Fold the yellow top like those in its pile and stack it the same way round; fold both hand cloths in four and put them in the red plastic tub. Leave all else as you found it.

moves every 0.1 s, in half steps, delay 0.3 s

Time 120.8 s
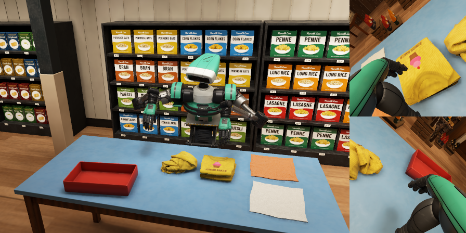C522 R457685676500600499481499402096t515488623i521606624m504606625r487607622l472604602e424680764 L566699646499600500519501598096t515512623i521394624m504394625r487393622l472396602e640691703

hold
R508500492500502500500t500506501i500494501m500494500r500494500l500496502
R520500480500506500500t500511501i500489501m500488500r500488500l500491504
R536502462500512500500t500511501i500488501m500488500r500488500
R552506446500518500500t500512500i500488500m500488500r500488500
R562514436500522500500t500512500i500489500m500488500r500488500l501495503
R566520430500524502500t500512500i500489500m500488500r500488500l501490503
R564524432500524502500t500505500i500498500m500499500r500494500l501490502
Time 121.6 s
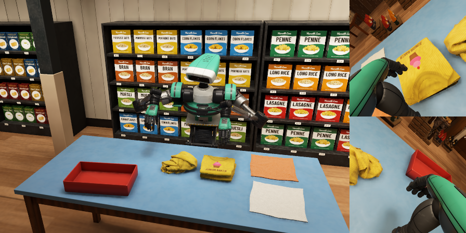C522 R463686670500600499473500404076t515501624i521591626m504592625r488592622l472596606e428682754 L566699646499600500519501598096t515512623i521394624m504394625r487393622l472396602e640691703

R562528434500524500500t501516499i500493500m500497500r500497500l500492501e550492428
R558534436500524500500t500502500i500498500m500497500e544480440
R554536438498524500500t500508499i500494499m500495499e542472446 L500498502
R552540442498522502500t499495500i500501500m500498500e544474452
R548542444498520500500e548486454
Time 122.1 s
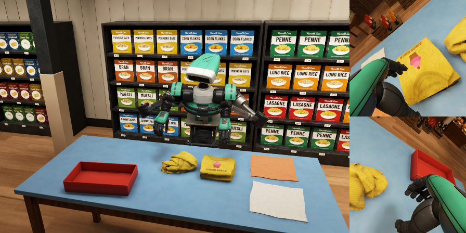C522 R477691654500600501456501410050t515517624i521580626m504583625r488582622l473584609e439683737 L566699646499600500519501598096t515512623i521394624m504394625r487393622l472396602e640691703

R544550448498518500500
R540560452498514500500t500498500
R532556462500510500500e536500476
R522544474e522494486
R510524486498504500500
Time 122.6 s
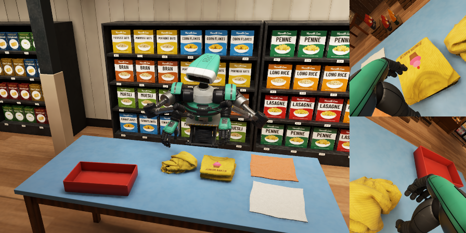C522 R490704638500600500440500420052t515514624i521580626m504580625r488581622l472583609e453679722 L566699646499600500519501598096t515512623i521394624m504394625r487393622l472396602e640691703

R504514496
hold
R500500500
hold
hold
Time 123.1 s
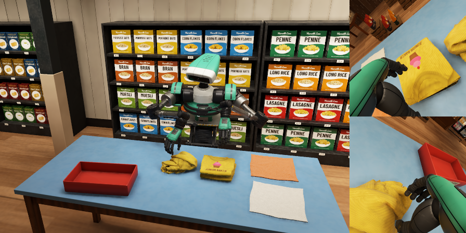C522 R493711635500600500437500422052t515514624i521580626m504580625r488581622l472583609e457679720 L566699646499600500519501598096t515512623i521394624m504394625r487393622l472396602e640691703

hold
hold
R500498502
hold
R500498500
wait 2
R500512500t500503500i500496500m500496500r500497500l500497500
R502526500t501504500i500497500m500499500r500495500l500496500
R500536500t501513499i500493499m500497499r500496500
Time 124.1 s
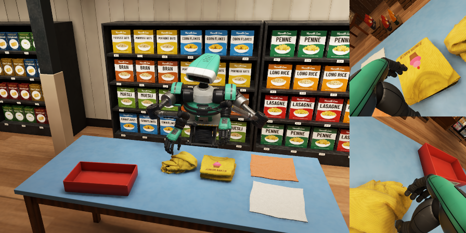C522 R493710634500600500437500422052t515514624i521580626m504580625r488581622l472583609e457679720 L566699646499600500519501598096t515512623i521394624m504394625r487393622l472396602e640691703

R500534500t500501500i500498500m500499500l500498500
R500532500t500507499i500495499m500496499
R502532502t500496500i500502500m500499500
R500522502i500502500
R500508500t500495501
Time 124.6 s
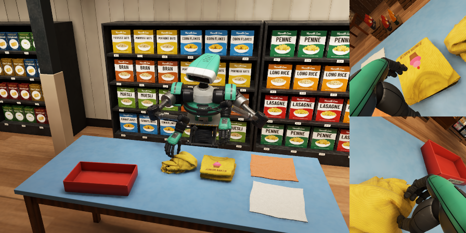C522 R494718634500600500437500422040t515521624i521574625m504576625r488577622l472579609e457682721 L566699646499600500519501598096t515512623i521394624m504394625r487393622l472396602e640691703

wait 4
Rt500501500r500499500
Rt500506500i500495500m500496500r500495500l500495500
hold
Rt500505500m500496500r500495500l500495500
Rt500504500i500495500m500496500r500495500l500495500
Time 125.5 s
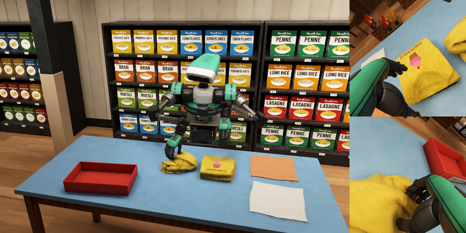C522 R494721634500600500437500422043t515518624i521576625m504576625r488576622l472578609e457683721 L566699646499600500519501598096t515512623i521394624m504394625r487393622l472396602e640691703

Rt500504500m500496500r500495500l500495500
Rt500504500i500495500m500496500r500495500l500495500
Rt500505500i500495500m500496500r500495500l500495500
Rt500505500i500495500m500496500r500495500l500495500
Rt500505500i500495500m500496501r500495500l500495500
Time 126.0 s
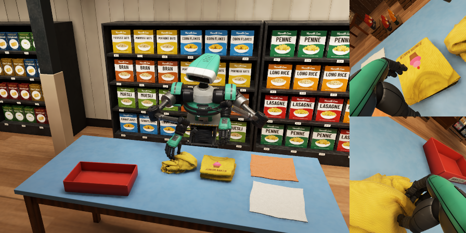C522 R494721634500600500437500422028t515525625i521568625m504569625r488568622l472570609e457683721 L566699646499600500519501598096t515512623i521394624m504394625r487393622l472396602e640691703

Rt500505500i500495500m500496501r500495500l500495500
Rt500505500i500495500m500495500r500495500l500495500
Rt500505500i500495500m500494500r500494500l501494500
Rt500505500i500494500m500494500r500494500l501494500
Rt500505500i500494500m500494500r500494500l500494500
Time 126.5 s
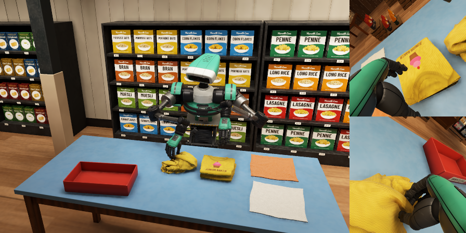C522 R494721634500600500437500422014t515533625i521560626m504563626r488560622l472562609e457683721 L566699646499600500519501598096t515512623i521394624m504394625r487393622l472396602e640691703

Rt500506500i500494500m500494500r500494500l500495500
Rt500507499i500493499m500494499r500494500l500495500
Rt500509499i500492498m500493499l500496500
Rt500505498i500495498m500493499
Rt500513496i499492497m500497498
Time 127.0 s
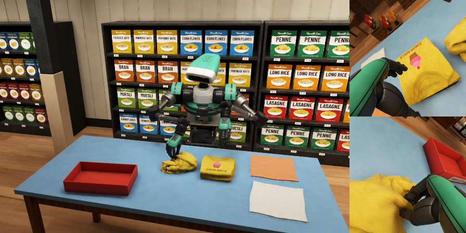C522 R494721634500600500437500422003t515537626i521555627m504555626r488551622l472553609e457683721 L566699646499600500519501598096t515512623i521394624m504394625r487393622l472396602e640691703

Rt501526490i498485494m501494496
Rt503538483i497481491m501491494
Rt504541481i497480491
Rm501489494
hold
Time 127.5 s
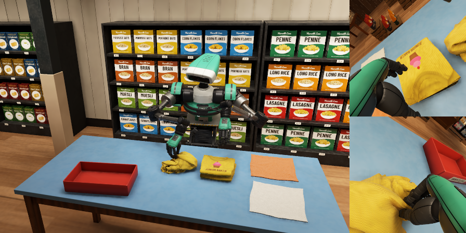C522 R494721634500600500437500422001t515535626i522551626m504552626r487548622l472549609e457683721 L566699646499600500519501598096t515512623i521394624m504394625r487393622l472396602e640691703

hold
hold
R500490500500498500500
R500478502498496502500
R500460502496496502500
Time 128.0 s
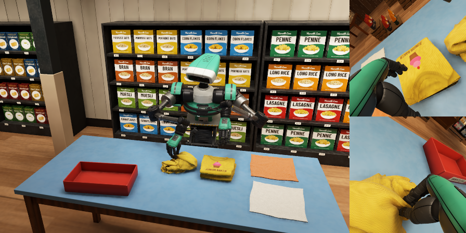C522 R494721634500600500437500422000t516537626i522552626m506552626r487548622l472549609e457683721 L566699646499600500519501598096t515512623i521394624m504394625r487393622l472396602e640691703

R500450502496494504500
R500442500496494504500
R502442500494494504500
R502442502494492504500
R500440502494492504500
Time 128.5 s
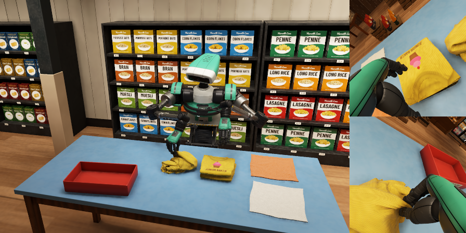C522 R494711634497600497440496420000t516537626i522552626m506552626r487548622l472549609e456679721 L566699646499600500519501598096t515512623i521394624m504394625r487393622l472396602e640691703

R498440504492490504500
R496440504490490504500
R492442506490490504500
R490442508492490504500e484486510
R488444510492488504500e482488512
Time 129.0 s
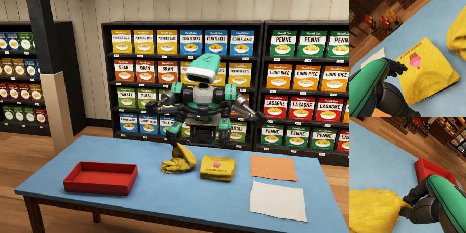C522 R493697635494599490447489416000t516537626i522553626m506552626r487548622l472549609e453673722 L566699646499600500519501598096t515512623i521394624m504394625r487393622l472396602e640691703

R488442512492488504500
R484442512490490504500
R482442514490490504500
R480444516490490504500
R478444518492488504500
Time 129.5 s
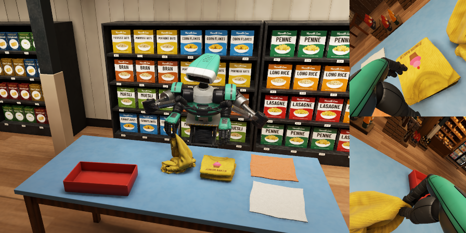C522 R490682637492598482455480413000t516537626i522553626m506552626r487548622l472549609e448669725 L566699646499600500519501598096t515512623i521394624m504394625r487393622l472396602e640691703

R476446518492488504500
R474444518490490504500
R472446520490490504500
R470446522492490504500
R470448522492490504500
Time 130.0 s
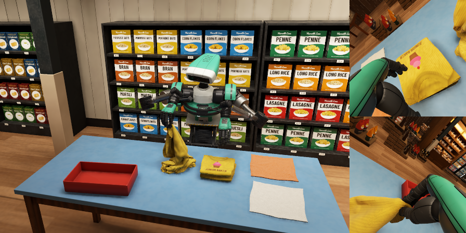C522 R485668641490596473465471411000t517537626i522553626m506552626r487548622l472549609e442665730 L566699646499600500519501598096t515512623i521394624m504394625r487393622l472396602e640691703

R472452520492490504500
R478462516494492502500
R484472512496494502500
R492486508
R498494504498498500500
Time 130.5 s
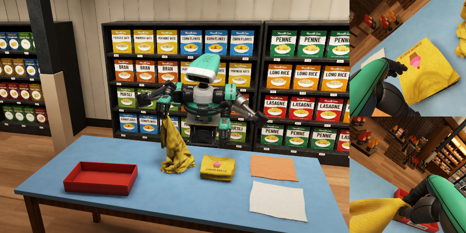C522 R477656645490593465473464411000t517537626i522553626m506552626r487548622l472549609e436662737 L566699646499600500519501598096t515512623i521394624m504394625r487393622l472396602e640691703

hold
hold
R498500500
hold
hold
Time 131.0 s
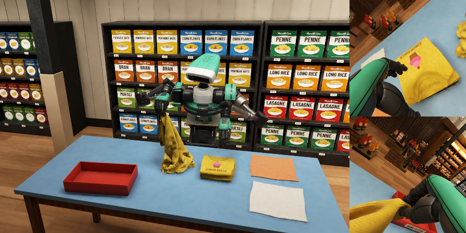C522 R477655646490593464475462411000t517537626i522553626m506552626r487548622l472549609e435662738 L566699646499600500519501598096t515512623i521394624m504394625r487393622l472396602e640691703

hold
hold
hold
hold
hold
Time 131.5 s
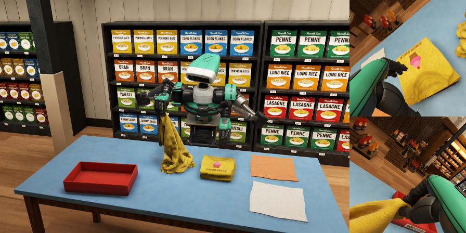C522 R476655646490593464475462411000t517537626i522553626m506552626r487548622l472549609e435662739 L566699646499600500519501598096t515512623i521394624m504394625r487393622l472396602e640691703

hold
hold
hold
hold
hold
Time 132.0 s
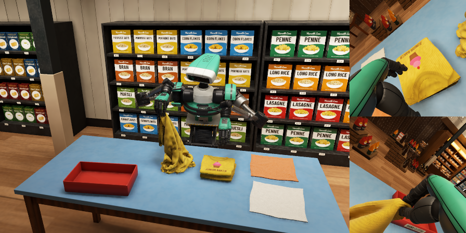C522 R476655646490593464475462411000t517537626i522553626m506552626r487548622l472549609e435662739 L566699646499600500519501598096t515512623i521394624m504394625r487393622l472396602e640691703

hold
hold
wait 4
R502490502498498500500 L500494502498502502500
R502478504496496500500 L500488504496506504500
R504462508492492502500 L502478508492512506500
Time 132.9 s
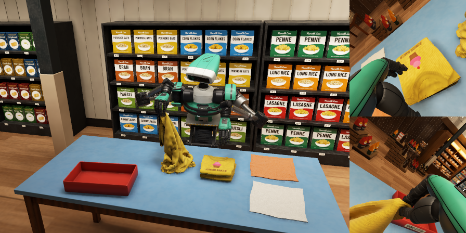C522 R476655646490593464475462411000t517537626i522553626m506552626r487548622l472549609e435662739 L566699646499600500519501598096t515512623i521394624m504394625r487393622l472396602e640691703

R504452512488490502500 L502470510488516506500
R504444514486488502500 L502466512488518508500
R504442514484488500500 L502466514488518510500
R506440512484488502500 L502466514488518510500
R506440512484488502500 L502466512486518510500
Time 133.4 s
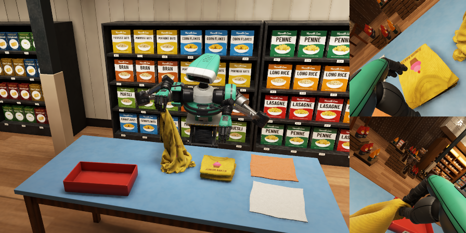C522 R477646648491590456481456412000t517537626i522553626m506552626r487548622l472549609e434660740 L566693648494600493529509595096t515512623i521394624m504394625r487393622l472396602e644690705

R506440512486488502500 L502466512486518510500
R504442512486486500500 L502466512488520510500
R504440514486486500500 L502464512488520508500
R504440514484488502500 L502466512488518508500
R506442514484488502500 L502466512486518510500
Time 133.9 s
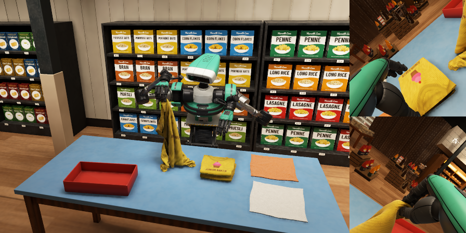C522 R479632650495584446490445417000t517537626i522553626m506552626r487548622l472549609e433658742 L566686651485598484541521589096t515512623i521394624m504394625r487393622l472396602e649690709

R506442512484488502500 L502466512486518510500
R506440512484486500500 L502466512488520510500
R504440512484486498500 L502466512488520510500
R502442514484484496500 L502468510488518510500
R504442514484484496500 L502468512488518510500e518494520
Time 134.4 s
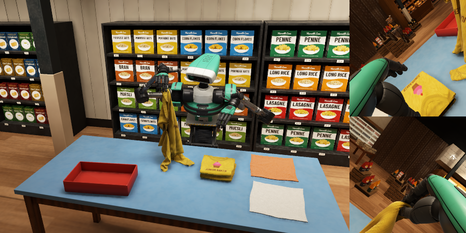C522 R480617653500576435500435424000t517537626i522553626m506552626r487548622l472549609e433656743 L566677653474594476553535578096t515512623i521394624m504394625r487393622l472396602e654689714

R504442514482484496500 L502466512488518510500
R504442514482482496500 L502466512486520510500
R504442514482482496500 L504466510486520510500
R504442512484484496500 L502468510488520510500
R506442512484484496500 L502466510488518510500
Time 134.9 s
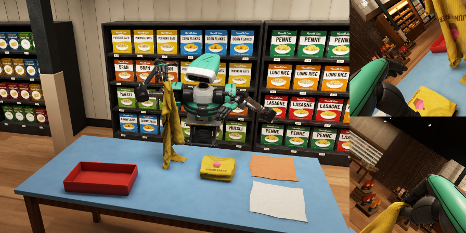C522 R482602656511566425508424435000t517537626i522553626m506552626r487548622l472549609e433654744 L566668656462588471561547564096t515512623i521394624m504394625r487393622l472396602e658688718

R504444512482484496500 L502468510488518508500
R504446512482484496500 L502468510488518508500
R504450512484484498500 L500470510488518508500
R502458510488488498500 L502476508490514508500
R502470508492492498500 L502484506494510506500
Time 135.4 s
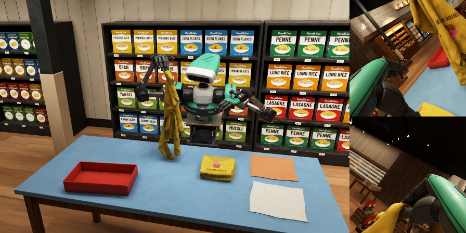C522 R483587659526552419515415450000t517537626i522553626m506552626r487548622l472549609e434653743 L566659659449580469566559546096t515512623i521394624m504394625r487393622l472396602e659690721

R502484504496496498500
L500496502
hold
hold
hold
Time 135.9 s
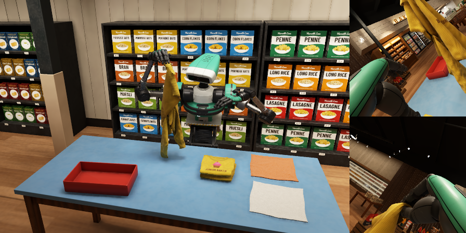C522 R484580660532547418517412456000t517537626i522553626m506552626r487548622l472549609e435652742 L566655660444577469567564537096t515512623i521394624m504394625r487393622l472396602e659691720

hold
hold
hold
hold
hold
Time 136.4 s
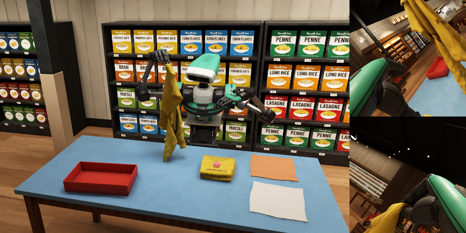C522 R484580660532547418517412456000t517537626i522553626m506552626r487548622l472549609e435652742 L566655660444577469567564538096t515512623i521394624m504394625r487393622l472396602e659691720

hold
hold
hold
hold
hold
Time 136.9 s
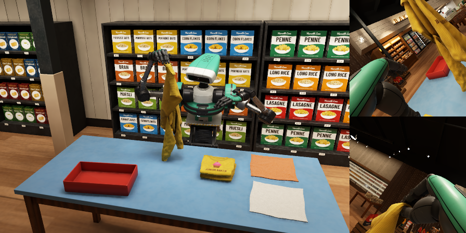C522 R484580660532547418517412456000t517537626i522553626m506552626r487548622l472549609e435652742 L566655660444577469567564538096t515512623i521394624m504394625r487393622l472396602e659691720

hold
hold
hold
hold
hold
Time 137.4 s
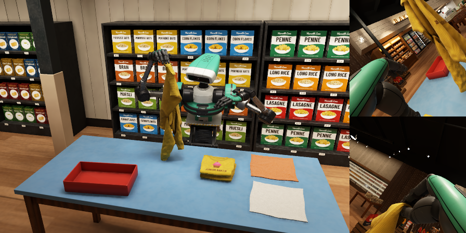C522 R484580660532547418517412456000t517537626i522553626m506552626r487548622l472549609e435652742 L566655660444577469567564538096t515512623i521394624m504394625r487393622l472396602e659691720

hold
hold
hold
hold
hold
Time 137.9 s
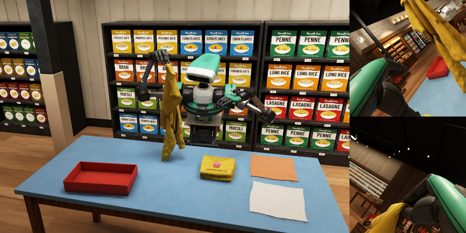C522 R484580660532547418517412456000t517537626i522553626m506552626r487548622l472549609e435652742 L566655660444577469567564538096t515512623i521394624m504394625r487393622l472396602e659691720

hold
hold
hold
hold
hold
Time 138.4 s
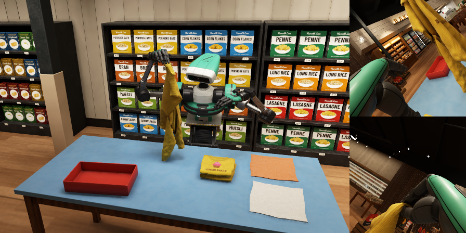C522 R484580660532547418517412456000t517537626i522553626m506552626r487548622l472549609e435652742 L566655660444577469567564538096t515512623i521394624m504394625r487393622l472396602e659691720

hold
hold
hold
hold
hold
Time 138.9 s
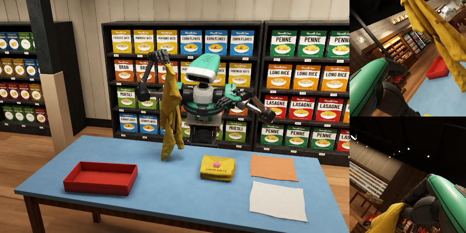C522 R484580660532547418517412456000t517537626i522553626m506552626r487548622l472549609e435652742 L566655660444577469567564538096t515512623i521394624m504394625r487393622l472396602e659691720

R494496490498502500500
R488494478496504500500
R480494462496506498500
R476492450494508498500
R472492444492510498500
R472494444490512498500
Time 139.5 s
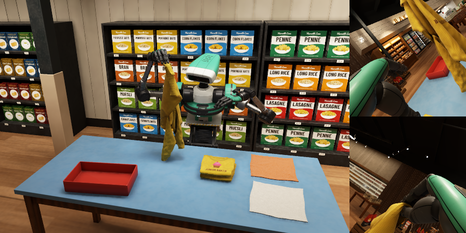C522 R482579657530546416516411457000t517537626i522553626m506552626r487548622l472549609e436652740 L566655660444577469567564538096t515512623i521394624m504394625r487393622l472396602e659691720

R472496446490512498500
R472498448492512498500
R474500450492512498500
R478500454492512498500
R480504456492512498500
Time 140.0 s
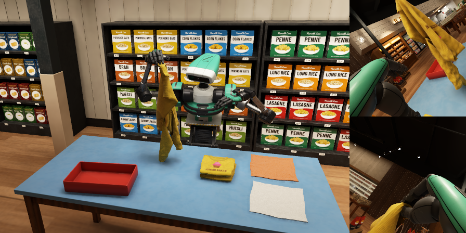C522 R476578644525540412511408461000t517537626i522553626m506552626r487548622l472549609e439652737 L566655660444577469567564538096t515512623i521394624m504394625r487393622l472396602e659691720

R480510458494510498500
R480530458496508498500
R480546460496508500500e500532492
R482558468e492538500
R490560480498504500500e482532512
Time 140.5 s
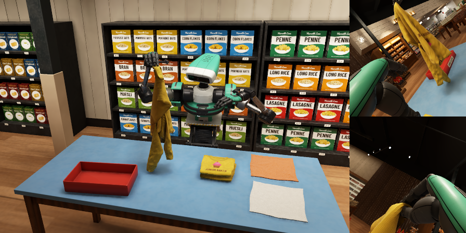C522 R469579632516535408506406466000t517538626i522553626m506552626r487548622l472549609e442652733 L566655660444577469567564538096t515512623i521394624m504394625r487393622l472396602e659691720

R496560492500502500500e476528522
R498560500504500500500
R500558502504498500500
R500564500504496500500
R500564500506496500500
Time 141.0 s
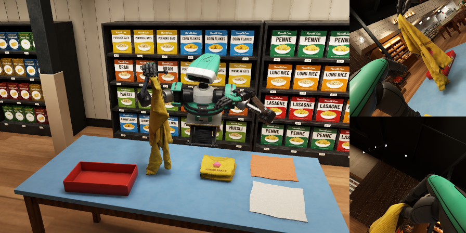C522 R466594625512533407505406467000t517538626i522553626m506552626r487548622l472549609e438661735 L566655660444577469567564538096t515512623i521394624m504394625r487393622l472396602e659691720

R500562502506496500500
R504558508508496500500
R506558512510496502500
R512554520510496502500
R514554526510496502500
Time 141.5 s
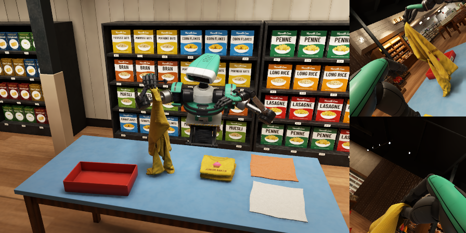C522 R466610625515537408506407463000t517538626i522553626m506552626r487548622l472549609e434669740 L566655660444577469567564538096t515512623i521394624m504394625r487393622l472396602e659691720

R518552532510496502500
R520550534512496502500
R522546534512498502500
R522542536512500502500
R524540538512500502500
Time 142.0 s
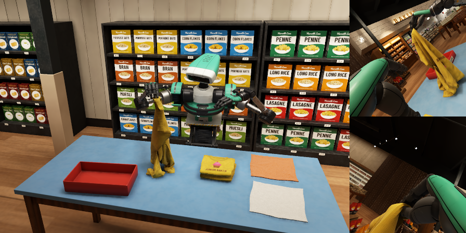C522 R469624631517545412509411456000t517537626i522553626m506552626r487548622l472549609e430673748 L566655660444577469567564538096t515512623i521394624m504394625r487393622l472396602e659691720

R526540540514498502500
R526538540514498502500
R528538542514500502500
R528538540514500504500
R526540540514500504500
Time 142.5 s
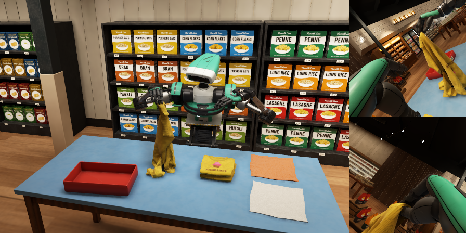C522 R475636640517554418510416447000t517537626i522553626m506552626r487548622l472549609e426675755 L566655660444577469567564538096t515512623i521394624m504394625r487393622l472396602e659691720

R524542538516500504500
R522544536518502502500
R524544534518502502500
R524544534518500504500
R522544534520500504500
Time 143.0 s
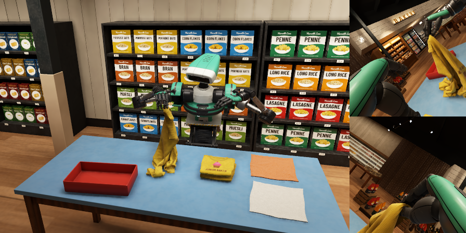C522 R481645649515563424512423438000t517537626i522553626m506552626r487548622l472549609e425675760 L566655660444577469567564538096t515512623i521394624m504394625r487393622l472396602e659691720

R522544534520502504500
R522546534520502504500
R520548532520502504500
R520548530520502504500
R520548530520502504500m499490495
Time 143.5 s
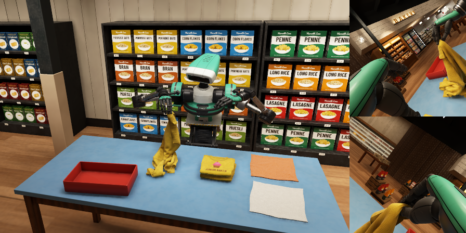C522 R487659659511576436513435425000t517537626i522553626m506552626r488548622l472549609e424674763 L566655660444577469567564538096t515512623i521394624m504394625r487393622l472396602e659691720

R520548530520502502500
R518548530520504502500
R520548530520506502500
R518550528520506502500
R518552526520506502500
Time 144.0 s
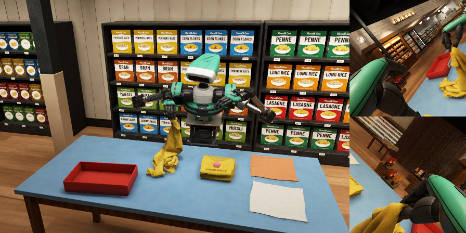C522 R492671667508586449513449415000t516537626i522553626m503551626r488547622l472549609e424675763 L566655660444577469567564538096t515512623i521394624m504394625r487393622l472396602e659691720

R518552526520506502500
R518550526520506502500
R516552526520506502500
R516552526520506502500
R516554526520506502500
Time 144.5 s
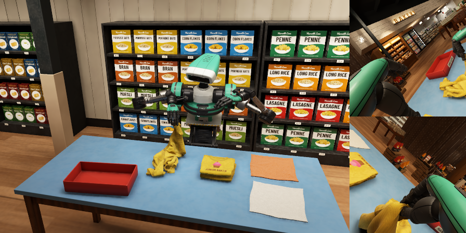C522 R496685674504593464508464407000t516537626i522553626m503551626r488547622l472549609e425678760 L566655660444577469567564538096t515512623i521394624m504394625r487393622l472396602e659691720

R514552524520506502500
R512550522518506502500
R510538516514504502500
R508526512510502502500
R504512506
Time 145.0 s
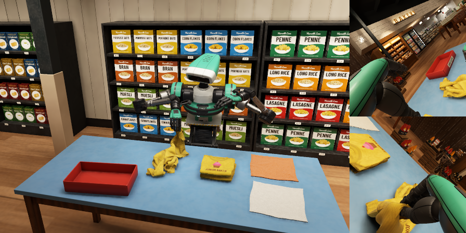C522 R500699681502598480504480402000t516537626i522553626m503551626r488547622l472549609e427681756 L566655660444577469567564538096t515512623i521394624m504394625r487393622l472396602e659691720

hold
R500500500
hold
hold
hold
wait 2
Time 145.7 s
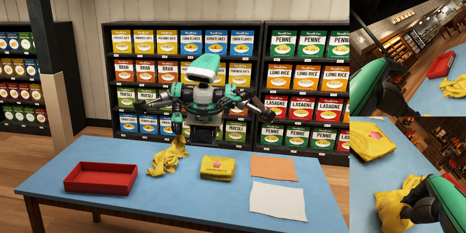C522 R501703683500599486502486401000t516537626i522553626m503551626r488547622l472549609e428682755 L566655660444577469567564538096t515512623i521394624m504394625r487393622l472396602e659691720

Rt503538482
Rt501525489i498490496m501499498r499507501l498507501
Rt499499497i499509500m501511500r499519501l497518502
Rt499480499i499523500m501521500r500527500l500528500
Rt499475500i499524499m500518500r500520500
Rt499479500i499517498m500514499r501508499
Rt500492500i500506499m500508500r501506499l502505499
Rt500499500i500501500
Rt500501500
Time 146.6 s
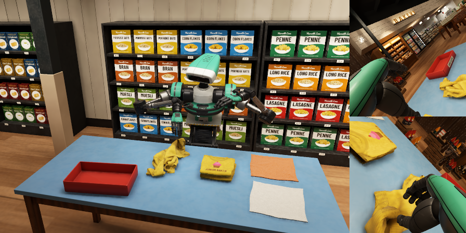C522 R501703683500599486502486401043t515517625i521577626m504573625r487574623l471578610e428682755 L566655660444577469567564538096t515512623i521394624m504394625r487393622l472396602e659691720

hold
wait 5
B500496500
B501486500
B503471500
B505457500
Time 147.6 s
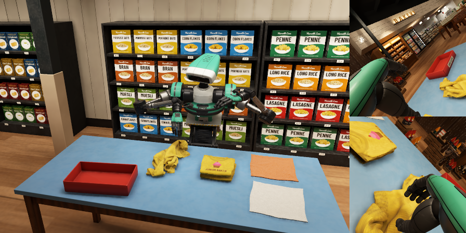C522 R501703683500599486502486401047t515516624i521578626m504578625r488579622l473580609e428682755 L566655660444577469567564538096t515512623i521394624m504394625r487393622l472396602e658691720

B506446500
B506439500
B506436500
B506437500
B506443500
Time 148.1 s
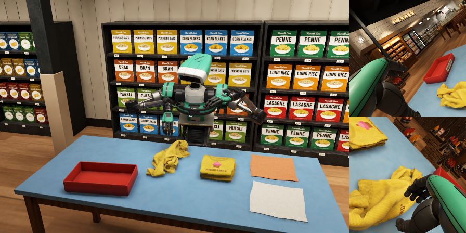C522 R479704685500599486502486401047t515516624i521578626m504578625r488579622l473580609e406682756 L543655662444577469567564538096t515512623i521394624m504394625r487393622l472396602e636691722

B505452500
B503464500
B502478500
hold
hold
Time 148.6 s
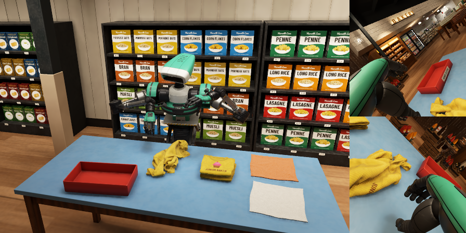C522 R452704687501599486502486401047t515516624i521578626m504578625r488579622l473580609e379682759 L516655664444577469567564538096t515512623i521394624m504394625r487393622l472396602e610691725

hold
hold
hold
hold
hold
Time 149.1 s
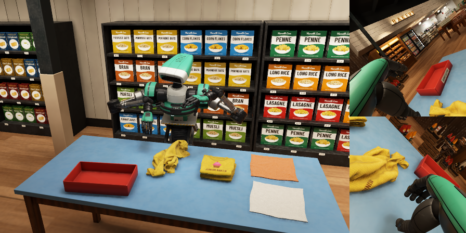C522 R451703688500599486503486401047t515516624i521578626m504578625r488579622l473580609e377682759 L516655664444577469567564538096t515512623i521394624m504394625r487393622l472396602e608691725

hold
R502500490t500498500i500501500m500502500r500501500l500502500 L496508490502500496500t500495501i500505501m500505500r500505500l500503502
R504500478502500500500 L486516478504500492500t500490501i500510501m500511500r500511500l500508504
R508500462504500500500m500501500l500501500 L478530460506502488500t500489501i500512501m500512500r500512500l500509504
R512500452506500500500 L472542448508502484500t500487500i500512500m500512500r500512500l501508504
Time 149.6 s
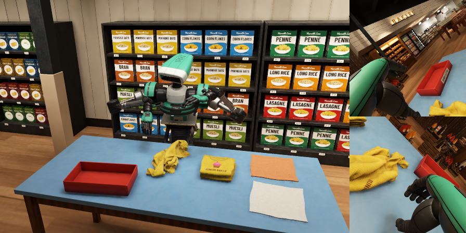C522 R451703687500599486502486401048t515516624i521578626m504578626r488579622l473581609e377682759 L515655664444577469567564538096t515511623i521396625m504395625r488395622l472396603e607691724

R514500444506500500500 L468550442510502482500t500488500i500511500m500512500r500512500l501506503
R514500442506500500500 L466552442512502480500t500488500i500511500m500512500r500512500l500510502
R512498444504500500500 L466556442512502478500t500489500i500511500m500512500r500511500l500509502
R512498446504500500500 L466558442510502478500t500491500i500503500m500501500r500505500l500507500
R512500450504500500500 L468558444510502480500t500501500i500501500m500501500l500501500
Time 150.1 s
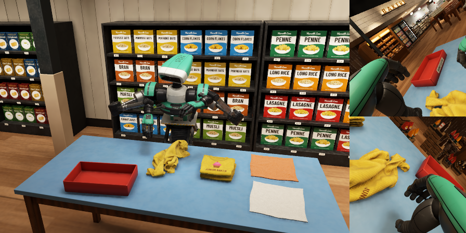C522 R453704677500600491502491400050t515514624i521579626m504579626r488579622l473582609e382684750 L509665653454585475575552541064t515493624i521414626m504413625r488413622l473408608e601691716

R512500450506500500500 L468560446510502480500t500499500i500502500m500503500r500502500l500504500
R512500452506500500500 L468562448510502478500t500491499i500507499m500505499
R512498454504500502500 L468564450510502478500t500499500i500502500m500502500l500501500
R510498456504500502500 L468564452508502480500t500495500i500503500m500502500l500501500
R510500458504500500500 L470566456508502482500t500503500i500498500m500500501
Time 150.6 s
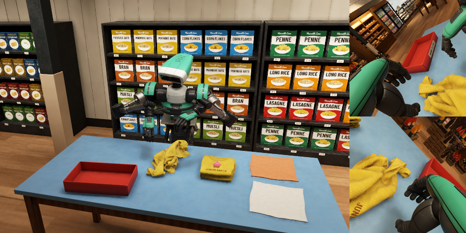C522 R456704662500600497503497400050t515514624i521579626m504579626r488579622l473582609e391684738 L501682638473595486585531543045t515483624i521423625m504422625r488422622l473419609e584689704

R512504460 L470566456506502484500
R512512462 L470568458506502486500m500499500
R510524464500500500500 L470572460506502486500
R508536466 L472574462506502488500
R508544470 L474572464504502488500
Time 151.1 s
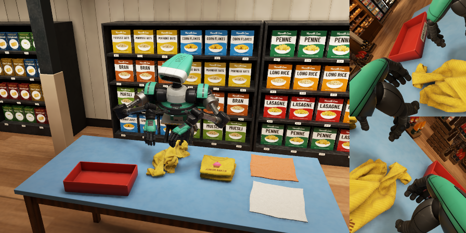C522 R459704653500600500503500400050t515514624i521579626m504579626r488579622l473582609e397683732 L494697627487599494589515543045t515483624i521423625m504423626r488422622l473420609e573688699

R508546474 L476568468504502488500
R508538480 L480554476504502490500
R504526488 L486536484502502494500
R502512494 L492518492
L498506498
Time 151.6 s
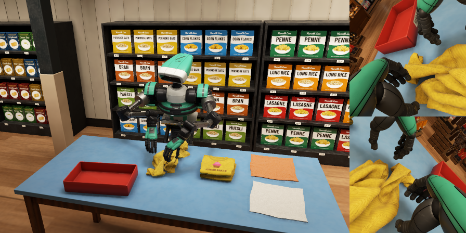C522 R461714645500600501503501400050t515514624i521579626m504579626r488579622l473582609e402685729 L488715618498600499591502542046t515483624i521423625m504422625r488422622l473420609e558686695

hold
hold
R502506500 L500506498
R502516500 L500514498
R504528500 L502526498
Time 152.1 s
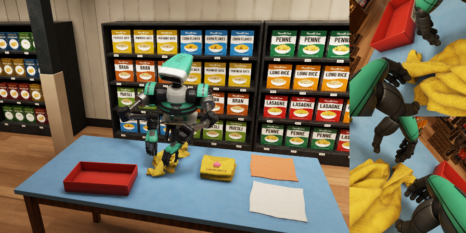C522 R461717643500600500503500400050t515514624i521579626m504579626r488579622l473582609e403686729 L487719616499600500591501541046t515483624i521423625m504422625r488422622l473420609e552685695

R504536502 L502534496
R504538502 L502538496
R502538500 L500536498
R502540500 L502536500
R502540500 L500536502
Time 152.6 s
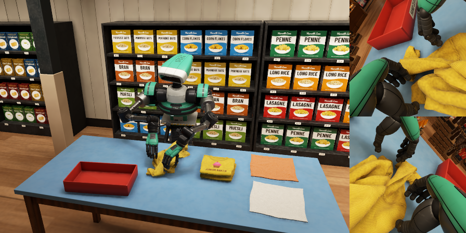C522 R462723643500600500503500400050t515514624i521579626m504579626r488579622l473582609e403688729 L487724616499600500591501541046t515483624i521423625m504422625r488422622l473420609e552687695

R500532500 L500530500
R500522502 L500522500
R500512502
hold
L502510500502500498500
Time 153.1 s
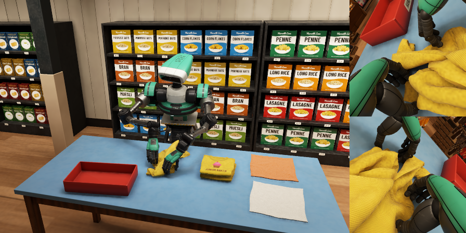C522 R462732643500600500503500400050t515514624i521579626m504579625r488579622l473582609e404692730 L487732615499600499591501541045t515483624i521423625m504423625r488422622l473420609e550690696

hold
Ri500501500
Lt500501501i500500501
Rt500505500i500495500m500495500r500495500l500496500 L502508500t500495500i500504500m500504500r500505500l500504500
L502506500i500505500
Ri500495500m500495500r500495500l500496500 L500504500m500505500r500505500l500504500
Rt500504500i500494500m500495500r500495500l500496500 Lt500496500i500505500m500504500r500505500l500504500
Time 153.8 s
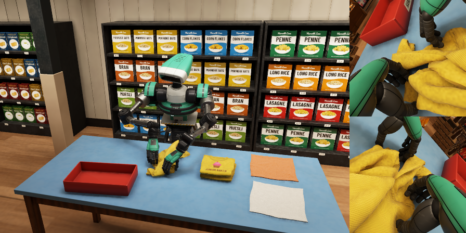C522 R462732643500600500503500400050t515515624i521579626m504579625r488579622l473582609e404692730 L487732615499600500591501541045t515483624i521423625m504423625r488422622l473420609e550690696

Rt500504500i500494500m500495500r500495500l500496500 Lt500496500i500505500m500504500r500505500l500504500
Ri500494500m500495500r500495500l500496500 Li500505500m500505500r500505500l500504500
Rt500504500i500494500m500495500r500495500l500496500 Lt500496500i500505500m500504500r500505500l500505500
Rt500505500i500494500m500495500r500495500l500496500 L502504500t500496500i500505500m500504500r500505500l500505500
Ri500494500m500494500r500495500l500496500 Lt500496500i500505500m500504500r500505500l500505500
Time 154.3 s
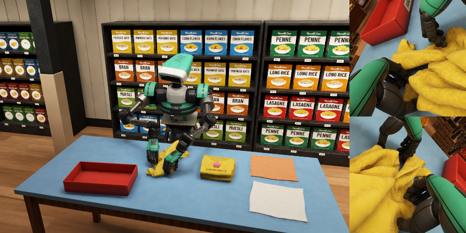C522 R463732643500600500503500400036t515519624i521570626m504571625r488570622l473575609e404692730 L487732615499600500591501541033t515477624i521428625m504430625r488431622l472427609e550690696

Rt500505500i500493500m500494500r500495500l500495500 Lt500496500i500505500m500504500r500505500l500505500
Rt500506500i500493500m500494500r500495500l500495500 Lt500496500i500506500m500505500r500505500l500505500
Rt500506500i500493500m500494500r500495500l500495500 Lt500496500i500506500m500505500r500505500l500506500
Rt500507499i500492499m500494499r500495500l500494500 Lt500496500i500506500m500505500r500505500l500506500
Rt500507499i500492499m500493499r500494500l500494500 Lt500496500i500507500m500505500r500505500l500506500
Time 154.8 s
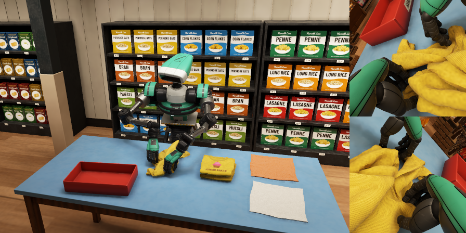C522 R463732643500600500503500400025t515523625i521561626m504563626r488563622l472568609e404692730 L487732615499600500591501541021t515472624i521434626m504436625r488439622l472435609e550690696

Rt500507499i500492499m500494499r500494500l500494500 Lt500495500i500507499m500505500r500505500l500506500
Rt500502500i500493499m500494500r500494500l500494500 Lt500495500i500508499m500505500r500506500l500506500
Ri500494498m500494499r500494500l500494500 Lt500495500i500507500m500505500r500506500l500506500
Rm500493499r500494499l500494500 Lt499495500m500505500r500505500l501506500
Rm500493499l501494500 Lt499494500i500507499m500506500
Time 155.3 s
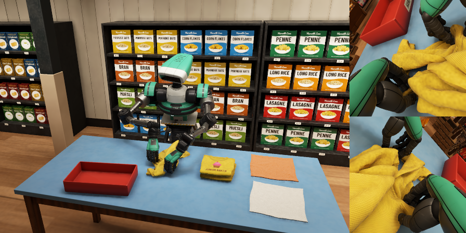C522 R463732643500600500503500400013t515527625i521553626m504557626r488555622l472559610e404692730 L487732615499600500591501541008t515466624i521442626m504444625r488446622l472444610e550690696

Rt500506499i500499500m500495499l501495500 Lt500492499i500507498m500506499
Rt501518496i499494498m501496497r500499500 Lt500489496i499508497m500503498
Rt503530490i498487494m501493495 Lt502476491i498515494m501506496
Rt504538485i498482491m501490494 Lt503465484i497521491m501510495
Ri498483492 Lt504463482i498522490m501511495
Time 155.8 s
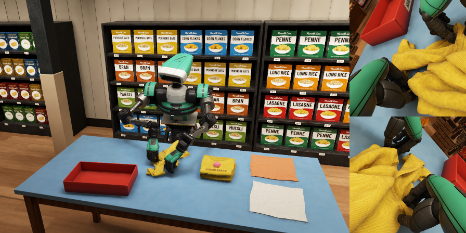C522 R462732643500600500503500400011t515525625i521549625m503551627r488548621l472550610e404692730 L487732615500600500591500541001t515464626i522448626m504449626r488453622l473451610e550690696

Lt504463482
Rt504535485i499482491m502489495
Ri498481491m503488495 Lm500510494
Rt504536485
hold
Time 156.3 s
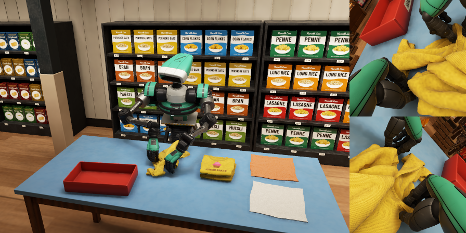C522 R463732644500600500503500400005t515530624i521548625m502551625r488548622l473549610e404692730 L487732615500600500591500541000t515464626i521449626m505450626r488453622l473451610e550690696

Li498522490
Rm496488494
hold
R498502500i498482491 L502500498
R498496498m502487494 L500492496500498500500
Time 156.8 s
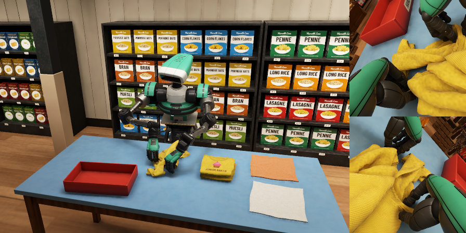C522 R463732643500600500503500400005t515530625i520548625m508551626r488548622l473549610e404692730 L487732615500600500591500541000t515463625i521449626m503451625r488453622l473451610e550690696

R496486498t505537485e502500500 L500476492
R496474498m504487494 L500460490500496500500
R496466500t505538484 L502450490
R494464500 L504450492500496500500
R494466498 L504450492500496500500
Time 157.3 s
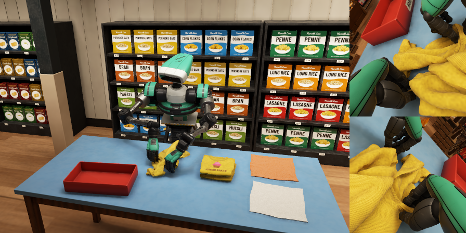C522 R462730643500600500503500400004t514530625i522547625m501551627r488548622l473549610e404692730 L487729614500600500591500542000t515463625i521449626m503451625r488453622l473451610e549687696

R492466496 L506452492500496500500
R492468498 L510452494498496502500
R490470498 L514452498498494504500e526486496
R488474498 L518452500496494504500
R486474496 L522452498496494506500
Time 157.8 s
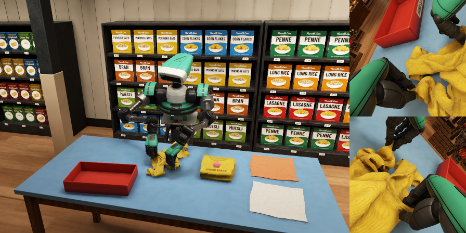C522 R461722643500600500503500400004t514531625i522548625m501551627r488548622l473549610e403688729 L488717612499600500589500545000t515463625i521449626m503451625r488453622l473451610e549682694

R482476496 L526454498496494506500
R480476496 L532454498496494506500
R476478496 L536454500496494506500
R474476494 L538456500496494508500
R470478492 L538460500496494508500
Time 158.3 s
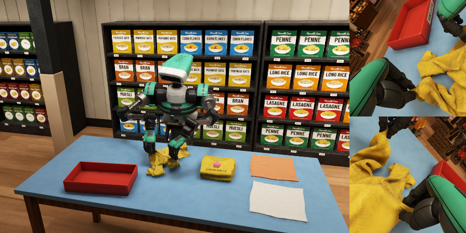C522 R457715642500600500503500400004t514531625i522548625m501551627r488548622l473549610e401685730 L494705612495600496587506550000t515463625i521449626m503451625r488453622l473451610e558680694

R470478494 L538460500496496508500
R468480494 L538462502496496506500
R466482494 L538466502498494506500
R466484494 L538470504498492506500
R466486494 L538472504496492506500
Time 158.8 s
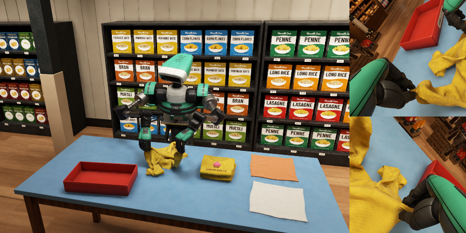C522 R451710640500600500503500400004t514531625i522548625m501551627r488548622l473549610e399683730 L502696611489599493584513553000t514462625i521449626m503451625r488453622l473451610e565680695

R468488496 L538474506496492504500
R468490498 L536476510498490502500
R468492498500502500500 L536476516498490502500
R468494498 L538476518498490502500
R470496498500502500500 L540476522498490502500
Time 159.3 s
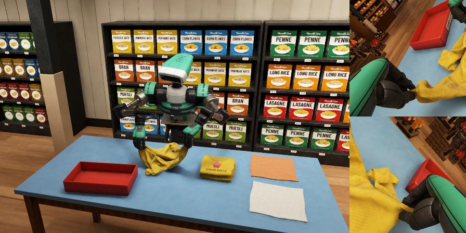C522 R443707639500600500503500400004t514531625i522548625m501551627r488548622l473549610e397681732 L511688612485598489580519558000t514462625i521449626m503451625r488453622l473451610e574681697

R468496498500502500500 L542478524498488502500e548500522
R466496498 L542480528498488502500
R466496500500502500500 L542480530498490502500
R466496500500502500500 L542482532498490504500
R466498500 L544484534498490504500
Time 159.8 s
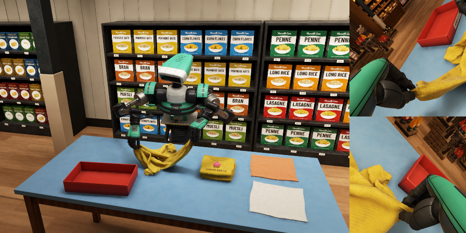C522 R434705638500600500501500400004t514531625i522548625m501551627r488548622l473549610e393680735 L522682617484598485573522565000t514462625i521449626m503451625r488453622l473451610e586682703

R466498500500502500500 L544486536498490502500
R468498502 L542488536498490502500
R474498502500502500500 L534492530500492502500
R480498502 L526494522500494502500
R488498500 L514496512
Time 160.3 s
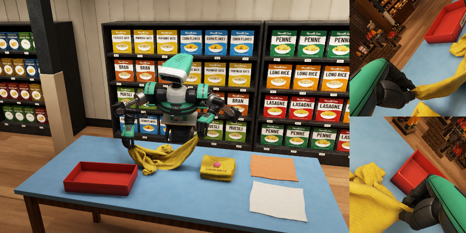C522 R425705638500600500500500400004t514531625i522548625m501551627r488548622l473549610e391680737 L533678626483597481566525571000t514462625i521449626m503451625r488453622l473451610e598683711

hold
hold
L500500500
hold
hold
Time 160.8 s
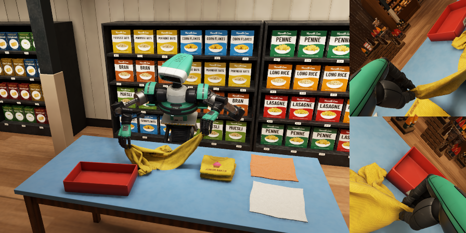C522 R422705638500600500499500400004t514531625i522548625m501551627r488548622l473549610e390680738 L537677629483596480563526573000t514462625i521449626m503451625r488453622l473451610e602683714

hold
hold
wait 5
L500506510500502498500
L500516520502504498500
L500530534504508496500
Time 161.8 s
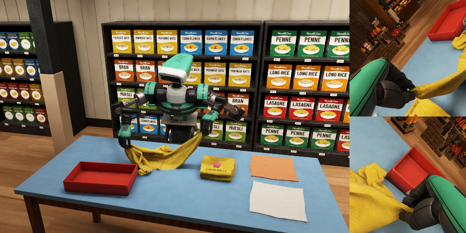C522 R422705638500600500499500400004t514531625i522548625m501551627r488548622l473549610e390680738 L537677629483597480563526573000t514462625i521449626m503451625r488453622l473451610e602683714

L498540544506512494500
L496548550506514492500
L496552550508514494500
L494556548508514494500
L492556546508514494500
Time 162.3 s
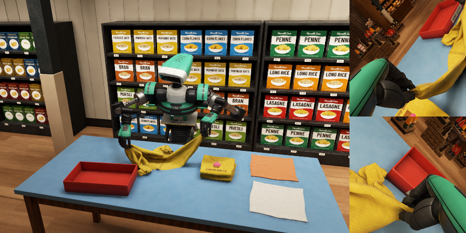C522 R422705638500600500499500400004t514531625i522548625m501551627r488548622l473549610e390680738 L537686638486598484569521569000t514462625i521449626m503451625r488453622l473451610e606684719

L492558544508514492500e518498524
L490560540508514492500
L490562538506514492500
L488564538506512492500
L488564536506512492500
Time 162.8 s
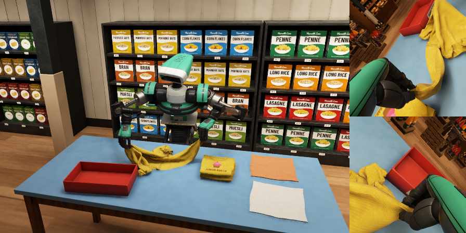C522 R422705638500600500499500400004t514531625i522548625m501551627r488548622l473549610e390680738 L535700649490599492578512561000t514462625i521449626m503451625r488453622l473451610e611685726

L486564534506512492500
L486564530506512492500
L486560526506512494500
L488550520504510494500
L492534514502506496500
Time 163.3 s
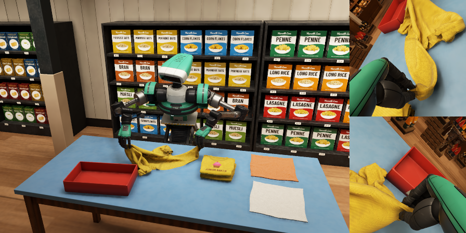C522 R422705638500600500499500400004t514531625i522548625m501551627r488548622l473549610e390680738 L532717658497600498585504553000t514462625i521449626m503451625r488453622l473451610e612688729

L496516508
L498506502
hold
hold
hold
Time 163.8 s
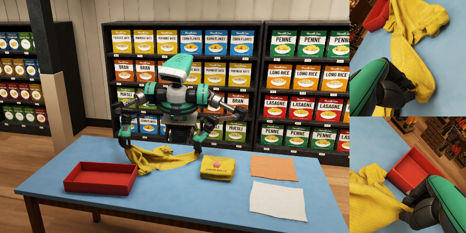C522 R422705638500600500499500400004t514531625i522548625m501551627r488548622l473549610e390680738 L530725661500600500587500549000t514462625i521449626m503451625r488453622l473451610e612690730

hold
hold
L500496502
hold
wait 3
Lm502508496l499499500
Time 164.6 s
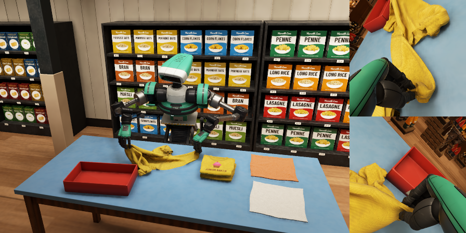C522 R422705638500600500499500400004t514531625i522548625m501551627r488548622l473549610e390680738 L530725661500600500587500549000t514462625i521449626m503451625r488453622l473451610e612690729

Lt504477489i499510495m501500498r499493501l498493501
Lt502501498i500491500m501490499r499480502l497484501
Lt501519499i499477499m500479500r499471501l500473500
Lt501524501i499479500m501481501r500480500l501479499
Li499482499m500486500r501493498
Lt500507500i500493500m500491500r501497498l501495499
Li500498500m500495500
hold
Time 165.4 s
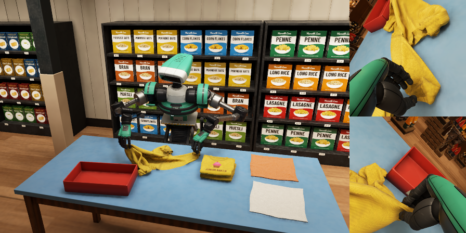C522 R422705638500600500499500400004t514531625i522548625m501551627r488548622l473549610e390680738 L530725661500600500587500549030t515476624i521430626m504432625r486426623l471426610e612690729

hold
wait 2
L498482498500498500500
L496460496500496500500
L492434490500492500500
L488422486500488500500
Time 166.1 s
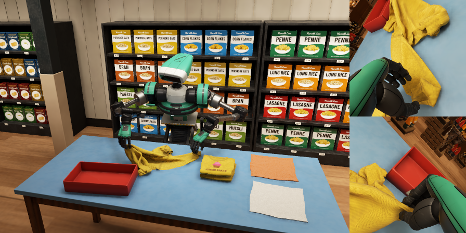C522 R422705638500600500499500400004t514531625i522548625m501551627r488548622l473549610e390680738 L530725661500600500587500549044t515483624i521424626m504424625r487423621l472421609e611690729

L480432480500484500500
R500500500 L470456474500482500500
L456478466500478500500
L442488458500476500500
L426492450500474500500
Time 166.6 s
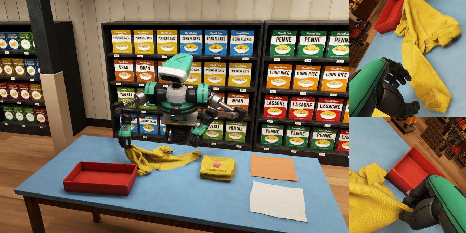C522 R422705638500600500499500400004t514531625i522548625m501551627r488548622l473549610e390680738 L528710658500600500583501556044t515483624i521424626m504424625r487423621l472421609e608689724

L416494446498474500500
L408494444498474500500
L408496442498474500500
L408498444498474500500
L414502448498474500500
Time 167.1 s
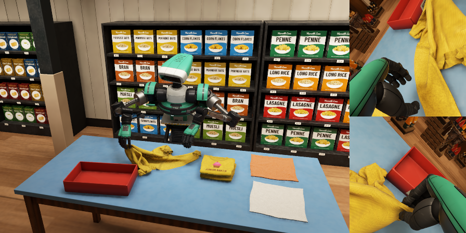C522 R422705638500600500499500400004t514531625i522548625m501551627r488548622l473549610e390680738 L510706646500600500568500573044t515483624i521424626m504424625r487423621l472421609e588692707

L420510454498474500500e418486468
L426522458498474500500
L430538462498476500500
L436546466498478500500
L450542474498482502500
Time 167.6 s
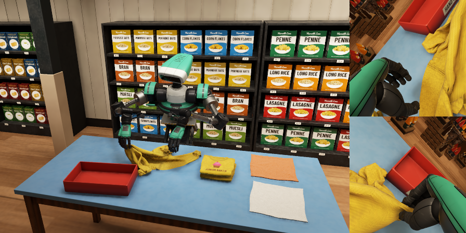C522 R422705638500600500499500400004t514531625i522548625m501551627r488548622l473549610e390680738 L490706634500600501552499585044t515483624i521424626m504424625r487423621l472421609e569690698

L464530482498486502500
L482518492
hold
hold
L502500500
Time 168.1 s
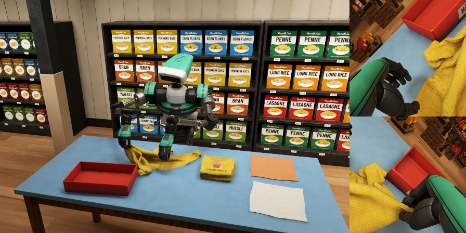C522 R422705638500600500499500400004t514531625i522548625m501551627r488548622l473549610e390680738 L475716626500600500536500593044t515483624i521424626m504424625r487423621l472421609e552690696

hold
hold
L498510500
L496522502
L494538502
L492546502
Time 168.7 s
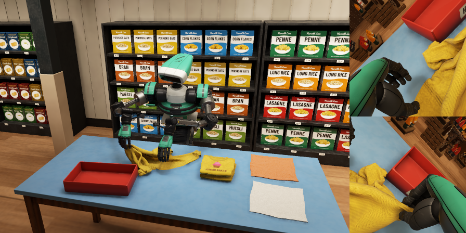C522 R422705638500600500499500400004t514531625i522548625m501551627r488548622l473549610e390680738 L475716625500600500535500594044t515483624i521424626m504424625r487423621l472421609e552691696

L494552502
L496548502500500500500
L500542502
L500532502
L500518502
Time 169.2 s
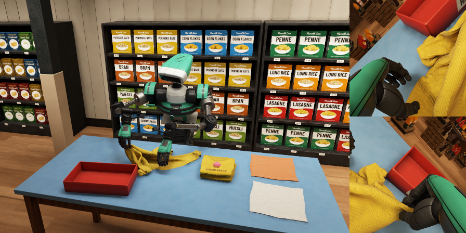C522 R422705638500600500499500400004t514531625i522548625m501551627r488548622l473549610e390680738 L474727626500600500535500594044t515483624i521424626m504424625r487423621l472421609e551695698

hold
hold
hold
hold
Lt500495500i500505500m500505500r500505500l500505500
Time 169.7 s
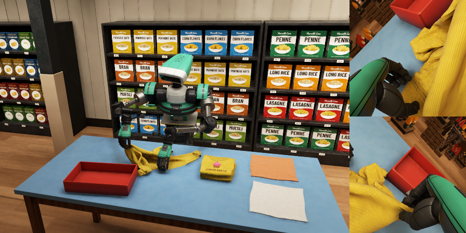C522 R422705638500600500499500400004t514531625i522548625m501551627r488548622l473549610e390680738 L474733626500600500535500594044t515483624i521424626m504424625r487423621l472421609e551697699

hold
Lt500495500i500505500m500505500r500505500l500505500
Lt500496500i500506500m500505500r500505500l500505500
Lt500496500i500506500m500505500r500505500l500505500
Lt500496500i500506500m500505500r500505500l500505500
Lt500496500i500506500m500505500r500505500l500505500
Lt500496500i500506500m500505500r500505500l501505500
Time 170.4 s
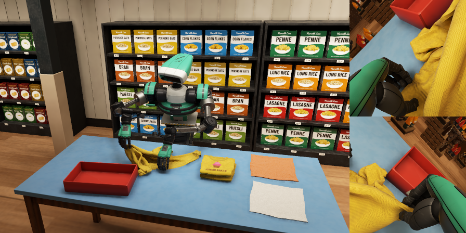C522 R422705638500600500499500400004t514531625i522548625m501551627r488548622l473549610e390680738 L474732626500600500535500594029t515476624i521433626m504432625r487432621l472430609e551697699

Lt499495500i500506500m500505500r500505500l501506500
Lt499495500i500506500m500505500r500505500l500505500
Lt500495500i500506500m500505500r500505500l500505500
Lt500495500i500507500m500505500r500505500l500505500
Lt500495500i500507500m500505500r500505500l500505500
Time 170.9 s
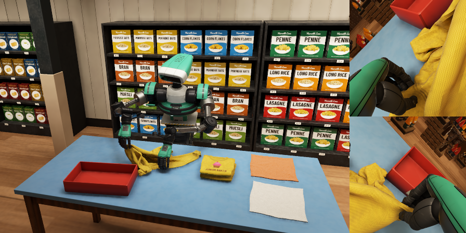C522 R422705638500600500499500400004t514531625i522548625m501551627r488548622l473549610e390680738 L474732626500600500535500594014t515470625i521442626m504440625r487439622l473438609e551697699

Lt500494500i500507499m500505500r500505500l500505500
Lt500494500i500506498m500505500r500505500l500505500
Lt500493500m500506500r500505500l500506500
Lt500497499m500506499r500505500l500505500
Lt500489497i499505498m500504498r500504500
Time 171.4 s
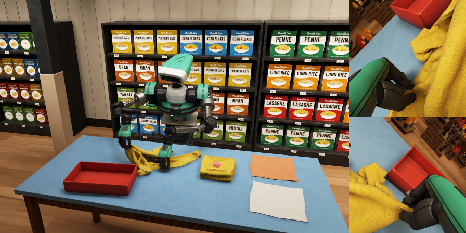C522 R422705638500600500499500400004t514531625i522548625m501551627r488548622l473549610e390680738 L474732626500600500535500594002t515465625i521450626m504447626r487447622l472446609e551697699

Lt502476491i498513495m500507496
Lt504465484i497518492m501509494
Lt504463482i497520490m501510494
hold
Lm501511494
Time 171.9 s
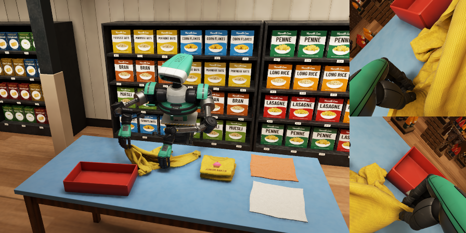C522 R422705638500600500499500400004t514531625i522548625m501551627r488548622l473549610e390680738 L474732626500600500535500594000t515464625i522450626m504449626r487453622l472451609e551697699

hold
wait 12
R498492502500502500500 L502492500
R496484504498502500500 L502482500498498500500
R496472506496504500500 L504464500
R496464508496504500500 L506452502498498500500e508480492
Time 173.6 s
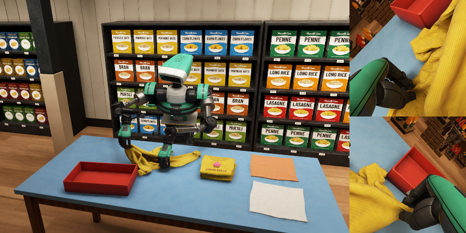C522 R422705638500600500499500400004t514531625i522548625m501551627r488548622l473549610e390680738 L474732626500600500535500594000t516463625i522449626m504448626r487453622l472451609e551697699

R498458510494506502500 L508444502498498502500e512476492
R500456512492506502500 L510444504496496502500
R506458514490504500500 L512444504
R510458516490504500500 L512446506496496500500
R514460516490504500500e494498506 L514446506496498500500
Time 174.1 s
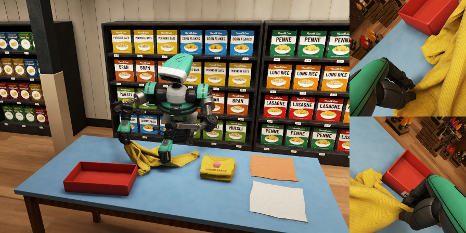C522 R421696640499600495495495400004t514531625i522548625m501551627r488548622l473549610e388677740 L475721626499600497533503594000t516463625i522449626m504448626r487453622l472451609e554693697

R516458516490504500500 L516446508494498502500
R516460518490504500500 L520446508494498502500
R516458518490504502500 L522446510492496502500
R514460518492504502500 L524448512494496502500
R514458516494502500500 L524448516494498502500
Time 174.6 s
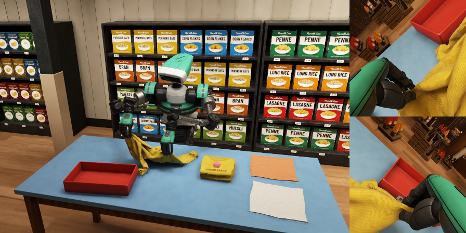C522 R424686644499599486491486401004t514531625i522548625m501551627r488548622l473549610e386676742 L479708628498600493531507595000t516463625i522449626m504448626r487453622l472451609e558690696

R512460518496502500500 L526450516494498502500
R512460518496502500500 L524450516492498502500e526482500
R512458518494504500500 L524448516494496502500
R512458516494502500500 L522446516494496502500
R510460516496502502500 L520448516494496502500
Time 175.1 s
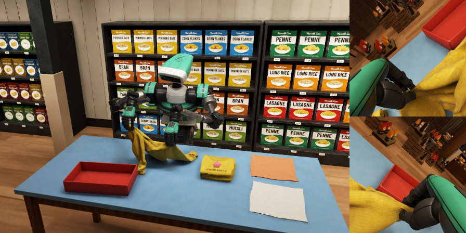C522 R427676648498598480489480403004t514531625i522548625m501551627r487548622l473549610e385673742 L485695631496599487528514595000t515463625i522449626m504448626r487453622l472451609e564687696

R512460518496502502500 L518450516494498500500
R512458518496502500500 L518448516494498500500
R510458518494502500500 L516446518494498500500
R510458518494504500500 L514446520494498502500
R510458518496504502500 L516448518496496502500
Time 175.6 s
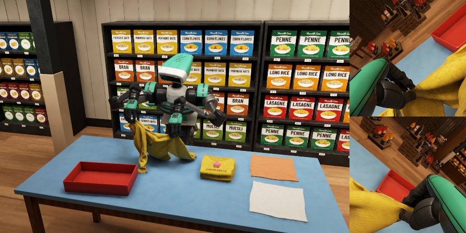C522 R430666652497597476487476404004t514531625i522548625m501551627r487548622l473549610e386669742 L490682635495598481525520595000t515463625i522449626m504448626r487453622l472451609e568683696

R512458518496502502500 L516448518496496502500
R512460518496502500500 L516448518494498500500
R510460518494502500500 L514446520494498500500
R508458518494502500500 L514446520494496500500e504472496
R510456516496502502500 L514448522496496502500e506472498
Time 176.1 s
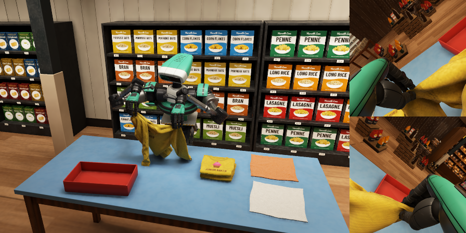C522 R433656656495596472485471405004t514531625i522548625m501551627r487548622l473549610e386665741 L494669639494597476523525594000t515463625i522449626m504448626r487453622l472451609e569678695

R510458516496504502500 L514448520494498502500
R510456516 L514446520494498502500
R508460518494502500500 L512448520494498500500
R506458516494502500500 L512446520496496500500
R506458516494502502500 L510446520496498500500
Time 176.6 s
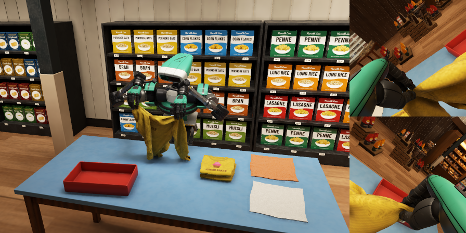C522 R435647660494595468483468407004t514531625i522548625m501551627r487548622l473549610e388661739 L497657644493596471520529593000t515462625i522449626m504449626r487453622l472451609e570673695

R508458516494500502500e510484492 L512446520494498502500
R508458516494500502500 L512448520494498502500
R508458516494500500500 L512448520494498502500e510460504
R508456516494500500500 L510446520492500500500e518450508
R508458516494500500500 L512446520492500500500e520450510
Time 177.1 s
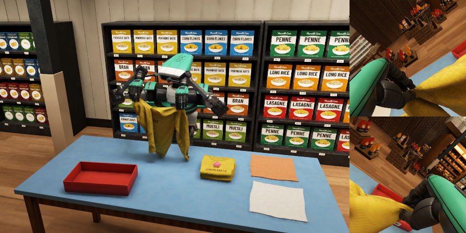C522 R437635664493593463483463409004t514532625i522548625m501551627r487548622l473549610e390656738 L500643649493594466518534592000t515462625i522449626m504449626r487453622l472451609e569666695

R508458516494500502500 L510446520492500502500e520452512
R506458516494500502500 L510446518492500502500e512460510
R506456516494500502500 L510446518492500502500e510456512
R506458516494500502500 L510446520494500502500e512456514
R506458516494500502500 L510446520494500502500e510458514
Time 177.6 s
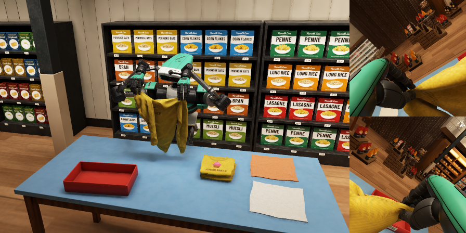C522 R439626667492591459483458411004t514532625i522548625m501551628r487548622l473549610e391652737 L502631653493592461517540590000t515462625i522449626m504449626r487453622l472451609e573656696

R506456514494500500500 L510444520492500502500e500468508
R506456514494500500500e506470506 L508448520492500500500e494472510
R504460514494500502500e500466516 L506450518492500500500e502468512
R502462514494500502500e500470516 L506452516492500502500e512462518
R502470512494500500500 L506462514
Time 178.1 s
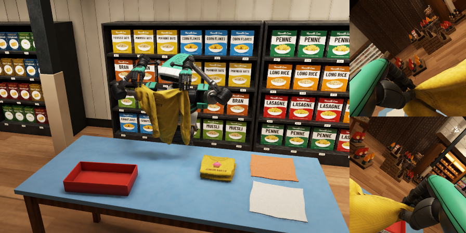C522 R440615671492589455484454413004t514532625i522549625m501551628r487548622l473549610e394646737 L505617658491589455516546587000t515462625i522449626m504449626r487453622l472451609e575646699

R504478508 L506472510496500500500
R502488504 L502486504
hold
hold
hold
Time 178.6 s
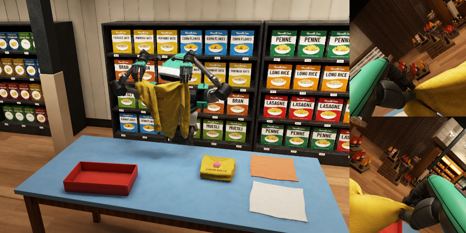C522 R441608673491587451484450415003t514532625i522549625m501551628r487548622l473549610e395640739 L506607661491587451516550585000t515462625i522449626m504449626r487453622l472451609e575638702

hold
hold
R498500500
hold
hold
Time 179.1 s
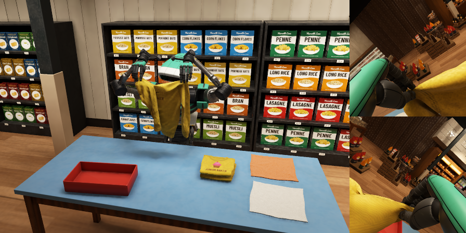C522 R441607673491587451484450415003t514532625i522549625m501551628r487548622l473549610e395640739 L506607661491587451516550585000t515462625i522449626m504449626r487453622l472451609e575638702

hold
hold
hold
hold
hold
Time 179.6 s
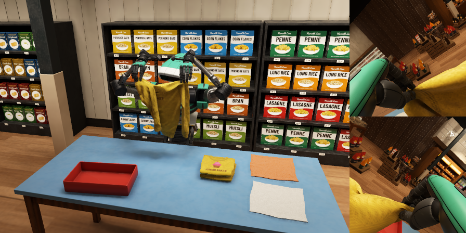C522 R441608673491587451484450415003t514532625i522549625m501551628r487548622l473549610e394640739 L506607661491587451516550585000t515462625i522449626m504449626r487453622l472451609e575638702

hold
hold
hold
hold
hold
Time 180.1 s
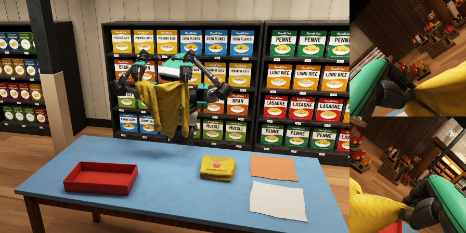C522 R441608673491587451484450415003t514532625i522549625m501551628r487548622l473549610e394640739 L506607661491587451516550585000t515462625i522449626m504449626r487453622l472451609e575638702

hold
hold
hold
hold
hold
hold
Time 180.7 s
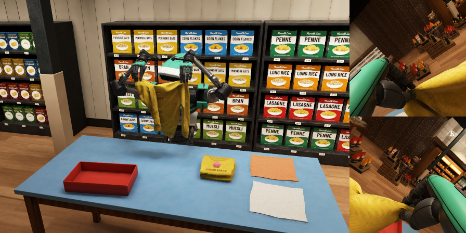C522 R441608673491587451484450415003t514532625i522549625m501551628r487548622l473549610e394640739 L506607661491587451516550585000t515462625i522449626m504449626r487453622l472451609e575638702

hold
hold
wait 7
R504510500
R508526500502498500500
R514544498504496500500
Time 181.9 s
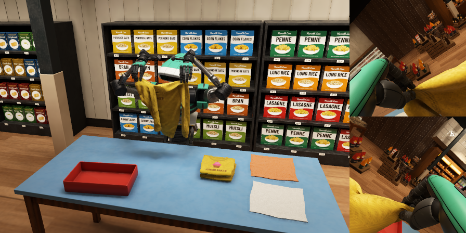C522 R441608673491587451484450415003t514532625i522549625m501551628r487548622l473549610e394640739 L506607661491587451516550585000t515462625i522449626m504449626r487453622l472451609e575638702

R518556498506494500500
R522564496506494500500
R522564496506494498500
R522564496506494498500
R520562498508492500500
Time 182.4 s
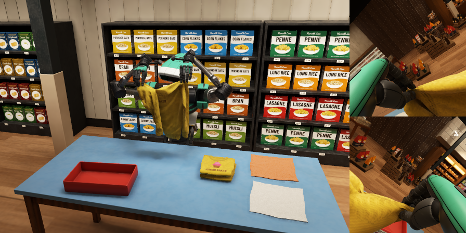C522 R444619672493588454487453413004t514532625i522549625m501551628r487548622l473549610e392645739 L506607661491587451516550585000t515462625i522449626m504449626r487453622l472451609e575639702

R516552498506494500500
R512536498504496498500
R506518500
hold
hold
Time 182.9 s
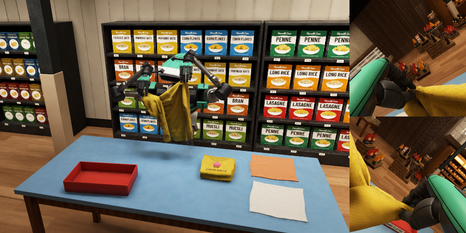C522 R449633671496590457491457410004t514532625i522549625m501551628r487548622l473549610e390652739 L506607661491587451516550585000t515462625i522449626m504449626r487453622l472451609e575639702

hold
hold
hold
Rt504532487i497485493m504490495r500502500l499503500
Rt502514495i499504501m502503498r499509501l498509501
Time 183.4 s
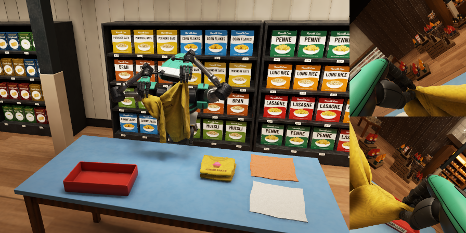C522 R449634672496591458491458410004t514532625i522549625m501551628r487548622l473549610e390652739 L506607661491587451516550585000t515462625i522449626m504449626r487453622l472451609e575639702

Rt501492500i500522501m501522500r499521501l498522501
Rt500482500i500524500m500526499r500523500l499526500
R500500500t500478501i499524498m501521498r501516499l501519499
Rt500488500i499513499m501508498r501508499l502510499
Rt500497500i499505500r500506499l502505499
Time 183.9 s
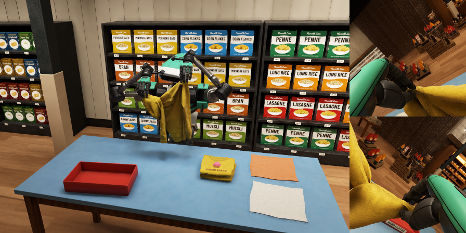C522 R449634672496591458491458410018t515531624i522561627m503565628r486563623l470564611e390652739 L506607661491587451516550585000t515462625i522449626m504449626r487453622l472451609e575639702

Rm500499499
Rt500501500i500499500
Rt500501500m500499500
hold
hold
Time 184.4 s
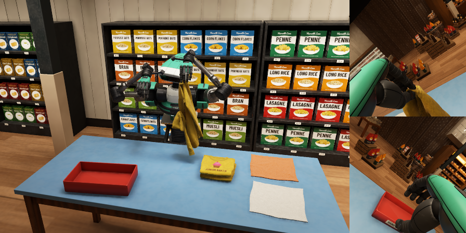C522 R449634671496591458491458410049t515515625i521578626m504578625r487578621l473581609e390652739 L506607661491587451516550585000t515461625i522449626m504449626r487453622l472451609e575639702

hold
hold
hold
hold
R486500512502496500500
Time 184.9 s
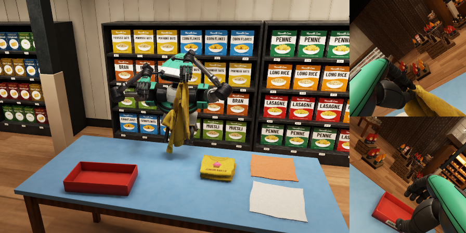C522 R449634671496591458491458410047t515516625i521578625m504578625r487578621l473581609e390652739 L506607661491587451516550585000t515461625i522449626m504449626r487453622l472451609e575639702

R470500526502492500500
R448504544504486500500
R434510554506482500500
R428516554508480500500
R432524548508478500500 L500498502
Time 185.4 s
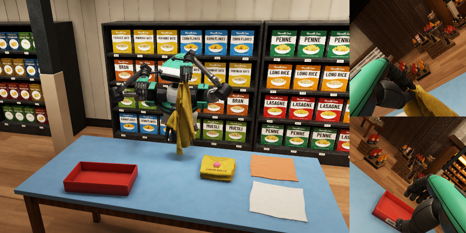C522 R444634676498591459496459409047t515516625i521578625m504578625r487578621l473581609e385655744 L506607661491587451516550585000t515461625i522449626m504449626r487453622l472451609e575639702

R442536542508478500500
R446550536508480500500
R452568532508480500500
R456578526508482500500
R468570518506486500500
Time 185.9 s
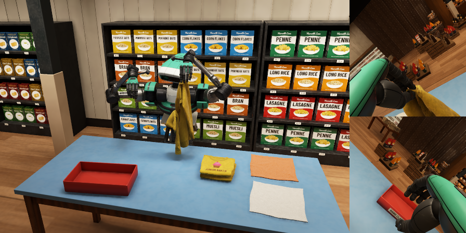C522 R428642688504593465513464407047t515516625i521578625m504578625r487578621l473581609e373663766 L506607661491587451516550585000t515461625i522449626m504449626r487453622l472451609e575639702

R480552512504490500500
R492528506504494500500
R498510502502498500500
hold
hold
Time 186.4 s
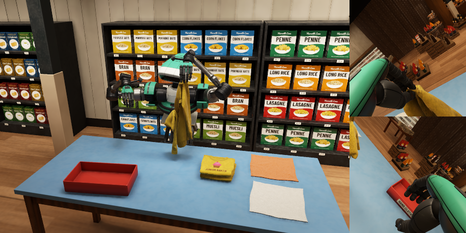C522 R421657692508595470523469408047t515516625i521578625m504578625r487578621l473581609e370665787 L506607661491587451516550585000t515461625i522449626m504449626r487453622l472451609e575639702

hold
hold
hold
hold
hold
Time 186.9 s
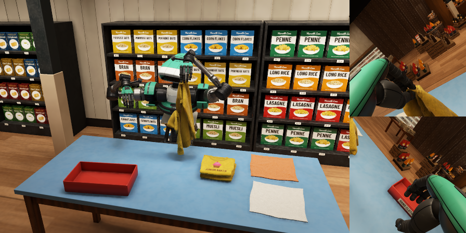C522 R421657692508595470523469408047t515516625i521578625m504578625r487578621l473581609e370665787 L506607661491587451516550585000t515461625i522449626m504449626r487453622l472451609e575639702

hold
hold
hold
hold
hold
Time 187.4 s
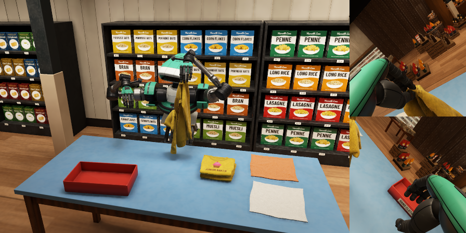C522 R421657692508595470523469408047t515516625i521578625m504578625r487578621l473581609e370665787 L506607661491587451516550585000t515461625i522449626m504449626r487453622l472451609e575639702

hold
hold
hold
hold
hold
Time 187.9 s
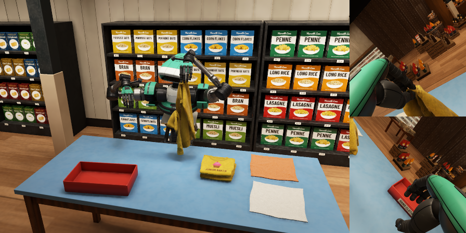C522 R421657692508595470523469408047t515516625i521578625m504578625r487578621l473581609e370665787 L506607661491587451516550585000t515461625i522449626m504449626r487453622l472451609e575639702

hold
hold
hold
hold
hold
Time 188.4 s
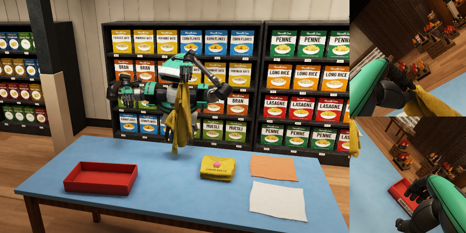C522 R421657692508595470523469408047t515516625i521578625m504578625r487578621l473581609e370665787 L506607661491587451516550585000t515461625i522449626m504449626r487453622l472451609e575639702

hold
hold
hold
hold
hold
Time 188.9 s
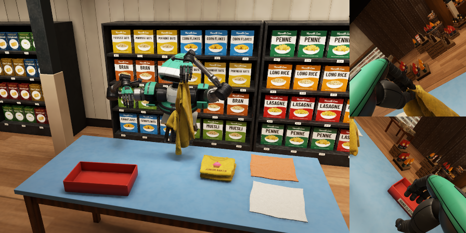C522 R421657692508595470523469408047t515516625i521578625m504578625r487578621l473581609e370665787 L506607661491587451516550585000t515461625i522449626m504449626r487453622l472451609e575639702

hold
hold
hold
hold
hold
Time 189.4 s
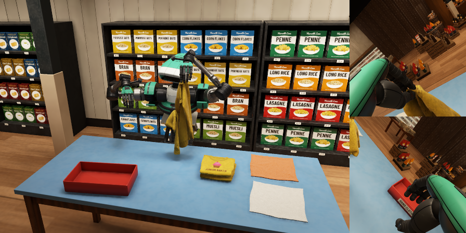C522 R421657692508595470523469408047t515516625i521578625m504578625r487578621l473581609e370665787 L506607661491587451516550585000t515461625i522449626m504449626r487453622l472451609e575639702

hold
hold
hold
hold
hold
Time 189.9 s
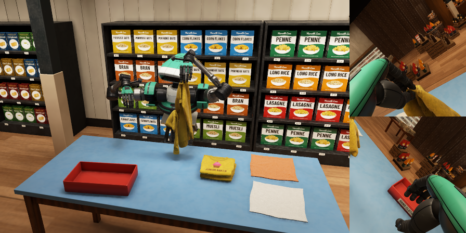C522 R421657692508595470523469408047t515516625i521578625m504578625r487578621l473581609e370665787 L506607661491587451516550585000t515461625i522449626m504449626r487453622l472451609e575639702

hold
hold
hold
hold
hold
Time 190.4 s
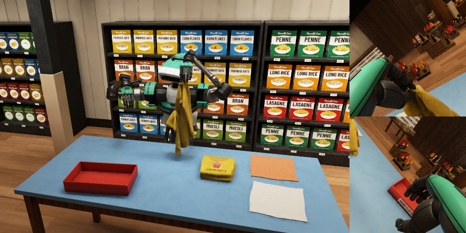C522 R421657692508595470523469408047t515516625i521578625m504578625r487578621l473581609e370665787 L506607661491587451516550585000t515461625i522449626m504449626r487453622l472451609e575639702

hold
hold
hold
hold
hold
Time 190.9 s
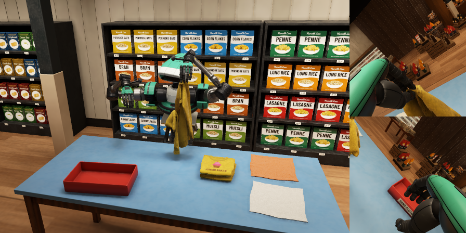C522 R421657692508595470523469408047t515516625i521578625m504578625r487578621l473581609e370665787 L506607661491587451516550585000t515461625i522449626m504449626r487453622l472451609e575639702

hold
hold
hold
hold
hold
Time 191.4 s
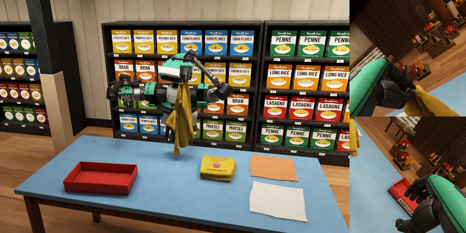C522 R421657692508595470523469408047t515516625i521578625m504578625r487578621l473581609e370665787 L506607661491587451516550585000t515461625i522449626m504449626r487453622l472451609e575639702

hold
hold
hold
hold
hold
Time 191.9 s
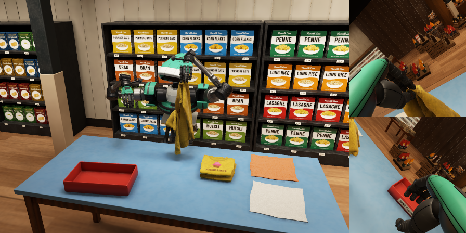C522 R421657692508595470523469408047t515516625i521578625m504578625r487578621l473581609e370665787 L506607661491587451516550585000t515461625i522449626m504449626r487453622l472451609e575639702

hold
hold
hold
hold
hold
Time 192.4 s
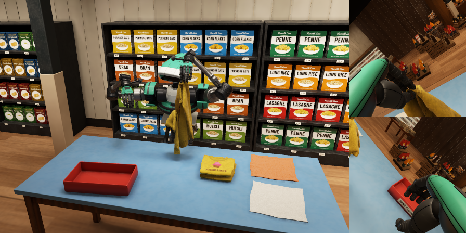C522 R421657692508595470523469408047t515516625i521578625m504578625r487578621l473581609e370665787 L506607661491587451516550585000t515461625i522449626m504449626r487453622l472451609e575639702

hold
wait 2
R504502494502500494500t500497500i500503500m500503500r500503500l500503500 L500496500
R508506488504502488500t500491500i500509500m500509500r500509500l500508500 L500492500
R516512480506504480500t500486500i500514500m500514500r500514500l500510499 L500488502498500502500
R522516474506506476500t500488500i500512500m500512500r500512500l500508499 L500486502496500502500
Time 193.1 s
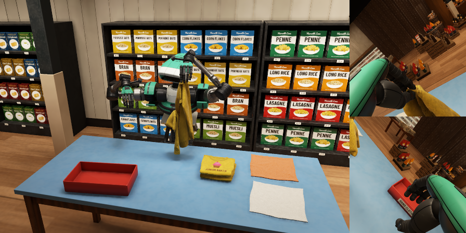C522 R421657692508595470523469408048t515516625i521578625m504578625r487578621l473581609e370665786 L506607661491587451516550585000t515461625i522449626m504449626r487453622l472451609e575638702

R530520470508508470500l500505499 L500484502
R534524468508508468500l500503499 L502482500496500500500
R536526468508508466500l500502499 L502482500496500500500
R538528468508506466500 L500482502496500502500
R542530468508506466500 L500482502496500502500
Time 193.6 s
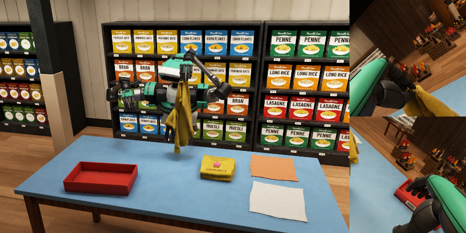C522 R427661686526593475513471405077t515501625i521593626m504593625r487593622l472593608e370668781 L506604661490586449516552584000t515461625i522449626m504449626r487453622l472451609e574637703

R544534468508508468500 L500482502496500500500
R546534468508508468500 L500482502496500500500
R546536470508508466500 L500482502496500500500
R548536470508508466500 L500482502496500502500
R550540470508508468500 L500482502496500502500
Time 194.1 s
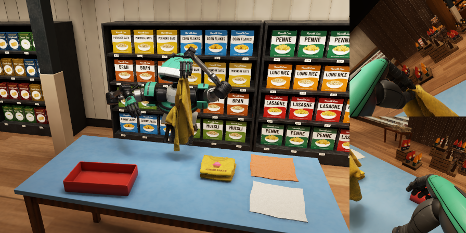C522 R437668679548585479501475403078t515500625i521593626m504593625r487594622l473592608e371672775 L506601661490584446515554583000t515461625i522449626m504449626r487453622l472451609e574636703

R554540470508508468500 L500484502496500502500
R554542470508508468500 L502484500496500500500
R558542470508506470500 L502484500496500500500
R560546470506506474500 L500482502496500500500
R566548472506506476500 L500482502496500502500
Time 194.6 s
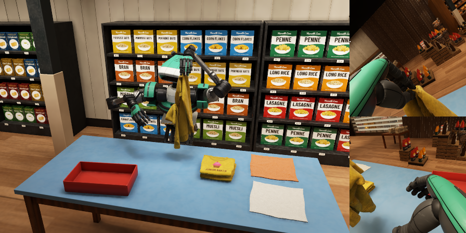C522 R450677671569570481489485402078t515500625i521593626m504593625r487594622l473592608e374679768 L506596661489582444515557581000t515461625i522449626m504449626r487453622l472451609e573634704

R568550472506506476500 L500482502496500502500
R570552472506506478500 L500482502496500500500
R568550474504506480500 L500484502496502500500
R554540480504504484500 L500488500
R538528486504504488500 L502492500498500500500
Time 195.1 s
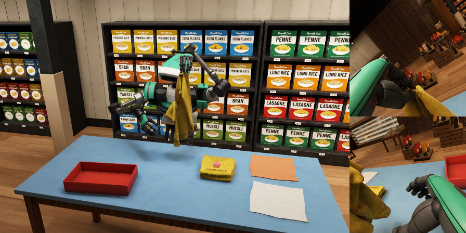C522 R468689662584551481481495402078t515500625i521593626m504593625r487594622l473592608e382693757 L506592661489580441514560579000t515461625i522449626m504449626r487453622l472451609e572632705

R520514492502502494500 L500494502
hold
R500500502
hold
hold
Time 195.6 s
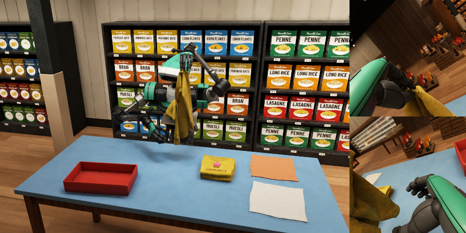C522 R479697658588542480478500402078t515500625i521593626m504593625r487594622l473592608e388700753 L506590661489579440515561578000t515461625i522449626m504449626r487453622l472451609e572631705

hold
hold
hold
hold
hold
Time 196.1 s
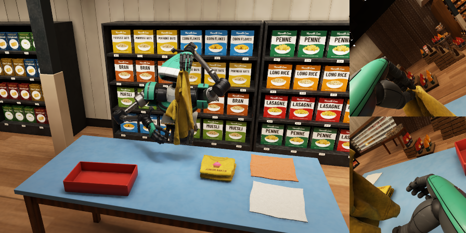C522 R479697658588542480478500402078t515500625i521593626m504593625r487594622l473592608e388700753 L506590661489579440515561577000t515461625i522449626m504449626r487453622l472451609e572631705

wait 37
R514504496t500503500i500497500m500498500r500498500l499501500
R528510492t500505500
R544516488t500500499i500499500
R554520484t500504500i500498500m500498500
R562522484t500499500i500499500m500499500
R560522484
R550518486i500501500
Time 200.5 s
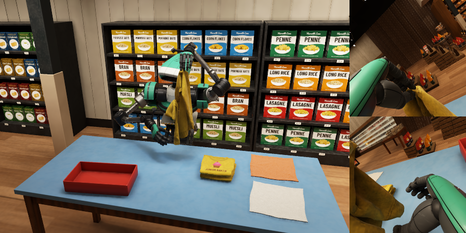C522 R485699656588542481478500402073t515503624i521591626m504591625r487592622l472593608e391703750 L506590661489579440515561577000t515461625i522449626m504449626r487453622l472451609e572631705

R538512490
R522506494
hold
R500500500
hold
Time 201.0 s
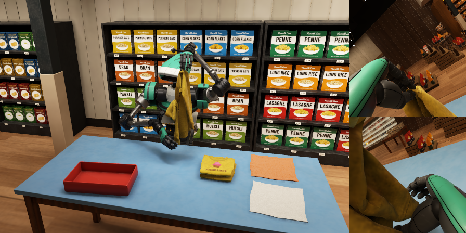C522 R498704652588542481478500402073t515503625i521591626m504590625r487592622l472593608e402709743 L506590661489579440515561578000t515461625i522449626m504449626r487453622l472451609e572631705

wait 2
Rl500499500
Rt500504500i500496500m500495500r500495500l501495501
Rl500495501
Rt500504500i500496500m500495500r500495500l500493501
Rt500504500i500496500m500495500r500495500l500494500
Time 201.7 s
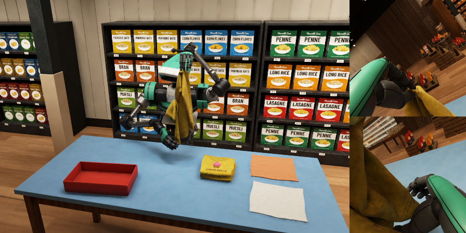C522 R498704652588542480478500402073t515503625i521591626m504590625r487592622l472591608e402709743 L506590661489579440515561577000t515461625i522449626m504449626r487453622l472451609e572631705

Rt500504500i500496500m500495500r500495500l500495500
Rt500504500i500496500m500495500r500495500l500496500
Rt500504500i500495500m500495500r500495500l500495500
Rt500504500i500495500m500495500r500495500l500495500
Rt500504500i500495500m500495500r500495500l500495500
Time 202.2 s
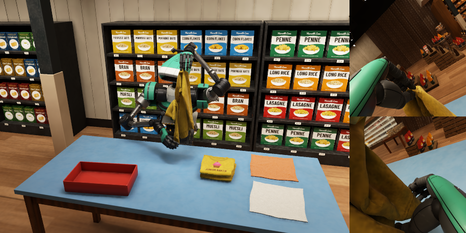C522 R498704652588542480478500402060t515509625i521584626m504582626r487584622l473582609e402709743 L506590661489579440515561578000t515461625i522449626m504449626r487453622l472451609e572631705

Rt500504500i500495500m500495500r500495500l500495500
Rt500504500i500495500m500495500r500495500l500495500
Rt500505500i500495500m500494500r500495500l500495500
Rt500505500i500494500m500494500r500495500l500495500
Rt500505500i500494500m500494500r500495500l500495500
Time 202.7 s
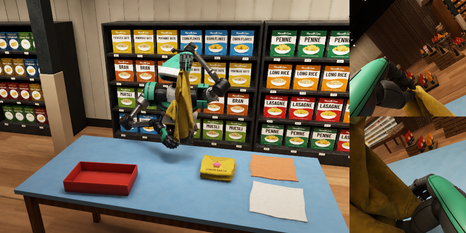C522 R498704652588542480478500402045t515515625i521576626m504574626r487575622l472574609e402709743 L506590661489579440515561577000t515461625i522449626m504449626r487453622l472451609e572631705

Rt500505500i500494500m500494500r500495500l500495500
Rt500505500i500494500m500494500r500495500l500495500
Rt500505500i500494500m500494500r500495500l500495500
Rt500506500i500494500m500494500r500495500l500495500
Rt500506500i500494500m500494500r500495500l500495500
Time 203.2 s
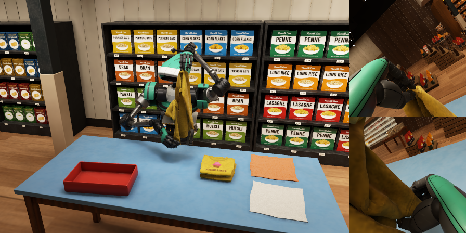C522 R498704652588542480478500402030t515522625i521568626m504565626r487568622l472566609e402709743 L506590661489579440515561577000t515461625i522449626m504449626r487453622l472451609e572631705

Rt500506500i500494500m500494500r500495500l500494500
Rt500506500i500494500m500494500r500495500l501494500
Rt500506500i500494500m500494500r500495500l501494500
Rt499506500i500493500m500494500r500495500l500494500
Rt499506500i500493499m500494500r500495500l500495500
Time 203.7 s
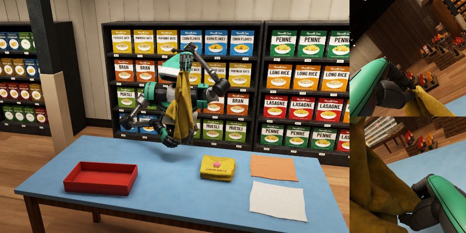C522 R498704652588542480478500402010t515531625i521558626m504555626r487559622l472557609e402709743 L506590661489579440515561577000t515461625i522449626m504449626r487453622l472451609e572631705

Rt500506499i500494498m500496499r500494500
Rt500509499r500494500
Rt501512496i499494498m501495497
Rt502524491i498488496m501492496
Rt504535484i498481492m501489494
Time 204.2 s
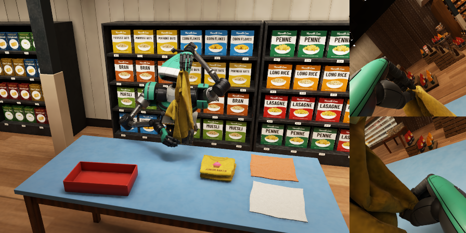C522 R498704652588542480478500402000t515535626i521551626m504549627r487551622l472550609e402709743 L506590661489579440515561577000t515461625i522449626m504449626r487453622l472451609e572631705

Rt504536482i498480491r500499500
Rt505537482m502489494
hold
Ri498481491
hold
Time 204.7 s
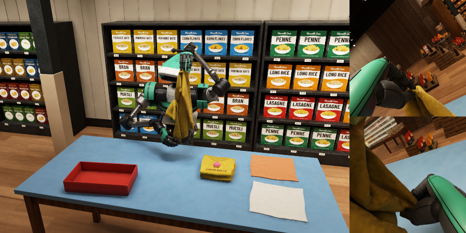C522 R498704652588542480478500402000t515537625i521550625m502548626r487547622l472549609e402709743 L506590661489579440515561577000t515461625i522449626m504449626r487453622l472451609e572631705

hold
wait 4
R490498502 L502500500
R480498504
R466498508500500498500 L504502500
R456498510 L504502502
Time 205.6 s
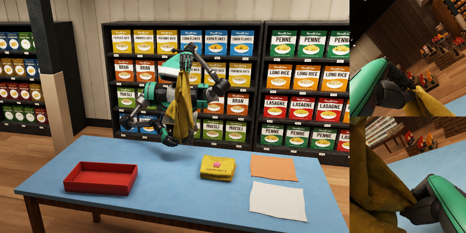C522 R498704652588542480478500402000t515538625i521550626m502546625r487547622l472549609e402709743 L506590661489579440515561577000t515461625i522449626m504449626r487453622l472451609e572631705

R446498512498500498500 L506504502
R444498512498500498500 L506504500
R442498512 L508506500502500500500
R444494510500500498500 L506504500
R444494510 L506504500
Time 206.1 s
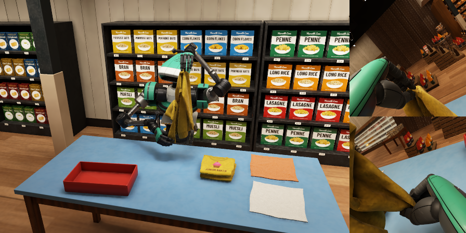C522 R488703654589541480478500402000t515538625i521550626m502546625r487547622l472549609e396707748 L507591661489579439515562577000t515461625i522449626m504449626r487453622l472451609e573632705

R444494512500500496500 L506504500
R444494512 L506506500
R444494510 L506506500502500500500
R444492510500500498500e466462532 L506504500
R444492510 L506504500e510500504
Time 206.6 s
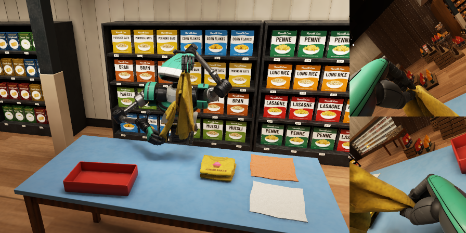C522 R472702657590539479478500403000t515538625i521550626m502546625r487547622l472549609e384700758 L509592660489579440515561578000t515461625i522449626m504449626r487453622l472451609e574634704

R444492512498500498500 L506504500
R446490512498500498500 L506504500
R446492512500500496500 L506506500
R446490512500500496500 L504506500502500500500
R446490512498500496500 L504506500
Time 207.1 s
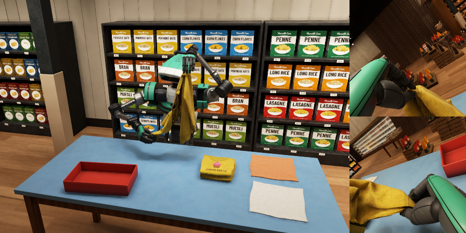C522 R458700660590538479477500403000t515538625i521550626m502546625r487547622l472549609e377691767 L510594660489580441515560579000t515461625i522449626m504449626r487453622l472451609e576635705

R446488512498502496500 L504504500
R446486512 L506504502
R446486512500502496500 L506504502
R446486512 L506506500502500500500
R446484512500500496500 L504506500
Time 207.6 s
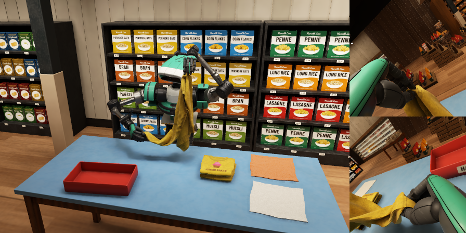C522 R444697663591534478476500403000t515538625i521550626m502546625r487547622l472549609e374686775 L512596660489580442515559579000t515461625i522449626m504449626r487453622l472451609e578636705

R446482512498500496500 L504506500
R446482512498502496500 L506506500
R448480512498502496500 L506506500
R448480514500502496500 L506506500
R448480514500502496500 L504506500502500500500
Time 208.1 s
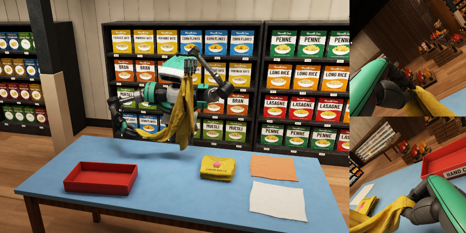C522 R431693666592531476475500403000t515538625i521550626m502546625r487547622l472549609e372683783 L513598660489581442515559580000t515461625i522449626m504449626r487453622l472451609e579637705

R448478514 L504506500
R448476512500500496500 L504504500
R448476512498500496500 L504504500
R450476512498502496500 L504506500
R454478512 L504506500502500498500
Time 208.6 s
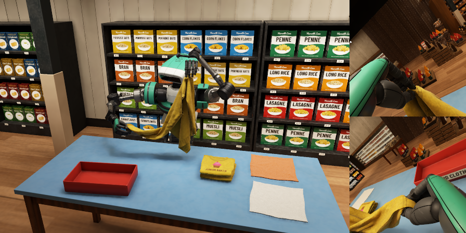C522 R418688669592529475474500403000t515538625i521550626m502546625r487547622l472549609e371678789 L514600659489581443515558580000t515461625i522449626m504449626r487453622l472451609e580638704

R464482510500502498500 L504504500
R474488508500500498500 L504502502
R486494504
hold
L500498500
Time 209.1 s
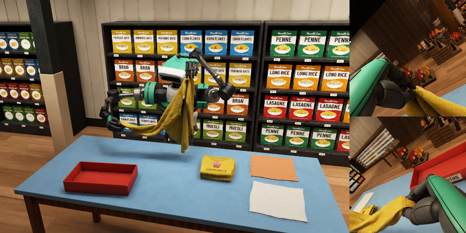C522 R408683672593527474473500404000t515538625i521550626m502546625r487547622l472549609e370671792 L515601659490582444515557581000t515461625i522449626m504449626r487453622l472451609e581639704

hold
hold
hold
hold
hold
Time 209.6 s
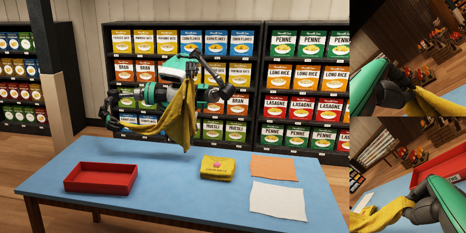C522 R407683672593526474473500404000t515538625i521550626m502546625r487547622l472549609e371672792 L515601659490582444515557581000t515461625i522449626m504449626r487453622l472451609e581639704

hold
hold
hold
hold
hold
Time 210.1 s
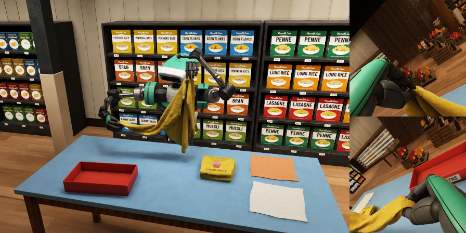C522 R407683672593526474473500404000t515538625i521550626m502546625r487547622l472549609e371672792 L515601659490582444515557581000t515461625i522449626m504449626r487453622l472451609e581639704

hold
hold
hold
hold
hold
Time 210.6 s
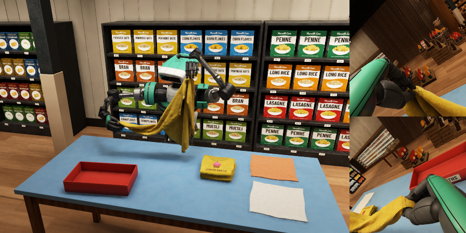C522 R407683672593526474473500404000t515538625i521550626m502546625r487547622l472549609e371672792 L515601659490582444515557581000t515461625i522449626m504449626r487453622l472451609e581639704

hold
hold
hold
hold
hold
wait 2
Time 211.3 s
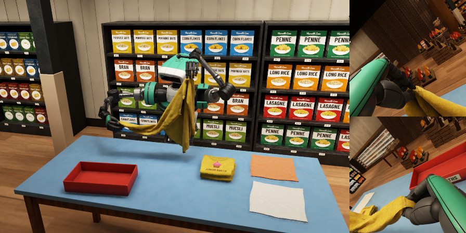C522 R407683672593526474473500404000t515538625i521550626m502546625r487547622l472549609e371672792 L515601659490582444515557581000t515461625i522449626m504449626r487453622l472451609e581639704

hold
hold
hold
hold
hold
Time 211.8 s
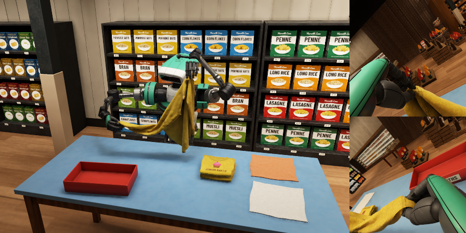C522 R407683672593526474473500404000t515538625i521550626m502546625r487547622l472549609e371672792 L515601659490582444515557581000t515461625i522449626m504449626r487453622l472451609e581639704

hold
hold
hold
hold
hold
hold
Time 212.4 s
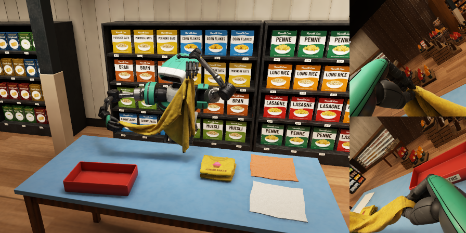C522 R407683672593526474473500404000t515538625i521550626m502546625r487547622l472549609e371672792 L515601659490582444515557581000t515461625i522449626m504449626r487453622l472451609e581639704

R500496508e502516508 L502502508498500502500
R498496516500502504500e502520516 L504504514
R496498522502502506500 L506504518498498500500
R498494526502502508500 L506506522498498500500
R496484544504502514500 L508512540494496500500
R492484568508504522500 L514522558492494500500e538500520
R488484578510508528500 L516530566490492500500e548494530
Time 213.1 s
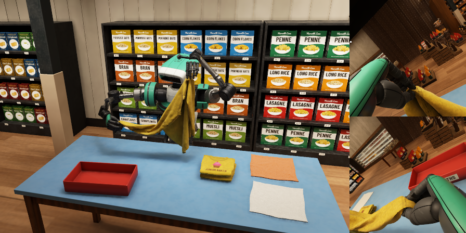C522 R407683674592529473472500404000t515538625i521550626m502546625r487547622l472549609e371677796 L516602662490581443514558580000t515461625i522449626m504449626r487453622l472451609e582640705

R486484574510508532500 L516532560490492502500e548492534
R484490554510506530500 L510540542492492502500e538500526
R482494532510504528500 L504542520496494500500e526506516
R480500514508500524500 L498546500504494500500e512510504
R480502506508498520500 L496550488510496500500
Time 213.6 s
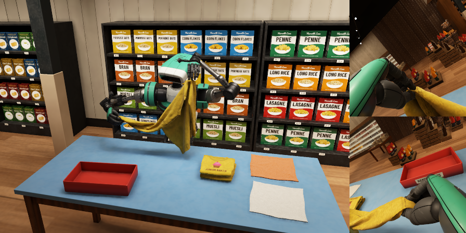C522 R404680690582549470466500406000t516538625i521550626m502546625r487547622l472549609e376688808 L519609675492576436509565576000t515461625i522449626m504449626r487453622l472451609e593640711

R478504502506498516500 L494552480514496500500
R478508502506498514500 L494556472514496498500
R478512500506496516500 L492558464514496498500
R480516500506496516500 L490562460514496498500
R480518498506498516500 L488564456516496500500
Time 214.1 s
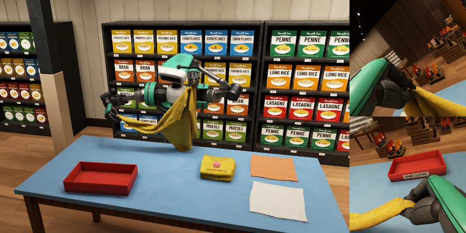C522 R398681694571565473465500406000t516538625i521551626m502546625r487547622l472549609e376685807 L518622673495580440506561579000t515461625i522449626m504449626r487453622l472451609e594644710

R480520498504500516500 L488564454514496500500
R484518498504498516500 L488562452514496500500e496522490
R486520498506498516500 L488562454514496498500e496520490
R488518498506498514500 L490560456512496498500e492520490
R488518496506498514500 L490562456512496500500e490524488
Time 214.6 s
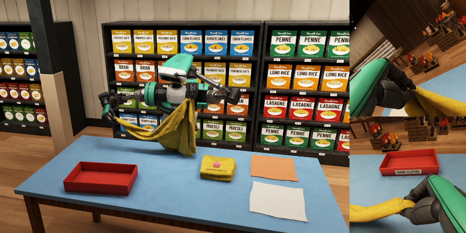C522 R393686693563574478467500406000t516539625i521551626m502546625r487547622l472549609e375683806 L516636664497586449503551586000t515461625i522449626m504449626r487453622l472451609e593650708

R490514494504498514500 L490556458512498500500e494518492
R492520494504498514500 L490560460512500500500
R494516490504498514500 L490556460510500500500
R492518488504498514500 L492558458510500500500
R492518488504496514500 L492558458510500500500
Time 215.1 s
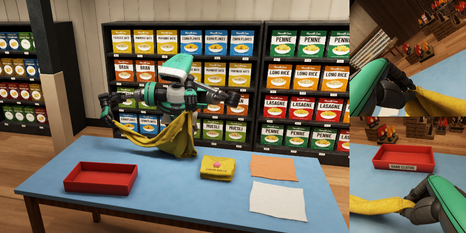C522 R389691693553583483468500405000t516539625i521551626m502546625r487547622l472549609e374681804 L513652653500591459501541591000t515461625i522449626m504449626r487453622l472451609e591655705

R492520486504496514500 L490556458510500500500
R492520486504498514500 L490556458510500500500
R494520484504498514500 L492556456510500500500
R494518482504498514500 L492554456510500500500
R494520480504496514500 L490554456510500500500
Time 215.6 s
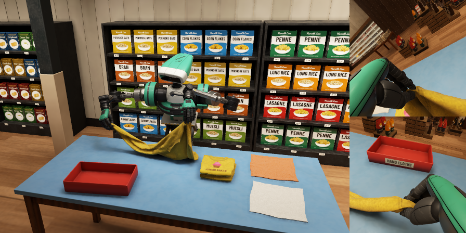C522 R387696689542590487471500404000t516539625i521551626m502546625r487547622l472549609e372676801 L511668641500595469501531595000t515461625i522449626m504449626r487453622l472451609e588662702

R494520480502498514500 L490552454508500500500
R494520480502498514500 L488552452508500502500
R496520480504498512500 L488548452510500502500
R498518476504496514500 L488548450510500500500
R498518472504496516500 L488544444506504500500
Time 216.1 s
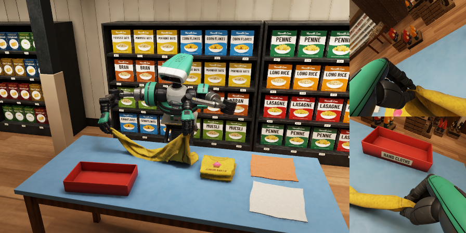C522 R385702685532594491473500404000t516539625i521551626m502546625r487547622l472549609e371670796 L508682630500597477501523597000t514461625i522449626m504449626r487453622l472451609e583667699

R498516468504496518500 L486542438504506500500
R496516462504496520500 L484538432502506500500
R496516460504494520500 L482536430502506500500
R496516460504494520500 L484538432500506500500
R498518466504496518500 L486538440500508500500
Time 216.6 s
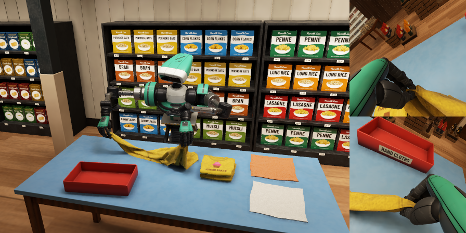C522 R383706679520598495476500403000t516539625i521551626m502546625r487547622l472549609e370663789 L505693617500599484503516599000t514461625i522449626m504449626r487453622l472451609e576670696

R500520476502496518500 L490542458502508500500
R502526488502496516500 L494544476502508502500
R502536504 L498556496504510500500e500518502
R504544516 L502564508506512500500e510522504
R506548526 L504566518506512500500e516526504
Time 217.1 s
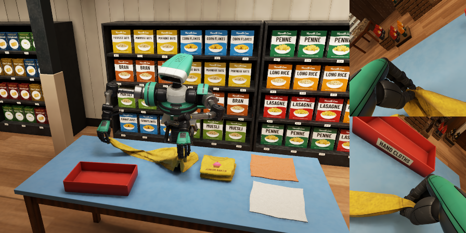C522 R382712669503600500481500402000t516539625i521551626m502546625r487547622l472549609e372653777 L502704601499599487510513599000t514461625i522449626m504449626r487453622l472451609e562674694

R508546532 L504562524506508500500e520526508
R510544542 L506556534506504500500
R512536546 L508546540506502500500
R512528542 L508534538
R510518532 L506522528502500498500
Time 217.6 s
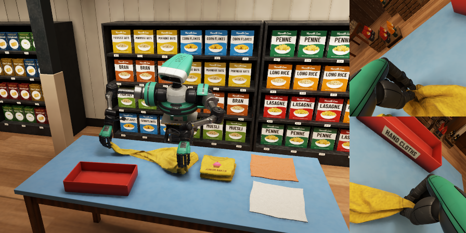C522 R383722673500600500481500402000t516539625i521551626m502546625r487547622l472549609e371656779 L502718604499600492518509598000t514461625i522449626m504449626r487453622l472451609e565678695

L504512516
R502504506 L500504506
hold
hold
hold
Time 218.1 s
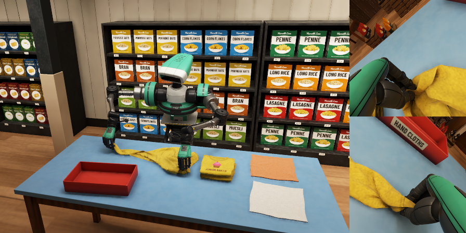C522 R385729682500600500481500402000t516539625i521551626m502546625r487547622l472549609e370663788 L503726612499600494518506598000t514461625i522449626m504449626r487453622l472451609e571682697

hold
R500486500 L500488500
R498472500 L500474500
R496454498 L498454498498500502500
R496442498 L498442496
R494432494 L496434494498500500500
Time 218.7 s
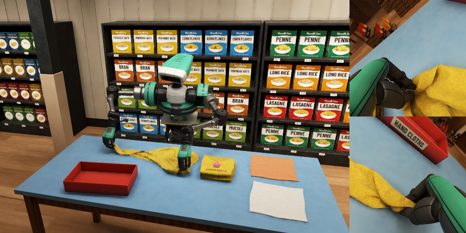C522 R385727682500600500481500402000t516539625i521551626m502546625r487547622l472549609e370663788 L503725611499600495518505598000t514461625i522449626m504449626r487453622l472451609e571682697

R494428492 L496432492496500500500
R492428490 L494430490e494468494
R490428488498500500500 L494430490496500500500e492466494
R486428484494500502500 L490424486492500500500e486466494
R484422480492500502500 L486418480490500502500e480468494
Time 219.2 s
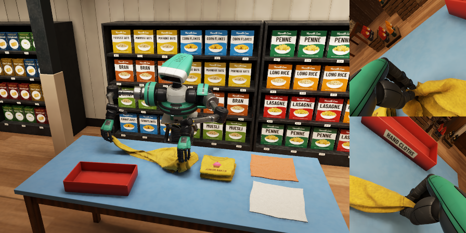C522 R384710681500600500481500402000t516539625i521551626m502546625r487547622l472549609e370661788 L502709610498600492518508598000t514461625i522449626m504449626r487453622l472451609e570676695

R480420476490500502500 L484416474488500502500e474466494
R478422472490500502500 L482420470488500502500e468466494
R480430470490500502500 L484426470488500502500
R484442476490500502500e502488484 L486440476488500502500
R490466486492500502500e500500496 L492464486490500502500
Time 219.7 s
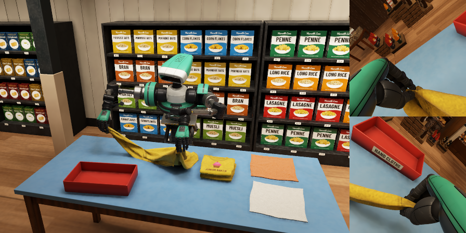C522 R380693676499600494481494402000t516539625i521551626m502546625r487547622l472549609e371657787 L499691605497599485518515597000t514461624i522449626m504449626r487453622l472451609e566669694

R496490498494500502500 L496486496
R504520510498500500500 L504520508500500500500
R512546520502500500500 L512546520504500500500
R518568530504500498500 L518568530506500500500
R522576534504500498500 L522574536506500500500
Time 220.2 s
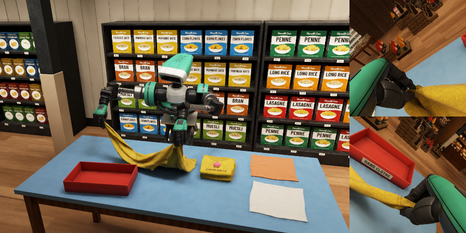C522 R378685672498599487482487403000t516539625i521551626m502546625r487547622l472549609e371655785 L497682601496597478518522596000t514461624i522449626m504449626r487453622l472451609e562664693

R522576538506500498500 L522574538506500498500
R522568538506500500500 L520566538506500498500
R522562538506500500500 L518560536508500498500e536520512
R522560536506500498500 L518558536508500498500e534516512
R522556538506500498500 L520556538508500498500
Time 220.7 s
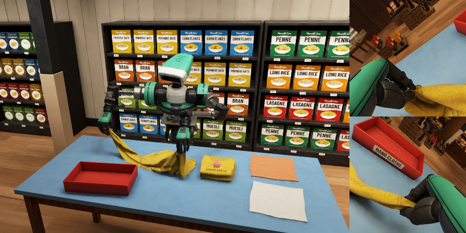C522 R382702680498600492481491402000t516539625i521551626m502546625r487547622l472549609e370665792 L502700610497598483518518597000t514461624i522449626m504449626r487453622l472451609e572674696

R522554540 L520552540508500500500
R522554542506500500500 L520550542508500500500
R522552544506500498500 L520550542508502498500
R522550542506500498500 L520548542508502498500
R522546540 L520544540508500498500
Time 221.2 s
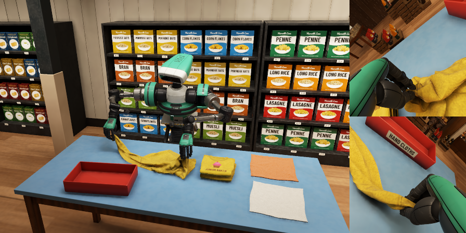C522 R388717690499600496481496402000t516539625i521551626m502546625r487547622l472549609e372675799 L507714619498599489518511598000t514461624i522449626m504449626r487453622l472451609e581679699

R518534534504498500500 L516532534
R514522526 L512524526506500500500
R506510512502500500500
R502504504 L502504504
hold
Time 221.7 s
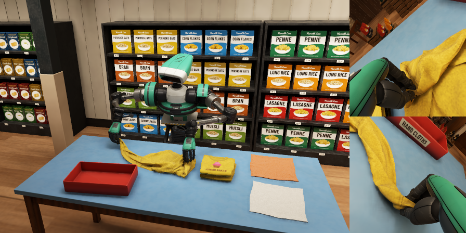C522 R392727699500600499482499402000t516539625i521551626m502546625r487547622l472549609e374681806 L511724628499600494518507598000t514461624i522449626m504449626r487453622l472451609e587682703

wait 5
Rt503530485i498483492m502495496r500503500l499502500
Rt501510495i500502500m501508500r500511501l497511501
Rt499487499i500517500m501522501r498527502l499524501
Rt499477500i499521500m501523501r499525500l501525500
Rt499475501i499519499m501517499r501516499
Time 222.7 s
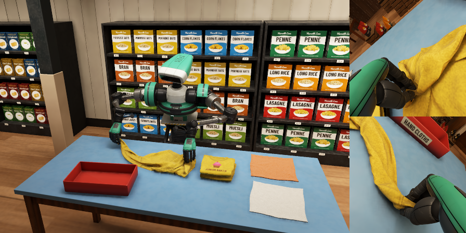C522 R393728700500600500481500402000t516540624i522553626m503549625r487551622l471553610e375682807 L511725629499600495519505598000t514461624i522449626m504449626r487453622l472451609e588682704

Rt500487500i500511499m501511499r502507498l502508499
Rt500496500l501503499
hold
hold
hold
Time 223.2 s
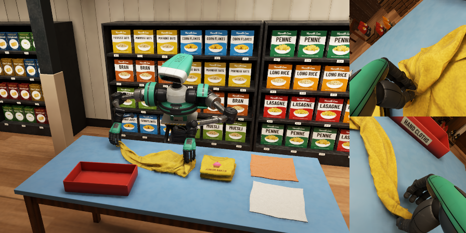C522 R393728700500600500481500402044t515517624i521576625m504575625r488576622l473578610e375682807 L511725629499600495519505598000t514461624i522449626m504449626r487453622l472451609e588682704

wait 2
R498484500
R498466496
R496440492
R496424486
R498414480498500500500
R502414476496500500500
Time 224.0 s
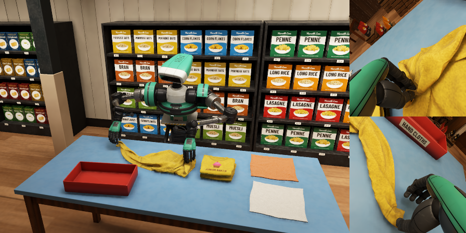C522 R392722699500600500481500402044t515517624i521576625m504576625r488577621l473579609e374682806 L511725629499600495519505598000t514461624i522449626m504449626r487453622l472451609e588682704

R506416470494500502500
R512416464492500502500
R518420458492500502500
R520424454494500500500
R520440460494500500500
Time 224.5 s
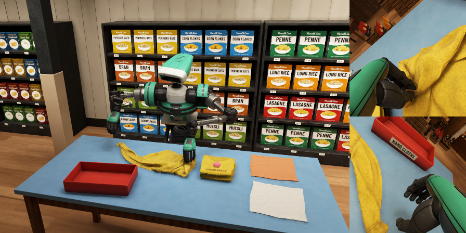C522 R393701693499600496481496402044t515517624i521576625m504576625r488577621l473579609e371672798 L511725629499600495519505598000t514461624i522449626m504449626r487453622l472451609e588682704

R516458470
R508480484
hold
hold
hold
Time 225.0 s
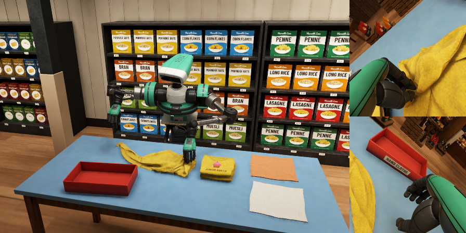C522 R397687684499600492481492402044t515517624i521576625m504576625r488577621l473579609e371659789 L511725629499600495519505598000t514461624i522449626m504449626r487453622l472451609e588682704

hold
R504500500498502496500
R508500500498504488500
R512500500498508480500
R516498500498512470500
R522496498496514460500
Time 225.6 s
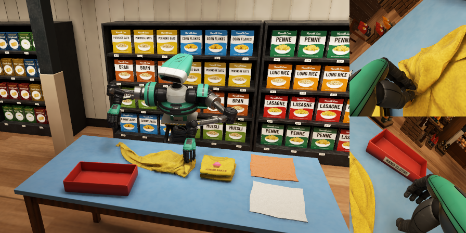C522 R398687684501600491480491402044t515517624i521576625m504576625r488577621l473579609e371660790 L511725629499600495519505598000t514461624i522449626m504449626r487453622l472451609e588682704

R526494496496518450500
R530488494496522440500
R534480492498526430500
R534470488500530420500
R532460486500532412500
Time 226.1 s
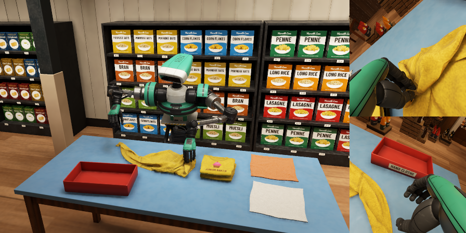C522 R403687683527596488469496405044t515517624i521576625m504576625r488577621l473579609e370662791 L511725629499600495519505598000t514461624i522449626m504449626r487453622l472451609e588682704

R528448482502534402500
R520438480506536392500e502534508 Le500498500
R510428476510536382500e502538506
R498420472514534374500e504544498
R478422470520532366500e504546498
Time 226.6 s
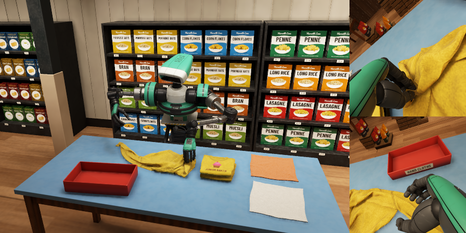C522 R413677679578556473453526416044t515517624i521576625m504576625r488577621l473579609e371667794 L511725629499600495519505598000t514461624i522449626m504449626r487453622l472451609e588682704

R462418468524528356500e506548490
R444434464530522348500e506548488
R432442458534516342500e508550478
R422466454538508338500e508548474
R422488450540500334500
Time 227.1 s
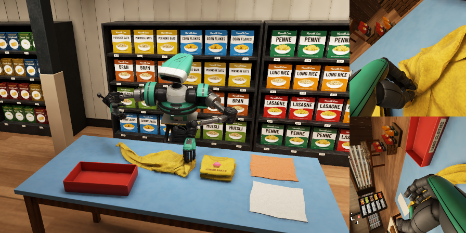C522 R411654671578464449491575434044t515517624i521576625m504576625r488577621l473579609e371678794 L511725629499600495519505598000t514461624i522449626m504449626r487453622l472451609e588682704

R432514444544492330500
R468522442544480332500
R518520446544466336500
R562514450544454342500
R596510454546446346500
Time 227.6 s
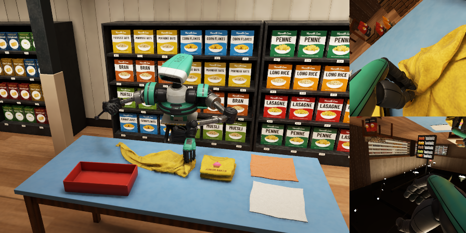C522 R388647657479441422588524459044t515517624i521576625m504576625r488577621l473579609e374691785 L511725629499600495519505598000t514461624i522449626m504449626r487453622l472451609e588682703

R618512458552442354500
R608538456556462378500e520512438
R576572454560490406500e526520444
R550592456558512426500e530528448
R538586464552524432500e530524452
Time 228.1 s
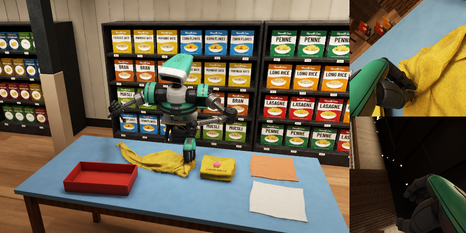C522 R407653643488516402558421480044t515517624i521576625m504576625r488577621l473579609e378695769 L511725629499600495519505598000t514461624i522449626m504449626r487453622l472451609e588682703

R534572474544532434500e532522450
R532552482534536438500e534516450
R522514484526536450500e528498446
R510464486518532464500e520470440
R504432490516528476500e514448438
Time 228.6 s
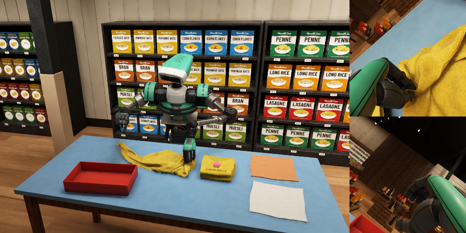C522 R420675634503560420496420440044t515517624i521576625m504576625r488577621l473579609e386701756 L511725629499600495519505598000t514461624i522449626m504449626r487453622l472451609e588682704

R504426498516524482500e512440442
R508428504516522484500e512438448
R522466502524516486500e516442452
R548532494540504492500e522448454
R562582490554496496500e526456458
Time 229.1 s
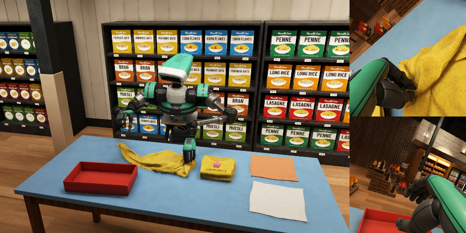C522 R423667632503570429462435434044t515517624i521576625m504576625r488577621l473579609e389692744 L511724629499600495519505598000t514461624i522449626m504449626r487453622l472451609e588682704

R560594498556494500500e528458462
R550580508552496502500e528460466
R540564516546496504500e524462472
R530552518542498506500e522464476
R522540518536498506500e520468480
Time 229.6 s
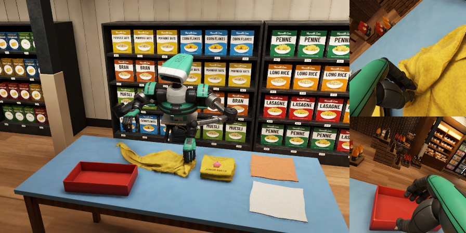C522 R435678632505592461455468417044t515517624i521576625m504576625r488577621l473579609e396678732 L511725629499600495519505598000t514461624i522449626m504449626r487453622l472451609e588682704

R516532518530500504500e516474486
R510522516522500504500e514478488
R506516514516500504500e510482492
R504510510512500502500e508488494
hold
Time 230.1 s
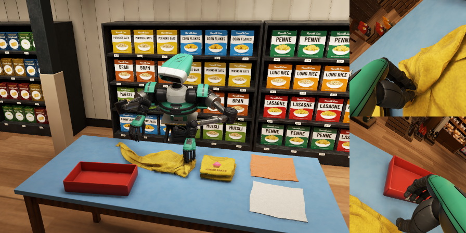C522 R441690638502600493457494410044t515517624i521576625m504576625r488577621l473579609e401671727 L511725629499600495519505598000t514461624i522449626m504449626r487453622l472451609e588682704

R500500502502500500500
hold
hold
R500498500
hold
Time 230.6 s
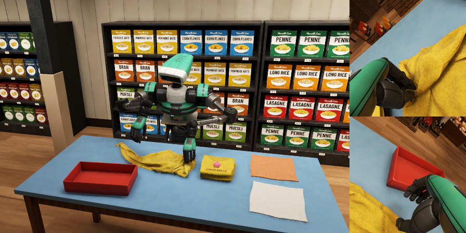C522 R442692640500600500457500410044t515517624i521576625m504576625r488577621l473579609e402669726 L511725629499600495519505598000t514461624i522449626m504449626r487453622l472451609e588682704

hold
R502504498
R504514494
R506528486500502500500
R508542480
R510552478500502500500
R510556478500502500500
R510558480500504500500
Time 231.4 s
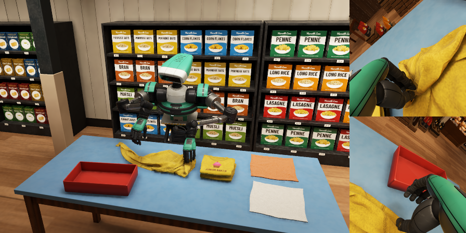C522 R443697637500600500456500410044t515517624i521576625m504576625r488577621l473579609e403671725 L511725629499600495519505598000t514461624i522449626m504449626r487453622l472451609e588682704

R510558482
R508560486e514518494
R506560488500502500500e510518496
R504560492e510520498
R504562494e508526500
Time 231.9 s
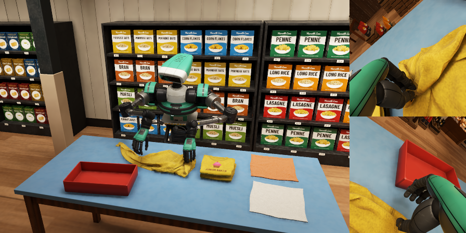C522 R445712632500600500454501411044t515517624i521576625m504576625r488577621l473579609e408677723 L511725629499600495519505598000t514461624i522449626m504449626r487453622l472451609e588682704

R504558496e506524502
R502560500e504526502
R500548500e504520502
R500536500
R500520500
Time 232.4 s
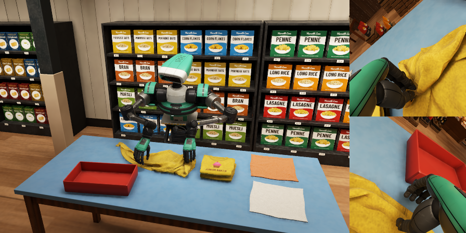C522 R446726630500600501454501411044t515517624i521576625m504576625r488577621l473579609e410681723 L511725629499600495519505598000t514461624i522449626m504449626r487453622l472451609e588682704

hold
Rt500501500
hold
hold
hold
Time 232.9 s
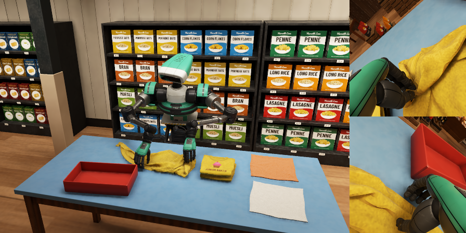C522 R446732630501600501454501411044t515517624i521576625m504576625r488577621l473579609e410685724 L511725629499600495519505598000t514461624i522449626m504449626r487453622l472451609e588682704

hold
Rt500504500i500497500m500497500r500497500l500496500
Rt500505500i500495500m500495500r500495500l500495500
Rl500495500
Rt500504500i500495500m500496500r500495500l500495500
Rt501504500i500495500m500496500r500495500l500495500
Rt501504500i500495500m500496500l500495500
Rt501505500i500495500m500496500r500496500l500495500
Rt500505500i500495500m500496500r500496500l500495500
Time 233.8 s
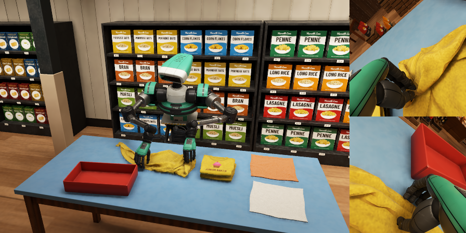C522 R447732630501600501454501411036t514520624i521570625m504570625r488571621l473572609e410685724 L511724629499600495519505598000t514461624i522449626m504449626r487453622l472451609e588682704

Rt500506500i500495500m500496500r500496500l500495500
Rt500506500i500495500m500496500r500496500l500495500
Rt500506500i500495500m500496500r500496500l500495500
Rt501507500i500495500m500496500r500496500l500495500
Rt501507500i500495500m500495500r500495500l500495500
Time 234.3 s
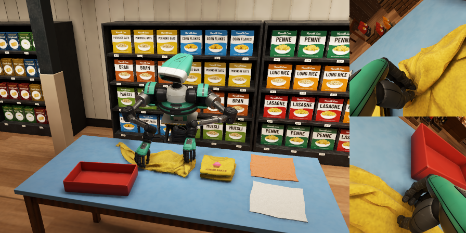C522 R447732630501600501454501411026t515523625i521563625m504565625r488565621l472565609e410685724 L511724629499600495519505598000t514461624i522449626m504449626r487453622l472451609e588682704

Rt500508499i500495500m500495500r500495500l500495500
Rt500508499i500494500m500495500r500495500l500495500
Rt500507499i500494499m500495500r500495500l500495500
Rt501506500i500493499m500495500r500495500l500495500
Rt501506500m500495500r500495500l501495500
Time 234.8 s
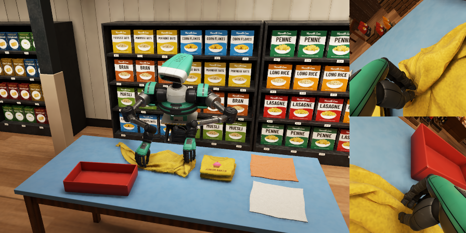C522 R447732630501600500454501411010t515531625i521555626m504557625r488557621l472556609e410685724 L511724629499600495519505598000t514461624i522449626m504449626r487453622l472451609e588682704

Rt501502500m500495500r500495500
Rm500495500r500495500
Rt501512496i499495498m500498498
Rt503525491i498489495m500496496
R498506502t504536484i497483492m500493495
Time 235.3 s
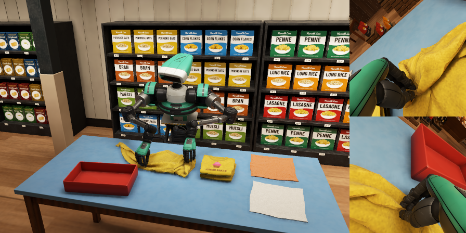C522 R447732630501600500454501411002t514533625i522550625m504550626r488549622l473549609e410685724 L511724629499600495519505598000t514461624i522449626m504449626r487453622l472451609e588682704

Rt505536484i497482492
hold
Ri497481491m502491496
Rt505535483i497481491m502490495
hold
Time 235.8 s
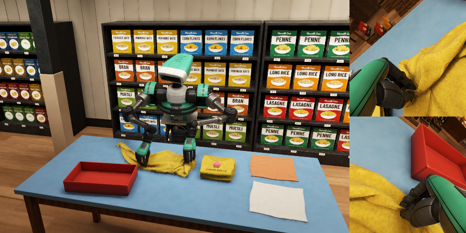C522 R447732630501600500454501411000t514536625i522550625m503550625r488547622l473548609e410685724 L511724629499600495519505598000t514461624i522449626m504449626r487453622l472451609e588682704

hold
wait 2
R498494502500500502500 L500492498
R498482502498500502500 L500480496498500500500
R498464502496498502500 L498466496
R498446506496498502500 L498454496496500500500
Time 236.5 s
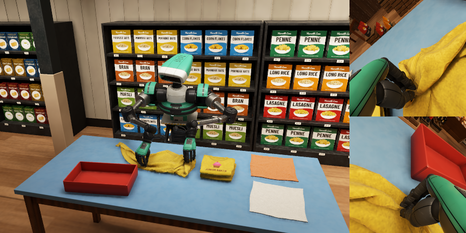C522 R447732630501600500454500411000t514536625i521550626m505551625r488547622l473548609e410685724 L511724629499600495519505598000t514461624i522449626m504449626r487453622l472451609e588682704

R498436508496498502500 L498446498
R498434508496496502500 L500444498496500500500e500476496
R498434510496496502500 L500444498e500474496
R498432510496498502500 L500442500496498500500
R500434512494498504500 L500442502496496500500
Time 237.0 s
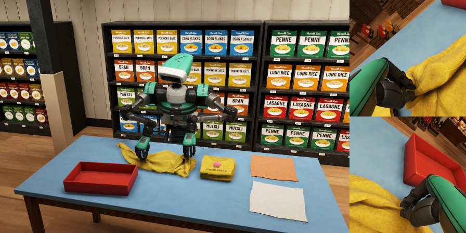C522 R446719631498600497455496411000t514536625i521550626m505551625r488547622l473548609e407681724 L511713628498600493519508598000t514461624i522449626m504449626r487453622l472451609e588678703

R498436514494500504500e486470504 L500442504494494502500
R498436516492500504500t505535483 L500444506492494502500
R498434518492500504500 L500442508492494500500
R500434518492500504500 L500440510492494500500
R498436520494500504500 L500442512494494500500
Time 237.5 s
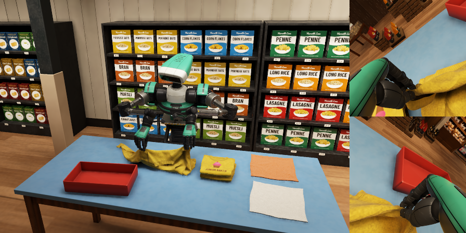C522 R445705634496600492456491410000t514537625i521550626m505551625r488547622l473548609e404675725 L511700628498599489516512598000t514461624i522449626m504449626r487453622l472451609e587674702

R500436520492500504500 L502444514494494500500
R498436522492500504500 L500442514492494500500e502474500
R498436524492500504500 L500442514492492500500
R500436524494500504500e492470506 L502442516494492500500
R502438524492500504500 L502442516494494502500
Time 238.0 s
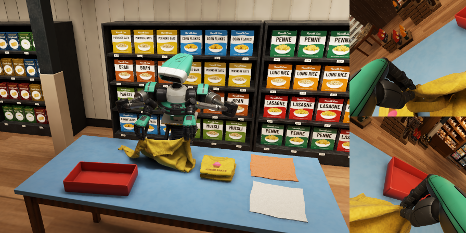C522 R445687639492598484457482411000t514537625i521550626m505551626r488547622l473548609e401669727 L511684631498598481510519598000t514461624i522449626m504449626r487453622l472451609e587668702

R500438524492500504500 L502442516492494502500
R502440526492500504500 L502444516490494500500
R502440526492502504500 L502442518488494498500
R504440528490502506500 L504444520488494498500
R504442528490502506500 L504444524490496500500
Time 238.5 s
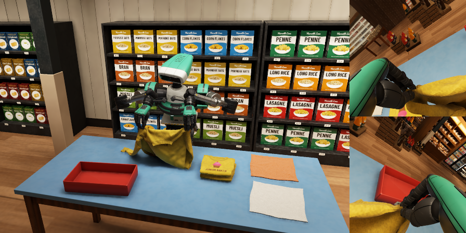C522 R445673644489597478458475413000t514538625i521550626m505551626r488547622l473548609e399663728 L511671634499597475504525597000t514461624i522449626m504449626r487453622l472451609e587664701

R504440530490502506500e496470508 L504444526490496500500
R504440530490502506500 L504444526488494500500
R504440532490502506500 L504444528488494498500
R504442534490500504500 L504444530488494498500e498470504
R504444534490502506500 L506444532488496500500
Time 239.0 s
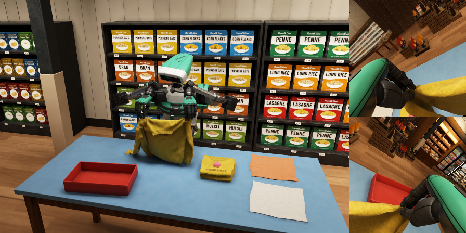C522 R446656652484593469458465417000t514538624i521550626m505551626r488547622l473548609e398656730 L512656640501594465500535594000t514460624i522449626m504448626r487453622l472451609e586658702

R504444536490502506500 L506444532488496500500
R506442536490502506500e500466510 L506446534490494500500
R506442538490502506500e496450522 L506444536490494500500e494484500
R506444538490502506500e494438530 L506446538488494500500e498472504
R506442540490502504500e492434538 L506444540488496498500
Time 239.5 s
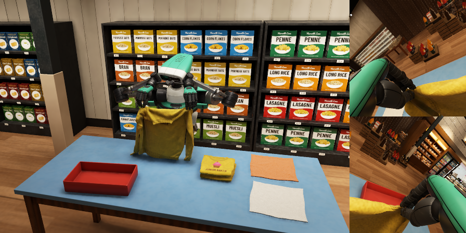C522 R447642660479589460459455421000t514538624i521550626m505551626r488547622l473548609e398649732 L514642648503589455496545589000t513460624i522449626m504448626r487453622l472451609e586652703

R506446542492502504500e496436540 L508446542488494498500
R506444540490502504500e498438542 L506444542488496498500e504454518
R506450540490502506500e500446538 L506448540490496500500e510446530
R508452538492500506500e502454536 L506450538490494500500e512442534
R506460532494500504500e504464528 L506462532492496500500e508456528
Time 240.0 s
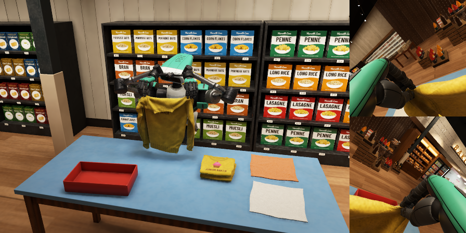C522 R448629669475585454459448425000t514538624i521550626m505551626r488547622l473548609e397637738 L515630656505585447492553584000t513460624i522449626m504448626r487453622l472451609e585646704

R504472522496500502500e502476520 L504474522494498498500e506472520
R502486510e502486512 L502486510e502486510
hold
hold
hold
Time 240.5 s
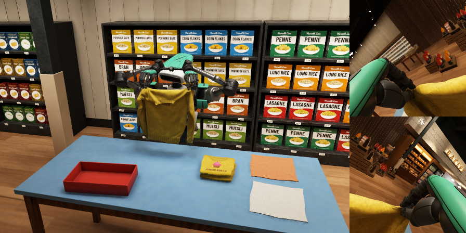C522 R449620677472581449461442429000t514538624i521550626m505551626r488547622l473548609e398626747 L517620664508581442490559580000t513460624i522449626m504448626r487453622l472451609e588634711

R500498502
hold
hold
hold
hold
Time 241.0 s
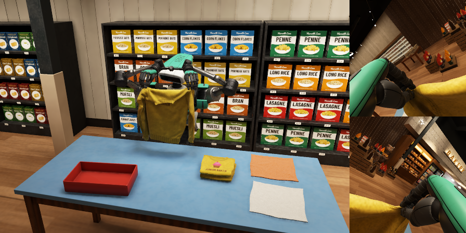C522 R449620676472581449461442429000t514538624i521550626m505551626r488547622l473548609e398625747 L517620664508581442490559580000t513460624i522449626m504448626r487453622l472451609e588634711

hold
hold
hold
hold
hold
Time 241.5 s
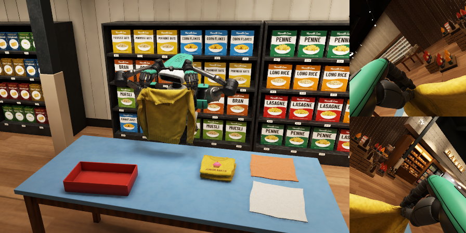C522 R449620676472581449461442429000t514538624i521550626m505551626r488547622l473548609e398625747 L517620664508581442490559580000t513460624i522449626m504448626r487453622l472451609e588634711

hold
hold
hold
hold
hold
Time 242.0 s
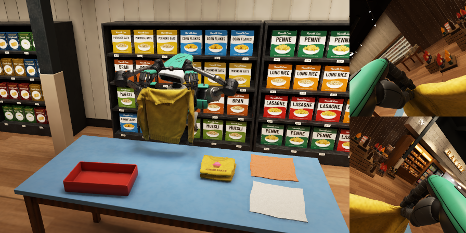C522 R449620676472581449461442429000t514538624i521550626m505551626r488547622l473548609e398625747 L517620664508581442490559580000t513460624i522449626m504448626r487453622l472451609e588634711

hold
hold
hold
hold
hold
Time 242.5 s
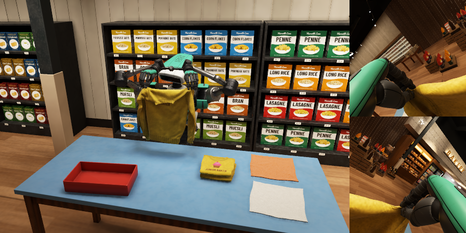C522 R449620676472581449461442429000t514538624i521550626m505551626r488547622l473548609e398625747 L517620664508581442490559580000t513460624i522449626m504448626r487453622l472451609e588634711

hold
hold
hold
hold
hold
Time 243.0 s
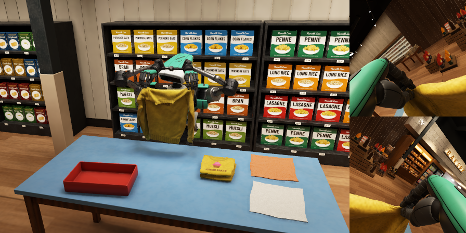C522 R449620676472581449461442429000t514538624i521550626m505551626r488547622l473548609e398625747 L517620664508581442490559580000t513460624i522449626m504448626r487453622l472451609e588634711

hold
hold
hold
hold
hold
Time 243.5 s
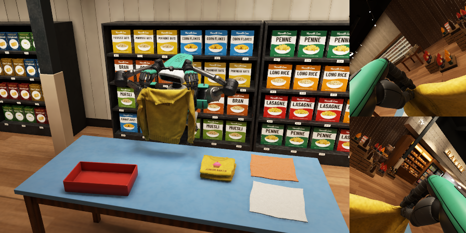C522 R449620676472581449461442429000t514538624i521550626m505551626r488547622l473548609e398625747 L517620664508581442490559580000t513460624i522449626m504448626r487453622l472451609e588634711

hold
hold
hold
hold
hold
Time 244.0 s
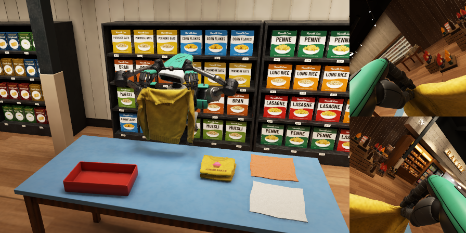C522 R449620676472581449461442429000t514538624i521550626m505551626r488547622l473548609e398625747 L517620664508581442490559580000t513460624i522449626m504448626r487453622l472451609e588634711

hold
hold
hold
hold
hold
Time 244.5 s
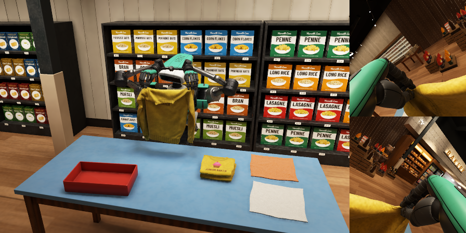C522 R449620676472581449461442429000t514538624i521550626m505551626r488547622l473548609e398625747 L517620664508581442490559580000t513460624i522449626m504448626r487453622l472451609e588634711

hold
hold
hold
hold
hold
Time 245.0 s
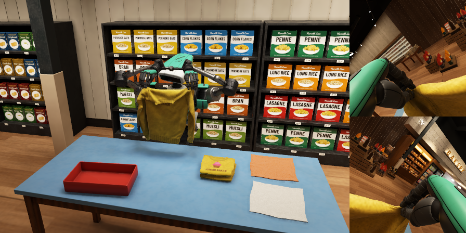C522 R449620676472581449461442429000t514538624i521550626m505551626r488547622l473548609e398625747 L517620664508581442490559580000t513460624i522449626m504448626r487453622l472451609e588634711

hold
hold
hold
hold
hold
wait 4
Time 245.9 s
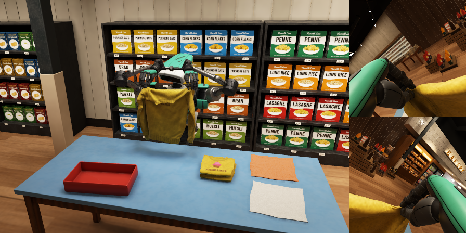C522 R449620676472581449461442429000t514538624i521550626m505551626r488547622l473548609e398625747 L517620664508581442490559580000t513460624i522449626m504448626r487453622l472451609e588634711

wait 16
Re500488512
Re502472530
Re504460546
Re506458550
R500496502498500500500e510458550
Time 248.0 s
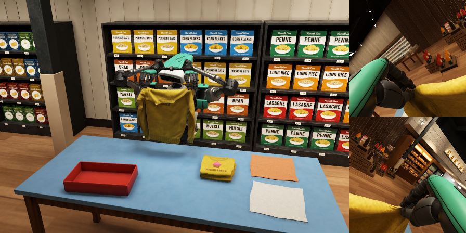C522 R449620676472581449461442429000t514538624i521550626m505551626r488547622l473548609e398623750 L517620664508581442490559580000t513460624i522449626m504448626r487453622l472451609e588634711

R500498502e514458550
Re516462550 L500500502
R504498516498500500500e512472542 L506498514498500500500e510494510
R512498532496498502500e502486530 L512498532494500500500e524488524
R522500556492496504500e496494526 L522500556490502500500e540484540
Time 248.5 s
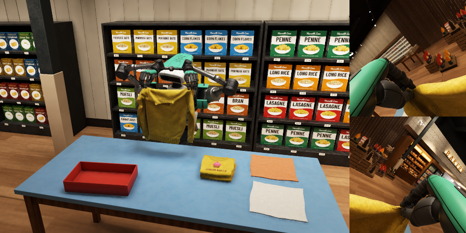C522 R449620676471581449461441429000t514538624i521550626m505551626r488547622l473548609e400615760 L517620664508581442490559580000t513460624i522449626m504448626r487453622l472451609e588634711

R528500572490496506500e492498526 L528502572488504500500e550490546
R528504574488496506500e490502520 L530504574486506498500e548502542
R526506562486494506500e490504512 L528506562486506498500e542510532
R518510542488494506500e490504506 L518510542488506498500
R512512522490494506500 L510512524490506498500
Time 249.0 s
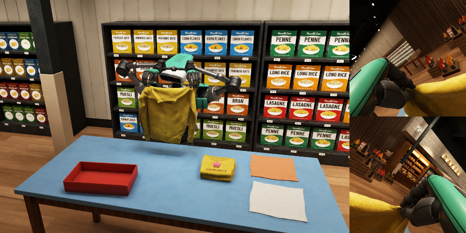C522 R454620688470577443465436432000t514538624i521550626m505551626r488547622l473548609e400611768 L521620675506576436492565576000t513460624i522449626m504448626r487453622l472451609e594631718

R504528502498496504500 L502526502
R498544486504498500500e492516478 L498542484502502500500
R494558470508500496500e488528454 L496558470508500500500
R492566462508500496500e486534446 L494564462510500500500
R492562460508500496500e490528458 L492562460510500500500
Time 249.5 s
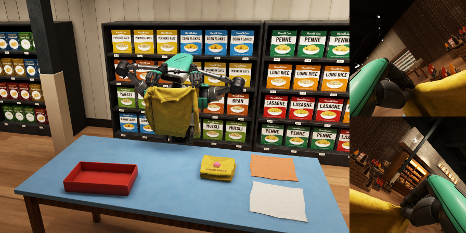C522 R457626694470571436471430435000t514538624i521550626m505551626r488547622l473548609e398613768 L524626681504571429496571571000t513460624i522449626m504448626r487453622l472451609e602636722

R492556462508500496500 L492556462508500502500
R492550462506500496500 L492550462506500502500
R492548460506500498500 L494548460506500500500
R490548458506500498500 L492548456508500500500
R490548454506500498500 L492546456508500500500
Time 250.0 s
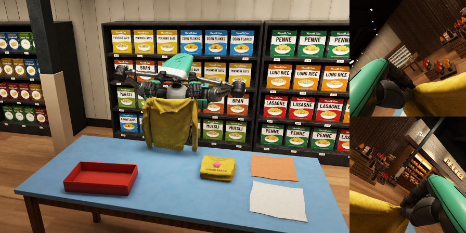C522 R455641684473576441468435431000t514538624i521550626m505551626r488547622l473548609e395619758 L523641672504576435495565576000t513460624i522449626m504448626r487453622l472451609e603642719

R490546454506500496500e502514478 L490544454508500500500
R492544452506500496500 L490544454506500500500
R490542452506500496500 L492544452506500502500
R490544452506500498500 L492544450506500502500
R490542450506500498500 L490542448508500502500
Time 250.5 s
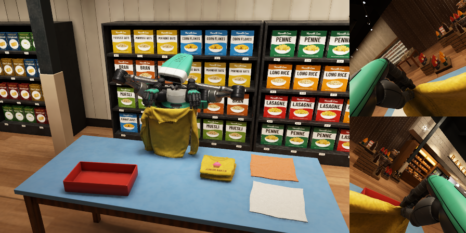C522 R453653673475580446466440427000t514538624i521550626m505551626r488547622l473548609e395624752 L520653660504580440495560580000t513460624i522449626m504448626r487453622l472451609e601646716

R490542450506500496500e506516478 L490542450508500500500
R490542452506500496500e506516478 L490542452506500500500
R490542452506500498500e506516478 L490542452506502500500
R490540452504500498500e510518474 L492542452
R490544452504500498500e508518476 L492544452504500500500
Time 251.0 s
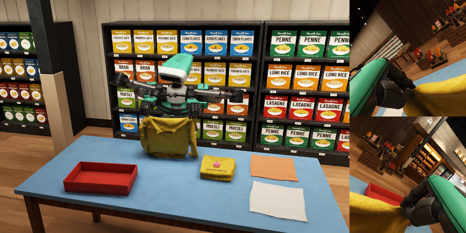C522 R450664660477584451465446424000t514538624i521550626m505551626r488547622l473548609e397628746 L518664647504584446495554584000t513460624i522449626m504448626r487453622l472451609e598651711

R492542452 L490542452
R490542452502500498500 L490542452502500502500
R490542452502500498500 L490542452502500502500
R490542452502500498500 L492542450504500500500
R490542452 L490542450
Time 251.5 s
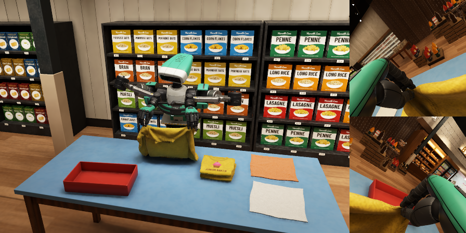C522 R448675648478586454464449422000t514538624i521550626m505551626r488547622l473548609e399633739 L516675635503586449495551586000t513460624i522449626m504448626r487453622l472451609e595655707

R490540450502500498500e516518476 L490540450502500500500e478510484
R490540450e518518476 L490540452502500502500e480510486
R492538450502500498500e518520476 L492538452502500502500e478510486
R490540452e520524474 L492540450502500500500
R490538450502498500500 L490540448502500500500
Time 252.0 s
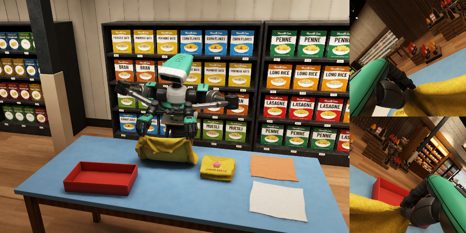C522 R446685636479587456463451421000t514538624i521550626m505551626r488547622l473548609e402638734 L514685623504587451495549587000t513460624i522449626m504448626r487453622l472451609e590658704

R490540448 L490540448
R490536444 L488538446
R488536440 L488538442
R488536436496500500500e536532472 L488538436498500500500e456516482
R488536438 L488536438496500500500e456516484
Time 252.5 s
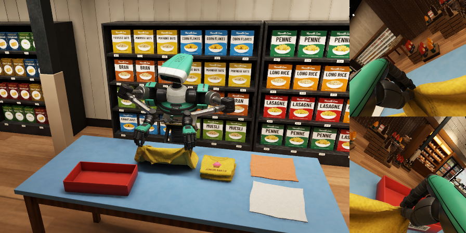C522 R443696622480588458463453420000t514538624i521550626m505551626r488547622l473548609e408646726 L511696609503588453495547588000t513460624i522449626m504448626r487453622l472451609e581663699

R490534446496500502500 L490536444e456518486
R494534468498500500500 L494536468e472518492
R500534492500500498500 L498536494500500500500
R504536524504500496500 L506536524506500502500
R508538546508500496500 L510536544510500502500
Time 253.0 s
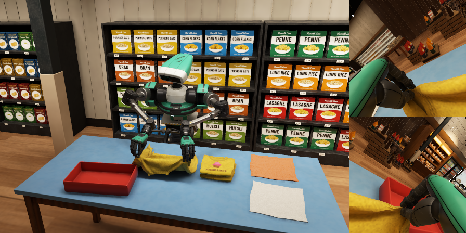C522 R440705608479588456464452420000t514538624i521550626m505551626r488547622l473548609e415653720 L508705595503588452495548587000t513460624i522449626m504448626r487453622l472451609e572666695

R508540548512500494500 L510540548514500500500
R508548540516500494500 L506548540516500500500
R504554528516500494500e494510500 L506554528518500500500e508510504
R504556522516500494500 L506554520516500502500e504508502
R502546514512500494500 L504546514514500502500
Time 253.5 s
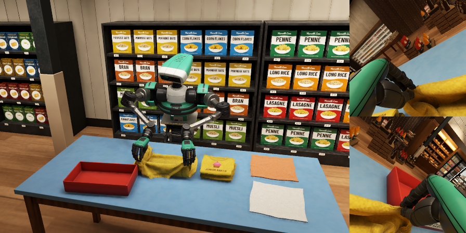C522 R442716616483591463462459417000t514538624i521550626m505551626r488547622l473548609e412656721 L510716604503592460494540591000t513460624i522449626m504448626r487453622l472451609e575670696

R502536510508500496500 L502536510510500500500
R500520506504500496500 L500520506
R500508502504500498500
L500500500
hold
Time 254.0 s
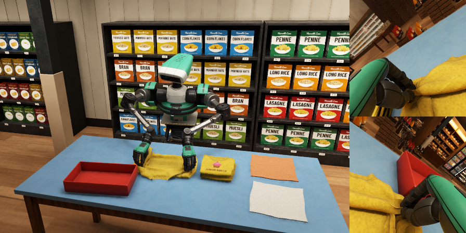C522 R443727620487595471460468414000t514539624i521550626m505551626r488547622l473548609e412659721 L511727607502595469494531595000t513460624i522449626m504448626r487453622l472451609e576672697

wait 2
Rt505531485i498482492m500491495r500501500l499501500 Lt505470485i497519491m501510494r500499500l500499500
Rt503518492i499493496m500499497r499508501l498508501 Lt504483492i498507496m500502497r500493501l500494500
Rt501498499i500509501m499511500r499515501l498514501 Lt502504499i499492500m500490500r500487501l499486501
Rt501487500i500515500m500512499r500517501l500520500 Lt502514501i500485500m500489500r500485500l500483500
Rt501484501i500516500m500514500r501510499l501514499 Lt502517501i500484499m500487499l500489500
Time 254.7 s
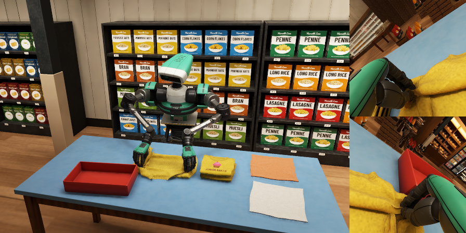C522 R443727620487595473460470413000t514539624i521550626m504551626r488547622l472549609e412660721 L511727607502595469494531595000t513460624i521449626m504448626r487452622l472450609e575673697

Ri500511499m500508500r501508499l502506499 Lt501512501m500491499r500492499l501494499
Rt500496500i500504499l501502500 Lt500504500i500497500m500496500r500495500l501496499
Ri500500499
Rt500501500i500499500l500501500 Lt500499500l500498500
Ri500501500r500499500
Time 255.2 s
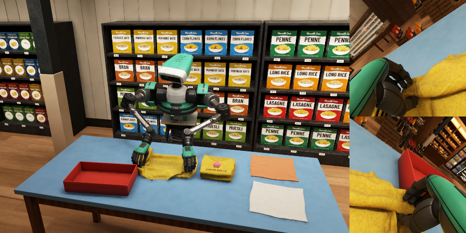C522 R443727620487595473460470413028t515525624i521568625m504568625r488567622l473569609e412660721 L511727607502595469494531595028t515475624i521431625m504432625r487434622l473432609e575673697

Rt500505500i500499500m500499500r500495500l500496500
Rt501509498i500497499m500498499
Rt501509498i500496499l500496500
Rt500504499m500498500r500498500l500497500
Rt500499500i500500501
Rt499497501i500501501m500500501
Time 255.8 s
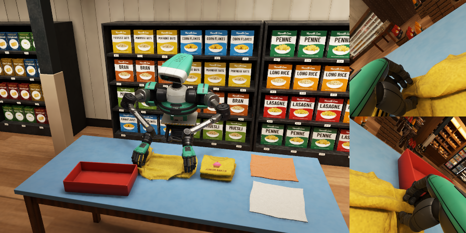C522 R443727620487595473460470413018t516533623i521565624m504566624r488563622l472566609e412660721 L511727607502595469494531595026t515474624i521433625m504432625r487433622l473430609e575673697

Rr500499500 Lt500501500i500499500m500499500r500498500l500499500
R500488502t500496501i500502500m500502500r500502500l500502500 L500488502t500507500i500493500m500493500r500493500l500493500
R500472502500498500500t500491501i500507500m500507500r499508500l500509500 L500472502502502500500t500510500i500490500m500490500r500490500l500490500
R500448504502496498500t500486501i500511500m500511500r500513500l500514500 L504448504504504500500
R502432508506494498500t500487500i500510500m500510500r500513500l500512500 L506430506506506500500
R498422516508490498500t500492500l500508500e476456522 L512422514508512500500e528462510
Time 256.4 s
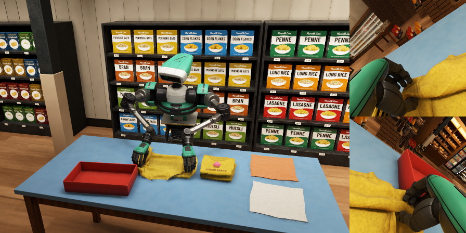C522 R442726620487595473460470413022t515530624i521567625m504567625r488563622l472565609e412660721 L510726607502595469495531595034t515478624i521429625m504428625r487428622l472426609e576673697

R496426528508484498500e466454530 L516424522508518500500e540460516
R486428542508480498500e450454544 L530428534508522500500
R480432556510476498500 L538432546508524498500
R470432568510476498500 L546432554510524498500
R466440578510476496500 L552438562510524498500
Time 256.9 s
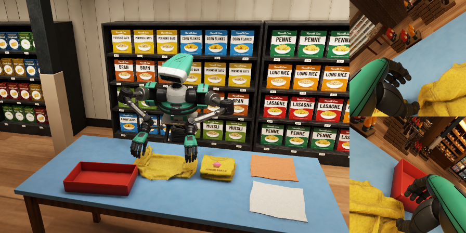C522 R442708626491597477470475408047t515516624i521578625m504578625r488578622l472580610e404649727 L514708612499597475506525597046t515484624i521423625m504422625r487422622l472420609e584664700

R462446584510476496500 L558446566510522498500
R462452586510476498500e436494582 L560454568510522498500
R462462586510476498500e444498582 L558460568510524498500
R464470584510476498500e450504582 L558470566510526498500
R464478582510474498500 L556476564510526496500
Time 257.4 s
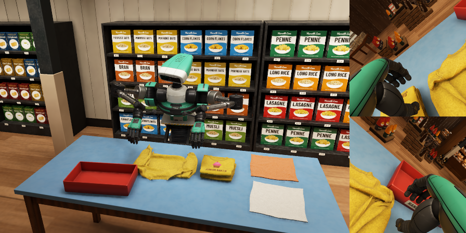C522 R434693645497598483489483402047t515516624i521578625m504578625r488578622l472580610e387644746 L527693627496598483526518595046t515484624i521423625m504422625r487422622l472420609e602660712

R462482580510474500500 L554482562510526496500
R462484580512474502500 L554482562510526496500
R462484582512472502500 L556486564510528496500
R460486582510472502500 L558486564508528494500
R458488584510472500500 L558490566510528494500
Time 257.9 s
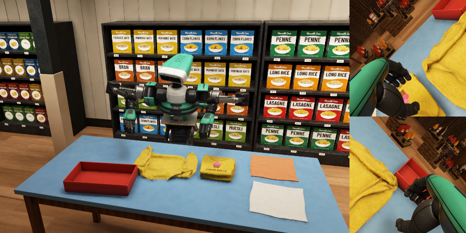C522 R425687666500599490511490401047t515516624i521578625m504578625r488578622l472580610e376648766 L540687644496599490547510588046t515484624i521423625m504422625r487422622l472420609e614661727

R460492584510474500500 L556490564510526494500
R460494580510474502500 L556494562510524496500
R466496568510478502500 L548496552508520496500
R474498550508484500500 L536498540506516496500
R486500528506492500500 L520500522504510498500
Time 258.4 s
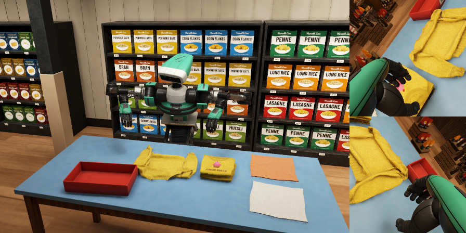C522 R416685685501600496532496405047t515516624i521578625m504578625r488578622l472580610e371656781 L553685659498600497564504576046t515484624i521423625m504422625r487422622l472420609e620663739

hold
R498500502
L502500500
hold
R504500500500498500500t500504500i500496500m500496500r500497500l500498499 L496500500500502500500t500497500i500503500m500504500r500503500l500503500
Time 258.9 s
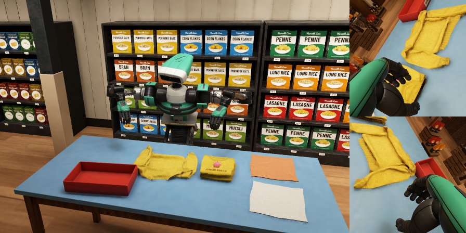C522 R412684694500600500541500409047t515516624i521578625m504578625r488578622l472580610e370661789 L559685666500600500572501570046t515484624i521423625m504422625r487422622l472420609e623665746

R516502492500494500500t500505500i500498500m500499500l500496499 L480502498500506500500t500494500m500502500
R532508482500488500500t500501500i500500501r500499500l500501500 L460508496500512500500t500499500i500501500r500501500l500501500
R552514472500482500500t500501500i500499500m500499500r500499500l500499500 L434514494500520500500t500497500i500502500m500501500r500501500l500501500
R566522466500476500500t500509499i500495500m500497500r500499500e508466448 L416520492500528500500t500501500i500501500
R574528462500472500500t500501500i500498500m500498500e510462442 L408528492500532500500
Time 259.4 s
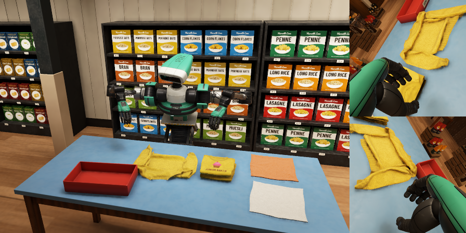C522 R415685692500600500544500410042t515519624i521576625m504576625r488576622l472578609e371660787 L556685666500600500574500567040t515480624i521425625m504424625r487425622l472423609e622664744

R576532462500472500500l500499500 L408532492500534502500e470484436
R576538464500472498500i500501500 L410538494500534502500
R574542464498472498500 L412538494500534502500
R570544464498470498500 L414544496500534500500
R570548466498470498500e526492430 L418548496500534502500
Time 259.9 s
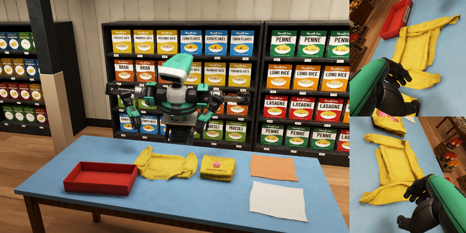C522 R433692683499600501564501423039t515521624i521574626m504574625r488575622l472577609e373652771 L534692663500600500589500545040t515481624i521426625m504426625r487425622l472423609e615661729

R568550468500470498500e530496428 L422550496500532502500
R566552470498472500500e530500432 L426552496500532502500
R564556470498472500500 L428554496500532502500
R560558472498472498500 L430556496500532502500
R556562476500472498500 L436562496498530502500
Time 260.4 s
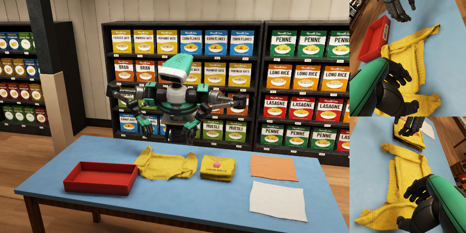C522 R450704674500600501581501442039t515520624i521574625m504574625r488575622l472577609e380651753 L513704662500600501599500517040t515481624i521426625m504426625r487425622l472423609e603663714

R548562480500474498500 L446562498498526502500
R536552484498480500500 L462550500500520500500
R524534490498486500500 L474532500500512500500
R512514496 L488516502
L496504502498502502500
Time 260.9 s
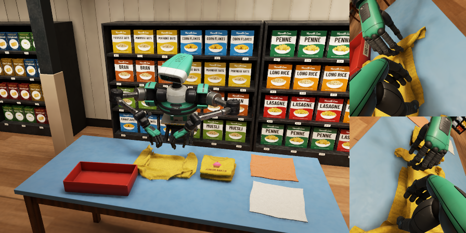C522 R463718669500600501592501460039t515520624i521574625m504574625r488575622l472577609e387656741 L499718661500600500600500494040t515481624i521426625m504426625r487425622l472423609e593668705

hold
L500498500500500500500
hold
R500500500 L500500500
R498510500e502498498 L500510498
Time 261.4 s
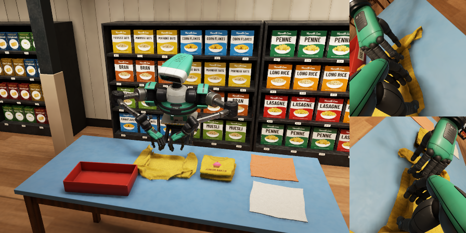C522 R465721668500600500593500464039t515520624i521574625m504574625r488575622l472577609e390659737 L497721661500600500600500490040t515481624i521426625m504426625r487425622l472423609e589670703

R498524500e502502498 L498524492
R498534500 L498534490
R500536500 L498536492
R500538500 L498536498
R500536500 L498536500e496508498
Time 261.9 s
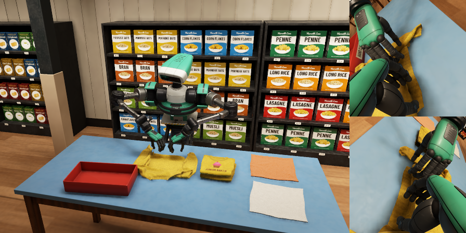C522 R464725667500600500593500464039t515520624i521574625m504574625r488575622l472577609e390659737 L496725660500600500600500490040t515481624i521426625m504426625r487425622l472423609e588671702

R500526502 L500526500
R500512502
hold
Lr500500499
hold
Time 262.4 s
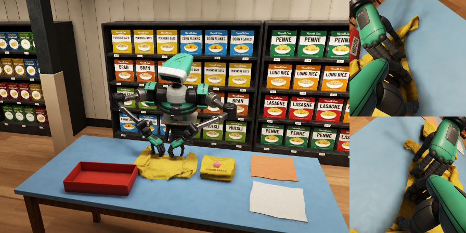C522 R464733667500600500593500464039t515520624i521574625m504574625r488575622l472577609e390663736 L496733659500600500600500490040t515481624i521426625m504426625r487425622l472423609e587674702

Rt500503500i500496500m500496500r500496500l500495500 Lt500497500i500504500m500504500r500505500l500504500
Rt500504500i500495500m500495500r500495500l500494500 Lt500495500i500505500m500505500r500504500l500505500
Rt500504500i500495500r500495500l500495500 Li500505500m500505500r500504500l500505500
Rt500504500i500495500m500495500r500495500l500495500 Lt500496500i500505500m500505500r500505500l500505500
Rt500503500i500495500m500495500r500495500l500495500 Lt500496500i500505500m500505500l500505500
Rt500503500i500495500m500495500r500495500l500495500 Lt500496500i500505500m500505500r500505500l500505500
Rt500504500i500494500m500495500r500495500l500495500 Lt500496500i500505500m500506500r500505500l500505500
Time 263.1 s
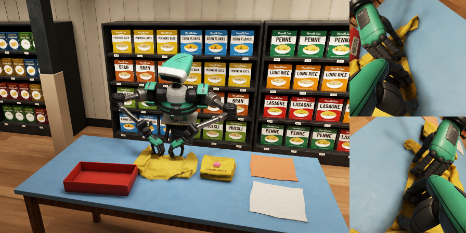C522 R464733668500600500593500464030t515524624i521569625m504569625r488570622l472571609e390663736 L496733659500600500600500490031t515476624i521431625m504431625r487430621l472428609e587674702

Rt500504500i500494500m500495500r500495500l500495500 Lt500496500i500505500m500506500r500505500l500505500
Rt500504500i500494500m500495500r500494500l500495500 Lt500496500i500506500m500506500r500505500l500505500
Rt500504500i500494500m500495500r500494500l500495500 Lt500496500i500506500m500506500r500505500l500505500
Rt500504500i500494500m500495500r500494500l501495500 Lt500495500i500506500m500506500r500505500l500505500
Rt500504500i500494500m500495500r500494500l501495500 Lt500495500i500506500m500506500r500505500l500505500
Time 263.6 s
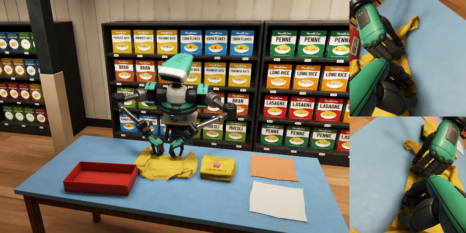C522 R464733668500600500593500464017t515529624i521560626m504562625r488562622l472562609e390663736 L496732659500600500600500490017t515471624i521439626m504439626r487437622l472437609e587674702

Rt500505500i500493499m500495500r500494500l500495500 Lt500495500i500506499m500506499r500506500l500505500
Rt500505500i500493499m500494500r500494500l500495500 Lt500495500i500507499m500507499r500506500l501505500
Rt500505500m500494500r500494499l500495500 Lt500495500i500506499m500506499r501506500l501505500
Rt500506500i500496499m500494500r500495499l500495500 Lt500494500m500505500r501507499l500505500
Rt500507499m500495499 Lt499494500r500506499l500504500
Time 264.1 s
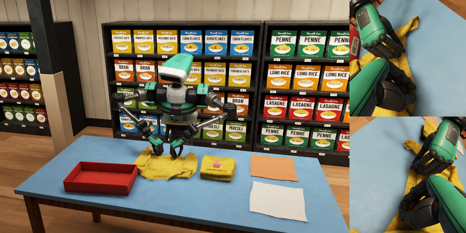C522 R464733668500600500593500464003t515535624i521551626m504554626r488553622l472554609e390663736 L496732659500600500600500490001t515464625i521448625m504448626r487444622l472445609e587674702

Rt500508499m500496499 Lt500492499
Rt500508500 Lt500491499
Lt501487495i499507497m501505497
Rt501508498i499497499 Lt502475489i498513494m501508495
Rt502520493i498490496m501493497 Lt504463482i497519491m501511494
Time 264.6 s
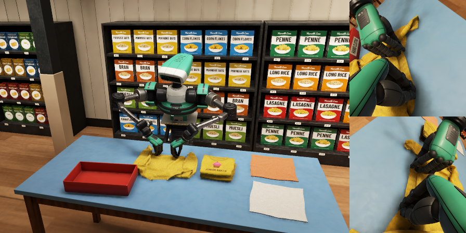C522 R464732668500600500593500464000t514538625i522549625m504550627r488547621l472549609e390663736 L496732659500600500600500490000t515461626i522451625m503451627r487452622l472451609e587674702

Rt503532486i497484492m501490494 Lt504463482i497519491m501511494
Rt505538481i497481490m502488493
Rt505536482 Lt505468484
Ri496482491
hold
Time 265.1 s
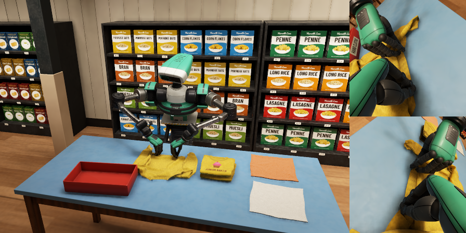C522 R464732668500600500593500464000t514543625i522548625m502549626r488547621l472549609e390663736 L496732659500600500600500490000t515454624i522450626m506451626r487452622l472451609e587674702

hold
hold
hold
hold
hold
Rt506528485
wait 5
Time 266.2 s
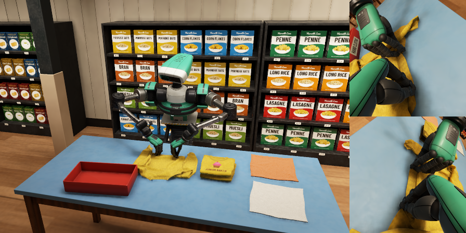C522 R464732668500600500593500464000t513551623i522548625m501550627r488547621l472549609e390663736 L496732659500600500600500490000t516455625i522449626m508451627r487453621l472451609e587674702

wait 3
R500492500 L500492500
R500480502 L500482502
R502468506 L502468506
R502460510 L502460512
R504464518e492478512 L504462518
R506470524e492478512 L508472524
R510478534e490482514 L512478534
R514480540e488482518 L514480542
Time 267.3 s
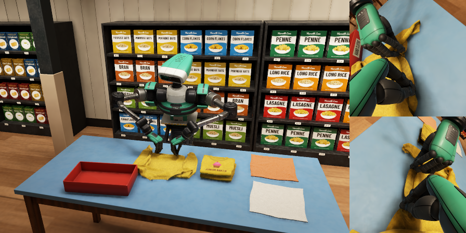C522 R465726669500600500593500464000t513551623i522548625m501551627r488547621l472549609e389660738 L496726661500600500600500490000t516455625i522449626m508451627r487453621l473451609e589671703

R516484546 L516484548
R518488550 L518488550
R518496550 L518496550
R516500546 L516498546
R514504544 L514504544e526494522
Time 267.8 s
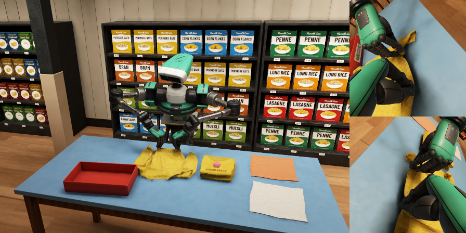C522 R468721678500600500593500464000t513551623i522548625m501551627r488547621l472549609e386655742 L500721670500600500600500490000t516455625i522449626m508451627r487453621l473451609e597669708

R514508544 L514508544e526494522
R514512544 L514512544
R514516542e498496506 L514516542
R510514532 L510514532
R508510524 L506510522
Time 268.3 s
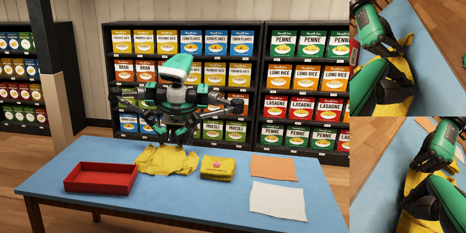C522 R472722690500600500593500464000t513551623i522548625m501551627r488547621l472549609e384655746 L504722682500600500600500490000t516455625i522449626m508451627r487453621l473451609e603668713

L504508512
hold
hold
hold
hold
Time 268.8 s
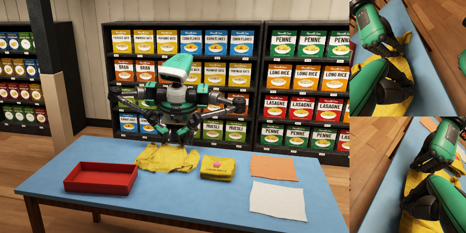C522 R474725696500600500593500464000t513551623i522548625m501551627r488547621l472549609e383654747 L506725688500600500600500490000t516455625i522449626m508451627r487453621l473451609e606669716

R500500502
hold
R502500506 L502498506
R504500516 L506500516
R506502526 L510502528
R508504532 L514504534
R508508532 L514508534
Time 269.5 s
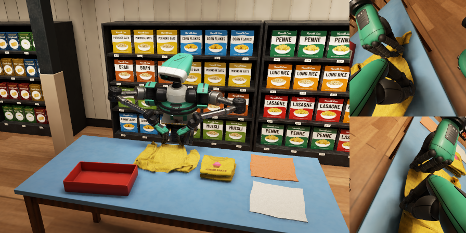C522 R474725697500600500593500464000t513551623i522548625m501551627r488547621l472549609e383654747 L506725689500600500600500490000t516455625i522449626m508451627r487453621l473451609e606669717

R506514528 L512516528
R504520520e502500498 L508522522
R504524514e504500494 L506522514
R502518508 L504516508
L502506502
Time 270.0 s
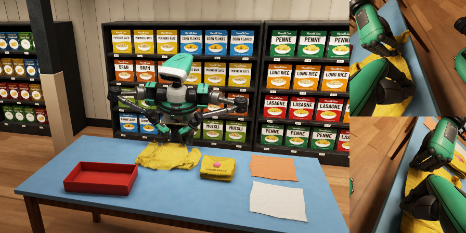C522 R476728704500600500593500464000t513551623i522548625m501551627r488547621l472549609e382654748 L509728697500600500600500490000t516455625i522449626m508451627r487453621l473451609e610670721

L500502502
hold
hold
hold
hold
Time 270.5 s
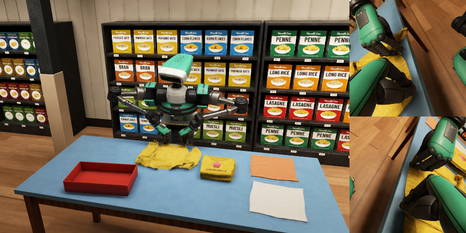C522 R476730705500600500593500464000t513551623i522548625m501551627r488547621l472549609e382654748 L509731698500600500600500490000t516455625i522449626m508451627r487453621l473451609e611671722

Rt505521489i497486493m503490494r500503501l500503500 Lt502473487i497515494m497508495r500498501l499498500
Rt503500498i500501499m503503498r499510501l498510501 Lt500493496i499502498m497498498r500492500l498490501
Rt502482501i500520502m501515499r499519501l499522501 Lt500514499i501487500m498484499r499481502l500483501
Rt502476502i499519501m502518499r499523501l500517500 Lt501520500i502484500m499479499r500482500l500480500
Rt503473503m502516499r501514499 Lt500524500i501484500m500481499r501489499l501487499
Rt500482501i499509499m502508499r501506499l502506499 Lt500514500i501486498m500487499r501492499l501493499
Rt500492501 Lt500505500i501495499m500493499l501497499
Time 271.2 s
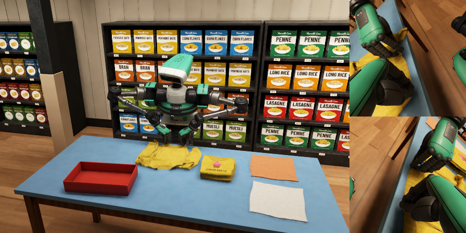C522 R476730705500600500593500464000t513550621i523551625m502557626r487557622l470560610e382654748 L509731698500600501600500490000t515456624i520445626m504446626r487444622l471441610e611671722

Li500499500m500500501
Rm500499500l500501500 Li500502501m500503501l500499500
Rt500501500 Lm500504500
Li500501500m500502500
Lm500501500
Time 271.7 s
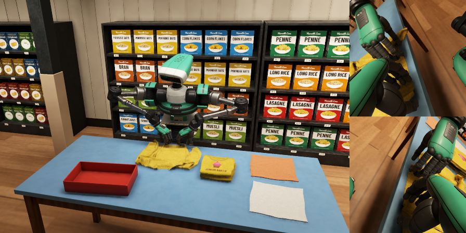C522 R476730705500600500593500464035t515522625i521571625m505572625r487571622l473573609e382654748 L509731698500600501600500490037t515478624i521427625m504425625r487429622l473427609e611671722

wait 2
R500484500t500497499i500503500m500503500r500504500l500504500 L500482500t500503500i500497500m500497500r500497500l500497500
R498464498 L500464498
R498442494t500497500 L502442494498500500500e500478502
R496430492 L502432490l500499500
R492432482500502500500 L500432480500496500500
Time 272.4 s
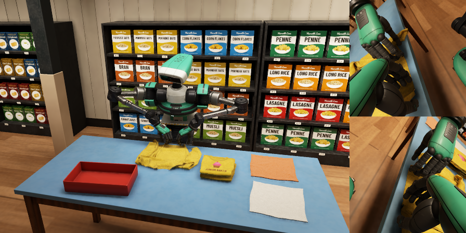C522 R476727705500600500593500464038t515521624i521573625m504573625r487574622l473576609e382653749 L509727697500600501600500490038t515480624i521427625m504426625r487426622l472425609e611670722

R486446470500506500500 L500446468500492500500
R480456450500508500500 L498456450500490500500
R474460434500510500500e506486496 L496460432500490500500
R468464418500510500500 L494464416500488500500
R464470408500510500500 L492470406500488498500
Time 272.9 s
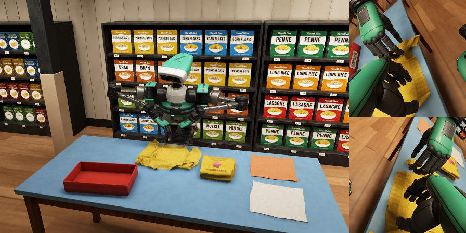C522 R473712699500600500592500461040t515519624i521574625m504574625r487575622l473577609e381650752 L509713691500600500600500495040t515481624i521426625m504426625r487426622l472424609e610666721

R462478402500508500500 L490476400500488500500e460486460
R462482402500508500500 L488482400500490500500
R466488406500508500500 L486490404500490500500
R470496412500508502500e528504462 L484498412500490500500
R472504416498506502500e530508460 L484504414498490500500
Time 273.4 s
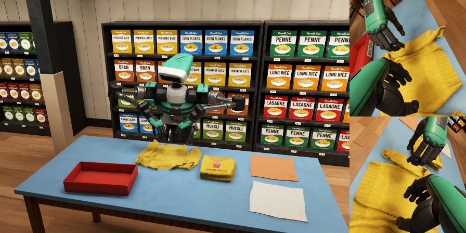C522 R465706679500600500589500455040t515519625i521574625m504574625r487575622l473577609e384649748 L508706670500600500600500504040t515481624i521426625m504426625r487426622l472424609e603664714

R474506416498504500500e532512460 L484508414498490500500
R476514420498504500500e534518458 L484514418498490500500
R478512422498504500500e536514462 L484514422498492500500
R484516440 L488516440498494500500
R490510458 L492514458498494500500
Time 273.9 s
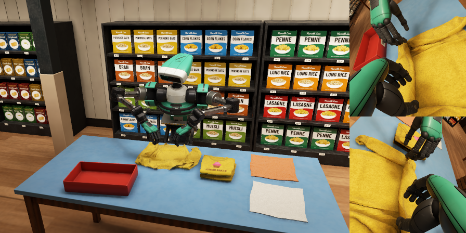C522 R457706654500600501587500450040t515519625i521574625m504574625r487575622l473577609e393652736 L503706646500600501599500513040t515481624i521426625m504426625r487426622l472424609e589664702

R494506480 L496508478
hold
hold
hold
hold
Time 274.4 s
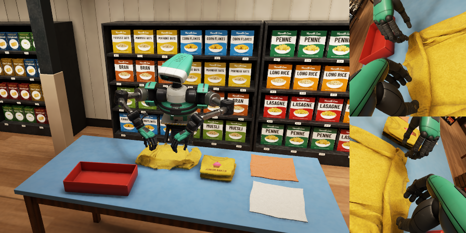C522 R454708645500600501586500449040t515519625i521574625m504574625r487575622l473577609e398655730 L501708636500600500599500517040t515481624i521426625m504426625r487426622l472424609e581665699

R502504488 L494506492500504500500
R506510474500496500500 L486512484500508500500
R510522458500492500500 L476522476500514500500
R512532448500488500500 L470532470500516500500
R510540450500488500500 L470540470500518500500
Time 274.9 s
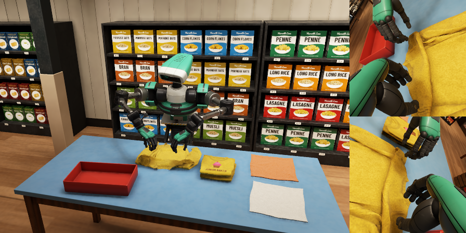C522 R455709643500600500586500450040t515519625i521574625m504574625r487575622l473577609e400656728 L500709634500600500599500514040t515481624i521426625m504426625r487426622l472424609e579666698

R510542458500488500500 L474544474500518500500
R508548470498488500500 L482548482500518500500
R508550482498490500500 L486552488500514502500
R504556490 L492556494e472520496
R502556494 L496558498500502500500
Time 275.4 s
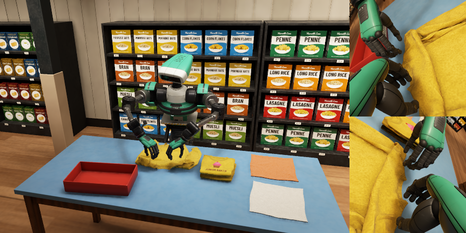C522 R457719631500600501591500459040t515519625i521574625m504574625r487575622l473577609e415666719 L494719628500600500600500499040t515481624i521426625m504426625r487426622l472424609e563671694

R500548496 L500546498
R502532500e508510496 L498532500
R500516500 L498516500
hold
Lt500499500
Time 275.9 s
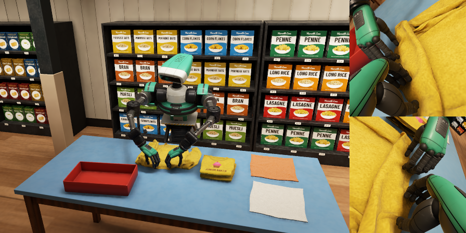C522 R458732630500600501592500461040t515519625i521574625m504574625r487575622l473577609e421673717 L493731626500600501600500495040t515481624i521426625m504426625r487426622l472424609e558676693

hold
R500500500
R500500500
Rt500506500i500496500m500496500r500495500l500495500 Lt500495500i500504500m500505500r500505500l500505500
hold
Rt500506500m500496501r500495500l500495500 Li500504500m500505500r500505500l500505500
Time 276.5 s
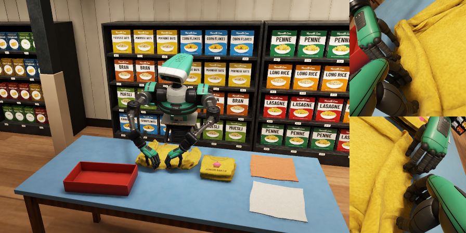C522 R458732630500600500592500461040t515519625i521574625m504574625r487575622l473577609e421672717 L492732626500600500600500496040t515481624i521427625m504426625r487426622l472424609e558676693

Rt500505500i500496501m500496501r500495500l500495500 Lt500496500i500504500m500505500r500506500l500505500
Rt500504500m500495500r500495500l500495500 Lt500496500i500504500m500505500l500505500
Rt500505500i500495500m500494500r500495500l500495500 Lt500496500i500505500m500505500r500506500l500505500
Rt499505500i500493500m499494500r500495500l500495500 Lt500495500i500505500m500505500r500506500l500505500
Rt499505500i500493500m499495500r500495500l500495500 Lt500495500i500505500m500505500r500506500l500505500
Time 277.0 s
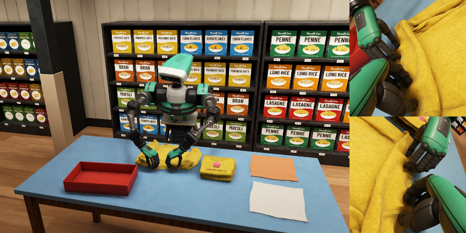C522 R458732630500600500592500461027t516527625i521569626m505568626r487568622l472570609e421673717 L492731626500600500600500496030t515477624i521431625m504433625r487433622l472431609e558676693

Rt500505500i500494500m500494500r500495500l500495500 Lt500495500i500505500m500505500r500506500l500505500
Rt500505500i499493500m500494500r500495500l500495500 Lt500495500i500506500m500505500r500506500l500505500
Rt500505500i499493500m500494500r500495500l500495500 Lt500494500i500506500m500505500r500506500l500505500
Rt500505499i500492499m500494499r500495500l500494500 Lt500494500i500507500m500505500r500506500l500505500
Rt500506499i500492498m500493499r500494500l500494500 Lt500493500i500508500m500506500r500506500l501505500
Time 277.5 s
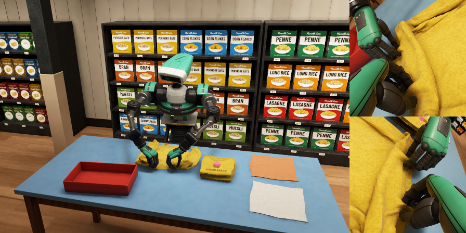C522 R458732630500600500592500461011t515534625i521560626m504559626r487560622l472562609e421673717 L492731626500600500600500496018t515472625i521437626m504441625r487442622l472439609e558676693

Ri500492498m500494499r500494500l500494500 Lt500493500i500509499m500506500r500506499l501505500
Rm500494499r500494500l500494500 Lt500492499i499504498m500506499l500505500
Rt500508497i499494498m501496498r500495500 Lt500491499m500506499l500505500
Rt502521492i498488495m501493496 L504508500t501484495i499512496m500504497
Rt503533486i498481492m501490495 Lt503473489i499519494m501507495
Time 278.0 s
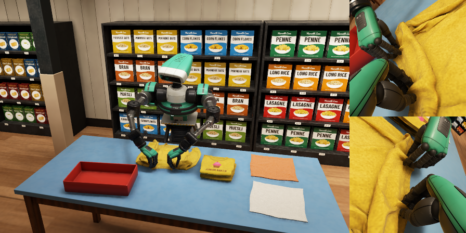C522 R458732630500600500592500461002t515536625i522553626m503552626r487550622l472552610e421673717 L492731626499600500600501496005t515466626i522443627m504449626r487452621l472448609e558676693

Rt504535483i498479490m501489494 Lt505464483i498524491m501511494
hold
Ri498479490 Lt504466483
Li497522491
hold
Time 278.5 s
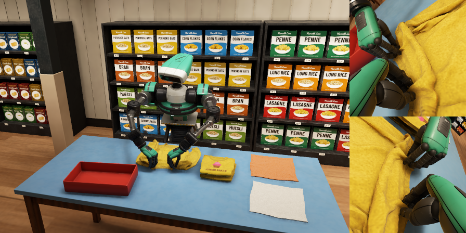C522 R458732630500600500592500461000t516538625i522553626m504552626r487547622l472549609e421672717 L492731626499600500600501496001t515463625i523446626m503448627r487453621l473451609e558676693

Li497522490
Lt505465483m502513494
hold
Lt505465483
hold
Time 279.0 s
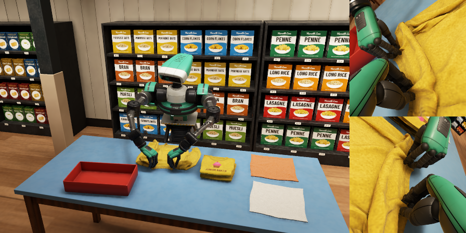C522 R458732630500600500592500461000t516539625i523554626m504552626r487547622l472549609e421672717 L492731626499600500600501496001t514463625i522447626m504448627r487453621l473451609e558676693

Lm499513493
hold
R500494500498500502500 L504502502498500500500
R500484500496500502500 L504492502496500500500
R498468500490502502500 L504474500490498500500
R500454500486504502500 L502456500486496502500
R498444498482504502500 L502442498482494504500
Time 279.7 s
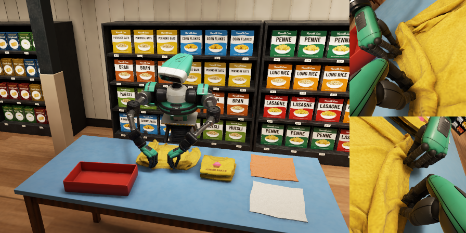C522 R458731630499600499592500461000t516539625i523554626m504552626r487547622l472549609e419672717 L492731626499600499600501496001t515463625i522447626m506448627r487453621l473451609e559676693

R500440498480504502500 L502438498480494506500
R498436496476506504500e460456522 L500432494476492506500
R498430492474506504500e464454524 L500430490474490506500
R496428490472506504500e468460522 L498426486472490508500
R496432488472504502500e474466520 L500432482472490510500e534470510
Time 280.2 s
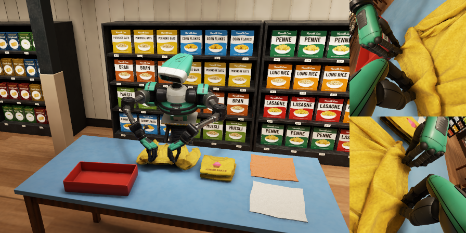C522 R458718628497599483590496458000t516539625i523554626m504552626r487547622l472549609e409663722 L492718625496598483600504500001t515463625i522447626m506448627r487453621l473451609e571671695

R496440484472504504500 L498440478472490510500
R498452480472504504500 L498452476474488508500
R496476478476506502500 L496476472478490508500
R494498472482506500500 L494496466484492506500
R492520462488506500500 L492522460488494506500
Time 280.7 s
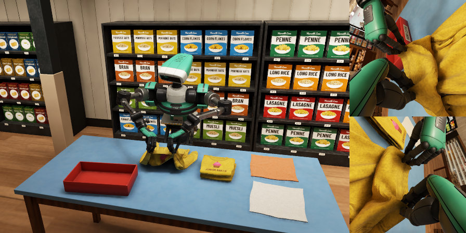C522 R457701624492591460589488456000t516539625i523554627m504552626r487547622l472549609e403654727 L492701620492591460599512508001t515463625i522447626m506447627r487453621l473451609e578664697

R490538456492506498500 L490538454492494506500
R492548456492506498500 L492550454494494506500
R492554460492506498500 L492554458494494504500
R494556468494504498500 L494556468496494502500
R496554476500502498500 L494556476502496502500
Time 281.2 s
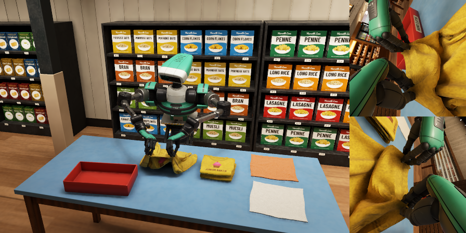C522 R455707614491587451586483452000t516539625i523554627m504552626r487547622l472549609e406660724 L490706609490586451598518512001t515463625i522447626m506447627r487453621l473451609e574669696

R496556482506502498500e530534484 L496556482506498500500
R498554486508500500500 L498556486506500498500e468522496
R498548490506500500500 L500548490506500498500e472516496
R500536496504500500500 L500536494
R498522500 L500524500504500500500
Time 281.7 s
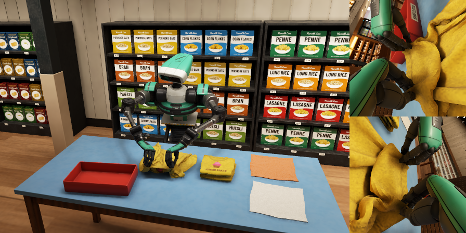C522 R454719608491587452585481450000t516539625i523554627m504552626r487547622l472549609e411668721 L488719603491587451597519515001t515463625i522447626m506447627r487453621l473451609e567675695

R500508500
hold
hold
hold
hold
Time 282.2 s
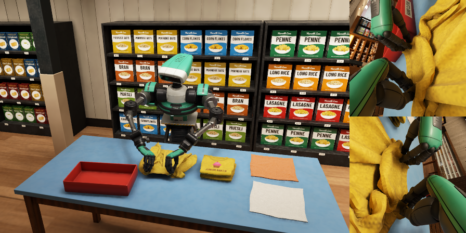C522 R454726607491588454585483450000t516539625i523554627m504552626r487547622l472549609e416673719 L488726602491588454597518515001t515463625i522447626m506447627r487453621l473451609e563679694

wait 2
Lt504466484i497520491m499513493r500499501l500499500
Lt503479491i498509496m498504496r499492502l499494501
Lt501503498i499491499m498489498r499480502l498484501
Lt501518500i500480499m498483499r500478501l500476500
Lt501520500i500480499m499486499r500480500l501483500
Lt501519500i500485499m500488499r501490498l501492499
Lt501512500i500495500l501495499
Lt500505500i499500500m500497500
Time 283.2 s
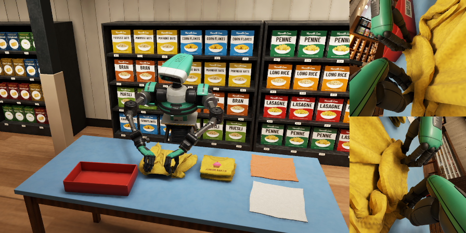C522 R454726607491588454585483450000t516539625i523554627m504552626r487547622l472549609e415673719 L488726602491588454597518516014t515466624i521438626m504437626r486435623l471436610e563679694

Lt500498500i500501500
Lt500495500i500501500
hold
hold
hold
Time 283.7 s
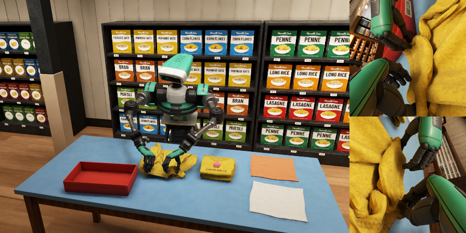C522 R454726607491588454585483450000t516539625i523554627m504552626r487547622l472549609e415673719 L488726602491588454597518516044t515485624i521425625m504426625r487425621l473424609e563679694

hold
L502482502
L504464504
L510442510
L516434518
L530436528508498498500
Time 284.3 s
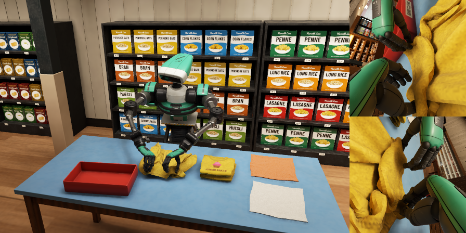C522 R454726607491588454585483450000t516539625i523554626m504552626r487547622l472549609e415673719 L489723602491588454597518516040t515481624i521426625m504426625r487425621l473424609e564677694

L540446538516498498500e546460510
L550454550520496496500
L558458562520496496500
L564464574520496496500
L564468580520498498500
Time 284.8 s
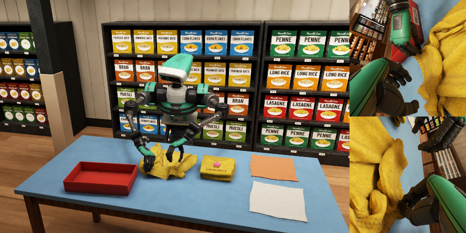C522 R454726607491588454585483450000t516539625i523554626m504552626r487547622l472549609e416673719 L495710609492591460597516518040t515481624i521426625m504426625r487425621l473424609e573670696

L558476584520498498500
L550484586520496498500e564486540
L540492584520494496500e554486538
L532500584522494496500e546488536
L526504584522494496500
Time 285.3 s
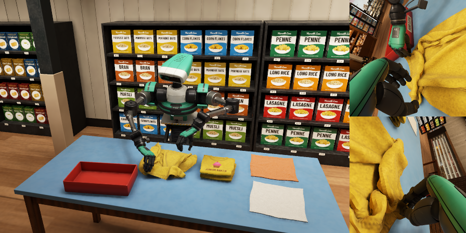C522 R454726607491588454585483450000t516539625i523554627m504552626r487547622l472549609e416673719 L511702631495597476597510523040t515481624i521426625m504426625r487425621l473424609e594664706

L526510586520494498500
L524514586518492498500
L522516580518492498500
L514516564516494498500
L510514546512498498500
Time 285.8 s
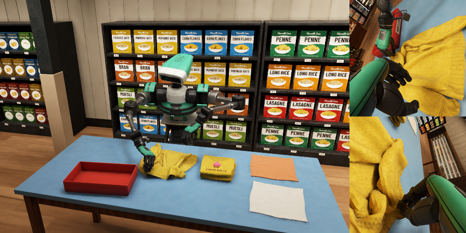C522 R454726607491588454585483450000t516539625i523554626m504552626r487547622l472549609e415673719 L518704652498600492595504530040t515481624i521426625m504426625r487425621l473424609e606663716

L504508526
hold
hold
hold
L494508504500506500500
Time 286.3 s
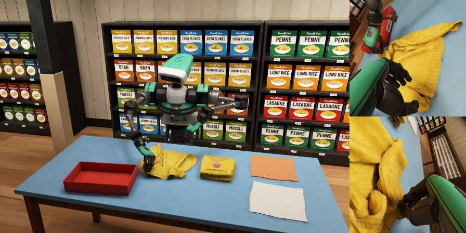C522 R454726607491588454585483450000t516539625i523554626m504552626r487547622l472549609e415673719 L521707663500600500594500533040t515481624i521426625m504426625r487425621l473424609e610664721

L486516508500512500500
L478530512500522500500e486502484
L474540512500530500500e484504480
L474548512500534500500
L478552512500534500500
L484550508500526500500
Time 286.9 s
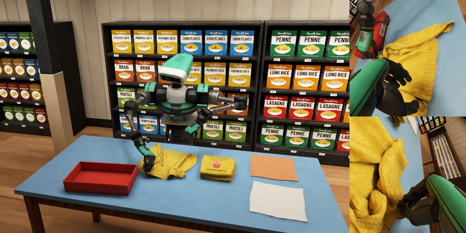C522 R454726607491588454585483450000t516539625i523554626m504552626r487547622l472549609e416673719 L517712665500600500598500520040t515481624i521426625m504426625r487425621l473424609e607664718

L488552506500518502500
L492552504500510502500
L496552502
L498542500
L500530500
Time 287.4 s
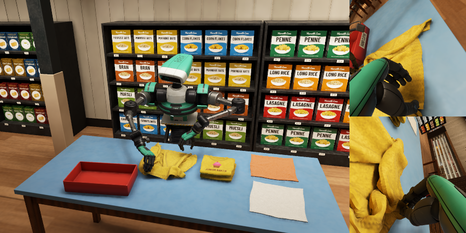C522 R454726607491588454585483450000t516539625i523554626m504552626r487547622l472549609e415673719 L513726666500600500600500499040t515481624i521426625m504426625r487425621l473424609e603670713

L500514502
hold
hold
hold
hold
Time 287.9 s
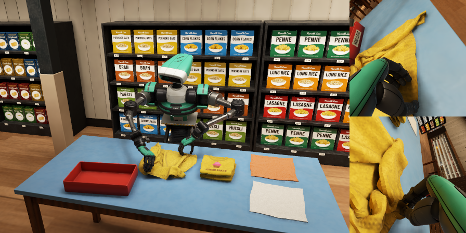C522 R454726607491588454585483450000t516539625i523554626m504552626r487547622l472549609e415673719 L513733667500600500600500499040t515481624i521426625m504426625r487425621l473424609e603672713

Lt500496500i500505500m500505500r500505500l500505500
hold
Lt500496500i500505500m500505500r500505500l500505500
Lt500496500i500505500m500505500r500505500l500505500
Li500505500m500505500r500505500l500505500
L500500500t500497500i500505500m500505500r500505500l500505500
Lt500496500i500505500m500505500r500505500l500505500
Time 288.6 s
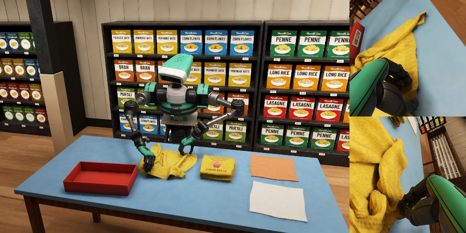C522 R454726607491588454585483450000t516539625i523554626m504552626r487547622l472549609e415673719 L513733667500600500600500499029t515476624i521432625m504432625r487432621l473430609e603672713

Li500505500m500505500r500505500l500505500
Lt499496500i500505500m500505500r500505500l500505500
Lt499496500i500505500m500505500r500505500l500505500
Lt500496500i500505500m500505500r500505500l500505500
Lt500496500i500506500m500505500r500505500l500505500
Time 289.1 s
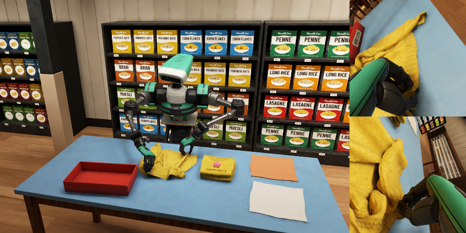C522 R454726607491588454585483450000t516539625i523554626m504552626r487547622l472549609e415673719 L513733666500600500600500499017t516472624i521439625m504440625r487439621l473438609e603672713

Lt500495500i500506500m500505500r500505500l500505500
Lt500495500i500506500m500505500r500505500l500505500
Lt500495500i500507499m500506500r500505500l500505500
Lt500495500m500506500r500505500l500505500
Lt500493499r500504500
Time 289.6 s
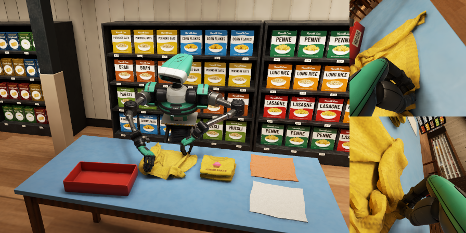C522 R454726607491588454585483450000t516539625i523554626m504552626r487547622l472549609e415673719 L513733666500600500600500499002t515465624i521447626m504448626r487448622l472446609e603672713

Lt501490497i499506498m500504498
Lt502477492i498512495m501507496
Lt504466485i498518492m501510494
Lt505463483i498520491m502511494
Li499521490
Lm503510494
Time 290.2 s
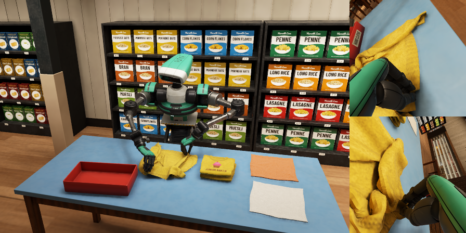C522 R454726607491588454585483450000t516539625i523554626m504552626r487547622l472549609e415673719 L513733666500600500600500499000t514465625i520450625m503451626r487453622l472451609e603672713

Lm502511494
hold
hold
hold
Lt503464482
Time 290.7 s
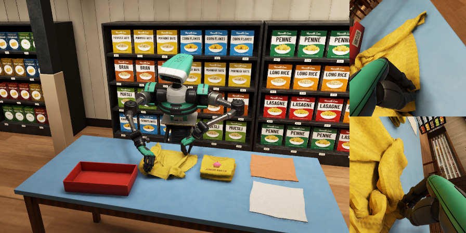C522 R454726607491588454585483450000t516539625i523554626m504552626r487547622l472549609e415673719 L513733666500600500600500499000t516464625i522450626m506451626r487453622l472451609e603672713

hold
L500498500
R500498500 L500490500
R500496500 L500482502
R500494502 L502470506
R500494502 L502462510e506482506
R500494502 L502460514
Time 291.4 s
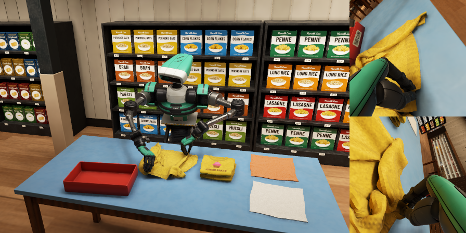C522 R454726607491588454585483450000t516539625i523554626m504552626r487547622l472549609e415673719 L513731666500600500600500499000t516464625i522450626m508451626r487453622l472451609e603672713

R500492502 L504464518
R500492502 L506470524
R500488500 L510470530
R500486500 L512474538
R500486500 L512476542500500498500
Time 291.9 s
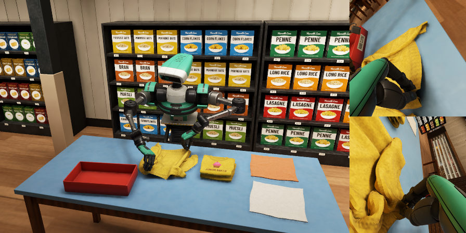C522 R454724608491588454585483450000t516539625i523554626m504552626r487547622l472549609e415672719 L513722670499600500600501499000t516464625i522450626m508451626r487453622l472451609e606668716

R500490500 L512482544
R500494500 L510488544
L510498542502494500500
R500500500 L508504538502490500500
R500504500 L506512538502488500500
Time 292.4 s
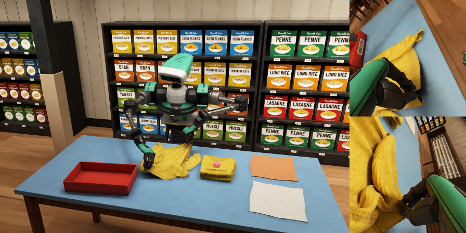C522 R454722607491588454585483450000t516539625i523554626m504552626r487547622l472549609e415671719 L516717681500600500600500499000t516464625i522450626m508451626r487453622l472451609e611667722

R500506502 L506518538500488500500
R500508502 L506524538500488500500
R500510500 L504524536500490500500
R500510500 L502522528500492500500
R500506500 L502516518
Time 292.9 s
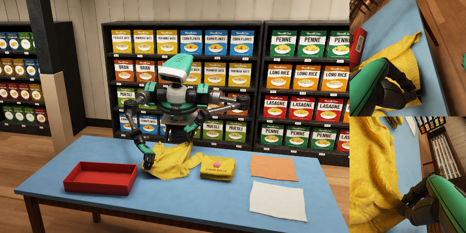C522 R454723608491588454585483450000t516539625i523554626m504552626r487547622l472549609e415671719 L518720689500600500600500508000t516464625i522450626m508451626r487453622l472451609e615668728

L502508510
R500500500 L500502504
hold
hold
hold
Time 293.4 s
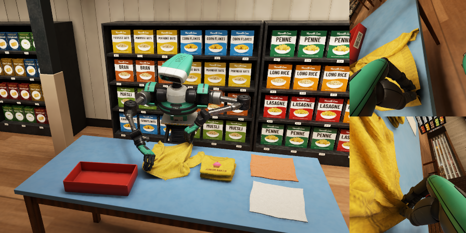C522 R454725607491588454585483450000t516539625i523554626m504552626r487547622l472549609e415672719 L518724694500600500599500512000t516464625i522450626m508451626r487453622l472451609e617669732

hold
R500508502 L500508500500498500500
R498516502 L498518500
R496522502 L498522500
R498520500 L496520500
L498512500
hold
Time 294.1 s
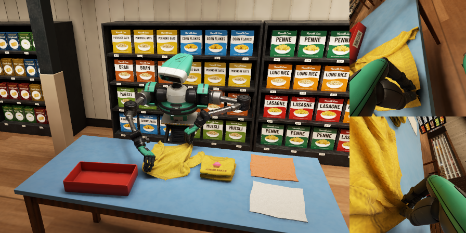C522 R453728608491588454585483450000t516539625i523554626m504552626r487547622l472549609e415674719 L518727694500600500599500513000t516464625i522450626m508451626r487453622l472451609e617669732

R498498500
L500500500
hold
hold
hold
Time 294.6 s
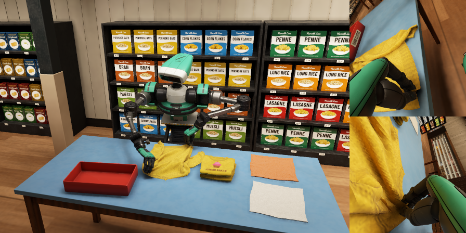C522 R453729608491588454585483450000t516539625i523554626m504552626r487547622l472549609e416675719 L518729694500600500599500513000t516464625i522450626m508451626r487453622l472451609e617670731

Rt502528487i497483493m500492495r500503500l500503500
Rt500508496i498501499m500505499r499513501l498511501
Rt499486500i498515499m500516499r499522501l499523501
Rt499480500i499519499m501521500r500522500l501523500
Rt499478501i499518499m500516500r501514499
Rt500489500i500509500r501507499
Rt500497500i500502500m500501500
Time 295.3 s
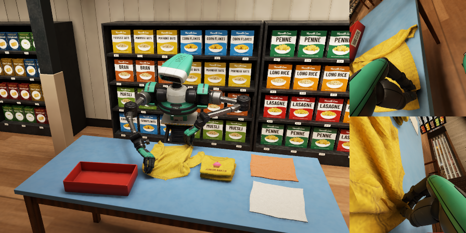C522 R453729608491588454585483450013t515534624i521562626m504563625r486564623l470566611e416675719 L518729694500600500599500513000t516464625i522450626m508451626r487453622l472451609e617670731

Rl500501499
Rt500501500
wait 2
R500484502t500497500i500503500m500503500r500504500l500503500
R502466506t500495500i500505500m500505500r500506500l500505500
R502444512e476458508
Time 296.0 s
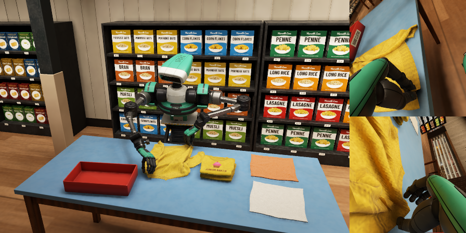C522 R453729608491588454585483450040t515519624i521574626m504574626r488574622l472577609e416675719 L518729694500600500599500513000t516464625i522450626m508451626r487453622l472451609e617670731

R504434518e472450510
R502436526506500498500e470450514 Le498492502
R502448536510498498500
R496458550514498498500
R490462562516496498500
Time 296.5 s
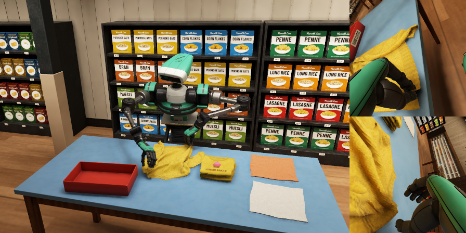C522 R454717611491589455585483450050t515515624i521579626m504579626r487580622l472581609e410666721 L518729694500600500599500513000t516464625i522450626m508451626r487453622l472451609e617670731

R486464574518496498500
R486468584518496498500
R486472592518496498500e446464552
R486478596518496498500e450466552
R490480596518496498500
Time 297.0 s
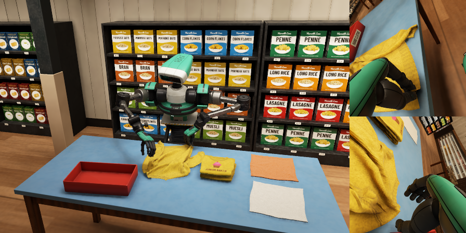C522 R452708625493593465586488450050t515515624i521579626m504579626r487580622l472582609e401659727 L518729694500600500599500513000t516464625i522450626m508451626r487453622l472451609e617669731

R494486594518498498500
R500490590518498498500
R506494588518496498500
R514500586516496498500e476490536
R516502584512496498500e476490536
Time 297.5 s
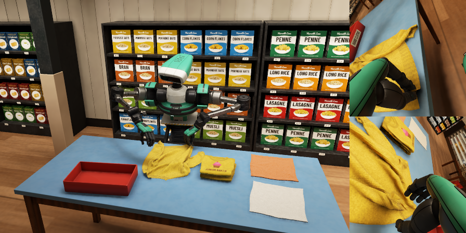C522 R450703652496598479587494451050t515514624i521579626m504579626r487580622l472582609e387651742 L518729694500600500599500513000t516464625i522450626m508451626r487453622l472451609e617669731

R520508586512496498500e480494538
R520510586512496498500e478500538
R520512586512496498500e478504538
R522514584512498498500e482504534
R522518582512498498500e484508530
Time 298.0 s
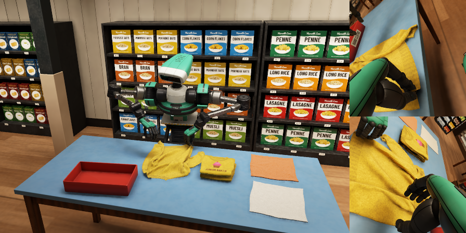C522 R454705674498599490589497454050t515514624i521579626m504579626r487580622l472582609e381650752 L518729694500600500599500513000t516464625i522450626m508451626r487453622l472451609e617669731

R522520578510496498500e486508528
R522522572510496498500e488506524
R524526566508498498500
R530538560
R532546550
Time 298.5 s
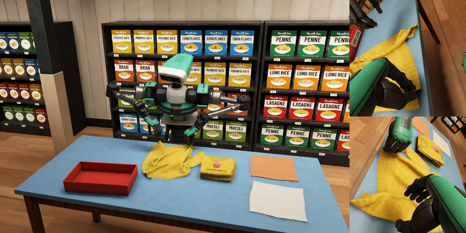C522 R459709692499600497590499456050t515514624i521579626m504579626r487580622l472582609e377651759 L518729694500600500599500513000t516464625i522450626m508451626r487453622l472451609e617669731

R528542538
R520530524
R512516512
hold
hold
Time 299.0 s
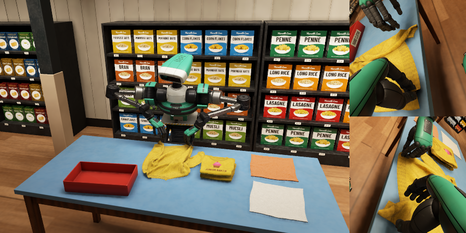C522 R466719705500600500590500456050t515514624i521579626m504579626r487580622l472582609e376654761 L518729694500600500599500513000t516464625i522450626m508451626r487453622l472451609e617669731

hold
R500514506500490500500
R502530510500478500500
R504540510500474500500e508512480
R502540506500476500500e508510480
R500540504500482500500
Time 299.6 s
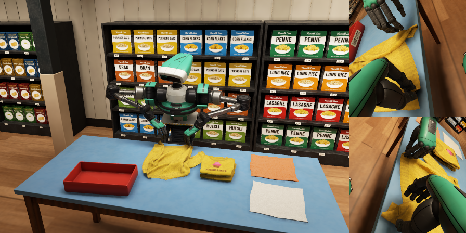C522 R467722706500600500592500460050t515514624i521579626m504579626r487580622l472582609e376655759 L518729694500600500599500513000t516464625i522450626m508451626r487453622l472451609e617669731

R500538502
R500524502
hold
R500500500
hold
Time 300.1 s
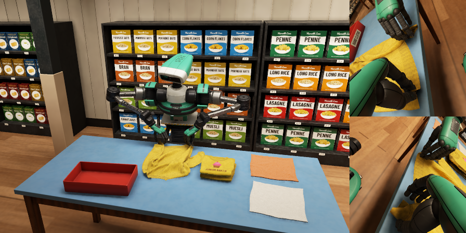C522 R467731707500600500597500474050t515514624i521579626m504579626r487580622l472582609e378658756 L518729694500600500599500513000t516464625i522450626m508451626r487453622l472451609e617669731

hold
Rt500506500i500495500m500494500r500495500l500494500
hold
Rt500506500i500495500m500494500r500495500l500494500
Rt500504500i500494500m500494500r500495500l500494500
Rt500504500i500494500m500494500r500495500l500494500
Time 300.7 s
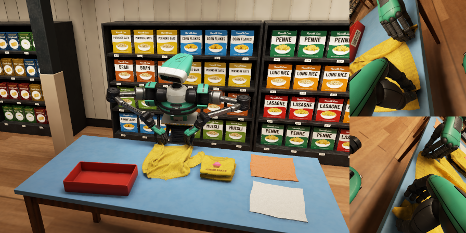C522 R468732707500600500597500474041t515519624i521575626m504574626r488576622l472577609e378658755 L518729694500600500599500513000t516464625i522450626m508451626r487453622l472451609e617669731

Ri500494500m500494500r500495500l500494500
Rt500504500i500494500m500494500r500495500l500495500
Rt500504500i500494500m500494500r500495500l500495500
Rt500504500i500494500m500494500r500494500l500495500
Rt500504500i500494500m500494500r500494500l501495500
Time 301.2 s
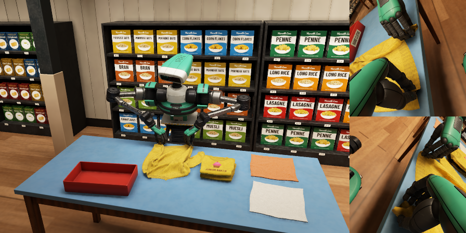C522 R468732707500600500597500474027t515524624i521567626m504565626r488569622l472568609e378658756 L518729694500600500599500513000t516464625i522450626m508451626r487453622l472451609e617669731

Rt500505500i500494500m500494500r500494500l501495500
Rt500505500i500494500m500494500r500494500l500495500
Rt500505500i500494500m500494499r500494500l500496500
Rt500505500i500493499m500494499r500494500l500496500
Rt500505500i500493499m500494499r500494500l500495500
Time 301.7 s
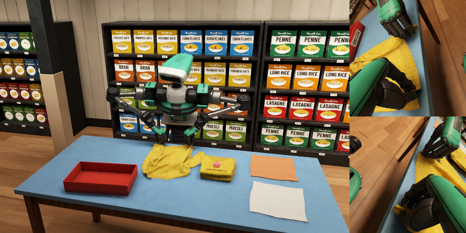C522 R467732707500600500597500474013t515530624i521558626m504557626r488561622l473561609e378658756 L518729694500600500599500513000t516464625i522450626m508451626r487453622l472451609e617669731

Rt500505500i500494499m500495500r500494500
Rt500506500m500496500r500494499l500495500
Rt500508500i499496499r500495499l500495500
Rt500506498i499497499m500498499
Rt501518494i498490496m501494497
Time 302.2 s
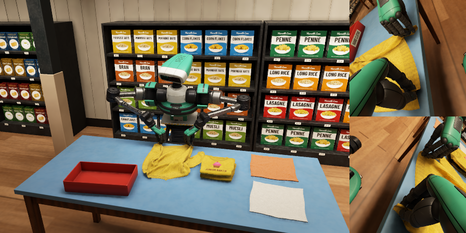C522 R467732707500600500597500474000t515534625i522551626m504549626r487551622l472554609e378658756 L518729694500600500599500513000t516464625i522450626m508451626r487453622l472451609e617669731

Rt503530487i498483493m501491495
Rt504537482i498479490m501489494
Rl500499500
hold
hold
hold
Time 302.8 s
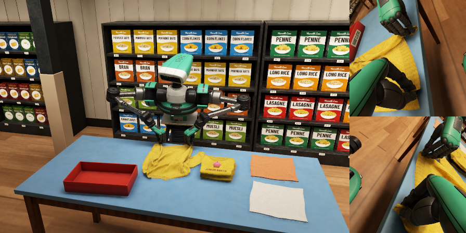C522 R468732707500600500597500474000t515537625i520550625m505549626r487547621l472549609e378658756 L518729694500600500599500513000t516464625i522450626m508451626r487453622l472451609e617669731

R500490500
R498476498
R498460496
R496448494
R494446494
R490448492e498484512
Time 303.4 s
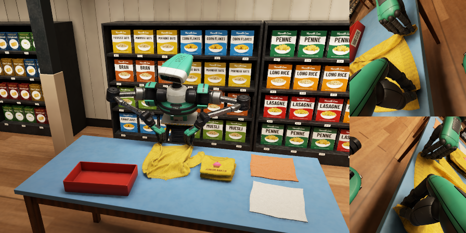C522 R467729707500600500597500474000t515537625i521550625m505549626r487547621l472549609e377657757 L518729694500600500599500513000t516464625i522450626m508451626r487453622l472451609e617669731

R486454490e498484512
R480458488
R472460488
R462460488
R454464488
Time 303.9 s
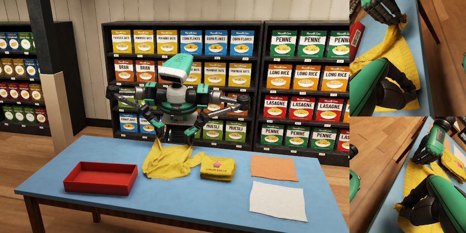C522 R465717705500600500597500474000t515537625i521550625m505549626r487547621l472549609e376654760 L518729694500600500599500513000t516464625i522450626m508451626r487453622l472451609e617669731

R446466486500502500500
R442468486
R440470484
R438476484
R438480484
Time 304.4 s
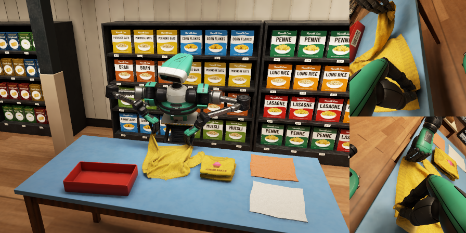C522 R454707702500600500596500473000t515537625i521550625m505549626r487547621l472549609e373656768 L518729694500600500599500513000t516464625i522450626m508451626r487453622l472451609e617669731

R440486484502502500500
R442490484e496502514
R444496482500502500500e496500512
R444500482500502502500e496502510
R444504480500504502500e496506506
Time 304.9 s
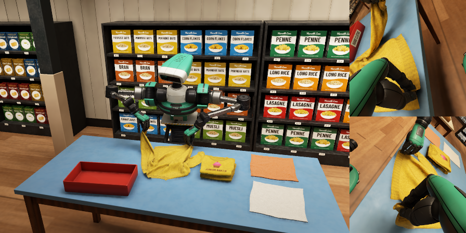C522 R438702698500600500596500472000t515537625i521550625m505549626r487547621l472549609e372658773 L518729694500600500599500513000t516464625i522450626m508451626r487453622l472451609e617668731

R444504478e498506504
R442504478500504500500e498502502
R442506478500504500500
R442508478500504500500
R442510478500504502500
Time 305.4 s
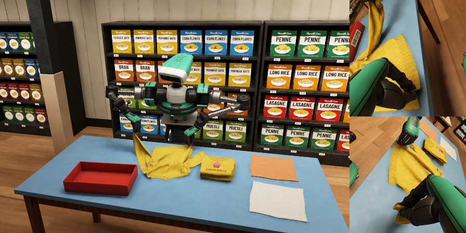C522 R424703693500600500596500470000t515537625i521550625m505549626r487547621l472549609e372658775 L518729694500600500599500513000t516464625i522450626m508451626r487453622l472451609e617669731

R444512478500504502500
R446512480500504502500
R448514480500504500500
R450514480500504500500
R454516482500504500500
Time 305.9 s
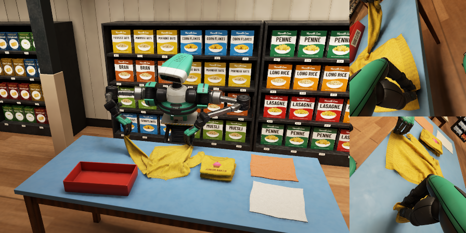C522 R410705687500600500594500467000t515537625i521550625m505549626r487547621l472549609e372659773 L518729694500600500599500513000t516464625i522450626m508451626r487453622l472451609e617669731

R456518484500506502500e502496488
R458524486500506502500
R460532486498506502500
R462542488498506500500
R464548488500506500500
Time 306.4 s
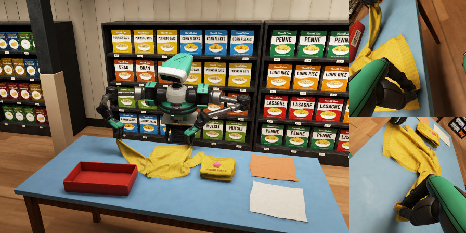C522 R397710683500600501593500463000t515537625i521550625m505549626r487547621l472549609e372659770 L518729694500600500599500513000t516464625i522450626m508451626r487453622l472451609e617668731

R468550488500506500500
R472548490500506500500
R478538494500506502500
R486528496
R492514498
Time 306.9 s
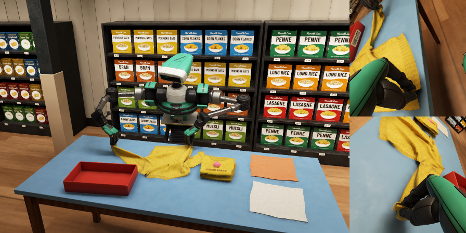C522 R389719680500600501591500459000t515537625i521550625m505549626r487547621l472549609e373662768 L518729694500600500599500513000t516464625i522450626m508451626r487453622l472451609e617668731

R498504500498500500500
R500498500
hold
hold
hold
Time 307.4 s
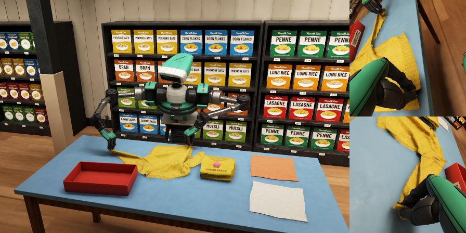C522 R386726679500600500590500457000t515537625i521550625m505549626r487547621l472549609e373664767 L518729694500600500599500513000t516464625i522450626m508451626r487453622l472451609e617668731

Lt503468485i497517492m497509494r500498500l500497500
Lt500488494i499501499m496496498r499489501l498489501
Lt499510499i499484501m496480500r499479502l499477501
Lt499519500i500477500m498476500r500479500l500477500
Lt499522501i499478499m499480500r501487499l501486499
Lt500512500i499488499r501492498l502492499
Lm500497500r501494499
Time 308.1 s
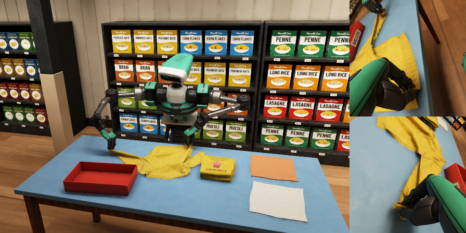C522 R386726679500600500590500456000t515537625i521550625m505549626r487547621l472549609e373664767 L518729694500600500599500513010t515465624i521441626m504439626r486438623l470435611e617668731

hold
Li500501500r500498500
hold
hold
hold
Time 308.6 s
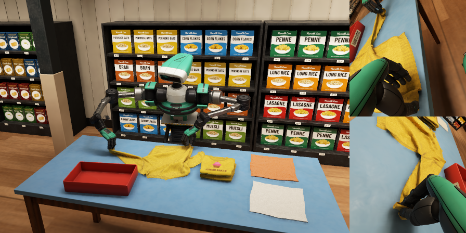C522 R386726679500600500590500456000t515537625i521550625m505549626r487547621l472549609e373664767 L518729694500600500599500513042t515482624i521425625m504424626r488425621l473423609e617668731

L500484500500502500500t500505501i500494500m500494500r500494500l500494500
L502468498500504500500r500493500l500493500
L504450496500506500500t500504500r500495500
L506444492500510500500
L514454482500516500500
L524468472500520500500
L538480458500524500500
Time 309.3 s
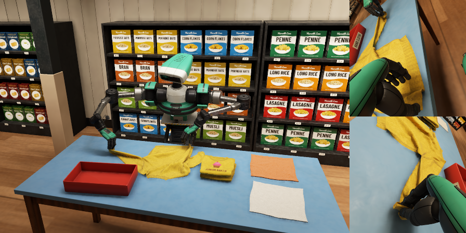C522 R386726679500600500590500456000t515537625i521550625m505549626r487547621l472549609e373664767 L518722694500600500599500510053t515487625i521420625m504419626r488418621l473416610e617667731

L550484446500526500500
L556490438502526500500
L554496436502526500500
L544506440500524498500
L536516448500520498500
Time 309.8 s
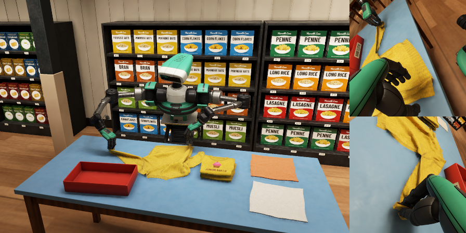C522 R386726679500600500590500456000t515537625i521550625m505549626r487547621l472549609e373664767 L525715685499600500600501493053t515487624i521419625m504419626r488418621l473416610e616666731

L526520460500514498500
L518518472500508500500
L508510486
hold
hold
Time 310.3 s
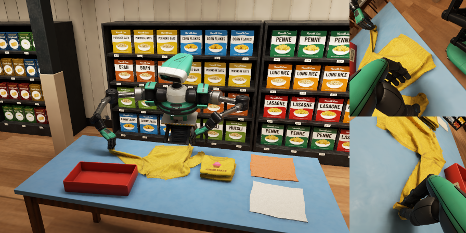C522 R386726679500600500590500456000t515537625i521550625m505549626r487547621l472549609e373664767 L536718671500600500597500474053t515487624i521419625m504419626r488418621l473416610e612668724

hold
L502508498
L502520498
L504532496
L504538496
L502542498
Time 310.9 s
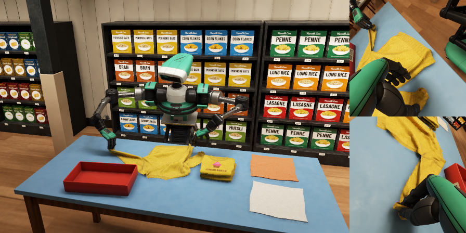C522 R386726679500600500590500456000t515537625i521550625m505549626r487547621l472549609e373664767 L537720669500600500596500473053t515487624i521419625m504419626r488418621l473416610e612668724

L500542500
L500536500
L502526500
L500514502
L500504502
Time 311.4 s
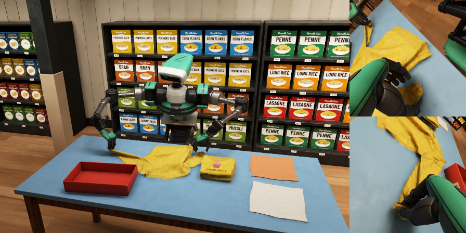C522 R386726679500600500590500456000t515537625i521550625m505549626r487547621l472549609e373664767 L538730669500600500596500473053t515487624i521419625m504419626r488418621l473416610e611671723

hold
hold
Lt500494500i500505500m500506500r500505500l500504500
hold
Lt500494500i500505500m500506500r500505500
Lt500496500i500505500m500506500r500505500l500503500
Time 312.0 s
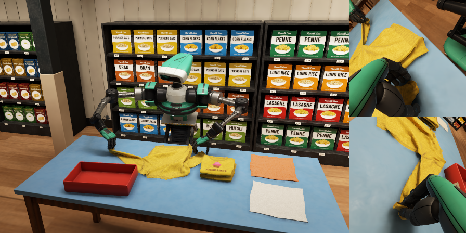C522 R386726679500600500590500456000t515537625i521550625m505549626r487547621l472549609e373664767 L538732669500600500596500474053t515487624i521419625m504419626r488419621l473416610e611671723

Lt500496500i500505500m500506500r500505500l500503500
Lt500496500i500505500m500506500r500505500l500503500
Lt500496500i500505500m500506500r500505500l500503500
Lt500496500i500505500m500506500r500505500l500503500
Lt500496500i500506500m500506500r500505500l500504500
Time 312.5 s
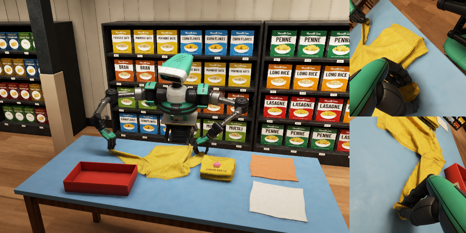C522 R386726679500600500590500456000t515537625i521550625m505549626r487547621l472549609e373664767 L538732669500600500596500474035t515479624i521428626m504429626r488427621l473422610e611671723

Lt500496500i500506500m500506500r500505500l500504500
Lt500495500i500506500m500506500r500505500l500504500
Lt500495500i500506500m500506500r500505500l500504500
Lt500495500i500506500m500506499r500505500l500505500
Lt500495500i500506500m500506499r500505500l500505500
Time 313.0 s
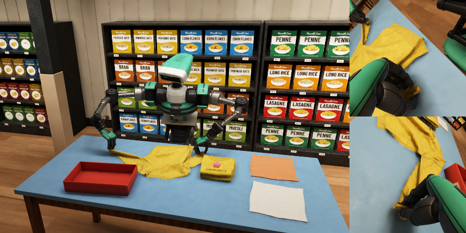C522 R386726679500600500590500456000t515537625i521550625m505549626r487547621l472549609e373664767 L538732669500600500596500474020t515473625i521437626m504439626r488435621l473428610e611671723

Lt500495500i500506500m500506500r500505500l500505500
Lt500495500i500506500m500505500r500505500l500506500
Lt500495500i500507499m500505500r500505500l500506500
Lt500494499i500507498m500505499r500505500l500506500
Lt500492499r500505500l500506500
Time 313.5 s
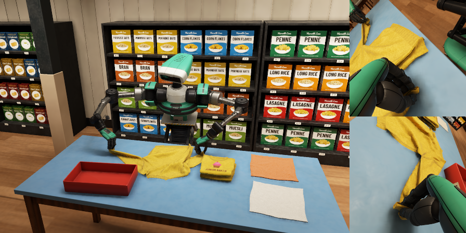C522 R386726679500600500590500456000t515537625i521550625m505549626r487547621l472549609e373664767 L538732669500600500596500474005t515466625i521446626m504448626r488443622l473435610e611671723

Lt501489497i500506498r500506500l500509500
Lt502477492i499513495m501507496l500509500
Lt504466484i498520491m501511494
L500500500t504464482i497521490
Lm502511494
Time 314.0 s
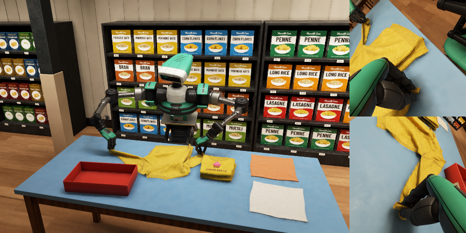C522 R386726679500600500590500456000t515537625i521550625m505549626r487547621l472549609e373664767 L538732669500600500596500474001t515465626i521448626m503450627r487451622l472447610e611671723

Lt504464483
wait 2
R500498500 L500490500
L500478500e500488498
R500496500e500494496 L500462498
R498494500 L502452498
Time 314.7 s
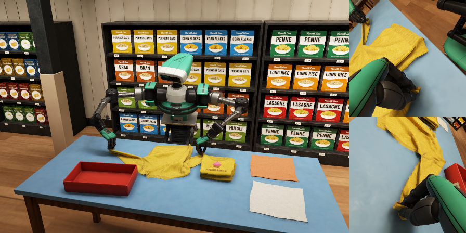C522 R386726679500600500590500456000t515537625i521550625m505549626r487547621l472549609e373664767 L538732669500600500596500474000t515464625i522449626m502451626r487453622l472451610e611671723

L502444496
R498496500 L502444494
R498498498 L502446492
R496498496 L504446490500498500500
R496498496 L508446486500494500500
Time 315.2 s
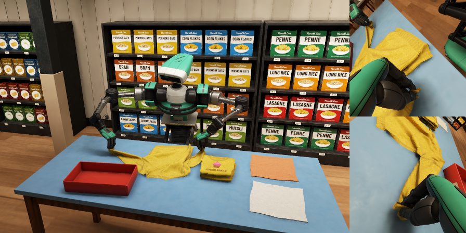C522 R386725678500600500590500456000t515537625i521550625m505549626r487547621l472549609e373663767 L538723668500600500596500473000t515464625i522449626m502451626r487453622l472451610e612668723

R494496496 L514444482500492500500
R494496494 L520444478500492500500
R494498492 L526446474500492498500
R494500490 L530452470500492498500
R494498488 L532456466500492500500e492482490
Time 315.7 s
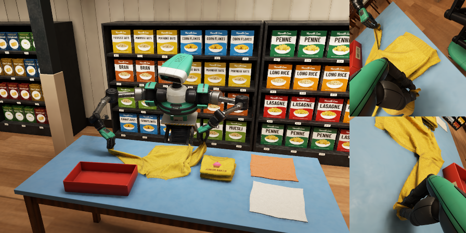C522 R385724677500600500590500456000t515537625i521550625m505549626r487547621l472549609e373663765 L540709665500600500597500477000t515464625i522449626m502450626r487453622l472451610e612666723

R492498488 L532466466500492500500
R492498490 L532474466500492500500
R492500492 L532486466500492498500
R494500490 L534490462500490500500
R494500490 L536494460500488500500
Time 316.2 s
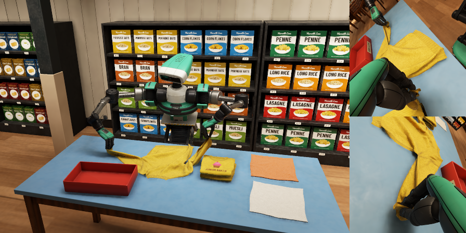C522 R383724675500600500590500456000t515537625i521550625m505549626r487547621l472549609e375663762 L548697657500600500599500484000t515464625i522449626m502450626r487453622l472451610e610662721

R494500490 L536496458500488500500
R494500490 L536498458500488498500
R494502492 L534498460500490498500
R494502494 L528498466500492500500
R498500496 L520498476498494500500
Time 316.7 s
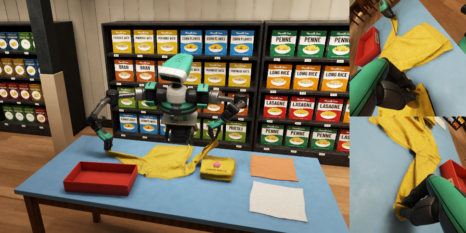C522 R381724672500600500590500457000t515537625i521550625m505549626r487547621l472549609e376663758 L557695647499600500600501493000t515464625i522449626m502450626r487453622l472451610e607662718

L512500488
R500498500
hold
hold
R500500500
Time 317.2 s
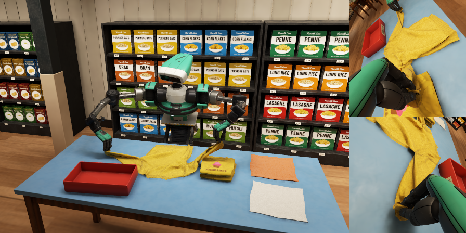C522 R380724671500600500590500457000t515537625i521550625m505549626r487547621l472549609e376663757 L562695640500600500600500499000t515464625i522449626m502450626r487453622l472451610e605662715

hold
L502498500
L506498496
R498500498 L512498492
R496500496 L516500488
R496500496 L522500486
R496498496 L522500486
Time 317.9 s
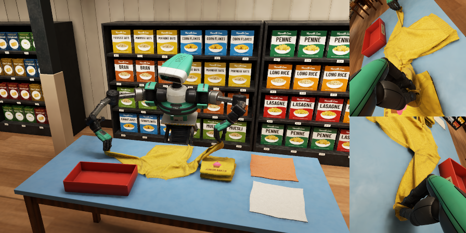C522 R380724671500600500590500456000t515537625i521550625m505549626r487547621l472549609e376663757 L563695640500600500600500499000t515464625i522449626m502450626r487453622l472451610e605662715

R496498496 L522500486
R496498496 L522500484
R496500496 L524500484
R496500496 L522498484
R496500496 L520498486e486490488
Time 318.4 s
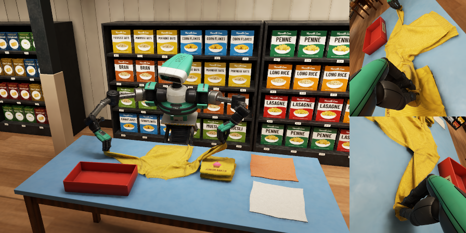C522 R379724670500600500590500456000t515537625i521550625m505549626r487547621l472549609e377664756 L568695637500600500600500499000t515464625i522449626m502450626r487453622l472451610e603662713

L514498490
L510500496
R498498500
L502500500
hold
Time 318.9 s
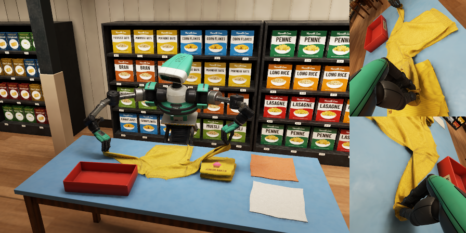C522 R378725669500600500590500457000t515537625i521550625m505549626r487547621l472549609e378664754 L573694633500600500600500499000t515464625i522449626m502450626r487453622l472451610e599660710

hold
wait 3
L494492502
L486484504
L474474508
L464468510
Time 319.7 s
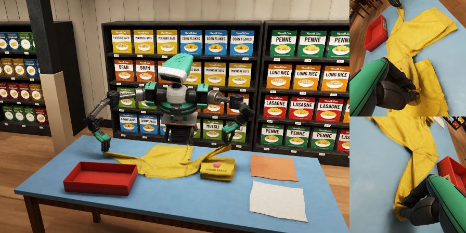C522 R378724669500600500590500456000t515537625i521550625m505549626r487547621l472549609e378664754 L573695633500600499600500499000t515464625i522449626m502450626r487453622l472451610e599660710

L458462512
L454462514
L454464514
L452466514
L452468514
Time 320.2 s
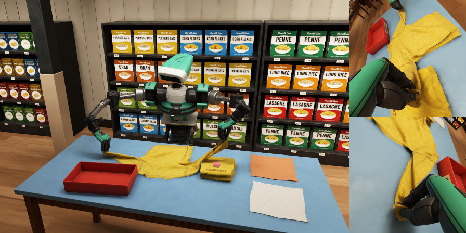C522 R378724669500600500590500456000t515537625i521550625m505549626r487547621l472549609e378664754 L565688635500600499600500499000t515464625i522449626m502450626r487453622l472451610e600658711

L450470514e496484500
L450472514
L450474514
L448478514
L448478514
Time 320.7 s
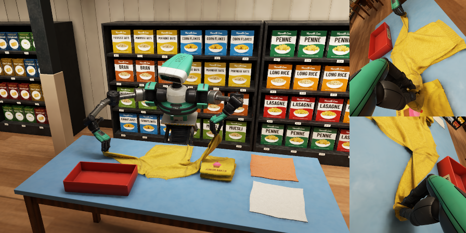C522 R378724669500600500590500456000t515537625i521550625m505549626r487547621l472549609e378664754 L554680638500600500600500499000t515464625i522449626m502450626r487453622l472451610e599656711

L446478514
L446478514
L444480514
L444482514e488486496
L444482516
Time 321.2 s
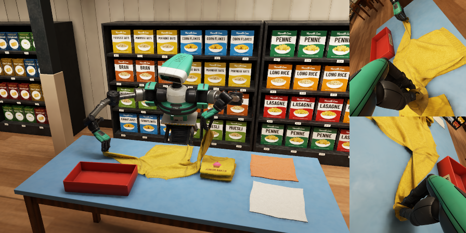C522 R378724669500600500590500456000t515537625i521550625m505549626r487547621l472549609e378664754 L540674642500600500600500499000t515464625i522449626m502450626r487453622l472451610e596653709

L444482516
L442486516
L444490514
L444492514
L444494514
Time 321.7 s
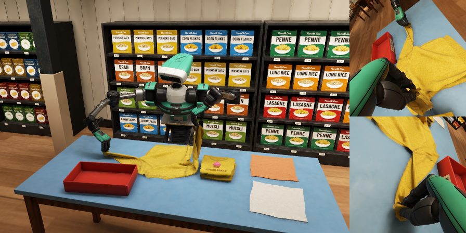C522 R378724669500600500590500456000t515537625i521550625m505549626r487547621l472549609e378664754 L526670645500600500600500499000t515464625i522449626m502450626r487453622l472451610e592650706

L442498516e480486490
L442500516
L444502516
L444504514
L442506514
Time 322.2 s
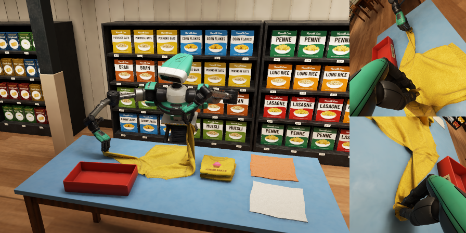C522 R378724668500600500590500456000t515537625i521550625m505549626r487547621l472549609e378664754 L511669649500600500600500498000t515464625i522449626m502450626r487453622l472451610e586648704

L442508516
L442510516
L442510516
L442510514e470494490
L444512514e468492490
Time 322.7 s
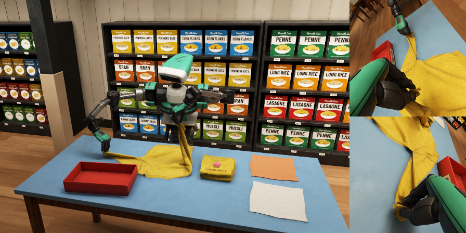C522 R378724668500600500590500456000t515537625i521550625m505549626r487547621l472549609e378664754 L497670653500600500600500498000t515464625i522449626m502450626r487453622l472451610e580648701

L444512514e470494492
L446514514e470496492
L448514514
L448516514
L448520514
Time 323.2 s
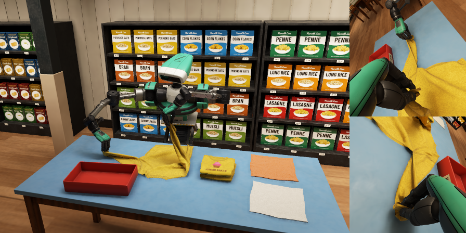C522 R378724669500600500590500456000t515537625i521550625m505549626r487547621l472549609e378664754 L484673656500600500600500498000t515464625i522449626m502450626r487453622l472451610e573647699

L448524514
L448528514
L448530514
L450532514e470504496
L452534514
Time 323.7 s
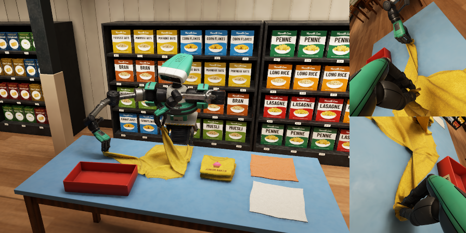C522 R378724669500600500590500456000t515537625i521550625m505549626r487547621l472549609e378664754 L470678659500600500600500499000t515464625i522449626m502450626r487453622l472451610e565647696

L456538512
L456540512
L458540512
L462540512
L466542510
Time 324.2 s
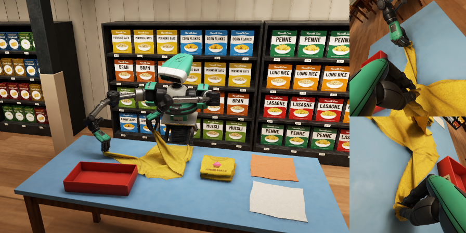C522 R378724669500600500590500456000t515537625i521550625m505549626r487547621l472549609e378664754 L458686662500600500600500499000t515464625i522449626m502450626r488453622l472451610e556650695

L468546510e476514498
L470546510500498502500e478514498
L474546510e482516498
L480536508e484514498
L486526506
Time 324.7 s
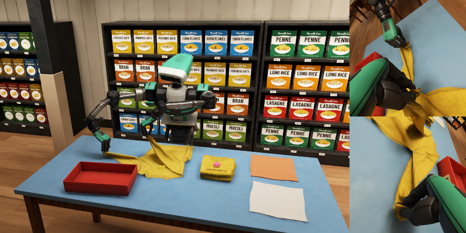C522 R378724669500600500590500456000t515537625i521550625m505549626r487547621l472549609e378664754 L447699665500600500600500499000t515464625i522449626m502451626r488453622l472451610e548654694

L494512502
hold
hold
hold
hold
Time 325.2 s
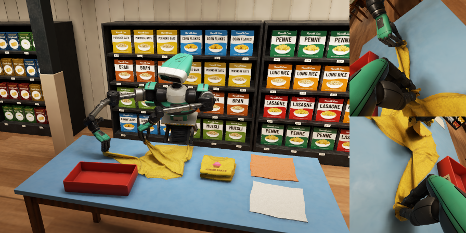C522 R378724668500600500590500456000t515537625i521550625m505549626r487547621l472549609e378664754 L444706666500600500600500499000t515464625i522449626m502451626r488453622l472451610e546657694

L492500502
L480502506
L466506510
L458506510
L454508512
L454508512
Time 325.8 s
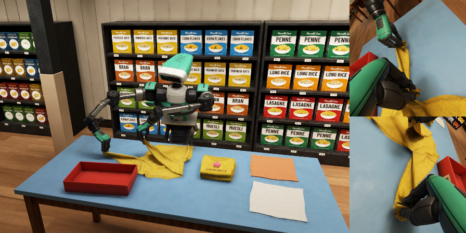C522 R378724669500600500590500456000t515537625i521550625m505549626r487547621l472549609e378664754 L440706667500600500600500499000t515464625i522449626m502451626r488453622l472451610e542657694

L454508512
L456506510
L462506510
L472504508
L486502504
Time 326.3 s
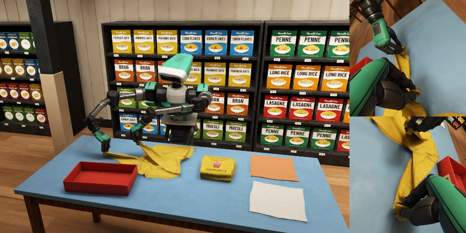C522 R378724669500600500590500456000t515537625i521550625m505549626r487547621l472549609e378664754 L430708669500600500600500499000t515464625i522449626m502451626r488453622l472451610e533659695

hold
L500498500
hold
hold
hold
L500500502
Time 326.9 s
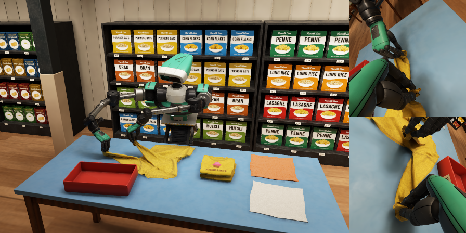C522 R378724669500600500590500456000t515537625i521550625m505549626r487547621l472549609e378664754 L425709670500600500600500499000t515464625i522449626m502451626r488453622l472451610e527660697

L504502510
L506504520
L510506532e524508492
L514506540e528510490
L516504540e530500492
L518498530
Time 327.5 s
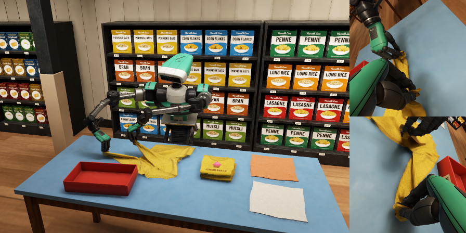C522 R378724669500600500590500456000t515537625i521550625m505549626r487547621l472549609e378664754 L425710673500600500600500499000t515464625i522449626m502451626r488453622l472451610e529660697

L522490520
L528484512
L538476504
L546470500
L550468498
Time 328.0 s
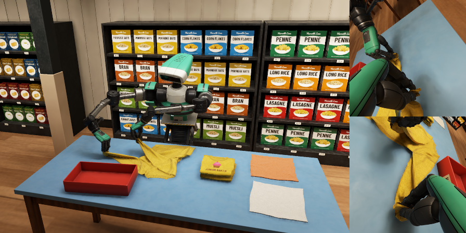C522 R378724669500600500590500456000t515537625i521550625m505549626r487547621l472549609e378664754 L431709681500600500600500499000t515464625i522449626m502451626r488453622l472451610e537659695

L550470498
L550478498
L548484500e546488500
L548488502e546488502
L548488504
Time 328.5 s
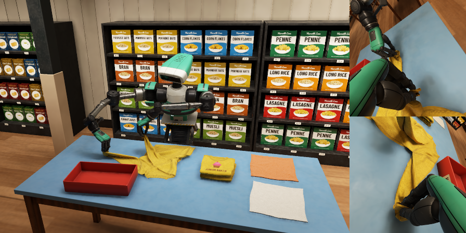C522 R378724669500600500590500456000t515537625i521550625m505549626r487547621l472549609e378664754 L442703680499600500600501499000t515464625i522449626m502451626r488453622l472451610e547657693

L550490504
L550492502
L548494502
L548496504
L548500506e546498510
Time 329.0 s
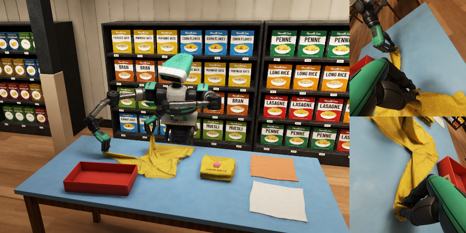C522 R378724669500600500590500456000t515537625i521550625m505549626r487547621l472549609e378664754 L455700681499600500600501499000t515464625i522449626m502450626r488453622l472451610e562655694

L548504506e542500510
L546510506e544502512
L546516508
L546520508
L546524508
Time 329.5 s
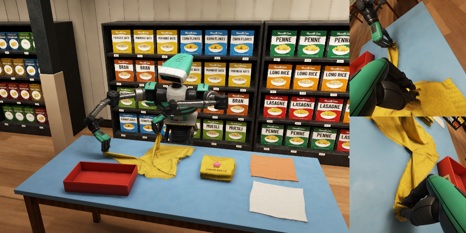C522 R378724669500600500590500456000t515537625i521550625m505549626r487547621l472549609e378664754 L466700682499600500600501499000t515464625i522449626m502450626r488453622l472451610e571655696

L542526508
L540526508
L536526508
L534528508
L532532508
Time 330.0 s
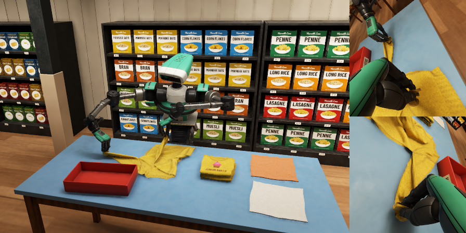C522 R378724669500600500590500456000t515537625i521550625m505549626r487547621l472549609e378664754 L478707684499600500600501499000t515464625i522449626m502450626r488453622l472451610e584659700

L530534508500500498500
L528538510e526508514
L526540508
L524540508
L522538508
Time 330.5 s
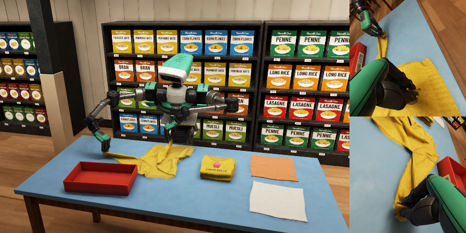C522 R378724669500600500590500456000t515537625i521550625m505549626r487547621l472549609e378664754 L486715686500600500600500499000t515464625i522449626m502450626r488453622l472451610e591663704

L516532506
L510524504
L504512502
L502504502
hold
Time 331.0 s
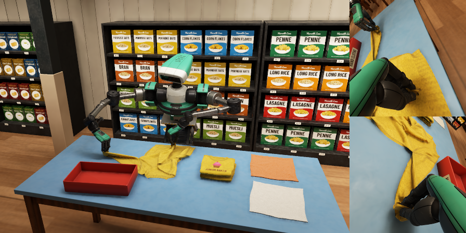C522 R378724669500600500590500456000t515537625i521550625m505549626r487547621l472549609e378664754 L490723687500600501600500499000t515464625i522449626m502450626r488453622l472451610e595666706

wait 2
L500504504
L498510506
L498516508
L498514506
L498508504
L498502502498500502500
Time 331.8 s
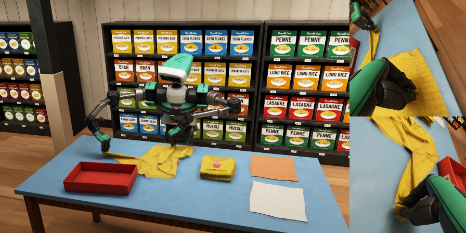C522 R378724669500600500590500456000t515537625i521550625m505549626r487547621l472549609e378664754 L491725688500600501600500499000t515464625i522449626m502450626r488453622l472451610e595667706

hold
L502498500500500500500
hold
hold
hold
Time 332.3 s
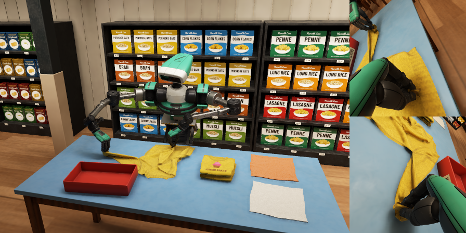C522 R378724669500600500590500456000t515537625i521550625m505549626r487547621l472549609e378664754 L490728689500600500600500499000t515464625i522449626m502450626r488453622l472451610e595667706

L500500502t504469485i497517492m503508495r500498500l499498500
Lt502487494i499502498m502497498r499490501l498489501
Lt500509499i500484500m502481500r498474502l499478501
Lt499518500i498479500m501478500r499476500l501477500
Lt499521500i498481499m501481499r501483499l502486499
Lt500511500i499489499m500491499r502494498l502493499
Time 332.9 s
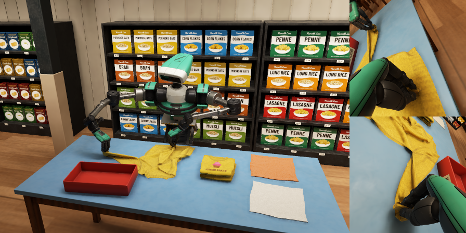C522 R378724669500600500590500456000t515537625i521550625m505549626r487547621l472549609e378664754 L490727689500600500600500499000t516464625i524448626m503449626r487450622l471448610e595667706

Li499496500m500497500l501497499
Lt500499500
hold
hold
L500482502
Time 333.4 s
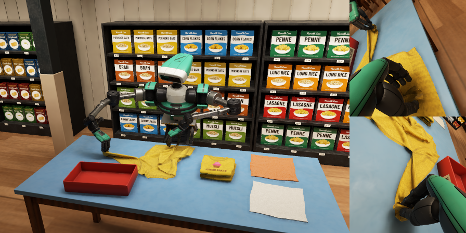C522 R378724669500600500590500456000t515537625i521550625m505549626r487547621l472549609e378664754 L490728689500600500600500499041t515481624i521425625m504425625r488425621l473424609e595667706

L502464504
L508442506e510472508
L514432508
L524432506
L534444502
L558454496
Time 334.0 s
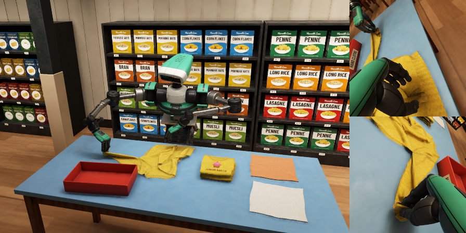C522 R378725669500600500590500456000t515537625i521550625m505549626r487547621l472549609e378664754 L492718690500600500600500499040t515481624i521426626m504425625r488425621l473424609e597663708

L578462492
L592470488
L598478488500500498500
L596488486
L590496484
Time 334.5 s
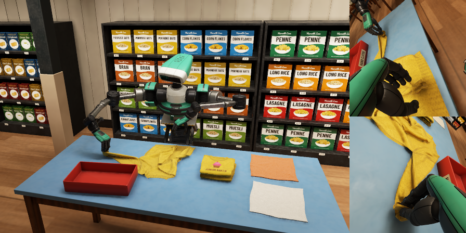C522 R378724669500600500590500456000t515537625i521550625m505549626r487547621l472549609e378664754 L507706689499600500600501499040t515480624i521426626m504425625r488425621l473424609e608662719

L586500484
L586500484
L586500484
L586502484
L586502484
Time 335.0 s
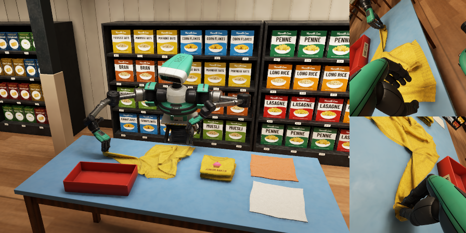C522 R378724669500600500590500456000t515537625i521550625m505549626r487547621l472549609e378664754 L530704685499600499600501499040t515480624i521426626m504425625r488425621l473424609e619665735

L586502484
L586502484
L588504484502500498500
L588504484
L588504484
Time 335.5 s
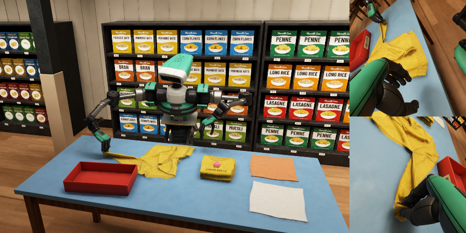C522 R378724669500600500590500456000t515537625i521550625m505549626r487547621l472549609e378664754 L552705681499600499600501499040t515480624i521426626m504425625r488425621l473424609e623666746

L584506484
L578506486
L564506488
L544504492
L522502496
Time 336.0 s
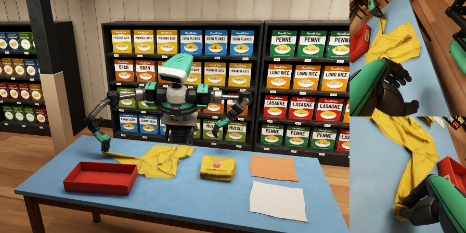C522 R378724669500600500590500456000t515537625i521550625m505549626r487547621l472549609e378664754 L571706678499600500600501499040t515480624i521426626m504425625r488425621l473424609e624667751

hold
hold
hold
hold
R504490500
R510478500
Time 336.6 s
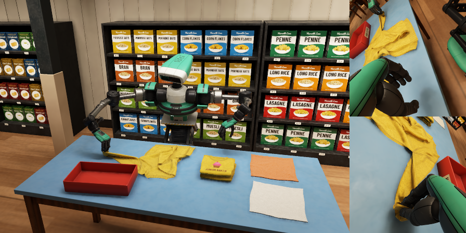C522 R378724669500600500590500456000t515537625i521550625m505549626r487547621l472549609e378664754 L579707676500600500600500499040t515480624i521426626m504425625r488425621l473424609e624667752

R518462500
R524452500500498500500
R528446498
R532442496500498500500
R534444496500498500500
R536444498502496500500e504476500
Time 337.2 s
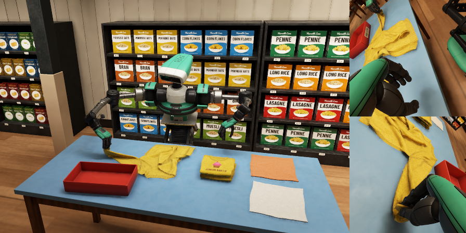C522 R381718669500600500590500457000t515537625i521550625m505549626r487547621l472549609e377662755 L579707676500600500600500499040t515480624i521426626m504425625r488425621l473424609e624667752

R538448498e504478498
R540448496500498498500e504480498
R540450496500498498500e504484498
R542448496500496500500e508476496
R544454498500496500500
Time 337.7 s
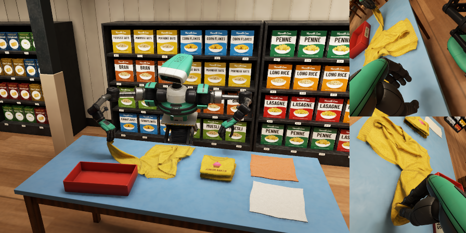C522 R391703668499600501591501459000t515537625i521550625m505549626r487547621l472549609e378656756 L579707676500600500600500499040t515480624i521426626m504425625r488425621l473424609e624667752

R548452496
R550458496500496500500
R550456494
R550458494500496500500
R552460494
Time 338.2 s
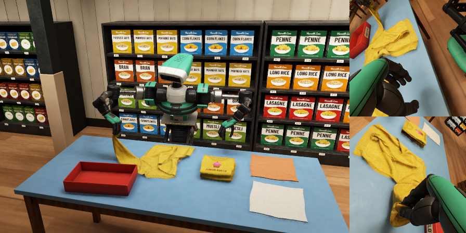C522 R401692667500600500592500461000t515537625i521550625m505549626r487547621l472549609e379652755 L579707676500600500600500499040t515480624i521426626m504425625r488425621l473424609e624666752

R554462494e514478488
R556466494500498500500
R556468494
R558466494
R558468494
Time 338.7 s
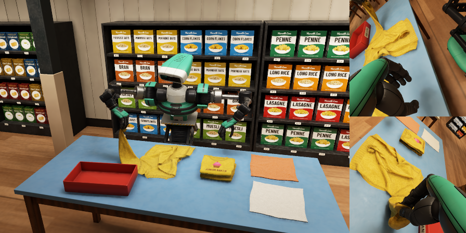C522 R415681665500600500593501464000t515537625i521550625m505549626r487547621l472549609e383647751 L579707676500600500600500499040t515480624i521426626m504425625r488425621l473424609e624667752

R560470492e520480482
R562474492e522478480
R562476492e522480482
R562482492e522484482
R562488492
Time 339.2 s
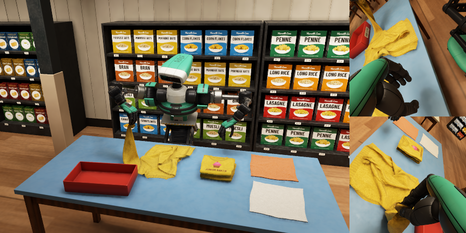C522 R428674664500600500593501464000t515537625i521550625m505549626r487547621l472549609e386643748 L579707676500600500600500499040t515480624i521426626m504425625r488425621l473424609e624667752

R562494492
R562498492
R564502494
R564504492e526488480
R566504492e528486480
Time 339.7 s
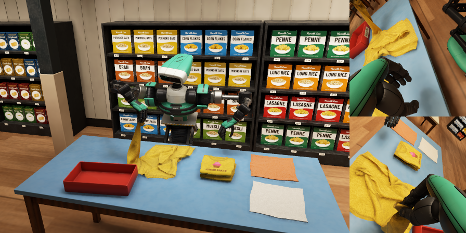C522 R446670661500600500593501464000t515537625i521550625m505549626r487547621l472549609e393639741 L579707676500600500600500499040t515480624i521426626m504425625r488425621l473424609e624667752

R566506492e528492478
R566508492e528494480
R564512492
R564508490
R564510492
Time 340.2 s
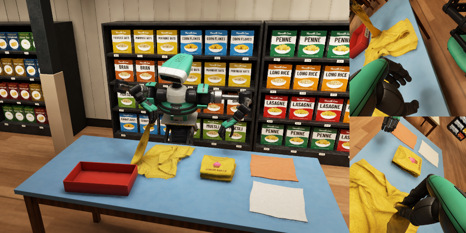C522 R462671659500600500593501464000t515537625i521550625m505549626r487547621l472549609e400637736 L579707676500600500600500499040t515480624i521426626m504425625r488425621l473424609e624667752

R562510492
R560512492e536494480
R560514492e536494482
R560518494e534500482
R560522494e536504480
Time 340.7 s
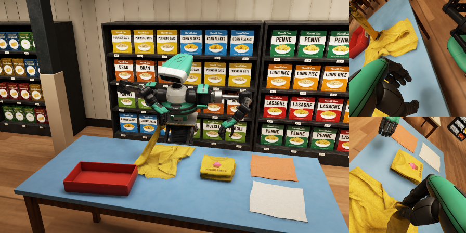C522 R477674657500600501593501464000t515537625i521550625m505549626r487547621l472549609e407637731 L579707676500600500600500499040t515480624i521426626m504425625r488425621l473424609e624667752

R558528492e538504480
R558530492
R556532492
R556536494
R556536494
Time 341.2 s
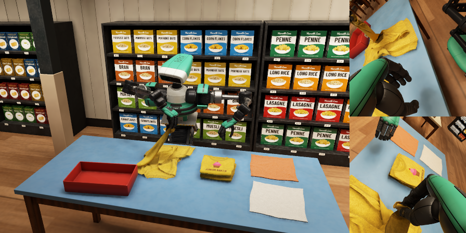C522 R493680655500600501593501464000t515537625i521550625m505549626r487547621l472549609e419637725 L579707676500600500600500499040t515480624i521426626m504425625r488425621l473424609e624667752

R554536494
R552536494
R550538494e540512488
R550540496
R548540496
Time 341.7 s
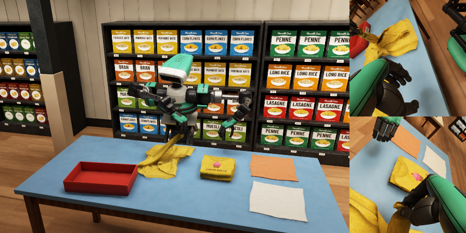C522 R506688653500600501594501465000t515537625i521550625m505549626r487547621l472549609e427640720 L579707676500600500600500499040t515480624i521426626m504425625r488425621l473424609e624667752

R548542496
R544542496
R540542496e532534488
R532534496e524534490
R522524498e516528492
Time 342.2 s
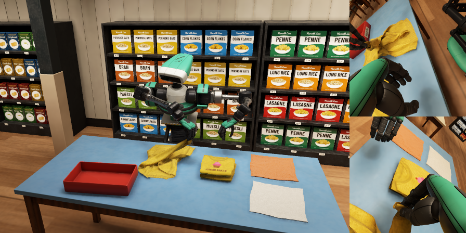C522 R520699651500600501593501464000t515537625i521550625m505549626r487547621l472549609e439646716 L579707676500600500600500499040t515480624i521426626m504425625r488425621l473424609e624667752

R510510500
R504502502
hold
hold
hold
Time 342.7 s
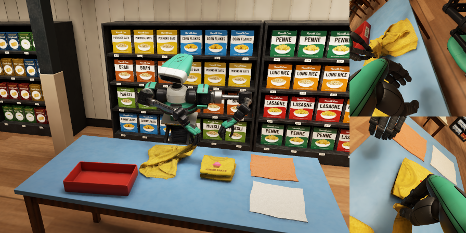C522 R526706651500600501593500464000t515537625i521550625m505549626r487547621l472549609e443652715 L579707676500600500600500499040t515480624i521426626m504425625r488425621l473424609e624667752

R502500506
R504500514e490502500
R506502526e482504500
R508502534
R508502538
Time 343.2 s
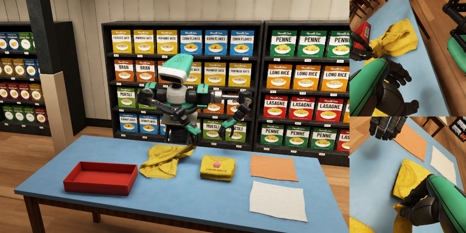C522 R526706652500600501593500464000t515537625i521550625m505549626r487547621l472549609e442652715 L579707676500600500600500499040t515480624i521426626m504425625r488425621l473424609e624667752

R508504540
R508504542
R506504542
R502504542
R498506540
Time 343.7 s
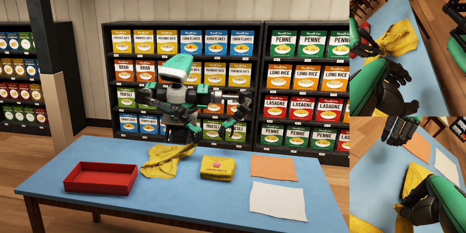C522 R528707660500600500593500464000t515537625i521550625m505549626r487547621l472549609e438650715 L579707676500600500600500499040t515480624i521426626m504425625r488425621l473424609e624667752

R496506540e482476510
R494506538e484476510
R492504530e486482508
R494502522e486492506
hold
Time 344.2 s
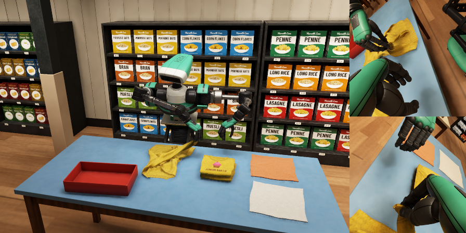C522 R528709671500600500593500464000t515537625i521550625m505549626r487547621l472549609e432645718 L579707676500600500600500499040t515480624i521426626m504425625r488425621l473424609e624667752

R500500504
hold
hold
hold
hold
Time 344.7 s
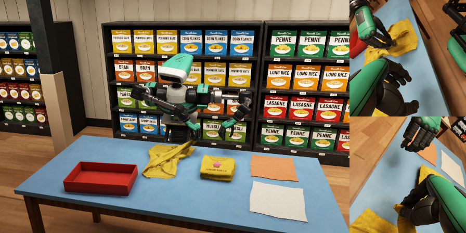C522 R527709674500600501593500464000t515537625i521550625m505549626r487547621l472549609e431644718 L579707676500600500600500499040t515480624i521426626m504425625r488425621l473424609e624666752

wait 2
R494496504
R486492510
R476486516
R470482518
R464482522
R462484524
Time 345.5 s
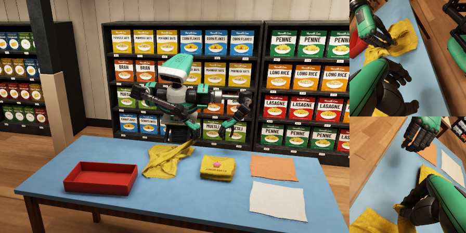C522 R525708675500600501593500464000t515537625i521550625m505549626r487547621l472549609e428642719 L579707676500600500600500499040t515480624i521426626m504425625r488425621l473424609e624666752

R460488524e464482520
R462490522e466484520
R460494522
R460494522
R458500524
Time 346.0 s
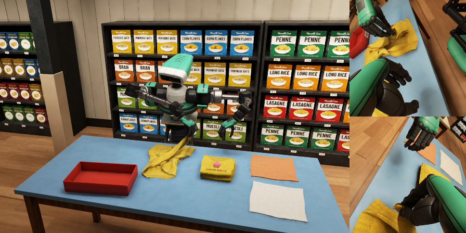C522 R517705680500600500593500464000t515537625i521550625m505549626r487547621l472549609e420639723 L579707676500600500600500499040t515480624i521426626m504425625r488425621l473424609e624667752

R458504522
R458508522
R458508522
R458510522e466498524
R458512520
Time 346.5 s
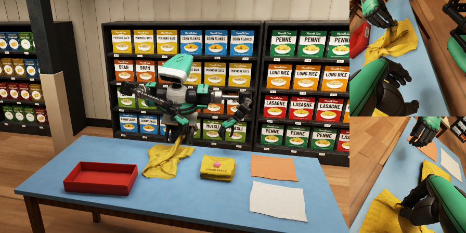C522 R506705686500600500593500464000t515537625i521550625m505549626r487547621l472549609e408638729 L579707676500600500600500499040t515480624i521426626m504425625r488425621l473424609e624667752

R460514520
R460516518
R462516518
R462520516
R464524516
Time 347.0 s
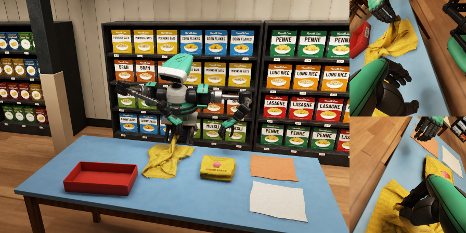C522 R496708692500600500593500464000t515537625i521550625m505549626r487547621l472549609e399640735 L579707676500600500600500499040t515480624i521426626m504425625r488425621l473424609e624667752

R464528516e474508522
R464530514
R466532512
R470534512
R474536512
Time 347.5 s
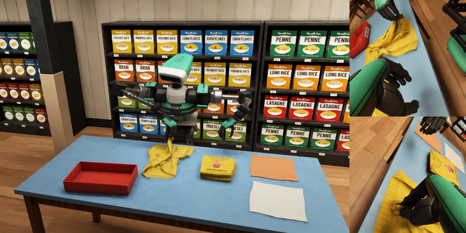C522 R486714695500600500593500464000t515537625i521550625m505549626r487547621l472549609e392643741 L579707676500600500600500499040t515480624i521426626m504425625r488425621l473424609e624667752

R478536510
R480536506
R486528506
R492520504
R496510502
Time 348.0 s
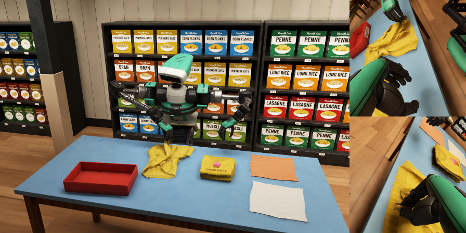C522 R480722698500600500593500464000t515537625i521550625m505549626r487547621l472549609e388647744 L579707676500600500600500499040t515480624i521426626m504425625r488425621l473424609e624667752

hold
hold
hold
R502502496
R506506490
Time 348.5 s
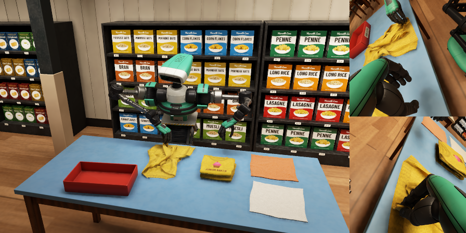C522 R478726698500600500593500464000t515537625i521550625m505549626r487547621l472549609e386649744 L579707676500600500600500499040t515480624i521426626m504425625r488425621l473424609e624667752

R508508486
R506506486
R504504492e510496490
hold
hold
hold
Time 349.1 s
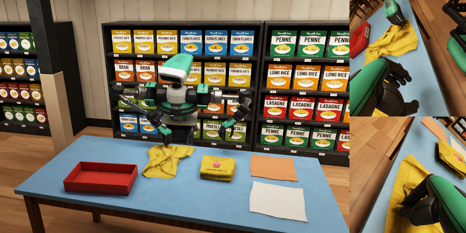C522 R479728696500600500593500464000t515537625i521550625m505549626r487547621l472549609e388650742 L579707676500600500600500499040t515480624i521426626m504425625r488425621l473424609e624667752

hold
Rt503532485i498483492m499492495r500502501l500503501
Rt501513494i500501500m499506499r499512502l498511502
Rt500490499i500517500m499518500r499523502l499522501
Rt499480500i500520500m500522501r500522500l500520500
Rt500477501i499519499m501516499r501514499
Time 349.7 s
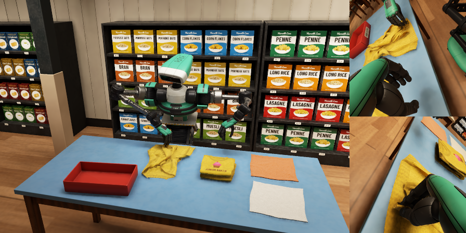C522 R479728696500600500593500464000t516538625i522551626m503550625r487551622l471553610e389649741 L579707676500600500600500499040t515480624i521426626m504425625r488425621l473424609e624667752

Rt500488500i499512499m501510499r501507498l502507499
Rt500497500i499505500l501505499
Rt500501500
hold
hold
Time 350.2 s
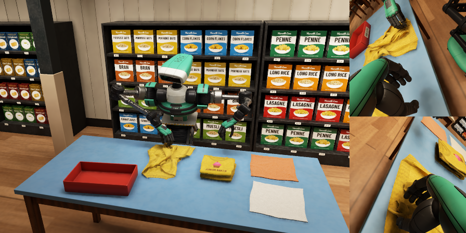C522 R479728696500600500593500464041t515518624i521574625m504574625r487574621l472575610e389649741 L579707676500600500600500499040t515480624i521426626m504425625r488425621l473424609e624667752

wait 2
R498486500 L488500502500502500500
R498472502 L472502506
R498458502500498500500 L450504512500502500500
R496454504 L434506516500502500500
R492460504500496500500 L422508516500504500500
R486472506500496500500 L418510516
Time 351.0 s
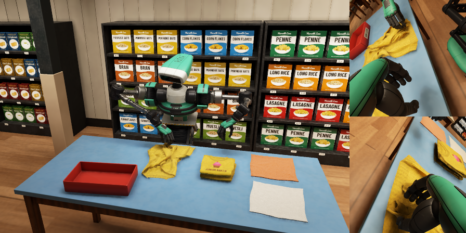C522 R479725696500600500593500464040t515520624i521575626m504574625r488575621l472576609e388648743 L576707677500600500600500498040t515480624i521426626m504425625r488425621l473424609e624667751

R478482506500496500500 L416514516500504502500
R472486506 L418514516
R468490506500496500500e480506528 L418516516498504502500
R466494508502496500500e480508528 L420518518
R464502508502496500500e482508528 L420524518500504500500
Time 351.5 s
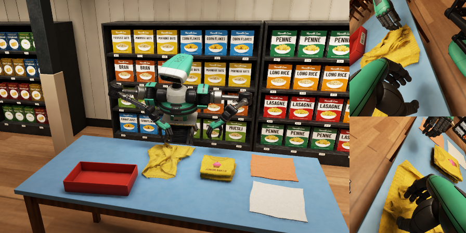C522 R476717697500600500594500467040t515520624i521575626m504574625r488575621l472576609e385648747 L558710680500600501600500496040t515480624i521426626m504425625r488425621l473424609e623667747

R464508508502496500500e482514526 L422526516500504500500
R464518508500496500500 L426532514500504502500
R464522506500496500500 L432532514498504502500
R470524506500496500500 L448528512
R478518504 L464520508
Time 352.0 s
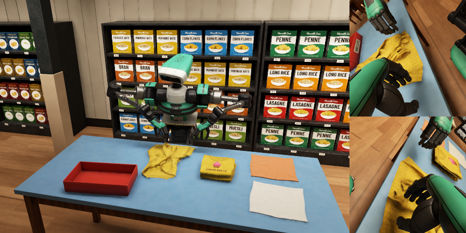C522 R467717699500600501596500470040t515520624i521575626m504574625r488575621l472576609e379652755 L536716685501600500600499492040t515480624i521426626m504425625r488425621l473424609e619669736

R490510504 L482510504e492498488
Le498492496
hold
R500500500 L502500502500502500500
L500498500
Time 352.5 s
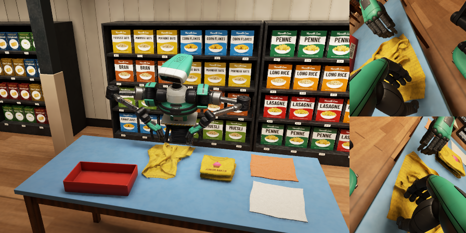C522 R461721700500600500596500472040t515520624i521575626m504574625r488575621l472576609e377654759 L526722687500600500600500491040t515480624i521426626m504425625r488425621l473424609e617669731

hold
hold
R500504502 L500504498
R500510504 L498512496
R498520506 L496520496
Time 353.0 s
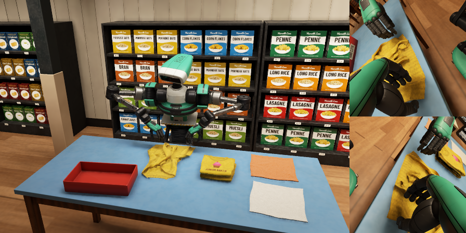C522 R461721700500600500596500472040t515520624i521575626m504574625r488575621l472576609e377655759 L526722687500600500599500490040t515480624i521426626m504425625r488425621l473424609e617669731

R498524506 L494524496
R498528504 L496526498
R498526504 L498526496
R498528502e502504494 L500528498
R498526502e502500496 L500526498
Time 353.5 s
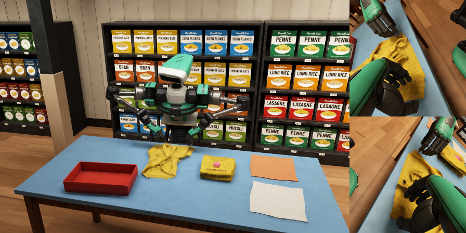C522 R461725701500600500596500472040t515520624i521575626m504574625r488575621l472576609e377657759 L525726686500600500599500490040t515480624i521426626m504425625r488425621l473424609e616670729

R498522500 L500520500
R498512500 L498512500
R500512502
L500502498
R500500500
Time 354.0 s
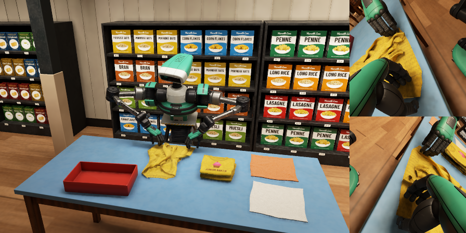C522 R460731701500600500596500472040t515520624i521575626m504574625r488575621l472576609e377657758 L525731685500600500600500490040t515480624i521426626m504425625r488425621l473424609e615670728

hold
hold
hold
Rt500505500i500494499m500496500r500496500l500495500 Lt500496501i500506500m500505500r500504500l500505500
hold
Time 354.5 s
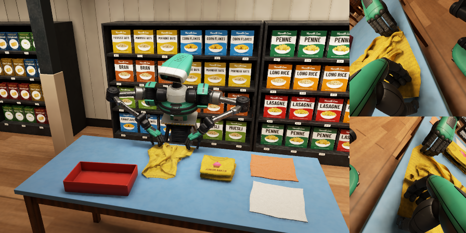C522 R460733701500600500596500472040t515520624i521575626m504574625r488575621l472576609e377658757 L525733685500600500600500490040t515480624i521426626m504425625r488425621l473424609e615671728

Rt500505500i500495500m500496500r500496500l500495500 Lt500496500i500506500m500505500r500504500l500505500
Rt500504500i500496500m500496500r500496500l500495500 Lt500495500i500506500m500505500r500504500l500505500
Rt500504500i500496500m500496500r500496500l500495500 Lt500495500i501506500m500505500r500504500l500505500
Rt500504500i500495500m500496500r500496500l500495500 Lt500495500i501506500m500505500r500504500l500505500
Rt500504500i500496500m500496500r500496500l500494500 Lt500495500i500506500m500505500r500504500l500505500
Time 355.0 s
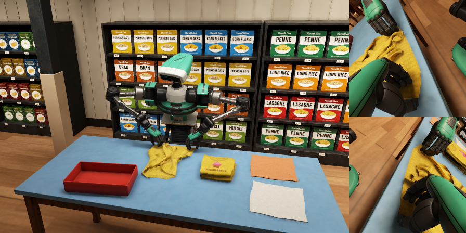C522 R460733701500600500596500472029t515525624i521568625m504569625r488570621l472570609e377658758 L525733685500600500600500490028t515476624i520433626m504432625r488430621l473430609e615671728

Rt500504500i500496500m500496500r500496500l501494500 Lt500495500i500506500m500505500r500504500l500505500
Rt500504500i500495500m500496500r500496500l501494500 Lt500495500i500507500m500505500r500504500l500505500
Rt500504500m500496500r500496500l500494500 Lt500495500i500507500m500505500r500504500l500505500
Rt500504500i500495500m500496500r500496500l500495500 Lt500495500i500507500m500506500r500504500l500505500
Rt499504500i500495500m500496500r500496500l500494500 Lt500495500i500508499m500506500r500504500l500505500
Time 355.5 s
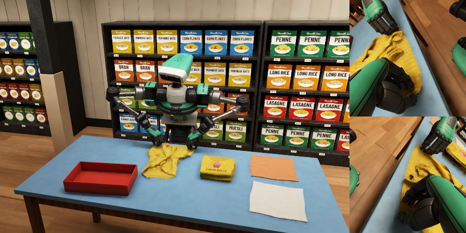C522 R460733701500600500596500472017t515531624i521562625m504564625r488564621l472562609e377658758 L525733685500600500600500490013t515469625i521442626m504439625r488436621l473438609e615671728

Rt499504500i500495500m500495500r500496500l500494500 Lt500495500i500507498m500506500r500504500l500505500
Rt500505500i500495500m500495500r500496500l500494500 Lt500494500m500506500r500504500l500505500
Rt500505500i500494500m500495500r500496500l500495500 Lt500495499m500506499r500504500l500505500
Rt500505500i500494499m500495500r500496500 Lt501489497i499505498m500503498r500506500l500505500
Rt500506500i500493498m500495500r500496500 Lt503476491i498511495m501505496r500509500
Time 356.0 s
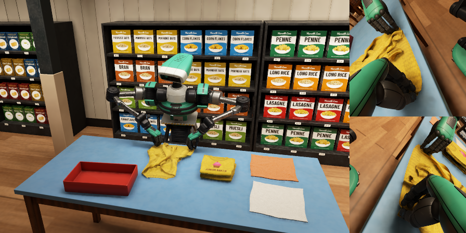C522 R460733701500600500596500472004t515537624i521555626m504557625r488557621l472553610e377658758 L525733685500600500600500490001t515465626i522451625m504447626r488442621l472446609e615671728

Rt500507499m500495499r500495500 Lt504465484i497516492m501508495
Rt500508499i500496499m500495500r500495500 Lt505465483i498516492m501509496
Rt501509497i500496499m500498499r500495500
Rt503522491i499489495m500495497 Li497516492
Rt505533484i498482492m500492495 Lt507474486
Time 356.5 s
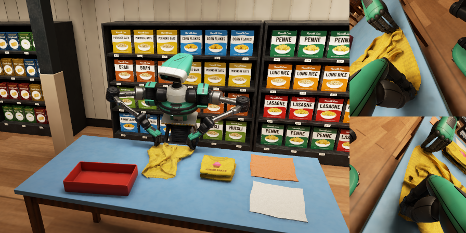C522 R460733701500600500596500472000t514541625i521550626m504550626r487550622l472549610e377658758 L525733685500600500600500490000t512455623i522454624m504451625r488453621l472451609e615671728

Rt505533483i497481491m501491495
hold
hold
hold
hold
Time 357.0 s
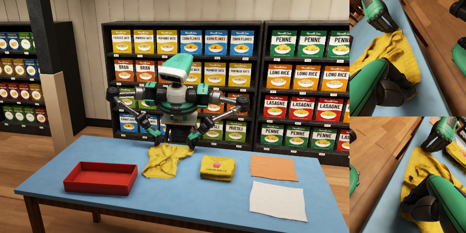C522 R460733701500600500596500472000t513547624i521550626m504550626r487547621l472549610e377658758 L525733685500600500600500490000t512453622i521455624m504450626r488453621l472451609e615671728

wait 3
R500494500 L500494502
R500486502 L500488502
R498478504 L500480504
R496476508 L498478508
R494482510 L496480512
R492488514 L494486512
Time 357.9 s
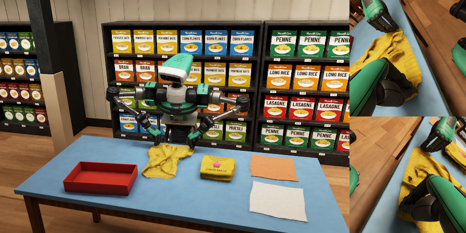C522 R460731701500600500596500472000t514547624i522550626m506551626r487547621l472549610e377657758 L525731685500600500600500490000t512453622i521455624m504450626r488453621l472451609e615670728

R488492516t502504498i499497498m499498498r500504500l500503500 L494492514
R486494518l500504500 L490494518t503499499i499498500m500502498r500496500l500496500
R482496522t502509496i499493497m499496498 L486496520t503499499
R480496524t504524489i498485494m500493497 L484496522t504495499i499501499m500503498
R482498520t503518492i499488496m500494498 L486498520t506479491i499511495m501508496
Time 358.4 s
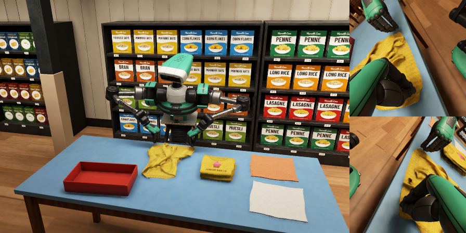C522 R458727705500600500596500472000t514545624i521552626m505551625r487550621l472551609e374658764 L523727689500600500600500490000t512453622i521454624m504449626r488453621l472451609e616670730

R488498514t502506497i500495498m500498499 L490498514t504488495i500506497m500505497
R494500508t502498500i501499500m500500499 L496500508t503499499i500501500m500502499
Rt501498500 Lt502504500i500498501m500501499
Rt501501499i500498499m500499500
R500498500 Lt502502500
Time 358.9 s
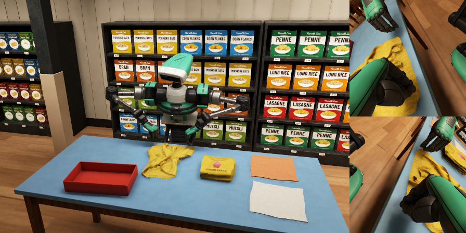C522 R454727709500600500596500472000t513545623i522551626m504551626r487551621l472552610e372660770 L520727693500600500599500490000t512452622i522452624m503448626r488449621l472447609e616670729

Lm500501500
R500498498t501501499i501506502m500502500r500502500l500502500 L500498500t501504501i501497501m500499500r499498501l500498500
R504498496t501491500i502512502m499512501r500509501l498509501 L500498498t501513502i502488502m500491501r499491501l499493501
R506496494t500480501i502519502m499517502r500520501l499515500 L500496494t501523502i503479502m499482501r499480501l499485501
R510496490500498500500t500477501i500516499m500516500r500516500l501515500 L500494492t501522501i501480501m500480501r501483500l501482500
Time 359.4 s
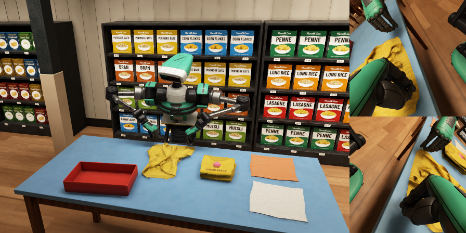C522 R454727709500600500596500472000t513542623i522549625m504550626r487551621l472553610e372660770 L520727693500600500599500490000t512455622i522451625m503448626r488449621l472447609e616670729

R512494488t500485500i499515498m501512499l501513499 L500494492i499485500m500487499r501491499l501488499
R512496486t501494500m501507499r500506499l501509499 L500496492500502500500t501506500i498493499m501494499r500494499l501493499
R512496486i499505499 L500496492t501501500i498498499l500495499
R512496486500498500500i499501500r500503500 L498496490r500497500l500497500
R514496486 L498498490
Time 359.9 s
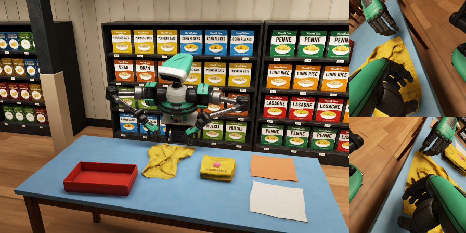C522 R456726707500600500596500473038t514520624i522573626m504572626r487570622l472573609e374658766 L520726691500600500599500490039t514480624i523426627m503427626r488430621l472428609e615670728

R512498486t501501501i499499500e512488474 L498498492500502500500t501499501i499501500m500501500
R512500486t501501500 L500500492
R512502484500498500500 L500500492i499500499
R512500484 L498498490
R510502486 L498502492500502500500
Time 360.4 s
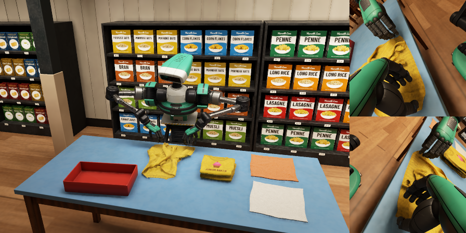C522 R459726703500600501597500474038t515520625i521573626m504573626r487573622l472575609e376656761 L520726689500600500599500488038t515480624i521427626m504427626r488427621l472425609e614671727

R510504486 L498504492
R510506484 L498506492
R510504486500498500500 L498506494
R508502490 L500504496
L500502498
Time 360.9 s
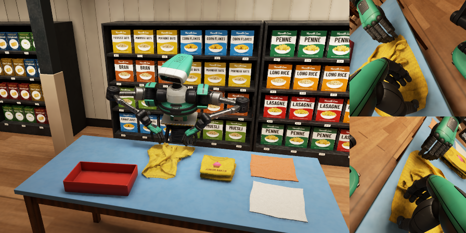C522 R462726699500600501597500475038t515521624i521573626m504573626r487573622l472575609e378656755 L520726687500600500599500487038t515479625i521427625m504427626r488427621l472425609e613671725

hold
R500500500
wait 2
R500504500 L500504500
R500510502 L500508500
R500516502 L500514500
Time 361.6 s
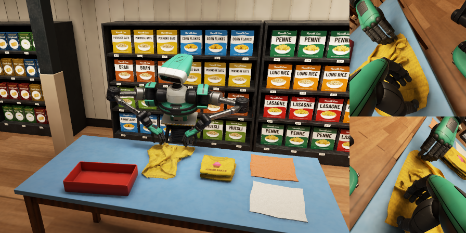C522 R463727697500600501597500476038t515521624i521573626m504573626r487573622l472575609e379656753 L519727686500600500599500487038t515479625i521427625m504427626r488427621l472425609e613671725

R500518502 L500518500
R500518500 L500520502
R500518500 L500518502500502502500
R500516500 L500516502
R500514500 L500512500500500500500
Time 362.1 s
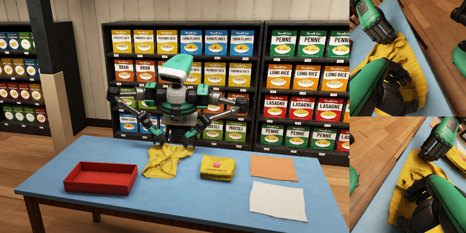C522 R463730698500600501597500476038t515521624i521573626m504573626r487573622l472575609e379657753 L519730686500600500599500487038t515479625i521427625m504427626r488427621l472425609e613672724

L500506500
hold
Lm501500500
hold
Rm500501500
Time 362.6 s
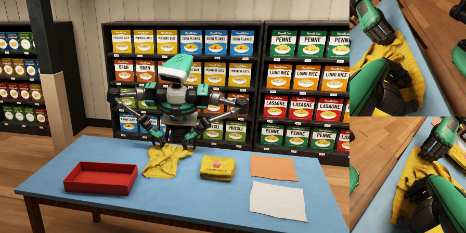C522 R463733697500600500597500476037t515521624i521573626m504573625r487573622l472575609e379658752 L519733686500600500599500487037t515479625i521427625m504427625r488427621l472425609e612673724

Lm500499500
Ri500499500m500499500r500499500l500499500 Lt500499500m500501500
Rt500504500i500494500m500495500r500495500l500494500 L500502500t500494500i500504501m500505500r500505500l500504500
Li500504500
R500502500t500504500i500494500m500495500r500495500l500494500 Lt500494500i500505500m500505500r500505500l500504500
Rt500503500i500494500m500495500r500495500l500495500 Lt500495500i500506500m500505500r500505500l500505500
Rt500503500i500494500m500495500r500495500l500495500 Lt500495500m500505500r500505500l500505500
Rt500504500i500493499m500495500r500495500l500495500 Lt500495500i500506500m500505500r500505500l500505500
Rt500504500i500493499m500495500r500495500l501495500 Lt500495500i500507500m500505500r500505500l500506500
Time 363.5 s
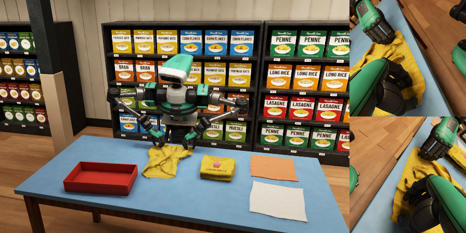C522 R463733697500600500597500476027t515525624i521566626m504567625r487567622l472568609e379658752 L519733686500600500599500487025t515473625i521432626m504433625r488433621l472430609e612673724

Rt500504500i500493500m500495500r500495500l501495500 Lt500495500i500507500m500505500r500505500l500506500
Rt500504500m500495500r500495500l500495500 Lt500495499i500508499m500506499r500505500l500506500
Rt500504500i500493499m500494499r500495500l500495500 Lt500494500i500509499m500506500r500505500l500506500
Rt499504500i500492499m500494500r500495500l500495500 Lt500495500i500509499m500506500r500505500l500506500
Rt499504500i500492499m500495500r500495500l500495500 Lt500496500i500507499m500506500r500505500l501506500
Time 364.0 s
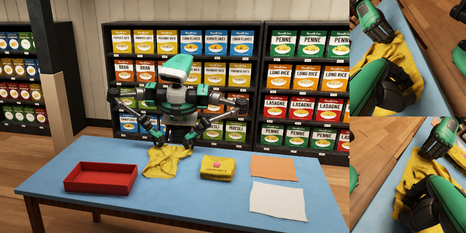C522 R463733697500600500597500476014t516530624i521559626m504560626r487559622l473560609e379658752 L519733686500600500599500487011t515465625i521438626m504440626r488441622l472439610e612673724

Rt500505500i500496499m500495500r500495500l500495500 Lt500494499i500508499m500506499r500505500l501506500
Rt500505500i500498499m500494500r500494500l500495500 Lt500493500m500501499r500505500l500506500
Rt500505500m500494499r500494500l500496500 Lt500493499i500508498r500505500
Rt500506500 Lt500495498i499505498m500503499r500504500
Rt500507500m500499499 Lt502483493i498512496m500507498
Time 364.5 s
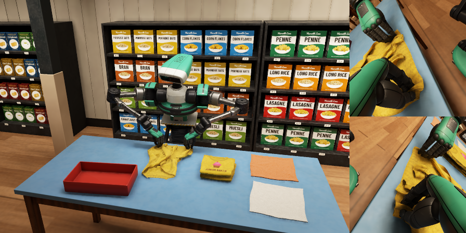C522 R463733697500600500597500476003t515536625i521555626m504553626r487551622l472552609e379658752 L519733686500600500599500487001t515462626i521446627m504445626r488449622l472449610e612673724

Rt500508499 Lt503471487i498518492m500510496
Rt501511496i499492498m501495498 Lt505466483i498522490m501511495
Rt502522490i499485494m501491496 Lm501510495
Rt504533483i498479491m501487494
Rt504534483i498480491
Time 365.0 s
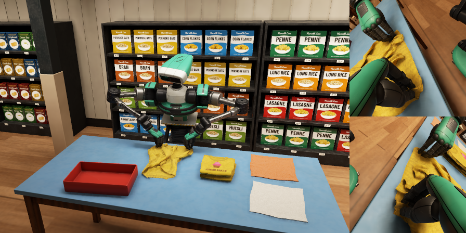C522 R463733697500600500597500476000t515539626i521556627m504553626r487547622l472549609e379658752 L519733686500600500599500487000t515459625i523447626m504446626r487452622l472451610e612673724

hold
L500504498
R500502500i498480491
L500504500
L500504500
R500504500
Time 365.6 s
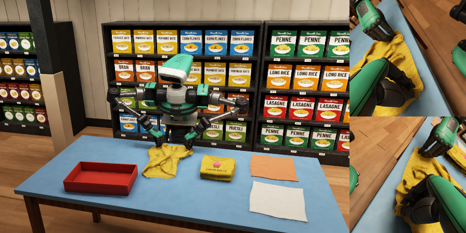C522 R463733697500600500597500476000t515541624i521555626m502551626r487547622l472549609e379658752 L519733686500600500599500487000t515458624i522446627m504446626r487452622l472451610e612673724

R502504500
L500504500
hold
R500502498 L498504500
R502502498
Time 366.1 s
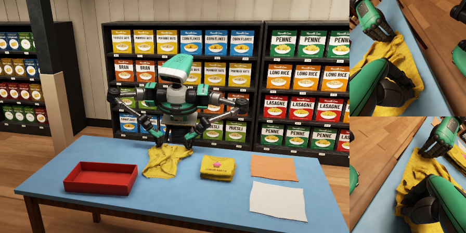C522 R464733697500600500597500476000t515541624i521555626m502551626r487547622l472549609e380658751 L519733686500600500599500487000t515458624i522446627m504446626r487452622l472451610e612673724

hold
hold
hold
hold
hold
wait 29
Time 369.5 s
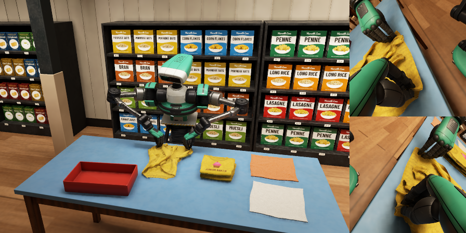C522 R464733697500600501597500476000t515541624i521554626m502551626r487547622l472549609e380658751 L518733686500600500599500487000t514457624i522447626m504446626r487452622l472451610e612673724

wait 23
R500498500 L500498500
R500492500e500490502 L500492500
R498484502 L500484500
R498478504 L502478504
R496480508 L500480508
R494484512 L496484510
R488490518 L490490514
R482494524 L488494518
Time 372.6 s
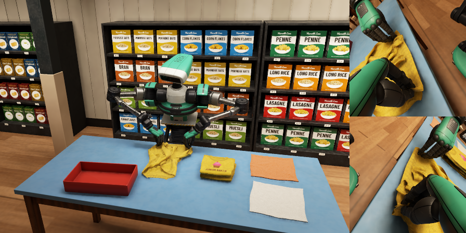C522 R464729698500600501597500476000t515541624i521554626m502551626r487547622l472549609e379656753 L518729687500600500599500487000t514457624i522447626m504446626r487452622l472451610e612672724

R480496526 L484496522
R482494522 L482494520
R492490514500500500500 L482490516
R500488506 L484488510
R508482500 L484482506
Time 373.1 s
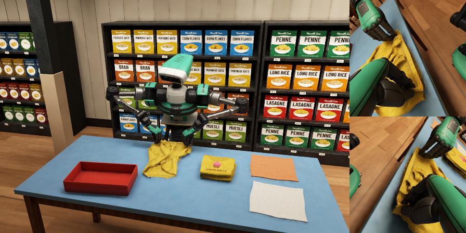C522 R460728703500600500597500476000t515541624i521554626m502551626r487547622l472549609e376657760 L515728691500600500599500487000t514457624i522447626m504446626r487452622l472451610e612672724

R516476498 L484476504e494490490
R520476496 L484476504e494486490
R522480496 L484480506
R524488494 L480488506
R526494494 L478494504
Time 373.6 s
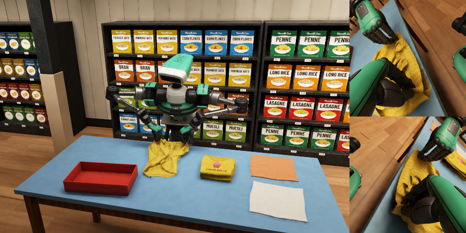C522 R462723703500600500597500476000t515541624i521554626m502551626r487547622l472549609e377655759 L511723693500600500599500487000t514457624i522447626m504446626r487452622l472451610e610670721

R526498492e516484472 L476498502
R526500492 L474500502
R524502490 L476502502
R522506492 L478504502
R516510494 L484510502
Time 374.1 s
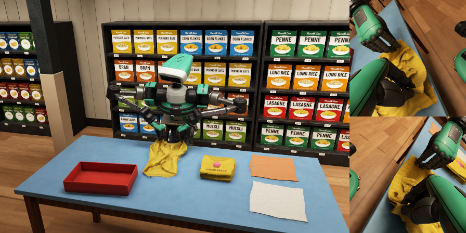C522 R468721702500600501597500476000t515541624i521554626m502551626r487547622l472549609e379653754 L506722694500600500599500487000t514457624i522447626m504446626r487453622l472451610e608670718

R512516496 L486516500
R508516496 L492516500
R504514498 L494514500
hold
R500502500
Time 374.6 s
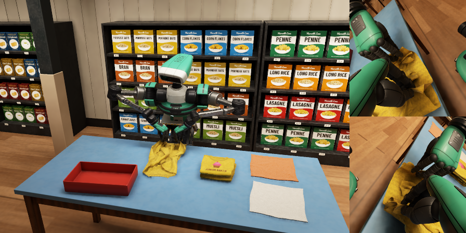C522 R473724700500600501597500476000t515541624i521554626m502551626r487547622l472549609e383652748 L501724694500600500599500487000t514457624i522447626m504446626r488453622l472451610e604671714

hold
hold
R502504500 L500500500
R504508498
R506510498
R504508498
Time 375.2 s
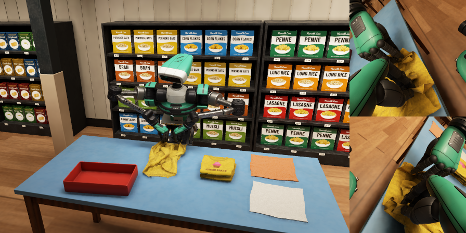C522 R473725700500600500597500476000t515541624i521554626m502551626r487547622l472549609e383652748 L501725694500600500599500487000t514457624i522447626m504446626r488453622l472451610e604672714

R502506498
hold
hold
hold
Rt504528486i499483492m502492495r500502500l500502500
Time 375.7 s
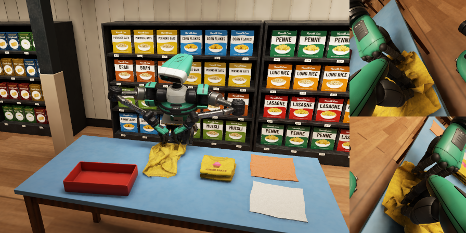C522 R474727699500600501597500476000t515541624i521554626m502551626r487547622l472549609e384653746 L501726694500600500599500487000t514457624i522447626m504446626r488453622l472451610e604672714

Rt502511494i500495497m501503498r500507500l498508501
Rt501490499i501510499m501514499r499517500l499517501
Rt500482501i501517501m501517500r500518500l500519500
Rt500479501i500516500m501514500r501512500l501511499
Rt500489501i500507500r501509500l501507499
Rt500497500l501504500
Rl501503500
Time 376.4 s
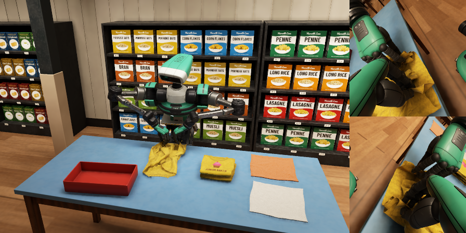C522 R474727699500600500597500476014t515534624i521563626m503563625r487562622l471565610e384653746 L501726694500600500599500487000t514457624i522447626m504446626r488453622l472451610e604672714

Ri500499500m500500501
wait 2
R500488502
R500474502 L500498500
R496458500
R492452500e492482516 L498496500
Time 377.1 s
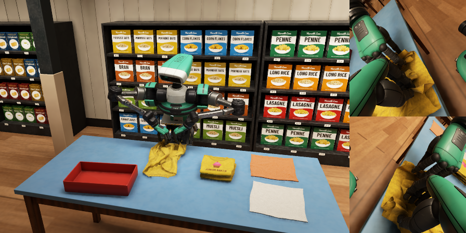C522 R474727699500600500597500476032t515523624i521570626m504570626r488571622l473572609e384653746 L501726694500600500599500487000t514457624i522447626m504446626r488453622l472451610e604672714

R486456496 L496496502
R478464494 L492494502
R464474484 L486496502
R452480476 L480494502
R450490468 L476496504
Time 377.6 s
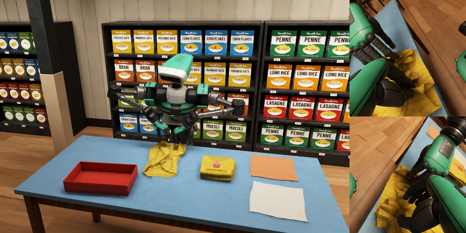C522 R472717699500600500597500476032t515523624i521570626m504570626r488571622l473573609e382650751 L500725694500600500599500487000t514457624i522447626m504446626r488453622l472451610e603671713

R454496466 L474500502
R462502462 L476508502
R466506462e502502494 L480512502
R476508468 L484512502
R484506476 L488510502
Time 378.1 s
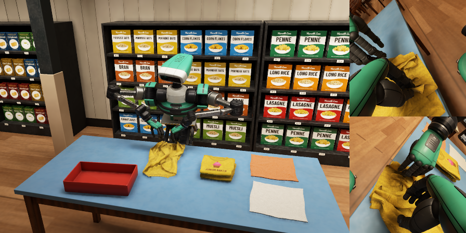C522 R461714692500600500597500476032t515523624i521570626m504570626r488571622l473573609e379653754 L495724695500600500599500487000t514457624i522447626m504446626r488453622l472451610e599672709

R494504488
R498500494
R500500500 L500500500
hold
hold
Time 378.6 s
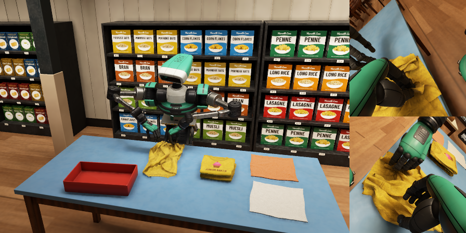C522 R456716686500600501597500476032t515523624i521570626m504570626r488571622l473573609e380654752 L492727695500600500599500487000t514457624i522447626m504446626r488453622l472451610e596673708

hold
R498504504t500498500i500503500m500503500r500502500l500502500
R496508506t500496500i500504500m500504500r500504500l500504500
R494516510
R492522512
R492528512
R492528510
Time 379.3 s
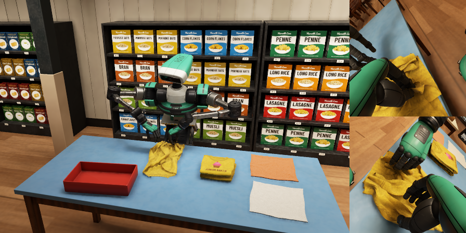C522 R455717686500600500597500476037t515521624i521573626m504573626r488573622l473575609e379655753 L492727695500600500599500487000t514457624i522447626m504446626r488453622l472451610e596673708

R494530508
R498530506
R500530504
R500532504e500504498
R500532502e504504492
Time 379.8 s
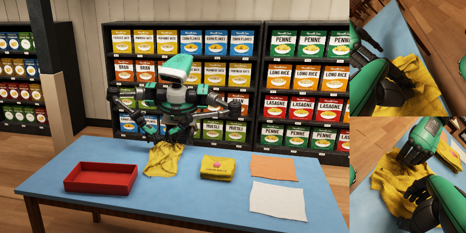C522 R454724689500600500597500476039t515520624i521574626m504574626r488574622l473576609e378658754 L492727695500600500599500487000t514457624i522447626m504446626r488453622l472451610e596673708

R500528502
R500524502
R500516500
R500508500
hold
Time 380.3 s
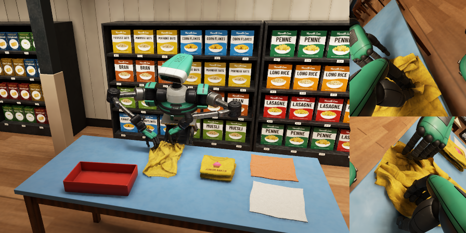C522 R454731689500600501597500476039t515520624i521574626m504574626r488574622l473576609e379659753 L492727695500600500599500487000t514457624i522447626m504446626r488453622l472451610e596673708

Rm500501500
Ri500501500
hold
Rt500505500i500495500m500496500r500495500l500495500
Ri500495500
Rt500505500i500495500m500495500r500495500l500495500
Rt500504500i500495500m500496500r500494500l500495500
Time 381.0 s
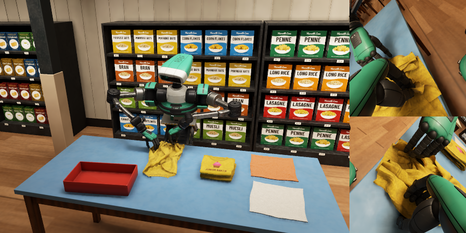C522 R454733689500600500597500476039t515519624i521574625m504574625r488574622l473576609e379660753 L492727695500600500599500487000t514457624i522447626m504446626r488453622l472451610e596673708

Rt500504500i500495500m500496500l500495500
Rt500504500i500495500m500496500r500494500l500495500
Rt500504500i500495500m500496500r500494500l500495500
Rt500504500i500495500m500496500r500494500l500495500
Rt500504500i500495500m500496501r500494500l500495500
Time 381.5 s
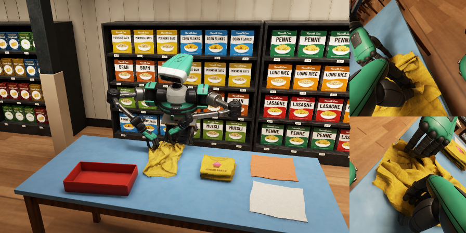C522 R454733689500600500597500476025t515526624i521566625m504567625r488566622l472568609e379660753 L492727695500600500599500487000t514457624i522447626m504446626r488453622l472451610e596673708

Rt500505500i500495500m500496501r500494500l500494500
Rt500505500i500495500m500496500r500494500l500494500
Rt500505500i500495500m500495500r500494499l500494500
Rt500505500i500494500m500495500r500494499l500494500
Rt500506500i500494500m500495500r500494500l500494500
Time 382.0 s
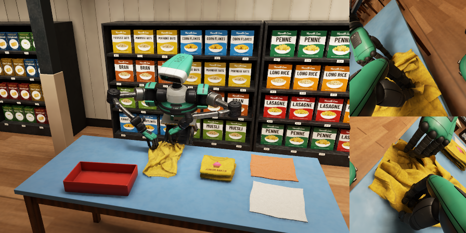C522 R454733689500600500597500476011t515533625i521558626m504559625r488556622l472559609e379660753 L492727695500600500599500487000t514457624i522447626m504446626r488453622l472451610e596673708

Rt500506500i500494499m500495500l501495500
Rt500507500i500493498m500495500
Rt500508499m500494500
Rt500504498i499497499m500494499
Rt501518494i498491497m500496498
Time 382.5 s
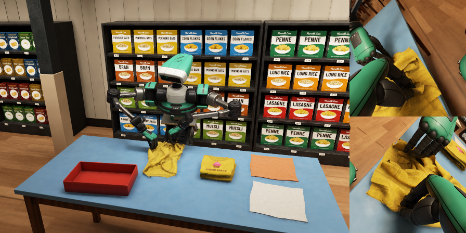C522 R454733689500600500597500476001t515537625i521552626m504553626r487548622l472551610e379660753 L492727695500600500599500487000t514457624i522447626m504446626r488453622l472451610e596673708

Rt503530488i498484494m501494496
Rt505539482i498479491m501492495
Rm501491495
Rt504537482
hold
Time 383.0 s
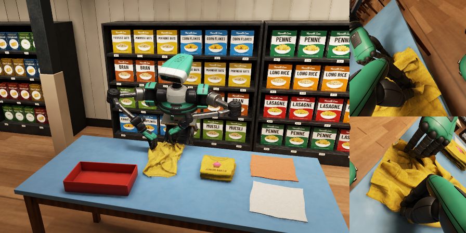C522 R454733689500600500597500476000t515539626i523551626m504550626r488547622l473549609e379660753 L492727695500600500599500487000t514457624i522447626m504446626r488453622l472451610e596673708

Rt505537482
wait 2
R500498500 L500498500
R500494502
R500488502 L500496504
R502482504 L502494506e504490502
R504480506 L502496508
R504484510 L502498510
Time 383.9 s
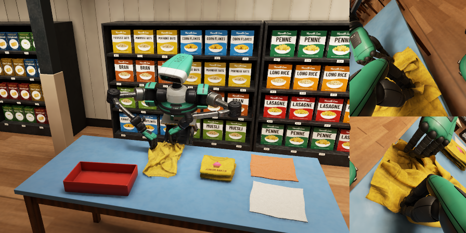C522 R454732689500600500597500476000t514540625i521550626m504550626r488547622l473549609e378660753 L492727695500600500599500487000t514457624i522447626m504446626r488453622l472451610e596673708

R504488512 L502500512
R504490514 L502500512
R504490518 L502500516
R504494520 L502502518
R506496518 L504502516
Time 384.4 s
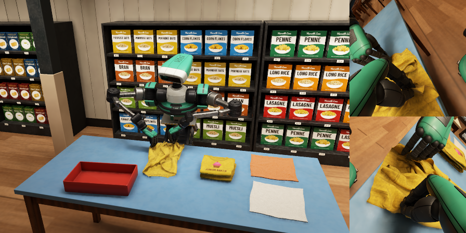C522 R454729692500600500597500476000t514540625i521550626m504551626r488547622l473549609e378658755 L492726697500600500599500487000t514457624i522447626m504446626r488453622l472451610e597671708

R504498514 L502502512
hold
L500500502
hold
hold
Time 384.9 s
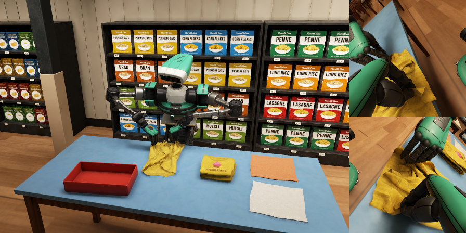C522 R456727695500600500597500476000t514540625i521550626m504551626r488547622l473549609e377658757 L493727701500600500599500487000t514457624i522447626m504446626r488453622l472451610e598672709

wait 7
Lt505474487i498518492m500507496r500498500l500498500
Lt503492495i499503497m500498498r500493500l499490501
Lt502512500i501489500m500489499r500483500l499482501
Lt503518501i503486500m500488500r500479501l499482500
Lt502521502i501485499m500488501r500487500l501488499
Lt500511501i500493499m500494501r500494499
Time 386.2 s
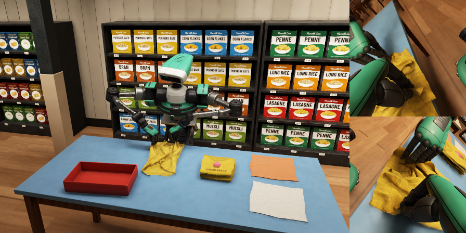C522 R455727696500600500597500476000t514540625i521550626m504551626r488547622l473549609e377658758 L493727701500600500599500487000t512457623i519445626m504444625r487448622l471445610e598672709

Lt500503500
Lt500499500r500499500
Li500501500
hold
hold
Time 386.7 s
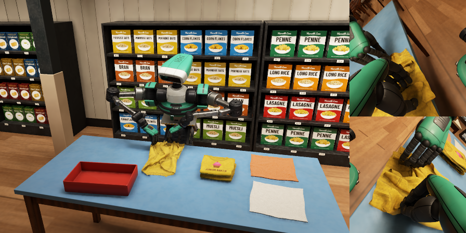C522 R455727696500600500597500476000t514540625i521550626m504551626r488547622l473549609e377658758 L493727701500600500599500487029t515475625i521431625m504431626r487431622l472429610e598672709

L500488502
R500498500 L500474500
R500496500 L502458500
R500494500 L504448498
R502492500 L506450496500496500500
R502488500 L510456490500490500500
R502482500 L522464480500486500500
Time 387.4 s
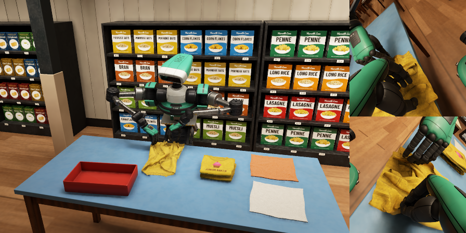C522 R455727695500600500597500476000t514540625i521550626m504551626r488547622l473549609e377658758 L493720701500600500599500487029t515475625i521431625m504431626r487431622l472429610e599669709

R502478498e502486500 L536470468500482500500e528484526
R506474498 L546476458500480500500e532486532
R508474496 L548478452500480500500
R508478496 L544480452500478500500
R508484496 L538484452500476498500
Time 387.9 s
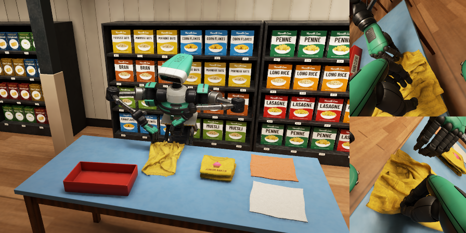C522 R456723695500600500597500476000t514540625i521550626m504551626r488547622l473549609e377657758 L498711696500600500600500497029t515475625i521431625m504431626r487431622l472429610e603667713

R512486494 L534486450500474498500
R516488494 L530486446500472498500
R520490494 L528486444500472500500
R520490494 L526488444498472500500
R522492494 L524492444498472500500
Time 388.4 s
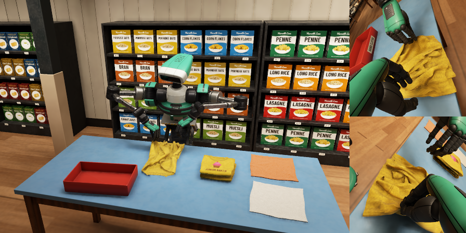C522 R458719694500600500597500476000t514540625i521550626m504551626r488547622l473549609e378654756 L508707683500600500598500518029t515475625i521431625m504431626r487431622l472429610e609665719

R522496494 L520494442500472500500
R522502496 L516498442500472500500
R522504494 L514500442500472498500e490492488
R522508494 L512500442498470498500e490490488
R522512494 L508498440498470500500
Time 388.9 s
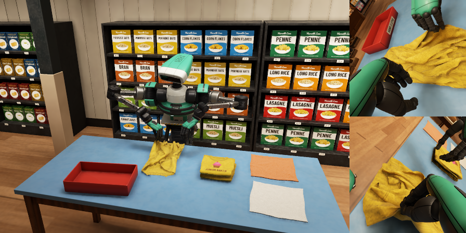C522 R464717692500600501597500476000t514540625i521550626m504551626r488547622l473549609e381653751 L515705667499600501590500544029t515475625i521431625m504431626r487431622l472429610e609665719

R520516496 L502500442498472500500
R516516496 L496500442500472500500
R512520498e508498488 L492504446500472500500
R510522500 L490506452498474500500
R508520500 L492506462498480500500
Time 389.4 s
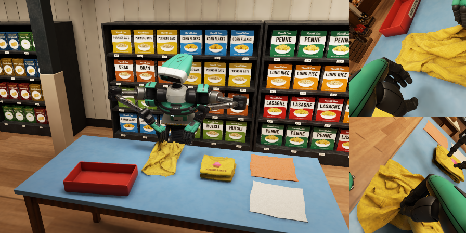C522 R469720691500600501597500476000t514540625i521550626m504551626r488547622l473549609e384653746 L516705652500600501576500565029t515475625i521431625m504431626r487431622l472429610e605663715

R506516500 L494504474498486500500
R502508500 L498502486
hold
hold
hold
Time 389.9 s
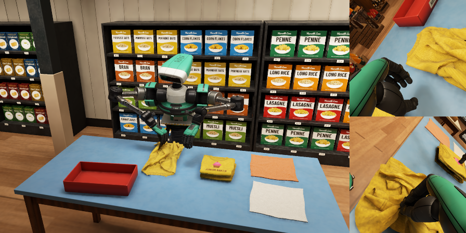C522 R471725690500600501597500476000t514540625i521550626m504551626r488547622l473549609e385653744 L514706644500600500565500576029t515475625i521431625m504431626r487431622l472429610e600663710

R504498500
R510496498
R516496498
R518496496
R516502498
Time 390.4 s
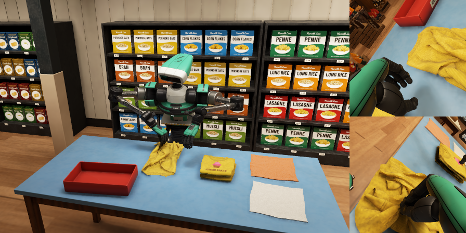C522 R472725690500600501597500476000t514540625i521550626m504551626r488547622l473549609e386653744 L515706644500600500565500576029t515475625i521431625m504431626r487431622l472429610e600663710

R514506498
R510510500
R506510500
R502508502
hold
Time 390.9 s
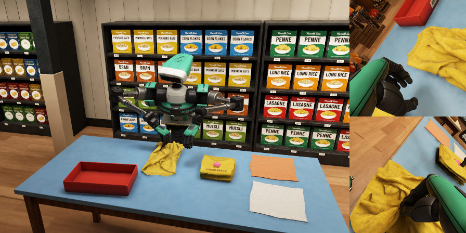C522 R476725690500600501597500476000t514540625i521550626m504550626r488547622l473549609e388653741 L515706644500600500565500576029t515475625i521431625m504431626r487431622l472429610e600663710

hold
R500498500
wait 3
Rt503525489i499489495m500497497r499505500l498505500
Rt501503496i500506500m500509499r499512500l498515501
Rt500486500i500515500m500513500r499519500l499522501
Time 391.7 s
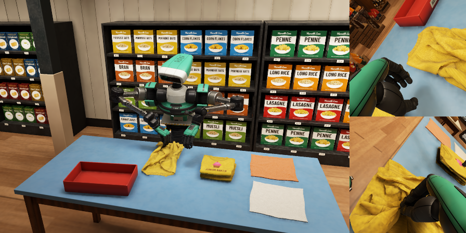C522 R476726690500600501597500476000t514540625i521550626m504550626r488547622l473549609e388654741 L515706644500600500565500576029t515475625i521431625m504431626r487431622l472429610e600663711

Rt500483500i499515500m500513500r500515500l501515500
Rt501484500i499513499m500510500r501509500l502506499
Rt500494499i500505499m500505500r501504500l501501499
Rt500499500i500501500
hold
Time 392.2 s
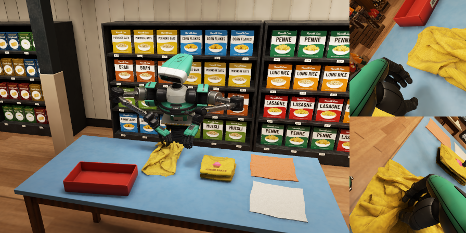C522 R476726690500600501597500476025t515527625i521567626m504566625r487567622l472570610e388653741 L515706644500600500565500576029t515475625i521431625m504431626r487431622l472429610e600663710

Ri500499500
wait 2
R500486500 L498500498500498500500t500505500i500494500m500495500r500494500l501494500
R500470500500502500500e500482506 L496500496t500509500i500491500m500491500r500491500l501491500
R500448498500504500500e500472510 L494500494500496500500
R500440498500506500500 L492502490500494500500
R498444494500512500500 L490502486500492500500
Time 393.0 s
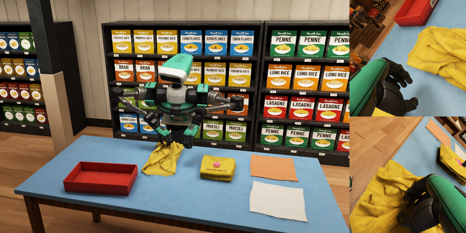C522 R476726690500600501597500476027t515526625i521568625m504568625r488569622l472570609e388653741 L514706643500600500565500576031t515476625i521430625m504430626r487429622l472428610e600663710

R494460490502520500500 L486504484502492500500
R488470482502526500500 L484504482502492502500
R480476476502528500500 L482504482502492504500
R472478468500528500500 L480504480500492504500
R466480462500530500500e498480514 L478504480500492502500
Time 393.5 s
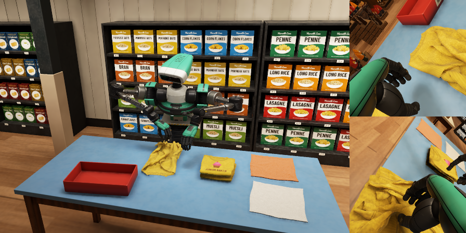C522 R475713688500600501594500465027t515526625i521568625m504568625r488569622l472570609e387646744 L512707640500600501561500580047t515484625i521422625m504422626r487422622l473420610e596663707

R462482454500530500500 L476504478502492502500
R460486450502530500500 L476506478502492502500e474494484
R460488448502530500500 L476506476502490504500
R462490446500530500500 L478506476500490504500
R466492446500528500500 L478504478500492504500
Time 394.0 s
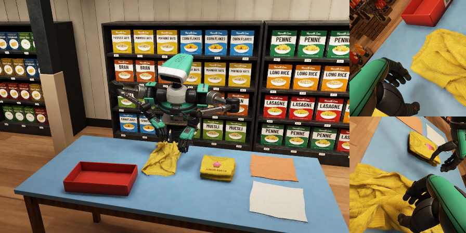C522 R468708680501600501583500445027t515526625i521568625m504568625r488569622l472570609e387643747 L507708635497600502556500583047t515484625i521422625m504422626r487422622l473420610e591664704

R470496448500528500500e514486490 L480506478502492502500
R474498450500530498500 L480506478502492502500
R478498450500530498500 L482508478502492502500
R480498450502530496500 L482508478500492504500
R480500450502528496500 L484508478500492504500
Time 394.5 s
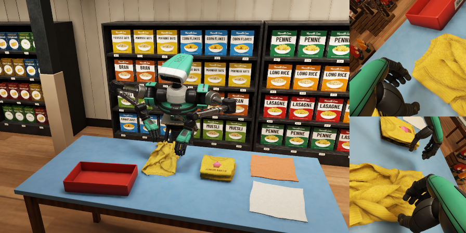C522 R459706667502600503567500426027t515526625i521568625m504568625r488569622l472570609e388641746 L501709629494600503549500587047t515484625i521422625m504422626r487422622l473420610e584663700

R480500448500530496500 L484508478500494504500
R482502448500530496500 L484508476500492502500
R484502448500530496500 L484510476500492502500
R482504446500528496500e522506474 L486512478502492502500
R482504444500528496500e524508472 L486512478502494504500
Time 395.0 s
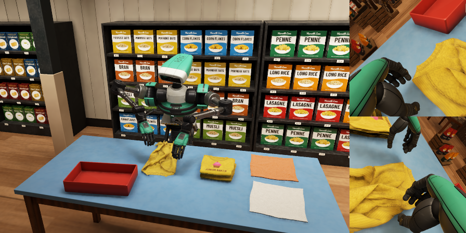C522 R454706654507600503546500411027t515526625i521568625m504568625r488569622l472570609e393640741 L497711624491600504543500590047t515484625i521422625m504422626r487422622l473420610e578665697

R484506444502530496500 L486510476500494504500
R486506446500530498500 L488508476500492504500
R488506450500526498500 L490510480500492502500
R490506460500520498500 L490508484500494502500
R492504472500514498500 L492506488
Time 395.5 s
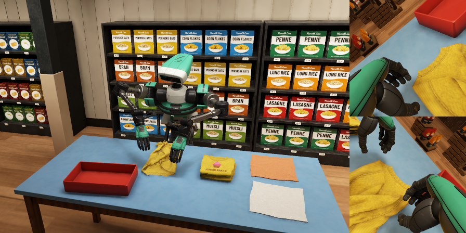C522 R450707639512599503519500402027t515526625i521568625m504568625r488569622l472570609e400641733 L492714617488599505537500593047t515484625i521422625m504422626r487422622l473420610e570667695

R496502486
hold
hold
hold
R500500500500502500500
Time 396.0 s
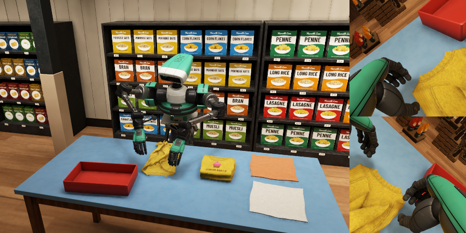C522 R448709631514599502506501400027t515526625i521568625m504568625r488569622l472570609e404643730 L491716614487599505534500594047t515484625i521422625m504422626r487422622l473420610e567668694

hold
hold
hold
L498504496502498500500t500494500i500504500m500506500r500505500l500503500
L496508492504496498500
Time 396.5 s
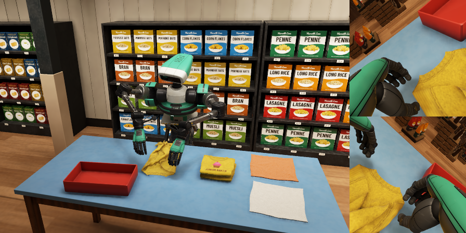C522 R448709631514599501505501400027t515526625i521568625m504568625r488569622l472570609e404643730 L491716614487599504534500594047t515484625i521422625m504422626r487422622l473420610e567668694

L492516486506496496500i500504500m500505500r500505500
L490522484508496496500t500497499i500501500m500501499l500503500
L490526482510494496500t500492499i500504500m500502499
L492528484510494496500t500499500i500500501m500501500
L494530488510494494500t500496500i500502500m500502500
L496530492508494496500t500504500i500501500m500500501
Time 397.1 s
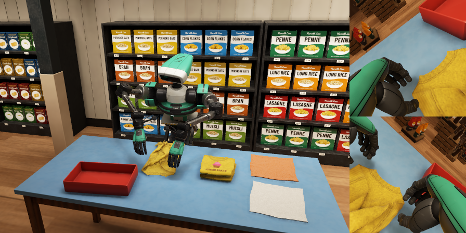C522 R448709631514599501505501400027t515526625i521568625m504568625r488569622l472570609e404643730 L489719611489599509531495595035t515477624i521427625m504428625r487427622l473425610e558670693

L498530494t500503500i500501500m500499500
L500532496
L500532498
L500528500
L500524500
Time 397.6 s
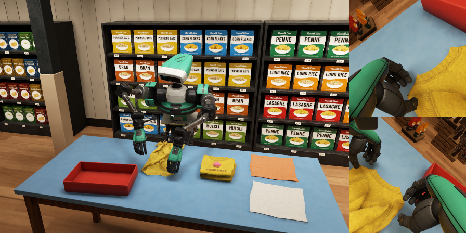C522 R448709631514599501505501400027t515526625i521568625m504568625r488569622l472570609e404643730 L488727608491598515526488596033t515477624i521429626m504429625r487428622l473425610e550673693

R500498502 L500516500
Lm500499501
L500512502502500498500
Lm500498502
Li500499500
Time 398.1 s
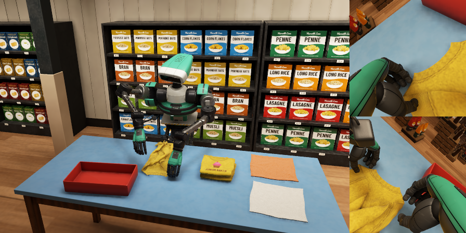C522 R448708631514599501505500400027t515526625i521568625m504568625r488569622l472570609e404643730 L488731608491599514527489596033t515477624i521429626m504430624r487428622l473425610e549675693

Lm500497502
R500500498 L502512504500500500500i500498500m500496503e508496498
L502510504496500500500
L502508504492500502500m500495503
L502506504490500502500
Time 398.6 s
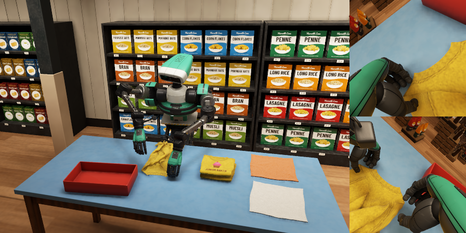C522 R448708631514599501505500400027t515526625i521568625m504568625r488569622l472570609e404643730 L488731608492599513526489596033t515478624i521430625m504431624r487429622l473425610e549675693

L502506504492500502500i500501500m500494502
hold
Lm499493502
hold
Lt500501501
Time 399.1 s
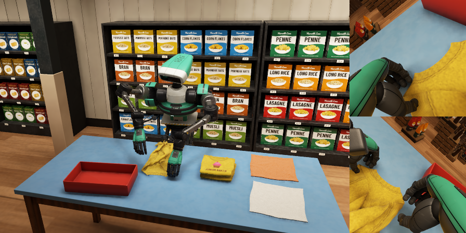C522 R448708631514599501505500400027t515526625i521568625m504568625r488569622l472570609e404643730 L488732608491599506527497596033t515478624i521428625m504430625r487428622l473425610e555674693

Lt500499500i500503500m500500501r500503500l500501500
L500506502t500496500i500505500m500504500r500505500l500503500
Lt500495500i500505500m500505500r500505500l500503500
L502506504i500505500m500505500r500505500l500504500
L502506506t500496500i500505500m500505500r500505500l500504500
Lt500495500i500505500m500505500r500506500l500505500
L502506504t500495500i500505500m500505500r500506500l500505500
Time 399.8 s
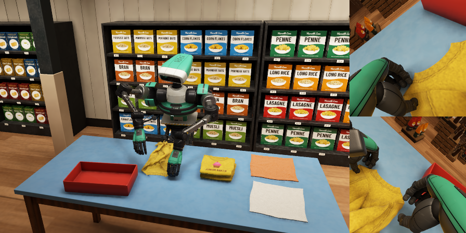C522 R448708631514599501505500400027t515526625i521568625m504568625r488569622l472570609e404643730 L488732608490599506527497596026t515475624i521434625m504433625r487433622l473428610e555674693

Lt500495500i500505500m500505500r500506500l500506500
L502506504t500495500i500506500m500505500r500506500l500506500
Lt500494500i500506500m500505500r500506500l500506500
L502506504t500494500i500506500m500505500r500506500l500506500
Lt500493500i500506500m500505500r500506500l500506500
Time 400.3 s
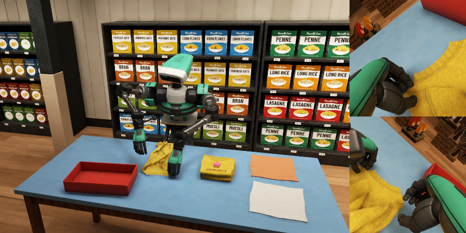C522 R448708631514599501505500400027t515526625i521568625m504568625r488569622l472570609e404643730 L488732609490599506527496596014t515470625i521441626m504440625r487442622l473437610e556673693

L502506502t500492499i500507499m500506500r500506500l500506499
Lt500491499i500506498m500506500l500506499
Lt500497499m500506500l500506500
Lt500488496i499506498m501503498
Lt502474491i498512495m501506496
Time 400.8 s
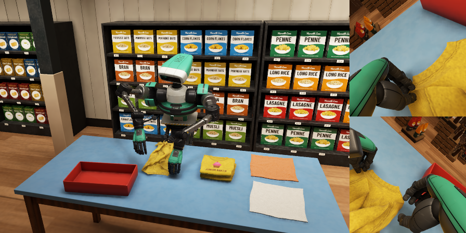C522 R448708631514599501505500400027t515526625i521568625m504568625r488569622l472570609e404643730 L488731610490599506527496596001t515465626i521449626m504448626r487451622l472446609e557673693

Lt504463484i498517492m501508495
Lt505462482i498520490m501509495
Lt505463482i499521490
hold
hold
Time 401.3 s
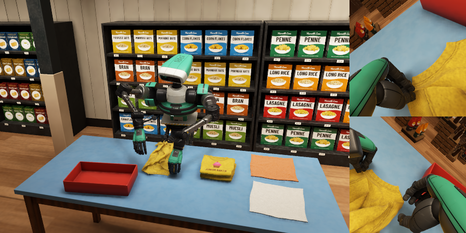C522 R448708631514599501505500400027t515526625i521568625m504568625r488569622l472570609e404643730 L488731610490599506527497596000t515463625i520449626m504450626r487453622l472451609e557673693

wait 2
L502502502
L502496502
L504488502
L506482502
L510482502
L512486502
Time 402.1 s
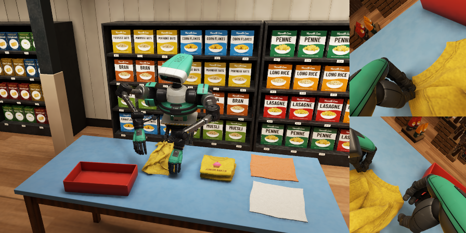C522 R448708631514599501505501400027t515526625i521568625m504568625r488569622l472570609e404643730 L489731610490599506527496596000t515461625i522449626m506450626r487453622l472451609e558673693

L514492504
L518494504
L524496504
L524496506
L522498506
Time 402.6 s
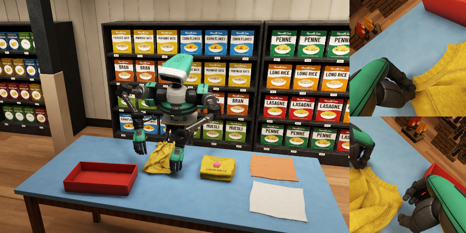C522 R448708631514599501505500400027t515526625i521568625m504568625r488569622l472570609e404643730 L491728611491599506526496596000t515461625i522449626m506450626r487453622l472451609e562671693

L516498504
hold
hold
hold
hold
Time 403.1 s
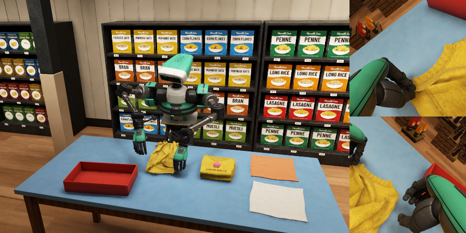C522 R448708631514599501505501400027t515526625i521568625m504568625r488569622l472570609e404643730 L496728612490599506527496596000t515461625i522449626m506450626r487453622l472451609e566671694

hold
R506500496t500497500i500504500m500504500r500503500l500504500 L500500500500502500500
R512502490500502500500
R520506480500504502500t500497500r500503500 L502500500498502504500
R524508474500506502500 L502500502498502506500
R528510472500506502500 L504500502498504506500
R526514472498508502500 L502498502500504506500
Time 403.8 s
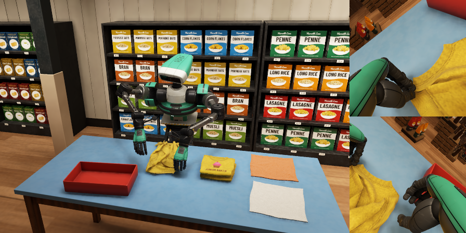C522 R449709629514599501504501400033t515523625i521571625m504571625r487571622l472573609e407643728 L496728612490599507527496596000t515461625i522449626m506450626r487453622l472451609e567672694

R520516472498508502500 L500498500500504506500
R516518472500508500500 L500498500498504506500
R512520472500506500500 L502500500498504506500
R510524472502506500500 L502500500500504504500
R508528472e528544478
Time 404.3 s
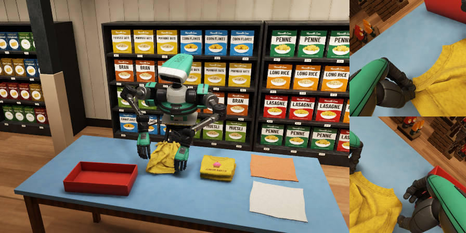C522 R455712622512599500498501400035t515522625i521572625m504572625r487572622l472574609e416647722 L496728612485599506531499595000t515461625i522449626m506450626r487453622l472451609e569673695

R506532472502504500500e528552480 L500500500502502502500
R502536476502506500500e528548484
R502536480502506500500
R500536488
R500538494
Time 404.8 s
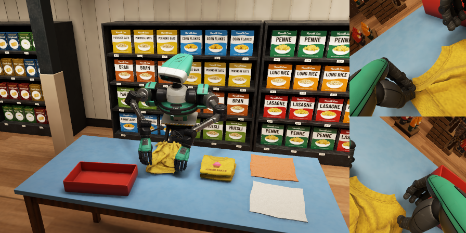C522 R457718616512599502494503400035t515522625i521572625m504572625r487572622l472574609e422656717 L497728612483598506533500594000t515461625i522449626m506450626r487453622l472451609e570673695

R500536498
R500534500
R500528500
R500520500
R500510500
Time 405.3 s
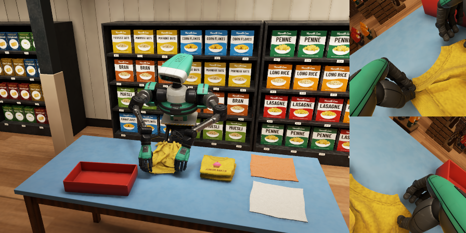C522 R457729613513599503492504400035t515522625i521572625m504572625r487572622l472574609e427665715 L497728612482598507533500594000t515460625i522449626m506450626r487453622l472451609e570673695

R500504500
hold
hold
hold
R500500502
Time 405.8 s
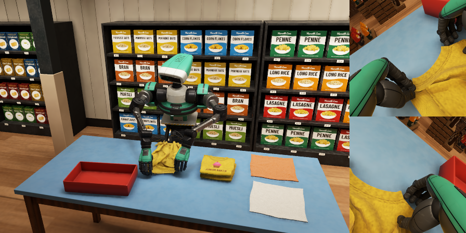C522 R457733612513599503492504400035t515522625i521572625m504572625r487572622l472574609e427666715 L497728612482598507533500594000t515460625i522449626m506450626r487453622l472451609e570673695

R500502502
R500504502498500500500
R500504502
R500504502498500500500
hold
Rm500500501
hold
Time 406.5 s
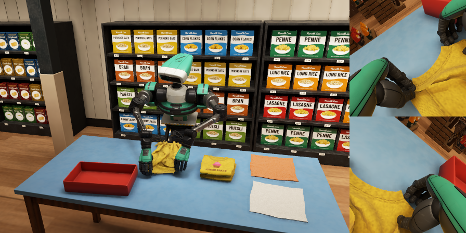C522 R457733613512599501492502400034t515522625i521572625m504571625r487572622l472574609e427666715 L497728612482598506533500594000t515460625i522449626m506450626r487453622l472451609e570673695

Rm500501501
R500504502t500506500i500496500m500496501r500494500l500495500
R500504504m500496500
R500504506i500496500m500495500r500494500l500495500
Rt500505500i500495500m500495500r500494500l500495500
R500504504t500505500m500496500r500494500l500494500
R500504504t500505500i500495500m500496500r500494500l500494500
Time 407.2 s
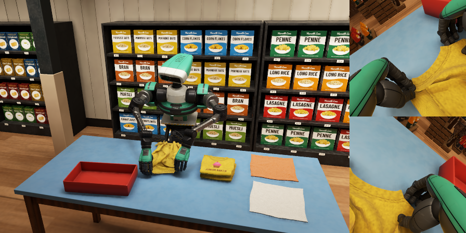C522 R457733613512599501492502400026t515527625i521568625m504568625r487567622l472569609e426666715 L497728612482598507533500594000t515460625i522449626m506450626r487453622l472451609e570673695

R500504506t500505500i500495500m500496500r500494500l500494500
Rt500505500i500495500m500496501r500494500l500494500
R500504504t500506500i500495500m500496501r500494499l501494500
R500504504t500506499i500494500m500495500r500494499l501494500
R502504506t500507500i500494500m500495500r500494500l500494500
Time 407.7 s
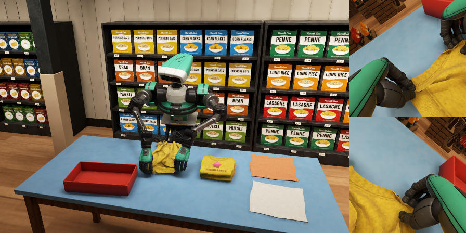C522 R457733614512599501492502400015t515532625i521562625m504562625r487559622l472561610e425665716 L497728612482598506533500594000t515460625i522449626m506450626r487453622l472451609e570673695

Rt500507500i500493500m500495500r500495500l500494500
R500504504t500507499i500493499m500495500r500496500l500495500
Rt500509499i500492498m500494499
Rt500504499i500493498m500493499
Ri499496499m500493499
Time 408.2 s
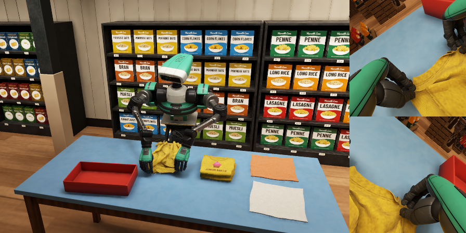C522 R457733614512599501492502400002t515538626i521555627m504555626r487549622l472551610e424664716 L497728612482598506533500594000t515460625i522449626m506450626r487453622l472451609e570673695

Rt500508498m500498499
Rt501523493i498491496m501496497
Rt503535487i498485494m501493496
Rt504542481i498480491m501490495
hold
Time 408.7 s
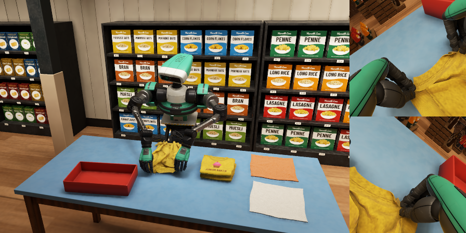C522 R457733615513599501492502400000t515538626i521552626m504552626r487547622l472549610e424664716 L497728612482598506533500594000t515460625i522449626m506450626r487453622l472451609e570673695

Ri500478490
Rm501489494
hold
Rt504536482i498481491
hold
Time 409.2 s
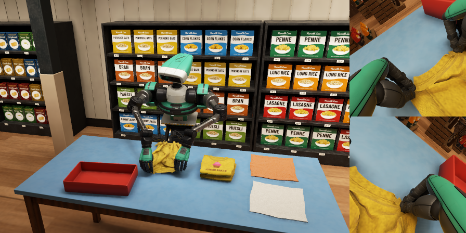C522 R457733615513599501492502400000t516545625i521550626m504553626r487547622l472549610e424664716 L497728612482598506533500594000t515460625i522449626m506450626r487453622l472451609e570673695

hold
R500498502 L500498500
R500490504
R500478506498500500500 L500494500
R500468508 L500488502498500498500
R500462512496500500500t502528487i498484493m500490495 L498482506496500498500
R498460514494500500500t501520493i499488496m499493497 L498478508496500500500
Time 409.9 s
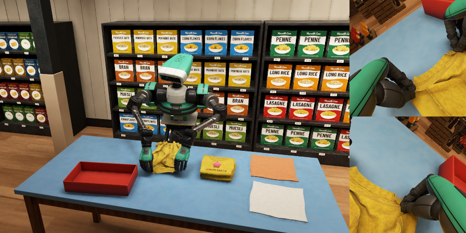C522 R457731615512599501492502400000t516545625i521552626m505554626r487547622l472549610e423662716 L497727612482598507533500594000t515460625i522449626m506450626r487453622l472451609e570673695

R496460518494498500500t501518493i500488496 L498472508496500502500e514482502
R494462518494498500500 L498466510494500502500
R496462520496498498500 L494462514494502502500
R496462520494498498500 L494460516494500502500
R494462522 L494462516494500502500
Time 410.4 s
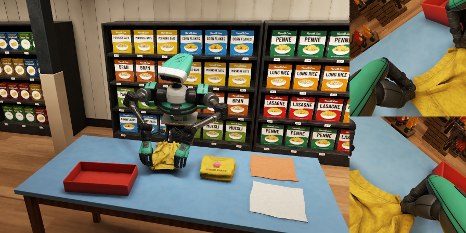C522 R457722618512599496492497400000t515545625i521552626m503554626r487547622l472549610e418656719 L496722613482598504533503594000t515460625i522449626m506450626r487453622l472451609e572671695

R492464522494498500500 L494462518494500502500
R492464522494498498500 L492464518496500502500
R492464522494498498500 L492464520496500502500
R492466524496498498500 L490464520494500502500
R492464524494498500500 L490464522494500502500
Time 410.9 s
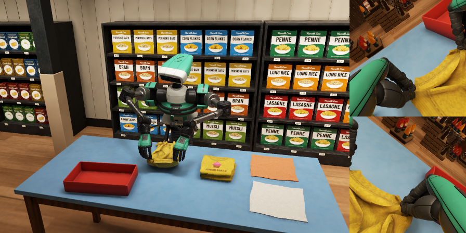C522 R455712624514599491494491401000t515544625i521552626m503553626r487547622l472549610e409648725 L494712617481598498533508594000t515460625i522449626m506450626r487453622l472451609e577666697

R492466526494498500500 L492466524494500502500e516480508
R492466526494500500500 L494466524494500502500
R492468528494500500500 L496466526494500502500
R496470528494500500500 L496468528494500502500
R498472528494500500500 L496470528492502502500
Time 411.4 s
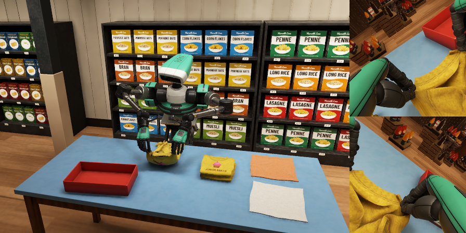C522 R453703630514598485495486401000t515544625i521552626m503553626r487547622l472549610e402643731 L492704623479597493533514593000t515460625i522449626m506450626r487453622l472451609e581662698

R498474528494500500500e482484524 L498472526494500502500
R498478524494500500500e484486522 L500478522496500502500
R498484518e490488516 L500484516496500502500
hold
hold
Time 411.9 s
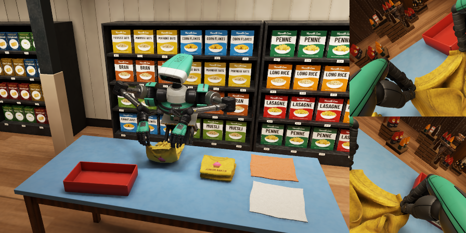C522 R453697636514597480495480402000t515544625i521552626m503553626r487547622l472549610e397640737 L491697629477597488533520592000t515460625i522449626m506450626r487453622l472451609e585660700

hold
L500500502
hold
hold
hold
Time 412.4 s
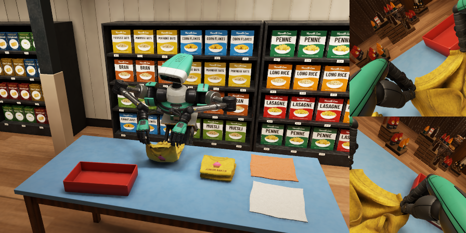C522 R452696637514597479495480402000t515544625i521552626m503553626r487547622l472549610e396639738 L491696630477596487533521592000t515460625i522449626m506450626r487453622l472451609e586660701

B499500500
B492500500
B480500500
R502494506498500500500 B465500500
B452500500
B442500500
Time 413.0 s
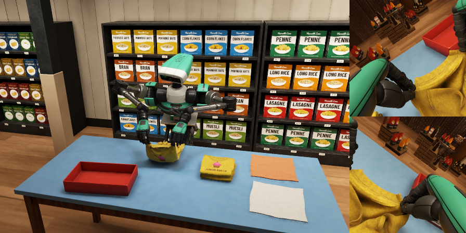C522 R453697638514597480495481402000t515544625i521552626m503553626r487547622l472549610e397639741 L492697631477596487533520592000t515460625i522449626m506450626r487453622l472451609e586660704

B437500500
R500500502 B436500500
B440500500
B447500500
B457500500
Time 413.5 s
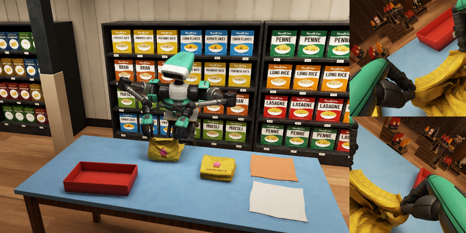C522 R457696662514597479495479402000t515544625i521552626m503553626r487547622l472549610e401639763 L496696655477596487533521592000t515460625i522449626m506450626r487453622l472451609e590660726

B470500500
B485500500
hold
hold
hold
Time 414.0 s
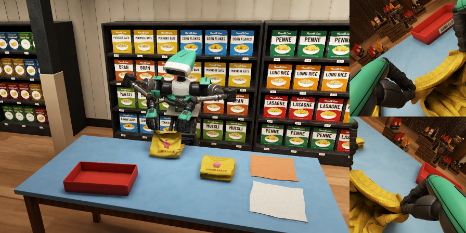C522 R462695688514597478495479402000t515544625i521552626m503553626r487547622l472549610e405639788 L501695681477596486533521592000t515460625i522449626m506450626r487453622l472451609e595660751

hold
hold
hold
hold
hold
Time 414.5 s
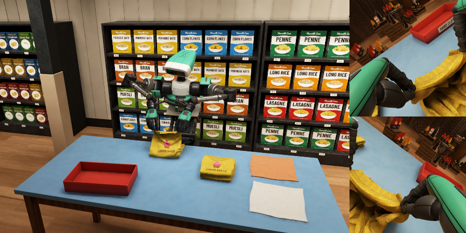C522 R462696687514597479495480402000t515544625i521552626m503553626r487547622l472549610e405639788 L501696680477596487533521592000t515460625i522449626m506450626r487453622l472451609e595660751

hold
hold
hold
hold
hold
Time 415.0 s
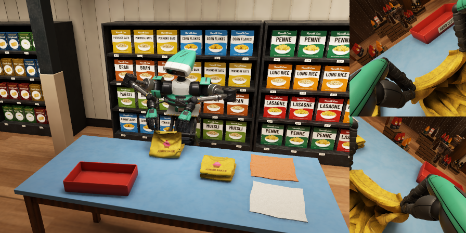C522 R462696687514597479495480402000t515544625i521552626m503553626r487547622l472549610e405639788 L501696680477596487533521592000t515460625i522449626m506450626r487453622l472451609e595660751

R500502504496500500500 L502502504496500502500
R500506508490500500500 L502506508492500504500
R502512516484500502500 L504512514486500504500
R502516520480500502500 L504514518480500506500
R504520522476498500500 L504520522476500508500
R504524522476498500500 L506522522476500510500
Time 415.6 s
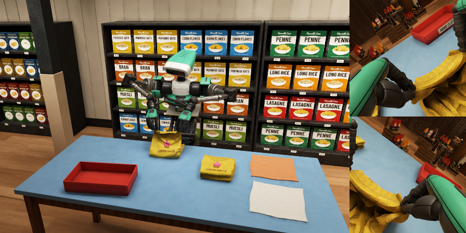C522 R462697687514596475495475403000t515544625i521552626m503553626r487547622l472549610e404640789 L501697681475595483533524591000t515460625i522449626m506450626r487453622l472451609e597661752

R504524522474498500500t502520493 L504524522476500510500
R504524522474500502500 L504522520476500510500
R504524522474500502500 L504524522476500510500
R504526520474500502500t502524490i498487494m502492496e484544506 L506524520476500510500
R504528520474498500500t503527489i498485494m502491496e484544508 L506526520474500508500
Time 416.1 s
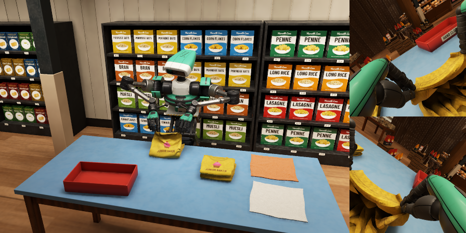C522 R463702692514589456496456410000t515545625i521552626m503553626r487547622l472549610e397649792 L502702685469588465530544584000t515460625i522449626m506450626r487453622l472451609e604669756

R504528520474498500500t503530486i499483492m501490495e488544506 L506524518474500508500
R502528520474500500500t504532484i499480491m501489494 L506526520476500510500
R504528520472500502500t504535482i501478490m501488494 L504526518476500510500
R504530518472500502500t504532485i501480492m502489495 L504530518474500510500e504536514
R504530518474500502500t504534483i497479491m501488494 L504530518474500510500
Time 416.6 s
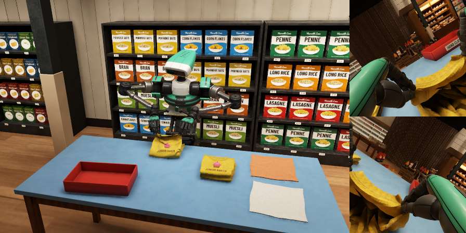C522 R463708696513577437497437422000t514545625i517554626m503554626r487547622l472549610e393660794 L503708689463576447526563573000t515460625i522449626m506450626r487453622l472451609e609679760

R504530518474500500500 L504530518474500510500
R504532518474500500500t503530485i496481492 L504532516476498508500
R502532516474500500500t504532484i496480491 L502530516476500508500
R502532514476500502500t504529486i497482492e512532488 L502528514478500508500
R502526512482498502500t504527488i496483493m503489495 L502524512482500506500
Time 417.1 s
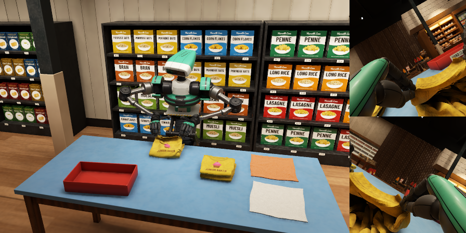C522 R464714700512562423497422437000t515547624i523552626m502554627r487547622l472549610e393670794 L504714693458562434521578559000t514460625i522449626m506450626r487453622l472451609e609686763

R502516508488498500500t503523490i498484494m503490496 L502518508488500504500
R502508504494500500500t502515494i498488495m502492496 L500508504492500504500
hold
Ri495493497 L500500500500500500500
Ri497491496
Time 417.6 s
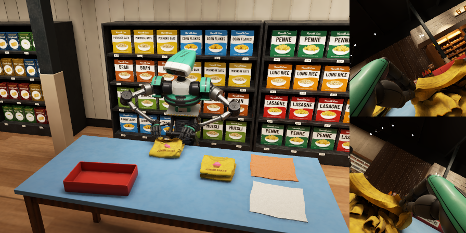C522 R465721703512547413498412452000t516548624i526548625m503555627r487547622l472549610e395678792 L504721696455547424516588545000t515460625i522449626m506450626r487453622l472451609e608694766

hold
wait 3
Rm502491496 L502500502
hold
hold
L500498500
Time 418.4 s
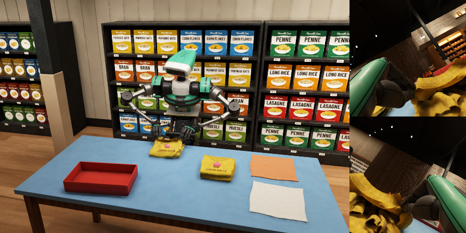C522 R465721703511547412498412453000t513547624i521550625m502555627r487547622l472549610e395678792 L504721696454546424516588544000t515460625i522449626m506450626r487453622l472451609e608694766

hold
hold
hold
hold
hold
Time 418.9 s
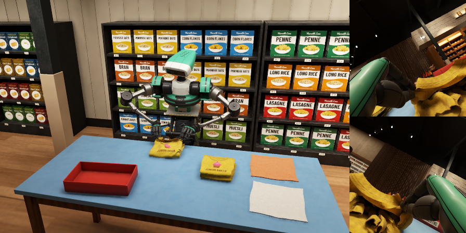C522 R465721703511547412498412453000t512547624i521549625m503556628r487547622l472549610e395678792 L504721696454546424516588544000t515460625i522449626m506450626r487453622l472451609e608694766

hold
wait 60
R500500502496500500500 L500500502496500502500
R500500506492500500500 L500502506492500502500
R500502510486500500500 L502504508488500504500
R502504512482500500500 L502502510484500506500
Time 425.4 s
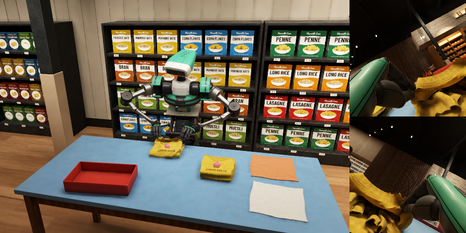C522 R465721703511546412498412453000t512546624i521549625m503557628r487547622l472549610e395678792 L504721696454546424516589544000t515460625i522449626m506450626r487453622l472451609e608694766

R502506512482500500500 L504504512482500506500
R504506512482500500500 L502506514482500506500
R504506514480500502500 L502506514482500508500
R504508516480500502500 L502508514484500508500
R502506514484500500500 L502506512486500506500
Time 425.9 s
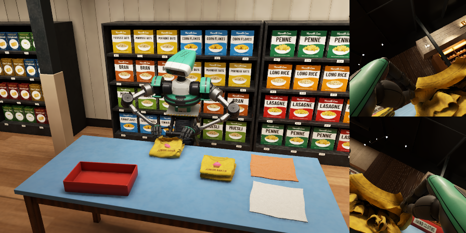C522 R465721705511534407498406466000t512546624i521549625m503557628r487547622l472549610e397683791 L505722698453533418512594532000t515460625i522449626m506450626r487453622l472451609e607698767

R502504510490500500500 L502504510490500504500
R500500506494500500500 L500502506494500502500
R500500502
hold
hold
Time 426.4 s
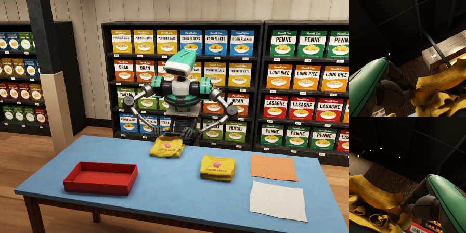C522 R466722708511523403499403477000t512546624i521549625m503557628r487547622l472549610e399687790 L505723701451523416507597522000t515460625i522449626m506450626r487453622l472451609e605701767

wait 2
Lt505467483i496521490
Rt504508497i500499499m501494496r500504501l499505500 Lt503477489i497513494m499504497r500496500l499495500
Rt504493500i501509501m501503498r499514501l499512500 Lt501496497i498498499m498493499r500491500l499489501
Rt503482501i500514500m501510499r500516500l500517500 Lt501511500i499488499m499487500r499480502l499481501
Rt504483500i500514500m501509498r501510499l500512500 Lt502514500i500486499m500486500r500485501l500487500
Rt502487500i500511500r501507499l501507500 Lt501514501i500487499m500490500r500491499l501493499
Rm500501499r500504500l501504499 Lt500506500i500495500m500496500r501498498l501497499
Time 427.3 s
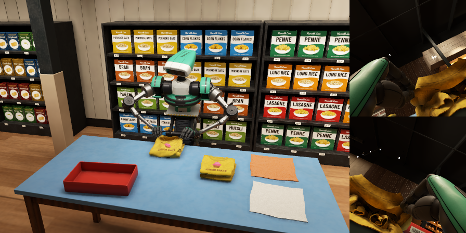C522 R466723708511522403499403478000t512544624i521552626m503558626r487556622l471557610e399687790 L505723701451522416507597521000t514459623i521446626m504445625r487446622l471443610e605701767

Rt500498500i500502500 Lt500501500
hold
Li500501500
hold
hold
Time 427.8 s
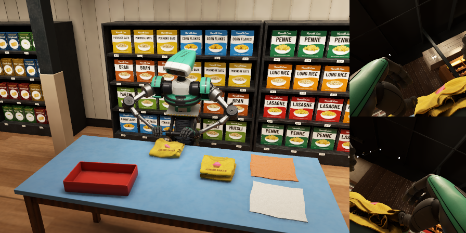C522 R466722708511522403499403478023t515528624i521566626m504566625r487566622l473568609e399687790 L505723701451522416507597521024t515473624i521434625m504434625r488434621l472432609e605701767

hold
R500500502 L502498502t500501500i500498500m500499500r500498500l500498500
R502500508t500494500i500506500m500506500r500506500l500506500e498494498 L502498508t500507500i500493500m500493500r500492500l500493500
R502498516502498500500t500490500i500510500m500511500r500510500l500510500 L504498518t500510500i500490500m500490500r500490500l500490500e508492500
R504498526i500509500r500509500e488502516 L504500528502502498500
R504498532504496500500e482510528 L506498536
R506500536504496500500r500502500e482510528 L506498538504502498500m500499500
R506498534504496500500e484502520 L502500536504502498500
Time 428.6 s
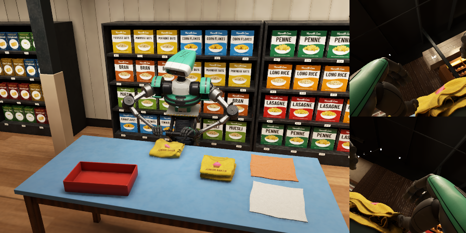C522 R466722711512523403499403477040t515520624i521574626m504575625r487575622l473577609e398686791 L506722704451523416508597522041t515481624i521425625m504425625r488424621l472422609e606700767

R508502528508494500500e488494516 L496502526508504498500
R510508524512490500500e488490512 L490510520512508496500
R516514518516488500500 L482516516514510494500
R522524514516488498500 L476528516516510494500
R522530506512492498500 L476534508510506496500
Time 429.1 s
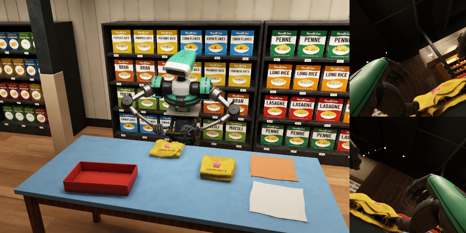C522 R468723718516528405500404472044t515518624i521576626m504577625r487577622l473578609e395687796 L506723711450528418510596526044t515483624i521424625m504424625r488423621l472421609e609699769

R518536504506494500500 L482540502506504498500
R514534502 L486536498
R510528502 L488528494
R506520500 L488518486
R502512498 L490508476
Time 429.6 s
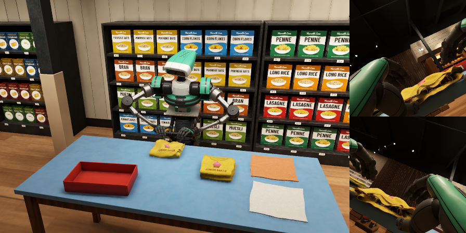C522 R473731721523537410503407463044t515518624i521576626m504577625r487577622l473578609e396689796 L500732713446537424515593534044t515483624i521424625m504424625r488423621l472421609e606702769

L492502474
R500500498 L494500478
L496498488
hold
hold
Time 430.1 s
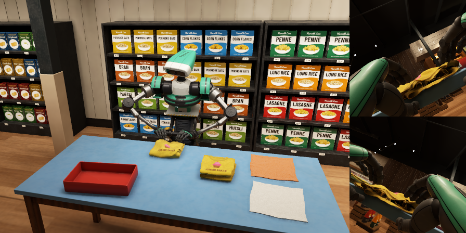C522 R474734720523537410503407463044t515518624i521576626m504577625r487577622l473578609e397691795 L498735708446537424515593534044t515483624i521424625m504424625r488423621l472421609e603704767

L502500500
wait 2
L500496500
L498492500
L498486498
L500482496
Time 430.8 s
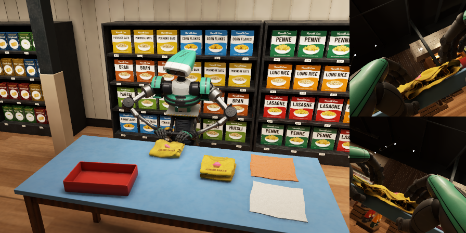C522 R474734720523537410503407463044t515518624i521576626m504577625r487577622l473578609e397691795 L498735708446537424515593534044t515483624i521424625m504424625r488423621l472421609e603704767

L500478494
L498478494e502486494
L498480492
L498484490
L498490490
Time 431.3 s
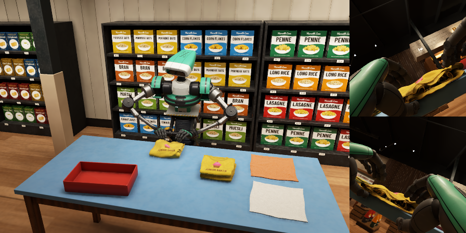C522 R474734720523537410503407463044t515518624i521576626m504577625r487577622l473578609e397691795 L498731707446537424516593534044t515483624i521424625m504424625r488423621l472421609e604702766

L498492488
Lt499496500
R500500498 Lt499494500
Lt498492500
hold
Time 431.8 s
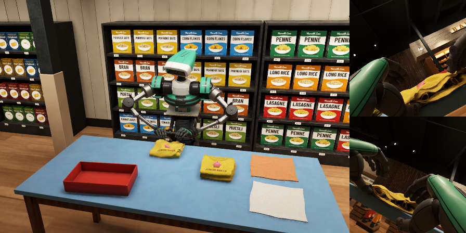C522 R474734721523537410503407463044t515518624i521576626m504577625r487577622l473578609e397691795 L497728705446537425516592535049t516487624i521424625m504424625r488423621l472421609e604700766

Lt498491500
Lt499492500i500504500m500505500r500505500l500504500
Lt499493500
L498502492i500504500m500505500r500505500l500504500
Li500504500m500505500r500505500l500505500
L498504492i500504500m500505500r500505500l500505500
L498504492t499493499i500504500m500505500r500505500l500505500
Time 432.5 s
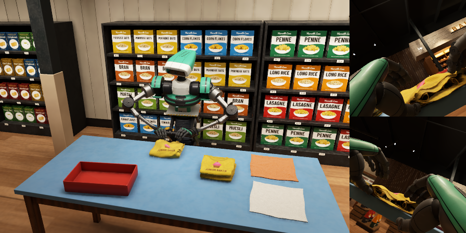C522 R474734720523537410503407463044t515518624i521576626m504577625r487577622l473578609e397691795 L497728706446538425516592535045t516487625i521427625m504427625r488427621l472424609e604700766

L498504492i500504500m500505500r500505500l500505500
L498504492t499493499i500504500m500505500r500505500l500505500
L498504492t499493500i500504500m500505500r500505500l501506500
L498504492t499493500i500504500m500505500r500505500l501506500
L498504492t499493500i500504500m500505500r500505500l500506500
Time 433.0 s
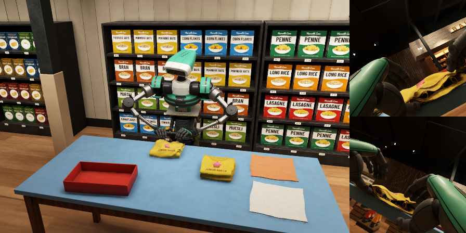C522 R474734721523537410503407463044t515518624i521576626m504577625r487577622l473578609e397691795 L497729706446538425516592535035t516484625i521433625m504435625r488435621l472432609e604701766

L498504492t499492500i500504500m500505500r500505500l500506500
L498506492t499492500i500504500m500505500r500505500l500506500
Lt499491499i500504500m500505500r500505500l500506500
L496506490t499490499i500504500m500505500r500505500l500506500
L496506490t499490499i500504500m500505500r500505500l500506500
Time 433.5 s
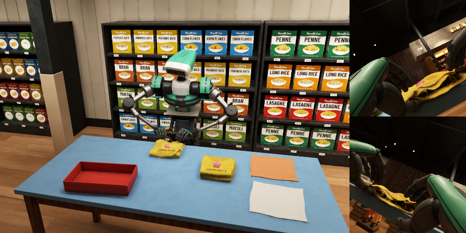C522 R474734721523537410503407463044t515518624i521576626m504577625r487577622l473578609e397691795 L498730706446538425516592535025t516481625i521439625m504443625r488443622l472441609e604701766

Li500504500m500505500r500505500
Lt499490499i500505500m500505499r500504500
Lt499489499i500505500m500503500
Li500505500
L496500488t499488499i500505499
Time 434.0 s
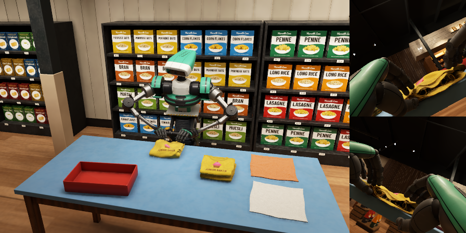C522 R474734721523537410503407463044t515518624i521576626m504577625r487577622l473578609e397691795 L498731707446538425516592535013t516476625i521446625m504451626r488451622l472450610e604701766

Lt499487499
L496500492t499486499
L498498494t500484499
L498498496t500483498
L498496496t500482498
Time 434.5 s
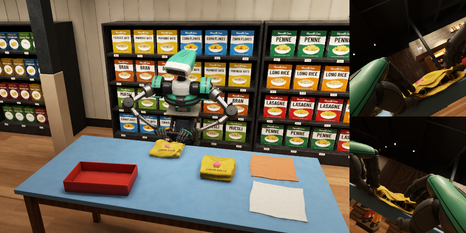C522 R474734721523537410503407463044t515518624i521576626m504577625r487577622l473578609e397691795 L498731707446538425516592535006t515474626i521453625m504453626r488453622l472451610e604701766

L498494496t500480496i500502500m500501499
L498496500t502474491i499510496m501505497
L500494502t503471490i499514494m501507496
L502492502t502476492i499513495m501506497
Lm500506497
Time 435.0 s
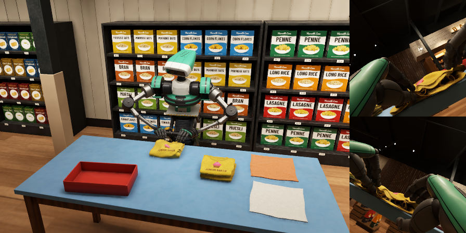C522 R474734720523537410503407463044t515518624i521576626m504577625r487577622l473578609e397691795 L497731707446537424516593534000t514464627i521449626m504452626r488453622l472451610e603702766

L500496500
hold
hold
hold
R500500502 L500500504
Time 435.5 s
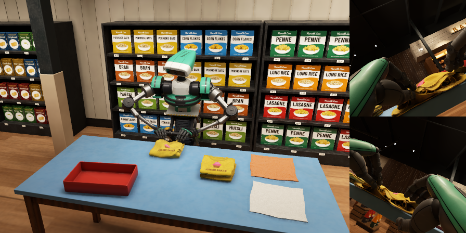C522 R474734720523537410503407463044t515518624i521576626m504577625r487577622l473578609e397691795 L498729707446537424515593534000t514462626i524450626m503452626r488453622l472451610e604701766

L500500506
R500502504e496510510 L502502510
R500502506e496514514 L502502512
R500504506 L502504514
R500502506 L502502514
L502504514
R500502506 L502502514
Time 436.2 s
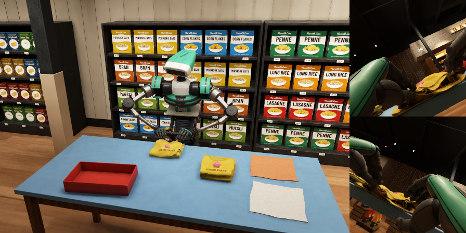C522 R474735721523537410503407463044t515518624i521576626m504577625r487577622l473578609e397692797 L498730709446537424515593534000t514462626i524450626m503452626r488453622l472451610e604702767

R500502506 L500502514
R500502506 L500502514
R500502504 L500502512
L502502508
R500500502
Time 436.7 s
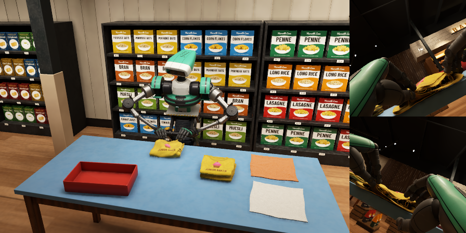C522 R474735722523537410503407463044t515518624i521576626m504577625r487577622l473578609e397693797 L498731712446537424515593534000t514462626i524450626m503452626r488453622l472451610e605702768

hold
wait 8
L502498502
L504498504
L506500506
L508500508
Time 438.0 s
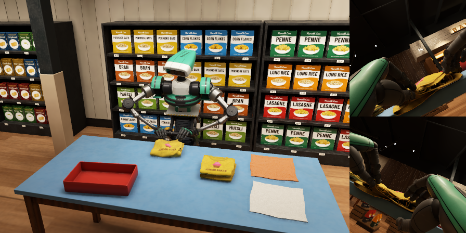C522 R474736723523537410503407463044t515518624i521576626m504577625r487577622l473578609e396693797 L498731713446537424515593534000t514462626i524450626m503452626r488453622l472451610e605703769

L508500508
L508498508
L508500508e506492500
L508500508
L508498506
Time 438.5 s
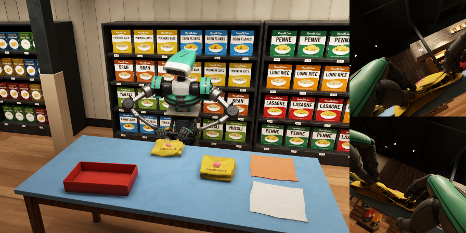C522 R474736723523537410503407463044t515518624i521576626m504577625r487577622l473578609e396693797 L500731715446537424515593534000t514462626i524450626m503452626r488453622l472451610e607702770

L506498506
hold
hold
hold
hold
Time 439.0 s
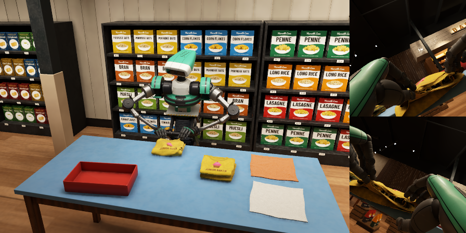C522 R474736723523537410503407463044t515518624i521576626m504577625r487577622l473578609e397693797 L502731717446537424516593534000t514462626i524450626m503452626r488453622l472451610e608701770

hold
R500498498t500494500i500505500m500505500r500505500l500506500
R500498494
R500496488l500503500
R500494484l500501500
R500494482
R500496480
R498496480
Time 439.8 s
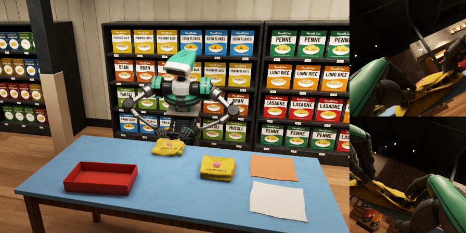C522 R474735721523537410503407463054t515512624i521581626m504581625r487581622l473583609e397693797 L502731717446537424515593534000t514462626i524450626m503452626r488453622l472451610e608701770

R496498478
R496498480
R498496482
R498494488
R500492492
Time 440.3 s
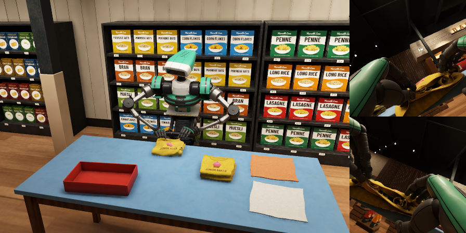C522 R473735715523537410503407463054t515512624i521581626m504581625r487581622l473584609e398692795 L502731717446537424515593534000t514462626i524450626m503452626r488453622l472451610e608701770

R500488496
R500482498
R498478498e494484498
R498476498
R500478500
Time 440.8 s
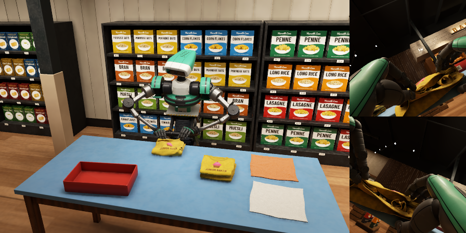C522 R473733713523537410503407463054t515512624i521581626m504581625r487581622l473584609e398692795 L502731716446537424515593534000t514462626i524450626m503452626r488453622l472451610e608701770

R500478500
R500482498
R500484496
R500490494
R498492492
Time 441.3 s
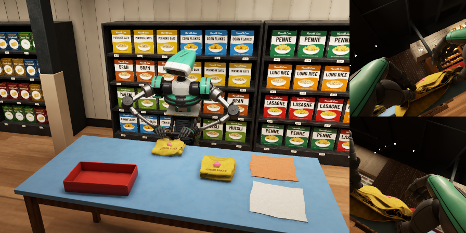C522 R473727713523537410502407463054t515512624i521581626m504581625r487581622l473584609e396688795 L502731717446537424515593534000t514462626i524450626m503452626r488453622l472451610e608701770

hold
hold
R500500500
hold
hold
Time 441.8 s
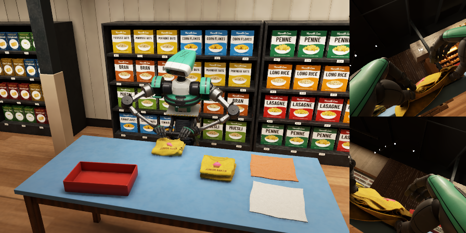C522 R473725712523537410503407463055t515512624i521581626m504581625r487581622l473584609e395687795 L502731717446537424515593534000t514462626i524450626m503452626r488453622l472451610e608701770

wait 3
R502500502
hold
hold
R500498500
hold
hold
R500500500t500506500i500495500m500495500r500495500l500494500
R500502500
R500504500i500495500m500495500r500495500l500494500
Rt500504500i500494500m500495500r500495500l500494500
R500502500t500504500i500494500m500495500r500495500l500494500
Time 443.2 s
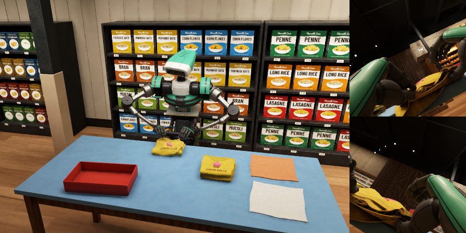C522 R473725712523537410503407463052t515513624i521580626m504580625r487580622l473583609e396688795 L502731717446537424515593534000t514462626i524450626m503452626r488453622l472451610e608701770

R500502500t500504500i500494500m500495500r500495500l500494500
R500502500t499504500i500494500m500495500r500495500l500494500
R500502500t499504500i500494500m500495500r500495500l500495500
R500504500t500505500i500494500m500495500r500495500l500495500
Rt500505500i500494500m500495500r500495500l500495500
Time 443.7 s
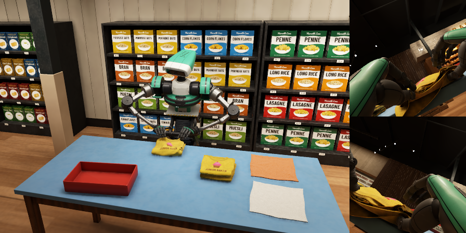C522 R473726712523537410503407463035t516521624i521569626m504571625r487571622l472571609e396688795 L502731717446537424515593534000t514462626i524450626m503452626r488453622l472451610e608701770

R500502500t500505500i500494500m500495500r500495500l500495500
R500502500t500505500i500494500m500495500r500494500l500495500
R500504500t500505500i500494500m500495500r500494500l500496500
Rt500505500i500493500m500495500r500494500l500495500
R500502500t500506500i500493500m500495500r500494500l500495500
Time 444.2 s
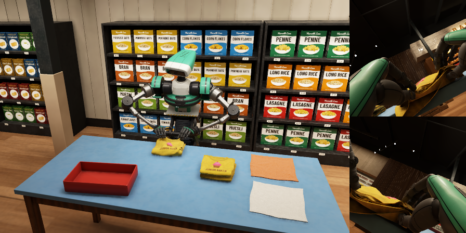C522 R473727711523537410503407463019t515527625i521560626m504563625r487563622l472563609e396689795 L502731717446537424515593534000t514462626i524450626m503452626r488453622l472451610e608701770

R500502500t500506500i500493499m500495500r500494500l500495500
R500504500t500507500i500493498m500495500r500494500l500495500
R498504500t500508499m500495500r500494500l501495500
Rt500504499i499496499m500495500r500494500l501495500
R500502500i499497499m500494500l500496500
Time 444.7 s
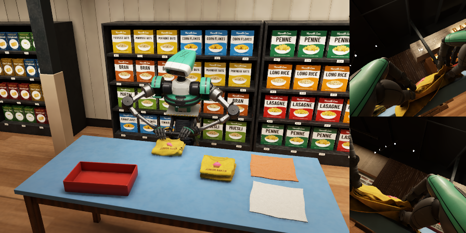C522 R473728711523537410503407463007t515533625i521553626m504556625r487554622l472556609e396689795 L502731717446537424515593534000t514462626i524450626m503452626r488453622l472451610e608701770

Rt500507498m500499499
Rt501520494i499490497m501497498l500499500
Rt503532488i498484494m501495496
Rt504539482i498480490m501491495
hold
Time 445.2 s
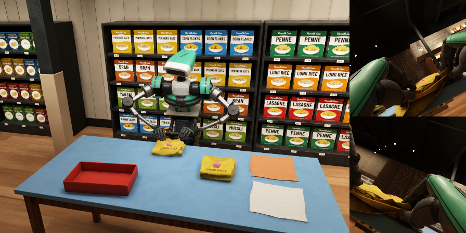C522 R473729711523537410503407463003t515533626i521551626m504550626r487547622l472549609e397689795 L502731717446537424515593534000t514462626i524450626m503452626r488453622l472451610e608701770

Ri496479491
hold
Rt504535483
Ri498478490
hold
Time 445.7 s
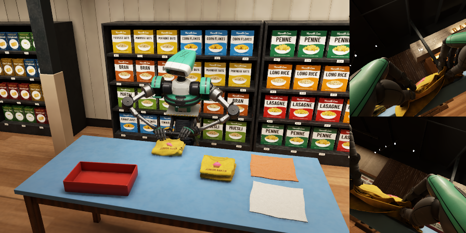C522 R473729711523537410503407463000t515537625i521553626m504551625r487547622l472549609e397689795 L502731717446537424515593534000t514462626i524450626m503452626r488453622l472451610e608701770

Lt502483494i497507497m501501498r499496501l499497501
Lt501504500i498489502m500483502r498481503l496483503
Lt501528500i499468502m500467502r498463502l499469502
Lt502536500i500463501m500460500r499465500l501463497
Lt501532498i498475498m501473497r502479498l503476496
Li498486497m501487497r502490498l503487496
Lr502493498l501494498
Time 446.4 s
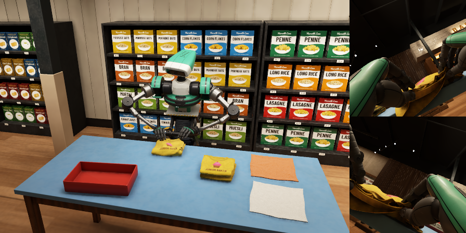C522 R473729711523537410503407463000t515536625i522553626m504551625r487547622l472549609e397689795 L502731717446537424516593534033t515476627i522429628m503428628r485425625l469426613e608701770

Lt500502499i500496499
Lm500499500r500497499
hold
hold
hold
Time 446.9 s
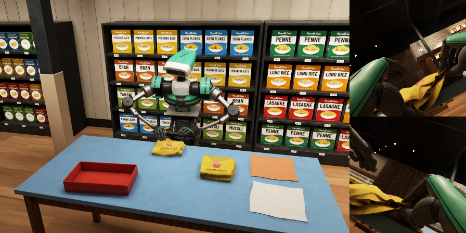C522 R473729711523537410503407463000t515536625i522553626m504551625r487547622l472549609e397689795 L502731717446537424516593534077t516499624i521408625m504408625r488408622l472406607e608701770

L500506500
L500512500
L502520500
L502524500
L502524498
L502518496
L500510488
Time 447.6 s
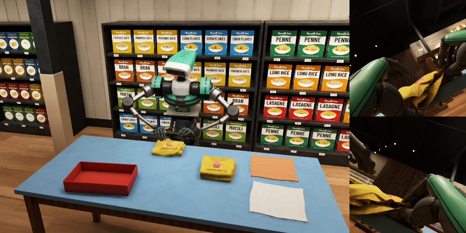C522 R473729711523537410503407463000t515536625i522553626m504551625r487547622l472549609e397689795 L502734716446537424515593534077t515499624i521408625m504407625r488407621l472406607e607702770

L498502482
L496498472
L496500468
L496500470
L496498474
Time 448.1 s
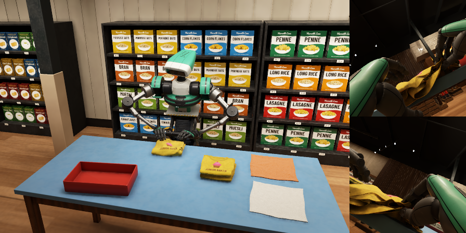C522 R473729711523537410503407463000t515536625i522553626m504551625r487547622l472549609e397689795 L502737714446537424515593534077t515499624i521408625m504407625r488407621l472406607e606703769

L498494482
L498488490e500490492
L500478496
L500470498
L500468500
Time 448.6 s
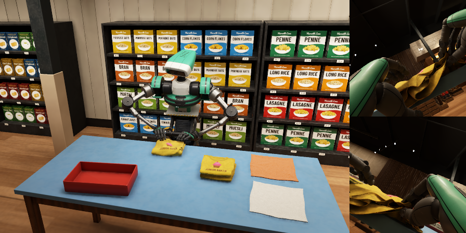C522 R473729711523537410503407463000t515536625i522553626m504551625r487547622l472549609e397689795 L501737707446537424515593534077t515499624i521408625m504407625r488407621l472406607e604703768

L500468500
L500470500
L500472500
L500474500
L500474500
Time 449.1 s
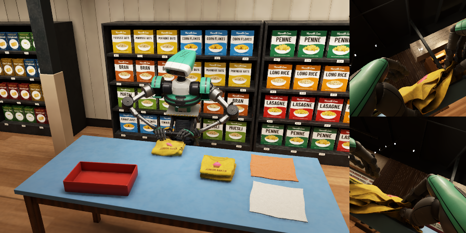C522 R473729711523537410503407463000t515536625i522553626m504551625r487547622l472549609e397689795 L501729707446537424515593534077t515499624i521408625m504407625r488407621l472406607e607700767

L500480500
L500486500
hold
L500496500
hold
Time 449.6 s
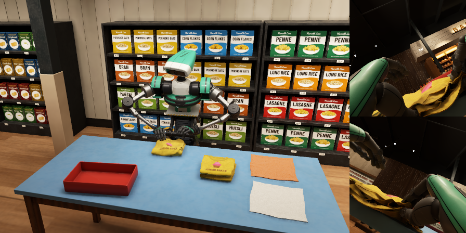C522 R473729711523537410503407463000t515536625i522553626m504551625r487547622l472549609e397689795 L501724707446537424515593534077t515499624i521408625m504407625r488407621l472406607e608698768

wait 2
L500502500t500493500i500505500m500505500r500505500l500504502
L500504500
L500504500t499493500i500505500m500505500r500505500
L502504500t499494500i500505500m500505500r500505500l501506501
L502504502t500495500i500505500m500505500r500505500
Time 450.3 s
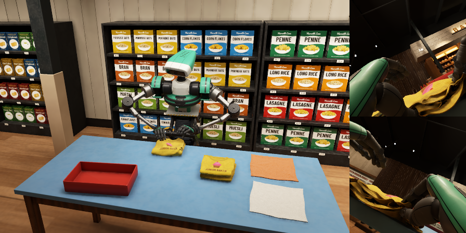C522 R473729711523537410503407463000t515536625i522553626m504551625r487547622l472549609e397689795 L501723706446537424515593534068t516495624i521411625m504411625r488410621l472409609e608698768

L500504502t500495500i500505500m500505500r500505500l500505500
L500504500t500496500i500505500m500505500r500505500l500503500
L500504500t500496500i500505500m500505500r500505500l500503500
L500504500t500496500i500505500m500505500r500505500l500504500
L500504502t500496500i500505500m500505500r500505500
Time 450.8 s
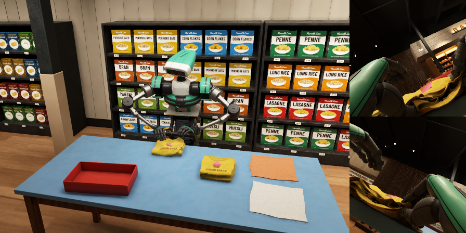C522 R473729711523537410503407463000t515536625i522553626m504551625r487547622l472549609e397689795 L501724707446537424515593534054t515487624i521419625m504418625r488418621l473417609e608698768

L500504502t500496500i500505500m500505500r500505500l500503500
L500504502t500496500i500505500m500505500r500505500l500503500
L500504500t500496500i500505500m500505500r500505500l500504500
L500504500t500496500i500505500m500505500r500505500
L500504500t500496500i500505500m500505500r500505500l500504500
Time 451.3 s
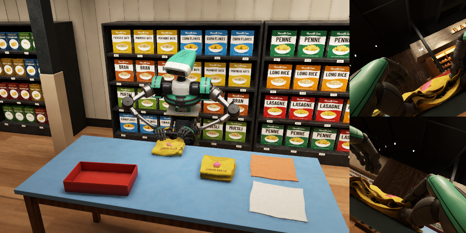C522 R473729711523537410503407463000t515536625i522553626m504551625r487547622l472549609e397689795 L501726707446537424515593534040t515482624i521427625m504426625r488426621l473422610e607699768

L500504500t500496500i500505500m500505500r500505500l500504500
L500504500t500496500i500505500m500505500r500505500l500504500e498496496
L500504502t500496500i500505500m500505500r500505500l500504500
R500500500 L500504502t500496500i500505500m500505500r500505500l500505500
L500504500t500496500i500505500m500505500r500505500l500505500
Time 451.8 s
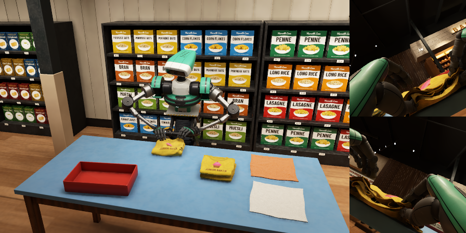C522 R473729711523537410503407463000t515536625i522553626m504551625r487547622l472549609e397689795 L501727707446537424515593534028t515477624i521434625m504433625r488433621l473427609e607699768

L500504500t500496500i500505500m500505500r500505500l500506500
L500504500t500496500i500505500m500505500r500505500l500506500
L500504502t500495500i500506500m500505500r500505500l500506500
L500504502t500495500i500506500m499505500r500505500l500506500
L500504502t500495500i500506500m499505500r500505500l500506500
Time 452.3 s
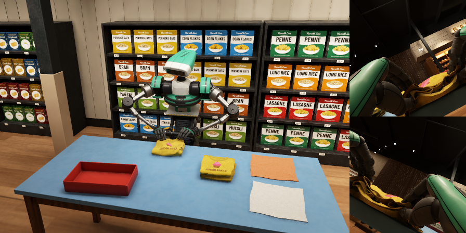C522 R473729711523537410503407463000t515536625i522553626m504551625r487547622l472549609e397689795 L501728707446537424515593534013t515471624i521443626m505442625r488442622l472436610e607699767

L500504500t500495500i500506499m500505500r500505500l500506500
Lt500494500i500506499m500506500r500505500l500506500
Lt500492499m500506499r500505500l500506500
Lt500494499m500502499l500505499
Lt501481494i499510496m501505497
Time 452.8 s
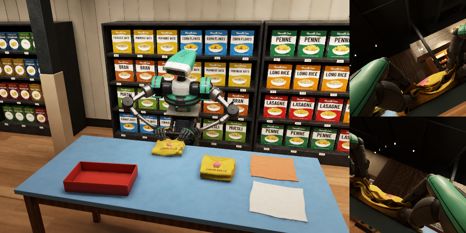C522 R473729711523537410503407463000t515536625i522553626m504551625r487547622l472549609e397689795 L501729707446537424515593534003t515467625i521449626m504449626r488450622l472446610e606700767

Lt503470488i498516493m501508496
Lt504462482i498520490m501510494
Lm501510494
hold
Li497522490
hold
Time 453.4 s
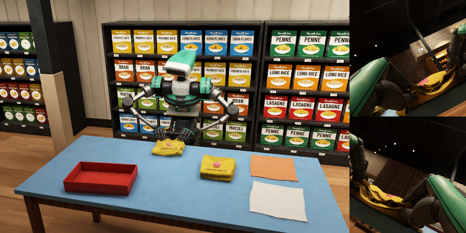C522 R473729711523537410503407463000t515536625i522553626m504551625r487547622l472549609e397689795 L501729707446537424515593534000t516465625i522449626m503452625r488453622l472451609e606700767

hold
hold
R500494498502500500500 L500494500
R500486498 L500486498502500498500
R498476496502500500500 L500476496
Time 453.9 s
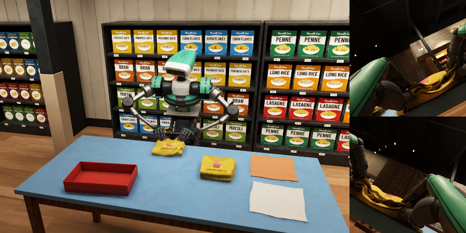C522 R473729711523537410503407463000t515536625i522553626m504551625r487547622l472549609e397689795 L501729707446537424515593534000t516465625i521449626m502452625r488453622l472451609e606700767

R498470496504500500500e492478500 L500468494504500498500
R498464492506500500500 L500462490506500498500
R500462490508500502500 L498460488508500496500
R498460488510500502500 L498462486510500496500
R496462486512500502500 L498460486510502494500
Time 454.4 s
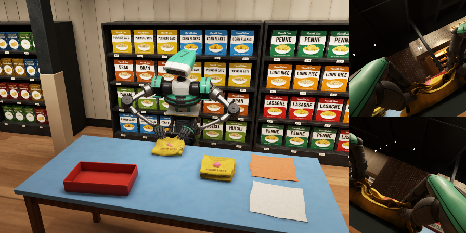C522 R473723710523540411502408460000t515536625i522553626m504551625r487547622l472549609e395685795 L501723706447540425517591537000t516465625i521449626m502452625r488453622l472451609e608697767

R496462484514498500500 L498462486512502494500e510468492
R496462484514498500500 L498460484512502494500
R496462482514498500500 L498464482512502494500
R496462482514498502500e494464502 L496464482512502494500
R498462480514498502500e496462500 L496464480514502494500
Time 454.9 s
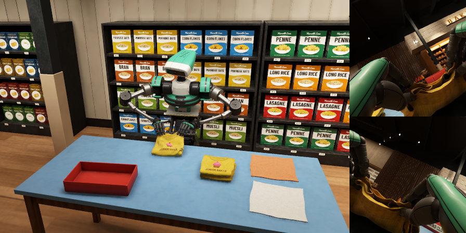C522 R472714707523549416504413450000t515536625i522553626m504551625r487547622l472549609e392679797 L500714702448549430521587545000t516465625i521449626m502453625r488453622l472451609e611690766

R496464480514498502500e498464500 L496464480514502494500
R496466478514498502500 L496464478512502494500
R494468478514498502500 L496468478512502492500
R496466476514498500500 L496468476512502492500
R494466476512498500500 L496468476512502494500
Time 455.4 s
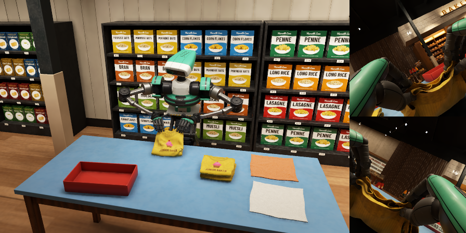C522 R471707702524558422505419441000t515536625i522552626m504551625r487546622l472549609e391672798 L499707698449558437526581553000t516465625i521449626m502453625r488453622l472451609e611684764

R496468476512498502500 L494468476510502494500
R496470478512498502500 L494472478510502494500
R496476480510498502500 L496478480508502496500
R496484486 L498484486506502498500
R498492494504500500500
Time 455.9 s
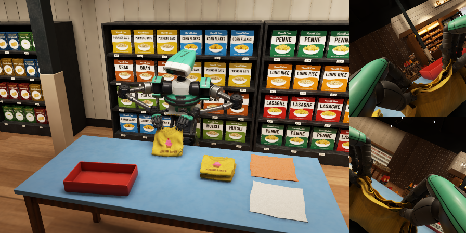C522 R470698696525567431507427432000t515536625i522552626m504550625r487546622l472549609e391663797 L498698691452568444532573561000t516465625i521449626m502453625r488453622l472451609e610676761

hold
hold
hold
hold
hold
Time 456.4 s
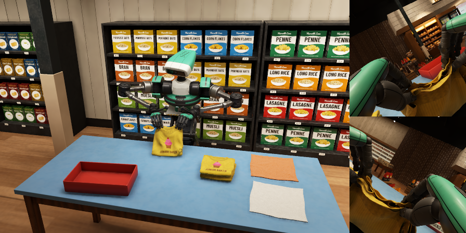C522 R470696694525570433508430429000t515536625i522552626m504550625r487546622l472549609e392661796 L498697689452569446533571562000t516465625i521449626m502453625r488453622l472451609e609674760

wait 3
R500494496 L500494496502500498500
R498488490502500502500e504484496 L498488490504500498500
R496478484506500502500e508470494 L496480484506500496500e492472490
R496474478508500502500e510468492 L496474480508502496500
R496468474510498502500e512466492 L496468476508502496500
R496470474510498502500e514460492 L494470474508502494500
R494466474510498500500 L494468472508500494500
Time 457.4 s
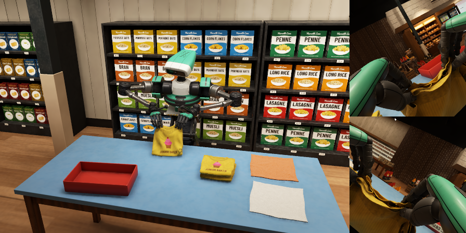C522 R469693691525572435508432427000t515536625i522552626m504550625r487546622l472549609e393656795 L497693687453572449534568565000t516465625i521450626m502453625r488453622l472451609e608670758

R494468474510500500500 L494470474510500494500
R494466474510500502500 L496466474510500496500m503508496
R496466474508500502500 L496466474508502496500
R496466474508500502500 L496468474506502496500
R494466474508500502500 L494468474506500496500m499509495
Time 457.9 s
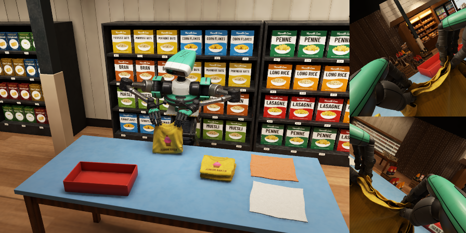C522 R468686684525578442510439422000t515536625i522552626m504550625r487546622l472549609e397646793 L496686680456578455538561570000t516465625i521450626m503452625r488453622l472451609e603661756

R494466474508500502500 L494468474506500496500
R494466474506500502500 L494468474506500496500e476460494
R496466474506500502500 L496468476506500496500
R496464476506500502500e536458494 L496466476506500496500
R496464478506500500500e532466496 L496466478506500496500
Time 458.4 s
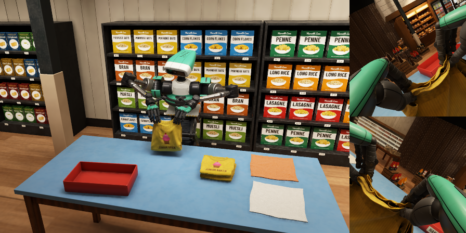C522 R466678678524582448511444418000t515536625i522552626m504550625r487546622l472549609e404636791 L495678673458582460540556573000t516465625i521450626m505452625r488453622l472451609e598652754

R496462480506500500500e530472496 L496464480506500498500
R496464482e528476496 L496464482504500498500
R498464484504502502500e520484496 L496466484504500498500
R498470488e510494496 L498472488
R500480494502500500500e502502496 L498480494502500498500
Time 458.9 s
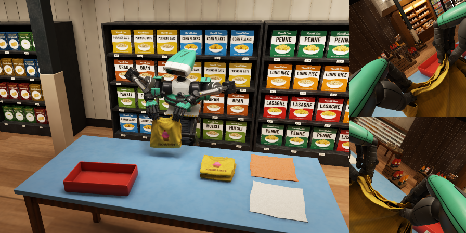C522 R466669672524584452511448415000t515536625i522552626m504550625r487546622l472549609e412627790 L494670668460584464541551575000t516465625i521450626m505452625r488453622l472451609e592645753

R498492498 L500490498
hold
L500498500m500509495
hold
hold
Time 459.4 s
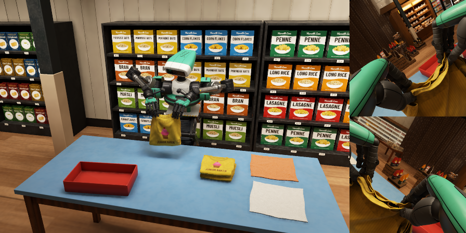C522 R465665671524585453511450414000t515536625i522552626m504550625r487546622l472549609e414627789 L493665666461585466542550576000t516465625i521450626m505452625r488453622l472451609e590643752

hold
hold
hold
hold
hold
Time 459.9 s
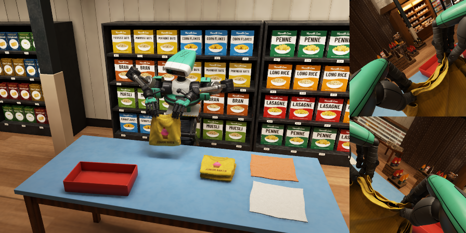C522 R465665670524585453511450414000t515536625i522552626m504550625r487546622l472549609e414627789 L493665666461585465542550576000t516465625i521450626m506452625r488453622l472451609e590643752

hold
hold
hold
hold
hold
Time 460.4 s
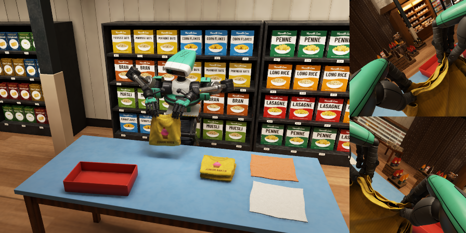C522 R465665671524585453511450414000t515536625i522552626m504550625r487546622l472549609e414627789 L493665666461585465542550576000t516465625i521450626m506452625r488453622l472451609e590643752

hold
hold
hold
hold
hold
hold
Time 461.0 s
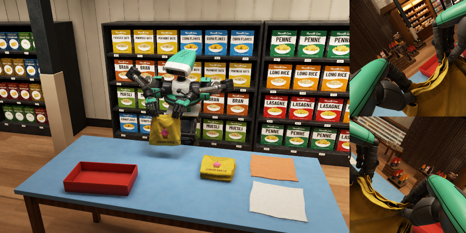C522 R465665671524585453511450414000t515536625i522552626m504550625r487546622l472549609e414627789 L493665666461585465542550576000t516465625i521450626m506452625r488453622l472451609e590643752

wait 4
B502505500
B507513500
B513523500
B518532500
B523540500
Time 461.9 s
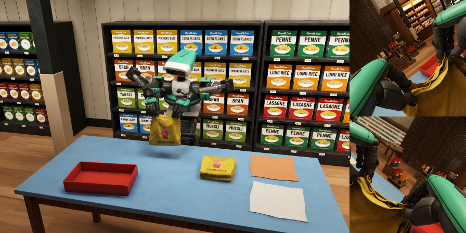C522 R465665670524585453511449414000t515536625i522552626m504550625r487546622l472549609e416627788 L494665666461585465542550576000t516465625i521450626m506452625r488453622l472451609e592643751

B527547500
B530553500
B533558500
B535562501
B536564501
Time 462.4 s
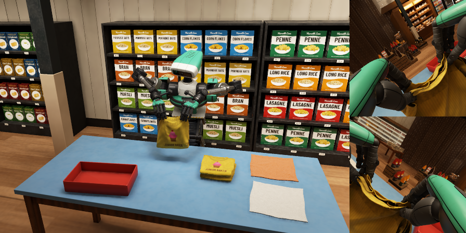C522 R480665658524585453511450414000t515536625i522552626m504550625r487546622l472549609e429627776 L509665653461585465542550576000t516465625i521450626m506452625r488453622l472451609e605643740

B536564500
B536563500
B535561500
B533557500
B530552500
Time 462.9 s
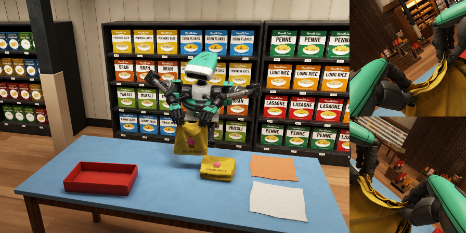C522 R511665632524585453511450414000t515536625i522552626m504550625r487546622l472549609e461627749 L539665628461585465542550576000t516465625i521450626m506452625r488453622l472451609e638643712

B526546501
B521538500
B516529500
B511520500
B507511500
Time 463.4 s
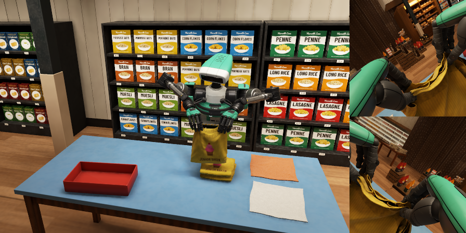C522 R532665614524585453511450414000t515536625i522552626m504550625r487546622l472549609e480627733 L561666609461585466542550576000t516465625i521450626m506452625r488453622l472451609e657643696

hold
hold
hold
hold
hold
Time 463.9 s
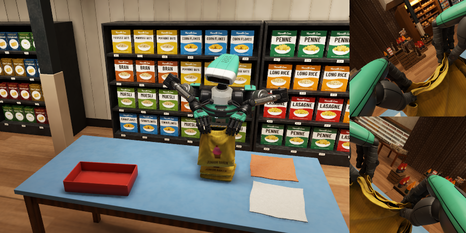C522 R540665607523585453511450414000t515536625i522552626m504550625r487546622l472549609e488627726 L569665602461585465542550576000t516465625i521450626m506452625r488453622l472451609e665643689

hold
hold
R500498502
hold
hold
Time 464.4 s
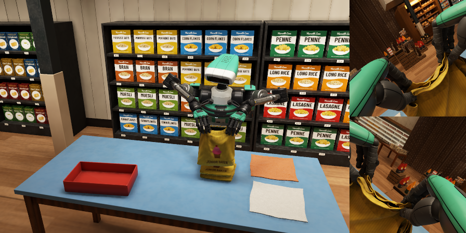C522 R540665607524585453511450414000t515536625i522552626m504550625r487546622l472549609e488627726 L568665603461585465542550576000t516465625i521450626m506452625r488453622l472451609e664643689

hold
hold
hold
hold
hold
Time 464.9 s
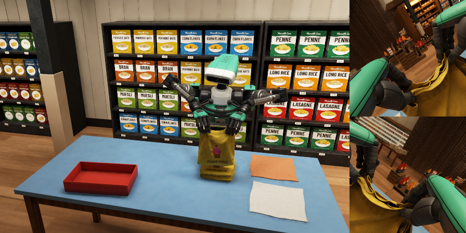C522 R540665607524585453511450414000t515536625i522552626m504550625r487546622l472549609e488627726 L568665603461585465542550576000t516465625i521450626m506452625r488453622l472451609e664643689

hold
hold
hold
hold
hold
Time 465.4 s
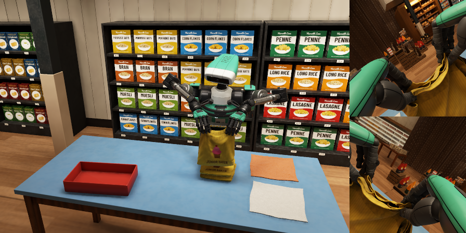C522 R540665607524585453511450414000t515536625i522552626m504550625r487546622l472549609e488627726 L568665603461585465542550576000t516465625i521450626m506452625r488453622l472451609e664643689

hold
hold
hold
hold
hold
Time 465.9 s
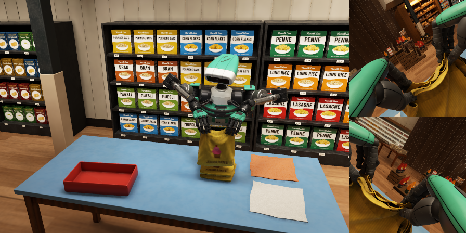C522 R540665607524585453511450414000t515536625i522552626m504550625r487546622l472549609e488627726 L568665603461585465542550576000t516465625i521450626m506452625r488453622l472451609e664643689

hold
hold
hold
hold
hold
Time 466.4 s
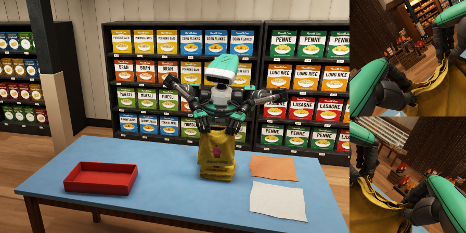C522 R540665607524585453511450414000t515536625i522552626m504550625r487546622l472549609e488627726 L568665603461585465542550576000t516465625i521450626m506452625r488453622l472451609e664643689

hold
hold
R504500496 L504500494
R506502492e500512490 L508502488
R510508488e500520484 L510508482
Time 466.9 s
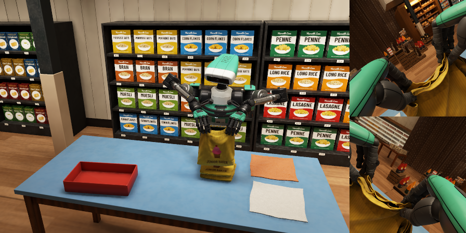C522 R540665607524585453511450414000t515536625i522552626m504550625r487546622l472549609e488627726 L568665603461585465542550576000t516465625i521450626m506452625r488453622l472451609e664643689

R508516486e502522480 L510514482
R506524492e494526486 L506524488
R502528498e486530490 L504528498
R500528506498500500500 L502528506496498500500
R502524512496500500500 L502522512494498502500
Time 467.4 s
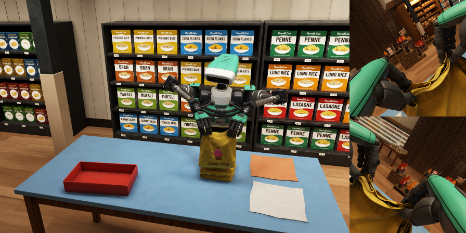C522 R542668605524585453511450414000t515536625i522552626m504550625r487546622l472549609e488631722 L570668599461585465542550576000t516465625i521450626m506452625r488453622l472451609e664645689

R506516524492500502500 L504516522492500502500
R506516534490500502500 L508512534490500502500
R508512540488498502500 L508510540488500502500
R506512540490498502500 L508510540490500502500
R508514536490500504500 L506514536490500500500
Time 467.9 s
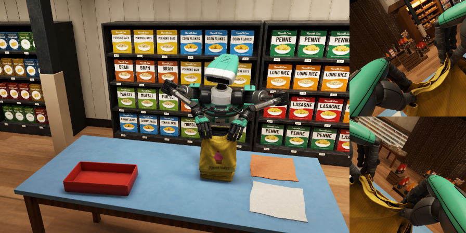C522 R542674608523583449512446417000t515536625i522552626m504550625r487546622l472549609e482638723 L571674603461583461541554573000t516465625i521450626m506452625r488453622l472451609e669648690

R508516534490500504500 L506516534490500500500
R508520532490500504500e478524512 L506518532488500500500
R506520530490500502500 L506516532488500502500
R506520530490500504500 L506518532488500502500
R506522530490500504500 L506520530490500500500
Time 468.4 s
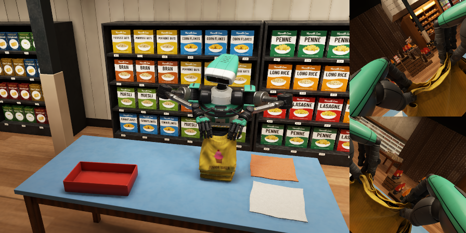C522 R544677616521579442513439422000t515536625i522552626m504550625r487546622l472549609e475644726 L572677611460579454540560569000t516465625i521450626m506452625r488453622l472451609e675654692

R506520530488500504500 L504522528490500500500
R506522528488500504500 L504520528488500500500e516520510
R506524528490500504500 L506522526488500500500
R506524526490498504500 L506522526488500500500
R504526526490498504500 L504526526488500500500
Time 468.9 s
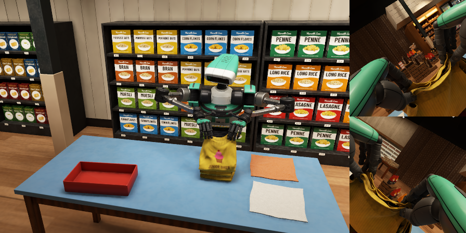C522 R545683624518573434515432428000t515536625i522552626m504550625r487546622l472549609e470653730 L574683619460573445540568562000t517465625i521450626m506452625r488453622l472451609e681662695

R504526524488498504500 L504526524488500500500
R506528524488500504500 L504526524488502502500
R506530524488500504500e494524504 L504528524488500502500
R504528522490500504500 L504528522488500500500
R504526520490498504500 L502526520490500500500
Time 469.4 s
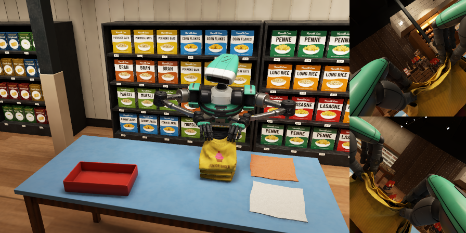C522 R546689630516567427518426435000t515536625i522552626m504550625r487546622l472549609e467661731 L575689624459567438540574554000t517465625i521450626m506452625r488453622l472451609e684669697

R502522514 L504520514492500500500
R502516510494500502500 L502514510494502500500
L502508506
R502502502 L500504502
hold
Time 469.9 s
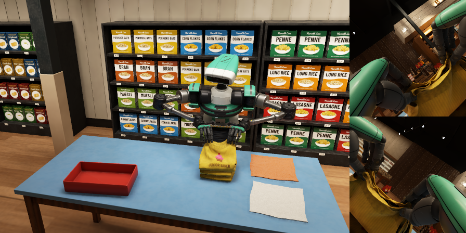C522 R547695634515562423520422441000t515536625i522553626m504550625r487546622l472549609e466665732 L576695628459562433540578548000t517465625i521449626m506452625r488453622l472451609e686674699

hold
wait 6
R500504504 L500502504498500500500
R500510506496500502500 L502508506496500500500
R502518510494498502500 L502516510494500500500
R502522512492498502500 L502522512492500500500
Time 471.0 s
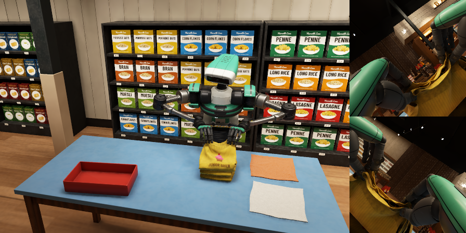C522 R547696634514561422521421442000t515536625i522553626m504550625r487546622l472549609e466666732 L576696629459562433540578547000t517465625i521449626m506452625r488453622l472451609e686675699

R502526514492498502500 L502526514490500500500
R502526514490500504500 L504528514488500500500e502516506
R504528514490500504500 L504528514488502500500
R504528514490498504500 L502528512490502500500
R502530512490498504500e502518498 L502530510490502502500
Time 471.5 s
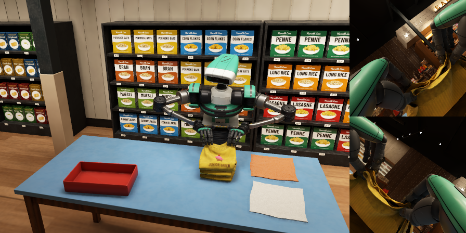C522 R547701637513556418523418447000t515537625i522553626m504550625r487546622l472549609e466671733 L576701632459557428541582541000t517465625i521449626m506452626r488453622l472451609e686679701

R502530510490498504500e504516496 L502528510490502502500
R502530508492500502500 L502530510492500502500
R502528508494500500500 L502526510
R502530510496500500500 L500530510496500502500
R502528510496500500500 L500530508496500502500
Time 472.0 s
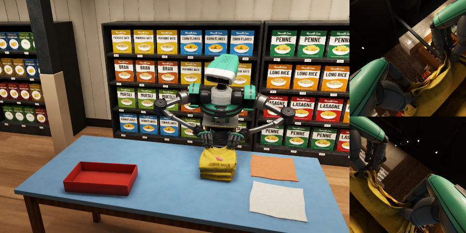C522 R548708639512550415526415454000t515537625i522553626m504550625r487546622l472549609e466675733 L577708634457550425541585534000t517465625i521449626m506452626r488453622l472451609e687683702

R502530508496500500500 L502530506496500502500
R502526504496500500500 L502526506496500502500
R500522504 L500520506
R500514504498500500500 L500514504498500500500
R500508502 L500508502
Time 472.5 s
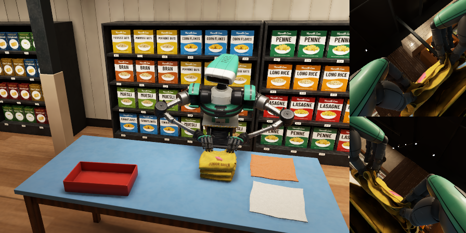C522 R549716641512547412526413457000t515537625i522553626m504550625r487547622l472549609e468681732 L577716636457547423539587531000t517465625i521449626m506452626r488453622l472451609e685688703

L500504500
hold
hold
hold
hold
hold
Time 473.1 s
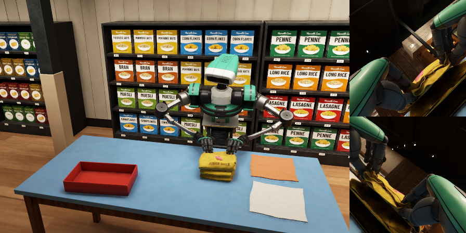C522 R549718642512546412526413458000t516537625i522553626m504550625r487547622l472549609e468682732 L577718636457546422539587530000t517465625i521449626m506452626r488453622l472451609e685689703

R500500498
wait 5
R498500498t503530486i498482492m500495496r500503500l499502501 L500498500t502469486i498517492m499506496r500497500l500498501
R498498498t501512494i499499499m500505499r500510501l498509501 L500496498t500487494i499500499m499494499r500493500l498490502
R498496498t500493499i500511499m500517501r499518500l499520500 Lt499506499i500487500m498479502r500483501l499483501
R500494498t500485500i501515499m500513500r500519500l500518500 L500496498t499512500i501484500m499485500r500479501l500482500
R500494498t500483501i501514499m500514501l501510499e502492496 L500494500t499516500i500483499m499487499r500486500l501489499
R500494500m500507500r501507499l502506499 L500492500t499509500i500491499m500494499r500493499l501493499
R500498500t500490500i500502499m500504500 Lt499506500i500497499l501496499
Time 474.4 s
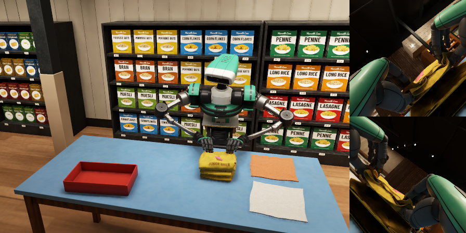C522 R548717641512546412526413458016t515533624i521563626m504564625r487563622l471566610e468682732 L577717636457546422539587530016t516468624i521438626m504436626r487437622l471435610e685689703

R500498500t500492501i500499500 L500496500t499504501i500501500
R500496500t500492501l500501500 L500496498t499504501r500499500
L500496498
R500498500
L500498500
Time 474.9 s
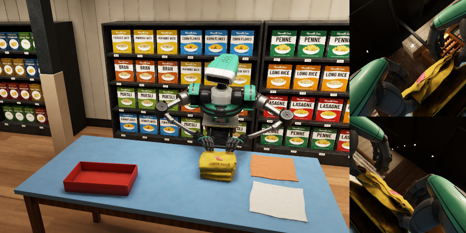C522 R549716641512546412526413458031t515524624i521570625m504570625r488570621l473572609e468681732 L577716636457546422539587530032t515477624i521430625m504430625r487430622l472428609e685689703

Rt500496501 Lt499500500
hold
Rt500497501
Rt500498501 Lt500499500
Lt501498500
L500500498
Rt500499500
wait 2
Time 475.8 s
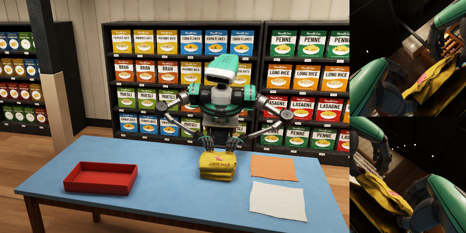C522 R549715641512546412526413458033t515522625i521570626m504570625r488570621l473572609e468681732 L577715636457546422539587530032t515477624i521430625m504430625r487429622l472427609e685688703

Rt500499500
R500500502 L500500504
R502502508t500499499 L502500508e500494498
R504502516t500499499 L504502516
R504502524t500499500 L504500522
R504500528 L506502530
R506500530500500498500 L506500530
R506500530500500496500 L506498530502498502500
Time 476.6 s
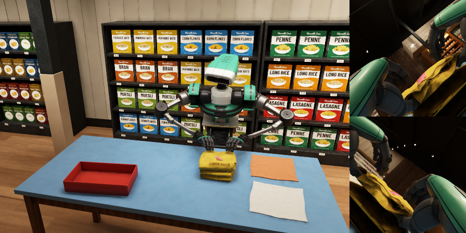C522 R549716643512546412526413458031t515524624i521570626m504570625r488570621l473572609e468681733 L577716637457546422539587530031t515476624i521430625m504430625r487429622l472427609e686688703

R506498530502500496500e496500506 L506496530502498504500
R504496530502500496500t501500500e494496508 L506496530504500504500
R506494530502502496500t500501500 L506496530504500504500
R504492526502502496500 L504494526504500504500
R504494520502500496500 L504496520
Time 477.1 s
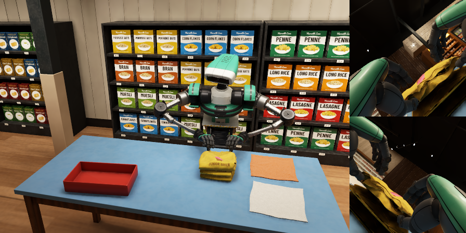C522 R550716651513546412524413457033t515523624i521570626m504570625r488570621l473572609e466682735 L579716645457546423537587531031t515476624i521430625m504430625r487429622l472427609e689688706

R502496512 L502496510
hold
hold
hold
B500502500
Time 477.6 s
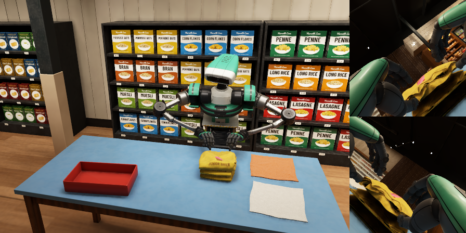C522 R551715656514547413521413456032t515524624i521570626m504570625r488570621l473572609e465682737 L580715650456547424536587533031t515476624i521430625m504430625r487429622l472427609e690688708

B499507500
B497516500
B496525500
B495533500
B494540500
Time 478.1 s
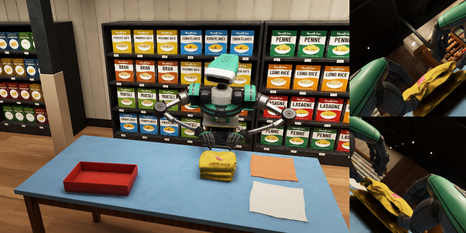C522 R553715656514547413521413456032t515524624i521570626m504570625r488570621l473572609e468682737 L582715650456547424536587533031t515476624i521430625m504430625r487429622l472427609e693688708

L502500500 B493546500
B492552500
B491556500
B490560500
B490562500
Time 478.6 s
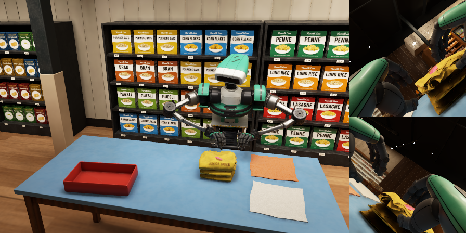C522 R572715655514547413521413456032t515524624i521570626m504570625r488570621l473572609e484682736 L600715649456547424536587533031t515476624i521430625m504430625r487429622l472427609e709688707

B490563500
B490562500
B490560500
B491557500
B492552500
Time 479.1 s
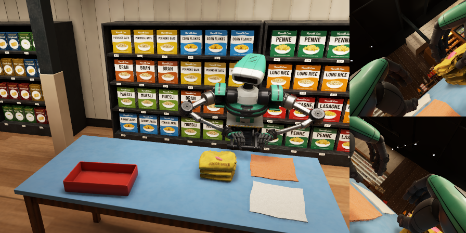C522 R606715654514547413521413456032t515524624i521570626m504570625r488570621l473572609e520682735 L635715648456547424536587533031t515476624i521430625m504430625r487429622l472427609e745688706

B493547500
B494540500
B495533500
B496525500
B497517500
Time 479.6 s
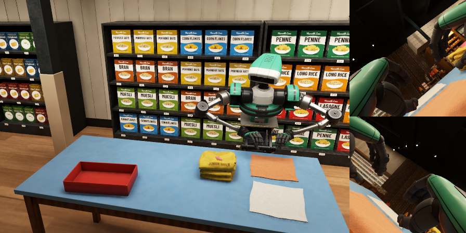C522 R632715653514547413521413456032t515524624i521570626m504570625r488570621l473572609e546682735 L661715648456547424535587533031t515476624i521430625m504430625r487429622l472427609e771688705

hold
hold
hold
hold
hold
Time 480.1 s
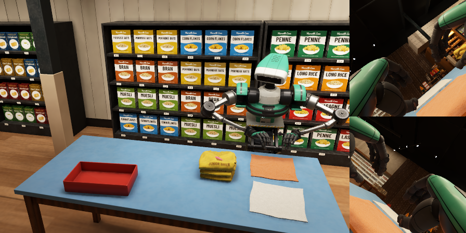C522 R640715653514547413521413456032t515524624i521570626m504570625r488570621l473572609e553682734 L668715648456547424535587533031t515476624i521430625m504430625r487429622l472427609e778688705

hold
hold
hold
R496498494504502498500t500497500i500503500m500503500r500503500l500503500 L500496494504498500500t500503500i500497500m500497500r500497500l500497500
R494494488508504496500 L502494484510496500500
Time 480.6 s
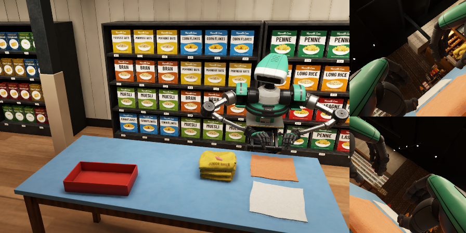C522 R639715653514547413521413456032t515524624i521570626m504570625r488570621l473572609e553682734 L668715648456547424536587533031t515476624i521430625m504430625r487429622l472427609e778688705

R486490478514506494500 L502490474516494500500
R482488470520510494500 L500490464520492498500
R478486464524510492500 L500488458524492498500
R478488462524512492500 L500490456526490500500
R476490460524512492500e500472490 L502488454526490500500
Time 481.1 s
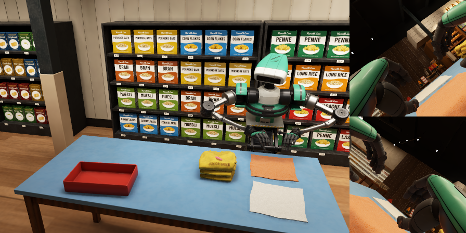C522 R637713649512554417516416448037t515521624i521573626m504573625r488573621l472575609e553680734 L668713643459554427534584543037t515479624i521427625m504427625r487427622l472425609e778686704

R478490460526512492500e504470486 L500490454526490498500
R478490460526512490500e504472486 L500492452526490498500
R478492458526512490500e506474486 L500494454528490500500
R476494458524510492500e510476484 L498496454528490498500
R476494458526510494500e510472484 L498494452526490496500
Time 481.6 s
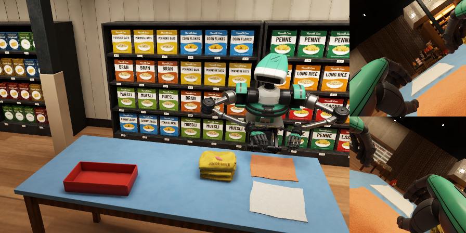C522 R631712640510570430504429430038t515521624i521573626m504573625r488573621l472575609e553674732 L668712631465570438530571563037t515479624i521427625m504427625r487426622l472425609e774682699

R476498458528508496500e514474480 L498500450526492492500
R476498454528508498500e514468478 L500500448526494492500
R476500454528506500500 L498500448528496490500
R476502454528506500500 L498502448528496490500e464466470
R476500452528506498500 L496502448526496490500e458466470
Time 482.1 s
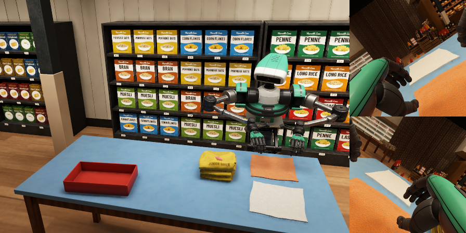C522 R625712629509584447494447415038t515521624i521573626m504573625r488573621l472575609e556667727 L668712619472584454527553580037t515479624i521427625m504427625r487426622l472425609e768676692

R476502452528506498500 L496506448526494490500
R476504452528506498500 L494506450528494490500
R478506454528506500500 L494508450528496490500
R480510452528506498500 L492512450526496490500
R482514454528504498500 L492518450526496492500
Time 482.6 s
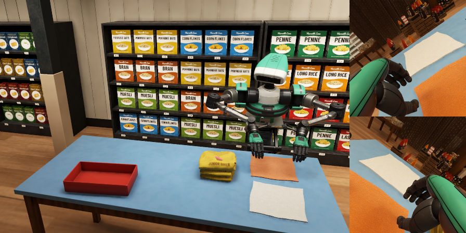C522 R619713619508594467490467406038t515521624i521573626m504573625r488573621l472575609e561661722 L668713608480594472527533590037t515479624i521427625m504427625r487426622l472425609e760670686

R484522456526504496500e550502458 L490524454526496492500
R486526458524502496500 L492528458526498494500
R490524466520502498500 L492526468520498494500
R494518478514502498500 L496518478512498496500
R498508490 L498510490506500498500
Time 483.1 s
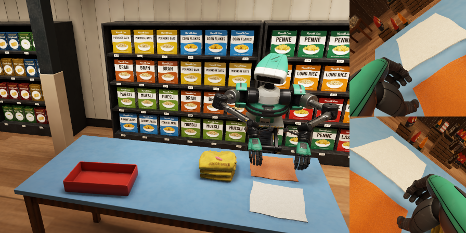C522 R614718607510599492486494401038t515521624i521573626m504573625r488573621l472575609e574660710 L666718595488599497526506596037t515479624i521427625m504427625r487426622l472425609e741668679

hold
hold
hold
hold
hold
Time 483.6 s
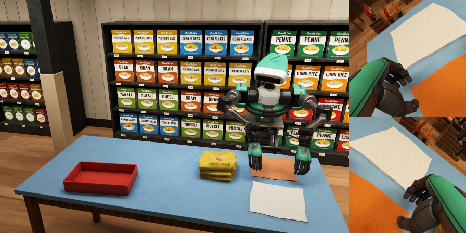C522 R614720604511599498485500401038t515521624i521573626m504573625r488573621l472575609e579662707 L665720593490599503526500597037t515479624i521427625m504427625r487426622l472425609e734670677

R498502500 L500502498500498500500
R496508500502500500500 L498508496
R492516498 L494516492502498500500
R490522498504502500500 L492522490
R490526498 L492524490504498498500
R494526498504502500500 L496526492
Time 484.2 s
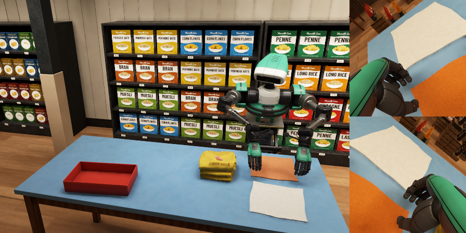C522 R613722604511599499485501401038t515521624i521573626m504573625r488573621l472575609e579663707 L665721592490599503525500597037t515479624i521427625m504427625r487426622l472425609e734670677

R496526498 L498524496
R498524498 L500524496502500500500
R500528500 L500524498e490504500
R500526500 L498524500
R500522500 L500520500
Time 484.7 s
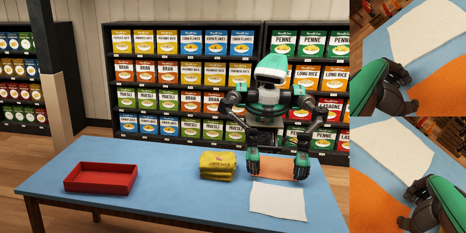C522 R611729603511599502484503401038t515521624i521573626m504573625r488573621l472575609e580667706 L664728590491599506524497597037t515479624i521427625m504427625r487426622l472425609e728674677

R500512500 L500514502
R500506500 L502508502
hold
R500506500
Rm500500501 L500508500m499500501
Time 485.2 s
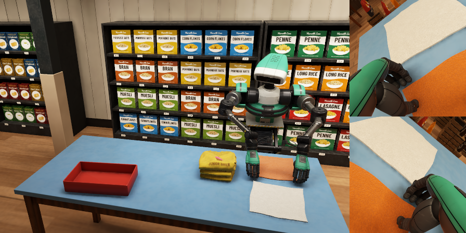C522 R611733603511599501484503401038t515521624i521573626m504573625r488573621l472575609e581669705 L663732590490599505524497597037t515479624i521427625m504427625r487426622l472425609e726674677

hold
hold
R500506502t500505500i500494500m500496501r500496500l500495500 L502508502t500495500i500505500m500504501r500505500l500506500
Rm500495500
R502506504t500505500i500494500m500495500r500496500l500495500 L502508504t500495500i500505500m500505500r500505500l500506500
R502506504t500505500i500494500m500495500r500496500l500495500e500494500 Lt500495500i500505500m500505500r500505500l500505500
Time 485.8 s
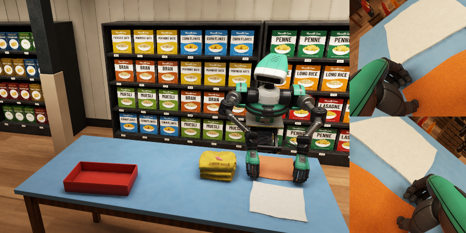C522 R611733603511599501484503401037t515520624i521572626m504573625r488573621l472575609e581669705 L663732589490599505524497597037t515479624i521427625m504427625r487427622l472425609e726674677

R500506504i500494500m500496500r500496500l500495500 L502506504t500495500i500505500m500505500r500505500l500505500
Rt500505500i500494500m500496501r500496500l500495500 Lt500495500i500505500r500505500l500505500
R500506504t500505500i500493500m500496501r500496500l500495500 L502506502t500495500i500505500m500504501r500505500l500505500
Rt500505500i500493500m500495501r500496500l500495500 L502506502t500495500i500505500m500504501r500505500l500505500
Rt500505500i500493500m500495500r500496500l500495500 Lt500494500i500505500m500504500r500505500l500505500
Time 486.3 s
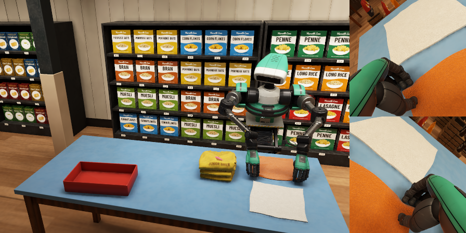C522 R611733604511599501484503401021t515527625i521561626m504565625r488565621l472565609e581668706 L663732590491599506524497597021t515472625i521437625m504436625r487436622l472435609e727674677

R500506502t500506500i500493500m500494500r500496500l500495500 L502506502t500494500i500505500m500505500r500505500l501505500
R500506504t500506500i500493499m500494500r500496500l500495500 L502504502t500494500i500506500m500505500r500505500l501505500
Rt500507500i500493498m500495500r500496500l500495500 L502504502t500493499i500506500m500505500r500505500l500505500
R500506502t500508499m500494499r500496500l500495500 Lt500492499i500507499m500505500r500505500l500505500
R500506502t500503499i499496499m500494500r500496500l501495500 Lt500492499i500507499m500505500r500505500l500505500
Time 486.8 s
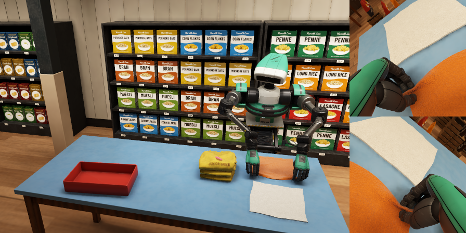C522 R612733605511599501484503401006t515533625i522552626m504556626r488559621l472557609e580668706 L664732591491599506524497597008t515466625i521444626m504443625r487444622l473443609e728674677

Rm500494500r500495500l501495500 Lt500497499i500507498m500506499r500506500l500505500
Rt500505499m500496500r500495500 L500506502i500504499m500507499
Rt502518495i499491497m500498498r500493500 Lt500494498m500502499
Rt503530489i498485494m501495496 Lt501481495i498509497m501503498
Rt505539482i497480491m501492494 Lt503470488i498515493m501506496
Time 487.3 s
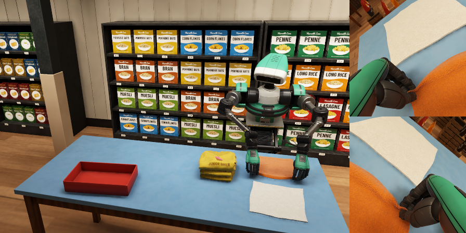C522 R612733605511599501484503401002t514533626i521551626m504550626r488552622l473550609e580668706 L664732591490599506524497597002t516465625i522448626m504449626r487452622l472451609e728674677

Lt504463482i498520491m501509495
Lt504463482
hold
hold
L502504498i499522490
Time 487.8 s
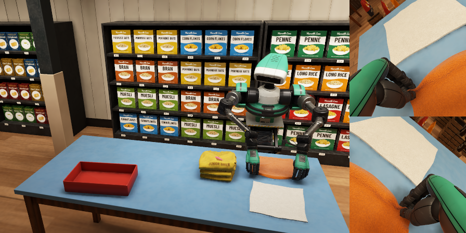C522 R612733605511599501484503401000t515537625i522551626m504550625r488547622l473549609e580668706 L664732591490599506524497597000t515461625i521447626m504449625r487453622l472451609e729674677

R498504500 L502502498
R498496502 L502496500498500500500
R500486502498500500500 L502488502m500509495
R500472504496500500500i496479490m500490495 L504476506496502500500
R502462508494500500500 L504464510494502502500
R504458514492500502500t505537482 L506460516492502502500
R506458518492500502500m503491496 L506460518492502502500
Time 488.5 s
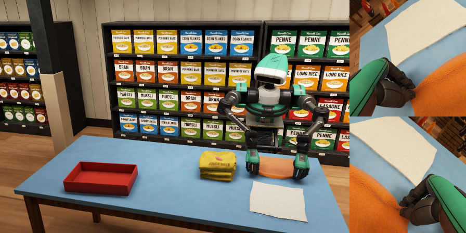C522 R612730605511599500483502401000t514537625i522550626m503550625r488547621l473549609e578666707 L664730592490599505524498597000t515460625i521447626m503449625r487453622l472451609e731673677

R508460522492500502500 L508462522492500502500
R506462526492500502500e472472524 L508462524490500502500
R508466530490500502500e472474524 L508462528490500502500
R510466532490500500500e472476526 L508466532490500504500
R510470534488500500500 L510468534488500504500
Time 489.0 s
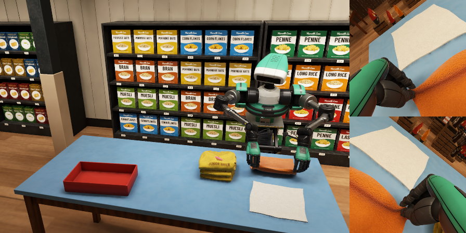C522 R613720610509599493483494402000t514538625i522551626m503550625r488547621l473549609e572660711 L665720596489599497525506597000t515460625i521447626m503450625r487453622l472451609e741669679

R510472534486500502500 L512470534486500504500e546484516
R510474538486500504500 L512472538486500504500e546486518
R510478540486500502500 L512476540486500504500e542492518
R510484542486498502500 L512484540486500504500e542498520
R512492542484498504500 L512490542484500504500
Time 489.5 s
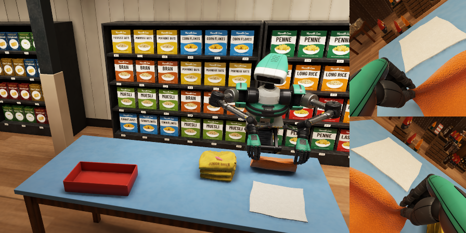C522 R615712618508598481483483403000t514538625i522551626m503550626r488547621l473549609e565656718 L668712604485598486524518595000t515460625i521447627m503450625r487453622l472451609e752665682

R512496544482500504500 L514494544484500504500
R512496546482500502500 L514494546482500504500
R512498546482500502500 L514496546482500504500
R512500546482500504500 L512498544480500504500
R512504544482500504500e488512516 L512504542482500506500
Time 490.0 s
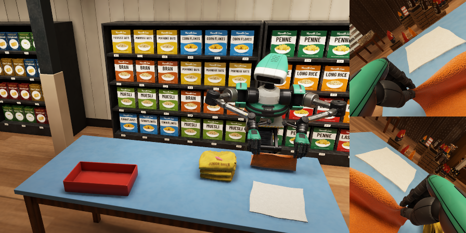C522 R618710628505594467484468407000t514538625i522551626m503550626r488547621l473549609e558657725 L671709615482594472523532592000t515460625i522447627m503450625r487453622l472451609e763666688

R512510542482500502500e490514514 L512510540482500506500
R512514540480500502500 L512514540482500506500
R510520540480500504500 L510518538480500504500
R510522538480500504500 L510520538480500504500
R510526534482500504500 L510524536482500504500
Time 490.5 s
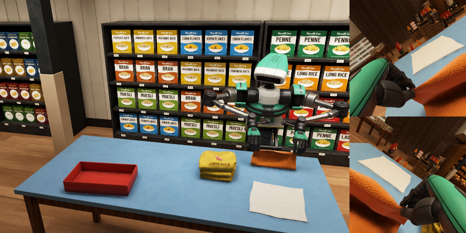C522 R621711638503587452485453413000t514538625i522551626m503550626r488547621l473549609e554661730 L674711625478588457522547585000t515459625i522446627m503450625r487453622l472451609e771671694

R510528534482498502500 L510526534482500506500
R510530532482498502500 L508530530482500506500
R508532530484500502500e502526496 L508532528484500504500e508520512
R506532524486500504500e506522492 L506530524486500504500
R504524516488500502500e504518494 L504524518488500504500
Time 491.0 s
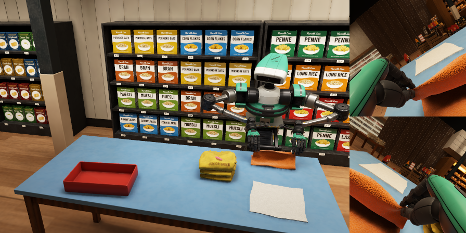C522 R623716646501579439487440421000t514538625i522551626m503550626r488547621l473549609e553667731 L676716632475579444520560577000t515459625i522446627m503450625r487453622l472451609e775676698

R502516510492500502500 L504516512492500502500
R502508506
L500502502
hold
L500500500
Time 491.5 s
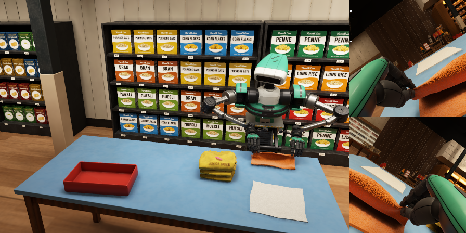C522 R624722650499573431488432428000t514538625i522551626m503550626r488547621l473549609e554673730 L677722637473573437518568571000t515459625i522446627m503450625r487453622l472451609e776681700

hold
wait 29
R500502504498500500500 L500502504498500500500
R498506506496500500500 L500506508496500502500
R498514510492500502500 L500514514492500502500
R498518512490500502500 L502518516490500502500
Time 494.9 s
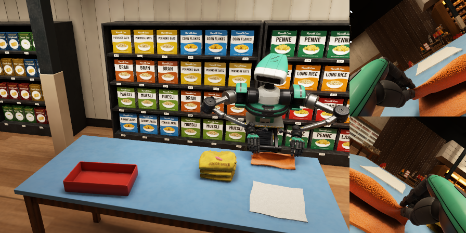C522 R625722650499573431488432428000t514538625i522551626m503550626r488547621l473549609e554673730 L677722637473573437518568571000t515459625i522446627m503450625r487453622l472451609e776681700

R500522516488500502500 L502520518490500504500
R500520514488500502500 L500520516488500504500
R500522514488500502500 L500520516488500504500
R502522514490500502500 L500520516490500502500
R502518512492500500500 L500516512492500502500
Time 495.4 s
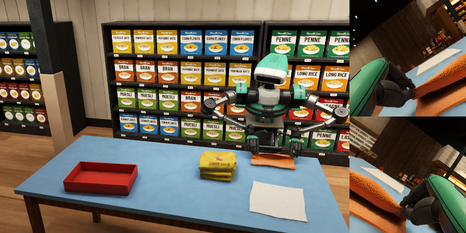C522 R624725652498568427489427433000t514538625i522551626m503551626r488547621l473549609e554676731 L677725640472568432517573566000t515459625i522446627m503450625r487453622l472451609e776684701

R500514508494500500500 L500512510494500502500
R500508506
L500500502498500500500
hold
hold
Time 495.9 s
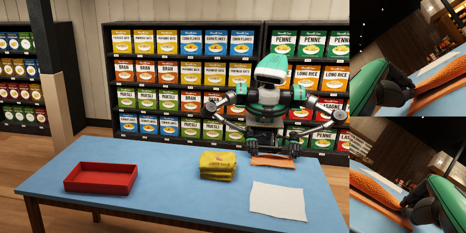C522 R624730655497562422489422439000t514538625i522551626m503551626r488547621l473549609e556681730 L677729643470562427515578560000t515459625i522446627m503450625r487453622l472451609e774689701

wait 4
R500500500498500500500
hold
hold
R500498500
R500496500t505530486i497483492m501493495r500503501l499502500e502492496 L500498502t503472486i498519492m502506496r500497500l500497501
R500494502t503512494i499499499m501504498r500507500l498509501 L500496502t501490495i499504497m501495499r500493500l499492501
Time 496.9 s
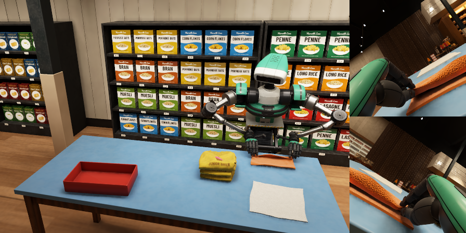C522 R624731655497561421489421440000t514538625i522551626m503551626r488547621l473549609e556682730 L677729643470561427515579560000t515459625i522446627m503450625r487453622l472451609e774689701

R500492502t501492499i499512500m501515499r499518501l499519501 L500494502t500511500i500490500m501486501r499483501l499482501
R500494502t501486500i499512499r500519500l500516500 L500494502t500517501i501486500m500488500r500482500l500482500
R500494502t501483501i498517499m501514500l501509499 L500492502t500519500i500484499m500485500l501487499
R500494502t500490500i499510499m500507500l501506499 L500492502t500510500i500492499m500492500r501493499l501494499
R500494502t500497500i499505500m500503500r500502500 L502494500t500503500i500499499m500496501l501497499
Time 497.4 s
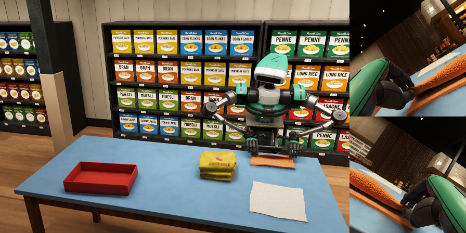C522 R624729656497561421490421440013t515533624i522560626m504563625r487563622l471565610e556681730 L677729643470561427515579559014t515467624i521438626m504438625r487438622l471435610e775689702

R500494502 L502494500t500499500r500498500
R500494502i500499500 L500494502m500501500
R500494502 L500494502
L500496502
R500496500
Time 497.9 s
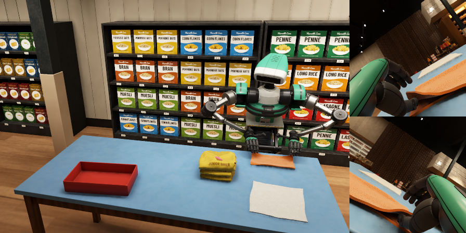C522 R625728656498561421490421440031t515524624i521570625m504569625r488569622l472571609e555680730 L677727644470561427515579560030t515475624i521431625m504431626r488431622l473429609e775688702

hold
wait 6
R502500504 L500500504
R502498508 L500498510
R502498514 L502498516
R502496518 L504496520
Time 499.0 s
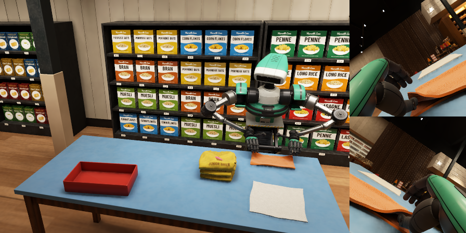C522 R624727656497561421489421440030t515524624i521569625m504569625r488569622l472571609e555680731 L677727644470561427515579559029t515475624i521431625m504431625r488431622l473429609e775688702

R504496522 L506496520e506494504
R504496522 L506496520e506494504
R504496520 L506496520e506496504
R504498518 L504498522
R504498516 L502496518
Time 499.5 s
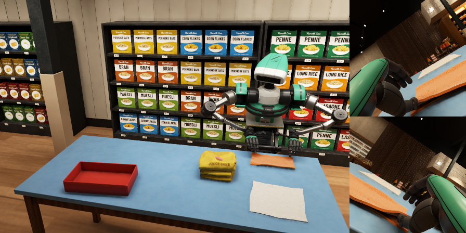C522 R625727660498561421490421440030t515524624i521569625m504569625r488569622l472571609e554680732 L678726648470561427515579559029t515475624i521431625m504431625r488431622l473429609e777687703

R502498512 L502498512
R500498508 L502498506
hold
hold
hold
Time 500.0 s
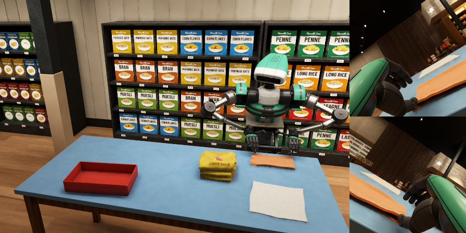C522 R626726664497561421489421440030t515524624i521569625m504569625r488569622l472571609e554681733 L679726652470561427515579559029t515475624i521431625m504431625r488431622l473429609e778687704

R496492496504496500500t500494500i500506500m500506500r500507500l500506500 L500492500502504498500t500506500i500494500m500494500r500494500l500494500
R488482494508492500500 L500484498506508496500
R478470492512488500500l500505500e466470556 L498472498510514496500m500495500
R474462490514484500500 L496464498514518494500
R470456488516482500500 L494458498514520492500
R468454486518480500500 L494458498516522490500
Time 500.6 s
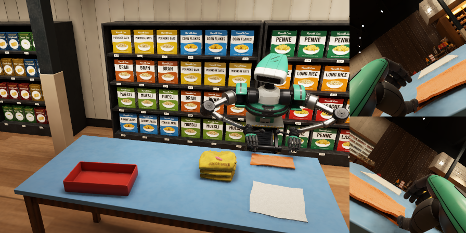C522 R625725664499563422491423437039t515520624i521573625m504574625r487574622l472576609e552679735 L679724652469563429518578560038t515479624i521426625m504427625r487426622l473424609e779686705

R470456486520480500500 L492462498516522490500
R472458484518478500500 L490466498516522492500
R474464484518478498500 L488474498516522492500
R476470482518480498500 L488480496518522490500
R482474480516478502500 L488488498514524490500
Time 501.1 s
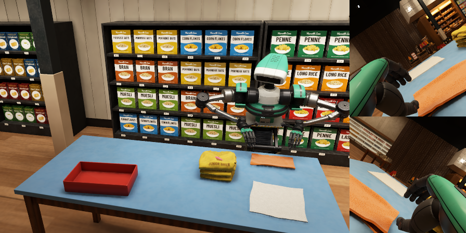C522 R618715661510574433502433426042t515518624i521575625m504575625r487576622l472578609e544670754 L677715652463574443534568566041t515481624i521425625m504425625r487425622l473423609e785676711

R484478478514476504500 L486494498512524488500
R484480478514476504500 L484500500510524486500
R484482476512476506500 L480498500508524486500e484474478
R486482476512474506500 L476500502508524486500e484468474
R486484476512476506500 L476498502508524486500
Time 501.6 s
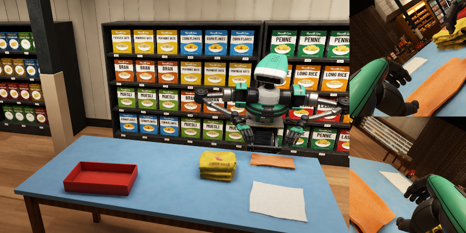C522 R613708656522583449520445419042t515518624i521575625m504575625r487576622l472578609e542664763 L673711652461584463554554564041t515481624i521425625m504425625r487425622l473423609e786670711

R488486478510480504500e512450474 L478500502508520488500
R488488480508484504500e512456478 L482498502506516490500
R490490486506486504500e512464480 L482498502504514492500
R490490482506486506500e508488478 L480500502504516492500
R490490478508480506500e502516476 L474500504506520490500
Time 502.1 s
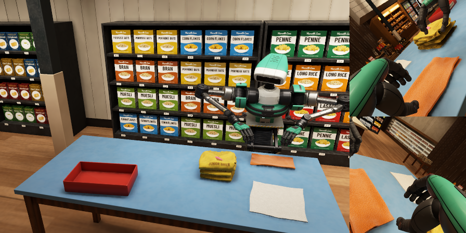C522 R610704651527589462538454420042t515518624i521575625m504575625r487576622l472578609e545652757 L668711653464590475571543555041t515481624i521425625m504425625r487425622l473423609e781662704

R490490474512476504500e502526468 L468500504508522486500
R490488474512474504500 L464498504508524484500e452446466
R494490476510474506500 L464498504508524484500e450462466
R494490478510474506500 L464498504508524486500e456482468
R496492478510474506500 L464498504508524486500
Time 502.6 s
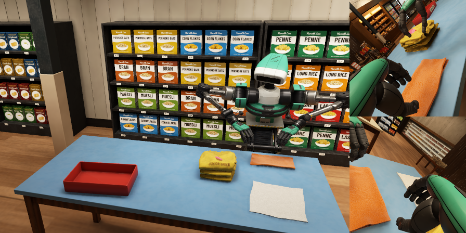C522 R608702646527592472551461423042t515518624i521575625m504575625r487576622l472578609e546652752 L663711654469594484581535546041t515481624i521425625m504425625r487425622l473423609e775654699

R496496480512476506500 L462500506508524486500
R498496480510476506500 L460498506508524488500
R500500484508474508500 L460500506504524488500
R504504486504474508500 L460504506500524486500
R508512486504474510500 L458508506498524486500
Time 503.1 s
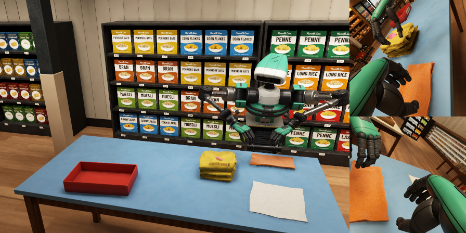C522 R606700641527596489570472435042t515518624i521575625m504575625r487576622l472578609e551654738 L653711655481598496594520528041t515481624i521425625m504425625r487425622l473423609e761650689

R512518486504474510500e528514454 L456512506498524488500
R518524484504472510500 L454516504498524488500
R520530486504474510500 L454518504498524488500
R522534486504474510500 L450520506496524486500
R524536488504474510500 L450522506496524488500e430506484
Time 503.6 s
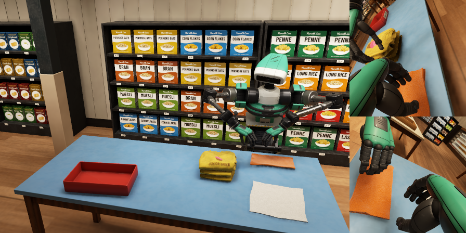C522 R607703637521598498586481452042t515518624i521575625m504575625r487576622l472578609e558656726 L643713656492600500599508508041t515481624i521425625m504425625r487425622l473423609e747652682

R526536488502474510500e540526458 L452522508498522488500
R524532490502478508500 L458520506498518490500
R518528494502484506500 L466514506498514492500
R512516496502490504500 L480508504498510496500
L492502502
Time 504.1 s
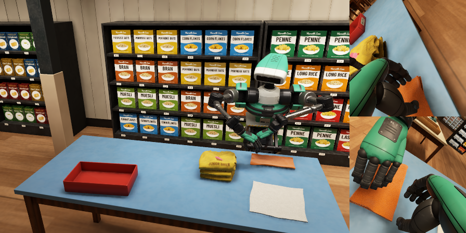C522 R612711634513599505595489470042t515518624i521575625m504575625r487576622l472578609e566660717 L632718657502600498599497489041t515481624i521425625m504425625r487425622l473423609e732654678

R502500502500498502500
hold
hold
hold
hold
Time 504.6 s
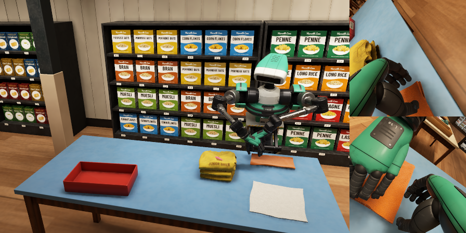C522 R615715634509599507597493479042t515518624i521575625m504575625r487576622l472578609e570662713 L627720658506600497598493482041t515481624i521425625m504425625r487425622l473423609e725656677

hold
hold
L500500498
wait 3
R502504502 L498500502
R502510502 L496504502498500498500
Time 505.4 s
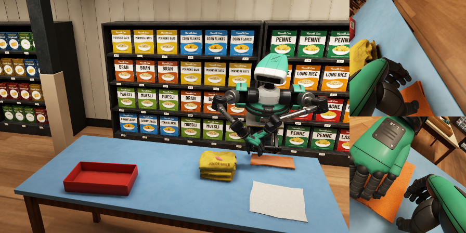C522 R615715633509599507597493479042t515518624i521575625m504575625r487576622l472578609e570662713 L627720658506600497598494482041t515481624i521425625m504425625r487425622l473423609e725656677

R504518504502500498500 L494510500
R504524506 L490512500496500498500
R504530508502500498500 L490516502
R504532508502500498500 L490518502496500500500
R504532506502500498500 L494520500
R504532504502500498500 L496520500
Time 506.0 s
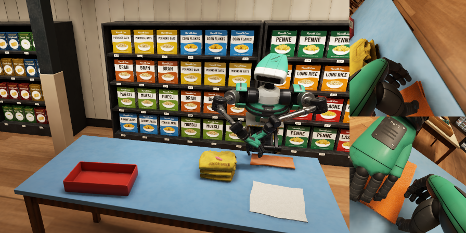C522 R615718634510599508597492478042t515518624i521575625m504575625r487576622l472578609e570664713 L626722657507600496598492482041t515481624i521425625m504425625r487425622l473423609e724657677

R502532502 L498522500498500500500
R502532502e504508496 L498524500
R502530504 L498524500
R502528502500500500500 L500522500
R502522502 L500518500
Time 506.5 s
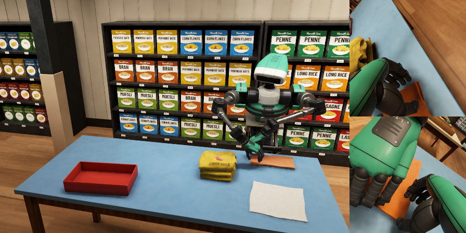C522 R616727635511599510597491478042t515518624i521575625m504575625r487576622l472578609e570669712 L624728657507599493598491482041t515481624i521425625m504425625r487425622l473423609e722659677

R502516500 L500514500e496500500
R500508502
Rm500500501
L500502500
hold
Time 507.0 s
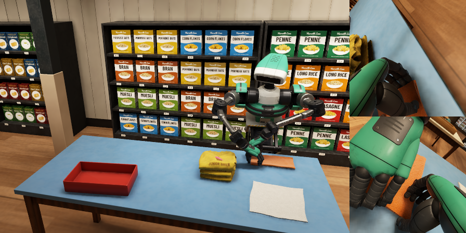C522 R617733636511599510597491478042t515518624i521575625m504575624r487576622l472578609e571671712 L624732657507599493598492482041t515481624i521425625m504425625r487425622l473423609e721661677

Ri501500501m500501501
R500506500t500505500i500496500m500496500r500494500l500495500 Lt500495500i500505500m500505500r500505500l500506500
R502506500 L502504500
Ri500495500m500496500r500494500l500495500 L504504500i500505500m500505500r500505500l500506500
R502506500t500504500i500496500m500496500r500494500l500495500 L504504498t500496500i500505500m500505500r500505500l500505500
R502506500t500504500i500496500m500496501r500494500l500495500 L504504498i500505500m500505500r500505500l500505500
R502506500t500504500i500495500r500494500l500495500 L504504498t501496500i500505500m500505500r500505500l500505500
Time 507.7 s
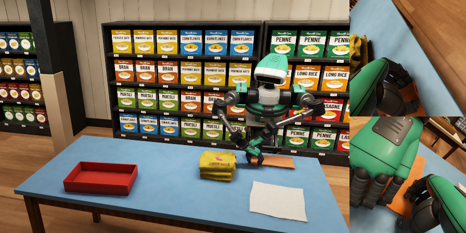C522 R617733636512599509597491478035t515522624i521572625m504572625r488571622l472573609e571671712 L624733657507599493598492482034t515478624i521429625m504429625r487429622l473428609e721661677

R502506500t500504500i500495500m500496501r500494500l500495500 L506504500t500496500i500505500m500505500r500505500l500505500
R502508500t500504500i500495500m500496500r500494500l500495500 Lt500496500i500505500m500505500r500505500l500505500
R502508500t500504500i500494500m500496500r500494500l500495500 L504504498t500495500i500505500m500505500r500505500l500505500
R502508500t500505500i500494500m500496500r500494499l500495500 L504504498t501495500i500505500m500506500r500505500l500504500
R502508500i500494500m500496501r500494499l501495500 L504504498t501495500i500505500m500506500r500505500l500505500
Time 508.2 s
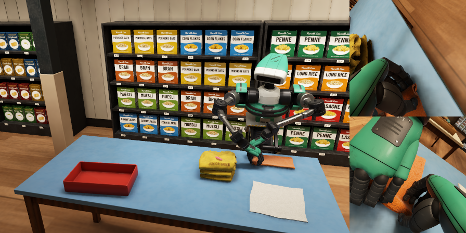C522 R618732635512599509597490478025t515527624i521566626m504567625r487561622l472565609e571671712 L625733657507599493598491482023t514474624i521436625m504437626r487437622l472436609e722661677

Rt500505500i500493500m500497501r500494500l501495500 L504504498t501495500i500506500m500506500r500505500l500505500
R500508500t500505500i500493500m500496501r500495500l500495500 L504504498t501494500i500506500m500506500r500505500l500505500
R500510500t500506500i500492499m500496500r500495500l500495500 L504504498t500493499i500507499m500507499r500506500l500505500
R502510500t499507499i500490498m500495500r500496500l500495500 L506506498t500495500i500508499m500507499r500506500l500505500
R502510500t499503499m500495500l500495500 L506506498t501498499i500507498m500508498r500506499l500505500
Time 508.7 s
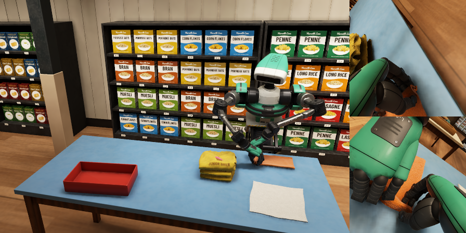C522 R619732635512599509597490478014t515532625i521559627m504562625r487552622l473557609e572671711 L626732657507599493598491482011t515470625i521443626m504444626r487444622l472444609e722661677

Rt500511497m500499500r500502500l500499500 L506506498t501495499m501505498r500505499
Rt501524492i498487495m500496498r500502500 Lt503482495i499508497m501506497
Rt503536485i498481492m500493497 Lt504470489i499514494m501509495
R498510500t503537483i498480490m500492496 Lt506462484i498519492m501511494
Ri500479490l500499500
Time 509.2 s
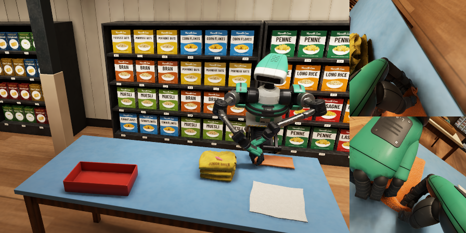C522 R620732635512599509597490478009t516532625i522554627m504558625r487549622l472552609e572671711 L627732657507599493598492482007t513471625i521449626m504449627r487451622l472450609e723661677

Rr500499500 Lt506464484
Lt506463484i497518492m501512494
L502504500m501513494
R498502498 L502498500i497518491
R500494498502500504500 L504492500502500502500t507463483i498519491
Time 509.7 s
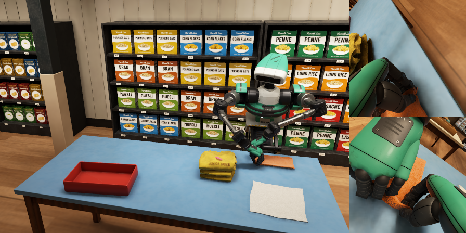C522 R620732635512599509597490478004t517537625i521555626m504557624r487549622l472551609e572671711 L627732657507599493598491482002t513467625i522451625m503450626r487451622l472451609e723661677

R502482498 L506480500502500504500
R506470496500500506500 L510470500502500508500i497518491
R510462496 L512462500502500510500
R514460496500502506500e508470494 L516462500502500510500
R516462496 L520462498504500512500
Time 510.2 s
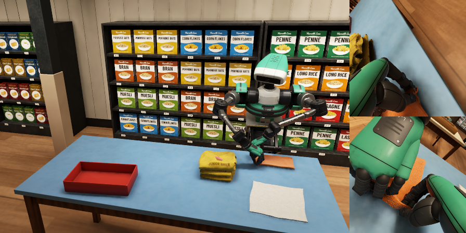C522 R620730635510599510597492479004t517537625i521555626m504556624r487549622l472551609e572669711 L628730656506600493598493482002t514467625i522451625m508450627r487451622l472451609e726660677

R520462492500502504500 L524464496504500514500
R524464492500502504500 L530468494504500514500e550500508
R528466492498502506500 L532468494502500514500
R530470492498502506500 L532472494504500514500
R530474492498502506500 L532476496504500516500
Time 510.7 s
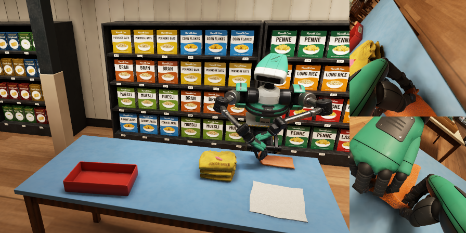C522 R624722634507599510597496478004t517537625i521555626m504556624r487549622l472551609e574664710 L631721656496600495598503481002t513467625i522451625m508450627r487451622l472451609e734660678

R530476490 L536478492504500516500
R534478490500502504500 L538480492504500516500
R534480490500502506500 L538482492504500514500
R534484490498502506500e528482486 L536486494504500514500
R528486490498502504500 L530490496502498512500
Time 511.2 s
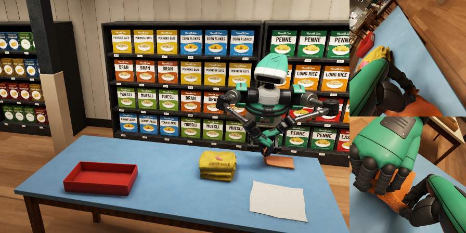C522 R632714632503600509597500476004t517537625i521555626m504556624r487549622l472551609e579660707 L640714654482598498597518481002t514467625i522450625m508449627r487451623l472451609e749663681

R520490492 L522494498502498508500
R510496496500500502500 L512496500
hold
hold
L500502502500500500500
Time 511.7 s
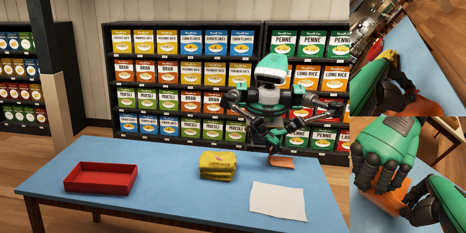C522 R640711630500600509597503475004t517537625i521555626m504556624r487549622l472551609e584657705 L647711652472596499595527482002t513466625i522450626m508449627r487450623l472451609e756667684

hold
L500500502
hold
R500500498 L502500502502500502500
R504500496 L508500500502500504500
R514500494498502502500 L518502498502500508500
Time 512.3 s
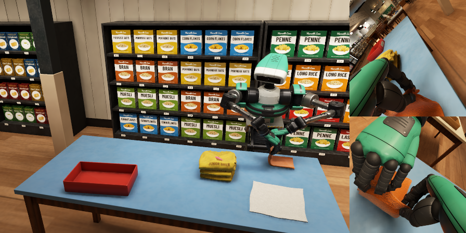C522 R640711630499600510597503476004t517537625i521555626m504556624r487549622l472551609e584657705 L647711652472596499594528482002t513466625i522450626m508449627r487450623l472451609e756667684

R522500492498502504500 L526502496502500512500
R528500490500502506500 L532504496504500514500e532518518
R530500490500502506500 L534504496504500516500
R532502490 L534506496504500516500
R530502490498502504500 L534506496504500518500
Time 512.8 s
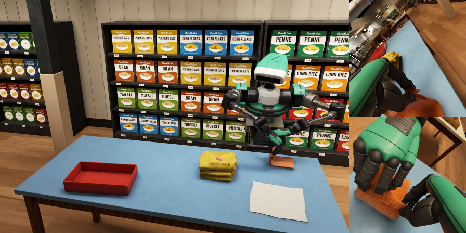C522 R644712629497600509597505475004t517537625i521555626m504556624r487549622l472551609e587657703 L651711651465594501592535482002t513466625i522450626m508449627r486450623l472451609e761671687

R528506490498502506500 L532508496504500518500
R528508490498502506500e534494490 L530510496504500516500
R528510490500504506500 L530512496504500516500
R528512490500504506500 L530514496506500516500e516534522
R526516492500504506500 L530518496506500516500e514544522
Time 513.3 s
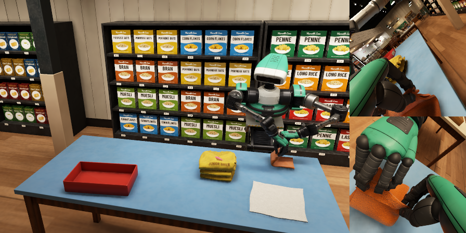C522 R652713627493599509596509474004t517537625i521555626m504556624r487549622l472551609e595657701 L659713650451587503586548483002t513466625i522450626m508449628r486450623l472451609e768677692

R526518492498502506500 L530522496506500516500e510546522
R524522492498502506500 L528526496504500516500e508546522
R524522490498502506500 L526524496504502516500e504544520
R522524492500504506500 L524524498504502516500t506464484e500542518
R520522492 L524524496506502516500e498536516
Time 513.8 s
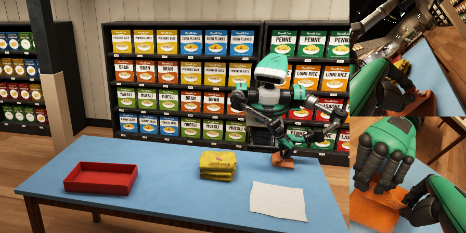C522 R658717626489599510595513472004t516537625i521555626m504556624r487549622l472551609e601658699 L665716649441580506579559485002t513466625i522450626m509449628r486450623l472451609e771685696

R518522492498502506500 L524524496506500514500e498534516
R518526494498502506500 L522526498506500514500e494538516
R518526494498502506500e528526496 L520528500504502514500e492538516
R516524492498502504500e526530498 L518528498504502514500e490534514
R512524494500502504500e524526498 L514524500504500510500e490530510
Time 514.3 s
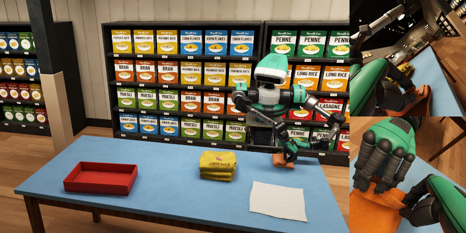C522 R664723625485598510594517470004t516537625i521555626m504556624r487549622l472551609e609661698 L671722647431572509571569487002t513465625i522449626m509448628r486450623l472451609e771694701

R508518496500500504500e520518500 L510518500504500508500e492524508
R504510496 L506512502e494516506
R500504496498500502500
L500502502
hold
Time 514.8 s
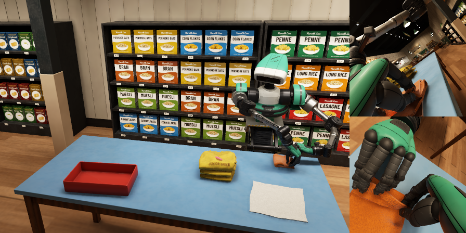C522 R668728624482598510593520470004t516537625i521555626m504556624r487549622l472551609e616667697 L675727646425565512564576488002t513465625i522449626m509448628r486450623l472451609e769703704

hold
R498500498t503533484i499479491m500494498r500501500 L500498502
R500498498t501523490i499487494m500498499r500505500l499504500 L502496502t504475490i498512495m496508494r501498499l499495501
R502498496498502498500t500503497i501502498m500506500r500510500l499510500e498510500 L502494502t502495497i499495499m496495497r500488499l499488501e498510504
R504498496t499489500i502512499m500512501r500521501l500517500e498512500 L502494502t502509500i499486500m497485499r501486499l499481501e496514506
R504498498t499487500i501513499m500511501r500515500e500510500 L502496502t503512500i500484499m498486498r501489499l500487500e496512506
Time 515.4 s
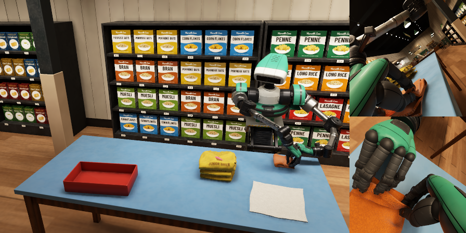C522 R668728624482598510593520470004t516537625i520555626m504556624r487549622l472551609e616667697 L675727646425565512564576488002t513465625i522449626m509448628r486450623l472451609e769703704

R506496500500500498500t499486500i500512499m500508501l500510500e502506500 L502494500t503512501i500485499m499488498r501491500l501490499e498508504
R506496500t500494500i500504500m500502500r500502499l501505500e502506500 L504494500t501505500i500494499m499496498e498508504
R506496500t500499500e500506500 L504494500t500501500i500499500m500499500e496508504
R506496500498500498500m500499500r500501500e500502500 L504494500t500499500e498508504
R506498500i500499500 L502496500t500497500i500499500m500499500r500501500l500501500e496506502
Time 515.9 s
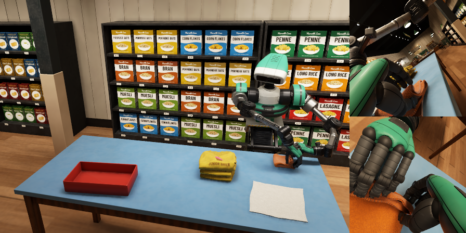C522 R669728623484598509593519469031t515524624i521570625m504570625r487568622l472570609e616669697 L676726646425565512563576488031t515476624i521430625m504430625r488433622l472431610e768705706

R502498500 Lt500493499i500501500m500501500r500503500l500503500
L500498500t500491499i500502500
L500498500t500493499
Lm500501500r500502500l500502500
Lt500499500i500501500m500501500r500503500l500502500
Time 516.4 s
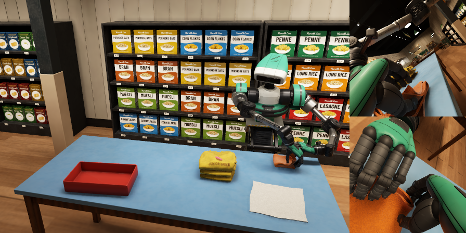C522 R670727623484598509593517468030t515524624i521569625m504569625r487569621l473572609e616669697 L676725646425564512563576488028t515473624i521430625m504430625r488432622l472430609e768706707

Lt500502501l500502500
Lm500501500l500502500
Lr500501500
L500500502m500501500
Lr500501500l500501500
hold
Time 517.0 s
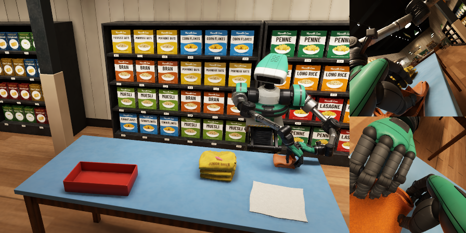C522 R670727623484598509593517468030t515524624i521569625m504569625r487569621l473572609e616669697 L676725646425564512563576488021t515469624i521433625m504433625r488437622l472435609e768706707

hold
R504498502500500496500 L504498500t500501500
R508498502498500494500 L508498498
R512496500496502490500 L516498498
R514494500496504486500 L520498498500500498500
R512492500496506484500 L522496496
R512490502496506486500 L522494496498500496500t500505500i500499500m500499500r500494500l500493500
R510484502496506488500 L522494496498500496500m500498500r500493500
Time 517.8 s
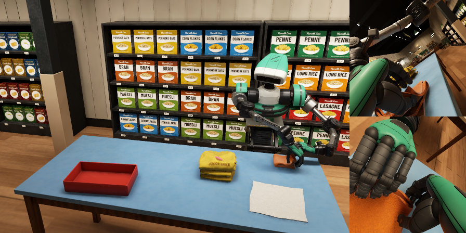C522 R672727623489599507594512467030t515524624i521569625m504569625r487569621l473572609e613670697 L678725646425565512563576488022t515470624i521433625m504433625r488438622l472436609e769706707

R510480502496506490500 L522492498498502494500i500499500
R508476502496506492500 L520490496500500494500t500502500
R506474502496504492500 L518488496500500494500
R506478502496504494500 L514488498500500496500
R502484502498502494500 L510490498
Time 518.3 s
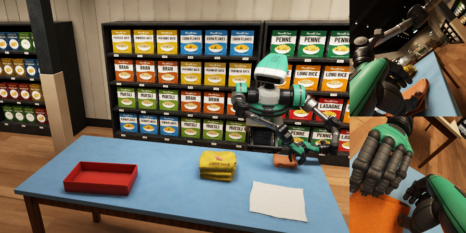C522 R675724623500600504593502463030t515524624i521569625m504569625r487569621l473572609e608670698 L683724645427567512566574487028t515474624i521432625m504431625r488431622l472429609e771704707

R502492502
R500496500
hold
hold
hold
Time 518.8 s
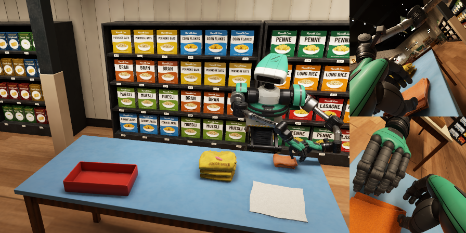C522 R677719623505600502592496461030t515524624i521569625m504569625r487569621l473572609e604669698 L687721644429569512568572487029t515475624i521431625m504431625r488431622l472429609e772702707

R490490502500504500500t500496500i500504500m500504500r500504500l500504500 L502490500498498494500t500504500i500496500m500496500r500496500l500496500
R480480502500508500500 L506478500498496490500
R464466502500514500500 L510462500498494484500
R456458504502518500500e454466512 L510452498498492480500
R450460504502520498500e448464516 L508452496498490476500i500499500
R450470504502520498500 L504464496500488478500
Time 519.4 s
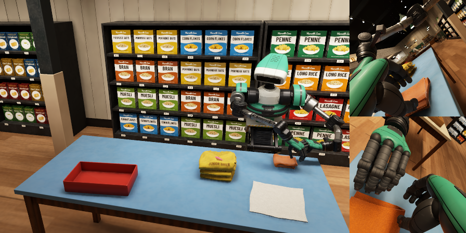C522 R675718623505600502591496458036t515521624i521572625m504572625r487572622l473575610e601668698 L688720644431572510570570488034t515478624i521429625m504428625r488428622l472426609e774700708

R450482504502520498500 L500476496502482482500
R450488502502522500500 L498482494504478486500
R452492502502522500500 L498484492504476486500e520470510
R454494502502522500500 L496488490504474486500
R456496502502522500500 L494488488504474488500
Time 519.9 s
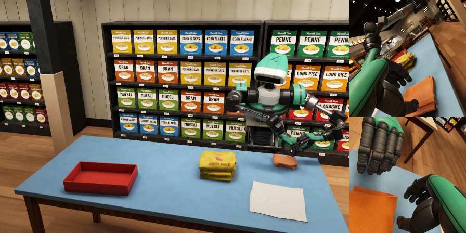C522 R662709624507600502581496442038t515520624i521573625m504573625r487573622l473575609e587660703 L689710643445583503583555498037t515479624i521427625m504427625r488427622l473425609e780691709

R456496500502520498500 L494490486506474488500
R456496500500520498500 L496490482504474488500
R456496500500522500500e474480518 L494492480504476488500
R460496500500522500500e478476518 L494492480504476488500
R462496498502522500500 L492492480504474488500
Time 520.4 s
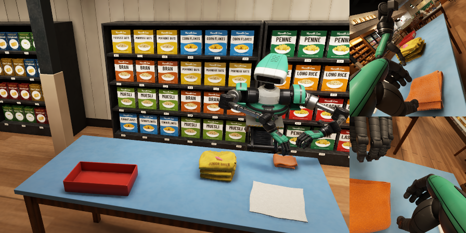C522 R650708624508600502569496428038t515520624i521573625m504573625r487573622l473575609e578657708 L689708640455589496587545519037t515479624i521427625m504427625r488427622l473425609e782685710

R464498498502520500500 L494492476504474488500
R464496498502522500500 L492494474504474488500
R466498498500522500500 L494496474504474486500
R468498498500522500500 L494496476504474486500
R470500498500520500500 L492498476506474488500
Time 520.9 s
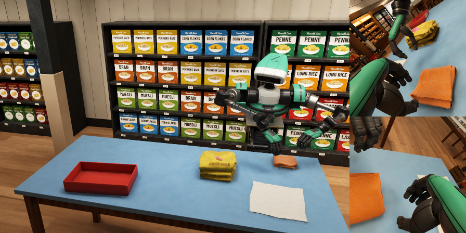C522 R642707624509600501556496417038t515520624i521573625m504573625r487573622l473575609e574654711 L688706634464593492585536538037t515479624i521427625m504427625r488427622l473425609e781683707

R472500496502522498500 L490500474508474492500
R472502494502522498500 L488502472508474494500
R474504494502522500500 L486502472508474496500
R474506496502522500500 L480506470510474496500
R474506496502522500500e498488506 L476508468510474496500e466496466
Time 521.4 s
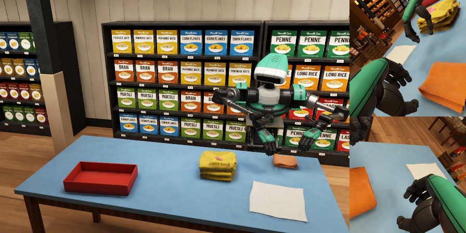C522 R633707623510599500537496407038t515520624i521573625m504573625r487573622l473575609e571651715 L686706627477597491577524559037t515479624i521427625m504427625r488427622l473425609e776681701

R474510496502522500500e498488506 L472512468510474494500
R478510494500522498500e500492502 L470512466510474494500
R480514492502522498500e502496500 L466514466510474496500
R478514492502522500500 L464514464508474496500
R480516492502522500500 L460518464508474496500
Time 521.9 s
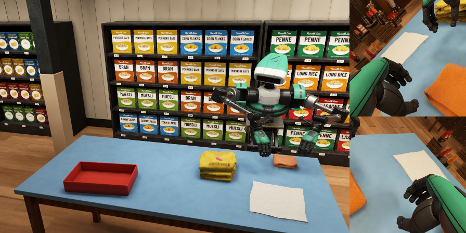C522 R626710622511599500518498402038t515520624i521573625m504573625r487573622l473575609e570649716 L681708619482598495562515577037t515479624i521427625m504427625r488427622l473425609e767681693

R482516494500522500500 L460518462510474494500
R484516494502522500500 L460520464510474496500
R486516494502520500500 L462520466508476496500
R490512494500516500500 L470516472506482496500
R494510496500510500500 L478510480504488496500
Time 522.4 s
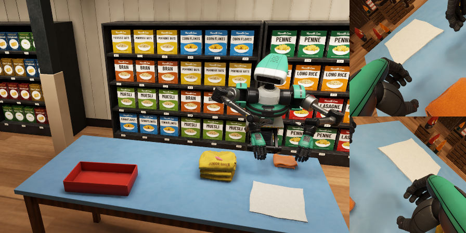C522 R621714620512599499499499400038t515520624i521573625m504573625r487573622l473575609e571649715 L671713610487599501543505590037t515479624i521427625m504427625r488427622l473425609e752682684

R498504498500506500500 L488506490502492498500
hold
hold
hold
B501500500
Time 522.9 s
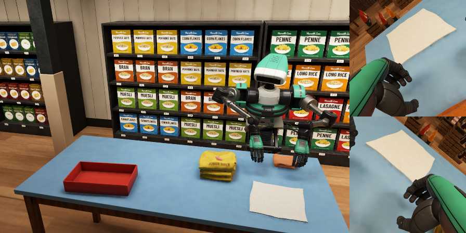C522 R619716618512599498488500401038t515520624i521573625m504573625r487573622l473575609e572649714 L665716605489599504532500595037t515479624i521427625m504427625r488427622l473425609e744682681

B505500500
B510500500
B516500500
B521500500
L500500498 B526500500
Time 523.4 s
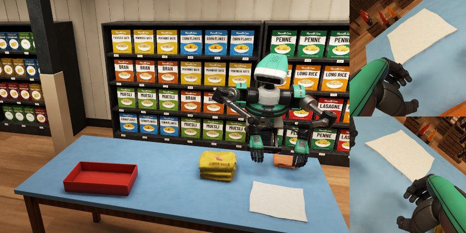C522 R619716618512599498488500401038t515520624i521573625m504573625r487573622l473575609e572649712 L665716604489599504532500595037t515479624i521427625m504427625r488427622l473425609e743682679

B529500500
B533500500
B535500501
B537500501
B537500500
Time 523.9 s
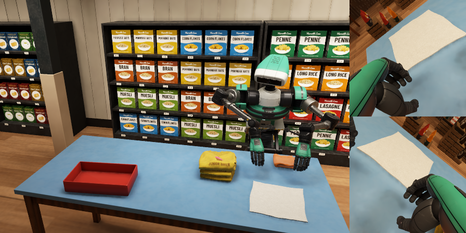C522 R617716606512599498488500401038t515520624i521573625m504573625r487573622l473575609e569649699 L663716592489599504532500595037t515479624i521427625m504427625r488427622l473425609e741682666

B537500500
B536500500
B534500500
B531500500
B527500500
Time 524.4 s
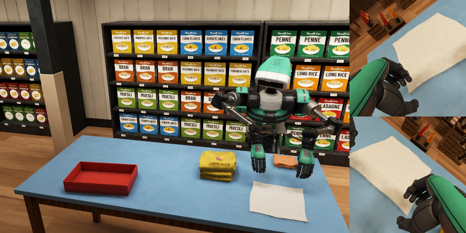C522 R614716587512599498489500401038t515520624i521573625m504573625r487573622l473575609e566649681 L660716574489599504531500595037t515479624i521427625m504427625r488427622l473425609e738682648

B522500500
B517500500
R500496504 B512500500
hold
hold
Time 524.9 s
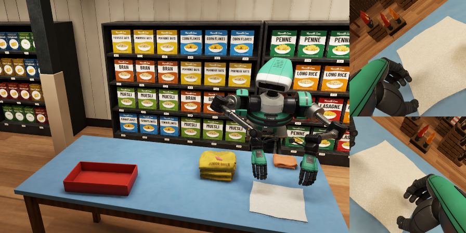C522 R611717573512599499489500401038t515520624i521573625m504573625r487573622l473575609e564649668 L657716560489599504532500595037t515479624i521427625m504427625r488427622l473425609e735682636

hold
hold
hold
hold
hold
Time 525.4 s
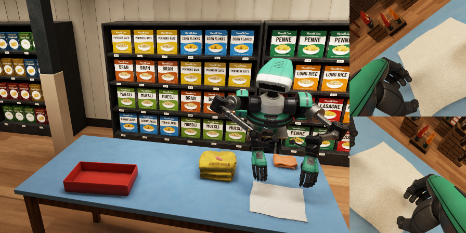C522 R611716572512599498489500401038t515520624i521573625m504573625r487573622l473575609e563649667 L657716558489599504532500595037t515479624i521427625m504427625r488427622l473425609e735682634

hold
R500506504 L498506502
R498516504 L496516502
R498530506 L492528502
R496538506500500502500 L492534500500500498500
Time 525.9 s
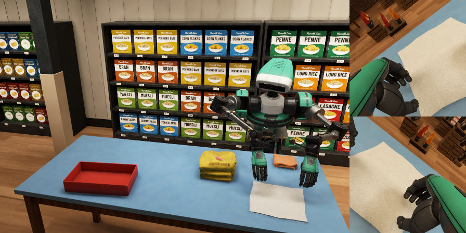C522 R611716572512599498489500401038t515520624i521573625m504573625r487573622l473575609e563649667 L657716558489599504532500595037t515479624i521427625m504427625r488427622l473425609e735682634

R498544508 L492540500
R498542506500500502500 L494540502
R500540504 L496540502498500500500
R500540502e506512492 L498540502
R500532502 L500534500
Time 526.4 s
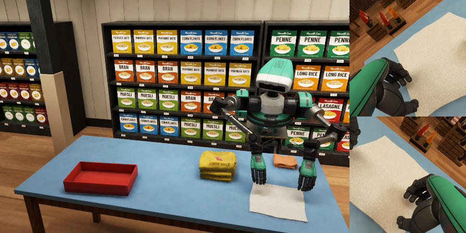C522 R610725573511599499489500401038t515520624i521573625m504573625r487573622l473575609e563653666 L655724558490599504532499595037t515479624i521427625m504427625r488427622l473425609e733685634

R500522500 L500526500
R500510500
L500504502
hold
Rm500501501 Lt500501500
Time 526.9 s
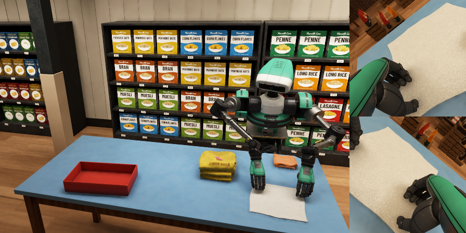C522 R610732573511599498489500401038t515520624i521573625m504573625r487573622l473575609e563655665 L655732558490599503532500595037t515479624i521427625m504427625r488427622l473425609e733689635

hold
R500504504t500500501 L502502504m500499501
R502504512 L502502512
R504504522502498500500 L504502524502498498500
R506504532502496500500 L508502538502496498500t500501501e526498510
R506504540502496500500 L510504548500496500500e534498512
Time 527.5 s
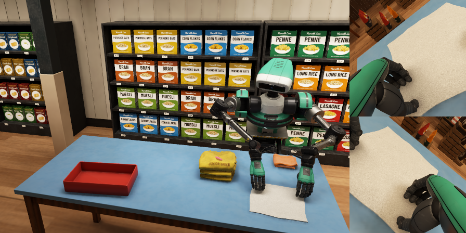C522 R610732574511599498489499401038t515521624i521573625m504573625r487573621l473575609e563655666 L655732559490599503532501595037t515479624i521427625m504427625r488427622l473425609e734689635

R506504544502496500500 L512502552500496500500
R506504546502496500500 L510504554502494500500
R508504546502496500500 L510504554502494500500
R508504546502496500500t500499499 L510504554502494500500t500501500
R508504546502494500500e482490520 L512504554m501501500
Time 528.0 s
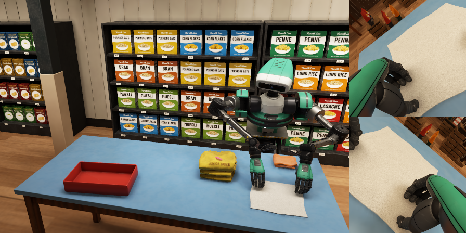C522 R612732582511599499492499400037t515521625i521573625m504573625r487573621l473575609e559653670 L657732569490599502529501596038t515479625i521427625m504426626r488427622l473425609e742689638

R506506546 L512504554502496498500
R508504546502496500500 L510504554502494500500t500501499
R508504546502496500500 L510504554502494500500
R508504544502494500500r500499500l500499500 L510502552502496500500m499501500e522496514
R506504538t500504500i500498500m500498500r500495500l500495500 L510502544502496498500e518496510
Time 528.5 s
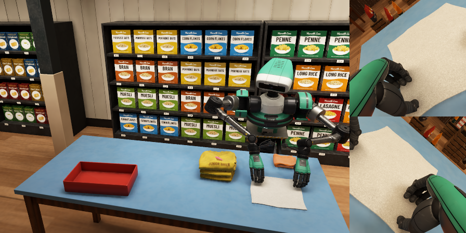C522 R614733593510599499495499400038t515521624i521573625m504574625r487573621l473575609e554652675 L660733582490599502524501597038t515479625i521427625m505427625r488427622l473425609e749690642

R504504530t500506500i500497500 L508502534e512498508
R502506518502498500500l500496500 L504504522e508502504
Ri500498500m500498500r500497500l500497500
R500504504i500498500m500498500r500497500l500497500 Lt500500501
Rt500499500
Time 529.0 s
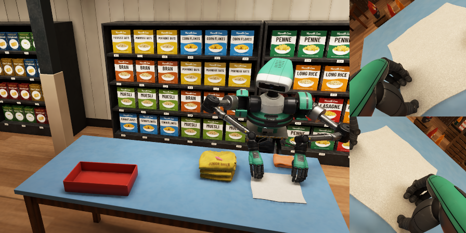C522 R615733601510599499498499400033t515524624i521572625m504572625r487569622l473572609e551652678 L661733592490599502521501598038t515480624i521427625m504427625r488427622l473425609e753690644

Rm500498500r500498500l500498500 L500502500500498500500
Rr500498500 Lm500499500
hold
R498502500t500498501 L502500500
R498490500 L502488500
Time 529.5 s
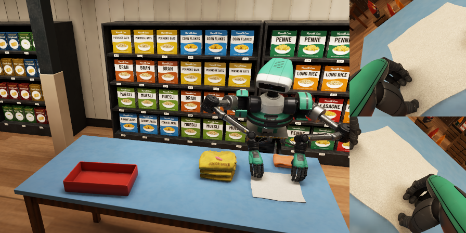C522 R616733602510599500499500400029t515526624i521570625m504570625r487566622l473568610e551652678 L662733593490599502520500598037t515480625i521427625m504427625r488427622l473425609e753690645

R498474498l500499500 L500474496m500500501
R496460488500504498500r500499500 L498462488502502500500
R494456476502508500500t500498500i500502500m500503501r500507500l500507500 L494458476
R486462454502512500500t500496500i500504501m500504501r500509500l500509500e520478486 L492462454502502500500
R480468432502514500500i500503500 L490468430504504500500
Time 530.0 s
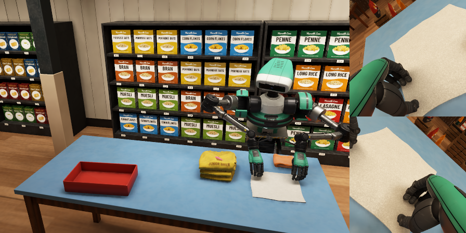C522 R615728602511599500498500400030t515524625i521569625m504569625r487564622l472566610e550650679 L662729592490599502520500598038t515480625i521427625m504427626r488427622l473425609e753689644

R474476414504516500500i500502500m500502500 L488476414504504498500m500500499
R472484410504516500500 L486486408504504498500
R472492412502512500500e540506460 L484494410
R474498420 L486500416
R478504424 L486506422e448490480
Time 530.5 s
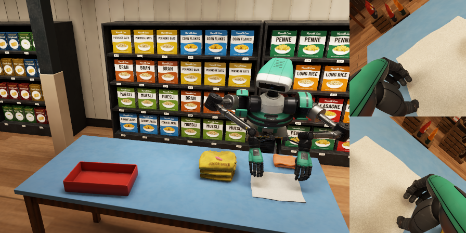C522 R611722587511599502488503401037t515521625i521573625m504573626r487573622l472575610e555648675 L659722578491599505523497597038t515480625i521427625m504427625r488427622l473425609e746686640

R480510426 L488510422e446488482
R480518428 L488516424498500500500
R480522432 L488522428
R484520446 L490520442
R490516462 L492516460
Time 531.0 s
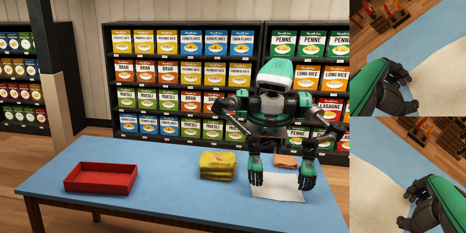C522 R604723565511599502484504401038t515520625i521573625m504573626r487573622l472575610e567654663 L656723555491599506524496597038t515480625i521427625m504427625r488427622l473425609e729683633

R496508482 L496506480
hold
hold
L500500502500500500500
hold
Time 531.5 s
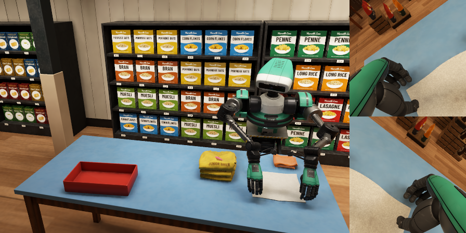C522 R602726557511599502484504401038t515520625i521573625m504573626r487573622l472575610e573660659 L654726546491599506524496597038t515480625i521427625m504427625r488427622l473425609e720683632

L500500500
hold
R500502500 L500502500
R500506500 L498506500
R500514498 L498512500
R500518498 L498518498
R500522500 L498520498
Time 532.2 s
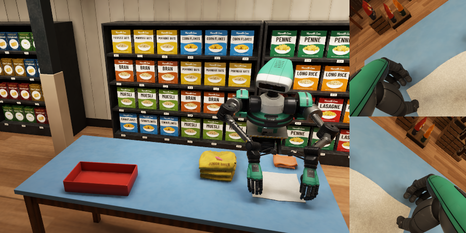C522 R602726557511599502484503401038t515520625i521573625m504573626r487573622l472575610e573660659 L654726546491599506524496597038t515480625i521427625m504427625r488427622l473425609e720683632

R500522500 L498522498
R500520500 L498518498
R500516498 L498516498
R500510500 L498510500
hold
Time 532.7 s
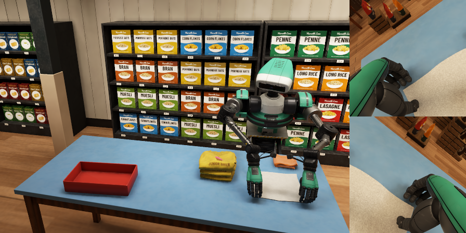C522 R602732556511599502484504401038t515520625i521573625m504573626r487573622l472575610e574663658 L653731545491599506524496597038t515480625i521427625m504427625r488427622l473425609e718685632

Lm500500501
Lt500499499m500500501
hold
Rt500504500i500497500m500498500r500497500l500498500 Lt500496499i500502500m500502500r500503500l500502500
Rt500506500i500495500m500495500r500495500l500496500 Lt500496500i500504500m500504500r500506500l500505500
R500504502t500506500i500495500r500495500 L500504502i500504500
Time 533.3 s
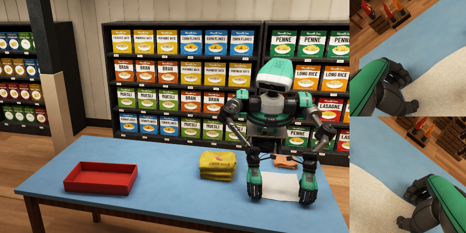C522 R602733556511599501484503401038t515520625i521573625m504573625r487573622l472575610e574664658 L653732545491599505524497597037t515479624i521427625m504427625r488427622l473425609e718685632

R500504504t500506500i500495500m500496500r500495500l500496500 L502504504t500497500i500504500m500504500r500506500l500505500
Rt500505500i500495500m500496501r500495500l500495500 Lt500496500i500504500m500504501r500506500l500505500
Rt500505500i500495500m500496501r500495500l500495500 L502504504i500504500r500506500l500505500
R500504502t500506500i500495500m500495500r500495500l500494500 Lt500497500i500504500m500504500r500506500l500505500
R500504504t500505500i500495500m500494500r500495500l500494500 Lt500496500i500505500m500505500r500506500l500505500
Rt500506500i500494500m500495500r500495500l500494500 L500504502t500496500i500505500r500506500l500505500
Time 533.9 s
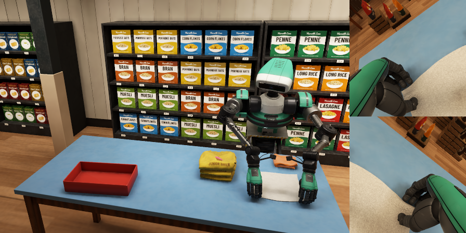C522 R602733557511599501484503401024t515527625i521566625m504567625r487566622l472569610e573664658 L653732545491599505524497597027t515475624i521432625m504433625r488435622l473432609e718686632

R500504504t500506500i500494500m500495500r500495500l500494500 L500504504t500496500i500505500m500504500r500506500l500506500
Rt500507500i500494500m500495500r500495500l500494500 Lt500495500i500505500m500504500r500506500l500505500
Rt500507499i500494500m500495500r500495500l501494500 L502504502t500495500i500505500m500504500r500506499l500506500
R498504502t500509499i500493499m500494500r500495500l501494500 L502504502t500495500i500505500m500504500r500506499l500506500
Rt500505498i499492498m500494499r500494500l500494499 L502504502t500494500i500506500m500504501l500506500
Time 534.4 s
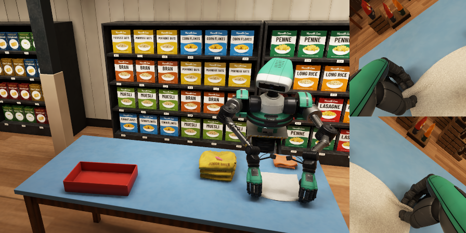C522 R602733557511599501484503401009t515534625i521557626m504558625r487557622l472559610e573663658 L653732546491599505524497597015t515470624i521440625m504440625r488446622l472441609e719686632

R498506502m500494499r500494500l500495499e500492502 L502506502t500493499i500507499m500505500r500503500l500505500
R500506502t500504499i499496499m500493499 Lt500493500i500507499m500505500
Rt500506499i500496499m500499499 Lt500497500i500507499m500506500
Rt502519494i499490496m500497497 Lt500497499m500506500
Rt503531487i498483493m501492495 Lt500495499i499504499m500504499
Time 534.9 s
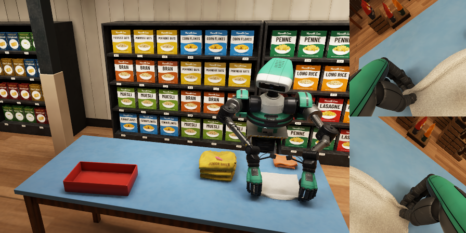C522 R602733558511599501484503401003t515535625i521553626m504552626r487549622l472550609e573662659 L653732547491599506524497597005t515466625i521447626m504446626r488453621l472450610e720686632

Rt505538482i498479491m501489495 Lt501480494i499508497m500503497
Lt502468488i498514494m501506496
Lt504461482i498520491m501509495
Rt505537482i500479491 Lm501509495
L502506500
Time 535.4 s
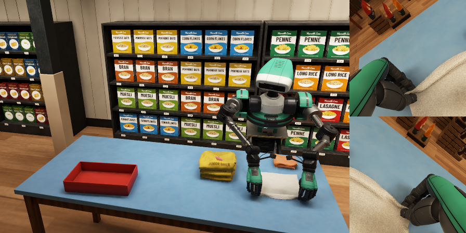C522 R602733558511599501484503401000t514537625i519552626m504551626r487547622l472549609e573662659 L653732547491599506524497597002t516466626i522449626m504449626r488453621l472451610e720686632

hold
R498502502 L502502500
R498492502 L502494500
R500480504 L504480502
R502462508 L504462508
R502450514498500500500 L506450514498500502500
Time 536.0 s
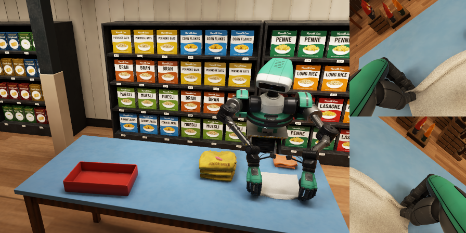C522 R602732558511599502484503401000t514537625i520552626m503551626r487547622l472549609e573662659 L653732547491599506524497597000t515464625i520448626m504449625r488453621l472451610e720686632

R502446520496500500500 L506446522494500502500e536482500
R504448526492500502500 L508450528492500502500
R506452534488500502500 L510452536488500502500
R508458542484500502500e464456536 L512456542486500504500
R510464548484500502500 L514460548484500504500
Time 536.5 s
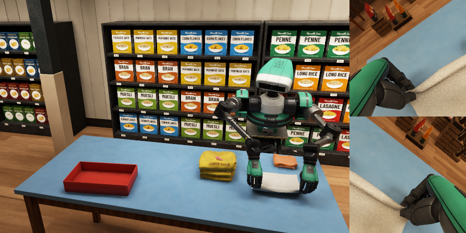C522 R603721562510599498484500401000t514537625i520552626m503551626r487547622l472549609e568655663 L655721551490599502524500597000t515464625i520448626m504449625r488453621l472451610e727683632

R512470552484500504500t505537482 L514468552484500504500
R512474554486500504500 L514474556484500504500
R512480556486500502500 L514480558484500504500
R512484558486500502500e468488538 L514482560484500504500e550498524
R512490558484500502500e470494536 L514488560486500504500
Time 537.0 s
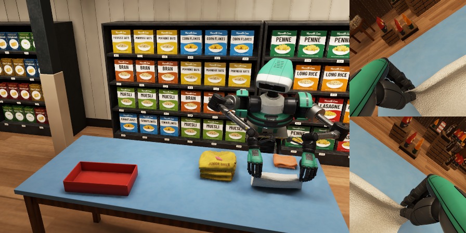C522 R605713572508599485484487402000t514537625i520552626m503551626r487547622l472549609e560647670 L657712561487599490523513596000t515464625i520448626m504449626r488453621l472451610e739683635

R512498558484500504500e474502530 L514496558484500504500
R512510558482500504500e470518528 L514508558482500504500
R512518556480500504500e472524524 L514516558480500504500i499522490
R512524556480500502500e474528520 L514522558480500504500
R512530554480500504500e480530514 L512530556480500504500e522512522
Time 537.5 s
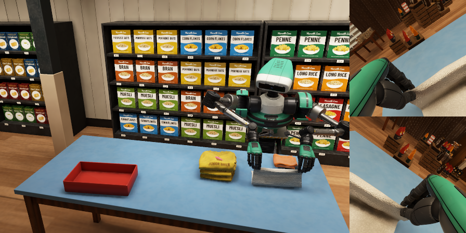C522 R608710587505595470484471406000t514537625i520552626m503551626r487547622l472549609e551646681 L661710577483595474522529593000t515463625i520447626m504449626r488453621l472451610e754685643

R510534550480500504500e484538510 L512532550480500504500e532522534
R510540544480498504500i499478490e484552506 L510538542480500506500e526528536
R508534536480500502500e486554506 L508534536482500506500
R506534528486500502500 L506532528486500504500
R504524516490500502500 L504522518490502502500
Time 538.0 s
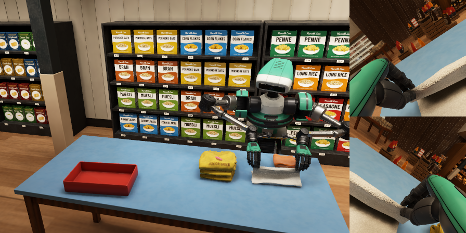C522 R611717599502588453485454413000t514538625i520553626m503551626r487547622l472549609e545655685 L663717589479588458521546586000t516463625i521447626m504448626r488453621l472451610e763690652

L502510506
R502504502
hold
hold
R500504506496500500500 L502504506498500500500
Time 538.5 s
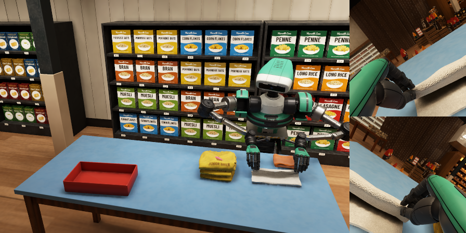C522 R612722603501584446486447416000t514538625i521553626m503551626r487547622l472549609e545661684 L664722593477584451520553582000t516462625i521447627m504448626r488453621l472451610e765693655

R502508512492500502500e494526506 L504508512496500500500
R502516518486500502500 L506514518494500502500
R502518520484500502500 L504516518492498502500
R500522520484500502500e498538504 L504520520492498502500
R500524516486500502500e498540506 L504520518492500502500
R500522514488500502500e498536506 L504520516494500502500
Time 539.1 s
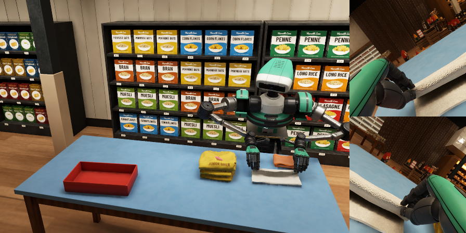C522 R612724605501581441486441420000t514538625i521553626m503551626r487547622l472549609e544665685 L665724595477583449520556581000t516462625i521447627m504448626r488453621l472451610e765693657

R502516510490500502500e500528504 L504514510
L502508506498500500500
hold
hold
hold
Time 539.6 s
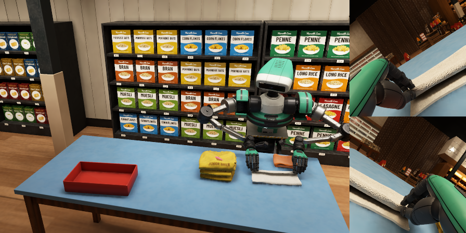C522 R613729608499574433487433427000t514539625i521553627m503551626r487547622l472549609e544674686 L666728599476580445519560578000t516462625i521447627m504448626r488453621l472451610e766696659

hold
R498498502t504532485i498481492m501492495r500502500l499502501 L502498502t503469485i498519491m500508495r500498500l499499500
R498498504t502515494i500495498m501502498r500510501l498509501 L502496504t501486493i499504498m500498498r499489501l498492501
R500496506t501494499i499510499m501511500r500515500l499516501 L502496504t500506499i499491499m500487499r500484501l500485501
R500496506t500485500i498512499m501515500r500517501l500517500 L502496504t499514500i499486499r500484500l500482500
R500496506t500483500i498516499m500514500r501510499 L502496504t499516501i500486499m501486500l501488499
R502496506t500489500i499511499m500508499r500508499l501507499 L500496506t499510500i500491499m500493500r500492500l501494499
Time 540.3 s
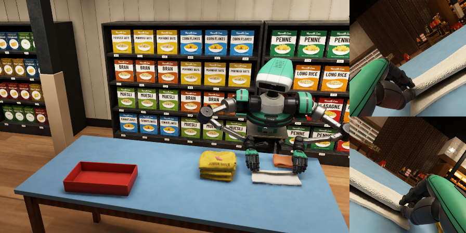C522 R613729609499574433487433427002t515539624i523556627m504557625r487556622l471558610e543674687 L666728599476580444519560578004t516462624i521443626m504443625r487444622l471443610e767696660

R502496506t500497500i499505500m500502500 L500496506t500503500i500497499r500495500l501496499
R502496504i500499500l501502500 L500496506i500501500
R502496504t500501500i500499500 L500496504m500501500
R502494506i500499500 L500496506
R502494516504500500500 L502494512502500500500
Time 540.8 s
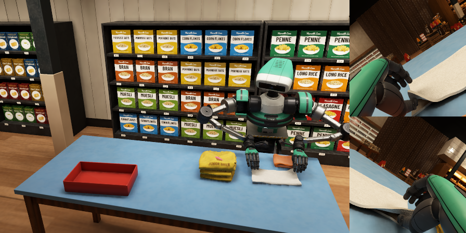C522 R613728610499574433487433427031t515524624i521570625m504569626r487570621l472571609e543674687 L666727601476580444519560578031t515476624i521430625m504430625r487431622l473429609e767696660

R504494526508500500500 L504494520504500500500
R506492534512500498500 L506490528508500498500
R508488536518500496500 L506486534512500496500
R506482530522500496500 L506480530516500496500
R504476520522500496500e492470512 L504478524518500496500
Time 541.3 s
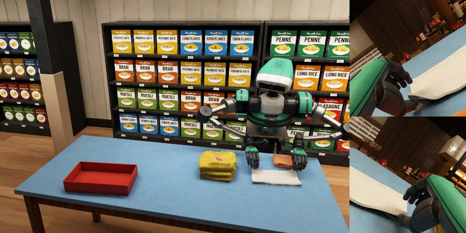C522 R614727615500577436487437424030t515525624i521569625m504569626r487570621l472571609e542673689 L667726605476581447519558579029t515476624i521432625m504431625r487430622l473428609e768695661

R502476508522500496500 L502476512518500496500
R502482500514500498500 L500474504518500496500
L500482502512500496500
hold
hold
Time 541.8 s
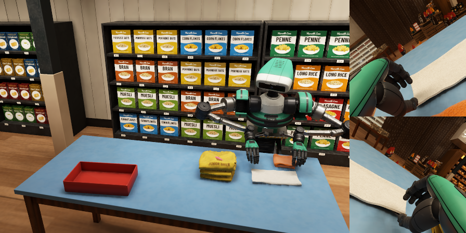C522 R615722619502587450485451414030t515525624i521569625m504569626r487570621l472571609e540668692 L668721610479589459521545587029t515476624i521432625m504431625r487430622l473428609e769691659

hold
hold
R498494494506496500500t500497500i500503500m500503500r500503500l500503500 L498494496504504498500t500503500i500496500m500496500r500497500l500497500
R494488486512492500500t500494500i500506500m500506500r500506500l500507500 L496486492508508498500t500506500i500493500m500493500r500494500l500494500
R492476474518486500500l500506500 L492478486514512496500i500494500
R490470468522482498500 L488474482520516494500e494470480
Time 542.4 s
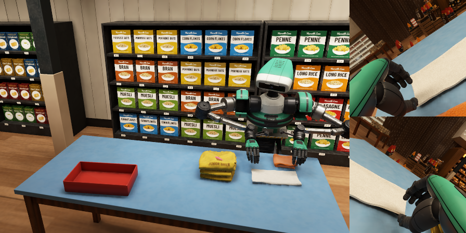C522 R615722619503588452486453413031t515524624i521569625m504570626r487570621l472572609e540667693 L668720610480590462522542588031t515476624i521431625m504430625r487430622l473428609e769690659

R490468462526478498500 L482472478524520492500
R488470458528476498500 L480472480524520490500
R490474458526474498500 L476478484522522490500
R492480460522474498500e508468490 L474486488518526492500
R492488460514472500500e510474486 L472492492512532492500
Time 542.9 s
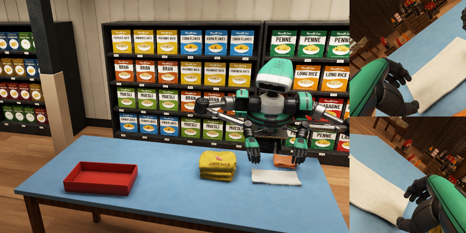C522 R613717613508594468498468405041t515519624i521575625m504575626r487576621l472578609e538662696 L665715607481596478535527590042t515481624i521425625m504424625r487424622l473423609e768685655

R490490458508468500500e510478486 L468494494506534492500
R490490456506468500500 L464492496504536492500
R488494456506468502500 L460496500504536492500
R490496458506468502500 L456498500504536492500
R490496458504468500500 L454498500504536492500
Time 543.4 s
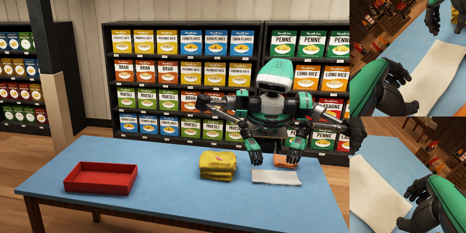C522 R611712601515598486525483405041t515519624i521575625m504575626r487576621l472578609e541653693 L657711605486599494561513578042t515481624i521425625m504424625r487424622l473423609e760682647

R492494460504468500500 L452498502504536490500
R492498466504468500500 L450498504504536490500
R496496472504466500500 L450498504502536492500
R496500478506466500500 L452500504502536492500
R498500482504466502500 L454500504500536492500
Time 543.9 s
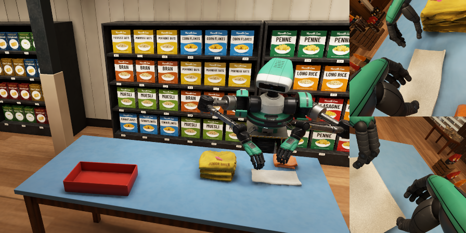C522 R608711591516599495551488415041t515519624i521575625m504575626r487576621l472578609e545655685 L645711605494600501583504556042t515481624i521425625m504424625r487424622l473423609e749682640

R500502486502464502500e522516468 L456502506498536494500
R500504488500462500500 L456506508498536494500
R500508490500462500500 L454508508496536494500
R500514492500462500500 L452512508496534494500
R500516492500462500500 L452516508496534494500e446496488
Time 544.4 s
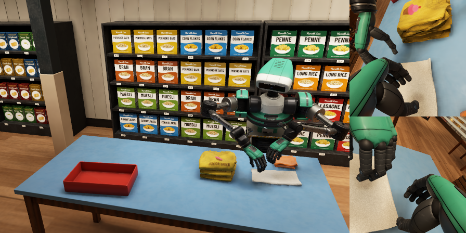C522 R608712587515599503574490434041t515519624i521575625m504575626r487576621l472578609e550661677 L634712606502600502596498527042t515481624i521425625m504424625r487424622l473423609e736682634

R502518494500462500500 L452518508496536494500
R502522496500464502500 L452520508496534496500
R504530498500466502500 L452530510496530496500
R506540500500470500500 L456538512496526498500
R506542500500478500500 L464538510496520500500
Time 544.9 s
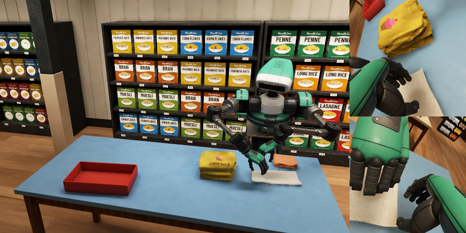C522 R608716585513599508592491462041t515519624i521575625m504575626r487576621l472578609e558667668 L622716608507600497600493496042t515481624i521425625m504424625r487424622l473423609e721682631

R504536500500486500500e522512484 L474532506498512502500
R504520500 L488520502498506502500
hold
R500498500500500502500
L500498502
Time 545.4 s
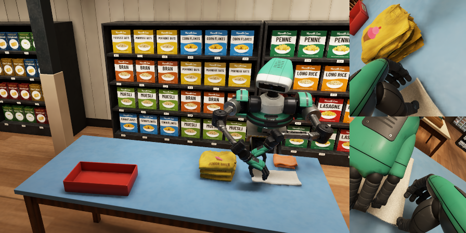C522 R609725585512599510597491478041t515519624i521575625m504575626r487576621l472578609e565671663 L614724610507600493598491481042t515481624i521425625m504424625r487424622l473423609e712685632

hold
R500504502 L500502500
R498508504 L498508500
R496516504 L498516500
R496522506 L496522500
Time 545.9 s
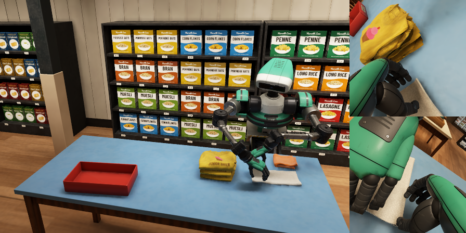C522 R609725585511599510597492478041t515519624i521575625m504575626r487576621l472578609e565671663 L614724610507599493598492481042t515481624i521425625m504424625r487424622l473423609e712685632

R496526506 L494524500
R494526506 L494526500
R494524506 L496524502
R496520506 L498520500
R498514504 L498512500
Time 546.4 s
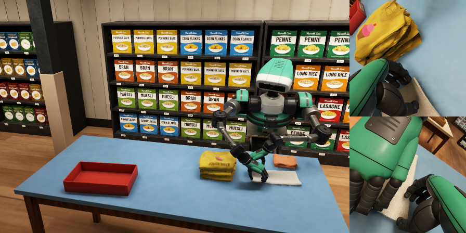C522 R608730586511599510597492478041t515519624i521575625m504575626r487576621l472578609e564673664 L613729609507600493598492481042t515481624i521425625m504424625r487424622l473423609e712687633

Rm500501500 L498506500
Lm500500501
hold
hold
R502506502t500502500i500498500m500498500r500498500l500498500 L502502500t500497500i500502500m500503500r500503500l500503500
Rt500504500i500495500m500496500r500495500l500496500 Lt500495500i500504500m500505500r500505500l500506500
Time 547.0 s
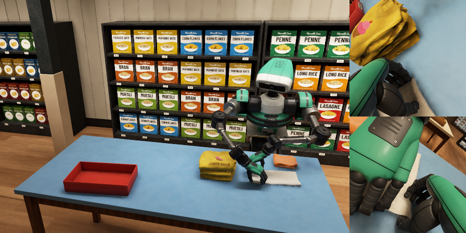C522 R607733587511599510597491478041t515519624i521575625m504575625r487576621l472578609e564675664 L612732609507600493598492481042t515482624i521426625m504425625r487424622l473423609e711689633

R504506500m500496501 L504502498m500505500r500505500
R504506500t500504500i500495500m500496501r500495500l500496500 L506502498t500495500i500504500m500505500r500505500l500505500
R504506500t500504500i500495500m500496501r500496500l500496500 Lt500496500i500504500m500505500r500505500l500505500
R504508502t500504500i500495500m500496500r500495500l500495500 L504502498t500496500m500505500r500505500l500505500
R504508502t500504500i500495500m500496500r500496500l500495500 L504502498t500496500i500503501m500505500r500505500l500504500
Rt500504500i500495500m500496501r500496500l500495500 L504502498t500495500i500503501m500505500r500505500l499504500
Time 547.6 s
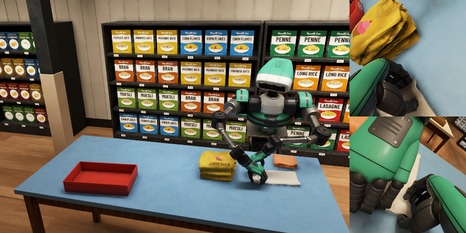C522 R608733587511599510597491478032t515523624i521570625m504570625r487570621l472573609e564675664 L613732609507600493598492481031t515477624i521431625m504431625r487431622l473429609e711689633

R502506500t500504500i500494500m500497501r500496500l500494500 L504502500t500495500i500504500m500505500r500505500l499504500
R504508500t500504500i500494500m500497501r500496500l500494500 L504504498t500495500i500506500m500506500r500505500l500504500
R504508500t500504500i500493500m500496501r500495500l500494500 L504504498t500495500i500506500m500506500r500506500l500505500
Rt500504500i500493500m500496501r500495500l500494500 L504502498t500494500i500505500m500506500r500506500l500505500
R502508502t500505500i500492499m500496501r500495500l500494500 L506504498t500493499i500506499m500506499r500506500l500505500
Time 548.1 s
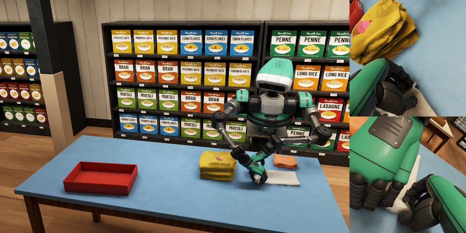C522 R610733587512599510597491478020t515529624i521563626m504564625r487562621l472563610e564675664 L614732609507599493598492481018t515471625i521438625m504439626r487440622l472437609e712689633

R502510502t500505500i500491499m500496500r500495500l501494500 L506504498t500492499i500507499m500507499r500506500l500505500
R502510502t499506500i500491499m500495500r500495500l501494500 Lt500497499m500507499r500506499l500505500
R502510500t499507499i500495499r500495500l500494500 L504504498i500506500m500507499r500507499l500505500
Rt500503499i500498498m500496500r500495500 Li500507499m501503498l500505500
Rt501517495i499489496m500497499r500495500 Li500507499l500505500
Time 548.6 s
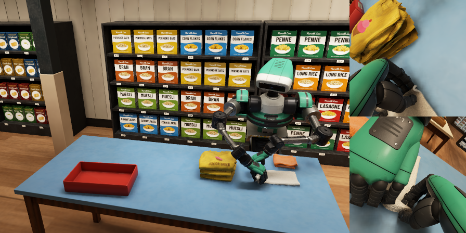C522 R610732587512599509597491478011t516532625i521556627m504559625r487555621l472555610e564675664 L615732609507599493598492481010t515469625i521443626m504445627r487447622l472444609e713689633

Rt502529489i498482493m500494497 Lt501489498i500505498m501504498
Rt504537483i498477490m500492496 Lt502477493i499510495m500508497
Ri499477490 Lt504466487i498516493m500511496
R498510500 Lt505463484i498518492m501511495
Rt504534484
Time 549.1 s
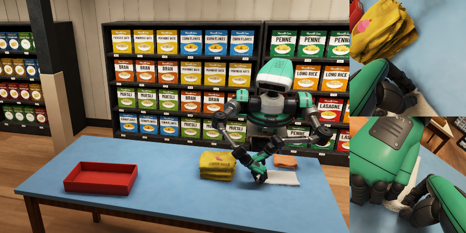C522 R611732587511599510597491478005t515535625i519554627m504556624r487548622l472550610e564675664 L615732609507599493598492481008t514471625i521448626m504448626r487452622l472451609e713689633

Lt505464484i500519491m502511494
Ri498477490r500499500 Lt505464484m500512494
hold
R500504500 L502500500502500500500
R500496500 L502492500502500502500t504463484i497520491
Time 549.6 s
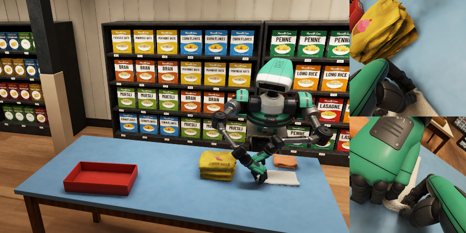C522 R611732587511599510597491478004t516536625i521554627m504555624r487548622l472550610e564675664 L615732609507599493598492481004t515468625i522449626m505449626r487452622l472452609e714689633

R504484500502500504500 L506478500502500506500e516490498
R506468498502500506500 L510462500502500512500m504512495
R514454498500500506500t503534484 L516452498502500516500t505463483i498521490
R520450498500500508500e506466494 L522452500504500518500
R526452496500500510500m501493498e512462490 L528454498504498518500m497513493
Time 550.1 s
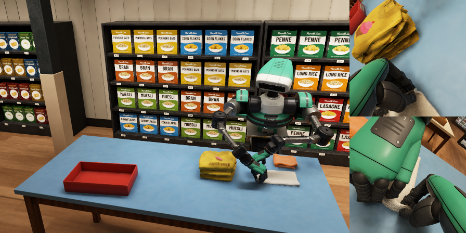C522 R611729587509599511597493478003t516536625i521553627m504555624r487547622l472550610e564673664 L616728609503600494598496481003t515467625i520448626m504449626r487452622l472452609e716688633

R534454494500502510500 L536456496504498518500
R540460494500502510500t503535484m500493497 L542462496504500520500
R546466494500502512500 L548468496506500522500t504463483
R548472494500502512500i497477489 L550474496506500524500
R550476494500504510500t503535483i497476489 L552478494506500524500i497522490
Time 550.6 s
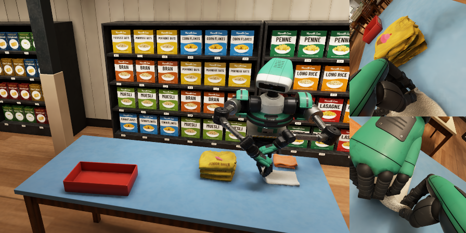C522 R617719586503599511597500477003t516536625i522553627m505554625r487547622l472550610e566666662 L622718608488599496598511482003t515467625i522448626m501450627r487453622l472452609e725689634

R552482494498504510500 L556484494508500526500
R554486494498504510500e536476484 L556488494508500526500
R556492494498504510500 L558496494508502526500
R554496492498504510500 L558502494508502526500e550522538
R554506492498502508500 L558510494508502526500e548524540
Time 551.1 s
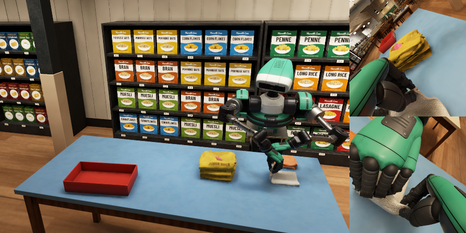C522 R631713584493599511596510474003t516536625i522554627m503554624r487547622l472550610e575660658 L635711607465594502592535483003t515466625i521447626m501449627r487453622l472452609e743695641

R554510494500502506500 L556514494508500528500
R552518494500504506500 L556520496508500528500
R550520494498504506500 L552522496508502526500
R546524496498504506500m501493497 L548528496506502524500
R540530496498502506500 L542532496506500522500
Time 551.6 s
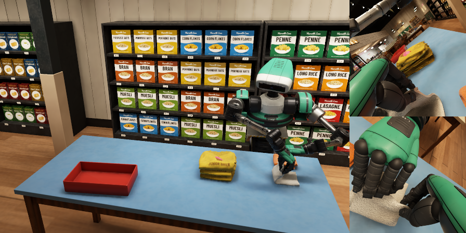C522 R643714583487599511595515472003t516536625i522554627m503554624r487547622l472550610e584658654 L648713605446584507582554484003t515466625i521447626m501449628r487452622l472452609e753700649

R532530498498502506500 L534532498504500520500
R522526500 L524526500504500514500
R512514500 L514518500502500510500
R506506500500500502500
hold
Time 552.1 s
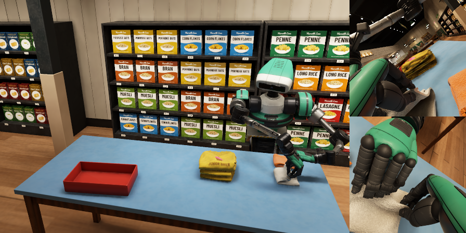C522 R653721582482598510593520469003t516536625i522554627m504554624r487547622l472550610e594661651 L658720604430571511569571487002t514465625i521447626m501449628r487452622l472452609e757709660

hold
hold
R504502500e506496500 L504502500
R510506498e512498500 L510506500502500502500
R516510498 L516512498502500504500
R518516498 L520516498502500506500
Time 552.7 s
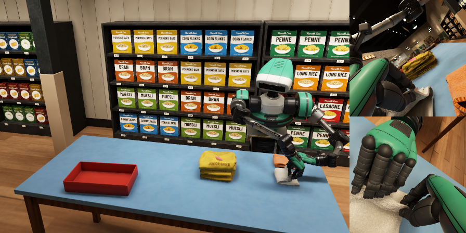C522 R654722582481598510593521469003t516536625i522554627m504554624r487547622l472550610e595661651 L659721604429569511568572487002t514465625i521447626m501449628r487452622l472452609e757710660

R516518496 L518518498502500506500
R516520496 L516518498502500506500
R512516498 L512516500500500506500e500504504
R508512498 L508512500500500504500
R504508500 L504508500500500502500
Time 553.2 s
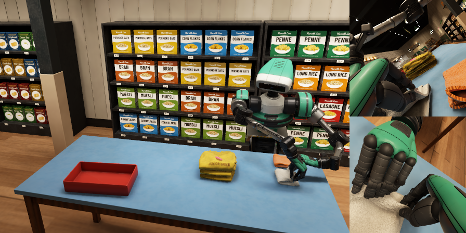C522 R658726581481598510593521469003t516536625i522554627m504554624r487547622l472550610e600664651 L663724604426566512565575488002t514465625i521447626m501448628r487452622l472452609e757712662

hold
hold
hold
R500498500t503531486i497479491m501495497r500502500l500501500 L502498500t504469486i498520491m504511493r500499500l500498500
R502498500t501515493i498493496m500503499r500510501l499507500 L504496500t502485494i499506497m503501496r500493500l498490501
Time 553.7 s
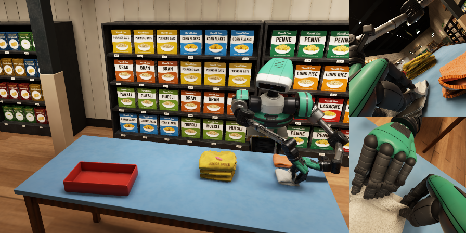C522 R659728581481598510593521469003t516536625i522554627m504554625r487547622l472550610e601665650 L664727603424564512563577488002t514465625i521447626m501448628r487452622l472452609e757712663

R504496498t499495499i499509500m500512501r500516501l499519501 L506496500t501504499i500490500m501488498r500483500l499484501
Rt499488500i499514500m500513501r500518501l500519500 L506496502t500511500i500486500m501490497r501483500l500483500
R504496500t499486501i500516500m500512501r501510499 L506496500t501512500i500484499m501487498r501487499l501490499
R504496502t500490500i500509498m500505500r500507499l501506499 L506494500t500509500i500490498r501493499l501493499
R504496500t500497500i500502499m500501500 L504494498t500503500i500497499m500495500r500497500l501495500
R504496500 L504496500t500500501i500501500m500500501
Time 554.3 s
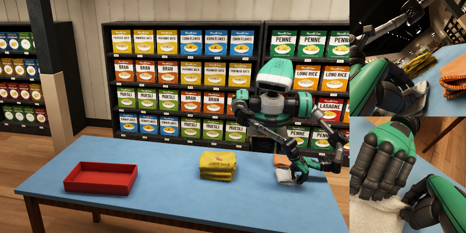C522 R660727581481598510593521469016t515532624i521562627m504564625r487562622l471566610e602665650 L665726603424564512563577488015t515469624i521439626m503438626r487437622l471436610e758712663

R504496500t500501500r500501500 L504496500l500499500
R506496500i500499500e502508500 L508496500t500495500m500501500r500504500l500504500
R510496498500502500500t500501500e506512500 L514494498t501490498i500503499m500502499r500505500l500505500
R518498498500504500500e514512500 L522494498500500496500r500505500l500505500
R528492496500506500500e526508500 L534488496498500492500t500497499
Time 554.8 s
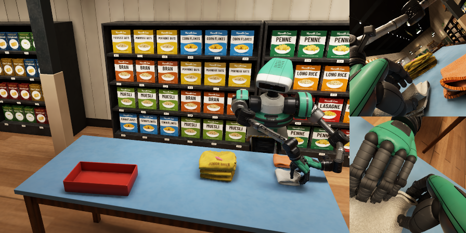C522 R661727580481598510593521469031t515524624i521570626m504569625r487569622l472572609e603665650 L666725603424564512563577488030t515476625i521430625m504431626r488431622l473429609e759711663

R536488496500508500500e534508500 L542482496498500490500t499507501i500498500m500499500r500495500l500495500
R536480494500510500500e534506500 L540476500498500486500i500498501
R530472494500510500500e530496500 L532470502496500480500r500496500
R520464494498510500500 L520464502496500478500
R510458498498508498500 L512462502496502478500
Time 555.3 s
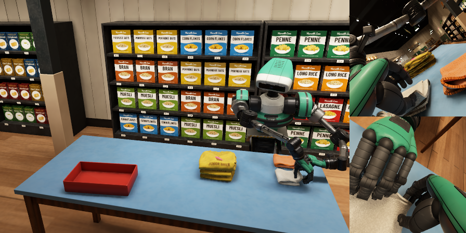C522 R667725580482598511591521465030t515525624i521569626m504569625r487569622l472572609e609667650 L674722602428568512567573487024t515471624i521432625m504432625r488433622l473431609e764706664

R500458500498506496500 L504464504496502478500
R492458502498506496500 L502466504496500480500
R490466502 L500472502496500484500
R490476502498502498500 L500480502498500488500
R494488502500502498500 L500490502
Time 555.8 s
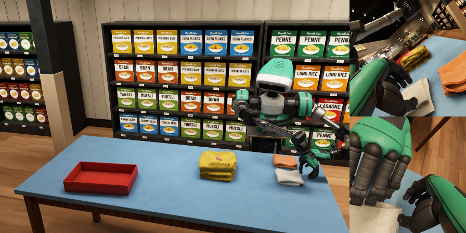C522 R671717579484598512589519458029t515525624i521569626m504569625r487569622l472572609e610664650 L679715603440580510578560485029t515475624i521431625m504431625r488431622l473428609e767699662

hold
hold
L500498500
hold
hold
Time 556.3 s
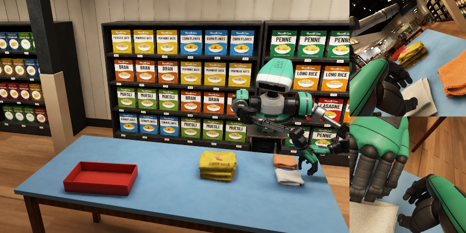C522 R669711579486598511588517456029t515525624i521569626m504569625r487569622l472572609e606662650 L679711603448585508583553484029t515475624i521431625m504431625r488431622l473428609e768696661

R494496502498498498500t500497500i500502500m500503500r500503500l500502500 L494496508498500494500t500503500i500498500m500497500r500497500l500498500
R490494504498496494500t500493500i500507500m500507500r500507500l501507500 L490492516496500488500t500508500i500493500m500492500r500493500l500493500
R480492508498492490500t500493500 L482488528494500480500r500493500e510474498
R474492512496490486500 L476486538494500474500
R468492514494490484500 L468488546492500468500
R464496518494490482500 L466490548492500466500
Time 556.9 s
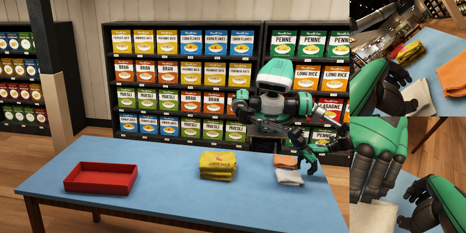C522 R667711580489599510590514458041t515519624i521575626m504575625r487575622l473577610e601662650 L677710606454589507587546483041t515481624i521425625m504425625r487425622l473423609e769694661

R464498518496488482500 L464492548492500466500
R464500520496488482500 L462494550492498466500
R464502522496488482500 L460498552492498466500
R460502526496490480500e436522524 L458500554492500466500
R458508530498490480500e434526532 L456504558492500466500
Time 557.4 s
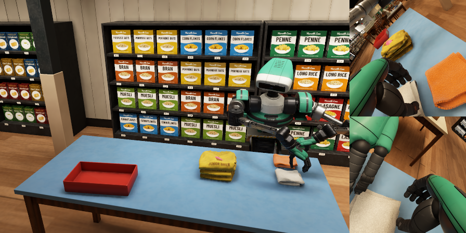C522 R659710584503600504594498467044t515518624i521576626m504576625r487576622l473579609e584666654 L670709617482598500597518482044t515483624i521424625m504424625r487423622l473421609e767689656

R456512532498492478500e436532532 L452508558492500466500
R458520532498492478500 L452514556494500466500
R460522530496490478500 L452520552494500468500
R466528528496490480500 L456528544494500470500
R472534524498490482500 L462536534494500474500
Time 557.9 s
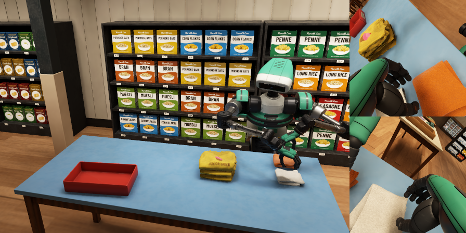C522 R650712591521598501595480475044t515518624i521576626m504576625r487576622l473579609e568674661 L660711631512599494597487481044t515483624i521424625m504424625r487423622l473421609e754687644

R482536518500492486500 L472536522496500482500
R488532510500496490500 L480532514498500488500
R496518504500498494500 L492520506
L498508502
hold
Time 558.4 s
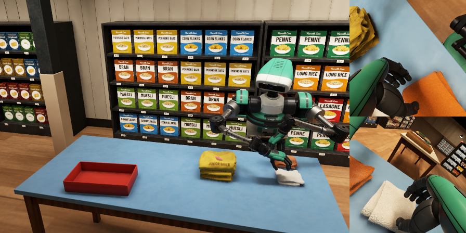C522 R644720596534594501593467482044t515518624i521576626m504576625r487576622l473579609e562684668 L652719639532594490593467483044t515483624i521424625m504424625r487423622l473421609e739688637

hold
hold
R498508502 L500506502500504500500
R496516504 L500514502500506500500
R496526506 L502524502500508500500e506502504
R496530506 L504528502500510500500
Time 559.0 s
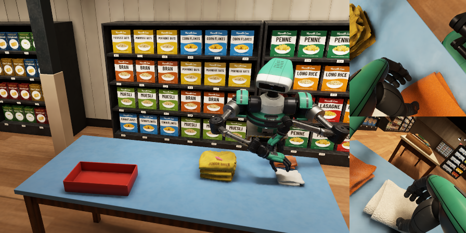C522 R644721596535594501592466483044t515518624i521576626m504576625r487576622l473579609e562685668 L652720639533594490592466483044t515483624i521424625m504424625r487423622l473421609e739688637

R498534506 L504530500
R500534504 L502532500500504500500
R502530500e502506500 L502528500
R502522500 L502522502
R500510500 L502512502
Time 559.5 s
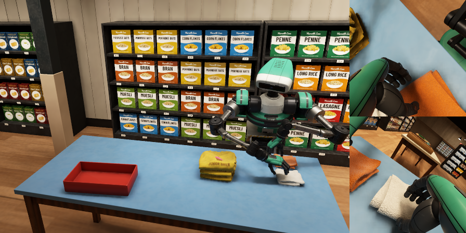C522 R643728597535594501592466483044t515518624i521576626m504576625r487576622l473579609e561688669 L652727639532594488591466477044t515483624i521424625m504424625r487423622l473421609e740690638

L500504500
hold
hold
Rt499498500
hold
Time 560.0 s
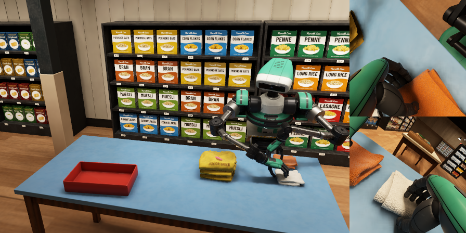C522 R643731597535594501592466483043t516519624i521576626m504576625r487576622l473579609e562688669 L653731639532594488591466476044t515483624i521424625m504424625r487423622l473421609e741692639

L498498498
Rt499497501
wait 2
R504508500500500498500t499504500i500494500m500495500r500495500l500496500 L504500500500500498500t500495500i500505500m500504500r500506500l500504500
R506508500498500496500 L504502498500500496500
R508508500498500494500t500505500i500494500m500495500r500495500 L506502498498500494500t500495500i500505500m500504500r500506500l500504500
R506506500500500494500t500504500i500494500m500495500r500495500l500496500 L506500498498500494500t500496500i500505500m500504500r500506500l500504500
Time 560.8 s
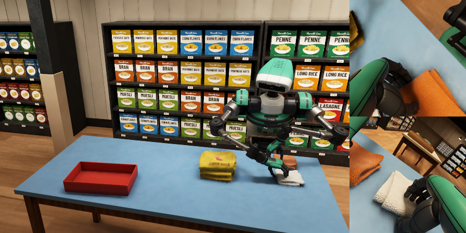C522 R643731597535594501592466483043t515518625i521576626m504576625r487576622l473579609e562688669 L652731639532594488591466476044t515483624i521424625m504424625r487423622l473421609e740692639

R506506500500500494500t500503500i500494500m500495500r500495500 L506500498498500494500t500496500i500505500m500504500r500506500l500504500
R506506500498500494500t499503500i500493500m500494500r500495500l500496500 L506502498498500494500i500506500m500504500r500506500l500504500
R508506500498500494500t499503500i500493499m500494499r500495500l500496500 L506502498498500494500t500496500i500506500m500504500r500506500l500505500
R506506500500500494500t499503500i500493499m500494499r500495500l500495500 L504500500500500494500t500496500i500506500m500504500r500506500
R506506498500500494500t500503500i500493499m500494499r500495500l500495500 L504500500500500494500t500496500i500506500m500504500r500506500l500505500
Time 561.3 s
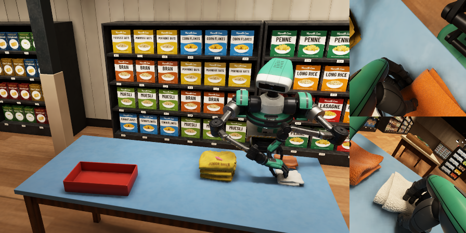C522 R644731597539592500591462483026t516526624i521566626m504568626r487568622l473572609e562690669 L654731639536592487589461477029t515475624i521433626m504431625r487434622l473429609e739691638

R506506498t500503500m500495500r500495500l500495500 L504502498498500494500t500496500i500506500m500504500r500506500l500505500
R508506500500500496500t500504500i500494500m500495500r500495500l500495500 L506502498498500494500t500496500i500506500m500504501r500506500l499505500
R506506500500500496500i500494500m500495500r500494500l500494500 L506502498t500495500i500506499m500504500r500506499l499505500
R504506500500500496500t500505500i500493500m500494500r500494500l500494500 L504500498500500498500t500495500i500507499m500505500r500506499l500505500
Rt500501500i500492499m500494500r500494500l500494500 Lt500494500i500506500m500505500r500506500l500506500
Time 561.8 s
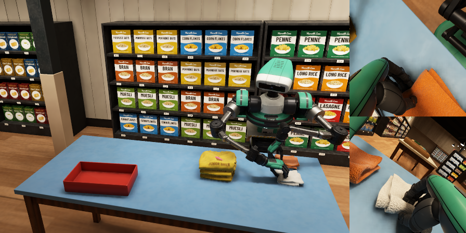C522 R646731596542591499589458483017t516528624i521559626m504562625r487561622l473565609e563692670 L655731638541590486587457477017t515471624i521441626m504436625r487442622l473435609e738691637

Ri500491498m500493499r500493499l500494500 L500500500t500492499i500506499m500505500r500505500l500506500
Ri499496499m500492499r500493499l500494500 Lt500497499i500508498m500506500r500504500l500506500
Rm500492499r501493499l500494500 Li499505499m500506500l500506500
Rt500511498i499493498m500497498l500495500 Lm500507499l500505500
Rt501524493i499485495m501494496 Li499503499m500507499
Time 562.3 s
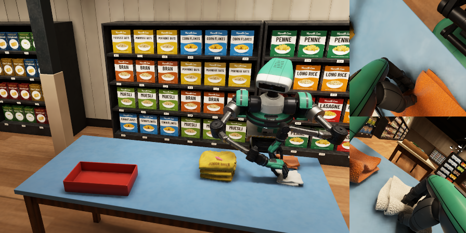C522 R647731596545589499588456483013t515527625i522554627m504556626r487553622l472555610e563693670 L656731638543589485586455477010t515469626i522446627m504443626r487451622l472445610e738690637

Rt503535487i498479491m501490494 Lt501488497i500507498m501503498
Rt504538484i497479490m501489494r501494497 Lt502475492i499513495m501506496
Lt504464486i498519492m501509495
Rm501489495 Lt504462484i497521490m501510494
Ri496479490
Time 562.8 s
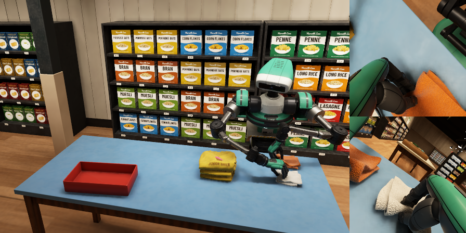C522 R647731596545589499588456483008t515529625i522551626m504554626r487550623l472549610e563693670 L656731638543589485586455477008t515471625i522449626m504448626r487453622l472451610e738690637

Lm501511494
R502504502t503536484m500488494 L502496498
R504496500502500504500 L504488498500500502500
R508482500502500506500 L508474498500498504500
R512468498502500508500m502489495 L510462496502498506500
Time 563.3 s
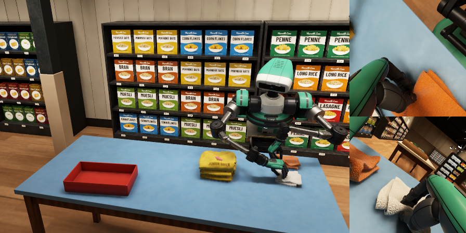C522 R647731596545589499588456484007t516530625i522552626m504553626r487548622l472549610e563693670 L656731638543589485586455477004t516466624i522448626m504447626r487453622l472451610e738690637

R516456498502500510500t504537484 L516454494502498510500
R520450496502502514500i496478489 L520452492504496514500
R524448494502502518500e512446476 L526452492504496518500
R526448492504504520500i496478490 L528454490506496520500
R524448490504504520500 L528454490506496522500
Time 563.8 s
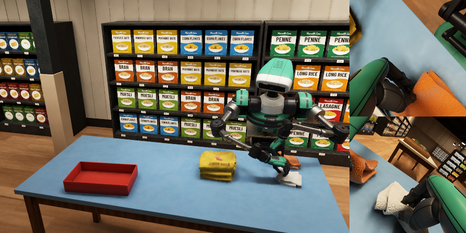C522 R649724596539592500591462483006t515530625i522552626m503551626r488546621l472549610e564687667 L658723637537592487589461478004t516466624i522448626m504447626r487453622l472451610e744687639

R522450492504504520500 L526454488506496520500
R518450492504504520500t504539484m502489495 L522452488504496520500
R516448492504504518500 L520452488504496518500
R512448492504504518500 L518452490504496516500
R512448494504504518500t504540483e530448484 L516450490504496516500
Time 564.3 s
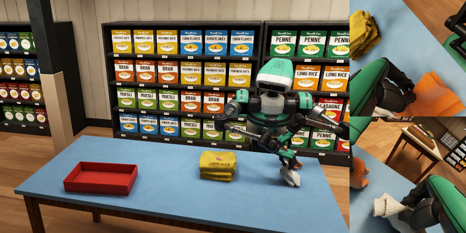C522 R654712594523597502595478479006t515529625i522550626m503551625r488546621l472549610e570674660 L664711635521598492595478480003t515465624i522447626m504446627r487453622l472451610e756685645

R508448494504504518500e530448486 L514450490504496516500
R508450496502504516500e530452490 L512450490502496516500e524482514
R504458496502504514500 L510458492502496514500
R502468496502502510500 L506468494502496510500
R500482498502502506500 L502484498502498506500
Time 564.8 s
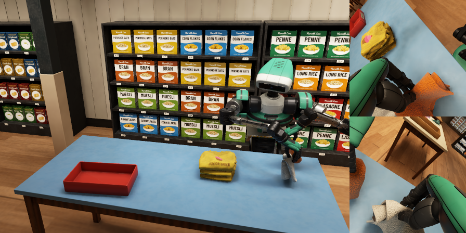C522 R657701592510599505597492475006t515529626i522550625m504550626r488546621l472549610e576664657 L667700633507600495598492482003t515465624i522447626m504446627r487453622l472451610e762682648

Rm501489495
R500498500500500502500 L500498500
hold
Rt505541482
hold
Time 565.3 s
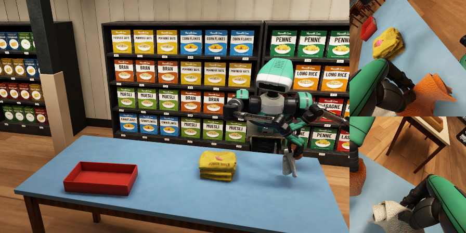C522 R657694592502600507596500473006t515529626i522549625m502550626r488545621l472549610e580658656 L668693631499600496599500485003t515465624i522447626m504445627r487453622l472451610e764680650

hold
hold
hold
hold
hold
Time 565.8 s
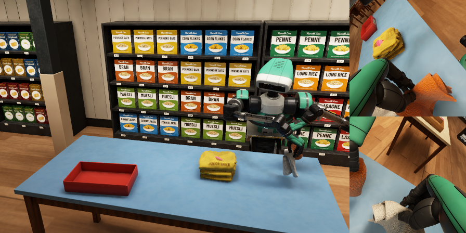C522 R657694592502600507596500473006t515529626i522549625m502549626r488545620l472549610e580658656 L669693631499600496599500485003t515465624i522447626m504445627r487453622l472451610e764680650

hold
hold
hold
hold
hold
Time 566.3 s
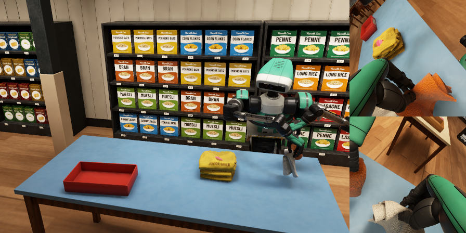C522 R657694592502600507596500473006t515529626i522549625m502549626r488545620l472549610e580658656 L669693631499600496599500485003t515465624i522447626m504445627r487453622l472451610e764680650

hold
hold
hold
hold
hold
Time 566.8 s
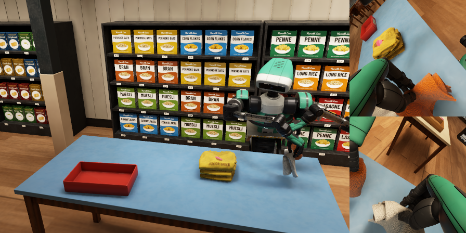C522 R657694592502600507596500473006t515529626i522549625m502549626r488545620l472549610e580658656 L669693631499600496599500485003t515465624i522447626m504445627r487453622l472451610e764680650

hold
hold
hold
hold
hold
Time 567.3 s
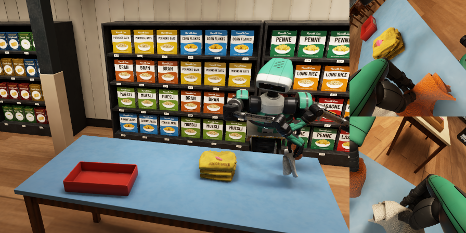C522 R657694592502600507596500473006t515529626i522549625m502549626r488545620l472549610e580658656 L669693631499600496599500485003t515465624i522447626m504445627r487453622l472451610e764680650

hold
hold
hold
R494494500500504500500 L502496496500496502500
R486488500500510500500 L504490492500490502500
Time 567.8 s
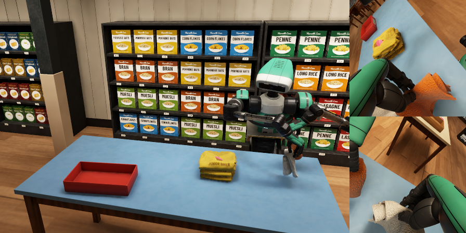C522 R657694592502600507596500473006t515529626i522549625m502549626r488545620l472549610e580658656 L669693631499600496599500485003t515465624i522447626m504445627r487453622l472451610e764680650

R476480500498518498500 L508482486502482502500
R468476502496524498500 L508476480502478502500
R462474500496526498500 L508472476500474504500
R460474500498528500500 L510472474500472504500
R460474500498530500500 L510474474500470504500
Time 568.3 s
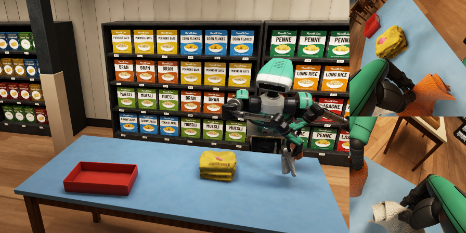C522 R654691592503600506594499465006t514529626i522549625m502549626r488545621l472549610e575656658 L670691629499600497600501493003t515465624i522447626m504445627r487453622l472451610e766679651

R462472500496530498500e462474530 L510474472502470504500
R462474500496528498500 L510474472502470504500m501514493
R462476500496528498500 L510476472500472504500
R462478500498528498500 L508480474500472502500
R464480498498530498500 L508480472500472502500
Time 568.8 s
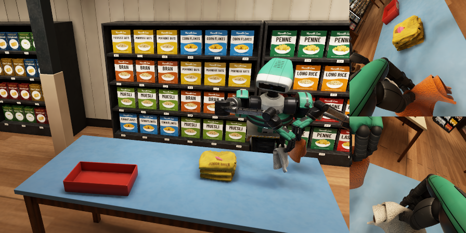C522 R644685591506600501582496443006t513529626i522549625m502550626r488546621l472549610e565651665 L672684622496600498598505518003t514464624i522447626m503445627r487453622l472451610e767676652

R464482498496530500500 L508482472500470504500
R464484500496528500500 L508484472498470504500
R464482500496528500500 L506484472498470502500
R466484500496528502500t508541483 L506484472498472502500
R466484500496528502500e486478524 L506484472496472502500
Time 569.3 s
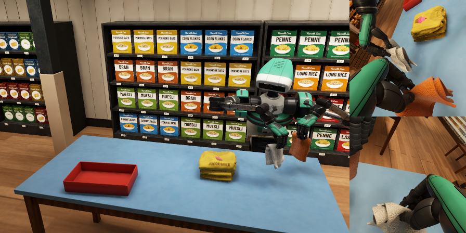C522 R636681591507600498567493426006t512529625i522549625m502550626r488546621l472549610e560648670 L674680616494600497592507539003t512464624i522447626m502446627r487453622l472451610e768674653

R466484500498528500500e488480522 L506484472496472502500
R466482500496528500500m504488494e488482522 L504484472496470502500e496486494
R466486500496528502500 L504486470496470502500
R466486498496528502500 L506484468496470502500
R468486498496528500500 L506488470498472502500
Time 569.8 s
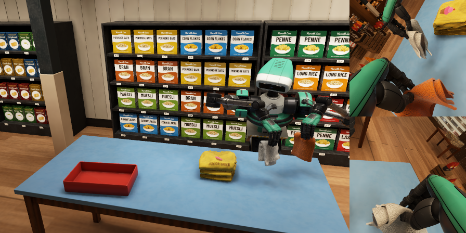C522 R627676591506600493548491413005t510529625i522549625m501550626r487547621l472549610e555644676 L675676609493600493579510561002t511464624i522448626m502445627r487453622l472451610e767672652

R468488500496526500500 L504488470496472502500
R468488500496526502500 L504488470496472502500
R468488500498528502500 L502488470496470502500
R468488500498528500500 L502490468498470502500
R470490500496528500500 L502490468496470502500
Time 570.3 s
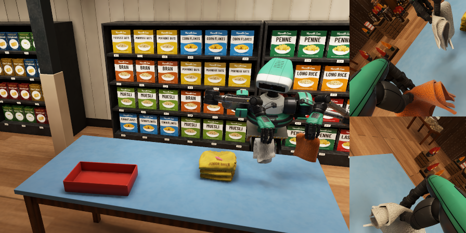C522 R618673590504599488524487404005t511530625i522549625m509551627r487547621l472549610e552641681 L677673600493599489559513580002t510464623i522448626m502445627r487452622l472451610e764670649

R470492498496528502500e500486510 L502492468496472502500
R472492498496526502500e502484508 L504492470496472502500
R474494498496524502500 L502494472498474502500
R480496500498520500500 L502494478498480502500
R486498500498514500500 L500498484498486500500
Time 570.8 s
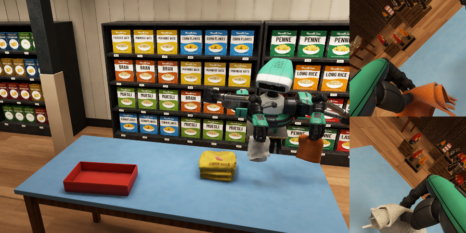C522 R610671590501599485502485401005t510530625i522548625m509551627r487548622l472549610e552639683 L677670592494599485539516591002t509464623i522449626m502445627r487452622l472451610e761669646

R492498500 L502498492498492500500
Rt510541483
hold
hold
hold
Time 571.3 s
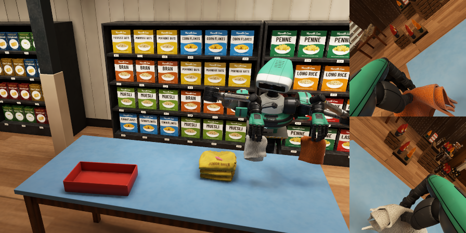C522 R606670589498598483487482402005t509530625i522548625m509551627r487548622l472549610e552638684 L678669587496598483524517596002t509464623i522449626m502445627r487452623l472451610e757668643

R500500500500502500500
hold
hold
R500498502
hold
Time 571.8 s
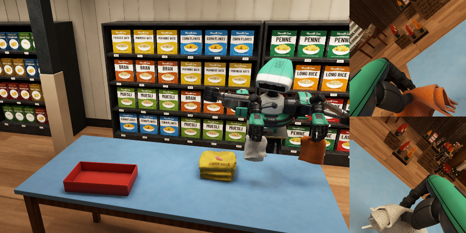C522 R606670589498598483487483402005t509530625i522548625m509551627r487548622l472549610e552638684 L678669587495598483524518596002t509464623i522449626m502445627r487452623l472451610e757668643

hold
hold
hold
hold
hold
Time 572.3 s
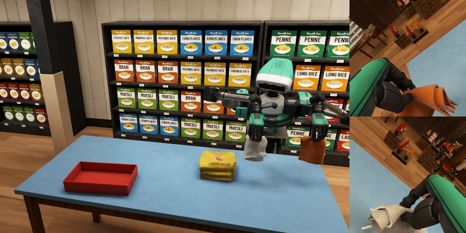C522 R606670589498598483487483402005t509530625i522548625m509551627r487548622l472549610e552638684 L678670587495598483524518596002t509464623i522449626m502445627r487452623l472451610e757668643

hold
hold
B500497500
B500492500
B500486500
B500482500
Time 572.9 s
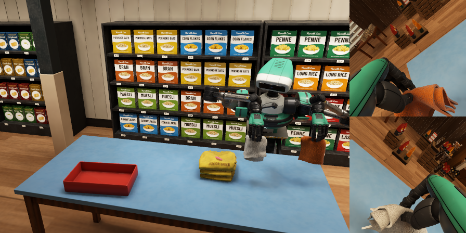C522 R606670589498598483487483402005t509530625i522548625m509551627r487548622l472549610e552638684 L678670587495598483524518596002t509464623i522449626m502445627r487452623l472451610e757668643

B500477500
B500472500
B500468500
B500463500
B500459500
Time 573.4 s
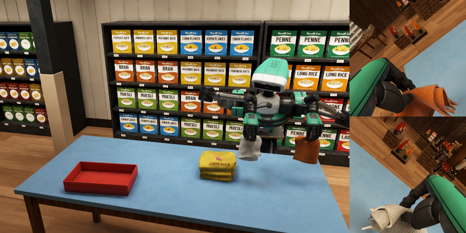C522 R596670591498598483487483402005t509530625i522548625m509551627r487548622l472549610e542638686 L668670589495598483524518596002t509464623i522449626m502445627r487452623l472451610e747668645

B500454500
Lt510468486 B500451500
B500447500
B500443500
Li497521490 B500440500
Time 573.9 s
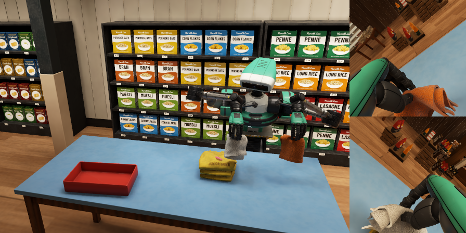C522 R577670595498598483487483402005t509530625i522548625m509551627r487548622l472549610e526638689 L650670592495598483524518596002t509464623i522449626m502445627r487452623l472451610e732668648

B500437500
B500435500
B500432500
B500430500
B500428500
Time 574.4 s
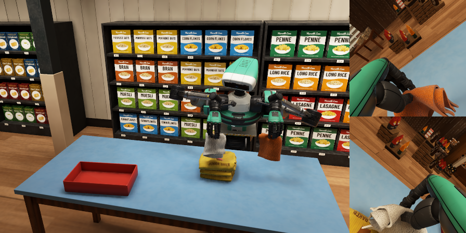C522 R545670601498598483487483402005t509530625i522548625m509551627r487548622l472549610e491638696 L617670598495598483524518596002t509464623i522449626m502445627r487451623l472451610e697668655

B500426500
B500425500
B500424500
B500425500
B500424500
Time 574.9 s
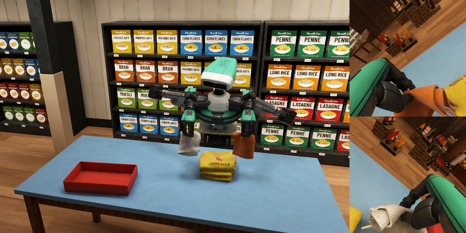C522 R513670607498598483487483402005t509530625i522548625m509551627r487548622l472549610e463638701 L585670604495598483524518596002t509464623i522449626m502445627r487451623l472451610e668668660

B500425500
B500425501
B500426500
B500427500
B500429500
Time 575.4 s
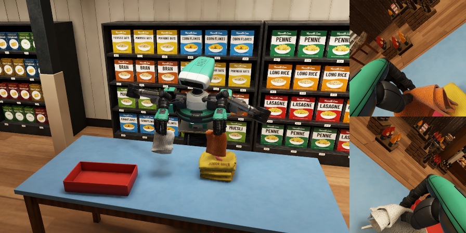C522 R475670614498598483487483402005t509530625i522548625m509551627r487548622l472549610e425638708 L548669611496598483524518596002t509464623i522449626m502445627r487451623l472451610e631668667

L500500500 B501431500
B501432500
B500435500
B499438501
B500442500
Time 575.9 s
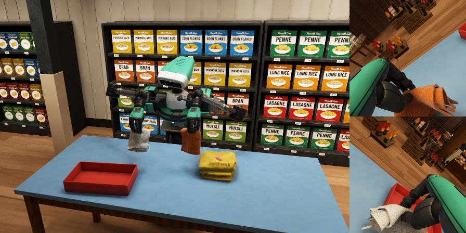C522 R437670621498598483487483402005t509530625i522548625m509551627r487548622l472549610e383638715 L509670618496598483524518596002t509464623i522449626m502445627r487451623l472451610e588668674

B500445500
B500448500
B500452500
B500456500
B500460500
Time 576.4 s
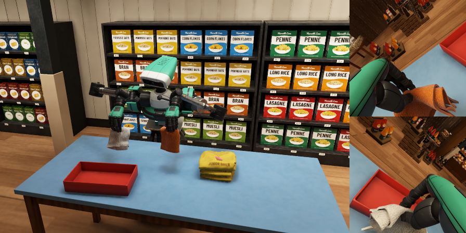C522 R408670626498598483487483402005t509530625i522548625m509551627r487548622l472549610e355638721 L480670624496598483523518596002t509464623i522449626m502445627r487451623l472451610e560668680

B500464500
B500469500
B500474500
B500479500
B500484500
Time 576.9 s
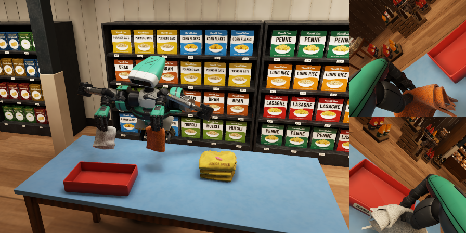C522 R390670630498598483487483402005t509530625i522548625m509551627r487548622l472549610e338638724 L462670627496598483524518596002t509464623i521449626m502445627r487451623l472451610e544668683

B500489500
B500494500
hold
hold
hold
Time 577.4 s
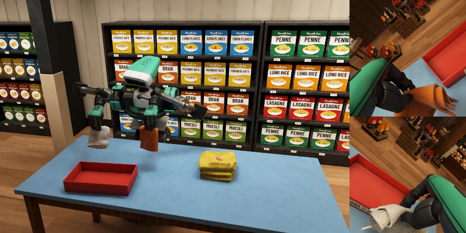C522 R381670631498598483487483402005t509530625i522548625m509551627r487548622l472549610e328638726 L453670629496598483524518596002t509464623i522449626m502445627r487451623l472451610e533668685

hold
hold
hold
hold
hold
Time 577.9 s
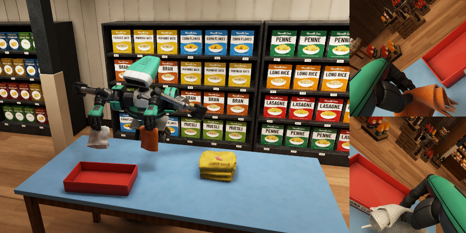C522 R382670631498598483487483402005t509530625i522548625m509551627r487548622l472549610e328638726 L454670629496598483523518596002t509464623i522449626m502445627r487451623l472451610e533668685

hold
hold
hold
hold
hold
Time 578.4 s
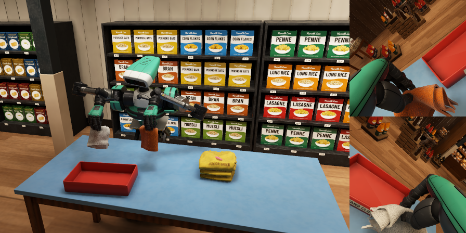C522 R382670631498598483487483402005t509530625i522548625m509551627r487548622l472549610e328638726 L454670629496598483523518596002t509464623i522449626m502445627r487451623l472451610e533668685

hold
hold
hold
hold
hold
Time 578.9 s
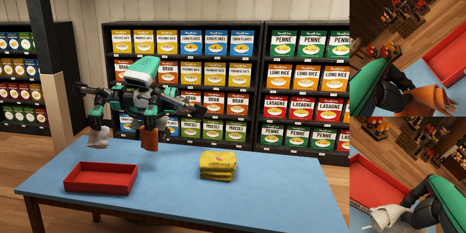C522 R382670631498598483487483402005t509530625i522548625m509551627r487548622l472549610e328638726 L454670629496598483523518596002t509464623i522449626m502445627r487451623l472451610e533668685

hold
hold
hold
hold
hold
hold
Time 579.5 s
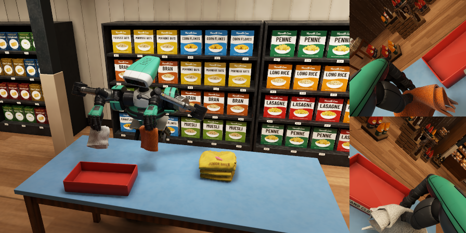C522 R382670631498598483487483402005t509530625i522548625m509551627r487548622l472549610e328638726 L454670629496598483523518596001t509464623i522449626m502445627r487451623l472451610e533668685

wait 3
R498506502502500500500
R498516502504500500500
R494530502508500498500
R494538502510500498500
R492544502512500498500
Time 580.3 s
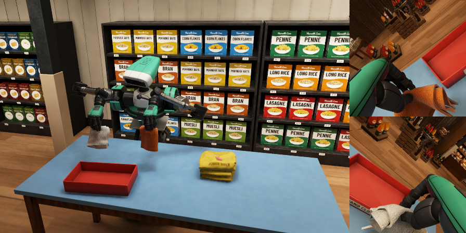C522 R381671631498599484487483402005t509530625i522548625m509551627r487548622l472549610e328638726 L454670629496598483523518596001t509464623i522449626m502445627r487451623l472451610e533668685

R494546502512500498500
R494546500512500498500
R494546498512500500500e504508490
R496548494508500500500e504508490
R496548488506500500500
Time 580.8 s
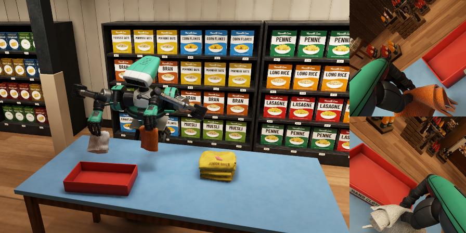C522 R380681632499600493487493401005t509530625i522548625m509551627r487548622l472549610e327642724 L454670629496598483523518596001t509464623i522449626m502445627r487451623l472451610e533668685

R494542482
R494532476502500500500
R492520466
R492512458498500500500
R492508452496500500500
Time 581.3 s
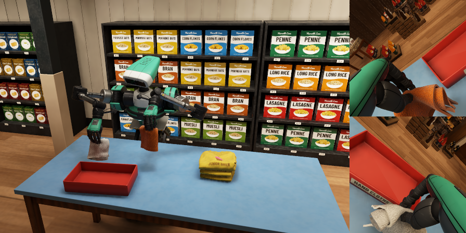C522 R379692630500600499487499401005t509529625i522547625m509551627r487548622l472549610e328645721 L454670629496598483523518596001t509464623i522449626m502445627r487451623l472451610e533668685

R492508452494500500500
R492508452494500500500e520504478
R492510454492500502500
R492512454492500502500
R492516456492502500500
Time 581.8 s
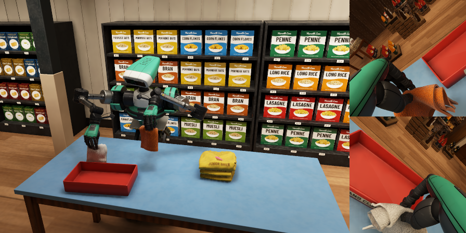C522 R377696618500600497488497401005t509529625i522547625m509551627r487548622l472549610e333648715 L454670629496598483523518596001t509464623i521449626m502445627r487451623l472451610e533668685

R492514456490502500500
R492518458490500502500
R494518460490500502500
R494522460492500502500
R496522462492500500500
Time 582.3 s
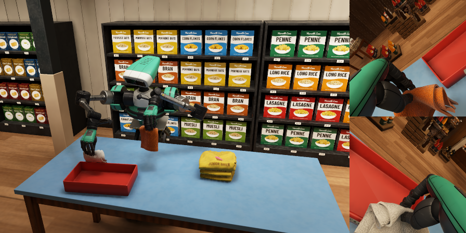C522 R374700606499600490487490401005t509530625i522548625m509551627r487548622l472549610e338651709 L454670629496598483523518596001t509464623i521449626m502445627r487451623l472451610e533668685

R494524466492500500500e518510484
R496520474e516508486
R496514482494500502500
hold
hold
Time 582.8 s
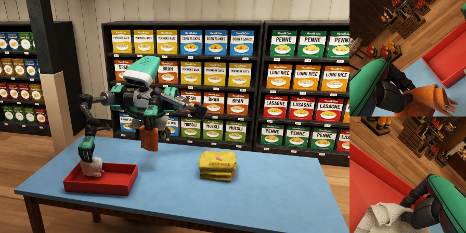C522 R373706596498599484488484402005t509530625i522548625m509551627r487548622l472549610e342655705 L454670629496598483523518596001t509464623i521449626m502445627r487451623l472451610e533668685

hold
hold
R500500500
hold
hold
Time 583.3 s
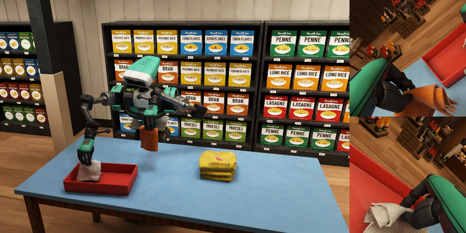C522 R373707594497598483488482402005t509530625i522548625m509551627r487549622l472549610e343655705 L454670629496598483523518596001t509464623i522449626m502445627r487451623l472451610e533668685

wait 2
R500488500
R500478502502500498500
R502464504506500498500
R502456506508500500500
R502450508508500500500
R502452512508500500500
R504454518508502498500
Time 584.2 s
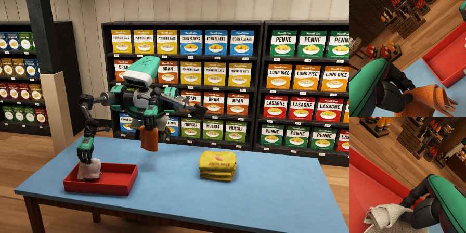C522 R373702595498599485488485402005t509530625i522548625m509551627r487548622l472549610e344653705 L454670629496598483523518596001t509464623i522449626m502445627r487451623l472451610e533668685

R506458526508500498500
R506460534506500500500e488470518
R506462542506500500500
R508470546506500500500
R508480548508500498500
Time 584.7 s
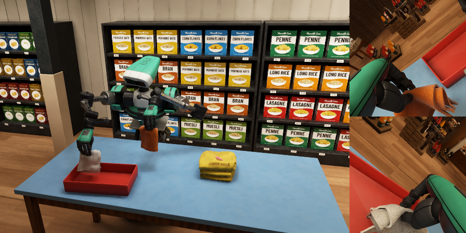C522 R374691599499600492488492401005t509530625i522548625m509551627r487548622l472549610e343648707 L454670629496598483523517596001t509464623i522449626m502445627r487451623l472451610e533668685

R508490548508500498500
R508494550
R510500554504500500500
R510500554504500500500
R510500552506500500500
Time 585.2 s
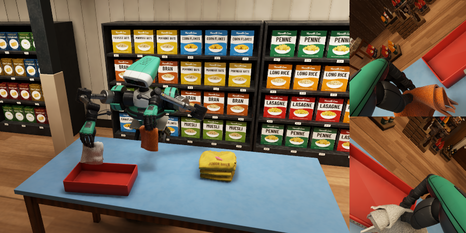C522 R376686611500600496487496401005t509530625i522548625m509551627r487548622l472549610e337644713 L454670629495598483524517596001t509464623i522449626m502445627r487451623l472451610e533668685

R508502548e482492522
R508514544e482494522
R508524540
R506538534
R504546524
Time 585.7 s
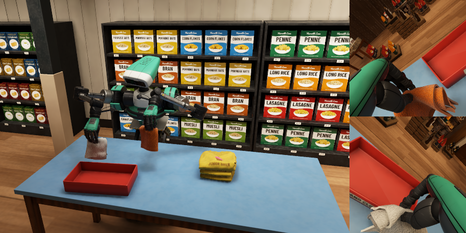C522 R378687624500600499487499401005t509529625i522547625m509551627r487548622l472549610e331643719 L454670629495598483524518596001t509464623i522449626m502445627r487451623l472451610e533668685

R500548502
R496544484502500500500
R494538468
R494530462500500500500
R492522456496500500500e516506480
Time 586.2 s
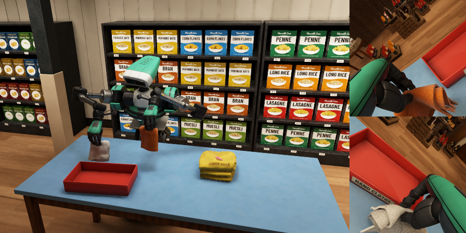C522 R379697629500600499487499401005t509529625i522547625m509551627r487548622l472549610e328647720 L454670629496598483523518596001t509464623i521449626m502445627r487451623l472451610e533668685

R492516454
R492514452494500500500
R492516454492502500500
R492520456490502502500
R492524458490500502500
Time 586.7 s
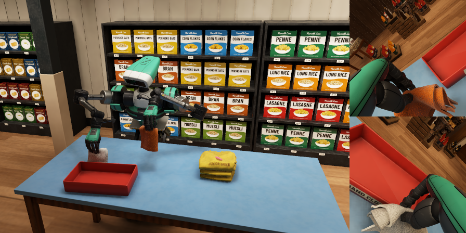C522 R377703620500600498488498401005t509529625i522547625m509551627r487548622l472549610e332649715 L454670629496598483524517596001t509464623i521449626m502445627r487451623l472451610e533668685

R492526458490500502500
R492530460490500502500
R494530460488500502500e516512486
R494530460488500500500
R494526460488500500500
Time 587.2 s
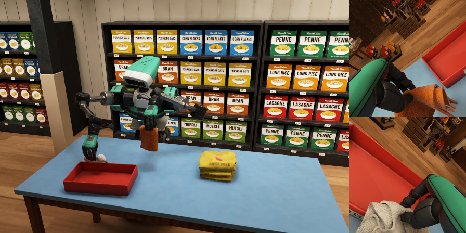C522 R375709607499600491487491401005t509530625i522548625m509551627r487548622l472549610e337655709 L454670629496598483523518596001t509464623i522449626m502445627r487451623l472451610e533668685

R494528460490500502500
R494522460490500502500
R494518460490500502500
R496514468492500500500
R496508478494502500500
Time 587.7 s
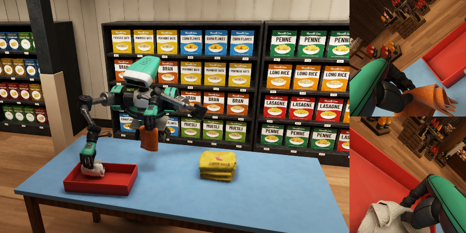C522 R374716598498599483488483402005t509530625i522548625m509551627r487548622l472549610e341658705 L454670629496598483523518596001t509464623i522449626m502445627r487451623l472451610e533668685

R498504490
hold
R500498500498500500500
hold
hold
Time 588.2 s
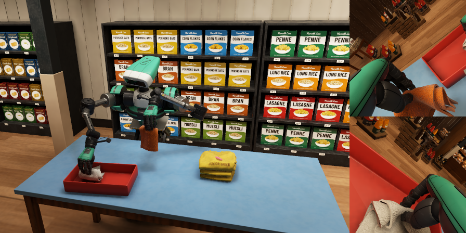C522 R373719590497598478487478403005t509530625i522548625m509552628r487549622l472549610e345662702 L454670629496598483523518596001t509464623i522449626m502445627r487451623l472451610e533668685

R500502496
R500504492
R500510486
R498512480
R496516478
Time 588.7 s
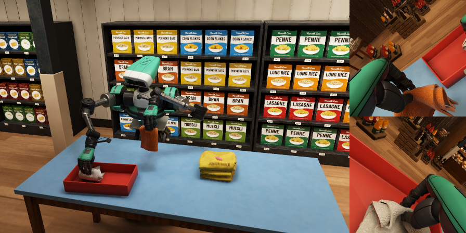C522 R372720590497597478487478403005t509530625i522548625m509552628r487549622l472549610e346663702 L454670629496598483523518596001t509464623i521449626m502445627r487451623l472451610e533668685

R498514476
R500516478
R500516478
R500518478
R498518478
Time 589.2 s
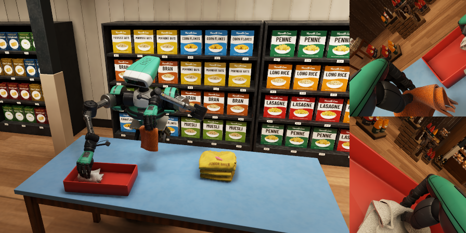C522 R372723584497598478487478403005t509530625i522548625m509552628r487549622l472549610e352667698 L454670629496598483523518596001t509464623i522449626m502445627r487451623l472451610e533668685

R500514484
R500510490
R500506494
hold
hold
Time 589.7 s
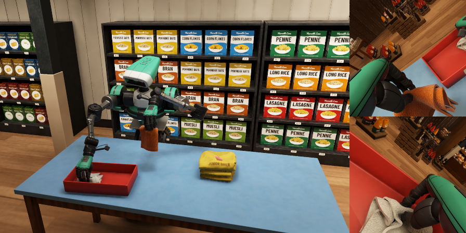C522 R372727580497598478487478403005t509530625i522548625m509552628r487549622l472549610e358671696 L454670629496598483523518596001t509464623i522449626m502445627r487451623l472451610e533668685

hold
R500498500498500500500t509537485i497485493m496488493r501497498l500502500
R500490500496500500500t507521493i499501500m496500497r500507500l497509501
R498490500494500500500t506501498i500517502m496513498r500515501l498519501
R498492500494500502500t507493499i499515499m498515498r500516500l500519500
R500494502t507490500i499517498m499514498r501512499l502512499
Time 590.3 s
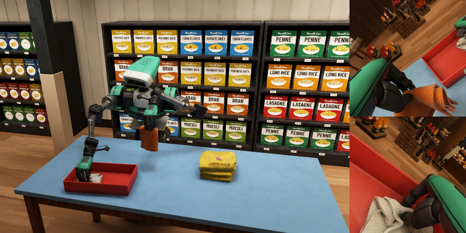C522 R372726579497597477487477403005t509530625i522549625m507552628r487549622l472550610e359671696 L454670629496598483523518596001t509464623i522449626m502445627r487451623l472451610e533668685

R500492502496500500500t504491500i499513498r501509499l502506499
R500494502496500500500i500506500m500503500l501503499e494488502
R500494502496500500500t499499500i500500501m500499500r500502500
R502494502496500500500t499503500i500502500m500501500r500498500l500499500
R500494502496500500500t499508500i500499500m500499500
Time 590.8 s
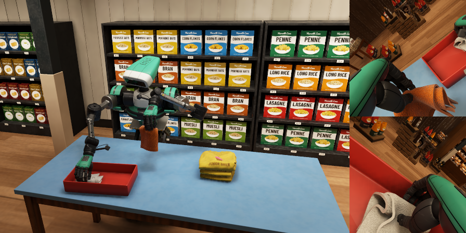C522 R372725579497596473488473404034t516523624i521572625m504571625r488570622l472571610e356669697 L454670629495598483523518596001t509464623i522449626m502445627r487451623l472451610e533668685

R500494502496500500500t500513498i500497499m500498499l500498500
R500494502496500500500t500513497i500495499m500497499
Rt499494501i500499501m500500501r500502500l500502500
Rm500501501
Ri500501501
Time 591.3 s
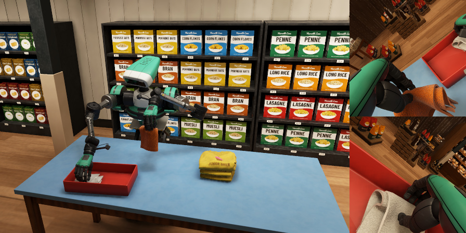C522 R372724579496595470488470405023t516532623i521570625m504570625r488568622l472570609e354668697 L454670629496598483523518596001t509464623i522449626m502445627r487451623l472451610e533668685

hold
hold
R500486500
R500470502502500500500
R498448506504500500500
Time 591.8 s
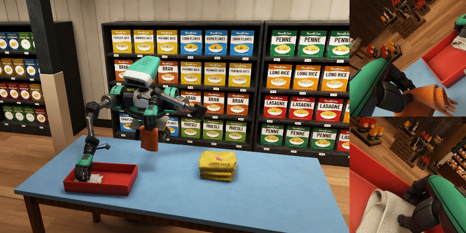C522 R372723579496595469488469406032t514524625i521570626m504570625r488570622l472572609e354668697 L454670629496598483523518596001t509464623i522449626m502445627r487451623l472451610e533668685

R496436510506500500500
R488430516510498500500
R482434524514496498500
R474436536514496498500
R466440546514496498500e458460528
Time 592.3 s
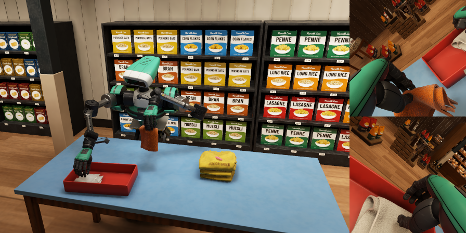C522 R371711581496596473488473404032t514524625i521570626m504570625r488571622l472572609e352662699 L454670629495598483523518596001t509464623i522449626m502445627r487451623l472451610e533668685

R460444556516496498500
R458448560516496498500
R460454560516494498500
R462458558518494500500
R464462560518494500500
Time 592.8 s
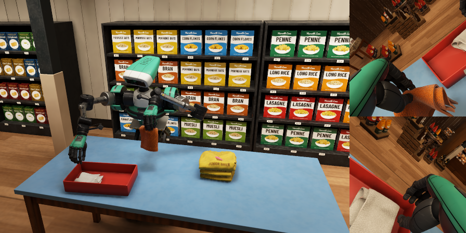C522 R363697593499599485491485402032t514524625i521570626m504570625r488571622l472572609e341653706 L454670629495598483524518596001t509464623i522449626m502445627r487451623l472451610e533668685

R466464562518494500500
R468470564518494498500
R472474562518494498500
R476482550514494498500e480486524
R484488536510496500500
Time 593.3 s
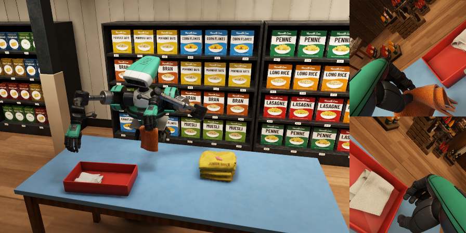C522 R355688608499600498496498400032t514524625i521570626m504570625r488571622l472572609e334650713 L454670629495598483524517596001t509464623i522449626m502445627r487451623l472451610e533668685

R492492518506498500500
R498500508
hold
hold
hold
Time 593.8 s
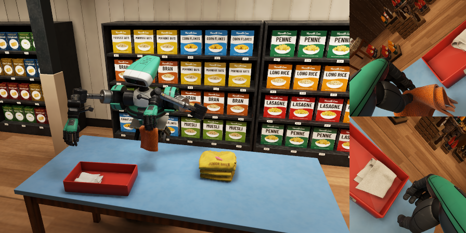C522 R351685617500600507500507400032t514524625i521570626m504570625r488571622l472572609e329648719 L454670629496598483523518596001t509464623i521449626m502445627r487451623l472451610e533667685

hold
hold
hold
hold
hold
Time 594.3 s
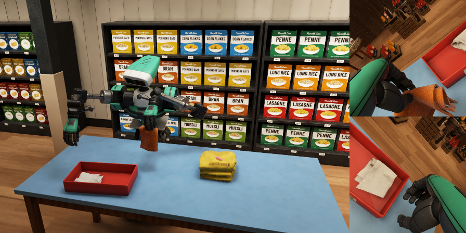C522 R351685617500600507500507400032t514524625i521570626m504570625r488571622l472572609e329648719 L454670629496598483523518596001t509464623i522449626m502445627r487451623l472451610e533667685

hold
hold
hold
hold
hold
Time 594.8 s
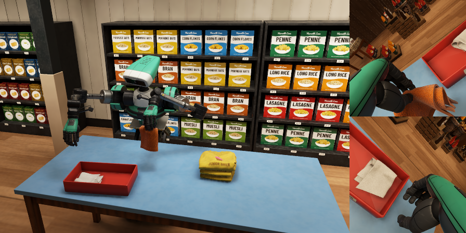C522 R351685617500600507500507400032t514524625i521570626m504570625r488571622l472572609e329648719 L454670629496598483523518596001t509464623i521449626m502445627r487451623l472451610e533667685

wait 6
R506502494
R514508488498500500500
R524514478496502500500
R530518470496502500500
R536522466494502500500
R538526466494502500500
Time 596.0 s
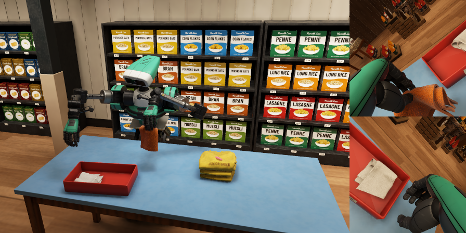C522 R352686616500600506499506400032t514524625i521570626m504570625r488571622l472572609e330648717 L454670629496598483523518596001t509464623i522449626m502445627r487451623l472451610e533667685

R536528466494502498500
R536530468494502498500
R532532470494502500500
R532534472494502500500
R530534472494502500500e522510482
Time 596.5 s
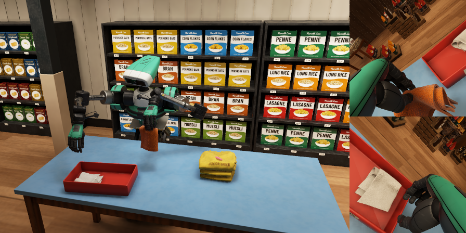C522 R360691608501600502498502400032t514524625i521570626m504570625r488571622l472572609e335650712 L454670629496598483523518596001t509464623i521449626m502445627r487451623l472451610e533667685

R530536474494502500500e522510482
R528536476494502500500e520512484
R530538476494502498500e520516486
R530542478492502498500
R528544478
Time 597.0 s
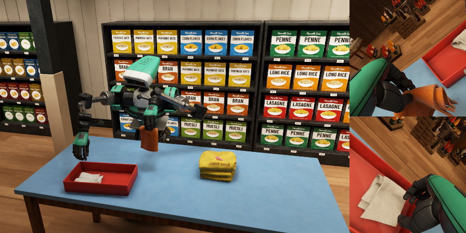C522 R369701599501600498496498400032t514524625i521570626m504570625r488571622l472572609e342654705 L454670629496598483523518596001t509464623i521449626m502445627r487451623l472451610e533668685

R526548480494502500500
R524548482494504500500
R518550488492504498500
R512550492
R506552496
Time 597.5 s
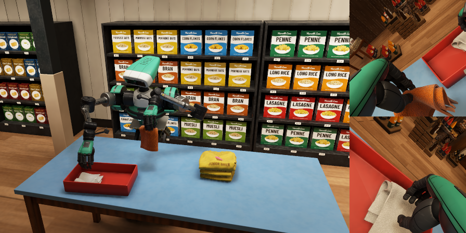C522 R376712594502600493494493400032t514524625i521570626m504570625r488571622l472572609e348660701 L454670629496598483523518596001t509464623i521449626m502445627r487451623l472451610e533668685

R504548498498500500500e508516494
R502538498
R502528500
R502514500
hold
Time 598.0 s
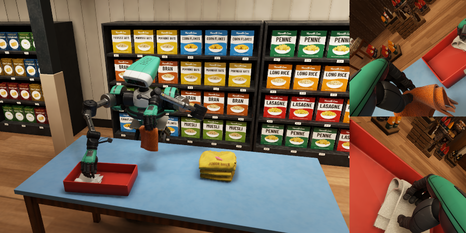C522 R378725592503599489493490401032t514524625i521570626m504570625r488571622l472572609e350665700 L454670629496598483523518596001t509464623i522449626m502445627r487451623l472451610e533668685

hold
Rt501500500
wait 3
R500500498
R500500494
R500500490
R502500486
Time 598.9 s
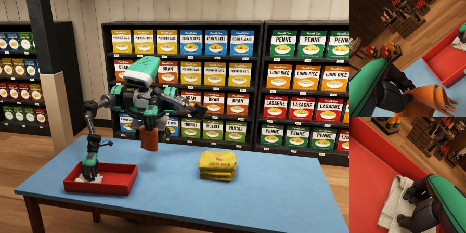C522 R379728591503599489493489401032t515524625i521570626m504570625r488571622l472572609e350666699 L454670629496598483523518596001t509464623i522449626m502445627r487451623l472451610e533668685

R502500484498500500500
R502500484
R500500484
R502500484498500500500
R502500486
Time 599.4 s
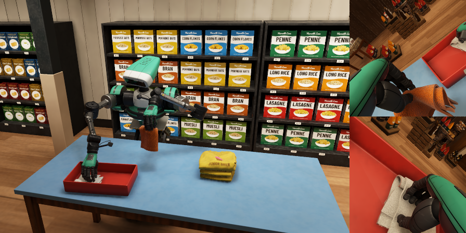C522 R379728588503599489493489401032t515524625i521570626m504570625r488571622l472572609e354668698 L454670629496598483523518596001t509464623i522449626m502445627r487451623l472451610e533668685

R502500490
hold
hold
hold
R498500504t499500500
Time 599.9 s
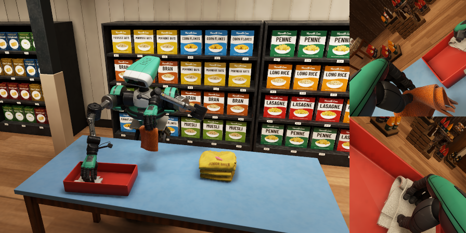C522 R379728585503599488493488401032t515524625i521570626m504570625r488571622l472572609e358669696 L454670629496598483523518596001t509464623i521449626m502445627r487451623l472451610e533668685

R498500510
R498500516502500500500
R498500522
R500500524502500500500
R498500526502500500500
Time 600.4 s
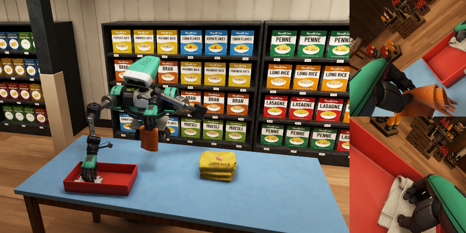C522 R379728586503599488493488401032t515524625i521570626m504570625r488571622l472572609e356669697 L454670629495598483523518596001t509464623i522449626m502445627r487451623l472451610e533668685

R498500526504500500500
R498500524
R498500520t501500500
R500496514502500500500m500499500e490486506
R502484508498504500500
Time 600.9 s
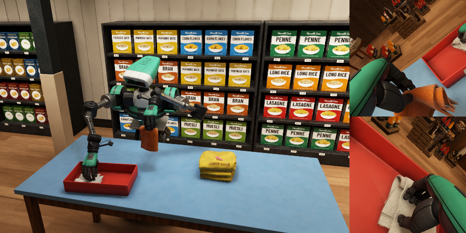C522 R379728592503599490493490401032t515524625i521570626m504570625r488571622l472572609e350666699 L454670629495598483523518596001t509464623i521449626m502445627r487451623l472451610e533668685

R506468504494508502500
R506460504490516506500
R510458502486522506500
R512466500484526506500
R514474496486528506500m500501500
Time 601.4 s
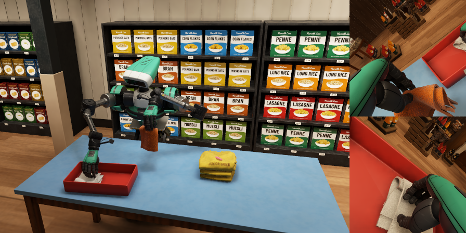C522 R379724595501599487489488401031t515524625i521570626m504569625r488571622l472572609e347663701 L454670629496598483523517596001t509464623i521449626m502445627r487451623l472451610e533668685

R514482494486530508500
R514486492486530508500
R514490494486530508500e542494482
R514494494486532506500
R514496492486532508500
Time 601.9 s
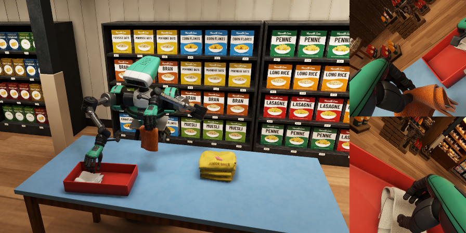C522 R382717593490596475465473410032t515524625i521570626m504570625r488571622l472572609e352658699 L454670629496598483523518596001t509464623i522449626m502445627r487451623l472451610e533668685

R514500492488532508500
R512500490490530508500
R512502490490530508500
R510504490490530510500
R510506492492528508500
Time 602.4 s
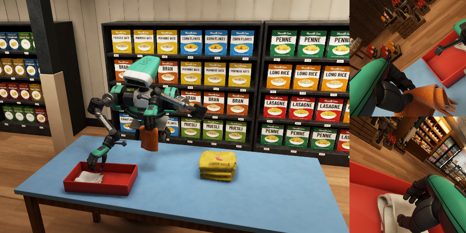C522 R385716591477592469444461426032t515524625i521570626m504570625r488571622l472572609e365660694 L454670629496598483523518596001t509464623i522449626m502445627r487451623l472451610e533668685

R508504494494522506500
R506504496494516504500
R502504498496510504500
R500500500
hold
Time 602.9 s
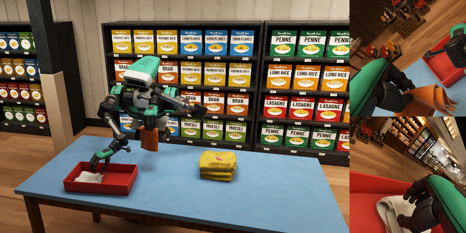C522 R386717589465589470433454442032t515524625i521570626m504570625r488571622l472572609e380667692 L454670629496598483523518596001t509464623i522449626m502445627r487451623l472451610e533668685

hold
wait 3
R500500500
R498508496498500502500e506518500
R496516492496502506500e516532502
R494522490494504508500e530536504
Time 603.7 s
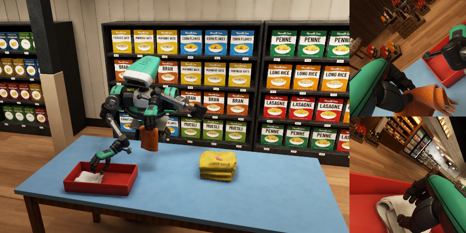C522 R386717589464588470432453444032t515524625i521570626m504570625r488571622l472572609e382668692 L454670629496598483523518596001t509464623i521449626m502445627r487451623l472451610e533668685

R496522490492504508500e534536504
R496520490492502508500e540536506
R494520492494502508500e546538510
R496510494e534524508
hold
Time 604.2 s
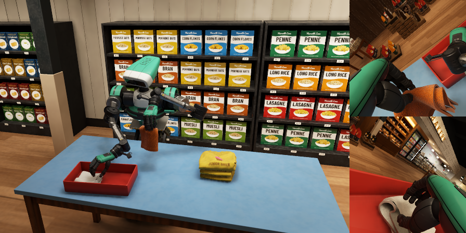C522 R385722586458584467433446448032t515524625i521570626m504570625r488571622l472572609e389677693 L454670629496598483523517596001t509464623i522449626m502445627r487451623l472451610e533668685

hold
hold
hold
R500500502
hold
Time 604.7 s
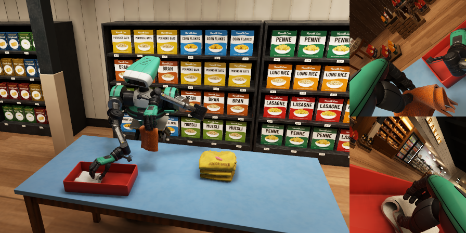C522 R384724585456583466434444449032t515524625i521570626m504570625r488571622l472572609e393680694 L454670629496598483523518596001t509464623i521449626m502445627r487451623l472451610e533668685

hold
hold
R500498500
hold
hold
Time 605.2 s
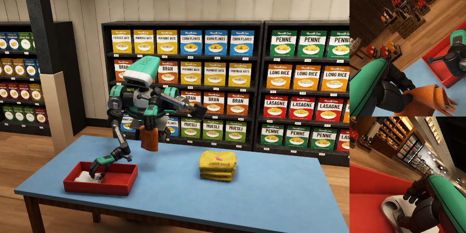C522 R384724585456583466434444449032t515524625i521570626m504570625r488571622l472572609e393680694 L454670629496598483523518596001t509464623i522449626m502445627r487451623l472451610e533668685

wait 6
Re508492500
hold
hold
R500502496
R496504494
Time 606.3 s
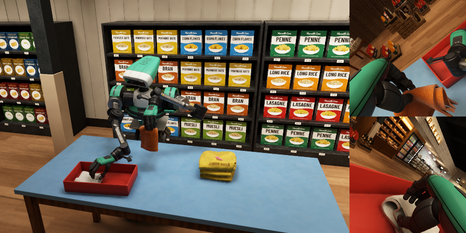C522 R384724585456583466435444449032t515524625i521570626m504570625r488571622l472572609e394679694 L454670629496598483523518596001t509464623i522449626m502445627r487451623l472451610e533668685

R494506496
R488500494498500500500
R482500494
R476500496e488494496
R476502500e478482488
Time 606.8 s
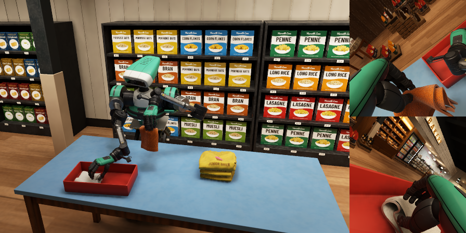C522 R383725584456583465434444449032t515524625i521570626m504570625r488571622l472572609e399682695 L454670629496598483523518596001t509464623i521449626m502445627r487451623l472451610e533668685

R478498502500502502500e472470488
R480500504e472470488
R490500504e476478492
hold
hold
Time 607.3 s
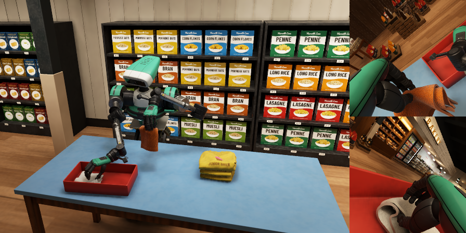C522 R378725584455583465434444450032t515524625i521570626m504570625r488571622l472572609e394678694 L454670629496598483523518596001t509464623i521449626m502445627r487451623l472451610e533668685

hold
hold
hold
hold
hold
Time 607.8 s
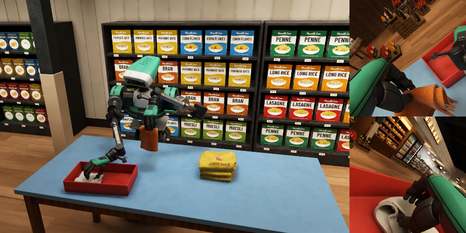C522 R377725584455583466434444450032t515524625i521570626m504570625r488571622l472572609e392676693 L454670629495598483523518596001t509464623i521449626m502445627r487451623l472451610e533668685

hold
hold
hold
hold
hold
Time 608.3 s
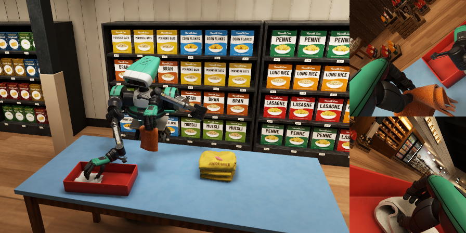C522 R377725584456583466434444450032t515524625i521570626m504570625r488571622l472572609e392676693 L454670629496598483523518596001t509464623i522449626m502445627r487451623l472451610e533668685

hold
hold
hold
hold
hold
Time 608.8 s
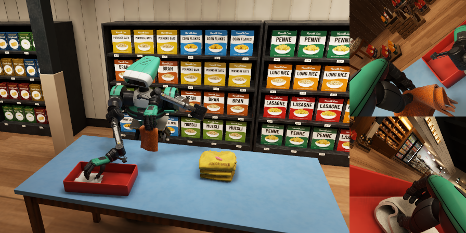C522 R377725584456583466434444450032t515524625i521570626m504570625r488571622l472572609e392676693 L454670629496598483523518596001t509464623i522449626m502445627r487451623l472451610e533668685

hold
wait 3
Rt500501500i500498500m500499500r500499500l500499500
R500500502t500505500i500494500m500495500r500495500l500495500
R500500504i500494500
R500498506t499505500i500494500m500495500r500495500l500495500
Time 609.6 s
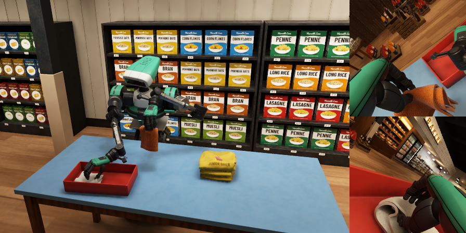C522 R377725584456583466434444450031t515524625i521570626m504570625r488570622l472572609e392676693 L454670629496598483523518596001t509464623i521449626m502445627r487451623l472451610e533668685

R502498506t499505500i500494500m500495500r500495500l500494500
Rt500504500i500494500m500495500r500495500l501494500e486496500
R502500504t500505500i500493500m500495500r500495500l501494500
R500498504t500505500i500493500m500495500r500495500l500494500
R502498506t500505500i500493500m500495500r500495500l500494500
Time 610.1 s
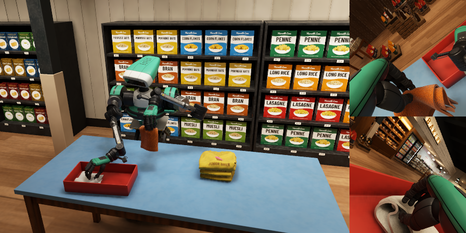C522 R378725585455583465435444450015t515532625i521560626m504562625r488562622l472563609e390674693 L454670629496598483523518596001t509464623i521449626m502445627r487451623l472451610e533668685

Rt500505500i500493499m500495500r500495500l500494500
Rt500505500i500493498m500494500r500495500l500494500e492502500
Rt500506500m500494500r500495500l500494500
Rt500508499m500494499r500495500l500495500
Rt500505498i500498499r500494500
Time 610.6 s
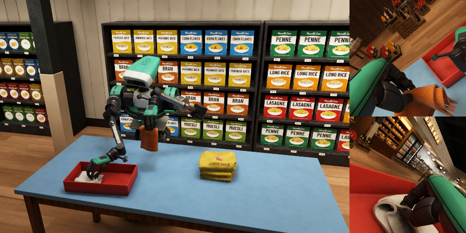C522 R378725586455583465434444450001t515537625i521552626m504554626r488554622l472554610e388673692 L454670629495598483523518596001t509464623i521449626m502445627r487451623l472451610e533668685

Rt501517494i499490497m500496498
Rt503528488i498484493m501493496
Rt504536482i497479491m501491495
hold
hold
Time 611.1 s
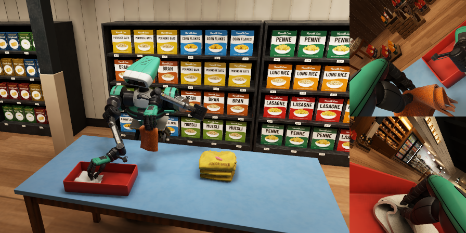C522 R378725586456583466434444450000t515539625i522552626m504550626r488547622l472549610e388673692 L454670629496598483523518596001t509464623i521449626m502445627r487451623l472451610e533668685

Rt505534483
hold
hold
hold
hold
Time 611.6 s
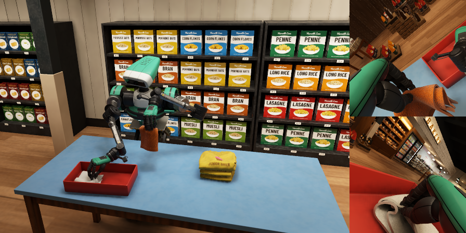C522 R378725586456583466434444450000t514541625i522551626m503550625r488547622l472549610e388673692 L454670629496598483523518596001t509464623i521449626m502445627r487451623l472451610e533668685

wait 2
R500496500500498500500
R502492496500496500500
R502486492500492500500
R502484490500490500500e482492498
R500486486500490500500e482496502
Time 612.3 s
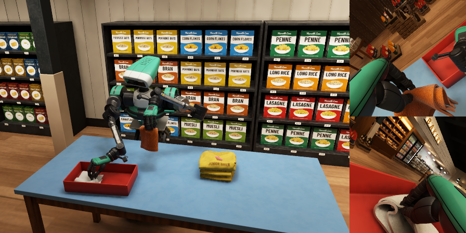C522 R378724586456583465435444449000t514541625i522551626m503550625r488547622l472549610e387673692 L454670629496598483523518596001t509464623i521449626m502445627r487451623l472451610e533668685

R502490486500488500500e486502498
R502494482500488500500e490502502
R502494482500486500500e490504500
R504498480500486500500e494508500
R502496480500486500500e496508500
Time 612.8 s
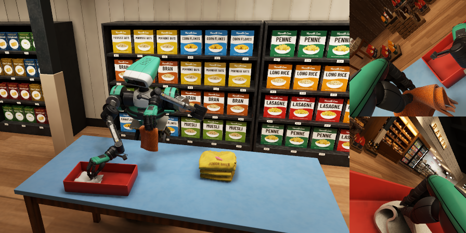C522 R379721582459583461440444443000t514541625i522551626m503550625r488547622l472549610e384671692 L454670629496598483523518596001t509464623i521449626m502445627r487451623l472451610e533668685

R502498484500490500500e500510500
R500496486498494500500e502508504
Re504508502
R500500498500498500500
hold
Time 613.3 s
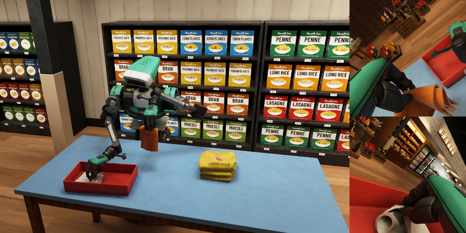C522 R379721578463583458446444437000t514541625i522550626m503550625r488547622l472549610e383673692 L454670629496598483523518596001t509464623i522449626m502445627r487451623l472451610e533668685

hold
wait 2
R504498500t504530485i498483492m501494496r499502500l500502500
R506496500500498500500t502513494i499496498m501503499r499510501l499509501
R510496500t501492499i500511500m501511500r500515500l499520501
R508496500t501484500i501515500m500515500r500515500l500518500e498506502
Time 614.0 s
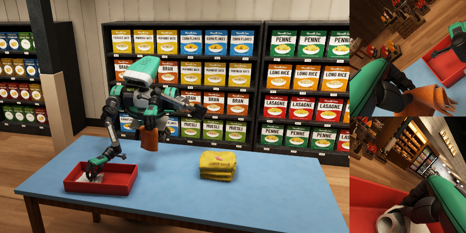C522 R379721577463583457447444437000t514541625i522550626m503550625r488547622l472549610e383674692 L454670629496598483523518596001t509464623i521449626m502445627r487451623l472451610e533668685

R508498500500498498500t502482500i500516500m500515500r501509499l501512499e496508502
R506498500t501489500i500509499m500509500r500508500e494506500
R508496500500498500500t500497500i500503499m500503500r500505500e498502500
R510498500500498500500m500500501e500504500
R508496498e502502502
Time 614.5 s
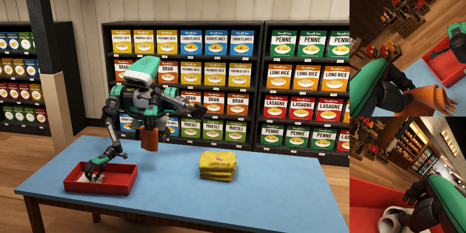C522 R381720577465583457447444436028t515525624i521568626m504568625r488565622l472570610e383675692 L454670629495598483523518596001t509464623i521449626m502445627r487451623l472451610e533668685

R508496500500496500500i500499500e496502500
R514492504500494500500e480498500
R518484508502490498500e464490500
R514472512508484494500e440480502
R504456514514480492500
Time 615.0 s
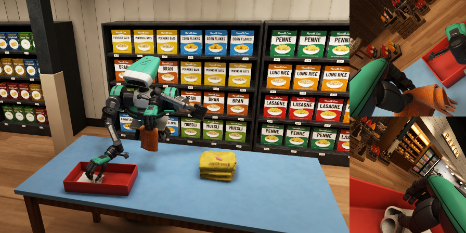C522 R384719576466583456449444435028t515525624i521568625m504568626r487569622l472570610e383675692 L454670629495598483524518596001t509464623i521449626m502445627r487451623l472451610e533668685

R496446518520478488500
R492444520520476488500
R486446524520478488500
R478454530520480490500
R468458536518482492500
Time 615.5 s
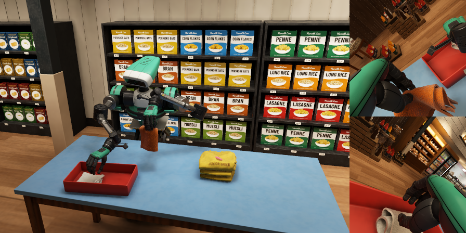C522 R386709581479590461458456421028t515526624i521568625m504568626r487569622l472570610e366668694 L454670629495598483524518596002t509464623i521449626m502445627r487451623l472451610e533668685

R458464542518482494500
R450466546518482494500
R444468550520482494500e432476540
R440468552520482494500
R440468552518482494500
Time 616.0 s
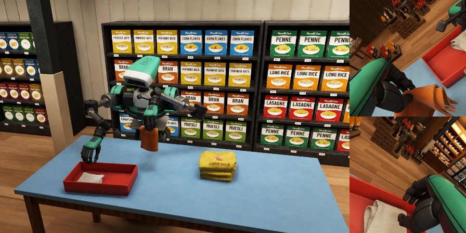C522 R378699590490596473469471409028t515526624i521568625m504568626r487569622l472570610e348662701 L454670629495598483524518596002t509464623i521449626m502445627r487451623l472451610e533668685

R444470550520482494500
R446472546520482494500
R450472544522482496500
R450472544522482498500
R452474544522484498500
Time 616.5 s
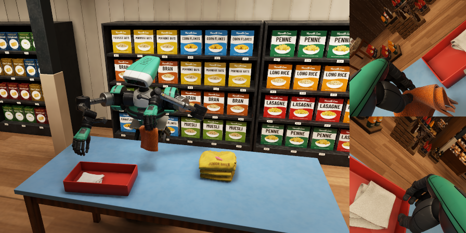C522 R364691603498599488484488402028t515526624i521568625m504568626r487569622l472570610e334658711 L454670629495598483524518596002t509464623i521449626m502445627r487451623l472451610e533668685

R456476542520486498500
R466482534516488498500
R476486524510490498500e492490510
R486494512
R494496504502498500500
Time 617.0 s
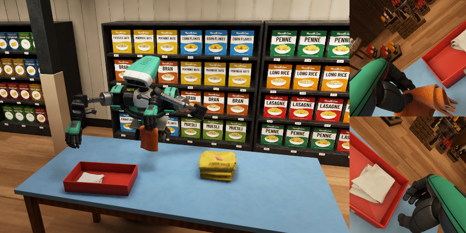C522 R353685614500600504497504400028t515526624i521568625m504568626r487569622l472570610e330656715 L454670629496598483523518596002t509464623i521449626m502445627r487451623l472451610e533668685

R500500500
hold
hold
hold
L490500500
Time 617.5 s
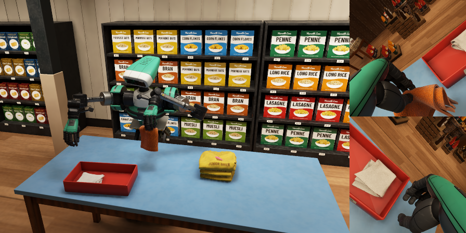C522 R351685616500600507500507400028t515526624i521568625m504568626r487569622l472570610e329655716 L454670629496598483523518596002t509464623i521449626m502445627r487451623l472451610e533668685

L478502500502498500500
L464506500504498498500
L454510500506496498500
L446514498
L444516498504496500500
L446520498506496500500
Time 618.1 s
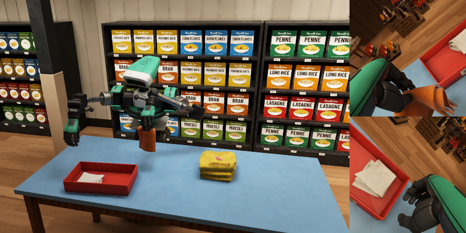C522 R352685616500600507500507400028t515526624i521568625m504568626r487569622l472570610e329655716 L449671629496599485523515596002t509464623i521449626m502445627r487451623l472451610e530667683

L448522498506496498500
L452526496506496498500
L454524496506496500500
L456528496506496500500
L456530496506496498500
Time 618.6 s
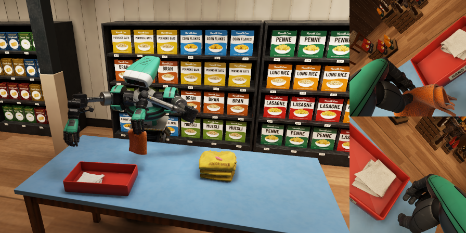C522 R352685616500600507500507400028t515526624i521568625m504568626r487569622l472570610e329655716 L434676628498600490519510598002t508464623i521449626m502445627r487451623l472451610e515668676

L456536496506496498500e462502490
L456540496506496500500
L462544496506496500500
L468546494506494500500
L476546488
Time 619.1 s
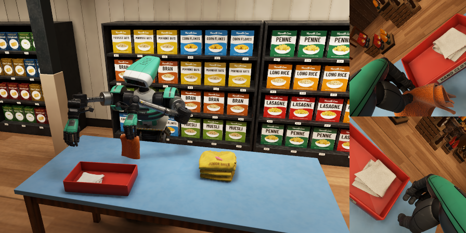C522 R351685616500600507500507400028t515526624i521568625m504568626r487569622l472570610e329655716 L423685627500600496516504599002t508464623i521450626m502445627r487451623l472451610e505669673

L484546482502498500500
L490546474502498500500
L492544468
L490534460498500500500
L490524456496502500500
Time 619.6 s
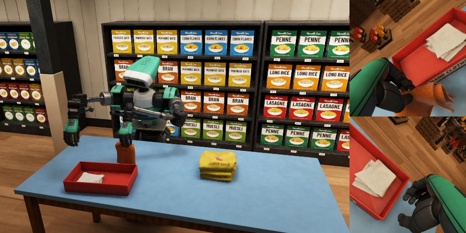C522 R352685616500600506500506400028t515526624i521568625m504568626r487569622l472570610e329655716 L417697623500600500513500599002t508464623i521450626m502445627r487451623l472451610e499674672

L492520452494500500500
L492520450494500502500
L490522450492500502500e482500500
L492524452490500502500
L490526456488500502500
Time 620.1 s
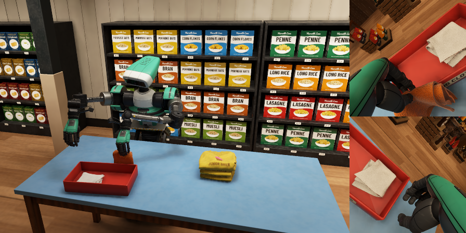C522 R351685616500600506500506400028t515526624i521568625m504568626r487569622l472570610e329655716 L415704611500600497513503599001t508464623i521450626m502445627r487451623l472451610e495676672

L492532456488500502500
L492532456488500502500
L492532456488500502500
L492532456488500502500
L492530458488500502500
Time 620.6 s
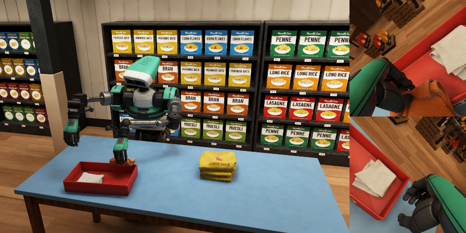C522 R351685616500600507500507400028t515526624i521568625m504568626r487569622l472570610e329655716 L413710600499599490513510599001t508464623i521450626m502445627r487451623l472451610e491677672

L492526458490498502500
L492522458490498502500
L494518466492500502500
L498512476
L498504488496500500500
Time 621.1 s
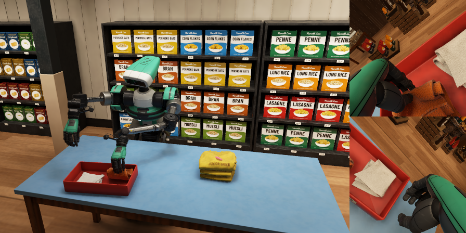C522 R352685616500600507500507400028t515526624i521568625m504568626r487569622l472570610e329655716 L411717589498598481513519597001t508464623i521450626m502445627r487451623l472451610e485680673

hold
L500498500
hold
hold
hold
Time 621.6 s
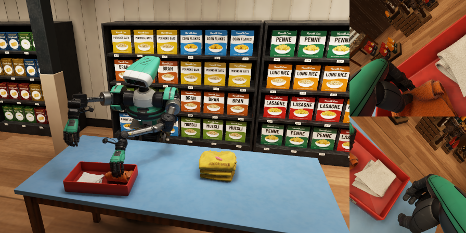C522 R351685616500600507500507400028t515526624i521568625m504568626r487569622l472570610e329655716 L410719584498597478513523597001t508464623i521450626m502445627r487451623l472451610e481681674

L500502496
L498504490
L494510484
L492512480
L492516476
L492516476
L492520478500500500500
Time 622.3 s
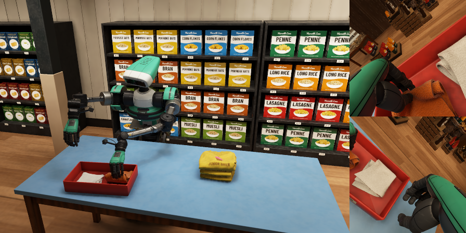C522 R352685616500600507500507400028t515526624i521568625m504568626r487569622l472570610e329655716 L410720582498597478513523597001t508464623i521450626m502445627r487451623l472451610e479681674

L492518480
L494516484
L496510488
L498506494
hold
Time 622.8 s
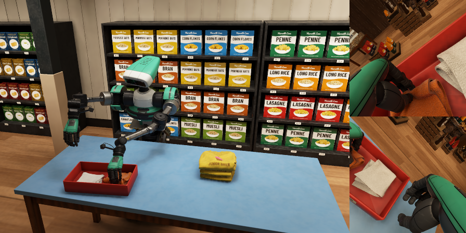C522 R352685616500600507500507400028t515526624i521568625m504568626r487569622l472570610e329655716 L408725576498598478513522597001t508464623i521450626m502445627r487451623l472451610e464679678

hold
hold
L500492498496500502500t510472488i498518492m503512494r500499499l500498500e524498490
L502486500492500502500t508487496i499503498m502501497r500490501l499493500
L504488502t507506500i500488500m501489499r500486500l499482501
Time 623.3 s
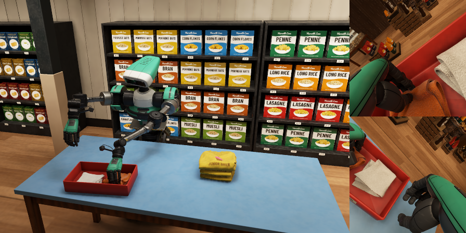C522 R352685616500600507500507400028t515526624i521568625m504568626r487569622l472570610e329655716 L407726575498597477513523597001t508464623i521450626m502445627r487451623l472451610e461678679

L502490504496500502500t507513501i500483500m501487498r500485499l500481500
L498490502496500502500t507515501i500483500m501488498r501491499l501489499
L500492502494500500500i500489499m501494499r501492499l501493499
L500494502t500503500i500496499
L502494502496500500500t499499500i500500499
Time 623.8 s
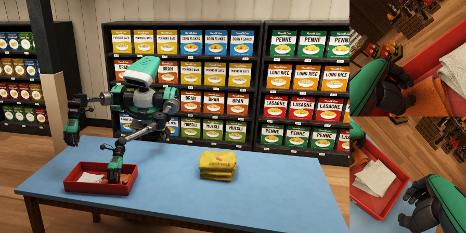C522 R352685616500600507500507400028t515526624i521568625m504568626r487569622l472570610e329655716 L408723575496596473512527596022t515472624i521436626m504433626r487436622l472432610e468679676

L500492500496500502500i500501500m500501500
L500492502496500502500
L500492502496500500500
L502492502496500500500
L502482500
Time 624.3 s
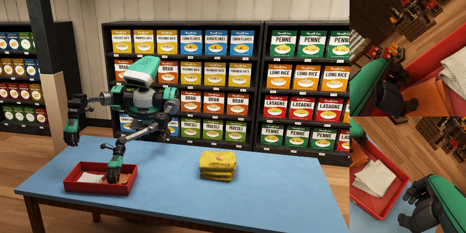C522 R352685616500600507500507400028t515526624i521568625m504568626r487569622l472570610e329655716 L407722575496595469512531594032t515476624i521430625m504430625r488430621l473428609e472679675

L502470502502502500500
L502452506504504498500
L506438510508504498500
L516432514510504498500
L526434520514506498500
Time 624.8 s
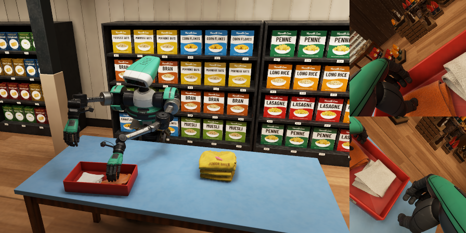C522 R351685616500600507500507400028t515526624i521568625m504568626r487569622l472570610e329655716 L408716576496595469513531594031t515476624i521430625m504430625r488430621l473428609e474677674

L538440528516508498500
L546442534516508498500e564470492
L554448538518508496500
L558450540518508496500
L558456540518508496500
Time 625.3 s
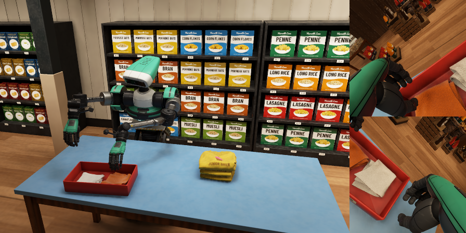C522 R351685616500600507500507400028t515526624i521568625m504568626r487569622l472570610e329655716 L414702581496598479518522596031t515476624i521430625m504430625r488430621l473428609e481672672

L558458540518508496500
L556464540518508496500
L556466540518508496500
L556470540516508496500
L554474538516508496500
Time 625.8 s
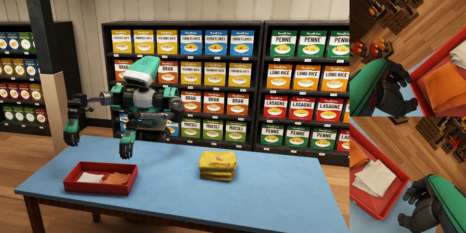C522 R352685616500600507500507400028t515526624i521568625m504568626r487569622l472570610e329655716 L428691591498600493525507597031t515476624i521430625m504430625r488430621l473428609e497666672

L546482532514506496500
L532488522510504496500
L516494512
hold
hold
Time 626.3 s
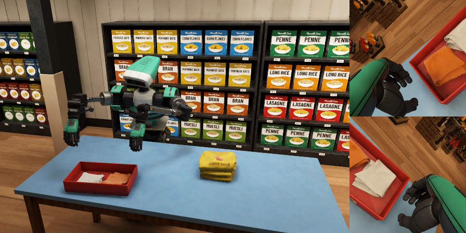C522 R352685616500600507500507400028t515526624i521568625m504568626r487569622l472570610e329655716 L441685601502600506531494595031t515476624i521430625m504430625r488430621l473428609e509664674

hold
R502498506t500494500i500507500m500506499r500506500l501506500 L504500504t500506500i500494500m500493500r500493500l500493500
R504496512500502500500t500488500i500512500m500512499r500511500l501512499 L506498510t500512500i500488500m500488500r500488500l500489500
R508494520t500484500i500516500m500515500r500512500l500516499 L510496518498500500500t500517500i500484500m500484500r500484500l500484500
R512494526498502500500t500482500i500517500m500517500r500514500l500514499 L514492524t500518500i500483500m500483500r500484500l500487499
R516494530t500482500i500517500m500517500r500517500l500513498 L518492528498498502500t500518500i500483500m500483500r500485500l500489497
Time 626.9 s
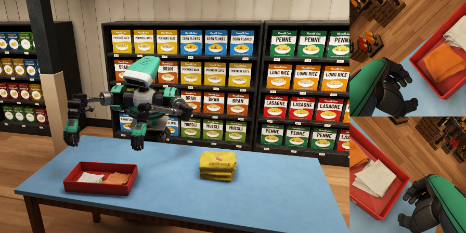C522 R352685616500600507500507400030t515524624i521569625m504569625r487570622l472572610e329655716 L442685602502600506531493595034t515477624i521428625m504429625r488428621l472426609e510664674

R516492530498500500500t500483500i500517500m500518500r500520500l500512496 L518492528498498502500t500515500i500486500m500483500r500486500l501490496e534496512
R516492530498500500500t500485499i500512500m500516500r500518499l500512495 L518492528t500513499i500491500m500486500r500486500l499488494
R514492530498502500500t500490499l500509495 L518490528498500500500i500495500m500492500l500492496
R514492532498502500500i500504499 L516492530498498500500i500496499r500495500l499494497
R516492532498502500500 L516492530498498500500r500498500
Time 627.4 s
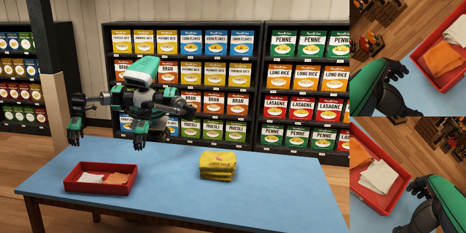C522 R355683623500600505499505400090t515495624i521600625m504599625r487599622l472597606e324655722 L446683608501600504530495595092t515507624i521400625m504399625r488401622l473403606e518664677

R516492532498500500500l499503498 L516492530498498500500
R516492530498500500500 L518492528498500502500
R516492530498502500500e488494522 L518492528498500502500
R516494532498502500500e490490520 L518492528498498500500
R514494532e490498518 L516492528498498500500
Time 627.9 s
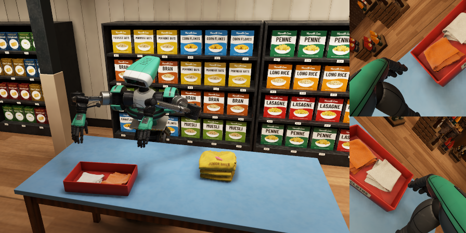C522 R359682631500600502497502400096t515488623i521606624m504606625r487606621l473601604e321656727 L450682616501600502529498596096t515512623i521395624m504394625r487393622l472396602e525665680

R514494528498500500500e492500514 L514494528
R510494520 L512494520498500500500
R508494514 L510494514
R504498508
hold
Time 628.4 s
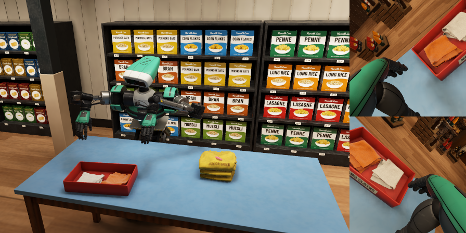C522 R362681637500600500496500400096t515488623i521606624m504606625r487606621l473601604e319655731 L453680622500600500529500596096t515512623i521394624m504394625r487393622l472396602e530665683

hold
hold
hold
hold
hold
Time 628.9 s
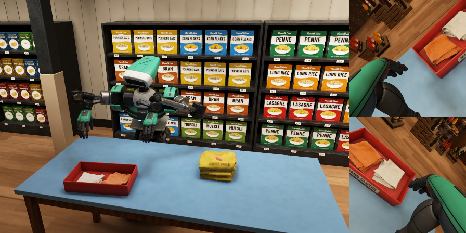C522 R363680639500600500496500400096t515488623i521606624m504606625r487606621l473601604e318655732 L455680624500600500529500596096t515512623i521394624m504394625r487393622l472396602e532665684

hold
hold
hold
hold
hold
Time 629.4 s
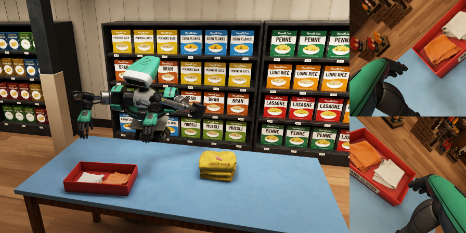C522 R363680639500600500496500400096t515488623i521606624m504606625r487606621l473601604e318655732 L455680624500600500529500596096t515512623i521394624m504394625r487393622l472396602e532665684

hold
hold
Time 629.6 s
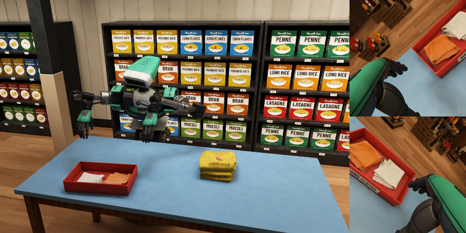C522 R363680639500600500496500400096t515488623i521606624m504606625r487606621l473601604e318655732 L455680624500600500529500596096t515512623i521394624m504394625r487393622l472396602e532665684

hold
hold
hold
hold
hold
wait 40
done
